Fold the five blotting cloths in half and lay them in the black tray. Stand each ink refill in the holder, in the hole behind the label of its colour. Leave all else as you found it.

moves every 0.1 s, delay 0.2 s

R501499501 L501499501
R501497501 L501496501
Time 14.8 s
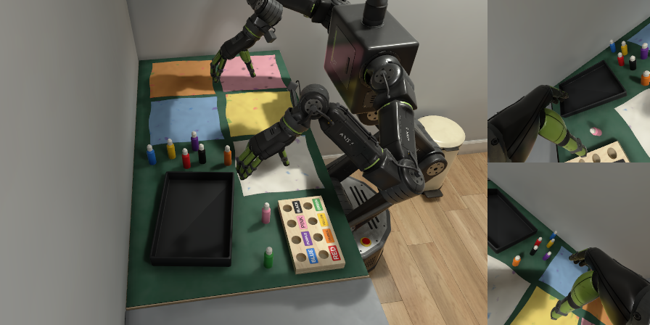C545 R494685530499600500402499479096t515488623i521606624m504606625r487607622l472604602e507647612 L514691439500600500598500521096t515512623i521394624m504394625r487393622l472396602e596688424

R501491501e500492499 L501490501e500492500
R501483502e500484500 L501483502e500484500
R501476502e500478499 L500476502e499479500
R501474502e500477499 L500473502e497478500
R500474501e500477499 L501474501e499478500
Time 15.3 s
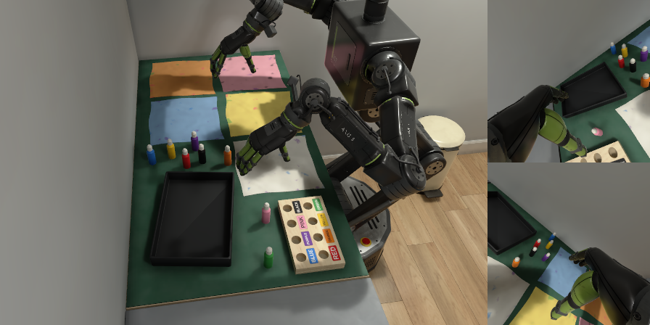C545 R494680530500600500402500479096t515488623i521606624m504606625r487607622l472604602e507644612 L514686439500600500598500522096t515512623i521394624m504394625r487393622l472396602e595684424

R501477501e500478499 L501477501e500479500
R501478501e500479499 L501478501e501479500
R501478501e500479499 L501478501e500479500
R501478501e500479499 L501478502e500479500
R501480502e500480499 L501480502e501480500
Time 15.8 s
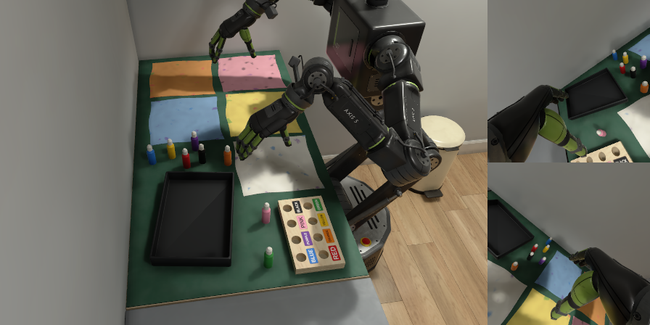C545 R494666530500600500402500479096t515488623i521606624m504606625r487607622l472604602e507631612 L514673439500600500598500521096t515512623i521394624m504394625r487393622l472396602e595672424

R501486502e499484500 L501485501e505481500
L501493501
hold
hold
R501497501
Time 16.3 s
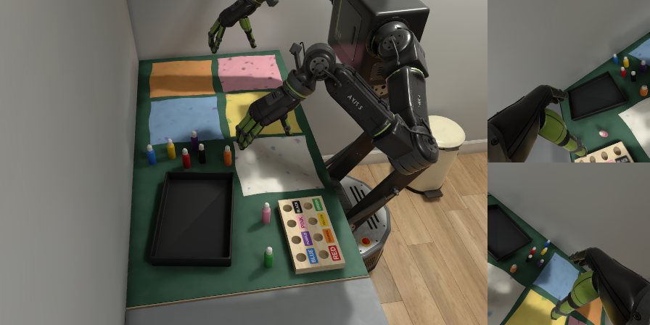C545 R494660530500600500402500479096t515488623i521606624m504606625r487607622l472604602e507622612 L514666439500600500598500521096t515512623i521394624m504394625r487393622l472396602e596663424

hold
hold
B495506500
B486517500
L504498499 B476529500
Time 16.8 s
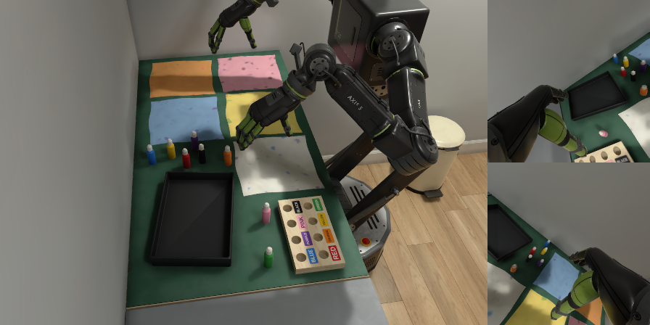C545 R494660530500600500402500478096t515488623i521606624m504606625r487607622l472604602e508622611 L514666439500600500598500521096t515512623i521394624m504394625r487393622l472396602e597663423

B469538500
B465543501
B464545501
B466542500
B471535500
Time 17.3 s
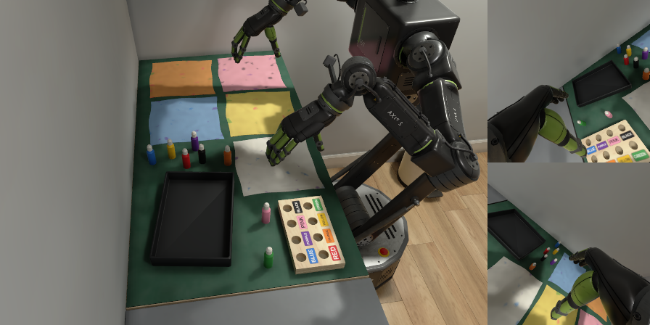C545 R514659514499600500402499478096t515488623i521606624m504606625r487607622l472604602e523622598 L534666423499600500598500522096t515512623i521394624m504394625r487393622l472396602e613662411

B479525500
B489514500
hold
hold
hold
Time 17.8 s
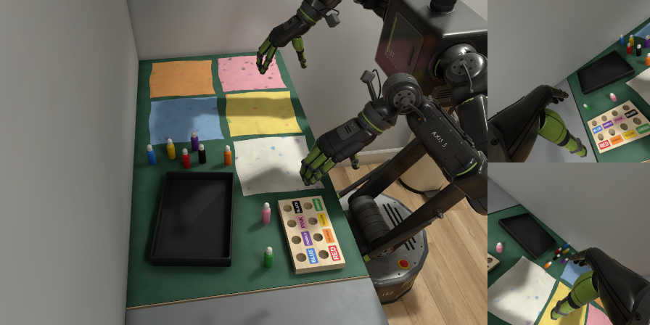C545 R528659503499600500402499478096t515488623i521606624m504606625r487607622l472604602e540623586 L549666412499600500598501522096t515512623i521394624m504394625r487393622l472396602e628663397

hold
hold
hold
hold
hold
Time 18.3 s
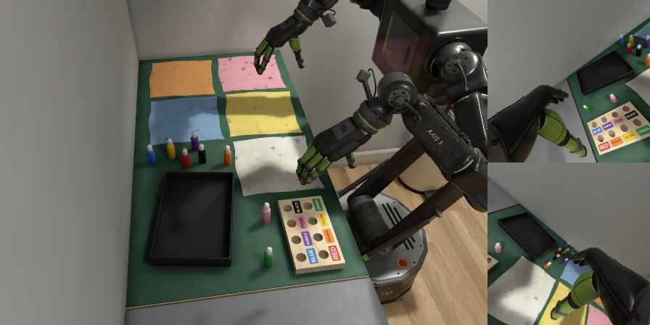C545 R527659503499600500402499478096t515488623i521606624m504606625r487607622l472604602e540622585 L548666412500600500598500522096t515512623i521394624m504394625r487393622l472396602e630663397

hold
hold
hold
R503501499499500499500
R505505497498500496500
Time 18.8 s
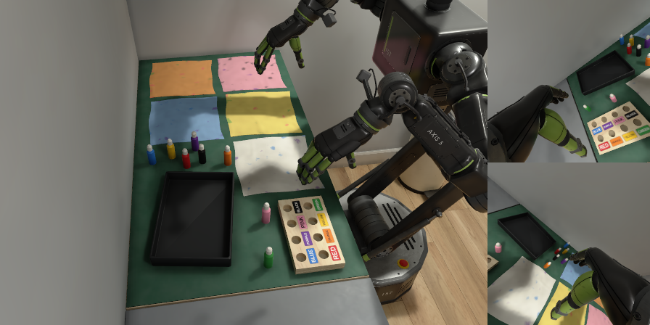C545 R527660503500600500402500478096t515488623i521606624m504606625r487607622l472604602e540622585 L547666412500600500598500522096t515512623i521394624m504394625r487393622l472396602e629663397

R507510495496501492500e498506499
R508515493494501489500e498506499
R511518490493502486500e497510499
R515521487491503483500e497512498
R519522484489505480500e496516499
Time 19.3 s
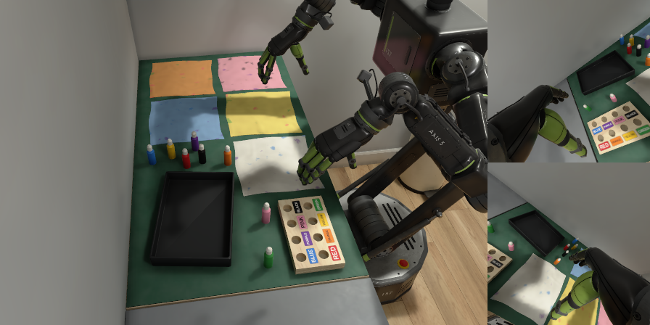C545 R531666499516598492403514480096t515488623i521606624m504606625r487607622l472604602e539626585 L548666412500600500598500522096t515512623i521394624m504394625r487393622l472396602e629663397

R521522482488507476500e496517499
R523521480487509473500e496519500
R525518478485511470500e496522500
R525513475484514468500e497522501
R524508473484517465500e497525500
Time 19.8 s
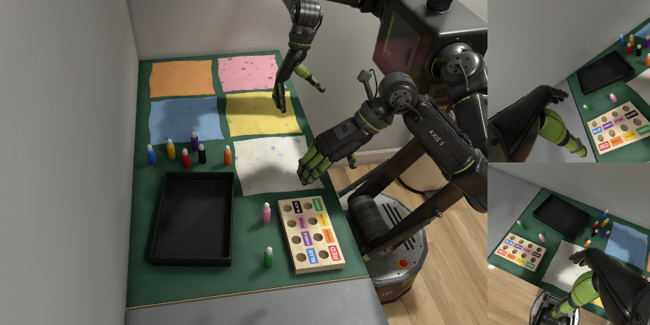C545 R544678487556575465417554485096t515488623i521606624m504606625r487607622l472604602e537636585 L548666412500600500598500522096t515512623i521394624m504394625r487393622l472396602e629663397

R521502473484519463500e498526502
R516494472484522461500e499525502 L501498501
R511488473485523460500e500528503
R505479475484524459500e501526502
R499475478485525457500e502526504
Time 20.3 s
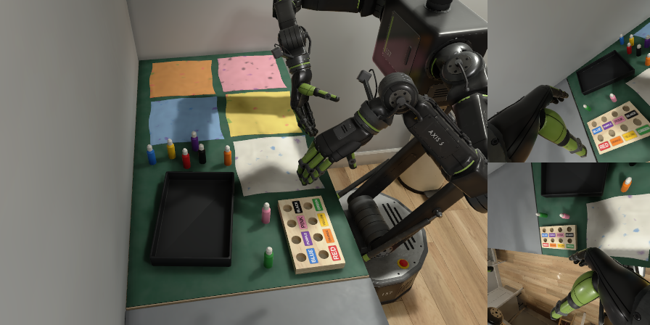C545 R554676471569519430461591486096t515488623i521606624m504606625r487607622l472604602e536646585 L548666412500600500598500522096t515512623i521394624m504394625r487393622l472396602e629663397

R494471483485525456500e502522503
R489469488485523456500
R484467494485522455500
R480467501485521454500
R477471507485520453500
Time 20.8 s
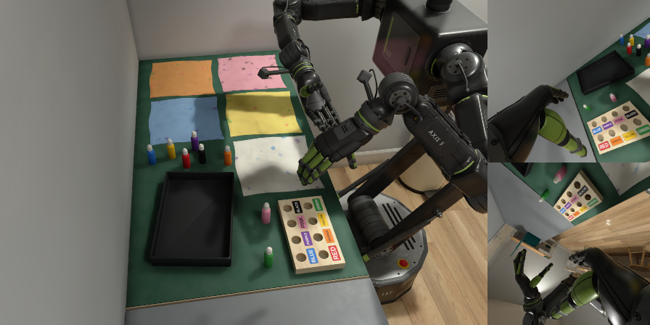C545 R549659460518455412529588461096t515488623i521606624m504606625r487607622l472604602e537659587 L548666412500600500598500522096t515512623i521394624m504394625r487393622l472396602e629663397

R474477513484519452500
R472484518484518452500e507522505
R471492523484517452500e507520506
R472499527483516452500e507518505
R474508529483516453500e508520505
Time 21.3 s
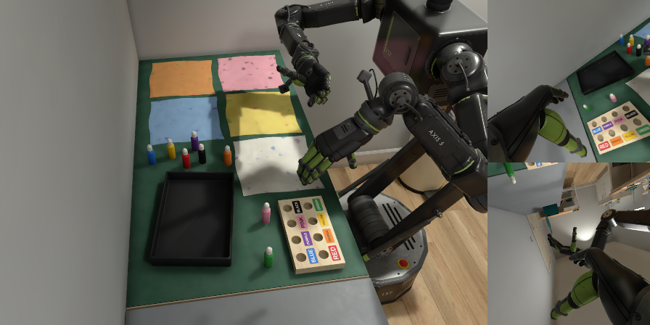C545 R531647466441453434563524426096t515488623i521606624m504606625r487607622l472604602e540670591 L548666412500600500598500522096t515512623i521394624m504394625r487393622l472396602e629663397

R477515531484516455500e508519504
R480522532484516457500e508517504
R484526533484517458500e508516504
R488529533485518459500e508516503
R492532533486518461500e508515502
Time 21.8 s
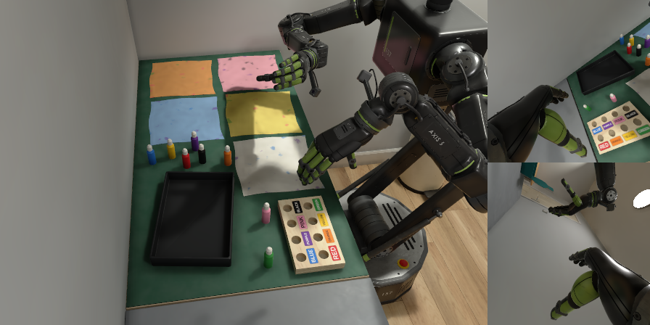C545 R516659485407516468520449416096t515488623i521606624m504606625r487607622l472604602e545681595 L548666412500600500598500522096t515512623i521394624m504394625r487393622l472396602e629663397

R495534532487518463500e508514502
R497536531489519464500e508513500
R500537529491519465500e507512498
R503536526492519466500e506511497
R506534524494519467500e505510496
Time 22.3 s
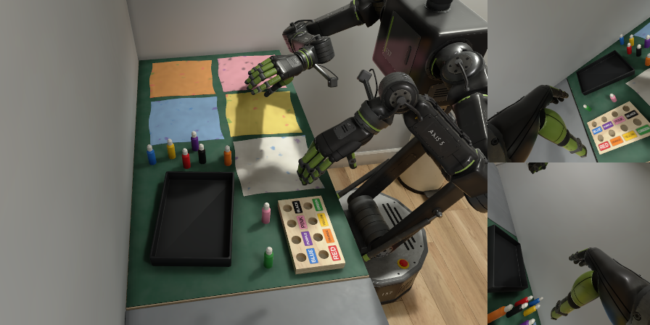C545 R513679501428567485458439433096t515488623i521606624m504606625r487607622l472604602e548688597 L548666412500600500598500522096t515512623i521394624m504394625r487393622l472396602e629663397

R508530521496517470500e505509495
R509526517497514473500e505509495
R510521514498512477500e504507495
R510517512499510480500e503506495
R510513510499508483500e503505496
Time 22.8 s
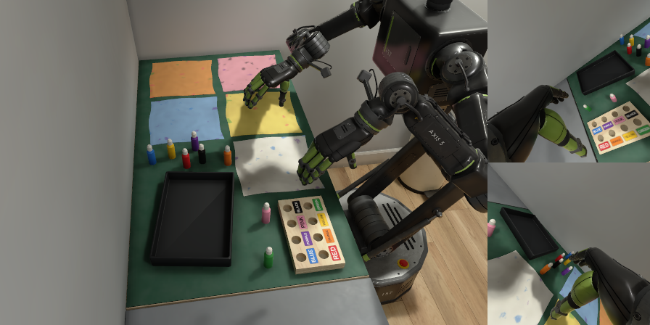C545 R519699513477597493411476460096t515488623i521606624m504606625r487607622l472604602e552694595 L548666412500600500598500522096t515512623i521394624m504394625r487393622l472396602e629663397

R509510508499506486500e503504496
R507507506500505490500e501502497
R506504504500503493500
R504501503500502496500
hold
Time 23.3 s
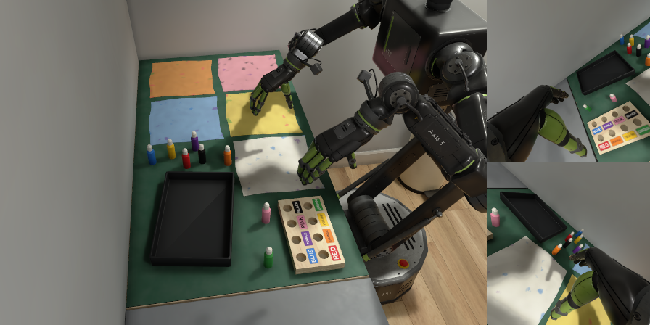C545 R524705516500600493404498471096t515488623i521606624m504606625r487607622l472604602e554696593 L548666412500600500598500522096t515512623i521394624m504394625r487393622l472396602e629663397

hold
R500500501500500500500
hold
Rt500508501i500493501m500492500r500492500l500494503 L500500503t500492501i500507501m500508500r500508500l500506503
R501500501t500512501i500488501m500488500r500488500l500491505 L499504509500501500500t500489501i500512501m500512500r500512500l500509505
R501501501t500513501i500486501m500488500r500488500 L497510518500502500500t500487501i500514501m500512500r500512500
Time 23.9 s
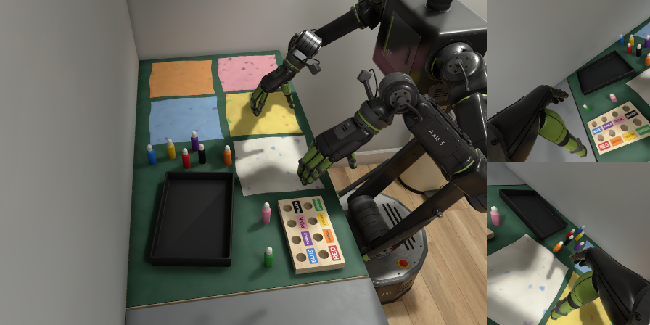C545 R524706517502600493404500471096t515488623i521605624m504606625r487606622l472604602e554696593 L548666412500600500598500522096t515512623i521395624m504394625r487393622l472396602e629663397

R501502502t500512500i500489500m500488500r500488500l501494503 L494517527501503500500t500488500i500511500m500512500r500512500l501506503
R501503502t500512500i500489500m500488500r500488500l501491503 L492521534501503500500t500488500i500511500m500512500r500512500l501509503
R501504501t500506500i500498500m500498500r500494500 L492523537501503500500t500494500i500502500m500502500r500506500
R501504501t500501500i500499500m500499500r500499500l500494501 L492523536501504501500t500499500i500501500m500501500r500501500l500506501
R501503502t500507500i500496500m500498500r500498500l499498499 L492523536502504501500t500493500i500504500m500502500r500503500l499502499
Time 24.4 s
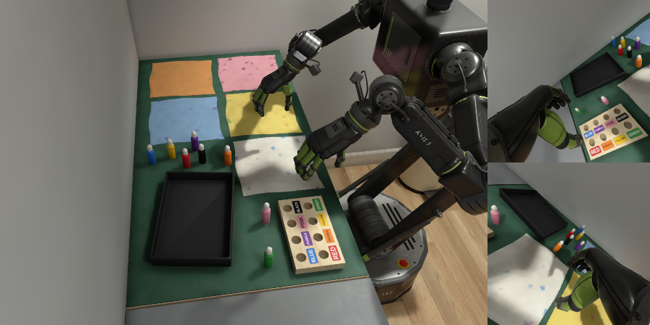C545 R525707517502600493404500471066t515507624i521587626m504588625r488588622l473592608e554697594 L545673423500600501598500518066t515494624i521413626m504413625r488412622l473408608e626667399

R501503502t501522497i500487499m500492499r500497500 L492522536502504500500t501478497i500513499m500508499r500503500
R501504501t500502500i500497500m500496500l499502499 L491522536501504500500t500499500i500500499m500501500
R500504501m500498500l500501499 L491523536501504500500t500505500i500498500m500502500r500501500
R500504501t499489501i500505500 L492524535501503500500l500499500
R501505501 L493524534501504501500m500501500
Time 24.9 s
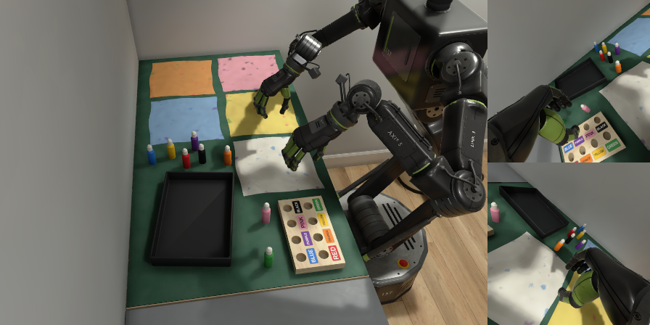C545 R525710517502600493404500471047t515519624i521579625m504582625r488583622l472585609e556698595 L539688444500600504600500510048t515482624i521420625m504417625r488417622l472416609e615679406

R502507501 L493525534502504501500
R502508501 L492527533502504500500t500501500
R501511501 L493529530501503500500
R501515501 L494532526500502501500
R501521501 L496536520
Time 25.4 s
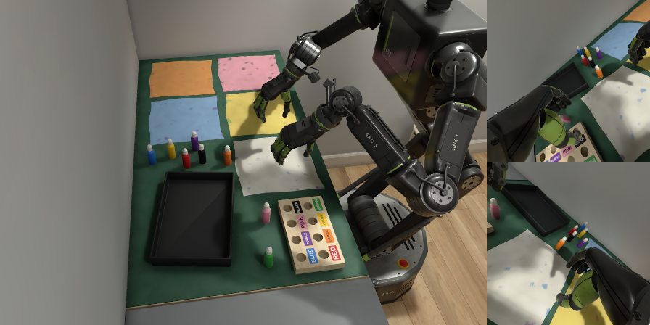C545 R525714517502600493404500471056t515511624i521582625m504582625r488583622l473584609e558700596 L534703462500600507600500503055t515488624i521418625m504418625r488417622l472415609e609689414

R501525501 L498539515
R501529501 L499540510501500500500
R501529501 L500539507
R501527501 L500535505
R501522501 L500528504
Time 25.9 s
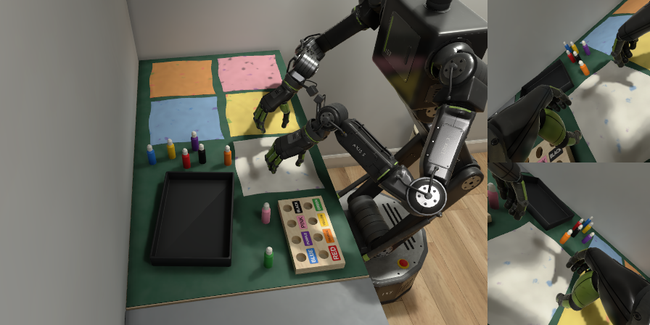C545 R525728517502600494404500471056t515511624i521582625m504582625r488583622l473584609e563705599 L532725471500600507600500501056t515489624i521418625m504418625r488417622l472415609e613699420

R501515501 L500520503
R501509500 L501512502
L501505501
hold
hold
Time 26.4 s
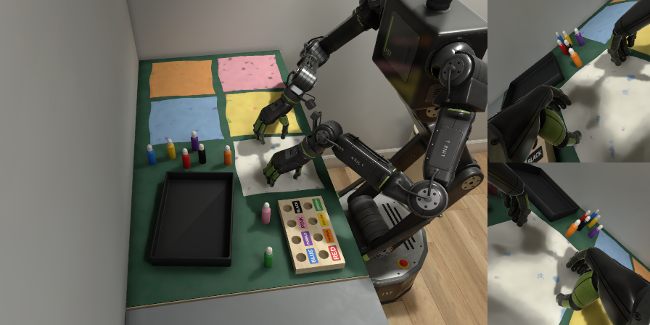C545 R525737517502600494404500471056t515511624i521582625m504582625r488583622l473584609e566707600 L532737472500600507600500501056t515489624i521418625m504418625r488417622l472415609e615702422

R501499501
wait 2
R502498501 L501498501
L501497501
hold
R500499501500500499500
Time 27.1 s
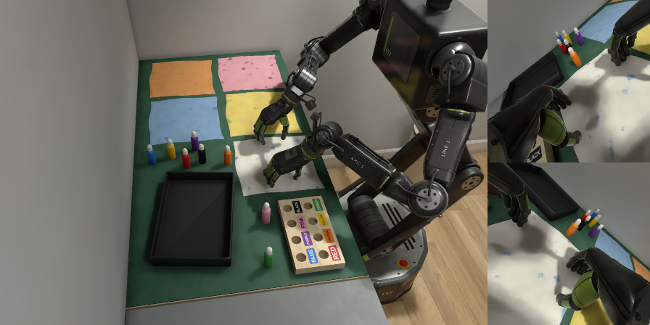C545 R525737517502600493404500471056t515511624i521582625m504582625r488583622l473584609e567708600 L532737473500600507600500501056t515489624i521418625m504418625r488417622l472415609e615702422

hold
R500500501 L501501500
R501504500 L501505500
R501508500 L501509500
R500509500 L501510501
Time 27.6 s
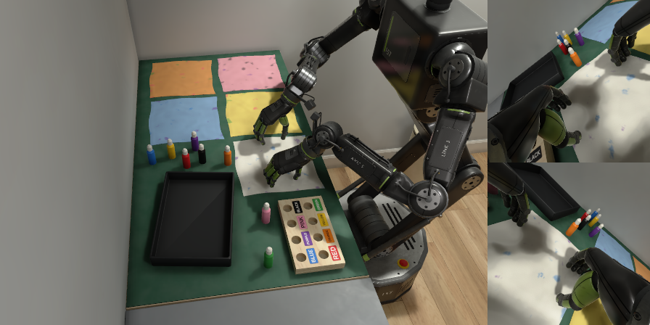C545 R525738517503600494404501471056t515511624i521582625m504582625r488583622l473584609e566707600 L532737472500600507600500501056t515489624i521418625m504418625r488417622l472415609e615702422

R500508500 L501509501
R501506500 L501506501
R501504500m500501500 L500503501
R502503500499499500500m500501501 L501503501
Rm500502501 L501503501
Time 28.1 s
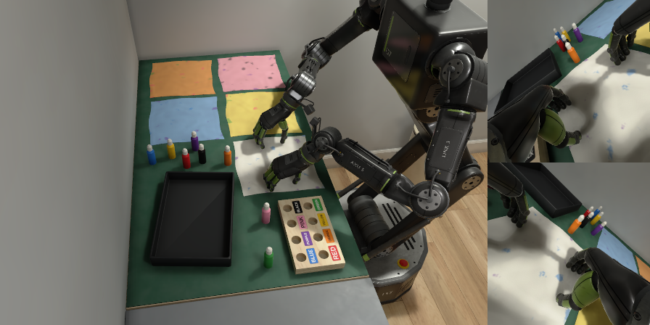C545 R524741517502600493404500472055t515511624i521582625m504581624r488583622l473584609e568709600 L531742472500600507600500501056t515489624i521418625m504418625r488417622l472415609e617704423

R501503500500500499500 Lm500499501
R501503500m501502502
Lm500498501
Rm501503502
Lm500498502
Rm501504502 Lm500497502
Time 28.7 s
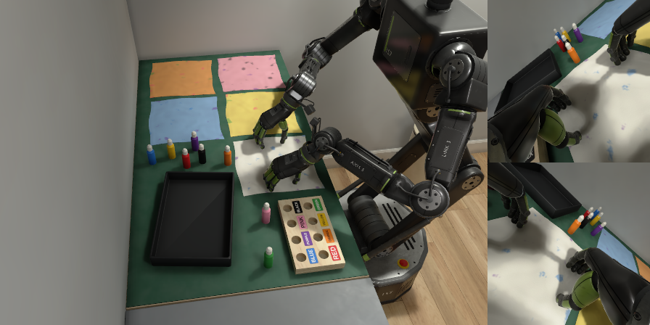C545 R524741517501600493404499471056t515511624i521582625m504581625r488583622l473584609e568709600 L531742472499600507600501501056t515489624i521418625m504419625r488417622l472415609e617704423

Rt500505500i500495500m500496501r500495500l500494500 Lt500494500i500505500m500504501r500505500l500505500
Lm500505500
Rt500505500i500495500m500495500r500495500l500494500 Li500505500r500505500l500505500
R503503501t500504500i500495500m500495500r500495500l500494500 Lt500496500i500505500m500505500r500505500l500505500
Rt500504500i500495500m500498500r500495500l500494500 Li500505500r500505500l500505500
Rt500504500i500495500m500500501r500495500l500494500 Lt500496500i500505500m500500501r500505500l500505500
Rt500504500i500495500r500495500l500495500 Lt500496500i500505500r500505500l500505500
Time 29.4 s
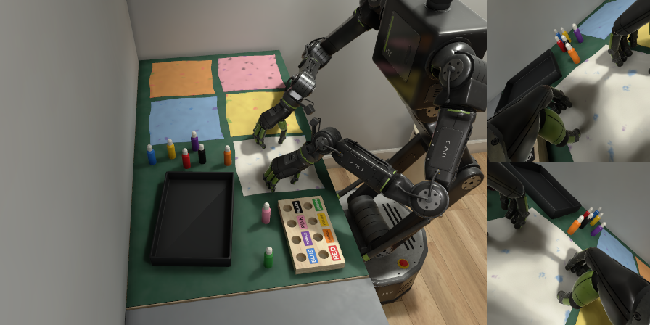C545 R524741517501600493404499471044t515518624i521574625m504579625r488575622l473574609e568709601 L531742472499600507600501501045t515484624i521426625m504421625r488425622l472424609e617704423

Rt500504500i500495500r500495500l500495500 Lt500496500i500505500r500505500l500505500
Rt500505500i500495500r500495500l500495500 Lt500495500i500505500r500505500l500505500
Rt500505500i500495500m500499500r500495500l500495500 Lt500495500i500505500r500505500l500505500
Rt500505500i500495500r500495500l500495500 Lt500495500i500506500r500505500l500505500
Rt500505500i500495500r500495500l500496500 Lt500495500i500506500r500505500l500505500
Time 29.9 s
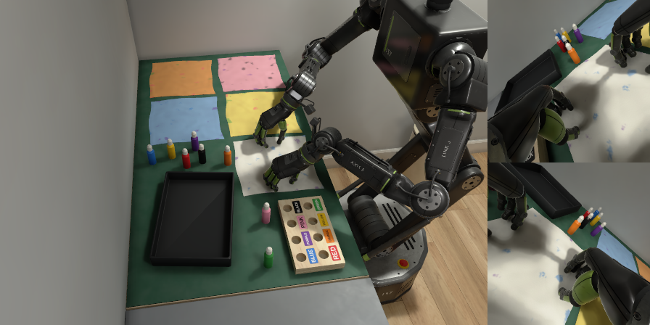C545 R524741517501600493404499471034t515524625i521566625m504580625r488567622l472566609e568709601 L531742472499600507600501501038t515479625i521434626m504420625r488433622l472431609e617704423

Rt500505500i500495500m501500500r500495500l500495500 Lt500494500i500506500r500505500l500505500
Rt500506500i500495500r500495500l500496500 Lt500494500i500506500r500505500l501505500
Rt500507499i500495500r500495500l500496500 Lt500493500i500506500r500505500l501505500
Rt500507499i500495500m500500501r500494500l500495500 Lt500492500i500506500m500501500r500505500l500505500
Rt500503499i500495500r500494500 Lt500494499i500506500r500505500l500505500
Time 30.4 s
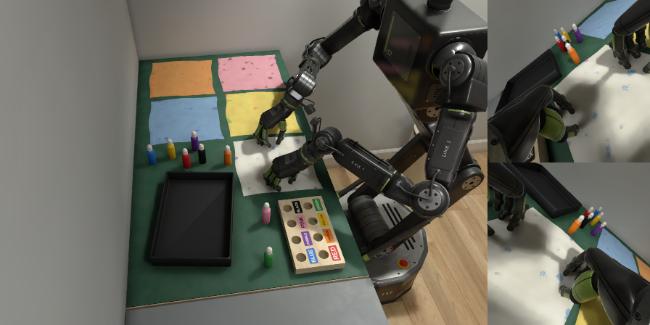C545 R525741517502600493404500471028t515527625i521559625m504581625r488560622l472560609e568709601 L531742472499600507600501501030t515475625i521442626m504419625r488440622l472439609e617704423

Ri500494500r500494500l500495500 L501503500t500497499i500506499m500501500r500505500l500505500
Ri500494500m500501500r500494500l500495500 Li500507499m501501500r500506500l500505500
Ri500494499r500494500l501495500 L501502500t501486497i500506498m501503500r500494500l500493500
Rt500502500i500497499m500500501r500502500l500500501 L502502501t502471490i499512494m500507499
Rt502517495i499491496m500495500r500511499l501511500 Lt505460481i498517490m500512497l500493500
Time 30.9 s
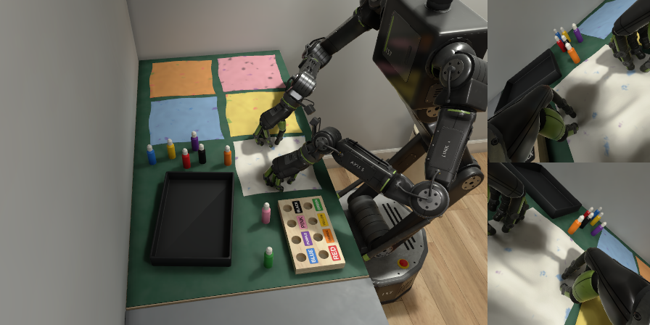C545 R524742517501600493404499471020t515531624i521550626m504581624r488550622l472551609e568709601 L531742472499600507600501501019t515470624i521453625m504419625r488447622l472445609e617704423

R502503501t504531487i498485493m500491499l500511500 L502503501t505465482i497516491m500513498r500499500l500499500
R502503501t505535481i498482490m500488498r500506500l500507499 Li497518490r500502500l500502500
Rt505530483i497481490m500488498r500501500l500501500 Lt507482490m500506499l500503500
R501499501500500500500t506524487i497480490r500498500l500499500 L501499501500500500500t507484491r500502500
Rt507515492m500494499l500498500 Lt508483490i498516491m500505499r500502500l500502500
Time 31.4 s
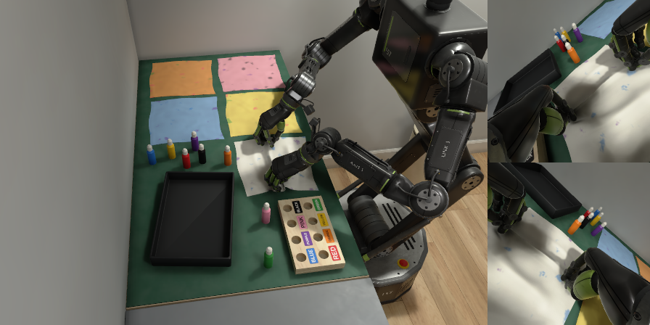C545 R524742517501600493404499471000t512550618i521546624m504574623r487560621l472561609e568709601 L531742472499600507600501501000t511445616i521458622m504429623r488442622l472439609e617704423

Rt507516492i497483491m500496500r500497500l500497500 Lt508482490r500502500l500502500
Rt508518491m500497500r500497500l500497500 L501499500m500504499r500502500
Rt508519490m500497500r500496500l500497500 Ll501502500
Rm500497500l500497500 Lr500502500
Rt504485509i501506503m500500503r500496500l500495500 Lt509485491m500503500r500502500l500502500
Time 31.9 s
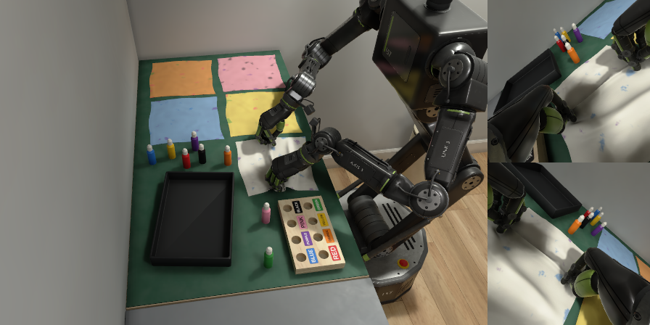C545 R524742517501600493404499471000t511557616i520540622m504566623r487556621l472558609e568709601 L531742472499600507600501501000t510442615i520460622m504434623r488444622l472442609e617704423

Rt504485509m500499502r500495500l501495500
R501499500t505489507m500498501r500495500l501495500
Rt505497503m500496501r500495500l500496500 Lt509484491
Rt505499502 Lm501503499
Rm500495500 Lr500501500
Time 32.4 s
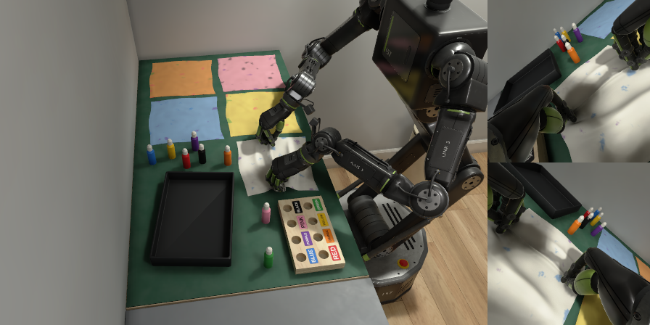C545 R524741517501600493404499471000t510548622i521544623m504564625r487550622l473551609e568709601 L531742472499600507600501501000t510442615i520460622m504434623r488446622l472445609e617704423

Rm500494500 Lt509484490m500504499l500501500
R502500501 L501498501
R502498501t505501500i499499499m500498499 L501497501
R502496501t507515494i498491496m501494497 L501494501
R501492501t509529484i497484492m501491495 L501491500
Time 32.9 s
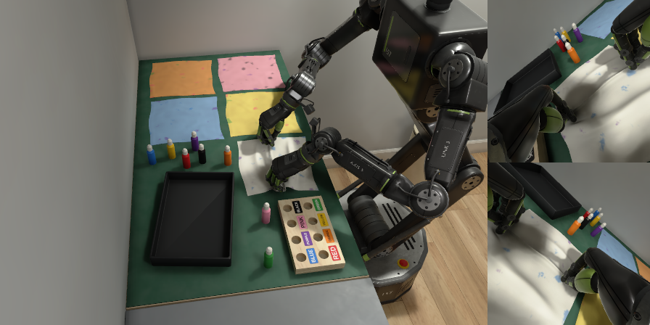C545 R524741517501600493404499471000t510549623i521546624m504560626r487547622l472549609e568709600 L531742472499600507600501501000t510442616i520460622m504434624r488447622l472446609e617704423

R500489501t510534479i498481489m501489494 L500489500t509484490
R500488500 L500489501t505517509i501494503m500499502r500503500l500502500
R501492500t510529482i498484491 L501492501t505514509m500502502r500505500l501505500
Ri498486492 Lt505513507i501491503m500503501r500501500l501501500
Lm500505500
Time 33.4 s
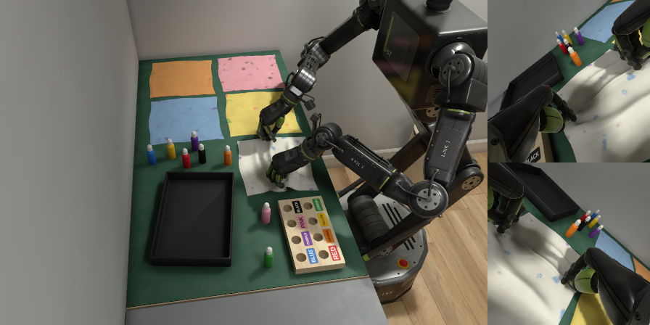C545 R524737517502600493404499471000t510555620i520541622m504561626r487547622l472549609e567708600 L531737473499600507600501501000t510449621i521456623m504434625r488450622l472448610e616703422

Rt510526482i498488492r500504500l501504500 Lm500505500
Lt504508503i501492503m500504500
Rr500503500l500503500 Lt501520505i501480506m501508494r501503497l500501499
Rt508524485i499491494m500488495 Lt502536505i500463505m501515477r503514482l505509493
Ri500491493 Lt503549501i498457501m502517459r503516461l509517475
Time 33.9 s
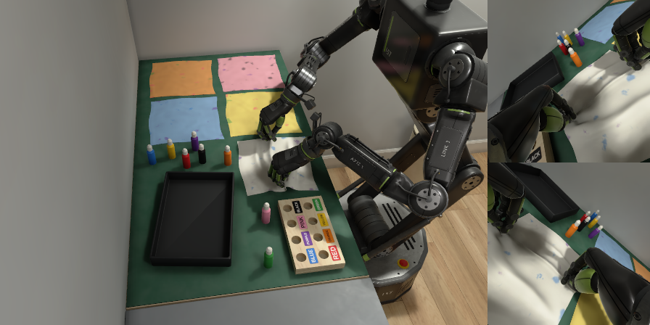C545 R524737517502600493404499471000t511556619i520540621m504561626r487550622l473552609e567708600 L531737472499600507600501501000t510452623i521452625m504440625r488449622l473447609e616703422

Rt508523486 Lt504535499i496466497m501507461r502507454l507514460
Rt508523486i501492493 Lt503527496i496478496m501500477r500496467l501503462
Lt501514497i495487496m501500492r499494485l498496477
Rt508523487i502493494m501489496 Lm500500496
Ri503494495 Li498497499m500500497l499499497
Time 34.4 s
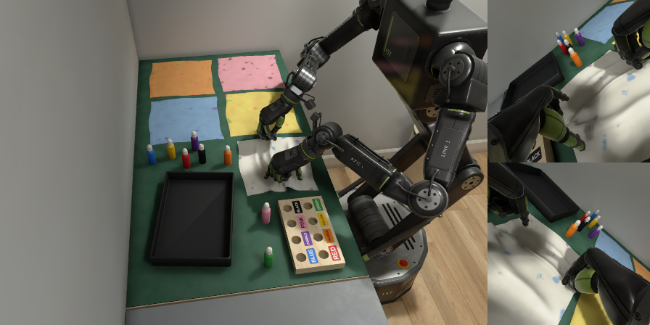C545 R524737517501600493404499471000t509556619i519539618m503561626r487551622l472553609e567708600 L531737472499600507600501501064t515507625i518399626m506456578r491461569l480463565e616703422

Rt508521489i503495495m501489496 Lr500500499l500500499
Rt507518492i502497496m501491498
Rt504507499i504506501m501489494r500499499
Rt500482506i504527507m502484482r502490490l503496497
Rt503450506i502549506m504481464r503483470l509485483
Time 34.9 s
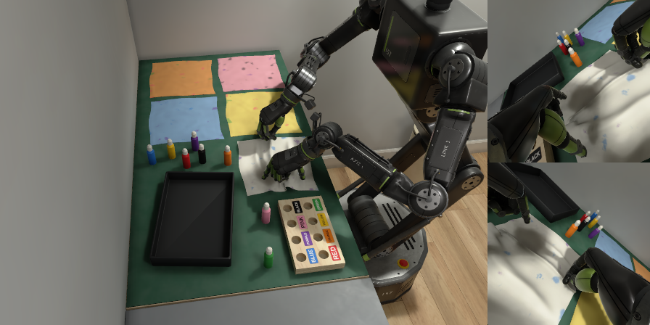C545 R524737517501600493404499471000t507557620i519541616m501562627r487551622l472553609e567708600 L531737472499600507600501501072t515512623i515394624m506457575r490460566l479461560e616703422

Rt500438501i499557500m505488457r503489454l509483464
Rt500450497i497538497m501498469r500502460l503493458
Rt503472495i497519497m499503486r499507478l499501472
Rt502488497i497508500m500500494r499503493l499503489
Rt503496499i497505500r500501497l500500498
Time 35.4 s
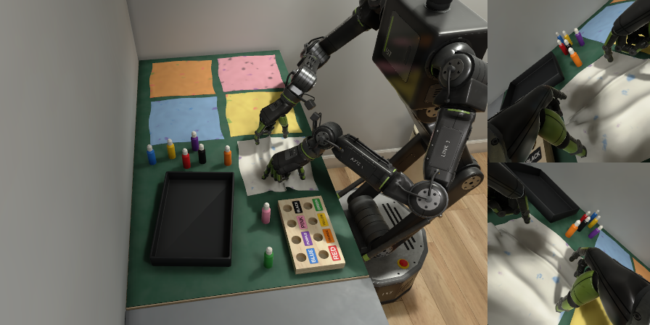C545 R524737517501600493404499471069t511492624i520605620m505547579r490540569l479537564e567708600 L531737472499600507600501501072t515512623i515394624m506457575r490460566l479461560e616703422

Rt501503500i497497502m501498498l500501497 Lt500496501i500502501
R503500503501503501500t501517503i498479503 L501499498499500500500t500483502i500511502
R506501506502507501500t501513504i499477504m501499499r500500499 L500499495498501501500i500511501
R506501505502507501500t501504502i499488502m500499499r500499500 L500499495t500487500i500513500
Rt501505500i499497501 Lt500496501i500506501m500500499r500500499
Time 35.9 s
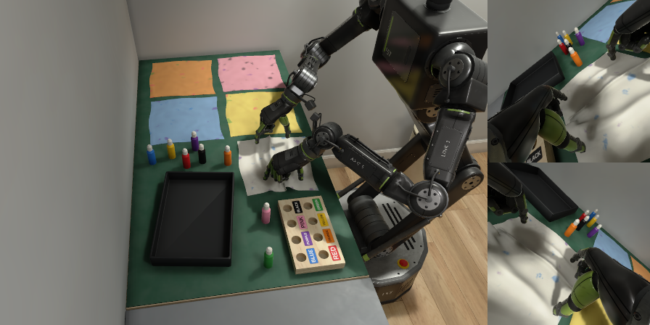C545 R525737518500600494403499476053t513500625i516591624m506545575r490541566l479539560e568709600 L531737471499600506600501501053t515499625i515404626m506457575r490460566l479461560e616702422

Rt501507501i500487500m500499498r500500499l500500499 Lt500499500i500502500
Rt502524500i502471497m501500497r500500497l500500497 Lt500491499i500508500l500500499
R501499501t500498498i499502500m501500500r500500501l501500500 Lt501478498i501521499m500500497r500499498l500500498
Rt500489498i499513501m500500501l500500501 L501499501t500502500i500500499m500500499r500500499l501500500
Rt500492498r500500502 Lt500509500i500493500m500500501r500500501l500500501
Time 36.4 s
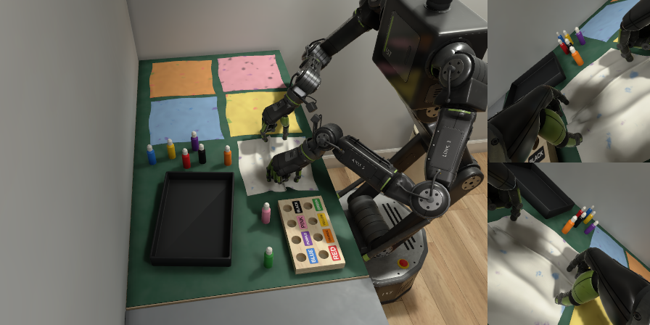C545 R526737518500600495402499479027t515514627i517569624m506544573r490540564l479539558e568709599 L531737471499600506600501500039t515489625i515415626m506457574r490460565l479461559e616702422

Rt500500499 Ll500500501
Li500497500
Ri500501500 Lt500501500
hold
hold
hold
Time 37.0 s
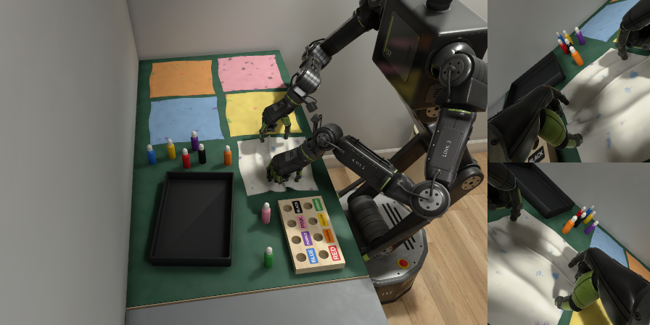C545 R526737518500600495402499479044t515506624i515587625m506544574r490540566l478539560e568709599 L531737471499600506600501500044t515494624i515413625m506457574r490460566l479461560e616702422

R501502501 L501502501
R501506501 L501506501499501500500
R501509501 L501509501
R501509501 L501509501
R501507500 L501507501
R501504500 L501504501
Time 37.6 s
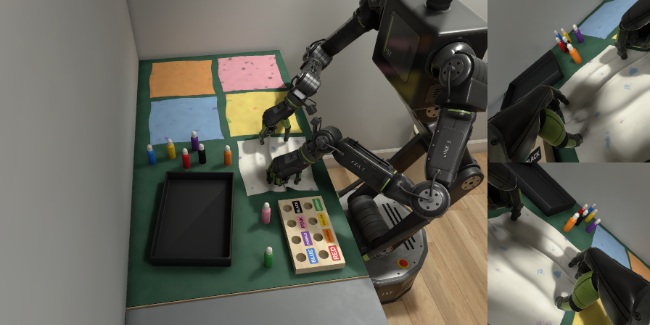C545 R526741519500600495402499479045t515506624i515587625m506544574r490540566l478539560e569710599 L531741471499600505600501499044t515494624i515413625m506457574r490460566l479461560e617703422

R501503500499500499500 L500502501
L500503500
hold
R501502501 L501502500
Lt500498500
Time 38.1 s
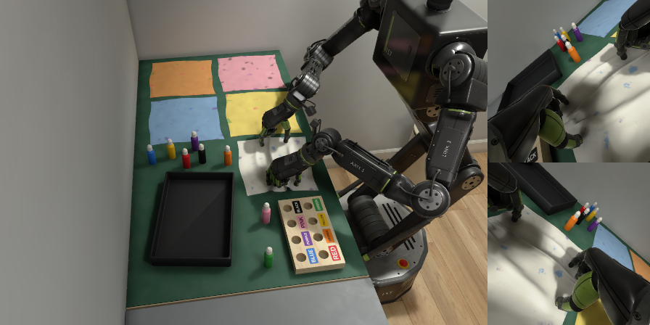C545 R526742518500600494402499479045t514506624i515587625m506544574r490540566l478539560e570710599 L531742471499600505600501499045t515495624i515413625m506457574r490460566l479461560e617703423

Rt501501500
Rt502501500
hold
Rt501503500i500497500 Lt500496500i500503500
Rt501506500i500495500 L501502500500500500500t500494500i500505500
L501502500500500499500i500505500
Ri500495500 Li500505500
Ri500494500 Lt500495500i500505500
Lt500495500i500506500
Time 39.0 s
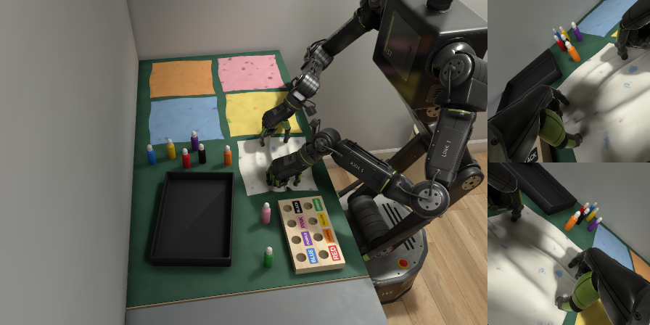C545 R526742518500600494402499479043t514506624i515586625m506544574r490540566l478539560e570710600 L531742471500600505600500499042t515492624i515414625m506457574r490460566l479461560e616703423

Rt500501500
Ri500495500
Ri500495500 L502503501t500495500i500501500
Rt501505500
R501503501t501512500i501489499m500500498r500501498l501500498 Lt500498500i500502500
Rt502519499i502483498m500500497r500500497 L502502500t501492500i501509500m500500499r500500499l500500499
Rt502521499i502482498m500500497r500500497l501500497 Lt501485499i501516499m500500497r500500497l501500497
R500502501t501522498i501486498m500500497r500500497 Lt501481498i502519498
Rt501522497i500491498m500500497r500500497l501500497 Lt501482498i502517498m500500497r500500497l501499497
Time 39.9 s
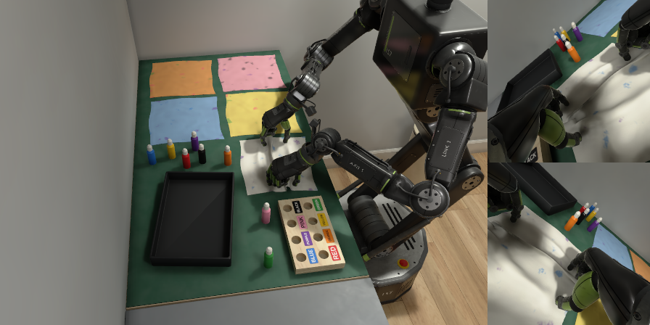C545 R526742518501600494402499479036t515509624i515575625m506544572r490540564l479539558e570710600 L531742471500600505600501499039t515491624i515416625m506456574r490460566l479461559e617703423

R498501500t501519497i500492498m500500497r500500497 Lt501484497i501514497m500500497r500500497l501500498
R499501500t501515498i501492499m500500497r500500497l500500498 L500502501t501487498i501511498m500500497l500500498
Rt501509498i501493499m500500497r500500497l500500498 Lt501488498i501509498m500500497r500500497l500500498
R501501501t501508498i501494499m500500497l500500498 Lt500489498i500506499m500500497l500500498
Rt500507499i500494499m500500497r500501498l500501498 Lt501490498i500505499m500500497r499500497l500499498
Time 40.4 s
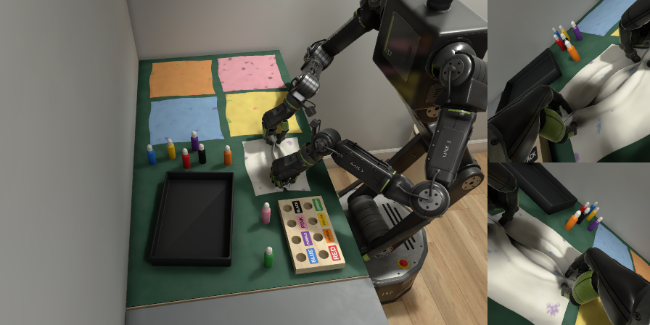C545 R526742518501600494402500479003t516533622i517557622m506544567r491540560l479539554e570710599 L531742471500600505600500499007t516471622i517441622m506457569r491460561l479461555e617703423

R500501501t500506499m500501498 Lt500491498i500505499m500500497r499499498l500499498
R500502501t500507498i501493498 L500501500t500492498i500505499m500499498
Rt500509498i501492498r499501499l500501499 L500502500t501492498i501506499m500499498r500499499l500499499
Lt501491498m500499499r500499499l500499499
Ri501492497r499501499l500501499 Lt501490498i501507498
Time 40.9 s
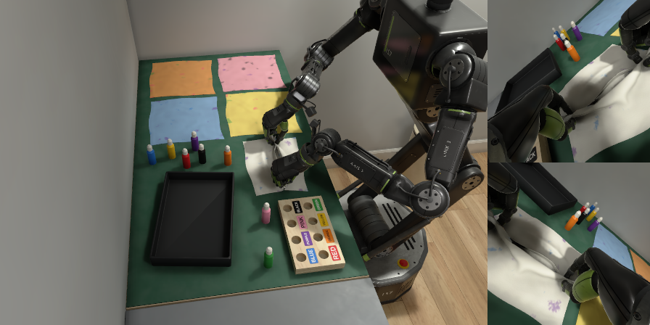C545 R526742518500600494402499479000t516537621i517553622m506545563r491541557l479540552e570710600 L531742471500600505600500499000t516463622i517447622m506456564r490459557l479459552e617703423

Rt501511497i502490497r500502499 Lt501489497i501508497r500499499
Li501509497r500498499
R500502501i502490496 Lt501488496
Rt501512496i502489495 L500502500
Li502510496
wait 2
Rt500511497i500490497 Lt501489497i501508497
Rt499495502i498506502m500499503r500499502l500499501 Lt499506502i498491503m500500502r500501502l500500501
Rt499471504i497531504m500499507r500499503l501498505 Lt499531504i497466505m500501504r500501504l501502505
Rt499458502i498543502r500499506l501498508 L501502500t500544502i498453502m500500507r500502509l501503506
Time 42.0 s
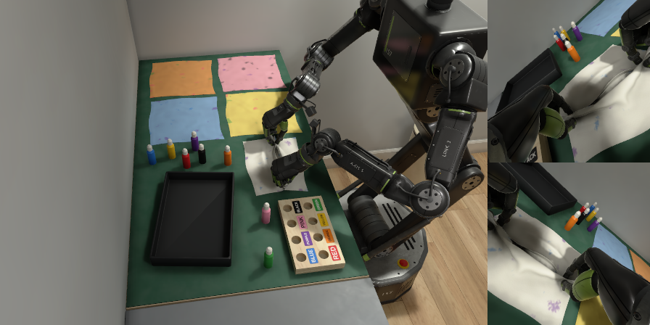C545 R526742518500600494402499479000t516538623i518553624m506545563r490543556l478541551e570710599 L531742471500600505600500499000t516463623i518447623m506455563r490457556l478458551e617703423

Rt499456499i498545499r500499505 L502503500t500550497i499450497m500501505l501502506
R502505502501500499500t499461495i500534494m500500502 L501504500t500539492i500455490m500500503
Rt499470493i500509497m500500505r500499504l500500502 L500503500t500525491i501468488m500500505r500500502
Rt499494499i500494502m500500504l500500501 L500502501t500506498i501480491l500500501
Rt500510501i500487503m500500499r499500500l500500498 Lt500493503i500502501
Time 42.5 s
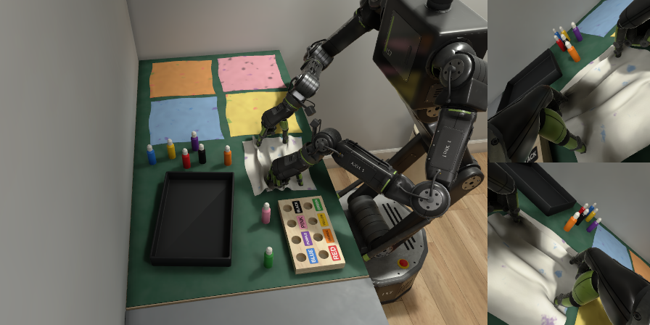C545 R525742518501600494402499479063t516496625i515604624m506544571r490541563l479539559e570710599 L531743471500600505600500499078t515517621i515391622m506456570r490459565l479461559e617703423

Rt500518503i500484503r500500497l501500497 L502499501t499489505i499512506m500500501
Rt500519502i500482502m500500497 L501500501i499514506
Rt500513501i500488501m500500497r500500497l501501497 L500502500t500492503
Rt500507501i500494501m500500497r500500497 Lt500492503i500505502
R501502501t500503500i500499500m500500497l500500498 Lt500491503i500505502
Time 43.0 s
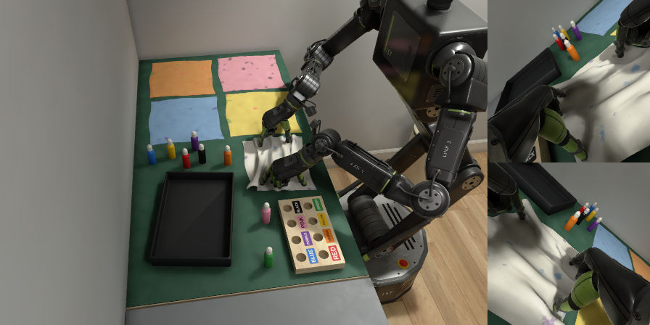C545 R526742518500600494402499479051t515501625i515591627m506544571r490540562l479539557e570710599 L531743471500600505600500499077t515516621i515391622m506456574r490459566l479461559e617704423

Rt500501500i500501500m500500497r500501497l500500498 Lt500490503i500506502
Rt500499499i500502499m500501498r500501499l500501499 Lt500490503i500507502
Rt500498499i500503499m500501500 Lt500490503i500507502
Rm500500502r500500502l500500501 L501502500t500490503
Rt500499500i500501500m500499503r500500503l500499502 Lt500489503
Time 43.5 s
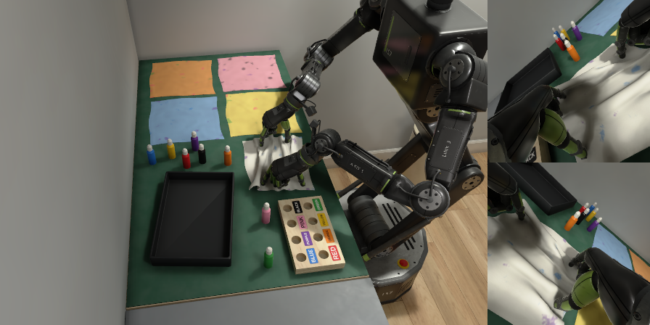C545 R526742518500600494402499479050t515502625i515591626m506544566r490541559l479540553e570710599 L531743471500600505600500499074t515514622i515394623m506456574r490459566l479461559e617704423

Rm500499503l500499503
Rm500500503r500500502 L500502500i500505502
Rr500500502
Rm500500502l501500501 Li500506501
L501502500
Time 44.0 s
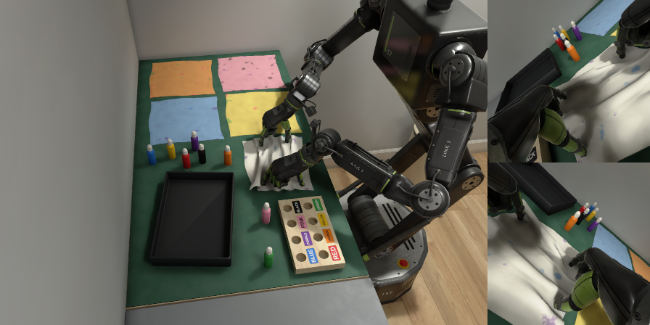C545 R526742518500600494402499479050t515502625i515591626m506544570r490541562l478540557e570710599 L531742471500600505600500499070t515511623i515396624m506456574r490459566l479461559e617703423

Rr500499501l500500501
Ri500502499m500500501 Li501504501
Rl500500501 Lt500494502i501505502
R500501501 L501501501i501506502
Rr500500501 Li501507502
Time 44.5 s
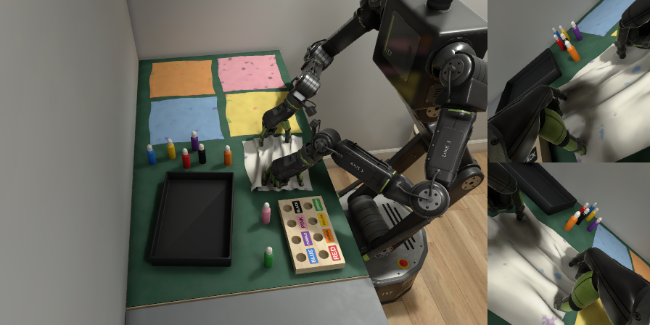C545 R526742518500600494402499479050t515502625i515591626m506543572r490540564l478539558e570710599 L531742471500600505600500499067t515510624i515398624m506456574r490459566l479461559e617703423

L501502501t500496501i501507502
Li500507502
Lt500497501i500507502
L502502501i500507501
Lt500498501i500506501
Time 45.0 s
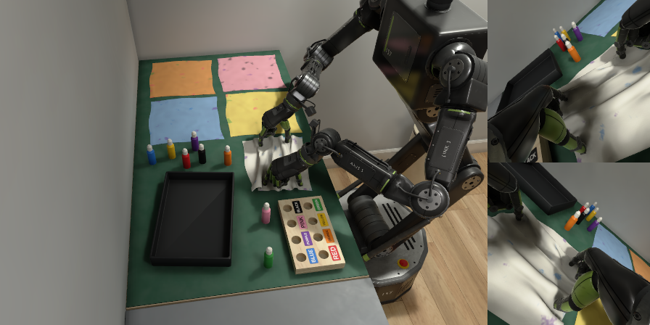C545 R526742518501600494402499479051t515501625i515591625m506543573r490540565l479539558e570710599 L531742471499600505600501500065t515509624i515401626m506456574r490459566l479461559e617703423

Lt500499500i500505500
Li500503501
Lt500501500
hold
L502502500
Lt500502500i501501500
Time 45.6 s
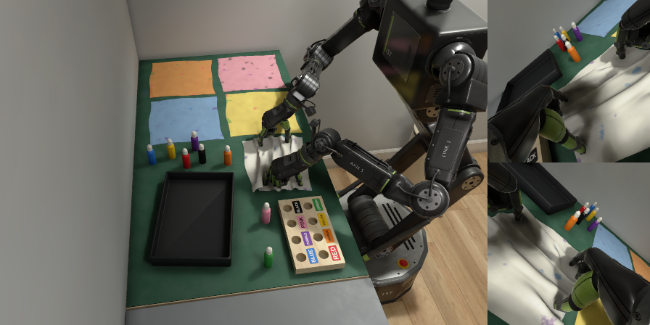C545 R526742518501600494402499479051t515501625i515592625m506543573r490540565l479539558e570710599 L531742471499600505600501499064t515509624i515403626m506456574r490459566l479461559e617703423

hold
Lt500502499i500499499
Lt500502499
Lt500502499i500499500
Lt500502499
Li500501500
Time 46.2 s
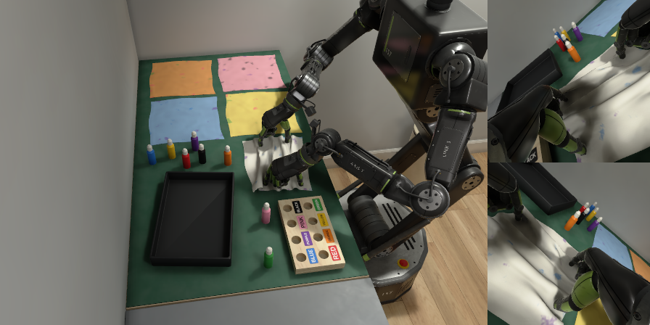C545 R526742518501600494402499479051t515501625i515591625m506543573r490540565l479539558e570710599 L531742471499600505600501499066t515510623i515402625m506456574r490459566l479461559e617703423

Lt500501500
Lt500500501
hold
Li500502501
Li501503501
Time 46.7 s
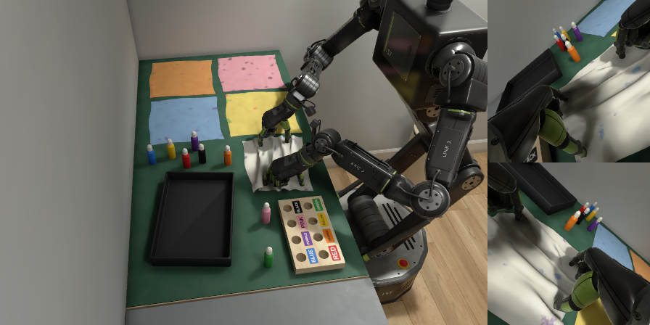C545 R526742518501600494402499479051t515501625i515591625m506543573r490540565l479539558e570710599 L531742471499600505600501499068t515512623i515402625m506456574r490459566l479461559e617703423

Li501504501
Lt500499500
Li500504501
hold
Li500504501
hold
Li500504501
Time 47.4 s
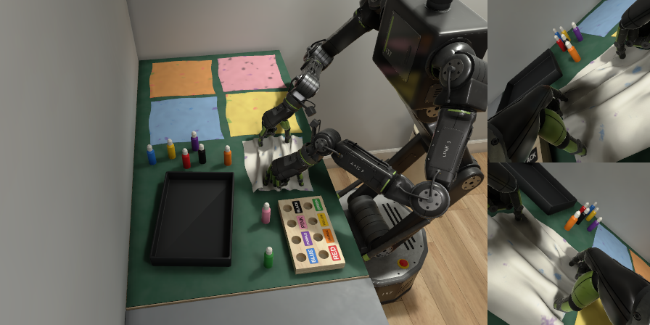C545 R526742518501600494402499479051t515501625i515591625m506543573r490540565l479539558e570710599 L531742471499600505600501499066t515511623i515403626m506456574r490459566l479461559e617703423

hold
Lt500501500
hold
hold
Li500503500
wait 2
Li500503501
Lt500499500
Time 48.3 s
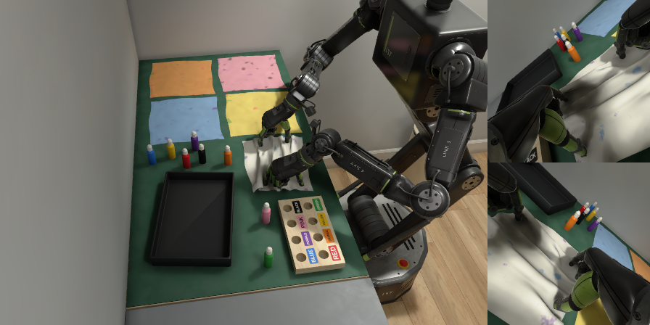C545 R526742518501600494402499479051t515501625i515591625m506543573r490540565l479539558e570710599 L531742471499600505600501499067t515512623i515403625m506456574r490459566l479461559e617703423

Li500504501
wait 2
R501499501 L502499501
R501497501 L502497501
R501493501 L501494500
R501489500 L501490500
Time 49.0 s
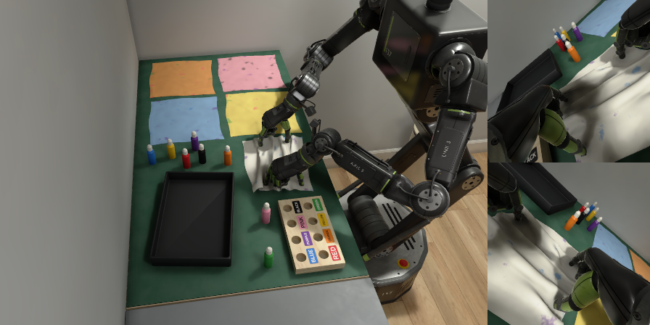C545 R526742518501600495402500479051t515501625i515592625m506543573r490540565l479539558e570710599 L531742471500600505600500499065t515511623i515405626m506456574r490459566l479461559e617703423

R501489500t500494500i500506500m500500502r500500501l500500501 L501489501i500494499
R501491500 L500491501i500490498
R500493501 L500493500t500501500i500491498
R500495501 L500495501
Li500498499
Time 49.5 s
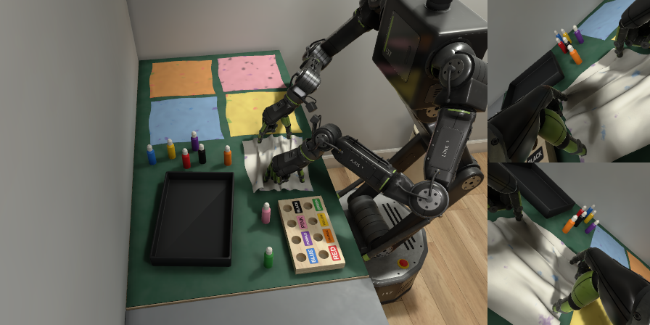C545 R526737518501600494402499479060t515496625i515598625m506543574r490540566l478539559e568709599 L531738471500600505600500499069t515511623i515397625m506456574r490459566l479461559e616702422

hold
hold
L501499500
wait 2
Rt500506500i500493500 Lt500489501i500506500
R501499500500501500500t500511500i500488500 L499498500t500484501i500510500
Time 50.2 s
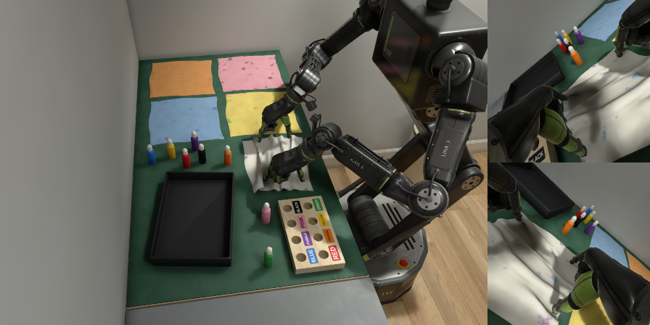C545 R526737518501600494402499479061t515495625i515598625m506543574r490540566l478539559e568709599 L531737471500600505600500499069t515512623i515399625m506456574r490459566l479461559e615702422

R501499500500502500500i500489500 L498498500500501500500t500486501i500510500
R501499501500502500500t500509500i501489500 L497498500500502500500t500488500i500510500
R501499501500502500500t500509500i501488500 L497498500500502500500t500488500i500511500
R501498500500503500500t500509500i500488500 L497498500500502500500t500488500i500511500
Rt500509500i500488500 L497498500500502500500t500489500i500511500
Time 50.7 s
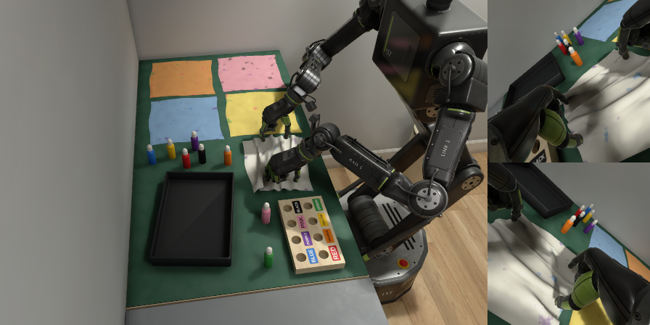C545 R526737518501600495402500482037t515510625i515580626m506543574r490540566l478539559e568710598 L529737470500600505600500497040t515491625i515415626m506456574r490459566l479461559e614702422

R501499501500502500500t500508500i500495500 L497498500500502500500t500491500i500512500
R500499501500502500500t500509500i500495500 L498498500500502500500t500492500i500506500
R501499501500502500500t500501499i500496499 L499498500500502500500t500498500i500506500
R501499501t501506498i501490498m500500498r500500499l500500499 L499499499t500497500
Rt500503499i500498499m500500499r499500500l500499500 L499499500t500498499i500505499
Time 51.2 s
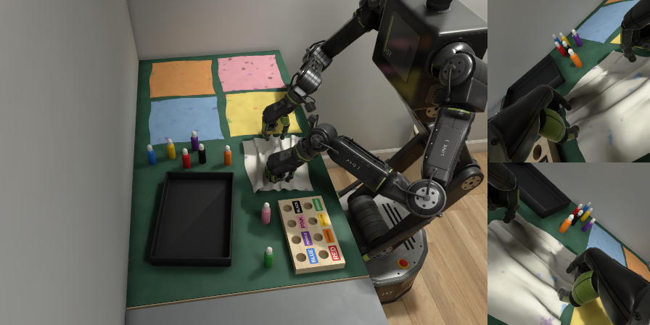C545 R526736518501600495401500485020t515521625i515570626m506543574r490540566l478539559e569710597 L528736470501600505600500494020t515478625i516429626m506456574r490459566l479461559e613701422

Rt500509499i500494499m500500498r500500499l501500499 Lt500491498i500509498m500500498r500500498l500499498
Rt499501501i499505501m500500501r500500501l501500501 Lt500498500i499500500m500501500r500501500l500500501
Rt500502500i500499500r500501500l501500500 Lm500500501l500500501
Rt500498501i500505501r500500501l500500501 Lm500500501r500500501
Li500498500
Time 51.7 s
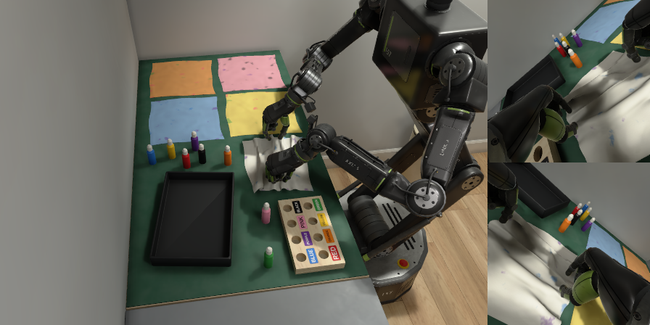C545 R526737518501600495401500486012t515527624i515565625m506543573r490540566l479539559e569710596 L527736470501600505600500493012t515473624i515435625m506457574r490460565l479461559e613701422

Ri499503501 Lt500501500
hold
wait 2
R500500500500501500500 L501500500500501501500
R500504500500502500500 L500504500500502501500
R500508500500502500500 L498508500500502501500
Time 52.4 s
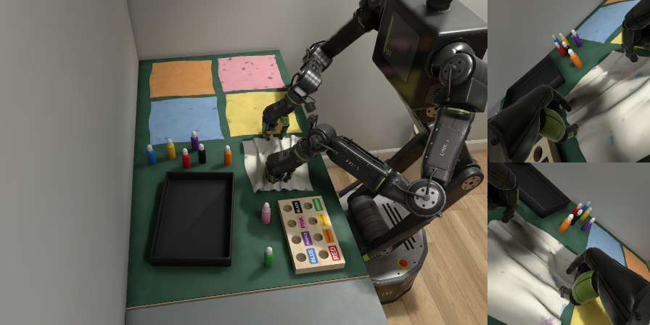C545 R526737518501600495401500486016t515526625i515569626m506543574r490540566l479539560e569710596 L527736470501600505600500493015t515475624i515432625m506457574r490460566l478461560e613701422

R500511500 L498511501
R500510500 L498511501
R500507501 L499507501
R501504501 L500503501
R501503501 L501503501
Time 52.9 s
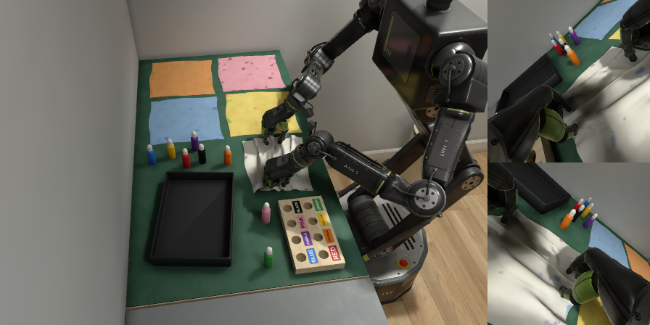C545 R525741518500600495401500488015t515525625i515568626m506543574r490540566l479539560e570712596 L526742470500600505600501491016t515475624i515432625m506457574r490460566l478461560e614702422

hold
hold
L500502501
R501502501
Lt500499500
Ri500500499
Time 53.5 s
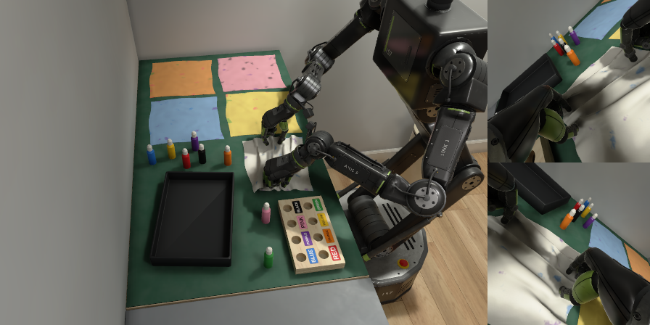C545 R525741518500600495401500488016t515525625i515568626m506543574r490540566l479539560e570712596 L526742470500600505600501491016t515475624i515432625m506457574r490460566l478461560e614702423

hold
Rt500506500i500495500 Lt500494500i500504500
Ri500497501 Lt500495500
Ri500496501 Lt500494500i500505500
Rt500502500i501494500 L501502500t500499500i500505500
Rt500500499i501493499 Li500505500
Ri501492499 Li500505500
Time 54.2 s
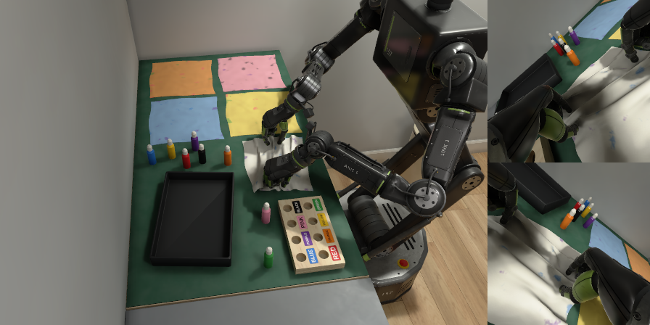C545 R526741518501600495401500488011t515528625i515566626m506543574r490540566l479539560e570712596 L526742470500600505600501491013t514475625i515436625m506457574r490460566l478461560e614702423

Ri501492499 Li501506500
Rt500504499i501494498 L501501500i501506500
Rt501511498i502488496m500500498r500500498l500500498 Li501506500
Rt502517495i503483493m500500497r500500497 Li500506499
Rt501515496i502485495m500500497r500500497l501500497 L501502501i501507499
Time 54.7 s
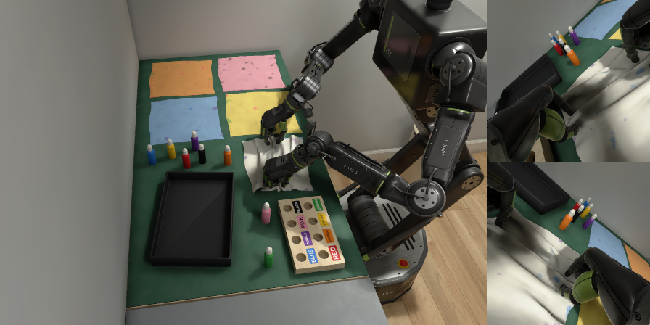C545 R525742518500600495401499489006t515530624i516560625m506543574r490540566l479539560e570712596 L526742470500600505600501491010t515475625i516444626m506457574r490460566l478461560e614702423

Ri501492497m500500497r500500497 Li501506499
R500501500m500500497r500500497l501501497
R500502500t501512496i502490496m500500497r500500497 L501502500t501493499i500501500
Rm500500497r500500497l500500498 Lt501484497i501507497m500500498r500500499l501500498
Rm500500497r500500497l500500498 Lt502478495i502513494m500500497r500500497l501500497
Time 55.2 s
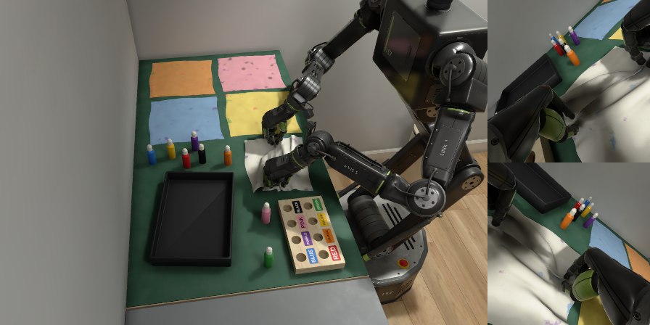C545 R526742518501600495401500488000t515537623i517552623m507544569r490540561l479540555e570712596 L526742470500600505600501491005t515475625i517453624m506457574r490460566l478461560e614702423

Rt501513496m500500497l500500498 Lt502478494i503514494m500500497
Ri501489496m500500497r500501498l500501498 Lm500500497r500500497l501500497
Lt502480494i502513493m500500497r500500497
Rm500501498l500501499 Lm500500497l500500498
Rt501514495i502488495r499501499l500501499 Lm500500497r500500497l500500498
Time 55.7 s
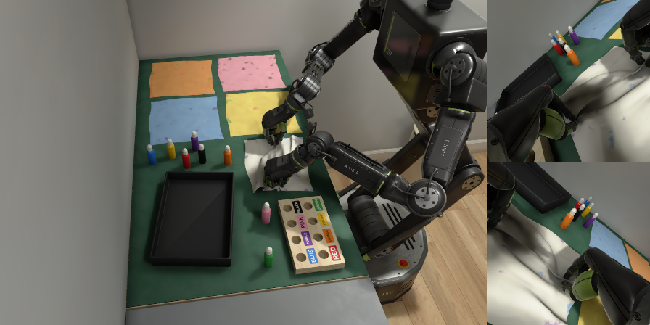C545 R526742518501600495401500488000t515537623i517552624m507544564r491540558l479541552e570712596 L526742470500600505600501491000t515469625i518457623m506457570r490460562l479461556e614702423

R501502501 Lt502482494m500500497l500500498
Rr499501499 Lm500500497r499499497l500499498
Rr500502499 Lm500500497l500499498
Lm500499498
Lm500499498r500499499l500499499
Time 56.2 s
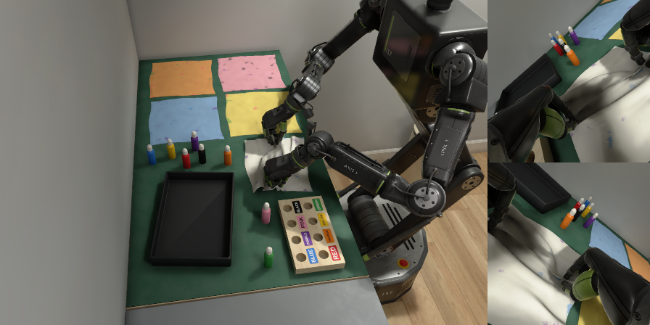C545 R525742518501600495401500488000t515537623i517551624m507545563r490541557l478542551e570712596 L526742470500600505600501491000t513466624i518459622m506456566r490460559l479461553e614702423

R501501501 L501500499m500499499r500499499l500499499
R501499501 L501498499r500499499
R501495501 L501494500r500499499l500499499
R501491501 L501490500r500499499
R501488501 L501488501r500499499
R501488500 L501488501
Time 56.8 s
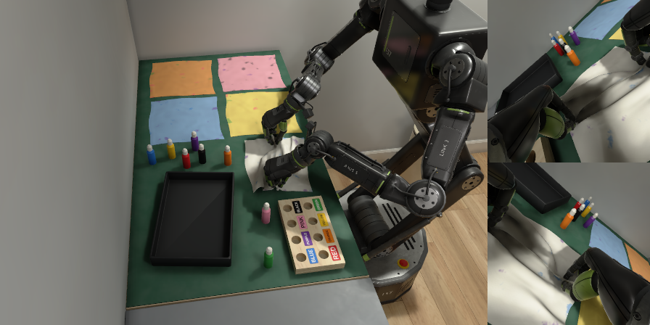C545 R525741518501600495401500489000t515537623i517551624m507545563r490543556l478542551e570712596 L526741470500600505600501491000t512465624i518459622m506455563r490458556l478459551e614702422

R501488500 L501488501
R501490501 L501490500
R500494501 Li501507497
L500498501
Li501508496
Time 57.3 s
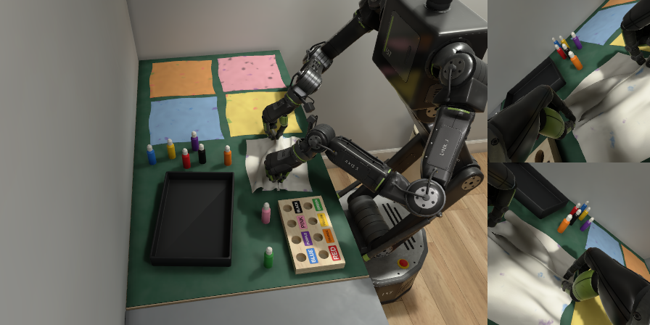C545 R526735518501600495401500488000t515537623i517551624m507545563r490543556l478542551e569710595 L526735470499600505600501491000t511465624i518459622m506455563r490457556l478458551e613700421

L501499501
L501499500500500498500t504492497i500500499m500500502r500501502l500501501
L501499500500500497500t503507500i498482503m500501507r500502506l501502505
Lt503516501i498472503m500501507r500503507l500501506
L501500502t502517501i498474502m500500506r500501507l501502507
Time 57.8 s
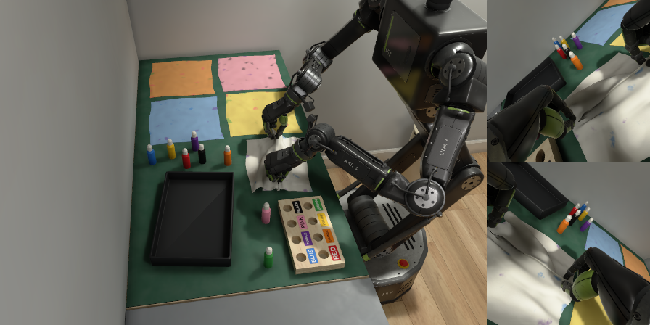C545 R525735518501600495401500488000t515537623i517551624m507545563r490543556l478542551e569710595 L526735469501600505600499491000t512464623i519456623m506455564r490458557l478459551e611700421

Li498484500m500500505
L502500501t500504500m500500504r500500502
L502501501r500500502
Lr500500501
L502500501t501499500i499501500
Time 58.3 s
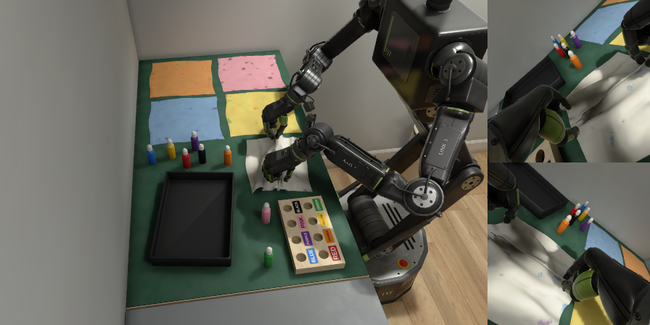C545 R525735518501600495401500488000t515537623i517551624m507545563r490543556l478542551e569710595 L526735470502600505600498491024t514480624i516427625m506456573r490460565l479461559e611700422

L502500501
L502501501
hold
L501500502
L501500502
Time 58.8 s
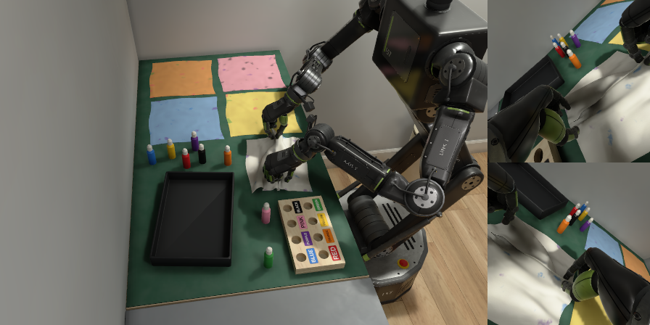C545 R525735518501600495401500488000t515537623i517551624m507545563r490543556l478542551e569710595 L527736470502600505600498491023t515480624i515427625m506456574r490460566l479461559e612700422

hold
hold
hold
L501501500
L501506500500500499500
L501509500
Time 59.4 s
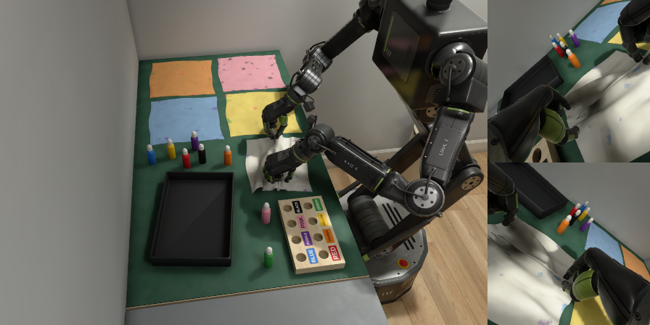C545 R525735518501600495401500488000t515537623i517551624m507545563r490543556l478542551e569710595 L527737470502600505600498491023t515480624i515427625m506456574r490460566l479461559e612701422

L501510501
L501508501
L501505501
L501503501
Li500499500
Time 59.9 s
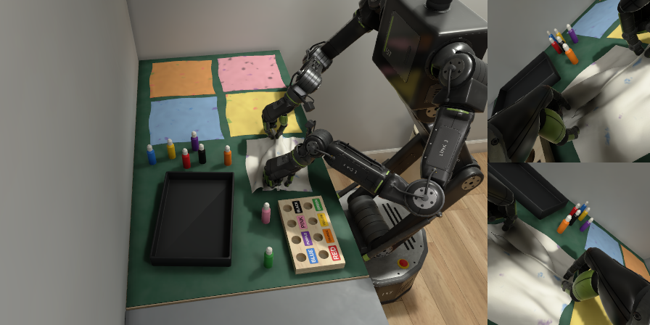C545 R525735518501600495401500489000t515537623i517551624m507545563r490543556l478542551e569710595 L527742470503600505600498491023t515480624i515427625m506456574r490460566l479461559e613702423

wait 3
Li500498501
hold
hold
Li500497501
Lt500496500i500504500
Li500505500
Lt500496500i500505500
Lt499496500i500506500
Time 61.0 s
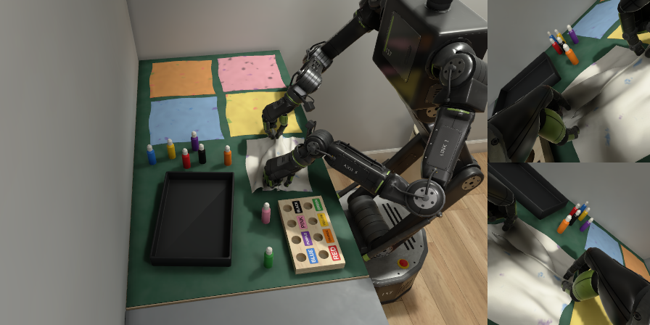C545 R525735518501600495401500488000t515537623i517551624m507545563r490543556l478542551e569710595 L527742470502600506600498491020t515478624i515428625m506456574r490460566l479461559e613702423

L503502500t500497500
Lt500497500i501507499
Lt500497500i501503499
Lt500497500
Lt500497500
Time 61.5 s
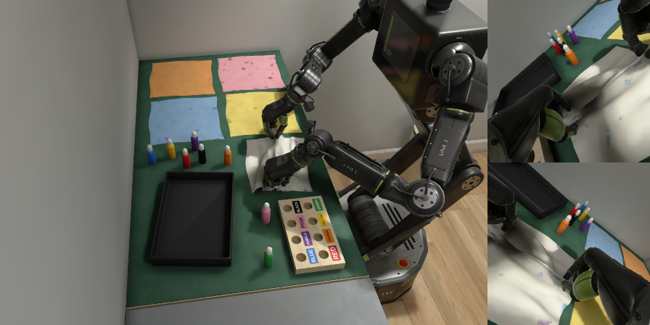C545 R525735518501600495401500489000t515537623i517551624m507545563r490543556l478542551e569710595 L527742470502600506600498491014t515473624i515430626m506456574r490460566l479461559e613702423

Lt500497500i500501500
Lt500497500i500501500
Lt500497500
L502503501t500498499i501506499
Lt501492497i502513497m500500497r500499498l500499498
Lt501486495i502518495r500500497l501500497
Li502517495m500500497r500500497l501500497
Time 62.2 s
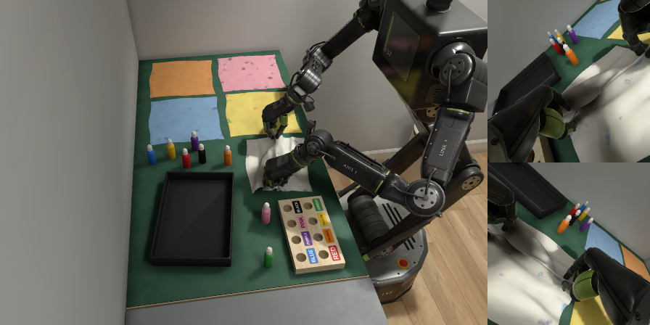C545 R525735518501600495401500488000t515537623i517551624m507545563r490543556l478542551e569710595 L527742470502600506600498491009t515467624i515430625m506456574r490460566l479461559e613702423

Lm500500497r500500497l501500497
Lt500494498m500500497r500500497
Lt501494498m500500497r500500497l500500498
Lt501493498i501507498m500500497r500500497l500500498
Li501508498m500500497l500500498
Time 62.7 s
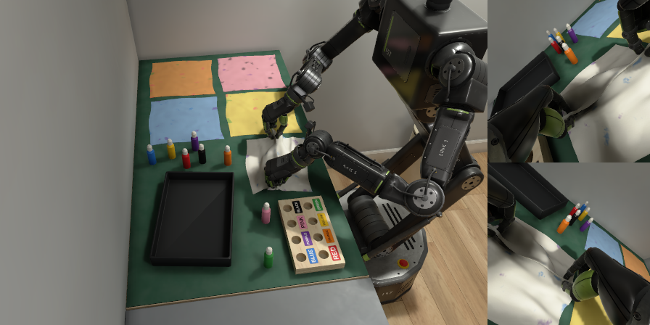C545 R525735518501600495401500489000t515537623i517551624m507545563r490543556l478542551e569710595 L527742470503600505600498491000t516458621i516443622m507456569r490460561l479461555e613702423

Lm500500497r500499497l500499498
R501498501 L501499500t501492498m500500497
R501496501 L501496500t501492497i502509497l500499499
R501494500 L501491500t501491497m500499498r499499499l500499499
R501492500 L500484500500500501500i502510497
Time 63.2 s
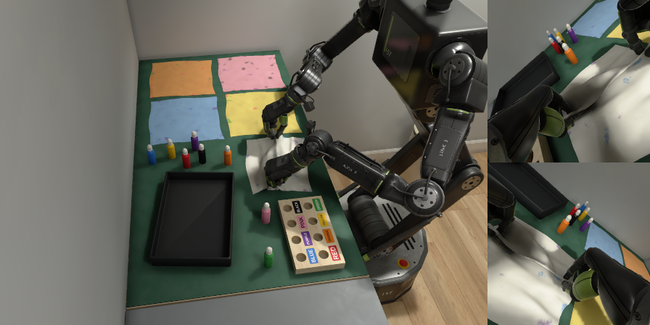C545 R525735518501600495401500489000t515537623i517551624m507545563r490543556l478542551e568710595 L527742470503600505600497491000t516457622i516443623m507456564r491459557l479460552e613702423

R502489500 L500479501i501510497r499499499l500499499
R502488501 L500478501500501501500r500498499
R501488501 L500478501t501490496i501510496
R501487501 L500478501500500501500
R501486501500500501500 L500479501500500502500
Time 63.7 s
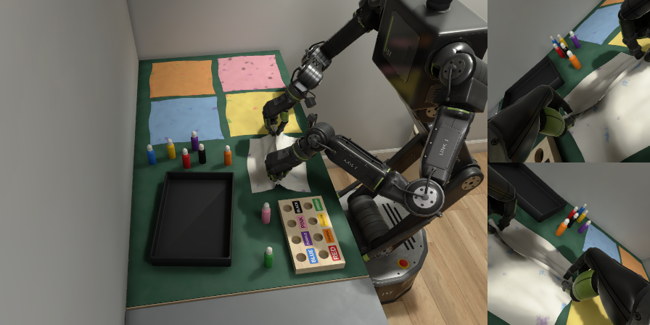C545 R526730518501600495401500489000t515537623i517551624m507545563r490543556l478542551e567709594 L527733470502600505599499490000t516458622i516443623m507455563r490457556l478458551e611699421

R501483501500499502500 L500479500499500502500
R501481501500500502500 L501479500499500502500
R501479500500500502500 L501478501500500502500
R501479500500500502500 L501478501500500502500
R502479501500500502500 L501478501500500503500
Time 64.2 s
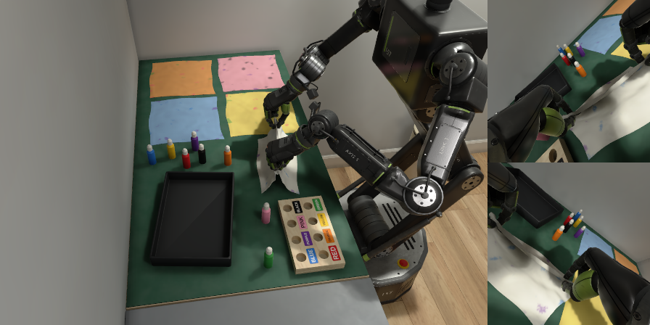C545 R526723518499600495401498488000t515537623i517551624m507545563r490543556l478542551e565708592 L527723470499600505599502490000t516458622i516443623m507455563r490457556l478458551e609697420

R501479501500500503500 L501479500500500503500
R500479501500500503500e490491496 L500479501500500502500
R499479500500500503500 L499479501500500502500
R498479500500500503500 L498479501500500504500
R497479500500500504500 L497480500500500504500
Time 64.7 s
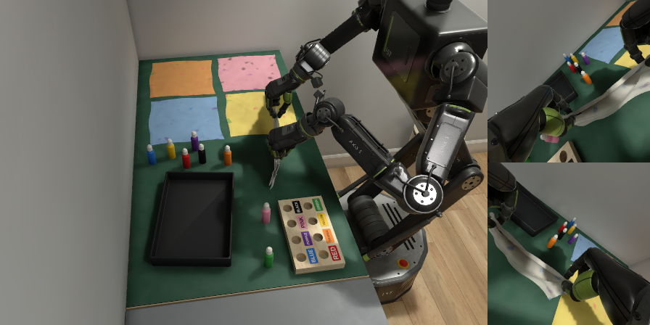C545 R526711518494600495401493488000t515537623i517551624m507545563r490543556l478542551e560704589 L527712470494600505599506490000t516458622i516443623m507455563r490457556l478458551e607694419

R497479500500500504500 L496479499500500504500
R497479500500500504500 L496479500500501505500
R497480500500500505500 L496480501500501505500
R496481500500501505500 L496480500500500504500
R497482500500501504500e491489497 L497482500500500503500
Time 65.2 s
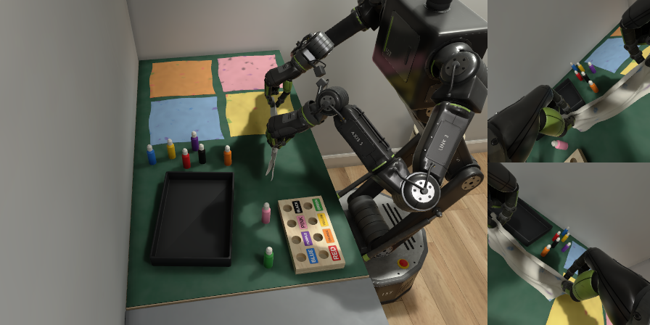C545 R524700518487599495402486488000t515537623i517551624m507545563r490543556l478542551e556700586 L524701470487599505599514490000t516458622i516443623m507455563r490457556l478458551e604691418

R498485500500500503500e488485502 L498485500500500503500
R498489501e489485505 L499489501500500503500
R499493501500500501500e492489504 L499492501
Re496494502
hold
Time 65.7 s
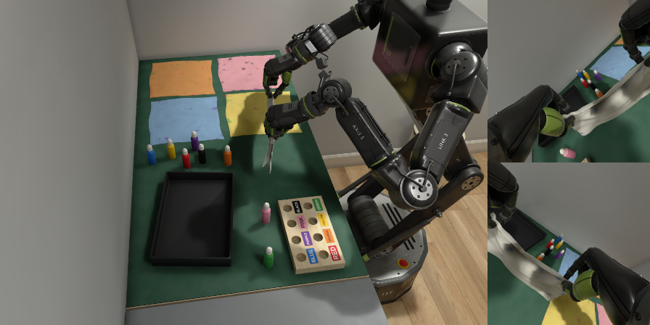C545 R521692517480598495403480489000t515537623i517551624m507545563r490543556l478542551e550692586 L522692469480598505597520490000t516458622i516443623m507455563r490457556l478458551e602688418

R501499501
hold
hold
hold
hold
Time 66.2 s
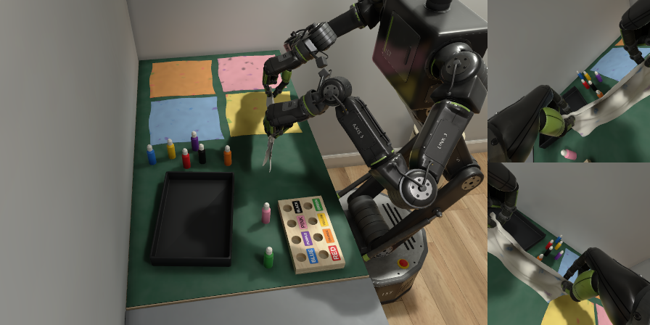C545 R521691517480598495403479489000t515537623i517551624m507545563r490543556l478542551e549692586 L522692469480598505597520490000t516458622i516443623m507455563r490457556l478458551e601688418

L501499501
hold
hold
hold
hold
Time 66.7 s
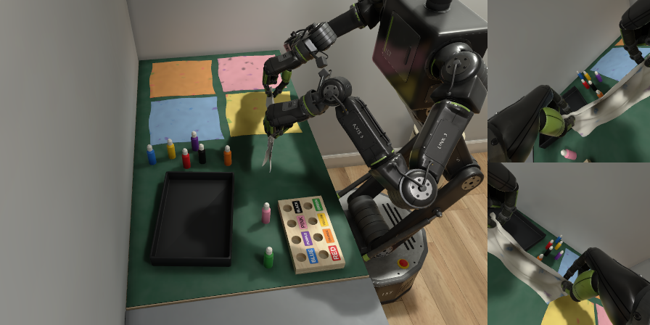C545 R521691517480598495403479489000t515537623i517551624m507545563r490543556l478542551e549692586 L522692469480598505597520490000t516458622i516443623m507455563r490457556l478458551e601688418

L501499501
hold
hold
B503502500
B512507500
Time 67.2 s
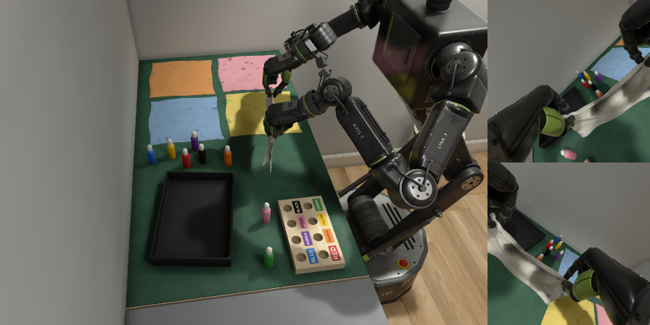C545 R521691517480598495403479489000t515537623i517551624m507545563r490543556l478542551e549692586 L522692469480598505597520490000t516458622i516443623m507455563r490457556l478458551e601688418

L500500500 B524515500
B535523499
B543528499
B546529499
B544527499
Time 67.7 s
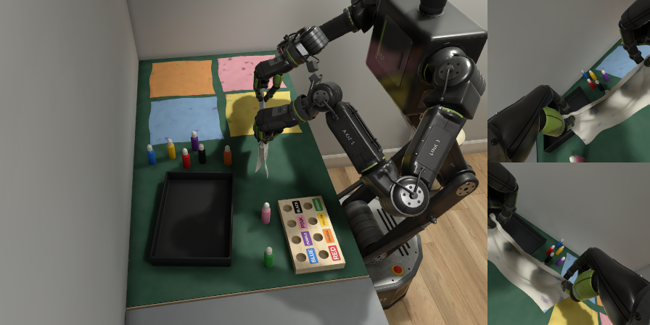C545 R512691508480598494403479489000t515537623i517551624m507545563r490543556l478542551e542692578 L512691461480598505597520489000t516458622i516443623m507455563r490457556l478458551e593688410

B536523499
B525516500
B512507500
hold
hold
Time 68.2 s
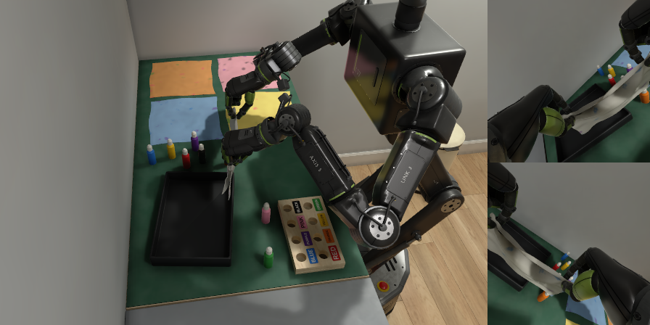C545 R494692491480598495403480489000t515537623i517551624m507545563r490543556l478542551e524692561 L494692443481598506597520489000t516458622i516443623m507455563r490457556l478458551e575688392

hold
hold
hold
L499500499
hold
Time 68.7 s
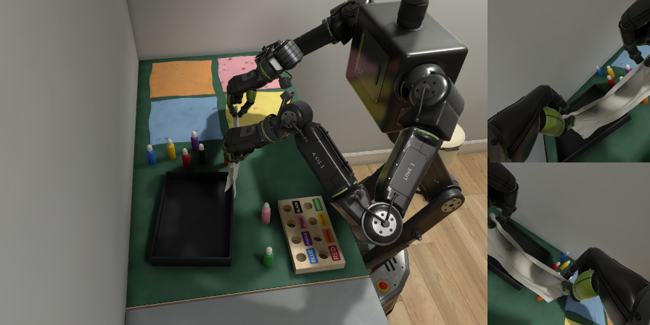C545 R495691492480598495403480489000t515537623i517551624m507545563r490543556l478542551e523692561 L495692444480598505597520489000t516458622i516443623m507455563r490457556l478458551e575688392

hold
hold
hold
hold
hold
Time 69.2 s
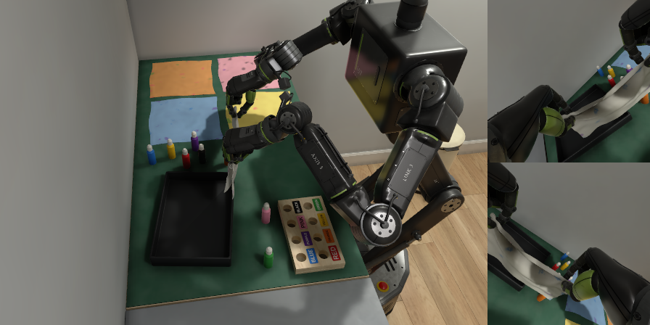C545 R495691492480598495403479489000t515537623i517551624m507545563r490543556l478542551e523692560 L495692444480598505597520489000t516458622i516443623m507455563r490457556l478458551e575688392

hold
hold
hold
hold
hold
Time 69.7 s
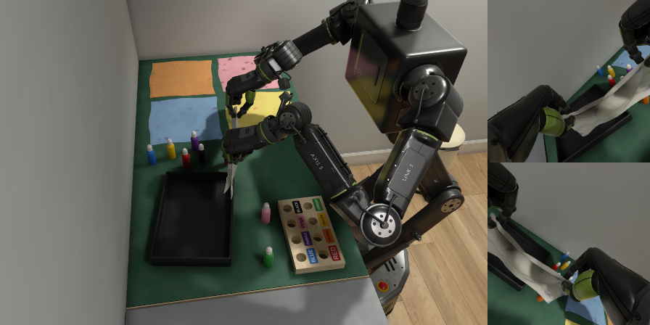C545 R495691492480598495403479489000t515537623i517551624m507545563r490543556l478542551e523692560 L495692444480598505597520489000t516458622i516443623m507455563r490457556l478458551e575688392

hold
hold
hold
hold
hold
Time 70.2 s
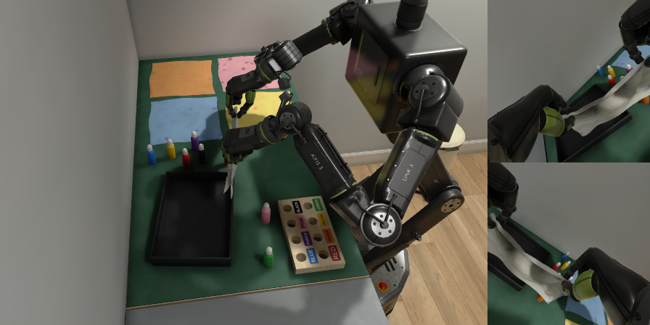C545 R495691492480598495403479489000t515537623i517551624m507545563r490543556l478542551e523692560 L495692444480598505597520489000t516458622i516443623m507455563r490457556l478458551e575688392

hold
hold
hold
hold
hold
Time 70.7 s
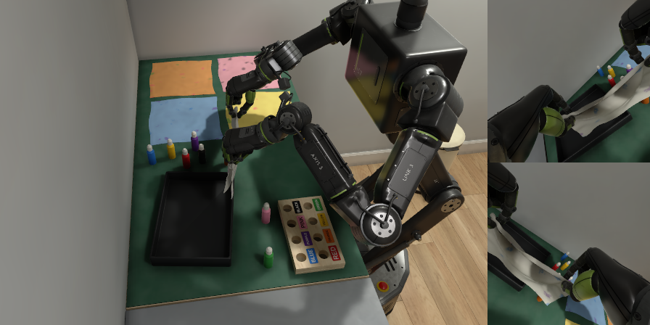C545 R495691492480598495403479489000t515537623i517551624m507545563r490543556l478542551e523692560 L495692444480598505597520489000t516458622i516443623m507455563r490457556l478458551e575688392

hold
hold
R497499496 L497499497
R492500491 L492500491
R486501484 L486500484
R482501479 L482500479
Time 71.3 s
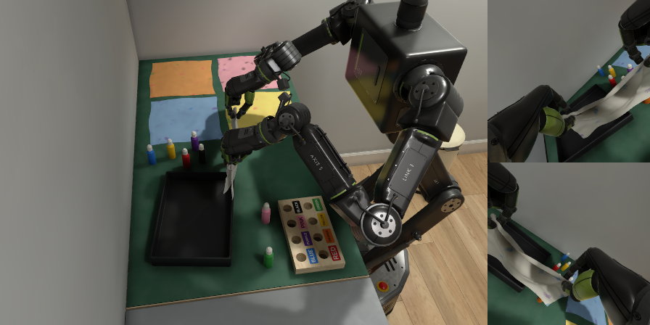C545 R494691490480598495403479489000t515537623i517551624m507545563r490543556l478542551e523692560 L494692443480598505597520489000t516458622i516443623m507455563r490457556l478458551e575688392

R481501477e491485488 L481500477
R481501477e486476492 L481501477
R480500478e488477491 L481500477
R480500479e494486485 L481500477
R480500479e497491483 L480500478500499501500
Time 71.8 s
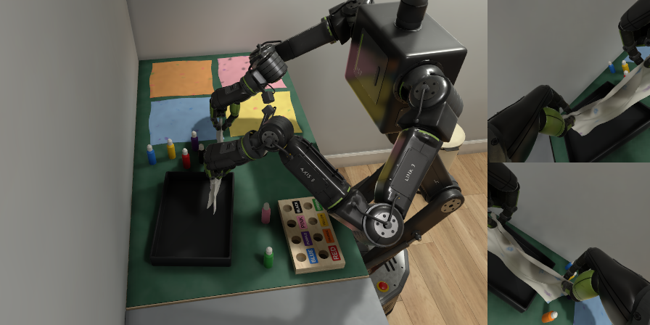C545 R482693477480598495403480489000t515537623i517551624m507545563r490543556l478542551e518683552 L482693429481598505597520489000t516458622i516443623m507455563r490457556l478458551e574686390

R480502478 L479502478
R479502479 L479502479
R478503481 L478503481
R476505485 L476505486
R474508490499500501500 L474507490
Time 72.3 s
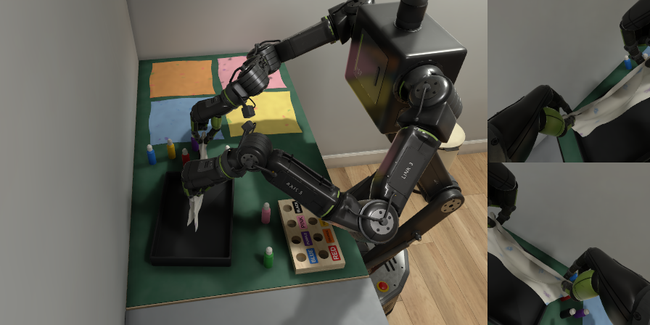C545 R471694465480598495403480489000t515537623i517551624m507545563r490543556l478542551e517679543 L472694417480598506597520490000t516458622i516443623m507455563r490457556l478458551e571684391

R473510496 L473510495
R473513499 L474513499
R476516501 L476516501
R479519502499500500500 L479519502499500500500
R486521502499500499500 L486520502499500499500
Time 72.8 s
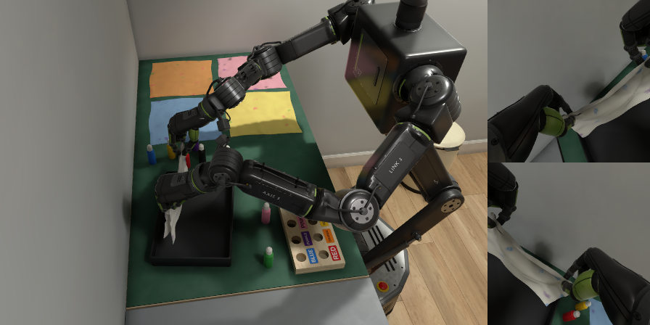C545 R455701461480598495403480489000t515537623i517551624m507545563r490543556l478542551e518677536 L455702413480598506597520490000t516458622i516443623m507455563r490457556l478458551e560682399

R493519501500500498500e502501496 L494519501500500498500
R498514501e501500497 L498514501
R499508501500500499500 L499509501
R500504502 L500504502
hold
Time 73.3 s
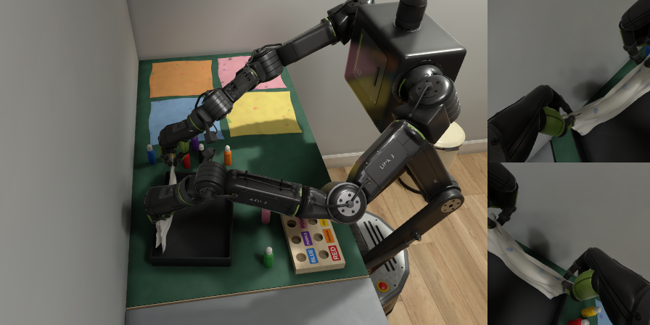C545 R451711461483598495402483489000t515537623i517551624m507545563r490543556l478542551e519678535 L451711413483598506598518490000t516458622i516443623m507455563r490457556l478458551e557683403

R501499502
hold
hold
hold
hold
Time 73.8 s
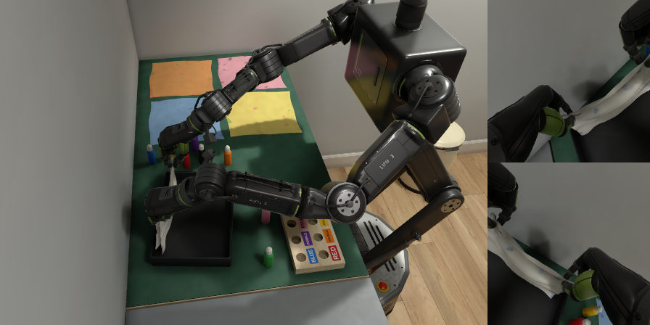C545 R451712461483598495402483489000t515537623i517551624m507545563r490543556l478542551e519678535 L451712413483598505598518490000t516458622i516443623m507455563r490457556l478458551e557683403

hold
hold
hold
hold
hold
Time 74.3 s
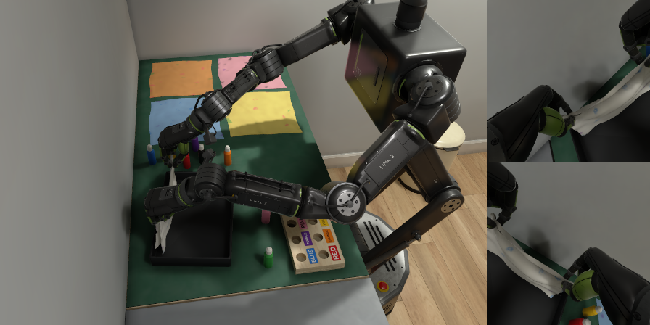C545 R451712461483598495402483489000t515537623i517551624m507545563r490543556l478542551e519678535 L451712413483598505598518490000t516458622i516443623m507455563r490457556l478458551e557683403

hold
hold
hold
hold
hold
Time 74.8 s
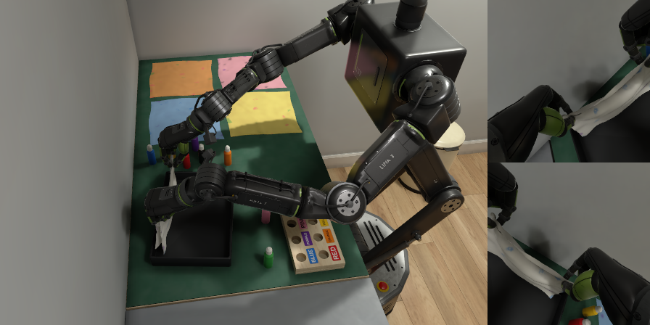C545 R451712461483598495402483489000t515537623i517551624m507545563r490543556l478542551e519678535 L451712413483598505598518490000t516458622i516443623m507455563r490457556l478458551e557683403

R502501501 L502501501
R504505501 L504504501499499499500
R506509501 L506508501
R507511502499500501500 L507510501
R508512501 L509511501
R509511501 L510510501
R510510501 L510510501
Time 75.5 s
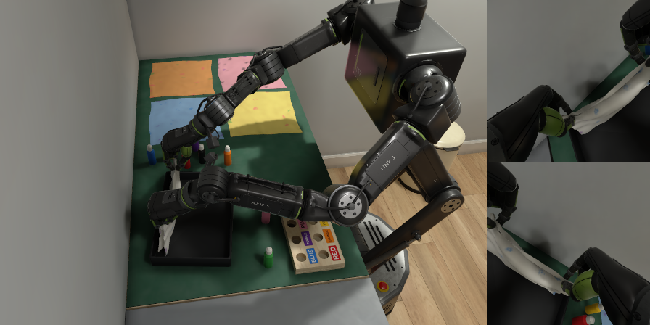C545 R453716461483598494402482489000t515537623i517551624m507545563r490543556l478542551e520682536 L453716413484599505598517490000t516458622i516443623m507455563r490457556l478458551e560686402

R510510502 L510510501
R511511502 L511510501
R511510501 L511510501
R511510501 L511510501
R511510501 L510509501
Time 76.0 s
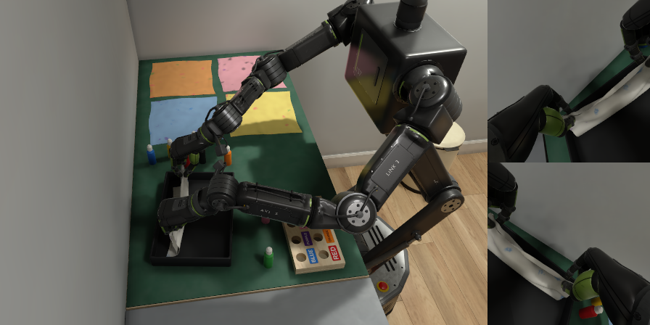C545 R458723461482598494402482489000t515537623i517551624m507545563r490543556l478542551e522687538 L458723413483599504598517490000t516458622i516443623m507455563r490457556l478458551e565690400

R510510501 L511509501
R511510501 L512509501
R512509501 L512509501
R512509502 L512509501
R512509502 L512508501
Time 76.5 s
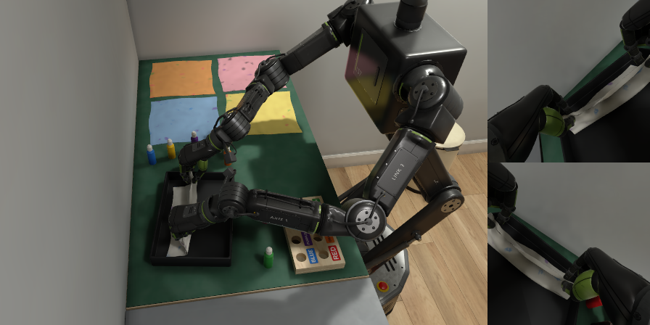C545 R463728461483598494402482489000t515537623i517551624m507545563r490543556l478542551e524690539 L463728413483599504598517490000t516458622i516443623m507455563r490457556l478458551e570693399

R512508501e502503502 L512508502
R512508501 L512508502
R512508501 L512508501
R513508501500500499500 L513508500
R512507501 L513507501
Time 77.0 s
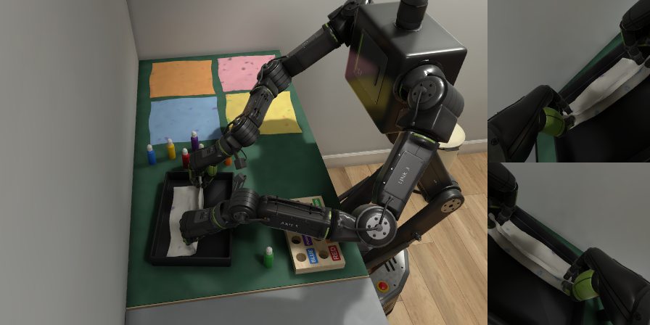C545 R470734461482598494402482489000t515537623i517551624m507545563r490543556l478542551e527694541 L470734413483599504598517490000t516458622i516443623m507455563r490457556l478458551e578697397

R511507501 L511507501
R509506501 L509505501
R507504501 L507504501
R505503501 L505502501
hold
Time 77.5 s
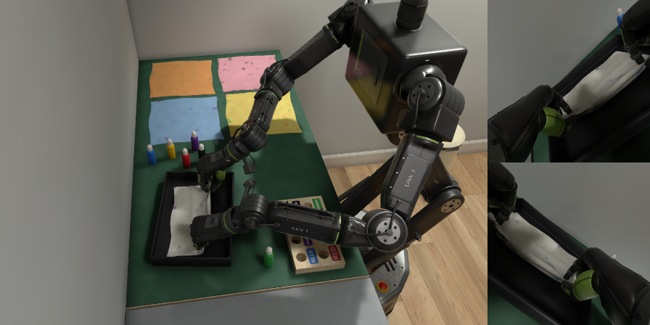C545 R475738461483598494402483489000t515537623i517551624m507545563r490543556l478542551e528697541 L475738413483599504598517490000t516458622i516443623m507455563r490457556l478458551e582698395

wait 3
L501499502
R500498501
hold
R501498501
hold
hold
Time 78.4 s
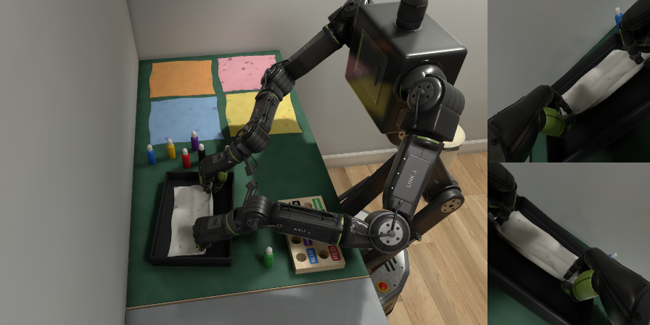C545 R476739461483598494402483489000t515537623i517551624m507545563r490543556l478542551e529697541 L477739413483599504598517490000t516458622i516443623m507455563r490457556l478458551e583699395

hold
Rt501508497i501496498m500500502r500499502l500499501 L502498501t501497499i501504499m500500502r500501502l500501501
R502499501t500495500i499509501m500500504r500499504l500499503 Lt500510501i500494501m500501507r500502506l501501503
R503499501t500487501i498518502m500498508r500497507l501497506 L503499500t499519502i499486502m499500507r500503507l501502507
R504499501t500484502i498520502m500499508r500498507l501498507 L503499501t499519502i498485502m499501508r500502507l500501505
R503499502t500489501i499512501r500499505 L503498501t500511501i499491501
R503499502t500496500 L503498501t500504500m500501504l500500502
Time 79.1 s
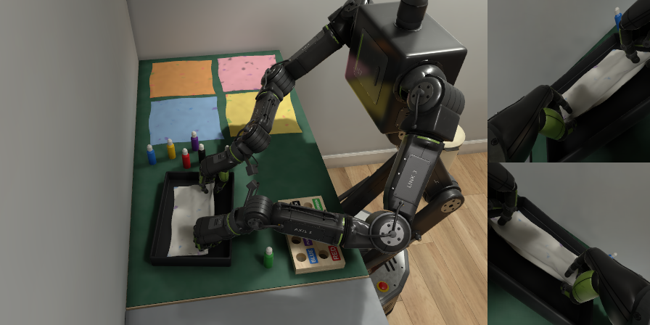C545 R477739461483598494402483489014t515526624i515567626m507543571r490540563l479539557e529698542 L477739413483599504598517490015t515474624i516432625m506456570r490460563l479461556e584699395

R503499501t500498500m499500502r500500502 L503499501t500501500m500500502r500500502
R503499501 L503499501
R503499501t499498500 Ll500500501
L503499501
R502499501 L503499501
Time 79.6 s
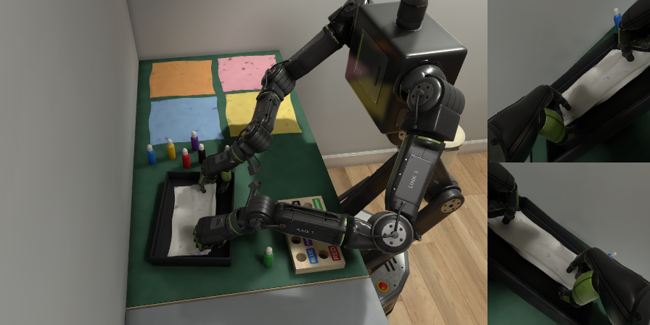C545 R478739461483598494402483489020t515523624i515572626m506543574r490540566l479539559e529698542 L478739413483599504598517490020t515478624i515428625m506457574r490460566l478461559e585699394

Ll501500501
hold
hold
R501492501 L501490501
R501482501t500499501 L501481501
R501470502t500500501 L501470502e496489492
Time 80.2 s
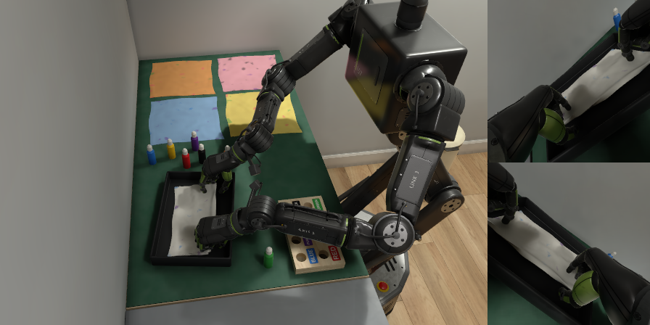C545 R478739461483598494402483489021t515522624i515572626m506543574r490540566l479539559e530698542 L479739413483599504598517490020t515478624i515428625m506457574r490460566l479461560e585699394

R503462504 L502463504
R506460508e489487505 L505459508
R508461512 L508461513
R510465518 L511465518
R512471525 L513470523500500499500
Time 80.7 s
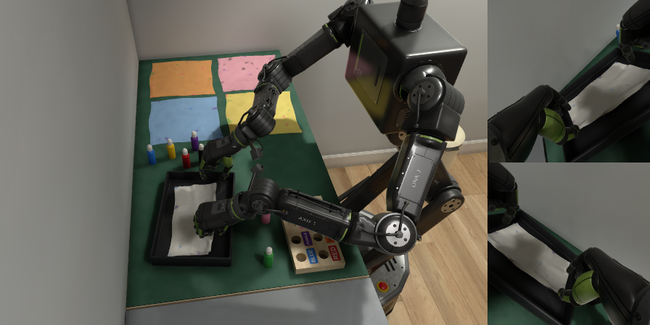C545 R480721463483598494402482489021t515522625i515572626m506543574r490540566l479539559e525693544 L480721415483598504598517490020t515478624i515428625m506457574r490460566l479461560e584693390

R514480531501499499500 L516479530500499498500
R515488535501497497500 L517487535501498497500
R515493537500497497500e501501534 L518492537501498497500
R515495537500498497500 L518494537500498497500
R515496537500498497500 L518495537500498497500
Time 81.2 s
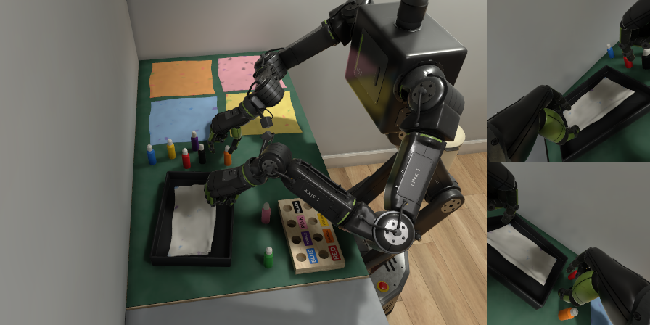C545 R487710479485599494402485487021t515522625i515572626m506543574r490540566l479539559e524693559 L488709430486599505599514493020t515478624i515428625m506457574r490460566l479461560e581693392

R515497537501498497500 L518496537500498497500
R513497533501498497500 L516497532500499498500
R511498528 L513497527500499498500
R508498520500499498500 L510497520
R506499513 L507498513
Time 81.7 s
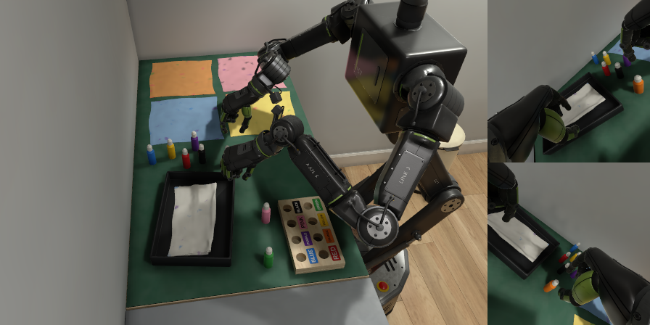C545 R494708498490599494402489483021t515522625i515572626m506543574r490540566l479539559e528693577 L497708449490599505599510496020t515478624i515428625m506457574r490460566l479461560e575697399

R503498506 L503499506
L501499502501500499500
L501499500
hold
hold
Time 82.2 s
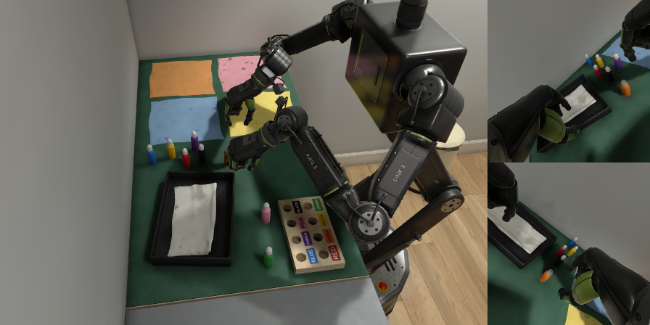C545 R496708503492599494402491482021t515522625i515572626m506543574r490540566l479539559e529693580 L499707454492600505600508497020t515478624i515428625m506457574r490460566l479461560e573698401

hold
hold
R501500500
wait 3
B499498500
B496490499
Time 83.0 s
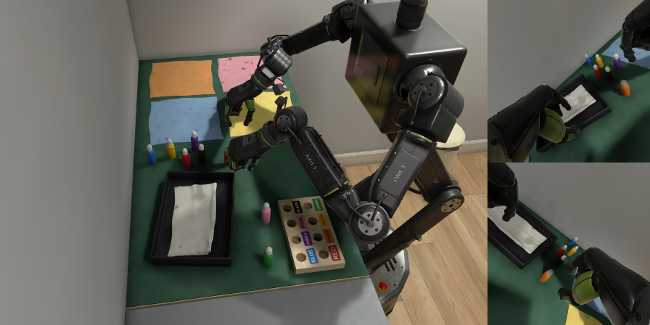C545 R496708502492599494402491482021t515522625i515572626m506543574r490540566l479539559e529693580 L500707454492600505600508497020t515478624i515428625m506457574r490460566l479461560e574698401

B490480498
B485470497
B481461496
B478453496
B475448496
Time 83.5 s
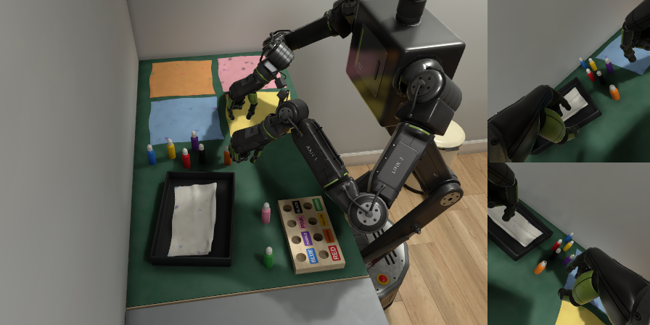C545 R500708517492599494402491483021t515522625i515572626m506543574r490540566l479539559e533693595 L503707468492600506600508496020t515478624i515428625m506457574r490460566l479461560e576698415

B473444495
R501499499 B472442495
B472442495
B473444495
B475448495
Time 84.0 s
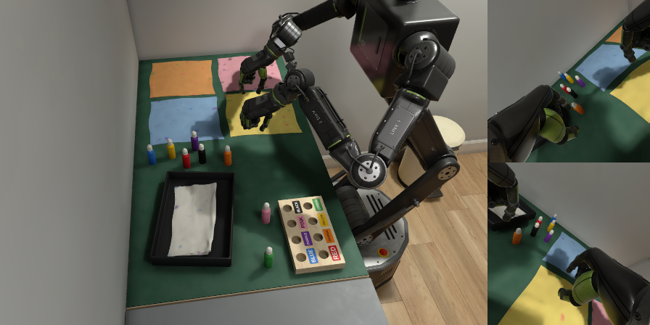C545 R507708548492599494402491485021t515522625i515572626m506543574r490540566l479539559e540693622 L509707500492600506599508494020t515478624i515428625m506457574r490460566l479461560e581698441

B478454495
B482461496
B486469497
B490479498
B495490499
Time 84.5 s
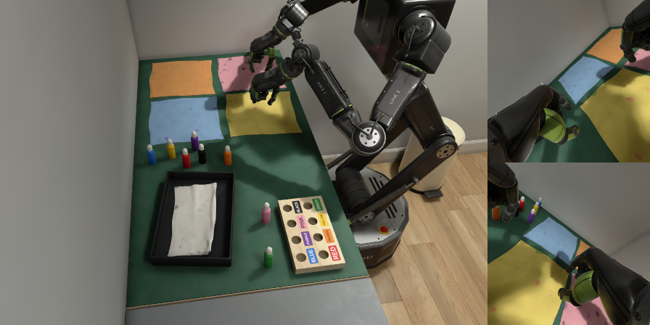C545 R515708580491599494401491487021t515522625i515572626m506543574r490540566l479539559e551693656 L516707532492600505599508492020t515478624i515428625m506457574r490460566l479461560e588698475

hold
hold
hold
hold
hold
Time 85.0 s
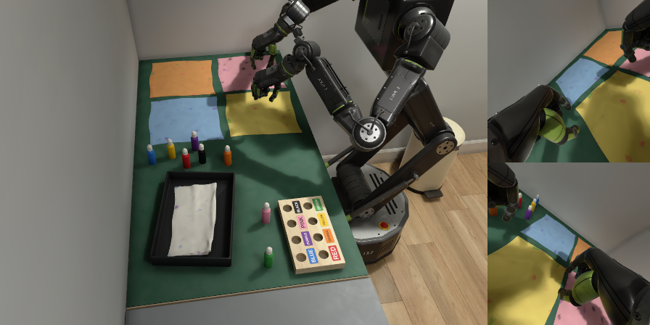C545 R516708582492599495401491487021t515522625i515572626m506543574r490540566l479539559e552693658 L517708533492600506599508492020t515478624i515428625m506457574r490460566l479461560e589698477

hold
hold
hold
R501500500 L501500500
R501505501500499499500 L502505501500499499500
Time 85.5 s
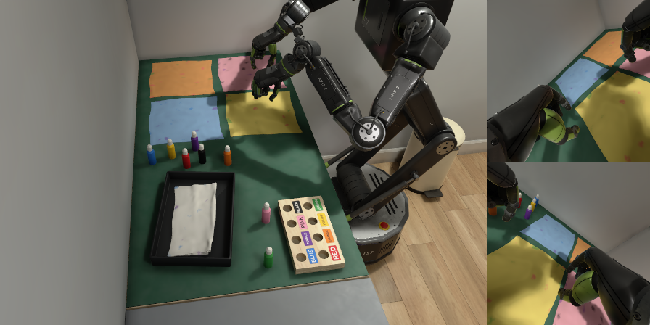C545 R516708583491599494401491487021t515522625i515572626m506543574r490540566l479539559e552693659 L517707534492600506599508492020t515478624i515428625m506457574r490460566l479461560e588698477

R500511502 L503512503500498498500
R499519504500498497500 L504520504500498498500
R499526505500496496500 L505527505500497497500
R499529505500496496500 L505530505500496496500
R501498500500500500500 L500494500500501501500
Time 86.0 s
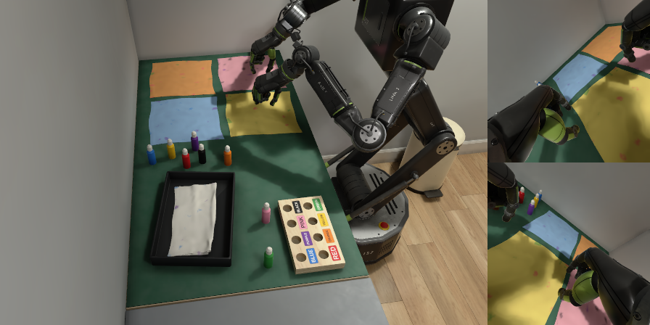C545 R515716583496600495401495484021t515522625i515572626m506543574r490540566l479539559e555695662 L518716535496600506600504496020t515478624i515428625m506457574r490460566l479461560e591701479

hold
hold
R500499500
hold
hold
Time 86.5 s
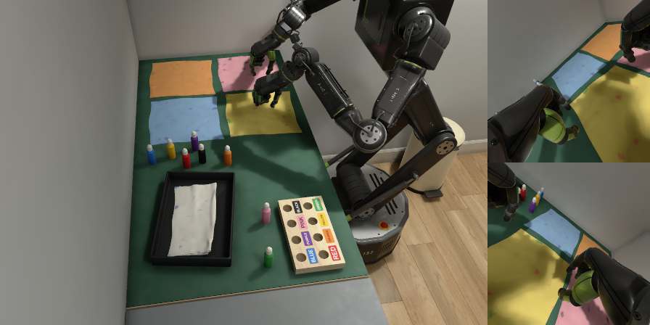C545 R515715583496600495401495484021t515522625i515572626m506543574r490540566l479539559e555695661 L518715535495600506600505495020t515478624i515428625m506457574r490460566l479461560e591701479

Re507512494
Re516525486
R502499499e520530480
R502499499500500501500e521529477
R501499500e522527475
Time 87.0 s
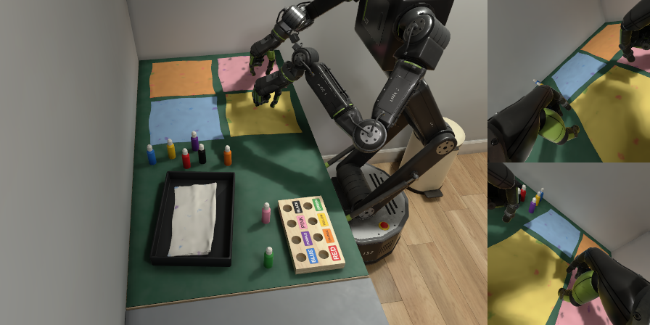C545 R515715583496600495401495484021t515522625i515572626m506543574r490540566l479539559e560704656 L518715535495600506600505495020t515478624i515428625m506457574r490460566l479461560e591701479

Re523524472
Re521520472
hold
Re504504493
L501499501
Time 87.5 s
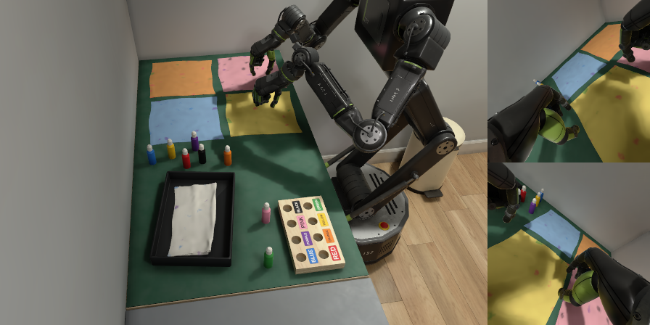C545 R516715583496600495401495484021t515522625i515572626m506543574r490540566l479539559e571715644 L518715535495600506600505495020t515478624i515428625m506457574r490460566l479461560e591701479

hold
hold
R501504501500499499500 L502505501500499499500
R500511502500498498500 L503512503500498498500
R499520504500498497500 L504520505500497497500
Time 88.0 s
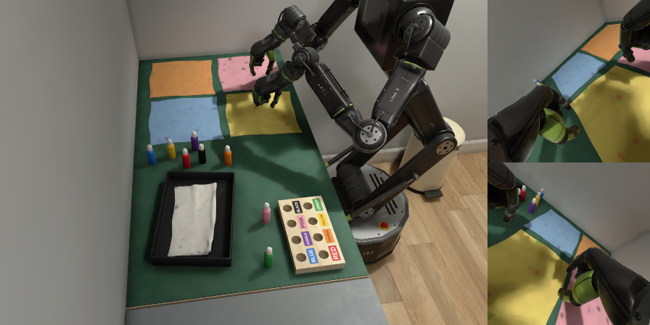C545 R515716584496600495402495483021t515522625i515572626m506543574r490540566l479539559e571716643 L518716535496600506600505495020t515478624i515428625m506457574r490460566l479461560e591701479

R499526505500497497500 L505526505500496497500
R500528504499497498500 L504529504499497497500
R500529503499498498500 L504529503499498498500
R501526502 L502525502
R501521501 L501522501
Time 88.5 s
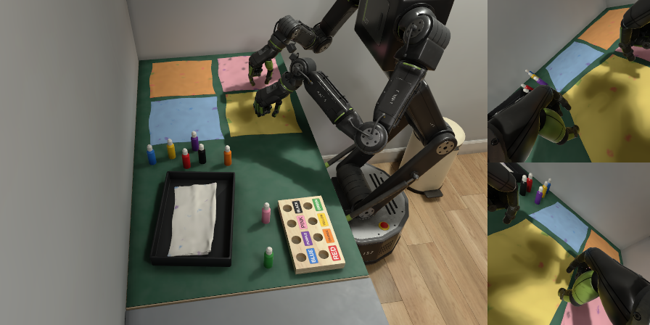C545 R515729585501600494402500479021t515522625i515572626m506543574r490540566l479539559e576718647 L520729537501600505600499500020t515478624i515428625m506457574r490460566l479461560e594705482

R501515500 L501516501
R501510500 L501509500
R501504500 L501504500
R501500500
hold
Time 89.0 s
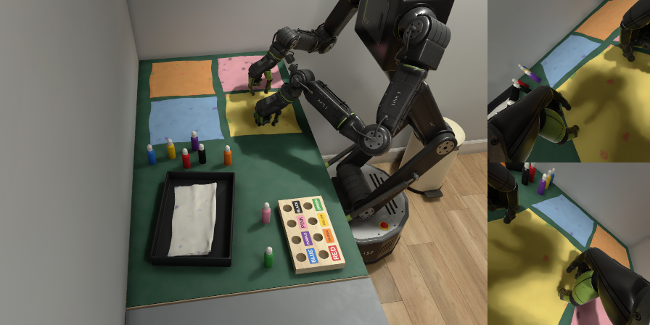C545 R515738585502600494402500478021t515522625i515572626m506543574r490540566l479539559e581719650 L520738537501600505600499501020t515478624i515428625m506457574r490460566l479461560e598708483

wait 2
R501500501
R501503501 L501502500
R500506500501500501500 L501505500501500499500
R500507500 L501507501
R501507500 L500506501
R501505501 L500504501
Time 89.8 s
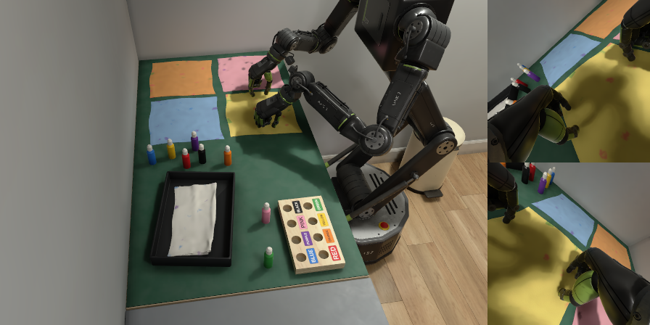C545 R515740585501600495402500478021t515522625i515572626m506543574r490540566l479539559e583720650 L520740537502600506600498501020t515478624i515428625m506457574r490460566l479461560e599709483

R501503501 L501503501
Rt501501499 L501503501
hold
L501503500
Ri500499500
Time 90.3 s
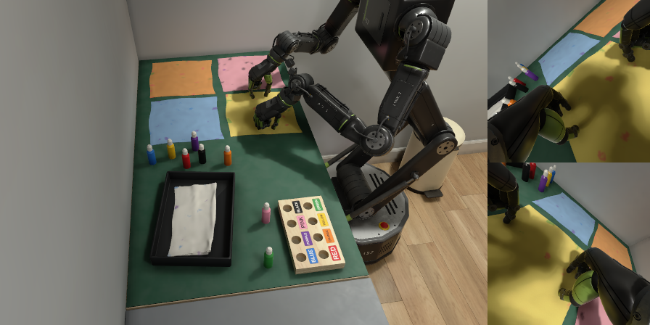C545 R515742585501600495402500478021t515522624i515572626m506543574r490540566l479539559e583720650 L520742537501600506600499501020t515478624i515429625m506457574r490460566l479461560e599709483

hold
L502503501i499499500
hold
Rt500502500
Rt500505500i499494500 Lt500495500i500504500
R501502500
Ri500493500
R501502501t500504500i501492499 Lt500496500i500505500
Rt500504500i501491499 Lt500496500
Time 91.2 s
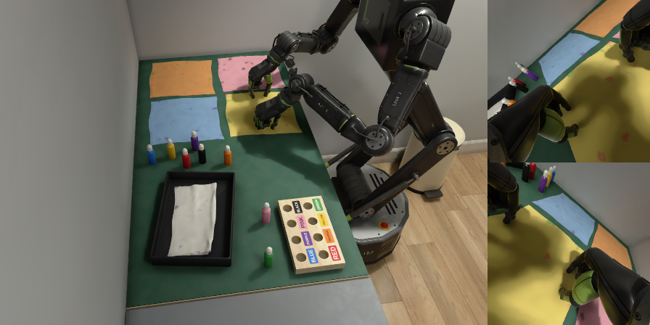C545 R514742585500600495402499478017t515525624i514570626m506543574r490540566l479539559e583720650 L520742538500600506600499501016t515474624i515430625m506457574r490460566l479461560e599709483

Ri500496499 Lt500496500
Rt500504500 Lt500496500i501506500
Rt500504500 Lt500496500
Rt500504500 Lt500496500i501502500
R502503501t500505500 Lt500496500i500502499
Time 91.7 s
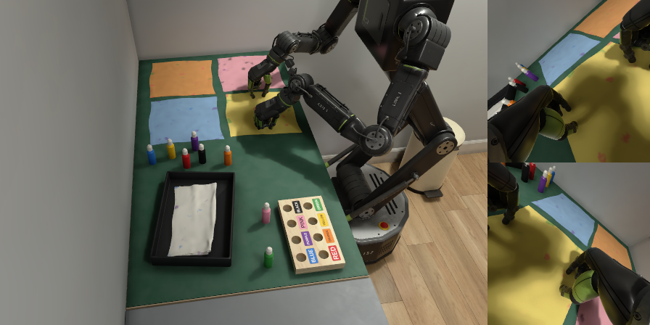C545 R514742585500600495402499478012t515529624i515568626m506543574r490540566l479539559e583720650 L520742538500600506600500501010t515469624i515431626m506457574r490460566l479461560e599709483

Rt500505500 L503503500t500496500
R501502501t500506500 Lt500496500
Rt501507498i501492498m500500499r500500499 L502503500t499496500i500502500
Rt501514495i502486496m500500497r500500497l500500498 Lt499496500
Rt502519493i503482495l501500497 Lt500496500
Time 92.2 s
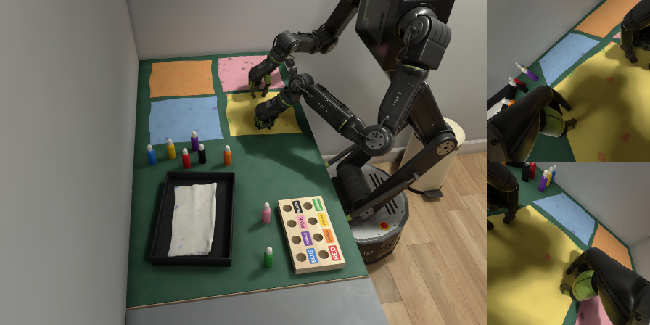C545 R515742585501600495402500478008t515532625i515566625m506543574r490540566l479539559e583720650 L520742538500600506600500501004t515463624i515430626m506456574r490460566l479461560e599709483

Ri502488496m500500497r500500497 Lt500496500
Rt501508497m500500497r500500497l501501497 L500499500500500500500t500495500
Rt501508497m500500497r500500497 Lt500495500
Ri501493498m500500497r500500497l500500498
Rm500500497r500500497l500500498 Lt500499499i500504499
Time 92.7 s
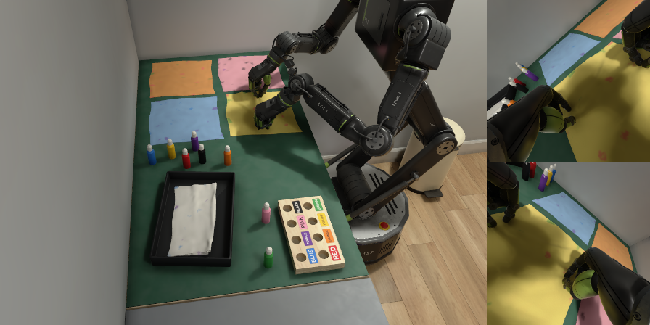C545 R515742586501600495402500478000t516543621i517553622m506544570r490540562l479539556e583720650 L520742538500600506600500501000t515457625i515431626m506457574r490460566l479461560e599709483

Rt501509497i501492497m500500497l500500498 Lt500496498i501509498m500500498r500499498l500500498
Rt499493503i498507503m501500500r500501500l500501500 Lt500496498m500500497r500500497
Rt499497503i499503503m500500508r499500507l500499507 Lt501490497i502512497m500500497r500500497l500500497
Rt499498502i499501502 Lt500503501i500499501m500500502r500500501l500500501
Rt500501501i500498501 Lt500502501i500500501
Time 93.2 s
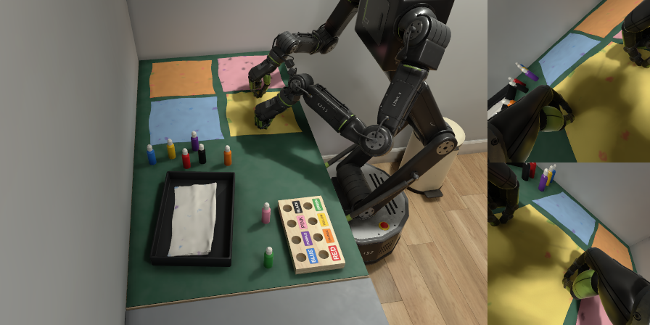C545 R515742585501600495402500478000t516543622i517554623m506544566r491540559l479540553e583720650 L520742537500600506600499501000t515452623i516438624m506457572r490460565l479461558e599709483

R501501501t499503501i500497501 Li500501501
R501500501t500489501i499510500 L501498501t500512501i499495500
R501496501t500473499i498528499 L501494501t500532500i499483500
R501493502500501499500t500460497i499534497 L501491500t500531500i499480500
R501491504500503499500t500473498i500523498 L502492497499498501500t500523499i500486500
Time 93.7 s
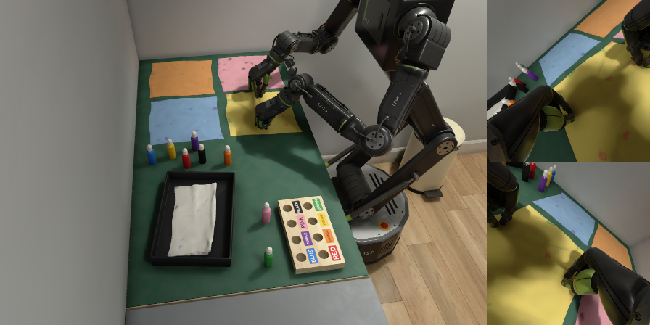C545 R515742585501600495402500478000t515539625i516558626m506544574r490540566l479539560e583720650 L520741538501600506600499501000t515459625i516436625m506457574r490460566l479460559e599709483

R501493504500503500500t499492499i500505500 L504495495499496501500
R501496503t499503501i500496502 L503497497
Rt500505501
hold
R500499500i500499500
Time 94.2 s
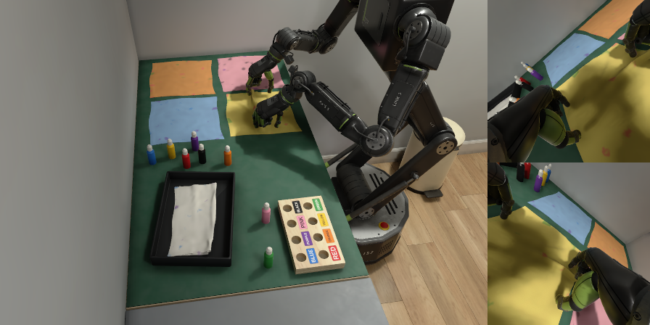C545 R515739587501600495402500482038t515510624i515583625m506544574r490540566l479539560e582720650 L520739536499600505600500505035t515488624i515419625m506457574r490460566l479460559e599709483

hold
hold
hold
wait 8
R501501500 L501501500
R501504500500501500500 L501504500
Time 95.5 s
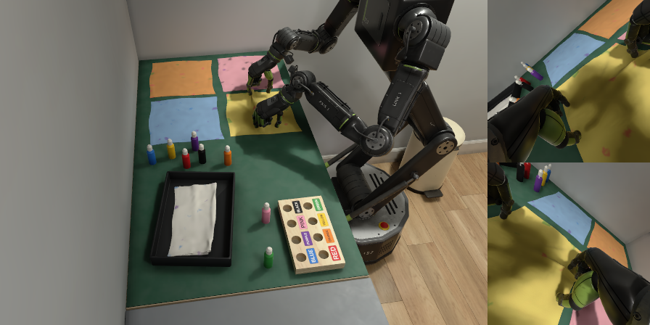C545 R515739587501600495402500481035t515512624i515581626m506544574r490540566l479539560e582720650 L520739536499600505600500505035t515488624i515419625m506457574r490460566l479460559e599709483

R501507500 L501507500
R501508500 L500508501
R501508500 L500508501
R501506500 L501506501
R501506500
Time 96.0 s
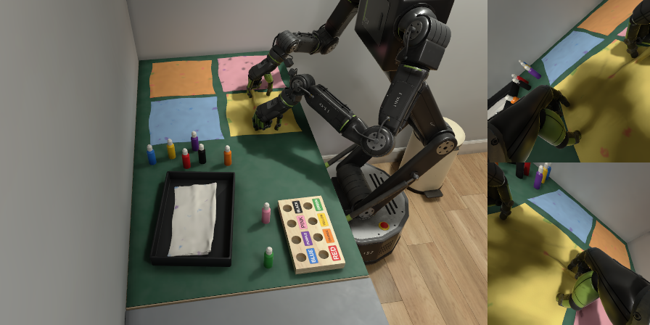C545 R515742587501600495402500482035t515512624i515581625m506544574r490540566l479539560e584720650 L520742536499600505600500505035t515488624i515419625m506457574r490460566l479460559e600710483

R501506500500500499500 Lt500500501
R501505500 L500505500
hold
Ri501501500 L501505500
Ri501502500 Lt501500500
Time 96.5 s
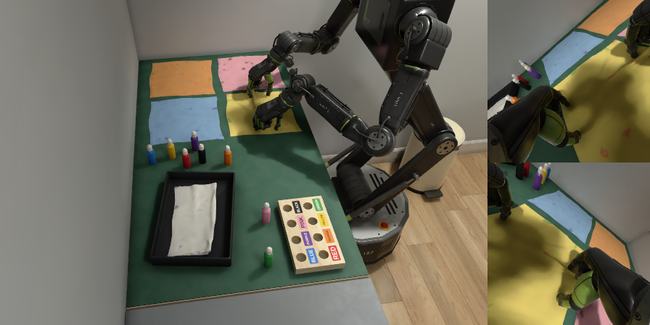C545 R515742587500600495402499482035t515513624i515581625m506544574r490540566l479539560e584720650 L520742536499600505600500505035t515488624i515419625m506457574r490460566l479460559e600710484

Lt501500500
hold
R501504500
hold
L501504500499500499500
hold
Rt500499501
R501504500500500499500
hold
Ri500502500
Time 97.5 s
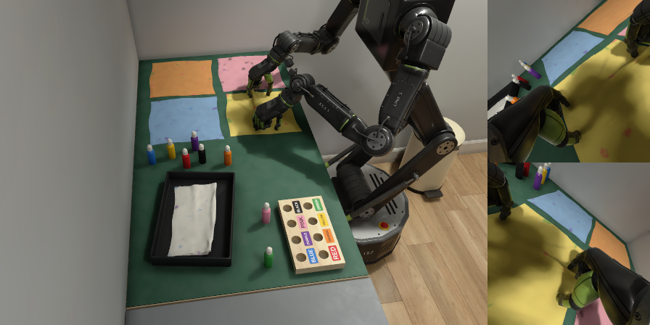C545 R515742587501600494402500482035t515513625i515581625m506544574r490540566l479539560e584720650 L520742536500600505600500505035t515488624i515419625m506457574r490460566l479460559e600710484

L501504500500500499500
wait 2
R501504500501500499500t501498500
R501504500501500498500 Lt501499500i500499501
L501504500500500500500
Rt500499499i501502501
Rt500500499
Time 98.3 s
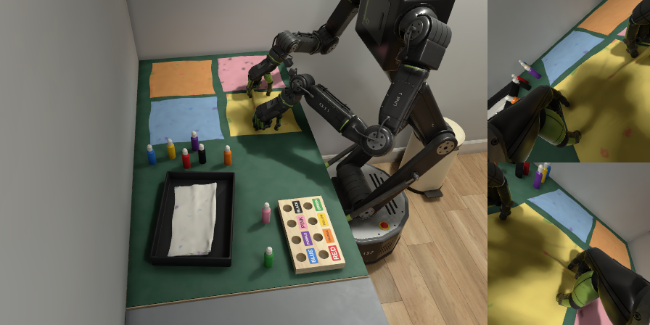C545 R515742587502600495402501483036t515512625i515581625m506544574r490540566l479539560e583720649 L520742536499600505600500505035t515488624i515419626m506457574r490460566l479460559e600710484

hold
Rt500501500
hold
Li500498499
Rt499505500i500496500 Lt500495500i500504499
Ri500495500
Rt500505500 Li500505500
R501504501t500504500i500495500 Li500505500
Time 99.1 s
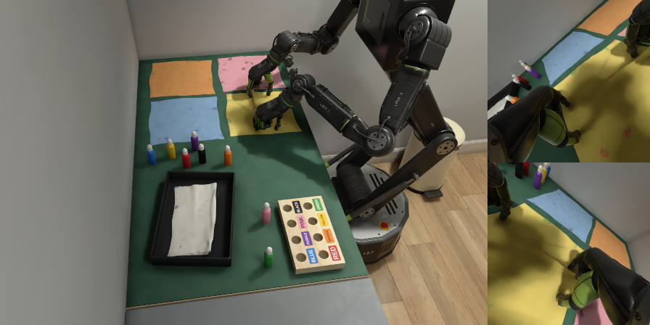C545 R515742587501600495402500483033t515515624i515581626m506544574r490540566l479539560e583720649 L520742536499600505600500504034t515487624i515419625m506457574r490460566l479460559e600710484

Ri500495500 Lt500499500
hold
Ri501497500 Lt500499500i500505500
Rt500506499i501492499m500500499r500501499l500501499 Lt501497500i501503500
R502504501t501512498i502486498m500500497r500500497l501500497 Lt501490499i501509499m500500498r500500499l500500499
Rt501516497i502481497l501500497 Lt502483498i502515498m500500497r500500497l500500497
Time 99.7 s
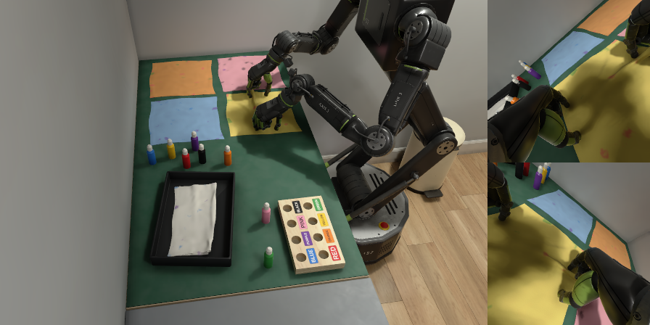C545 R514742586501600495402500483027t515519624i515579625m506544574r490540566l479539560e583720649 L520742536499600505600500504035t514489624i514421625m506457574r490460566l479460559e600710484

Ri502481497m500500497r500500497l501501497 Lt502480497i502518497m500500497
R503504501t499489502i499501501m500500502r500500502l500500502 Lt502480497i502515497m500500497r500500497l501499498
Ri499509502m500500502r500500502l500500502 Lt502481497i501509498m500500497r500500497l501499498
Ri498511502 Lt501487498i500503500m500500497l501499498
R500504500t500493501i499511502m500500502r500500502l500500501 Lt500494500i499498502m500500497r500500497l500500498
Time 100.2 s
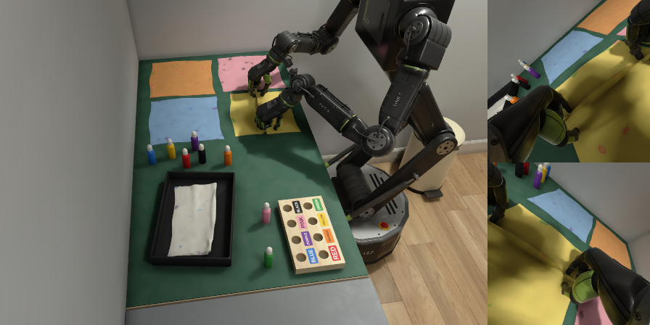C545 R515742587502600495402501483012t515528623i516567624m506544572r490540564l479539558e583720649 L521742536500600505600499504015t515478623i517439622m506457570r490460562l479460556e600710484

Rt500495501i498512502 L498503500t500498501i499496502m500500497l500500498
Rt500495500i498513501m500500501 Lm500500497r500499498l500500498
Ri498514501 Lm500499499l500500499
R499505501i498515501 Lt500499500i499498501m500499501r499499501l500500501
Ri499516501 Li499498501m500500503r499500502l500500502
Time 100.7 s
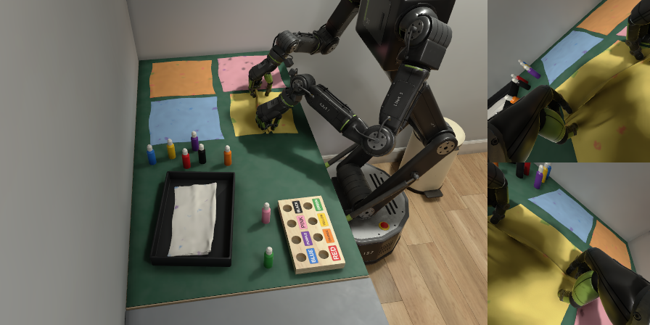C545 R515742586502600495402501482022t515519624i515569625m506543574r490540566l478539559e583720649 L521742536500600505600500504012t515474624i516438624m506456565r491459559l479459553e600710484

Ri499517501 Li499498501m500500504r500500503l500501503
Rt500505500i499502501 Lt500498500i499499500
Ri499499501
R498504501t500505500i500498501
R499504501t500505500i500499501 Lt500497500
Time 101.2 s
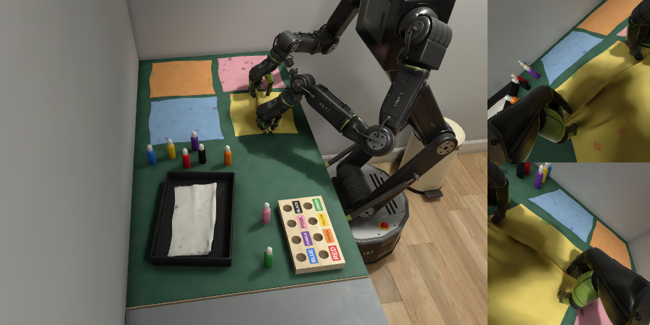C545 R515742587502600495402501482024t515518624i515570625m506543574r490540566l478539559e583720649 L521742537500600505600500504012t515474624i516438624m506456569r490459561l478460555e600710484

Rt500505500 Lt500495500i500501500
Rt500501500i500499500 Lm500500499r500500499l501499499
Rt501508498i501492498m500500498r500501498l501500499 L500504499
Rt501514497i502486496m500500497r500500497l501500497 Lt500496499
Ri502485496m500500497r500500497 Lt500497500i500499501
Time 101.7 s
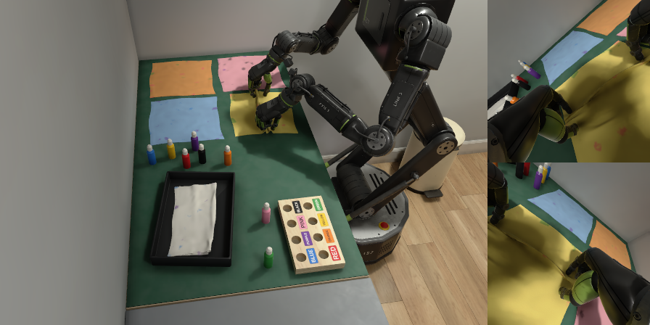C545 R514742586502600495402501483015t515525624i515566625m506543574r490540566l478539559e583720649 L521742537500600505600500504012t515474624i515438624m506456569r490459561l479460555e600710484

R502504501t499495501i499504501m500500502r500500501l500500501 L500503499m500500501r500500501l500501501
Rt499490502i498512503m500500502l500500502 Lt501497500i500498501m500500502
R499499500500500500500t499488503i497515503m500500502 L500500500500500500500i499500500r500500502l500501502
R499500500t499489503i497515503m500500501r500500501l500500501 Lt500496499m500500502
Rt500492502i498513502 Li500501500
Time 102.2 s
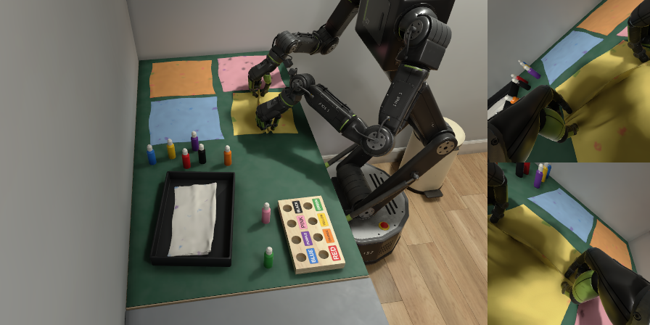C545 R515742587502600495402502483005t515531623i516560624m506543573r490540565l479539559e583720649 L521742536500600505600500504012t515474625i516437625m507456570r490459562l479460556e600710484

Rt500494501i499511502
Ri499510502
Li500499500
Rt500498500 Lm500500501r500500501l500500501
Rt500502500 Lt500501500
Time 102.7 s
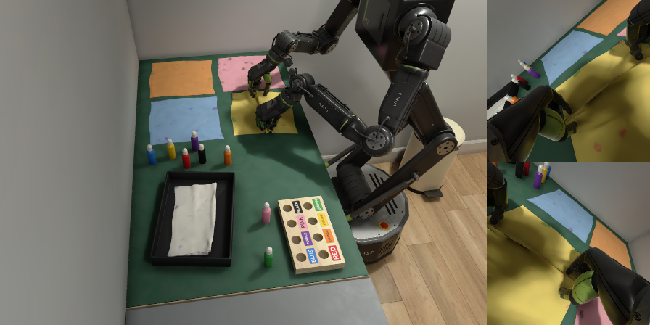C545 R514742586502600495402501483017t515523625i515567625m506543574r490540566l478539559e583720649 L520742536500600505600500504008t515471624i516438625m507456571r490459563l479461557e600710484

Rt500504499 L500501501
L500502501
Rt500503500
L500503501m500500501r500501501
Rt500501500
Ri499507500
hold
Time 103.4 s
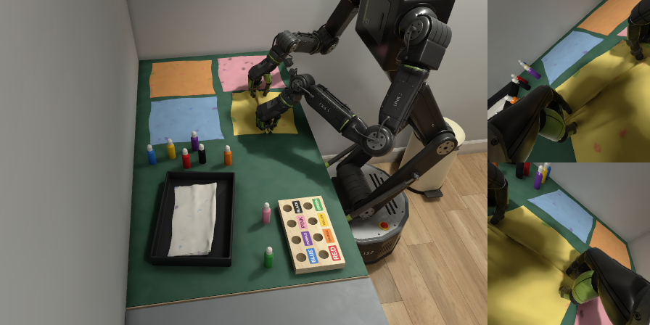C545 R515742586502600495402501483015t515526625i515568626m506543574r490540566l478539559e583720649 L520742537500600505600500505009t515471624i516439624m507456573r491460565l478461558e600710484

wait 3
Lt500497500i500501500
Lt501491499i501507499m500500499r499499498l500500499
Ri499506502 Lt501485496i502512496m500500497r500500497l501500498
Lt502483495i502514495r500500497
Ri499505502 Lt502484495i501510496m500500497r500500497l501499498
R499503501i499505501 Li501505498m500500497r500500497l501499498
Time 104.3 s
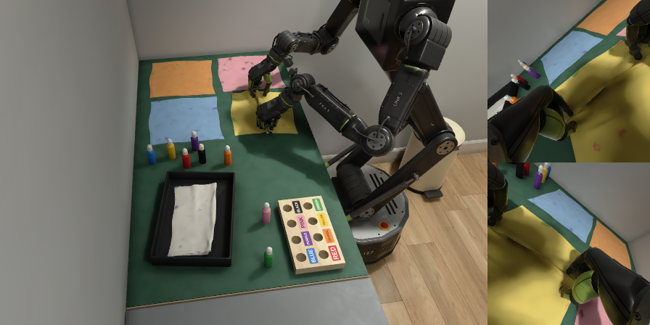C545 R515742586502600495402501482015t515526624i515568626m506543574r490540566l478539559e583720649 L521742537500600505600499504000t515463622i517448622m507456570r490460562l479461556e600710484

Li501506498m500500497l500500498
Ri500506500 L499502500m500500497r500499497l500500498
Li501507498m500500497l500500498
Lt501489497m500500497r500499498l500499498
Li501507498r499499498
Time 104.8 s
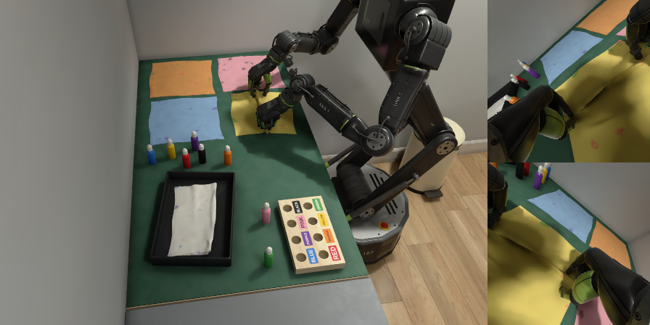C545 R514742586502600495402501483014t515526624i515568625m506543574r490540566l478539559e583720649 L521742537500600505600500504000t515463622i517449622m507456566r490459558l479460553e600710484

Ri499505501 L500503500t501488496i501508497m500499498l500499499
Lt501487496r499499499l500499499
Lr500498499
L500503500
Li502509497
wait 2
L500502500t501486495i501510496
R500503501
L500503500
hold
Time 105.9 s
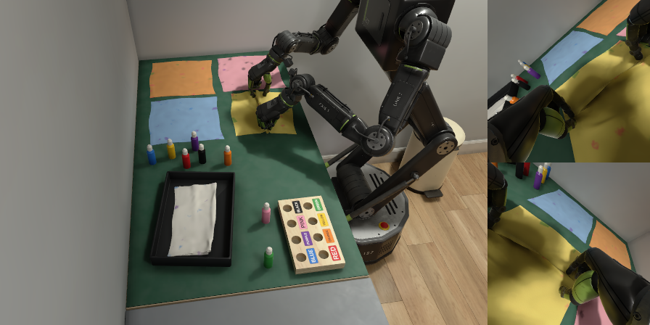C545 R514742586502600495402501482014t515526624i515567625m506543574r490540566l478539559e583720649 L520742537500600505600500504000t515463623i517449623m507455563r490457556l478458551e600710484

hold
hold
Ri499504501
hold
hold
L500502499
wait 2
Ri499505500 L500503499
R500502501
Lt502485495
R500503501
Ri499504501
hold
L500502499i502511496
hold
Ri499503501 L500503499
Lt502484494i502511495
hold
R500503501i500504501
hold
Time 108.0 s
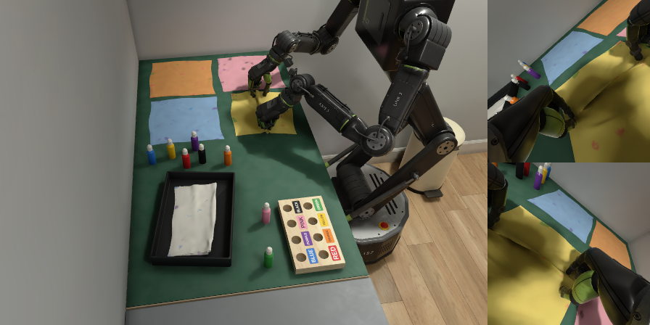C545 R514742586502600495402501483014t515526624i515567626m506543574r490540566l478539559e583720649 L520742537500600505600500504000t515463624i517450624m507455563r490457556l478458551e600710484

hold
hold
hold
hold
Ri499504500 L500502500
hold
L500503500
R500502501
hold
hold
R500503501
hold
Ri499503501 L501502500
hold
L500503500
hold
hold
hold
hold
R500502501
hold
hold
hold
Ri500504501
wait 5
Ri499504501 L500498500
L501493500
L500490500
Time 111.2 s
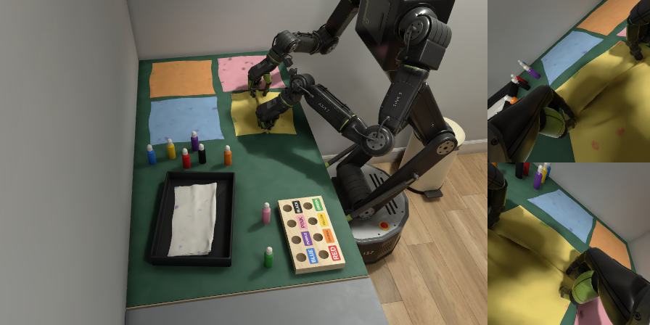C545 R514742586502600495402501483014t515526624i515567625m506543574r490540566l478539559e583720649 L520742537500600505600500504000t515463624i517450624m507455563r490457556l478458551e600710484

L500490500
L500493500
Ri499505501
hold
hold
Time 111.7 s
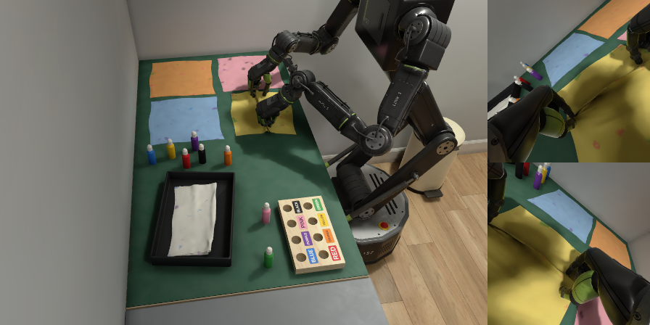C545 R514742586502600495402501483014t515526624i515566626m506543574r490540566l478539559e583720649 L520738537500600505600500504000t515463624i517450624m507455563r490457556l478458551e599709484

Ri499506501
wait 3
R501498501500500500500t500496500i499511500
R501495501i499512500
R498494500501499501500
R497495499i500498500
R499497500500500500500i501494500 L501499500
hold
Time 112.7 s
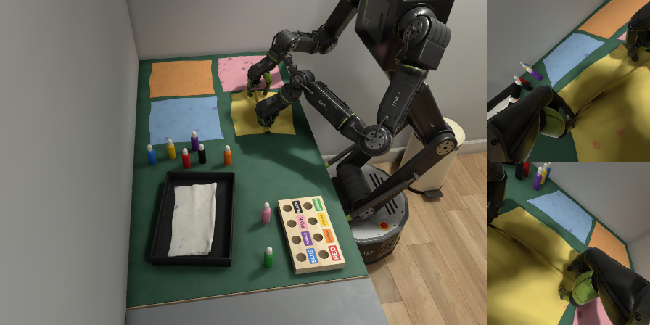C545 R514740586501600495402500482023t515522624i514578626m506543574r490540566l478539559e582720649 L520739536500600505600499504000t515463624i517450624m507455563r490457556l478458551e599709484

hold
R501499500
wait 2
R501501500
R501504500
R501506500
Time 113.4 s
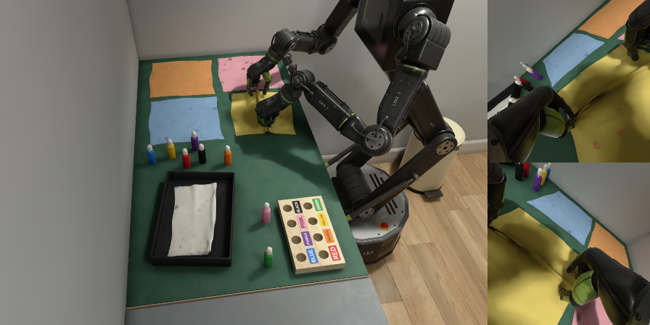C545 R513740586501600495402500482021t515522624i515572626m506543574r490540566l478539559e582720649 L520739536500600505600499504000t515463624i517450624m507455563r490457556l478458551e599709484

R501504500
R501503500
R501503500i500499500
R501503500500500500500
hold
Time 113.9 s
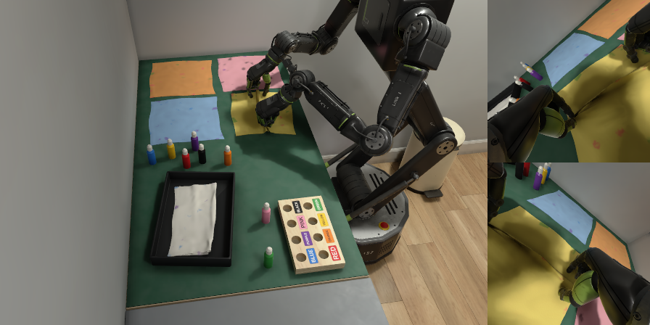C545 R513742586501600495402500482021t515522624i515572626m506543574r490540566l478539559e583720649 L520738536500600505600500504000t515463624i517450624m507455563r490457556l478458551e599709484

Rt501501500
hold
Rt501502500
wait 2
Rt501506500i500494500
hold
R502502500i500493500
Rt501507499i501492499
Rt500506499i501491499
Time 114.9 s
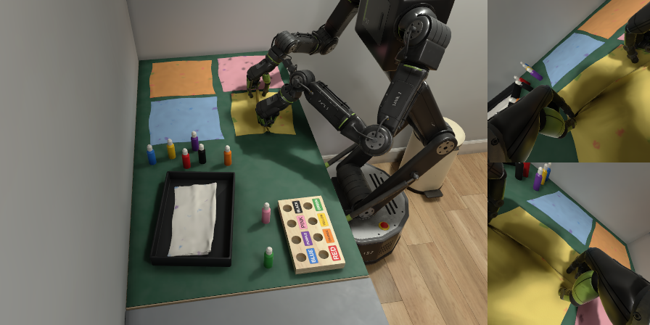C545 R513742586500600495402499482019t515523625i514570626m506543574r490540566l478539559e583720649 L520739536500600505600500504000t515463624i517450624m507455563r490457556l478458551e599709484

Rt500505500i501491499
Ri501491499
Rt500503500i501497499
Rt500504500
R502503501t500504500
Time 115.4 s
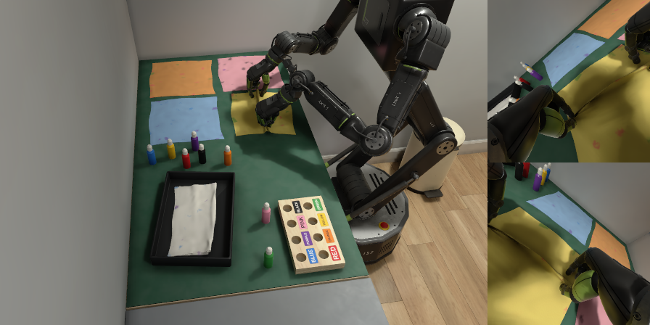C545 R513742586500600495402499482008t515531624i515566626m506543574r490540566l478539559e583720649 L520739536500600505600500505000t515463624i517450624m507455563r490457556l478458551e599709484

Rt500505500
Rt500505500i500499500
Rt500506500
R500502501t500505498i500496499
Rt501512496i501489497m500500498r500501498l501500498
Rt501518493i502483495m500500497r500500497
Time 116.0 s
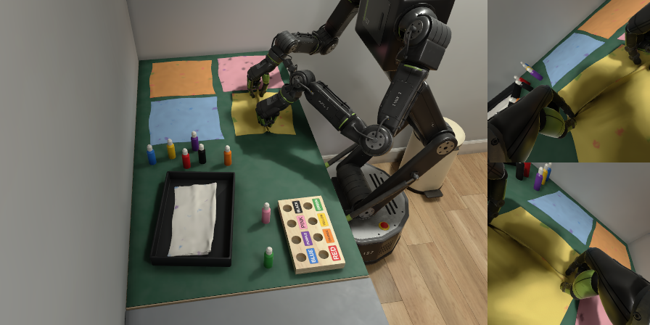C545 R514741586501600495402500482005t515534625i516565626m506543574r490540566l478539559e583720649 L520738536500600505600500504000t515463624i517450624m507455563r490457556l478458551e599709484

R500501501t501517494i502486495m500500497r500500497l501500497
Rm500500497r500500497
R501501501m500500497r500500497l501500497
Rm500500497r500500497
R500502501m500500497r500500497l500500498
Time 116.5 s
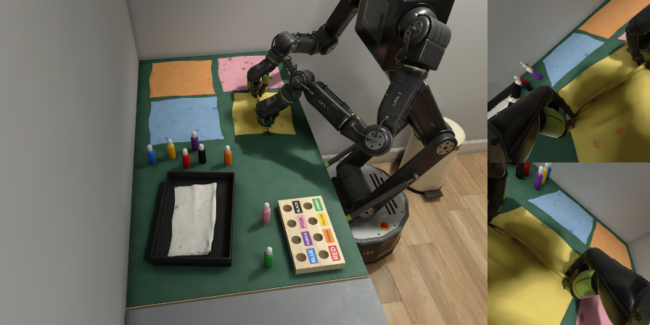C545 R513742586501600495402500482000t515541623i516556623m507543570r490540562l479539556e583720649 L520739536500600505600499504000t515463624i517450624m507455563r490457556l478458551e599709484

Rm500500497r500501497l500500498
Rm500500497l500501498
Rm500500497r500501498
R500501501l500501499
Rm500501498r500501498l500501499
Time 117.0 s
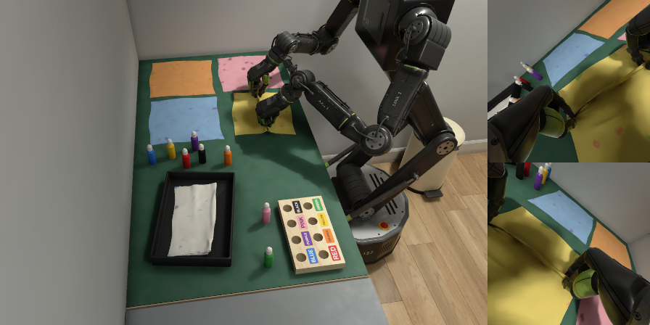C545 R513742586501600495402500482000t515541623i516556623m507544565r490541558l479540552e583720649 L520738536500600505600500504000t515463624i517450624m507455563r490457556l478458551e599709484

hold
Rr499501499l500501499
Rr499502499
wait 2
L500500503t501487495i501508496m500500501r500501501l500500501
L500501504t500498499i499496500m500502503r500502503l501502502
L500500503t500511501i498483502m499500506r500501505l500501504
Lt500516501i498479502m499501506r500501505l500502505
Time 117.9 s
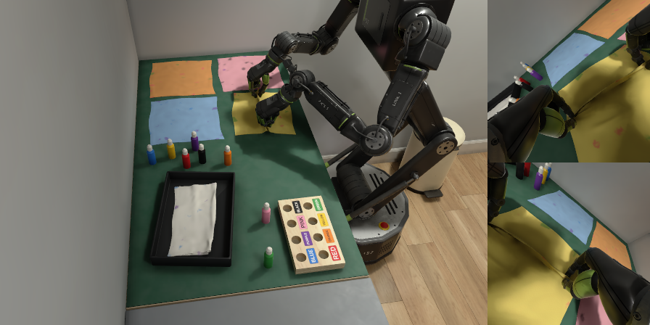C545 R513742586501600495402500482000t515541623i516556623m507545563r490543556l478542551e583720649 L520739537500600505600500504000t515463623i517449623m507455563r490457556l478458551e598710484

Lt500516501i499483501r500501504
Lt500508500m500500502r500500502l500500502
Li500498500m500500502r500500502l501500502
Lm500500502r500500502
Lm500500502r500500502l501500502
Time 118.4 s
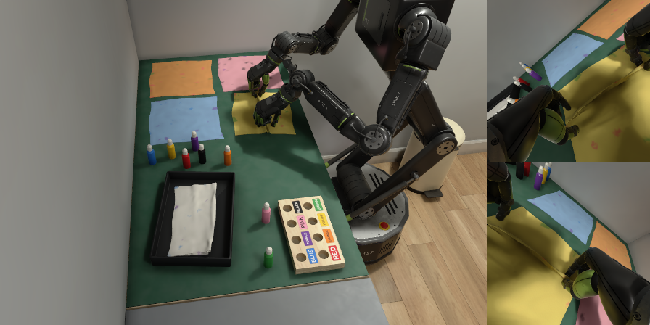C545 R513742586501600495402500482000t515541623i516556623m507545563r490543556l478542551e583720649 L520739537500600505600500504022t515479624i515427625m506456570r490459563l478460557e598710485

Lm500500502r500500502
Lm500500502l500500501
Lm500500502r500501501
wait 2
L501502500
L501508500
L501510501500501500500
L501506501
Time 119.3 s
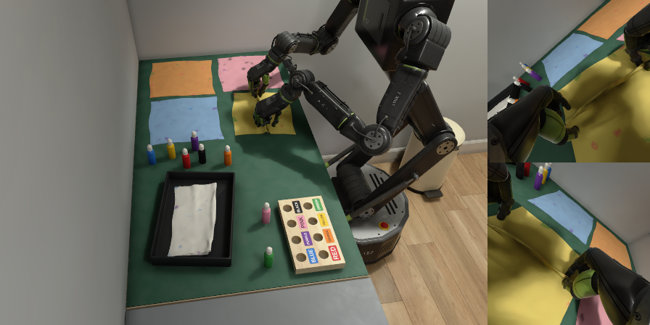C545 R513742586501600495402500482000t515541623i516556623m507545563r490543556l478542551e583720649 L520739537500600505600500504022t515479624i515427625m506457574r490460566l478461559e599710485

L500503500
L501504500
hold
Lt500497500i500502500
Lt500492499i500507499m500500498r500500498l501500498
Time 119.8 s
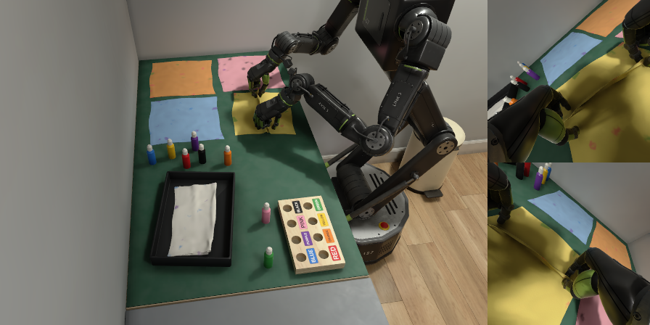C545 R514742586501600495402500482000t515542623i516556623m507545563r490543556l478542551e583720649 L520742538500600505600500504022t515479624i515428625m506457574r490460566l478461559e600710485

Lt501489498i501510498m500500497r500500497
Lt501490498m500500497r500500497l501500497
Lt501492499i501505499m500500497r500500497
Lt501494500i500499501m500500497r500500497l500500498
Lt501493499i500500501m500500497r500500497l500500498
L499503500t501487498i500507499m500500497r500499498l500499498
Lt502481496i501512497m500500497r500499498l500499498
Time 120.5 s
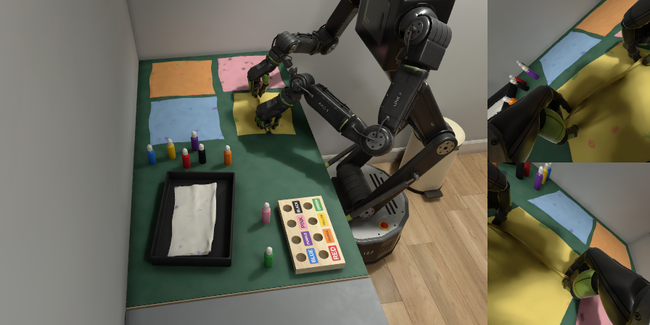C545 R514742586501600495402500482000t515542623i516557623m507545563r490543556l478542551e583720649 L520742538501600506600499503016t515477624i516436624m506457569r490460561l479461555e600710485

L499502500i501512496m500500497r500499498l500499498
Lt502484496i501508497m500499498r500499498l500499498
L500501500t501491498i501505499m500499498r499499498l500499498
L500501500
L500502500t501492498i501506499m500499499r500499498
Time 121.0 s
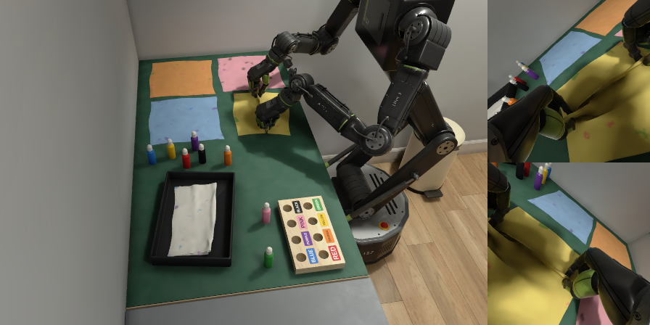C545 R514742586501600495402500482000t515542623i516557623m507545563r490543556l478542551e583720649 L520743538501600505600499503000t516463622i517447621m506457565r490459558l478459553e600710485

Lt501490497i501507498m500499499
Li501508498r500499499
Lt501489497i501508497
Li501509497
Lt501488496
hold
Lt501487496i502510496
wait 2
R500497501 L500499500499499501500
R500491501500499501500 L500493500
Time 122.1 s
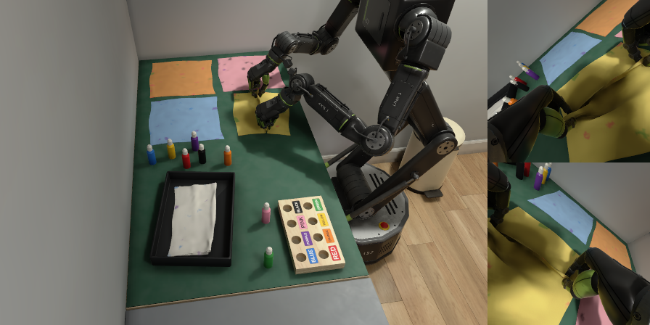C545 R514742586501600495402500482000t515542623i516557623m507545563r490543556l478542551e583720649 L520742538500600506600500503000t516462623i517447623m506455563r490457556l478459551e600710485

R500482500 L501483500500499501500t501487495i502511496
R501475500500499502500 L501474500500499502500
R502472500500499502500 L502472500499498502500
R501472500500499502500 L502472500499498502500i501512495
R500473499499499503500 L501472499499499504500t500486495
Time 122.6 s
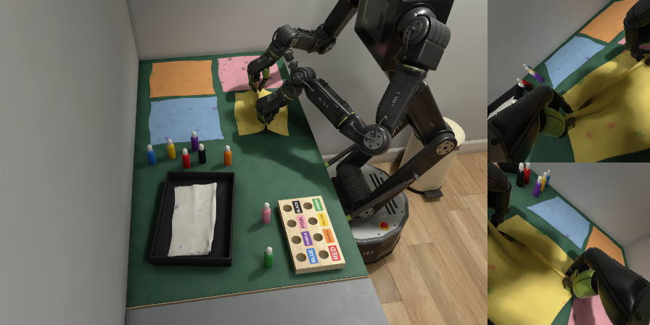C545 R513732586498600495402497480000t515542623i516557623m507545563r490543556l478542551e580719648 L520733537497600504600502506000t516461623i518447624m506455563r490457556l478459551e597709485

R500474498499499504500 L500473498499500505500
R501474497500499505500 L500474497499501505500
R501473496500499505500 L501474497500501505500t501486495
R501473495499499505500 L501473496500501505500
R500474495499499505500 L499473495499501505500
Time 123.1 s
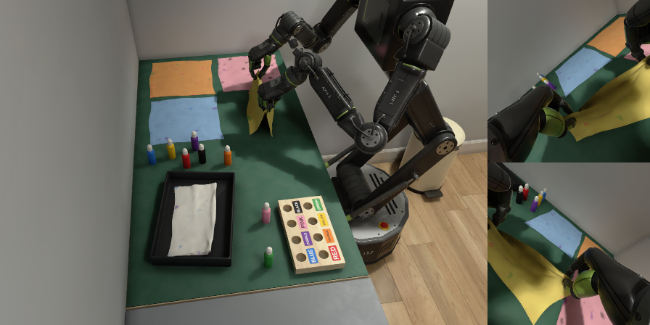C545 R513718585491599494403490479000t515542623i516557623m507545563r490543556l478542551e574717646 L520719536489599503599511506000t516461623i517446624m506455563r490457556l478459551e594707483

R498475494500500505500 L497475494499502505500e493490492
R496476492500501505500 L495477492499502505500e495489490
R496477490499502505500 L493477490499502505500
R496478490499502506500e486492490 L492477490499503505500
R495478490500501506500e482488495 L492477490500503505500
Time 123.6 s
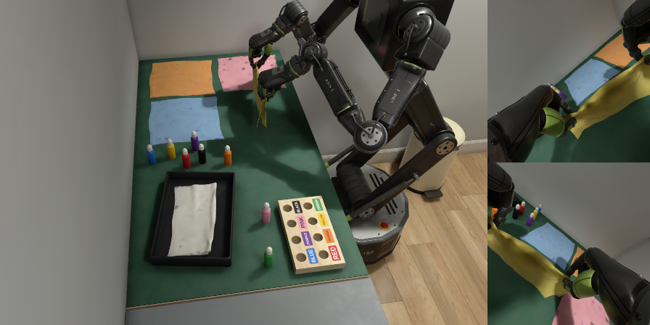C545 R511706581482598493404481479000t515542623i516557623m507545563r490543556l478542551e569715642 L517707533480598502598520503000t516461623i517446624m506455563r490457556l478459551e592703480

R495478491500501505500e479485497 L492478490500503505500
R496481492500501504500e483487496 L493481492499502505500
R497484493499501504500e489491494 L494484493499502504500
R498487495499501503500e492493496 L496487495500502503500
R499491497500501502500e492493500 L498491497500501502500
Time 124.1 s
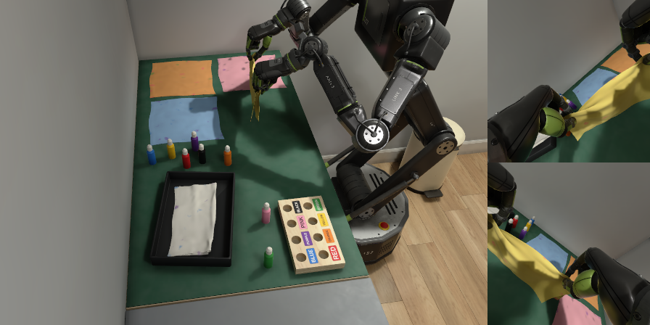C545 R508694575472596493406471482000t515542623i516557623m507545563r490543556l478542551e559708637 L512695527471596502596529497000t516461623i517446624m506455563r490457556l478459551e590697475

hold
hold
L501499501
hold
hold
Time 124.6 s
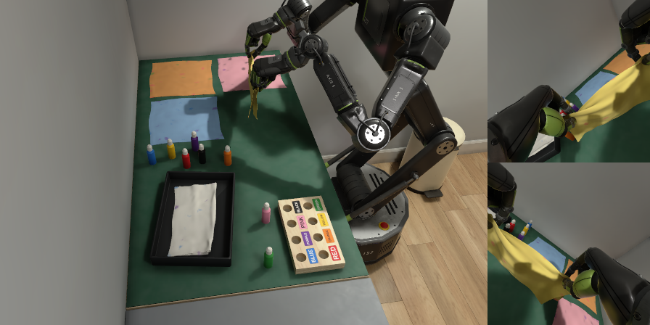C545 R507692574470595493406470483000t515542623i516557623m507545563r490543556l478542551e557706637 L511693526470595502595531497000t516461623i517446624m506455563r490457556l478459551e590696474

hold
hold
hold
hold
B501503500
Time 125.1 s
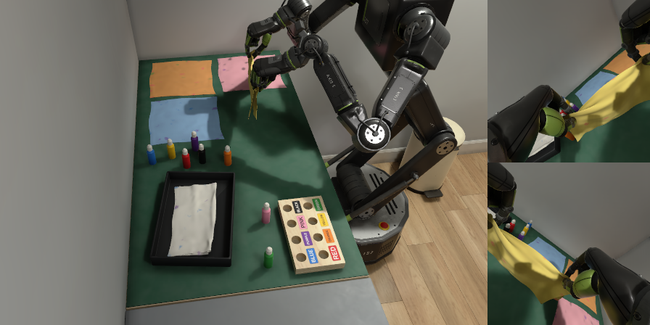C545 R507692574470595493406470483000t515542623i516557623m507545563r490543556l478542551e557706637 L511692526470595502595531497000t516461623i517446624m506455563r490457556l478459551e590696474

B505511501
B510521502
B515531503
B519540504
B522548505
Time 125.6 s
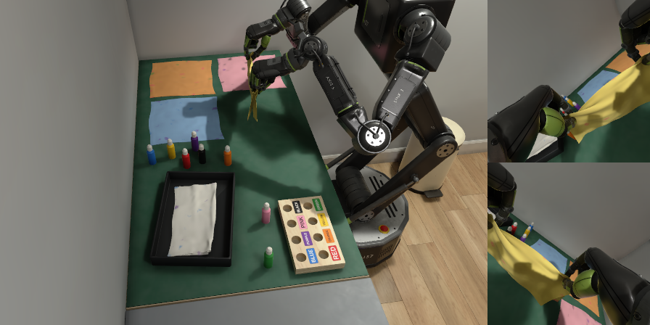C545 R505692566470595492406469482000t515542623i516557623m507545563r490543556l478542551e554706627 L509692517469595502595531497000t516461623i517446624m506455563r490457556l478459551e588696465

B524553505
B526557505
B526558505
B527558506
B526555506
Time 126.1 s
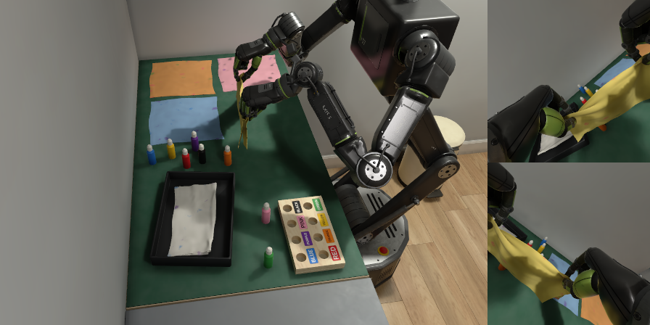C545 R498692535471595492407470481000t515542623i516557623m507545563r490543556l478542551e547706602 L503693486470595502595530499000t516461623i517446624m506455563r490457556l478459551e583696440

B524552505
B521546504
B518539503
B514530503
B509519502
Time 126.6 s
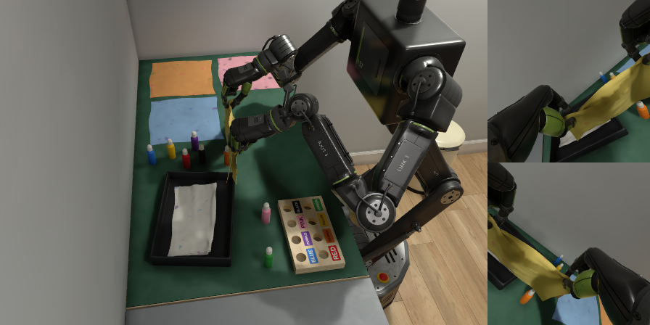C545 R490692499471595492407470479000t515542623i516557623m507545563r490543556l478542551e537706565 L496693451470595501595530501000t516461623i517446624m506455563r490457556l478459551e577696403

B504509501
hold
hold
hold
hold
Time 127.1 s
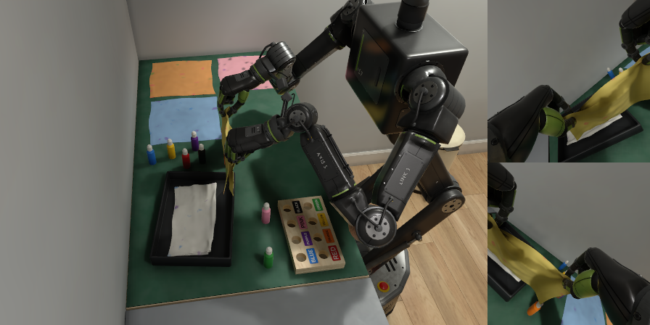C545 R489692494471595491407470478000t515542623i516557623m507545563r490543556l478542551e535706559 L495692446469595501595531501000t516461623i517446624m506455563r490457556l478459551e576696398

hold
hold
hold
hold
hold
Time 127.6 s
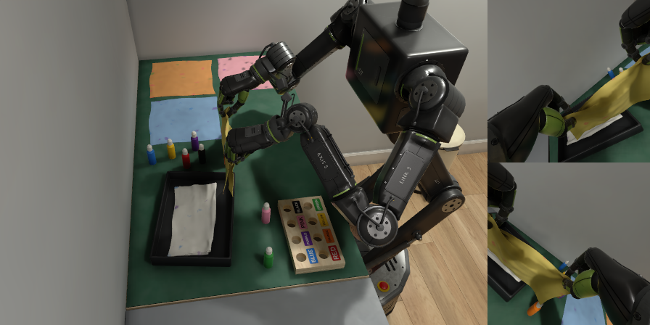C545 R489692493471595492407470478000t515542623i516557623m507545563r490543556l478542551e535706558 L495693445470595501595530501000t516461623i517446624m506455563r490457556l478459551e576696397

hold
hold
hold
hold
hold
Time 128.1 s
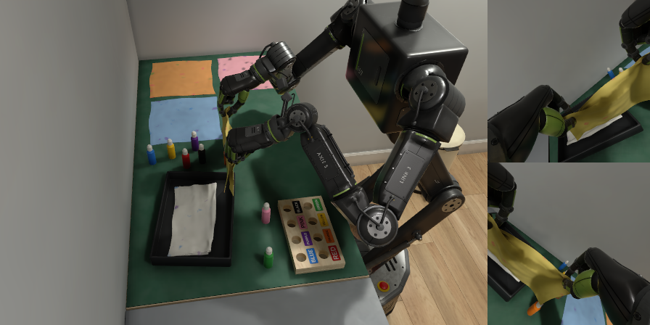C545 R489692493471595492407470478000t515542623i516557623m507545563r490543556l478542551e535706558 L495693445470595501595530501000t516461623i517446624m506455563r490457556l478459551e576696397

hold
hold
hold
hold
hold
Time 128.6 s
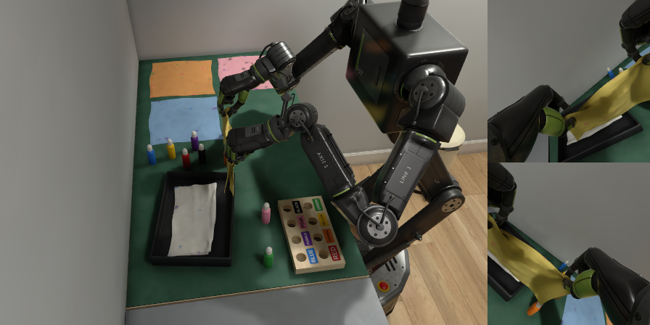C545 R489692493471595492407470478000t515542623i516557623m507545563r490543556l478542551e535706558 L495693445469595501595531501000t516461623i517446624m506455563r490457556l478459551e576696397

hold
hold
hold
hold
hold
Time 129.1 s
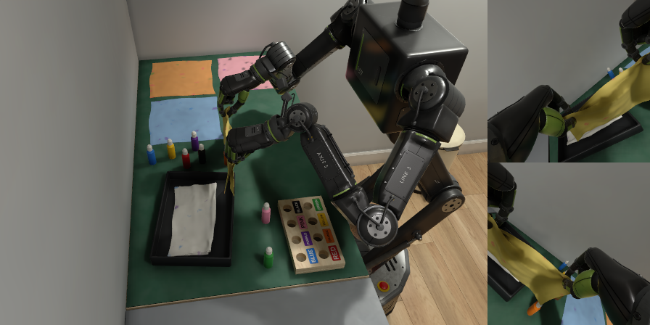C545 R489692493471595492407470478000t515542623i516557623m507545563r490543556l478542551e535706558 L495693445469595501595531501000t516461623i517446624m506455563r490457556l478459551e576696397

hold
R497499496e494494501 L496499496
R491500491500501499500e488489500 L489500491500501500500
R485501485500502499500e486486494 L482500484500502499500
R481501480500502499500e483481492 L476500479500503499500
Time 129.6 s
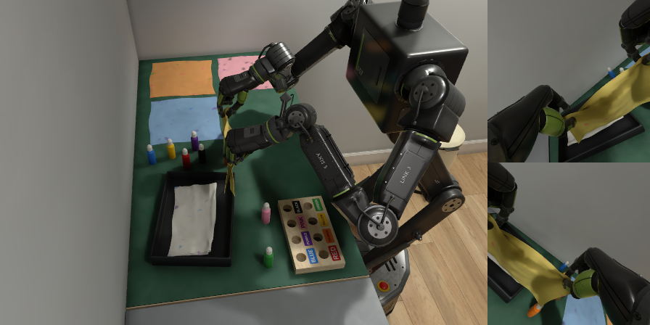C545 R488692492471595492407470478000t515542623i516557623m507545563r490543556l478542551e534705559 L493693444470595501595530501000t516461623i517446624m506455563r490457556l478459551e576696397

R480501477500503499500e481477492 L474501477500503499500
R479501478500503499500e484480488 L475501477500502499500
R479500479499503499500e490486482 L475500478500502499500
R480500479499502499500 L475500478500503499500
R480501478500502499500 L475500478500503499500
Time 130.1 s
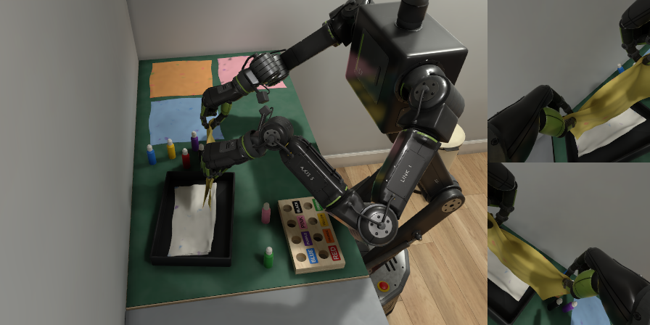C545 R475694479473596493405473484000t515542623i516557623m507545563r490543556l478542551e524693551 L478694431473596503596527496000t516461623i517446624m506455563r490457556l478459551e573691395

R479501478500503499500 L474501478500503499500
R479502479499503499500 L474502479500503499500
R478503480499503499500 L474503479500503499500
R477506482500502499500e496484480 L474506482500502499500
R478511485500501499500e493480487 L474510485500501499500
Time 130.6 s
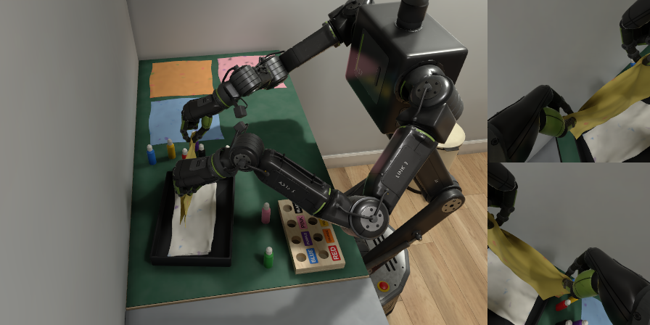C545 R463695466476597495404476489000t515542623i516557623m507545563r490543556l478542551e523687538 L464695418476597505596524490000t516461623i517446624m506455563r490457556l478459551e566685396

R479518492499501498500e492482496 L477517491500500498500
R481524499499501498500e495489499 L481524498499500497500
R487525503499500498500e498496501 L488526502499500498500
R494522502e499499502 L494522502
R498517502500500499500e500500500 L499517501500499499500
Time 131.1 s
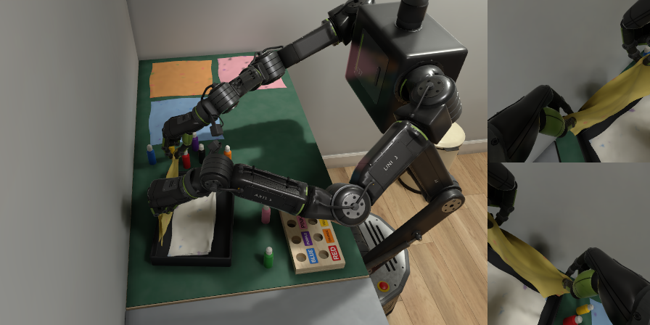C545 R452706462480598495403480490000t515542623i516557623m507545563r490543556l478542551e520680535 L452706413481598505597520489000t516461623i517446624m506455563r490457556l478459551e558682403

R500511501e500499499 L500510501
R501505501e501500499 L500504501
L501501501
hold
hold
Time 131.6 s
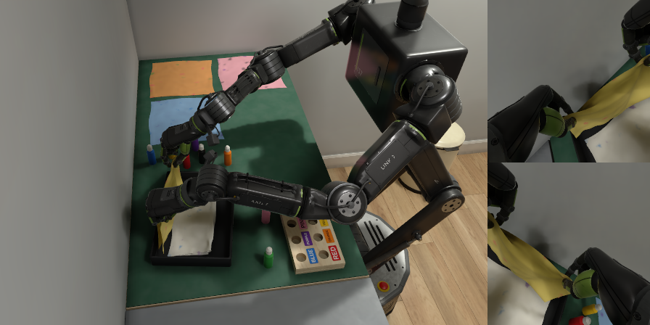C545 R451712462481598495402481490000t515542623i516557623m507545563r490543556l478542551e520680535 L451712413482598505598519489000t516461623i517446624m506455563r490457556l478459551e558684404

hold
hold
R501498502 L502498501
hold
L502498502
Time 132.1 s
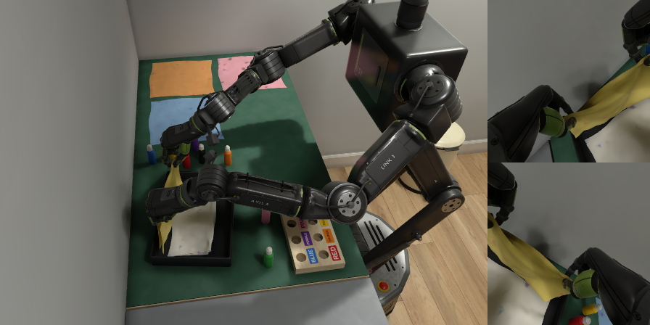C545 R451712462481598495402481490000t515542623i516557623m507545563r490543556l478542551e520680536 L451712413481598505598519489000t516461623i517446624m506455563r490457556l478459551e558684404

hold
hold
hold
R502502501 L502501501
R504505501499500499500 L503505501
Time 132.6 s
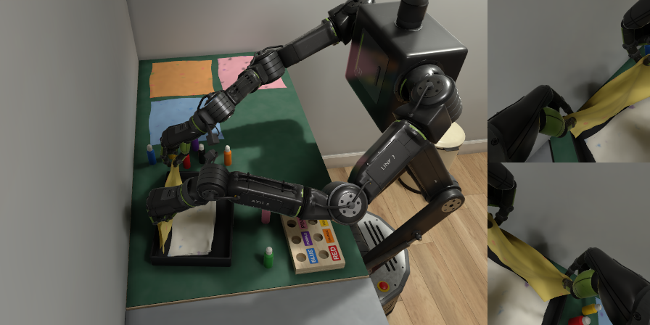C545 R451712462481598495402481490000t515542623i516557623m507545563r490543556l478542551e520680536 L451712413482598505598519489000t516461623i517446624m506455563r490457556l478459551e558684404

R506509500 L505510500500500499500
R507513500500500499500 L507512500
R510514500 L509512501499501499500
R512511501500500499500 L511512501
R513510502 L513511501500500500500
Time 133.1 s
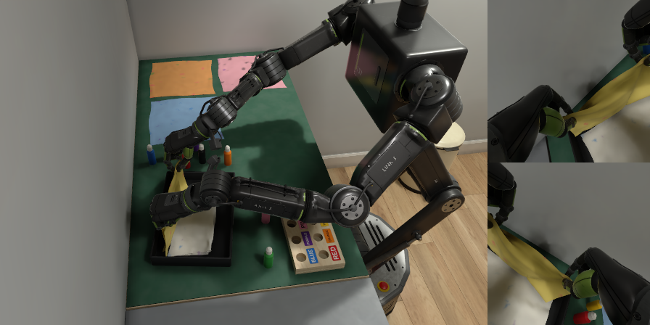C545 R454718461483598495402482490000t515542623i516557623m507545563r490543556l478542551e522683536 L454718413483598505598517489000t516461623i517446624m506455563r490457556l478459551e561687403

R513511501 L514510501
R514511501 L514509501
R514510501 L514510501
R514510501 L514510501
R514510501 L513510501
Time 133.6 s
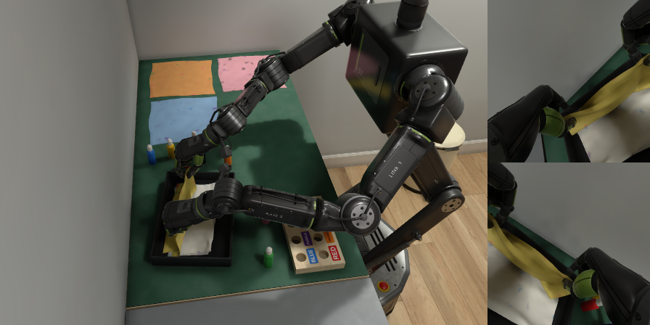C545 R461725461483598495402483490000t515542623i516557623m507545563r490543556l478542551e524689538 L461725413483598505598517489000t516461623i517446624m506455563r490457556l478459551e568692401

R513510501 L513510501
R513510501 L514510501
R514510501 L514510501
R514510501 L513509501
R513510501e503505503 L514510501
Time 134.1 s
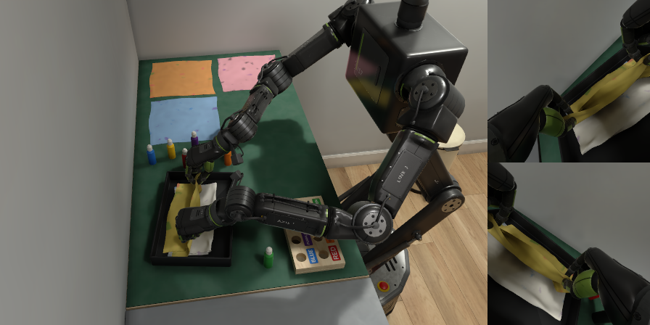C545 R469731461483598495402483490000t515542623i516557623m507545563r490543556l478542551e527694540 L468731413483598505598517489000t516461623i517446624m506455563r490457556l478459551e575696399

R513510501 L514510501
R512509501 L512509501
R510507501 L510506501
R508505501 L507504501
R505503501 L505502501
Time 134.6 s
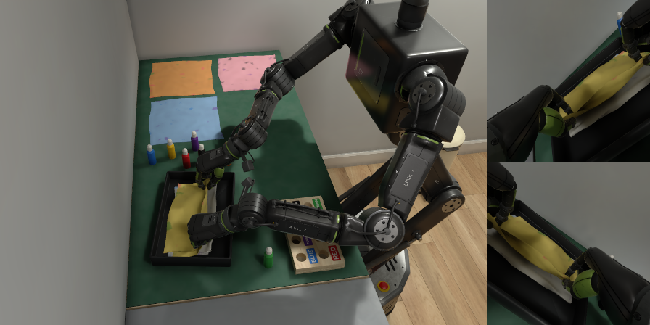C545 R475736461483598495402483490000t515542623i516557623m507545563r490543556l478542551e529697541 L475737413483598505598517489000t516461623i517446624m506455563r490457556l478459551e581699397

R502501501 L503501501
hold
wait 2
R502498501t501510496i501491497r500500501l500500501 Lt501489496i501510496m500500501r500500501
Rt500499499i500500499m500501503r500499502l501499503 L502498501t500499499i500500499m500500502r500501504l500501501
R503498502t500487501i499509501m500497506r500498505l501498507 L503497501t499510500i498489501m500501506r500502508l501502506
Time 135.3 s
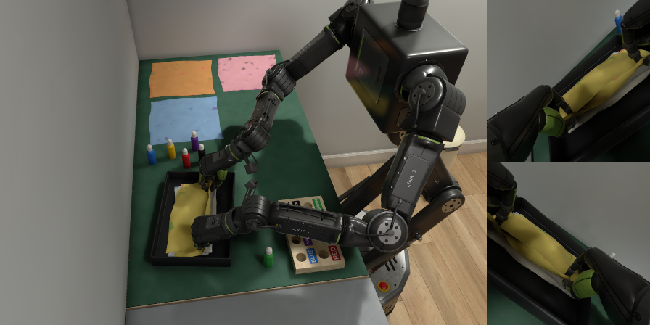C545 R476738461484599495402483490000t515542623i516557623m507545563r490543556l478542551e530698541 L476738413483598505598517489000t516461623i517446624m506455563r490457556l478459551e583699397

R504497502t500483502i499513502m500499506r500498508l500498505 L504497501t499514501i498485502m500501510r500501506l500502505
R504497501t500485502 L504497501t499514502i498486502r500500503l500501503
R504498501m500500502r500499505l500500502 L504497501t500507501r500500502l500500502
R504498501m499500502r500500502 L504497500i500498500m500500502r500500502
R504498501m499500502r500500501l501500502 L504498501
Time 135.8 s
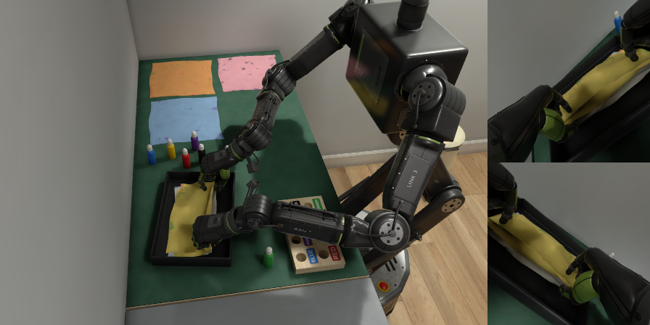C545 R477737461483598495402483490016t515525625i515569625m507544570r490541564l478539557e530698542 L477737413483598505598517489016t515475625i515432626m507456573r490459563l478461556e584699396

R504498501m500500502 L505498501r500501501l501500502
R505498501m500500502 L505498501r500501501
R505497501m500500502 L504497501
R504497501m500500502 L504497501
R504497501t500501500 L505496501
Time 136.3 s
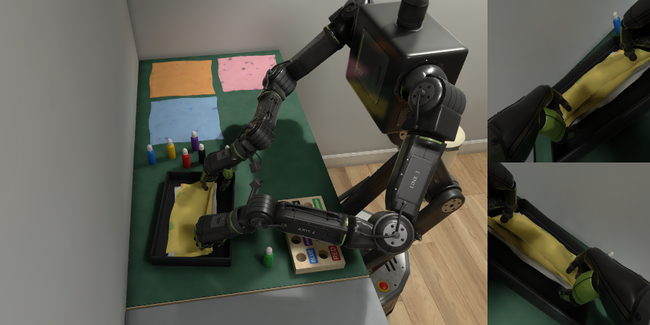C545 R480736461484598495402483490018t515524625i515570625m506543573r490541566l479539559e530699542 L479736413483598505598517489017t515476625i515431626m507456574r490460566l479461559e586699395

R506496501 L506495501
R507494501 L507494501
R507492501 L507492502
R507489501 L507489501
R506485501 L506485501
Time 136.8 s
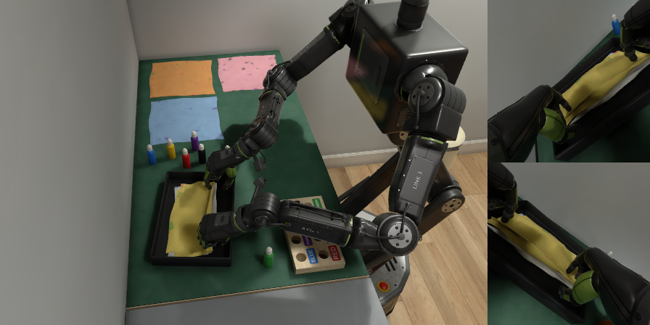C545 R482735461484598495402483490017t515525625i515570625m506543574r490541566l479539559e531699542 L482734413483598505598518489017t515476625i515431626m507456574r490460566l479461559e588699393

R505480501 L505480501
R504477501e493492499 L504477501
R503485501 L503484501
R501494502
hold
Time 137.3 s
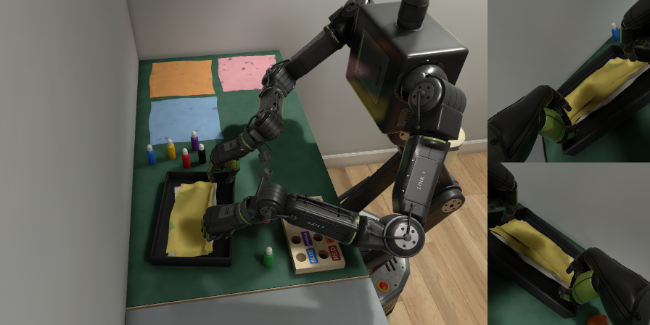C545 R485726461484598494402483490017t515525625i515570625m506543574r490541566l479539559e529697542 L484726413483598505598518489017t515476625i515431626m507456574r490460566l479461559e589696391

hold
hold
hold
R501491501t500493500i500506500 L501491501t500506500i500493500
R500482502 L500482502
R496475508 L498474509
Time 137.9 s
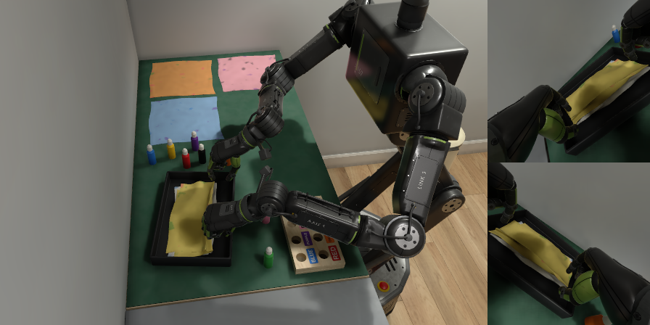C545 R485724461484598495402483490019t515523625i515571625m506543574r490541566l479539559e528696542 L485724413483598505598517489019t515477625i515429626m507456574r490460566l479461559e589696390

R491473516500499500500 L496473518500499499500
R484479526499496497500 L493479528499495497500
R479487532497492495500e491492534 L490487535497491495500
R478492535497491494500e493492538 L489491538497491495500
R478493536497492494500e495493536 L489492538497491495500
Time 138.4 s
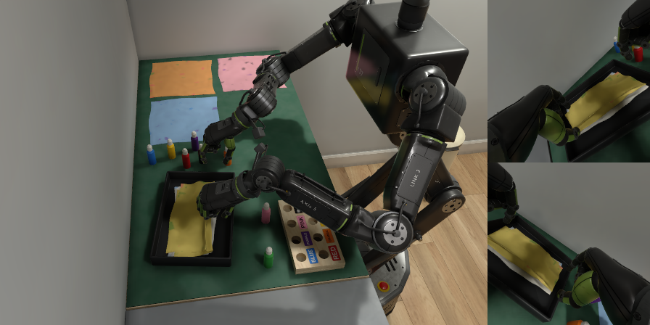C545 R478713471488599492402487484027t515518625i515576625m506543574r490541566l479539559e524692552 L481713423487599502599513496027t515482625i515424626m507456574r490460566l479461559e578694395

R478494535497493495500e497493533 L490494538497492495500
R478495534498493496500 L490495538497492496500
R478495535498493495500 L490494538498492496500
R478495534497493495500 L490495537498492496500
R480495531497494496500 L491495533498494496500
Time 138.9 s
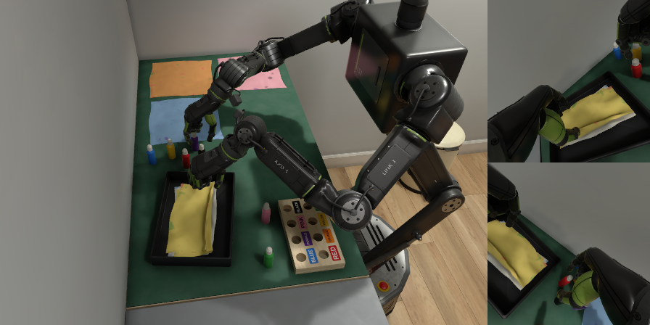C545 R467711488498599487404494472027t515518625i515576625m506543574r490541566l479539559e522689567 L476711442495600497599505510027t515482625i515424626m507456574r490460566l479461559e564694407

R484496526498495497500 L493496527498495497500
R489496518499496498500 L496497520498496498500
R494497511 L498498512499497499500
R498498505500499499500 L499498505
hold
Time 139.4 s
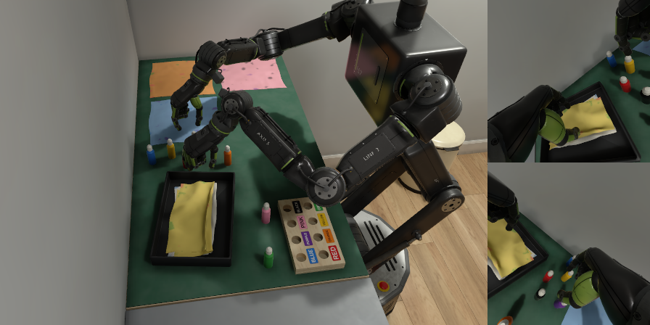C545 R457709503506599484407499463027t515518625i515576625m506543574r490541566l479539559e523685577 L471709457502600493598500521027t515482625i515424626m507456574r490460566l479461559e551691423

R501499499
hold
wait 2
R501499499
R501500498 L501499499
hold
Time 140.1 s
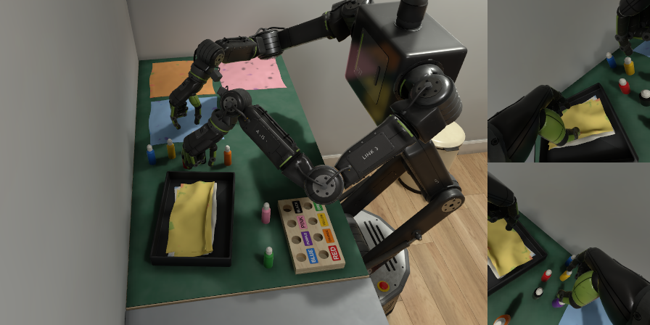C545 R457709503507598484407500462027t515518625i515576625m506543574r490541566l479539559e522685577 L471709458502600493598500521027t515482625i515424626m507456574r490460566l479461559e551691423

hold
L501499499
hold
B500497499
B501489496
B502477491
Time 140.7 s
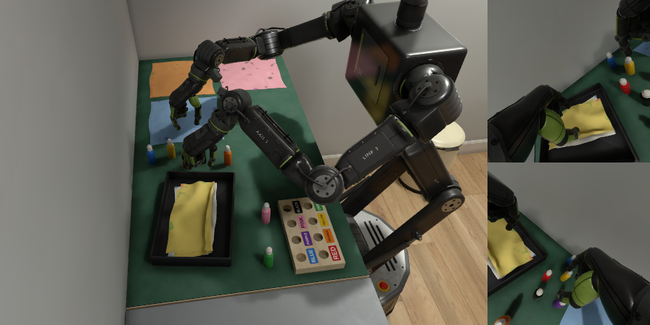C545 R457709503507598484407500462027t515518625i515576625m506543574r490541566l479539559e522685578 L471709457502600493598500521027t515482625i515424626m507456574r490460566l479461559e551691424

R500499504 B502464486
B503455482
B503448480
B504445479
B504444479
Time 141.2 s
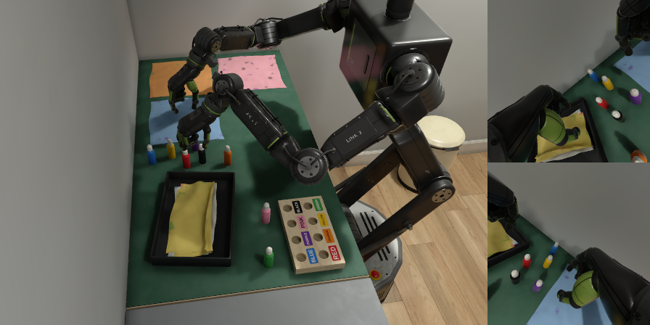C545 R452709531506598483405500467027t515518625i515576625m506543574r490541566l479539559e521685602 L463709485501600493599500515027t515482625i515424626m507456574r490460566l479461559e541691447

B503447479
B502452481
B502461484
B502470488
B502482493
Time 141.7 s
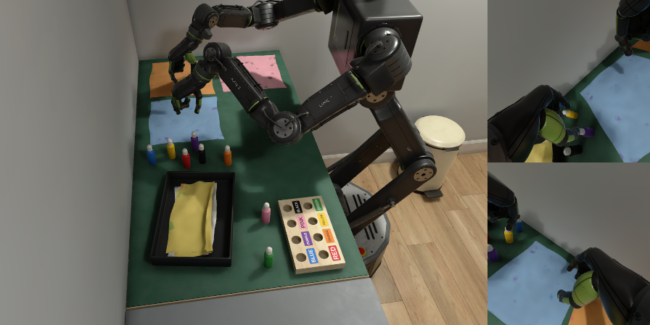C545 R448709567505598483403500474027t515518625i515576625m506543574r490541566l479539559e521685630 L456709521501600493600500508027t515482625i515424626m507456574r490460566l479461559e532691474

B501493498
hold
hold
hold
hold
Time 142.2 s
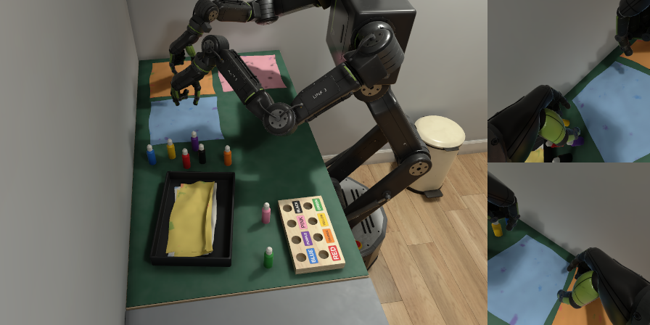C545 R447709575505598483403500475027t515518625i515576625m506543574r490541566l479539559e522685640 L454709528501600493600500507027t515482625i515424626m507456574r490460566l479461559e529691483

L501499503
hold
hold
hold
R500504499 L500504499
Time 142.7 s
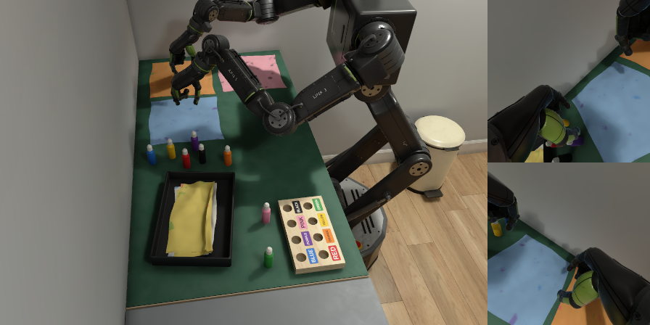C545 R447709576505598483403500476027t515518625i515576625m506543574r490541566l479539559e522685641 L454709529501600493600500507027t515482625i515424626m507456574r490460566l479461559e528691484

R499511499 L499511499
R498520499 L497520499
R497525499 L496525498
R497527500 L498528499
R499528500 L500528499
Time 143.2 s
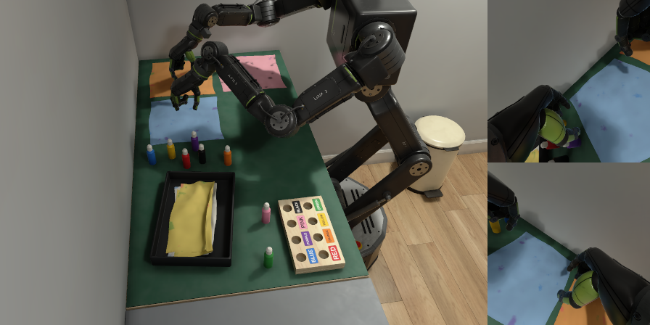C545 R445717576505598483403500476027t515518625i515576625m506543574r490541566l479539559e523688639 L452717529501600493600500507027t515482625i515424626m507456574r490460566l479461559e530694484

R500528499 L501528499
R501528499 L500528499
R501524500 L501525500
R501520500 L501520500
R502515500 L501515500
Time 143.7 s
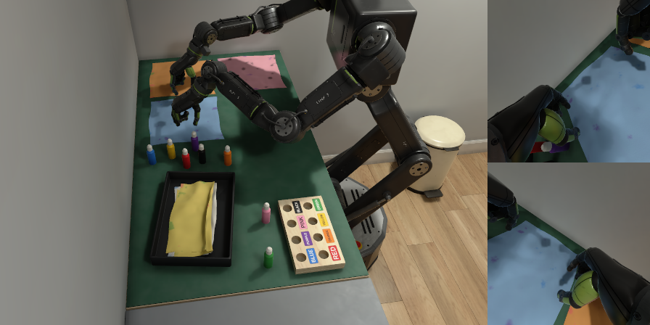C545 R445732575505598483403501475027t515518625i515576625m506543574r490541566l479539559e526692638 L452732529501600493600500507027t515482625i515424626m507456574r490460566l479461559e534698485

R502509499 L501509500
R501503499 L501504500
R501500500
R501499500
hold
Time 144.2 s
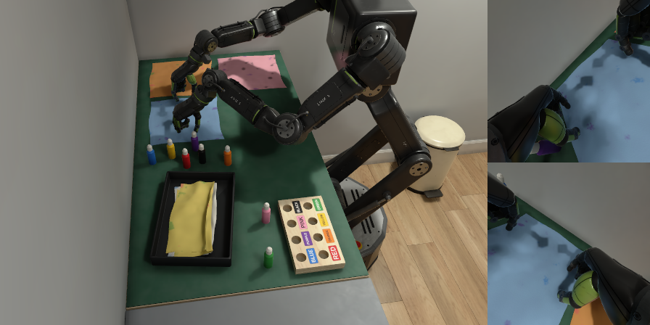C545 R445738575505598483403500476027t515518625i515576625m506543574r490541566l479539559e527695637 L452738529501600493600500507027t515482625i515424626m507456574r490460566l479461559e536701486

hold
hold
hold
R501498500
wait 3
R500501499500501500500 L501501499
R500505499 L500505499
R500509499 L500509499
R499510499 L500510500
R499508499 L500508500
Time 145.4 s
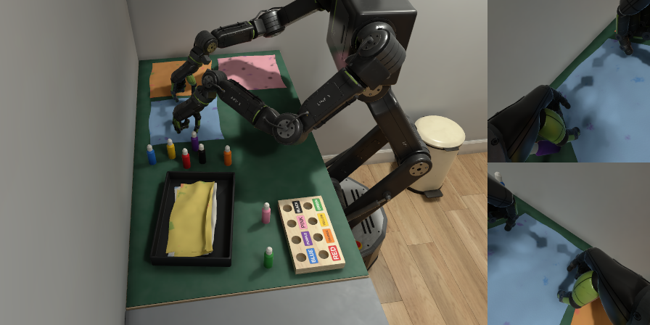C545 R445739575505598483403500476027t515518625i515576625m506543574r490541566l479539559e527695636 L452739529501600493600500507027t515482625i515424626m507456574r490460566l479461559e536701486

R501506499501500500500 L501506500
Li500499500
hold
Rt500501500i500502501
Lt501501500
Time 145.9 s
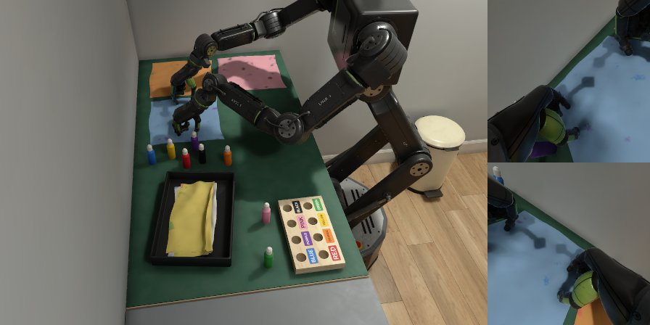C545 R444742575504599483403500477027t515517625i515574625m506543574r490541566l479539559e527696634 L451742529500600493600501507026t514482624i515425625m507456574r490460566l479461559e536701487

R502505500i499503500
Rt500502499i499504500
Rt500503499i499504500 Li501498501
Ri499504501 L502505499
Ri500505501 Li501497501
Rt500505500i500497500 Lt501495500i500504500
Ri500496500 Li500505500
Ri500495500 Lt500495500
Rt500504500 L502504499t501494500i501506500
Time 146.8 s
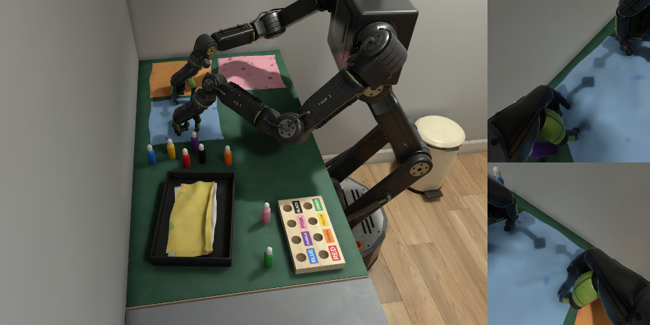C545 R444742575503599483403499476024t515520624i515573625m506543574r490541566l479539559e527696635 L451742529500600493600501507026t515482624i515426625m507456574r490460566l479461559e536702487

Ri500495500
Rt500504500i500494500 Lt501494500i501507500
Rt500504500 Lt500495500i500507500
Rt500504500i500498499 Lt500495500i500508500
R504505501t500504500 L503505499t500495500i501505499
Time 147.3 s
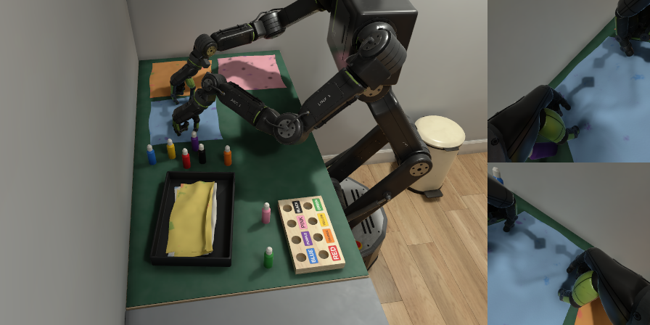C545 R443741575503599483403499476020t515523624i515571626m506543574r490541566l479539559e527696635 L451742529499600493600501507020t515477625i515427626m507456574r490460566l479461559e536702487

Rt500504500 Lt500495500i501504499
Ri501500500 Lt500495500
R502504500500501500500t499504500i500501500 Lt500495500
Lt500495500
R501505500t500504500 Lt500494499
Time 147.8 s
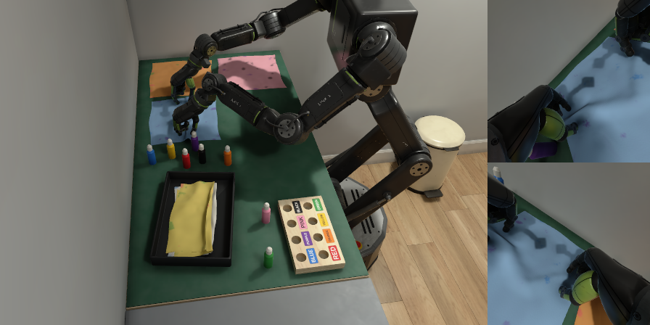C545 R444741575504599483403500477016t516526624i515572625m506543574r490541566l479539559e527696635 L451742529500600493600501506014t515472625i515430626m507456574r490460566l479461559e536701487

Rt500504499i500495499 Lt500493499
Rt501511497i502488498m500500497r500500497l500500498 L501504498
R501504500t501517495i502483496l501500497 Lt500493499
Rt501517495m500500497r500500497 Lt500493499
Ri501492498m500500497r500500497l501501498 Lt500493499
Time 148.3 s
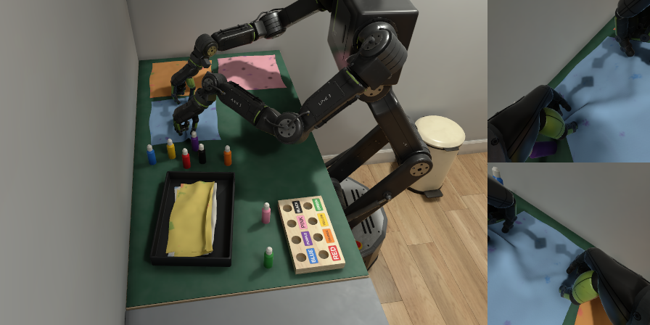C545 R444742575504598483403500477012t515528624i516567624m506543573r490541565l479539559e527696634 L451742529500600493600500506011t514469625i515430626m507456574r490460566l479461559e536701487

Rt500507498m500500497l501500498 Lt501492499
R501502500i500496500m500500497r500500497l500500498 Lt501492499
Rt500507498i500495499m500500497l500500498 L501503498t501491499
R501503499t500508498m500500497r500501497l500500498 Lt501491499
Rt501509498i501494498m500500497l500501498 Lt501490499
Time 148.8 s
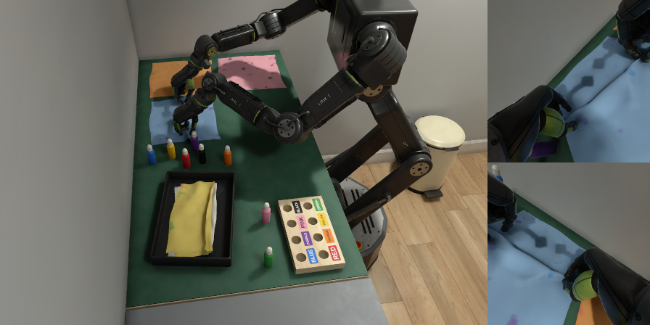C545 R444742575503598483403499477000t516541621i517556622m507543568r490540561l479540555e528697635 L451741529501600493600500506009t514468626i515431626m507456574r490460566l479461559e536701487

Ri501493498r500501498l500501498 Lt501488499
Rt501509497m500501498r500501498 Lt501487498
Rt501510497i502492498l500501499 Lt501487498
Rr500501499 L499504497t502485496i501509499
Ri502491497m500501499r499501499 Lt502481494i502515497m500500497r500500497l500500498
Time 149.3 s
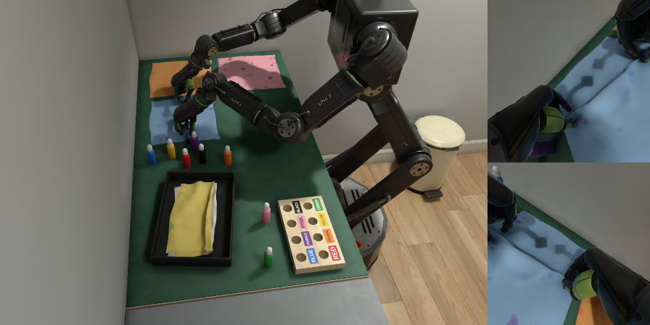C545 R444742575503598483403499477000t516542622i516556623m507543564r490541557l478541552e528697634 L452741529501600493600500506005t514464627i515432626m507456574r490460566l479461559e536701487

Rt500511496 Lt503475491i503519494
Lt502480492i502515495m500500497r500500497l501500497
Lm500500497r500500497
Lm500500497r500500497l501499498
Lm500500497r500500497l500500498
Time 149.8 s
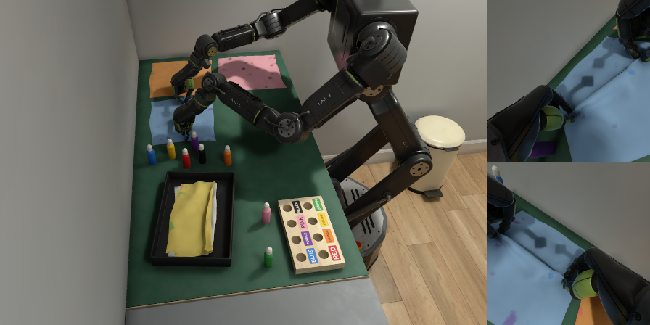C545 R444742575503598483403499477000t517542622i517556623m507545563r489543556l478542551e528696635 L451742529501600493600500506000t514454625i516440625m507456571r490460563l479461557e536701487

Lm500500497r500500497l500500498
Lm500500497l500500498
Lm500500497r500499498l500499498
R501504499 Lm500500497l500499498
Lm500500497r499499498
Lm500499498r499499499l500499499
hold
Lr500498499l500499499
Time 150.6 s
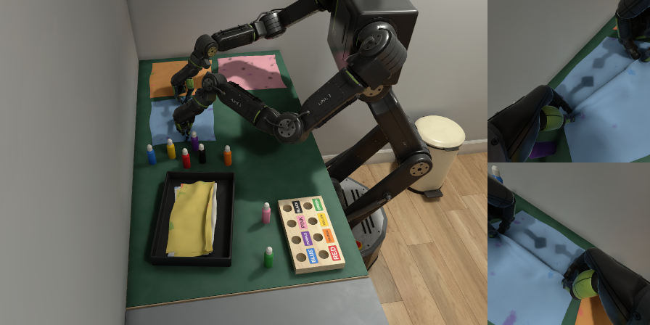C545 R444742575503598483403499477000t517542622i517556623m507545563r489543556l478542551e528696635 L451742529500600493600500506000t514454625i516440625m507455563r490458556l478458551e536701487

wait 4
R501502499 L501500498
R501499499 L501498498
R501495499 L500493498
R501490499i500490496 L501488498
R501486500t500509497i500492497 L502486499
R502486500t500504499i500497499 L502487500
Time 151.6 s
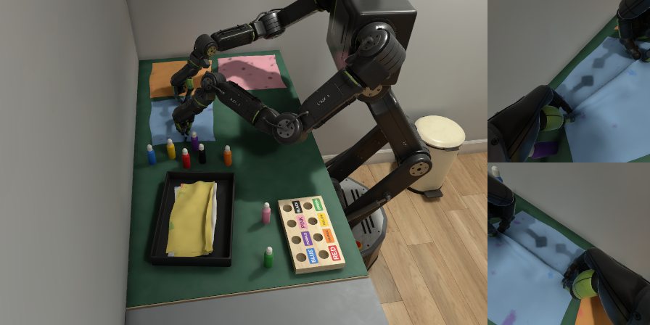C545 R444741575504598483403500477000t516542622i517556624m507545563r489543556l478542551e528696635 L451740529501600493600500507000t514454625i516440625m507455563r490457556l478458551e536701487

R502487500t500502500i500499500 L501487500
R501487500i500498500 L501487500
R500489500m500500501 L501489500
R501491499t500503499i500497499 L500491500
R501492499 L501493499
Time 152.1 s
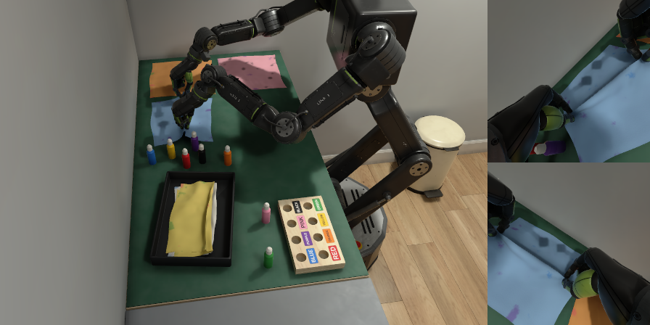C545 R444734575504599483403500477000t516542623i516556624m507545563r489543556l478542551e526694636 L451733529501600493600500507000t514454625i516440625m507455563r490457556l478458551e535699486

R501494499t500504499 L501494500
hold
hold
hold
hold
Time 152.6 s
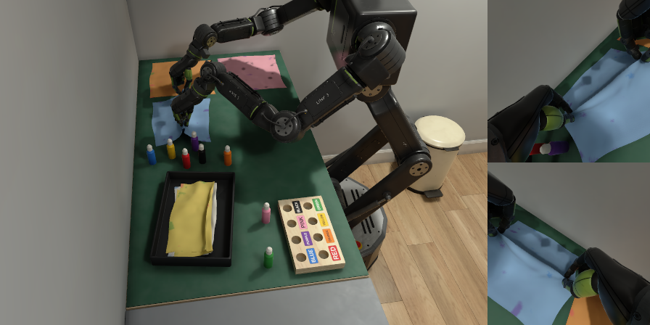C545 R444732575504598483403500477000t516543623i516557624m507545564r489543556l478542551e526694636 L451731529501600493600500507000t514454625i516440625m507455563r490457556l478458551e534699486

hold
R501498500 L501498499
R501495500 L501495499
R501490500501499500500 L501490499
R501483500501499501500 L502484499501500501500
R501478499 L502480499
R501476499501500501500 L501478500501500501500
R501477500501500501500 L501477500501500501500
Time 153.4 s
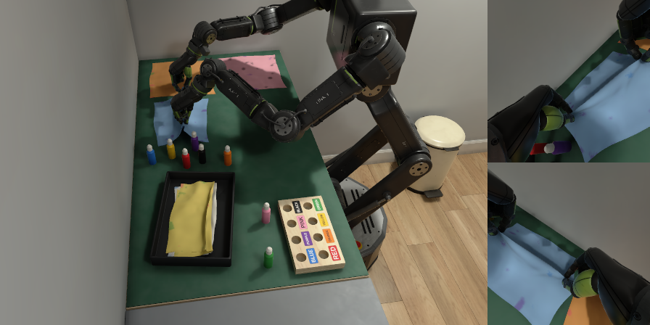C545 R444727575503599484403499476000t516543623i516557624m507545564r489543556l478542551e525692637 L451727529500600494600500507000t514454625i516440625m507455563r490457556l478458551e533697485

R501477500501500501500 L501477499501500501500
R501477500501499501500 L501478499501500501500
R502476499501499502500 L501477499501500501500
R502476499501500502500 L501477499501500502500
R502477499501500503500 L501477499502501503500e496492495
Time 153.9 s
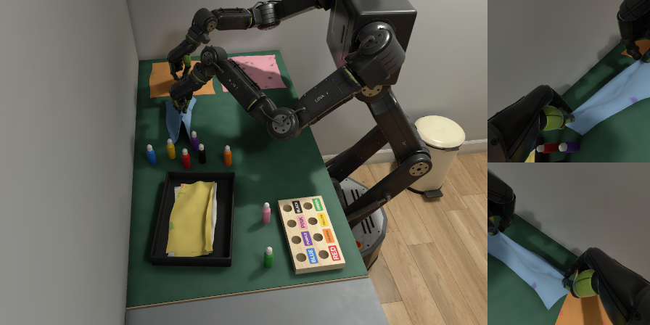C545 R444715575501599486403497476000t516543623i516557624m507545564r489543556l478542551e522687638 L451715529498600496600502507000t514454625i516440625m507455563r490457556l478458551e531694485

R501477500502499505500 L502477499502501504500
R501477500502499506500 L502477499502501505500
R502477499502499506500 L502478499503501506500
R504477499501500506500 L503477499503501506500
R505477500501500506500e498492505 L504478500502501505500
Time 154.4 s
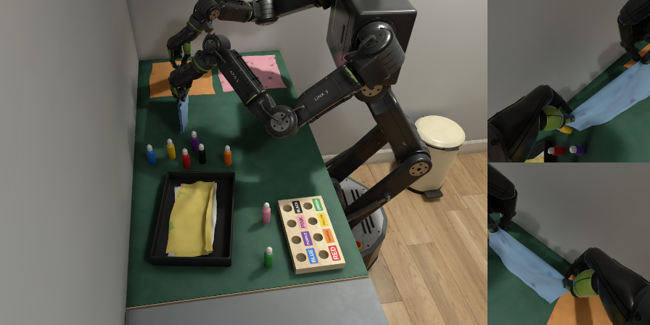C545 R444703575493599488404490475000t516543623i516557624m507545564r489543556l478542551e521684639 L451702528491600499599509505000t514454625i516440625m507455563r490457556l478458551e530691482

R507478501501500505500 L506478500501501505500
R509479501501501505500 L507479501501501506500
R508481500501501505500 L507481501501501505500
R507484500500501505500 L506484500500501504500
R505488501500501503500 L504488500500501503500
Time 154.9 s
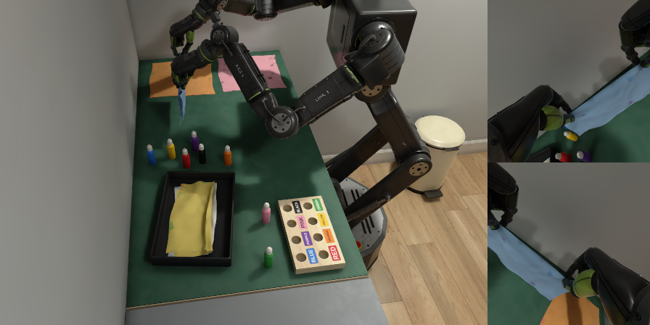C545 R447691575482598490405480475000t516543623i516557624m507545564r489543556l478542551e521681642 L453691529480598503598520504000t514454625i516440625m507455563r490457556l478458551e529690480

R504492501 L504492500
R502495500500500501500 L503496500500500501500
L501498500
hold
hold
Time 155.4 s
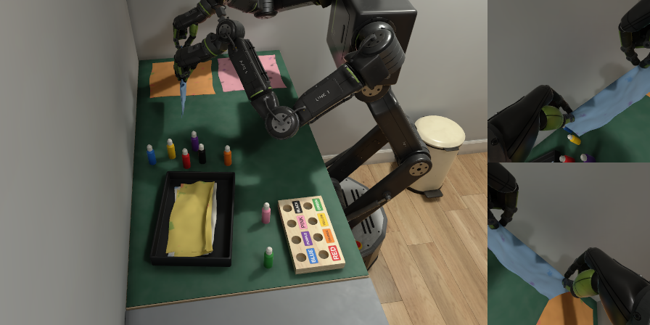C545 R448686576478597491406476476000t516543623i516557624m507545564r489543556l478542551e521680643 L455686529476597503597524503000t514454625i516440625m507455563r490457556l478458551e529690479

hold
hold
hold
hold
hold
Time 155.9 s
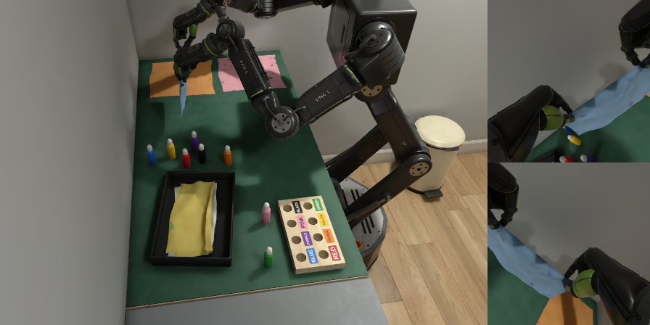C545 R448686576478597491406476476000t516543623i516557624m507545564r489543556l478542551e521680643 L454686529476597503597524503000t514454625i516440625m507455563r490457556l478458551e529690479

B499506502
B497517507
B495530512
B494542517
B492551520
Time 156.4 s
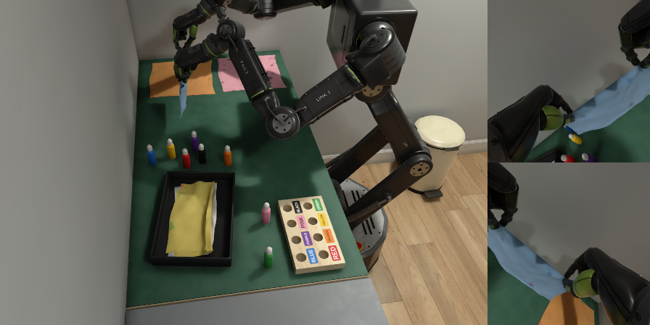C545 R448687571478597490406476475000t516543623i516557624m507545564r489543556l478542551e521680634 L456687524476597502597524504000t514454625i516440625m507455563r490457556l478458551e533690471

B491556522
B491557523
B491555523
B491551521
B493543518
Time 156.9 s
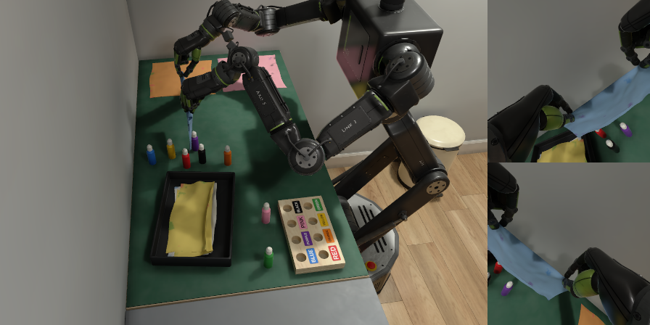C545 R456686528479597489409476467000t516543623i516557624m507545564r489543556l478542551e522680599 L466687482476597501596524512000t514454625i516440625m507455563r490457556l478458551e547690437

B495533513
L500499503 B497521508
hold
R500500505
hold
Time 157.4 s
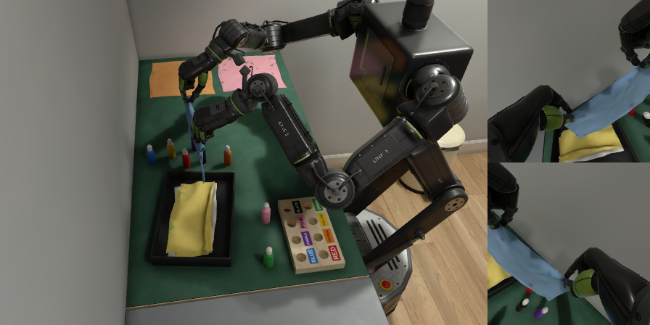C545 R462686502479597488410476462000t516543623i516557624m507545564r489543556l478542551e524680580 L475687457476597500596524517000t514454625i516440625m507455563r490457556l478458551e556690420

hold
hold
hold
hold
hold
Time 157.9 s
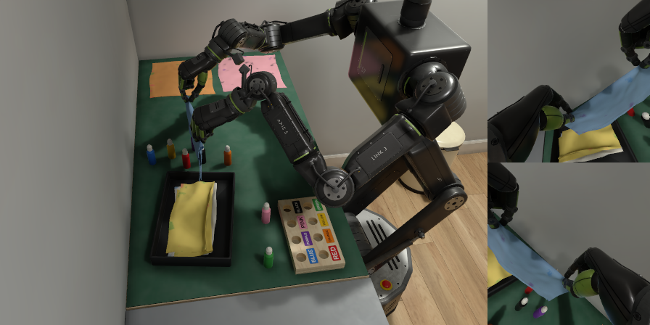C545 R461687503479597487410476463000t516543623i516557624m507545564r489543556l478542551e524680580 L475686458476597499596524517000t514454625i516440625m507455563r490457556l478458551e556690419

hold
hold
R501499495500501500500 L499499494500501500500
R501499488500502500500 L497499487500502500500
R500500480500504500500 L494500479500504500500
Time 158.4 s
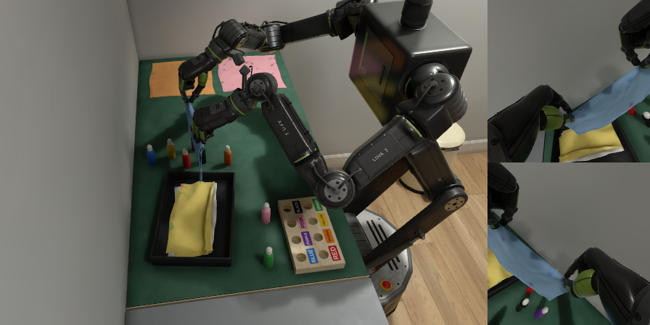C545 R461687503479597487410476463000t516543623i516557624m507545564r489543556l478542551e524680580 L475687458476597499596524517000t514454625i516440625m507455563r490457556l478458551e556690419

R500500474500505501500 L491501474500505500500
R500500472501505501500 L490501471500505501500
R499500473501506500500 L491500471500505501500
R499500473500506500500 L491500472500505500500
R500500474500506501500 L490500473500506500500
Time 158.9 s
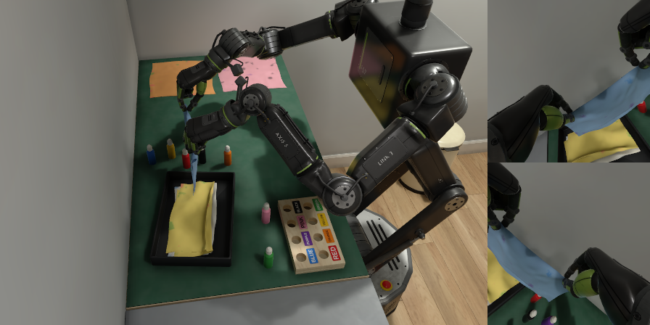C545 R461687491478597490408476470000t516543623i516557624m507545564r489543556l478542551e520680566 L470687445476597501597524509000t514454625i516440625m507455563r490457556l478458551e560688411

R500501474500506501500 L490500473500506501500
R499501474500505500500 L491500472500505501500
R499500474500505500500 L491501473500506500500
R498501475500506501500 L489501474500506500500
R497502475499507501500 L488502474500506501500
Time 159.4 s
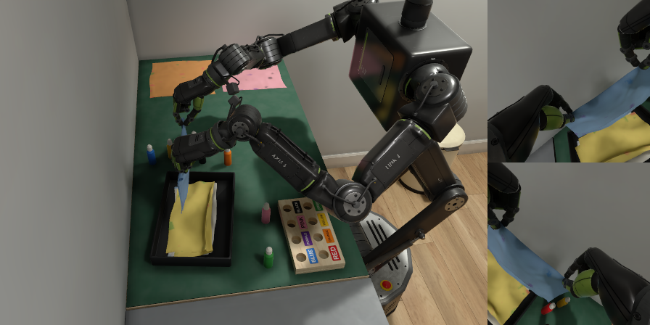C545 R460688477478597492405477479000t516543623i516557624m507545564r489543556l478542551e519679553 L465688431476597503597524499000t514454625i516440625m507455563r490457556l478458551e562686406

R495503477499506500500e502491471 L488504476500506500500
R491508482500504499500e502490477 L485507481500504499500
R487513488500502499500e502493483 L482512488500501499500
R484518495500500498500i501495499e499491491 L481518495499500498500
R484521500499500498500t501506498i501494498e498493496 L483521500499500498500
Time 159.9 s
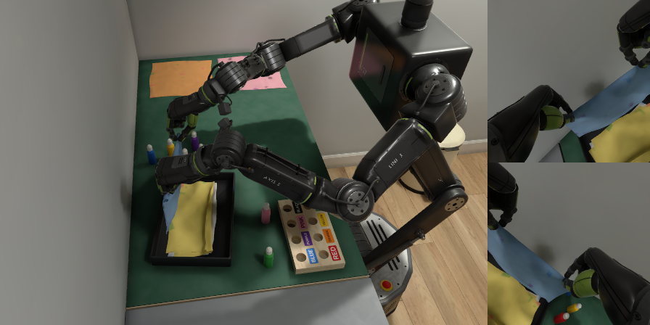C545 R457691464478597494403477490000t515543623i516557624m507545564r489543556l478542551e520674537 L457691417478597507597523489000t514454625i516440625m507455563r490457556l478458551e560681404

R489520503499500498500t501508497i502492497m500500499e499496499 L489519502500500499500
R496519502t501506498i501493498e499498500 L496519502500500499500
R499513501t500504499i500496499e500499500 L500514501
R500509501500500500500 L501509501
Rm500500501 L501503501
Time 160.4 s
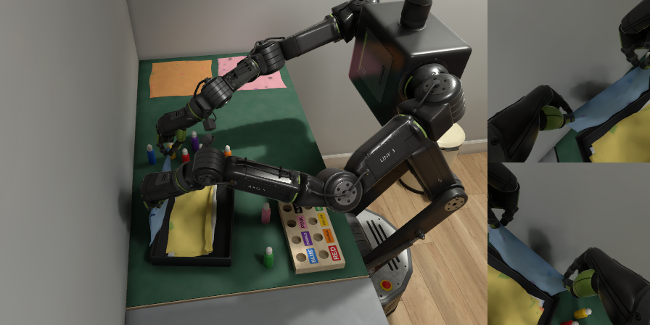C545 R450703462481598494402481490000t516543623i517556624m507545563r489543556l478542551e520672535 L450703415481598507597519489000t514454625i516440625m507455563r490457556l478458551e555680410

R501501502i501495499
hold
L501498502
Rt501505498
Rt500505498
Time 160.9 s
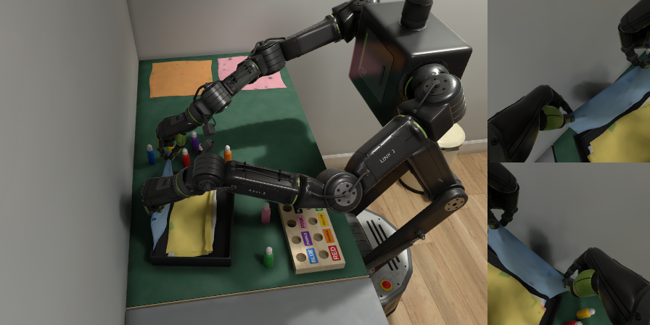C545 R450705462481598494402481490000t515542623i516556625m507545563r489543556l478542551e520672535 L449705415481598506597520489000t514454625i516440625m507455563r490457556l478458551e556680410

R501499502 L501498502
R501499503 L501497503
Ri501495498
hold
hold
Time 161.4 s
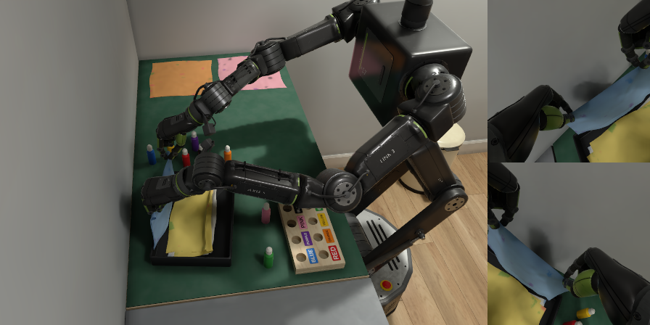C545 R450705462481598494402481490000t515543623i516556625m507545564r489543556l478542551e520672536 L449705416481598506597520489000t514454625i516440625m507455563r490457556l478458551e555680410

Rt501505499i500495499
Rt501507498i501493498
R502499501t500500502i500498501m499499511r501498510l501497509 L502500501500499499500
R503502501500500499500t500499501i500498501 L503503500
R503503501i500496500 L503503501
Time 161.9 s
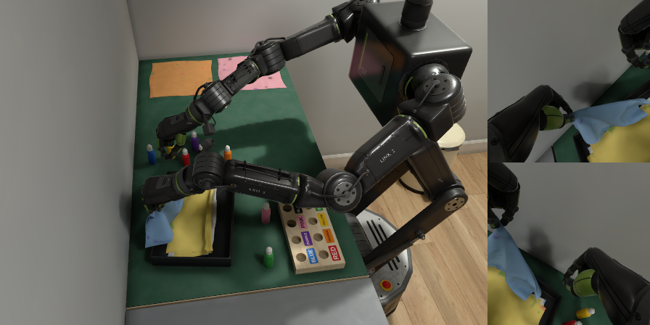C545 R450705462481598494402481490000t515544623i517555625m507545564r489543556l478542551e520672536 L449705416481598506597520489000t514454625i516440625m507455563r490457556l478458551e555680410

Rt500504498i500495498m500500502
Rt501511496i501489496m500500498r500500498l500501498
Rt501506498i501496498m500500497r500500497l501500497
Rt501505499m500500497l501500497
Rm500500498r500500498
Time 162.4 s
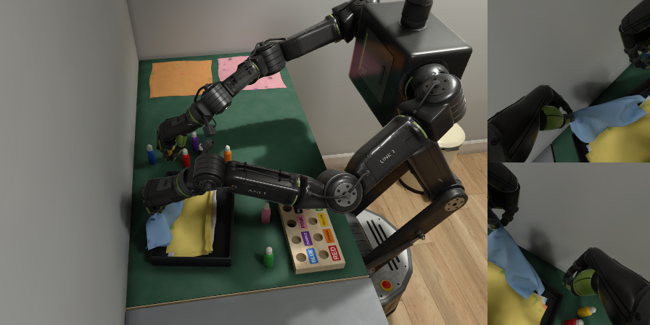C545 R450706462482598494402482490000t514543624i516554626m506544572r491541564l479539558e520673536 L450706416482598506598519490000t514454625i516440625m507455563r490457556l478458551e556681410

R501501501t501500500i500500499l500501499
R500504501499500499500t500488500i499509500m500500501r499500501l500500501
R500509501497500499500t500479500i498517500m500500503
R500512501496499499500t500480500i499517501r500500502l500500502
R499514501496499498500m500500502r500500502l500500502
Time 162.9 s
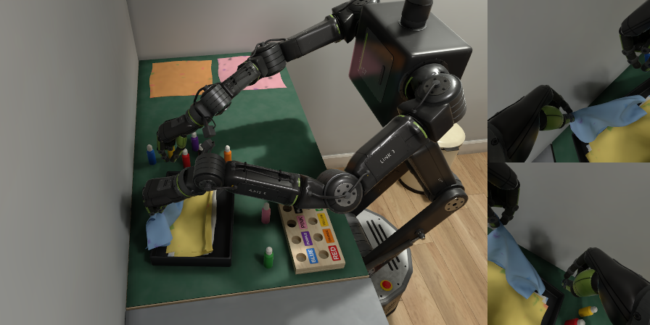C545 R450709462483598493402483490005t515533625i516562625m506544572r490540563l479539557e521674536 L450706415482598506598519490000t514454625i516440625m507455563r490457556l478458551e556681410

R499514500496500498500r500500502
R499513499496500498500
R500513498497499498500r500500501
R500513496498499499500e502500494
R500512494498500500500e500495492
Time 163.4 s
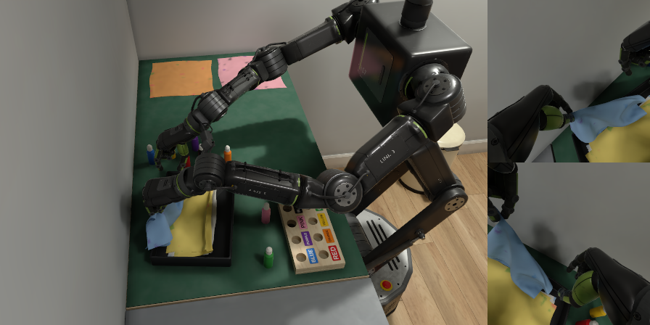C545 R449717461487598486402486490023t515521624i515573626m506544574r490540566l479539559e522678536 L450706416482598506598519490000t514454625i516440625m507455563r490457556l478458551e556681410

R500509492e500492489
R500509491e502492485
R500509490e503491483
R500508490e504491481
R501509493t500501500e504493482
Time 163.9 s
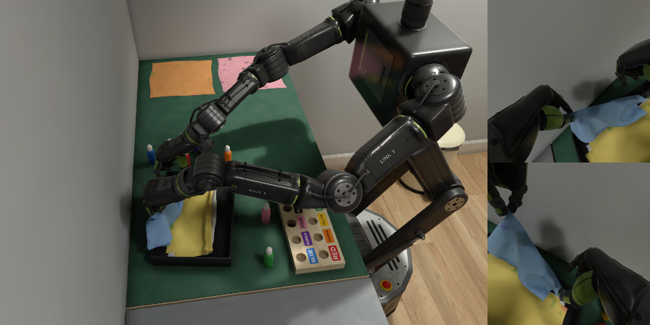C545 R449724455488598484401486490023t515521624i515573626m506544574r490540566l479539559e523674530 L450706416482598506598519490000t514454625i516440625m507455563r490457556l478458551e556681410

R501510494e506494483
R501511496
R501509499
R502506500
R502504500
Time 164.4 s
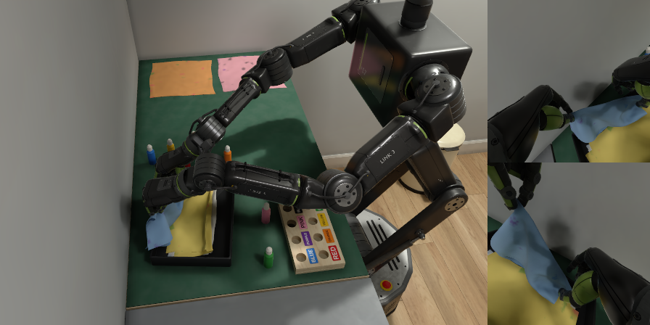C545 R448729452488598484401486490022t515521624i515573626m506544574r490540566l479539559e525672523 L450706416482598506598519490000t514454625i516440625m507455563r490457556l478458551e556681410

hold
R502500502
hold
hold
hold
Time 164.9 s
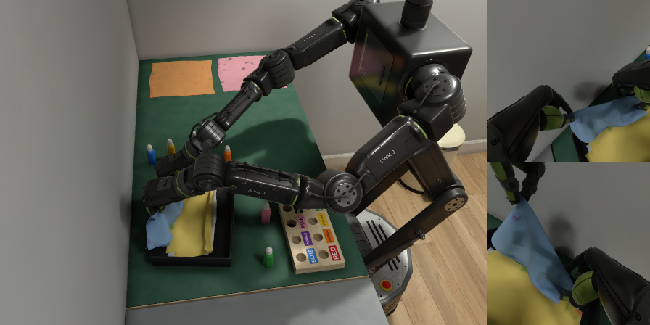C545 R448732451488598484401486490022t515521624i515573626m506544574r490540566l479539559e526673521 L450706416482598506598519490000t514454625i516440625m507455563r490457556l478458551e556681410

hold
hold
R502498503
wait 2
R502498502
hold
Rt500505500i499494500
R503499501
R504499500t500505500i500493500
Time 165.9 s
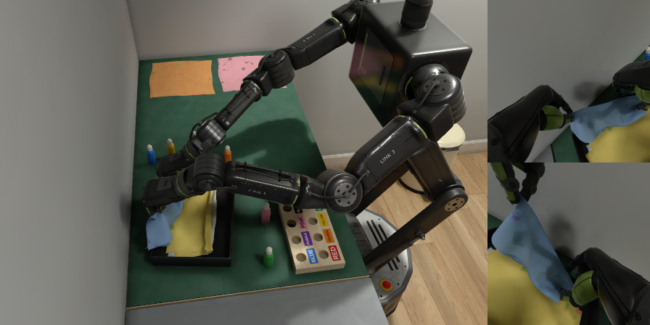C545 R448731451488598484401486490020t515523624i515572626m506544574r490540566l479539559e526673521 L450706416482598506598519490000t514454625i516440625m507455563r490457556l478458551e556681410

R505500499t500504500i501492500
R504499499t500504500i501492499
R504499500t500504500i501492499
R503499501t500504500i500493500
R502501501t500504500
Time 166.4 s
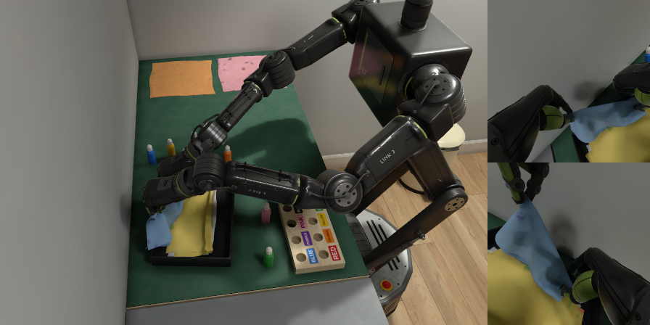C545 R450732450488598484402486490007t515530624i516560625m506544574r490540566l479539559e527673521 L450706416482598506598519490000t514454625i516440625m507455563r490457556l478458551e556681410

R502502501t500505500i501495500
R502502501t500505500i501493499
R502501501t500505500i501494499
R502500502t500505500i501494499
R502500502t500505500
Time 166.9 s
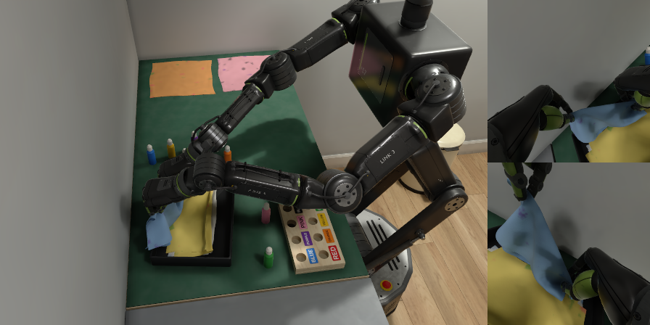C545 R450734450488598484401486490000t515536625i517552626m506544574r490540566l479539559e527674520 L450706416482598506598519490000t514454625i516440625m507455563r490457556l478458551e556681410

Rt500507500
Rt500508499
Rt500506498i500497499
Rt501512495i501489496m500500499r500500499l500500499
Rt502518493i503483493m500500497r500500497l501500497
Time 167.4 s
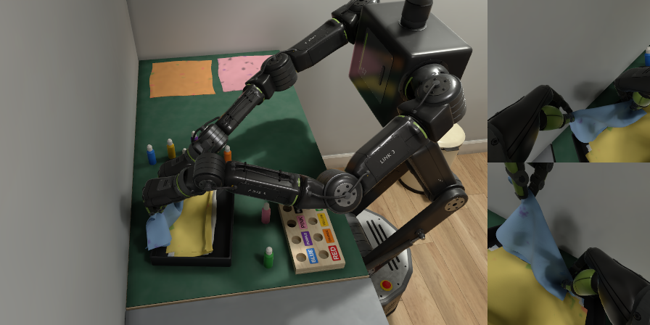C545 R450734450488598484401486490000t515539626i517553626m506544574r490540566l479539559e528674519 L450706416482598506598519490000t514454625i516440625m507455563r490457556l478458551e556681410

Rt502521492i503481492
Ri502481492m500500497r500500497l501501497
Rm500500497r500500497l501500497
Rm500500497l500500498
Rm500500497r500500497l500500498
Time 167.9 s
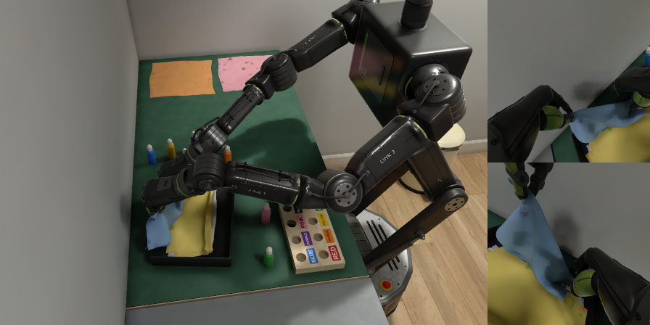C545 R450734450488598484401486490000t514540625i519552626m506544570r490540562l479539556e528674519 L450706416482598506598519490000t514454625i516440625m507455563r490457556l478458551e556681410

Rm500500497l500500498
Rm500500497r500501497l500501498
R502498503m500500497
R502496503m500500497r500501498l500501499
R502493504m500501498l500501499
R502490505r499501499
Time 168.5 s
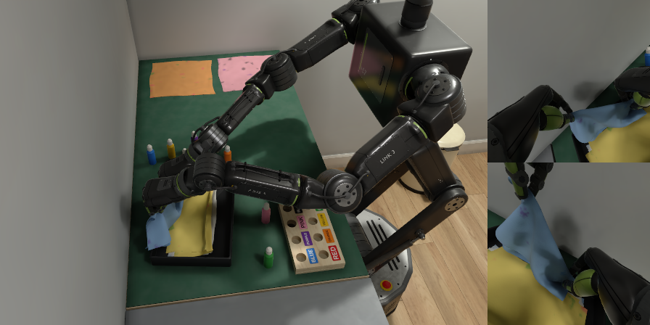C545 R450734450488598485401486490000t513540625i517552626m506544564r490541558l479540552e527674520 L450706416482598506598519490000t514454625i516440625m507455563r490457556l478458551e556681410

R503488506l500501499
R503488506r500501499
R502488505r500502499
R502488505e495493506
R502488505500499501500e494491508
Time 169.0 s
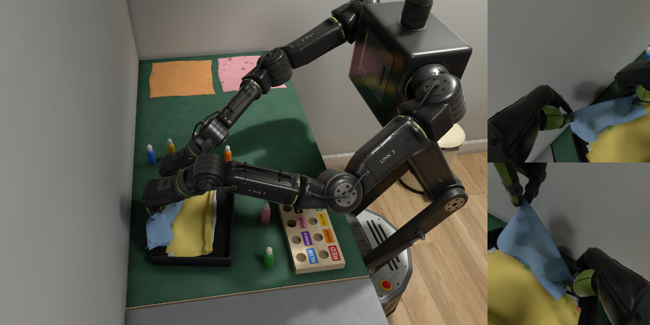C545 R450729452487598484402486490000t513540625i517552626m506545563r490542556l478542551e524673526 L450706416482598506598519490000t514454625i516440625m507455563r490457556l478458551e556681410

R502488505e494491507
R502488505500499501500
R502488505
R502488505501499501500
R502490504501498501500
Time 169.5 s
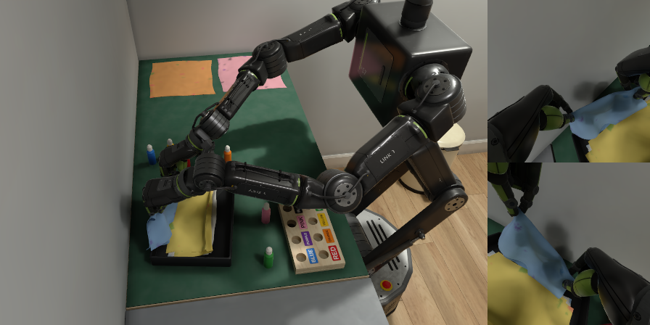C545 R450723454486598484402484489000t513540625i517552626m506545563r490543556l478542551e520669531 L450706416482598506598519490000t514454625i516440625m507455563r490457556l478458551e556681410

R502492504
R501494504
R501496502
R501497501
hold
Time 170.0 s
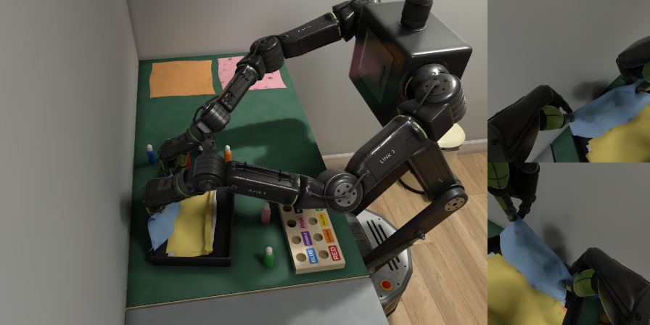C545 R450719455485598485402483487000t513540625i517552626m506545563r490543556l478542551e519668534 L450706416482598506598519490000t514454625i516440625m507455563r490457556l478458551e556681410

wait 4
R501499501
hold
hold
R501496502500500501500
R502493503 L502497502
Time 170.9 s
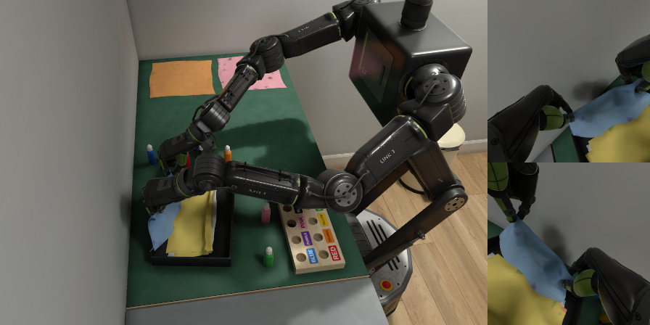C545 R450719455485598485402483487000t513540625i517552626m506545563r490543556l478542551e519668534 L450706416482598506598519490000t514454625i516440625m507455563r490457556l478458551e556681410

R502489504 L503495502
R502487505 L503495501
R502486505501500501500 L503495501501500500500
R503486504 L503494501
R503485504 L503494501501501500500
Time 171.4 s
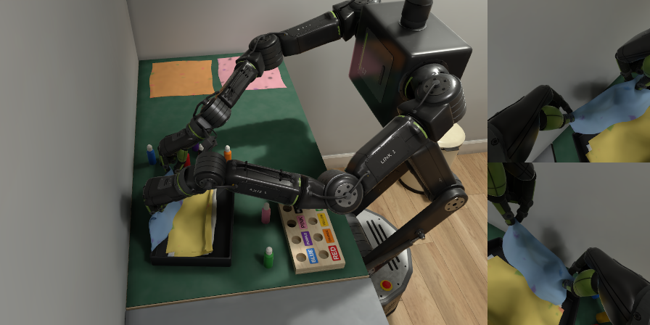C545 R451715456484598485402482487000t513540625i517552626m506545563r490543556l478542551e518666536 L451705416482598507598519490000t514454625i516440625m507455563r490457556l478458551e556681409

R502485505 L503494501
R502486505501500501500 L503495502
R503487504 L503495502
R502488503 L503495501
R502489503 L503496501501500500500
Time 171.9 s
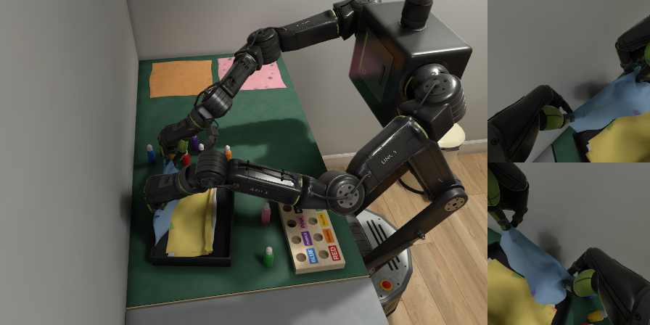C545 R452707458483598487403481486000t513540625i517552626m506545563r490543556l478542551e517663539 L452703416482598508598519489000t514454625i516440625m507455563r490457556l478458551e557681409

R502491503e498492500 L502496501
R501494503e499495500
hold
R501498502501500500500
hold
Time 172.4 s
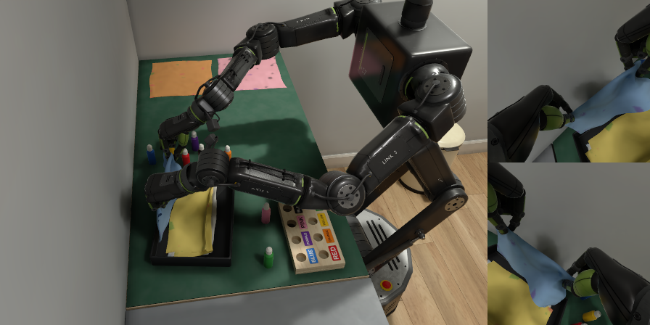C545 R452703459483598487403481486000t513540625i517552626m506545563r490543556l478542551e516661540 L452701416482598509598519489000t514454625i516440625m507455563r490457556l478458551e557680408

hold
R502499501
hold
hold
hold
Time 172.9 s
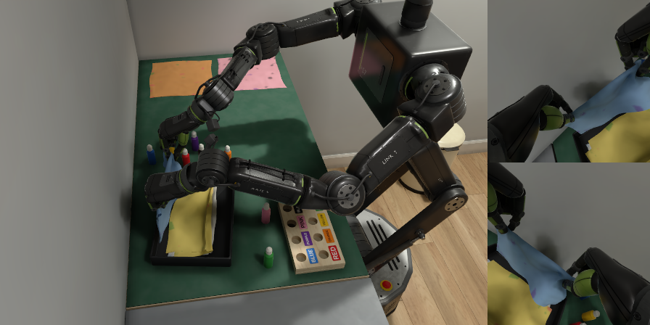C545 R452703459483598488403481486000t513540625i517552626m506545563r490543556l478542551e516660540 L452701416482598509598519489000t514454625i516440625m507455563r490457556l478458551e557680408

R500501501 L501499501
R499504501 L500501501
R499508500 L499502500
R498510500499500501500 L499503500
R498510499 L499503500
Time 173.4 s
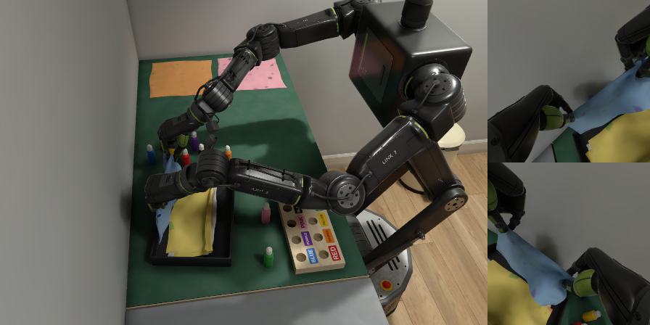C545 R451705459483598488403481486000t513540625i517552626m506545563r490543556l478542551e516661539 L452702416482598509598519489000t514454625i516440625m507455563r490457556l478458551e557680408

R497510500 L499504501
R498509499 L499503501
R499508500500501500500 L499502501
R500505500 L500501501
R500503501 L501500501
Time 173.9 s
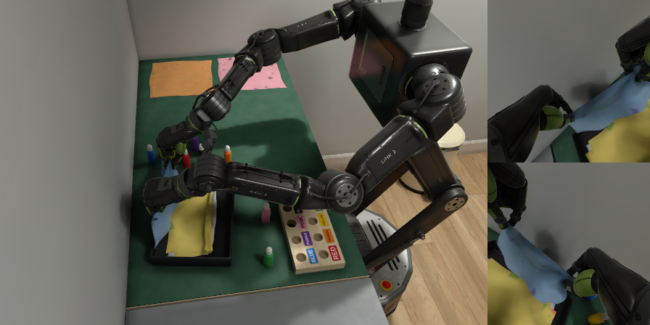C545 R450711458482598487403481486000t513540625i517552626m506545563r490543556l478542551e517664537 L451705415482598509598519489000t514454625i516440625m507455563r490457556l478458551e556681409

hold
hold
hold
hold
hold
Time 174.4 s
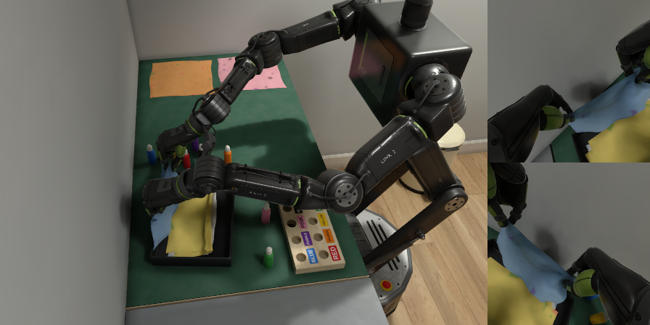C545 R449713457482598488403481487000t513540625i517552626m506545563r490543556l478542551e518665536 L450705415482598509598519489000t514454625i516440625m507455563r490457556l478458551e556681410

R502501501 L503501501
R504504501 L505504501499500500500
R507508502500499500500 L507508501
R509511502 L509511501
R510511502 L511512501
R510509502 L512512501
R510508502 L512510501
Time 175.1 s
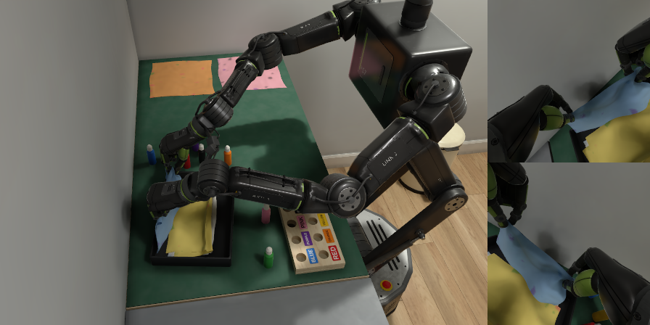C545 R452717457482598488403481486000t513540625i517552626m506545563r490543556l478542551e518668537 L453710415482598508598519489000t514454625i516440625m507455563r490457556l478458551e560685408

R511508501e500502501 L513510501
R511507501 L513511501
R510506501 L512511501
R510508501 L512510501
R511508501 L513510501
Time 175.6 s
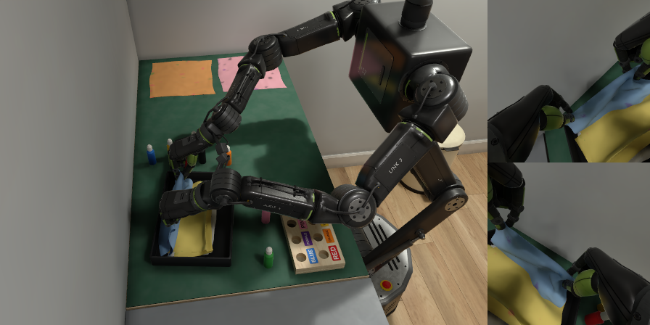C545 R457721457482598488403480486000t513540625i517552626m506545563r490543556l478542551e518670539 L459716415482598508598519489000t514454625i516440625m507455563r490457556l478458551e565690406

R511507502 L513510501
R511507502 L513510501
R510507501 L513510501
R510506501 L513510501
R511506501 L513510501
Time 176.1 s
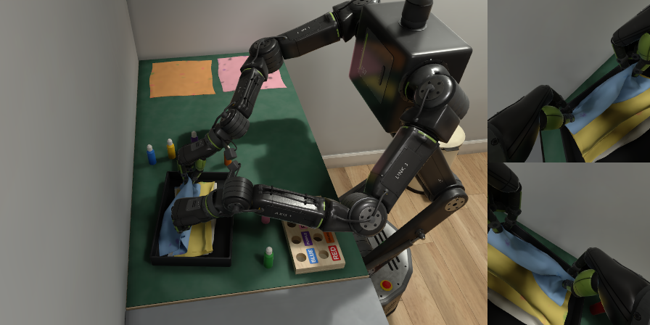C545 R462726458482598488403481486000t513540625i517552626m506545563r490543556l478542551e519673541 L466723415482598508598519489000t514454625i516440625m507455563r490457556l478458551e572695404

R511506501 L513509501
R511507501 L513509501
R511506501 L513510501
R511506501 L513510501
R510506501 L513509501
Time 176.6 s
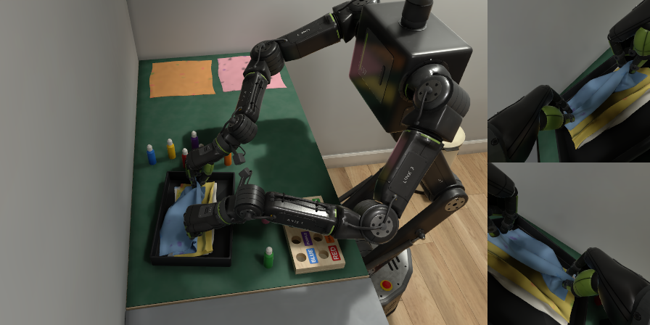C545 R468730457482598488403481486000t513540625i517552626m506545563r490543556l478542551e520676542 L472729415482598508598519489000t514454625i516440625m507455563r490457556l478458551e579699402

R509505501 L512508501
R508504501 L510506501
R506503502 L507504501
R504502502 L505503501
R502501501 L503501501
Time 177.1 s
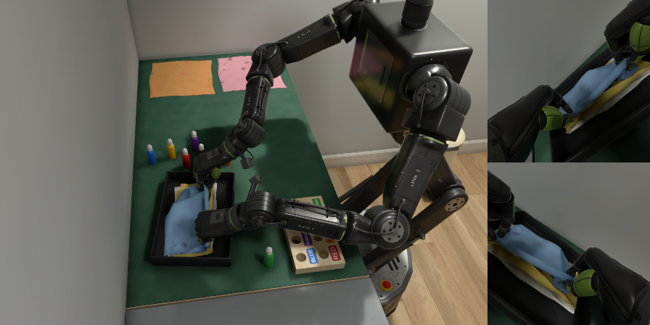C545 R473734457482598488403480486000t513540625i517552626m506545563r490543556l478542551e521679542 L479734415482598508598519489000t514454625i516440625m507455563r490457556l478458551e586702400

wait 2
R501498501
hold
Rt503512495i501489495m500499502r500499502l500499501
R501498501501500499500t503499499i499502499m500500506r500498505l501498506
Rt502490500i498512500m500499510r500496507l501498505
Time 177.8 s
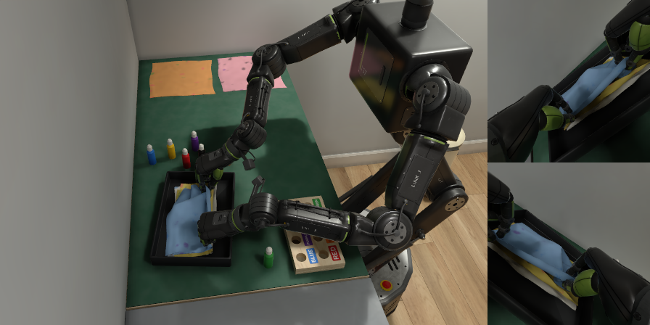C545 R473735457482598488403481486000t513540625i517552626m506545563r490543556l478541551e521680542 L480735415482598508598519489000t514454625i516440625m507455563r490457556l478458551e587702400

Rt503488500i498514500r500498507
Rt501489500l500500502
R501499502t500496500i499504500m500500502r500501503
R502498504r500500502l500500502e499498502
R502497507500501500500r500500501e498496503
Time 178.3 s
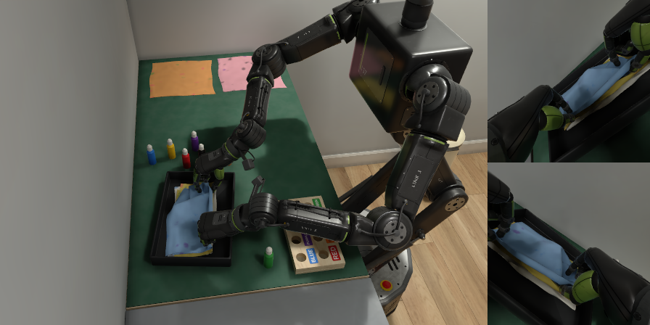C545 R473735458483598489403482486012t515528624i515566625m506544574r490540565l478539557e521679542 L480735415482598508598519489000t514454625i516440625m507455563r490457556l478458551e587702400

R501496508502505498500l500500502
R501497508504508496500
R501497507503505496500l501500501
R501498506
L501498501
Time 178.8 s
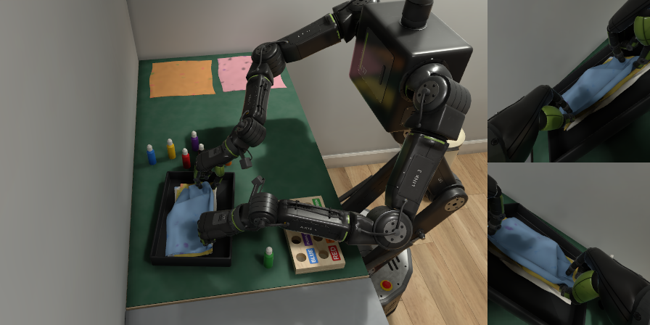C545 R474734461487599494401486493011t515528624i515565625m506544574r490540566l478539559e521678542 L480735415482598508598519489000t514454625i516440625m507455563r490457556l478458551e587702401

R501499503
hold
R500499501
hold
Rt500505500i501495500
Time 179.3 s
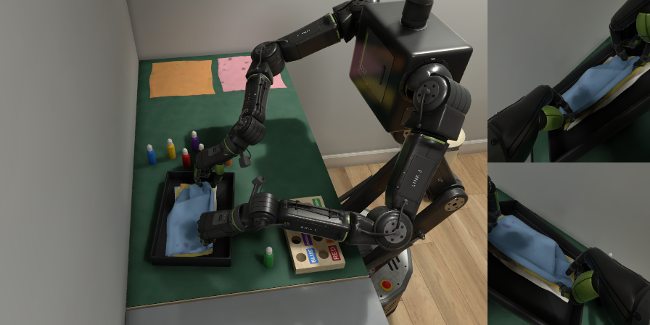C545 R474734462487599494401487493011t515528624i515565625m506544574r490540566l479539559e520678542 L480735415482598508598519489000t514454625i516440625m507455563r490457556l478458551e587702400

R501499500499501501500
R500501499t500505500i501494500
Rt500504500i500495500
R501501500t500504500i500495500
Rt500504500i500494500
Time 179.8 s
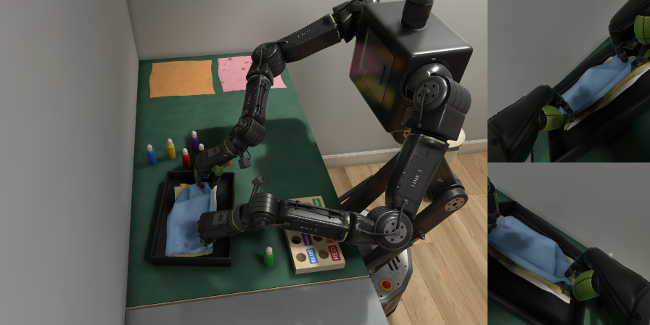C545 R474734461486599493401486494002t515534624i516559626m506544574r490540566l479539559e521678542 L480735415482598508598519489000t514454625i516440625m507455563r490457556l478458551e587702400

Rt500505500i501494500
Rt500505500i501494499
Rt500505500i501493498
Rt500507500
Rt500506499i500497499
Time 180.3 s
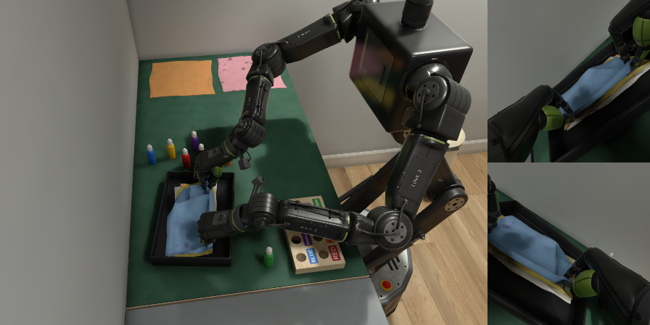C545 R474735461486599493401486494000t515538625i516553626m506544574r490540566l479539559e521678542 L480735415482598508598519489000t514454625i516440625m507455563r490457556l478458551e587702400

Rt501511496i502490497m500500499r500500499l500500499
Rt502517493i503483494m500500497r500500497l500500497
Rt502521491i504479491
Rm500500497r500500497l501500497
Rm500500497r500500497
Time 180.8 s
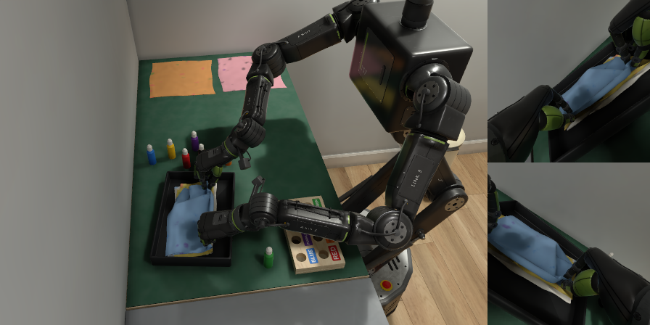C545 R474735461486599493401486494000t515538626i517552626m506544572r490540564l479539557e521678542 L480735415482598508598519489000t514454625i516440625m507455563r490457556l478458551e587702400

Rm500500497r500500497l501501498
Rt502521492i504480492m500500497r500500497l500500498
Rm500500497r500500497l500500498
Rm500500497l500500498
R500496501m500500497r500501498l500501498 L500496501
R500493502500500501500m500500497 L499493501
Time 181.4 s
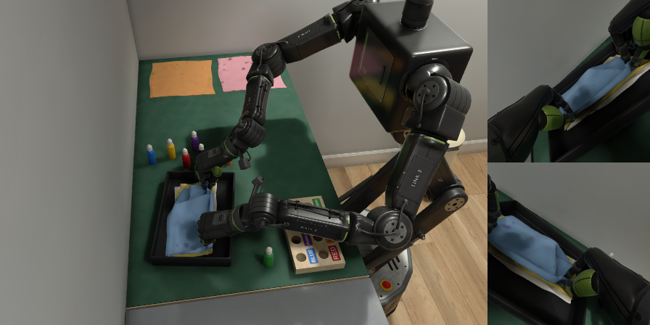C545 R474735461486599493401486494000t515538625i516552626m506544567r490540559l479540553e521678542 L480735415482598508598519489000t514454625i516440625m507455563r490457556l478458551e587702400

R499489502m500501498r500501499l500501499 L497488501
R498486502500500502500m500501498r499501499l500501499 L495485501500500501500
R497485502 L494484501
R497485502500500501500r500501499 L495484501
R497486502500499501500r500502499 L494485501
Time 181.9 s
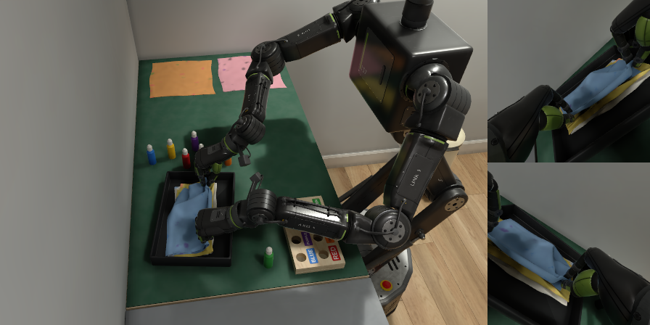C545 R473730462484599493402484494000t515538625i516552626m506545563r490541557l478541551e520676542 L478730415481598508597519489000t514454625i516440625m507455563r490457556l478458551e584700400

R496486502 L492486501
R494486502e497492500 L492486501
R494487501e497490499 L492486502
R494488501 L491486502
R494487501 L491486501
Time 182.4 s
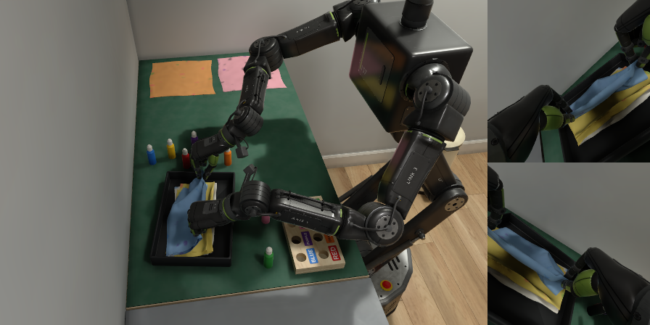C545 R470723462483598493402483493000t515538625i516552626m506545562r490543556l478542551e518672543 L473723414481598508597519489000t514454625i516440625m507455563r490457556l478458551e579697400

R494487502 L491487501
R494487502 L491487501
R493487502 L491486501
R493487502 L491486501
R493488501 L491486501
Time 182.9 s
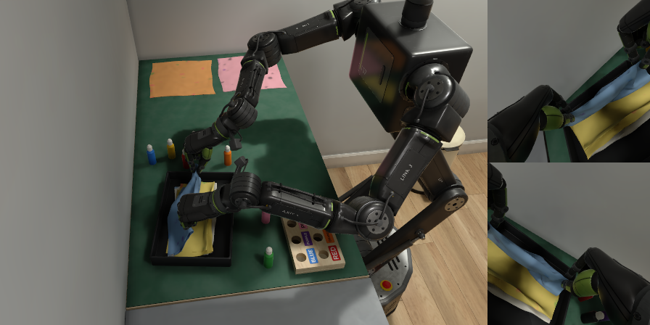C545 R466717462483598493402483493000t515538625i516552626m506545562r490543556l478542551e517668543 L468716414481598508597519489000t514454625i516440625m507455563r490457556l478458551e573693402

R493488501 L491487501
R492488501499500501500 L490487501
R491489502 L490487502
R491489502 L490488502
R491488502 L490488501
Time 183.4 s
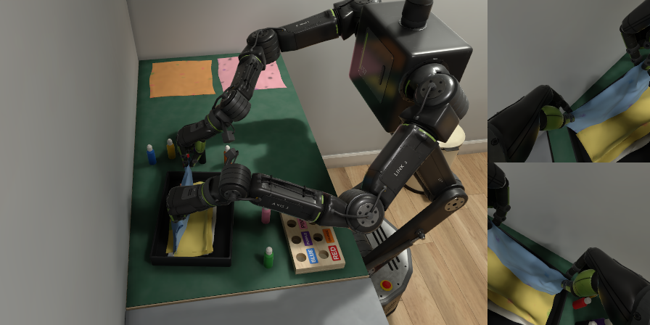C545 R462711462483598493402483493000t515538625i516552626m506545562r490543556l478542551e517666542 L463710414481598508597519489000t514454625i516440625m507455563r490457556l478458551e568690403

R490488502 L490487501
R491489502 L491488501
R492491502 L492489501
R494492501 L493490502
R496493501 L495492502
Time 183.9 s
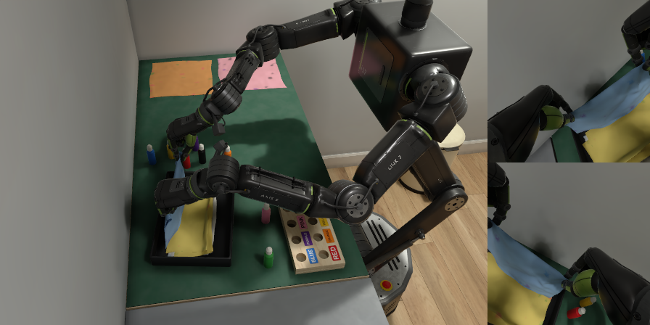C545 R456705463483598493402482493000t515538625i516552626m506545562r490543556l478542551e516663541 L456704414482598508598519489000t514454625i516440625m507455563r490457556l478458551e560683406

R498495501 L497494501
R499497501
hold
hold
hold
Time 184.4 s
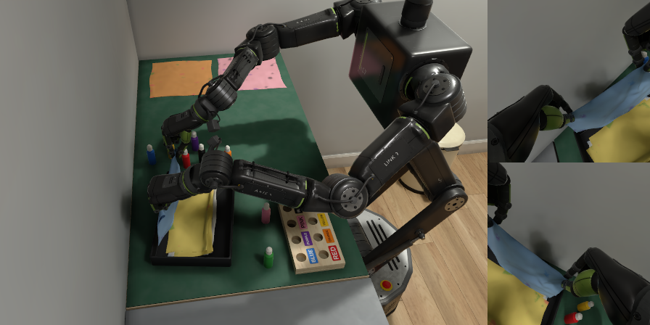C545 R453703462483598493402482493000t515538625i516552626m506545562r490543556l478542551e516661540 L454701414482598508597519489000t514454625i516440625m507455563r490457556l478458551e558682407

hold
hold
hold
R501499502
R499500502 L499500502
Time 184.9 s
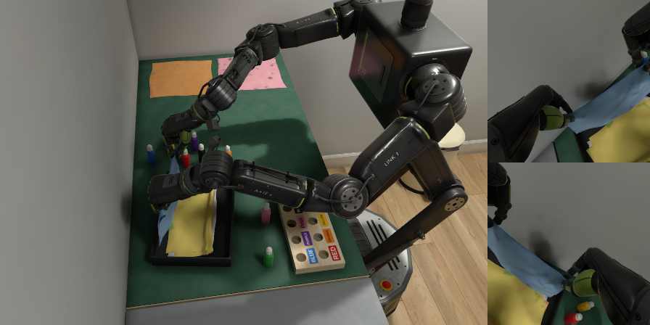C545 R453703462483598493402482493000t515538625i516552626m506545562r490543556l478542551e516662540 L454701414481598508597519489000t514454625i516440625m507455563r490457556l478458551e558682407

R497501502500501500500 L497503502
R494503502 L495506503501500500500
R493505503 L494508503
R497508503e500500496 L498510502
R503510502500500500500 L503511502
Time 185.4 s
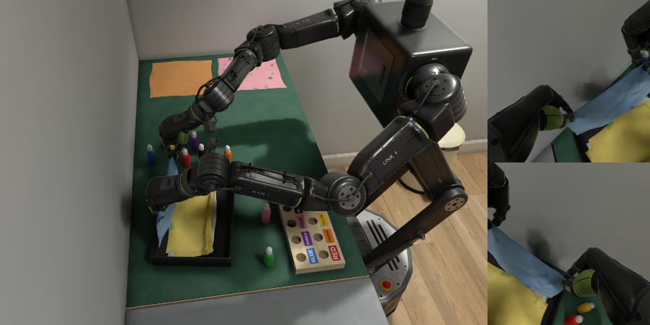C545 R451705463483598493402483494000t515538625i516552626m506545562r490543556l478542551e517662539 L451704415482598509598519489000t514454625i516440625m507455563r490457556l478458551e557681409

R506510502 L506511501
R508511501 L507509501
R509509501 L509510501
R511509502 L511509501
R512509502 L512508501
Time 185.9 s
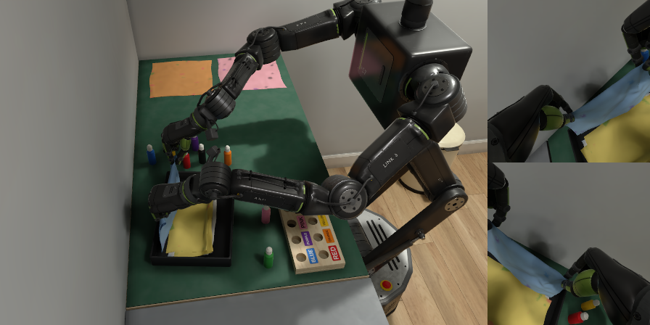C545 R453711463483598493402483494000t515538625i516552626m506545562r490543556l478542551e517665540 L454711415481598509597520489000t514454625i516440625m507455563r490457556l478458551e560686408

R512508501 L511507502
R512507501 L511508501
R512508501 L511508501
R511508501 L511508501
R511507501 L511508501
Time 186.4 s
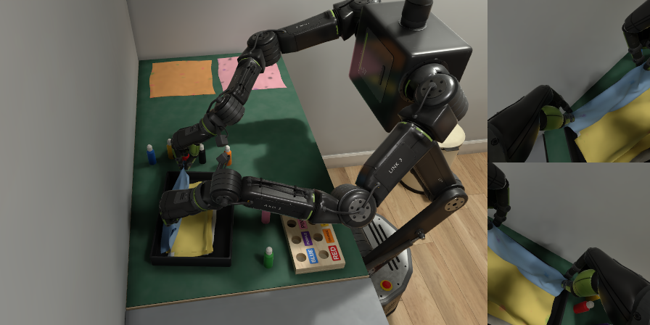C545 R459716463483598493402483494000t515538625i516552626m506545562r490543556l478542551e517668541 L459716415481598509598520489000t514454625i516440625m507455563r490457556l478458551e565690406

R511508502 L511508501
R511508502 L511507501
R511508501 L511507501
R512508501 L511507501
R512508501 L511508501
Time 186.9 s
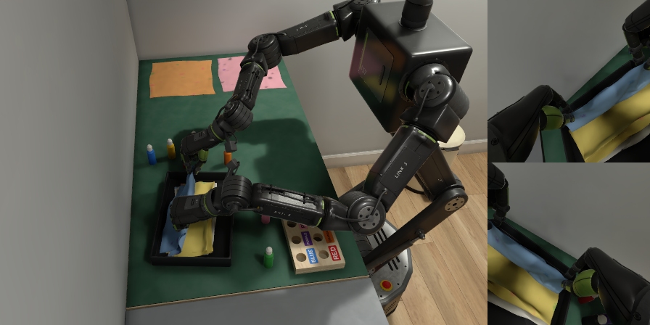C545 R465722463483598493402483494000t515538625i516552626m506545562r490543556l478542551e518672543 L465721415481598509597520489000t514454625i516440625m507455563r490457556l478458551e571695404

R512507501 L511508502
R511508501e501502499 L511508502
R511508501 L511508501
R511507501 L511508500
R511508501 L511508501
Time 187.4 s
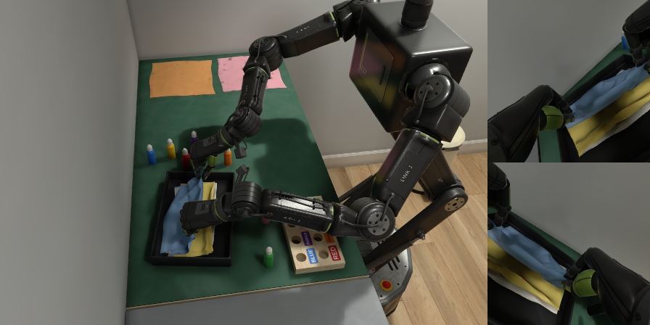C545 R470726463483598493402482494000t515538625i516552626m506545562r490543556l478542551e519674544 L470726415481598509597520489000t514454625i516440625m507455563r490457556l478458551e576698403

R511508501 L511508501
R511508501 L511508501
R511508501 L511508501
R511508501 L510507501
R510507501 L510507501
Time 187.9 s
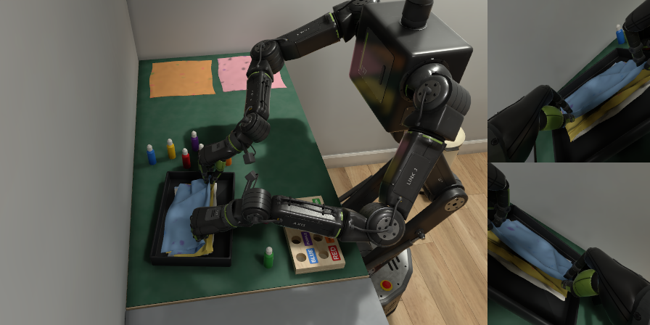C545 R477732463483598493402483494000t515538625i516552626m506545562r490543556l478542551e520678544 L476732415481598509597520489000t514454625i516440625m507455563r490457556l478458551e583701401

R508505501 L508506501
R506503501 L506504501
R504502501 L504502501
hold
hold
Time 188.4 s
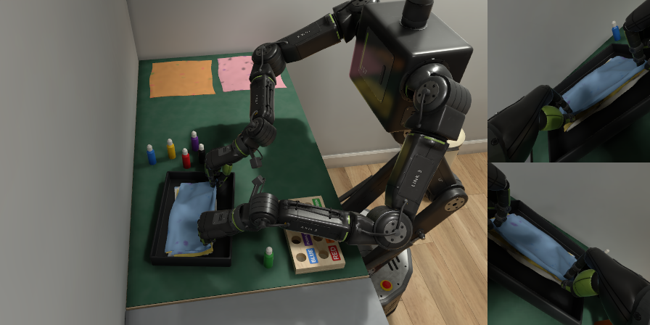C545 R480735463483598493402483494000t515538625i516552626m506545562r490543556l478542551e521680545 L480735415481598509597520489000t514454625i516440625m507455563r490457556l478458551e587703401

hold
Rt502521492i503481492 Lt503481493
R501498501t501513495i502489496m500499503r500499502l500499501 L502498501t502491496i502509497m500500502r500501502l500501501
Rt500499498i499504499m500499506r500498506l501498506 Lt501507499i500501499m499502507r500502506l501501503
Rt499491499i497512499m500498509r500499506l500499505 Lt502512499i500496500m499502509r500501506l501502508
R501499501t500490499i498514499m500499508r500499504l500499504 Lt501518500i499494501m500501504r500501504l500501505
Rt500491500m500500505r500500502 Lt500514500m500500502r500500502
Rt500497500i499504500r500500502l500500502 Lt499507500m500500502r500500502l500500502
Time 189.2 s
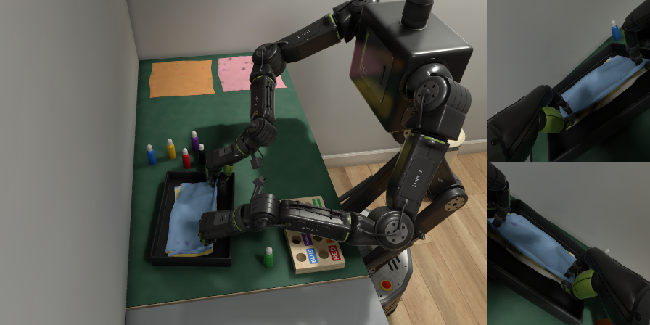C545 R480735463483598493402483494002t515534624i516559625m506543570r490541562l478540556e521680544 L480735415482598509598519489000t516462624i516438625m506457571r490459562l479460556e587703401

Rm500501501r500500502 Lr500500502l501501503
Ri500500501m500500501r500500502l501500502 Lm500500502r500500502
R502498501 Lm500500502r500500502
R503498501r500499501 L502498501r500501501
R503498501r500499501 L503498501r500501501
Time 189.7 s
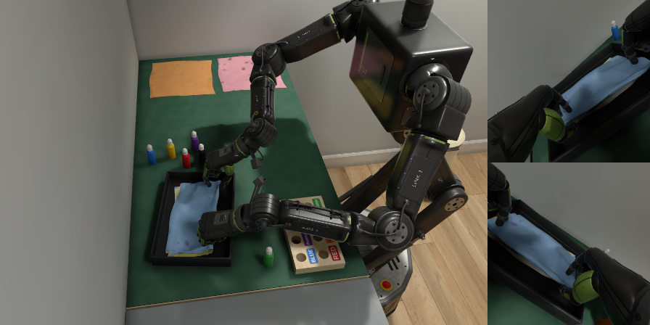C545 R480735463483598493402483494012t515528624i515566625m506543574r490541565l478540559e521680544 L480735415482598509598519489012t515472624i515434625m506457573r490459565l479461560e587703401

R503498501 L504497501
R503498501 L503497501
R503497501 L503497501
R503496501 L503497501
R503495501 L503495501
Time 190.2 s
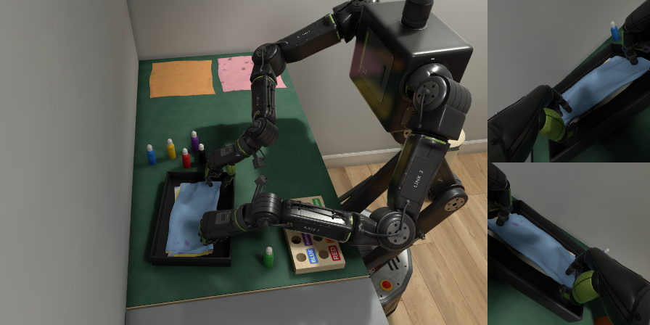C545 R482734463483598493402483494011t515528624i515566626m506543574r490540566l479539559e521680545 L481734415481598509597519489012t515472624i515434625m506457574r490460566l479461560e589703400

R503493502 L503492501
R503490502 L504490501
R504485501e496491499 L504485501e500494493
R504481501 L504481501
R503476501 L504476501
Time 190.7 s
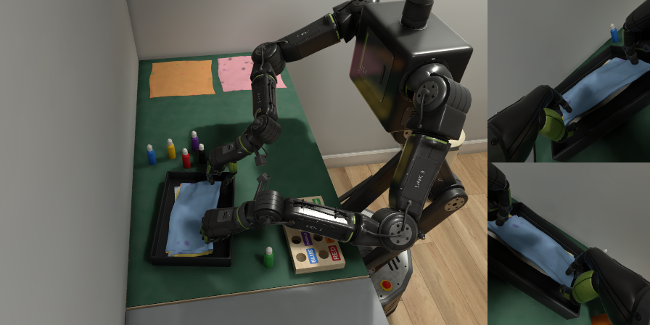C545 R483731463483598493402483494011t515528624i515566626m506543574r490540566l479539559e520678545 L483731415482598509598519489012t515472624i515434625m506457574r490460566l479461560e590701398

R503475501 L503475501
R502485501 L502483501
R501494501
hold
hold
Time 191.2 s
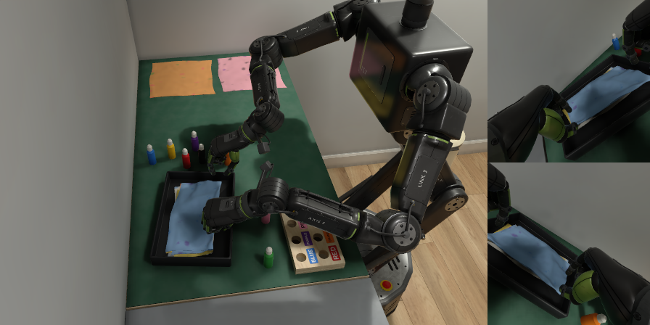C545 R484721463483598493402482494011t515528624i515566626m506543574r490540566l479539559e519674546 L484721415481598509597519489012t515472624i515434625m506457574r490460566l479461560e589699396

hold
R501498501t500499500i500501499 L501497502t500502500i500498500
R501491501t500487500i500512499 L501490502t500513500i500487500
R499483503i500512500 L500483503
R493480512501499500500 L500480513500499500500
R487482521501497500500e493486520 L500481525501496499500
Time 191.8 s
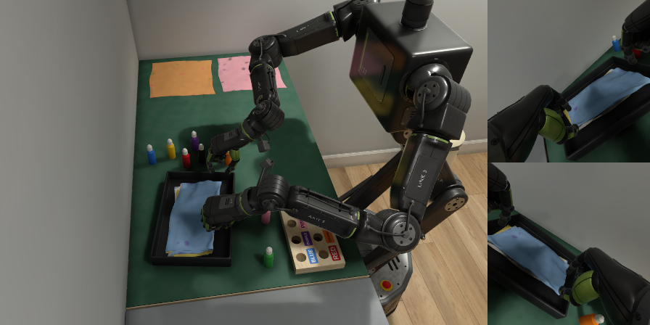C545 R484718463483598493402483494025t515519624i515575625m506543574r490540566l479539559e518673546 L484718415481598509597520489026t515482624i515424626m506457574r490460566l479461560e588698395

R484488526502492499500 L500487532502492499500
R483494528504488499500 L500494534503488498500
R481496529504486499500 L500497537504486498500
R479497531504486499500 L500497539504486498500
R478497533504487499500 L500497541504486498500
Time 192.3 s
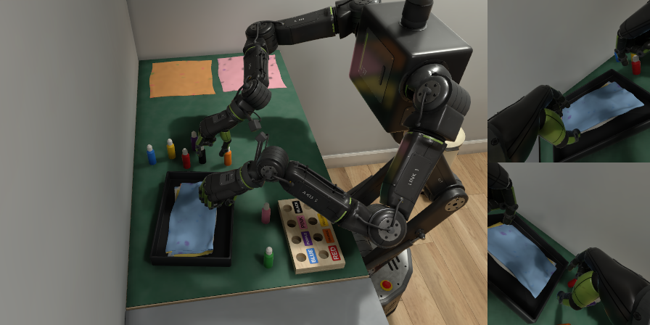C545 R476713475485599496403484479030t515515624i515578625m506543574r490540566l479539559e516668558 L484713430482598511598517504031t515485624i515421625m506457574r490460566l479461560e583700400

R477498535504487499500e503489532 L500497543504486498500
R477498535504487500500e504488530 L500498544503486498500
R477498535504487500500e505490527 L500498544503486498500
R478499535504487499500e505491524 L501498544504487498500e480500532
R478498534504487499500 L501498542504487498500e477491520
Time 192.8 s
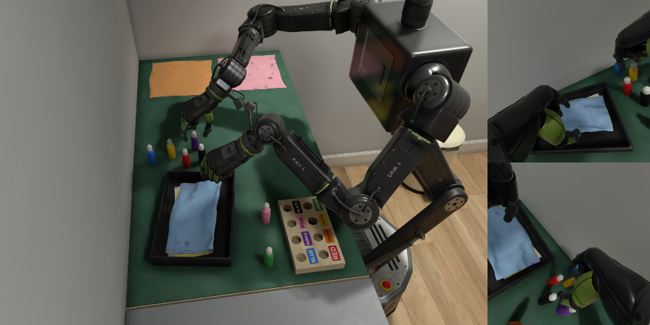C545 R462712495487599501413489452030t515515624i515578625m506543574r490540566l479539559e517661579 L483712455482598513593512534031t515485624i515421625m506457574r490460566l479461560e571707422

R480498529504489500500 L500498536503488498500e477485513
R484498524503491500500 L500498530503490499500e480485511
R489498517502493500500 L501498522502493499500e487491511
R493499512502495500500 L502499513501496499500e492497511
R498498505 L501499507501498500500
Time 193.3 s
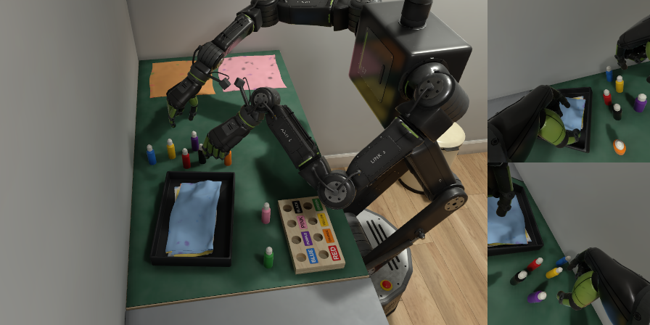C545 R451712510487599504424493436030t515515624i515578625m506543574r490540566l479539559e519658587 L482711474482597515584507553031t515485624i515421625m506457574r490460566l479461560e560701430

L501499501
R502499498500500500500
R501499499
hold
hold
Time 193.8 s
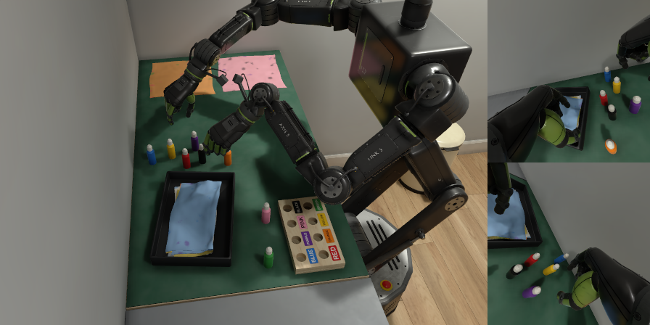C545 R450711512487599505425494434030t515515624i515578625m506543574r490540566l479539559e520658587 L482711476482597516583507555031t515485624i515421625m506457574r490460566l479461560e560701432

hold
R502499498 L501500499
L501500498
R502499498
hold
L501499499
hold
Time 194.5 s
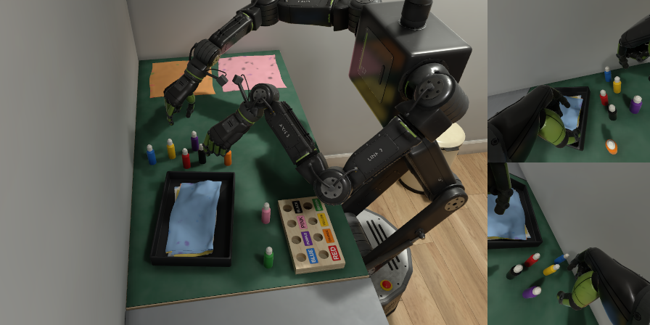C545 R450712512487599505425494434030t515515624i515578625m506543574r490540566l479539559e520658587 L482712475482597516583507555031t515485624i515421625m506457574r490460566l479461560e560701432

R501499499e501506499
Re502515498
Re503523496
R502499499e504526495
Re504525494
Re504524492
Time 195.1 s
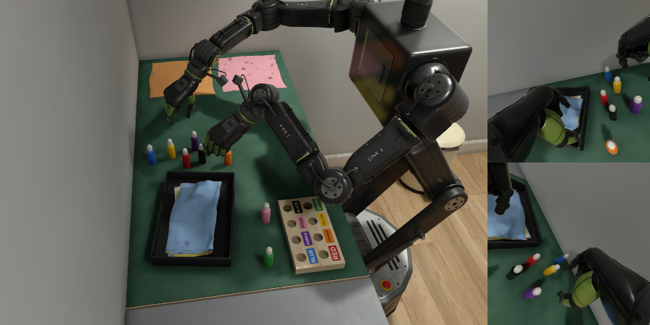C545 R450712511487599505425494434030t515515624i515578625m506543574r490540566l479539559e521666586 L482712475482597516583507555031t515485624i515421625m506457574r490460566l479461560e560701432

R501498499e504524490
Re505524488
R501499499e505523487
Re506523485
Re506523483
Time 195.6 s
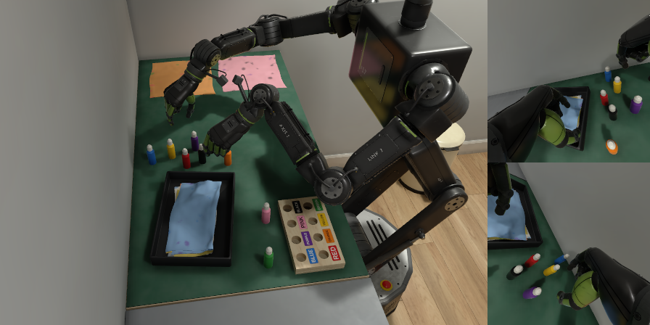C545 R450712511487599505425494434030t515515624i515578625m506543574r490540566l479539559e524679581 L482712475482597516583507555031t515485624i515421625m506457574r490460566l479461560e560701432

Re506522482
Re505517483
hold
R501498499
hold
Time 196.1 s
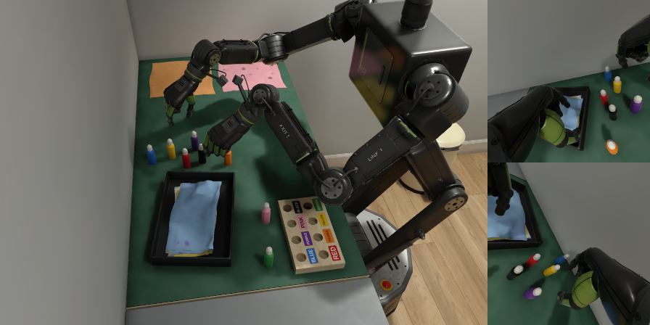C545 R450712511488599505425494434030t515515624i515578625m506543574r490540566l479539559e527689574 L482712475482597516583507555031t515485624i515421625m506457574r490460566l479461560e560701432

hold
hold
B498497494
B495491482
B490485468
B486479455
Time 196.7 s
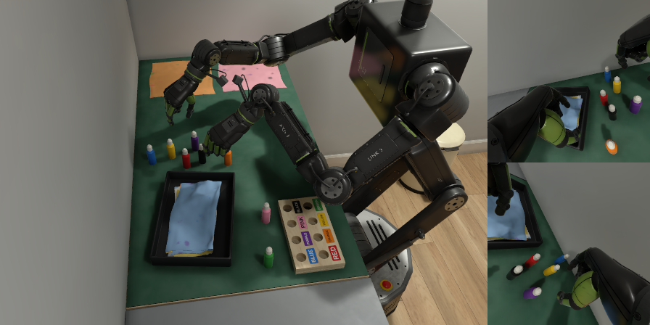C545 R451712512487599505424494435030t515515624i515578625m506543574r490540566l479539559e528689575 L482712476482597516584507554031t515485624i515421625m506457574r490460566l479461560e560701432

B482473444
B479469436
B477467431
R502499499500499500500 B477467428
R501498498 B477467427
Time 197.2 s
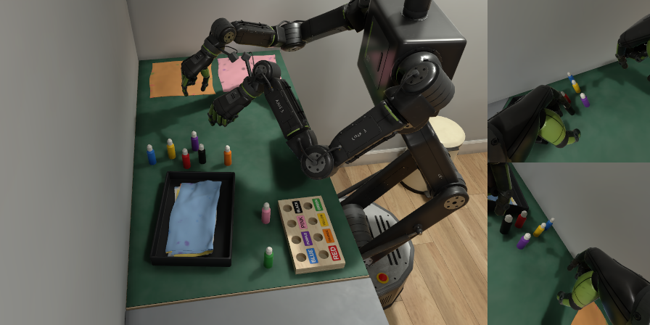C545 R463712562489599508413494452030t515515624i515578625m506543574r490540566l479539559e555689611 L486712520486597519593507536031t515485624i515421625m506457574r490460566l479461560e552701464

B477467430
B479469435
B481473443
B485478453
B489484465
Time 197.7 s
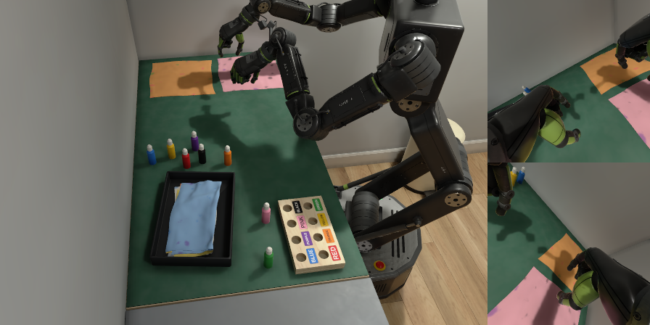C545 R493712620491599510403494476030t515515624i515578625m506543574r490540566l479539559e593689642 L504712573491597522599507510031t515485624i515421625m506457574r490460566l479461560e553701500

B493490477
hold
hold
hold
hold
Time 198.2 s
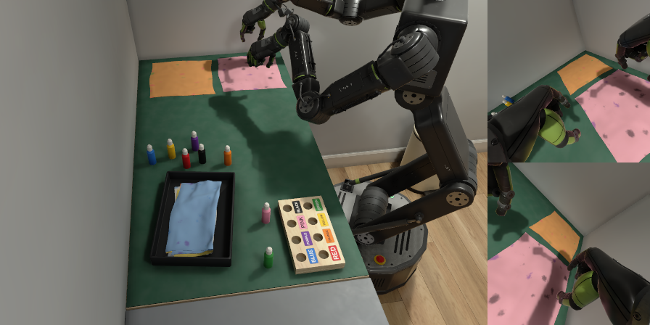C545 R507711637492599511401494485030t515515624i515578625m506543574r490540566l479539559e605689648 L514712590493597523600507500031t515485624i515421625m506457574r490460566l479461560e555701510

hold
hold
hold
hold
hold
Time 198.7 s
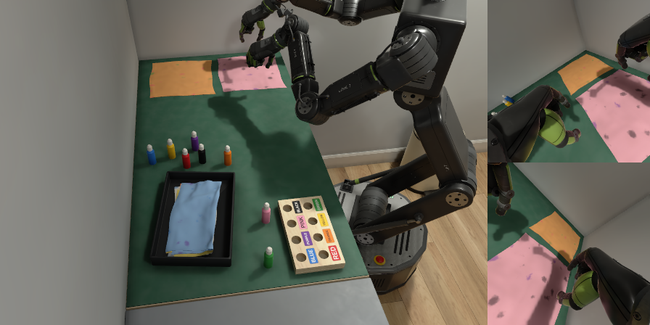C545 R507711637492599511401494485030t515515624i515578625m506543574r490540566l479539559e605689648 L514712589493597523600507501031t515485624i515421625m506457574r490460566l479461560e555701510

R500502502 L500503502
R500507506 L499507505500500499500
R499514510500501499500 L498513509
R498518513500501498500 L497517513501501499500
R497519514 L497519514501501498500
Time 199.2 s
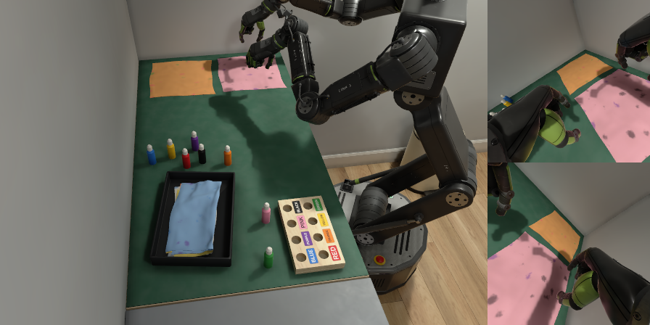C545 R506713638492599511401494485030t515515624i515578625m506543574r490540566l479539559e605689648 L513713591494597523600506501031t515485624i515421625m506457574r490460566l479461560e556701511

R497518514501501499500 L497519514
R498519514501501498500 L497520513500500498500
R498519513 L497520512501500498500
R498520511500500499500 L497520511501500498500
R499521509500501499500 L498521509
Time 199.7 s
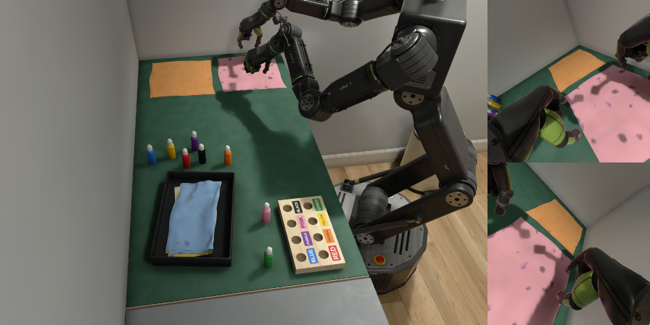C545 R505724646496599512401498487030t515515624i515578625m506543574r490540566l479539559e605690647 L511724599498597523600503500031t515485624i515421625m506457574r490460566l479461560e558702516

R499519505501501499500 L499520505
R500517502501500499500 L500517502500500499500
R500512501 L500512501
R501507501 L500507500
R501503499 L500503499
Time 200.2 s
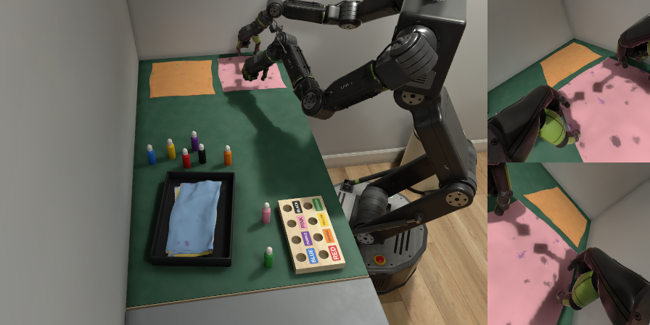C545 R504737651499599512401500487030t515515624i515578625m506543574r490540566l479539559e603691644 L510737603500597524600500499031t515485624i515421625m506457574r490460566l479461560e561703520

hold
hold
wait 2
R500498499
R500497499
hold
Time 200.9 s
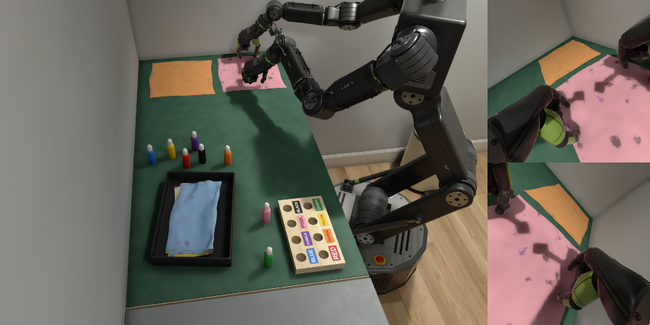C545 R503738652499599512401500487030t515515624i515578625m506543574r490540566l479539559e603692644 L510738604500597524600500499031t515485624i515421625m506457574r490460566l479461560e561704520

hold
hold
R501501499 L501501499501500500500
R501506499 L501505500501501500500
R501510499 L501509500
R502511500 L502510500
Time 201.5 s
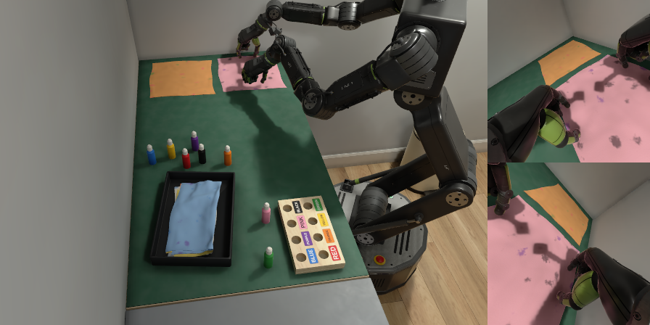C545 R503738652499599512401500487030t515515624i515578625m506543574r490540566l479539559e603691644 L510739604500597524600500499031t515485624i515421625m506457574r490460566l479461560e562704520

R502509500 L502508500
R502507500500500499500 L501506500
R502507500i500502500 Li500501500
L500506500500500499500
hold
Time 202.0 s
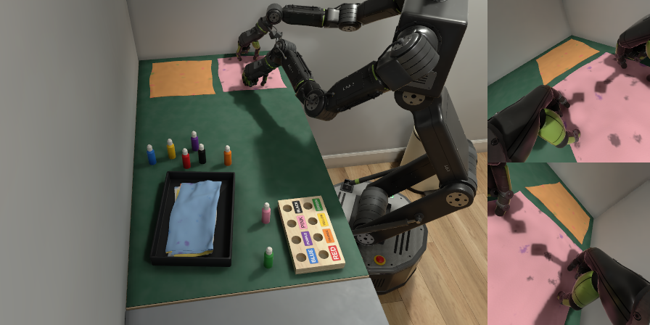C545 R503742652498599512401499487030t515515624i515577625m506543574r490540566l479539559e603692643 L510742604500597525600501499031t515485624i515421625m506457574r490460566l479461560e563705520

R502506500t501500501 Lt501499501
L502505499
hold
Ri500503501
Lt501499500
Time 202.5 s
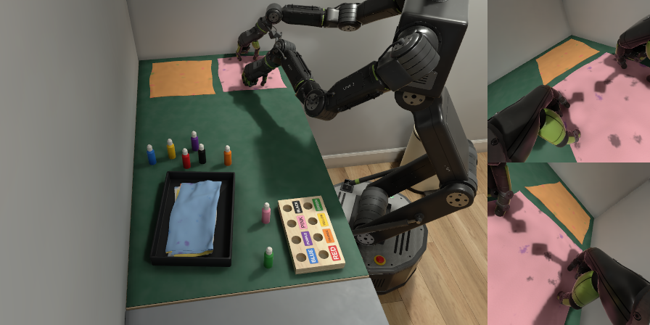C545 R503742652498599512401500487030t515515625i515577625m506543574r490540566l479539559e602692643 L510742604500597525600500499031t515485624i515422625m506457574r490460566l479461560e562705520

hold
Rt501506500i500495500 L501505500t501495500i500505500
R502506500 Lt500495500
R502505500i500494500
L501504499i500505500
Rt501501500i501493500
Rt501501499i501492499 Lt501494500i500505500
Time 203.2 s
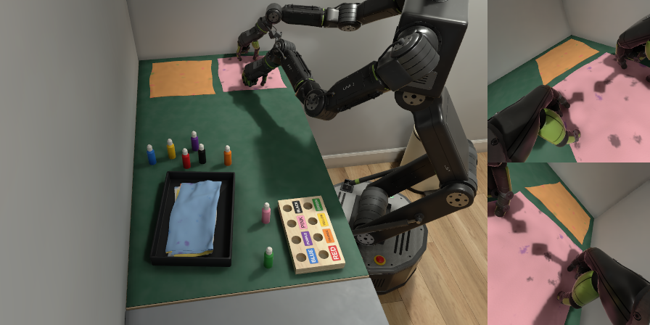C545 R503741651498599512401500487029t514516625i514576626m506543574r490540566l479539559e602692643 L510742604501597525600500498031t514485625i515422625m506457574r490460566l479461560e562704520

Li500506500
Ri501492499
Rt500501500 Li500507500
Lt500499500i500507500
Li500508499
Li500510499
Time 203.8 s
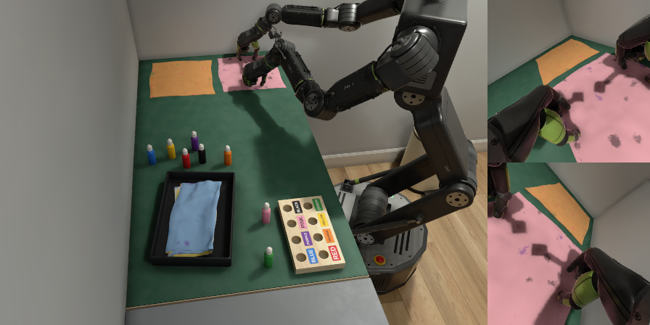C545 R503742651497599512401499487028t515516624i515574626m506543574r490540566l479539559e602692643 L509742604500597525600500499027t515484625i515426626m506457574r490460566l479461560e562705520

hold
Li500507500
Li501507500
Li501508499
R504506501 L503504499i501510499
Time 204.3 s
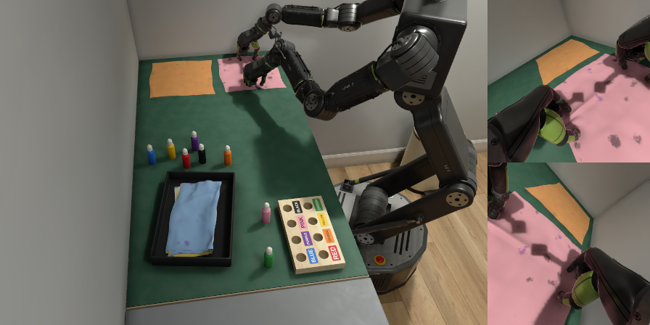C545 R503742651497599512401499487027t515516624i515574626m506543574r490540566l479539559e603692643 L509742604500597525600500499024t515484625i515433626m506457574r490460566l479461560e562705520

Rt501504500i501495499 Li501510499
Rt501510499i502489498m500500498r500500498l500500499 Li501509499
R504505500t501517497i502483496m500500497r500500497l500500497 Li501510499
Rt501518497i502483496m500500497r500500497 Li501511499
Rt501518497i501489497m500500497r500500497l501500498 Li501511498
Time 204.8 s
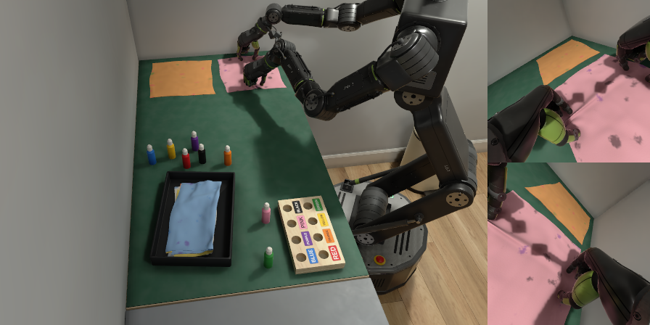C545 R503742652498599512401500487023t515518624i516568625m506543573r490540565l479539558e603692643 L509742604500597525600501499021t515484625i515438627m506457574r490460566l479461560e562705520

Rt502516497i501494499m500500497r500500497l501501498 Li502512497
R500503499t502515497i501495499m500500497r500500497l501501498 L502505499t501496500i501505499
Rt502513497i500496499m500500497r500500497l500500498 L501504499500500499500t501490499i501507498m500500499r500500499l500500499
Rt501511497i500495499m500500497r500501497l500500498 Lt501483497i502512495m500500497r500500497l501500497
Rt501508498m500500497l500500498 Lt502479496i503516493
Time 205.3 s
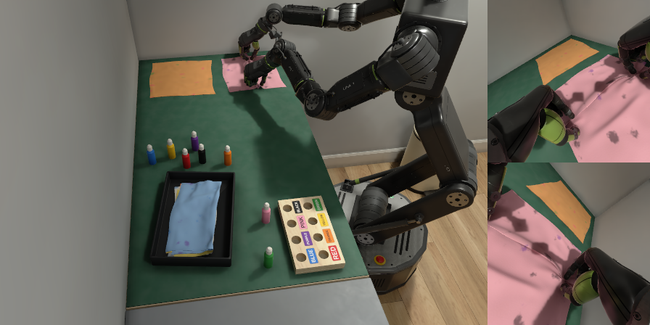C545 R504742652499599512401501487000t515535622i518551621m507543568r490540560l479540554e603692643 L510742604501597525600499498012t515481625i517451625m506457574r490460566l479461560e563705520

Rt501508498i501495499m500500497r500501498l500501498 Lt502478495i503513493m500500497r500500497l501500497
Rt501510498i501494499m500501498 Lm500500497r500500497l501500497
Rm500501498r499501499l500501499 Lt501482495i502509495m500500497r500500497
Rt501511497i501493498m500501499l500501499 Lm500500497r500500497l500500498
R501501500t501512496i501492497m500501499r499501499 L499501498m500500497r500500497l500500498
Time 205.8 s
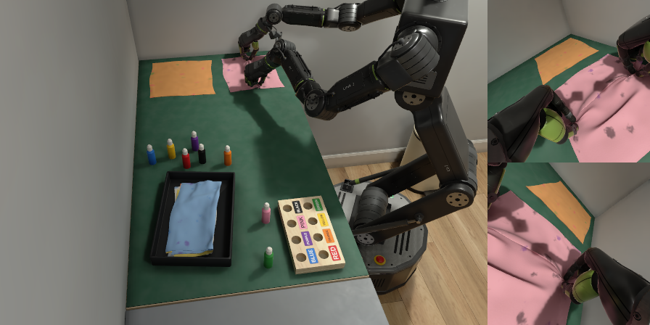C545 R504742652499599512401500487000t515535622i517550622m507544563r490541557l478541552e603692643 L510742605502597525600499498000t515474624i519460621m506457569r490460561l480461555e563705520

R501497500t501513496r500502499 L499497498499499501500t501483496m500500497l500500498
R501493500i501492497 L499493498498499501500m500500497r500499498l500499498
R501489500i502491497 L501489499t501486497i502508496m500500497
R501489499t501511497i501493498 L502490499t501492498i501504498m500499498l500499499
Rt501506499i500497500 L501494499t500494498i500502499r499499499l500499499
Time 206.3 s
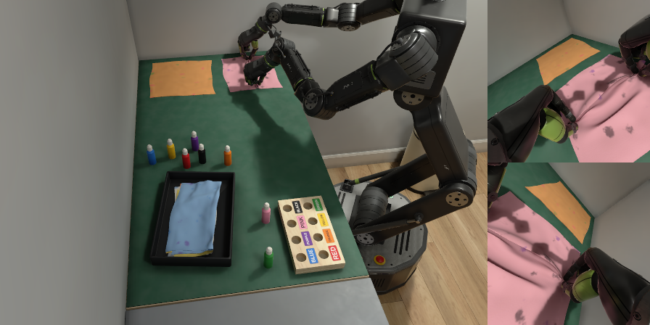C545 R503740652499599512401501487000t515536623i517550623m507545562r490543556l478542551e603692644 L510740604501597523600499499000t515472624i518459622m506457564r491460558l479460552e562704521

R501497498t501505499i500498499
Rm500500501 Lm500499500r499498499l500499500
Rt501505499i500496499 Lt501494499
Ri500496499r500500501l500500501
Rt501501500i500501500m500500502r500498502l501499502 L501499498501500500500t501497500i499496502m500501503r500500502l500500501
Rt501493500i499511501m500497505r500499503l501499503 L502498498502500499500t501501500i498483503m500500506r500502506l501501504
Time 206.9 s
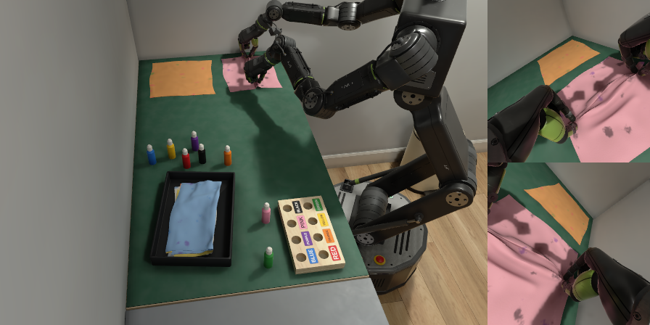C545 R504739652499599512401501487000t514537623i517551624m507545563r490543556l478542551e603692644 L510739604501597523600499499000t514472624i518458622m506455563r490458556l478459552e562704521

Rt500488501i498518501m500499509r500498508l501498507 Lt501505501i497474503m500502508r500502508l501502507
Rt500488501 L502499499t500506501i498478501m500501508l500501504
Rm499500504 L503500499m500501504r500500504
R500499498i500503500m499500502r500500502l500500502 L503499499m500500502l500500502
Rm500500502r500500502l500499501 L503498499
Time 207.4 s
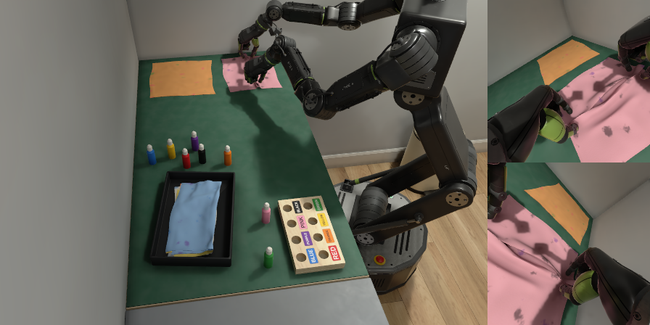C545 R504739652499599512401501487015t515526624i515568625m507544572r490541564l479540558e603692644 L510739604502597525600499499016t515475625i515433625m506457573r490460564l478460557e562704520

L503498499
R501498498
L502499499
hold
hold
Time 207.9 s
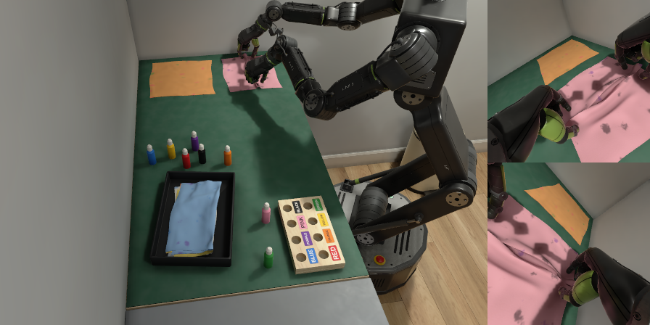C545 R503739651499599512401500487018t515524624i515570625m507544574r490541566l479539560e603692644 L512739604502597525600499499018t515477625i515430625m506457574r490460566l478461559e563705520

hold
R501501499 L501500499
R500505499 L501504499499500501500
R500508499501500501500 L501508499
R501508500 L500509500
R501507500 L500507500
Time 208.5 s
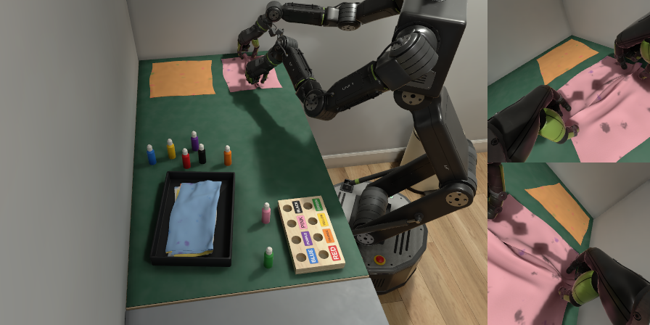C545 R503740651499599512401500487018t515524624i515570625m507544574r490541566l479539560e603692643 L512740604501597524600499499018t515477625i515430625m506457574r490460566l478461559e563705520

R501506500 L501505500
hold
R501505500
hold
L500504499t501500500
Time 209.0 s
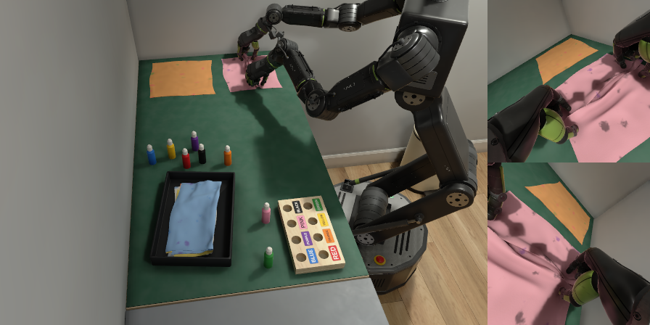C545 R503742652498599513401499487018t515523624i515569625m507544574r490541566l479539560e602692643 L512742605501597525600499499017t514476624i515430625m506457574r490460566l478461559e564705521

Ri499501501
hold
Rt500502500 Lt502500500
Rt501502500i500503500
hold
R502504500t500506500i500495500 Lt501496500i499503500
Ri500496500
Rt500506500i500495500 L500503499500500499500i500504500
Rt501508500i501493500 Lt501495500i500505500
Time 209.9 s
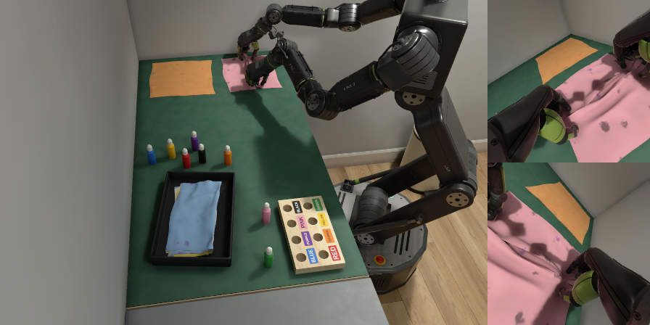C545 R503741651498599513401499487018t514523625i515568626m507544574r490541566l479539560e602692643 L512742605501597524600499499018t514477624i515431625m506457574r490460566l478461559e564705521

Lt501495500
R502504500t501509499i501493500 Lt500496500i500505500
R502503500t501511498i501492499 Lt500496500i501506500
Rt501511499i501491499 Lt500496500i501507500
Ri501491499 L503504498t500496500i501507499
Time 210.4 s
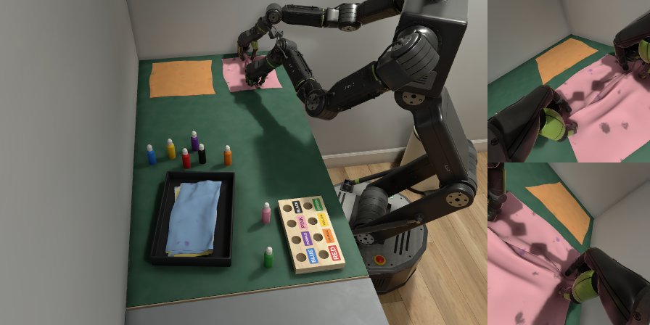C545 R503741651498599513401499487010t515528625i515562627m507544574r490541566l479539560e602692643 L511742605501597525600499499010t515470624i515434626m506457574r490460566l478461559e563705521

R504504500t500504500i501491499 Lt500496500i501508499
Rt499505500i501490499 Lt500496500i501509499
Rt500505500i502489498 L504504499499500499500t500496500
Rt500505500i502489497 Lt499496500i501511499
Rt500505500i501495499 Lt499496500i501511498
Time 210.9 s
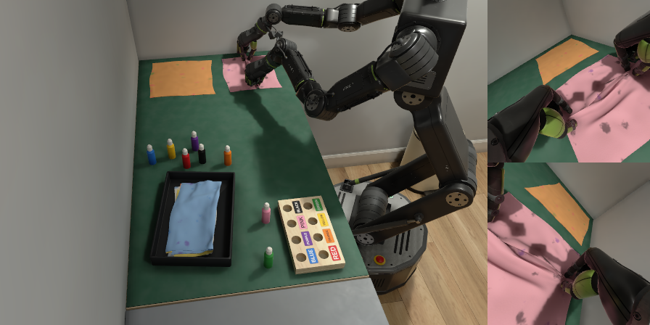C545 R502741651497599513401499487000t515538625i516557627m507544574r490541566l479539560e603693643 L511742605500597525600500499003t515464624i515437627m506457574r490460566l478461559e563705521

Rt501509497i502488496m500500499r500500499l500501499 Lt500496500i502513498
Rt501515494i503481493m500500497r500500497l501500497 Lt500495500i502513497
Rt502519492i504476491l501500497 Lt500494500
Rm500500497r500500497l501501497 Lt500496500i500505499
Rm500500497r500500497l501500497 Lt501491497i502513496m500500499r500500499l501500499
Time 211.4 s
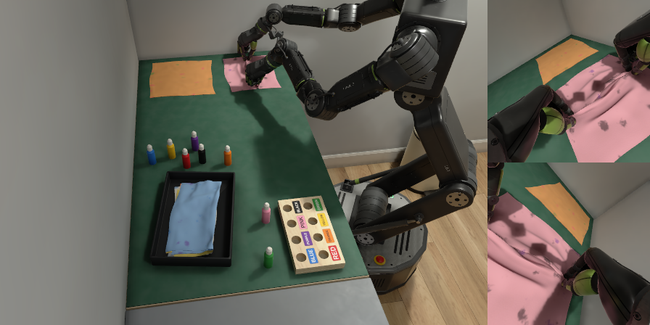C545 R503741651497599513401499487000t515540625i516555626m507544573r490541565l479539558e603692643 L511742605500597524600500499000t515460625i516444627m506457574r490460566l478461559e563705521

R503504501m500500497r500500497l500500498 Lt502485494i504520493m500500497r500500497l501500497
Rm500500497r500500497l500500498 Lt502481492i504524491
R503503501m500500497r500500497l500500498 L502502499m500500497r500500497l501500497
R503501500m500500497l500501498 L501500499m500500497r500500497e496498498
R503497500m500500497r500501497l500501498 L501496497m500500497l500500498e493495497
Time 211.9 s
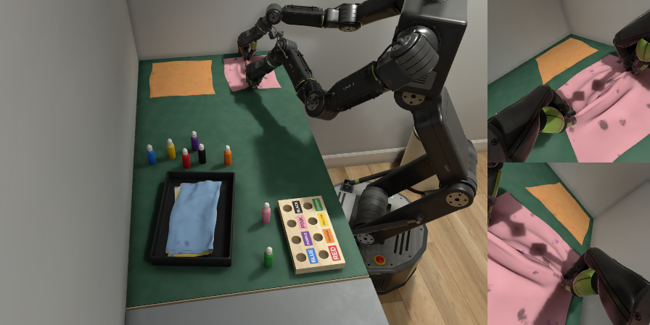C545 R503741651497599513401499487000t515539625i516553626m507544568r490540560l479539554e603692643 L512742605501597524600499499000t515459625i520446626m506457571r490460563l479461557e564705521

R503492500m500500497 L501492497m500500497r500500497l500500498e492494496
R502488499l500501499 L501488498t503482494i501519493m500500497l500500498e493494498
R501486498t501517494i503482493m500501498r499501499 L501487497t503488496i501514495m500500497r500499497l500499498
R500486498t501512496i502487496l500501499 L501486497t502490497i498511496m500500497l500499498
R501487498t499510496i500489496r499502499l500501500 L501487498t503489497i496510496m500499498
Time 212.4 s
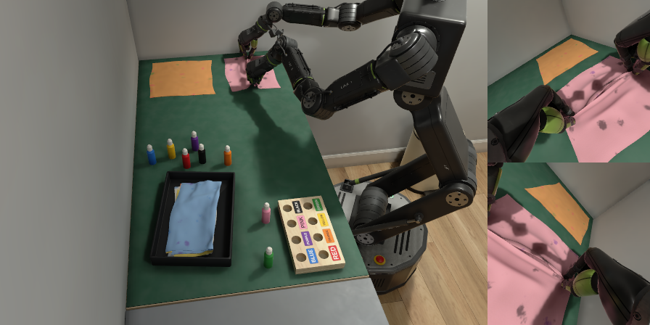C545 R503738652498599513401500487000t515539625i517553626m507544564r490541557l478541551e603692644 L512738605501597524600499499000t513459625i523449626m506457566r490460559l479460553e560703520

R501488499t499511496r500501500 L500489498r500499499l500499499
R500489500t501513496i502487496 L500490498t506487497i500511496m500499499
R500491500t501516495i502486495 L500491498t506485496i500513495m500499499r500499499
R501493500t501518494i502484494 L501493498t507483495i502515494r500499499
R501495500t501519494i503482493 Lt508481494i503517493
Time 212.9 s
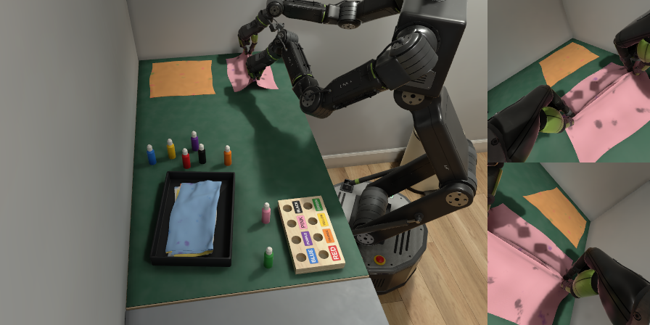C545 R503733651498599513401500487000t515538625i517552626m507545563r490543556l478542551e603690645 L512733604501597524600499499000t509459625i517449626m506456563r490458557l478459551e559701520

Rt502521493i504480492r500501499 Lt506479493i501519492r500499499
Rt502519494i504482493 Lt505485496i496510496
Rt502520493i504480492 L500499498t507484495i499513494
Rt502521492i504479491 Lt509482494i501516493
Lt508481494i500517493
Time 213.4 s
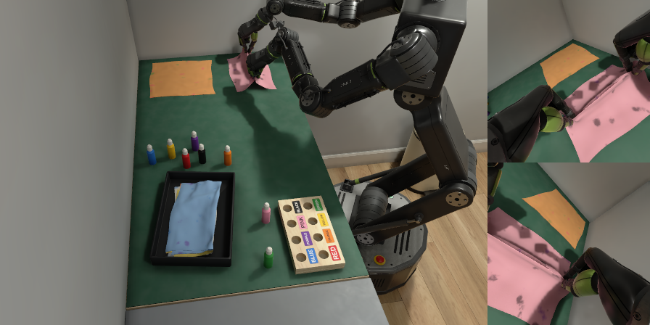C545 R503731651498599512401500487000t515538625i516552626m507545563r490543556l478542551e603690645 L512732604501597524600499499000t507458625i518450625m506455563r490457556l478459551e559701520

Lt507480493i498516492
Lt509480493i501518491
Li502519491
hold
hold
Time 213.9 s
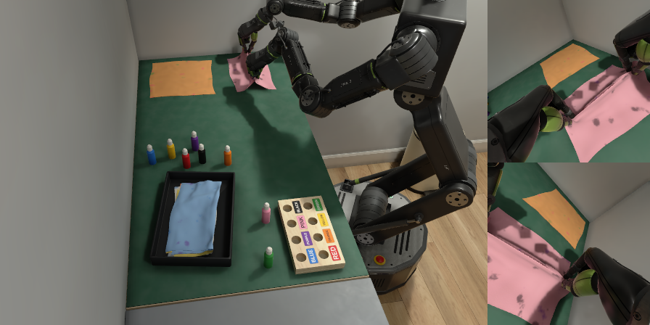C545 R503731651498599512401500487000t515539625i517553626m507545563r490543556l478542551e603690645 L512732604501597524600499499000t505457624i517450625m506455563r490457556l478459551e559701520

hold
R501496500 L501496498500499500500
R501492499500499500500 L501492498500498500500
R501487498500497500500 L501487498500497501500
R501484497500496500500 L501484498500496501500
R502483497 L501483497500497502500t510483495i502517493
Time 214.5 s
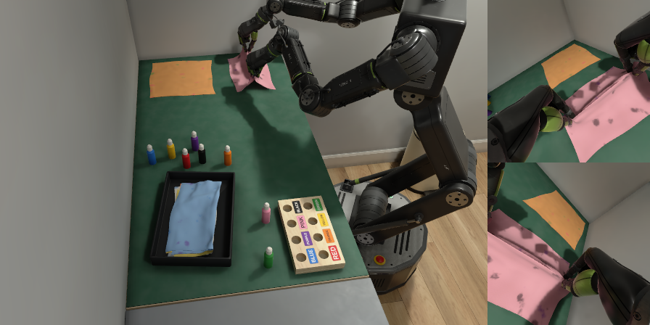C545 R503729650498599512401500485000t515539625i517553626m507545563r490543556l478542551e603689646 L512729604500597524600499502000t506457624i518450625m506455563r490457556l478459551e559701521

R502482497499499501500 L501483496t510488497i501512495l500499499
R501482497499499502500 L501483496499500502500t510490498i501510496
R501482497499500503500 L501483497499500503500
R502483497499500502500 L502483497l501501501
R502483497499500502500 L502483497499500502500m500500501
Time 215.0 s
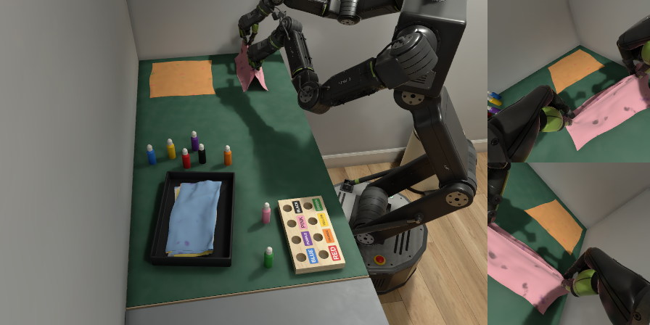C545 R504721649495599511402497482000t515539625i517553626m507545563r490543556l478542551e603688648 L512721603497597523600502505000t506457624i518450625m506455563r490457556l478458551e557699522

R501482497499500502500 L501483496499500502500r499500501e493492500
R501483497499500502500 L501483496499500502500
R501485497t501518493i503481492 L501486496499500502500
R501488497500500502500t502520492i504479491 L502487497
R501490498i503478491 L501490498500500501500
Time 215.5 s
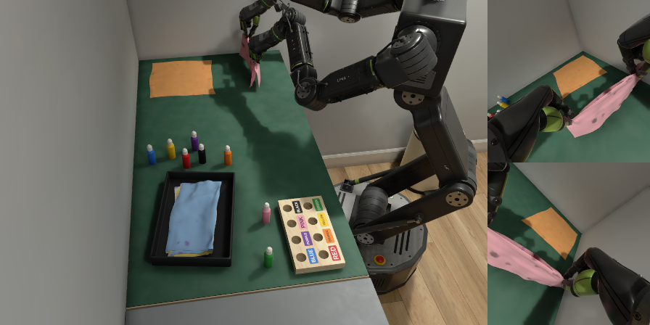C545 R504712648492599509402493482000t515539625i517553626m507545563r490543556l478542551e604686649 L512712602493597522600507505000t506457624i518450625m506455563r490457557l478459552e555696522

R501493498t501515495i502483494 L501493498500500501500
Rt501514496i502485495
Rt500512496i501489496
hold
Rm500500501r500499500
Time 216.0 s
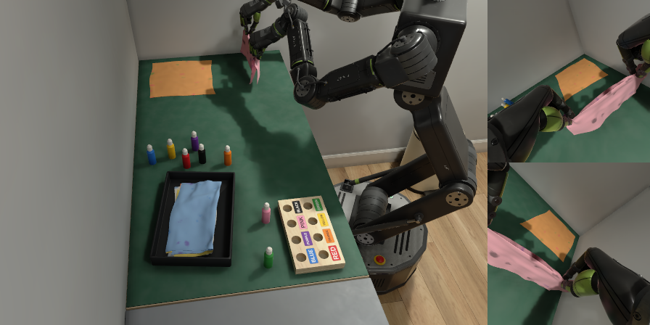C545 R504709647490599509402492482000t515538625i516553626m507545563r490543556l478542551e604686650 L512709602491597521600508505000t506457624i518450625m506455563r489457557l478459552e554695522

hold
hold
hold
hold
hold
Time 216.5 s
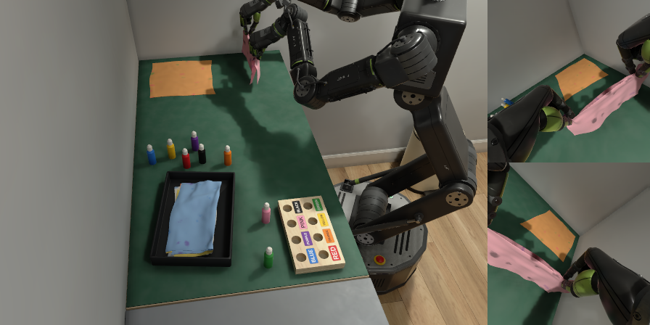C545 R504709647490599509402492482000t515538625i516553626m507545563r490543556l478542551e604686650 L512709602491597521600508505000t506457624i518450625m506455563r489457557l478459552e554695522

hold
hold
R502494496500500501500 L501494497500500501500
R504489491499499503500 L501489495499501503500
R506484484498500503500 L502484487498502504500
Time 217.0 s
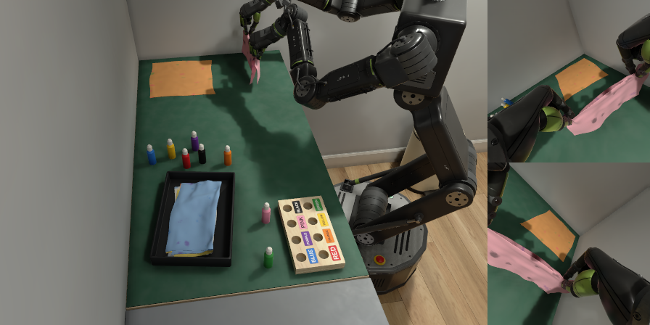C545 R504709647490599509402492482000t515538625i516553626m507545563r490543556l478542551e604686650 L512709602491597521600508505000t506457624i518450625m506455563r489457557l478459552e554695522

R509482478497501503500 L503482479498504504500
R510481475496502504500 L502481475497505504500
R510482474496502503500 L502482474497504504500
R510484474496501503500 L502483474498504503500
R512486473496502503500 L502486474498504503500
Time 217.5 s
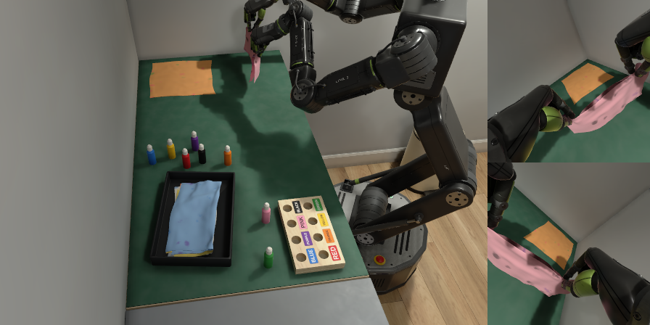C545 R508700638484599504402484485000t515538625i516553626m507545563r490543556l478542551e607688651 L513700592485597518599516498000t506457624i518450625m506455563r489457557l478459552e551694517

R513488473497505503500 L501489474497506503500e492497475
R514491472498507502500 L500491474497509503500
R514492472498508502500t501513496i502486495 L500492474498510503500
R515493472499508502500t502515495i503484494 L500494473499510503500
R515494472499508502500t502517494i503483493m500500499r500501500 L499494474499509503500
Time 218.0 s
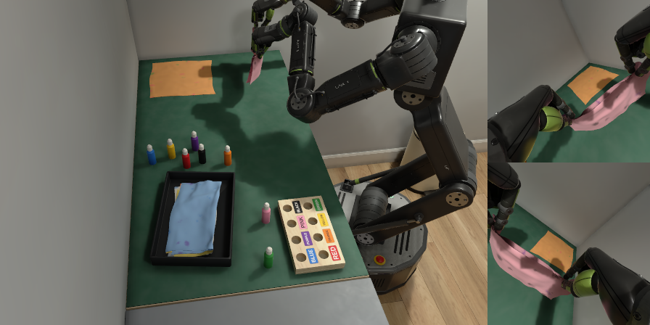C545 R514694623478598500403478494000t515538625i516553626m507545563r490543556l478542551e608692649 L513694578481597515597521485000t506457624i518450625m506455563r489457557l478459552e547693504

R515495472498508502500t502519493i504481492 L499494474498509503500
R515495472498507502500t502520493i504479492 L499495475498509502500
R515495473499507502500t502521492 L500496475498509502500
R514495476499507501500i504479491 L500495478498508502500
R512496480499506501500t502517494i503485494 L500495482499507502500
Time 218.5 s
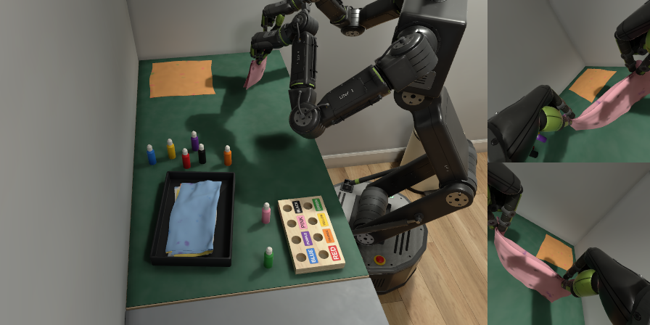C545 R522691608474597501404474510000t515538625i516552626m507545563r490543556l478542551e607697643 L513692564479596516591526468000t506457624i518450625m506455563r489457557l478459552e548693486

R508497486500504501500t501515495i502486495 L500497487499505501500
R506498491500503501500t501511497i502488496 L500498491499503501500
R503498496i501488496 L500498496500502501500
R502499499m500500501 Le499497496
hold
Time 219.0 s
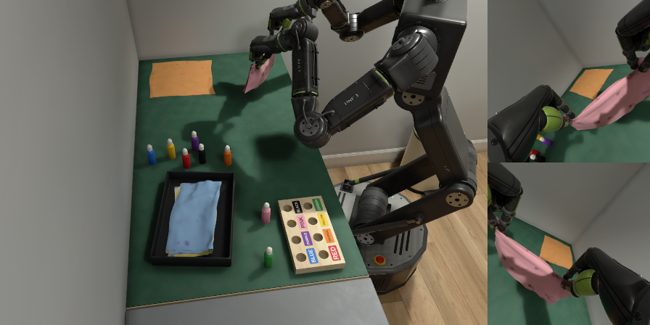C545 R527690599472596502406472519000t515538625i517553626m507545563r490543556l478542551e604700636 L512690556477596516586528458000t506457624i518450625m506455563r489457557l478459552e550691473

Rt501512496
hold
hold
L502498501
R501499501
hold
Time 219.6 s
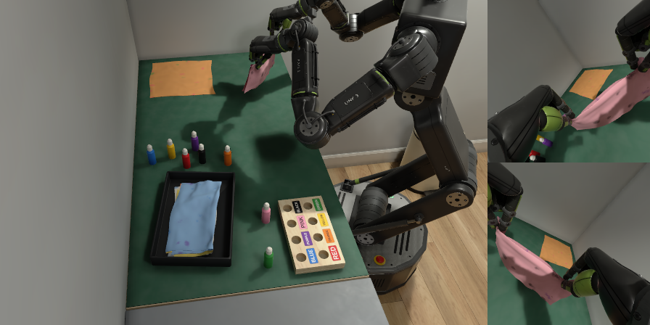C545 R527690599472596502406472519000t515538625i516553626m507545563r490543556l478542551e604700636 L512690556477596516586528458000t506457624i518450625m506455563r489457557l478459552e549691473

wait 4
Rr500499500
hold
hold
hold
B501501502
B504505510
R501500500 B508512523
B512520538
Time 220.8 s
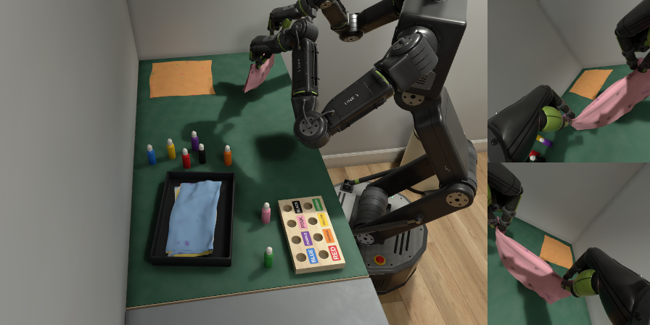C545 R526690599472596502406472518000t515538625i516553626m507545563r490542556l478542551e602700636 L512690556477596516587528458000t506457624i518450625m506455563r489457557l478459552e549691472

B516527550
B519532559
B521536566
B522538570
B523539573
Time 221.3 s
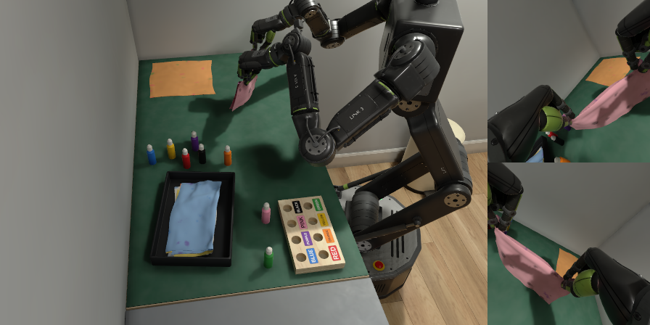C545 R506691568472596497404472501000t515538625i516553626m507545563r490542556l478542551e572700615 L499690523475596512593527474000t506457624i518450625m506455563r489457557l478459552e552691443

B522538572
R502498500 B521536568
B519533561
B517528552
B514522542
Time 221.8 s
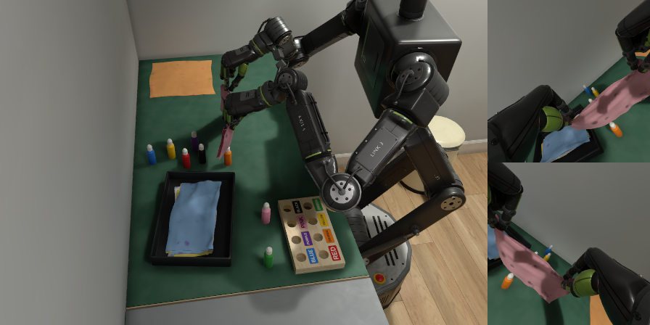C545 R488690519474596490406473478000t515538625i516553626m507545563r490542556l478542551e543700585 L492690474473596506596527498000t506457624i518450625m506455563r489457557l478459552e561691413

B509515529
B505508515
hold
hold
hold
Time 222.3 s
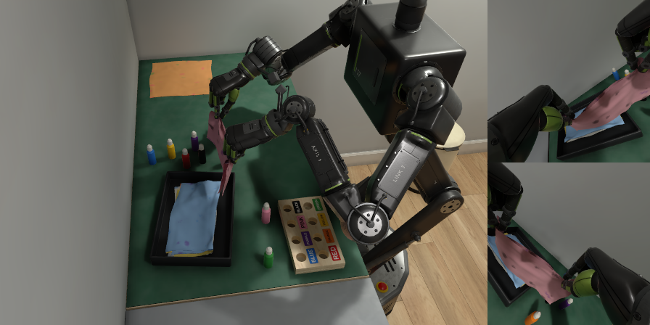C545 R483690489475596487411472465000t515538625i516553626m507545563r490542556l478542551e529700563 L494690445472596502595528511000t506457624i518450625m506455563r489457557l478459552e570691396

hold
hold
hold
hold
hold
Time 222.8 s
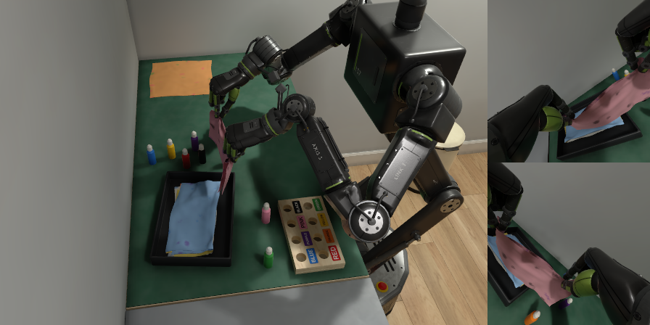C545 R483690490476596487411472465000t515538625i516553626m507545563r490542556l478542551e529700563 L494690446472596502596528511000t506457624i518450625m506455563r489457557l478459552e570691396

hold
hold
R498499497500501500500 L496499496500501500500
R495500492500502500500 L491500491500502500500
R491500485500503500500 L486500485500503500500
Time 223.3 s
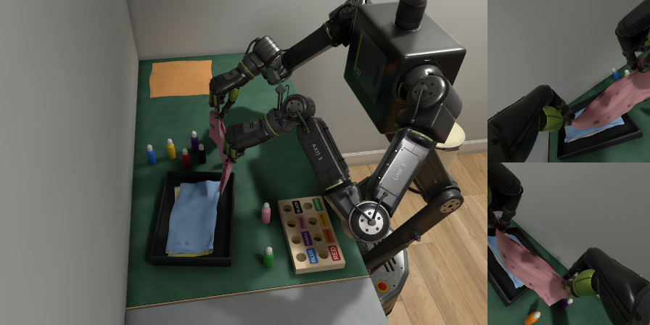C545 R483690490475596487410472465000t515538625i516553626m507545563r490542556l478542551e529700562 L494690446472596502596528511000t506457624i518450625m506455563r489457557l478459552e570691395

R488500481500504499500 L482501482500504499500
R487501480500505499500e490489483 L479501479500505499500
R486501480500505500500e488484487 L478500479500505500500
R486500481500505500500e487482488 L479500480500504500500t510489497i501511496
R487500481499505500500t501513496i502488496e488482487 L479500480500504500500t510487496i501512495r500500499
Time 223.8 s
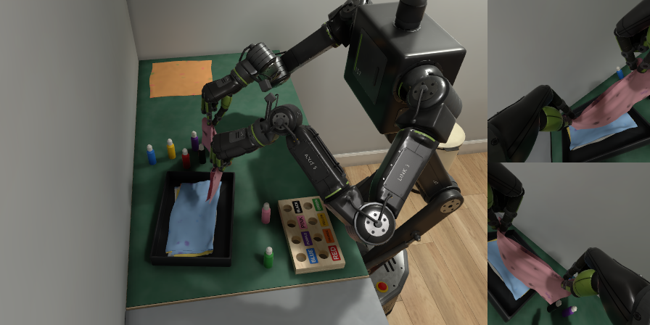C545 R477691482476596488408474471000t515538625i516553626m507545563r490542556l478542551e526697555 L485691437474596503596526505000t506457624i518450625m506455563r489457557l478459552e572688392

R487500481499505500500t501512496e492486483 L479501480500505500500t510489497i501511496
R486500481500505499500 L480500480500505500500t511486497i502512495m500500499
R486501480500505499500 L479501480500505500500t511484496i503514494l500499499
R486501481499505500500 L479502480499505499500t511483495i503515493
R486502482499505500500t501514495i502487495 L478502481499505499500t511481494i503517492
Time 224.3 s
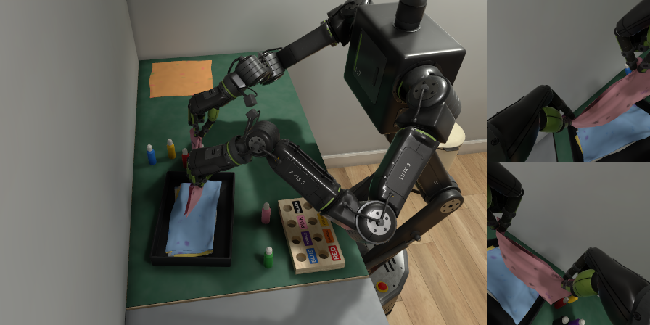C545 R468692469477597491405475481000t515538625i516552626m507545563r490542556l478542551e521687543 L472692424475597506597525495000t505457624i517451625m506455563r490457556l478459551e570684391

R485503484500505499500t501512496i502489496e497484481 L478503483500505500500t512479494i504518492
R483506487500503499500t501513496i502488496e494481488 L477507487500503499500i503518492
R480510490499501499500e493482493 L477511490
R479516496499500498500t501514496i502485495r499501500e495487496 L479516496499500498500t512479493i504519491
R482520500500500498500t502517495i503484494m500500499e496490498 L481519499500500498500t512478493
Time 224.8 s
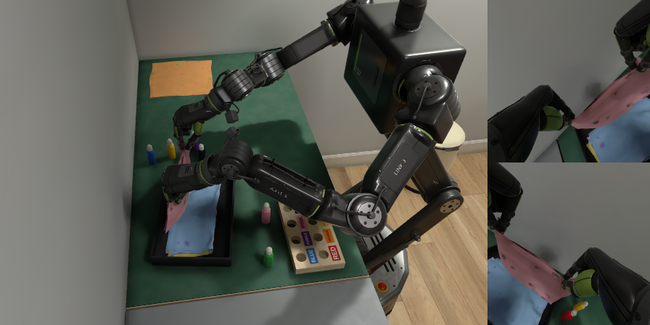C545 R460694460478597493403477488000t515538625i516553626m507545563r490542556l478542551e519681535 L461694415478597508597523487000t505457624i517451625m506454563r490457556l478458551e564680394

R489521502500500498500t501518494i503483493e497494500 L488520501
R494519502t502520493i504481492e500500500 L495519501499499499500t512480494i503513494
R498514501t501518494i501482493r500500499e502503500 L499514500t511482495i502512495
R500509501t500512496i500488495 L500509500t511488497i501507497
R501504502t502511496i502488496 L501504501500500500500t511488498i501506498
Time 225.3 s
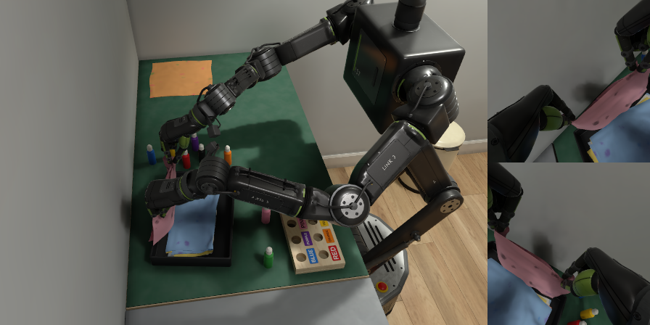C545 R452706458481598493403481488000t514539625i517553626m507545563r489543556l478542551e518677535 L452706413482598508597519488000t504456624i518455624m506454563r490457556l478458551e558681400

Rm500500501 Lm500501500
R501499502500500499500t502514496i502489496r500500501 Ll500501501
hold
Lm500502500
Ll501500500
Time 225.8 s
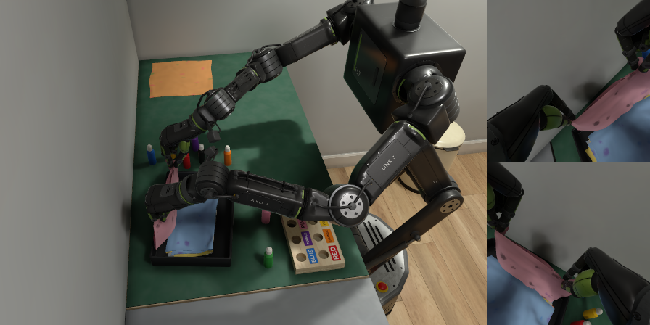C545 R452708458482598493402481488000t514538625i517552626m507545563r490543556l478542551e518678534 L452708413482598508597519488000t505457624i518455624m506453563r490457556l478458551e558682400

hold
R501498502
hold
Lr500500501
hold
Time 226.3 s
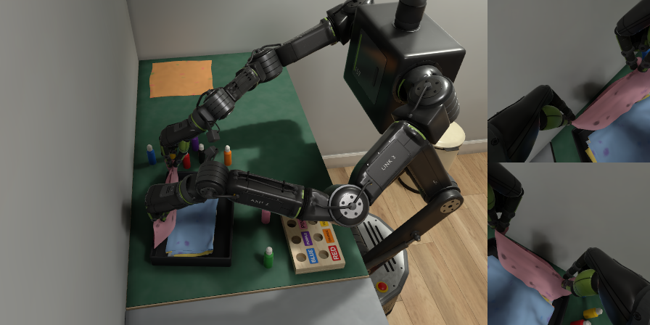C545 R452708458482598493402481488000t514539625i517553626m507545563r490543557l478542551e518678534 L452708413482598508597519488000t505457624i518455624m506453563r490457556l478459551e558682400

hold
hold
hold
hold
hold
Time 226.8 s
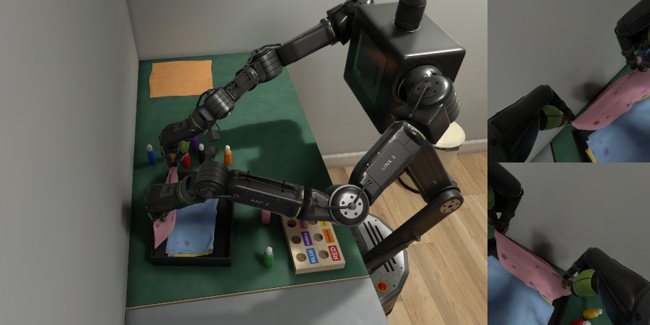C545 R452708458482598493402481488000t514539625i517553626m507545563r490543557l478542551e518678535 L452708413482598508597519488000t505457624i518455624m506453563r490457557l478459551e558682400

R501498502
hold
hold
R502501502 L503500501
R503504502 L505503501
R506507501499500500500 L507506501500500499500
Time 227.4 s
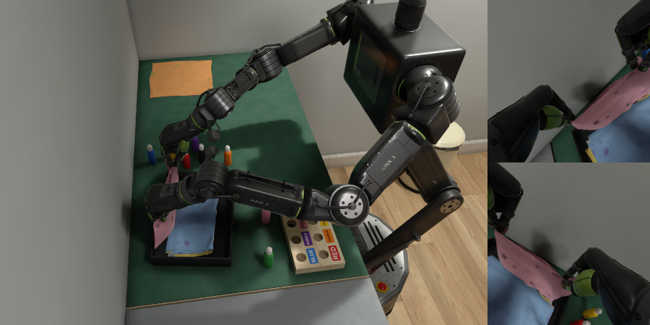C545 R452708458482598493402481488000t514539625i517553626m507545563r490543557l478542551e518678535 L452708413482598508597519488000t505457624i518455624m506453563r490457557l478459551e558682400

R509510501499500499500 L508509501500500498500
R511512501 L510511501
R511511501 L512511501
R513511501 L513510501
R513510501 L513509501
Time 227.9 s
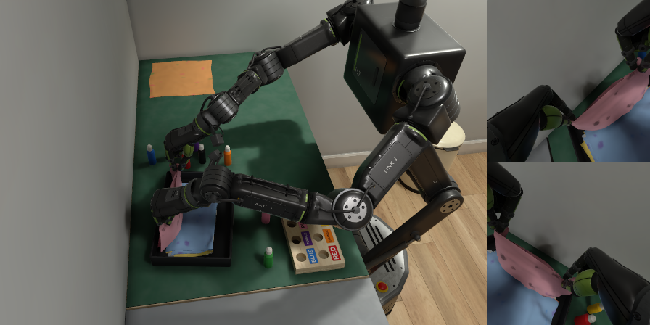C545 R456714458483598492402482488000t514539625i517553626m507545563r490543557l478542551e520682536 L456714413484598508598517488000t505456624i518455624m506453563r490457557l478459551e562685398

R513509501 L513509501
R513510502 L514510501
R513510501 L514510501
R514510501 L513509501
R513509501 L513509501
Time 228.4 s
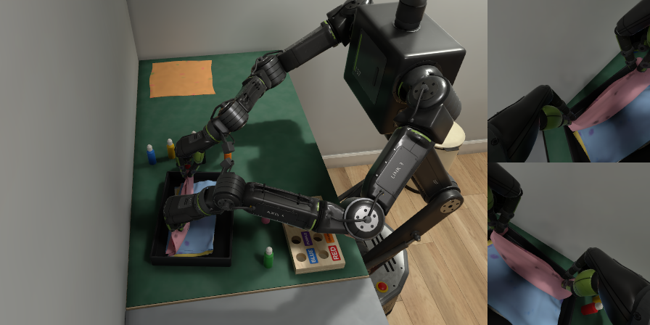C545 R462719458483598492402482488000t514539625i517553626m507545563r490543557l478542551e521686538 L462719413484598508598517488000t505456624i518455624m506453563r490457557l478459551e568689396

R513509502 L514509501
R513509501 L513509501
R514510501e503505502 L513509500
R514509501 L513509501
R513509501 L514508501
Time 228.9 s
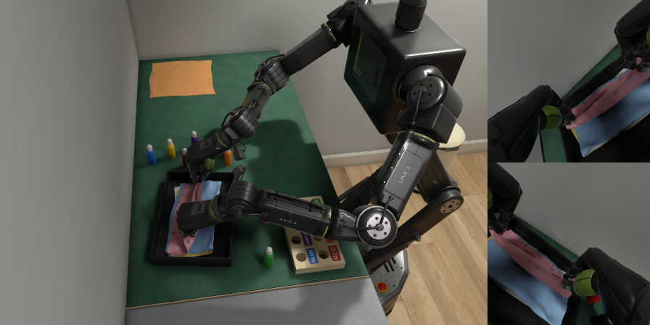C545 R469726458483598492402482488000t514539625i517553626m507545563r490543557l478542551e524692540 L470726413484598508598517488000t505456624i518455624m506453563r490457557l478459551e576693393

R513509501 L514508501
R513509501 L513509501
R512508501 L512508501
R511507501 L511507501
R508505501 L509505501
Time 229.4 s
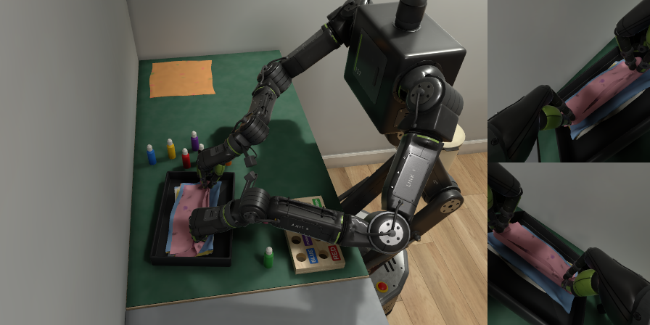C545 R476731458483598492402482488000t514539625i517553626m507545563r490543557l478542551e527696541 L477731413484598508598517488000t505456624i518455624m506453563r490457557l478459551e583695391

R506503501 L506503501
R504501501
hold
hold
hold
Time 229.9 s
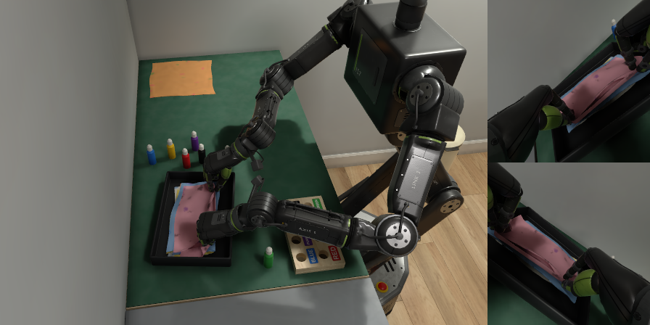C545 R479734458483598492402482488000t514539625i517553626m507545563r490543557l478542551e528697541 L479733413484598508598517488000t505456624i518455624m506453563r490457557l478459551e585695391

Rt501509497i501491497m500500502r500499501l501499501 Lt511492499i500502499m500501501r500500501l500500501
Rt501499499i500502499m500499505r500500502l501498504 L502498501t510506501i499491501m500503505r500500502l501502503
R501498501t501490499i499513500m500498508r500499505l501498506 Lt509513501i497481502m500503509r500502506l500501504
Rt501488499i499514499m500499508r500499504l500499504 Lt509517500i497478502m500501506r500501504l501502507
Rt500489500i498512500 Lt510516499i497480501m500500506
Rt500495500i499505500r500500502l500500502 Lt503508499i499492500r500500502
Rr500500502 Lt501502500i500499500m500500502r500500502
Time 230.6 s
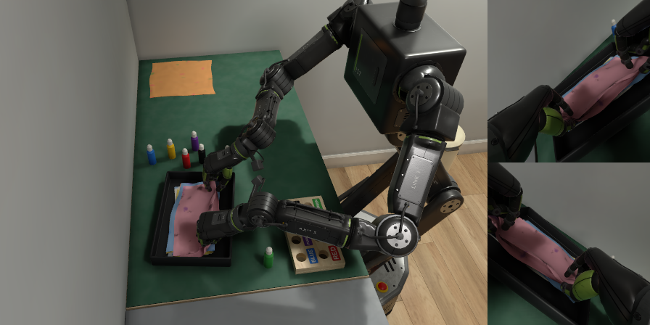C545 R479734458483598492402482488010t515529624i516565625m507543573r490541562l478540557e528697541 L480733413484598508598517488008t513469625i515436625m506456571r490459562l479461558e585695390

Rr500500502 Lm500500501r500500502
R502499501r500500502l501500501 Lr500500502
L502498501
R503498502r500499501 L503498501r500501501
R503498502r500499501l500499501 L503498501r500501501
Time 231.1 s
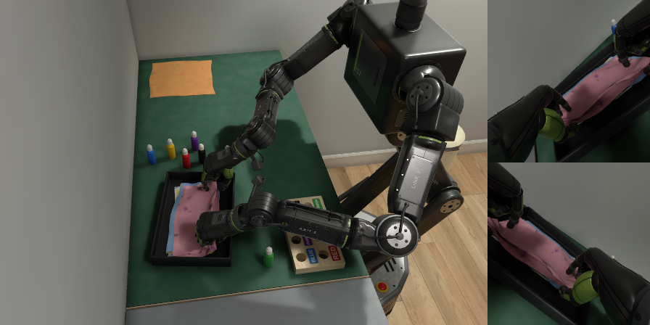C545 R480734458483598492402482488014t515526624i515568626m507543574r490541565l479540559e528697541 L480733413484598508598517487014t515474624i515432625m506456574r490459565l479461560e586695390

R503498501 L503497501
R503498501 L503497501
R503497501 L503497501
R503496501 L503496501
R503493501 L503493501
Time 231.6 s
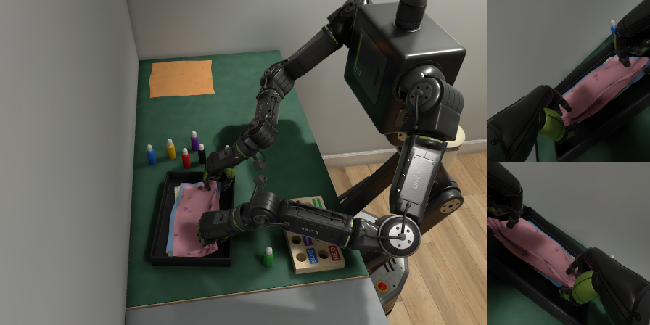C545 R481733458483598492402482488014t515526624i515568626m507543574r490540566l478539560e528697541 L481733413484598508598517487014t515474624i515432625m506456574r490460566l479461560e587695390

R504490501 L504491501
R504487501 L504487501
R504484501 L504483501
R504478501e493491498 L504477501
R503474501 L503473502
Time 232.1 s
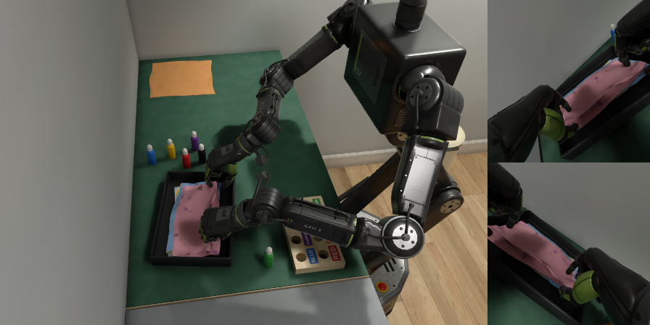C545 R483727458483598492402482488014t515526624i515568626m507543574r490540566l478539560e527696541 L483727413484598508598517488014t515474624i515432625m506456574r490460566l479461560e588693388

R502479502 L502480501
R502491501 L501491501
L501497501
hold
hold
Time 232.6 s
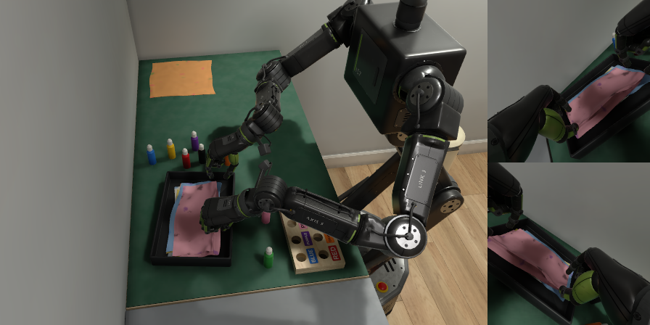C545 R483720458483598492402482488014t515526624i515568626m507543574r490540566l478539560e525693541 L484720413484598508598517488014t515474624i515432625m506456574r490460566l479461560e587691386

hold
R499491501t500492500i500508500 L499491501t500509500i500491500
R496484502t500491500i500509500 L497484503
R488482509500499500500 L494482511500499500500
R479485517501497499500 L490485519501497499500
R474489523503494499500 L488490525503492498500
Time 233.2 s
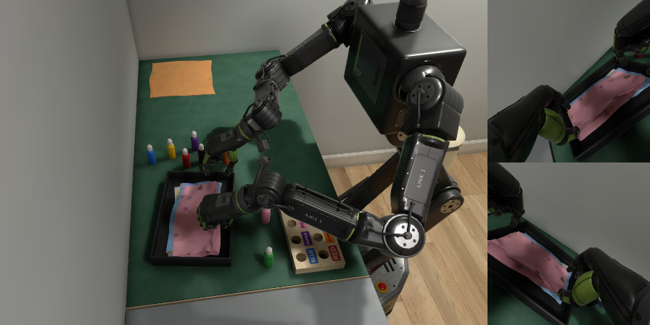C545 R481715459483598492402482488026t515518624i515576626m507543574r490540566l478539560e523691541 L482715415484598508598517488027t515482624i515424625m506456574r490460566l479461560e584690387

R473494524504491499500 L489494527504488498500
R471497525504490499500e490487523 L489496529504488499500
R470498526504490499500 L489498529504488499500
R470497527504491500500 L489499530503488498500
R470498527504491500500 L488498530503489498500e477503523
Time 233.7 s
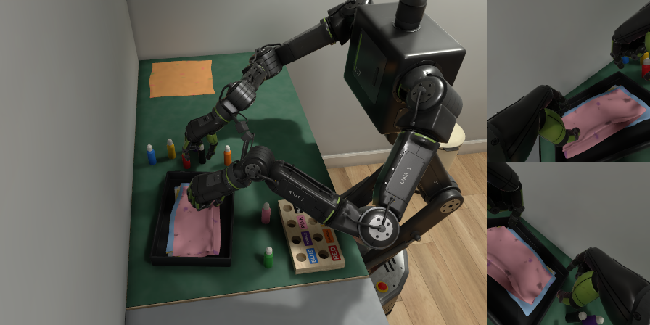C545 R465712472486599497405486471028t515517624i515576626m507543574r490540566l478539560e518685553 L475712429485598512599514509028t515483624i515424625m506456574r490460566l479461560e573694396

R470498527504491499500 L488498530503489499500e477502523
R470498527504491499500 L488498530504489499500
R470498527504491500500 L488499530504489498500
R471497527503492500500 L488498530503489498500
R475498523503493500500 L490498527503491499500
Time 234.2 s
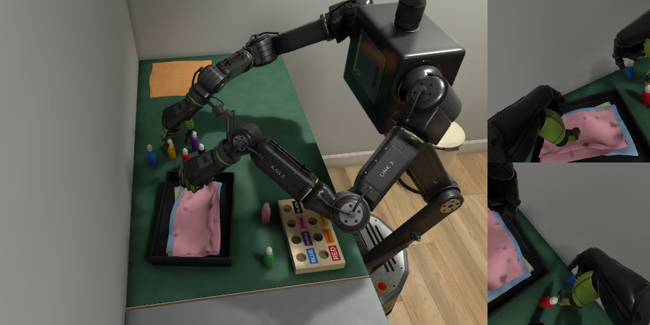C545 R449712485487599502411490456028t515517624i515576626m507543574r490540566l478539560e516680560 L469712444485598516595510528028t515483624i515424625m506456574r490460566l479461560e563696406

R478498519503494500500 L493498522502493499500
R485498513502495500500 L495498515502494500500
R491498509501497500500 L497499510501496500500
hold
R500498501 L501499501
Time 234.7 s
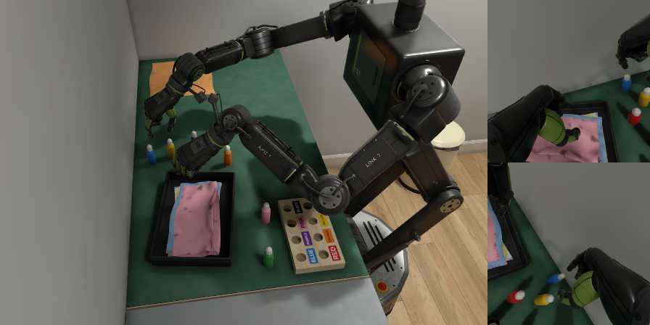C545 R437711496488599506417493445028t515517624i515576626m507543574r490540566l478539560e514675563 L463712456484597518590507543028t515483624i515424625m506456574r490460566l479461560e555696419

hold
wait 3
R502500499 L501499499
hold
R502499499
hold
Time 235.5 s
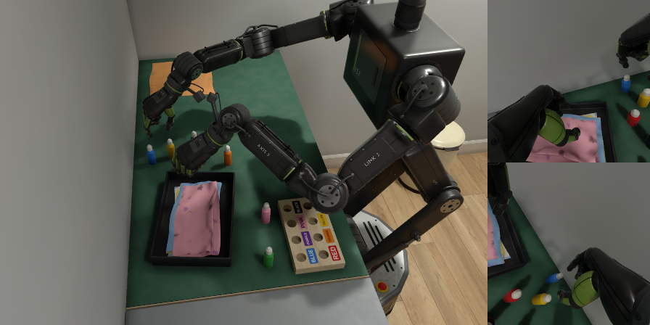C545 R436712497488599506417493445028t515517624i515576626m507543574r490540566l478539560e514675563 L463712456485597518590506543028t515483624i515424625m506456574r490460566l479461560e554696421

L501499500
R501499500
hold
Re503509492
R501498500e505515487
Re506516485
R501499500501499500500e507516484
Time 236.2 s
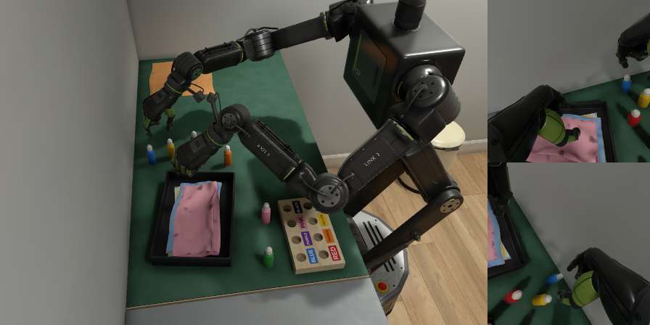C545 R436711496488599506417493445028t515517624i515576626m507543574r490540566l478539560e515678561 L463712456485597518590506543028t515483624i515424625m506456574r490460566l479461560e554695421

R502499500e506515483
Re507514483
R501498500e507511483
Re504506487
hold
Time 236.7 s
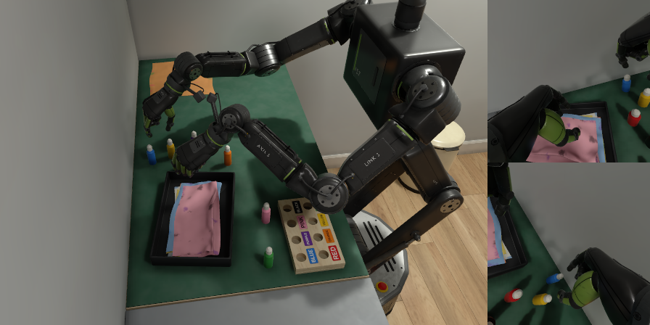C545 R436711496488599506417494444028t515517624i515576626m507543574r490540566l478539560e518685554 L463712456485597518590506543028t515483624i515424625m506456574r490460566l479461560e554696421

hold
L501499500
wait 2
B502495493
B504485480
L500499503500500500500 B507473464
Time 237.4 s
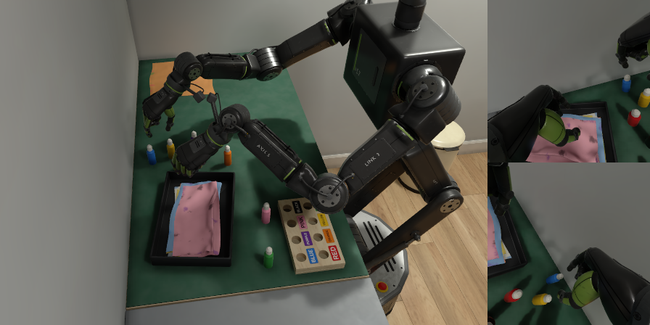C545 R436711497488599507417494444028t515517624i515576626m507543574r490540566l478539560e520687551 L463712456485597518590506543028t515483624i515424625m506456574r490460566l479461560e554696421

B510462451
B512454441
B512449434
B512447431
B512447431
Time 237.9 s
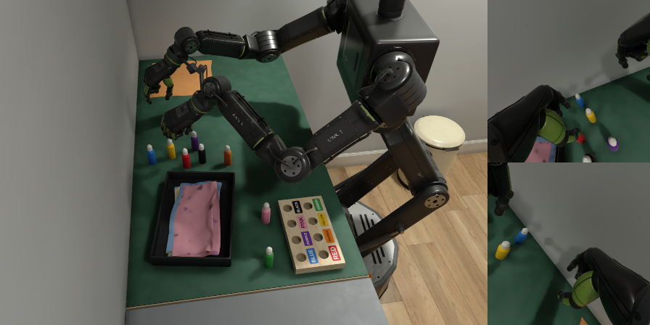C545 R429712552490599509408494462028t515517624i515576626m507543574r490540566l478539560e522687589 L447712508489597521597506524028t515483624i515424625m506456574r490460566l479461560e529695455

B512450434
B511456442
B509463452
B507474465
B504485480
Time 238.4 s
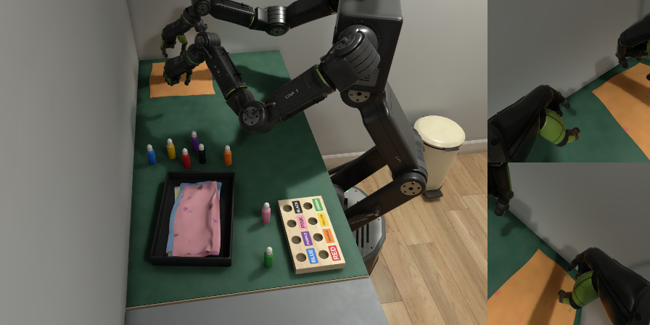C545 R435712614492599510402494483028t515517624i515576626m507543574r490540566l478539560e532687626 L443712566493597522600506503028t515483624i515424625m506456574r490460566l479461560e512696492

hold
hold
hold
hold
hold
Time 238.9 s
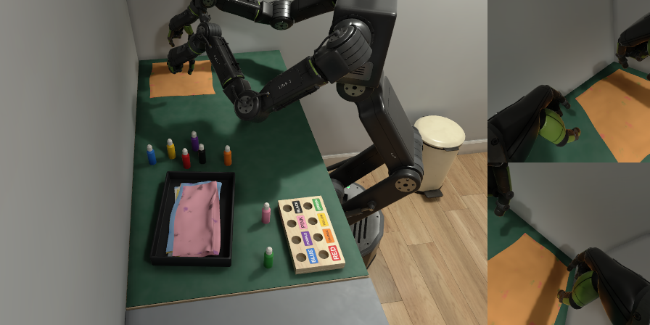C545 R438711625492599512401494488028t515517624i515576626m507543574r490540566l478539560e537687637 L444712577494597523600506498028t515483624i515424625m506456574r490460566l479461560e508696505

hold
hold
hold
hold
hold
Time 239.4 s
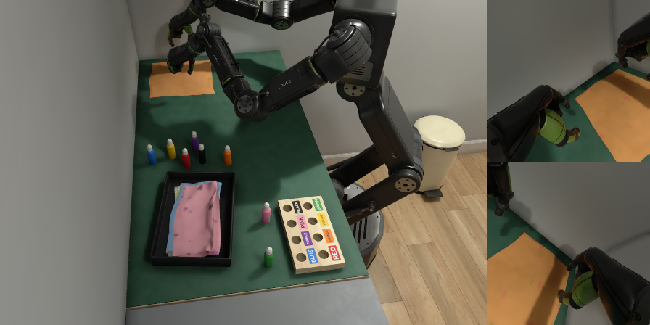C545 R438712627492599511401494488028t515517624i515576626m507543574r490540566l478539560e537687638 L444712579494597523600506498028t515483624i515424625m506456574r490460566l479461560e508696506

R501503503 L500503503
R500507507 L499507506500500499500
R499513511500501499500 L499513510
R498517514500501498500 L498517513500501499500
R498519515 L497519514500501498500
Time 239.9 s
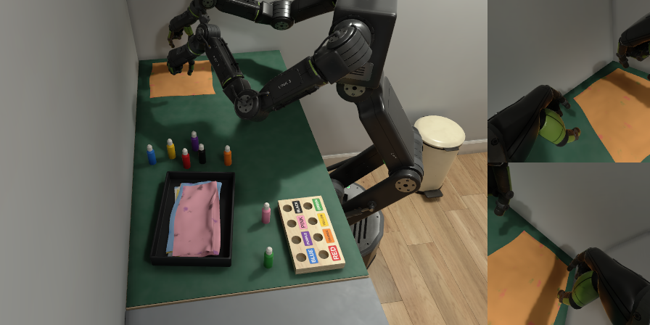C545 R437715629493599511401494488028t515517624i515576626m507543574r490540566l478539560e537688638 L443715581495597523600505498028t515483624i515423625m506456574r490460566l479461560e509696508

R498519515501501499500 L497519514500500498500
R498520515501501498500 L497519514500500498500
R498519514 L497519513
R499520512500500499500 L498520511500500499500
R500521509500500499500 L499521509500500499500
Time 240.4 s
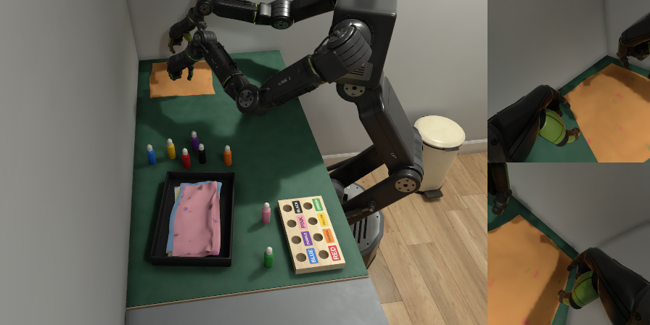C545 R436726637497599512401498490028t515517624i515576626m507543574r490540566l478539560e537687638 L441726588499597523600501497028t515483624i515423625m506456574r490460566l479461560e510696514

R500519506500500499500 L499520506500500499500
R500517503 L500517503
R501512501 L501512501
R502507501501501499500 L501507500500500500500
R501503500 L501503499
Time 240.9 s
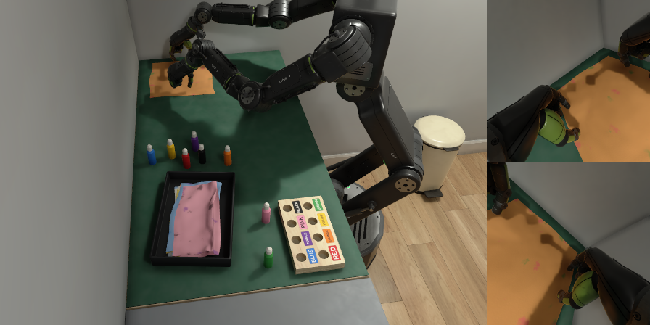C545 R435737641499599512401500489028t515517624i515576626m507543574r490540566l478539560e535686636 L440737592501597522600500496028t515483624i515423625m506456574r490460566l479461560e511697519

R501499499500500500500
hold
hold
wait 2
R502501499 L500501500
R502506499 L500505500501501499500
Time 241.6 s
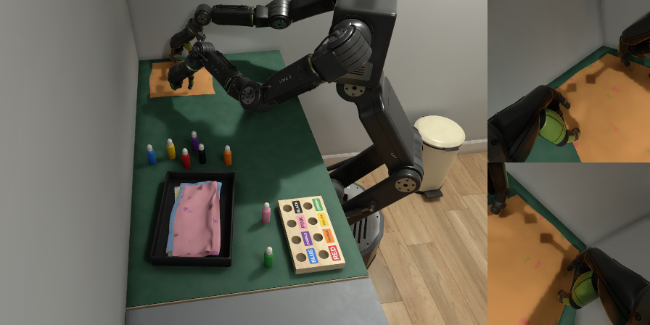C545 R435738641499599512401501490028t515517624i515576626m507543574r490540566l478539560e535685635 L440738592501597522600499496028t515483624i515423625m506456574r490460566l479461560e512698520

R502509499500500501500 L501508501
R501509500 L501510500500500500500
R502508500 L502508501
R503507500 L502506500
L501507500
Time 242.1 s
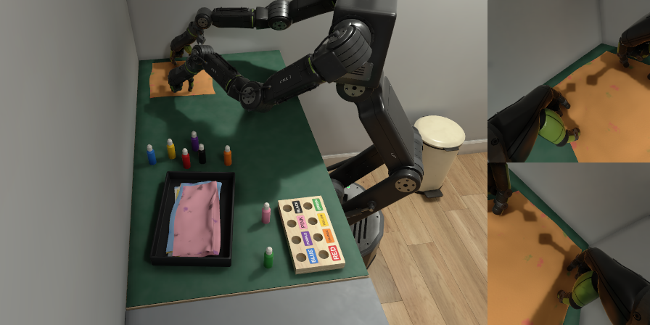C545 R435742641498599512401499490028t515517624i515575625m507543574r490540566l478539560e534686634 L440742593502597523600499496028t515483624i515424625m506456574r490460566l479461560e513698521

R502506501 L501506500
hold
hold
hold
hold
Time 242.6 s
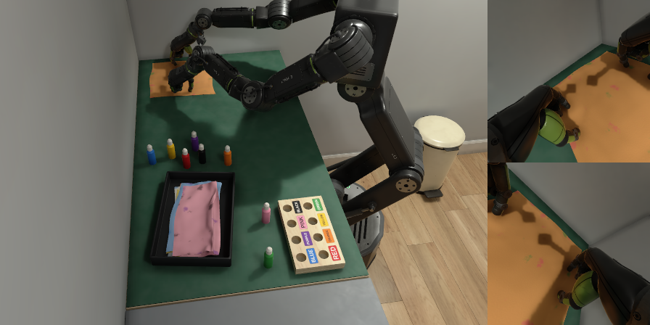C545 R435742641498599512401499490028t515517624i515576625m507543574r490540566l478539560e534685634 L439742593501597523600500496028t515483624i515424625m506456574r490460566l479461560e513698521

Rt500506500i500495500 Lt500495500i500504500
R503505500 L502505500
hold
Ri501494500 L502505499t500495500i500504500
Ri501493500 Lt500494500i500505500
Rt501501500 Lt500498500i500501500
R503505501i501492499 L502505499t501491499i501508499m500500499r500500499l500500499
Ri501491499 Lt501485497i502514497m500500497r500500497l500500497
L502504499t501480496i502518496l501500497
Ri500493500 Lt501482496i502515497m500500497r500500497
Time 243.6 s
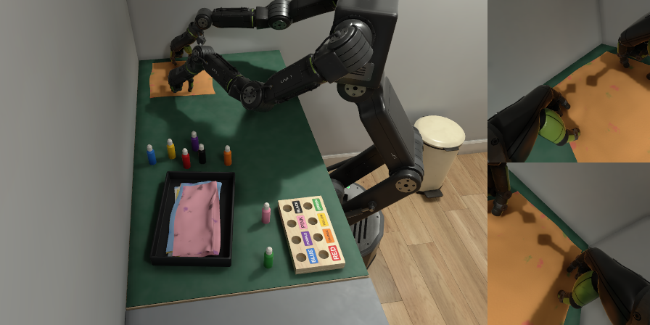C545 R434742641498599512401499490025t514517625i515572626m507543574r490540566l478539560e534685634 L439742593501597523600500496025t515481625i515425625m506456574r490460565l479461559e513698521

Ri500493500 Lt501485497i501508499m500500497r500500497l501499497
Ri501492499 L500503499t500490498i500506499m500500497
Ri501491499 Lt500492498i500505499m500500497r500500497l500500498
Ri501490499 L501503500t500491498i500505499m500500497r500499497l500500498
Lt500491498i501504499m500500497l500499498
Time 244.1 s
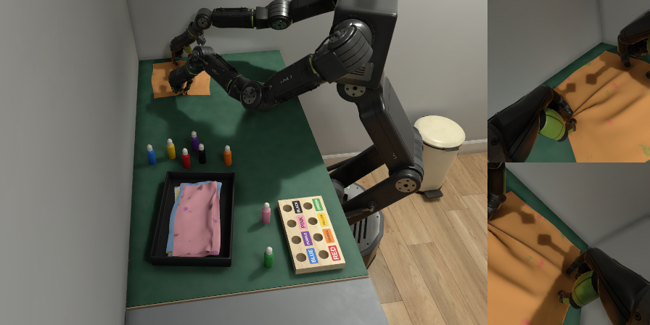C545 R434742641497599512401498490024t514517625i515569626m507543574r490540566l478539560e534685634 L440742593502597523600499496000t517464622i517445622m506456569r490460561l479460555e513698521

Ri501489499 L500503499i500504499m500500497r500499498l500499498
Ri501488499 Lt500491498i500505499m500500497r500499498
Ri502487499 Lm500499498l500499499
Ri502485498 Lt500490497i501506498m500499498r500499499
R505507501i502484497 Lt500489497i501507498r499499499l500499499
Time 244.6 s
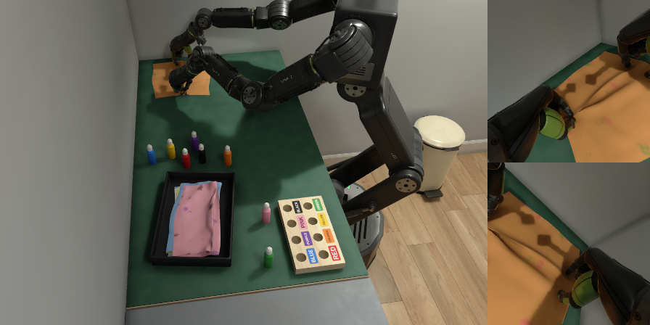C545 R434741641497599512401498490022t515518625i514566628m507543574r490540566l478539560e534685634 L440742593502597523600499496000t516462622i517448622m507456564r490459557l479460552e513698521

Ri502484496 Lr499499499
Rt500506499
Rt501512498i503486495m500500498r500500498l501501498 L500504499t501487496i502508497
Rt502517497i503485494m500500497r500500497 L500503499r500499500
R501504501t501517497m500500497l501500497
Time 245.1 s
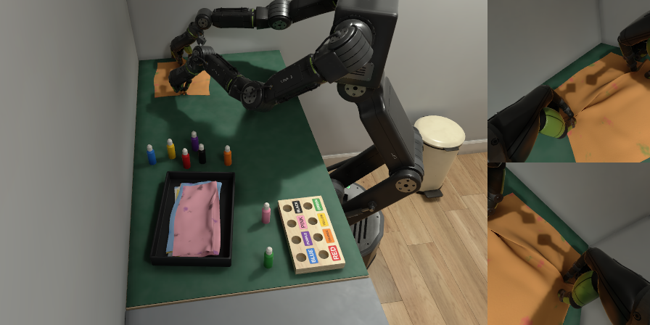C545 R435742641498599512400499490010t515521624i517548624m507543574r490540566l479539560e534685634 L440742593502597523600499496000t516461623i517448623m507455562r490458556l478458551e513698521

Rt501517496i501492496m500500497r500500497l501500497 L500504499i501510496
Rt501517496i501494496m500500497r500500497
Rm500500497r500500497l500500498 L500504499t501487495
Rt502517496m500500497r500500497l500500498
Rm500500497l500500498 Lt501487495
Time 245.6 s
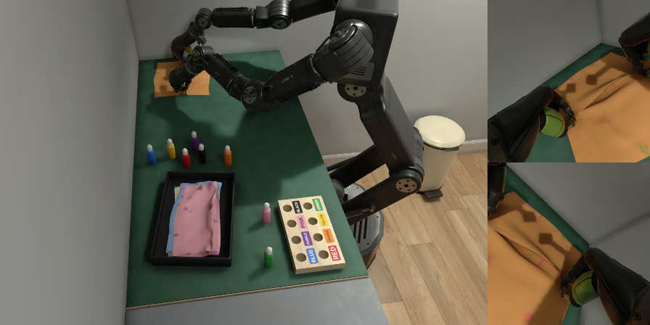C545 R435742641499599512400500490000t515528623i519537620m507544569r490540561l479539555e534685634 L440742593502597523600499496000t516460623i517448623m507455562r490457556l478458551e513698521

Rm500500497r500501497l500501498
R501501500m500500497l500501498 L500502499
R501497500m500501498 L500498499499499501500
R500493500501499500500r500501499l500501499 L501494499
R501489500m500501499 L502490499t500492497i500506498
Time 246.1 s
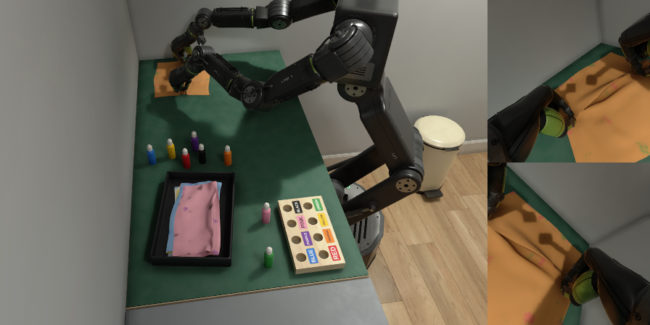C545 R435742641499599512400500490000t514530623i519539621m507544564r490541557l479540552e534685634 L440742593502597523600499496000t516460623i517448623m507455562r490457556l478458551e513698521

R502489499r499501499l500501499 L502490499t500497500i500501500
R503494499t501505501i498508503m500499511r500499509l501498508
Rr500498510 Lt500504502i499495502m500500503r500501502l501501502
R502499499t501506501r500499508 L501499499t500499501i499499502m500501512r500503510l501503509
Rt501507500i499503501l500500502 Lt500498501i499501501
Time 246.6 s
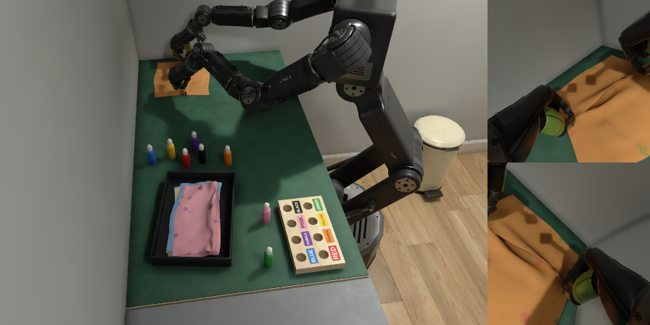C545 R435739642499599513401500489000t514532623i519541622m507544565r490541558l478540553e535686635 L440739593501597522600500497000t515459623i517447624m507455562r490457556l478458551e512698521

Rt501507500i499504502 Lt500496500i500505500
Rt501495500i498512502 Lt500499500i500503500r500500502
R502498499t501483499i498524501 Lt500506501i499496501
R502498499499501500500 L501498499t500516500i498483501
Lt501520499i499480499
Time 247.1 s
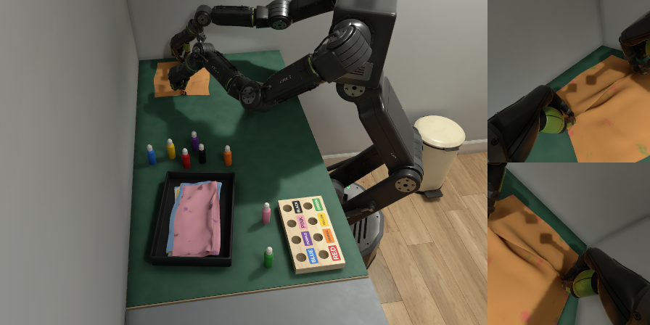C545 R435739642499599513401500489000t515535625i516555626m507544574r490540566l479539560e535686635 L440739593501597522600500497000t515459625i516446626m507456574r490460566l479461560e512698521

R503498499 L501498500t500515499
R503498498 L501498500
R503498498 Lt500503500
R503498499 L501498499
R503498499
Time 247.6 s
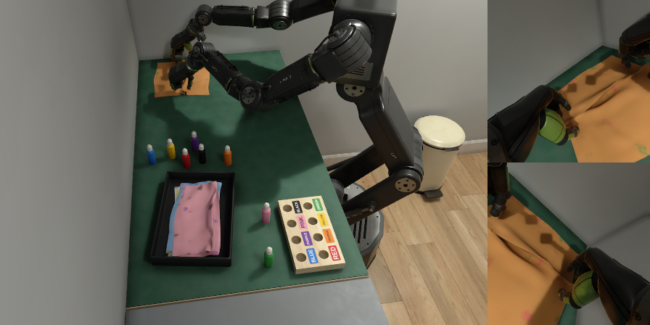C545 R435739641499599512400500490023t515520624i515573626m507544574r490540566l479539560e536686636 L440739593501597522600500497022t515479624i515428625m507456574r490460566l479461560e512698521

L501498500
R502498499 L501498500
hold
hold
hold
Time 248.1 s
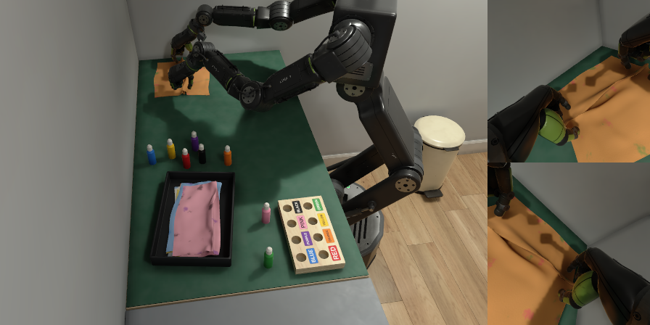C545 R436738641499599512400500490024t515520624i515574626m507544574r490540566l479539560e536687636 L440739593501597522600500497024t515480624i515426625m507456574r490460566l479461560e512698521

R501500500 L501500499
R501503500501500500500 L501504499501501500500
R501506499 L501507500
R501508499 L501508500
R502508500 L501507501
R502505500 L502506500
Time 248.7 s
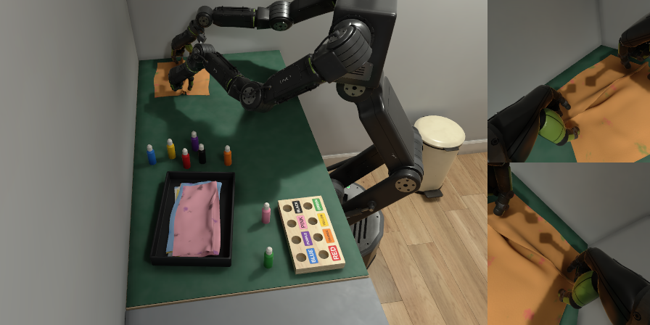C545 R436740641499599513400500490024t515520624i515574626m507544574r490540566l479539560e536687635 L440741593501597523600500496024t515480624i515426625m507456574r490460566l479461560e513698521

Ri500502500 L502505500
L501505500
hold
Ri500502500 L501504500
Rt500500501
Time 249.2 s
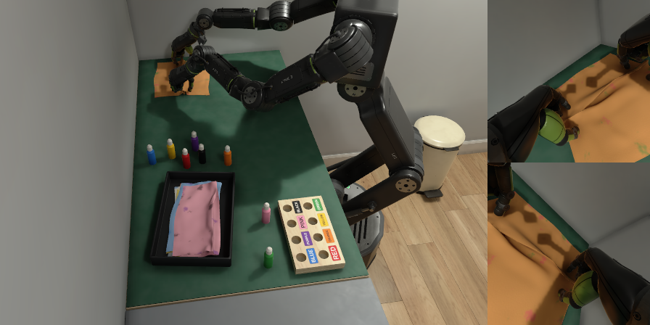C545 R436742641498599513401499490023t515520624i515573625m507544574r490540566l479539560e535687635 L440742594501597523600500496024t515480624i515426625m507456574r490460566l479461560e513698522

hold
Ri500503500
hold
hold
Rt500505500i500497501 Lt501495500i500504500
R503505500500500499500t500506500
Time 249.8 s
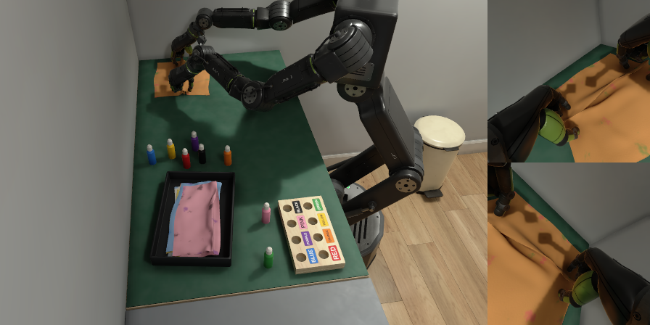C545 R436742641499599513401500490024t515520625i515575625m507544574r490540566l479539560e535686634 L440742594501597523600500496024t515480624i515427625m507456574r490460566l479461560e513698522

Ri500495500 L501503499500500499500t500495500
R503505501t500506500i500493500 Lt501494500i500505500
Rt500505500 Lt500495500
Rt501507500i501493500 L502504499t500495500i500505500
Rt501506499i501491499 Lt500495500i500506500
Rt500506499i501490499 Lt500494500
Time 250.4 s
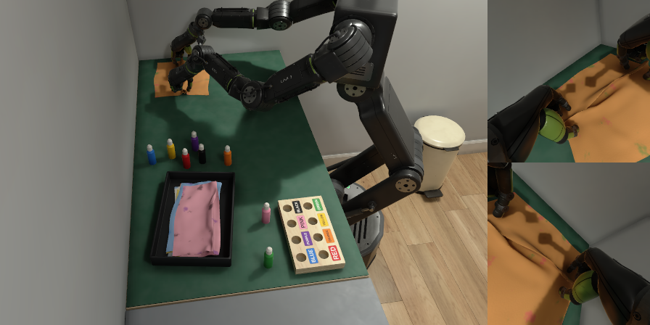C545 R435741641499599513401500490015t514527625i514572626m507544574r490540566l479539560e535686634 L439742594502597524600499496018t515476625i515430626m507456574r490460566l479461560e513698522

Rt500506499 Lt500494499i500508499
R505505501i501490499 L503504499499500499500t500494499i501508499
Rt500503500i501490499 Li501508499
Rt500502500i501489499 Lt500497500i501508499
Rt500503501i502489499 Lt500498500i501509499
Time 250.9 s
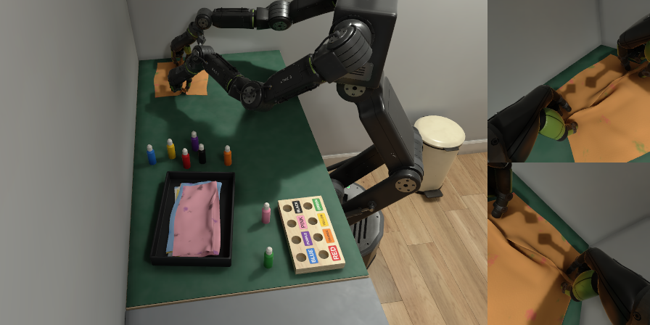C545 R435741641498599513401499490006t515535624i514568627m507544574r490540566l479539560e535686634 L439742594501597523600500496010t515468624i515432626m507456574r490460566l479461560e513698522

Rt500503500i502488498 Lt500498500
Rt500504500i502487498 Lt500497500i501509499
Rt500505500 Li501510499
Ri502489499 Lt500497500i501510499
Rt500506500i502489498 Lt499497500i501512498
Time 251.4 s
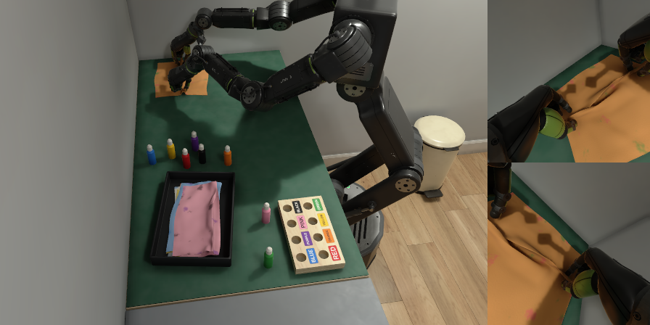C545 R435741641498599513401499490000t515540624i515562627m507544574r490540566l479539560e535686635 L439741594501597523600500496005t515465624i515434627m507456574r490460566l479461560e513698522

Ri502487497 Lt499497500i501512498
Ri501490498 Lt500497500i501512498
Rt501509496i501488496r500500499l500500499 Lt500496500
Rt502517494i503480493m500500497r500500497l500500497 Lt500496500i501509498
Rt503522492i505475490l501500497 Lt500496500i501505499
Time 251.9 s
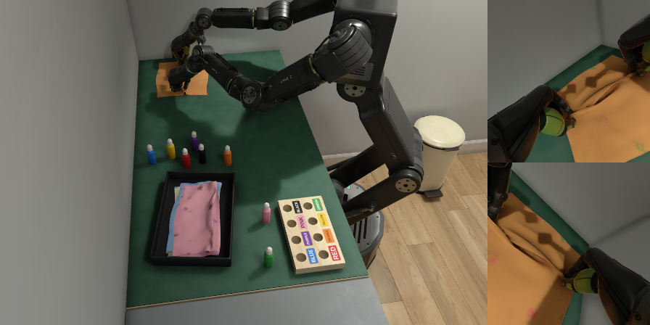C545 R435741641499599513401500490000t514541626i516556627m507544574r490540566l479539560e535686634 L439742594501597523600500496000t515461624i515441627m507456574r490460566l479461560e513698522

Rm500500497r500500497 Lt500495500
Rm500500497r500500497l501501497 Lt500495500
Rm500500497 Lt500494499
Rm500500497r500500497l500500498 Lt500495498i501512497
Rm500500497r500501497l500500498 Lt501489495i503519494m500500497r500500497l500499498
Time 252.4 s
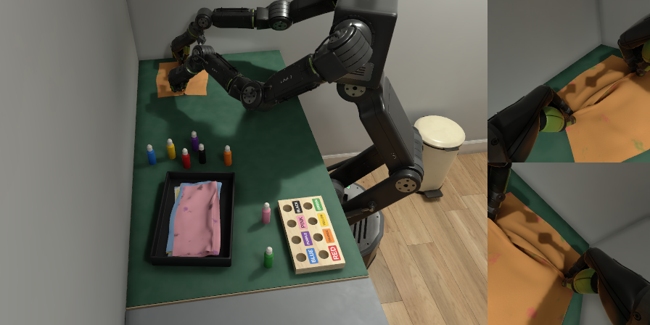C545 R435742641499599513401500490000t514542625i516555626m507544570r490540562l479539556e535686634 L440742594501597523600500496000t515458625i516442627m507456574r490460566l479461560e513698522

Rm500500497l500500498 Lt502483492i505525491l501500497
Rm500500497r500501498l500501498 Lt501481492m500500497r500500497l501500497
Rm500500497r500501498 Lm500500497r500500497l501499497
Rm500501498l500501499 Li504522491m500500497r500500497l501499497
R504503501r499501499l500501499 L503503500m500500497r500500497
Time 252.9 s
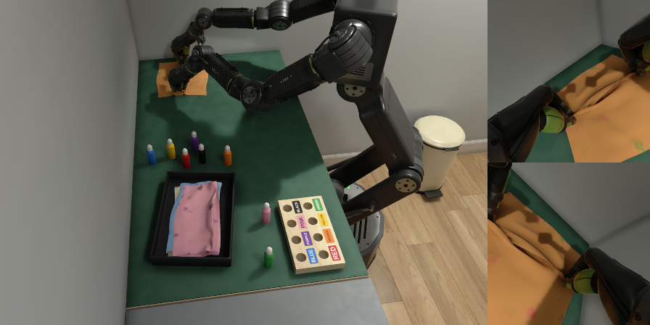C545 R435742641499599513401500490000t514542626i516555626m507544565r490541558l479540552e535686634 L439742594502597523600499496000t515459625i516445626m507456571r490460563l479461557e513698522

R504501501m500501499r499501499 L503501501m500500497r500499497l500500498
R504498500 L503497502m500500497l500500498
R504493499r500501499 L503492502t501481492m500500497r500499497l500500498
R503488498 L502488501m500500497l500499498
R502486498t503520493i504479492 L501486500t500486495i502517494r500499498
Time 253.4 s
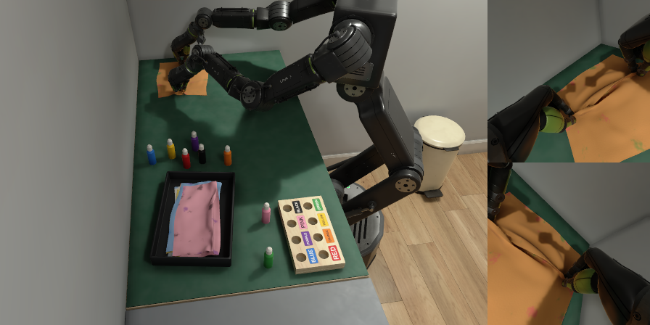C545 R436741641500599513401501490000t514541626i516555626m507545563r490542556l478541551e535687635 L440741594502597523600499496000t516458625i517445627m507456566r490459559l479460553e513698522

R501486498t502514495i503484494 L501487499t500490497i501513496m500499498
R501486498t502512496i503486495 L500487498m500499499r499498499l500499500
R501487498m500500501 L500488498
R502490499 L501490499r500499500
R501492499r500500501 L501492500m500500501
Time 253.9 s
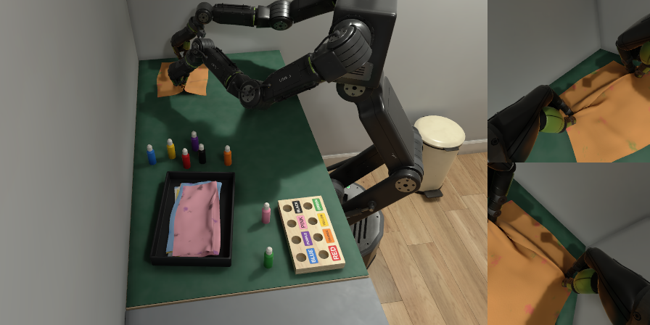C545 R436735640500599513401501490000t515541626i517555627m507545563r490543556l478541551e536687637 L440735594502597523600499496000t515459625i516445626m507455563r490457556l478459551e511697522

R501494499 L501494499
R501495499 L501496499
hold
hold
R502498499 L501497500
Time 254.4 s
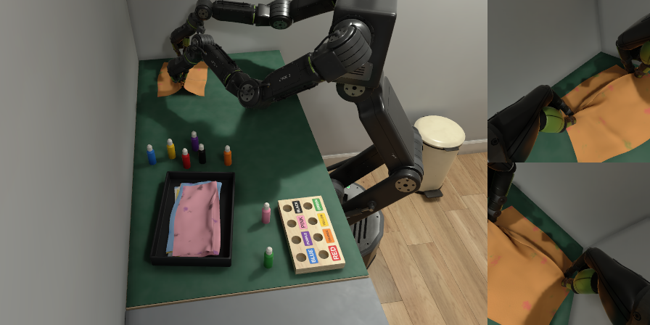C545 R436732640500599513401501490000t515541626i518555627m507545563r490543557l478541551e536686637 L440732594502597523600499496000t515459625i516445626m507455564r490457556l478458551e511696521

R502494499l500500501 L501493499500500501500
R502488498500500501500 L502488499
R502480498499500502500 L502480498500500502500
R502475497499500503500 L501474497500501503500
R502472497499501503500 L501472497499501503500
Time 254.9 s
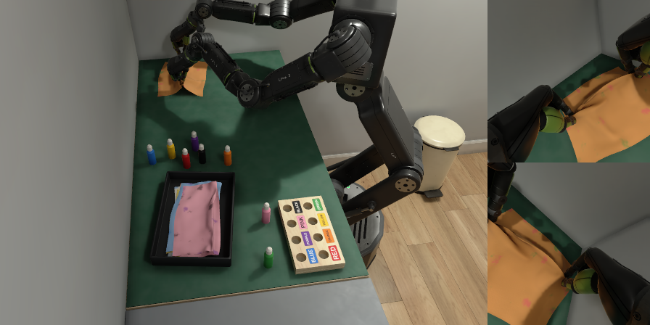C545 R436728640499599513401500490000t515541626i518555627m507545564r490543557l478541552e537686638 L440728594501597523600500496000t515459625i516445626m507455564r490457556l478458551e510695521

R503472497499501503500 L502472496499501503500
R504472496499501503500 L503472495500500503500
R506473494498501502500 L504473494500500503500e494493494
R509474491498501503500 L507475491499502504500
R512476488498501504500 L508477487498503504500
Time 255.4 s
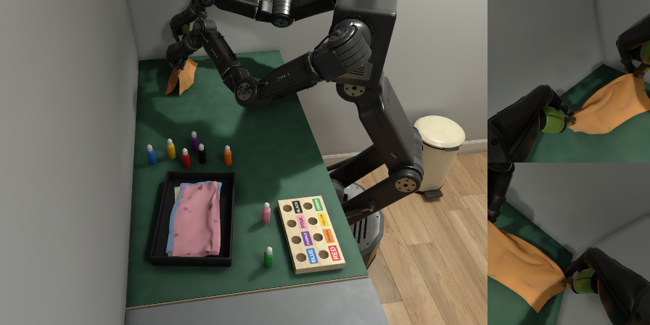C545 R437715639494599511401495491000t515541626i518555627m507545563r490543557l478541552e538686641 L440715593496597522600505495000t515459625i516445626m507455564r490457556l478458551e508693519

R514480486497501504500t501513496i501485495 L510480486498503504500
R515481484497501504500t501512496 L510481485498504504500
R516482484497501503500t501514495i501484494r500500499l501500499 L510483484498504504500
R516483484497501503500t501513496i501486495 L510483483499503504500
R517484484498501503500 L511484483499503504500
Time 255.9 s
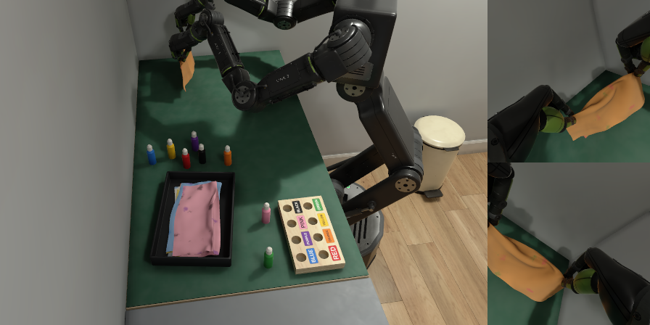C545 R443703632487599506401487494000t515540626i518554626m507545564r490543557l478541552e541690643 L444703586489597520599513489000t515459625i516445626m507455564r490457556l478458551e507692512

R518486483498501503500i501486495 L512486483498503503500
R519488482498502503500l500500501 L513487483498503503500
R520490482498502502500 L513489482498504503500
R520491481498502502500 L513491482498504502500
R520492482498502502500 L513493483498503502500
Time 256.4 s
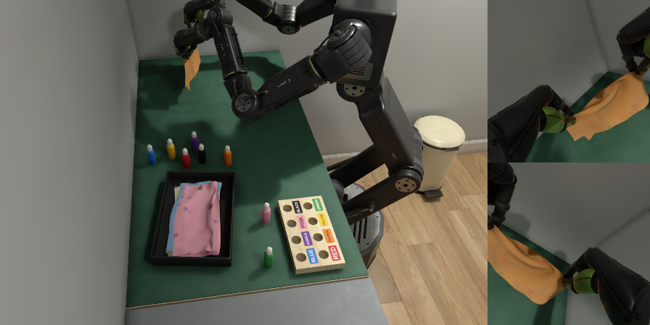C545 R453695622480598502402480498000t514540626i517554626m507545564r490543556l478541551e546696642 L451695576483597517596520482000t515459625i516445626m507455564r490457556l478458551e507693501

R520493482498502501500 L513493483498503502500
R520493482498502501500 L513493483498504502500
R521494482498502501500 L514494483498504502500e502498480
R521494482499502502500 L514494483498503502500
R518494484499502501500e502504497 L512494485498503502500
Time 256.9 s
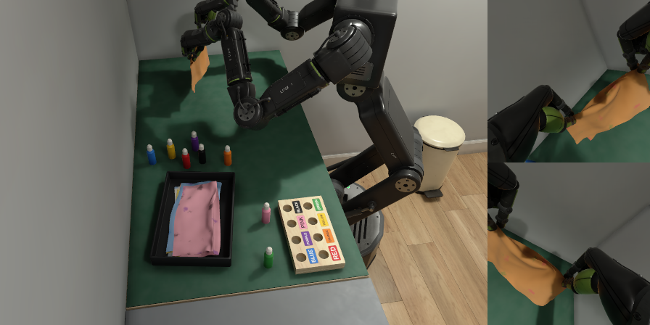C545 R464691612477597499403477503000t514540626i516554626m507545564r490543556l478541552e549701639 L457691567480597515594523475000t515459625i516445626m507455564r490457556l478458551e508694491

R515495487499502501500e500499503 L510495488499503501500
R511496491e500497507 L507496491499502501500
R508497494e500496506 L505497494
R504498497499500500500e500498503
hold
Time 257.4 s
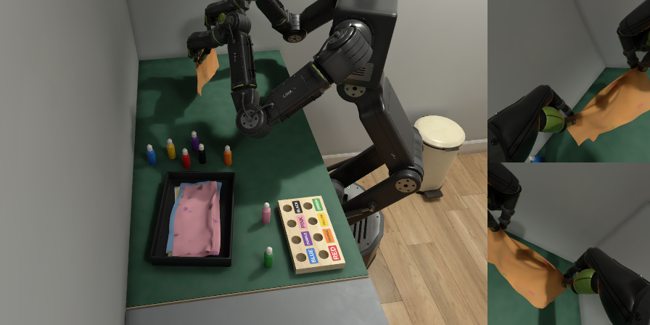C545 R471689605474597498404474506000t514540626i516554626m507545564r490543556l478541552e550702640 L462689560478596514592526470000t515459625i516445626m507455564r490457556l478458551e510693485

hold
hold
hold
hold
R501499501
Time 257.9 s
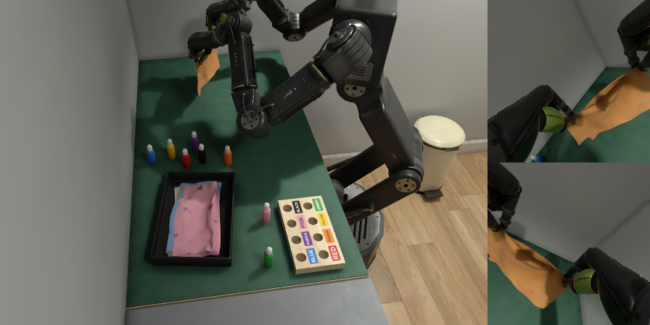C545 R472689605474597498403475506000t514540626i516554626m507545564r490543556l478541552e550701641 L463689559478597513592526470000t515459625i516445626m507455564r490457556l478458551e510693484

L502499501
hold
hold
hold
hold
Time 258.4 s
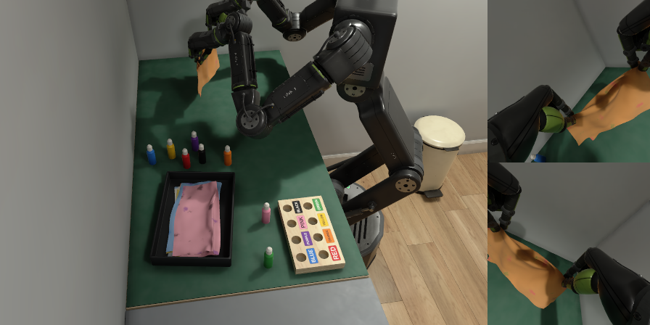C545 R472689605474597498403475506000t514540626i516554626m507545564r490543556l478541552e550701641 L463689560478597514592526470000t515459625i516445626m507455564r490457556l478458551e510693485

hold
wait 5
B500501501
B498507509
B494517523
L501498496 B490528539
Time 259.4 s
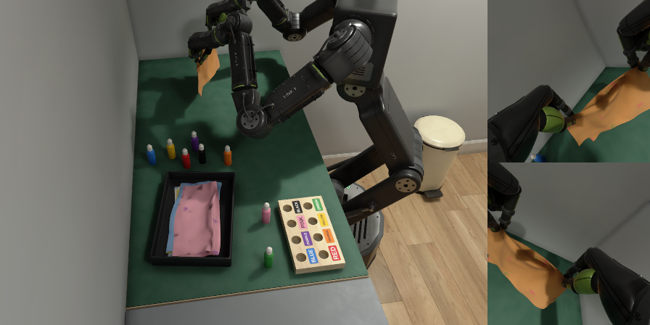C545 R472689604474597497403475506000t514540626i516554626m507545564r490543556l478541552e550701641 L463689559478597513592526470000t515459625i516445626m507455564r490457556l478458551e510693484

R502497493 B487538552
B484546562
B481550567
B480551569
B481550569
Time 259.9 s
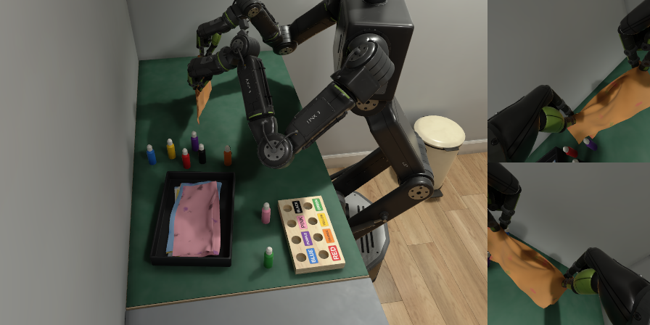C545 R467689560475597493404475488000t514540626i516554626m507545564r490543556l478541552e538701614 L466689514476597509596525487000t515459625i516445626m507455564r490457556l478458551e524693454

B483546564
B485540556
B488533544
B492523531
B496511516
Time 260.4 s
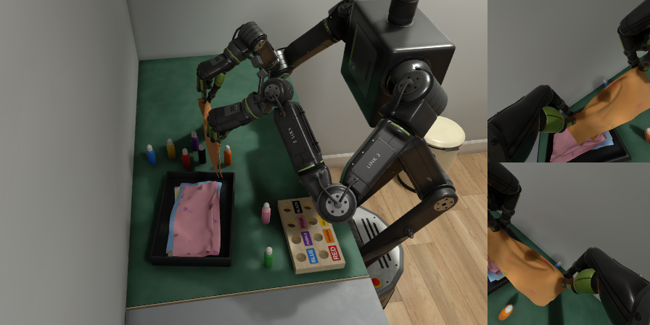C545 R475689499478597487410475464000t514540626i516554626m507545564r490543556l478541552e530701566 L486689454474596503596526512000t515459625i516446626m507455564r490457556l478458551e560693408

L499499504499500500500
hold
hold
hold
hold
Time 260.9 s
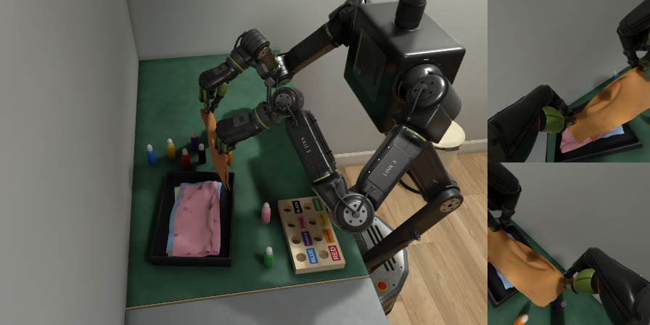C545 R476689495479597486411475462000t514540626i516554626m507545564r490543556l478541552e530701561 L488689450474597501596526514000t515459625i516446626m507455564r490457556l478458551e564693404

hold
hold
hold
hold
R501499500 L500499500
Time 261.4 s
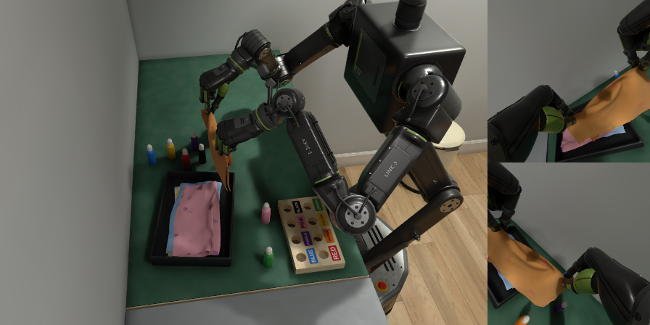C545 R477689493478597486411475462000t514540626i516554626m507545564r490543556l478541552e530701561 L489689449474596502596526514000t515459625i516446626m507455564r490457556l478458551e565693403

R499499496500501500500 L498499496500501500500
R497499491500502500500 L494499490500502500500
R495499485500504500500e493492490 L489499484500504500500
R492499480500505500500e488486491 L484500479500505500500
R491500478500505500500e487484490 L482500476500505500500
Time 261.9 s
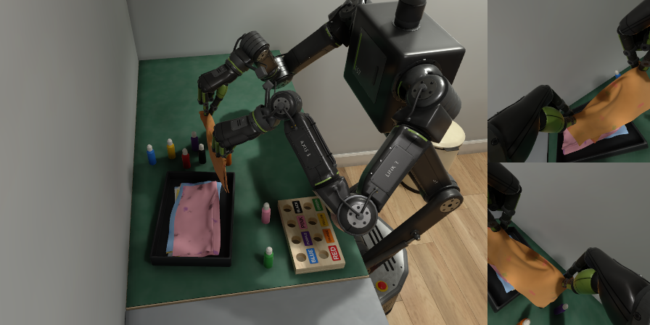C545 R475689490478597487410475465000t514540626i516554626m507545564r490543556l478541552e528700558 L486689445474597502596525511000t515459625i516446626m507455564r490457556l478458551e566692401

R490500479500505500500e487484489 L482500476500505500500i502513496
R491500479499506500500e488483488 L483499477500505500500
R491500479499506500500e490483486 L483499478500505500500t501487495i503515495m500500499
R491499479500505500500e493486482 L482499477500505500500t501485494i503516494
R491499479500505500500 L482500478499506500500t501483493i503518493
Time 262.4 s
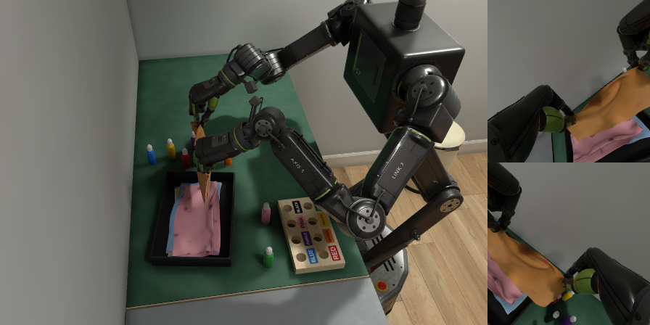C545 R469690477477597489406475475000t514540626i516554626m507545564r490543556l478541552e522690551 L476689432475597505597525502000t515460625i516446626m507455564r490457556l478458551e568688396

R490500480500506500500 L483500478499506500500t501481493i503519492
R490500480499506500500 L482499478500505501500t501480492i503521491
R490501480499506500500 L482501478500506500500t501482494i503519493
R488503482500506500500e497485480 L481502480500506500500t502481493i504521492
R485506486e494482488 L479506485500503499500t500480492i501522491
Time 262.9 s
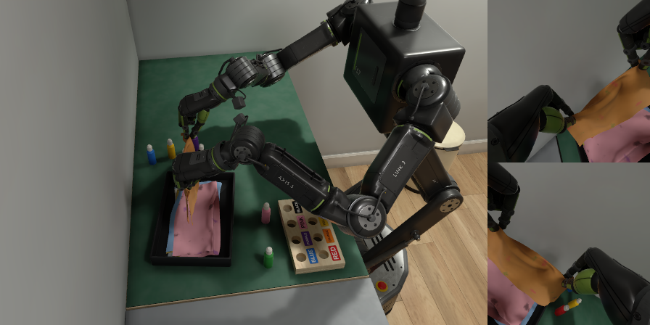C545 R464690466477597491404476484000t514540626i516554626m507545564r490543556l478541552e521686541 L466690420476597507597524492000t515459625i516446626m507455563r490457556l478458551e566685395

R482509490499501499500t502514496e493482494 L478510490i497519492
R481514496499500498500t502516495i503484494e493484499 L478514496499500498500
R481518500499500498500t502518494i503482493m500500499l500500499e493486501 L480518500499500498500
R486519502500500498500t502519493i503480492e497493500 L487519501
R493518502t502521492i502479491e501501498 L493518501500500499500
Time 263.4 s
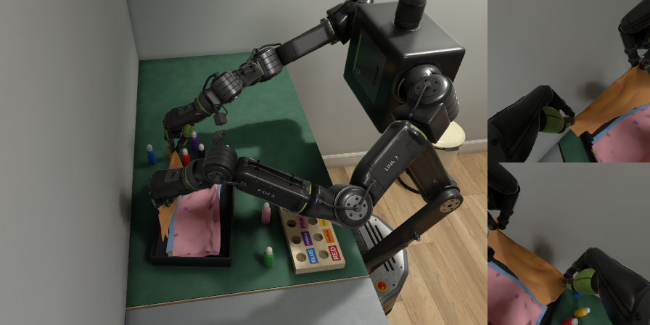C545 R453698460480598492403479488000t515541626i519554626m507545563r490543556l478541551e517676535 L453698413481598508597520487000t512459625i518447626m507455563r490457556l478458551e557680401

R498513501499500499500t502519493i502480492 L497513501t504483494i501517493l500500499
R499509501t503513496i503486495 L499508501t504488496i501512496
Lt502489497
R501500502i499487495m500500501 L501500502t505490498i494505498l501500501
Rl501500501 Lt507490498
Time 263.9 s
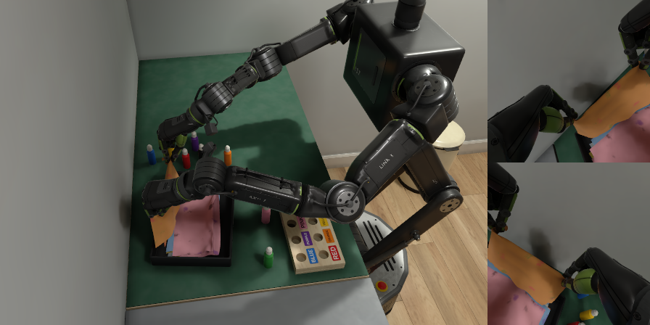C545 R451705460482598492403481488000t515541626i519554626m507545563r490543556l478541551e518677535 L450705413482598508597519487000t508457624i521452625m507455563r490457556l478458550e556681403

Lm500500501
Rt502512496
hold
hold
R501498502
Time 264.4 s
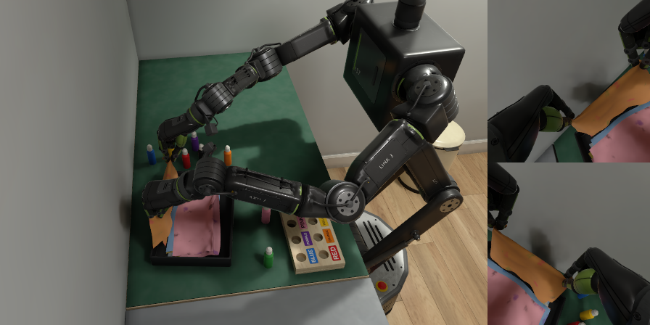C545 R451705460482598492403481488000t513541625i517554626m507545563r490543556l478541551e518677535 L450705413481598508597519487000t506456624i517450625m507455563r490457556l479458551e556682403

hold
hold
hold
hold
hold
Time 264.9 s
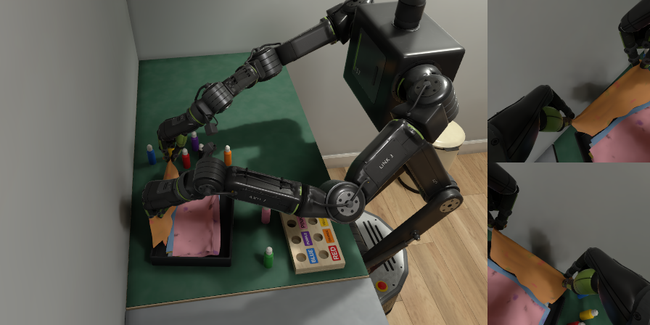C545 R451705460482598492403481488000t513541625i517554626m507545563r490543556l478541551e518677535 L451705413481598508597519487000t506456624i517450625m507455563r490457556l479458551e556682403

hold
hold
hold
hold
hold
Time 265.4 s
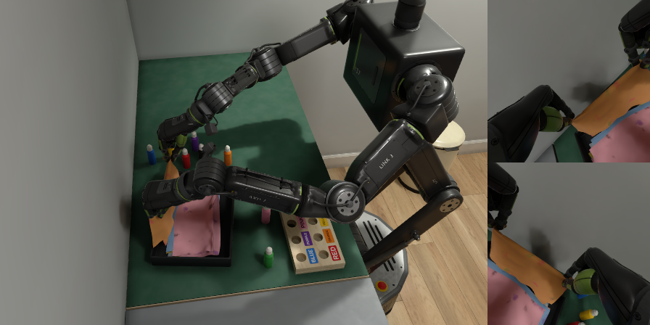C545 R451705460482598492403481488000t513541625i517554626m507545563r490543556l478541551e518677535 L451705413481598508597519487000t506456624i517450625m507455563r490457556l479458551e556682403

hold
hold
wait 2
R503502502 L503501501499500499500
R505505501500500499500 L505504502
R507509501 L508508503500500499500
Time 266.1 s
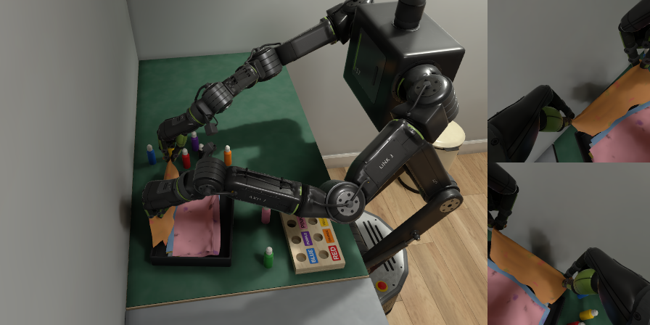C545 R451705460482598492403481488000t513541625i517554626m507545563r490543556l478541551e518677535 L451705413482598508597519487000t506456624i517450625m507455563r490457556l479458551e556682403

R510511501501500499500 L510511503500500498500
R512512501 L511511502
R512511501 L513511501
R512511501 L513511501
R513511501 L513511501
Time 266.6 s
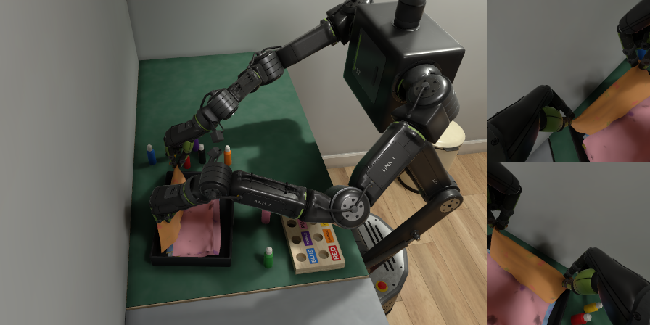C545 R455711460483598493402482488000t513541625i517554626m507545564r490543556l478541551e519681536 L455711413484598508598517487000t506456624i517450625m507455563r490457556l479458551e559685402

R513511501 L513510501
R513511502 L513510502
R514510501 L513510501
R514510501 L514510501
R513510501 L514510501
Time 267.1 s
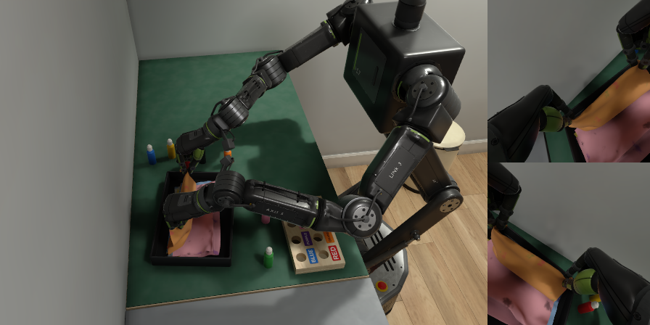C545 R462718460483598493402482488000t513541625i517554626m507545564r490543556l478541551e522686538 L462717414484598507598517487000t506456624i517450625m507455563r490457556l479458551e566690399

R513511501 L514510501
R513510502 L513510501
R514510502e503506503 L513510501
R514510501e503505503 L514510501
R514510501 L514510501
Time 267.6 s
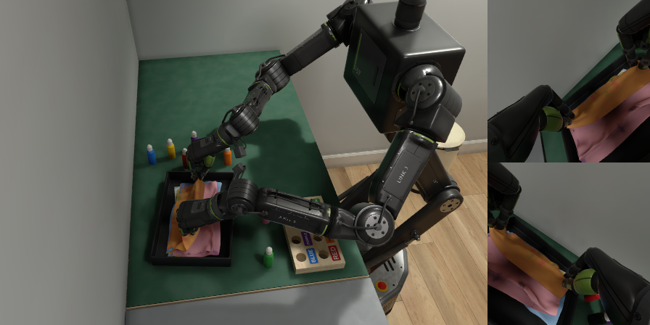C545 R469724460483598493402482488000t513541625i517554626m507545564r490543556l478541551e524692540 L469724413484598507598517487000t506456624i517450625m507455563r490457556l479458551e573694397

R514510501 L514509501
R514510501 L514509500
R512509501 L512508501
R509506501 L510507501
R508505501 L507505501
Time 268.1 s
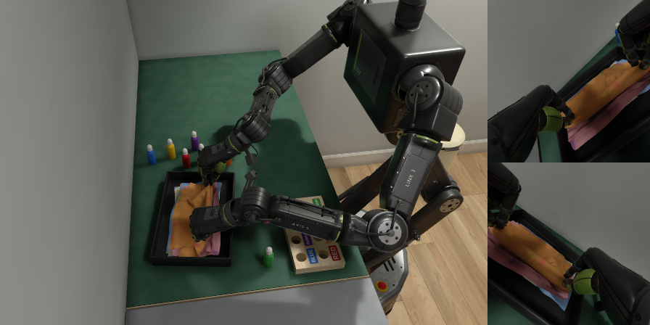C545 R476730460483598493402482488000t513541625i517554626m507545564r490543556l478541551e527696542 L476730413484598507598517487000t506456624i517450625m507455563r490457556l479458551e581697395

R506503501 L505502501
L503500502
R501499501
hold
L501499501
hold
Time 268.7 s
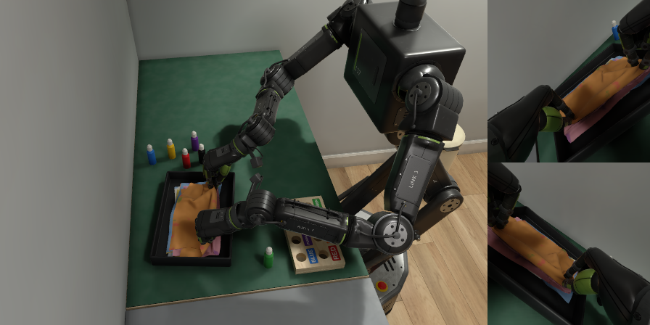C545 R479732460483598493402482488000t513541625i517554626m507545564r490543556l478541551e528698542 L479732413484598507598517487000t506456624i517450625m507455563r490457556l479458551e584698394

Rt502506498i500493497m500499503r500499502l500500501 Lt509497500i500503499m500500502r500501502l500501501
Rt502494499i499505499m500500506r500498506l500499503 Lt509509501i499492500m500503505r500504504l500501503
Rt502487499i498513499m500500506l501498507 Lt508516501i498483501m500503507r500504506l500501505
Rt502485499i499514499m500500504l500499504 Lt510517500i498481500m500501508r500501507l500501504
Rt500490500i499510500m500500502r500500502 Lr500499504
Rt500496500m499500502r500500502l500500502 Lt501504500i499496500m499499503r500499503l500500502
Rm499500502r500500502
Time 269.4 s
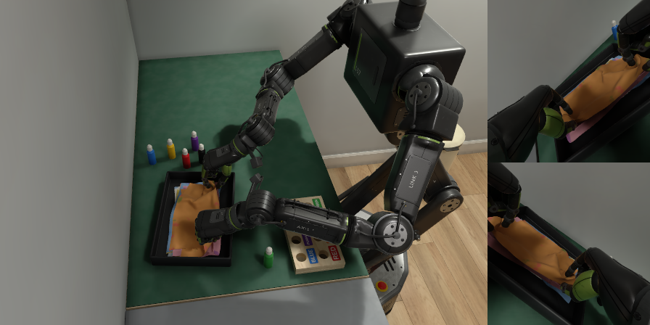C545 R479732460483598493402482488012t515528624i515566625m507545570r490541562l478540557e528698542 L479732413484598507598517487011t515472624i515434626m507457572r490460564l478460556e584698394

R501499501r500500502 Li500501500l500500502
R502499501i500499500m500500502r500500502 L502499501
R503499501l501499501 L503499501
R503499501m500499501 L504498501l501501501
R504499501m500499501 L504498501
R505498501 L504498501
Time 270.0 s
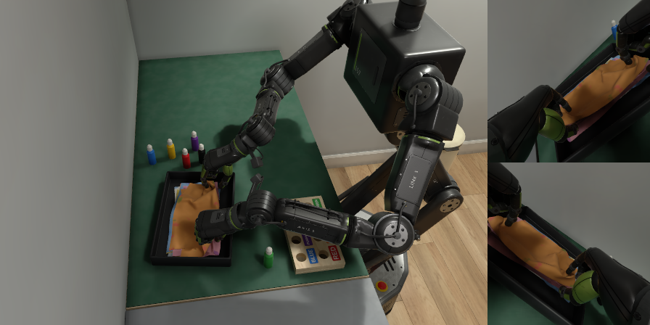C545 R479732460483598493402482488015t515526624i515568625m506544573r490541566l479539559e529698542 L479732413484598507598517487014t515474625i515432626m506457574r490460566l478460559e585698394

R505498501 L505498501
R505498501 L505497501
R505498502 L505497501
R506497502 L506497501
R507495501 L507495501
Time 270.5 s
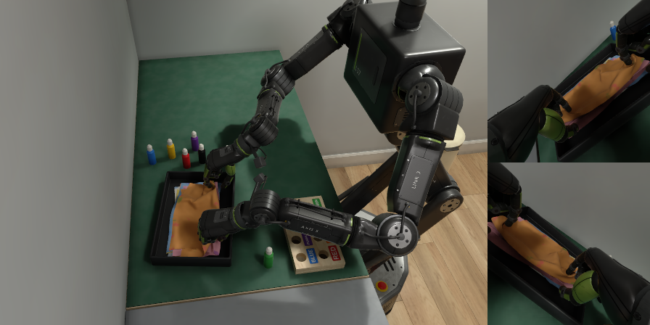C545 R482732460483598493402482488014t515526624i515567625m506543574r490541566l479539560e529699542 L482731413484598507598517487014t515474625i515432626m506457574r490460566l479461560e587698393

R507492501 L507492501
R507489501 L507489501
R507483501 L507483501
R507477501e494492498 L508477501
R507473501e492490497 L507472501
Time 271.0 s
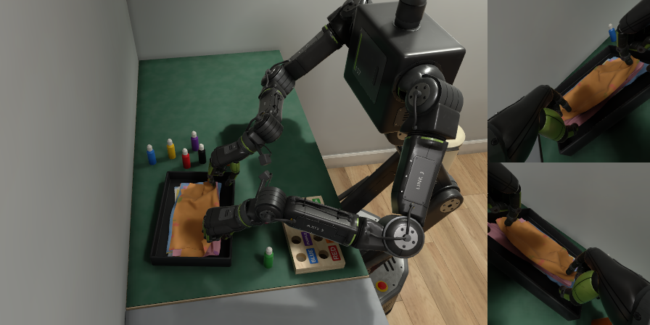C545 R485728460483598493402482488014t515526624i515567625m506543574r490541566l479539560e529698542 L485728413484598507598517487014t515474625i515432626m506457574r490460566l479461560e590696390

R506473501 L506473501
R504483501 L504483501
hold
hold
hold
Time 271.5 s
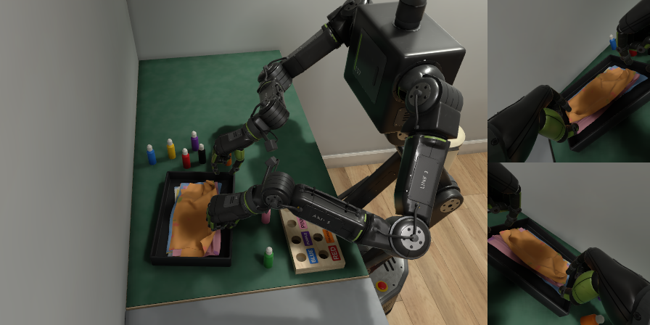C545 R488717460483598493402482488014t515526624i515567625m506543574r490541566l479539560e526695541 L488717413484598507598517487014t515474625i515432626m506457574r490460566l479461560e590693387

hold
R498499501t500505500i500496500 L497499502t500494500i500505500
R493500501 L492500503
R487501501t500505500i500496500 L487501503t500494500i500506500
R484502502t500504500i500496500 L484503503t500495500i501506500
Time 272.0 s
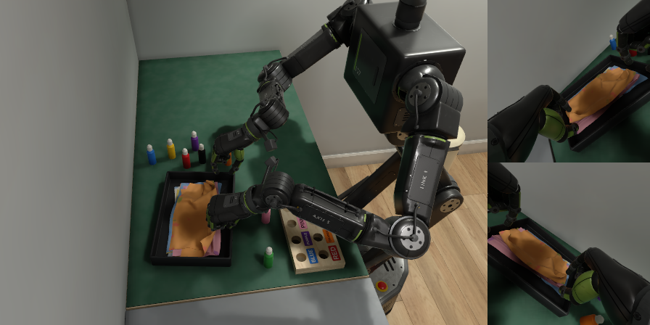C545 R487717460483598493402482488013t515527624i515566625m506543574r490541566l479539560e526695541 L487717413484598508598517487013t515473625i515433626m506457574r490460566l479461560e589693388

R483502502t500504500i500496500 L482503504t500495500i501506500
R482502502499500500500t500504500i501495500 L482503504t500495500i501506500
R482502502t500504500i501495500 L482502503t500495500i500506500
R483502502t500504500i501495500 L482503503t499495500i500506500
R483503501t500505500i500495500 L483504504t500494499i501505499
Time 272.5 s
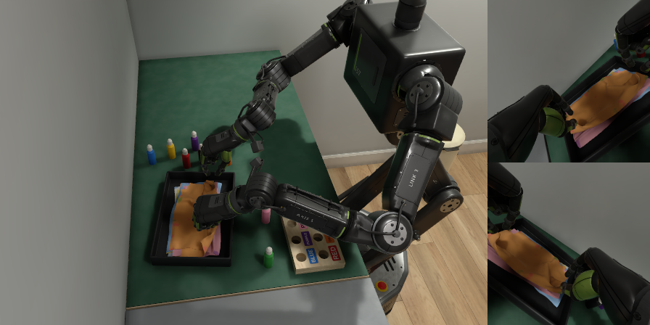C545 R478719460484598493402483488002t515534624i516560625m506543574r490541566l479539560e525693541 L478719415484598508598516487000t515464625i516442626m506457574r490460566l479461560e581694392

R483505501t500505500i500495500 L483505503t500495498i501506498l500500499
R485508502t499505500i500495500e497495498 L485508502t501494498i501506498m500500497r500500497l500500498
R487510502t500503499i501496499 L487511503l500500497
R488512503t500506498i501494498m500500498r500500498l500501498 L490514503m501500497r500500497
R492514502i501494498m500500497r500500497l500500497 L493514502m501500497r500499498l500499498
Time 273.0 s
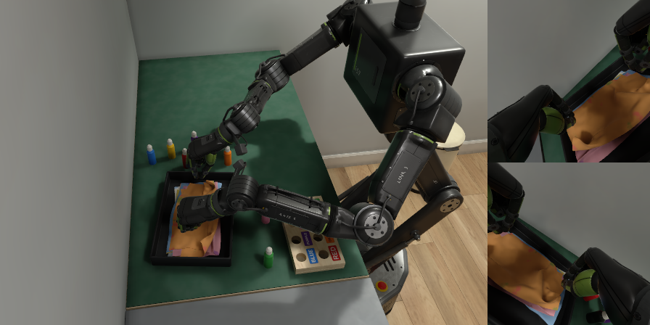C545 R468723460484598493402483488000t515541625i516553626m506543574r490541566l479539560e524691540 L467724416485599508598516487000t515459624i517448626m506457572r490460564l479461558e572694399

R496514501t500504499i500499500r500500498l500501498 L497513501r500499498
R500513501i500501500m500501500r500500501l501500500 L500512501t500496499l500499499
R501510501i501500500m500500502l500500501 L501509501
R501506502t501507498i501497499m500500501r500500501 L501506501
R501502501t500504499i500499500
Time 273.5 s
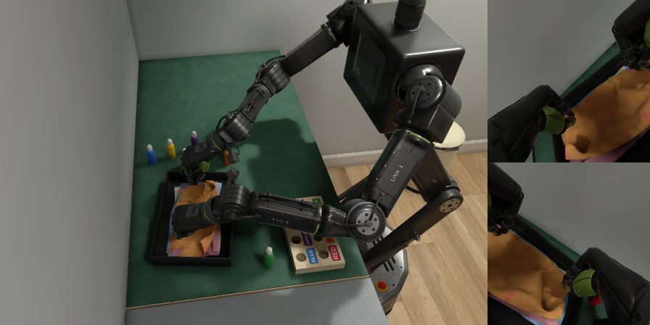C545 R464731461484598493402483488000t515539625i517551625m506544572r490541564l479539558e525693540 L464731416484598508598517487000t515459624i517448626m507457569r490459561l478460555e571696401

Li501504499
Rt500505498i500498499
Rt501507498i501496499m500500499r500500499l500500499
Rt501506498m500500498r500500498l500501498 Lt500496498
Rt500504499i500499500m500500499r500500499l501500499
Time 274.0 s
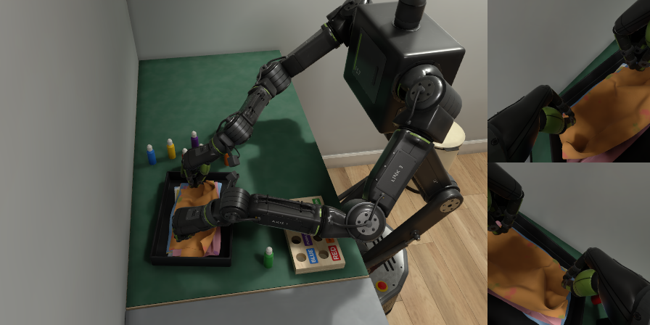C545 R464732461483598492402483488000t515540625i517551626m506543573r490541565l479539558e526693539 L464733416484598507598517487000t515459624i517448626m507457569r490459561l478460555e571697401

Rt500506498i500497498m500500499r500500499 L501499501
R500499501m500500498r500500499l500500499 L501500501
R500500501t501505498i501497499r500501498
Rt501502499i500502500m500500501r499500500l500501500
R501500501m500500503r500500502l501500502 L500499502t500496499
R501500501t501504499i500501500 L500500502
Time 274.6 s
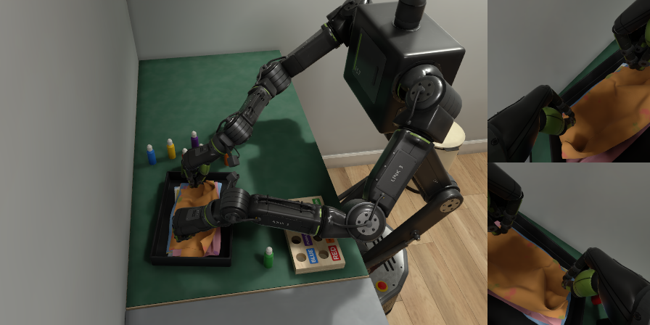C545 R464732460483598492402483488000t514539625i518550625m506544569r490541562l478540556e526693539 L464733416484598507598517487000t515459624i517448626m507457569r490459561l478460555e571697401

R501500502t500504499r500500502
R501500501
R501500501 L501500501
R501500501
R500500501 L501500501
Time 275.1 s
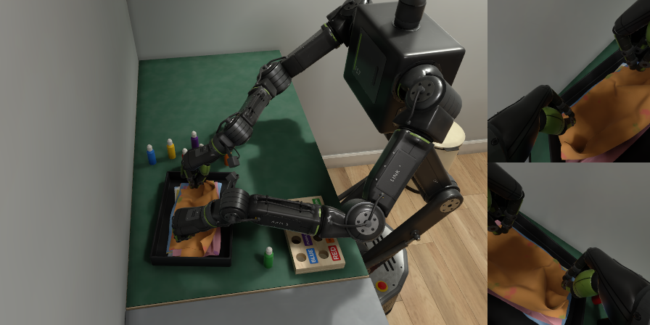C545 R464733460483598492402483488000t514539625i518550625m506544572r490541565l479540558e526693539 L464734416484598507598517487000t515459624i517448626m507457569r490459561l478460555e570697402

Rm500500501
hold
Ri500502500 Lt501497499i501503499
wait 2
Li500503499
Rt500503499
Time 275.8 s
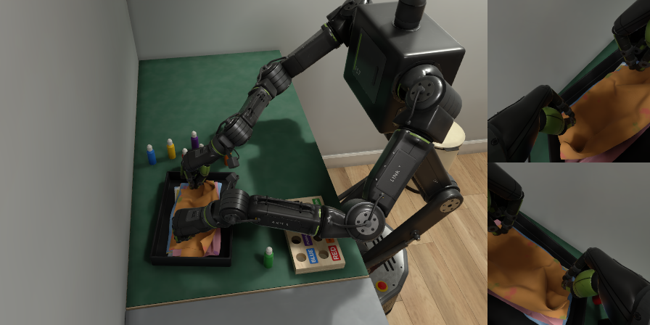C545 R464733460483598492402483488000t514539625i518550625m506544573r490541565l479540558e526694539 L464734416484598508598517487000t515460624i517448626m507457569r490459561l478460555e571697402

hold
hold
Lt500497498
hold
hold
hold
Rm500500499 Lt500496499
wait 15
R501500501 L501499501
R501501501 L501500501
R501501501 L501502501
R501501501 L501502502
R501502501 L501501502
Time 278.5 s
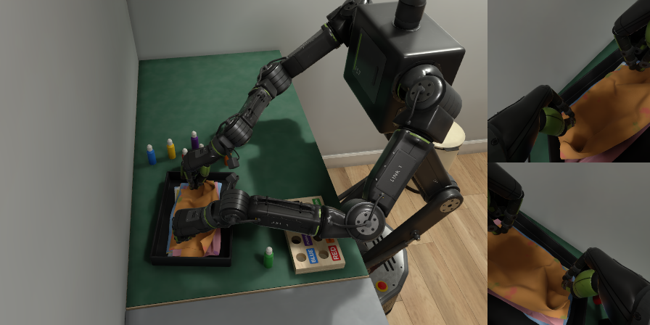C545 R464734460483598493402483488000t514539625i518550625m506544572r490541565l479540558e526694539 L464735416484598507598517487000t515460624i517448626m507457569r490459561l478460555e571697402

R501502501 L501501501
R501502502 L501502501
R501502502 L500502501
R501502501t500508498i500497499m500500499r500500498l500500499 L500501501
R501502501t501508498m500500497r500500497l500500498 L501501501
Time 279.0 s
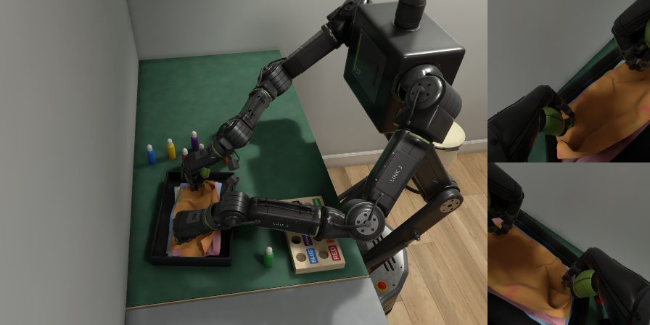C545 R464736460483598492402483488000t514539625i518550625m506544572r490541565l479540558e526694539 L464737416484598508598517487000t515460624i517448626m507457569r490459561l478460555e571698403

R501502501i500496498l500500498 L501501501t500496499i500504498
R501502501t501508498m500500497r500501498l500500498 L501502501
R501501501 L501501501t500495499i500504499
hold
Rr500500499
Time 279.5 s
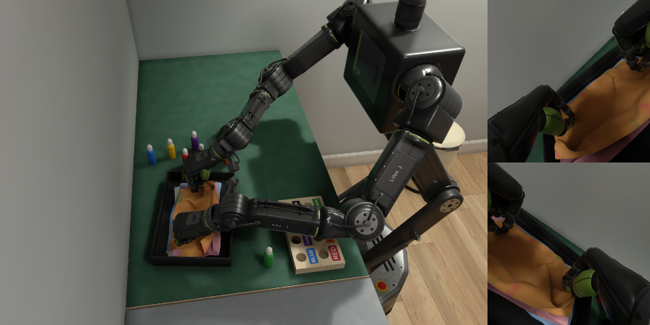C545 R464737460484598492402483488000t514539625i517549625m506544569r490541562l479540556e527695539 L464738416484598508598517487000t515460624i517448625m507457569r490459561l478460555e571698403

Lt501495499i501506498
Rt501509498i500496498
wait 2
Rt502510498
hold
Ri501495499
hold
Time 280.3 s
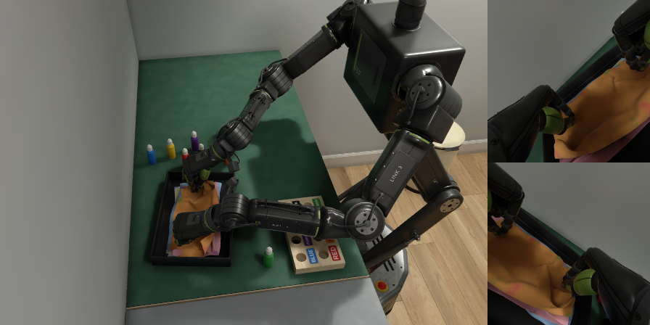C545 R464737460484598492402483488000t514539626i517549625m506544568r490541561l479540555e527695539 L464738416484598507598517487000t515459624i517449626m507457569r490459561l478460555e571698403

Ri501494498
hold
R500499501
R499499500 L502498500
R499498499 L504498500
R499498499 L505499500
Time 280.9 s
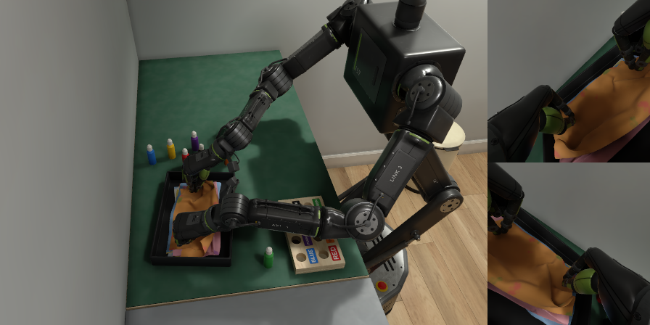C545 R464737460484598493402483488000t514542625i517552626m506544568r490541561l479540555e527695539 L464738416484598507598517487000t515459624i517448626m507457569r490459561l478460555e571698403

R499499499t502508498 L504499500
R499499499 L504499500
R498498499 L504498500
R498498499 L504498500
Re496494497 L504498500
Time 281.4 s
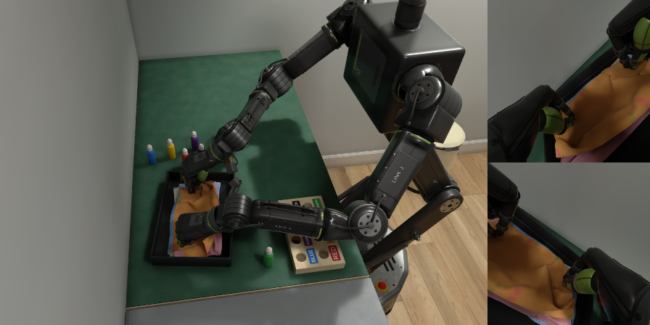C545 R463737459484598493402483488000t514542625i517552626m506544568r490541561l479540555e527694537 L466738415484598507598517487000t515459624i517448626m507457569r490459561l478460555e573698402

R499499499 L504499500
Re496493498 L504498500
R500499500
R500498501
hold
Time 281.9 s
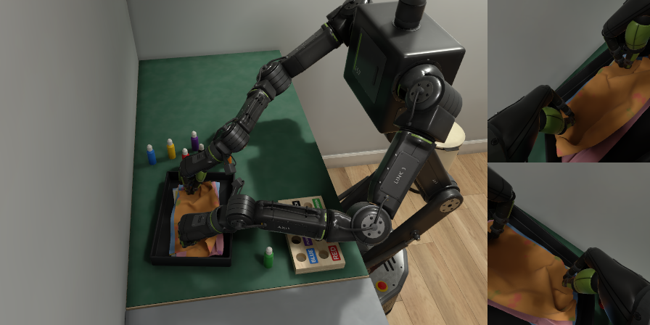C545 R462737458483598493402483488000t514542625i517552626m506544568r490541561l479540555e525692536 L468738415484598507598517487000t515459624i517448626m507457569r490459561l478460555e574699401

hold
hold
hold
hold
hold
hold
hold
L501499501
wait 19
L501497501
L501496501
L502496500
L504497500
L505498500
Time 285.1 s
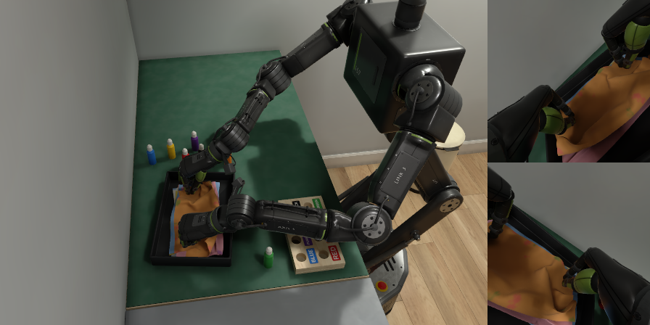C545 R462737458484598492402483488000t514542625i517552626m506544568r490541561l479540555e525691536 L468737415484598507598517487000t515459624i517448626m507457569r490459561l478460555e574698400

L504499500
L504499500
L504498500
L503498500
hold
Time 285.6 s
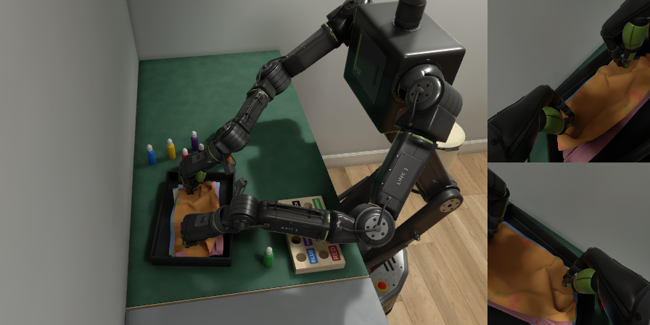C545 R462737458484598492402483488000t514542625i517552626m506544568r490541561l479540555e525691536 L470737414484598508598517487000t515459624i517448626m507457569r490459561l478460555e576699400

hold
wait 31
L500496501500500499500t501497499i501503499
L500494501500500497500t500505500i499495500m499500502r500500502l500500501
L498492501500500495500t500512500i498485501m499500505r500501503l500500502
L496491500499500494500t500514500i498485500m500500505r500502503
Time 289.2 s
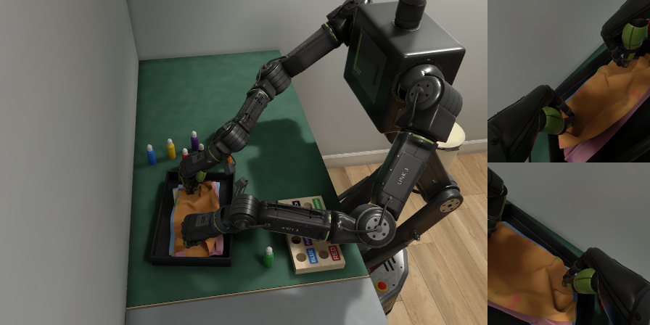C545 R462737458484598492402483488000t514542625i517552626m506544568r490541561l479540555e525691536 L470736414486599508598515487000t515460624i517447626m507457569r490459562l478460556e575698399

L493492498499500493500m500500502r500500502l500500502
L491495497500501492500m500500501r500500502
L490496497500501492500l501501502
L490496496499501493500
L493498498499500495500
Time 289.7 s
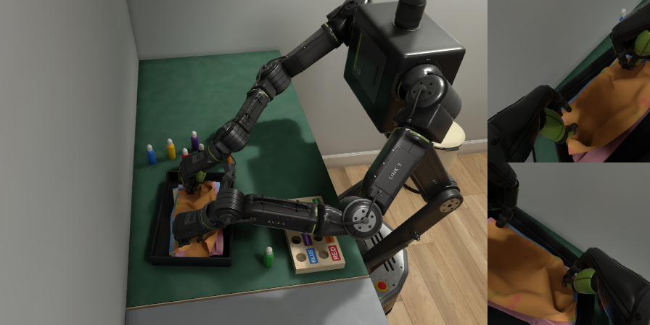C545 R462737458483598493402483488000t514542625i517552626m506544568r490541561l479540555e525691536 L467733413499600508599502486014t515474624i515433626m506457574r491460565l478460558e568693401

L495501499
L497503499
L498502500
hold
hold
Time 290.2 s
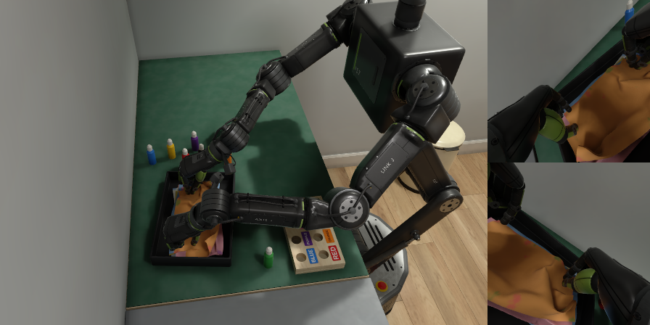C545 R462737458483598493402483488000t514542625i517552626m506544568r490541561l479540555e525691536 L463734411505600507599496486014t515474624i515433626m506457574r491460566l479461559e560689404

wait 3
L501500501
L502502501500501500500
L502503501
L501503501
L501504501
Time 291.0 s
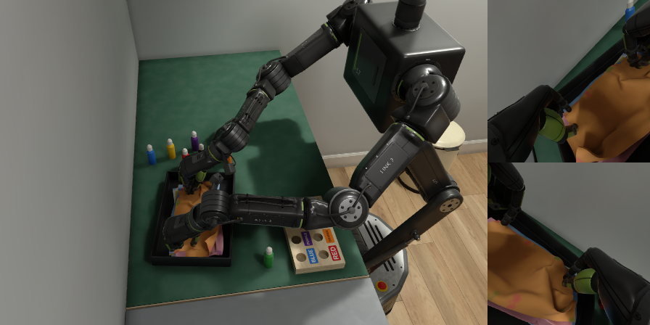C545 R462737458484598492402483488000t514542625i517552626m506544568r490541561l479540555e525691536 L463735411505600507599496486014t515474624i515433626m506457574r491460566l479461559e560689405

L501504501
L501504501
L501503501
L501504501
L501498501
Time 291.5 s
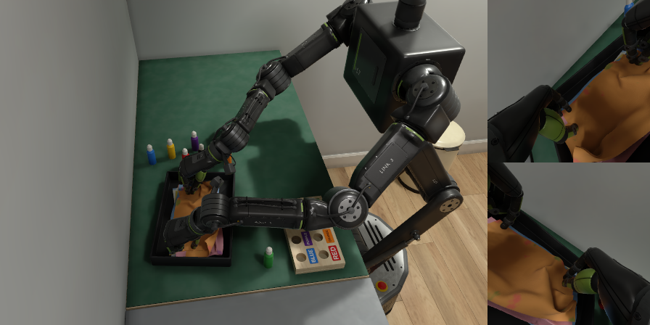C545 R462737458484598492402483488000t514542625i517552626m506544568r490541561l479540555e525691536 L463738411505600507599496485014t515474624i515433626m506457574r491460566l479461559e560690405

Lt501499500
hold
hold
hold
hold
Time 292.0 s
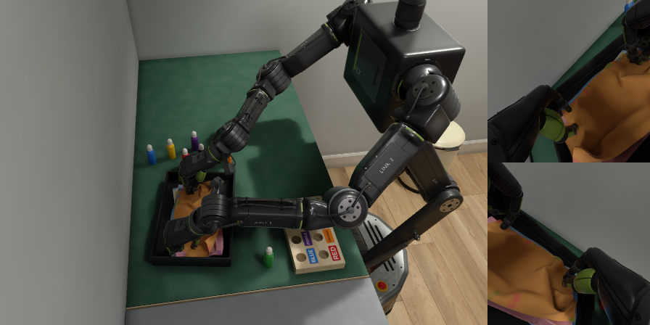C545 R462737458484598492402483488000t514542625i517552626m506544568r490541561l479540555e525691536 L463738411505600507599496485014t515474624i515433626m506457574r491460566l479461559e560690406

hold
hold
hold
Li500499499
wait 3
Lt500497500i500501500
Lt500496499i500502500m500500497r500499498l500500498
Lr500500497
Lt500497499i500502500m500500497l500500497
Lt500498500m500500497r499500497
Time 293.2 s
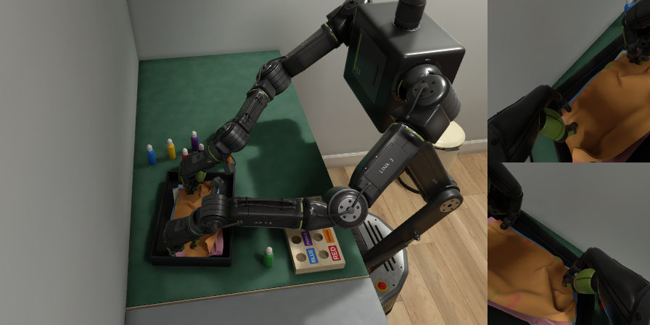C545 R462737458484598492402483488000t514542625i517552626m506544568r490541561l479540555e525691536 L463738411505600507599496485011t515471624i515433625m506457572r491460565l479461558e560690405

Ll500499498
Li500501500r500499498
hold
Lr500499500
Li500499500m500500501r500500501l500501501
Lt500501500m500500502r500500502
Ll500501502
Lm500500502r500500502
hold
Ll501500501
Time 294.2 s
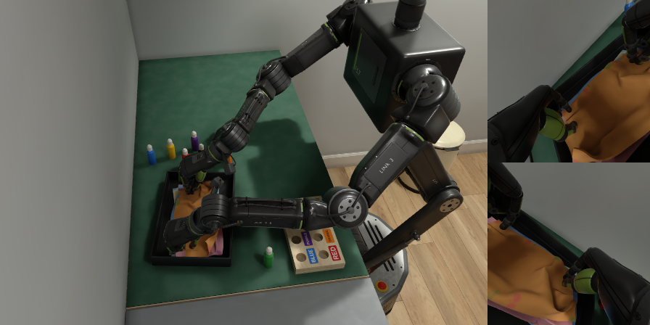C545 R462737458484598492402483488000t514542625i517552626m506544568r490541561l479540555e525691536 L463738411505600507599496485010t515470624i516434625m506457571r490459563l478461557e560690405

Lm500500501
Lr500500501
hold
hold
hold
L501499501
L501500501
hold
Lm500500501
L501500501i500499501
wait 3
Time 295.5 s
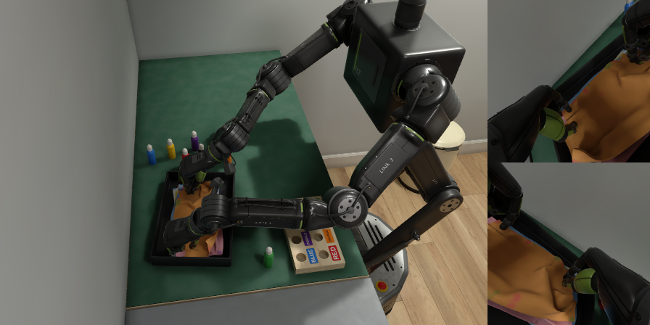C545 R462737458483598492402483488000t514542625i517552626m506544568r490541561l479540555e525691536 L463738411505600507599496485010t515470624i516434625m507457573r490459565l479461558e560690406

hold
Lt500498500i500502499
L503500501t500492499i500507498m500500498r500500499l500500499
L504500501t501486496i501513496m500500497r500500497l500500498
L504499501t501485496i502514496m500500497
L503499501t501489496i502510497m500500497r500500497l501499498
L503499501t501492498i501507498m500500497r500500497l501499498
L503499501m500500497l501499498
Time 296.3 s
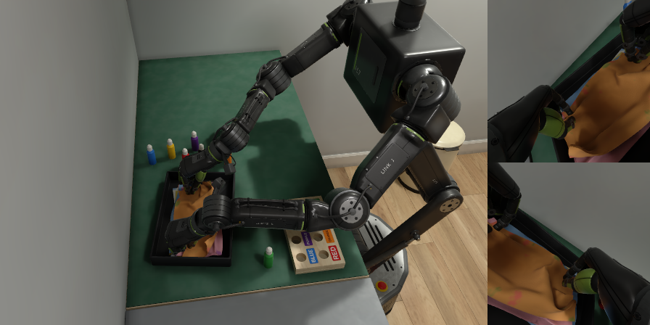C545 R462737458484598492402483488000t514542625i517552626m506544568r490541561l479540555e525691536 L464739411505600507599496485000t516460622i517444623m507457569r490459562l479461556e561691405

Lt501491497i501508497m500500497r499500497l500500498
Lt500492498i501508498m500500497l500500498
L501500501t500494498i501506498m500500497r500499498l500500498
Lt501496499i501505499m500499498r500499498l500499498
Lt500498499i500503499
Lt500500501i500501500m500499499r500499499
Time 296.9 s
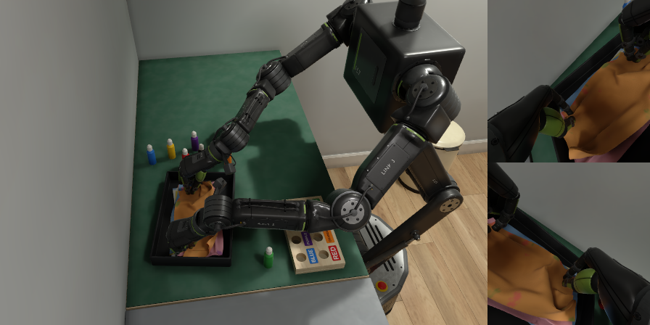C545 R462737458483598492402483488000t514542625i517552626m506544568r490541561l479540555e525691536 L465739411505600507599496485000t516459622i517444624m507456564r490459557l479459552e562691405

Lt500501500i500500501m500499501r500499500l500500501
Lt500502501i500499501m500500502r500499502l500500502
Lm500501504r500500503l500501503
Li499499500m500501504r500501503l501501503
Lt499502501m499500504r500501503
Lt499503501r500501503l501500502
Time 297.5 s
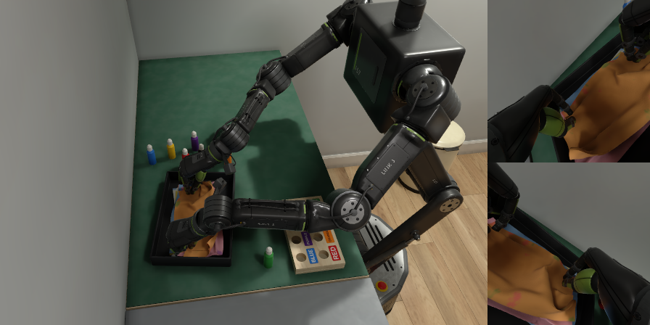C545 R462737458483598492402483488000t514542625i517552626m506544568r490541561l479540555e525691536 L465739411505600507599497485000t516460623i516443625m507456566r490458558l478459553e562691405

Li500499500m500500502
Lm500500502r500500502l500500502
Li500498501m500500502
Lm500500502r500500501l500501501
Lr500500501
Ll500500501
Lm500500501
hold
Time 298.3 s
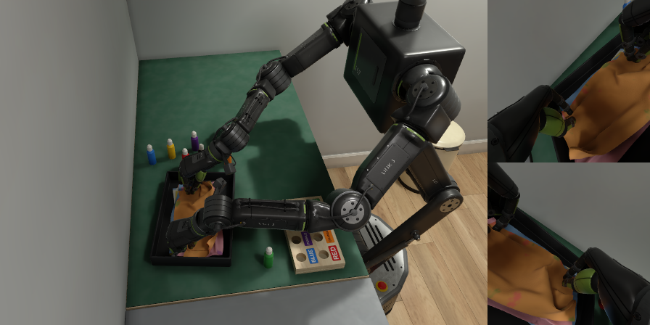C545 R462737458483598492402483488000t514542625i517552626m506544568r490541561l479540555e525691536 L465739411505600507599497485000t516460623i516442625m506456572r490459564l479461558e562691405

Lr500501501
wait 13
Lt500498500i500504499
Lt500492498i501510497m500500497r500499498l500500498
Lt501487495i502515494r500500497
Lt501487495m500500497l501499498
Lt501487495m500500497r500500497l501499498
Lm500500497l501499498
Lm500500497r500500497l500500498
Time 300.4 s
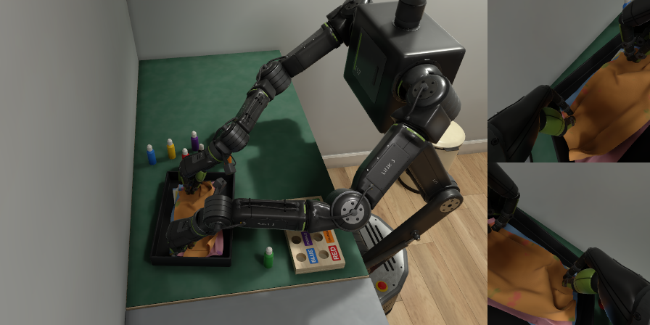C545 R462737458483598492402483488000t514542625i517552626m506544568r490541561l479540555e525691536 L465739411505600507599497485000t516458623i516444625m506456570r491460562l479460556e562691405

Lm500500497r499500497l500500498
Lm500500497l500500498
Lm500500497r500499498l500499498
Lm500499498l500499498
L502499501m500499498r500499499
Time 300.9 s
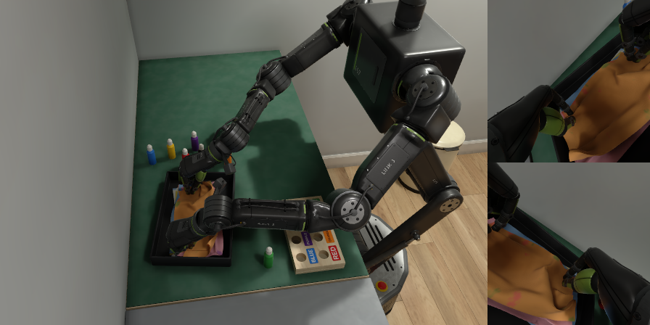C545 R462737458483598492402483488000t514542625i517552626m506544568r490541561l479540555e525691536 L465739411505600507599496485000t516458623i516444625m507456564r490460558l478459552e562691405

L502497501r499499499
L502495501
L502493501r500499499
L502492501r500498499
L502492502
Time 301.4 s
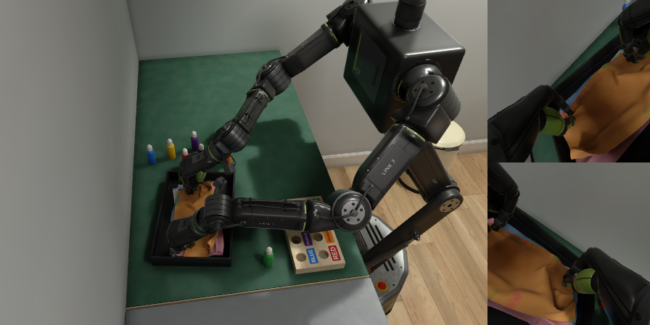C545 R462737458484598492402483488000t514542625i517552626m506544568r490541561l479540555e525691536 L465738411505600507599496485000t516458623i516444625m507455563r490458556l478458551e562691404

L502492502
L502493501
L502494501
hold
L501497501
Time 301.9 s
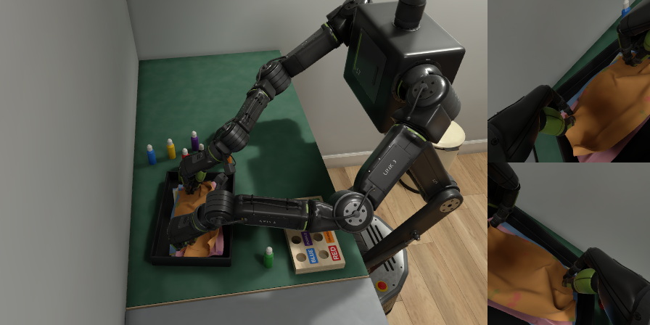C545 R462737458484598492402483488000t514542625i517552626m506544568r490541561l479540555e525691536 L466734411505600507599496485000t516458623i516444625m507455562r490457556l478458551e563690403

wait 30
L501499501
L501500502t501493497i502509497m500500502r500501502l500501501
Lt500503500i500500499m500501504r500501504l500501503
L502500501t499510501i499493501m500501509r500504507l501502506
L502500501t499511501i499492501m500501506r500502507
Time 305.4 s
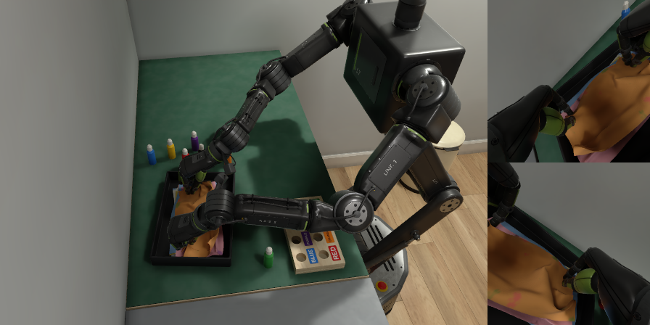C545 R462737458484598492402483488000t514542625i517552626m506544568r490541561l479540555e525691536 L466734411505600507599496485000t516459623i516444625m507455564r490457557l478459552e563690403

L502500501t499509501i499493501r500501505l500501503
Li500498500m499500502r500499503l500500502
L501499501t500501500r500500502l500500502
Lm500500502
Lm500500502
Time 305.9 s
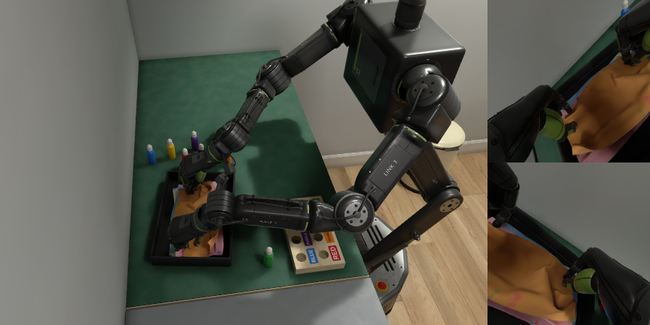C545 R462737458484598492402483488000t514542625i517552626m506544568r490541561l479540555e525691536 L466735411505600507599496485009t515470624i516437625m506456572r490460566l478461559e563691403

Lm500500502
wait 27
L500500501t500497500i500502500
L499501501t500496500i500504500
hold
Lt500497500i500504500
Lt500497500i500504500
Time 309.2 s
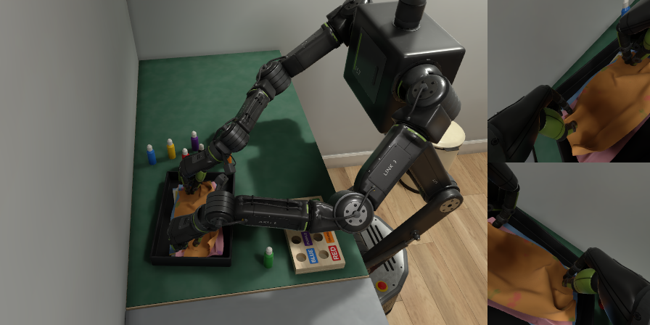C545 R462737458484598492402483488000t514542625i517552626m506544568r490541561l479540555e525691536 L466735411505600507599496485005t515468624i516438625m506456574r490460566l478461559e563691403

Lt500497500i500504500
L501499501t500497500i501505500
Lt500497500i501505500
Lt500497500i501505500
Lt500496500i501505499
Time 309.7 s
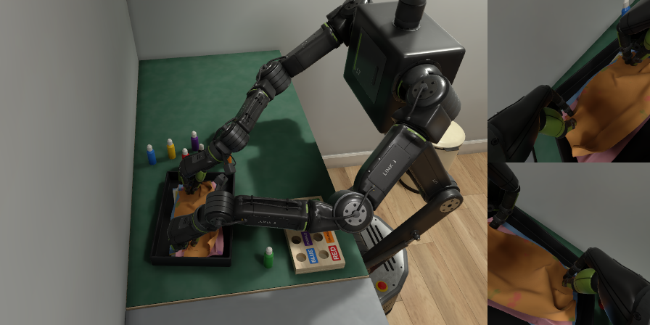C545 R462737458484598492402483488000t514542625i517552626m506544568r490541561l479540555e525691536 L466736411505600507599496485000t515463624i516445626m506456574r490460566l478461559e563691403

Li501506498
Lt500494500
Lt500496499i500502499
Lt501491497i501508497m500500499r500500499
Lt501485494i502516494m500500497r500500497l501500498
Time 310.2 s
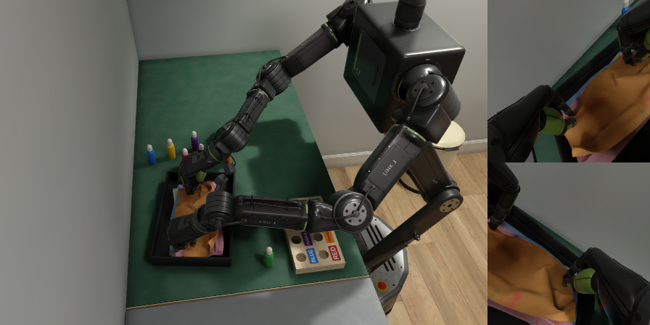C545 R462737458484598492402483488000t514542625i517552626m506544568r490541561l479540555e525691536 L466736411505600507599496485000t515462625i517447626m506456574r490460566l478461559e563691403

Lt502480492i503520492
Lm500500497r500500497l501500497
Lm500500497r500500497
Lm500500497r500500497l500500498
Lm500500497r500500497l500500498
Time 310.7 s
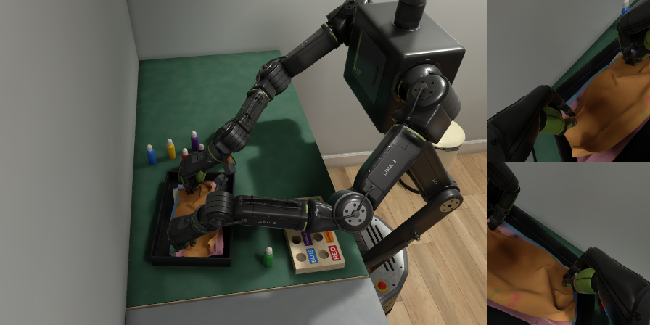C545 R462737458484598492402483488000t514542625i517552626m506544568r490541561l479540555e525691536 L466736411505600507599496485000t515462625i518448626m506456570r490460562l479460556e563691403

Lm500500497r500500497l500499498
Lm500500497l500499498
Lm500500497r500499498l500499498
Lm500500497r500499498l500499498
Lm500499498
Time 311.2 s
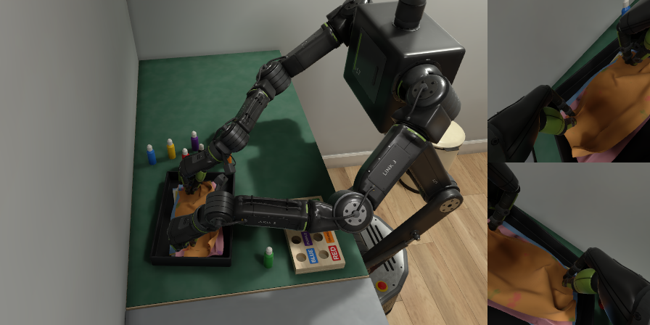C545 R462737458484598492402483488000t514542625i517552626m506544568r490541561l479540555e525691536 L466736411505600507599496485000t515462625i518448626m506456565r490460558l479459553e563691403

Lr500499499l500499499
L501498501
L502495501r499498499
L503492501
L503490502
L503490502
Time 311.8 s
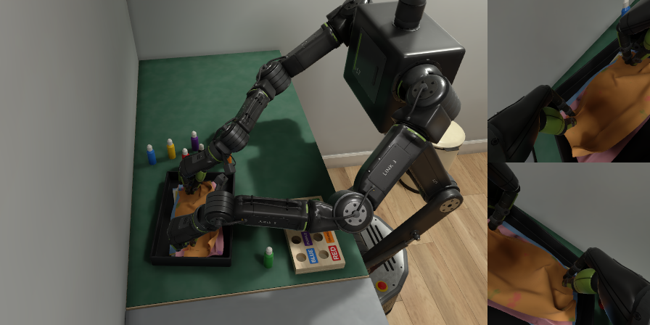C545 R462737458484598492402483488000t514542625i517552626m506544568r490541561l479540555e525691536 L466735411505600507599496485000t515462625i518448626m506455563r490458556l478458551e563691403

L503490502
L503491502
L502494501
hold
hold
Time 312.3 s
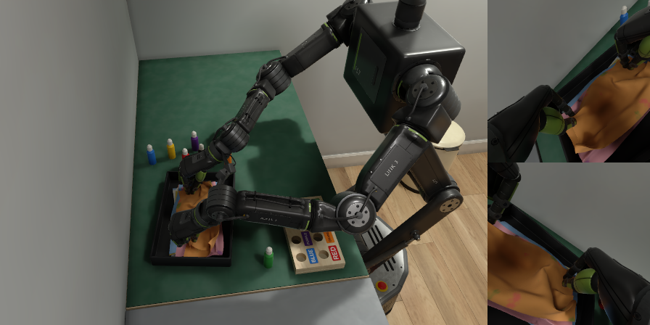C545 R462737458484598492402483488000t514542625i517552626m506544568r490541561l479540555e525691536 L467730411505600507599496485000t515462625i518448626m506455563r490457556l478458551e564690401

hold
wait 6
R501497501500500499500
R501494501t502503499i501497499m500500501r500500501
R500491501500500498500t501492500i499508501m500500504r500500502l500500502
R500489502500499496500t501485499i498516500m500500506l500500503
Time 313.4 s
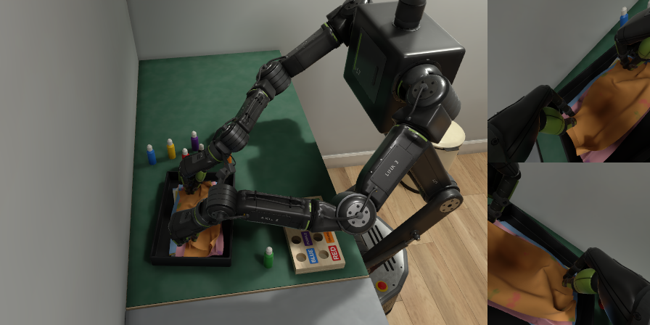C545 R462737458484598493402483488000t514542625i517552626m506544568r490541561l479540555e525691536 L467730411505600507599496485000t515462625i518448626m506455563r490457556l478458551e564690401

R502489503500499495500t501484499i498518500r500500502
R503490504500500495500i499511499r500500502
R503490505500500495500r500500502l500500501
R503490506500500494500r500500502
R504491505500499495500l501500501
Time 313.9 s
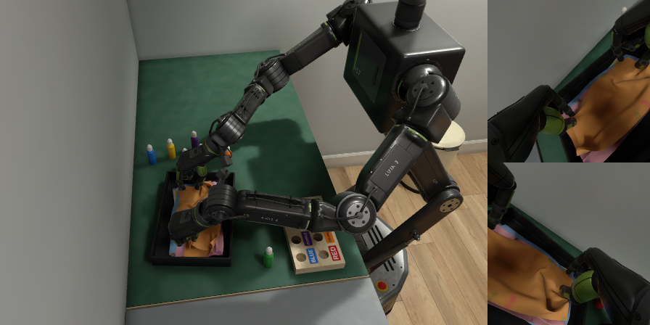C545 R463732459492599493401491487016t515526624i515569626m506544574r490541564l478540558e523688537 L467730411505600507599496485000t515462625i518448626m506455563r490457556l478458551e564690401

R504493504500499496500r500499501
R503495503500500497500r500499501
R502496503500500498500
hold
hold
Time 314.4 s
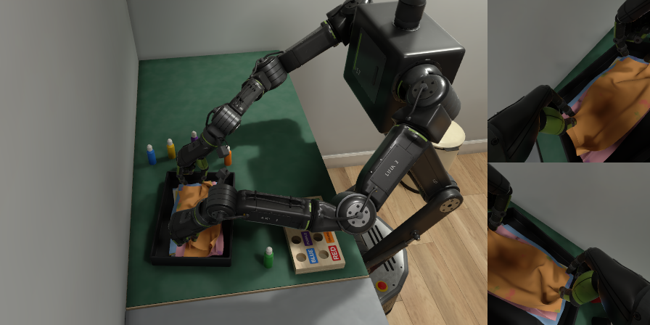C545 R464728461500600493401499487017t515524624i515569625m506544574r490540566l479540559e522687538 L467730411505600507599496485000t515462625i518448626m506455563r490457556l478458551e564690401

hold
L500498500
L499498499
L496497499
L495497498
L495499497
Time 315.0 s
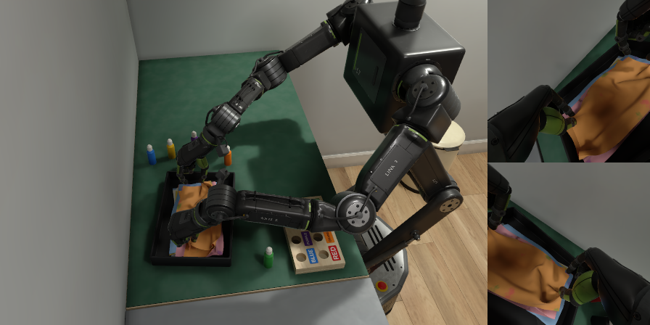C545 R464728461501600493401500487017t515524624i515569625m506544574r490540566l479540559e522687538 L467730411505600507599496485000t515462625i518448626m506455563r490457556l478458551e563690402

L496501498
L498502499
L500504499
L503505500
L506505501
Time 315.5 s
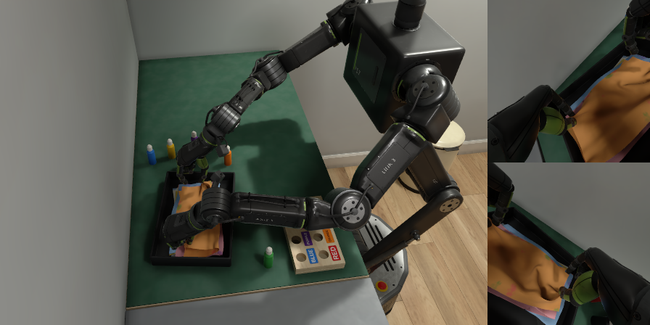C545 R464728461501600493401500487017t515524624i515569625m506544574r490540566l479540559e522687538 L464731409505600507599496485000t515462625i518448626m506455563r490457556l478458551e561688403

L507504501
L507503501
L507502501
L508501501
L508501501
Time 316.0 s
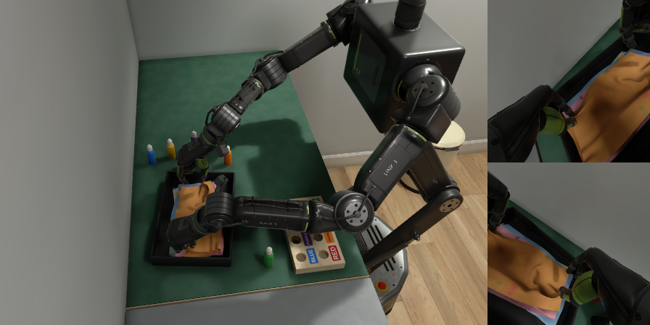C545 R464728461501600493401500487017t515524624i515569625m506544574r490540566l479540559e522687538 L466734409505600507599496486000t515462625i518448626m506455563r490457556l478458551e564690402

L506501501
L504500501
L504500501
hold
hold
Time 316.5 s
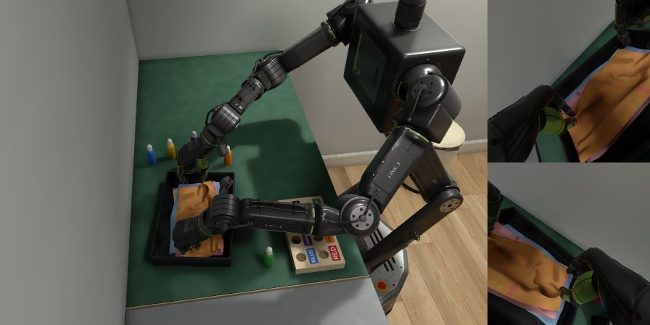C545 R464728461501600493401500487017t515524624i515569625m506544574r490540566l479540559e522687538 L469735409505600507599496485000t515462625i518448626m506455563r490457556l478458551e566692401

hold
L500498501
L499497501
L498497501
L497497501
L496498501
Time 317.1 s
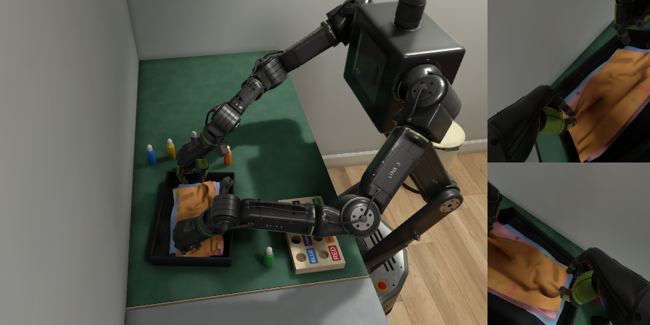C545 R464728461501600493401500487017t515524624i515569625m506544574r490540566l479540559e522687538 L469735408505600507599496485000t515462625i518448626m506455563r490457556l478458551e566692401

L496498501
L497497501
L498498500
L499499500
hold
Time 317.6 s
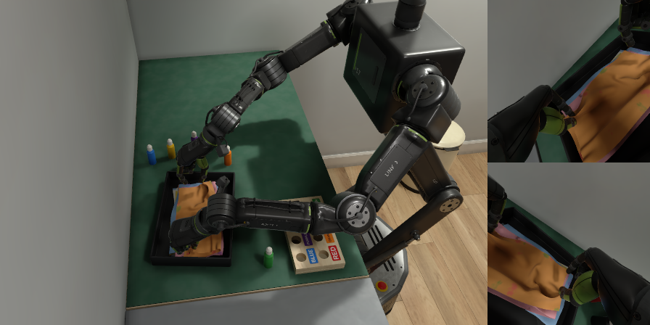C545 R464728461501600493401500487017t515524624i515569625m506544574r490540566l479540559e522687538 L467735408505600507599496485000t515462625i518448626m506455563r490457556l478458551e563690402

L500498502
hold
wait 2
L500499500
L500500500t501485494i501513494m500500501r500500501l501501501
L499499501t500497497i499500498m500501506r500501504l501502503
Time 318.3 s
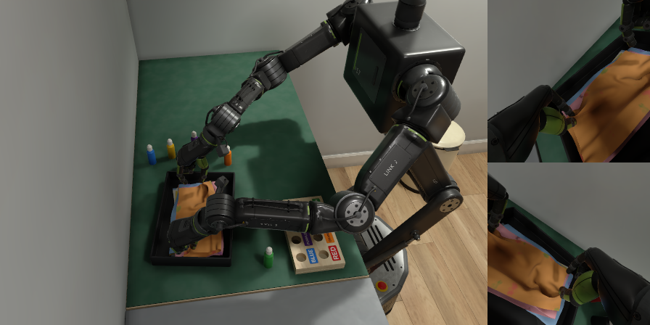C545 R464728461501600493401500487017t515524624i515569625m506544574r490540566l479540559e522687538 L466735408505600507599496485000t515462625i518448626m506455563r490457556l478458551e563690402

L498499501t500508499i498489499m500502508r500502508l501503506
L498498501500500501500t500510500i498487500m500500506r500501505l501502506
L499497501t500511501i498487501m500500503l500501504
L501494501t500505501i499494501m500500502r500500502l500500503
L501491501i499499500m500500502
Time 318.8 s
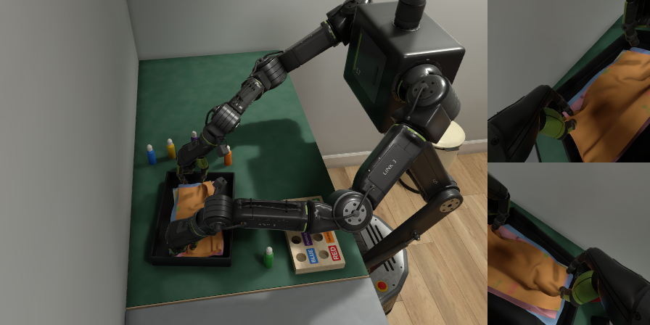C545 R464728461501600493401500487017t515524624i515569625m506544574r490540566l479540559e522687538 L465735408504600507599497485007t515469624i516437625m506456571r490459563l479461557e562690403

L502487502i500501500m500500502r500500502
L503485503t500499500m500500502r500500502
L503490502
hold
L501499501
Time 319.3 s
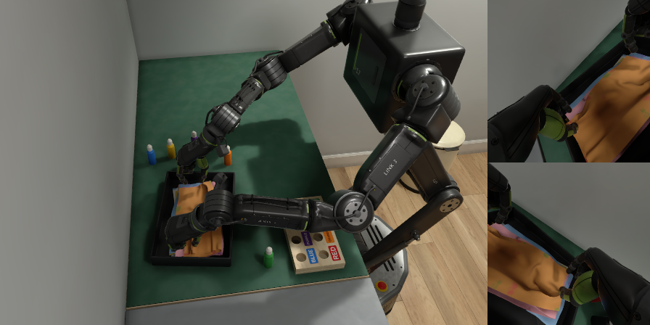C545 R464728461501600493401500487017t515524624i515569625m506544574r490540566l479540559e522687538 L465730408504600507599497486012t515472625i515434626m506457573r490459565l479461560e562689402

hold
L501498502
R500501501 L501496502
R500503502 L502494501
R501505502 L503490501
R502507502 L504488501
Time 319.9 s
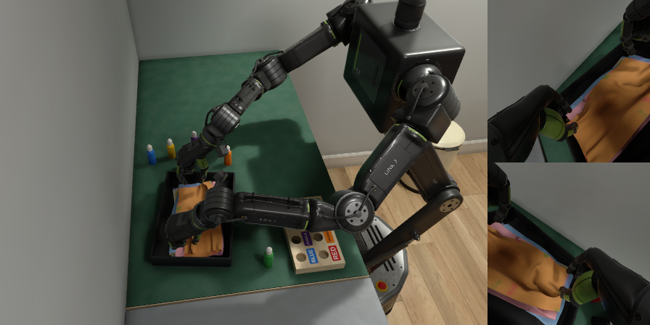C545 R464729461501600493401500487017t515524624i515569625m506544574r490540566l479540559e522687538 L465729409504600507599497485011t515472625i515435626m506457574r490459566l479461560e562689402

R506506502 L504487501
R510503501 L505488500
R512500501 L506489499
R512499502 L507491499
R512498501 L507492499
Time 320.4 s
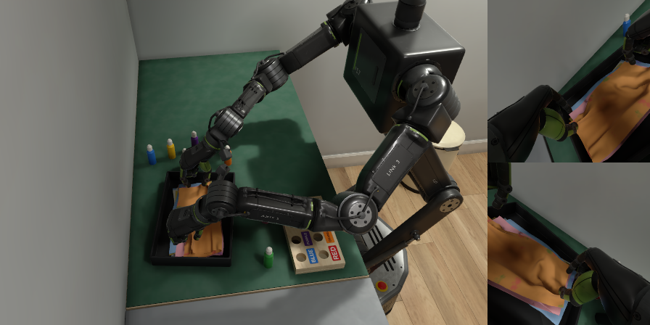C545 R467732461500600493401499486017t515524624i515569625m506544574r490540566l479540559e523690539 L468723408504600507599497485011t515472625i515435626m506457574r490459566l479461560e564687399

R512498501 L507492500
R513498501 L507492500
R513498501 L508492499
R512497501e499500501 L508492498
R512497501 L508492499
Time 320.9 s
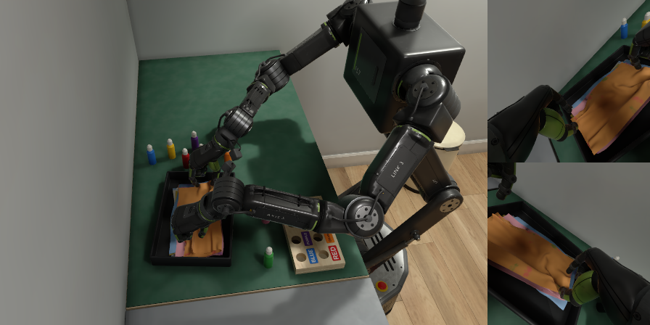C545 R474731461500600493401499487017t515524624i515569625m506544574r490540566l479540559e525692541 L471719407504600507599497486011t515472625i515435626m506457574r490459566l479461560e567687396

R511498501 L507493499
R509499501 L506494499
R507498501 L505495500
R505498501 L503496501
L502498501
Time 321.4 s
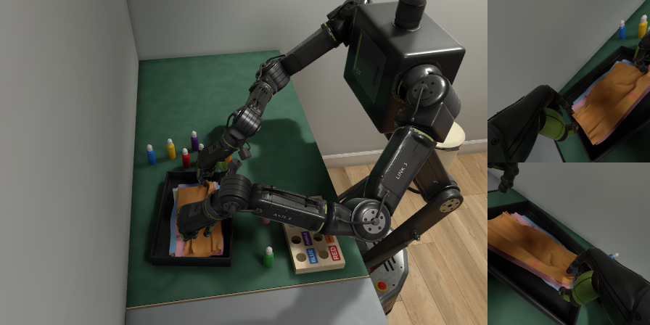C545 R479731461500600493401499487017t515524624i515569625m506544574r490540566l479540559e525693542 L474717406504600507599497486011t515472625i515435626m506457574r490459566l479461560e569687394

hold
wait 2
R502498502t500505500i500495500
R504498503
R505499503t500505500i500495500
R505499502t500504500i500495500
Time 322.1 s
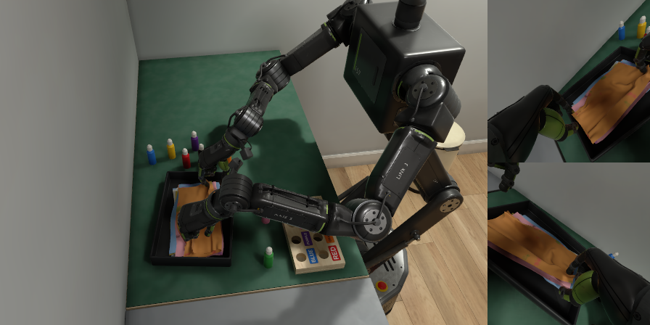C545 R480731461501600493401500487014t515527624i515567625m506544574r490540566l479540559e525694543 L475716406504600507599497486011t515472625i515435626m506457574r490459566l479461560e569687394

R505499501t500504500i500495500
R504499501t500504500i501495500
R504499501t500504500i501495500
R505499501t500504500i501495500
R505499501t500505500i500495500
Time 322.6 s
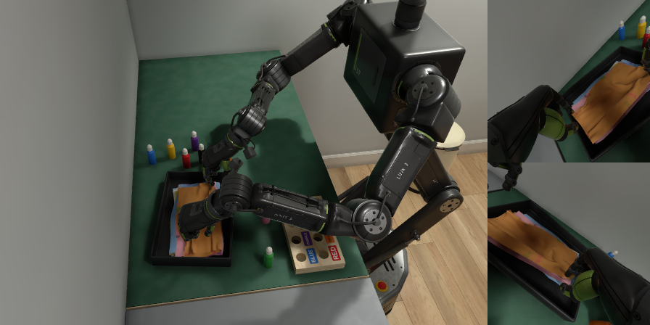C545 R482731462500600493401500487003t515533624i516560626m506544574r490540566l479540559e525694543 L475716406504600507599497486011t515472625i515435626m506457574r490459566l479461560e569687394

R504499501t499505500i500495500
Rt500505500i501494500
Rt500505500i501494499
R501498501t500506500i501494498
Rt500507500
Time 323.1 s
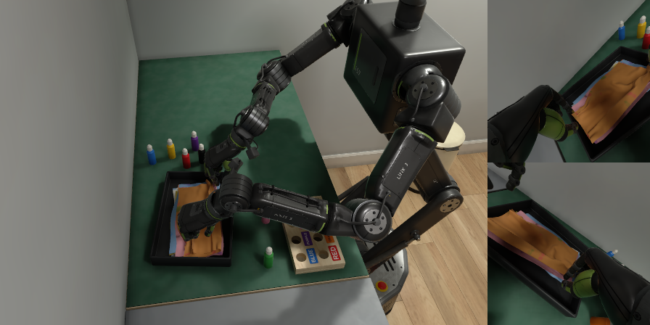C545 R483731462501600493401500487000t515540625i517553626m506544574r490540566l479540559e526695543 L475716406504600507599497486011t515472625i515435626m506457574r490459566l479461560e569687394

Rt500505498m500500499
Rm500500498r500500498l500500499
Rt500502499i500498500m500500499r500500499
Rt501507498i501493498m500500499r500500498l500500499 L501498501
R501496501500499500500t501504499i501496499 L502495498500498500500
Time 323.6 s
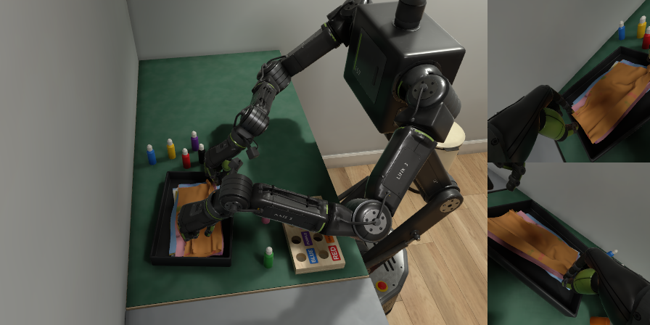C545 R483731462501600493401500487000t514541625i517552626m506544573r490540565l479540559e526695543 L475716406504600507599497486011t515472625i515435626m506457574r490459566l479461560e569687394

R501491501501498500500t501494499i500506500r499500500 L505489493500495500500
R501485500501497500500t500483499i498517500m500500501r500500502l500500501 L509482486499492500500
R502478498500495500500t500482500i498518500m500500502 L513475479499489500500
R502477496500494500500i499513499 L517476476499487500500
R502483494501493500500t500494500 L521482477499487500500
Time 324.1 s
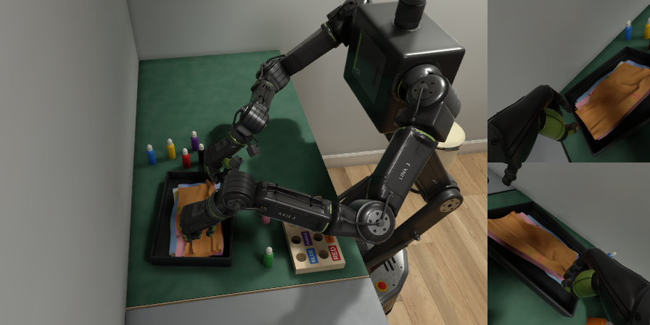C545 R483727462501600494401500484000t515536624i516558626m506544573r490540565l479540558e525693543 L476712402503600507600497492011t515472625i515435626m506457574r490459566l479461560e571686392

R502487491501491500500 L524488477499486499500e521493485
R502487489500491500500 L527489476499486499500
R503487489500491501500 L529490476498486500500
R504487489501490501500 L529491476498486500500
R503487489501490500500 L529490475499485499500
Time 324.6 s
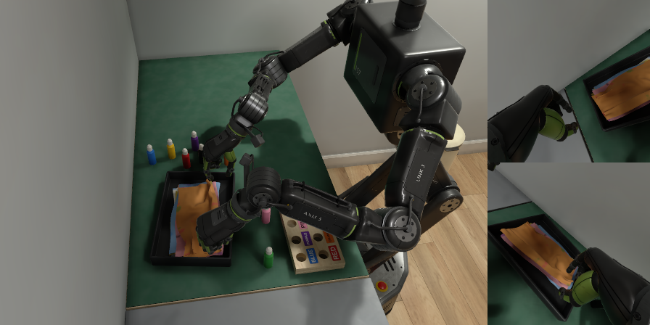C545 R484718456502600495405500468020t515523624i515571625m506544574r490540566l479540559e522688540 L490703387502600506598497521011t515472625i515435626m506457574r490459566l479461560e585681382

R503488489501490500500e495488493 L529490475499485499500
R503489489500490501500 L530491476499486500500
R503489489500490501500 L531491478499486500500
R503491489501491500500 L533492481499486499500
R503494490501492500500e497489493 L537494484499486499500
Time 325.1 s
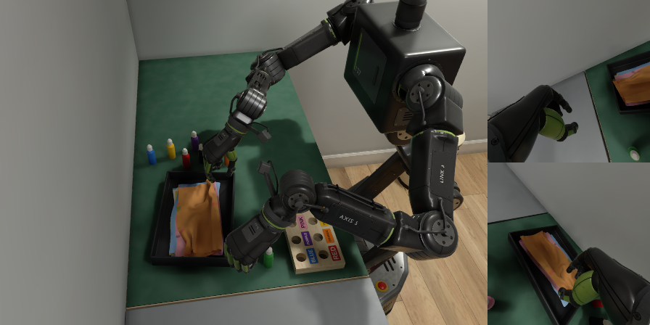C545 R486712450501600497412500452020t515523624i515571625m506544574r490540566l479540559e520683538 L504699374501600504589498545011t515472625i515435626m506457574r490459566l479461560e597677377

R503496491500492500500e496489495 L538496486499486500500
R503497492500492501500e497490496 L538496487499486500500e539463491
R503498493500493501500e498492495 L533496490499488499500e533458493
R502498494500495500500e498493495 L525496494499492499500e521480499
R502499496500495500500e499494495 L520498496499493499500e512511503
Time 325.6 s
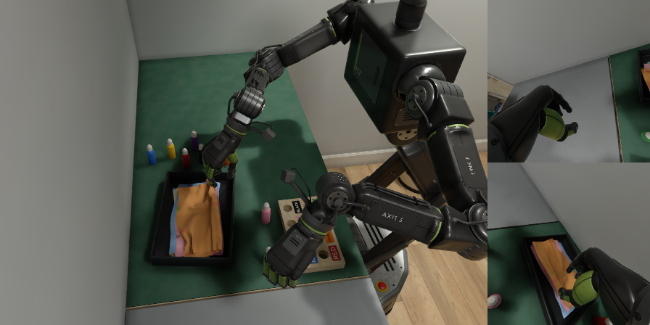C545 R487710443500600499422500437020t515523624i515571625m506544574r490540566l479540559e518677534 L526696364500600502572499569011t515472625i515435626m506457574r490459566l479461560e620659371

R501499496500496500500e499495496 L519499494499493499500e510525506
R501497496500496500500e499494496 L520497493499493500500e510525507
R502498495500495500500e499493495 L524498493500492500500
R503498495500495501500e499493495 L526497493499491499500
R503498497501496500500e499493496 L522497494499493499500
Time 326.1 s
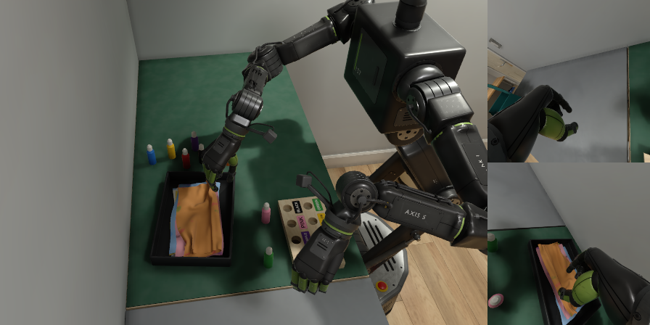C545 R488709441501600500427500431020t515523624i515571625m506544574r490540566l479540559e518675533 L535696361500600501563500578011t515472625i515435626m506457574r490459566l479461560e625667374

R501498498500497500500e498492497 L514498496499495499500
L506498499
R500499501
L501499501500500500500
L501499501
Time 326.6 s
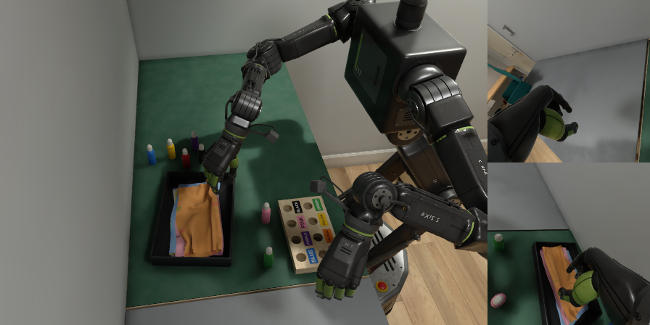C545 R488709438500600500432500427020t515523624i515571625m506544574r490540566l479540559e517671532 L544695358500600500554500584011t515472625i515435626m506457574r490459566l479461560e629674377

B500500502
B500500511
B500500526
B500500543
B500500556
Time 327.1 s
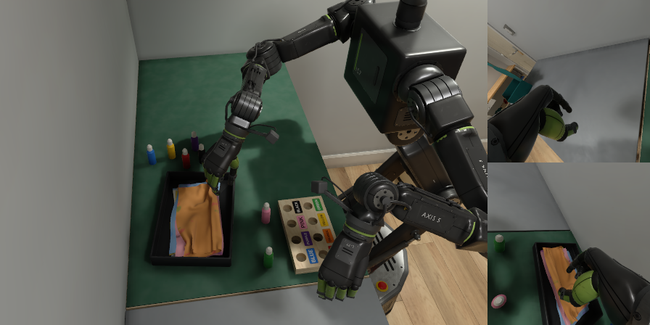C545 R489709437500600500433500426020t515523624i515571625m506544574r490540566l479540559e516671531 L546695357501600500553500585011t515472625i515435626m506457574r490459566l479461560e631674377

B500500563
B500500565
B500500562
B500500554
B500500541
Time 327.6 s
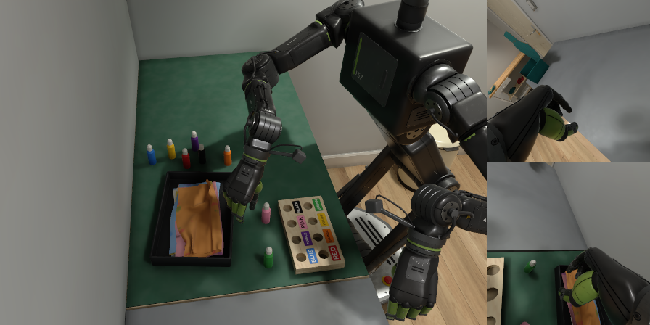C545 R506709413500600500450500413020t515523624i515571625m506544574r490540566l479540559e513671511 L579695347500600500534500594011t515472625i515435626m506457574r490459566l479461560e657674384

B500500525
hold
hold
R500503502 B500500500
R500509502e500500500
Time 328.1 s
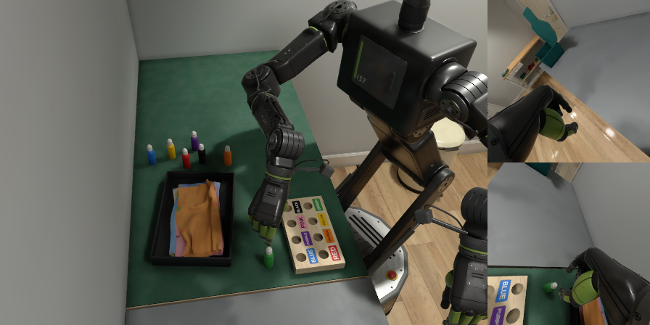C545 R519709400500600500462500408020t515523624i515571625m506544574r490540566l479540559e513671498 L600695344500600500521500598011t515472625i515435626m506457574r490459566l479461560e673674392

R500515502e498497501
R499520502e498497501
R499522502500501500500e499497501
R499522503e500499500
R499519502e501499498
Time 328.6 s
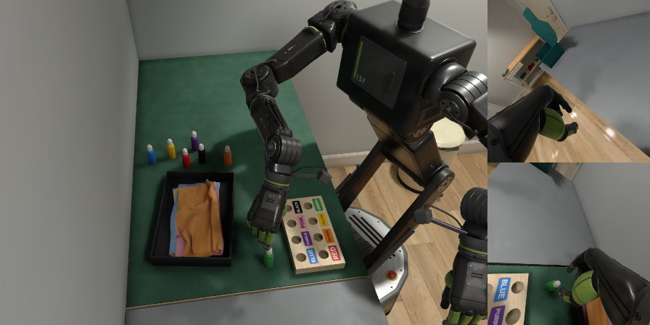C545 R519716400500600500462500408020t515523624i515571625m506544574r490540566l479540559e512671499 L600695344500600500521500598011t515472625i515435626m506457574r490459566l479461560e673674392

R500516501499500500500e502501498
R501511501
R501507502
R501503502
hold
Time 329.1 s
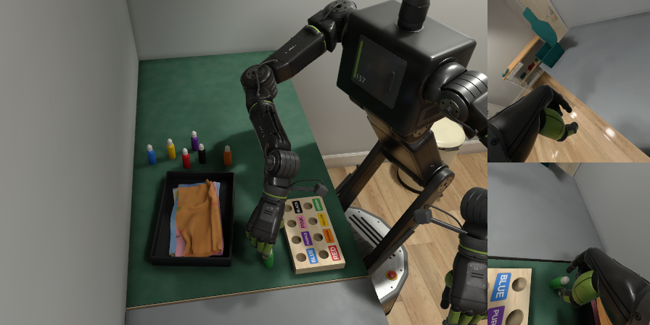C545 R518727401500600500461500408020t515523624i515571625m506544574r490540566l479540559e512672499 L600695344500600500521500598011t515472625i515435626m506457574r490459566l479461560e673674392

hold
hold
Rt500506500i499496500
hold
Rt500506500i500496500
Rt500505500i500496500
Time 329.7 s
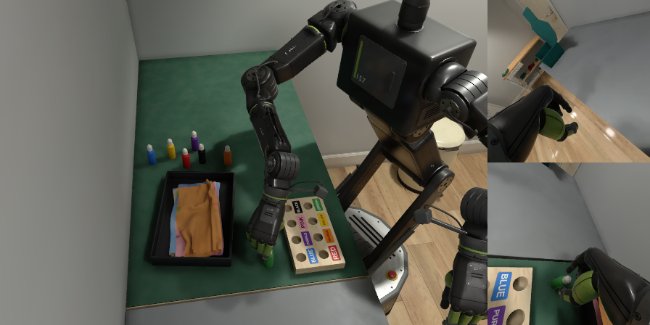C545 R518727401500600500461500408015t515527625i515569625m506544574r490540566l479540559e512672499 L600695344500600500521500598011t515472625i515435626m506457574r490459566l479461560e673674392

Rt500504500i500496500
Rt500504500i500496500
Rt500504500i500496500
Rt500505500i500496500
Rt500505500i501496500
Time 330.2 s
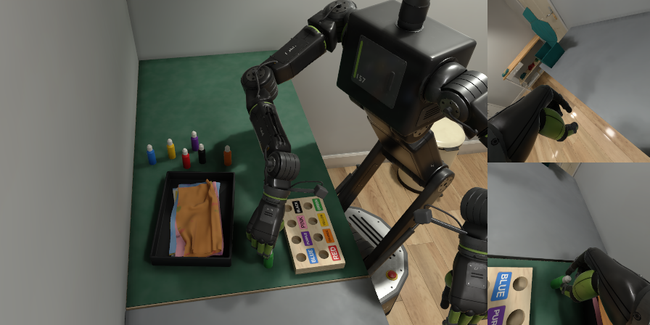C545 R518727401500600500461500408005t515533625i515563625m506544574r490540566l479540559e512672499 L600695344500600500521500598011t515472625i515435626m506457574r490459566l479461560e673674392

Rt500502499i500498499
Rt501505498i501494498m500500499r500500499
R500499501t501509497i501490497m500500497r500500497l500500497
Rt501511496i502489497l501500497
Rt501511496m500500497r500500497
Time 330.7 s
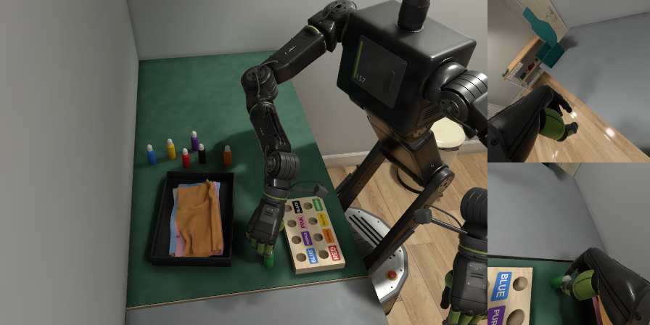C545 R518727401500600500461500408003t515535624i515562625m506544574r490540566l479540559e512672499 L600695344500600500521500598011t515472625i515435626m506457574r490459566l479461560e673674392

Rm500500497r500500497l501501498
Rm500500497r500500497l500500498
Rm500500497r500500497l500500498
R500495501m500500497r500500497l500500498
R500488501
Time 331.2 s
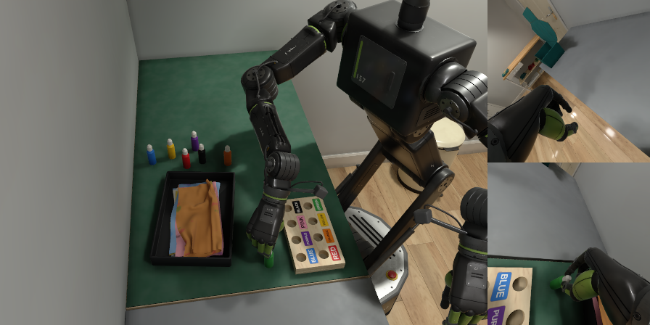C545 R518727401500600500461500408002t515536624i516561625m506544569r490540561l479540555e512672499 L600695344500600500521500598011t515472625i515435626m506457574r490459566l479461560e673674392

R502480504m500500497r500501498l500501498
R505473509
R509472516m500500497r499501498
R514477523
R518483528m500501498r499501499l500501499e488492514
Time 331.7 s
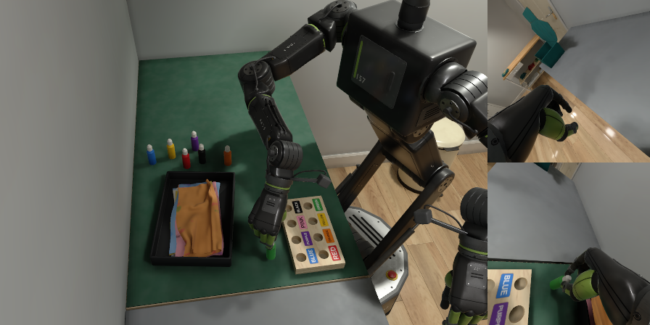C545 R520717404500600500461500408002t515536624i516561625m507544564r490541557l479541552e509668502 L600695344500600500521500598011t515472625i515435626m506457574r490459566l479461560e673674392

R519487530
R520493530501499500500
R520497530501498500500r500502499
R521501531
R521501532500498500500
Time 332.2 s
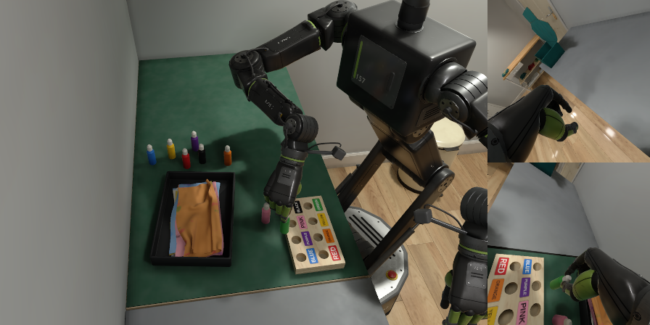C545 R531711419500600500462500407002t515536624i516561625m507545563r490542556l478542551e503666511 L600695344500600500521500598011t515472625i515435626m506457574r490459566l479461560e673674392

R521501532
R520501531501498500500
R521503531e496501510
R520504530
R518507527500499500500
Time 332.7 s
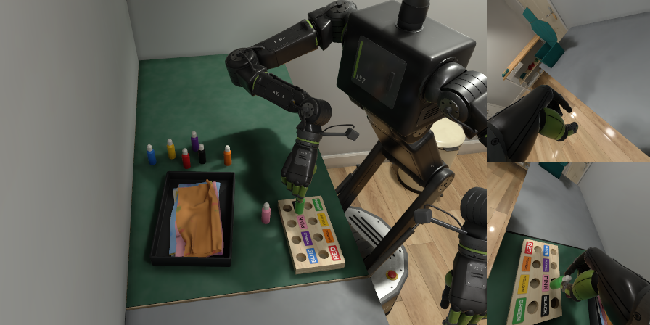C545 R542713436499600500465500406002t515536624i516561625m507545563r490543556l478542551e500669519 L600695344500600500521500598011t515472625i515435626m506457574r490459566l479461560e673674392

R514511522
R509512514
R504511507
R501508503
R500503501
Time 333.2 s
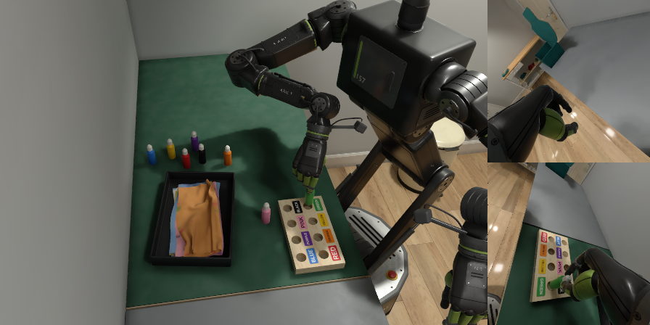C545 R548718446499600500466499406002t515536624i516561625m507545563r490543556l478542551e500673522 L600695344500600500521500598011t515472625i515435626m506457574r490459566l479461560e673674392

hold
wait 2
R500499501
R499500500t502510497
R499502500
R499502500
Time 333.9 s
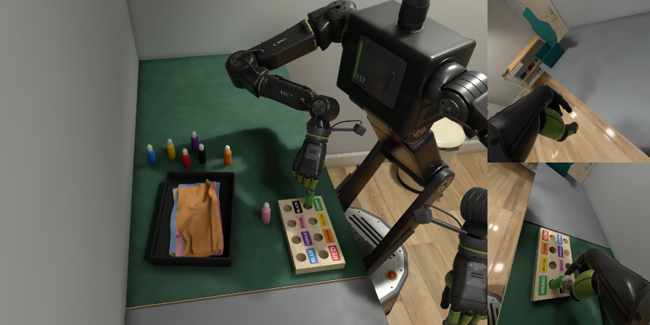C545 R548720445499600500466500406002t515536624i516561625m507545563r490543556l478542551e501674523 L600695344500600500521500598011t515472625i515435626m506457574r490459566l479461560e673674392

R500502501
R500503501
R500504501
R500504501
R500504502
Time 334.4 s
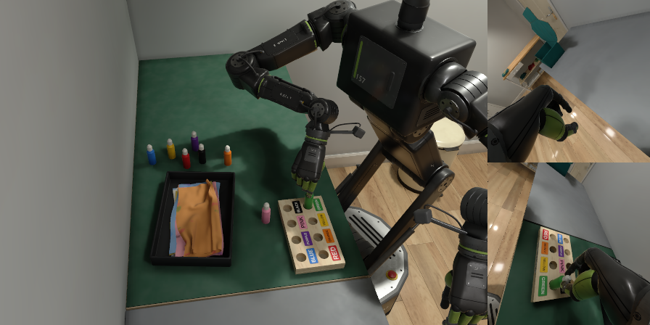C545 R548721445500600500466500406003t516536624i516561625m507545563r490543556l478542551e501675523 L600695344500600500521500598011t515472625i515435626m506457574r490459566l479461560e673674392

R500504502
R501503501
R501503501
R500503501
R500503501
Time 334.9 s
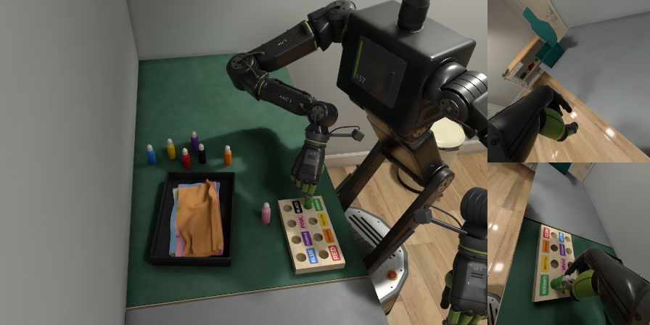C545 R548724445499600500466500406003t516536624i516561625m507545563r490543556l478542551e501677524 L600695344500600500521500598011t515472625i515435626m506457574r490459566l479461560e673674392

R500503501
R501503501
R500499502
hold
R500499501
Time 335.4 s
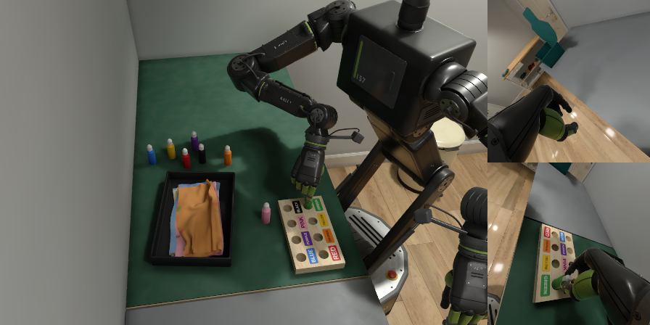C545 R548725445499600500466500406003t516536624i516561625m507545563r490543556l478542551e502678524 L600695344500600500521500598011t515472625i515435626m506457574r490459566l479461560e673674392

hold
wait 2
Rt501507498i501492497
Rt500502499i500498499
Rt500499500i500501500
Rt500497500i500503500
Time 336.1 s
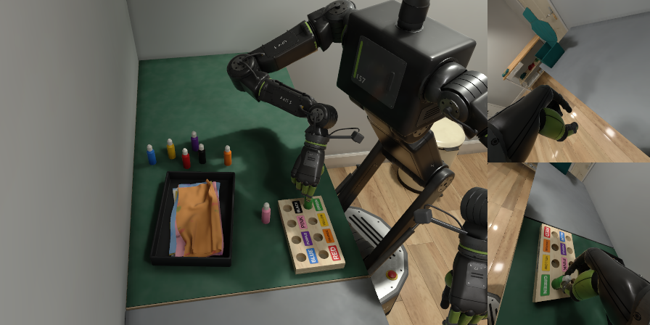C545 R548725445499600500466500406003t516535624i516561625m507545563r490543556l478542551e502678524 L600695344500600500521500598011t515472625i515435626m506457574r490459566l479461560e673674392

Rt500494500i500505500m500500501
Rt500488500i500510500m500500502r500499502l500500503
Rt499490500i499507500m500498507r500498506l501498505
Rt499494500m500498508r500499504l501497505
Rm500499507r500499506l501498504
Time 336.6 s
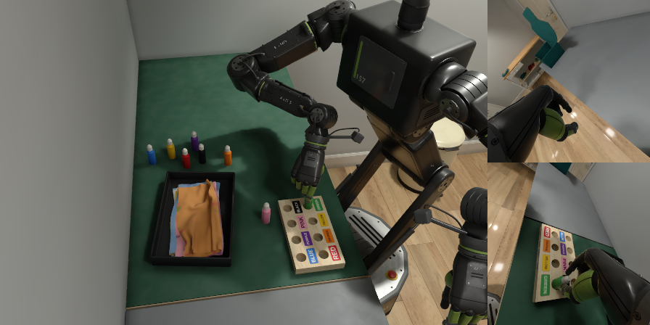C545 R548725445499600500466500406013t516528624i516567625m507545563r490543556l478542551e502678524 L600695344500600500521500598011t515472625i515435626m506457574r490459566l479461560e673674392

Rm500500505r500499505l500500503
Rm500500502l500500502
Rm500501502l500500502
Rr500500501
hold
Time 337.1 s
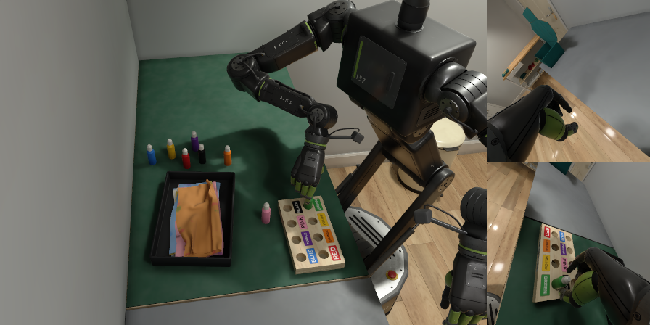C545 R548725445499600500466500406020t515522624i515572625m507544574r490540565l478539559e502678524 L600695344500600500521500598011t515472625i515435626m506457574r490459566l479461560e673674392

hold
R500494502
R500487501
R496481500
R491478499500501500500
R484480497500502500500
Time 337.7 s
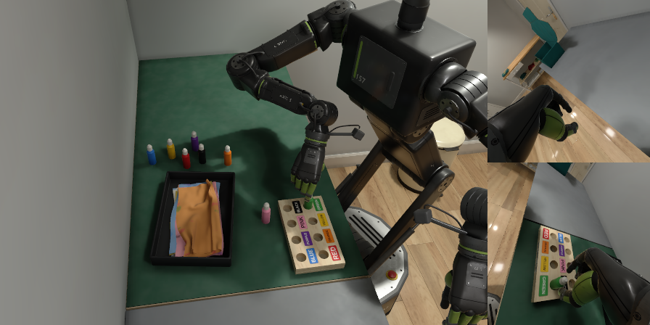C545 R547721445499600500466500406021t515522624i515571625m507544574r490540566l478539559e501675523 L600695344500600500521500598011t515472625i515435626m506457574r490459566l479461560e673674392

R478484495500503499500
R474491493500504499500
R472496493500504500500e496492506
R472499493500504500500e496492505
R472500494500504500500
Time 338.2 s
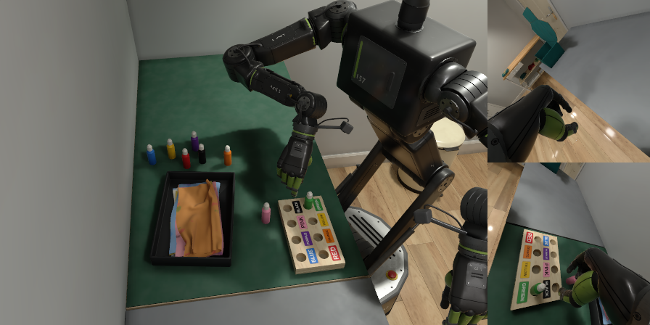C545 R535714441500600500461500408021t515522624i515571625m507544574r490540566l478539559e498670526 L600695344500600500521500598011t515472625i515435626m506457574r490459566l479461560e673674392

R474504494500503500500
R476508494499503500500
R478514496500503500500
R481517497500503501500
R489519498
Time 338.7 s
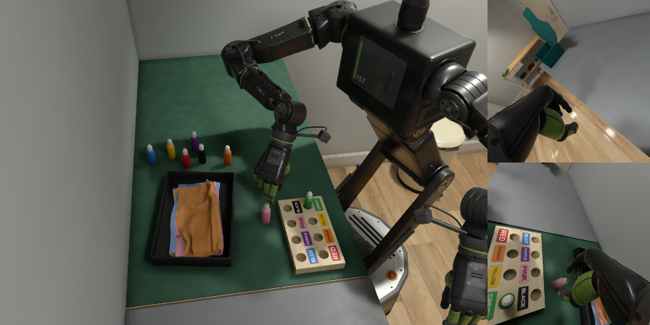C545 R521718437501600501455501411021t515522624i515572625m507544574r490540566l478539559e497670529 L600695344500600500521500598011t515472625i515435626m506457574r490459566l479461560e673674392

R497519500
R501515501
R502509502
R501503501
R500501501
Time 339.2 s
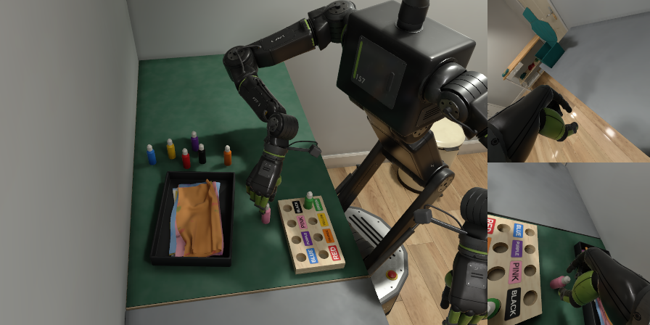C545 R518727437500600501453501411021t515522624i515572625m507544574r490540566l478539559e499674530 L600695344500600500521500598011t515472625i515435626m506457574r490459566l479461560e673674392

hold
hold
R499498502t500504500i500496500
R499498503
Rt500504500i500496500
R500499502t500503500i500496500
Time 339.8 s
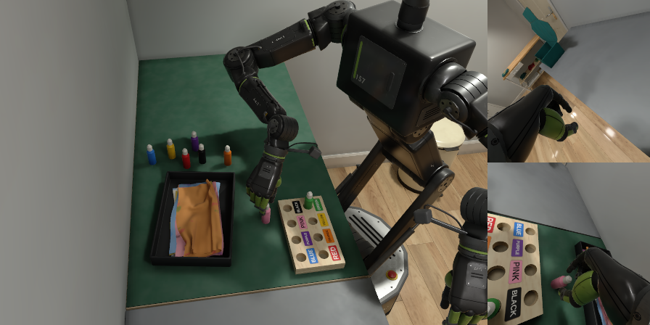C545 R517727437500600500453500412018t515524624i515570625m507544574r490540566l478539559e499675530 L600695344500600500521500598011t515472625i515435626m506457574r490459566l479461560e673674392

Rt500503500i500496500
Rt500503500i500496500
Rt500503500i500496500
Rt500503500i501496500
Rt500503500i501496500
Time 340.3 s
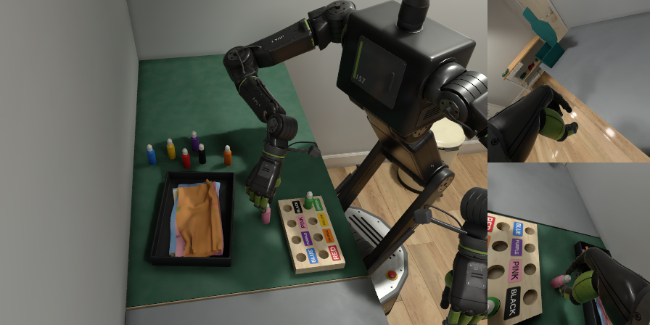C545 R517727437500600500453500412010t515529624i515564625m507544574r490540566l478539559e499675530 L600695344500600500521500598011t515472625i515435626m506457574r490459566l479461560e673674392

Rt499498500i500496500
Rt500497500i500496500
Rt500502500i500499500
Rt501508498i501495498m500500499r500500499l501500499
Rt501512497i501492496m500500497r500500497l501500497
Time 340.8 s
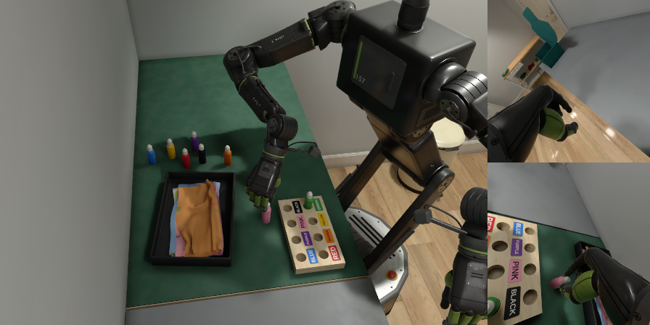C545 R517727437500600500453500412007t515529624i516559625m507544574r490540566l478539559e499675530 L600695344500600500521500598011t515472625i515435626m506457574r490459566l479461560e673674392

Rt501511497i502490496
Rm500500497r500500497l501500497
Rm500500497r500500497l501500498
Rm500500497l500500498
R500496501m500500497r500500497l500500498
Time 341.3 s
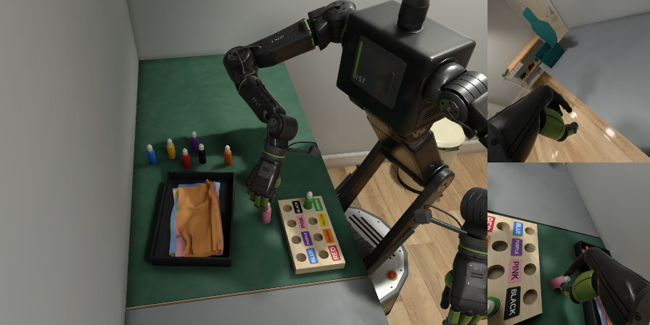C545 R517727437500600500453500412004t515532624i516558625m507544571r490540563l479539556e499675530 L600695344500600500521500598011t515472625i515435626m506457574r490459566l479461560e673674392

R500491501
R501484501m500500497r500501497l500501498e497489498
R503477501
R507475499500499500500m500500497l500501498
R513478496500498500500m500500497r500501499
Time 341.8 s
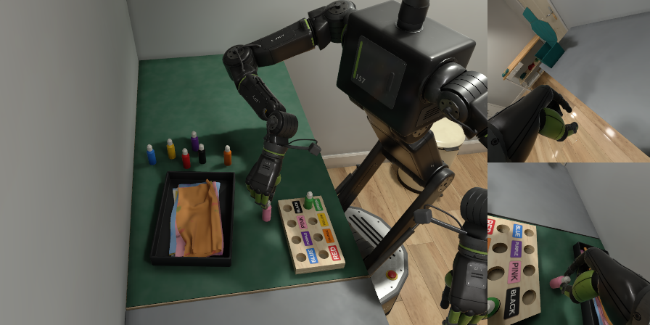C545 R517724437500600500453500412004t515532624i517558625m507544567r490540559l479540553e498673530 L600695344500600500521500598011t515472625i515435626m506457574r490459566l479461560e673674392

R519484493500497500500
R523492491500497500500
R524498491500497500500m500501499r499501499l500501499
R525502492499497500500
R521504493499497500500
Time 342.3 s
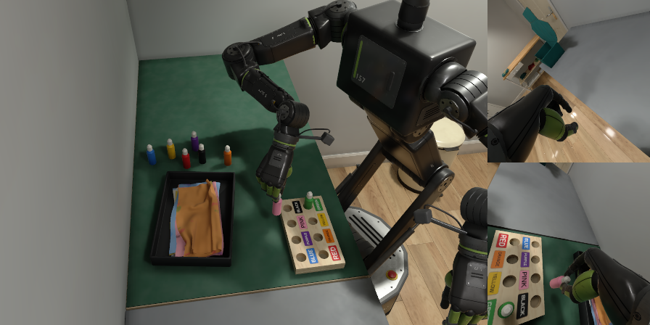C545 R527715433500600500457500410004t515532624i517558625m507544563r490542557l478541551e499669522 L600695344500600500521500598011t515472625i515435626m506457574r490459566l479461560e673674392

R516507495e505503488
R509508498500499499500
R503508500
R501505501
hold
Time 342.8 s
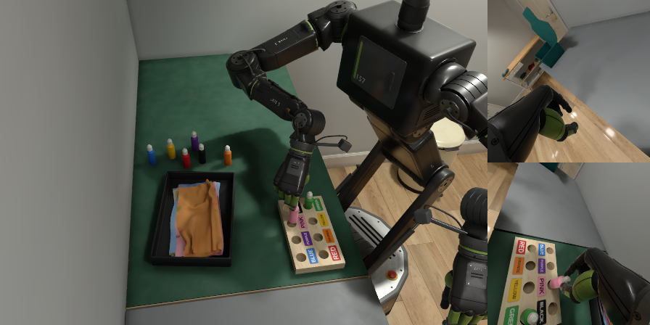C545 R535718430501600500461500408005t515532624i517558625m507545562r490542556l478542551e502672517 L600695344500600500521500598011t515472625i515435626m506457574r490459566l479461560e673674392

hold
R500499501
hold
R499500502
R499501503
R499502502
R499502502
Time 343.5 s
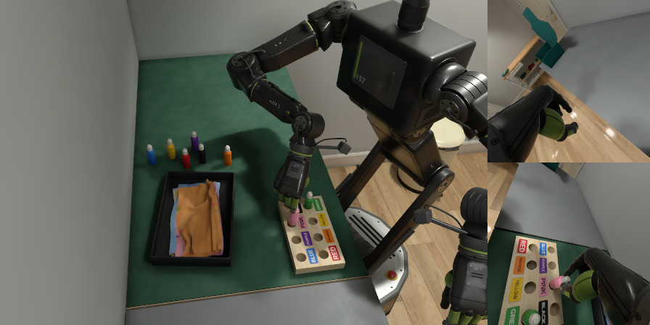C545 R535720430501600500461500408005t515532624i517558625m507545562r490542556l478542551e502672518 L600695344500600500521500598011t515472625i515435626m506457574r490459566l479461560e673674392

R499503502
R500503501
R500503501
R501503501
R500504502
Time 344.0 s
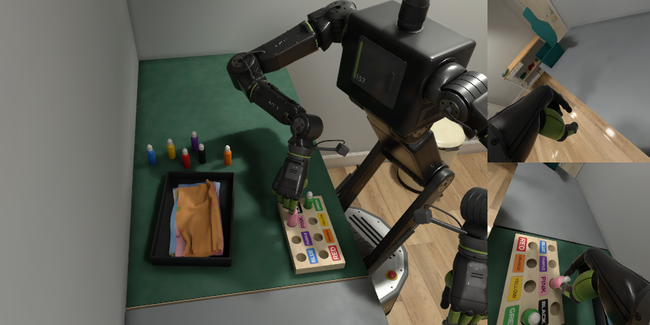C545 R535722430501600500461500408005t515532624i517558625m507545562r490542556l478542551e502674518 L600695344500600500521500598011t515472625i515435626m506457574r490459566l479461560e673674392

R500504502
R500503501
R500503501
R501503501
R500503501
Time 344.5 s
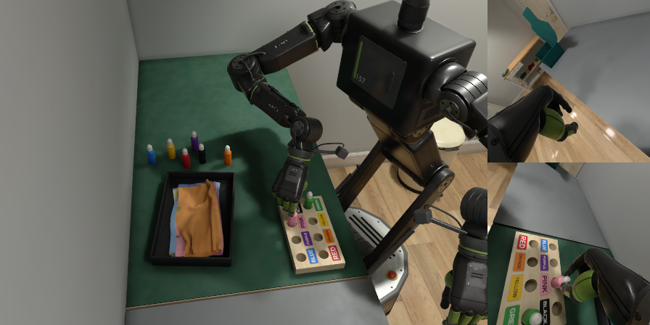C545 R535724430501600500461500408005t515532624i517558625m507545562r490542556l478542551e502675519 L600695344500600500521500598011t515472625i515435626m506457574r490459566l479461560e673674392

R500503501
R500502502
R500499502
hold
R500499501
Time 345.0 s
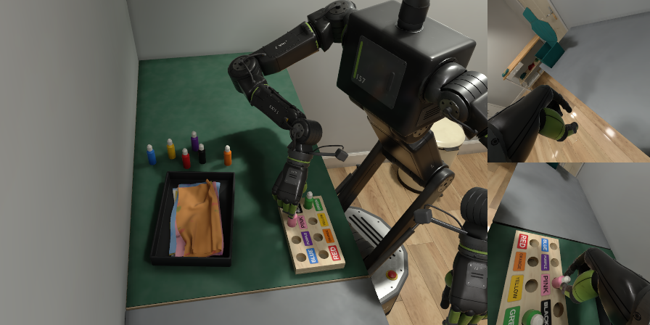C545 R535726430501600500461500408004t516532624i517558625m507545562r490542556l478542551e502676519 L600695344500600500521500598011t515472625i515435626m506457574r490459566l479461560e673674392

hold
hold
hold
R501499502t501507498i500494498
Rt500502500i500499500
Rt500498500i500501500
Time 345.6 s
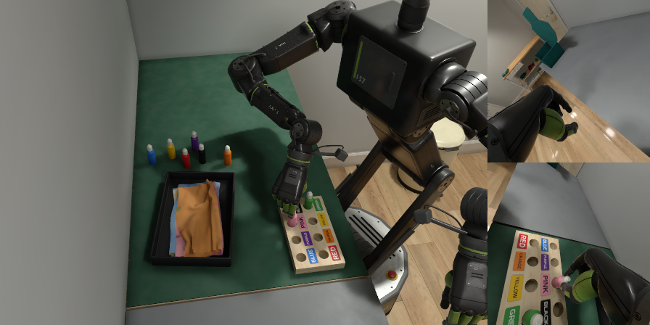C545 R535726430501600500461500408004t516532624i517558625m507545562r490542556l478542551e503676519 L600695344500600500521500598011t515472625i515435626m506457574r490459566l479461560e673674392

Rt500496500i500503500
Rt500493500i500507500m500500501r500500501l500500501
Rt500491500i500511500m500499505r500500503l500499504
Rt500494500i499509500m500499506r500499503l501497504
Rm499500506r500498507l501499504
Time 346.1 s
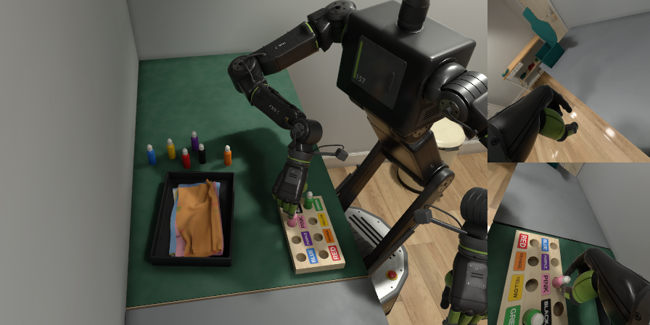C545 R535726430501600500461500408011t515528624i516562625m507545563r490542556l478542551e502676519 L600695344500600500521500598011t515472625i515435626m506457574r490459566l479461560e673674392

Rm499500506l500500502
Rm500499505r500500504l500500502
Rm500500502r500500502l500500502
Rm500500502r500500502
Rl501500502
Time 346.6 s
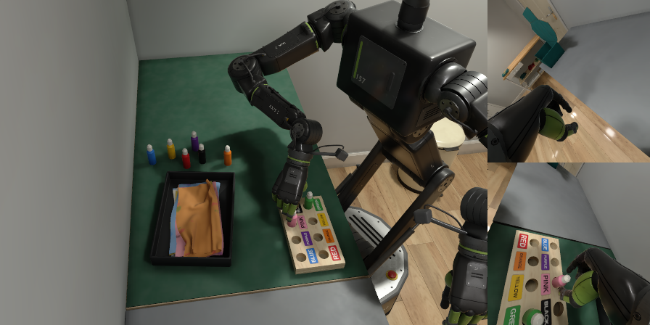C545 R535726430501600500461500408020t515522624i515571625m506544573r490540564l478540557e502676519 L600695344500600500521500598011t515472625i515435626m506457574r490459566l479461560e673674392

R500496501
R500489501
R497481503l500499501
R489475511
R481474520
R475480526500501501500
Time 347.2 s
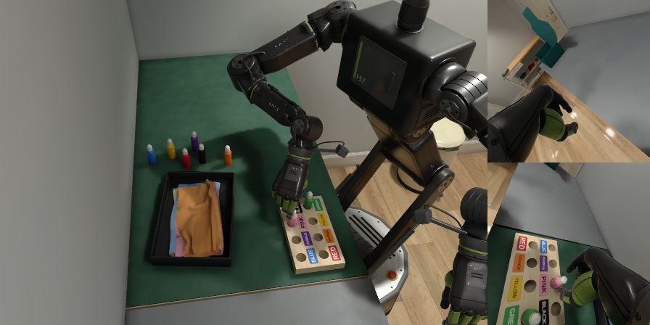C545 R534721430501600500461500408020t515522624i515571625m506544574r490540566l479539559e502674519 L600695344500600500521500598011t515472625i515435626m506457574r490459566l479461560e673674392

R472487530e489488533
R471494532500501500500e491490537
R470498532e493492541
R470499532500501499500
R469499532
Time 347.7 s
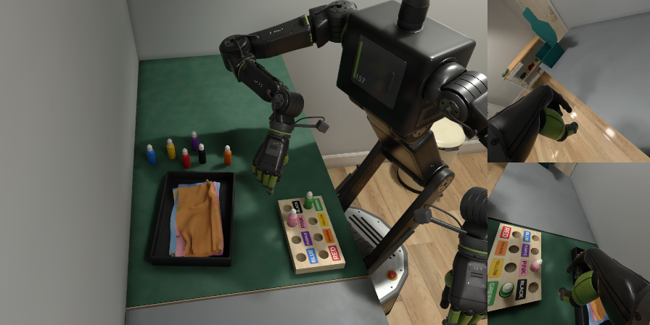C545 R519713446500600500459500409020t515522624i515571625m506544574r490540566l478539559e495666541 L600695344500600500521500598011t515472625i515435626m506457574r490459566l479461560e673674392

R470499532500501500500
R470499532
R469499532500502500500
R469499532
R469499533
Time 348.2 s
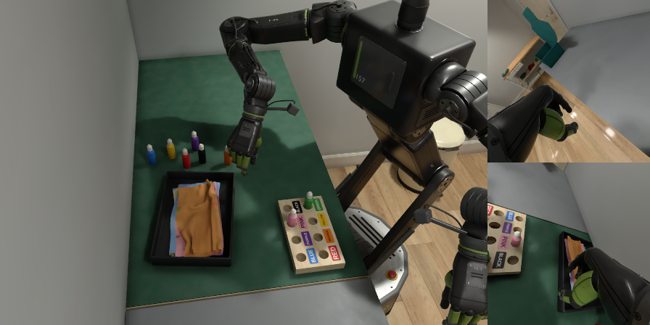C545 R501712463500600500458500409020t515522624i515571625m506544574r490540566l478539559e496663563 L600695344500600500521500598011t515472625i515435626m506457574r490459566l479461560e673674392

R469500533500501500500e509491531
R470500532e509489528
R470499532500501500500
R469499532500502500500
R470503531
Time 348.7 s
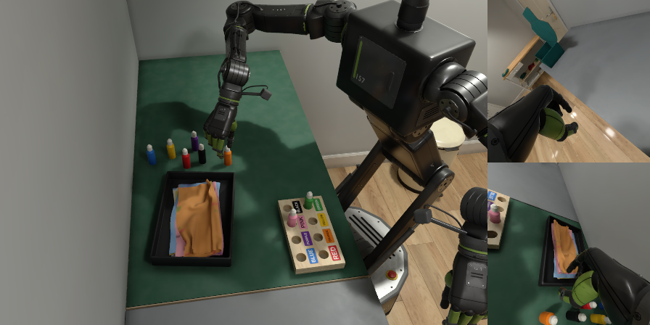C545 R484713480500600500456500410020t515522624i515571625m506544574r490540566l478539559e501659580 L600695344500600500521500598011t515472625i515435626m506457574r490459566l479461560e673675392

R472512529500501501500
R476520525
R485525517
R493524509
R498519504
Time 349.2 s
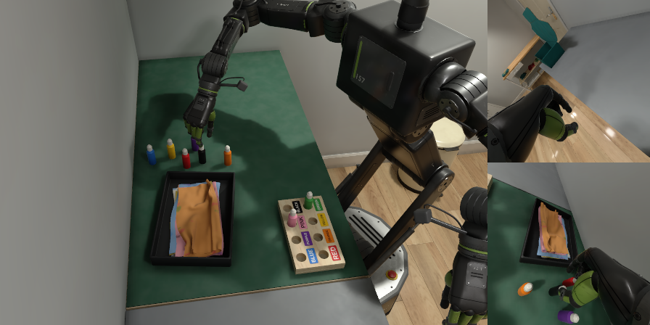C545 R469719495499600500454500411020t515522624i515571625m506544574r490540566l478539559e505659587 L600695344500600500521500598011t515472625i515435626m506457574r490459566l479461560e673674392

R501513501
hold
R501501501
hold
hold
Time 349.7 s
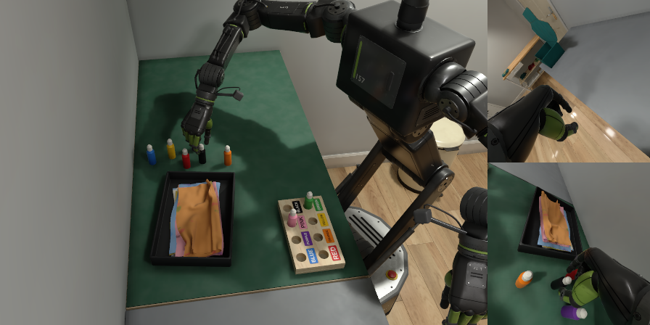C545 R468727496499600500454500411020t515522624i515571625m506544574r490540566l478539559e505661587 L600695344500600500521500598011t515472625i515435626m506457574r490459566l479461560e673674392

R500498502t500504500i500497500
R500498503
Ri500497500
Rt500503500i500497500
Ri500497500
Rt500503500i500497500
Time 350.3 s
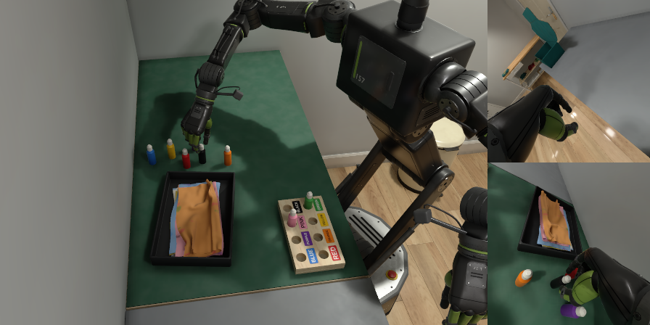C545 R468727497499600500454500411013t515527624i516567625m506544574r490540566l478539559e505661587 L600695344500600500521500598011t515472625i515435626m506457574r490459566l479461560e673674392

Rt500503500i500497500
Ri500497500
Rt500503500i500497500
Ri500496500
Rt500503500
Rt499500500i500496500
Rt499497500i500496500
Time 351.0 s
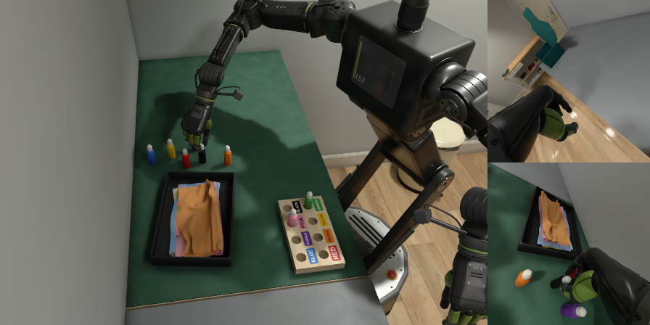C545 R468727496499600500454500411006t516532624i516562625m506544574r490540566l478539559e505661587 L600695344500600500521500598011t515472625i515435626m506457574r490459566l479461560e673674392

R501500500i500496500
Ri500495500
Ri500495500
Rt500501500i500499500
Rt501506499i501496498m500500499r500500499
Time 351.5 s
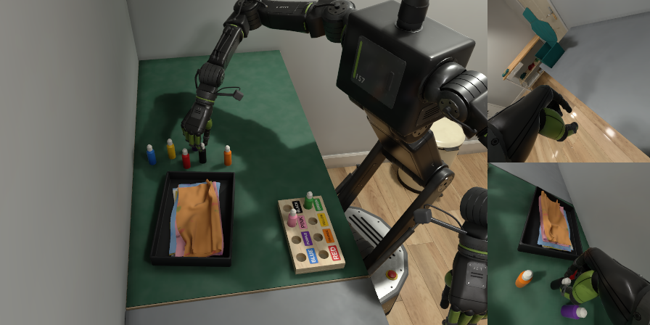C545 R468727496499600500454500411007t515529624i516557626m506544574r490540566l478539559e505661587 L600695344500600500521500598011t515472625i515435626m506457574r490459566l479461560e673674392

Rm500500497r500500497l501501498
Rt501506499i501495498
Rm500500497r500500497l501501497
Rt500506499m500500497r500500497
Rm500500497l500500498
Rm500500497r500501497l500500498
Ri501494498m500500497l500501498
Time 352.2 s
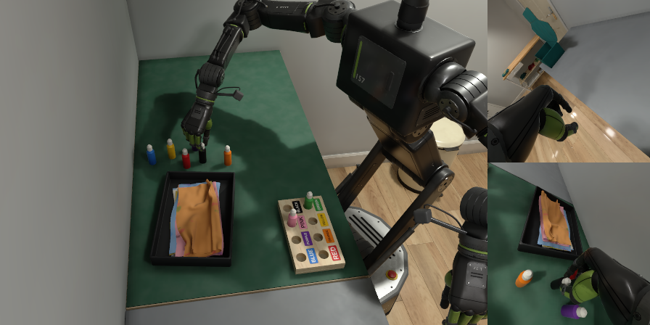C545 R468727496499600500454500411005t515530624i516556625m506544569r490540561l479540556e505661587 L600695344500600500521500598011t515472625i515435626m506457574r490459566l479461560e673674392

R500494501r500501498l500501498
R500486501t501507498m500500498r500501498
R501476500i501493498
R503466499l500500499
R508461495500501500500m500500499r500501499e499486502
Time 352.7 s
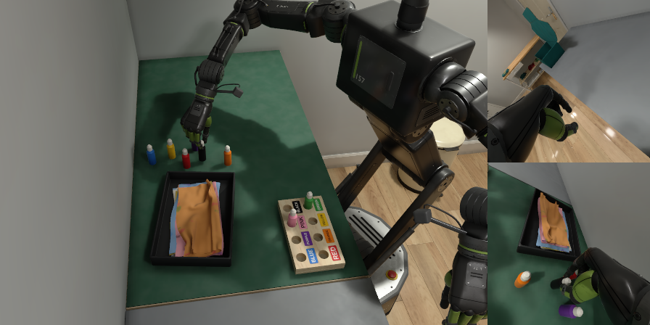C545 R468722496499600500454500411005t515531624i516556625m506544566r490542558l478541553e505660588 L600695344500600500521500598011t515472625i515435626m506457574r490459566l479461560e673674392

R516464488
R524474481t501507498i501492497m500500499
R530487476500501500500m500500499r500500499l501501499
R533495474500502500500t501508498
R533498474m500501499
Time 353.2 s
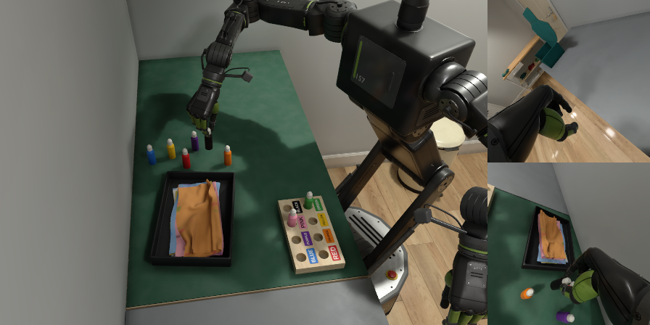C545 R478707488499600500453499412005t515530624i516556625m506544564r490543557l478541552e503656585 L600695344500600500521500598011t515472625i515435626m506457574r490459566l479461560e673674392

R533499474500501499500t501509498i501492497l500500499
R534499474500501499500t501510498i501491497m500500499r500501499e488502472
R534499474500501500500t502510498e489504468
R533499474500502500500e490506466
R533499473i502490496e491506463
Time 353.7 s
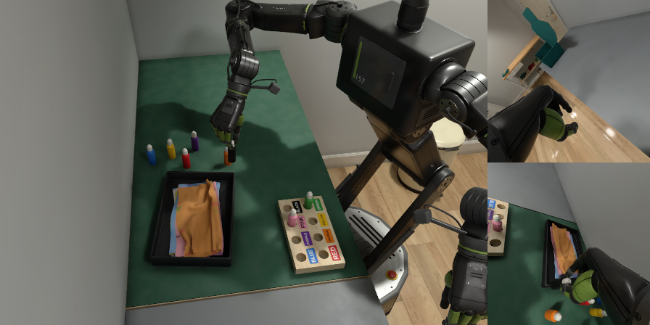C545 R496706473500600500450500413005t515531624i516556625m506545563r490543556l478542551e497658571 L600695344500600500521500598011t515472625i515435626m506457574r490459566l479461560e673675392

R533500474500501500500t501510497i502489496e492506462
R534499474500501500500
R533499475500501500500t501511497
R533499475500502500500
R533499474
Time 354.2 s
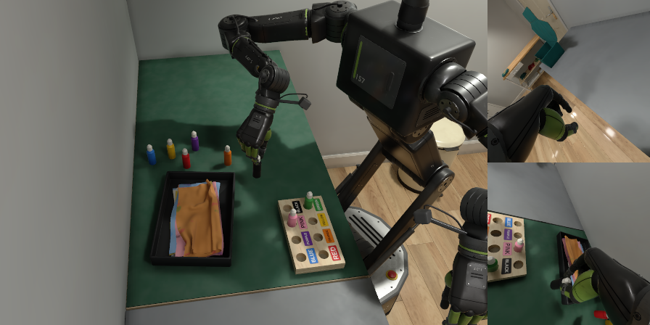C545 R514706458500600500448500415004t515531624i516556625m506545563r490543556l478542551e494662549 L600695344500600500521500598011t515472625i515435626m506457574r490459566l479461560e673675392

R531504475500501500500
R529512478e508509461
R524519483499501500500e509511470
R516523489
R509521495
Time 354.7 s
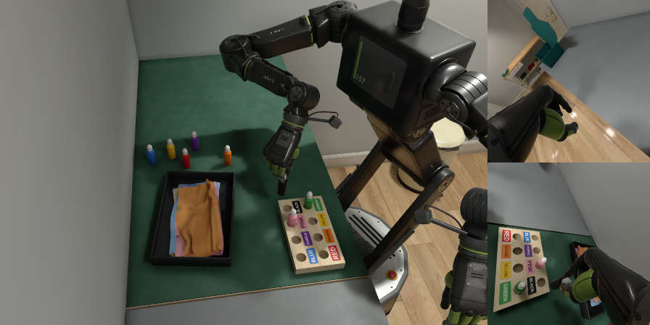C545 R531711445500600500446500416004t515531624i516556625m506545563r490543556l478542551e497667527 L600695344500600500521500598011t515472625i515435626m506457574r490459566l479461560e673674392

R504516499500500500500
R501510501
hold
hold
hold
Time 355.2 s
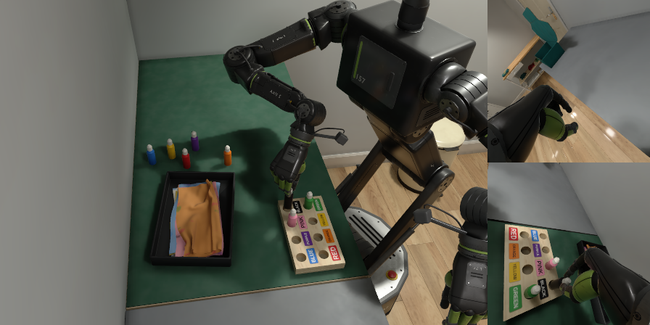C545 R533719443500600500446500416004t515531624i516556625m506545563r490543556l478542551e499672525 L600695344500600500521500598011t515472625i515435626m506457574r490459566l479461560e673674392

hold
hold
R499498501
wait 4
R500500501
R500501501
R501502501
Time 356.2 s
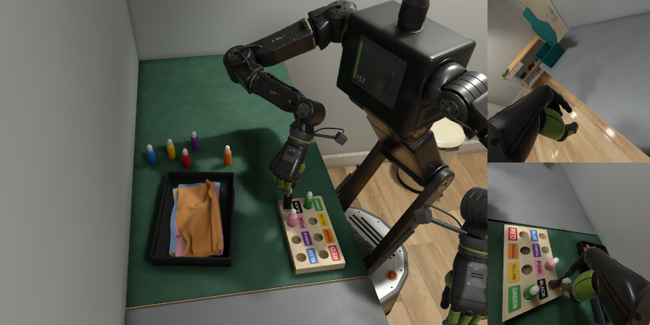C545 R533719443500600500446500416004t515531624i516556625m506545563r490543556l478542551e499672526 L600695344500600500521500598011t515472625i515435626m506457574r490459566l479461560e673674392

R501502501
R500503501
R500503501
R500503502
R500503502
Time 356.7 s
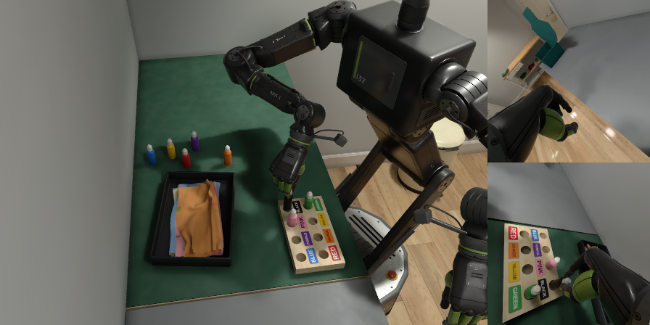C545 R533721443500600500446500416004t515531624i516556625m506545563r490543556l478542551e499673526 L600695344500600500521500598011t515472625i515435626m506457574r490459566l479461560e673674392

R500503501
R501504501
R501504501
R500503501
R500502502
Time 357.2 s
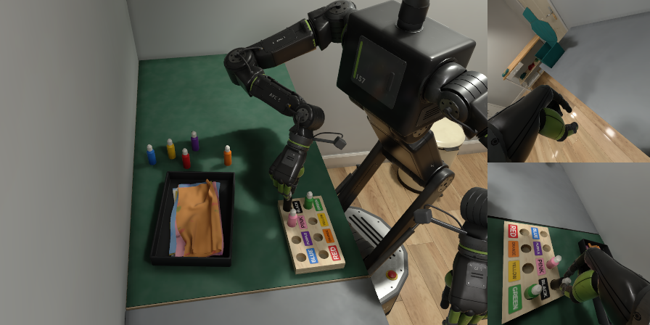C545 R533723443500600500446500416004t515531624i516556625m506545563r490543556l478542551e500674526 L600695344500600500521500598011t515472625i515435626m506457574r490459566l479461560e673674392

R500503502
R500503501
R500502501
R500499501
R501499502
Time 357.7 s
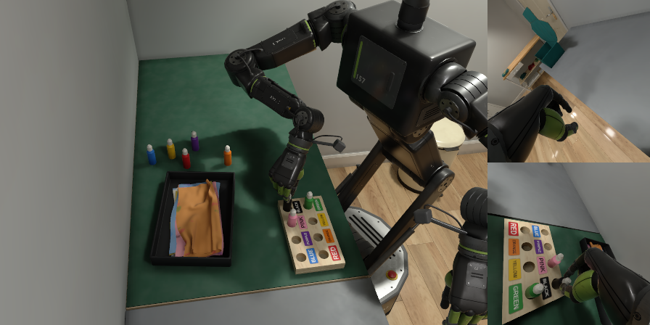C545 R533725443500600500446500416004t515531624i516556625m506545563r490543556l478542551e500675526 L600695344500600500521500598011t515472625i515435626m506457574r490459566l479461560e673674392

hold
hold
R500499501
hold
Rt501510497i501492497
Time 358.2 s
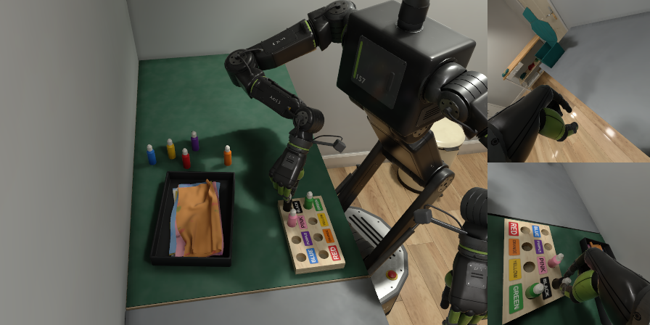C545 R533725443500600500446500416004t515531624i516556625m506545563r490543556l478542551e500675526 L600695344500600500521500598011t515472625i515435626m506457574r490459566l479461560e673674392

Rt501504499i501497499
Rt500499500i500501500
Rt500497500i500502500
Rt500495500i499504500
Rt500489500i499514500m500498503r500498504l500499503
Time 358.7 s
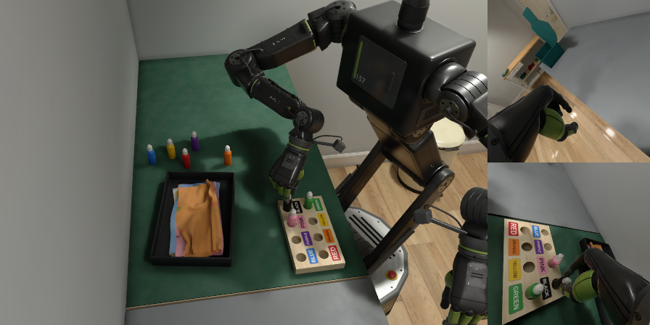C545 R533725443500600500446500416007t515530624i516558625m506545563r490543556l478542551e500675526 L600695344500600500521500598011t515472625i515435626m506457574r490459566l479461560e673674392

Rt500492500m500497505r500499503
Rt500497500i499508500m500499507r500498507l501498506
Rm500500506r500500504l500499503
Rm500501506r499500504l500500503
Rr500500502l500500502
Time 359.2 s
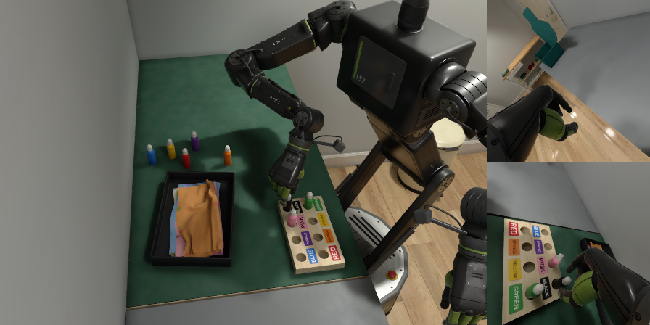C545 R533725443500600500446500416020t515522624i515571626m506543570r490541562l478540556e500675526 L600695344500600500521500598011t515472625i515435626m506457574r490459566l479461560e673674392

Rr500500502
Rl501500502
Rr500499501
Rr500499501l500500501
Rr500499501l500499501
R501492502
R500484502
R493478506
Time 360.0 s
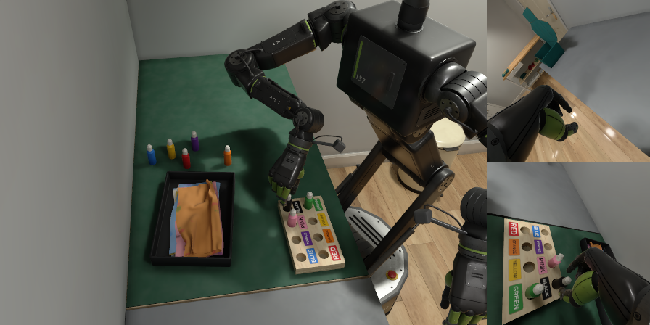C545 R533725443500600500446500416020t515522624i515571626m507543574r490540566l478539560e500675526 L600695344500600500521500598011t515472625i515435626m506457574r490459566l479461560e673674392

R484474512500501500500
R475477518
R469485522500501500500
R467492524500501500500e493488536
R466496524500501500500e495489537
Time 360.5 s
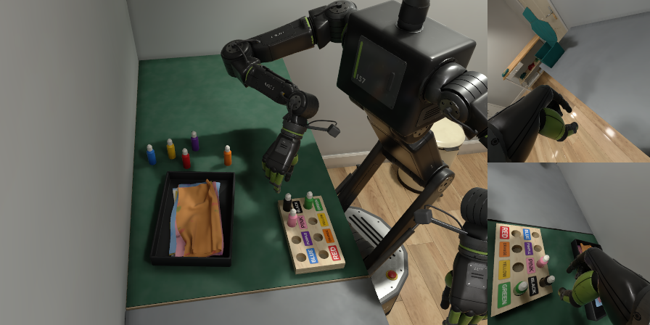C545 R524714448500600500445500417020t515522624i515571626m507543574r490540566l479539560e495668537 L600695344500600500521500598011t515472625i515435626m506457574r490459566l479461560e673674392

R466499524500501500500e498493537
R465499524e500493536
R465499525500501500500e502492535
R466499525e504494532
R465499524500501500500e505494529
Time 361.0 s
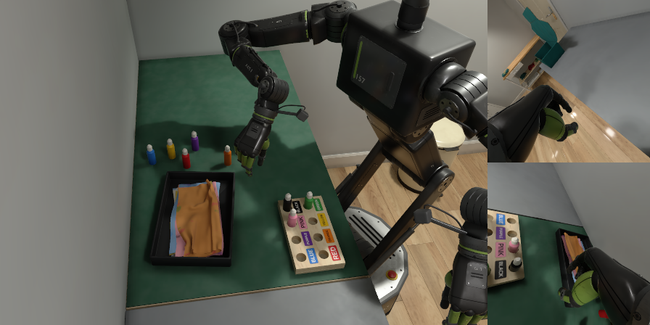C545 R505712461500600500443500418020t515522624i515571626m507543574r490540566l479539560e495663557 L600695344500600500521500598011t515472625i515435626m506457574r490459566l479461560e673674392

R466500524500501500500e505492528
R465499525
R465499525500501500500
R466498524499502500500
R466499524
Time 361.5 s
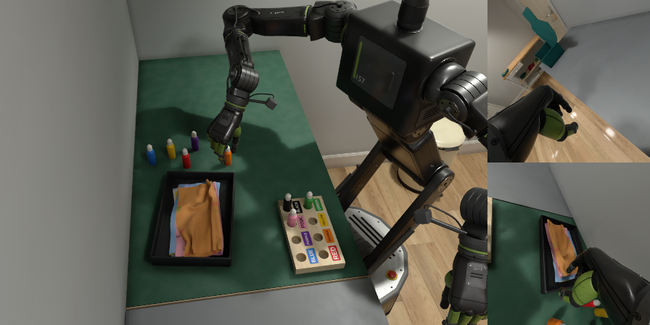C545 R486713474500600500442500418020t515522624i515571626m507543574r490540566l479539560e498659572 L600695344500600500521500598011t515472625i515435626m506457574r490459566l479461560e673675392

R466500524
R466500524500501501500
R465499525
R465499525500501500500
R466500524500501500500e502495505
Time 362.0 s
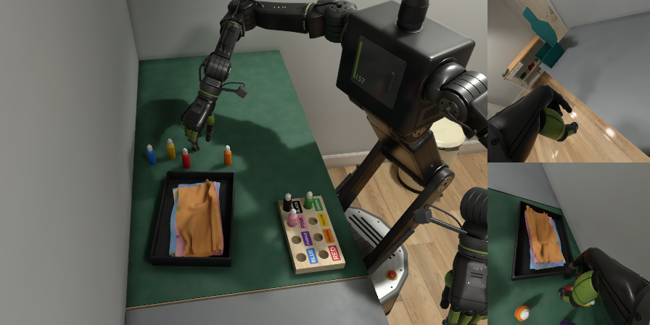C545 R468713485500600500440500420020t515522624i515571626m507543574r490540566l479539560e501658580 L600695344500600500521500598011t515472625i515435626m506457574r490459566l479461560e673675392

R466502524
R468508522500501501500
R471518520
R480523515500501500500
R489524509
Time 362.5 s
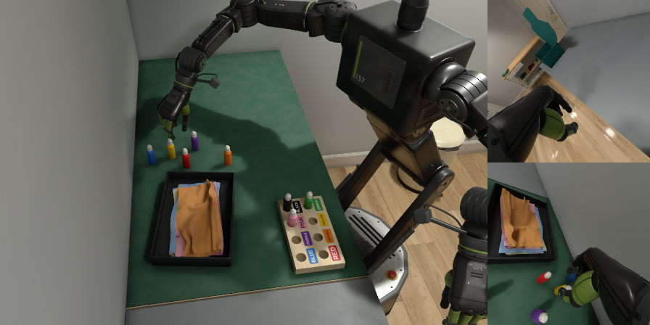C545 R448716499500600500439500421020t515522624i515571626m507543574r490540566l479539560e502658582 L600695344500600500521500598011t515472625i515435626m506457574r490459566l479461560e673675392

R496520504
R500514501
R501507500
R501502500
R501500501
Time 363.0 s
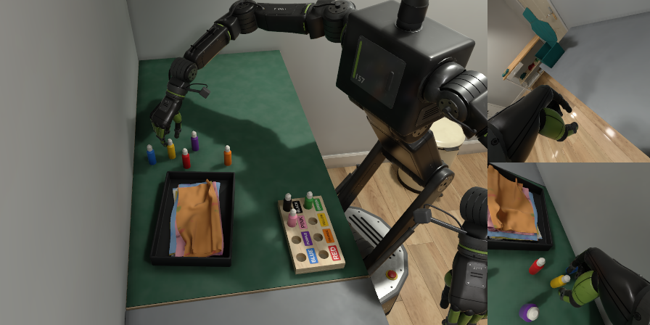C545 R443726502500600500438500421020t515522624i515571626m507543574r490540566l479539560e502661581 L600695344500600500521500598011t515472625i515435626m506457574r490459566l479461560e673675392

hold
hold
hold
R501499500
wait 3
R499500500t500504500i500494500
R497500500
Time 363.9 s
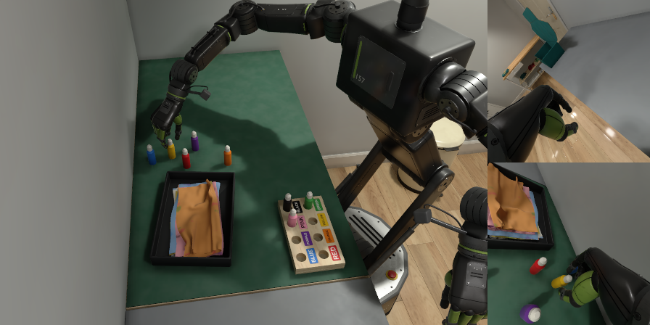C545 R443727502500600500438500421020t515522624i515571626m507543574r490540566l479539560e502662581 L600695344500600500521500598011t515472625i515435626m506457574r490459566l479461560e673675392

Rt500504500i500494500
Rt500504500i501494500
Ri501494500
Rt500504500i501494500
Rt500504500i500494500
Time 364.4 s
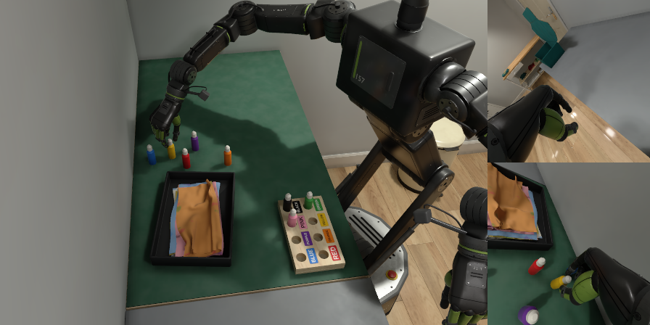C545 R442727502500600500438500421010t515528624i516563626m507543574r490540566l479539560e501662580 L600695344500600500521500598011t515472625i515435626m506457574r490459566l479461560e673675392

Rt500504500i500494500
Rt500499500i500498499
Rt500504499i501494498l500500499
Rt501509497i502491496m500500497r500500497l501500497
Rt501513496i502489496
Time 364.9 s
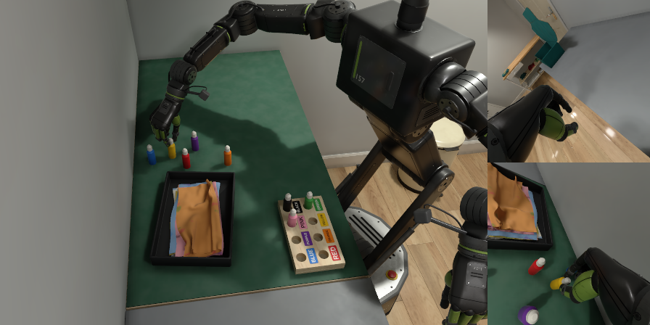C545 R442727502500600500438500421006t515529625i516557626m507543574r490540566l479539560e501662580 L600695344500600500521500598011t515472625i515435626m506457574r490459566l479461560e673675392

R500498501m500500497r500500497l501501497
R500490501m500500497r500500497l501501497
R500480500t501511497m500500497r500500497
R501468500m500500497r500500497l500500498
R502459500m500500497r500500497l500500498e500483505
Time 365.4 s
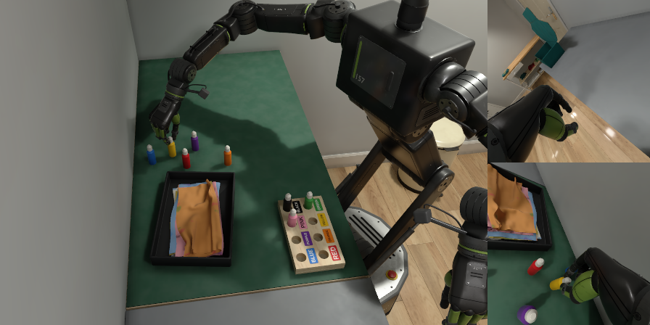C545 R442723502500600500438500421004t515532624i516556625m507543569r490540561l479540555e501661581 L600695344500600500521500598011t515472625i515435626m506457574r490459566l479461560e673675392

R509458495
R517462490m500500497r500501498l500501498
R525471484500499500500
R531481481
R535491478m500501498r499501499l500501499
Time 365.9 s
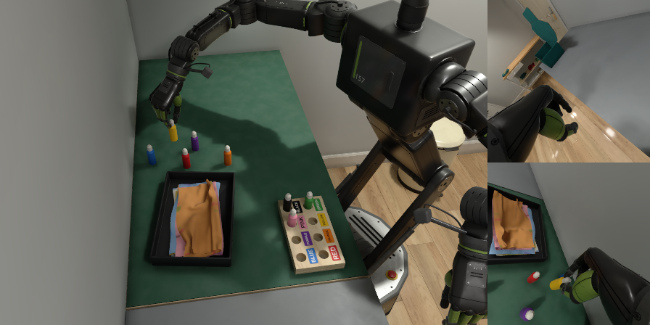C545 R449704498499600500439500421004t515531624i516556625m507544565r491541558l479541552e502654583 L600695344500600500521500598011t515472625i515435626m506457574r490459566l479461560e673675392

R537497477500499499500
R538499476
R538499476500499500500r500501499
R538499476500499500500e494500488
R538499477500499500500e493499484
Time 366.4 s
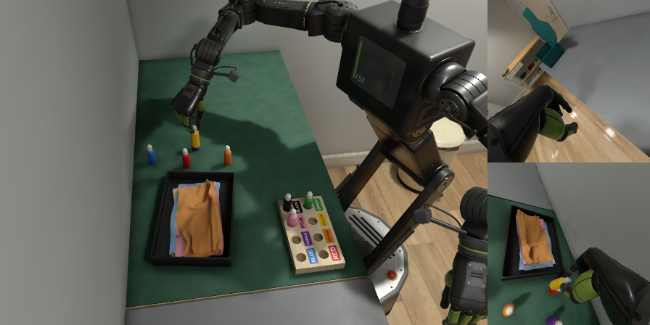C545 R469701484500600500440500420004t515531624i516556625m507545563r490542556l478542551e500654579 L600695344500600500521500598011t515472625i515435626m506457574r490459566l479461560e673674392

R537499477500499500500e492499480
R537499477500499499500
R537499477500499499500
R537499477500499500500
R538500477500499500500
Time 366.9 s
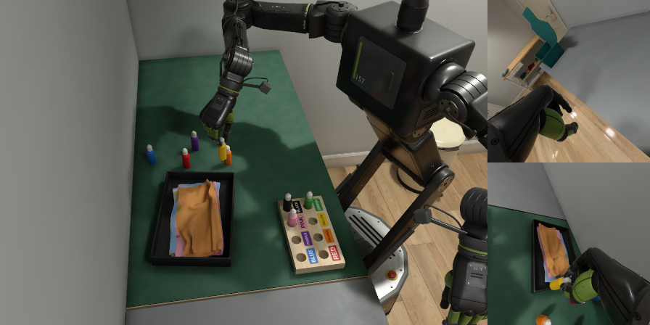C545 R489701471500600500441500419004t515531624i516556625m507545563r490542556l478542551e496654568 L600695344500600500521500598011t515472625i515435626m506457574r490459566l479461560e673675392

R538499477500499500500
R538499477500499500500
R537499477500499500500
R537499477500499500500e499500459
R537499477500499500500e501499458
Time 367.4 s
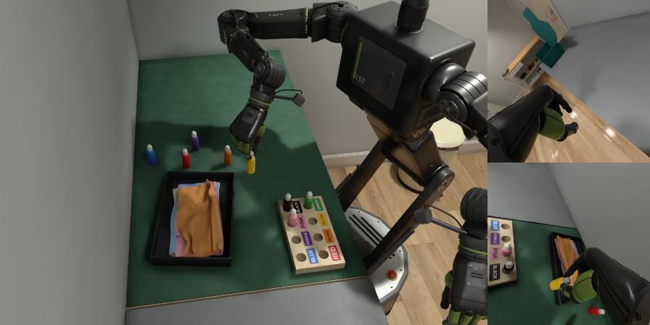C545 R510701458500600500443500418004t515531624i516556625m507545563r490542556l478542551e493657549 L600695344500600500521500598011t515472625i515435626m506457574r490459566l479461560e673675392

R537498477499499500500
R537499477500499500500
R537499477500499500500
R537500478500499500500
R537501478500499500500e515501457
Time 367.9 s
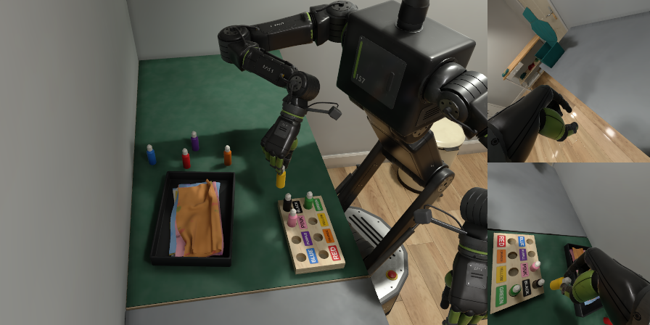C545 R531701444500600500444500417004t515531624i516556625m507545563r490542556l478542551e496658525 L600695344500600500521500598011t515472625i515435626m506457574r490459566l479461560e673674392

R536504478499499500500e517502460
R531514480499499500500e518508466
R525526485
R515531493
R505529499
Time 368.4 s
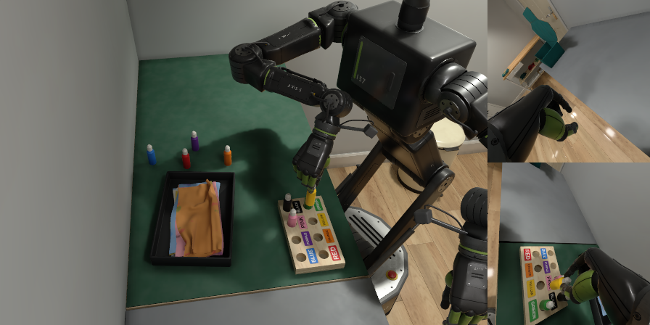C545 R549708432500600500445500416004t515531624i516556625m507545563r490542556l478542551e505662506 L600695344500600500521500598011t515472625i515435626m506457574r490459566l479461560e673675392

R500523502
R500515502
R500506501
Rt502511497r500501500
hold
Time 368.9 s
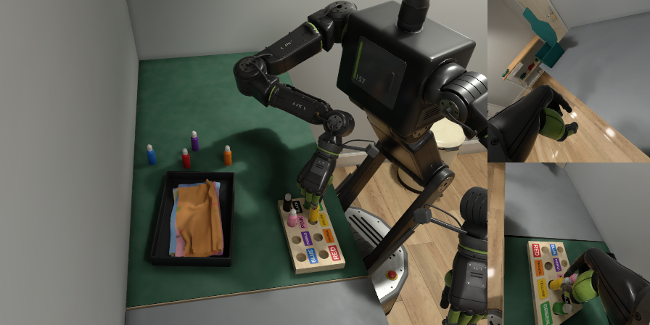C545 R550720432500600500445500416004t515531624i516556625m507545563r490542556l478542551e506669506 L600695344500600500521500598011t515472625i515435626m506457574r490459566l479461560e673674392

R500499502
hold
hold
hold
R500499502
hold
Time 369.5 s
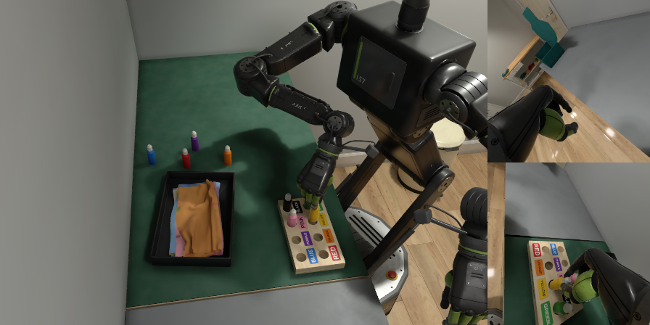C545 R550720432500600500445500416004t516531624i516556625m507545563r490543556l478542551e506669506 L600695344500600500521500598011t515472625i515435626m506457574r490459566l479461560e673674392

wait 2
R500499501
R499500500
R499501500
R500501500
R500502501
R500503501
R500503501
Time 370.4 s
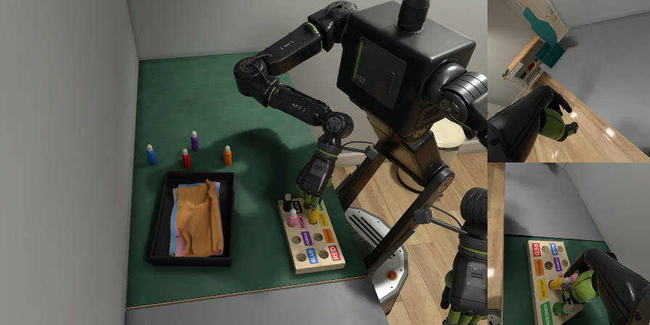C545 R550720431500600500445500416004t516531624i516556625m507545563r490543556l478542551e507669506 L600695344500600500521500598011t515472625i515435626m506457574r490459566l479461560e673674392

R501503501
R501503502
R501503502
R500503501
R500503501
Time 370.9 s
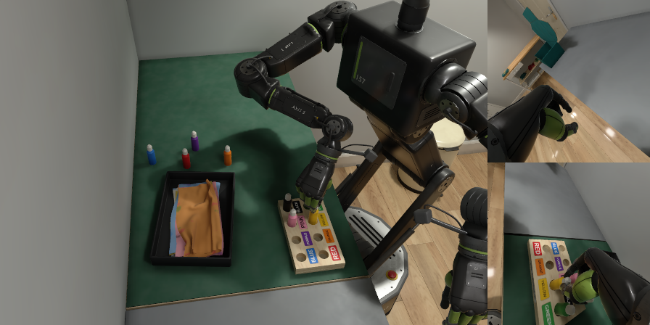C545 R550723431500600500445500416004t516531624i516556625m507545563r490543556l478542551e507671506 L600695344500600500521500598011t515472625i515435626m506457574r490459566l479461560e673674392

R500503501e501498498
R500503502
R500503501
R500504501
hold
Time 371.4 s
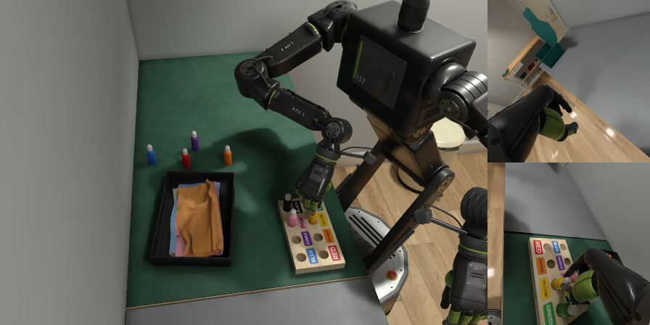C545 R550725431500600500446500416004t516531624i516556625m507545563r490543556l478542551e507671506 L600695344500600500521500598011t515472625i515435626m506457574r490459566l479461560e673674392

R500499502
hold
hold
hold
hold
hold
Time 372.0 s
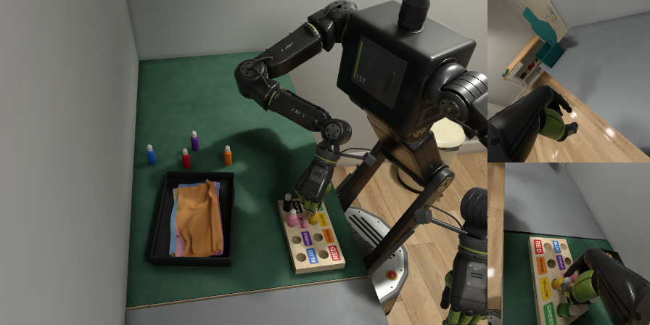C545 R549726431500600500445500416004t516531624i516557626m507545563r490543556l478542551e507671506 L600695344500600500521500598011t515472625i515435626m506457574r490459566l479461560e673674392

Rt501508498i501493498
Rt500502499i500498499
Rt500499500i500501500
Rt500496500i500503500
Rt500495500i499506500m500500501
Rt500489500i499515499m500499505r500498504l501498503
Rt500494501i499512500m500499504r500499504l501498506
Ri500507500m500499507r500498507l500499504
Rt500501500m500500506l500499502
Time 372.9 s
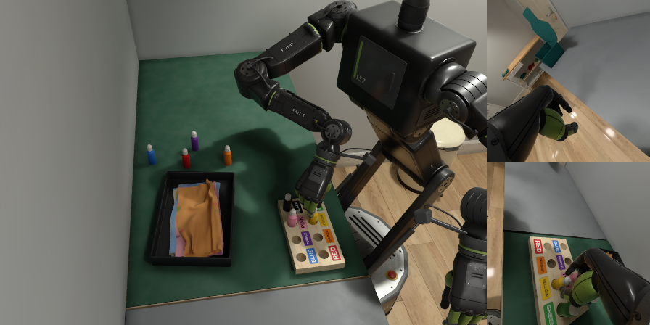C545 R549726431500600500445500416018t515523624i515568625m507544566r490542558l479540553e507671506 L600695344500600500521500598011t515472625i515435626m506457574r490459566l479461560e673674392

Rm499500506r500499505l500500502
Rr500500502
Rr500500502l500500502
Rl500500502
R501497501
R501490501
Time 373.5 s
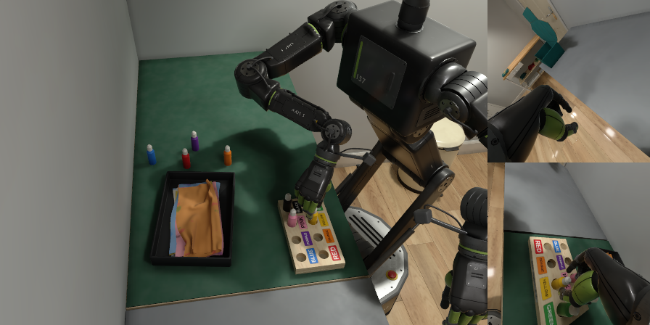C545 R549726431500600500445500416020t516523624i516572625m506543574r490540566l478539558e507671506 L600695344500600500521500598011t515472625i515435626m506457574r490459566l479461560e673674392

R499482503
R492476510
R485474518
R479478524
R475486528500501500500e483487531
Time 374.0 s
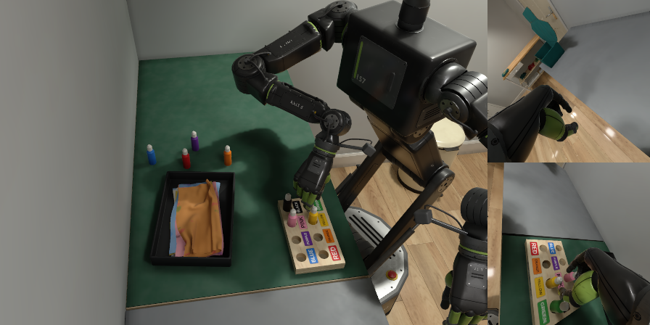C545 R546716435500600500445500416020t516523624i516572625m506543574r490540566l478539559e503666510 L600695344500600500521500598011t515472625i515435626m506457574r490459566l479461560e673674392

R472493530
R472497531
R472499531
R472499531500501500500
R472499531e494492543
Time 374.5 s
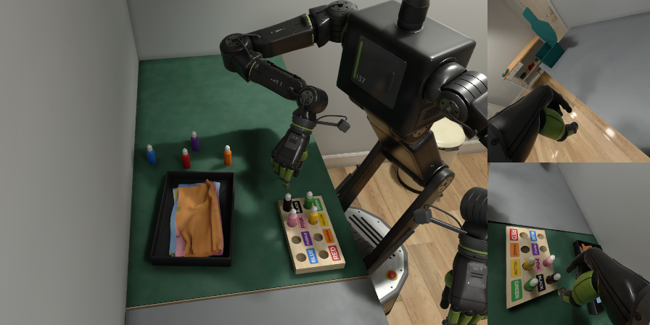C545 R532712449500600500445500417020t516523624i516572625m506543574r490540566l478539559e496663527 L600695344500600500521500598011t515472625i515435626m506457574r490459566l479461560e673674392

R472499531
R472499531
R472499532500501500500
R472499531
R472499531500501500500
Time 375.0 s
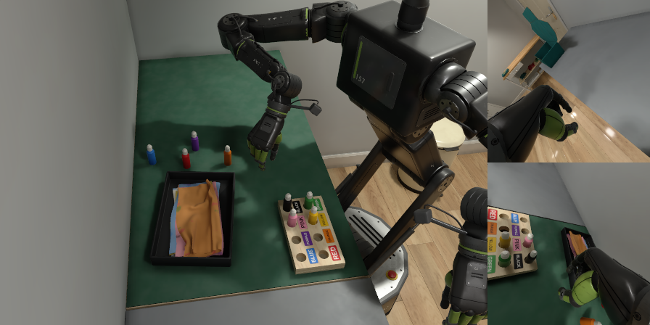C545 R515712467500600500444499417020t516523624i516572625m506543574r490540566l478539559e494659557 L600695344500600500521500598011t515472625i515435626m506457574r490459566l479461560e673675392

R472499531e511490541
R472500531500501500500e513490538
R472501531e515493536
R472504531e516495533
R473511529500501500500
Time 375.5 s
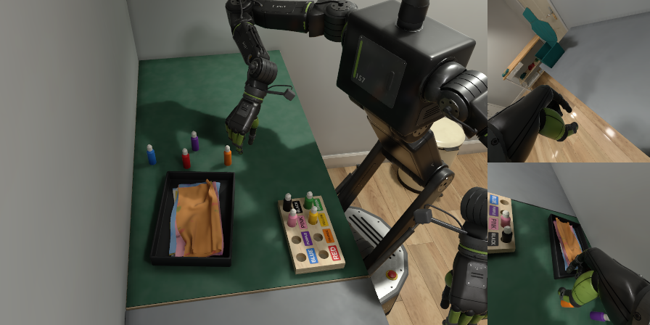C545 R499713484500600500442500418020t516523624i516572625m506543574r490540566l478539559e500655580 L600695344500600500521500598011t515472625i515435626m506457574r490459566l479461560e673674392

R478519524
R486524516
R493524509
R498519503
R500513501
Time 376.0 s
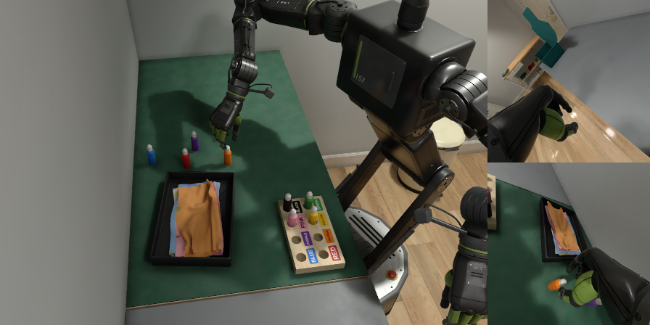C545 R489722494500600500442500419020t516523624i516572625m506543574r490540566l478539559e505656589 L600695344500600500521500598011t515472625i515435626m506457574r490459566l479461560e673674392

R501506500
R501501501
hold
hold
R499500501t499504500i499496500
hold
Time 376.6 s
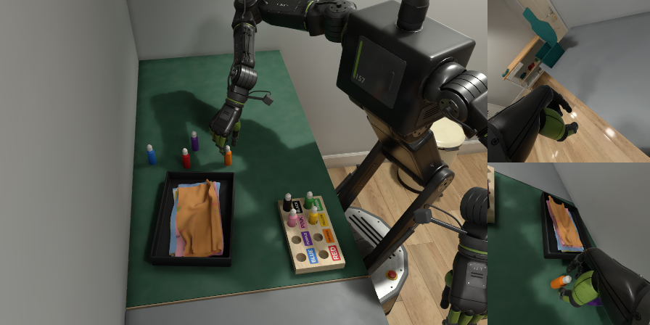C545 R489727495500600500442500419020t516523624i516572625m506543574r490540566l478539559e506658589 L600695344500600500521500598011t515472625i515435626m506457574r490459566l479461560e673674392

Rt500504500i500495500
R500499501t500504500i500495500
Ri500495500
Rt500503500i500495500
Rt500504500i500495500
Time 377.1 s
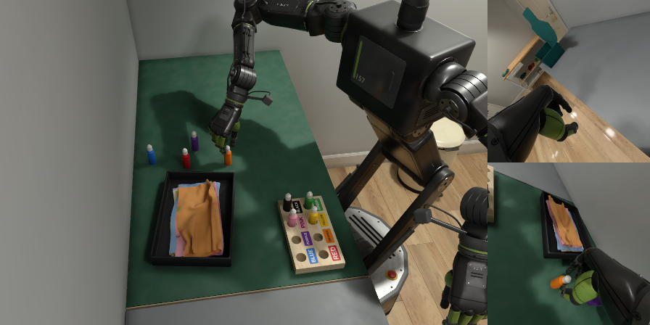C545 R488727495500600500442500419012t515528624i515566626m506543574r490540566l478539559e506658589 L600695344500600500521500598011t515472625i515435626m506457574r490459566l479461560e673674392

Ri500494500
Rt500504500i501494500
Rt500504500
Rt500503499i500496498
Rt501507498i501492497m500500498r500500498l501500498
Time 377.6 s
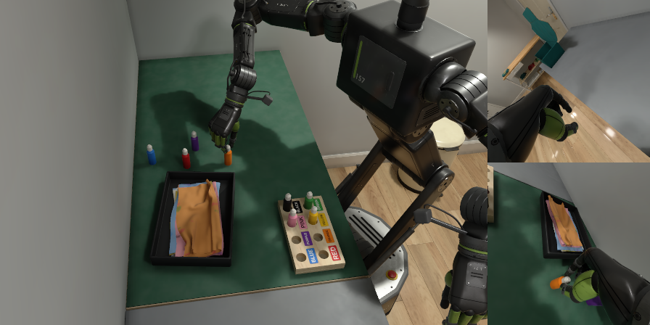C545 R488727495500600500442500419005t515532625i516559626m506543574r490540566l478539559e506658589 L600695344500600500521500598011t515472625i515435626m506457574r490459566l479461560e673674392

Rt501511496i502489495m501500497r500500497
Ri502490496l501500497
Rt501512497i502489497m500500497r500500497
R501499500m500500497r500500497l500500498
Rt501511497m500500497r500500497l500500498
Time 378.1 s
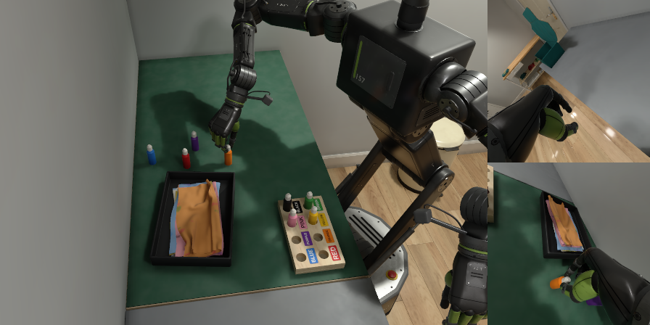C545 R488727495500600500442500419003t515533624i516558625m507544571r490540563l479539557e506658589 L600695344500600500521500598011t515472625i515435626m506457574r490459566l479461560e673674392

hold
Ri501488496m500500497r500500497l500501498
hold
R501495501m500500497r500501497l500501498
R501486501
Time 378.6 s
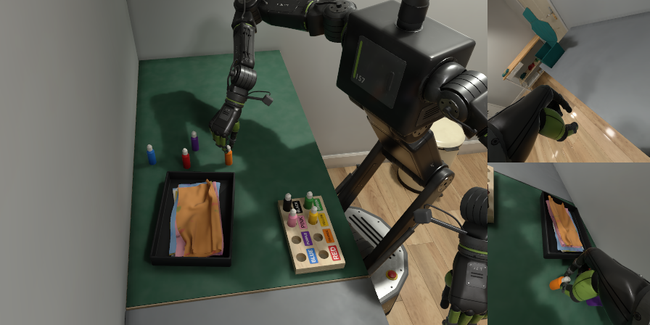C545 R488727494500600500442500419003t515533624i516558626m507544568r491540560l479540554e505658589 L600695344500600500521500598011t515472625i515435626m506457574r490459566l479461560e673674392

R502475499m500500497l500501498
R506466494m500501498r499501499
R512463486e492486489
R518466478e487488481
R523474473i502489496r500502499
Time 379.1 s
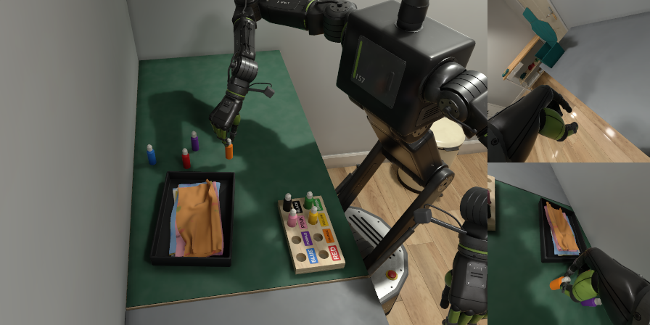C545 R490715492500600500442500419003t515533624i516558626m507544563r490541557l478541551e504653587 L600695344500600500521500598011t515472625i515435626m506457574r490459566l479461560e673674392

R527483469500499500500
R528488467500498500500
R529490466500498500500
R529490466500498500500
R529491466500498500500e490498450
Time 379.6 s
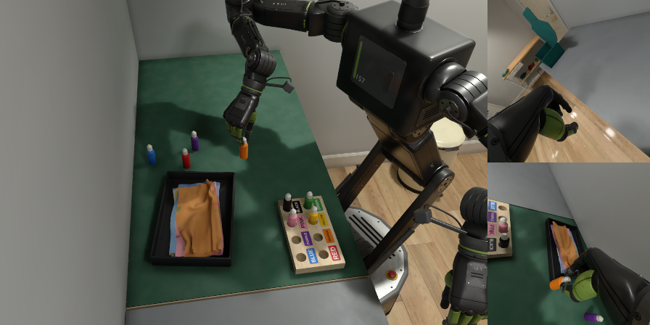C545 R503705478500600500443500418003t515533624i516558626m507545563r490543556l478542551e497652573 L600695344500600500521500598011t515472625i515435626m506457574r490459566l479461560e673674392

R529494466500498500500e493497450
R529497467e497498449
R529499467499498500500
R530499466
R530499466500499500500
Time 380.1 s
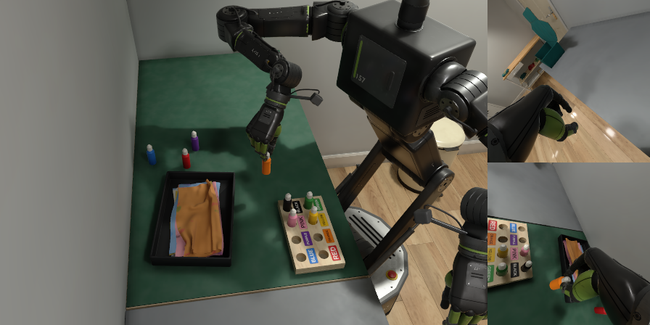C545 R520702456500600500446500416003t515533624i516558626m507545563r490543556l478542551e493652540 L600695344501600500521500598011t515472625i515435626m506457574r490459566l479461560e673674392

R529499467500499500500e511500451
R529499467499498500500e514499454
R529499466e517501455
R529499466500498500500e519501457
R530500466e522501458
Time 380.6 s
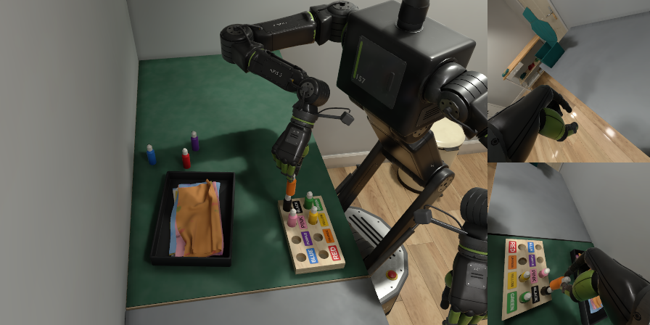C545 R537702437500600500449500414003t515533624i516558626m507545563r490543556l478542551e499653514 L600695344500600500521500598011t515472625i515435626m506457574r490459566l479461560e673674392

R527507469499499500500e523505463
R522520473e522514470
R515529481e518531482
R506531493e512536494
R501527500e507530501
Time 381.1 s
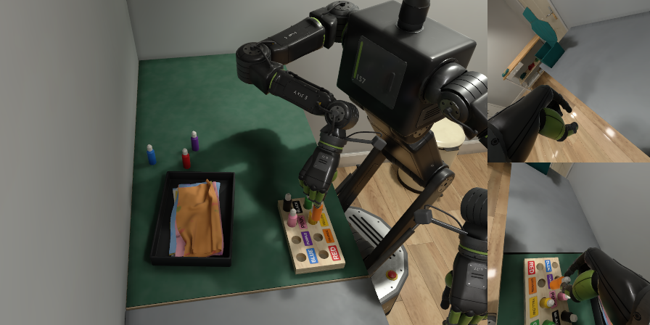C545 R550706420500600501450501413003t515533624i516558626m507545563r490543556l478542551e509655498 L600695344500600500521500598011t515472625i515435626m506457574r490459566l479461560e673674392

R500520502e505524503
R500511502e504516502
R500504502
hold
hold
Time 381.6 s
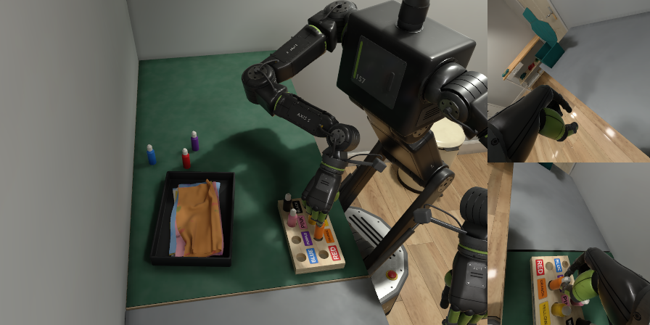C545 R552719418500600500450500413003t515533624i516558626m507545563r490543556l478542551e513670498 L600695344500600500521500598011t515472625i515435626m506457574r490459566l479461560e673674392

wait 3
R500498501
hold
hold
R500498502
hold
hold
R501500501
R501501501
R501501501t502511496m500500499
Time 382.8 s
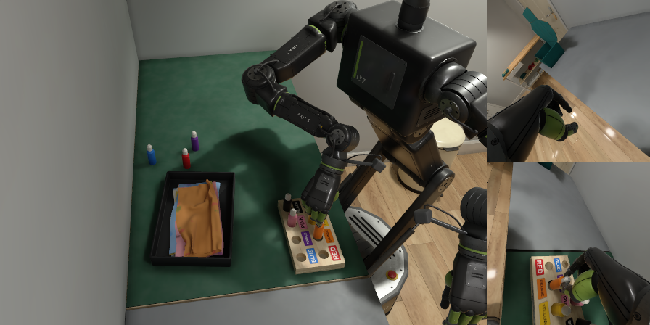C545 R552719418500600500450500413003t515533624i516558626m507545563r490543556l478542551e512670498 L600695344500600500521500598011t515472625i515435626m506457574r490459566l479461560e673674392

R501501501
R501502501
R501503502
R500503502
R500503501e503508500
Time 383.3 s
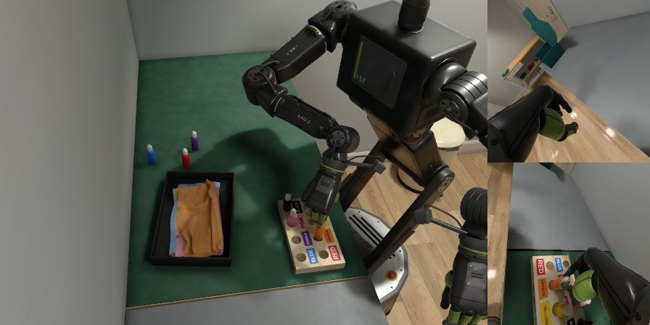C545 R552721418500600500450500413003t516533624i516558626m507545562r490543556l478542551e513671498 L600695344500600500521500598011t515472625i515435626m506457574r490459566l479461560e673674392

R500503501e505512500
R501503502e505512501
R500502502
R500503501
R500503501
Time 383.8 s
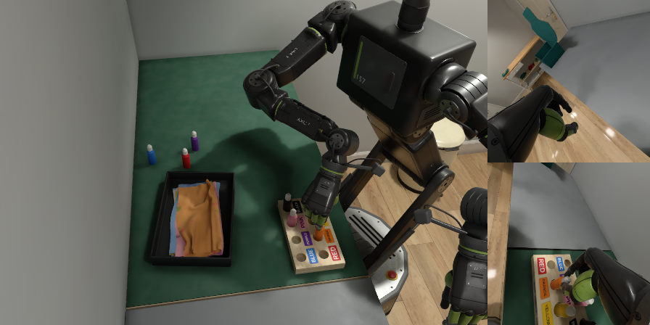C545 R552723418500600500450500413003t516533624i516558626m507545562r490543556l478542551e514676499 L600695344500600500521500598011t515472625i515435626m506457574r490459566l479461560e673674392

R501503501
R501503502
R501502502
R500501501
hold
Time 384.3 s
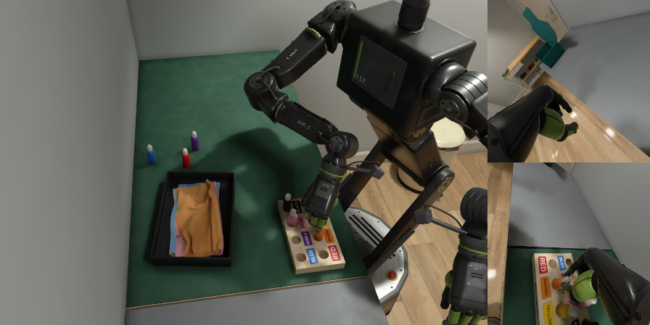C545 R552725418500600500450500413003t516533624i516558626m507545562r490543556l478542551e514677500 L600695344500600500521500598011t515472625i515435626m506457574r490459566l479461560e673674392

R500499501
hold
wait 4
R500499502t501506498i501494498
Rt500501500i500499500
Rt500498500i500502500
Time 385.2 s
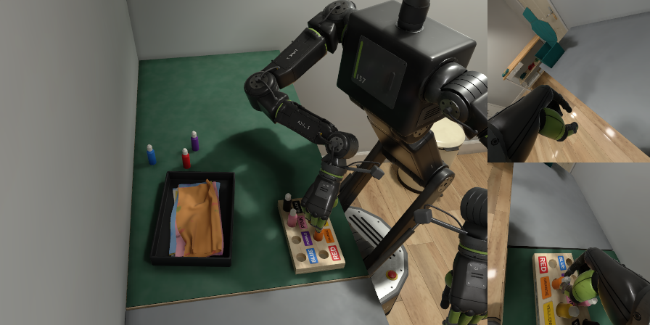C545 R552725418500600500450500413004t516533624i516558625m507545562r490543556l478542551e514677499 L600695344500600500521500598011t515472625i515435626m506457574r490459566l479461560e673674392

Rt500496500i500504500
Rt500491500i499511499m500500502r500499502l500499501
Rt499490500i499512499m500499505r500498504l500499503
Rt499495500i499508500m500499508r500499503l500499503
Rm500499507r500499506l501499506
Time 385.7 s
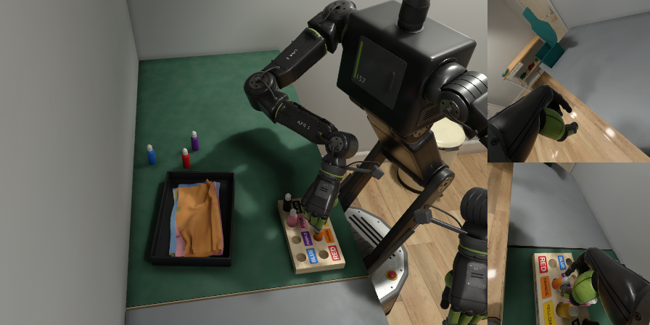C545 R552725418500600500450500413015t516526624i516566625m507545564r490542557l478541551e514677500 L600695344500600500521500598011t515472625i515435626m506457574r490459566l479461560e673674392

Rm499500506l500500504
Rm500500502r500500504l500500503
Rm500500502r500500502l500500502
Rm500500502r500500502
hold
R501495501r500499501
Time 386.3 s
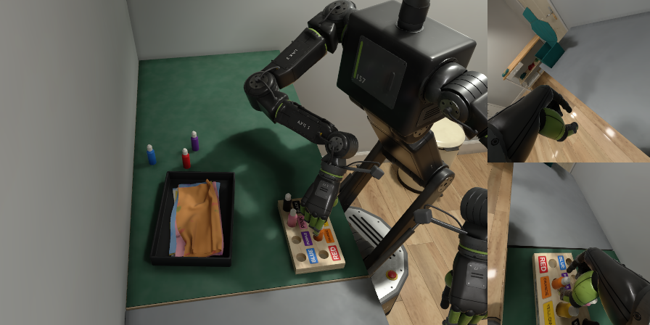C545 R552725418500600500450500413020t515523624i515572625m506543574r490541565l478540559e514677500 L600695344500600500521500598011t515472625i515435626m506457574r490459566l479461560e673674392

R501486501l501499501
R496478505
R487474514
R478476523500501501500
R473483530500502500500
R470490533500502500500e478493534
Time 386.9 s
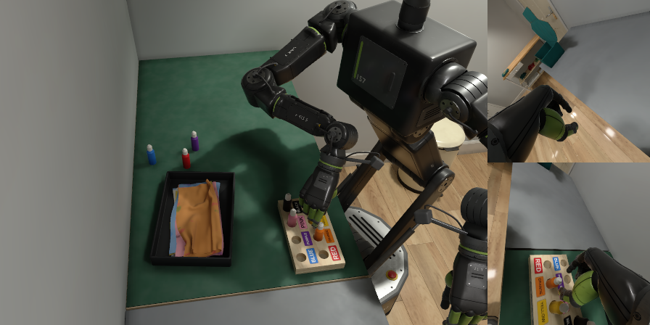C545 R550717420500600500450500413020t515523624i515572625m506543574r490540566l479539560e511674501 L600695344500600500521500598011t515472625i515435626m506457574r490459566l479461560e673674392

R469496534500502500500e480494537
R469499534e483496539
R468499534501502500500e485498542
R468499534e488496542
R469499535500502500500e490494544
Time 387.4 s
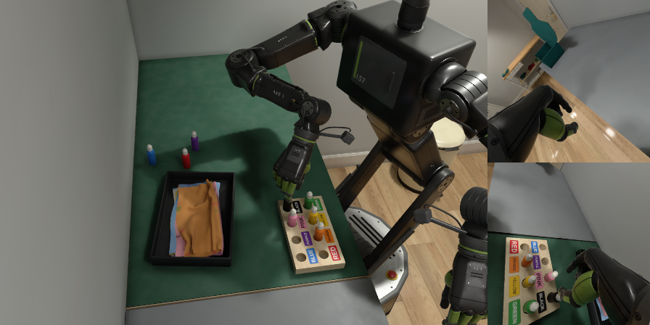C545 R531712439500600499447499415020t515523624i515572625m506543574r490540566l479539560e498670526 L600695344500600500521500598011t515472625i515435626m506457574r490459566l479461560e673674392

R469499534
R468499534500502500500
R468499535
R469499534500502499500
R469499534500502500500
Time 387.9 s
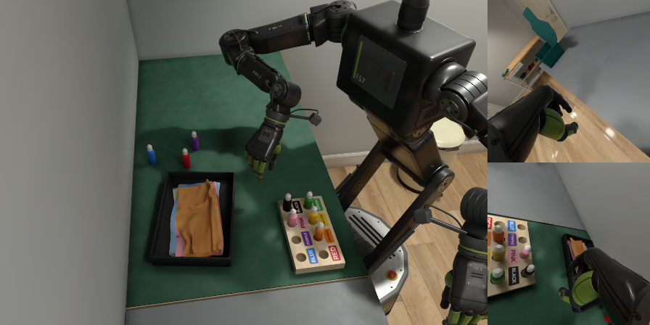C545 R513712458499600500444499417020t515523624i515572625m506543574r490540566l479539560e495667552 L600695344500600500521500598011t515472625i515435626m506457574r490459566l479461560e673674392

R468499534500502500500e506487542
R468499534
R468499534500502500500
R468499534500502500500
R468499534500502500500
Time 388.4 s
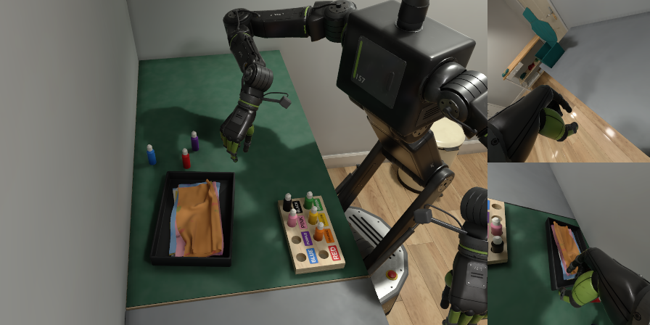C545 R495712476500600500441500419020t515523624i515572625m506543574r490540566l479539560e499662575 L600695344500600500521500598011t515472625i515435626m506457574r490459566l479461560e673674392

R468499535500502500500
R469499534500502500500
R469499534
R468500534500502500500
R469504533
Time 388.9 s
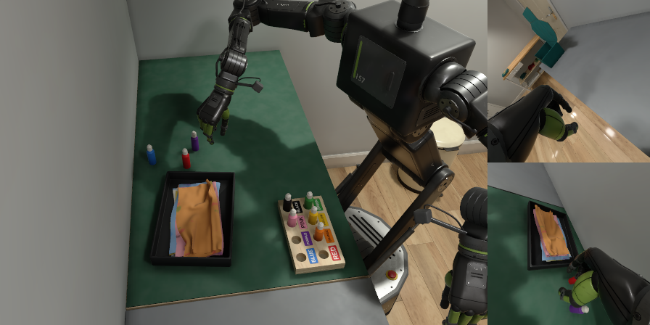C545 R479712492500600500439500421020t515523624i515572625m506543574r490540566l479539560e505658588 L600695344500600500521500598011t515472625i515435626m506457574r490459566l479461560e673674392

R471513531500502501500
R477521525
R485526517
R493524509e499503498
R498518503e498502497
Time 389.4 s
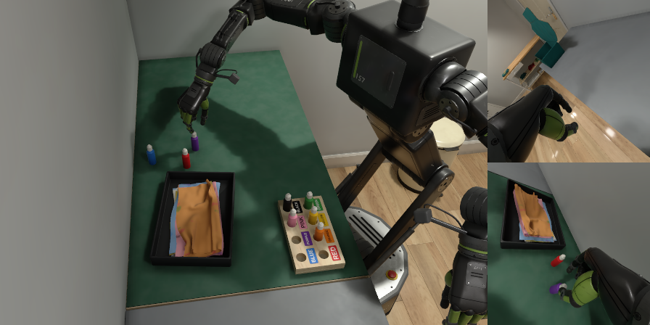C545 R462719510499600500436500423020t515523624i515572625m506543574r490540566l479539560e511657596 L600695344500600500521500598011t515472625i515435626m506457574r490459566l479461560e673674392

R500511500e498502497
R502505500
hold
hold
hold
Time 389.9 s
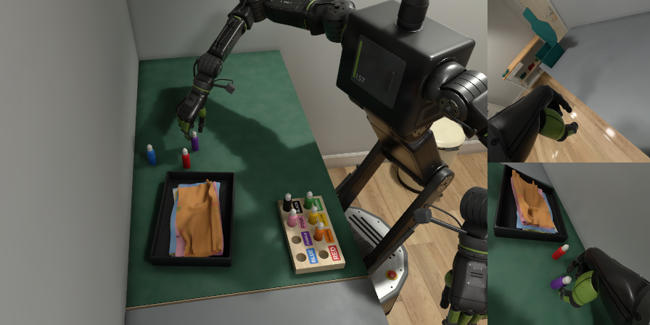C545 R461727511499600500436500423020t515523624i515572625m506543574r490540566l479539560e510658595 L600695344500600500521500598011t515472625i515435626m506457574r490459566l479461560e673674392

R500500502t500504501i500495500
hold
R500500502t500504500i500495500
Rt500506500i500494500
hold
Rt500505500i501494500
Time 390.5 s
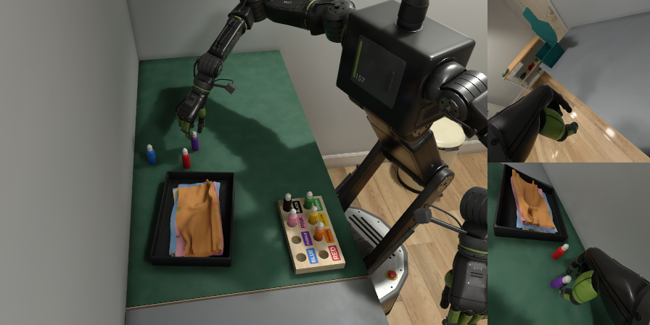C545 R461727512499600500436500423013t515527625i515567626m506543574r490540566l479539560e510658595 L600695344500600500521500598011t515472625i515435626m506457574r490459566l479461560e673674392

Rt500505500i501494500
Rt500505500i501494500
Rt500501499i500498499
Rt500505498i500494498m500500499l500500499
Rt501510497i501490497m500500497r500500497l500500498
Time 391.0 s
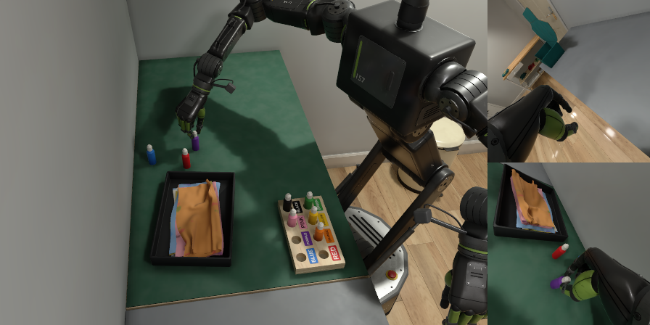C545 R461727512499600500436500423004t515533625i516560626m506543574r490540566l479539560e510658595 L600695344500600500521500598011t515472625i515435626m506457574r490459566l479461560e673674392

Rt501512496i502489496l501500497
Ri502489496m500500497r500500497
Rt501512496i502488496m500500497r500500497l501501497
R501499500m500500497r500500497
Rt501512497m500500497r500500497l500500498
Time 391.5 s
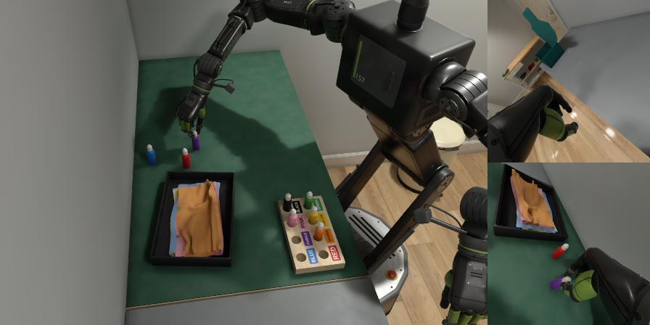C545 R461727512499600500436500423003t515534624i516559625m506544571r490540563l479539557e510658595 L600695344500600500521500598011t515472625i515435626m506457574r490459566l479461560e673674392

Rm500500497r500500497l500500498
hold
Rm500500497r500501498l500501498
hold
R501495501m500500497
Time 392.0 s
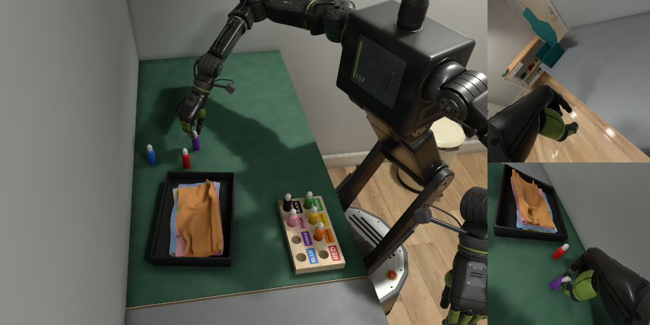C545 R461727511499600500436500423003t515534624i516559626m506544567r491540558l479540553e510658595 L600695344500600500521500598011t515472625i515435626m506457574r490459566l479461560e673674392

R501486501m500501498r499501499l500501499
R503474497
R507464492
R512462485r500501499l500501499
R518466478500499499500
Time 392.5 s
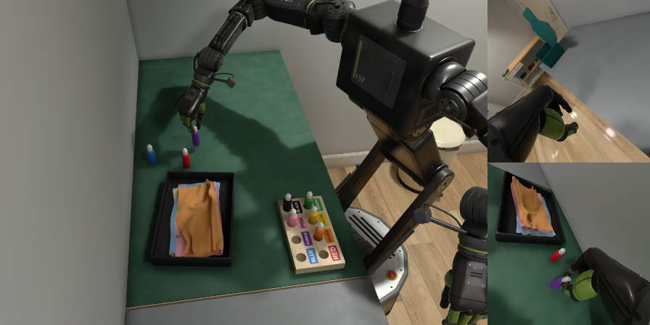C545 R462717510499600500436499423003t515534624i516559626m507545563r490541557l478541551e511656596 L600695344500600500521500598011t515472625i515435626m506457574r490459566l479461560e673674392

R523474471
R527483467500499500500
R528488465500499500500
R529489465500498500500e484500475
R529490465
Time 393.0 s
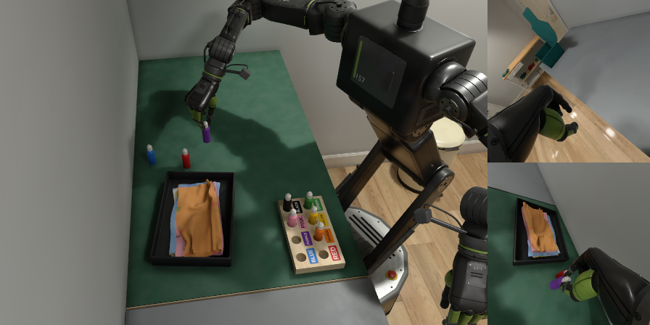C545 R475705494500600500437500422003t515534624i516559626m507545563r490542556l478542551e505656588 L600695344500600500521500598011t515472625i515435626m506457574r490459566l479461560e673674392

R529492465500499500500
R529494464500498499500
R529497464
R530499464500499500500
R530499465499498500500e490501459
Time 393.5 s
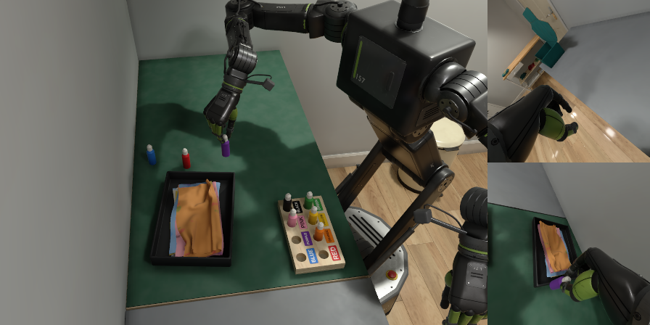C545 R491701474500600500440500420003t515534624i516559626m507545563r490542556l478542551e497657570 L600695344500600500521500598011t515472625i515435626m506457574r490459566l479461560e673674392

R530499465e492500458
R529498465500499501500
R529499465500499500500
R529499465500498500500
R529499465
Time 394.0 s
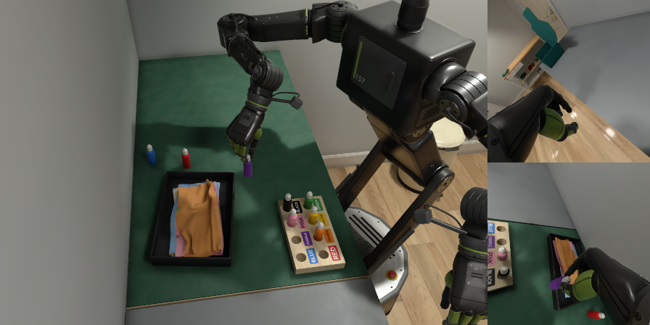C545 R506701455500600500442500419003t515534624i516559626m507545563r490542556l478542551e493658551 L600695344500600500521500598011t515472625i515435626m506457574r490459566l479461560e673675392

R529498465499499500500
R529499464499499500500e510500454
R529499465500498500500e513498454
R529498465e515498456
R529499465499499500500e518501458
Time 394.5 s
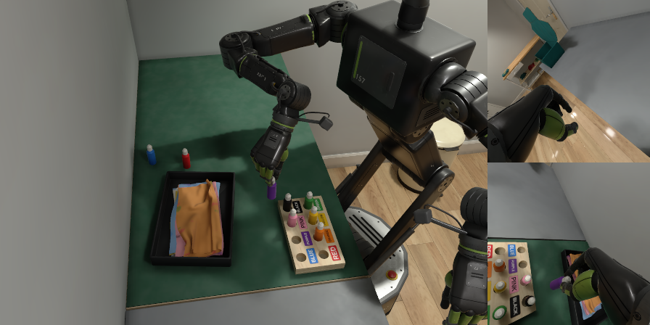C545 R523701433500600500444500417003t515534624i516559626m507545563r490542556l478542551e498660520 L600695344500600500521500598011t515472625i515435626m506457574r490459566l479461560e673674392

R527507467499499500500e520505462
R523520471e519510470
R515529481
R507531492
R502527500
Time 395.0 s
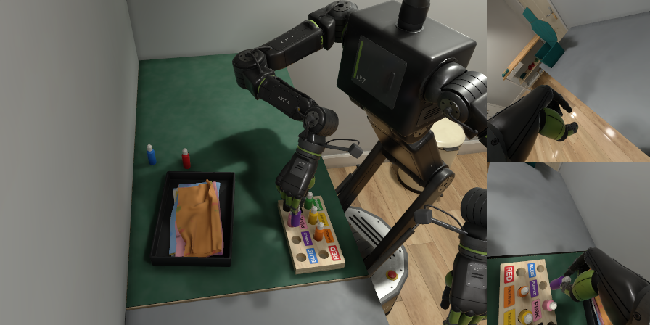C545 R537709416501600500445501416003t515534624i516559626m507545563r490542556l478542551e507664502 L600695344500600500521500598011t515472625i515435626m506457574r490459566l479461560e673674392

R500520502
R499512502
hold
hold
hold
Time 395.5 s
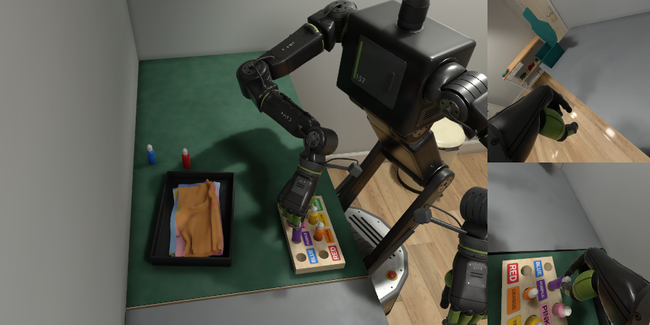C545 R537719415500600500445500416003t515534624i516559626m507545563r490542556l478542551e509669502 L600695344500600500521500598011t515472625i515435626m506457574r490459566l479461560e673674392

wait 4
R500498502
hold
hold
hold
R501500502
hold
R501501502
R501501501
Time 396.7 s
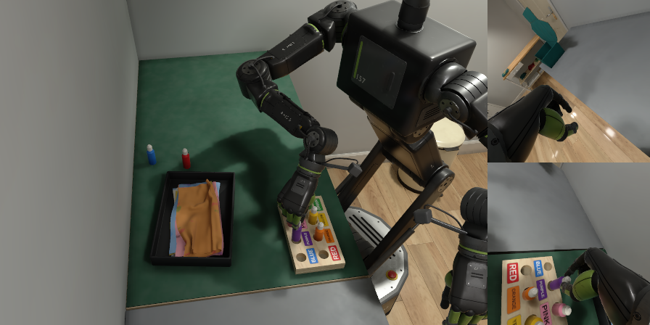C545 R537719416501600500445500416003t515534624i516559626m507545563r490542556l478542551e509669503 L600695344500600500521500598011t515472625i515435626m506457574r490459566l479461560e673674392

R501502501
R501503502
R501503502
R500503501
R500503501
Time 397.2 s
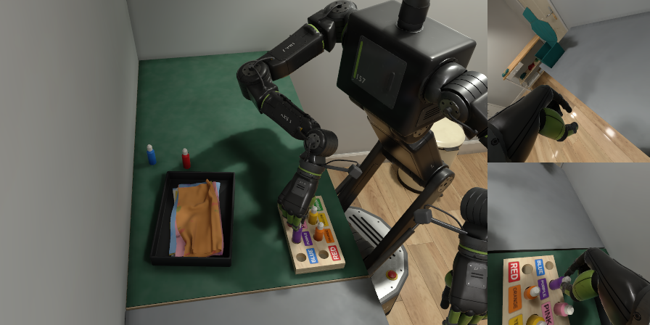C545 R537721416501600500445500416003t515534624i516559626m507545563r490542556l478542551e509671503 L600695344500600500521500598011t515472625i515435626m506457574r490459566l479461560e673674392

R500503501
R500503501
R501503502
R501503502
R500504501
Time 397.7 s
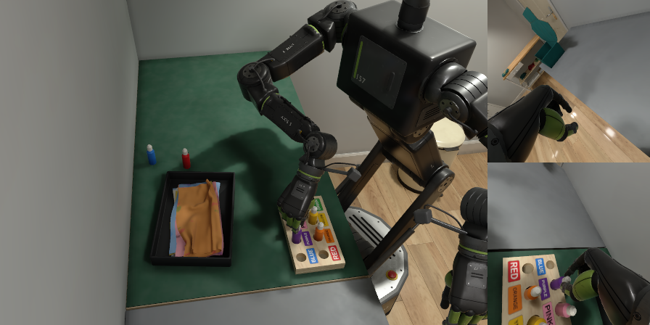C545 R537723416501600500445500416003t515534624i516559626m507545563r490542556l478542551e509672503 L600695344500600500521500598011t515472625i515435626m506457574r490459566l479461560e673674392

R500504501
R501503502
R500502502
R500499501
R500498501
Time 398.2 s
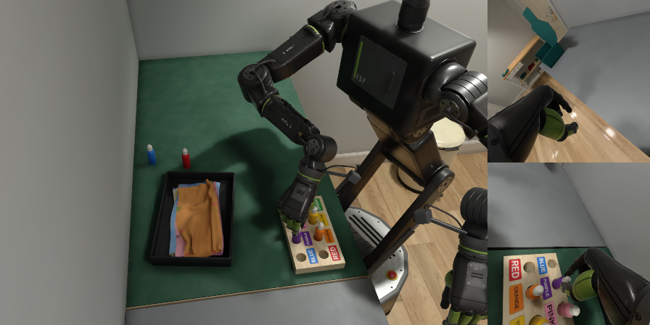C545 R537725416501600500445500416003t515534624i516559626m507545563r490542556l478542551e510673503 L600695344500600500521500598011t515472625i515435626m506457574r490459566l479461560e673674392

hold
hold
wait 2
Rt500507498i501493498r500501500
Rt500501500i500499500r500501500
Rt500498500i500502500r500499500
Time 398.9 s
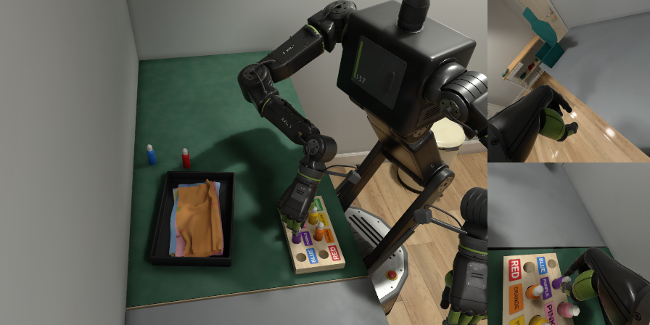C545 R537725416501600500445500416005t515533625i516560626m507545563r490543556l478542551e510673503 L600695344500600500521500598011t515472625i515435626m506457574r490459566l479461560e673674392

Rt500496500i500503500r500499500
Rt500493500i499508500m500500502r500499501l500499501
Rt500489500i499512500m500501504r500499502
Rt500493500i499509500m500500505r500499506l501498505
Rm500498507r500499505l500499503
Rm500498505l501499506
Ri500499500m500499504r500500502
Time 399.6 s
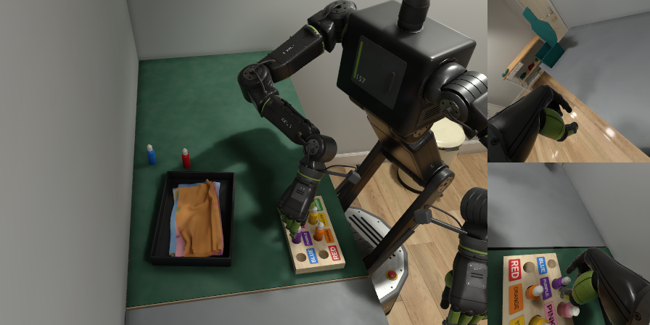C545 R537725416501600500445500416021t515523625i515571626m507545567r490540559l478541553e510673503 L600695344500600500521500598011t515472625i515435626m506457574r490459566l479461560e673674392

Rr500500502l501499504
Rm500500502r500500502
Rr500500502
Rr500500502
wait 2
R500490501
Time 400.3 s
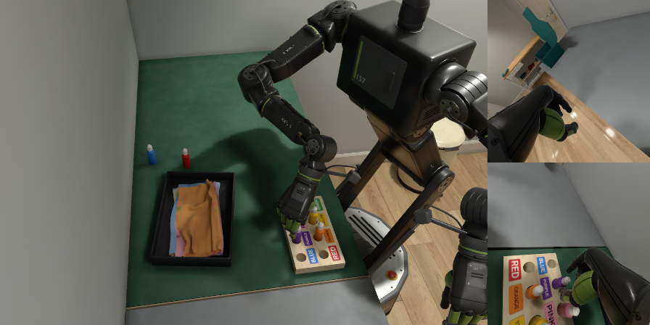C545 R537725416501600500445500416020t515522625i515571626m507543574r490540565l479539559e510673503 L600695344500600500521500598011t515472625i515435626m506457574r490459566l479461560e673674392

R499481503
R490475511
R480474520
R473480527500501500500
R469488531500502500500e481491533
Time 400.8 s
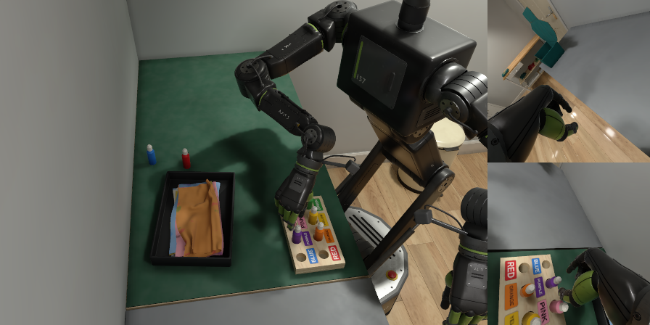C545 R534717418500600500445500416020t515522625i515571626m507543574r490540566l479539559e508670505 L600695344500600500521500598011t515472625i515435626m506457574r490459566l479461560e673674392

R467494532e483492535
R467498533500501500500e486496537
R467499533500502500500e488497539
R467499532e491496537
R466499532500501500500e493496539
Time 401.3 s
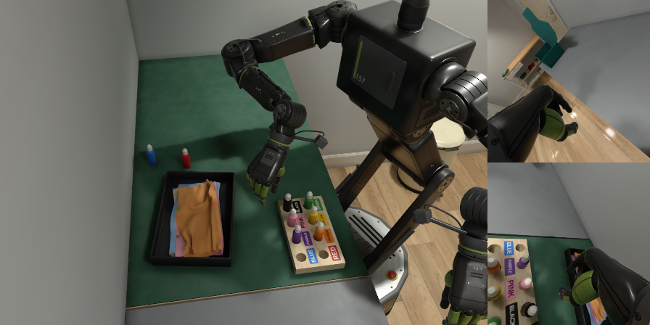C545 R516713435500600499443500418020t515522625i515571626m507543574r490540566l479539559e498666524 L600695344500600500521500598011t515472625i515435626m506457574r490459566l479461560e673674392

R466499533500501500500e495496539
R467500533500502500500e497495538
R466499533
R466499533500501500500
R467499533501502500500
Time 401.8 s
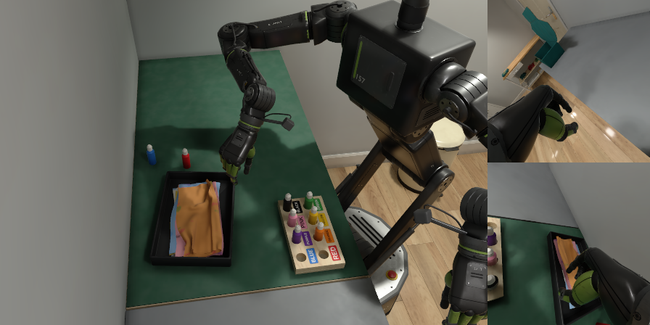C545 R497713452500600499441499419020t515522625i515571626m507543574r490540566l479539559e494663546 L600695344500600500521500598011t515472625i515435626m506457574r490459566l479461560e673675392

R467499532
R466499532500501500500
R466499533499502500500
R467499533e507493527
R467499533500501500500e507492524
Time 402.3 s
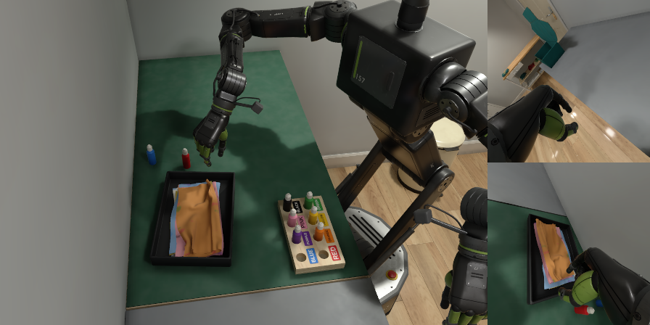C545 R478713470500600500439500421020t515522625i515571626m507543574r490540566l479539559e496661565 L600695344500600500521500598011t515472625i515435626m506457574r490459566l479461560e673674392

R467501532500502500500e507494521
R468510530
R472519527
R480524520500501500500
R489525512
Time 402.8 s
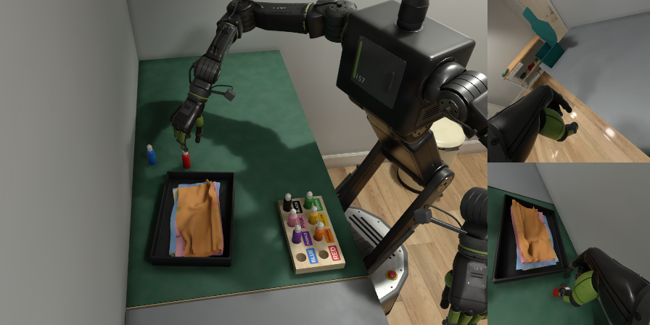C545 R459717488500600500437500423020t515522625i515571626m507543574r490540566l479539559e500659578 L600695344500600500521500598011t515472625i515435626m506457574r490459566l479461560e673674392

R496521505
R500514501500500501500
R501507500
hold
R501499501
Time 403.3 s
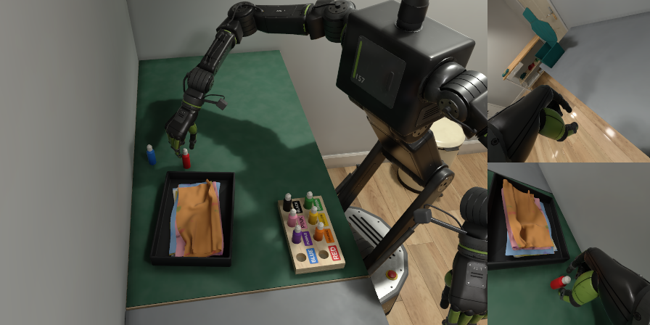C545 R456727491500600500436500423020t515522625i515571626m507543574r490540566l479539559e501662578 L600695344500600500521500598011t515472625i515435626m506457574r490459566l479461560e673674392

hold
Rt500506500i500493500
R500499502
Rt500505500i501492500
R500499502t500505500i501492500
Rt500505500i501492500
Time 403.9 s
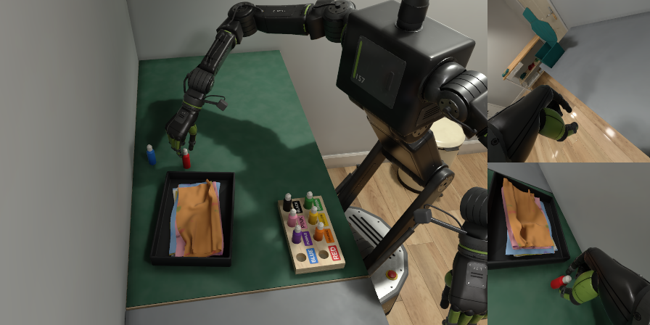C545 R456727491500600500436500423012t515527625i515565626m507543574r490540566l479539559e501663578 L600695344500600500521500598011t515472625i515435626m506457574r490459566l479461560e673674392

Rt500505500i501492500
Rt500502500i501493500
Rt500504498i501493497
Rt501509497i502490496m500500498r500501498l500500498
Rt501514496i501489495m500500497r500500497
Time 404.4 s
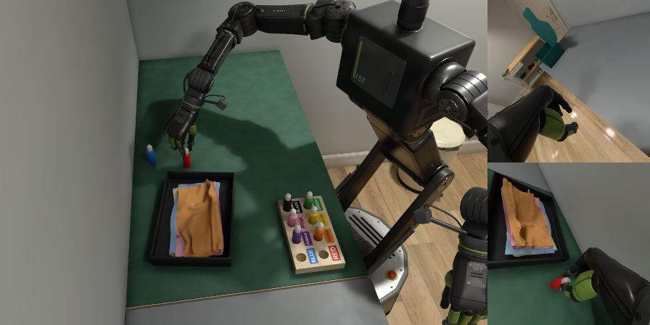C545 R455727491500600500436499423005t515530625i516557627m507543574r490540566l479539559e501662579 L600695344500600500521500598011t515472625i515435626m506457574r490459566l479461560e673674392

Ri501489496m500500497l501500497
Ri502488496m500500497r500500497
Rm500500497r500500497l501501497
Rm500500497
Rt502512496m500500497r500500497l500500498
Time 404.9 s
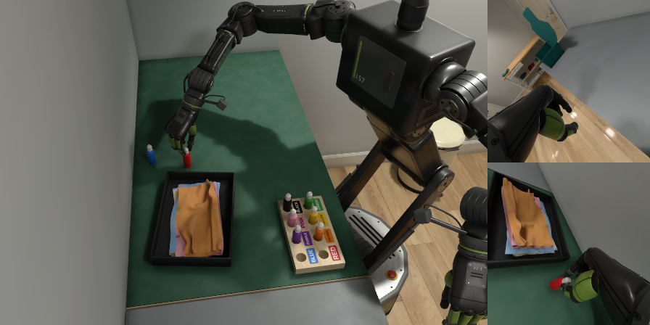C545 R455727491500600500436500423003t514532624i517557626m507543569r491540561l480539556e501662579 L600695344500600500521500598011t515472625i515435626m506457574r490459566l479461560e673674392

R501499500m500500497l500500498
Rm500500497r499501497l500500498
hold
Rt503512497m500501498l500501499
hold
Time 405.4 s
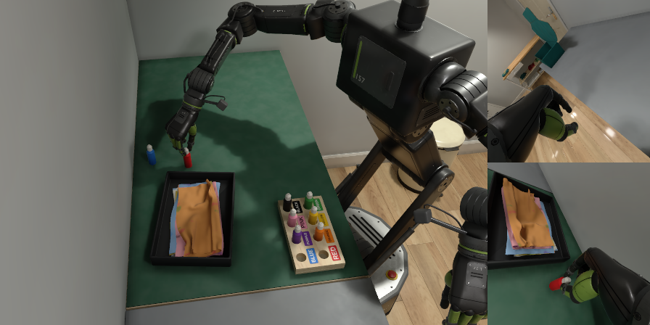C545 R456727491500600500436500423003t514532624i517557626m507543565r490541558l479540553e501663578 L600695344500600500521500598011t515472625i515435626m506457574r490459566l479461560e673674392

Rr500501499l500501499
R501494501
R501486501
R503475499m500501499r500502499l500501499
R507465494
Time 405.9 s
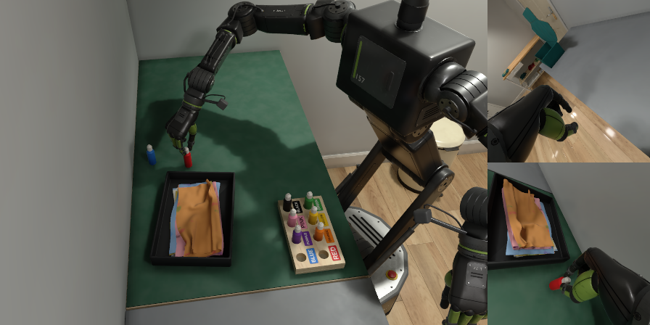C545 R456725491500600500436500423004t515532624i517557626m507544564r490542556l478541551e501662579 L600695344500600500521500598011t515472625i515435626m506457574r490459566l479461560e673674392

R514462488500499500500e496486496
R522466482
R528473477500498500500
R532482473
R534488471500498500500
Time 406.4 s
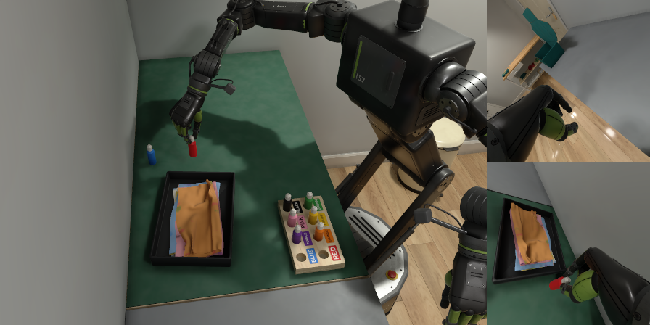C545 R465707483499600500437499422004t515532624i517557626m507545563r490543556l478542551e499656577 L600695344500600500521500598011t515472625i515435626m506457574r490459566l479461560e673674392

R534490471500497499500
R534490471500497499500e492498474
R535492471500498500500e492497471
R535494471500498500500t504512497e493499468
R535497471500498500500e494501467
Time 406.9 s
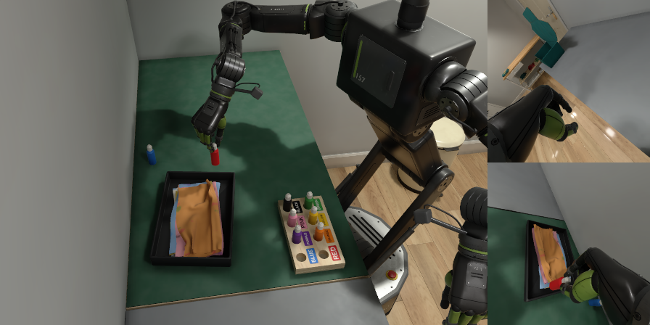C545 R484702466500600500441500419004t515532624i517557626m507545563r490543556l478542551e495656563 L600695344500600500521500598011t515472625i515435626m506457574r490459566l479461560e673674392

R535498471500498500500
R535500471500497500500
R535499471500497500500t501510497i501489496
R535499471500498500500t500507498i500493497
R535499471500498500500t499505499i500494498m500499502r500499502l501499502e503499460
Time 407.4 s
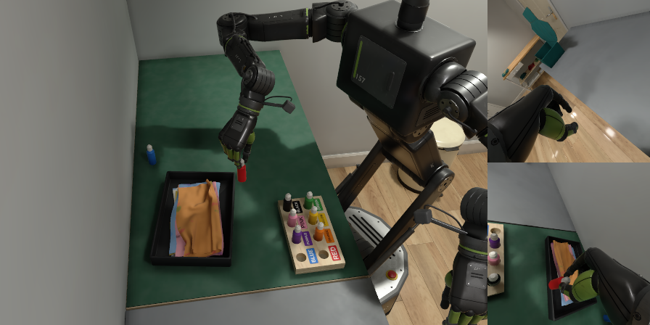C545 R501701451500600500444500417004t518532624i517557626m507545563r490543556l478542551e493657548 L600695344500600500521500598011t515472625i515435626m506457574r490459566l479461560e673674392

R535499471500498500500m500499503
R534499472499498500500r500499503l501499502
R534499472499497500500m500500502
R535499471
R535498471500498500500e516497459
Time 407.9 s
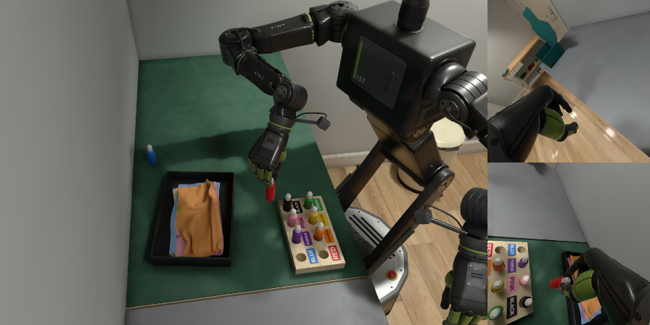C545 R523702433500600500448500414005t517531625i516557626m507544566r490542559l479541553e497658521 L600695344500600500521500598011t515472625i515435626m506457574r490459566l479461560e673674392

R535498471500497500500
R535498471499497500500
R535500471499498500500
R535500471499498500500
R532507473500498500500
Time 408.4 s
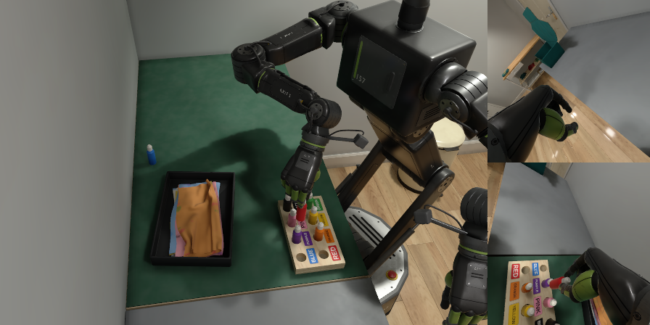C545 R542702416500600500452500412005t517531625i516557626m507544566r490542559l479541553e508658500 L600695344500600500521500598011t515472625i515435626m506457574r490459566l479461560e673674392

R526520476t499507498i501493498l500500501e526508473
R518529484i502492498e520512482
R508532494t499509498i502491497m500500499r500500499l500500499
R501527500t500509497i502489496m500500498
R500519502t500507498i501491497r500501498l500501498
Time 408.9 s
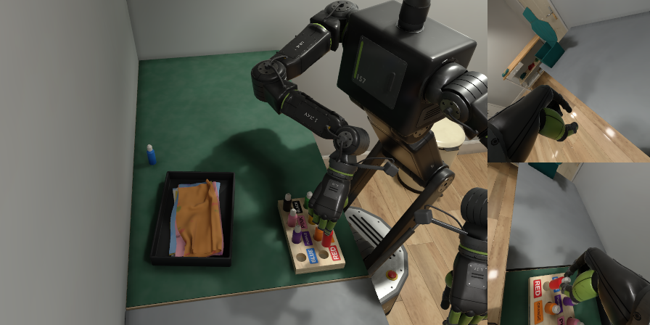C545 R554713404500600501453501412004t516532624i517557626m507544566r490542559l479541554e519663489 L600695344500600500521500598011t515472625i515435626m506457574r490459566l479461560e673674392

R501511503499500500500t501506498i500494498r500500499l500501500e504512500
R501504502m500500501r500500501l500500501e503508500
Re502503499
Rm500500502
hold
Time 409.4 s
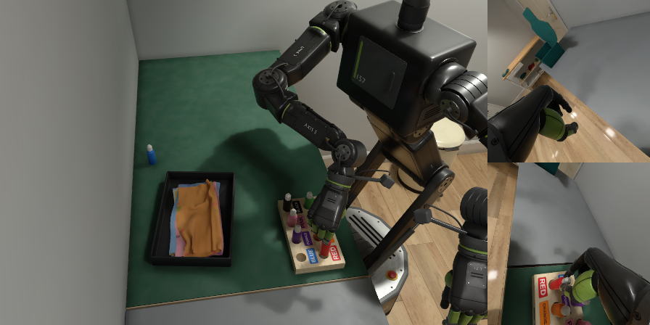C545 R554720405500600500453500412005t515531624i516557626m507544565r490542559l478541553e520668490 L600695344500600500521500598011t515472625i515435626m506457574r490459566l479461560e673674392

hold
hold
R499498502
hold
hold
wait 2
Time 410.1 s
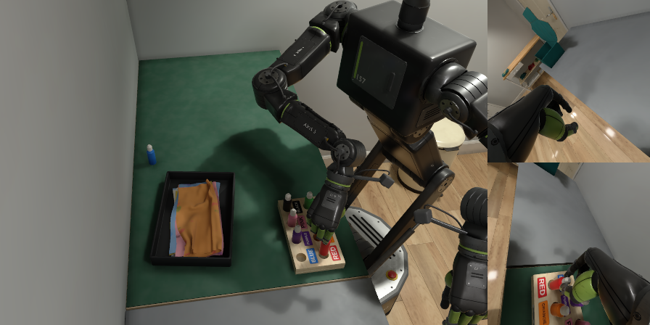C545 R554719405500600500453500412005t515531624i516557626m507544567r490542559l478541553e519668490 L600695344500600500521500598011t515472625i515435626m506457574r490459566l479461560e673674392

R500500500
R500501500
R501501500
R500502500
R500503501
R500503502
R500503502e503507500
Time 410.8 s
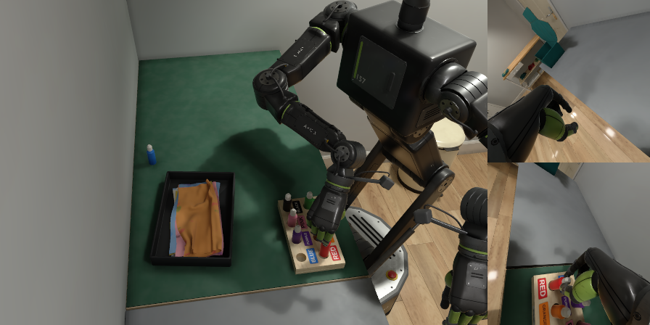C545 R554721404500600500453500411005t515531624i516557626m507544567r490542559l478541553e520669490 L600695344500600500521500598011t515472625i515435626m506457574r490459566l479461560e673674392

R500503501e505511500
R501503501e505510500
R501503501e504508500
R500502502
R500502502
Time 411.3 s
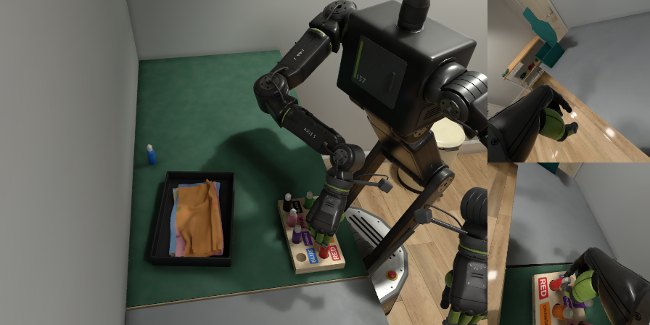C545 R554723404500600500453500412005t515531624i516557626m507544567r490542559l478541553e521673490 L600695344500600500521500598011t515472625i515435626m506457574r490459566l479461560e673674392

R501503501
R501504501
R501503502
R500502502
hold
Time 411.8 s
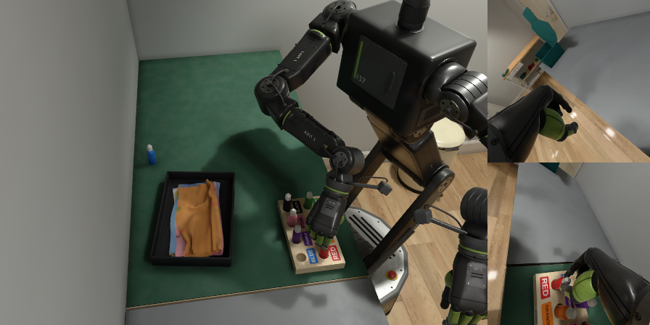C545 R554725404500600500453500412005t515531624i516557626m507544567r490542559l478541553e521675491 L600695344500600500521500598011t515472625i515435626m506457574r490459566l479461560e673674392

R500498501t501508498i501492497
Rm500500499
R500499501r499500499
Rl501500499
hold
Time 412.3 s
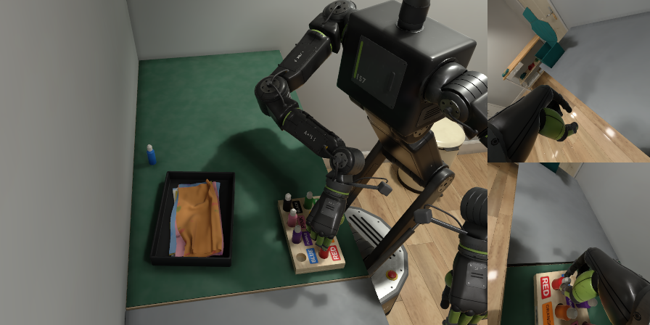C545 R554725404500600500453500412005t515531624i516557626m507545566r490542559l478541553e521675491 L600695344500600500521500598011t515472625i515435626m506457574r490459566l479461560e673674392

hold
Rt501504499i501495499
Rt500501500i500499500l500500501
Rt500498500i500502500
Rt500496500i500504500
R500499502t500491500i499512499m500500502r500500502l500500501
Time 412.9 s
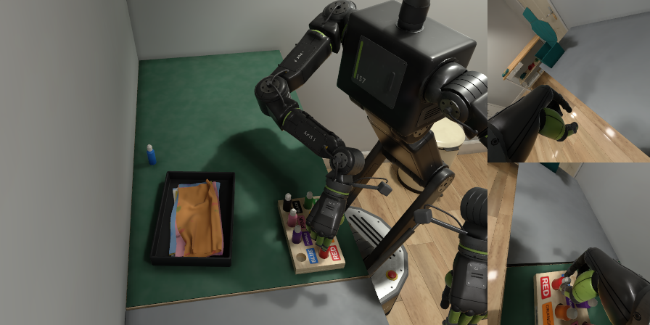C545 R554725404500600500453500412006t515531624i516558626m507545566r490542558l478541553e521675491 L600695344500600500521500598011t515472625i515435626m506457574r490459566l479461560e673674392

Rt500490500i499513499m500501503r500499504l500500502
Rt500496500i499509500m499501504r500499505
Rm499500502r500499504l501498503
Rt500501500m500500502r500499503l501498503
Rm500500502r500500502l501499503
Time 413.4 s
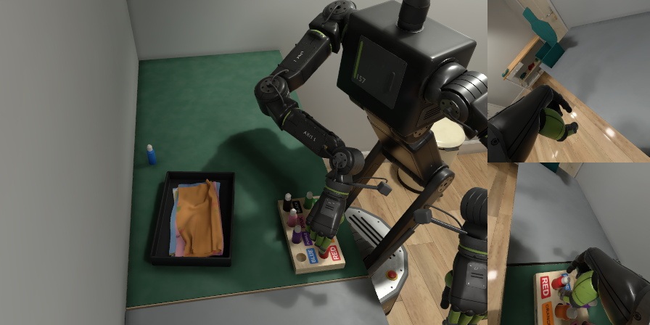C545 R554725404500600500453500412022t515522624i515572626m506545569r490541563l478540556e521675491 L600695344500600500521500598011t515472625i515435626m506457574r490459566l479461560e673674392

Rm500500502r500500502
Rm500500502l501500502
hold
R500495501m500500502l500500501
R500487501
R496479504m500499501
R487473511500501501500m500499501
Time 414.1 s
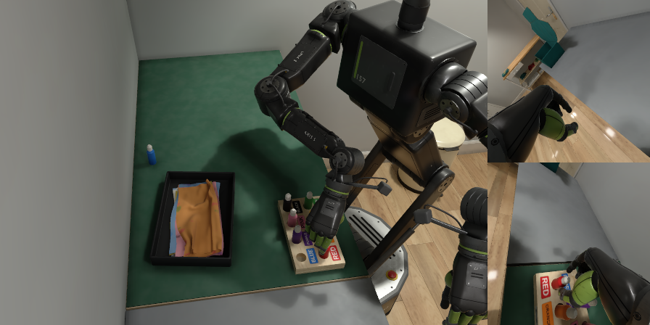C545 R554724404500600500453500412021t515522624i515572626m506545573r490540566l479539560e521674491 L600695344500600500521500598011t515472625i515435626m506457574r490459566l479461560e673674392

R476475518501502502500
R470482523501502502500
R467490526501502502500e478492523
R465495527501502502500e478493526
R465498527501502502500e480496528
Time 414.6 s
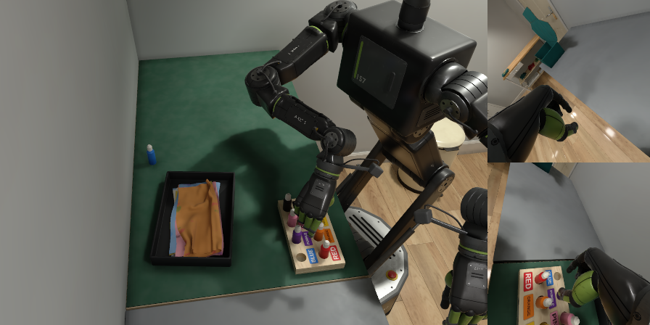C545 R543713412497600501451499413021t515522624i515572626m507544574r490540566l478539560e511668499 L600695344500600500521500598011t515472625i515435626m506457574r490459566l479461560e673674392

R464499527501502503500e482497529
R465499527501503503500e484496528
R465499528501503503500
R464499528501502502500
R465499527501502502500
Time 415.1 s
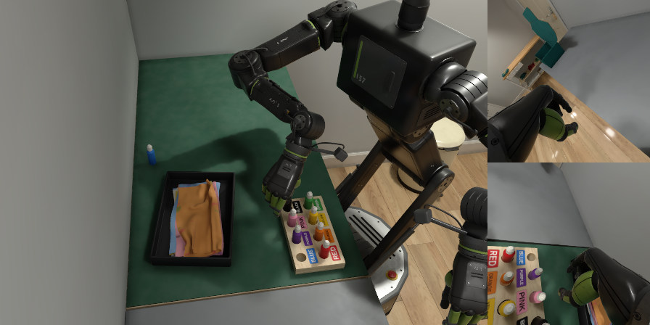C545 R523713426493600502447498415021t515522624i515572626m507544574r490540566l478539560e500666516 L600695344500600500521500598011t515472625i515435626m506457574r490459566l479461560e673674392

R465499527501502502500
R465499527501502503500e492495529
R464499527501503503500e493493529
R465499527501503502500e494493530
R465499527501502502500
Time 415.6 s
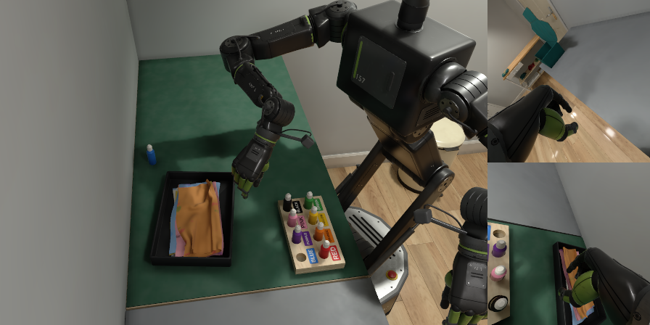C545 R502712441488599505444497417021t515522624i515572626m507544574r490540566l478539560e495664534 L600695344500600500521500598011t515472625i515435626m506457574r490459566l479461560e673674392

R465499527501502503500
R465499527501503503500
R465499527501503503500
R464499528
R464499528500502502500e501493524
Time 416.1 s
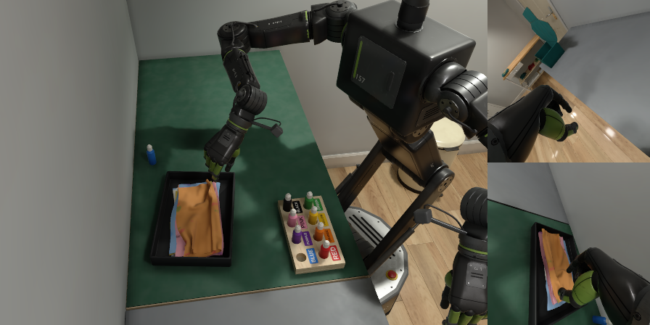C545 R484712454484598507440496420021t515522624i515572626m507544574r490540566l478539560e494662547 L600695344500600500521500598011t515472625i515435626m506457574r490459566l479461560e673674392

R465499527501503503500
R465499527501503503500
R465499527500502503500
R465499527500502503500
R465500527501502502500
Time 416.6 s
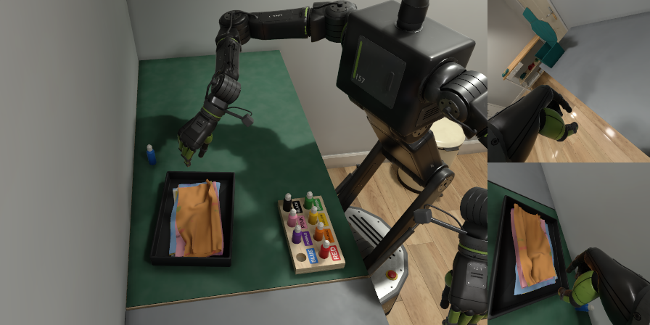C545 R462712470479597510437494423021t515522624i515572626m507544574r490540566l478539560e495660562 L600695344500600500521500598011t515472625i515435626m506457574r490459566l479461560e673675392

R465500527501503502500e503495513
R465499527501503503500e502494510
R465499527501502503500
R465504527500502503500
R468513524
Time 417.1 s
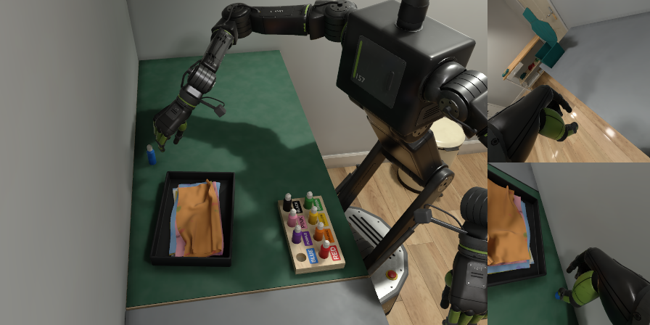C545 R442713484475596512434493426021t515522624i515572626m507544574r490540566l478539560e496658569 L600695344500600500521500598011t515472625i515435626m506457574r490459566l479461560e673675392

R475521520
R485525513500500500500
R492523507
R498518503
R501511501
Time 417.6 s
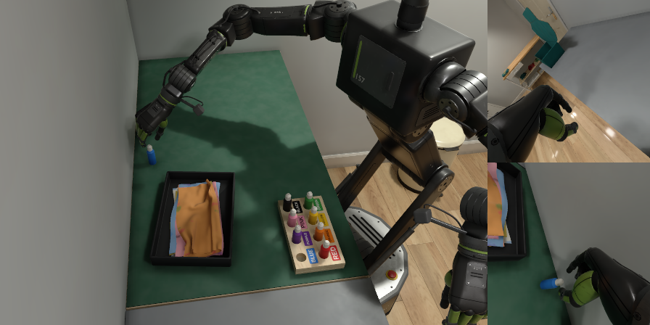C545 R428722494474596513433492426021t515522624i515572626m506544574r490540566l478539560e497662569 L600695344500600500521500598011t515472625i515435626m506457574r490459566l479461560e673675392

R501504500
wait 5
R501499501
hold
hold
R499500501t500504500i500493499
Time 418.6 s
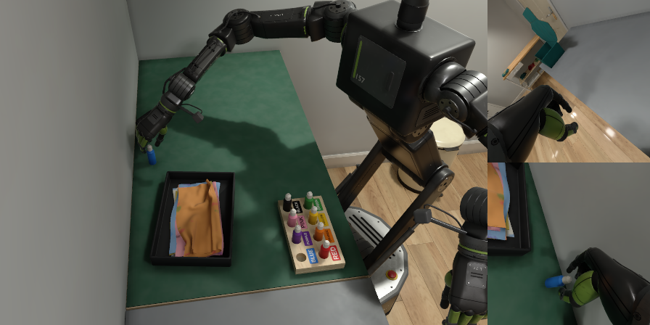C545 R428727494474596513433491426021t515522624i515572626m507544574r490540566l478539560e497664569 L600695344500600500521500598011t515472625i515435626m506457574r490459566l479461560e673675392

R498501502t500505500
Ri500494500
Rt500504500i500496500
Rt500504500i501496500
Rt500504500i501495500
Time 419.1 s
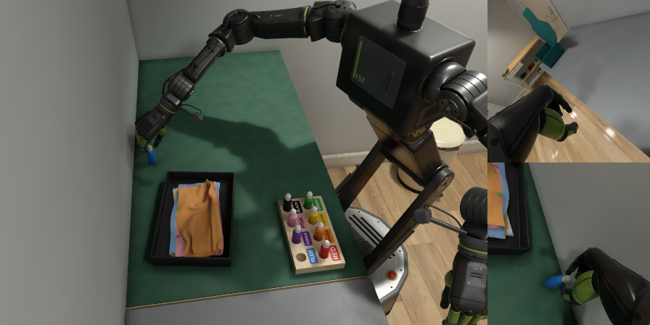C545 R427727495474596513433492427013t515527624i515565625m507544574r490540566l478539560e497664568 L600695344500600500521500598011t515472625i515435626m506457574r490459566l479461560e673674392

Rt500504500i501496500
Rt500504500i500495500
Rt500504500i500495500
Rt500501499i500498499
Rt500506498i501494498m500500499r500500499l501500499
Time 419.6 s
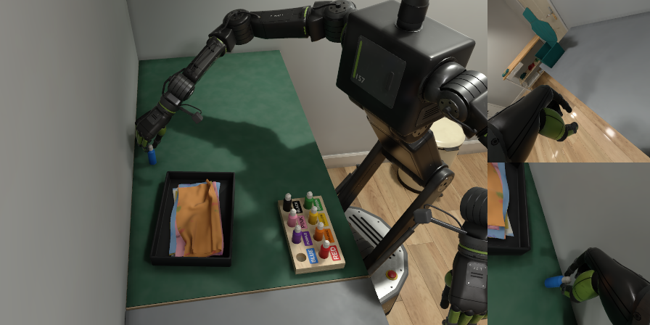C545 R427727495474596513433491426005t515532625i516560626m507544574r490540566l478539560e497664568 L600695344500600500521500598011t515472625i515435626m506457574r490459566l479461560e673674392

Rt501510497i502491496m500500497r500500497l501500497
R500497501t501512497i502490497
R501490501m500500497r500500497l501500497
R503480499i501490497m500500497r500500497l501501497
R508469495i501489496m500500497e498484503
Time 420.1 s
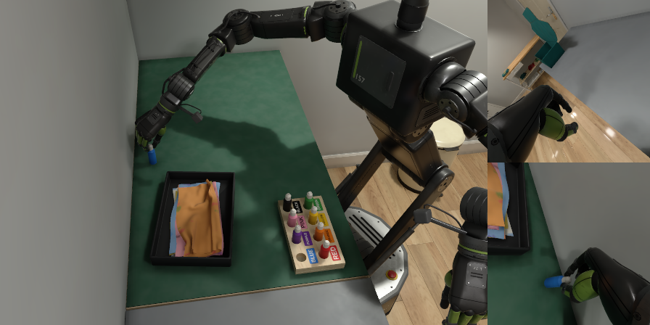C545 R427727495474596513433492426003t515533624i516558625m507544571r490540563l479539557e497664568 L600695344500600500521500598011t515472625i515435626m506457574r490459566l479461560e673674392

R514462490500499500500m500500497r500500497l500500498
R520464485500498500500m500500497l500500498
R525470479500498500500m500500497r500501497l500500498
R530478474500497500500
R534486472500497499500m500500497r500501498l500501499
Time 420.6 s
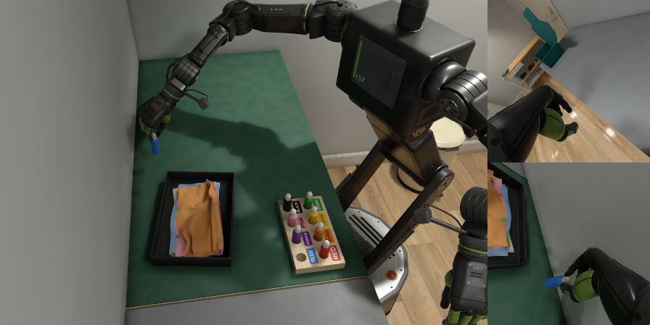C545 R436708488473596512434491425003t515533624i516558625m507544566r490540559l479540553e496656570 L600695344500600500521500598011t515472625i515435626m506457574r490459566l479461560e673674392

R536490472500497499500
R536491471500497500500
R536492471500497500500m500501499r500501499l500501499e495497480
R536494472500497500500e495495478
R537496471500497500500e496501477
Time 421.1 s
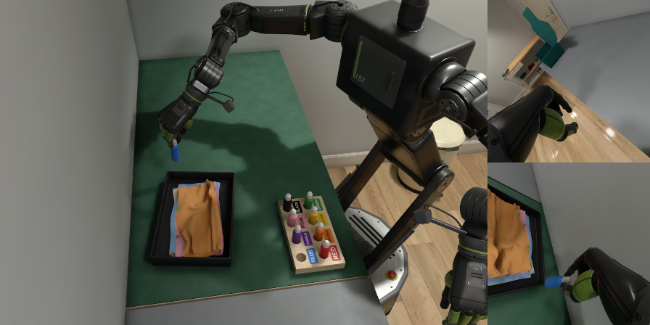C545 R455703472473596510439491421004t515533624i516558625m507544563r490542557l478541552e494655562 L600695344500600500521500598011t515472625i515435626m506457574r490459566l479461560e673674392

R536498471500497500500r499501499e497504474
R536500472500497500500e497501473
R536500472500497500500
R537499472500497499500
R537497471500497500500
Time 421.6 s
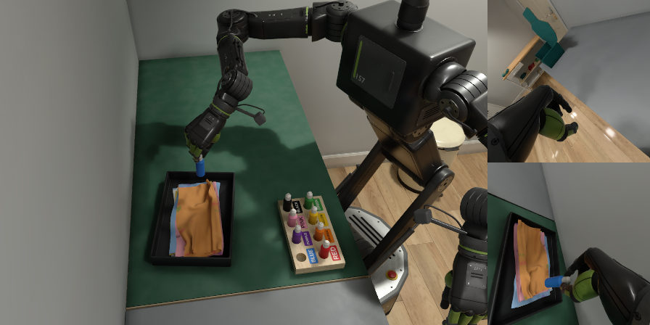C545 R473703457472596509443491418004t515533624i516558625m507545563r490543556l478542551e493655551 L600695344500600500521500598011t515472625i515435626m506457574r490459566l479461560e673674392

R536500472500497500500
R536500471500496500500
R535499471500496500500e506499465
R536498471500497500500
R536498472500497500500
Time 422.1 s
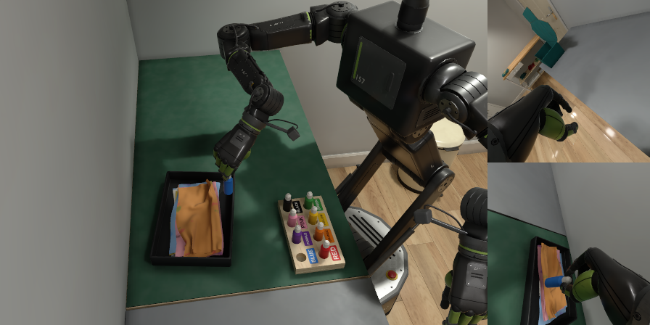C545 R494702440472596508448492415004t515533624i516558625m507545563r489543556l478542551e494658533 L600695344500600500521500598011t515472625i515435626m506457574r490459566l479461560e673675392

R536500472499497500500
R536499472499497500500
R536498472500497500500e517497463
R536498471500496500500
R536499471499496500500
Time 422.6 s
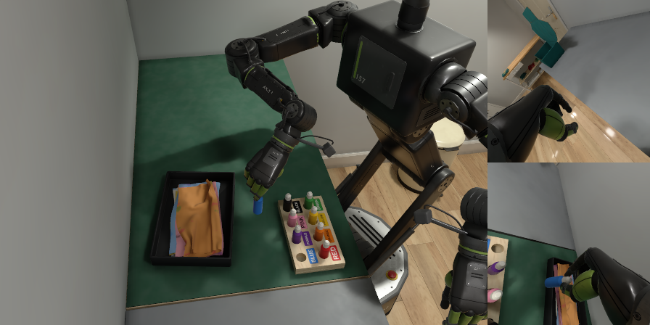C545 R516702422472596506454492412004t515533624i516558625m507545563r489543556l478542551e502658509 L600695344500600500521500598011t515472625i515435626m506457574r490459566l479461560e673674392

R536500472499497500500
R535502473500497500500
R532512475
R527524479e526511476
R517530488499500500500e519517486
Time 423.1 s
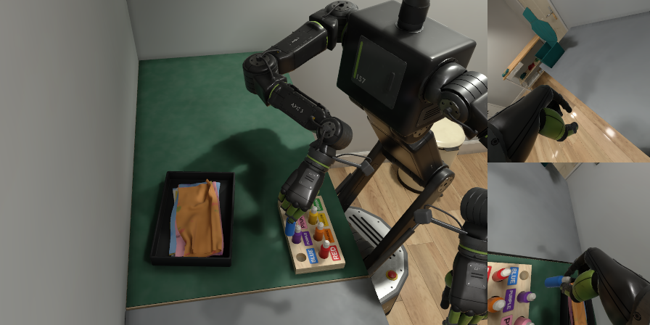C545 R535705406472596505459492409004t515533624i516558625m507545563r489543556l478542551e516660491 L600695344500600500521500598011t515472625i515435626m506457574r490459566l479461560e673674392

R508529496e513526496
R502523501e508524501
R500514502e505512500
R500507502
hold
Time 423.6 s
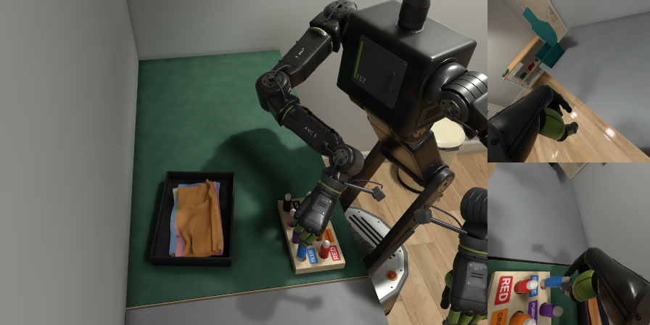C545 R539719402472596504459492409004t515533624i516558625m507545563r489543556l478542551e522670488 L600695344500600500521500598011t515472625i515435626m506457574r490459566l479461560e673674392

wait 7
R500499502
hold
R501500502
R501501503
R501502503
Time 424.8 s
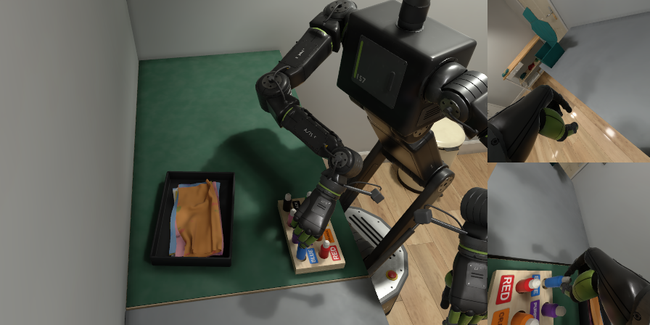C545 R539720402472596504459492409004t515533624i516558625m507545563r489543556l478542551e522670488 L600695344500600500521500598011t515472625i515435626m506457574r490459566l479461560e673674392

R500503502
R501503501
R501503501e504507499
R501504501e505511500
R500503502e504510501
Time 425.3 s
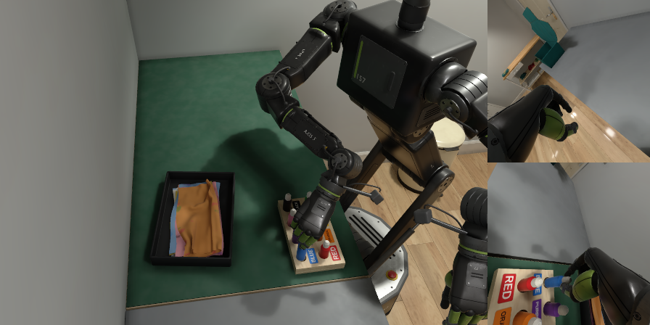C545 R540721403472596504459492409004t515533624i516558625m507545563r489543556l478542551e522671489 L600695344500600500521500598011t515472625i515435626m506457574r490459566l479461560e673674392

R500502502e503507501
R500503501
R500503501
R501503501
R501503502
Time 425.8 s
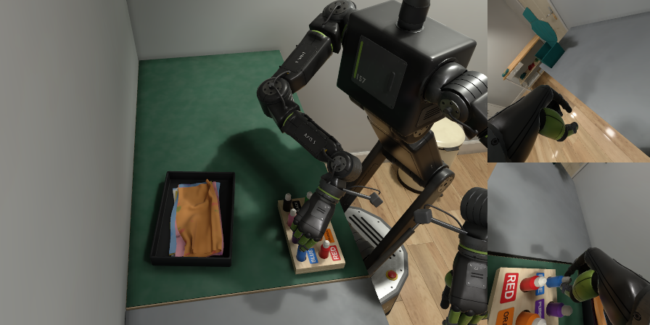C545 R540724402472596504459492409004t515533624i516558625m507545563r489543556l478542551e523676490 L600695344500600500521500598011t515472625i515435626m506457574r490459566l479461560e673674392

R501503502
R500502502
R500499501
hold
hold
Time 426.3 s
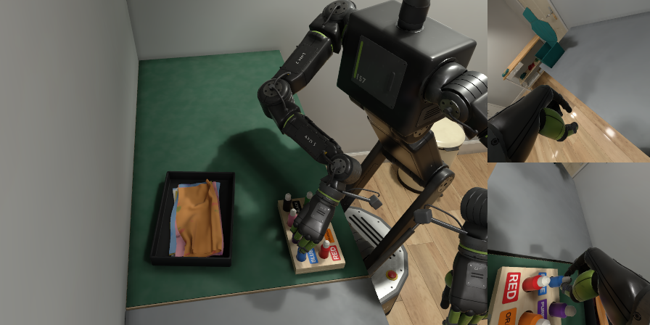C545 R540726403472596504459492409004t515533624i516558625m507545563r489543556l478542551e524676490 L600695344500600500521500598011t515472625i515435626m506457574r490459566l479461560e673674392

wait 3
Rt501509497i501491497
Rt500504499i500496499
Rt500499500i500501500
Rt500497500i500503500
R500499502t500495500i499504500
Rt500489500i499512500m500498503r500500503l500499503
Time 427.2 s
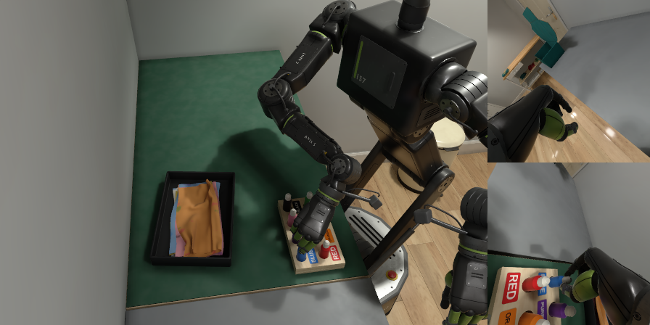C545 R540726402472596504459492409007t515531624i516560625m507545563r489543556l478542551e524676490 L600695344500600500521500598011t515472625i515435626m506457574r490459566l479461560e673674392

Rt500492500i499510500m500498505r500499504
Rt500496500m500499508r501497505l501498506
Ri500502500r500498505
Rm499501506r500500504l500500503
Rm499500502r500501503l500500502
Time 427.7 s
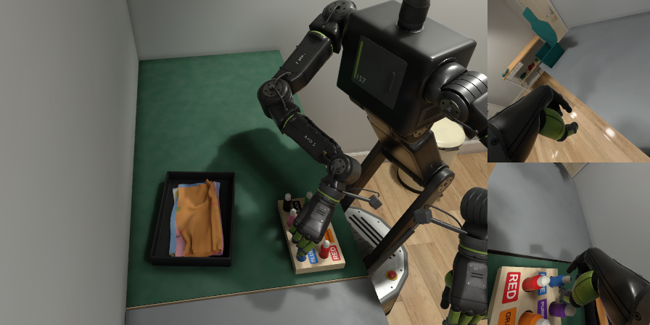C545 R540726403472596504459492409020t515522624i515571625m507543570r490540561l478540556e524676490 L600695344500600500521500598011t515472625i515435626m506457574r490459566l479461560e673674392

Rm500500502r500500502
Rr500500502l501500501
Rl501500501
Rm500500501r500500501
R500498501
R500491501
R500482502
R499471507500501499500
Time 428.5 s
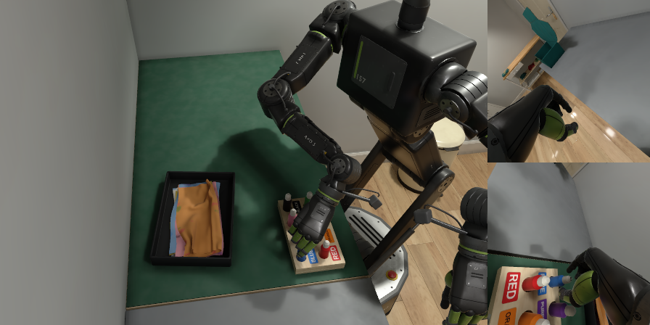C545 R540726403472596504459492409020t515522624i515572625m507543574r490541566l479539559e524676490 L600695344500600500521500598011t515472625i515435626m506457574r490459566l479461560e673674392

R496462512499502498500
R491461521499503497500e481480510
R489467528499504497500e477476514
R492479522499503498500e483481511
Re495493503
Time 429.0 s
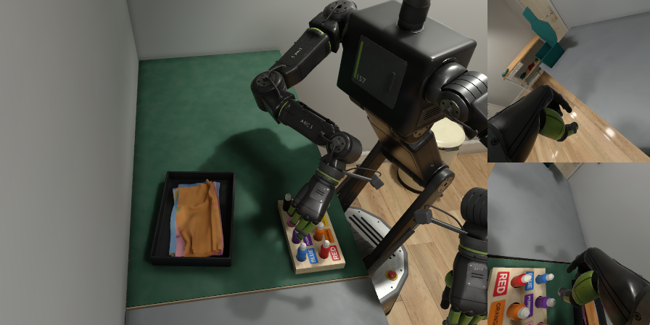C545 R537708409475597504455492411020t515522624i515572625m507543574r490541566l479539559e515667494 L600695344500600500521500598011t515472625i515435626m506457574r490459566l479461560e673674392

hold
hold
hold
hold
R500499503
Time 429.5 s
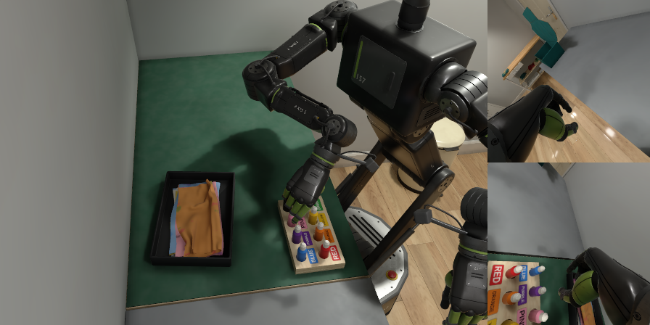C545 R536705412476597504454492412020t515522624i515572625m507543574r490541566l479539559e513665495 L600695344500600500521500598011t515472625i515435626m506457574r490459566l479461560e673674392

hold
hold
hold
R494496520500503497500t500490500i500509500e487488512 Lt500509500i500491500
R487494539499505495500t500478500i500521500e476488528 Lt500521500i500479500
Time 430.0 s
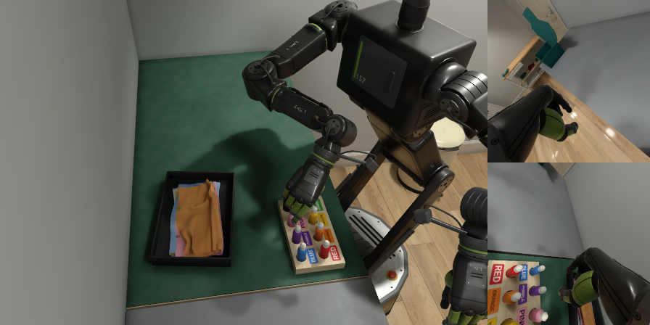C545 R536705413476597504454492412020t515522624i515572625m507543574r490541566l479539559e513665496 L600695344500600500521500598011t515472625i515435626m506457574r490459566l479461560e673674392

R484492547499505495500t500470500i500530499e475496536 Lt500531500i500469500
R484492548499505495500t501475498i501524498e478501538 Lt500531498i500470498
R485493546499505495500e481502539 Lt500521497i500481497
R486493545499505496500e483500540
R485492545499504496500t500498500 Lt500504499
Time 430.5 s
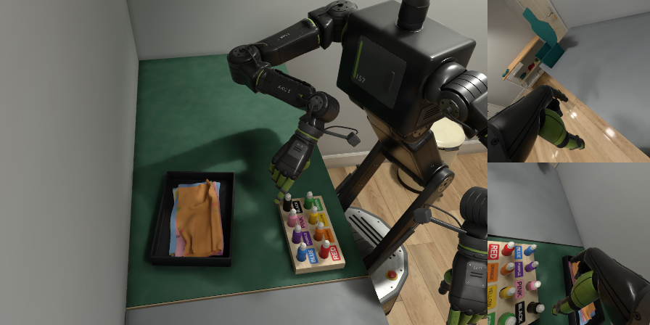C545 R529702433484599503446494416067t515491624i515604624m507543574r490541566l479539559e502662510 L600695344500600500521500598063t515506624i515399625m506457574r490459566l479461560e673674392

R485492546499504496500 Li500499500
R485492546499505495500
R485493546500505495500
R485493545500505496500
R486493544499504496500
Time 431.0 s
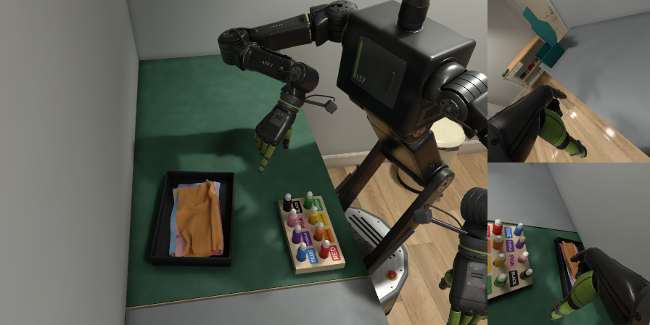C545 R521699458493600502438497421071t515488623i516605624m507543574r490541566l479539559e494663536 L600695344500600500521500598072t515513623i515394624m506457574r490459566l479461560e673674392

R488494540499504496500
R490495534499504497500
R492495524500502498500
R494497516500501498500
R497498508500501499500
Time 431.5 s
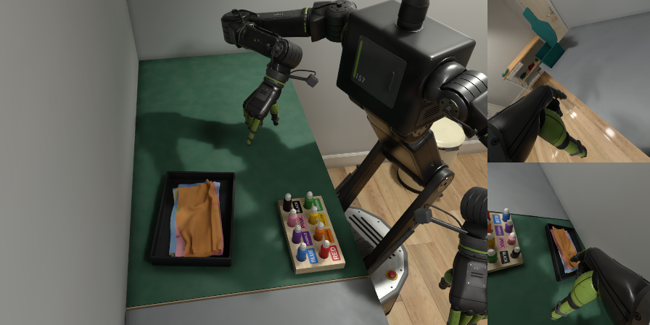C545 R513695479500600500432500426071t515488623i516605624m507543574r490541566l479539559e496661566 L600695344500600500521500598072t515513623i515394624m506457574r490459566l479461560e673674392

R500499503
hold
hold
hold
hold
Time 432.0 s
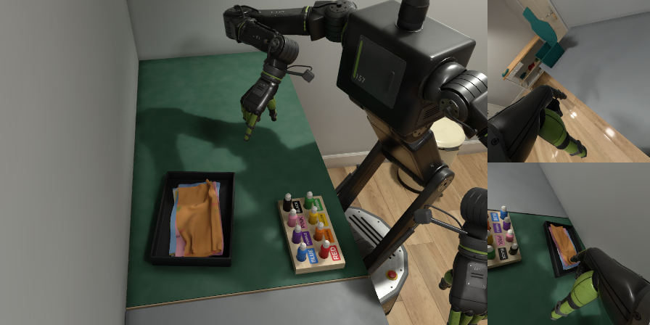C545 R513695481501600500432501427071t515488623i516605624m507543574r490541566l479539559e497660568 L600695344500600500521500598072t515513623i515394624m506457574r490459566l479461560e673674392

L500498502
hold
hold
hold
hold
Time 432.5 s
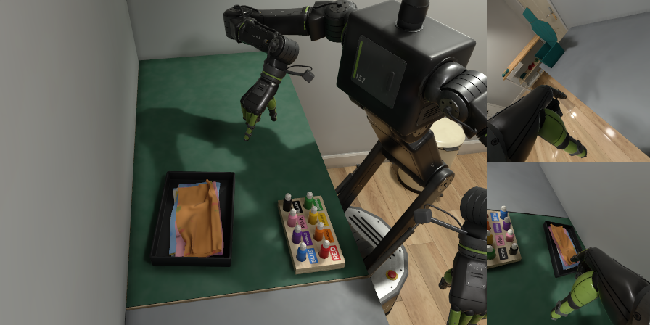C545 R513695481501600500432501427071t515488623i516605624m507543574r490541566l479539559e497660568 L600695344500600500521500598072t515513623i515394624m506457574r490459566l479461560e673674392

hold
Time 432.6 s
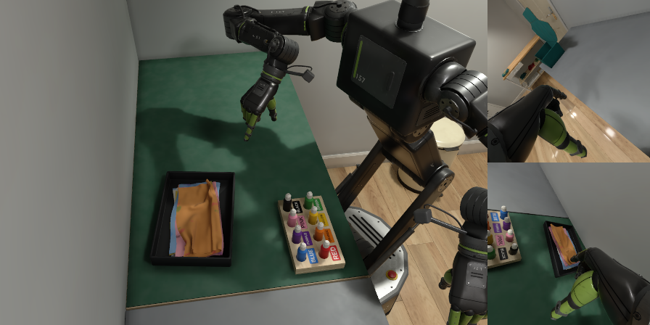C545 R513695481501600500432501427071t515488623i516605624m507543574r490541566l479539559e497660568 L600695344500600500521500598072t515513623i515394624m506457574r490459566l479461560e673674392

hold
hold
hold
hold
hold
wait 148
done
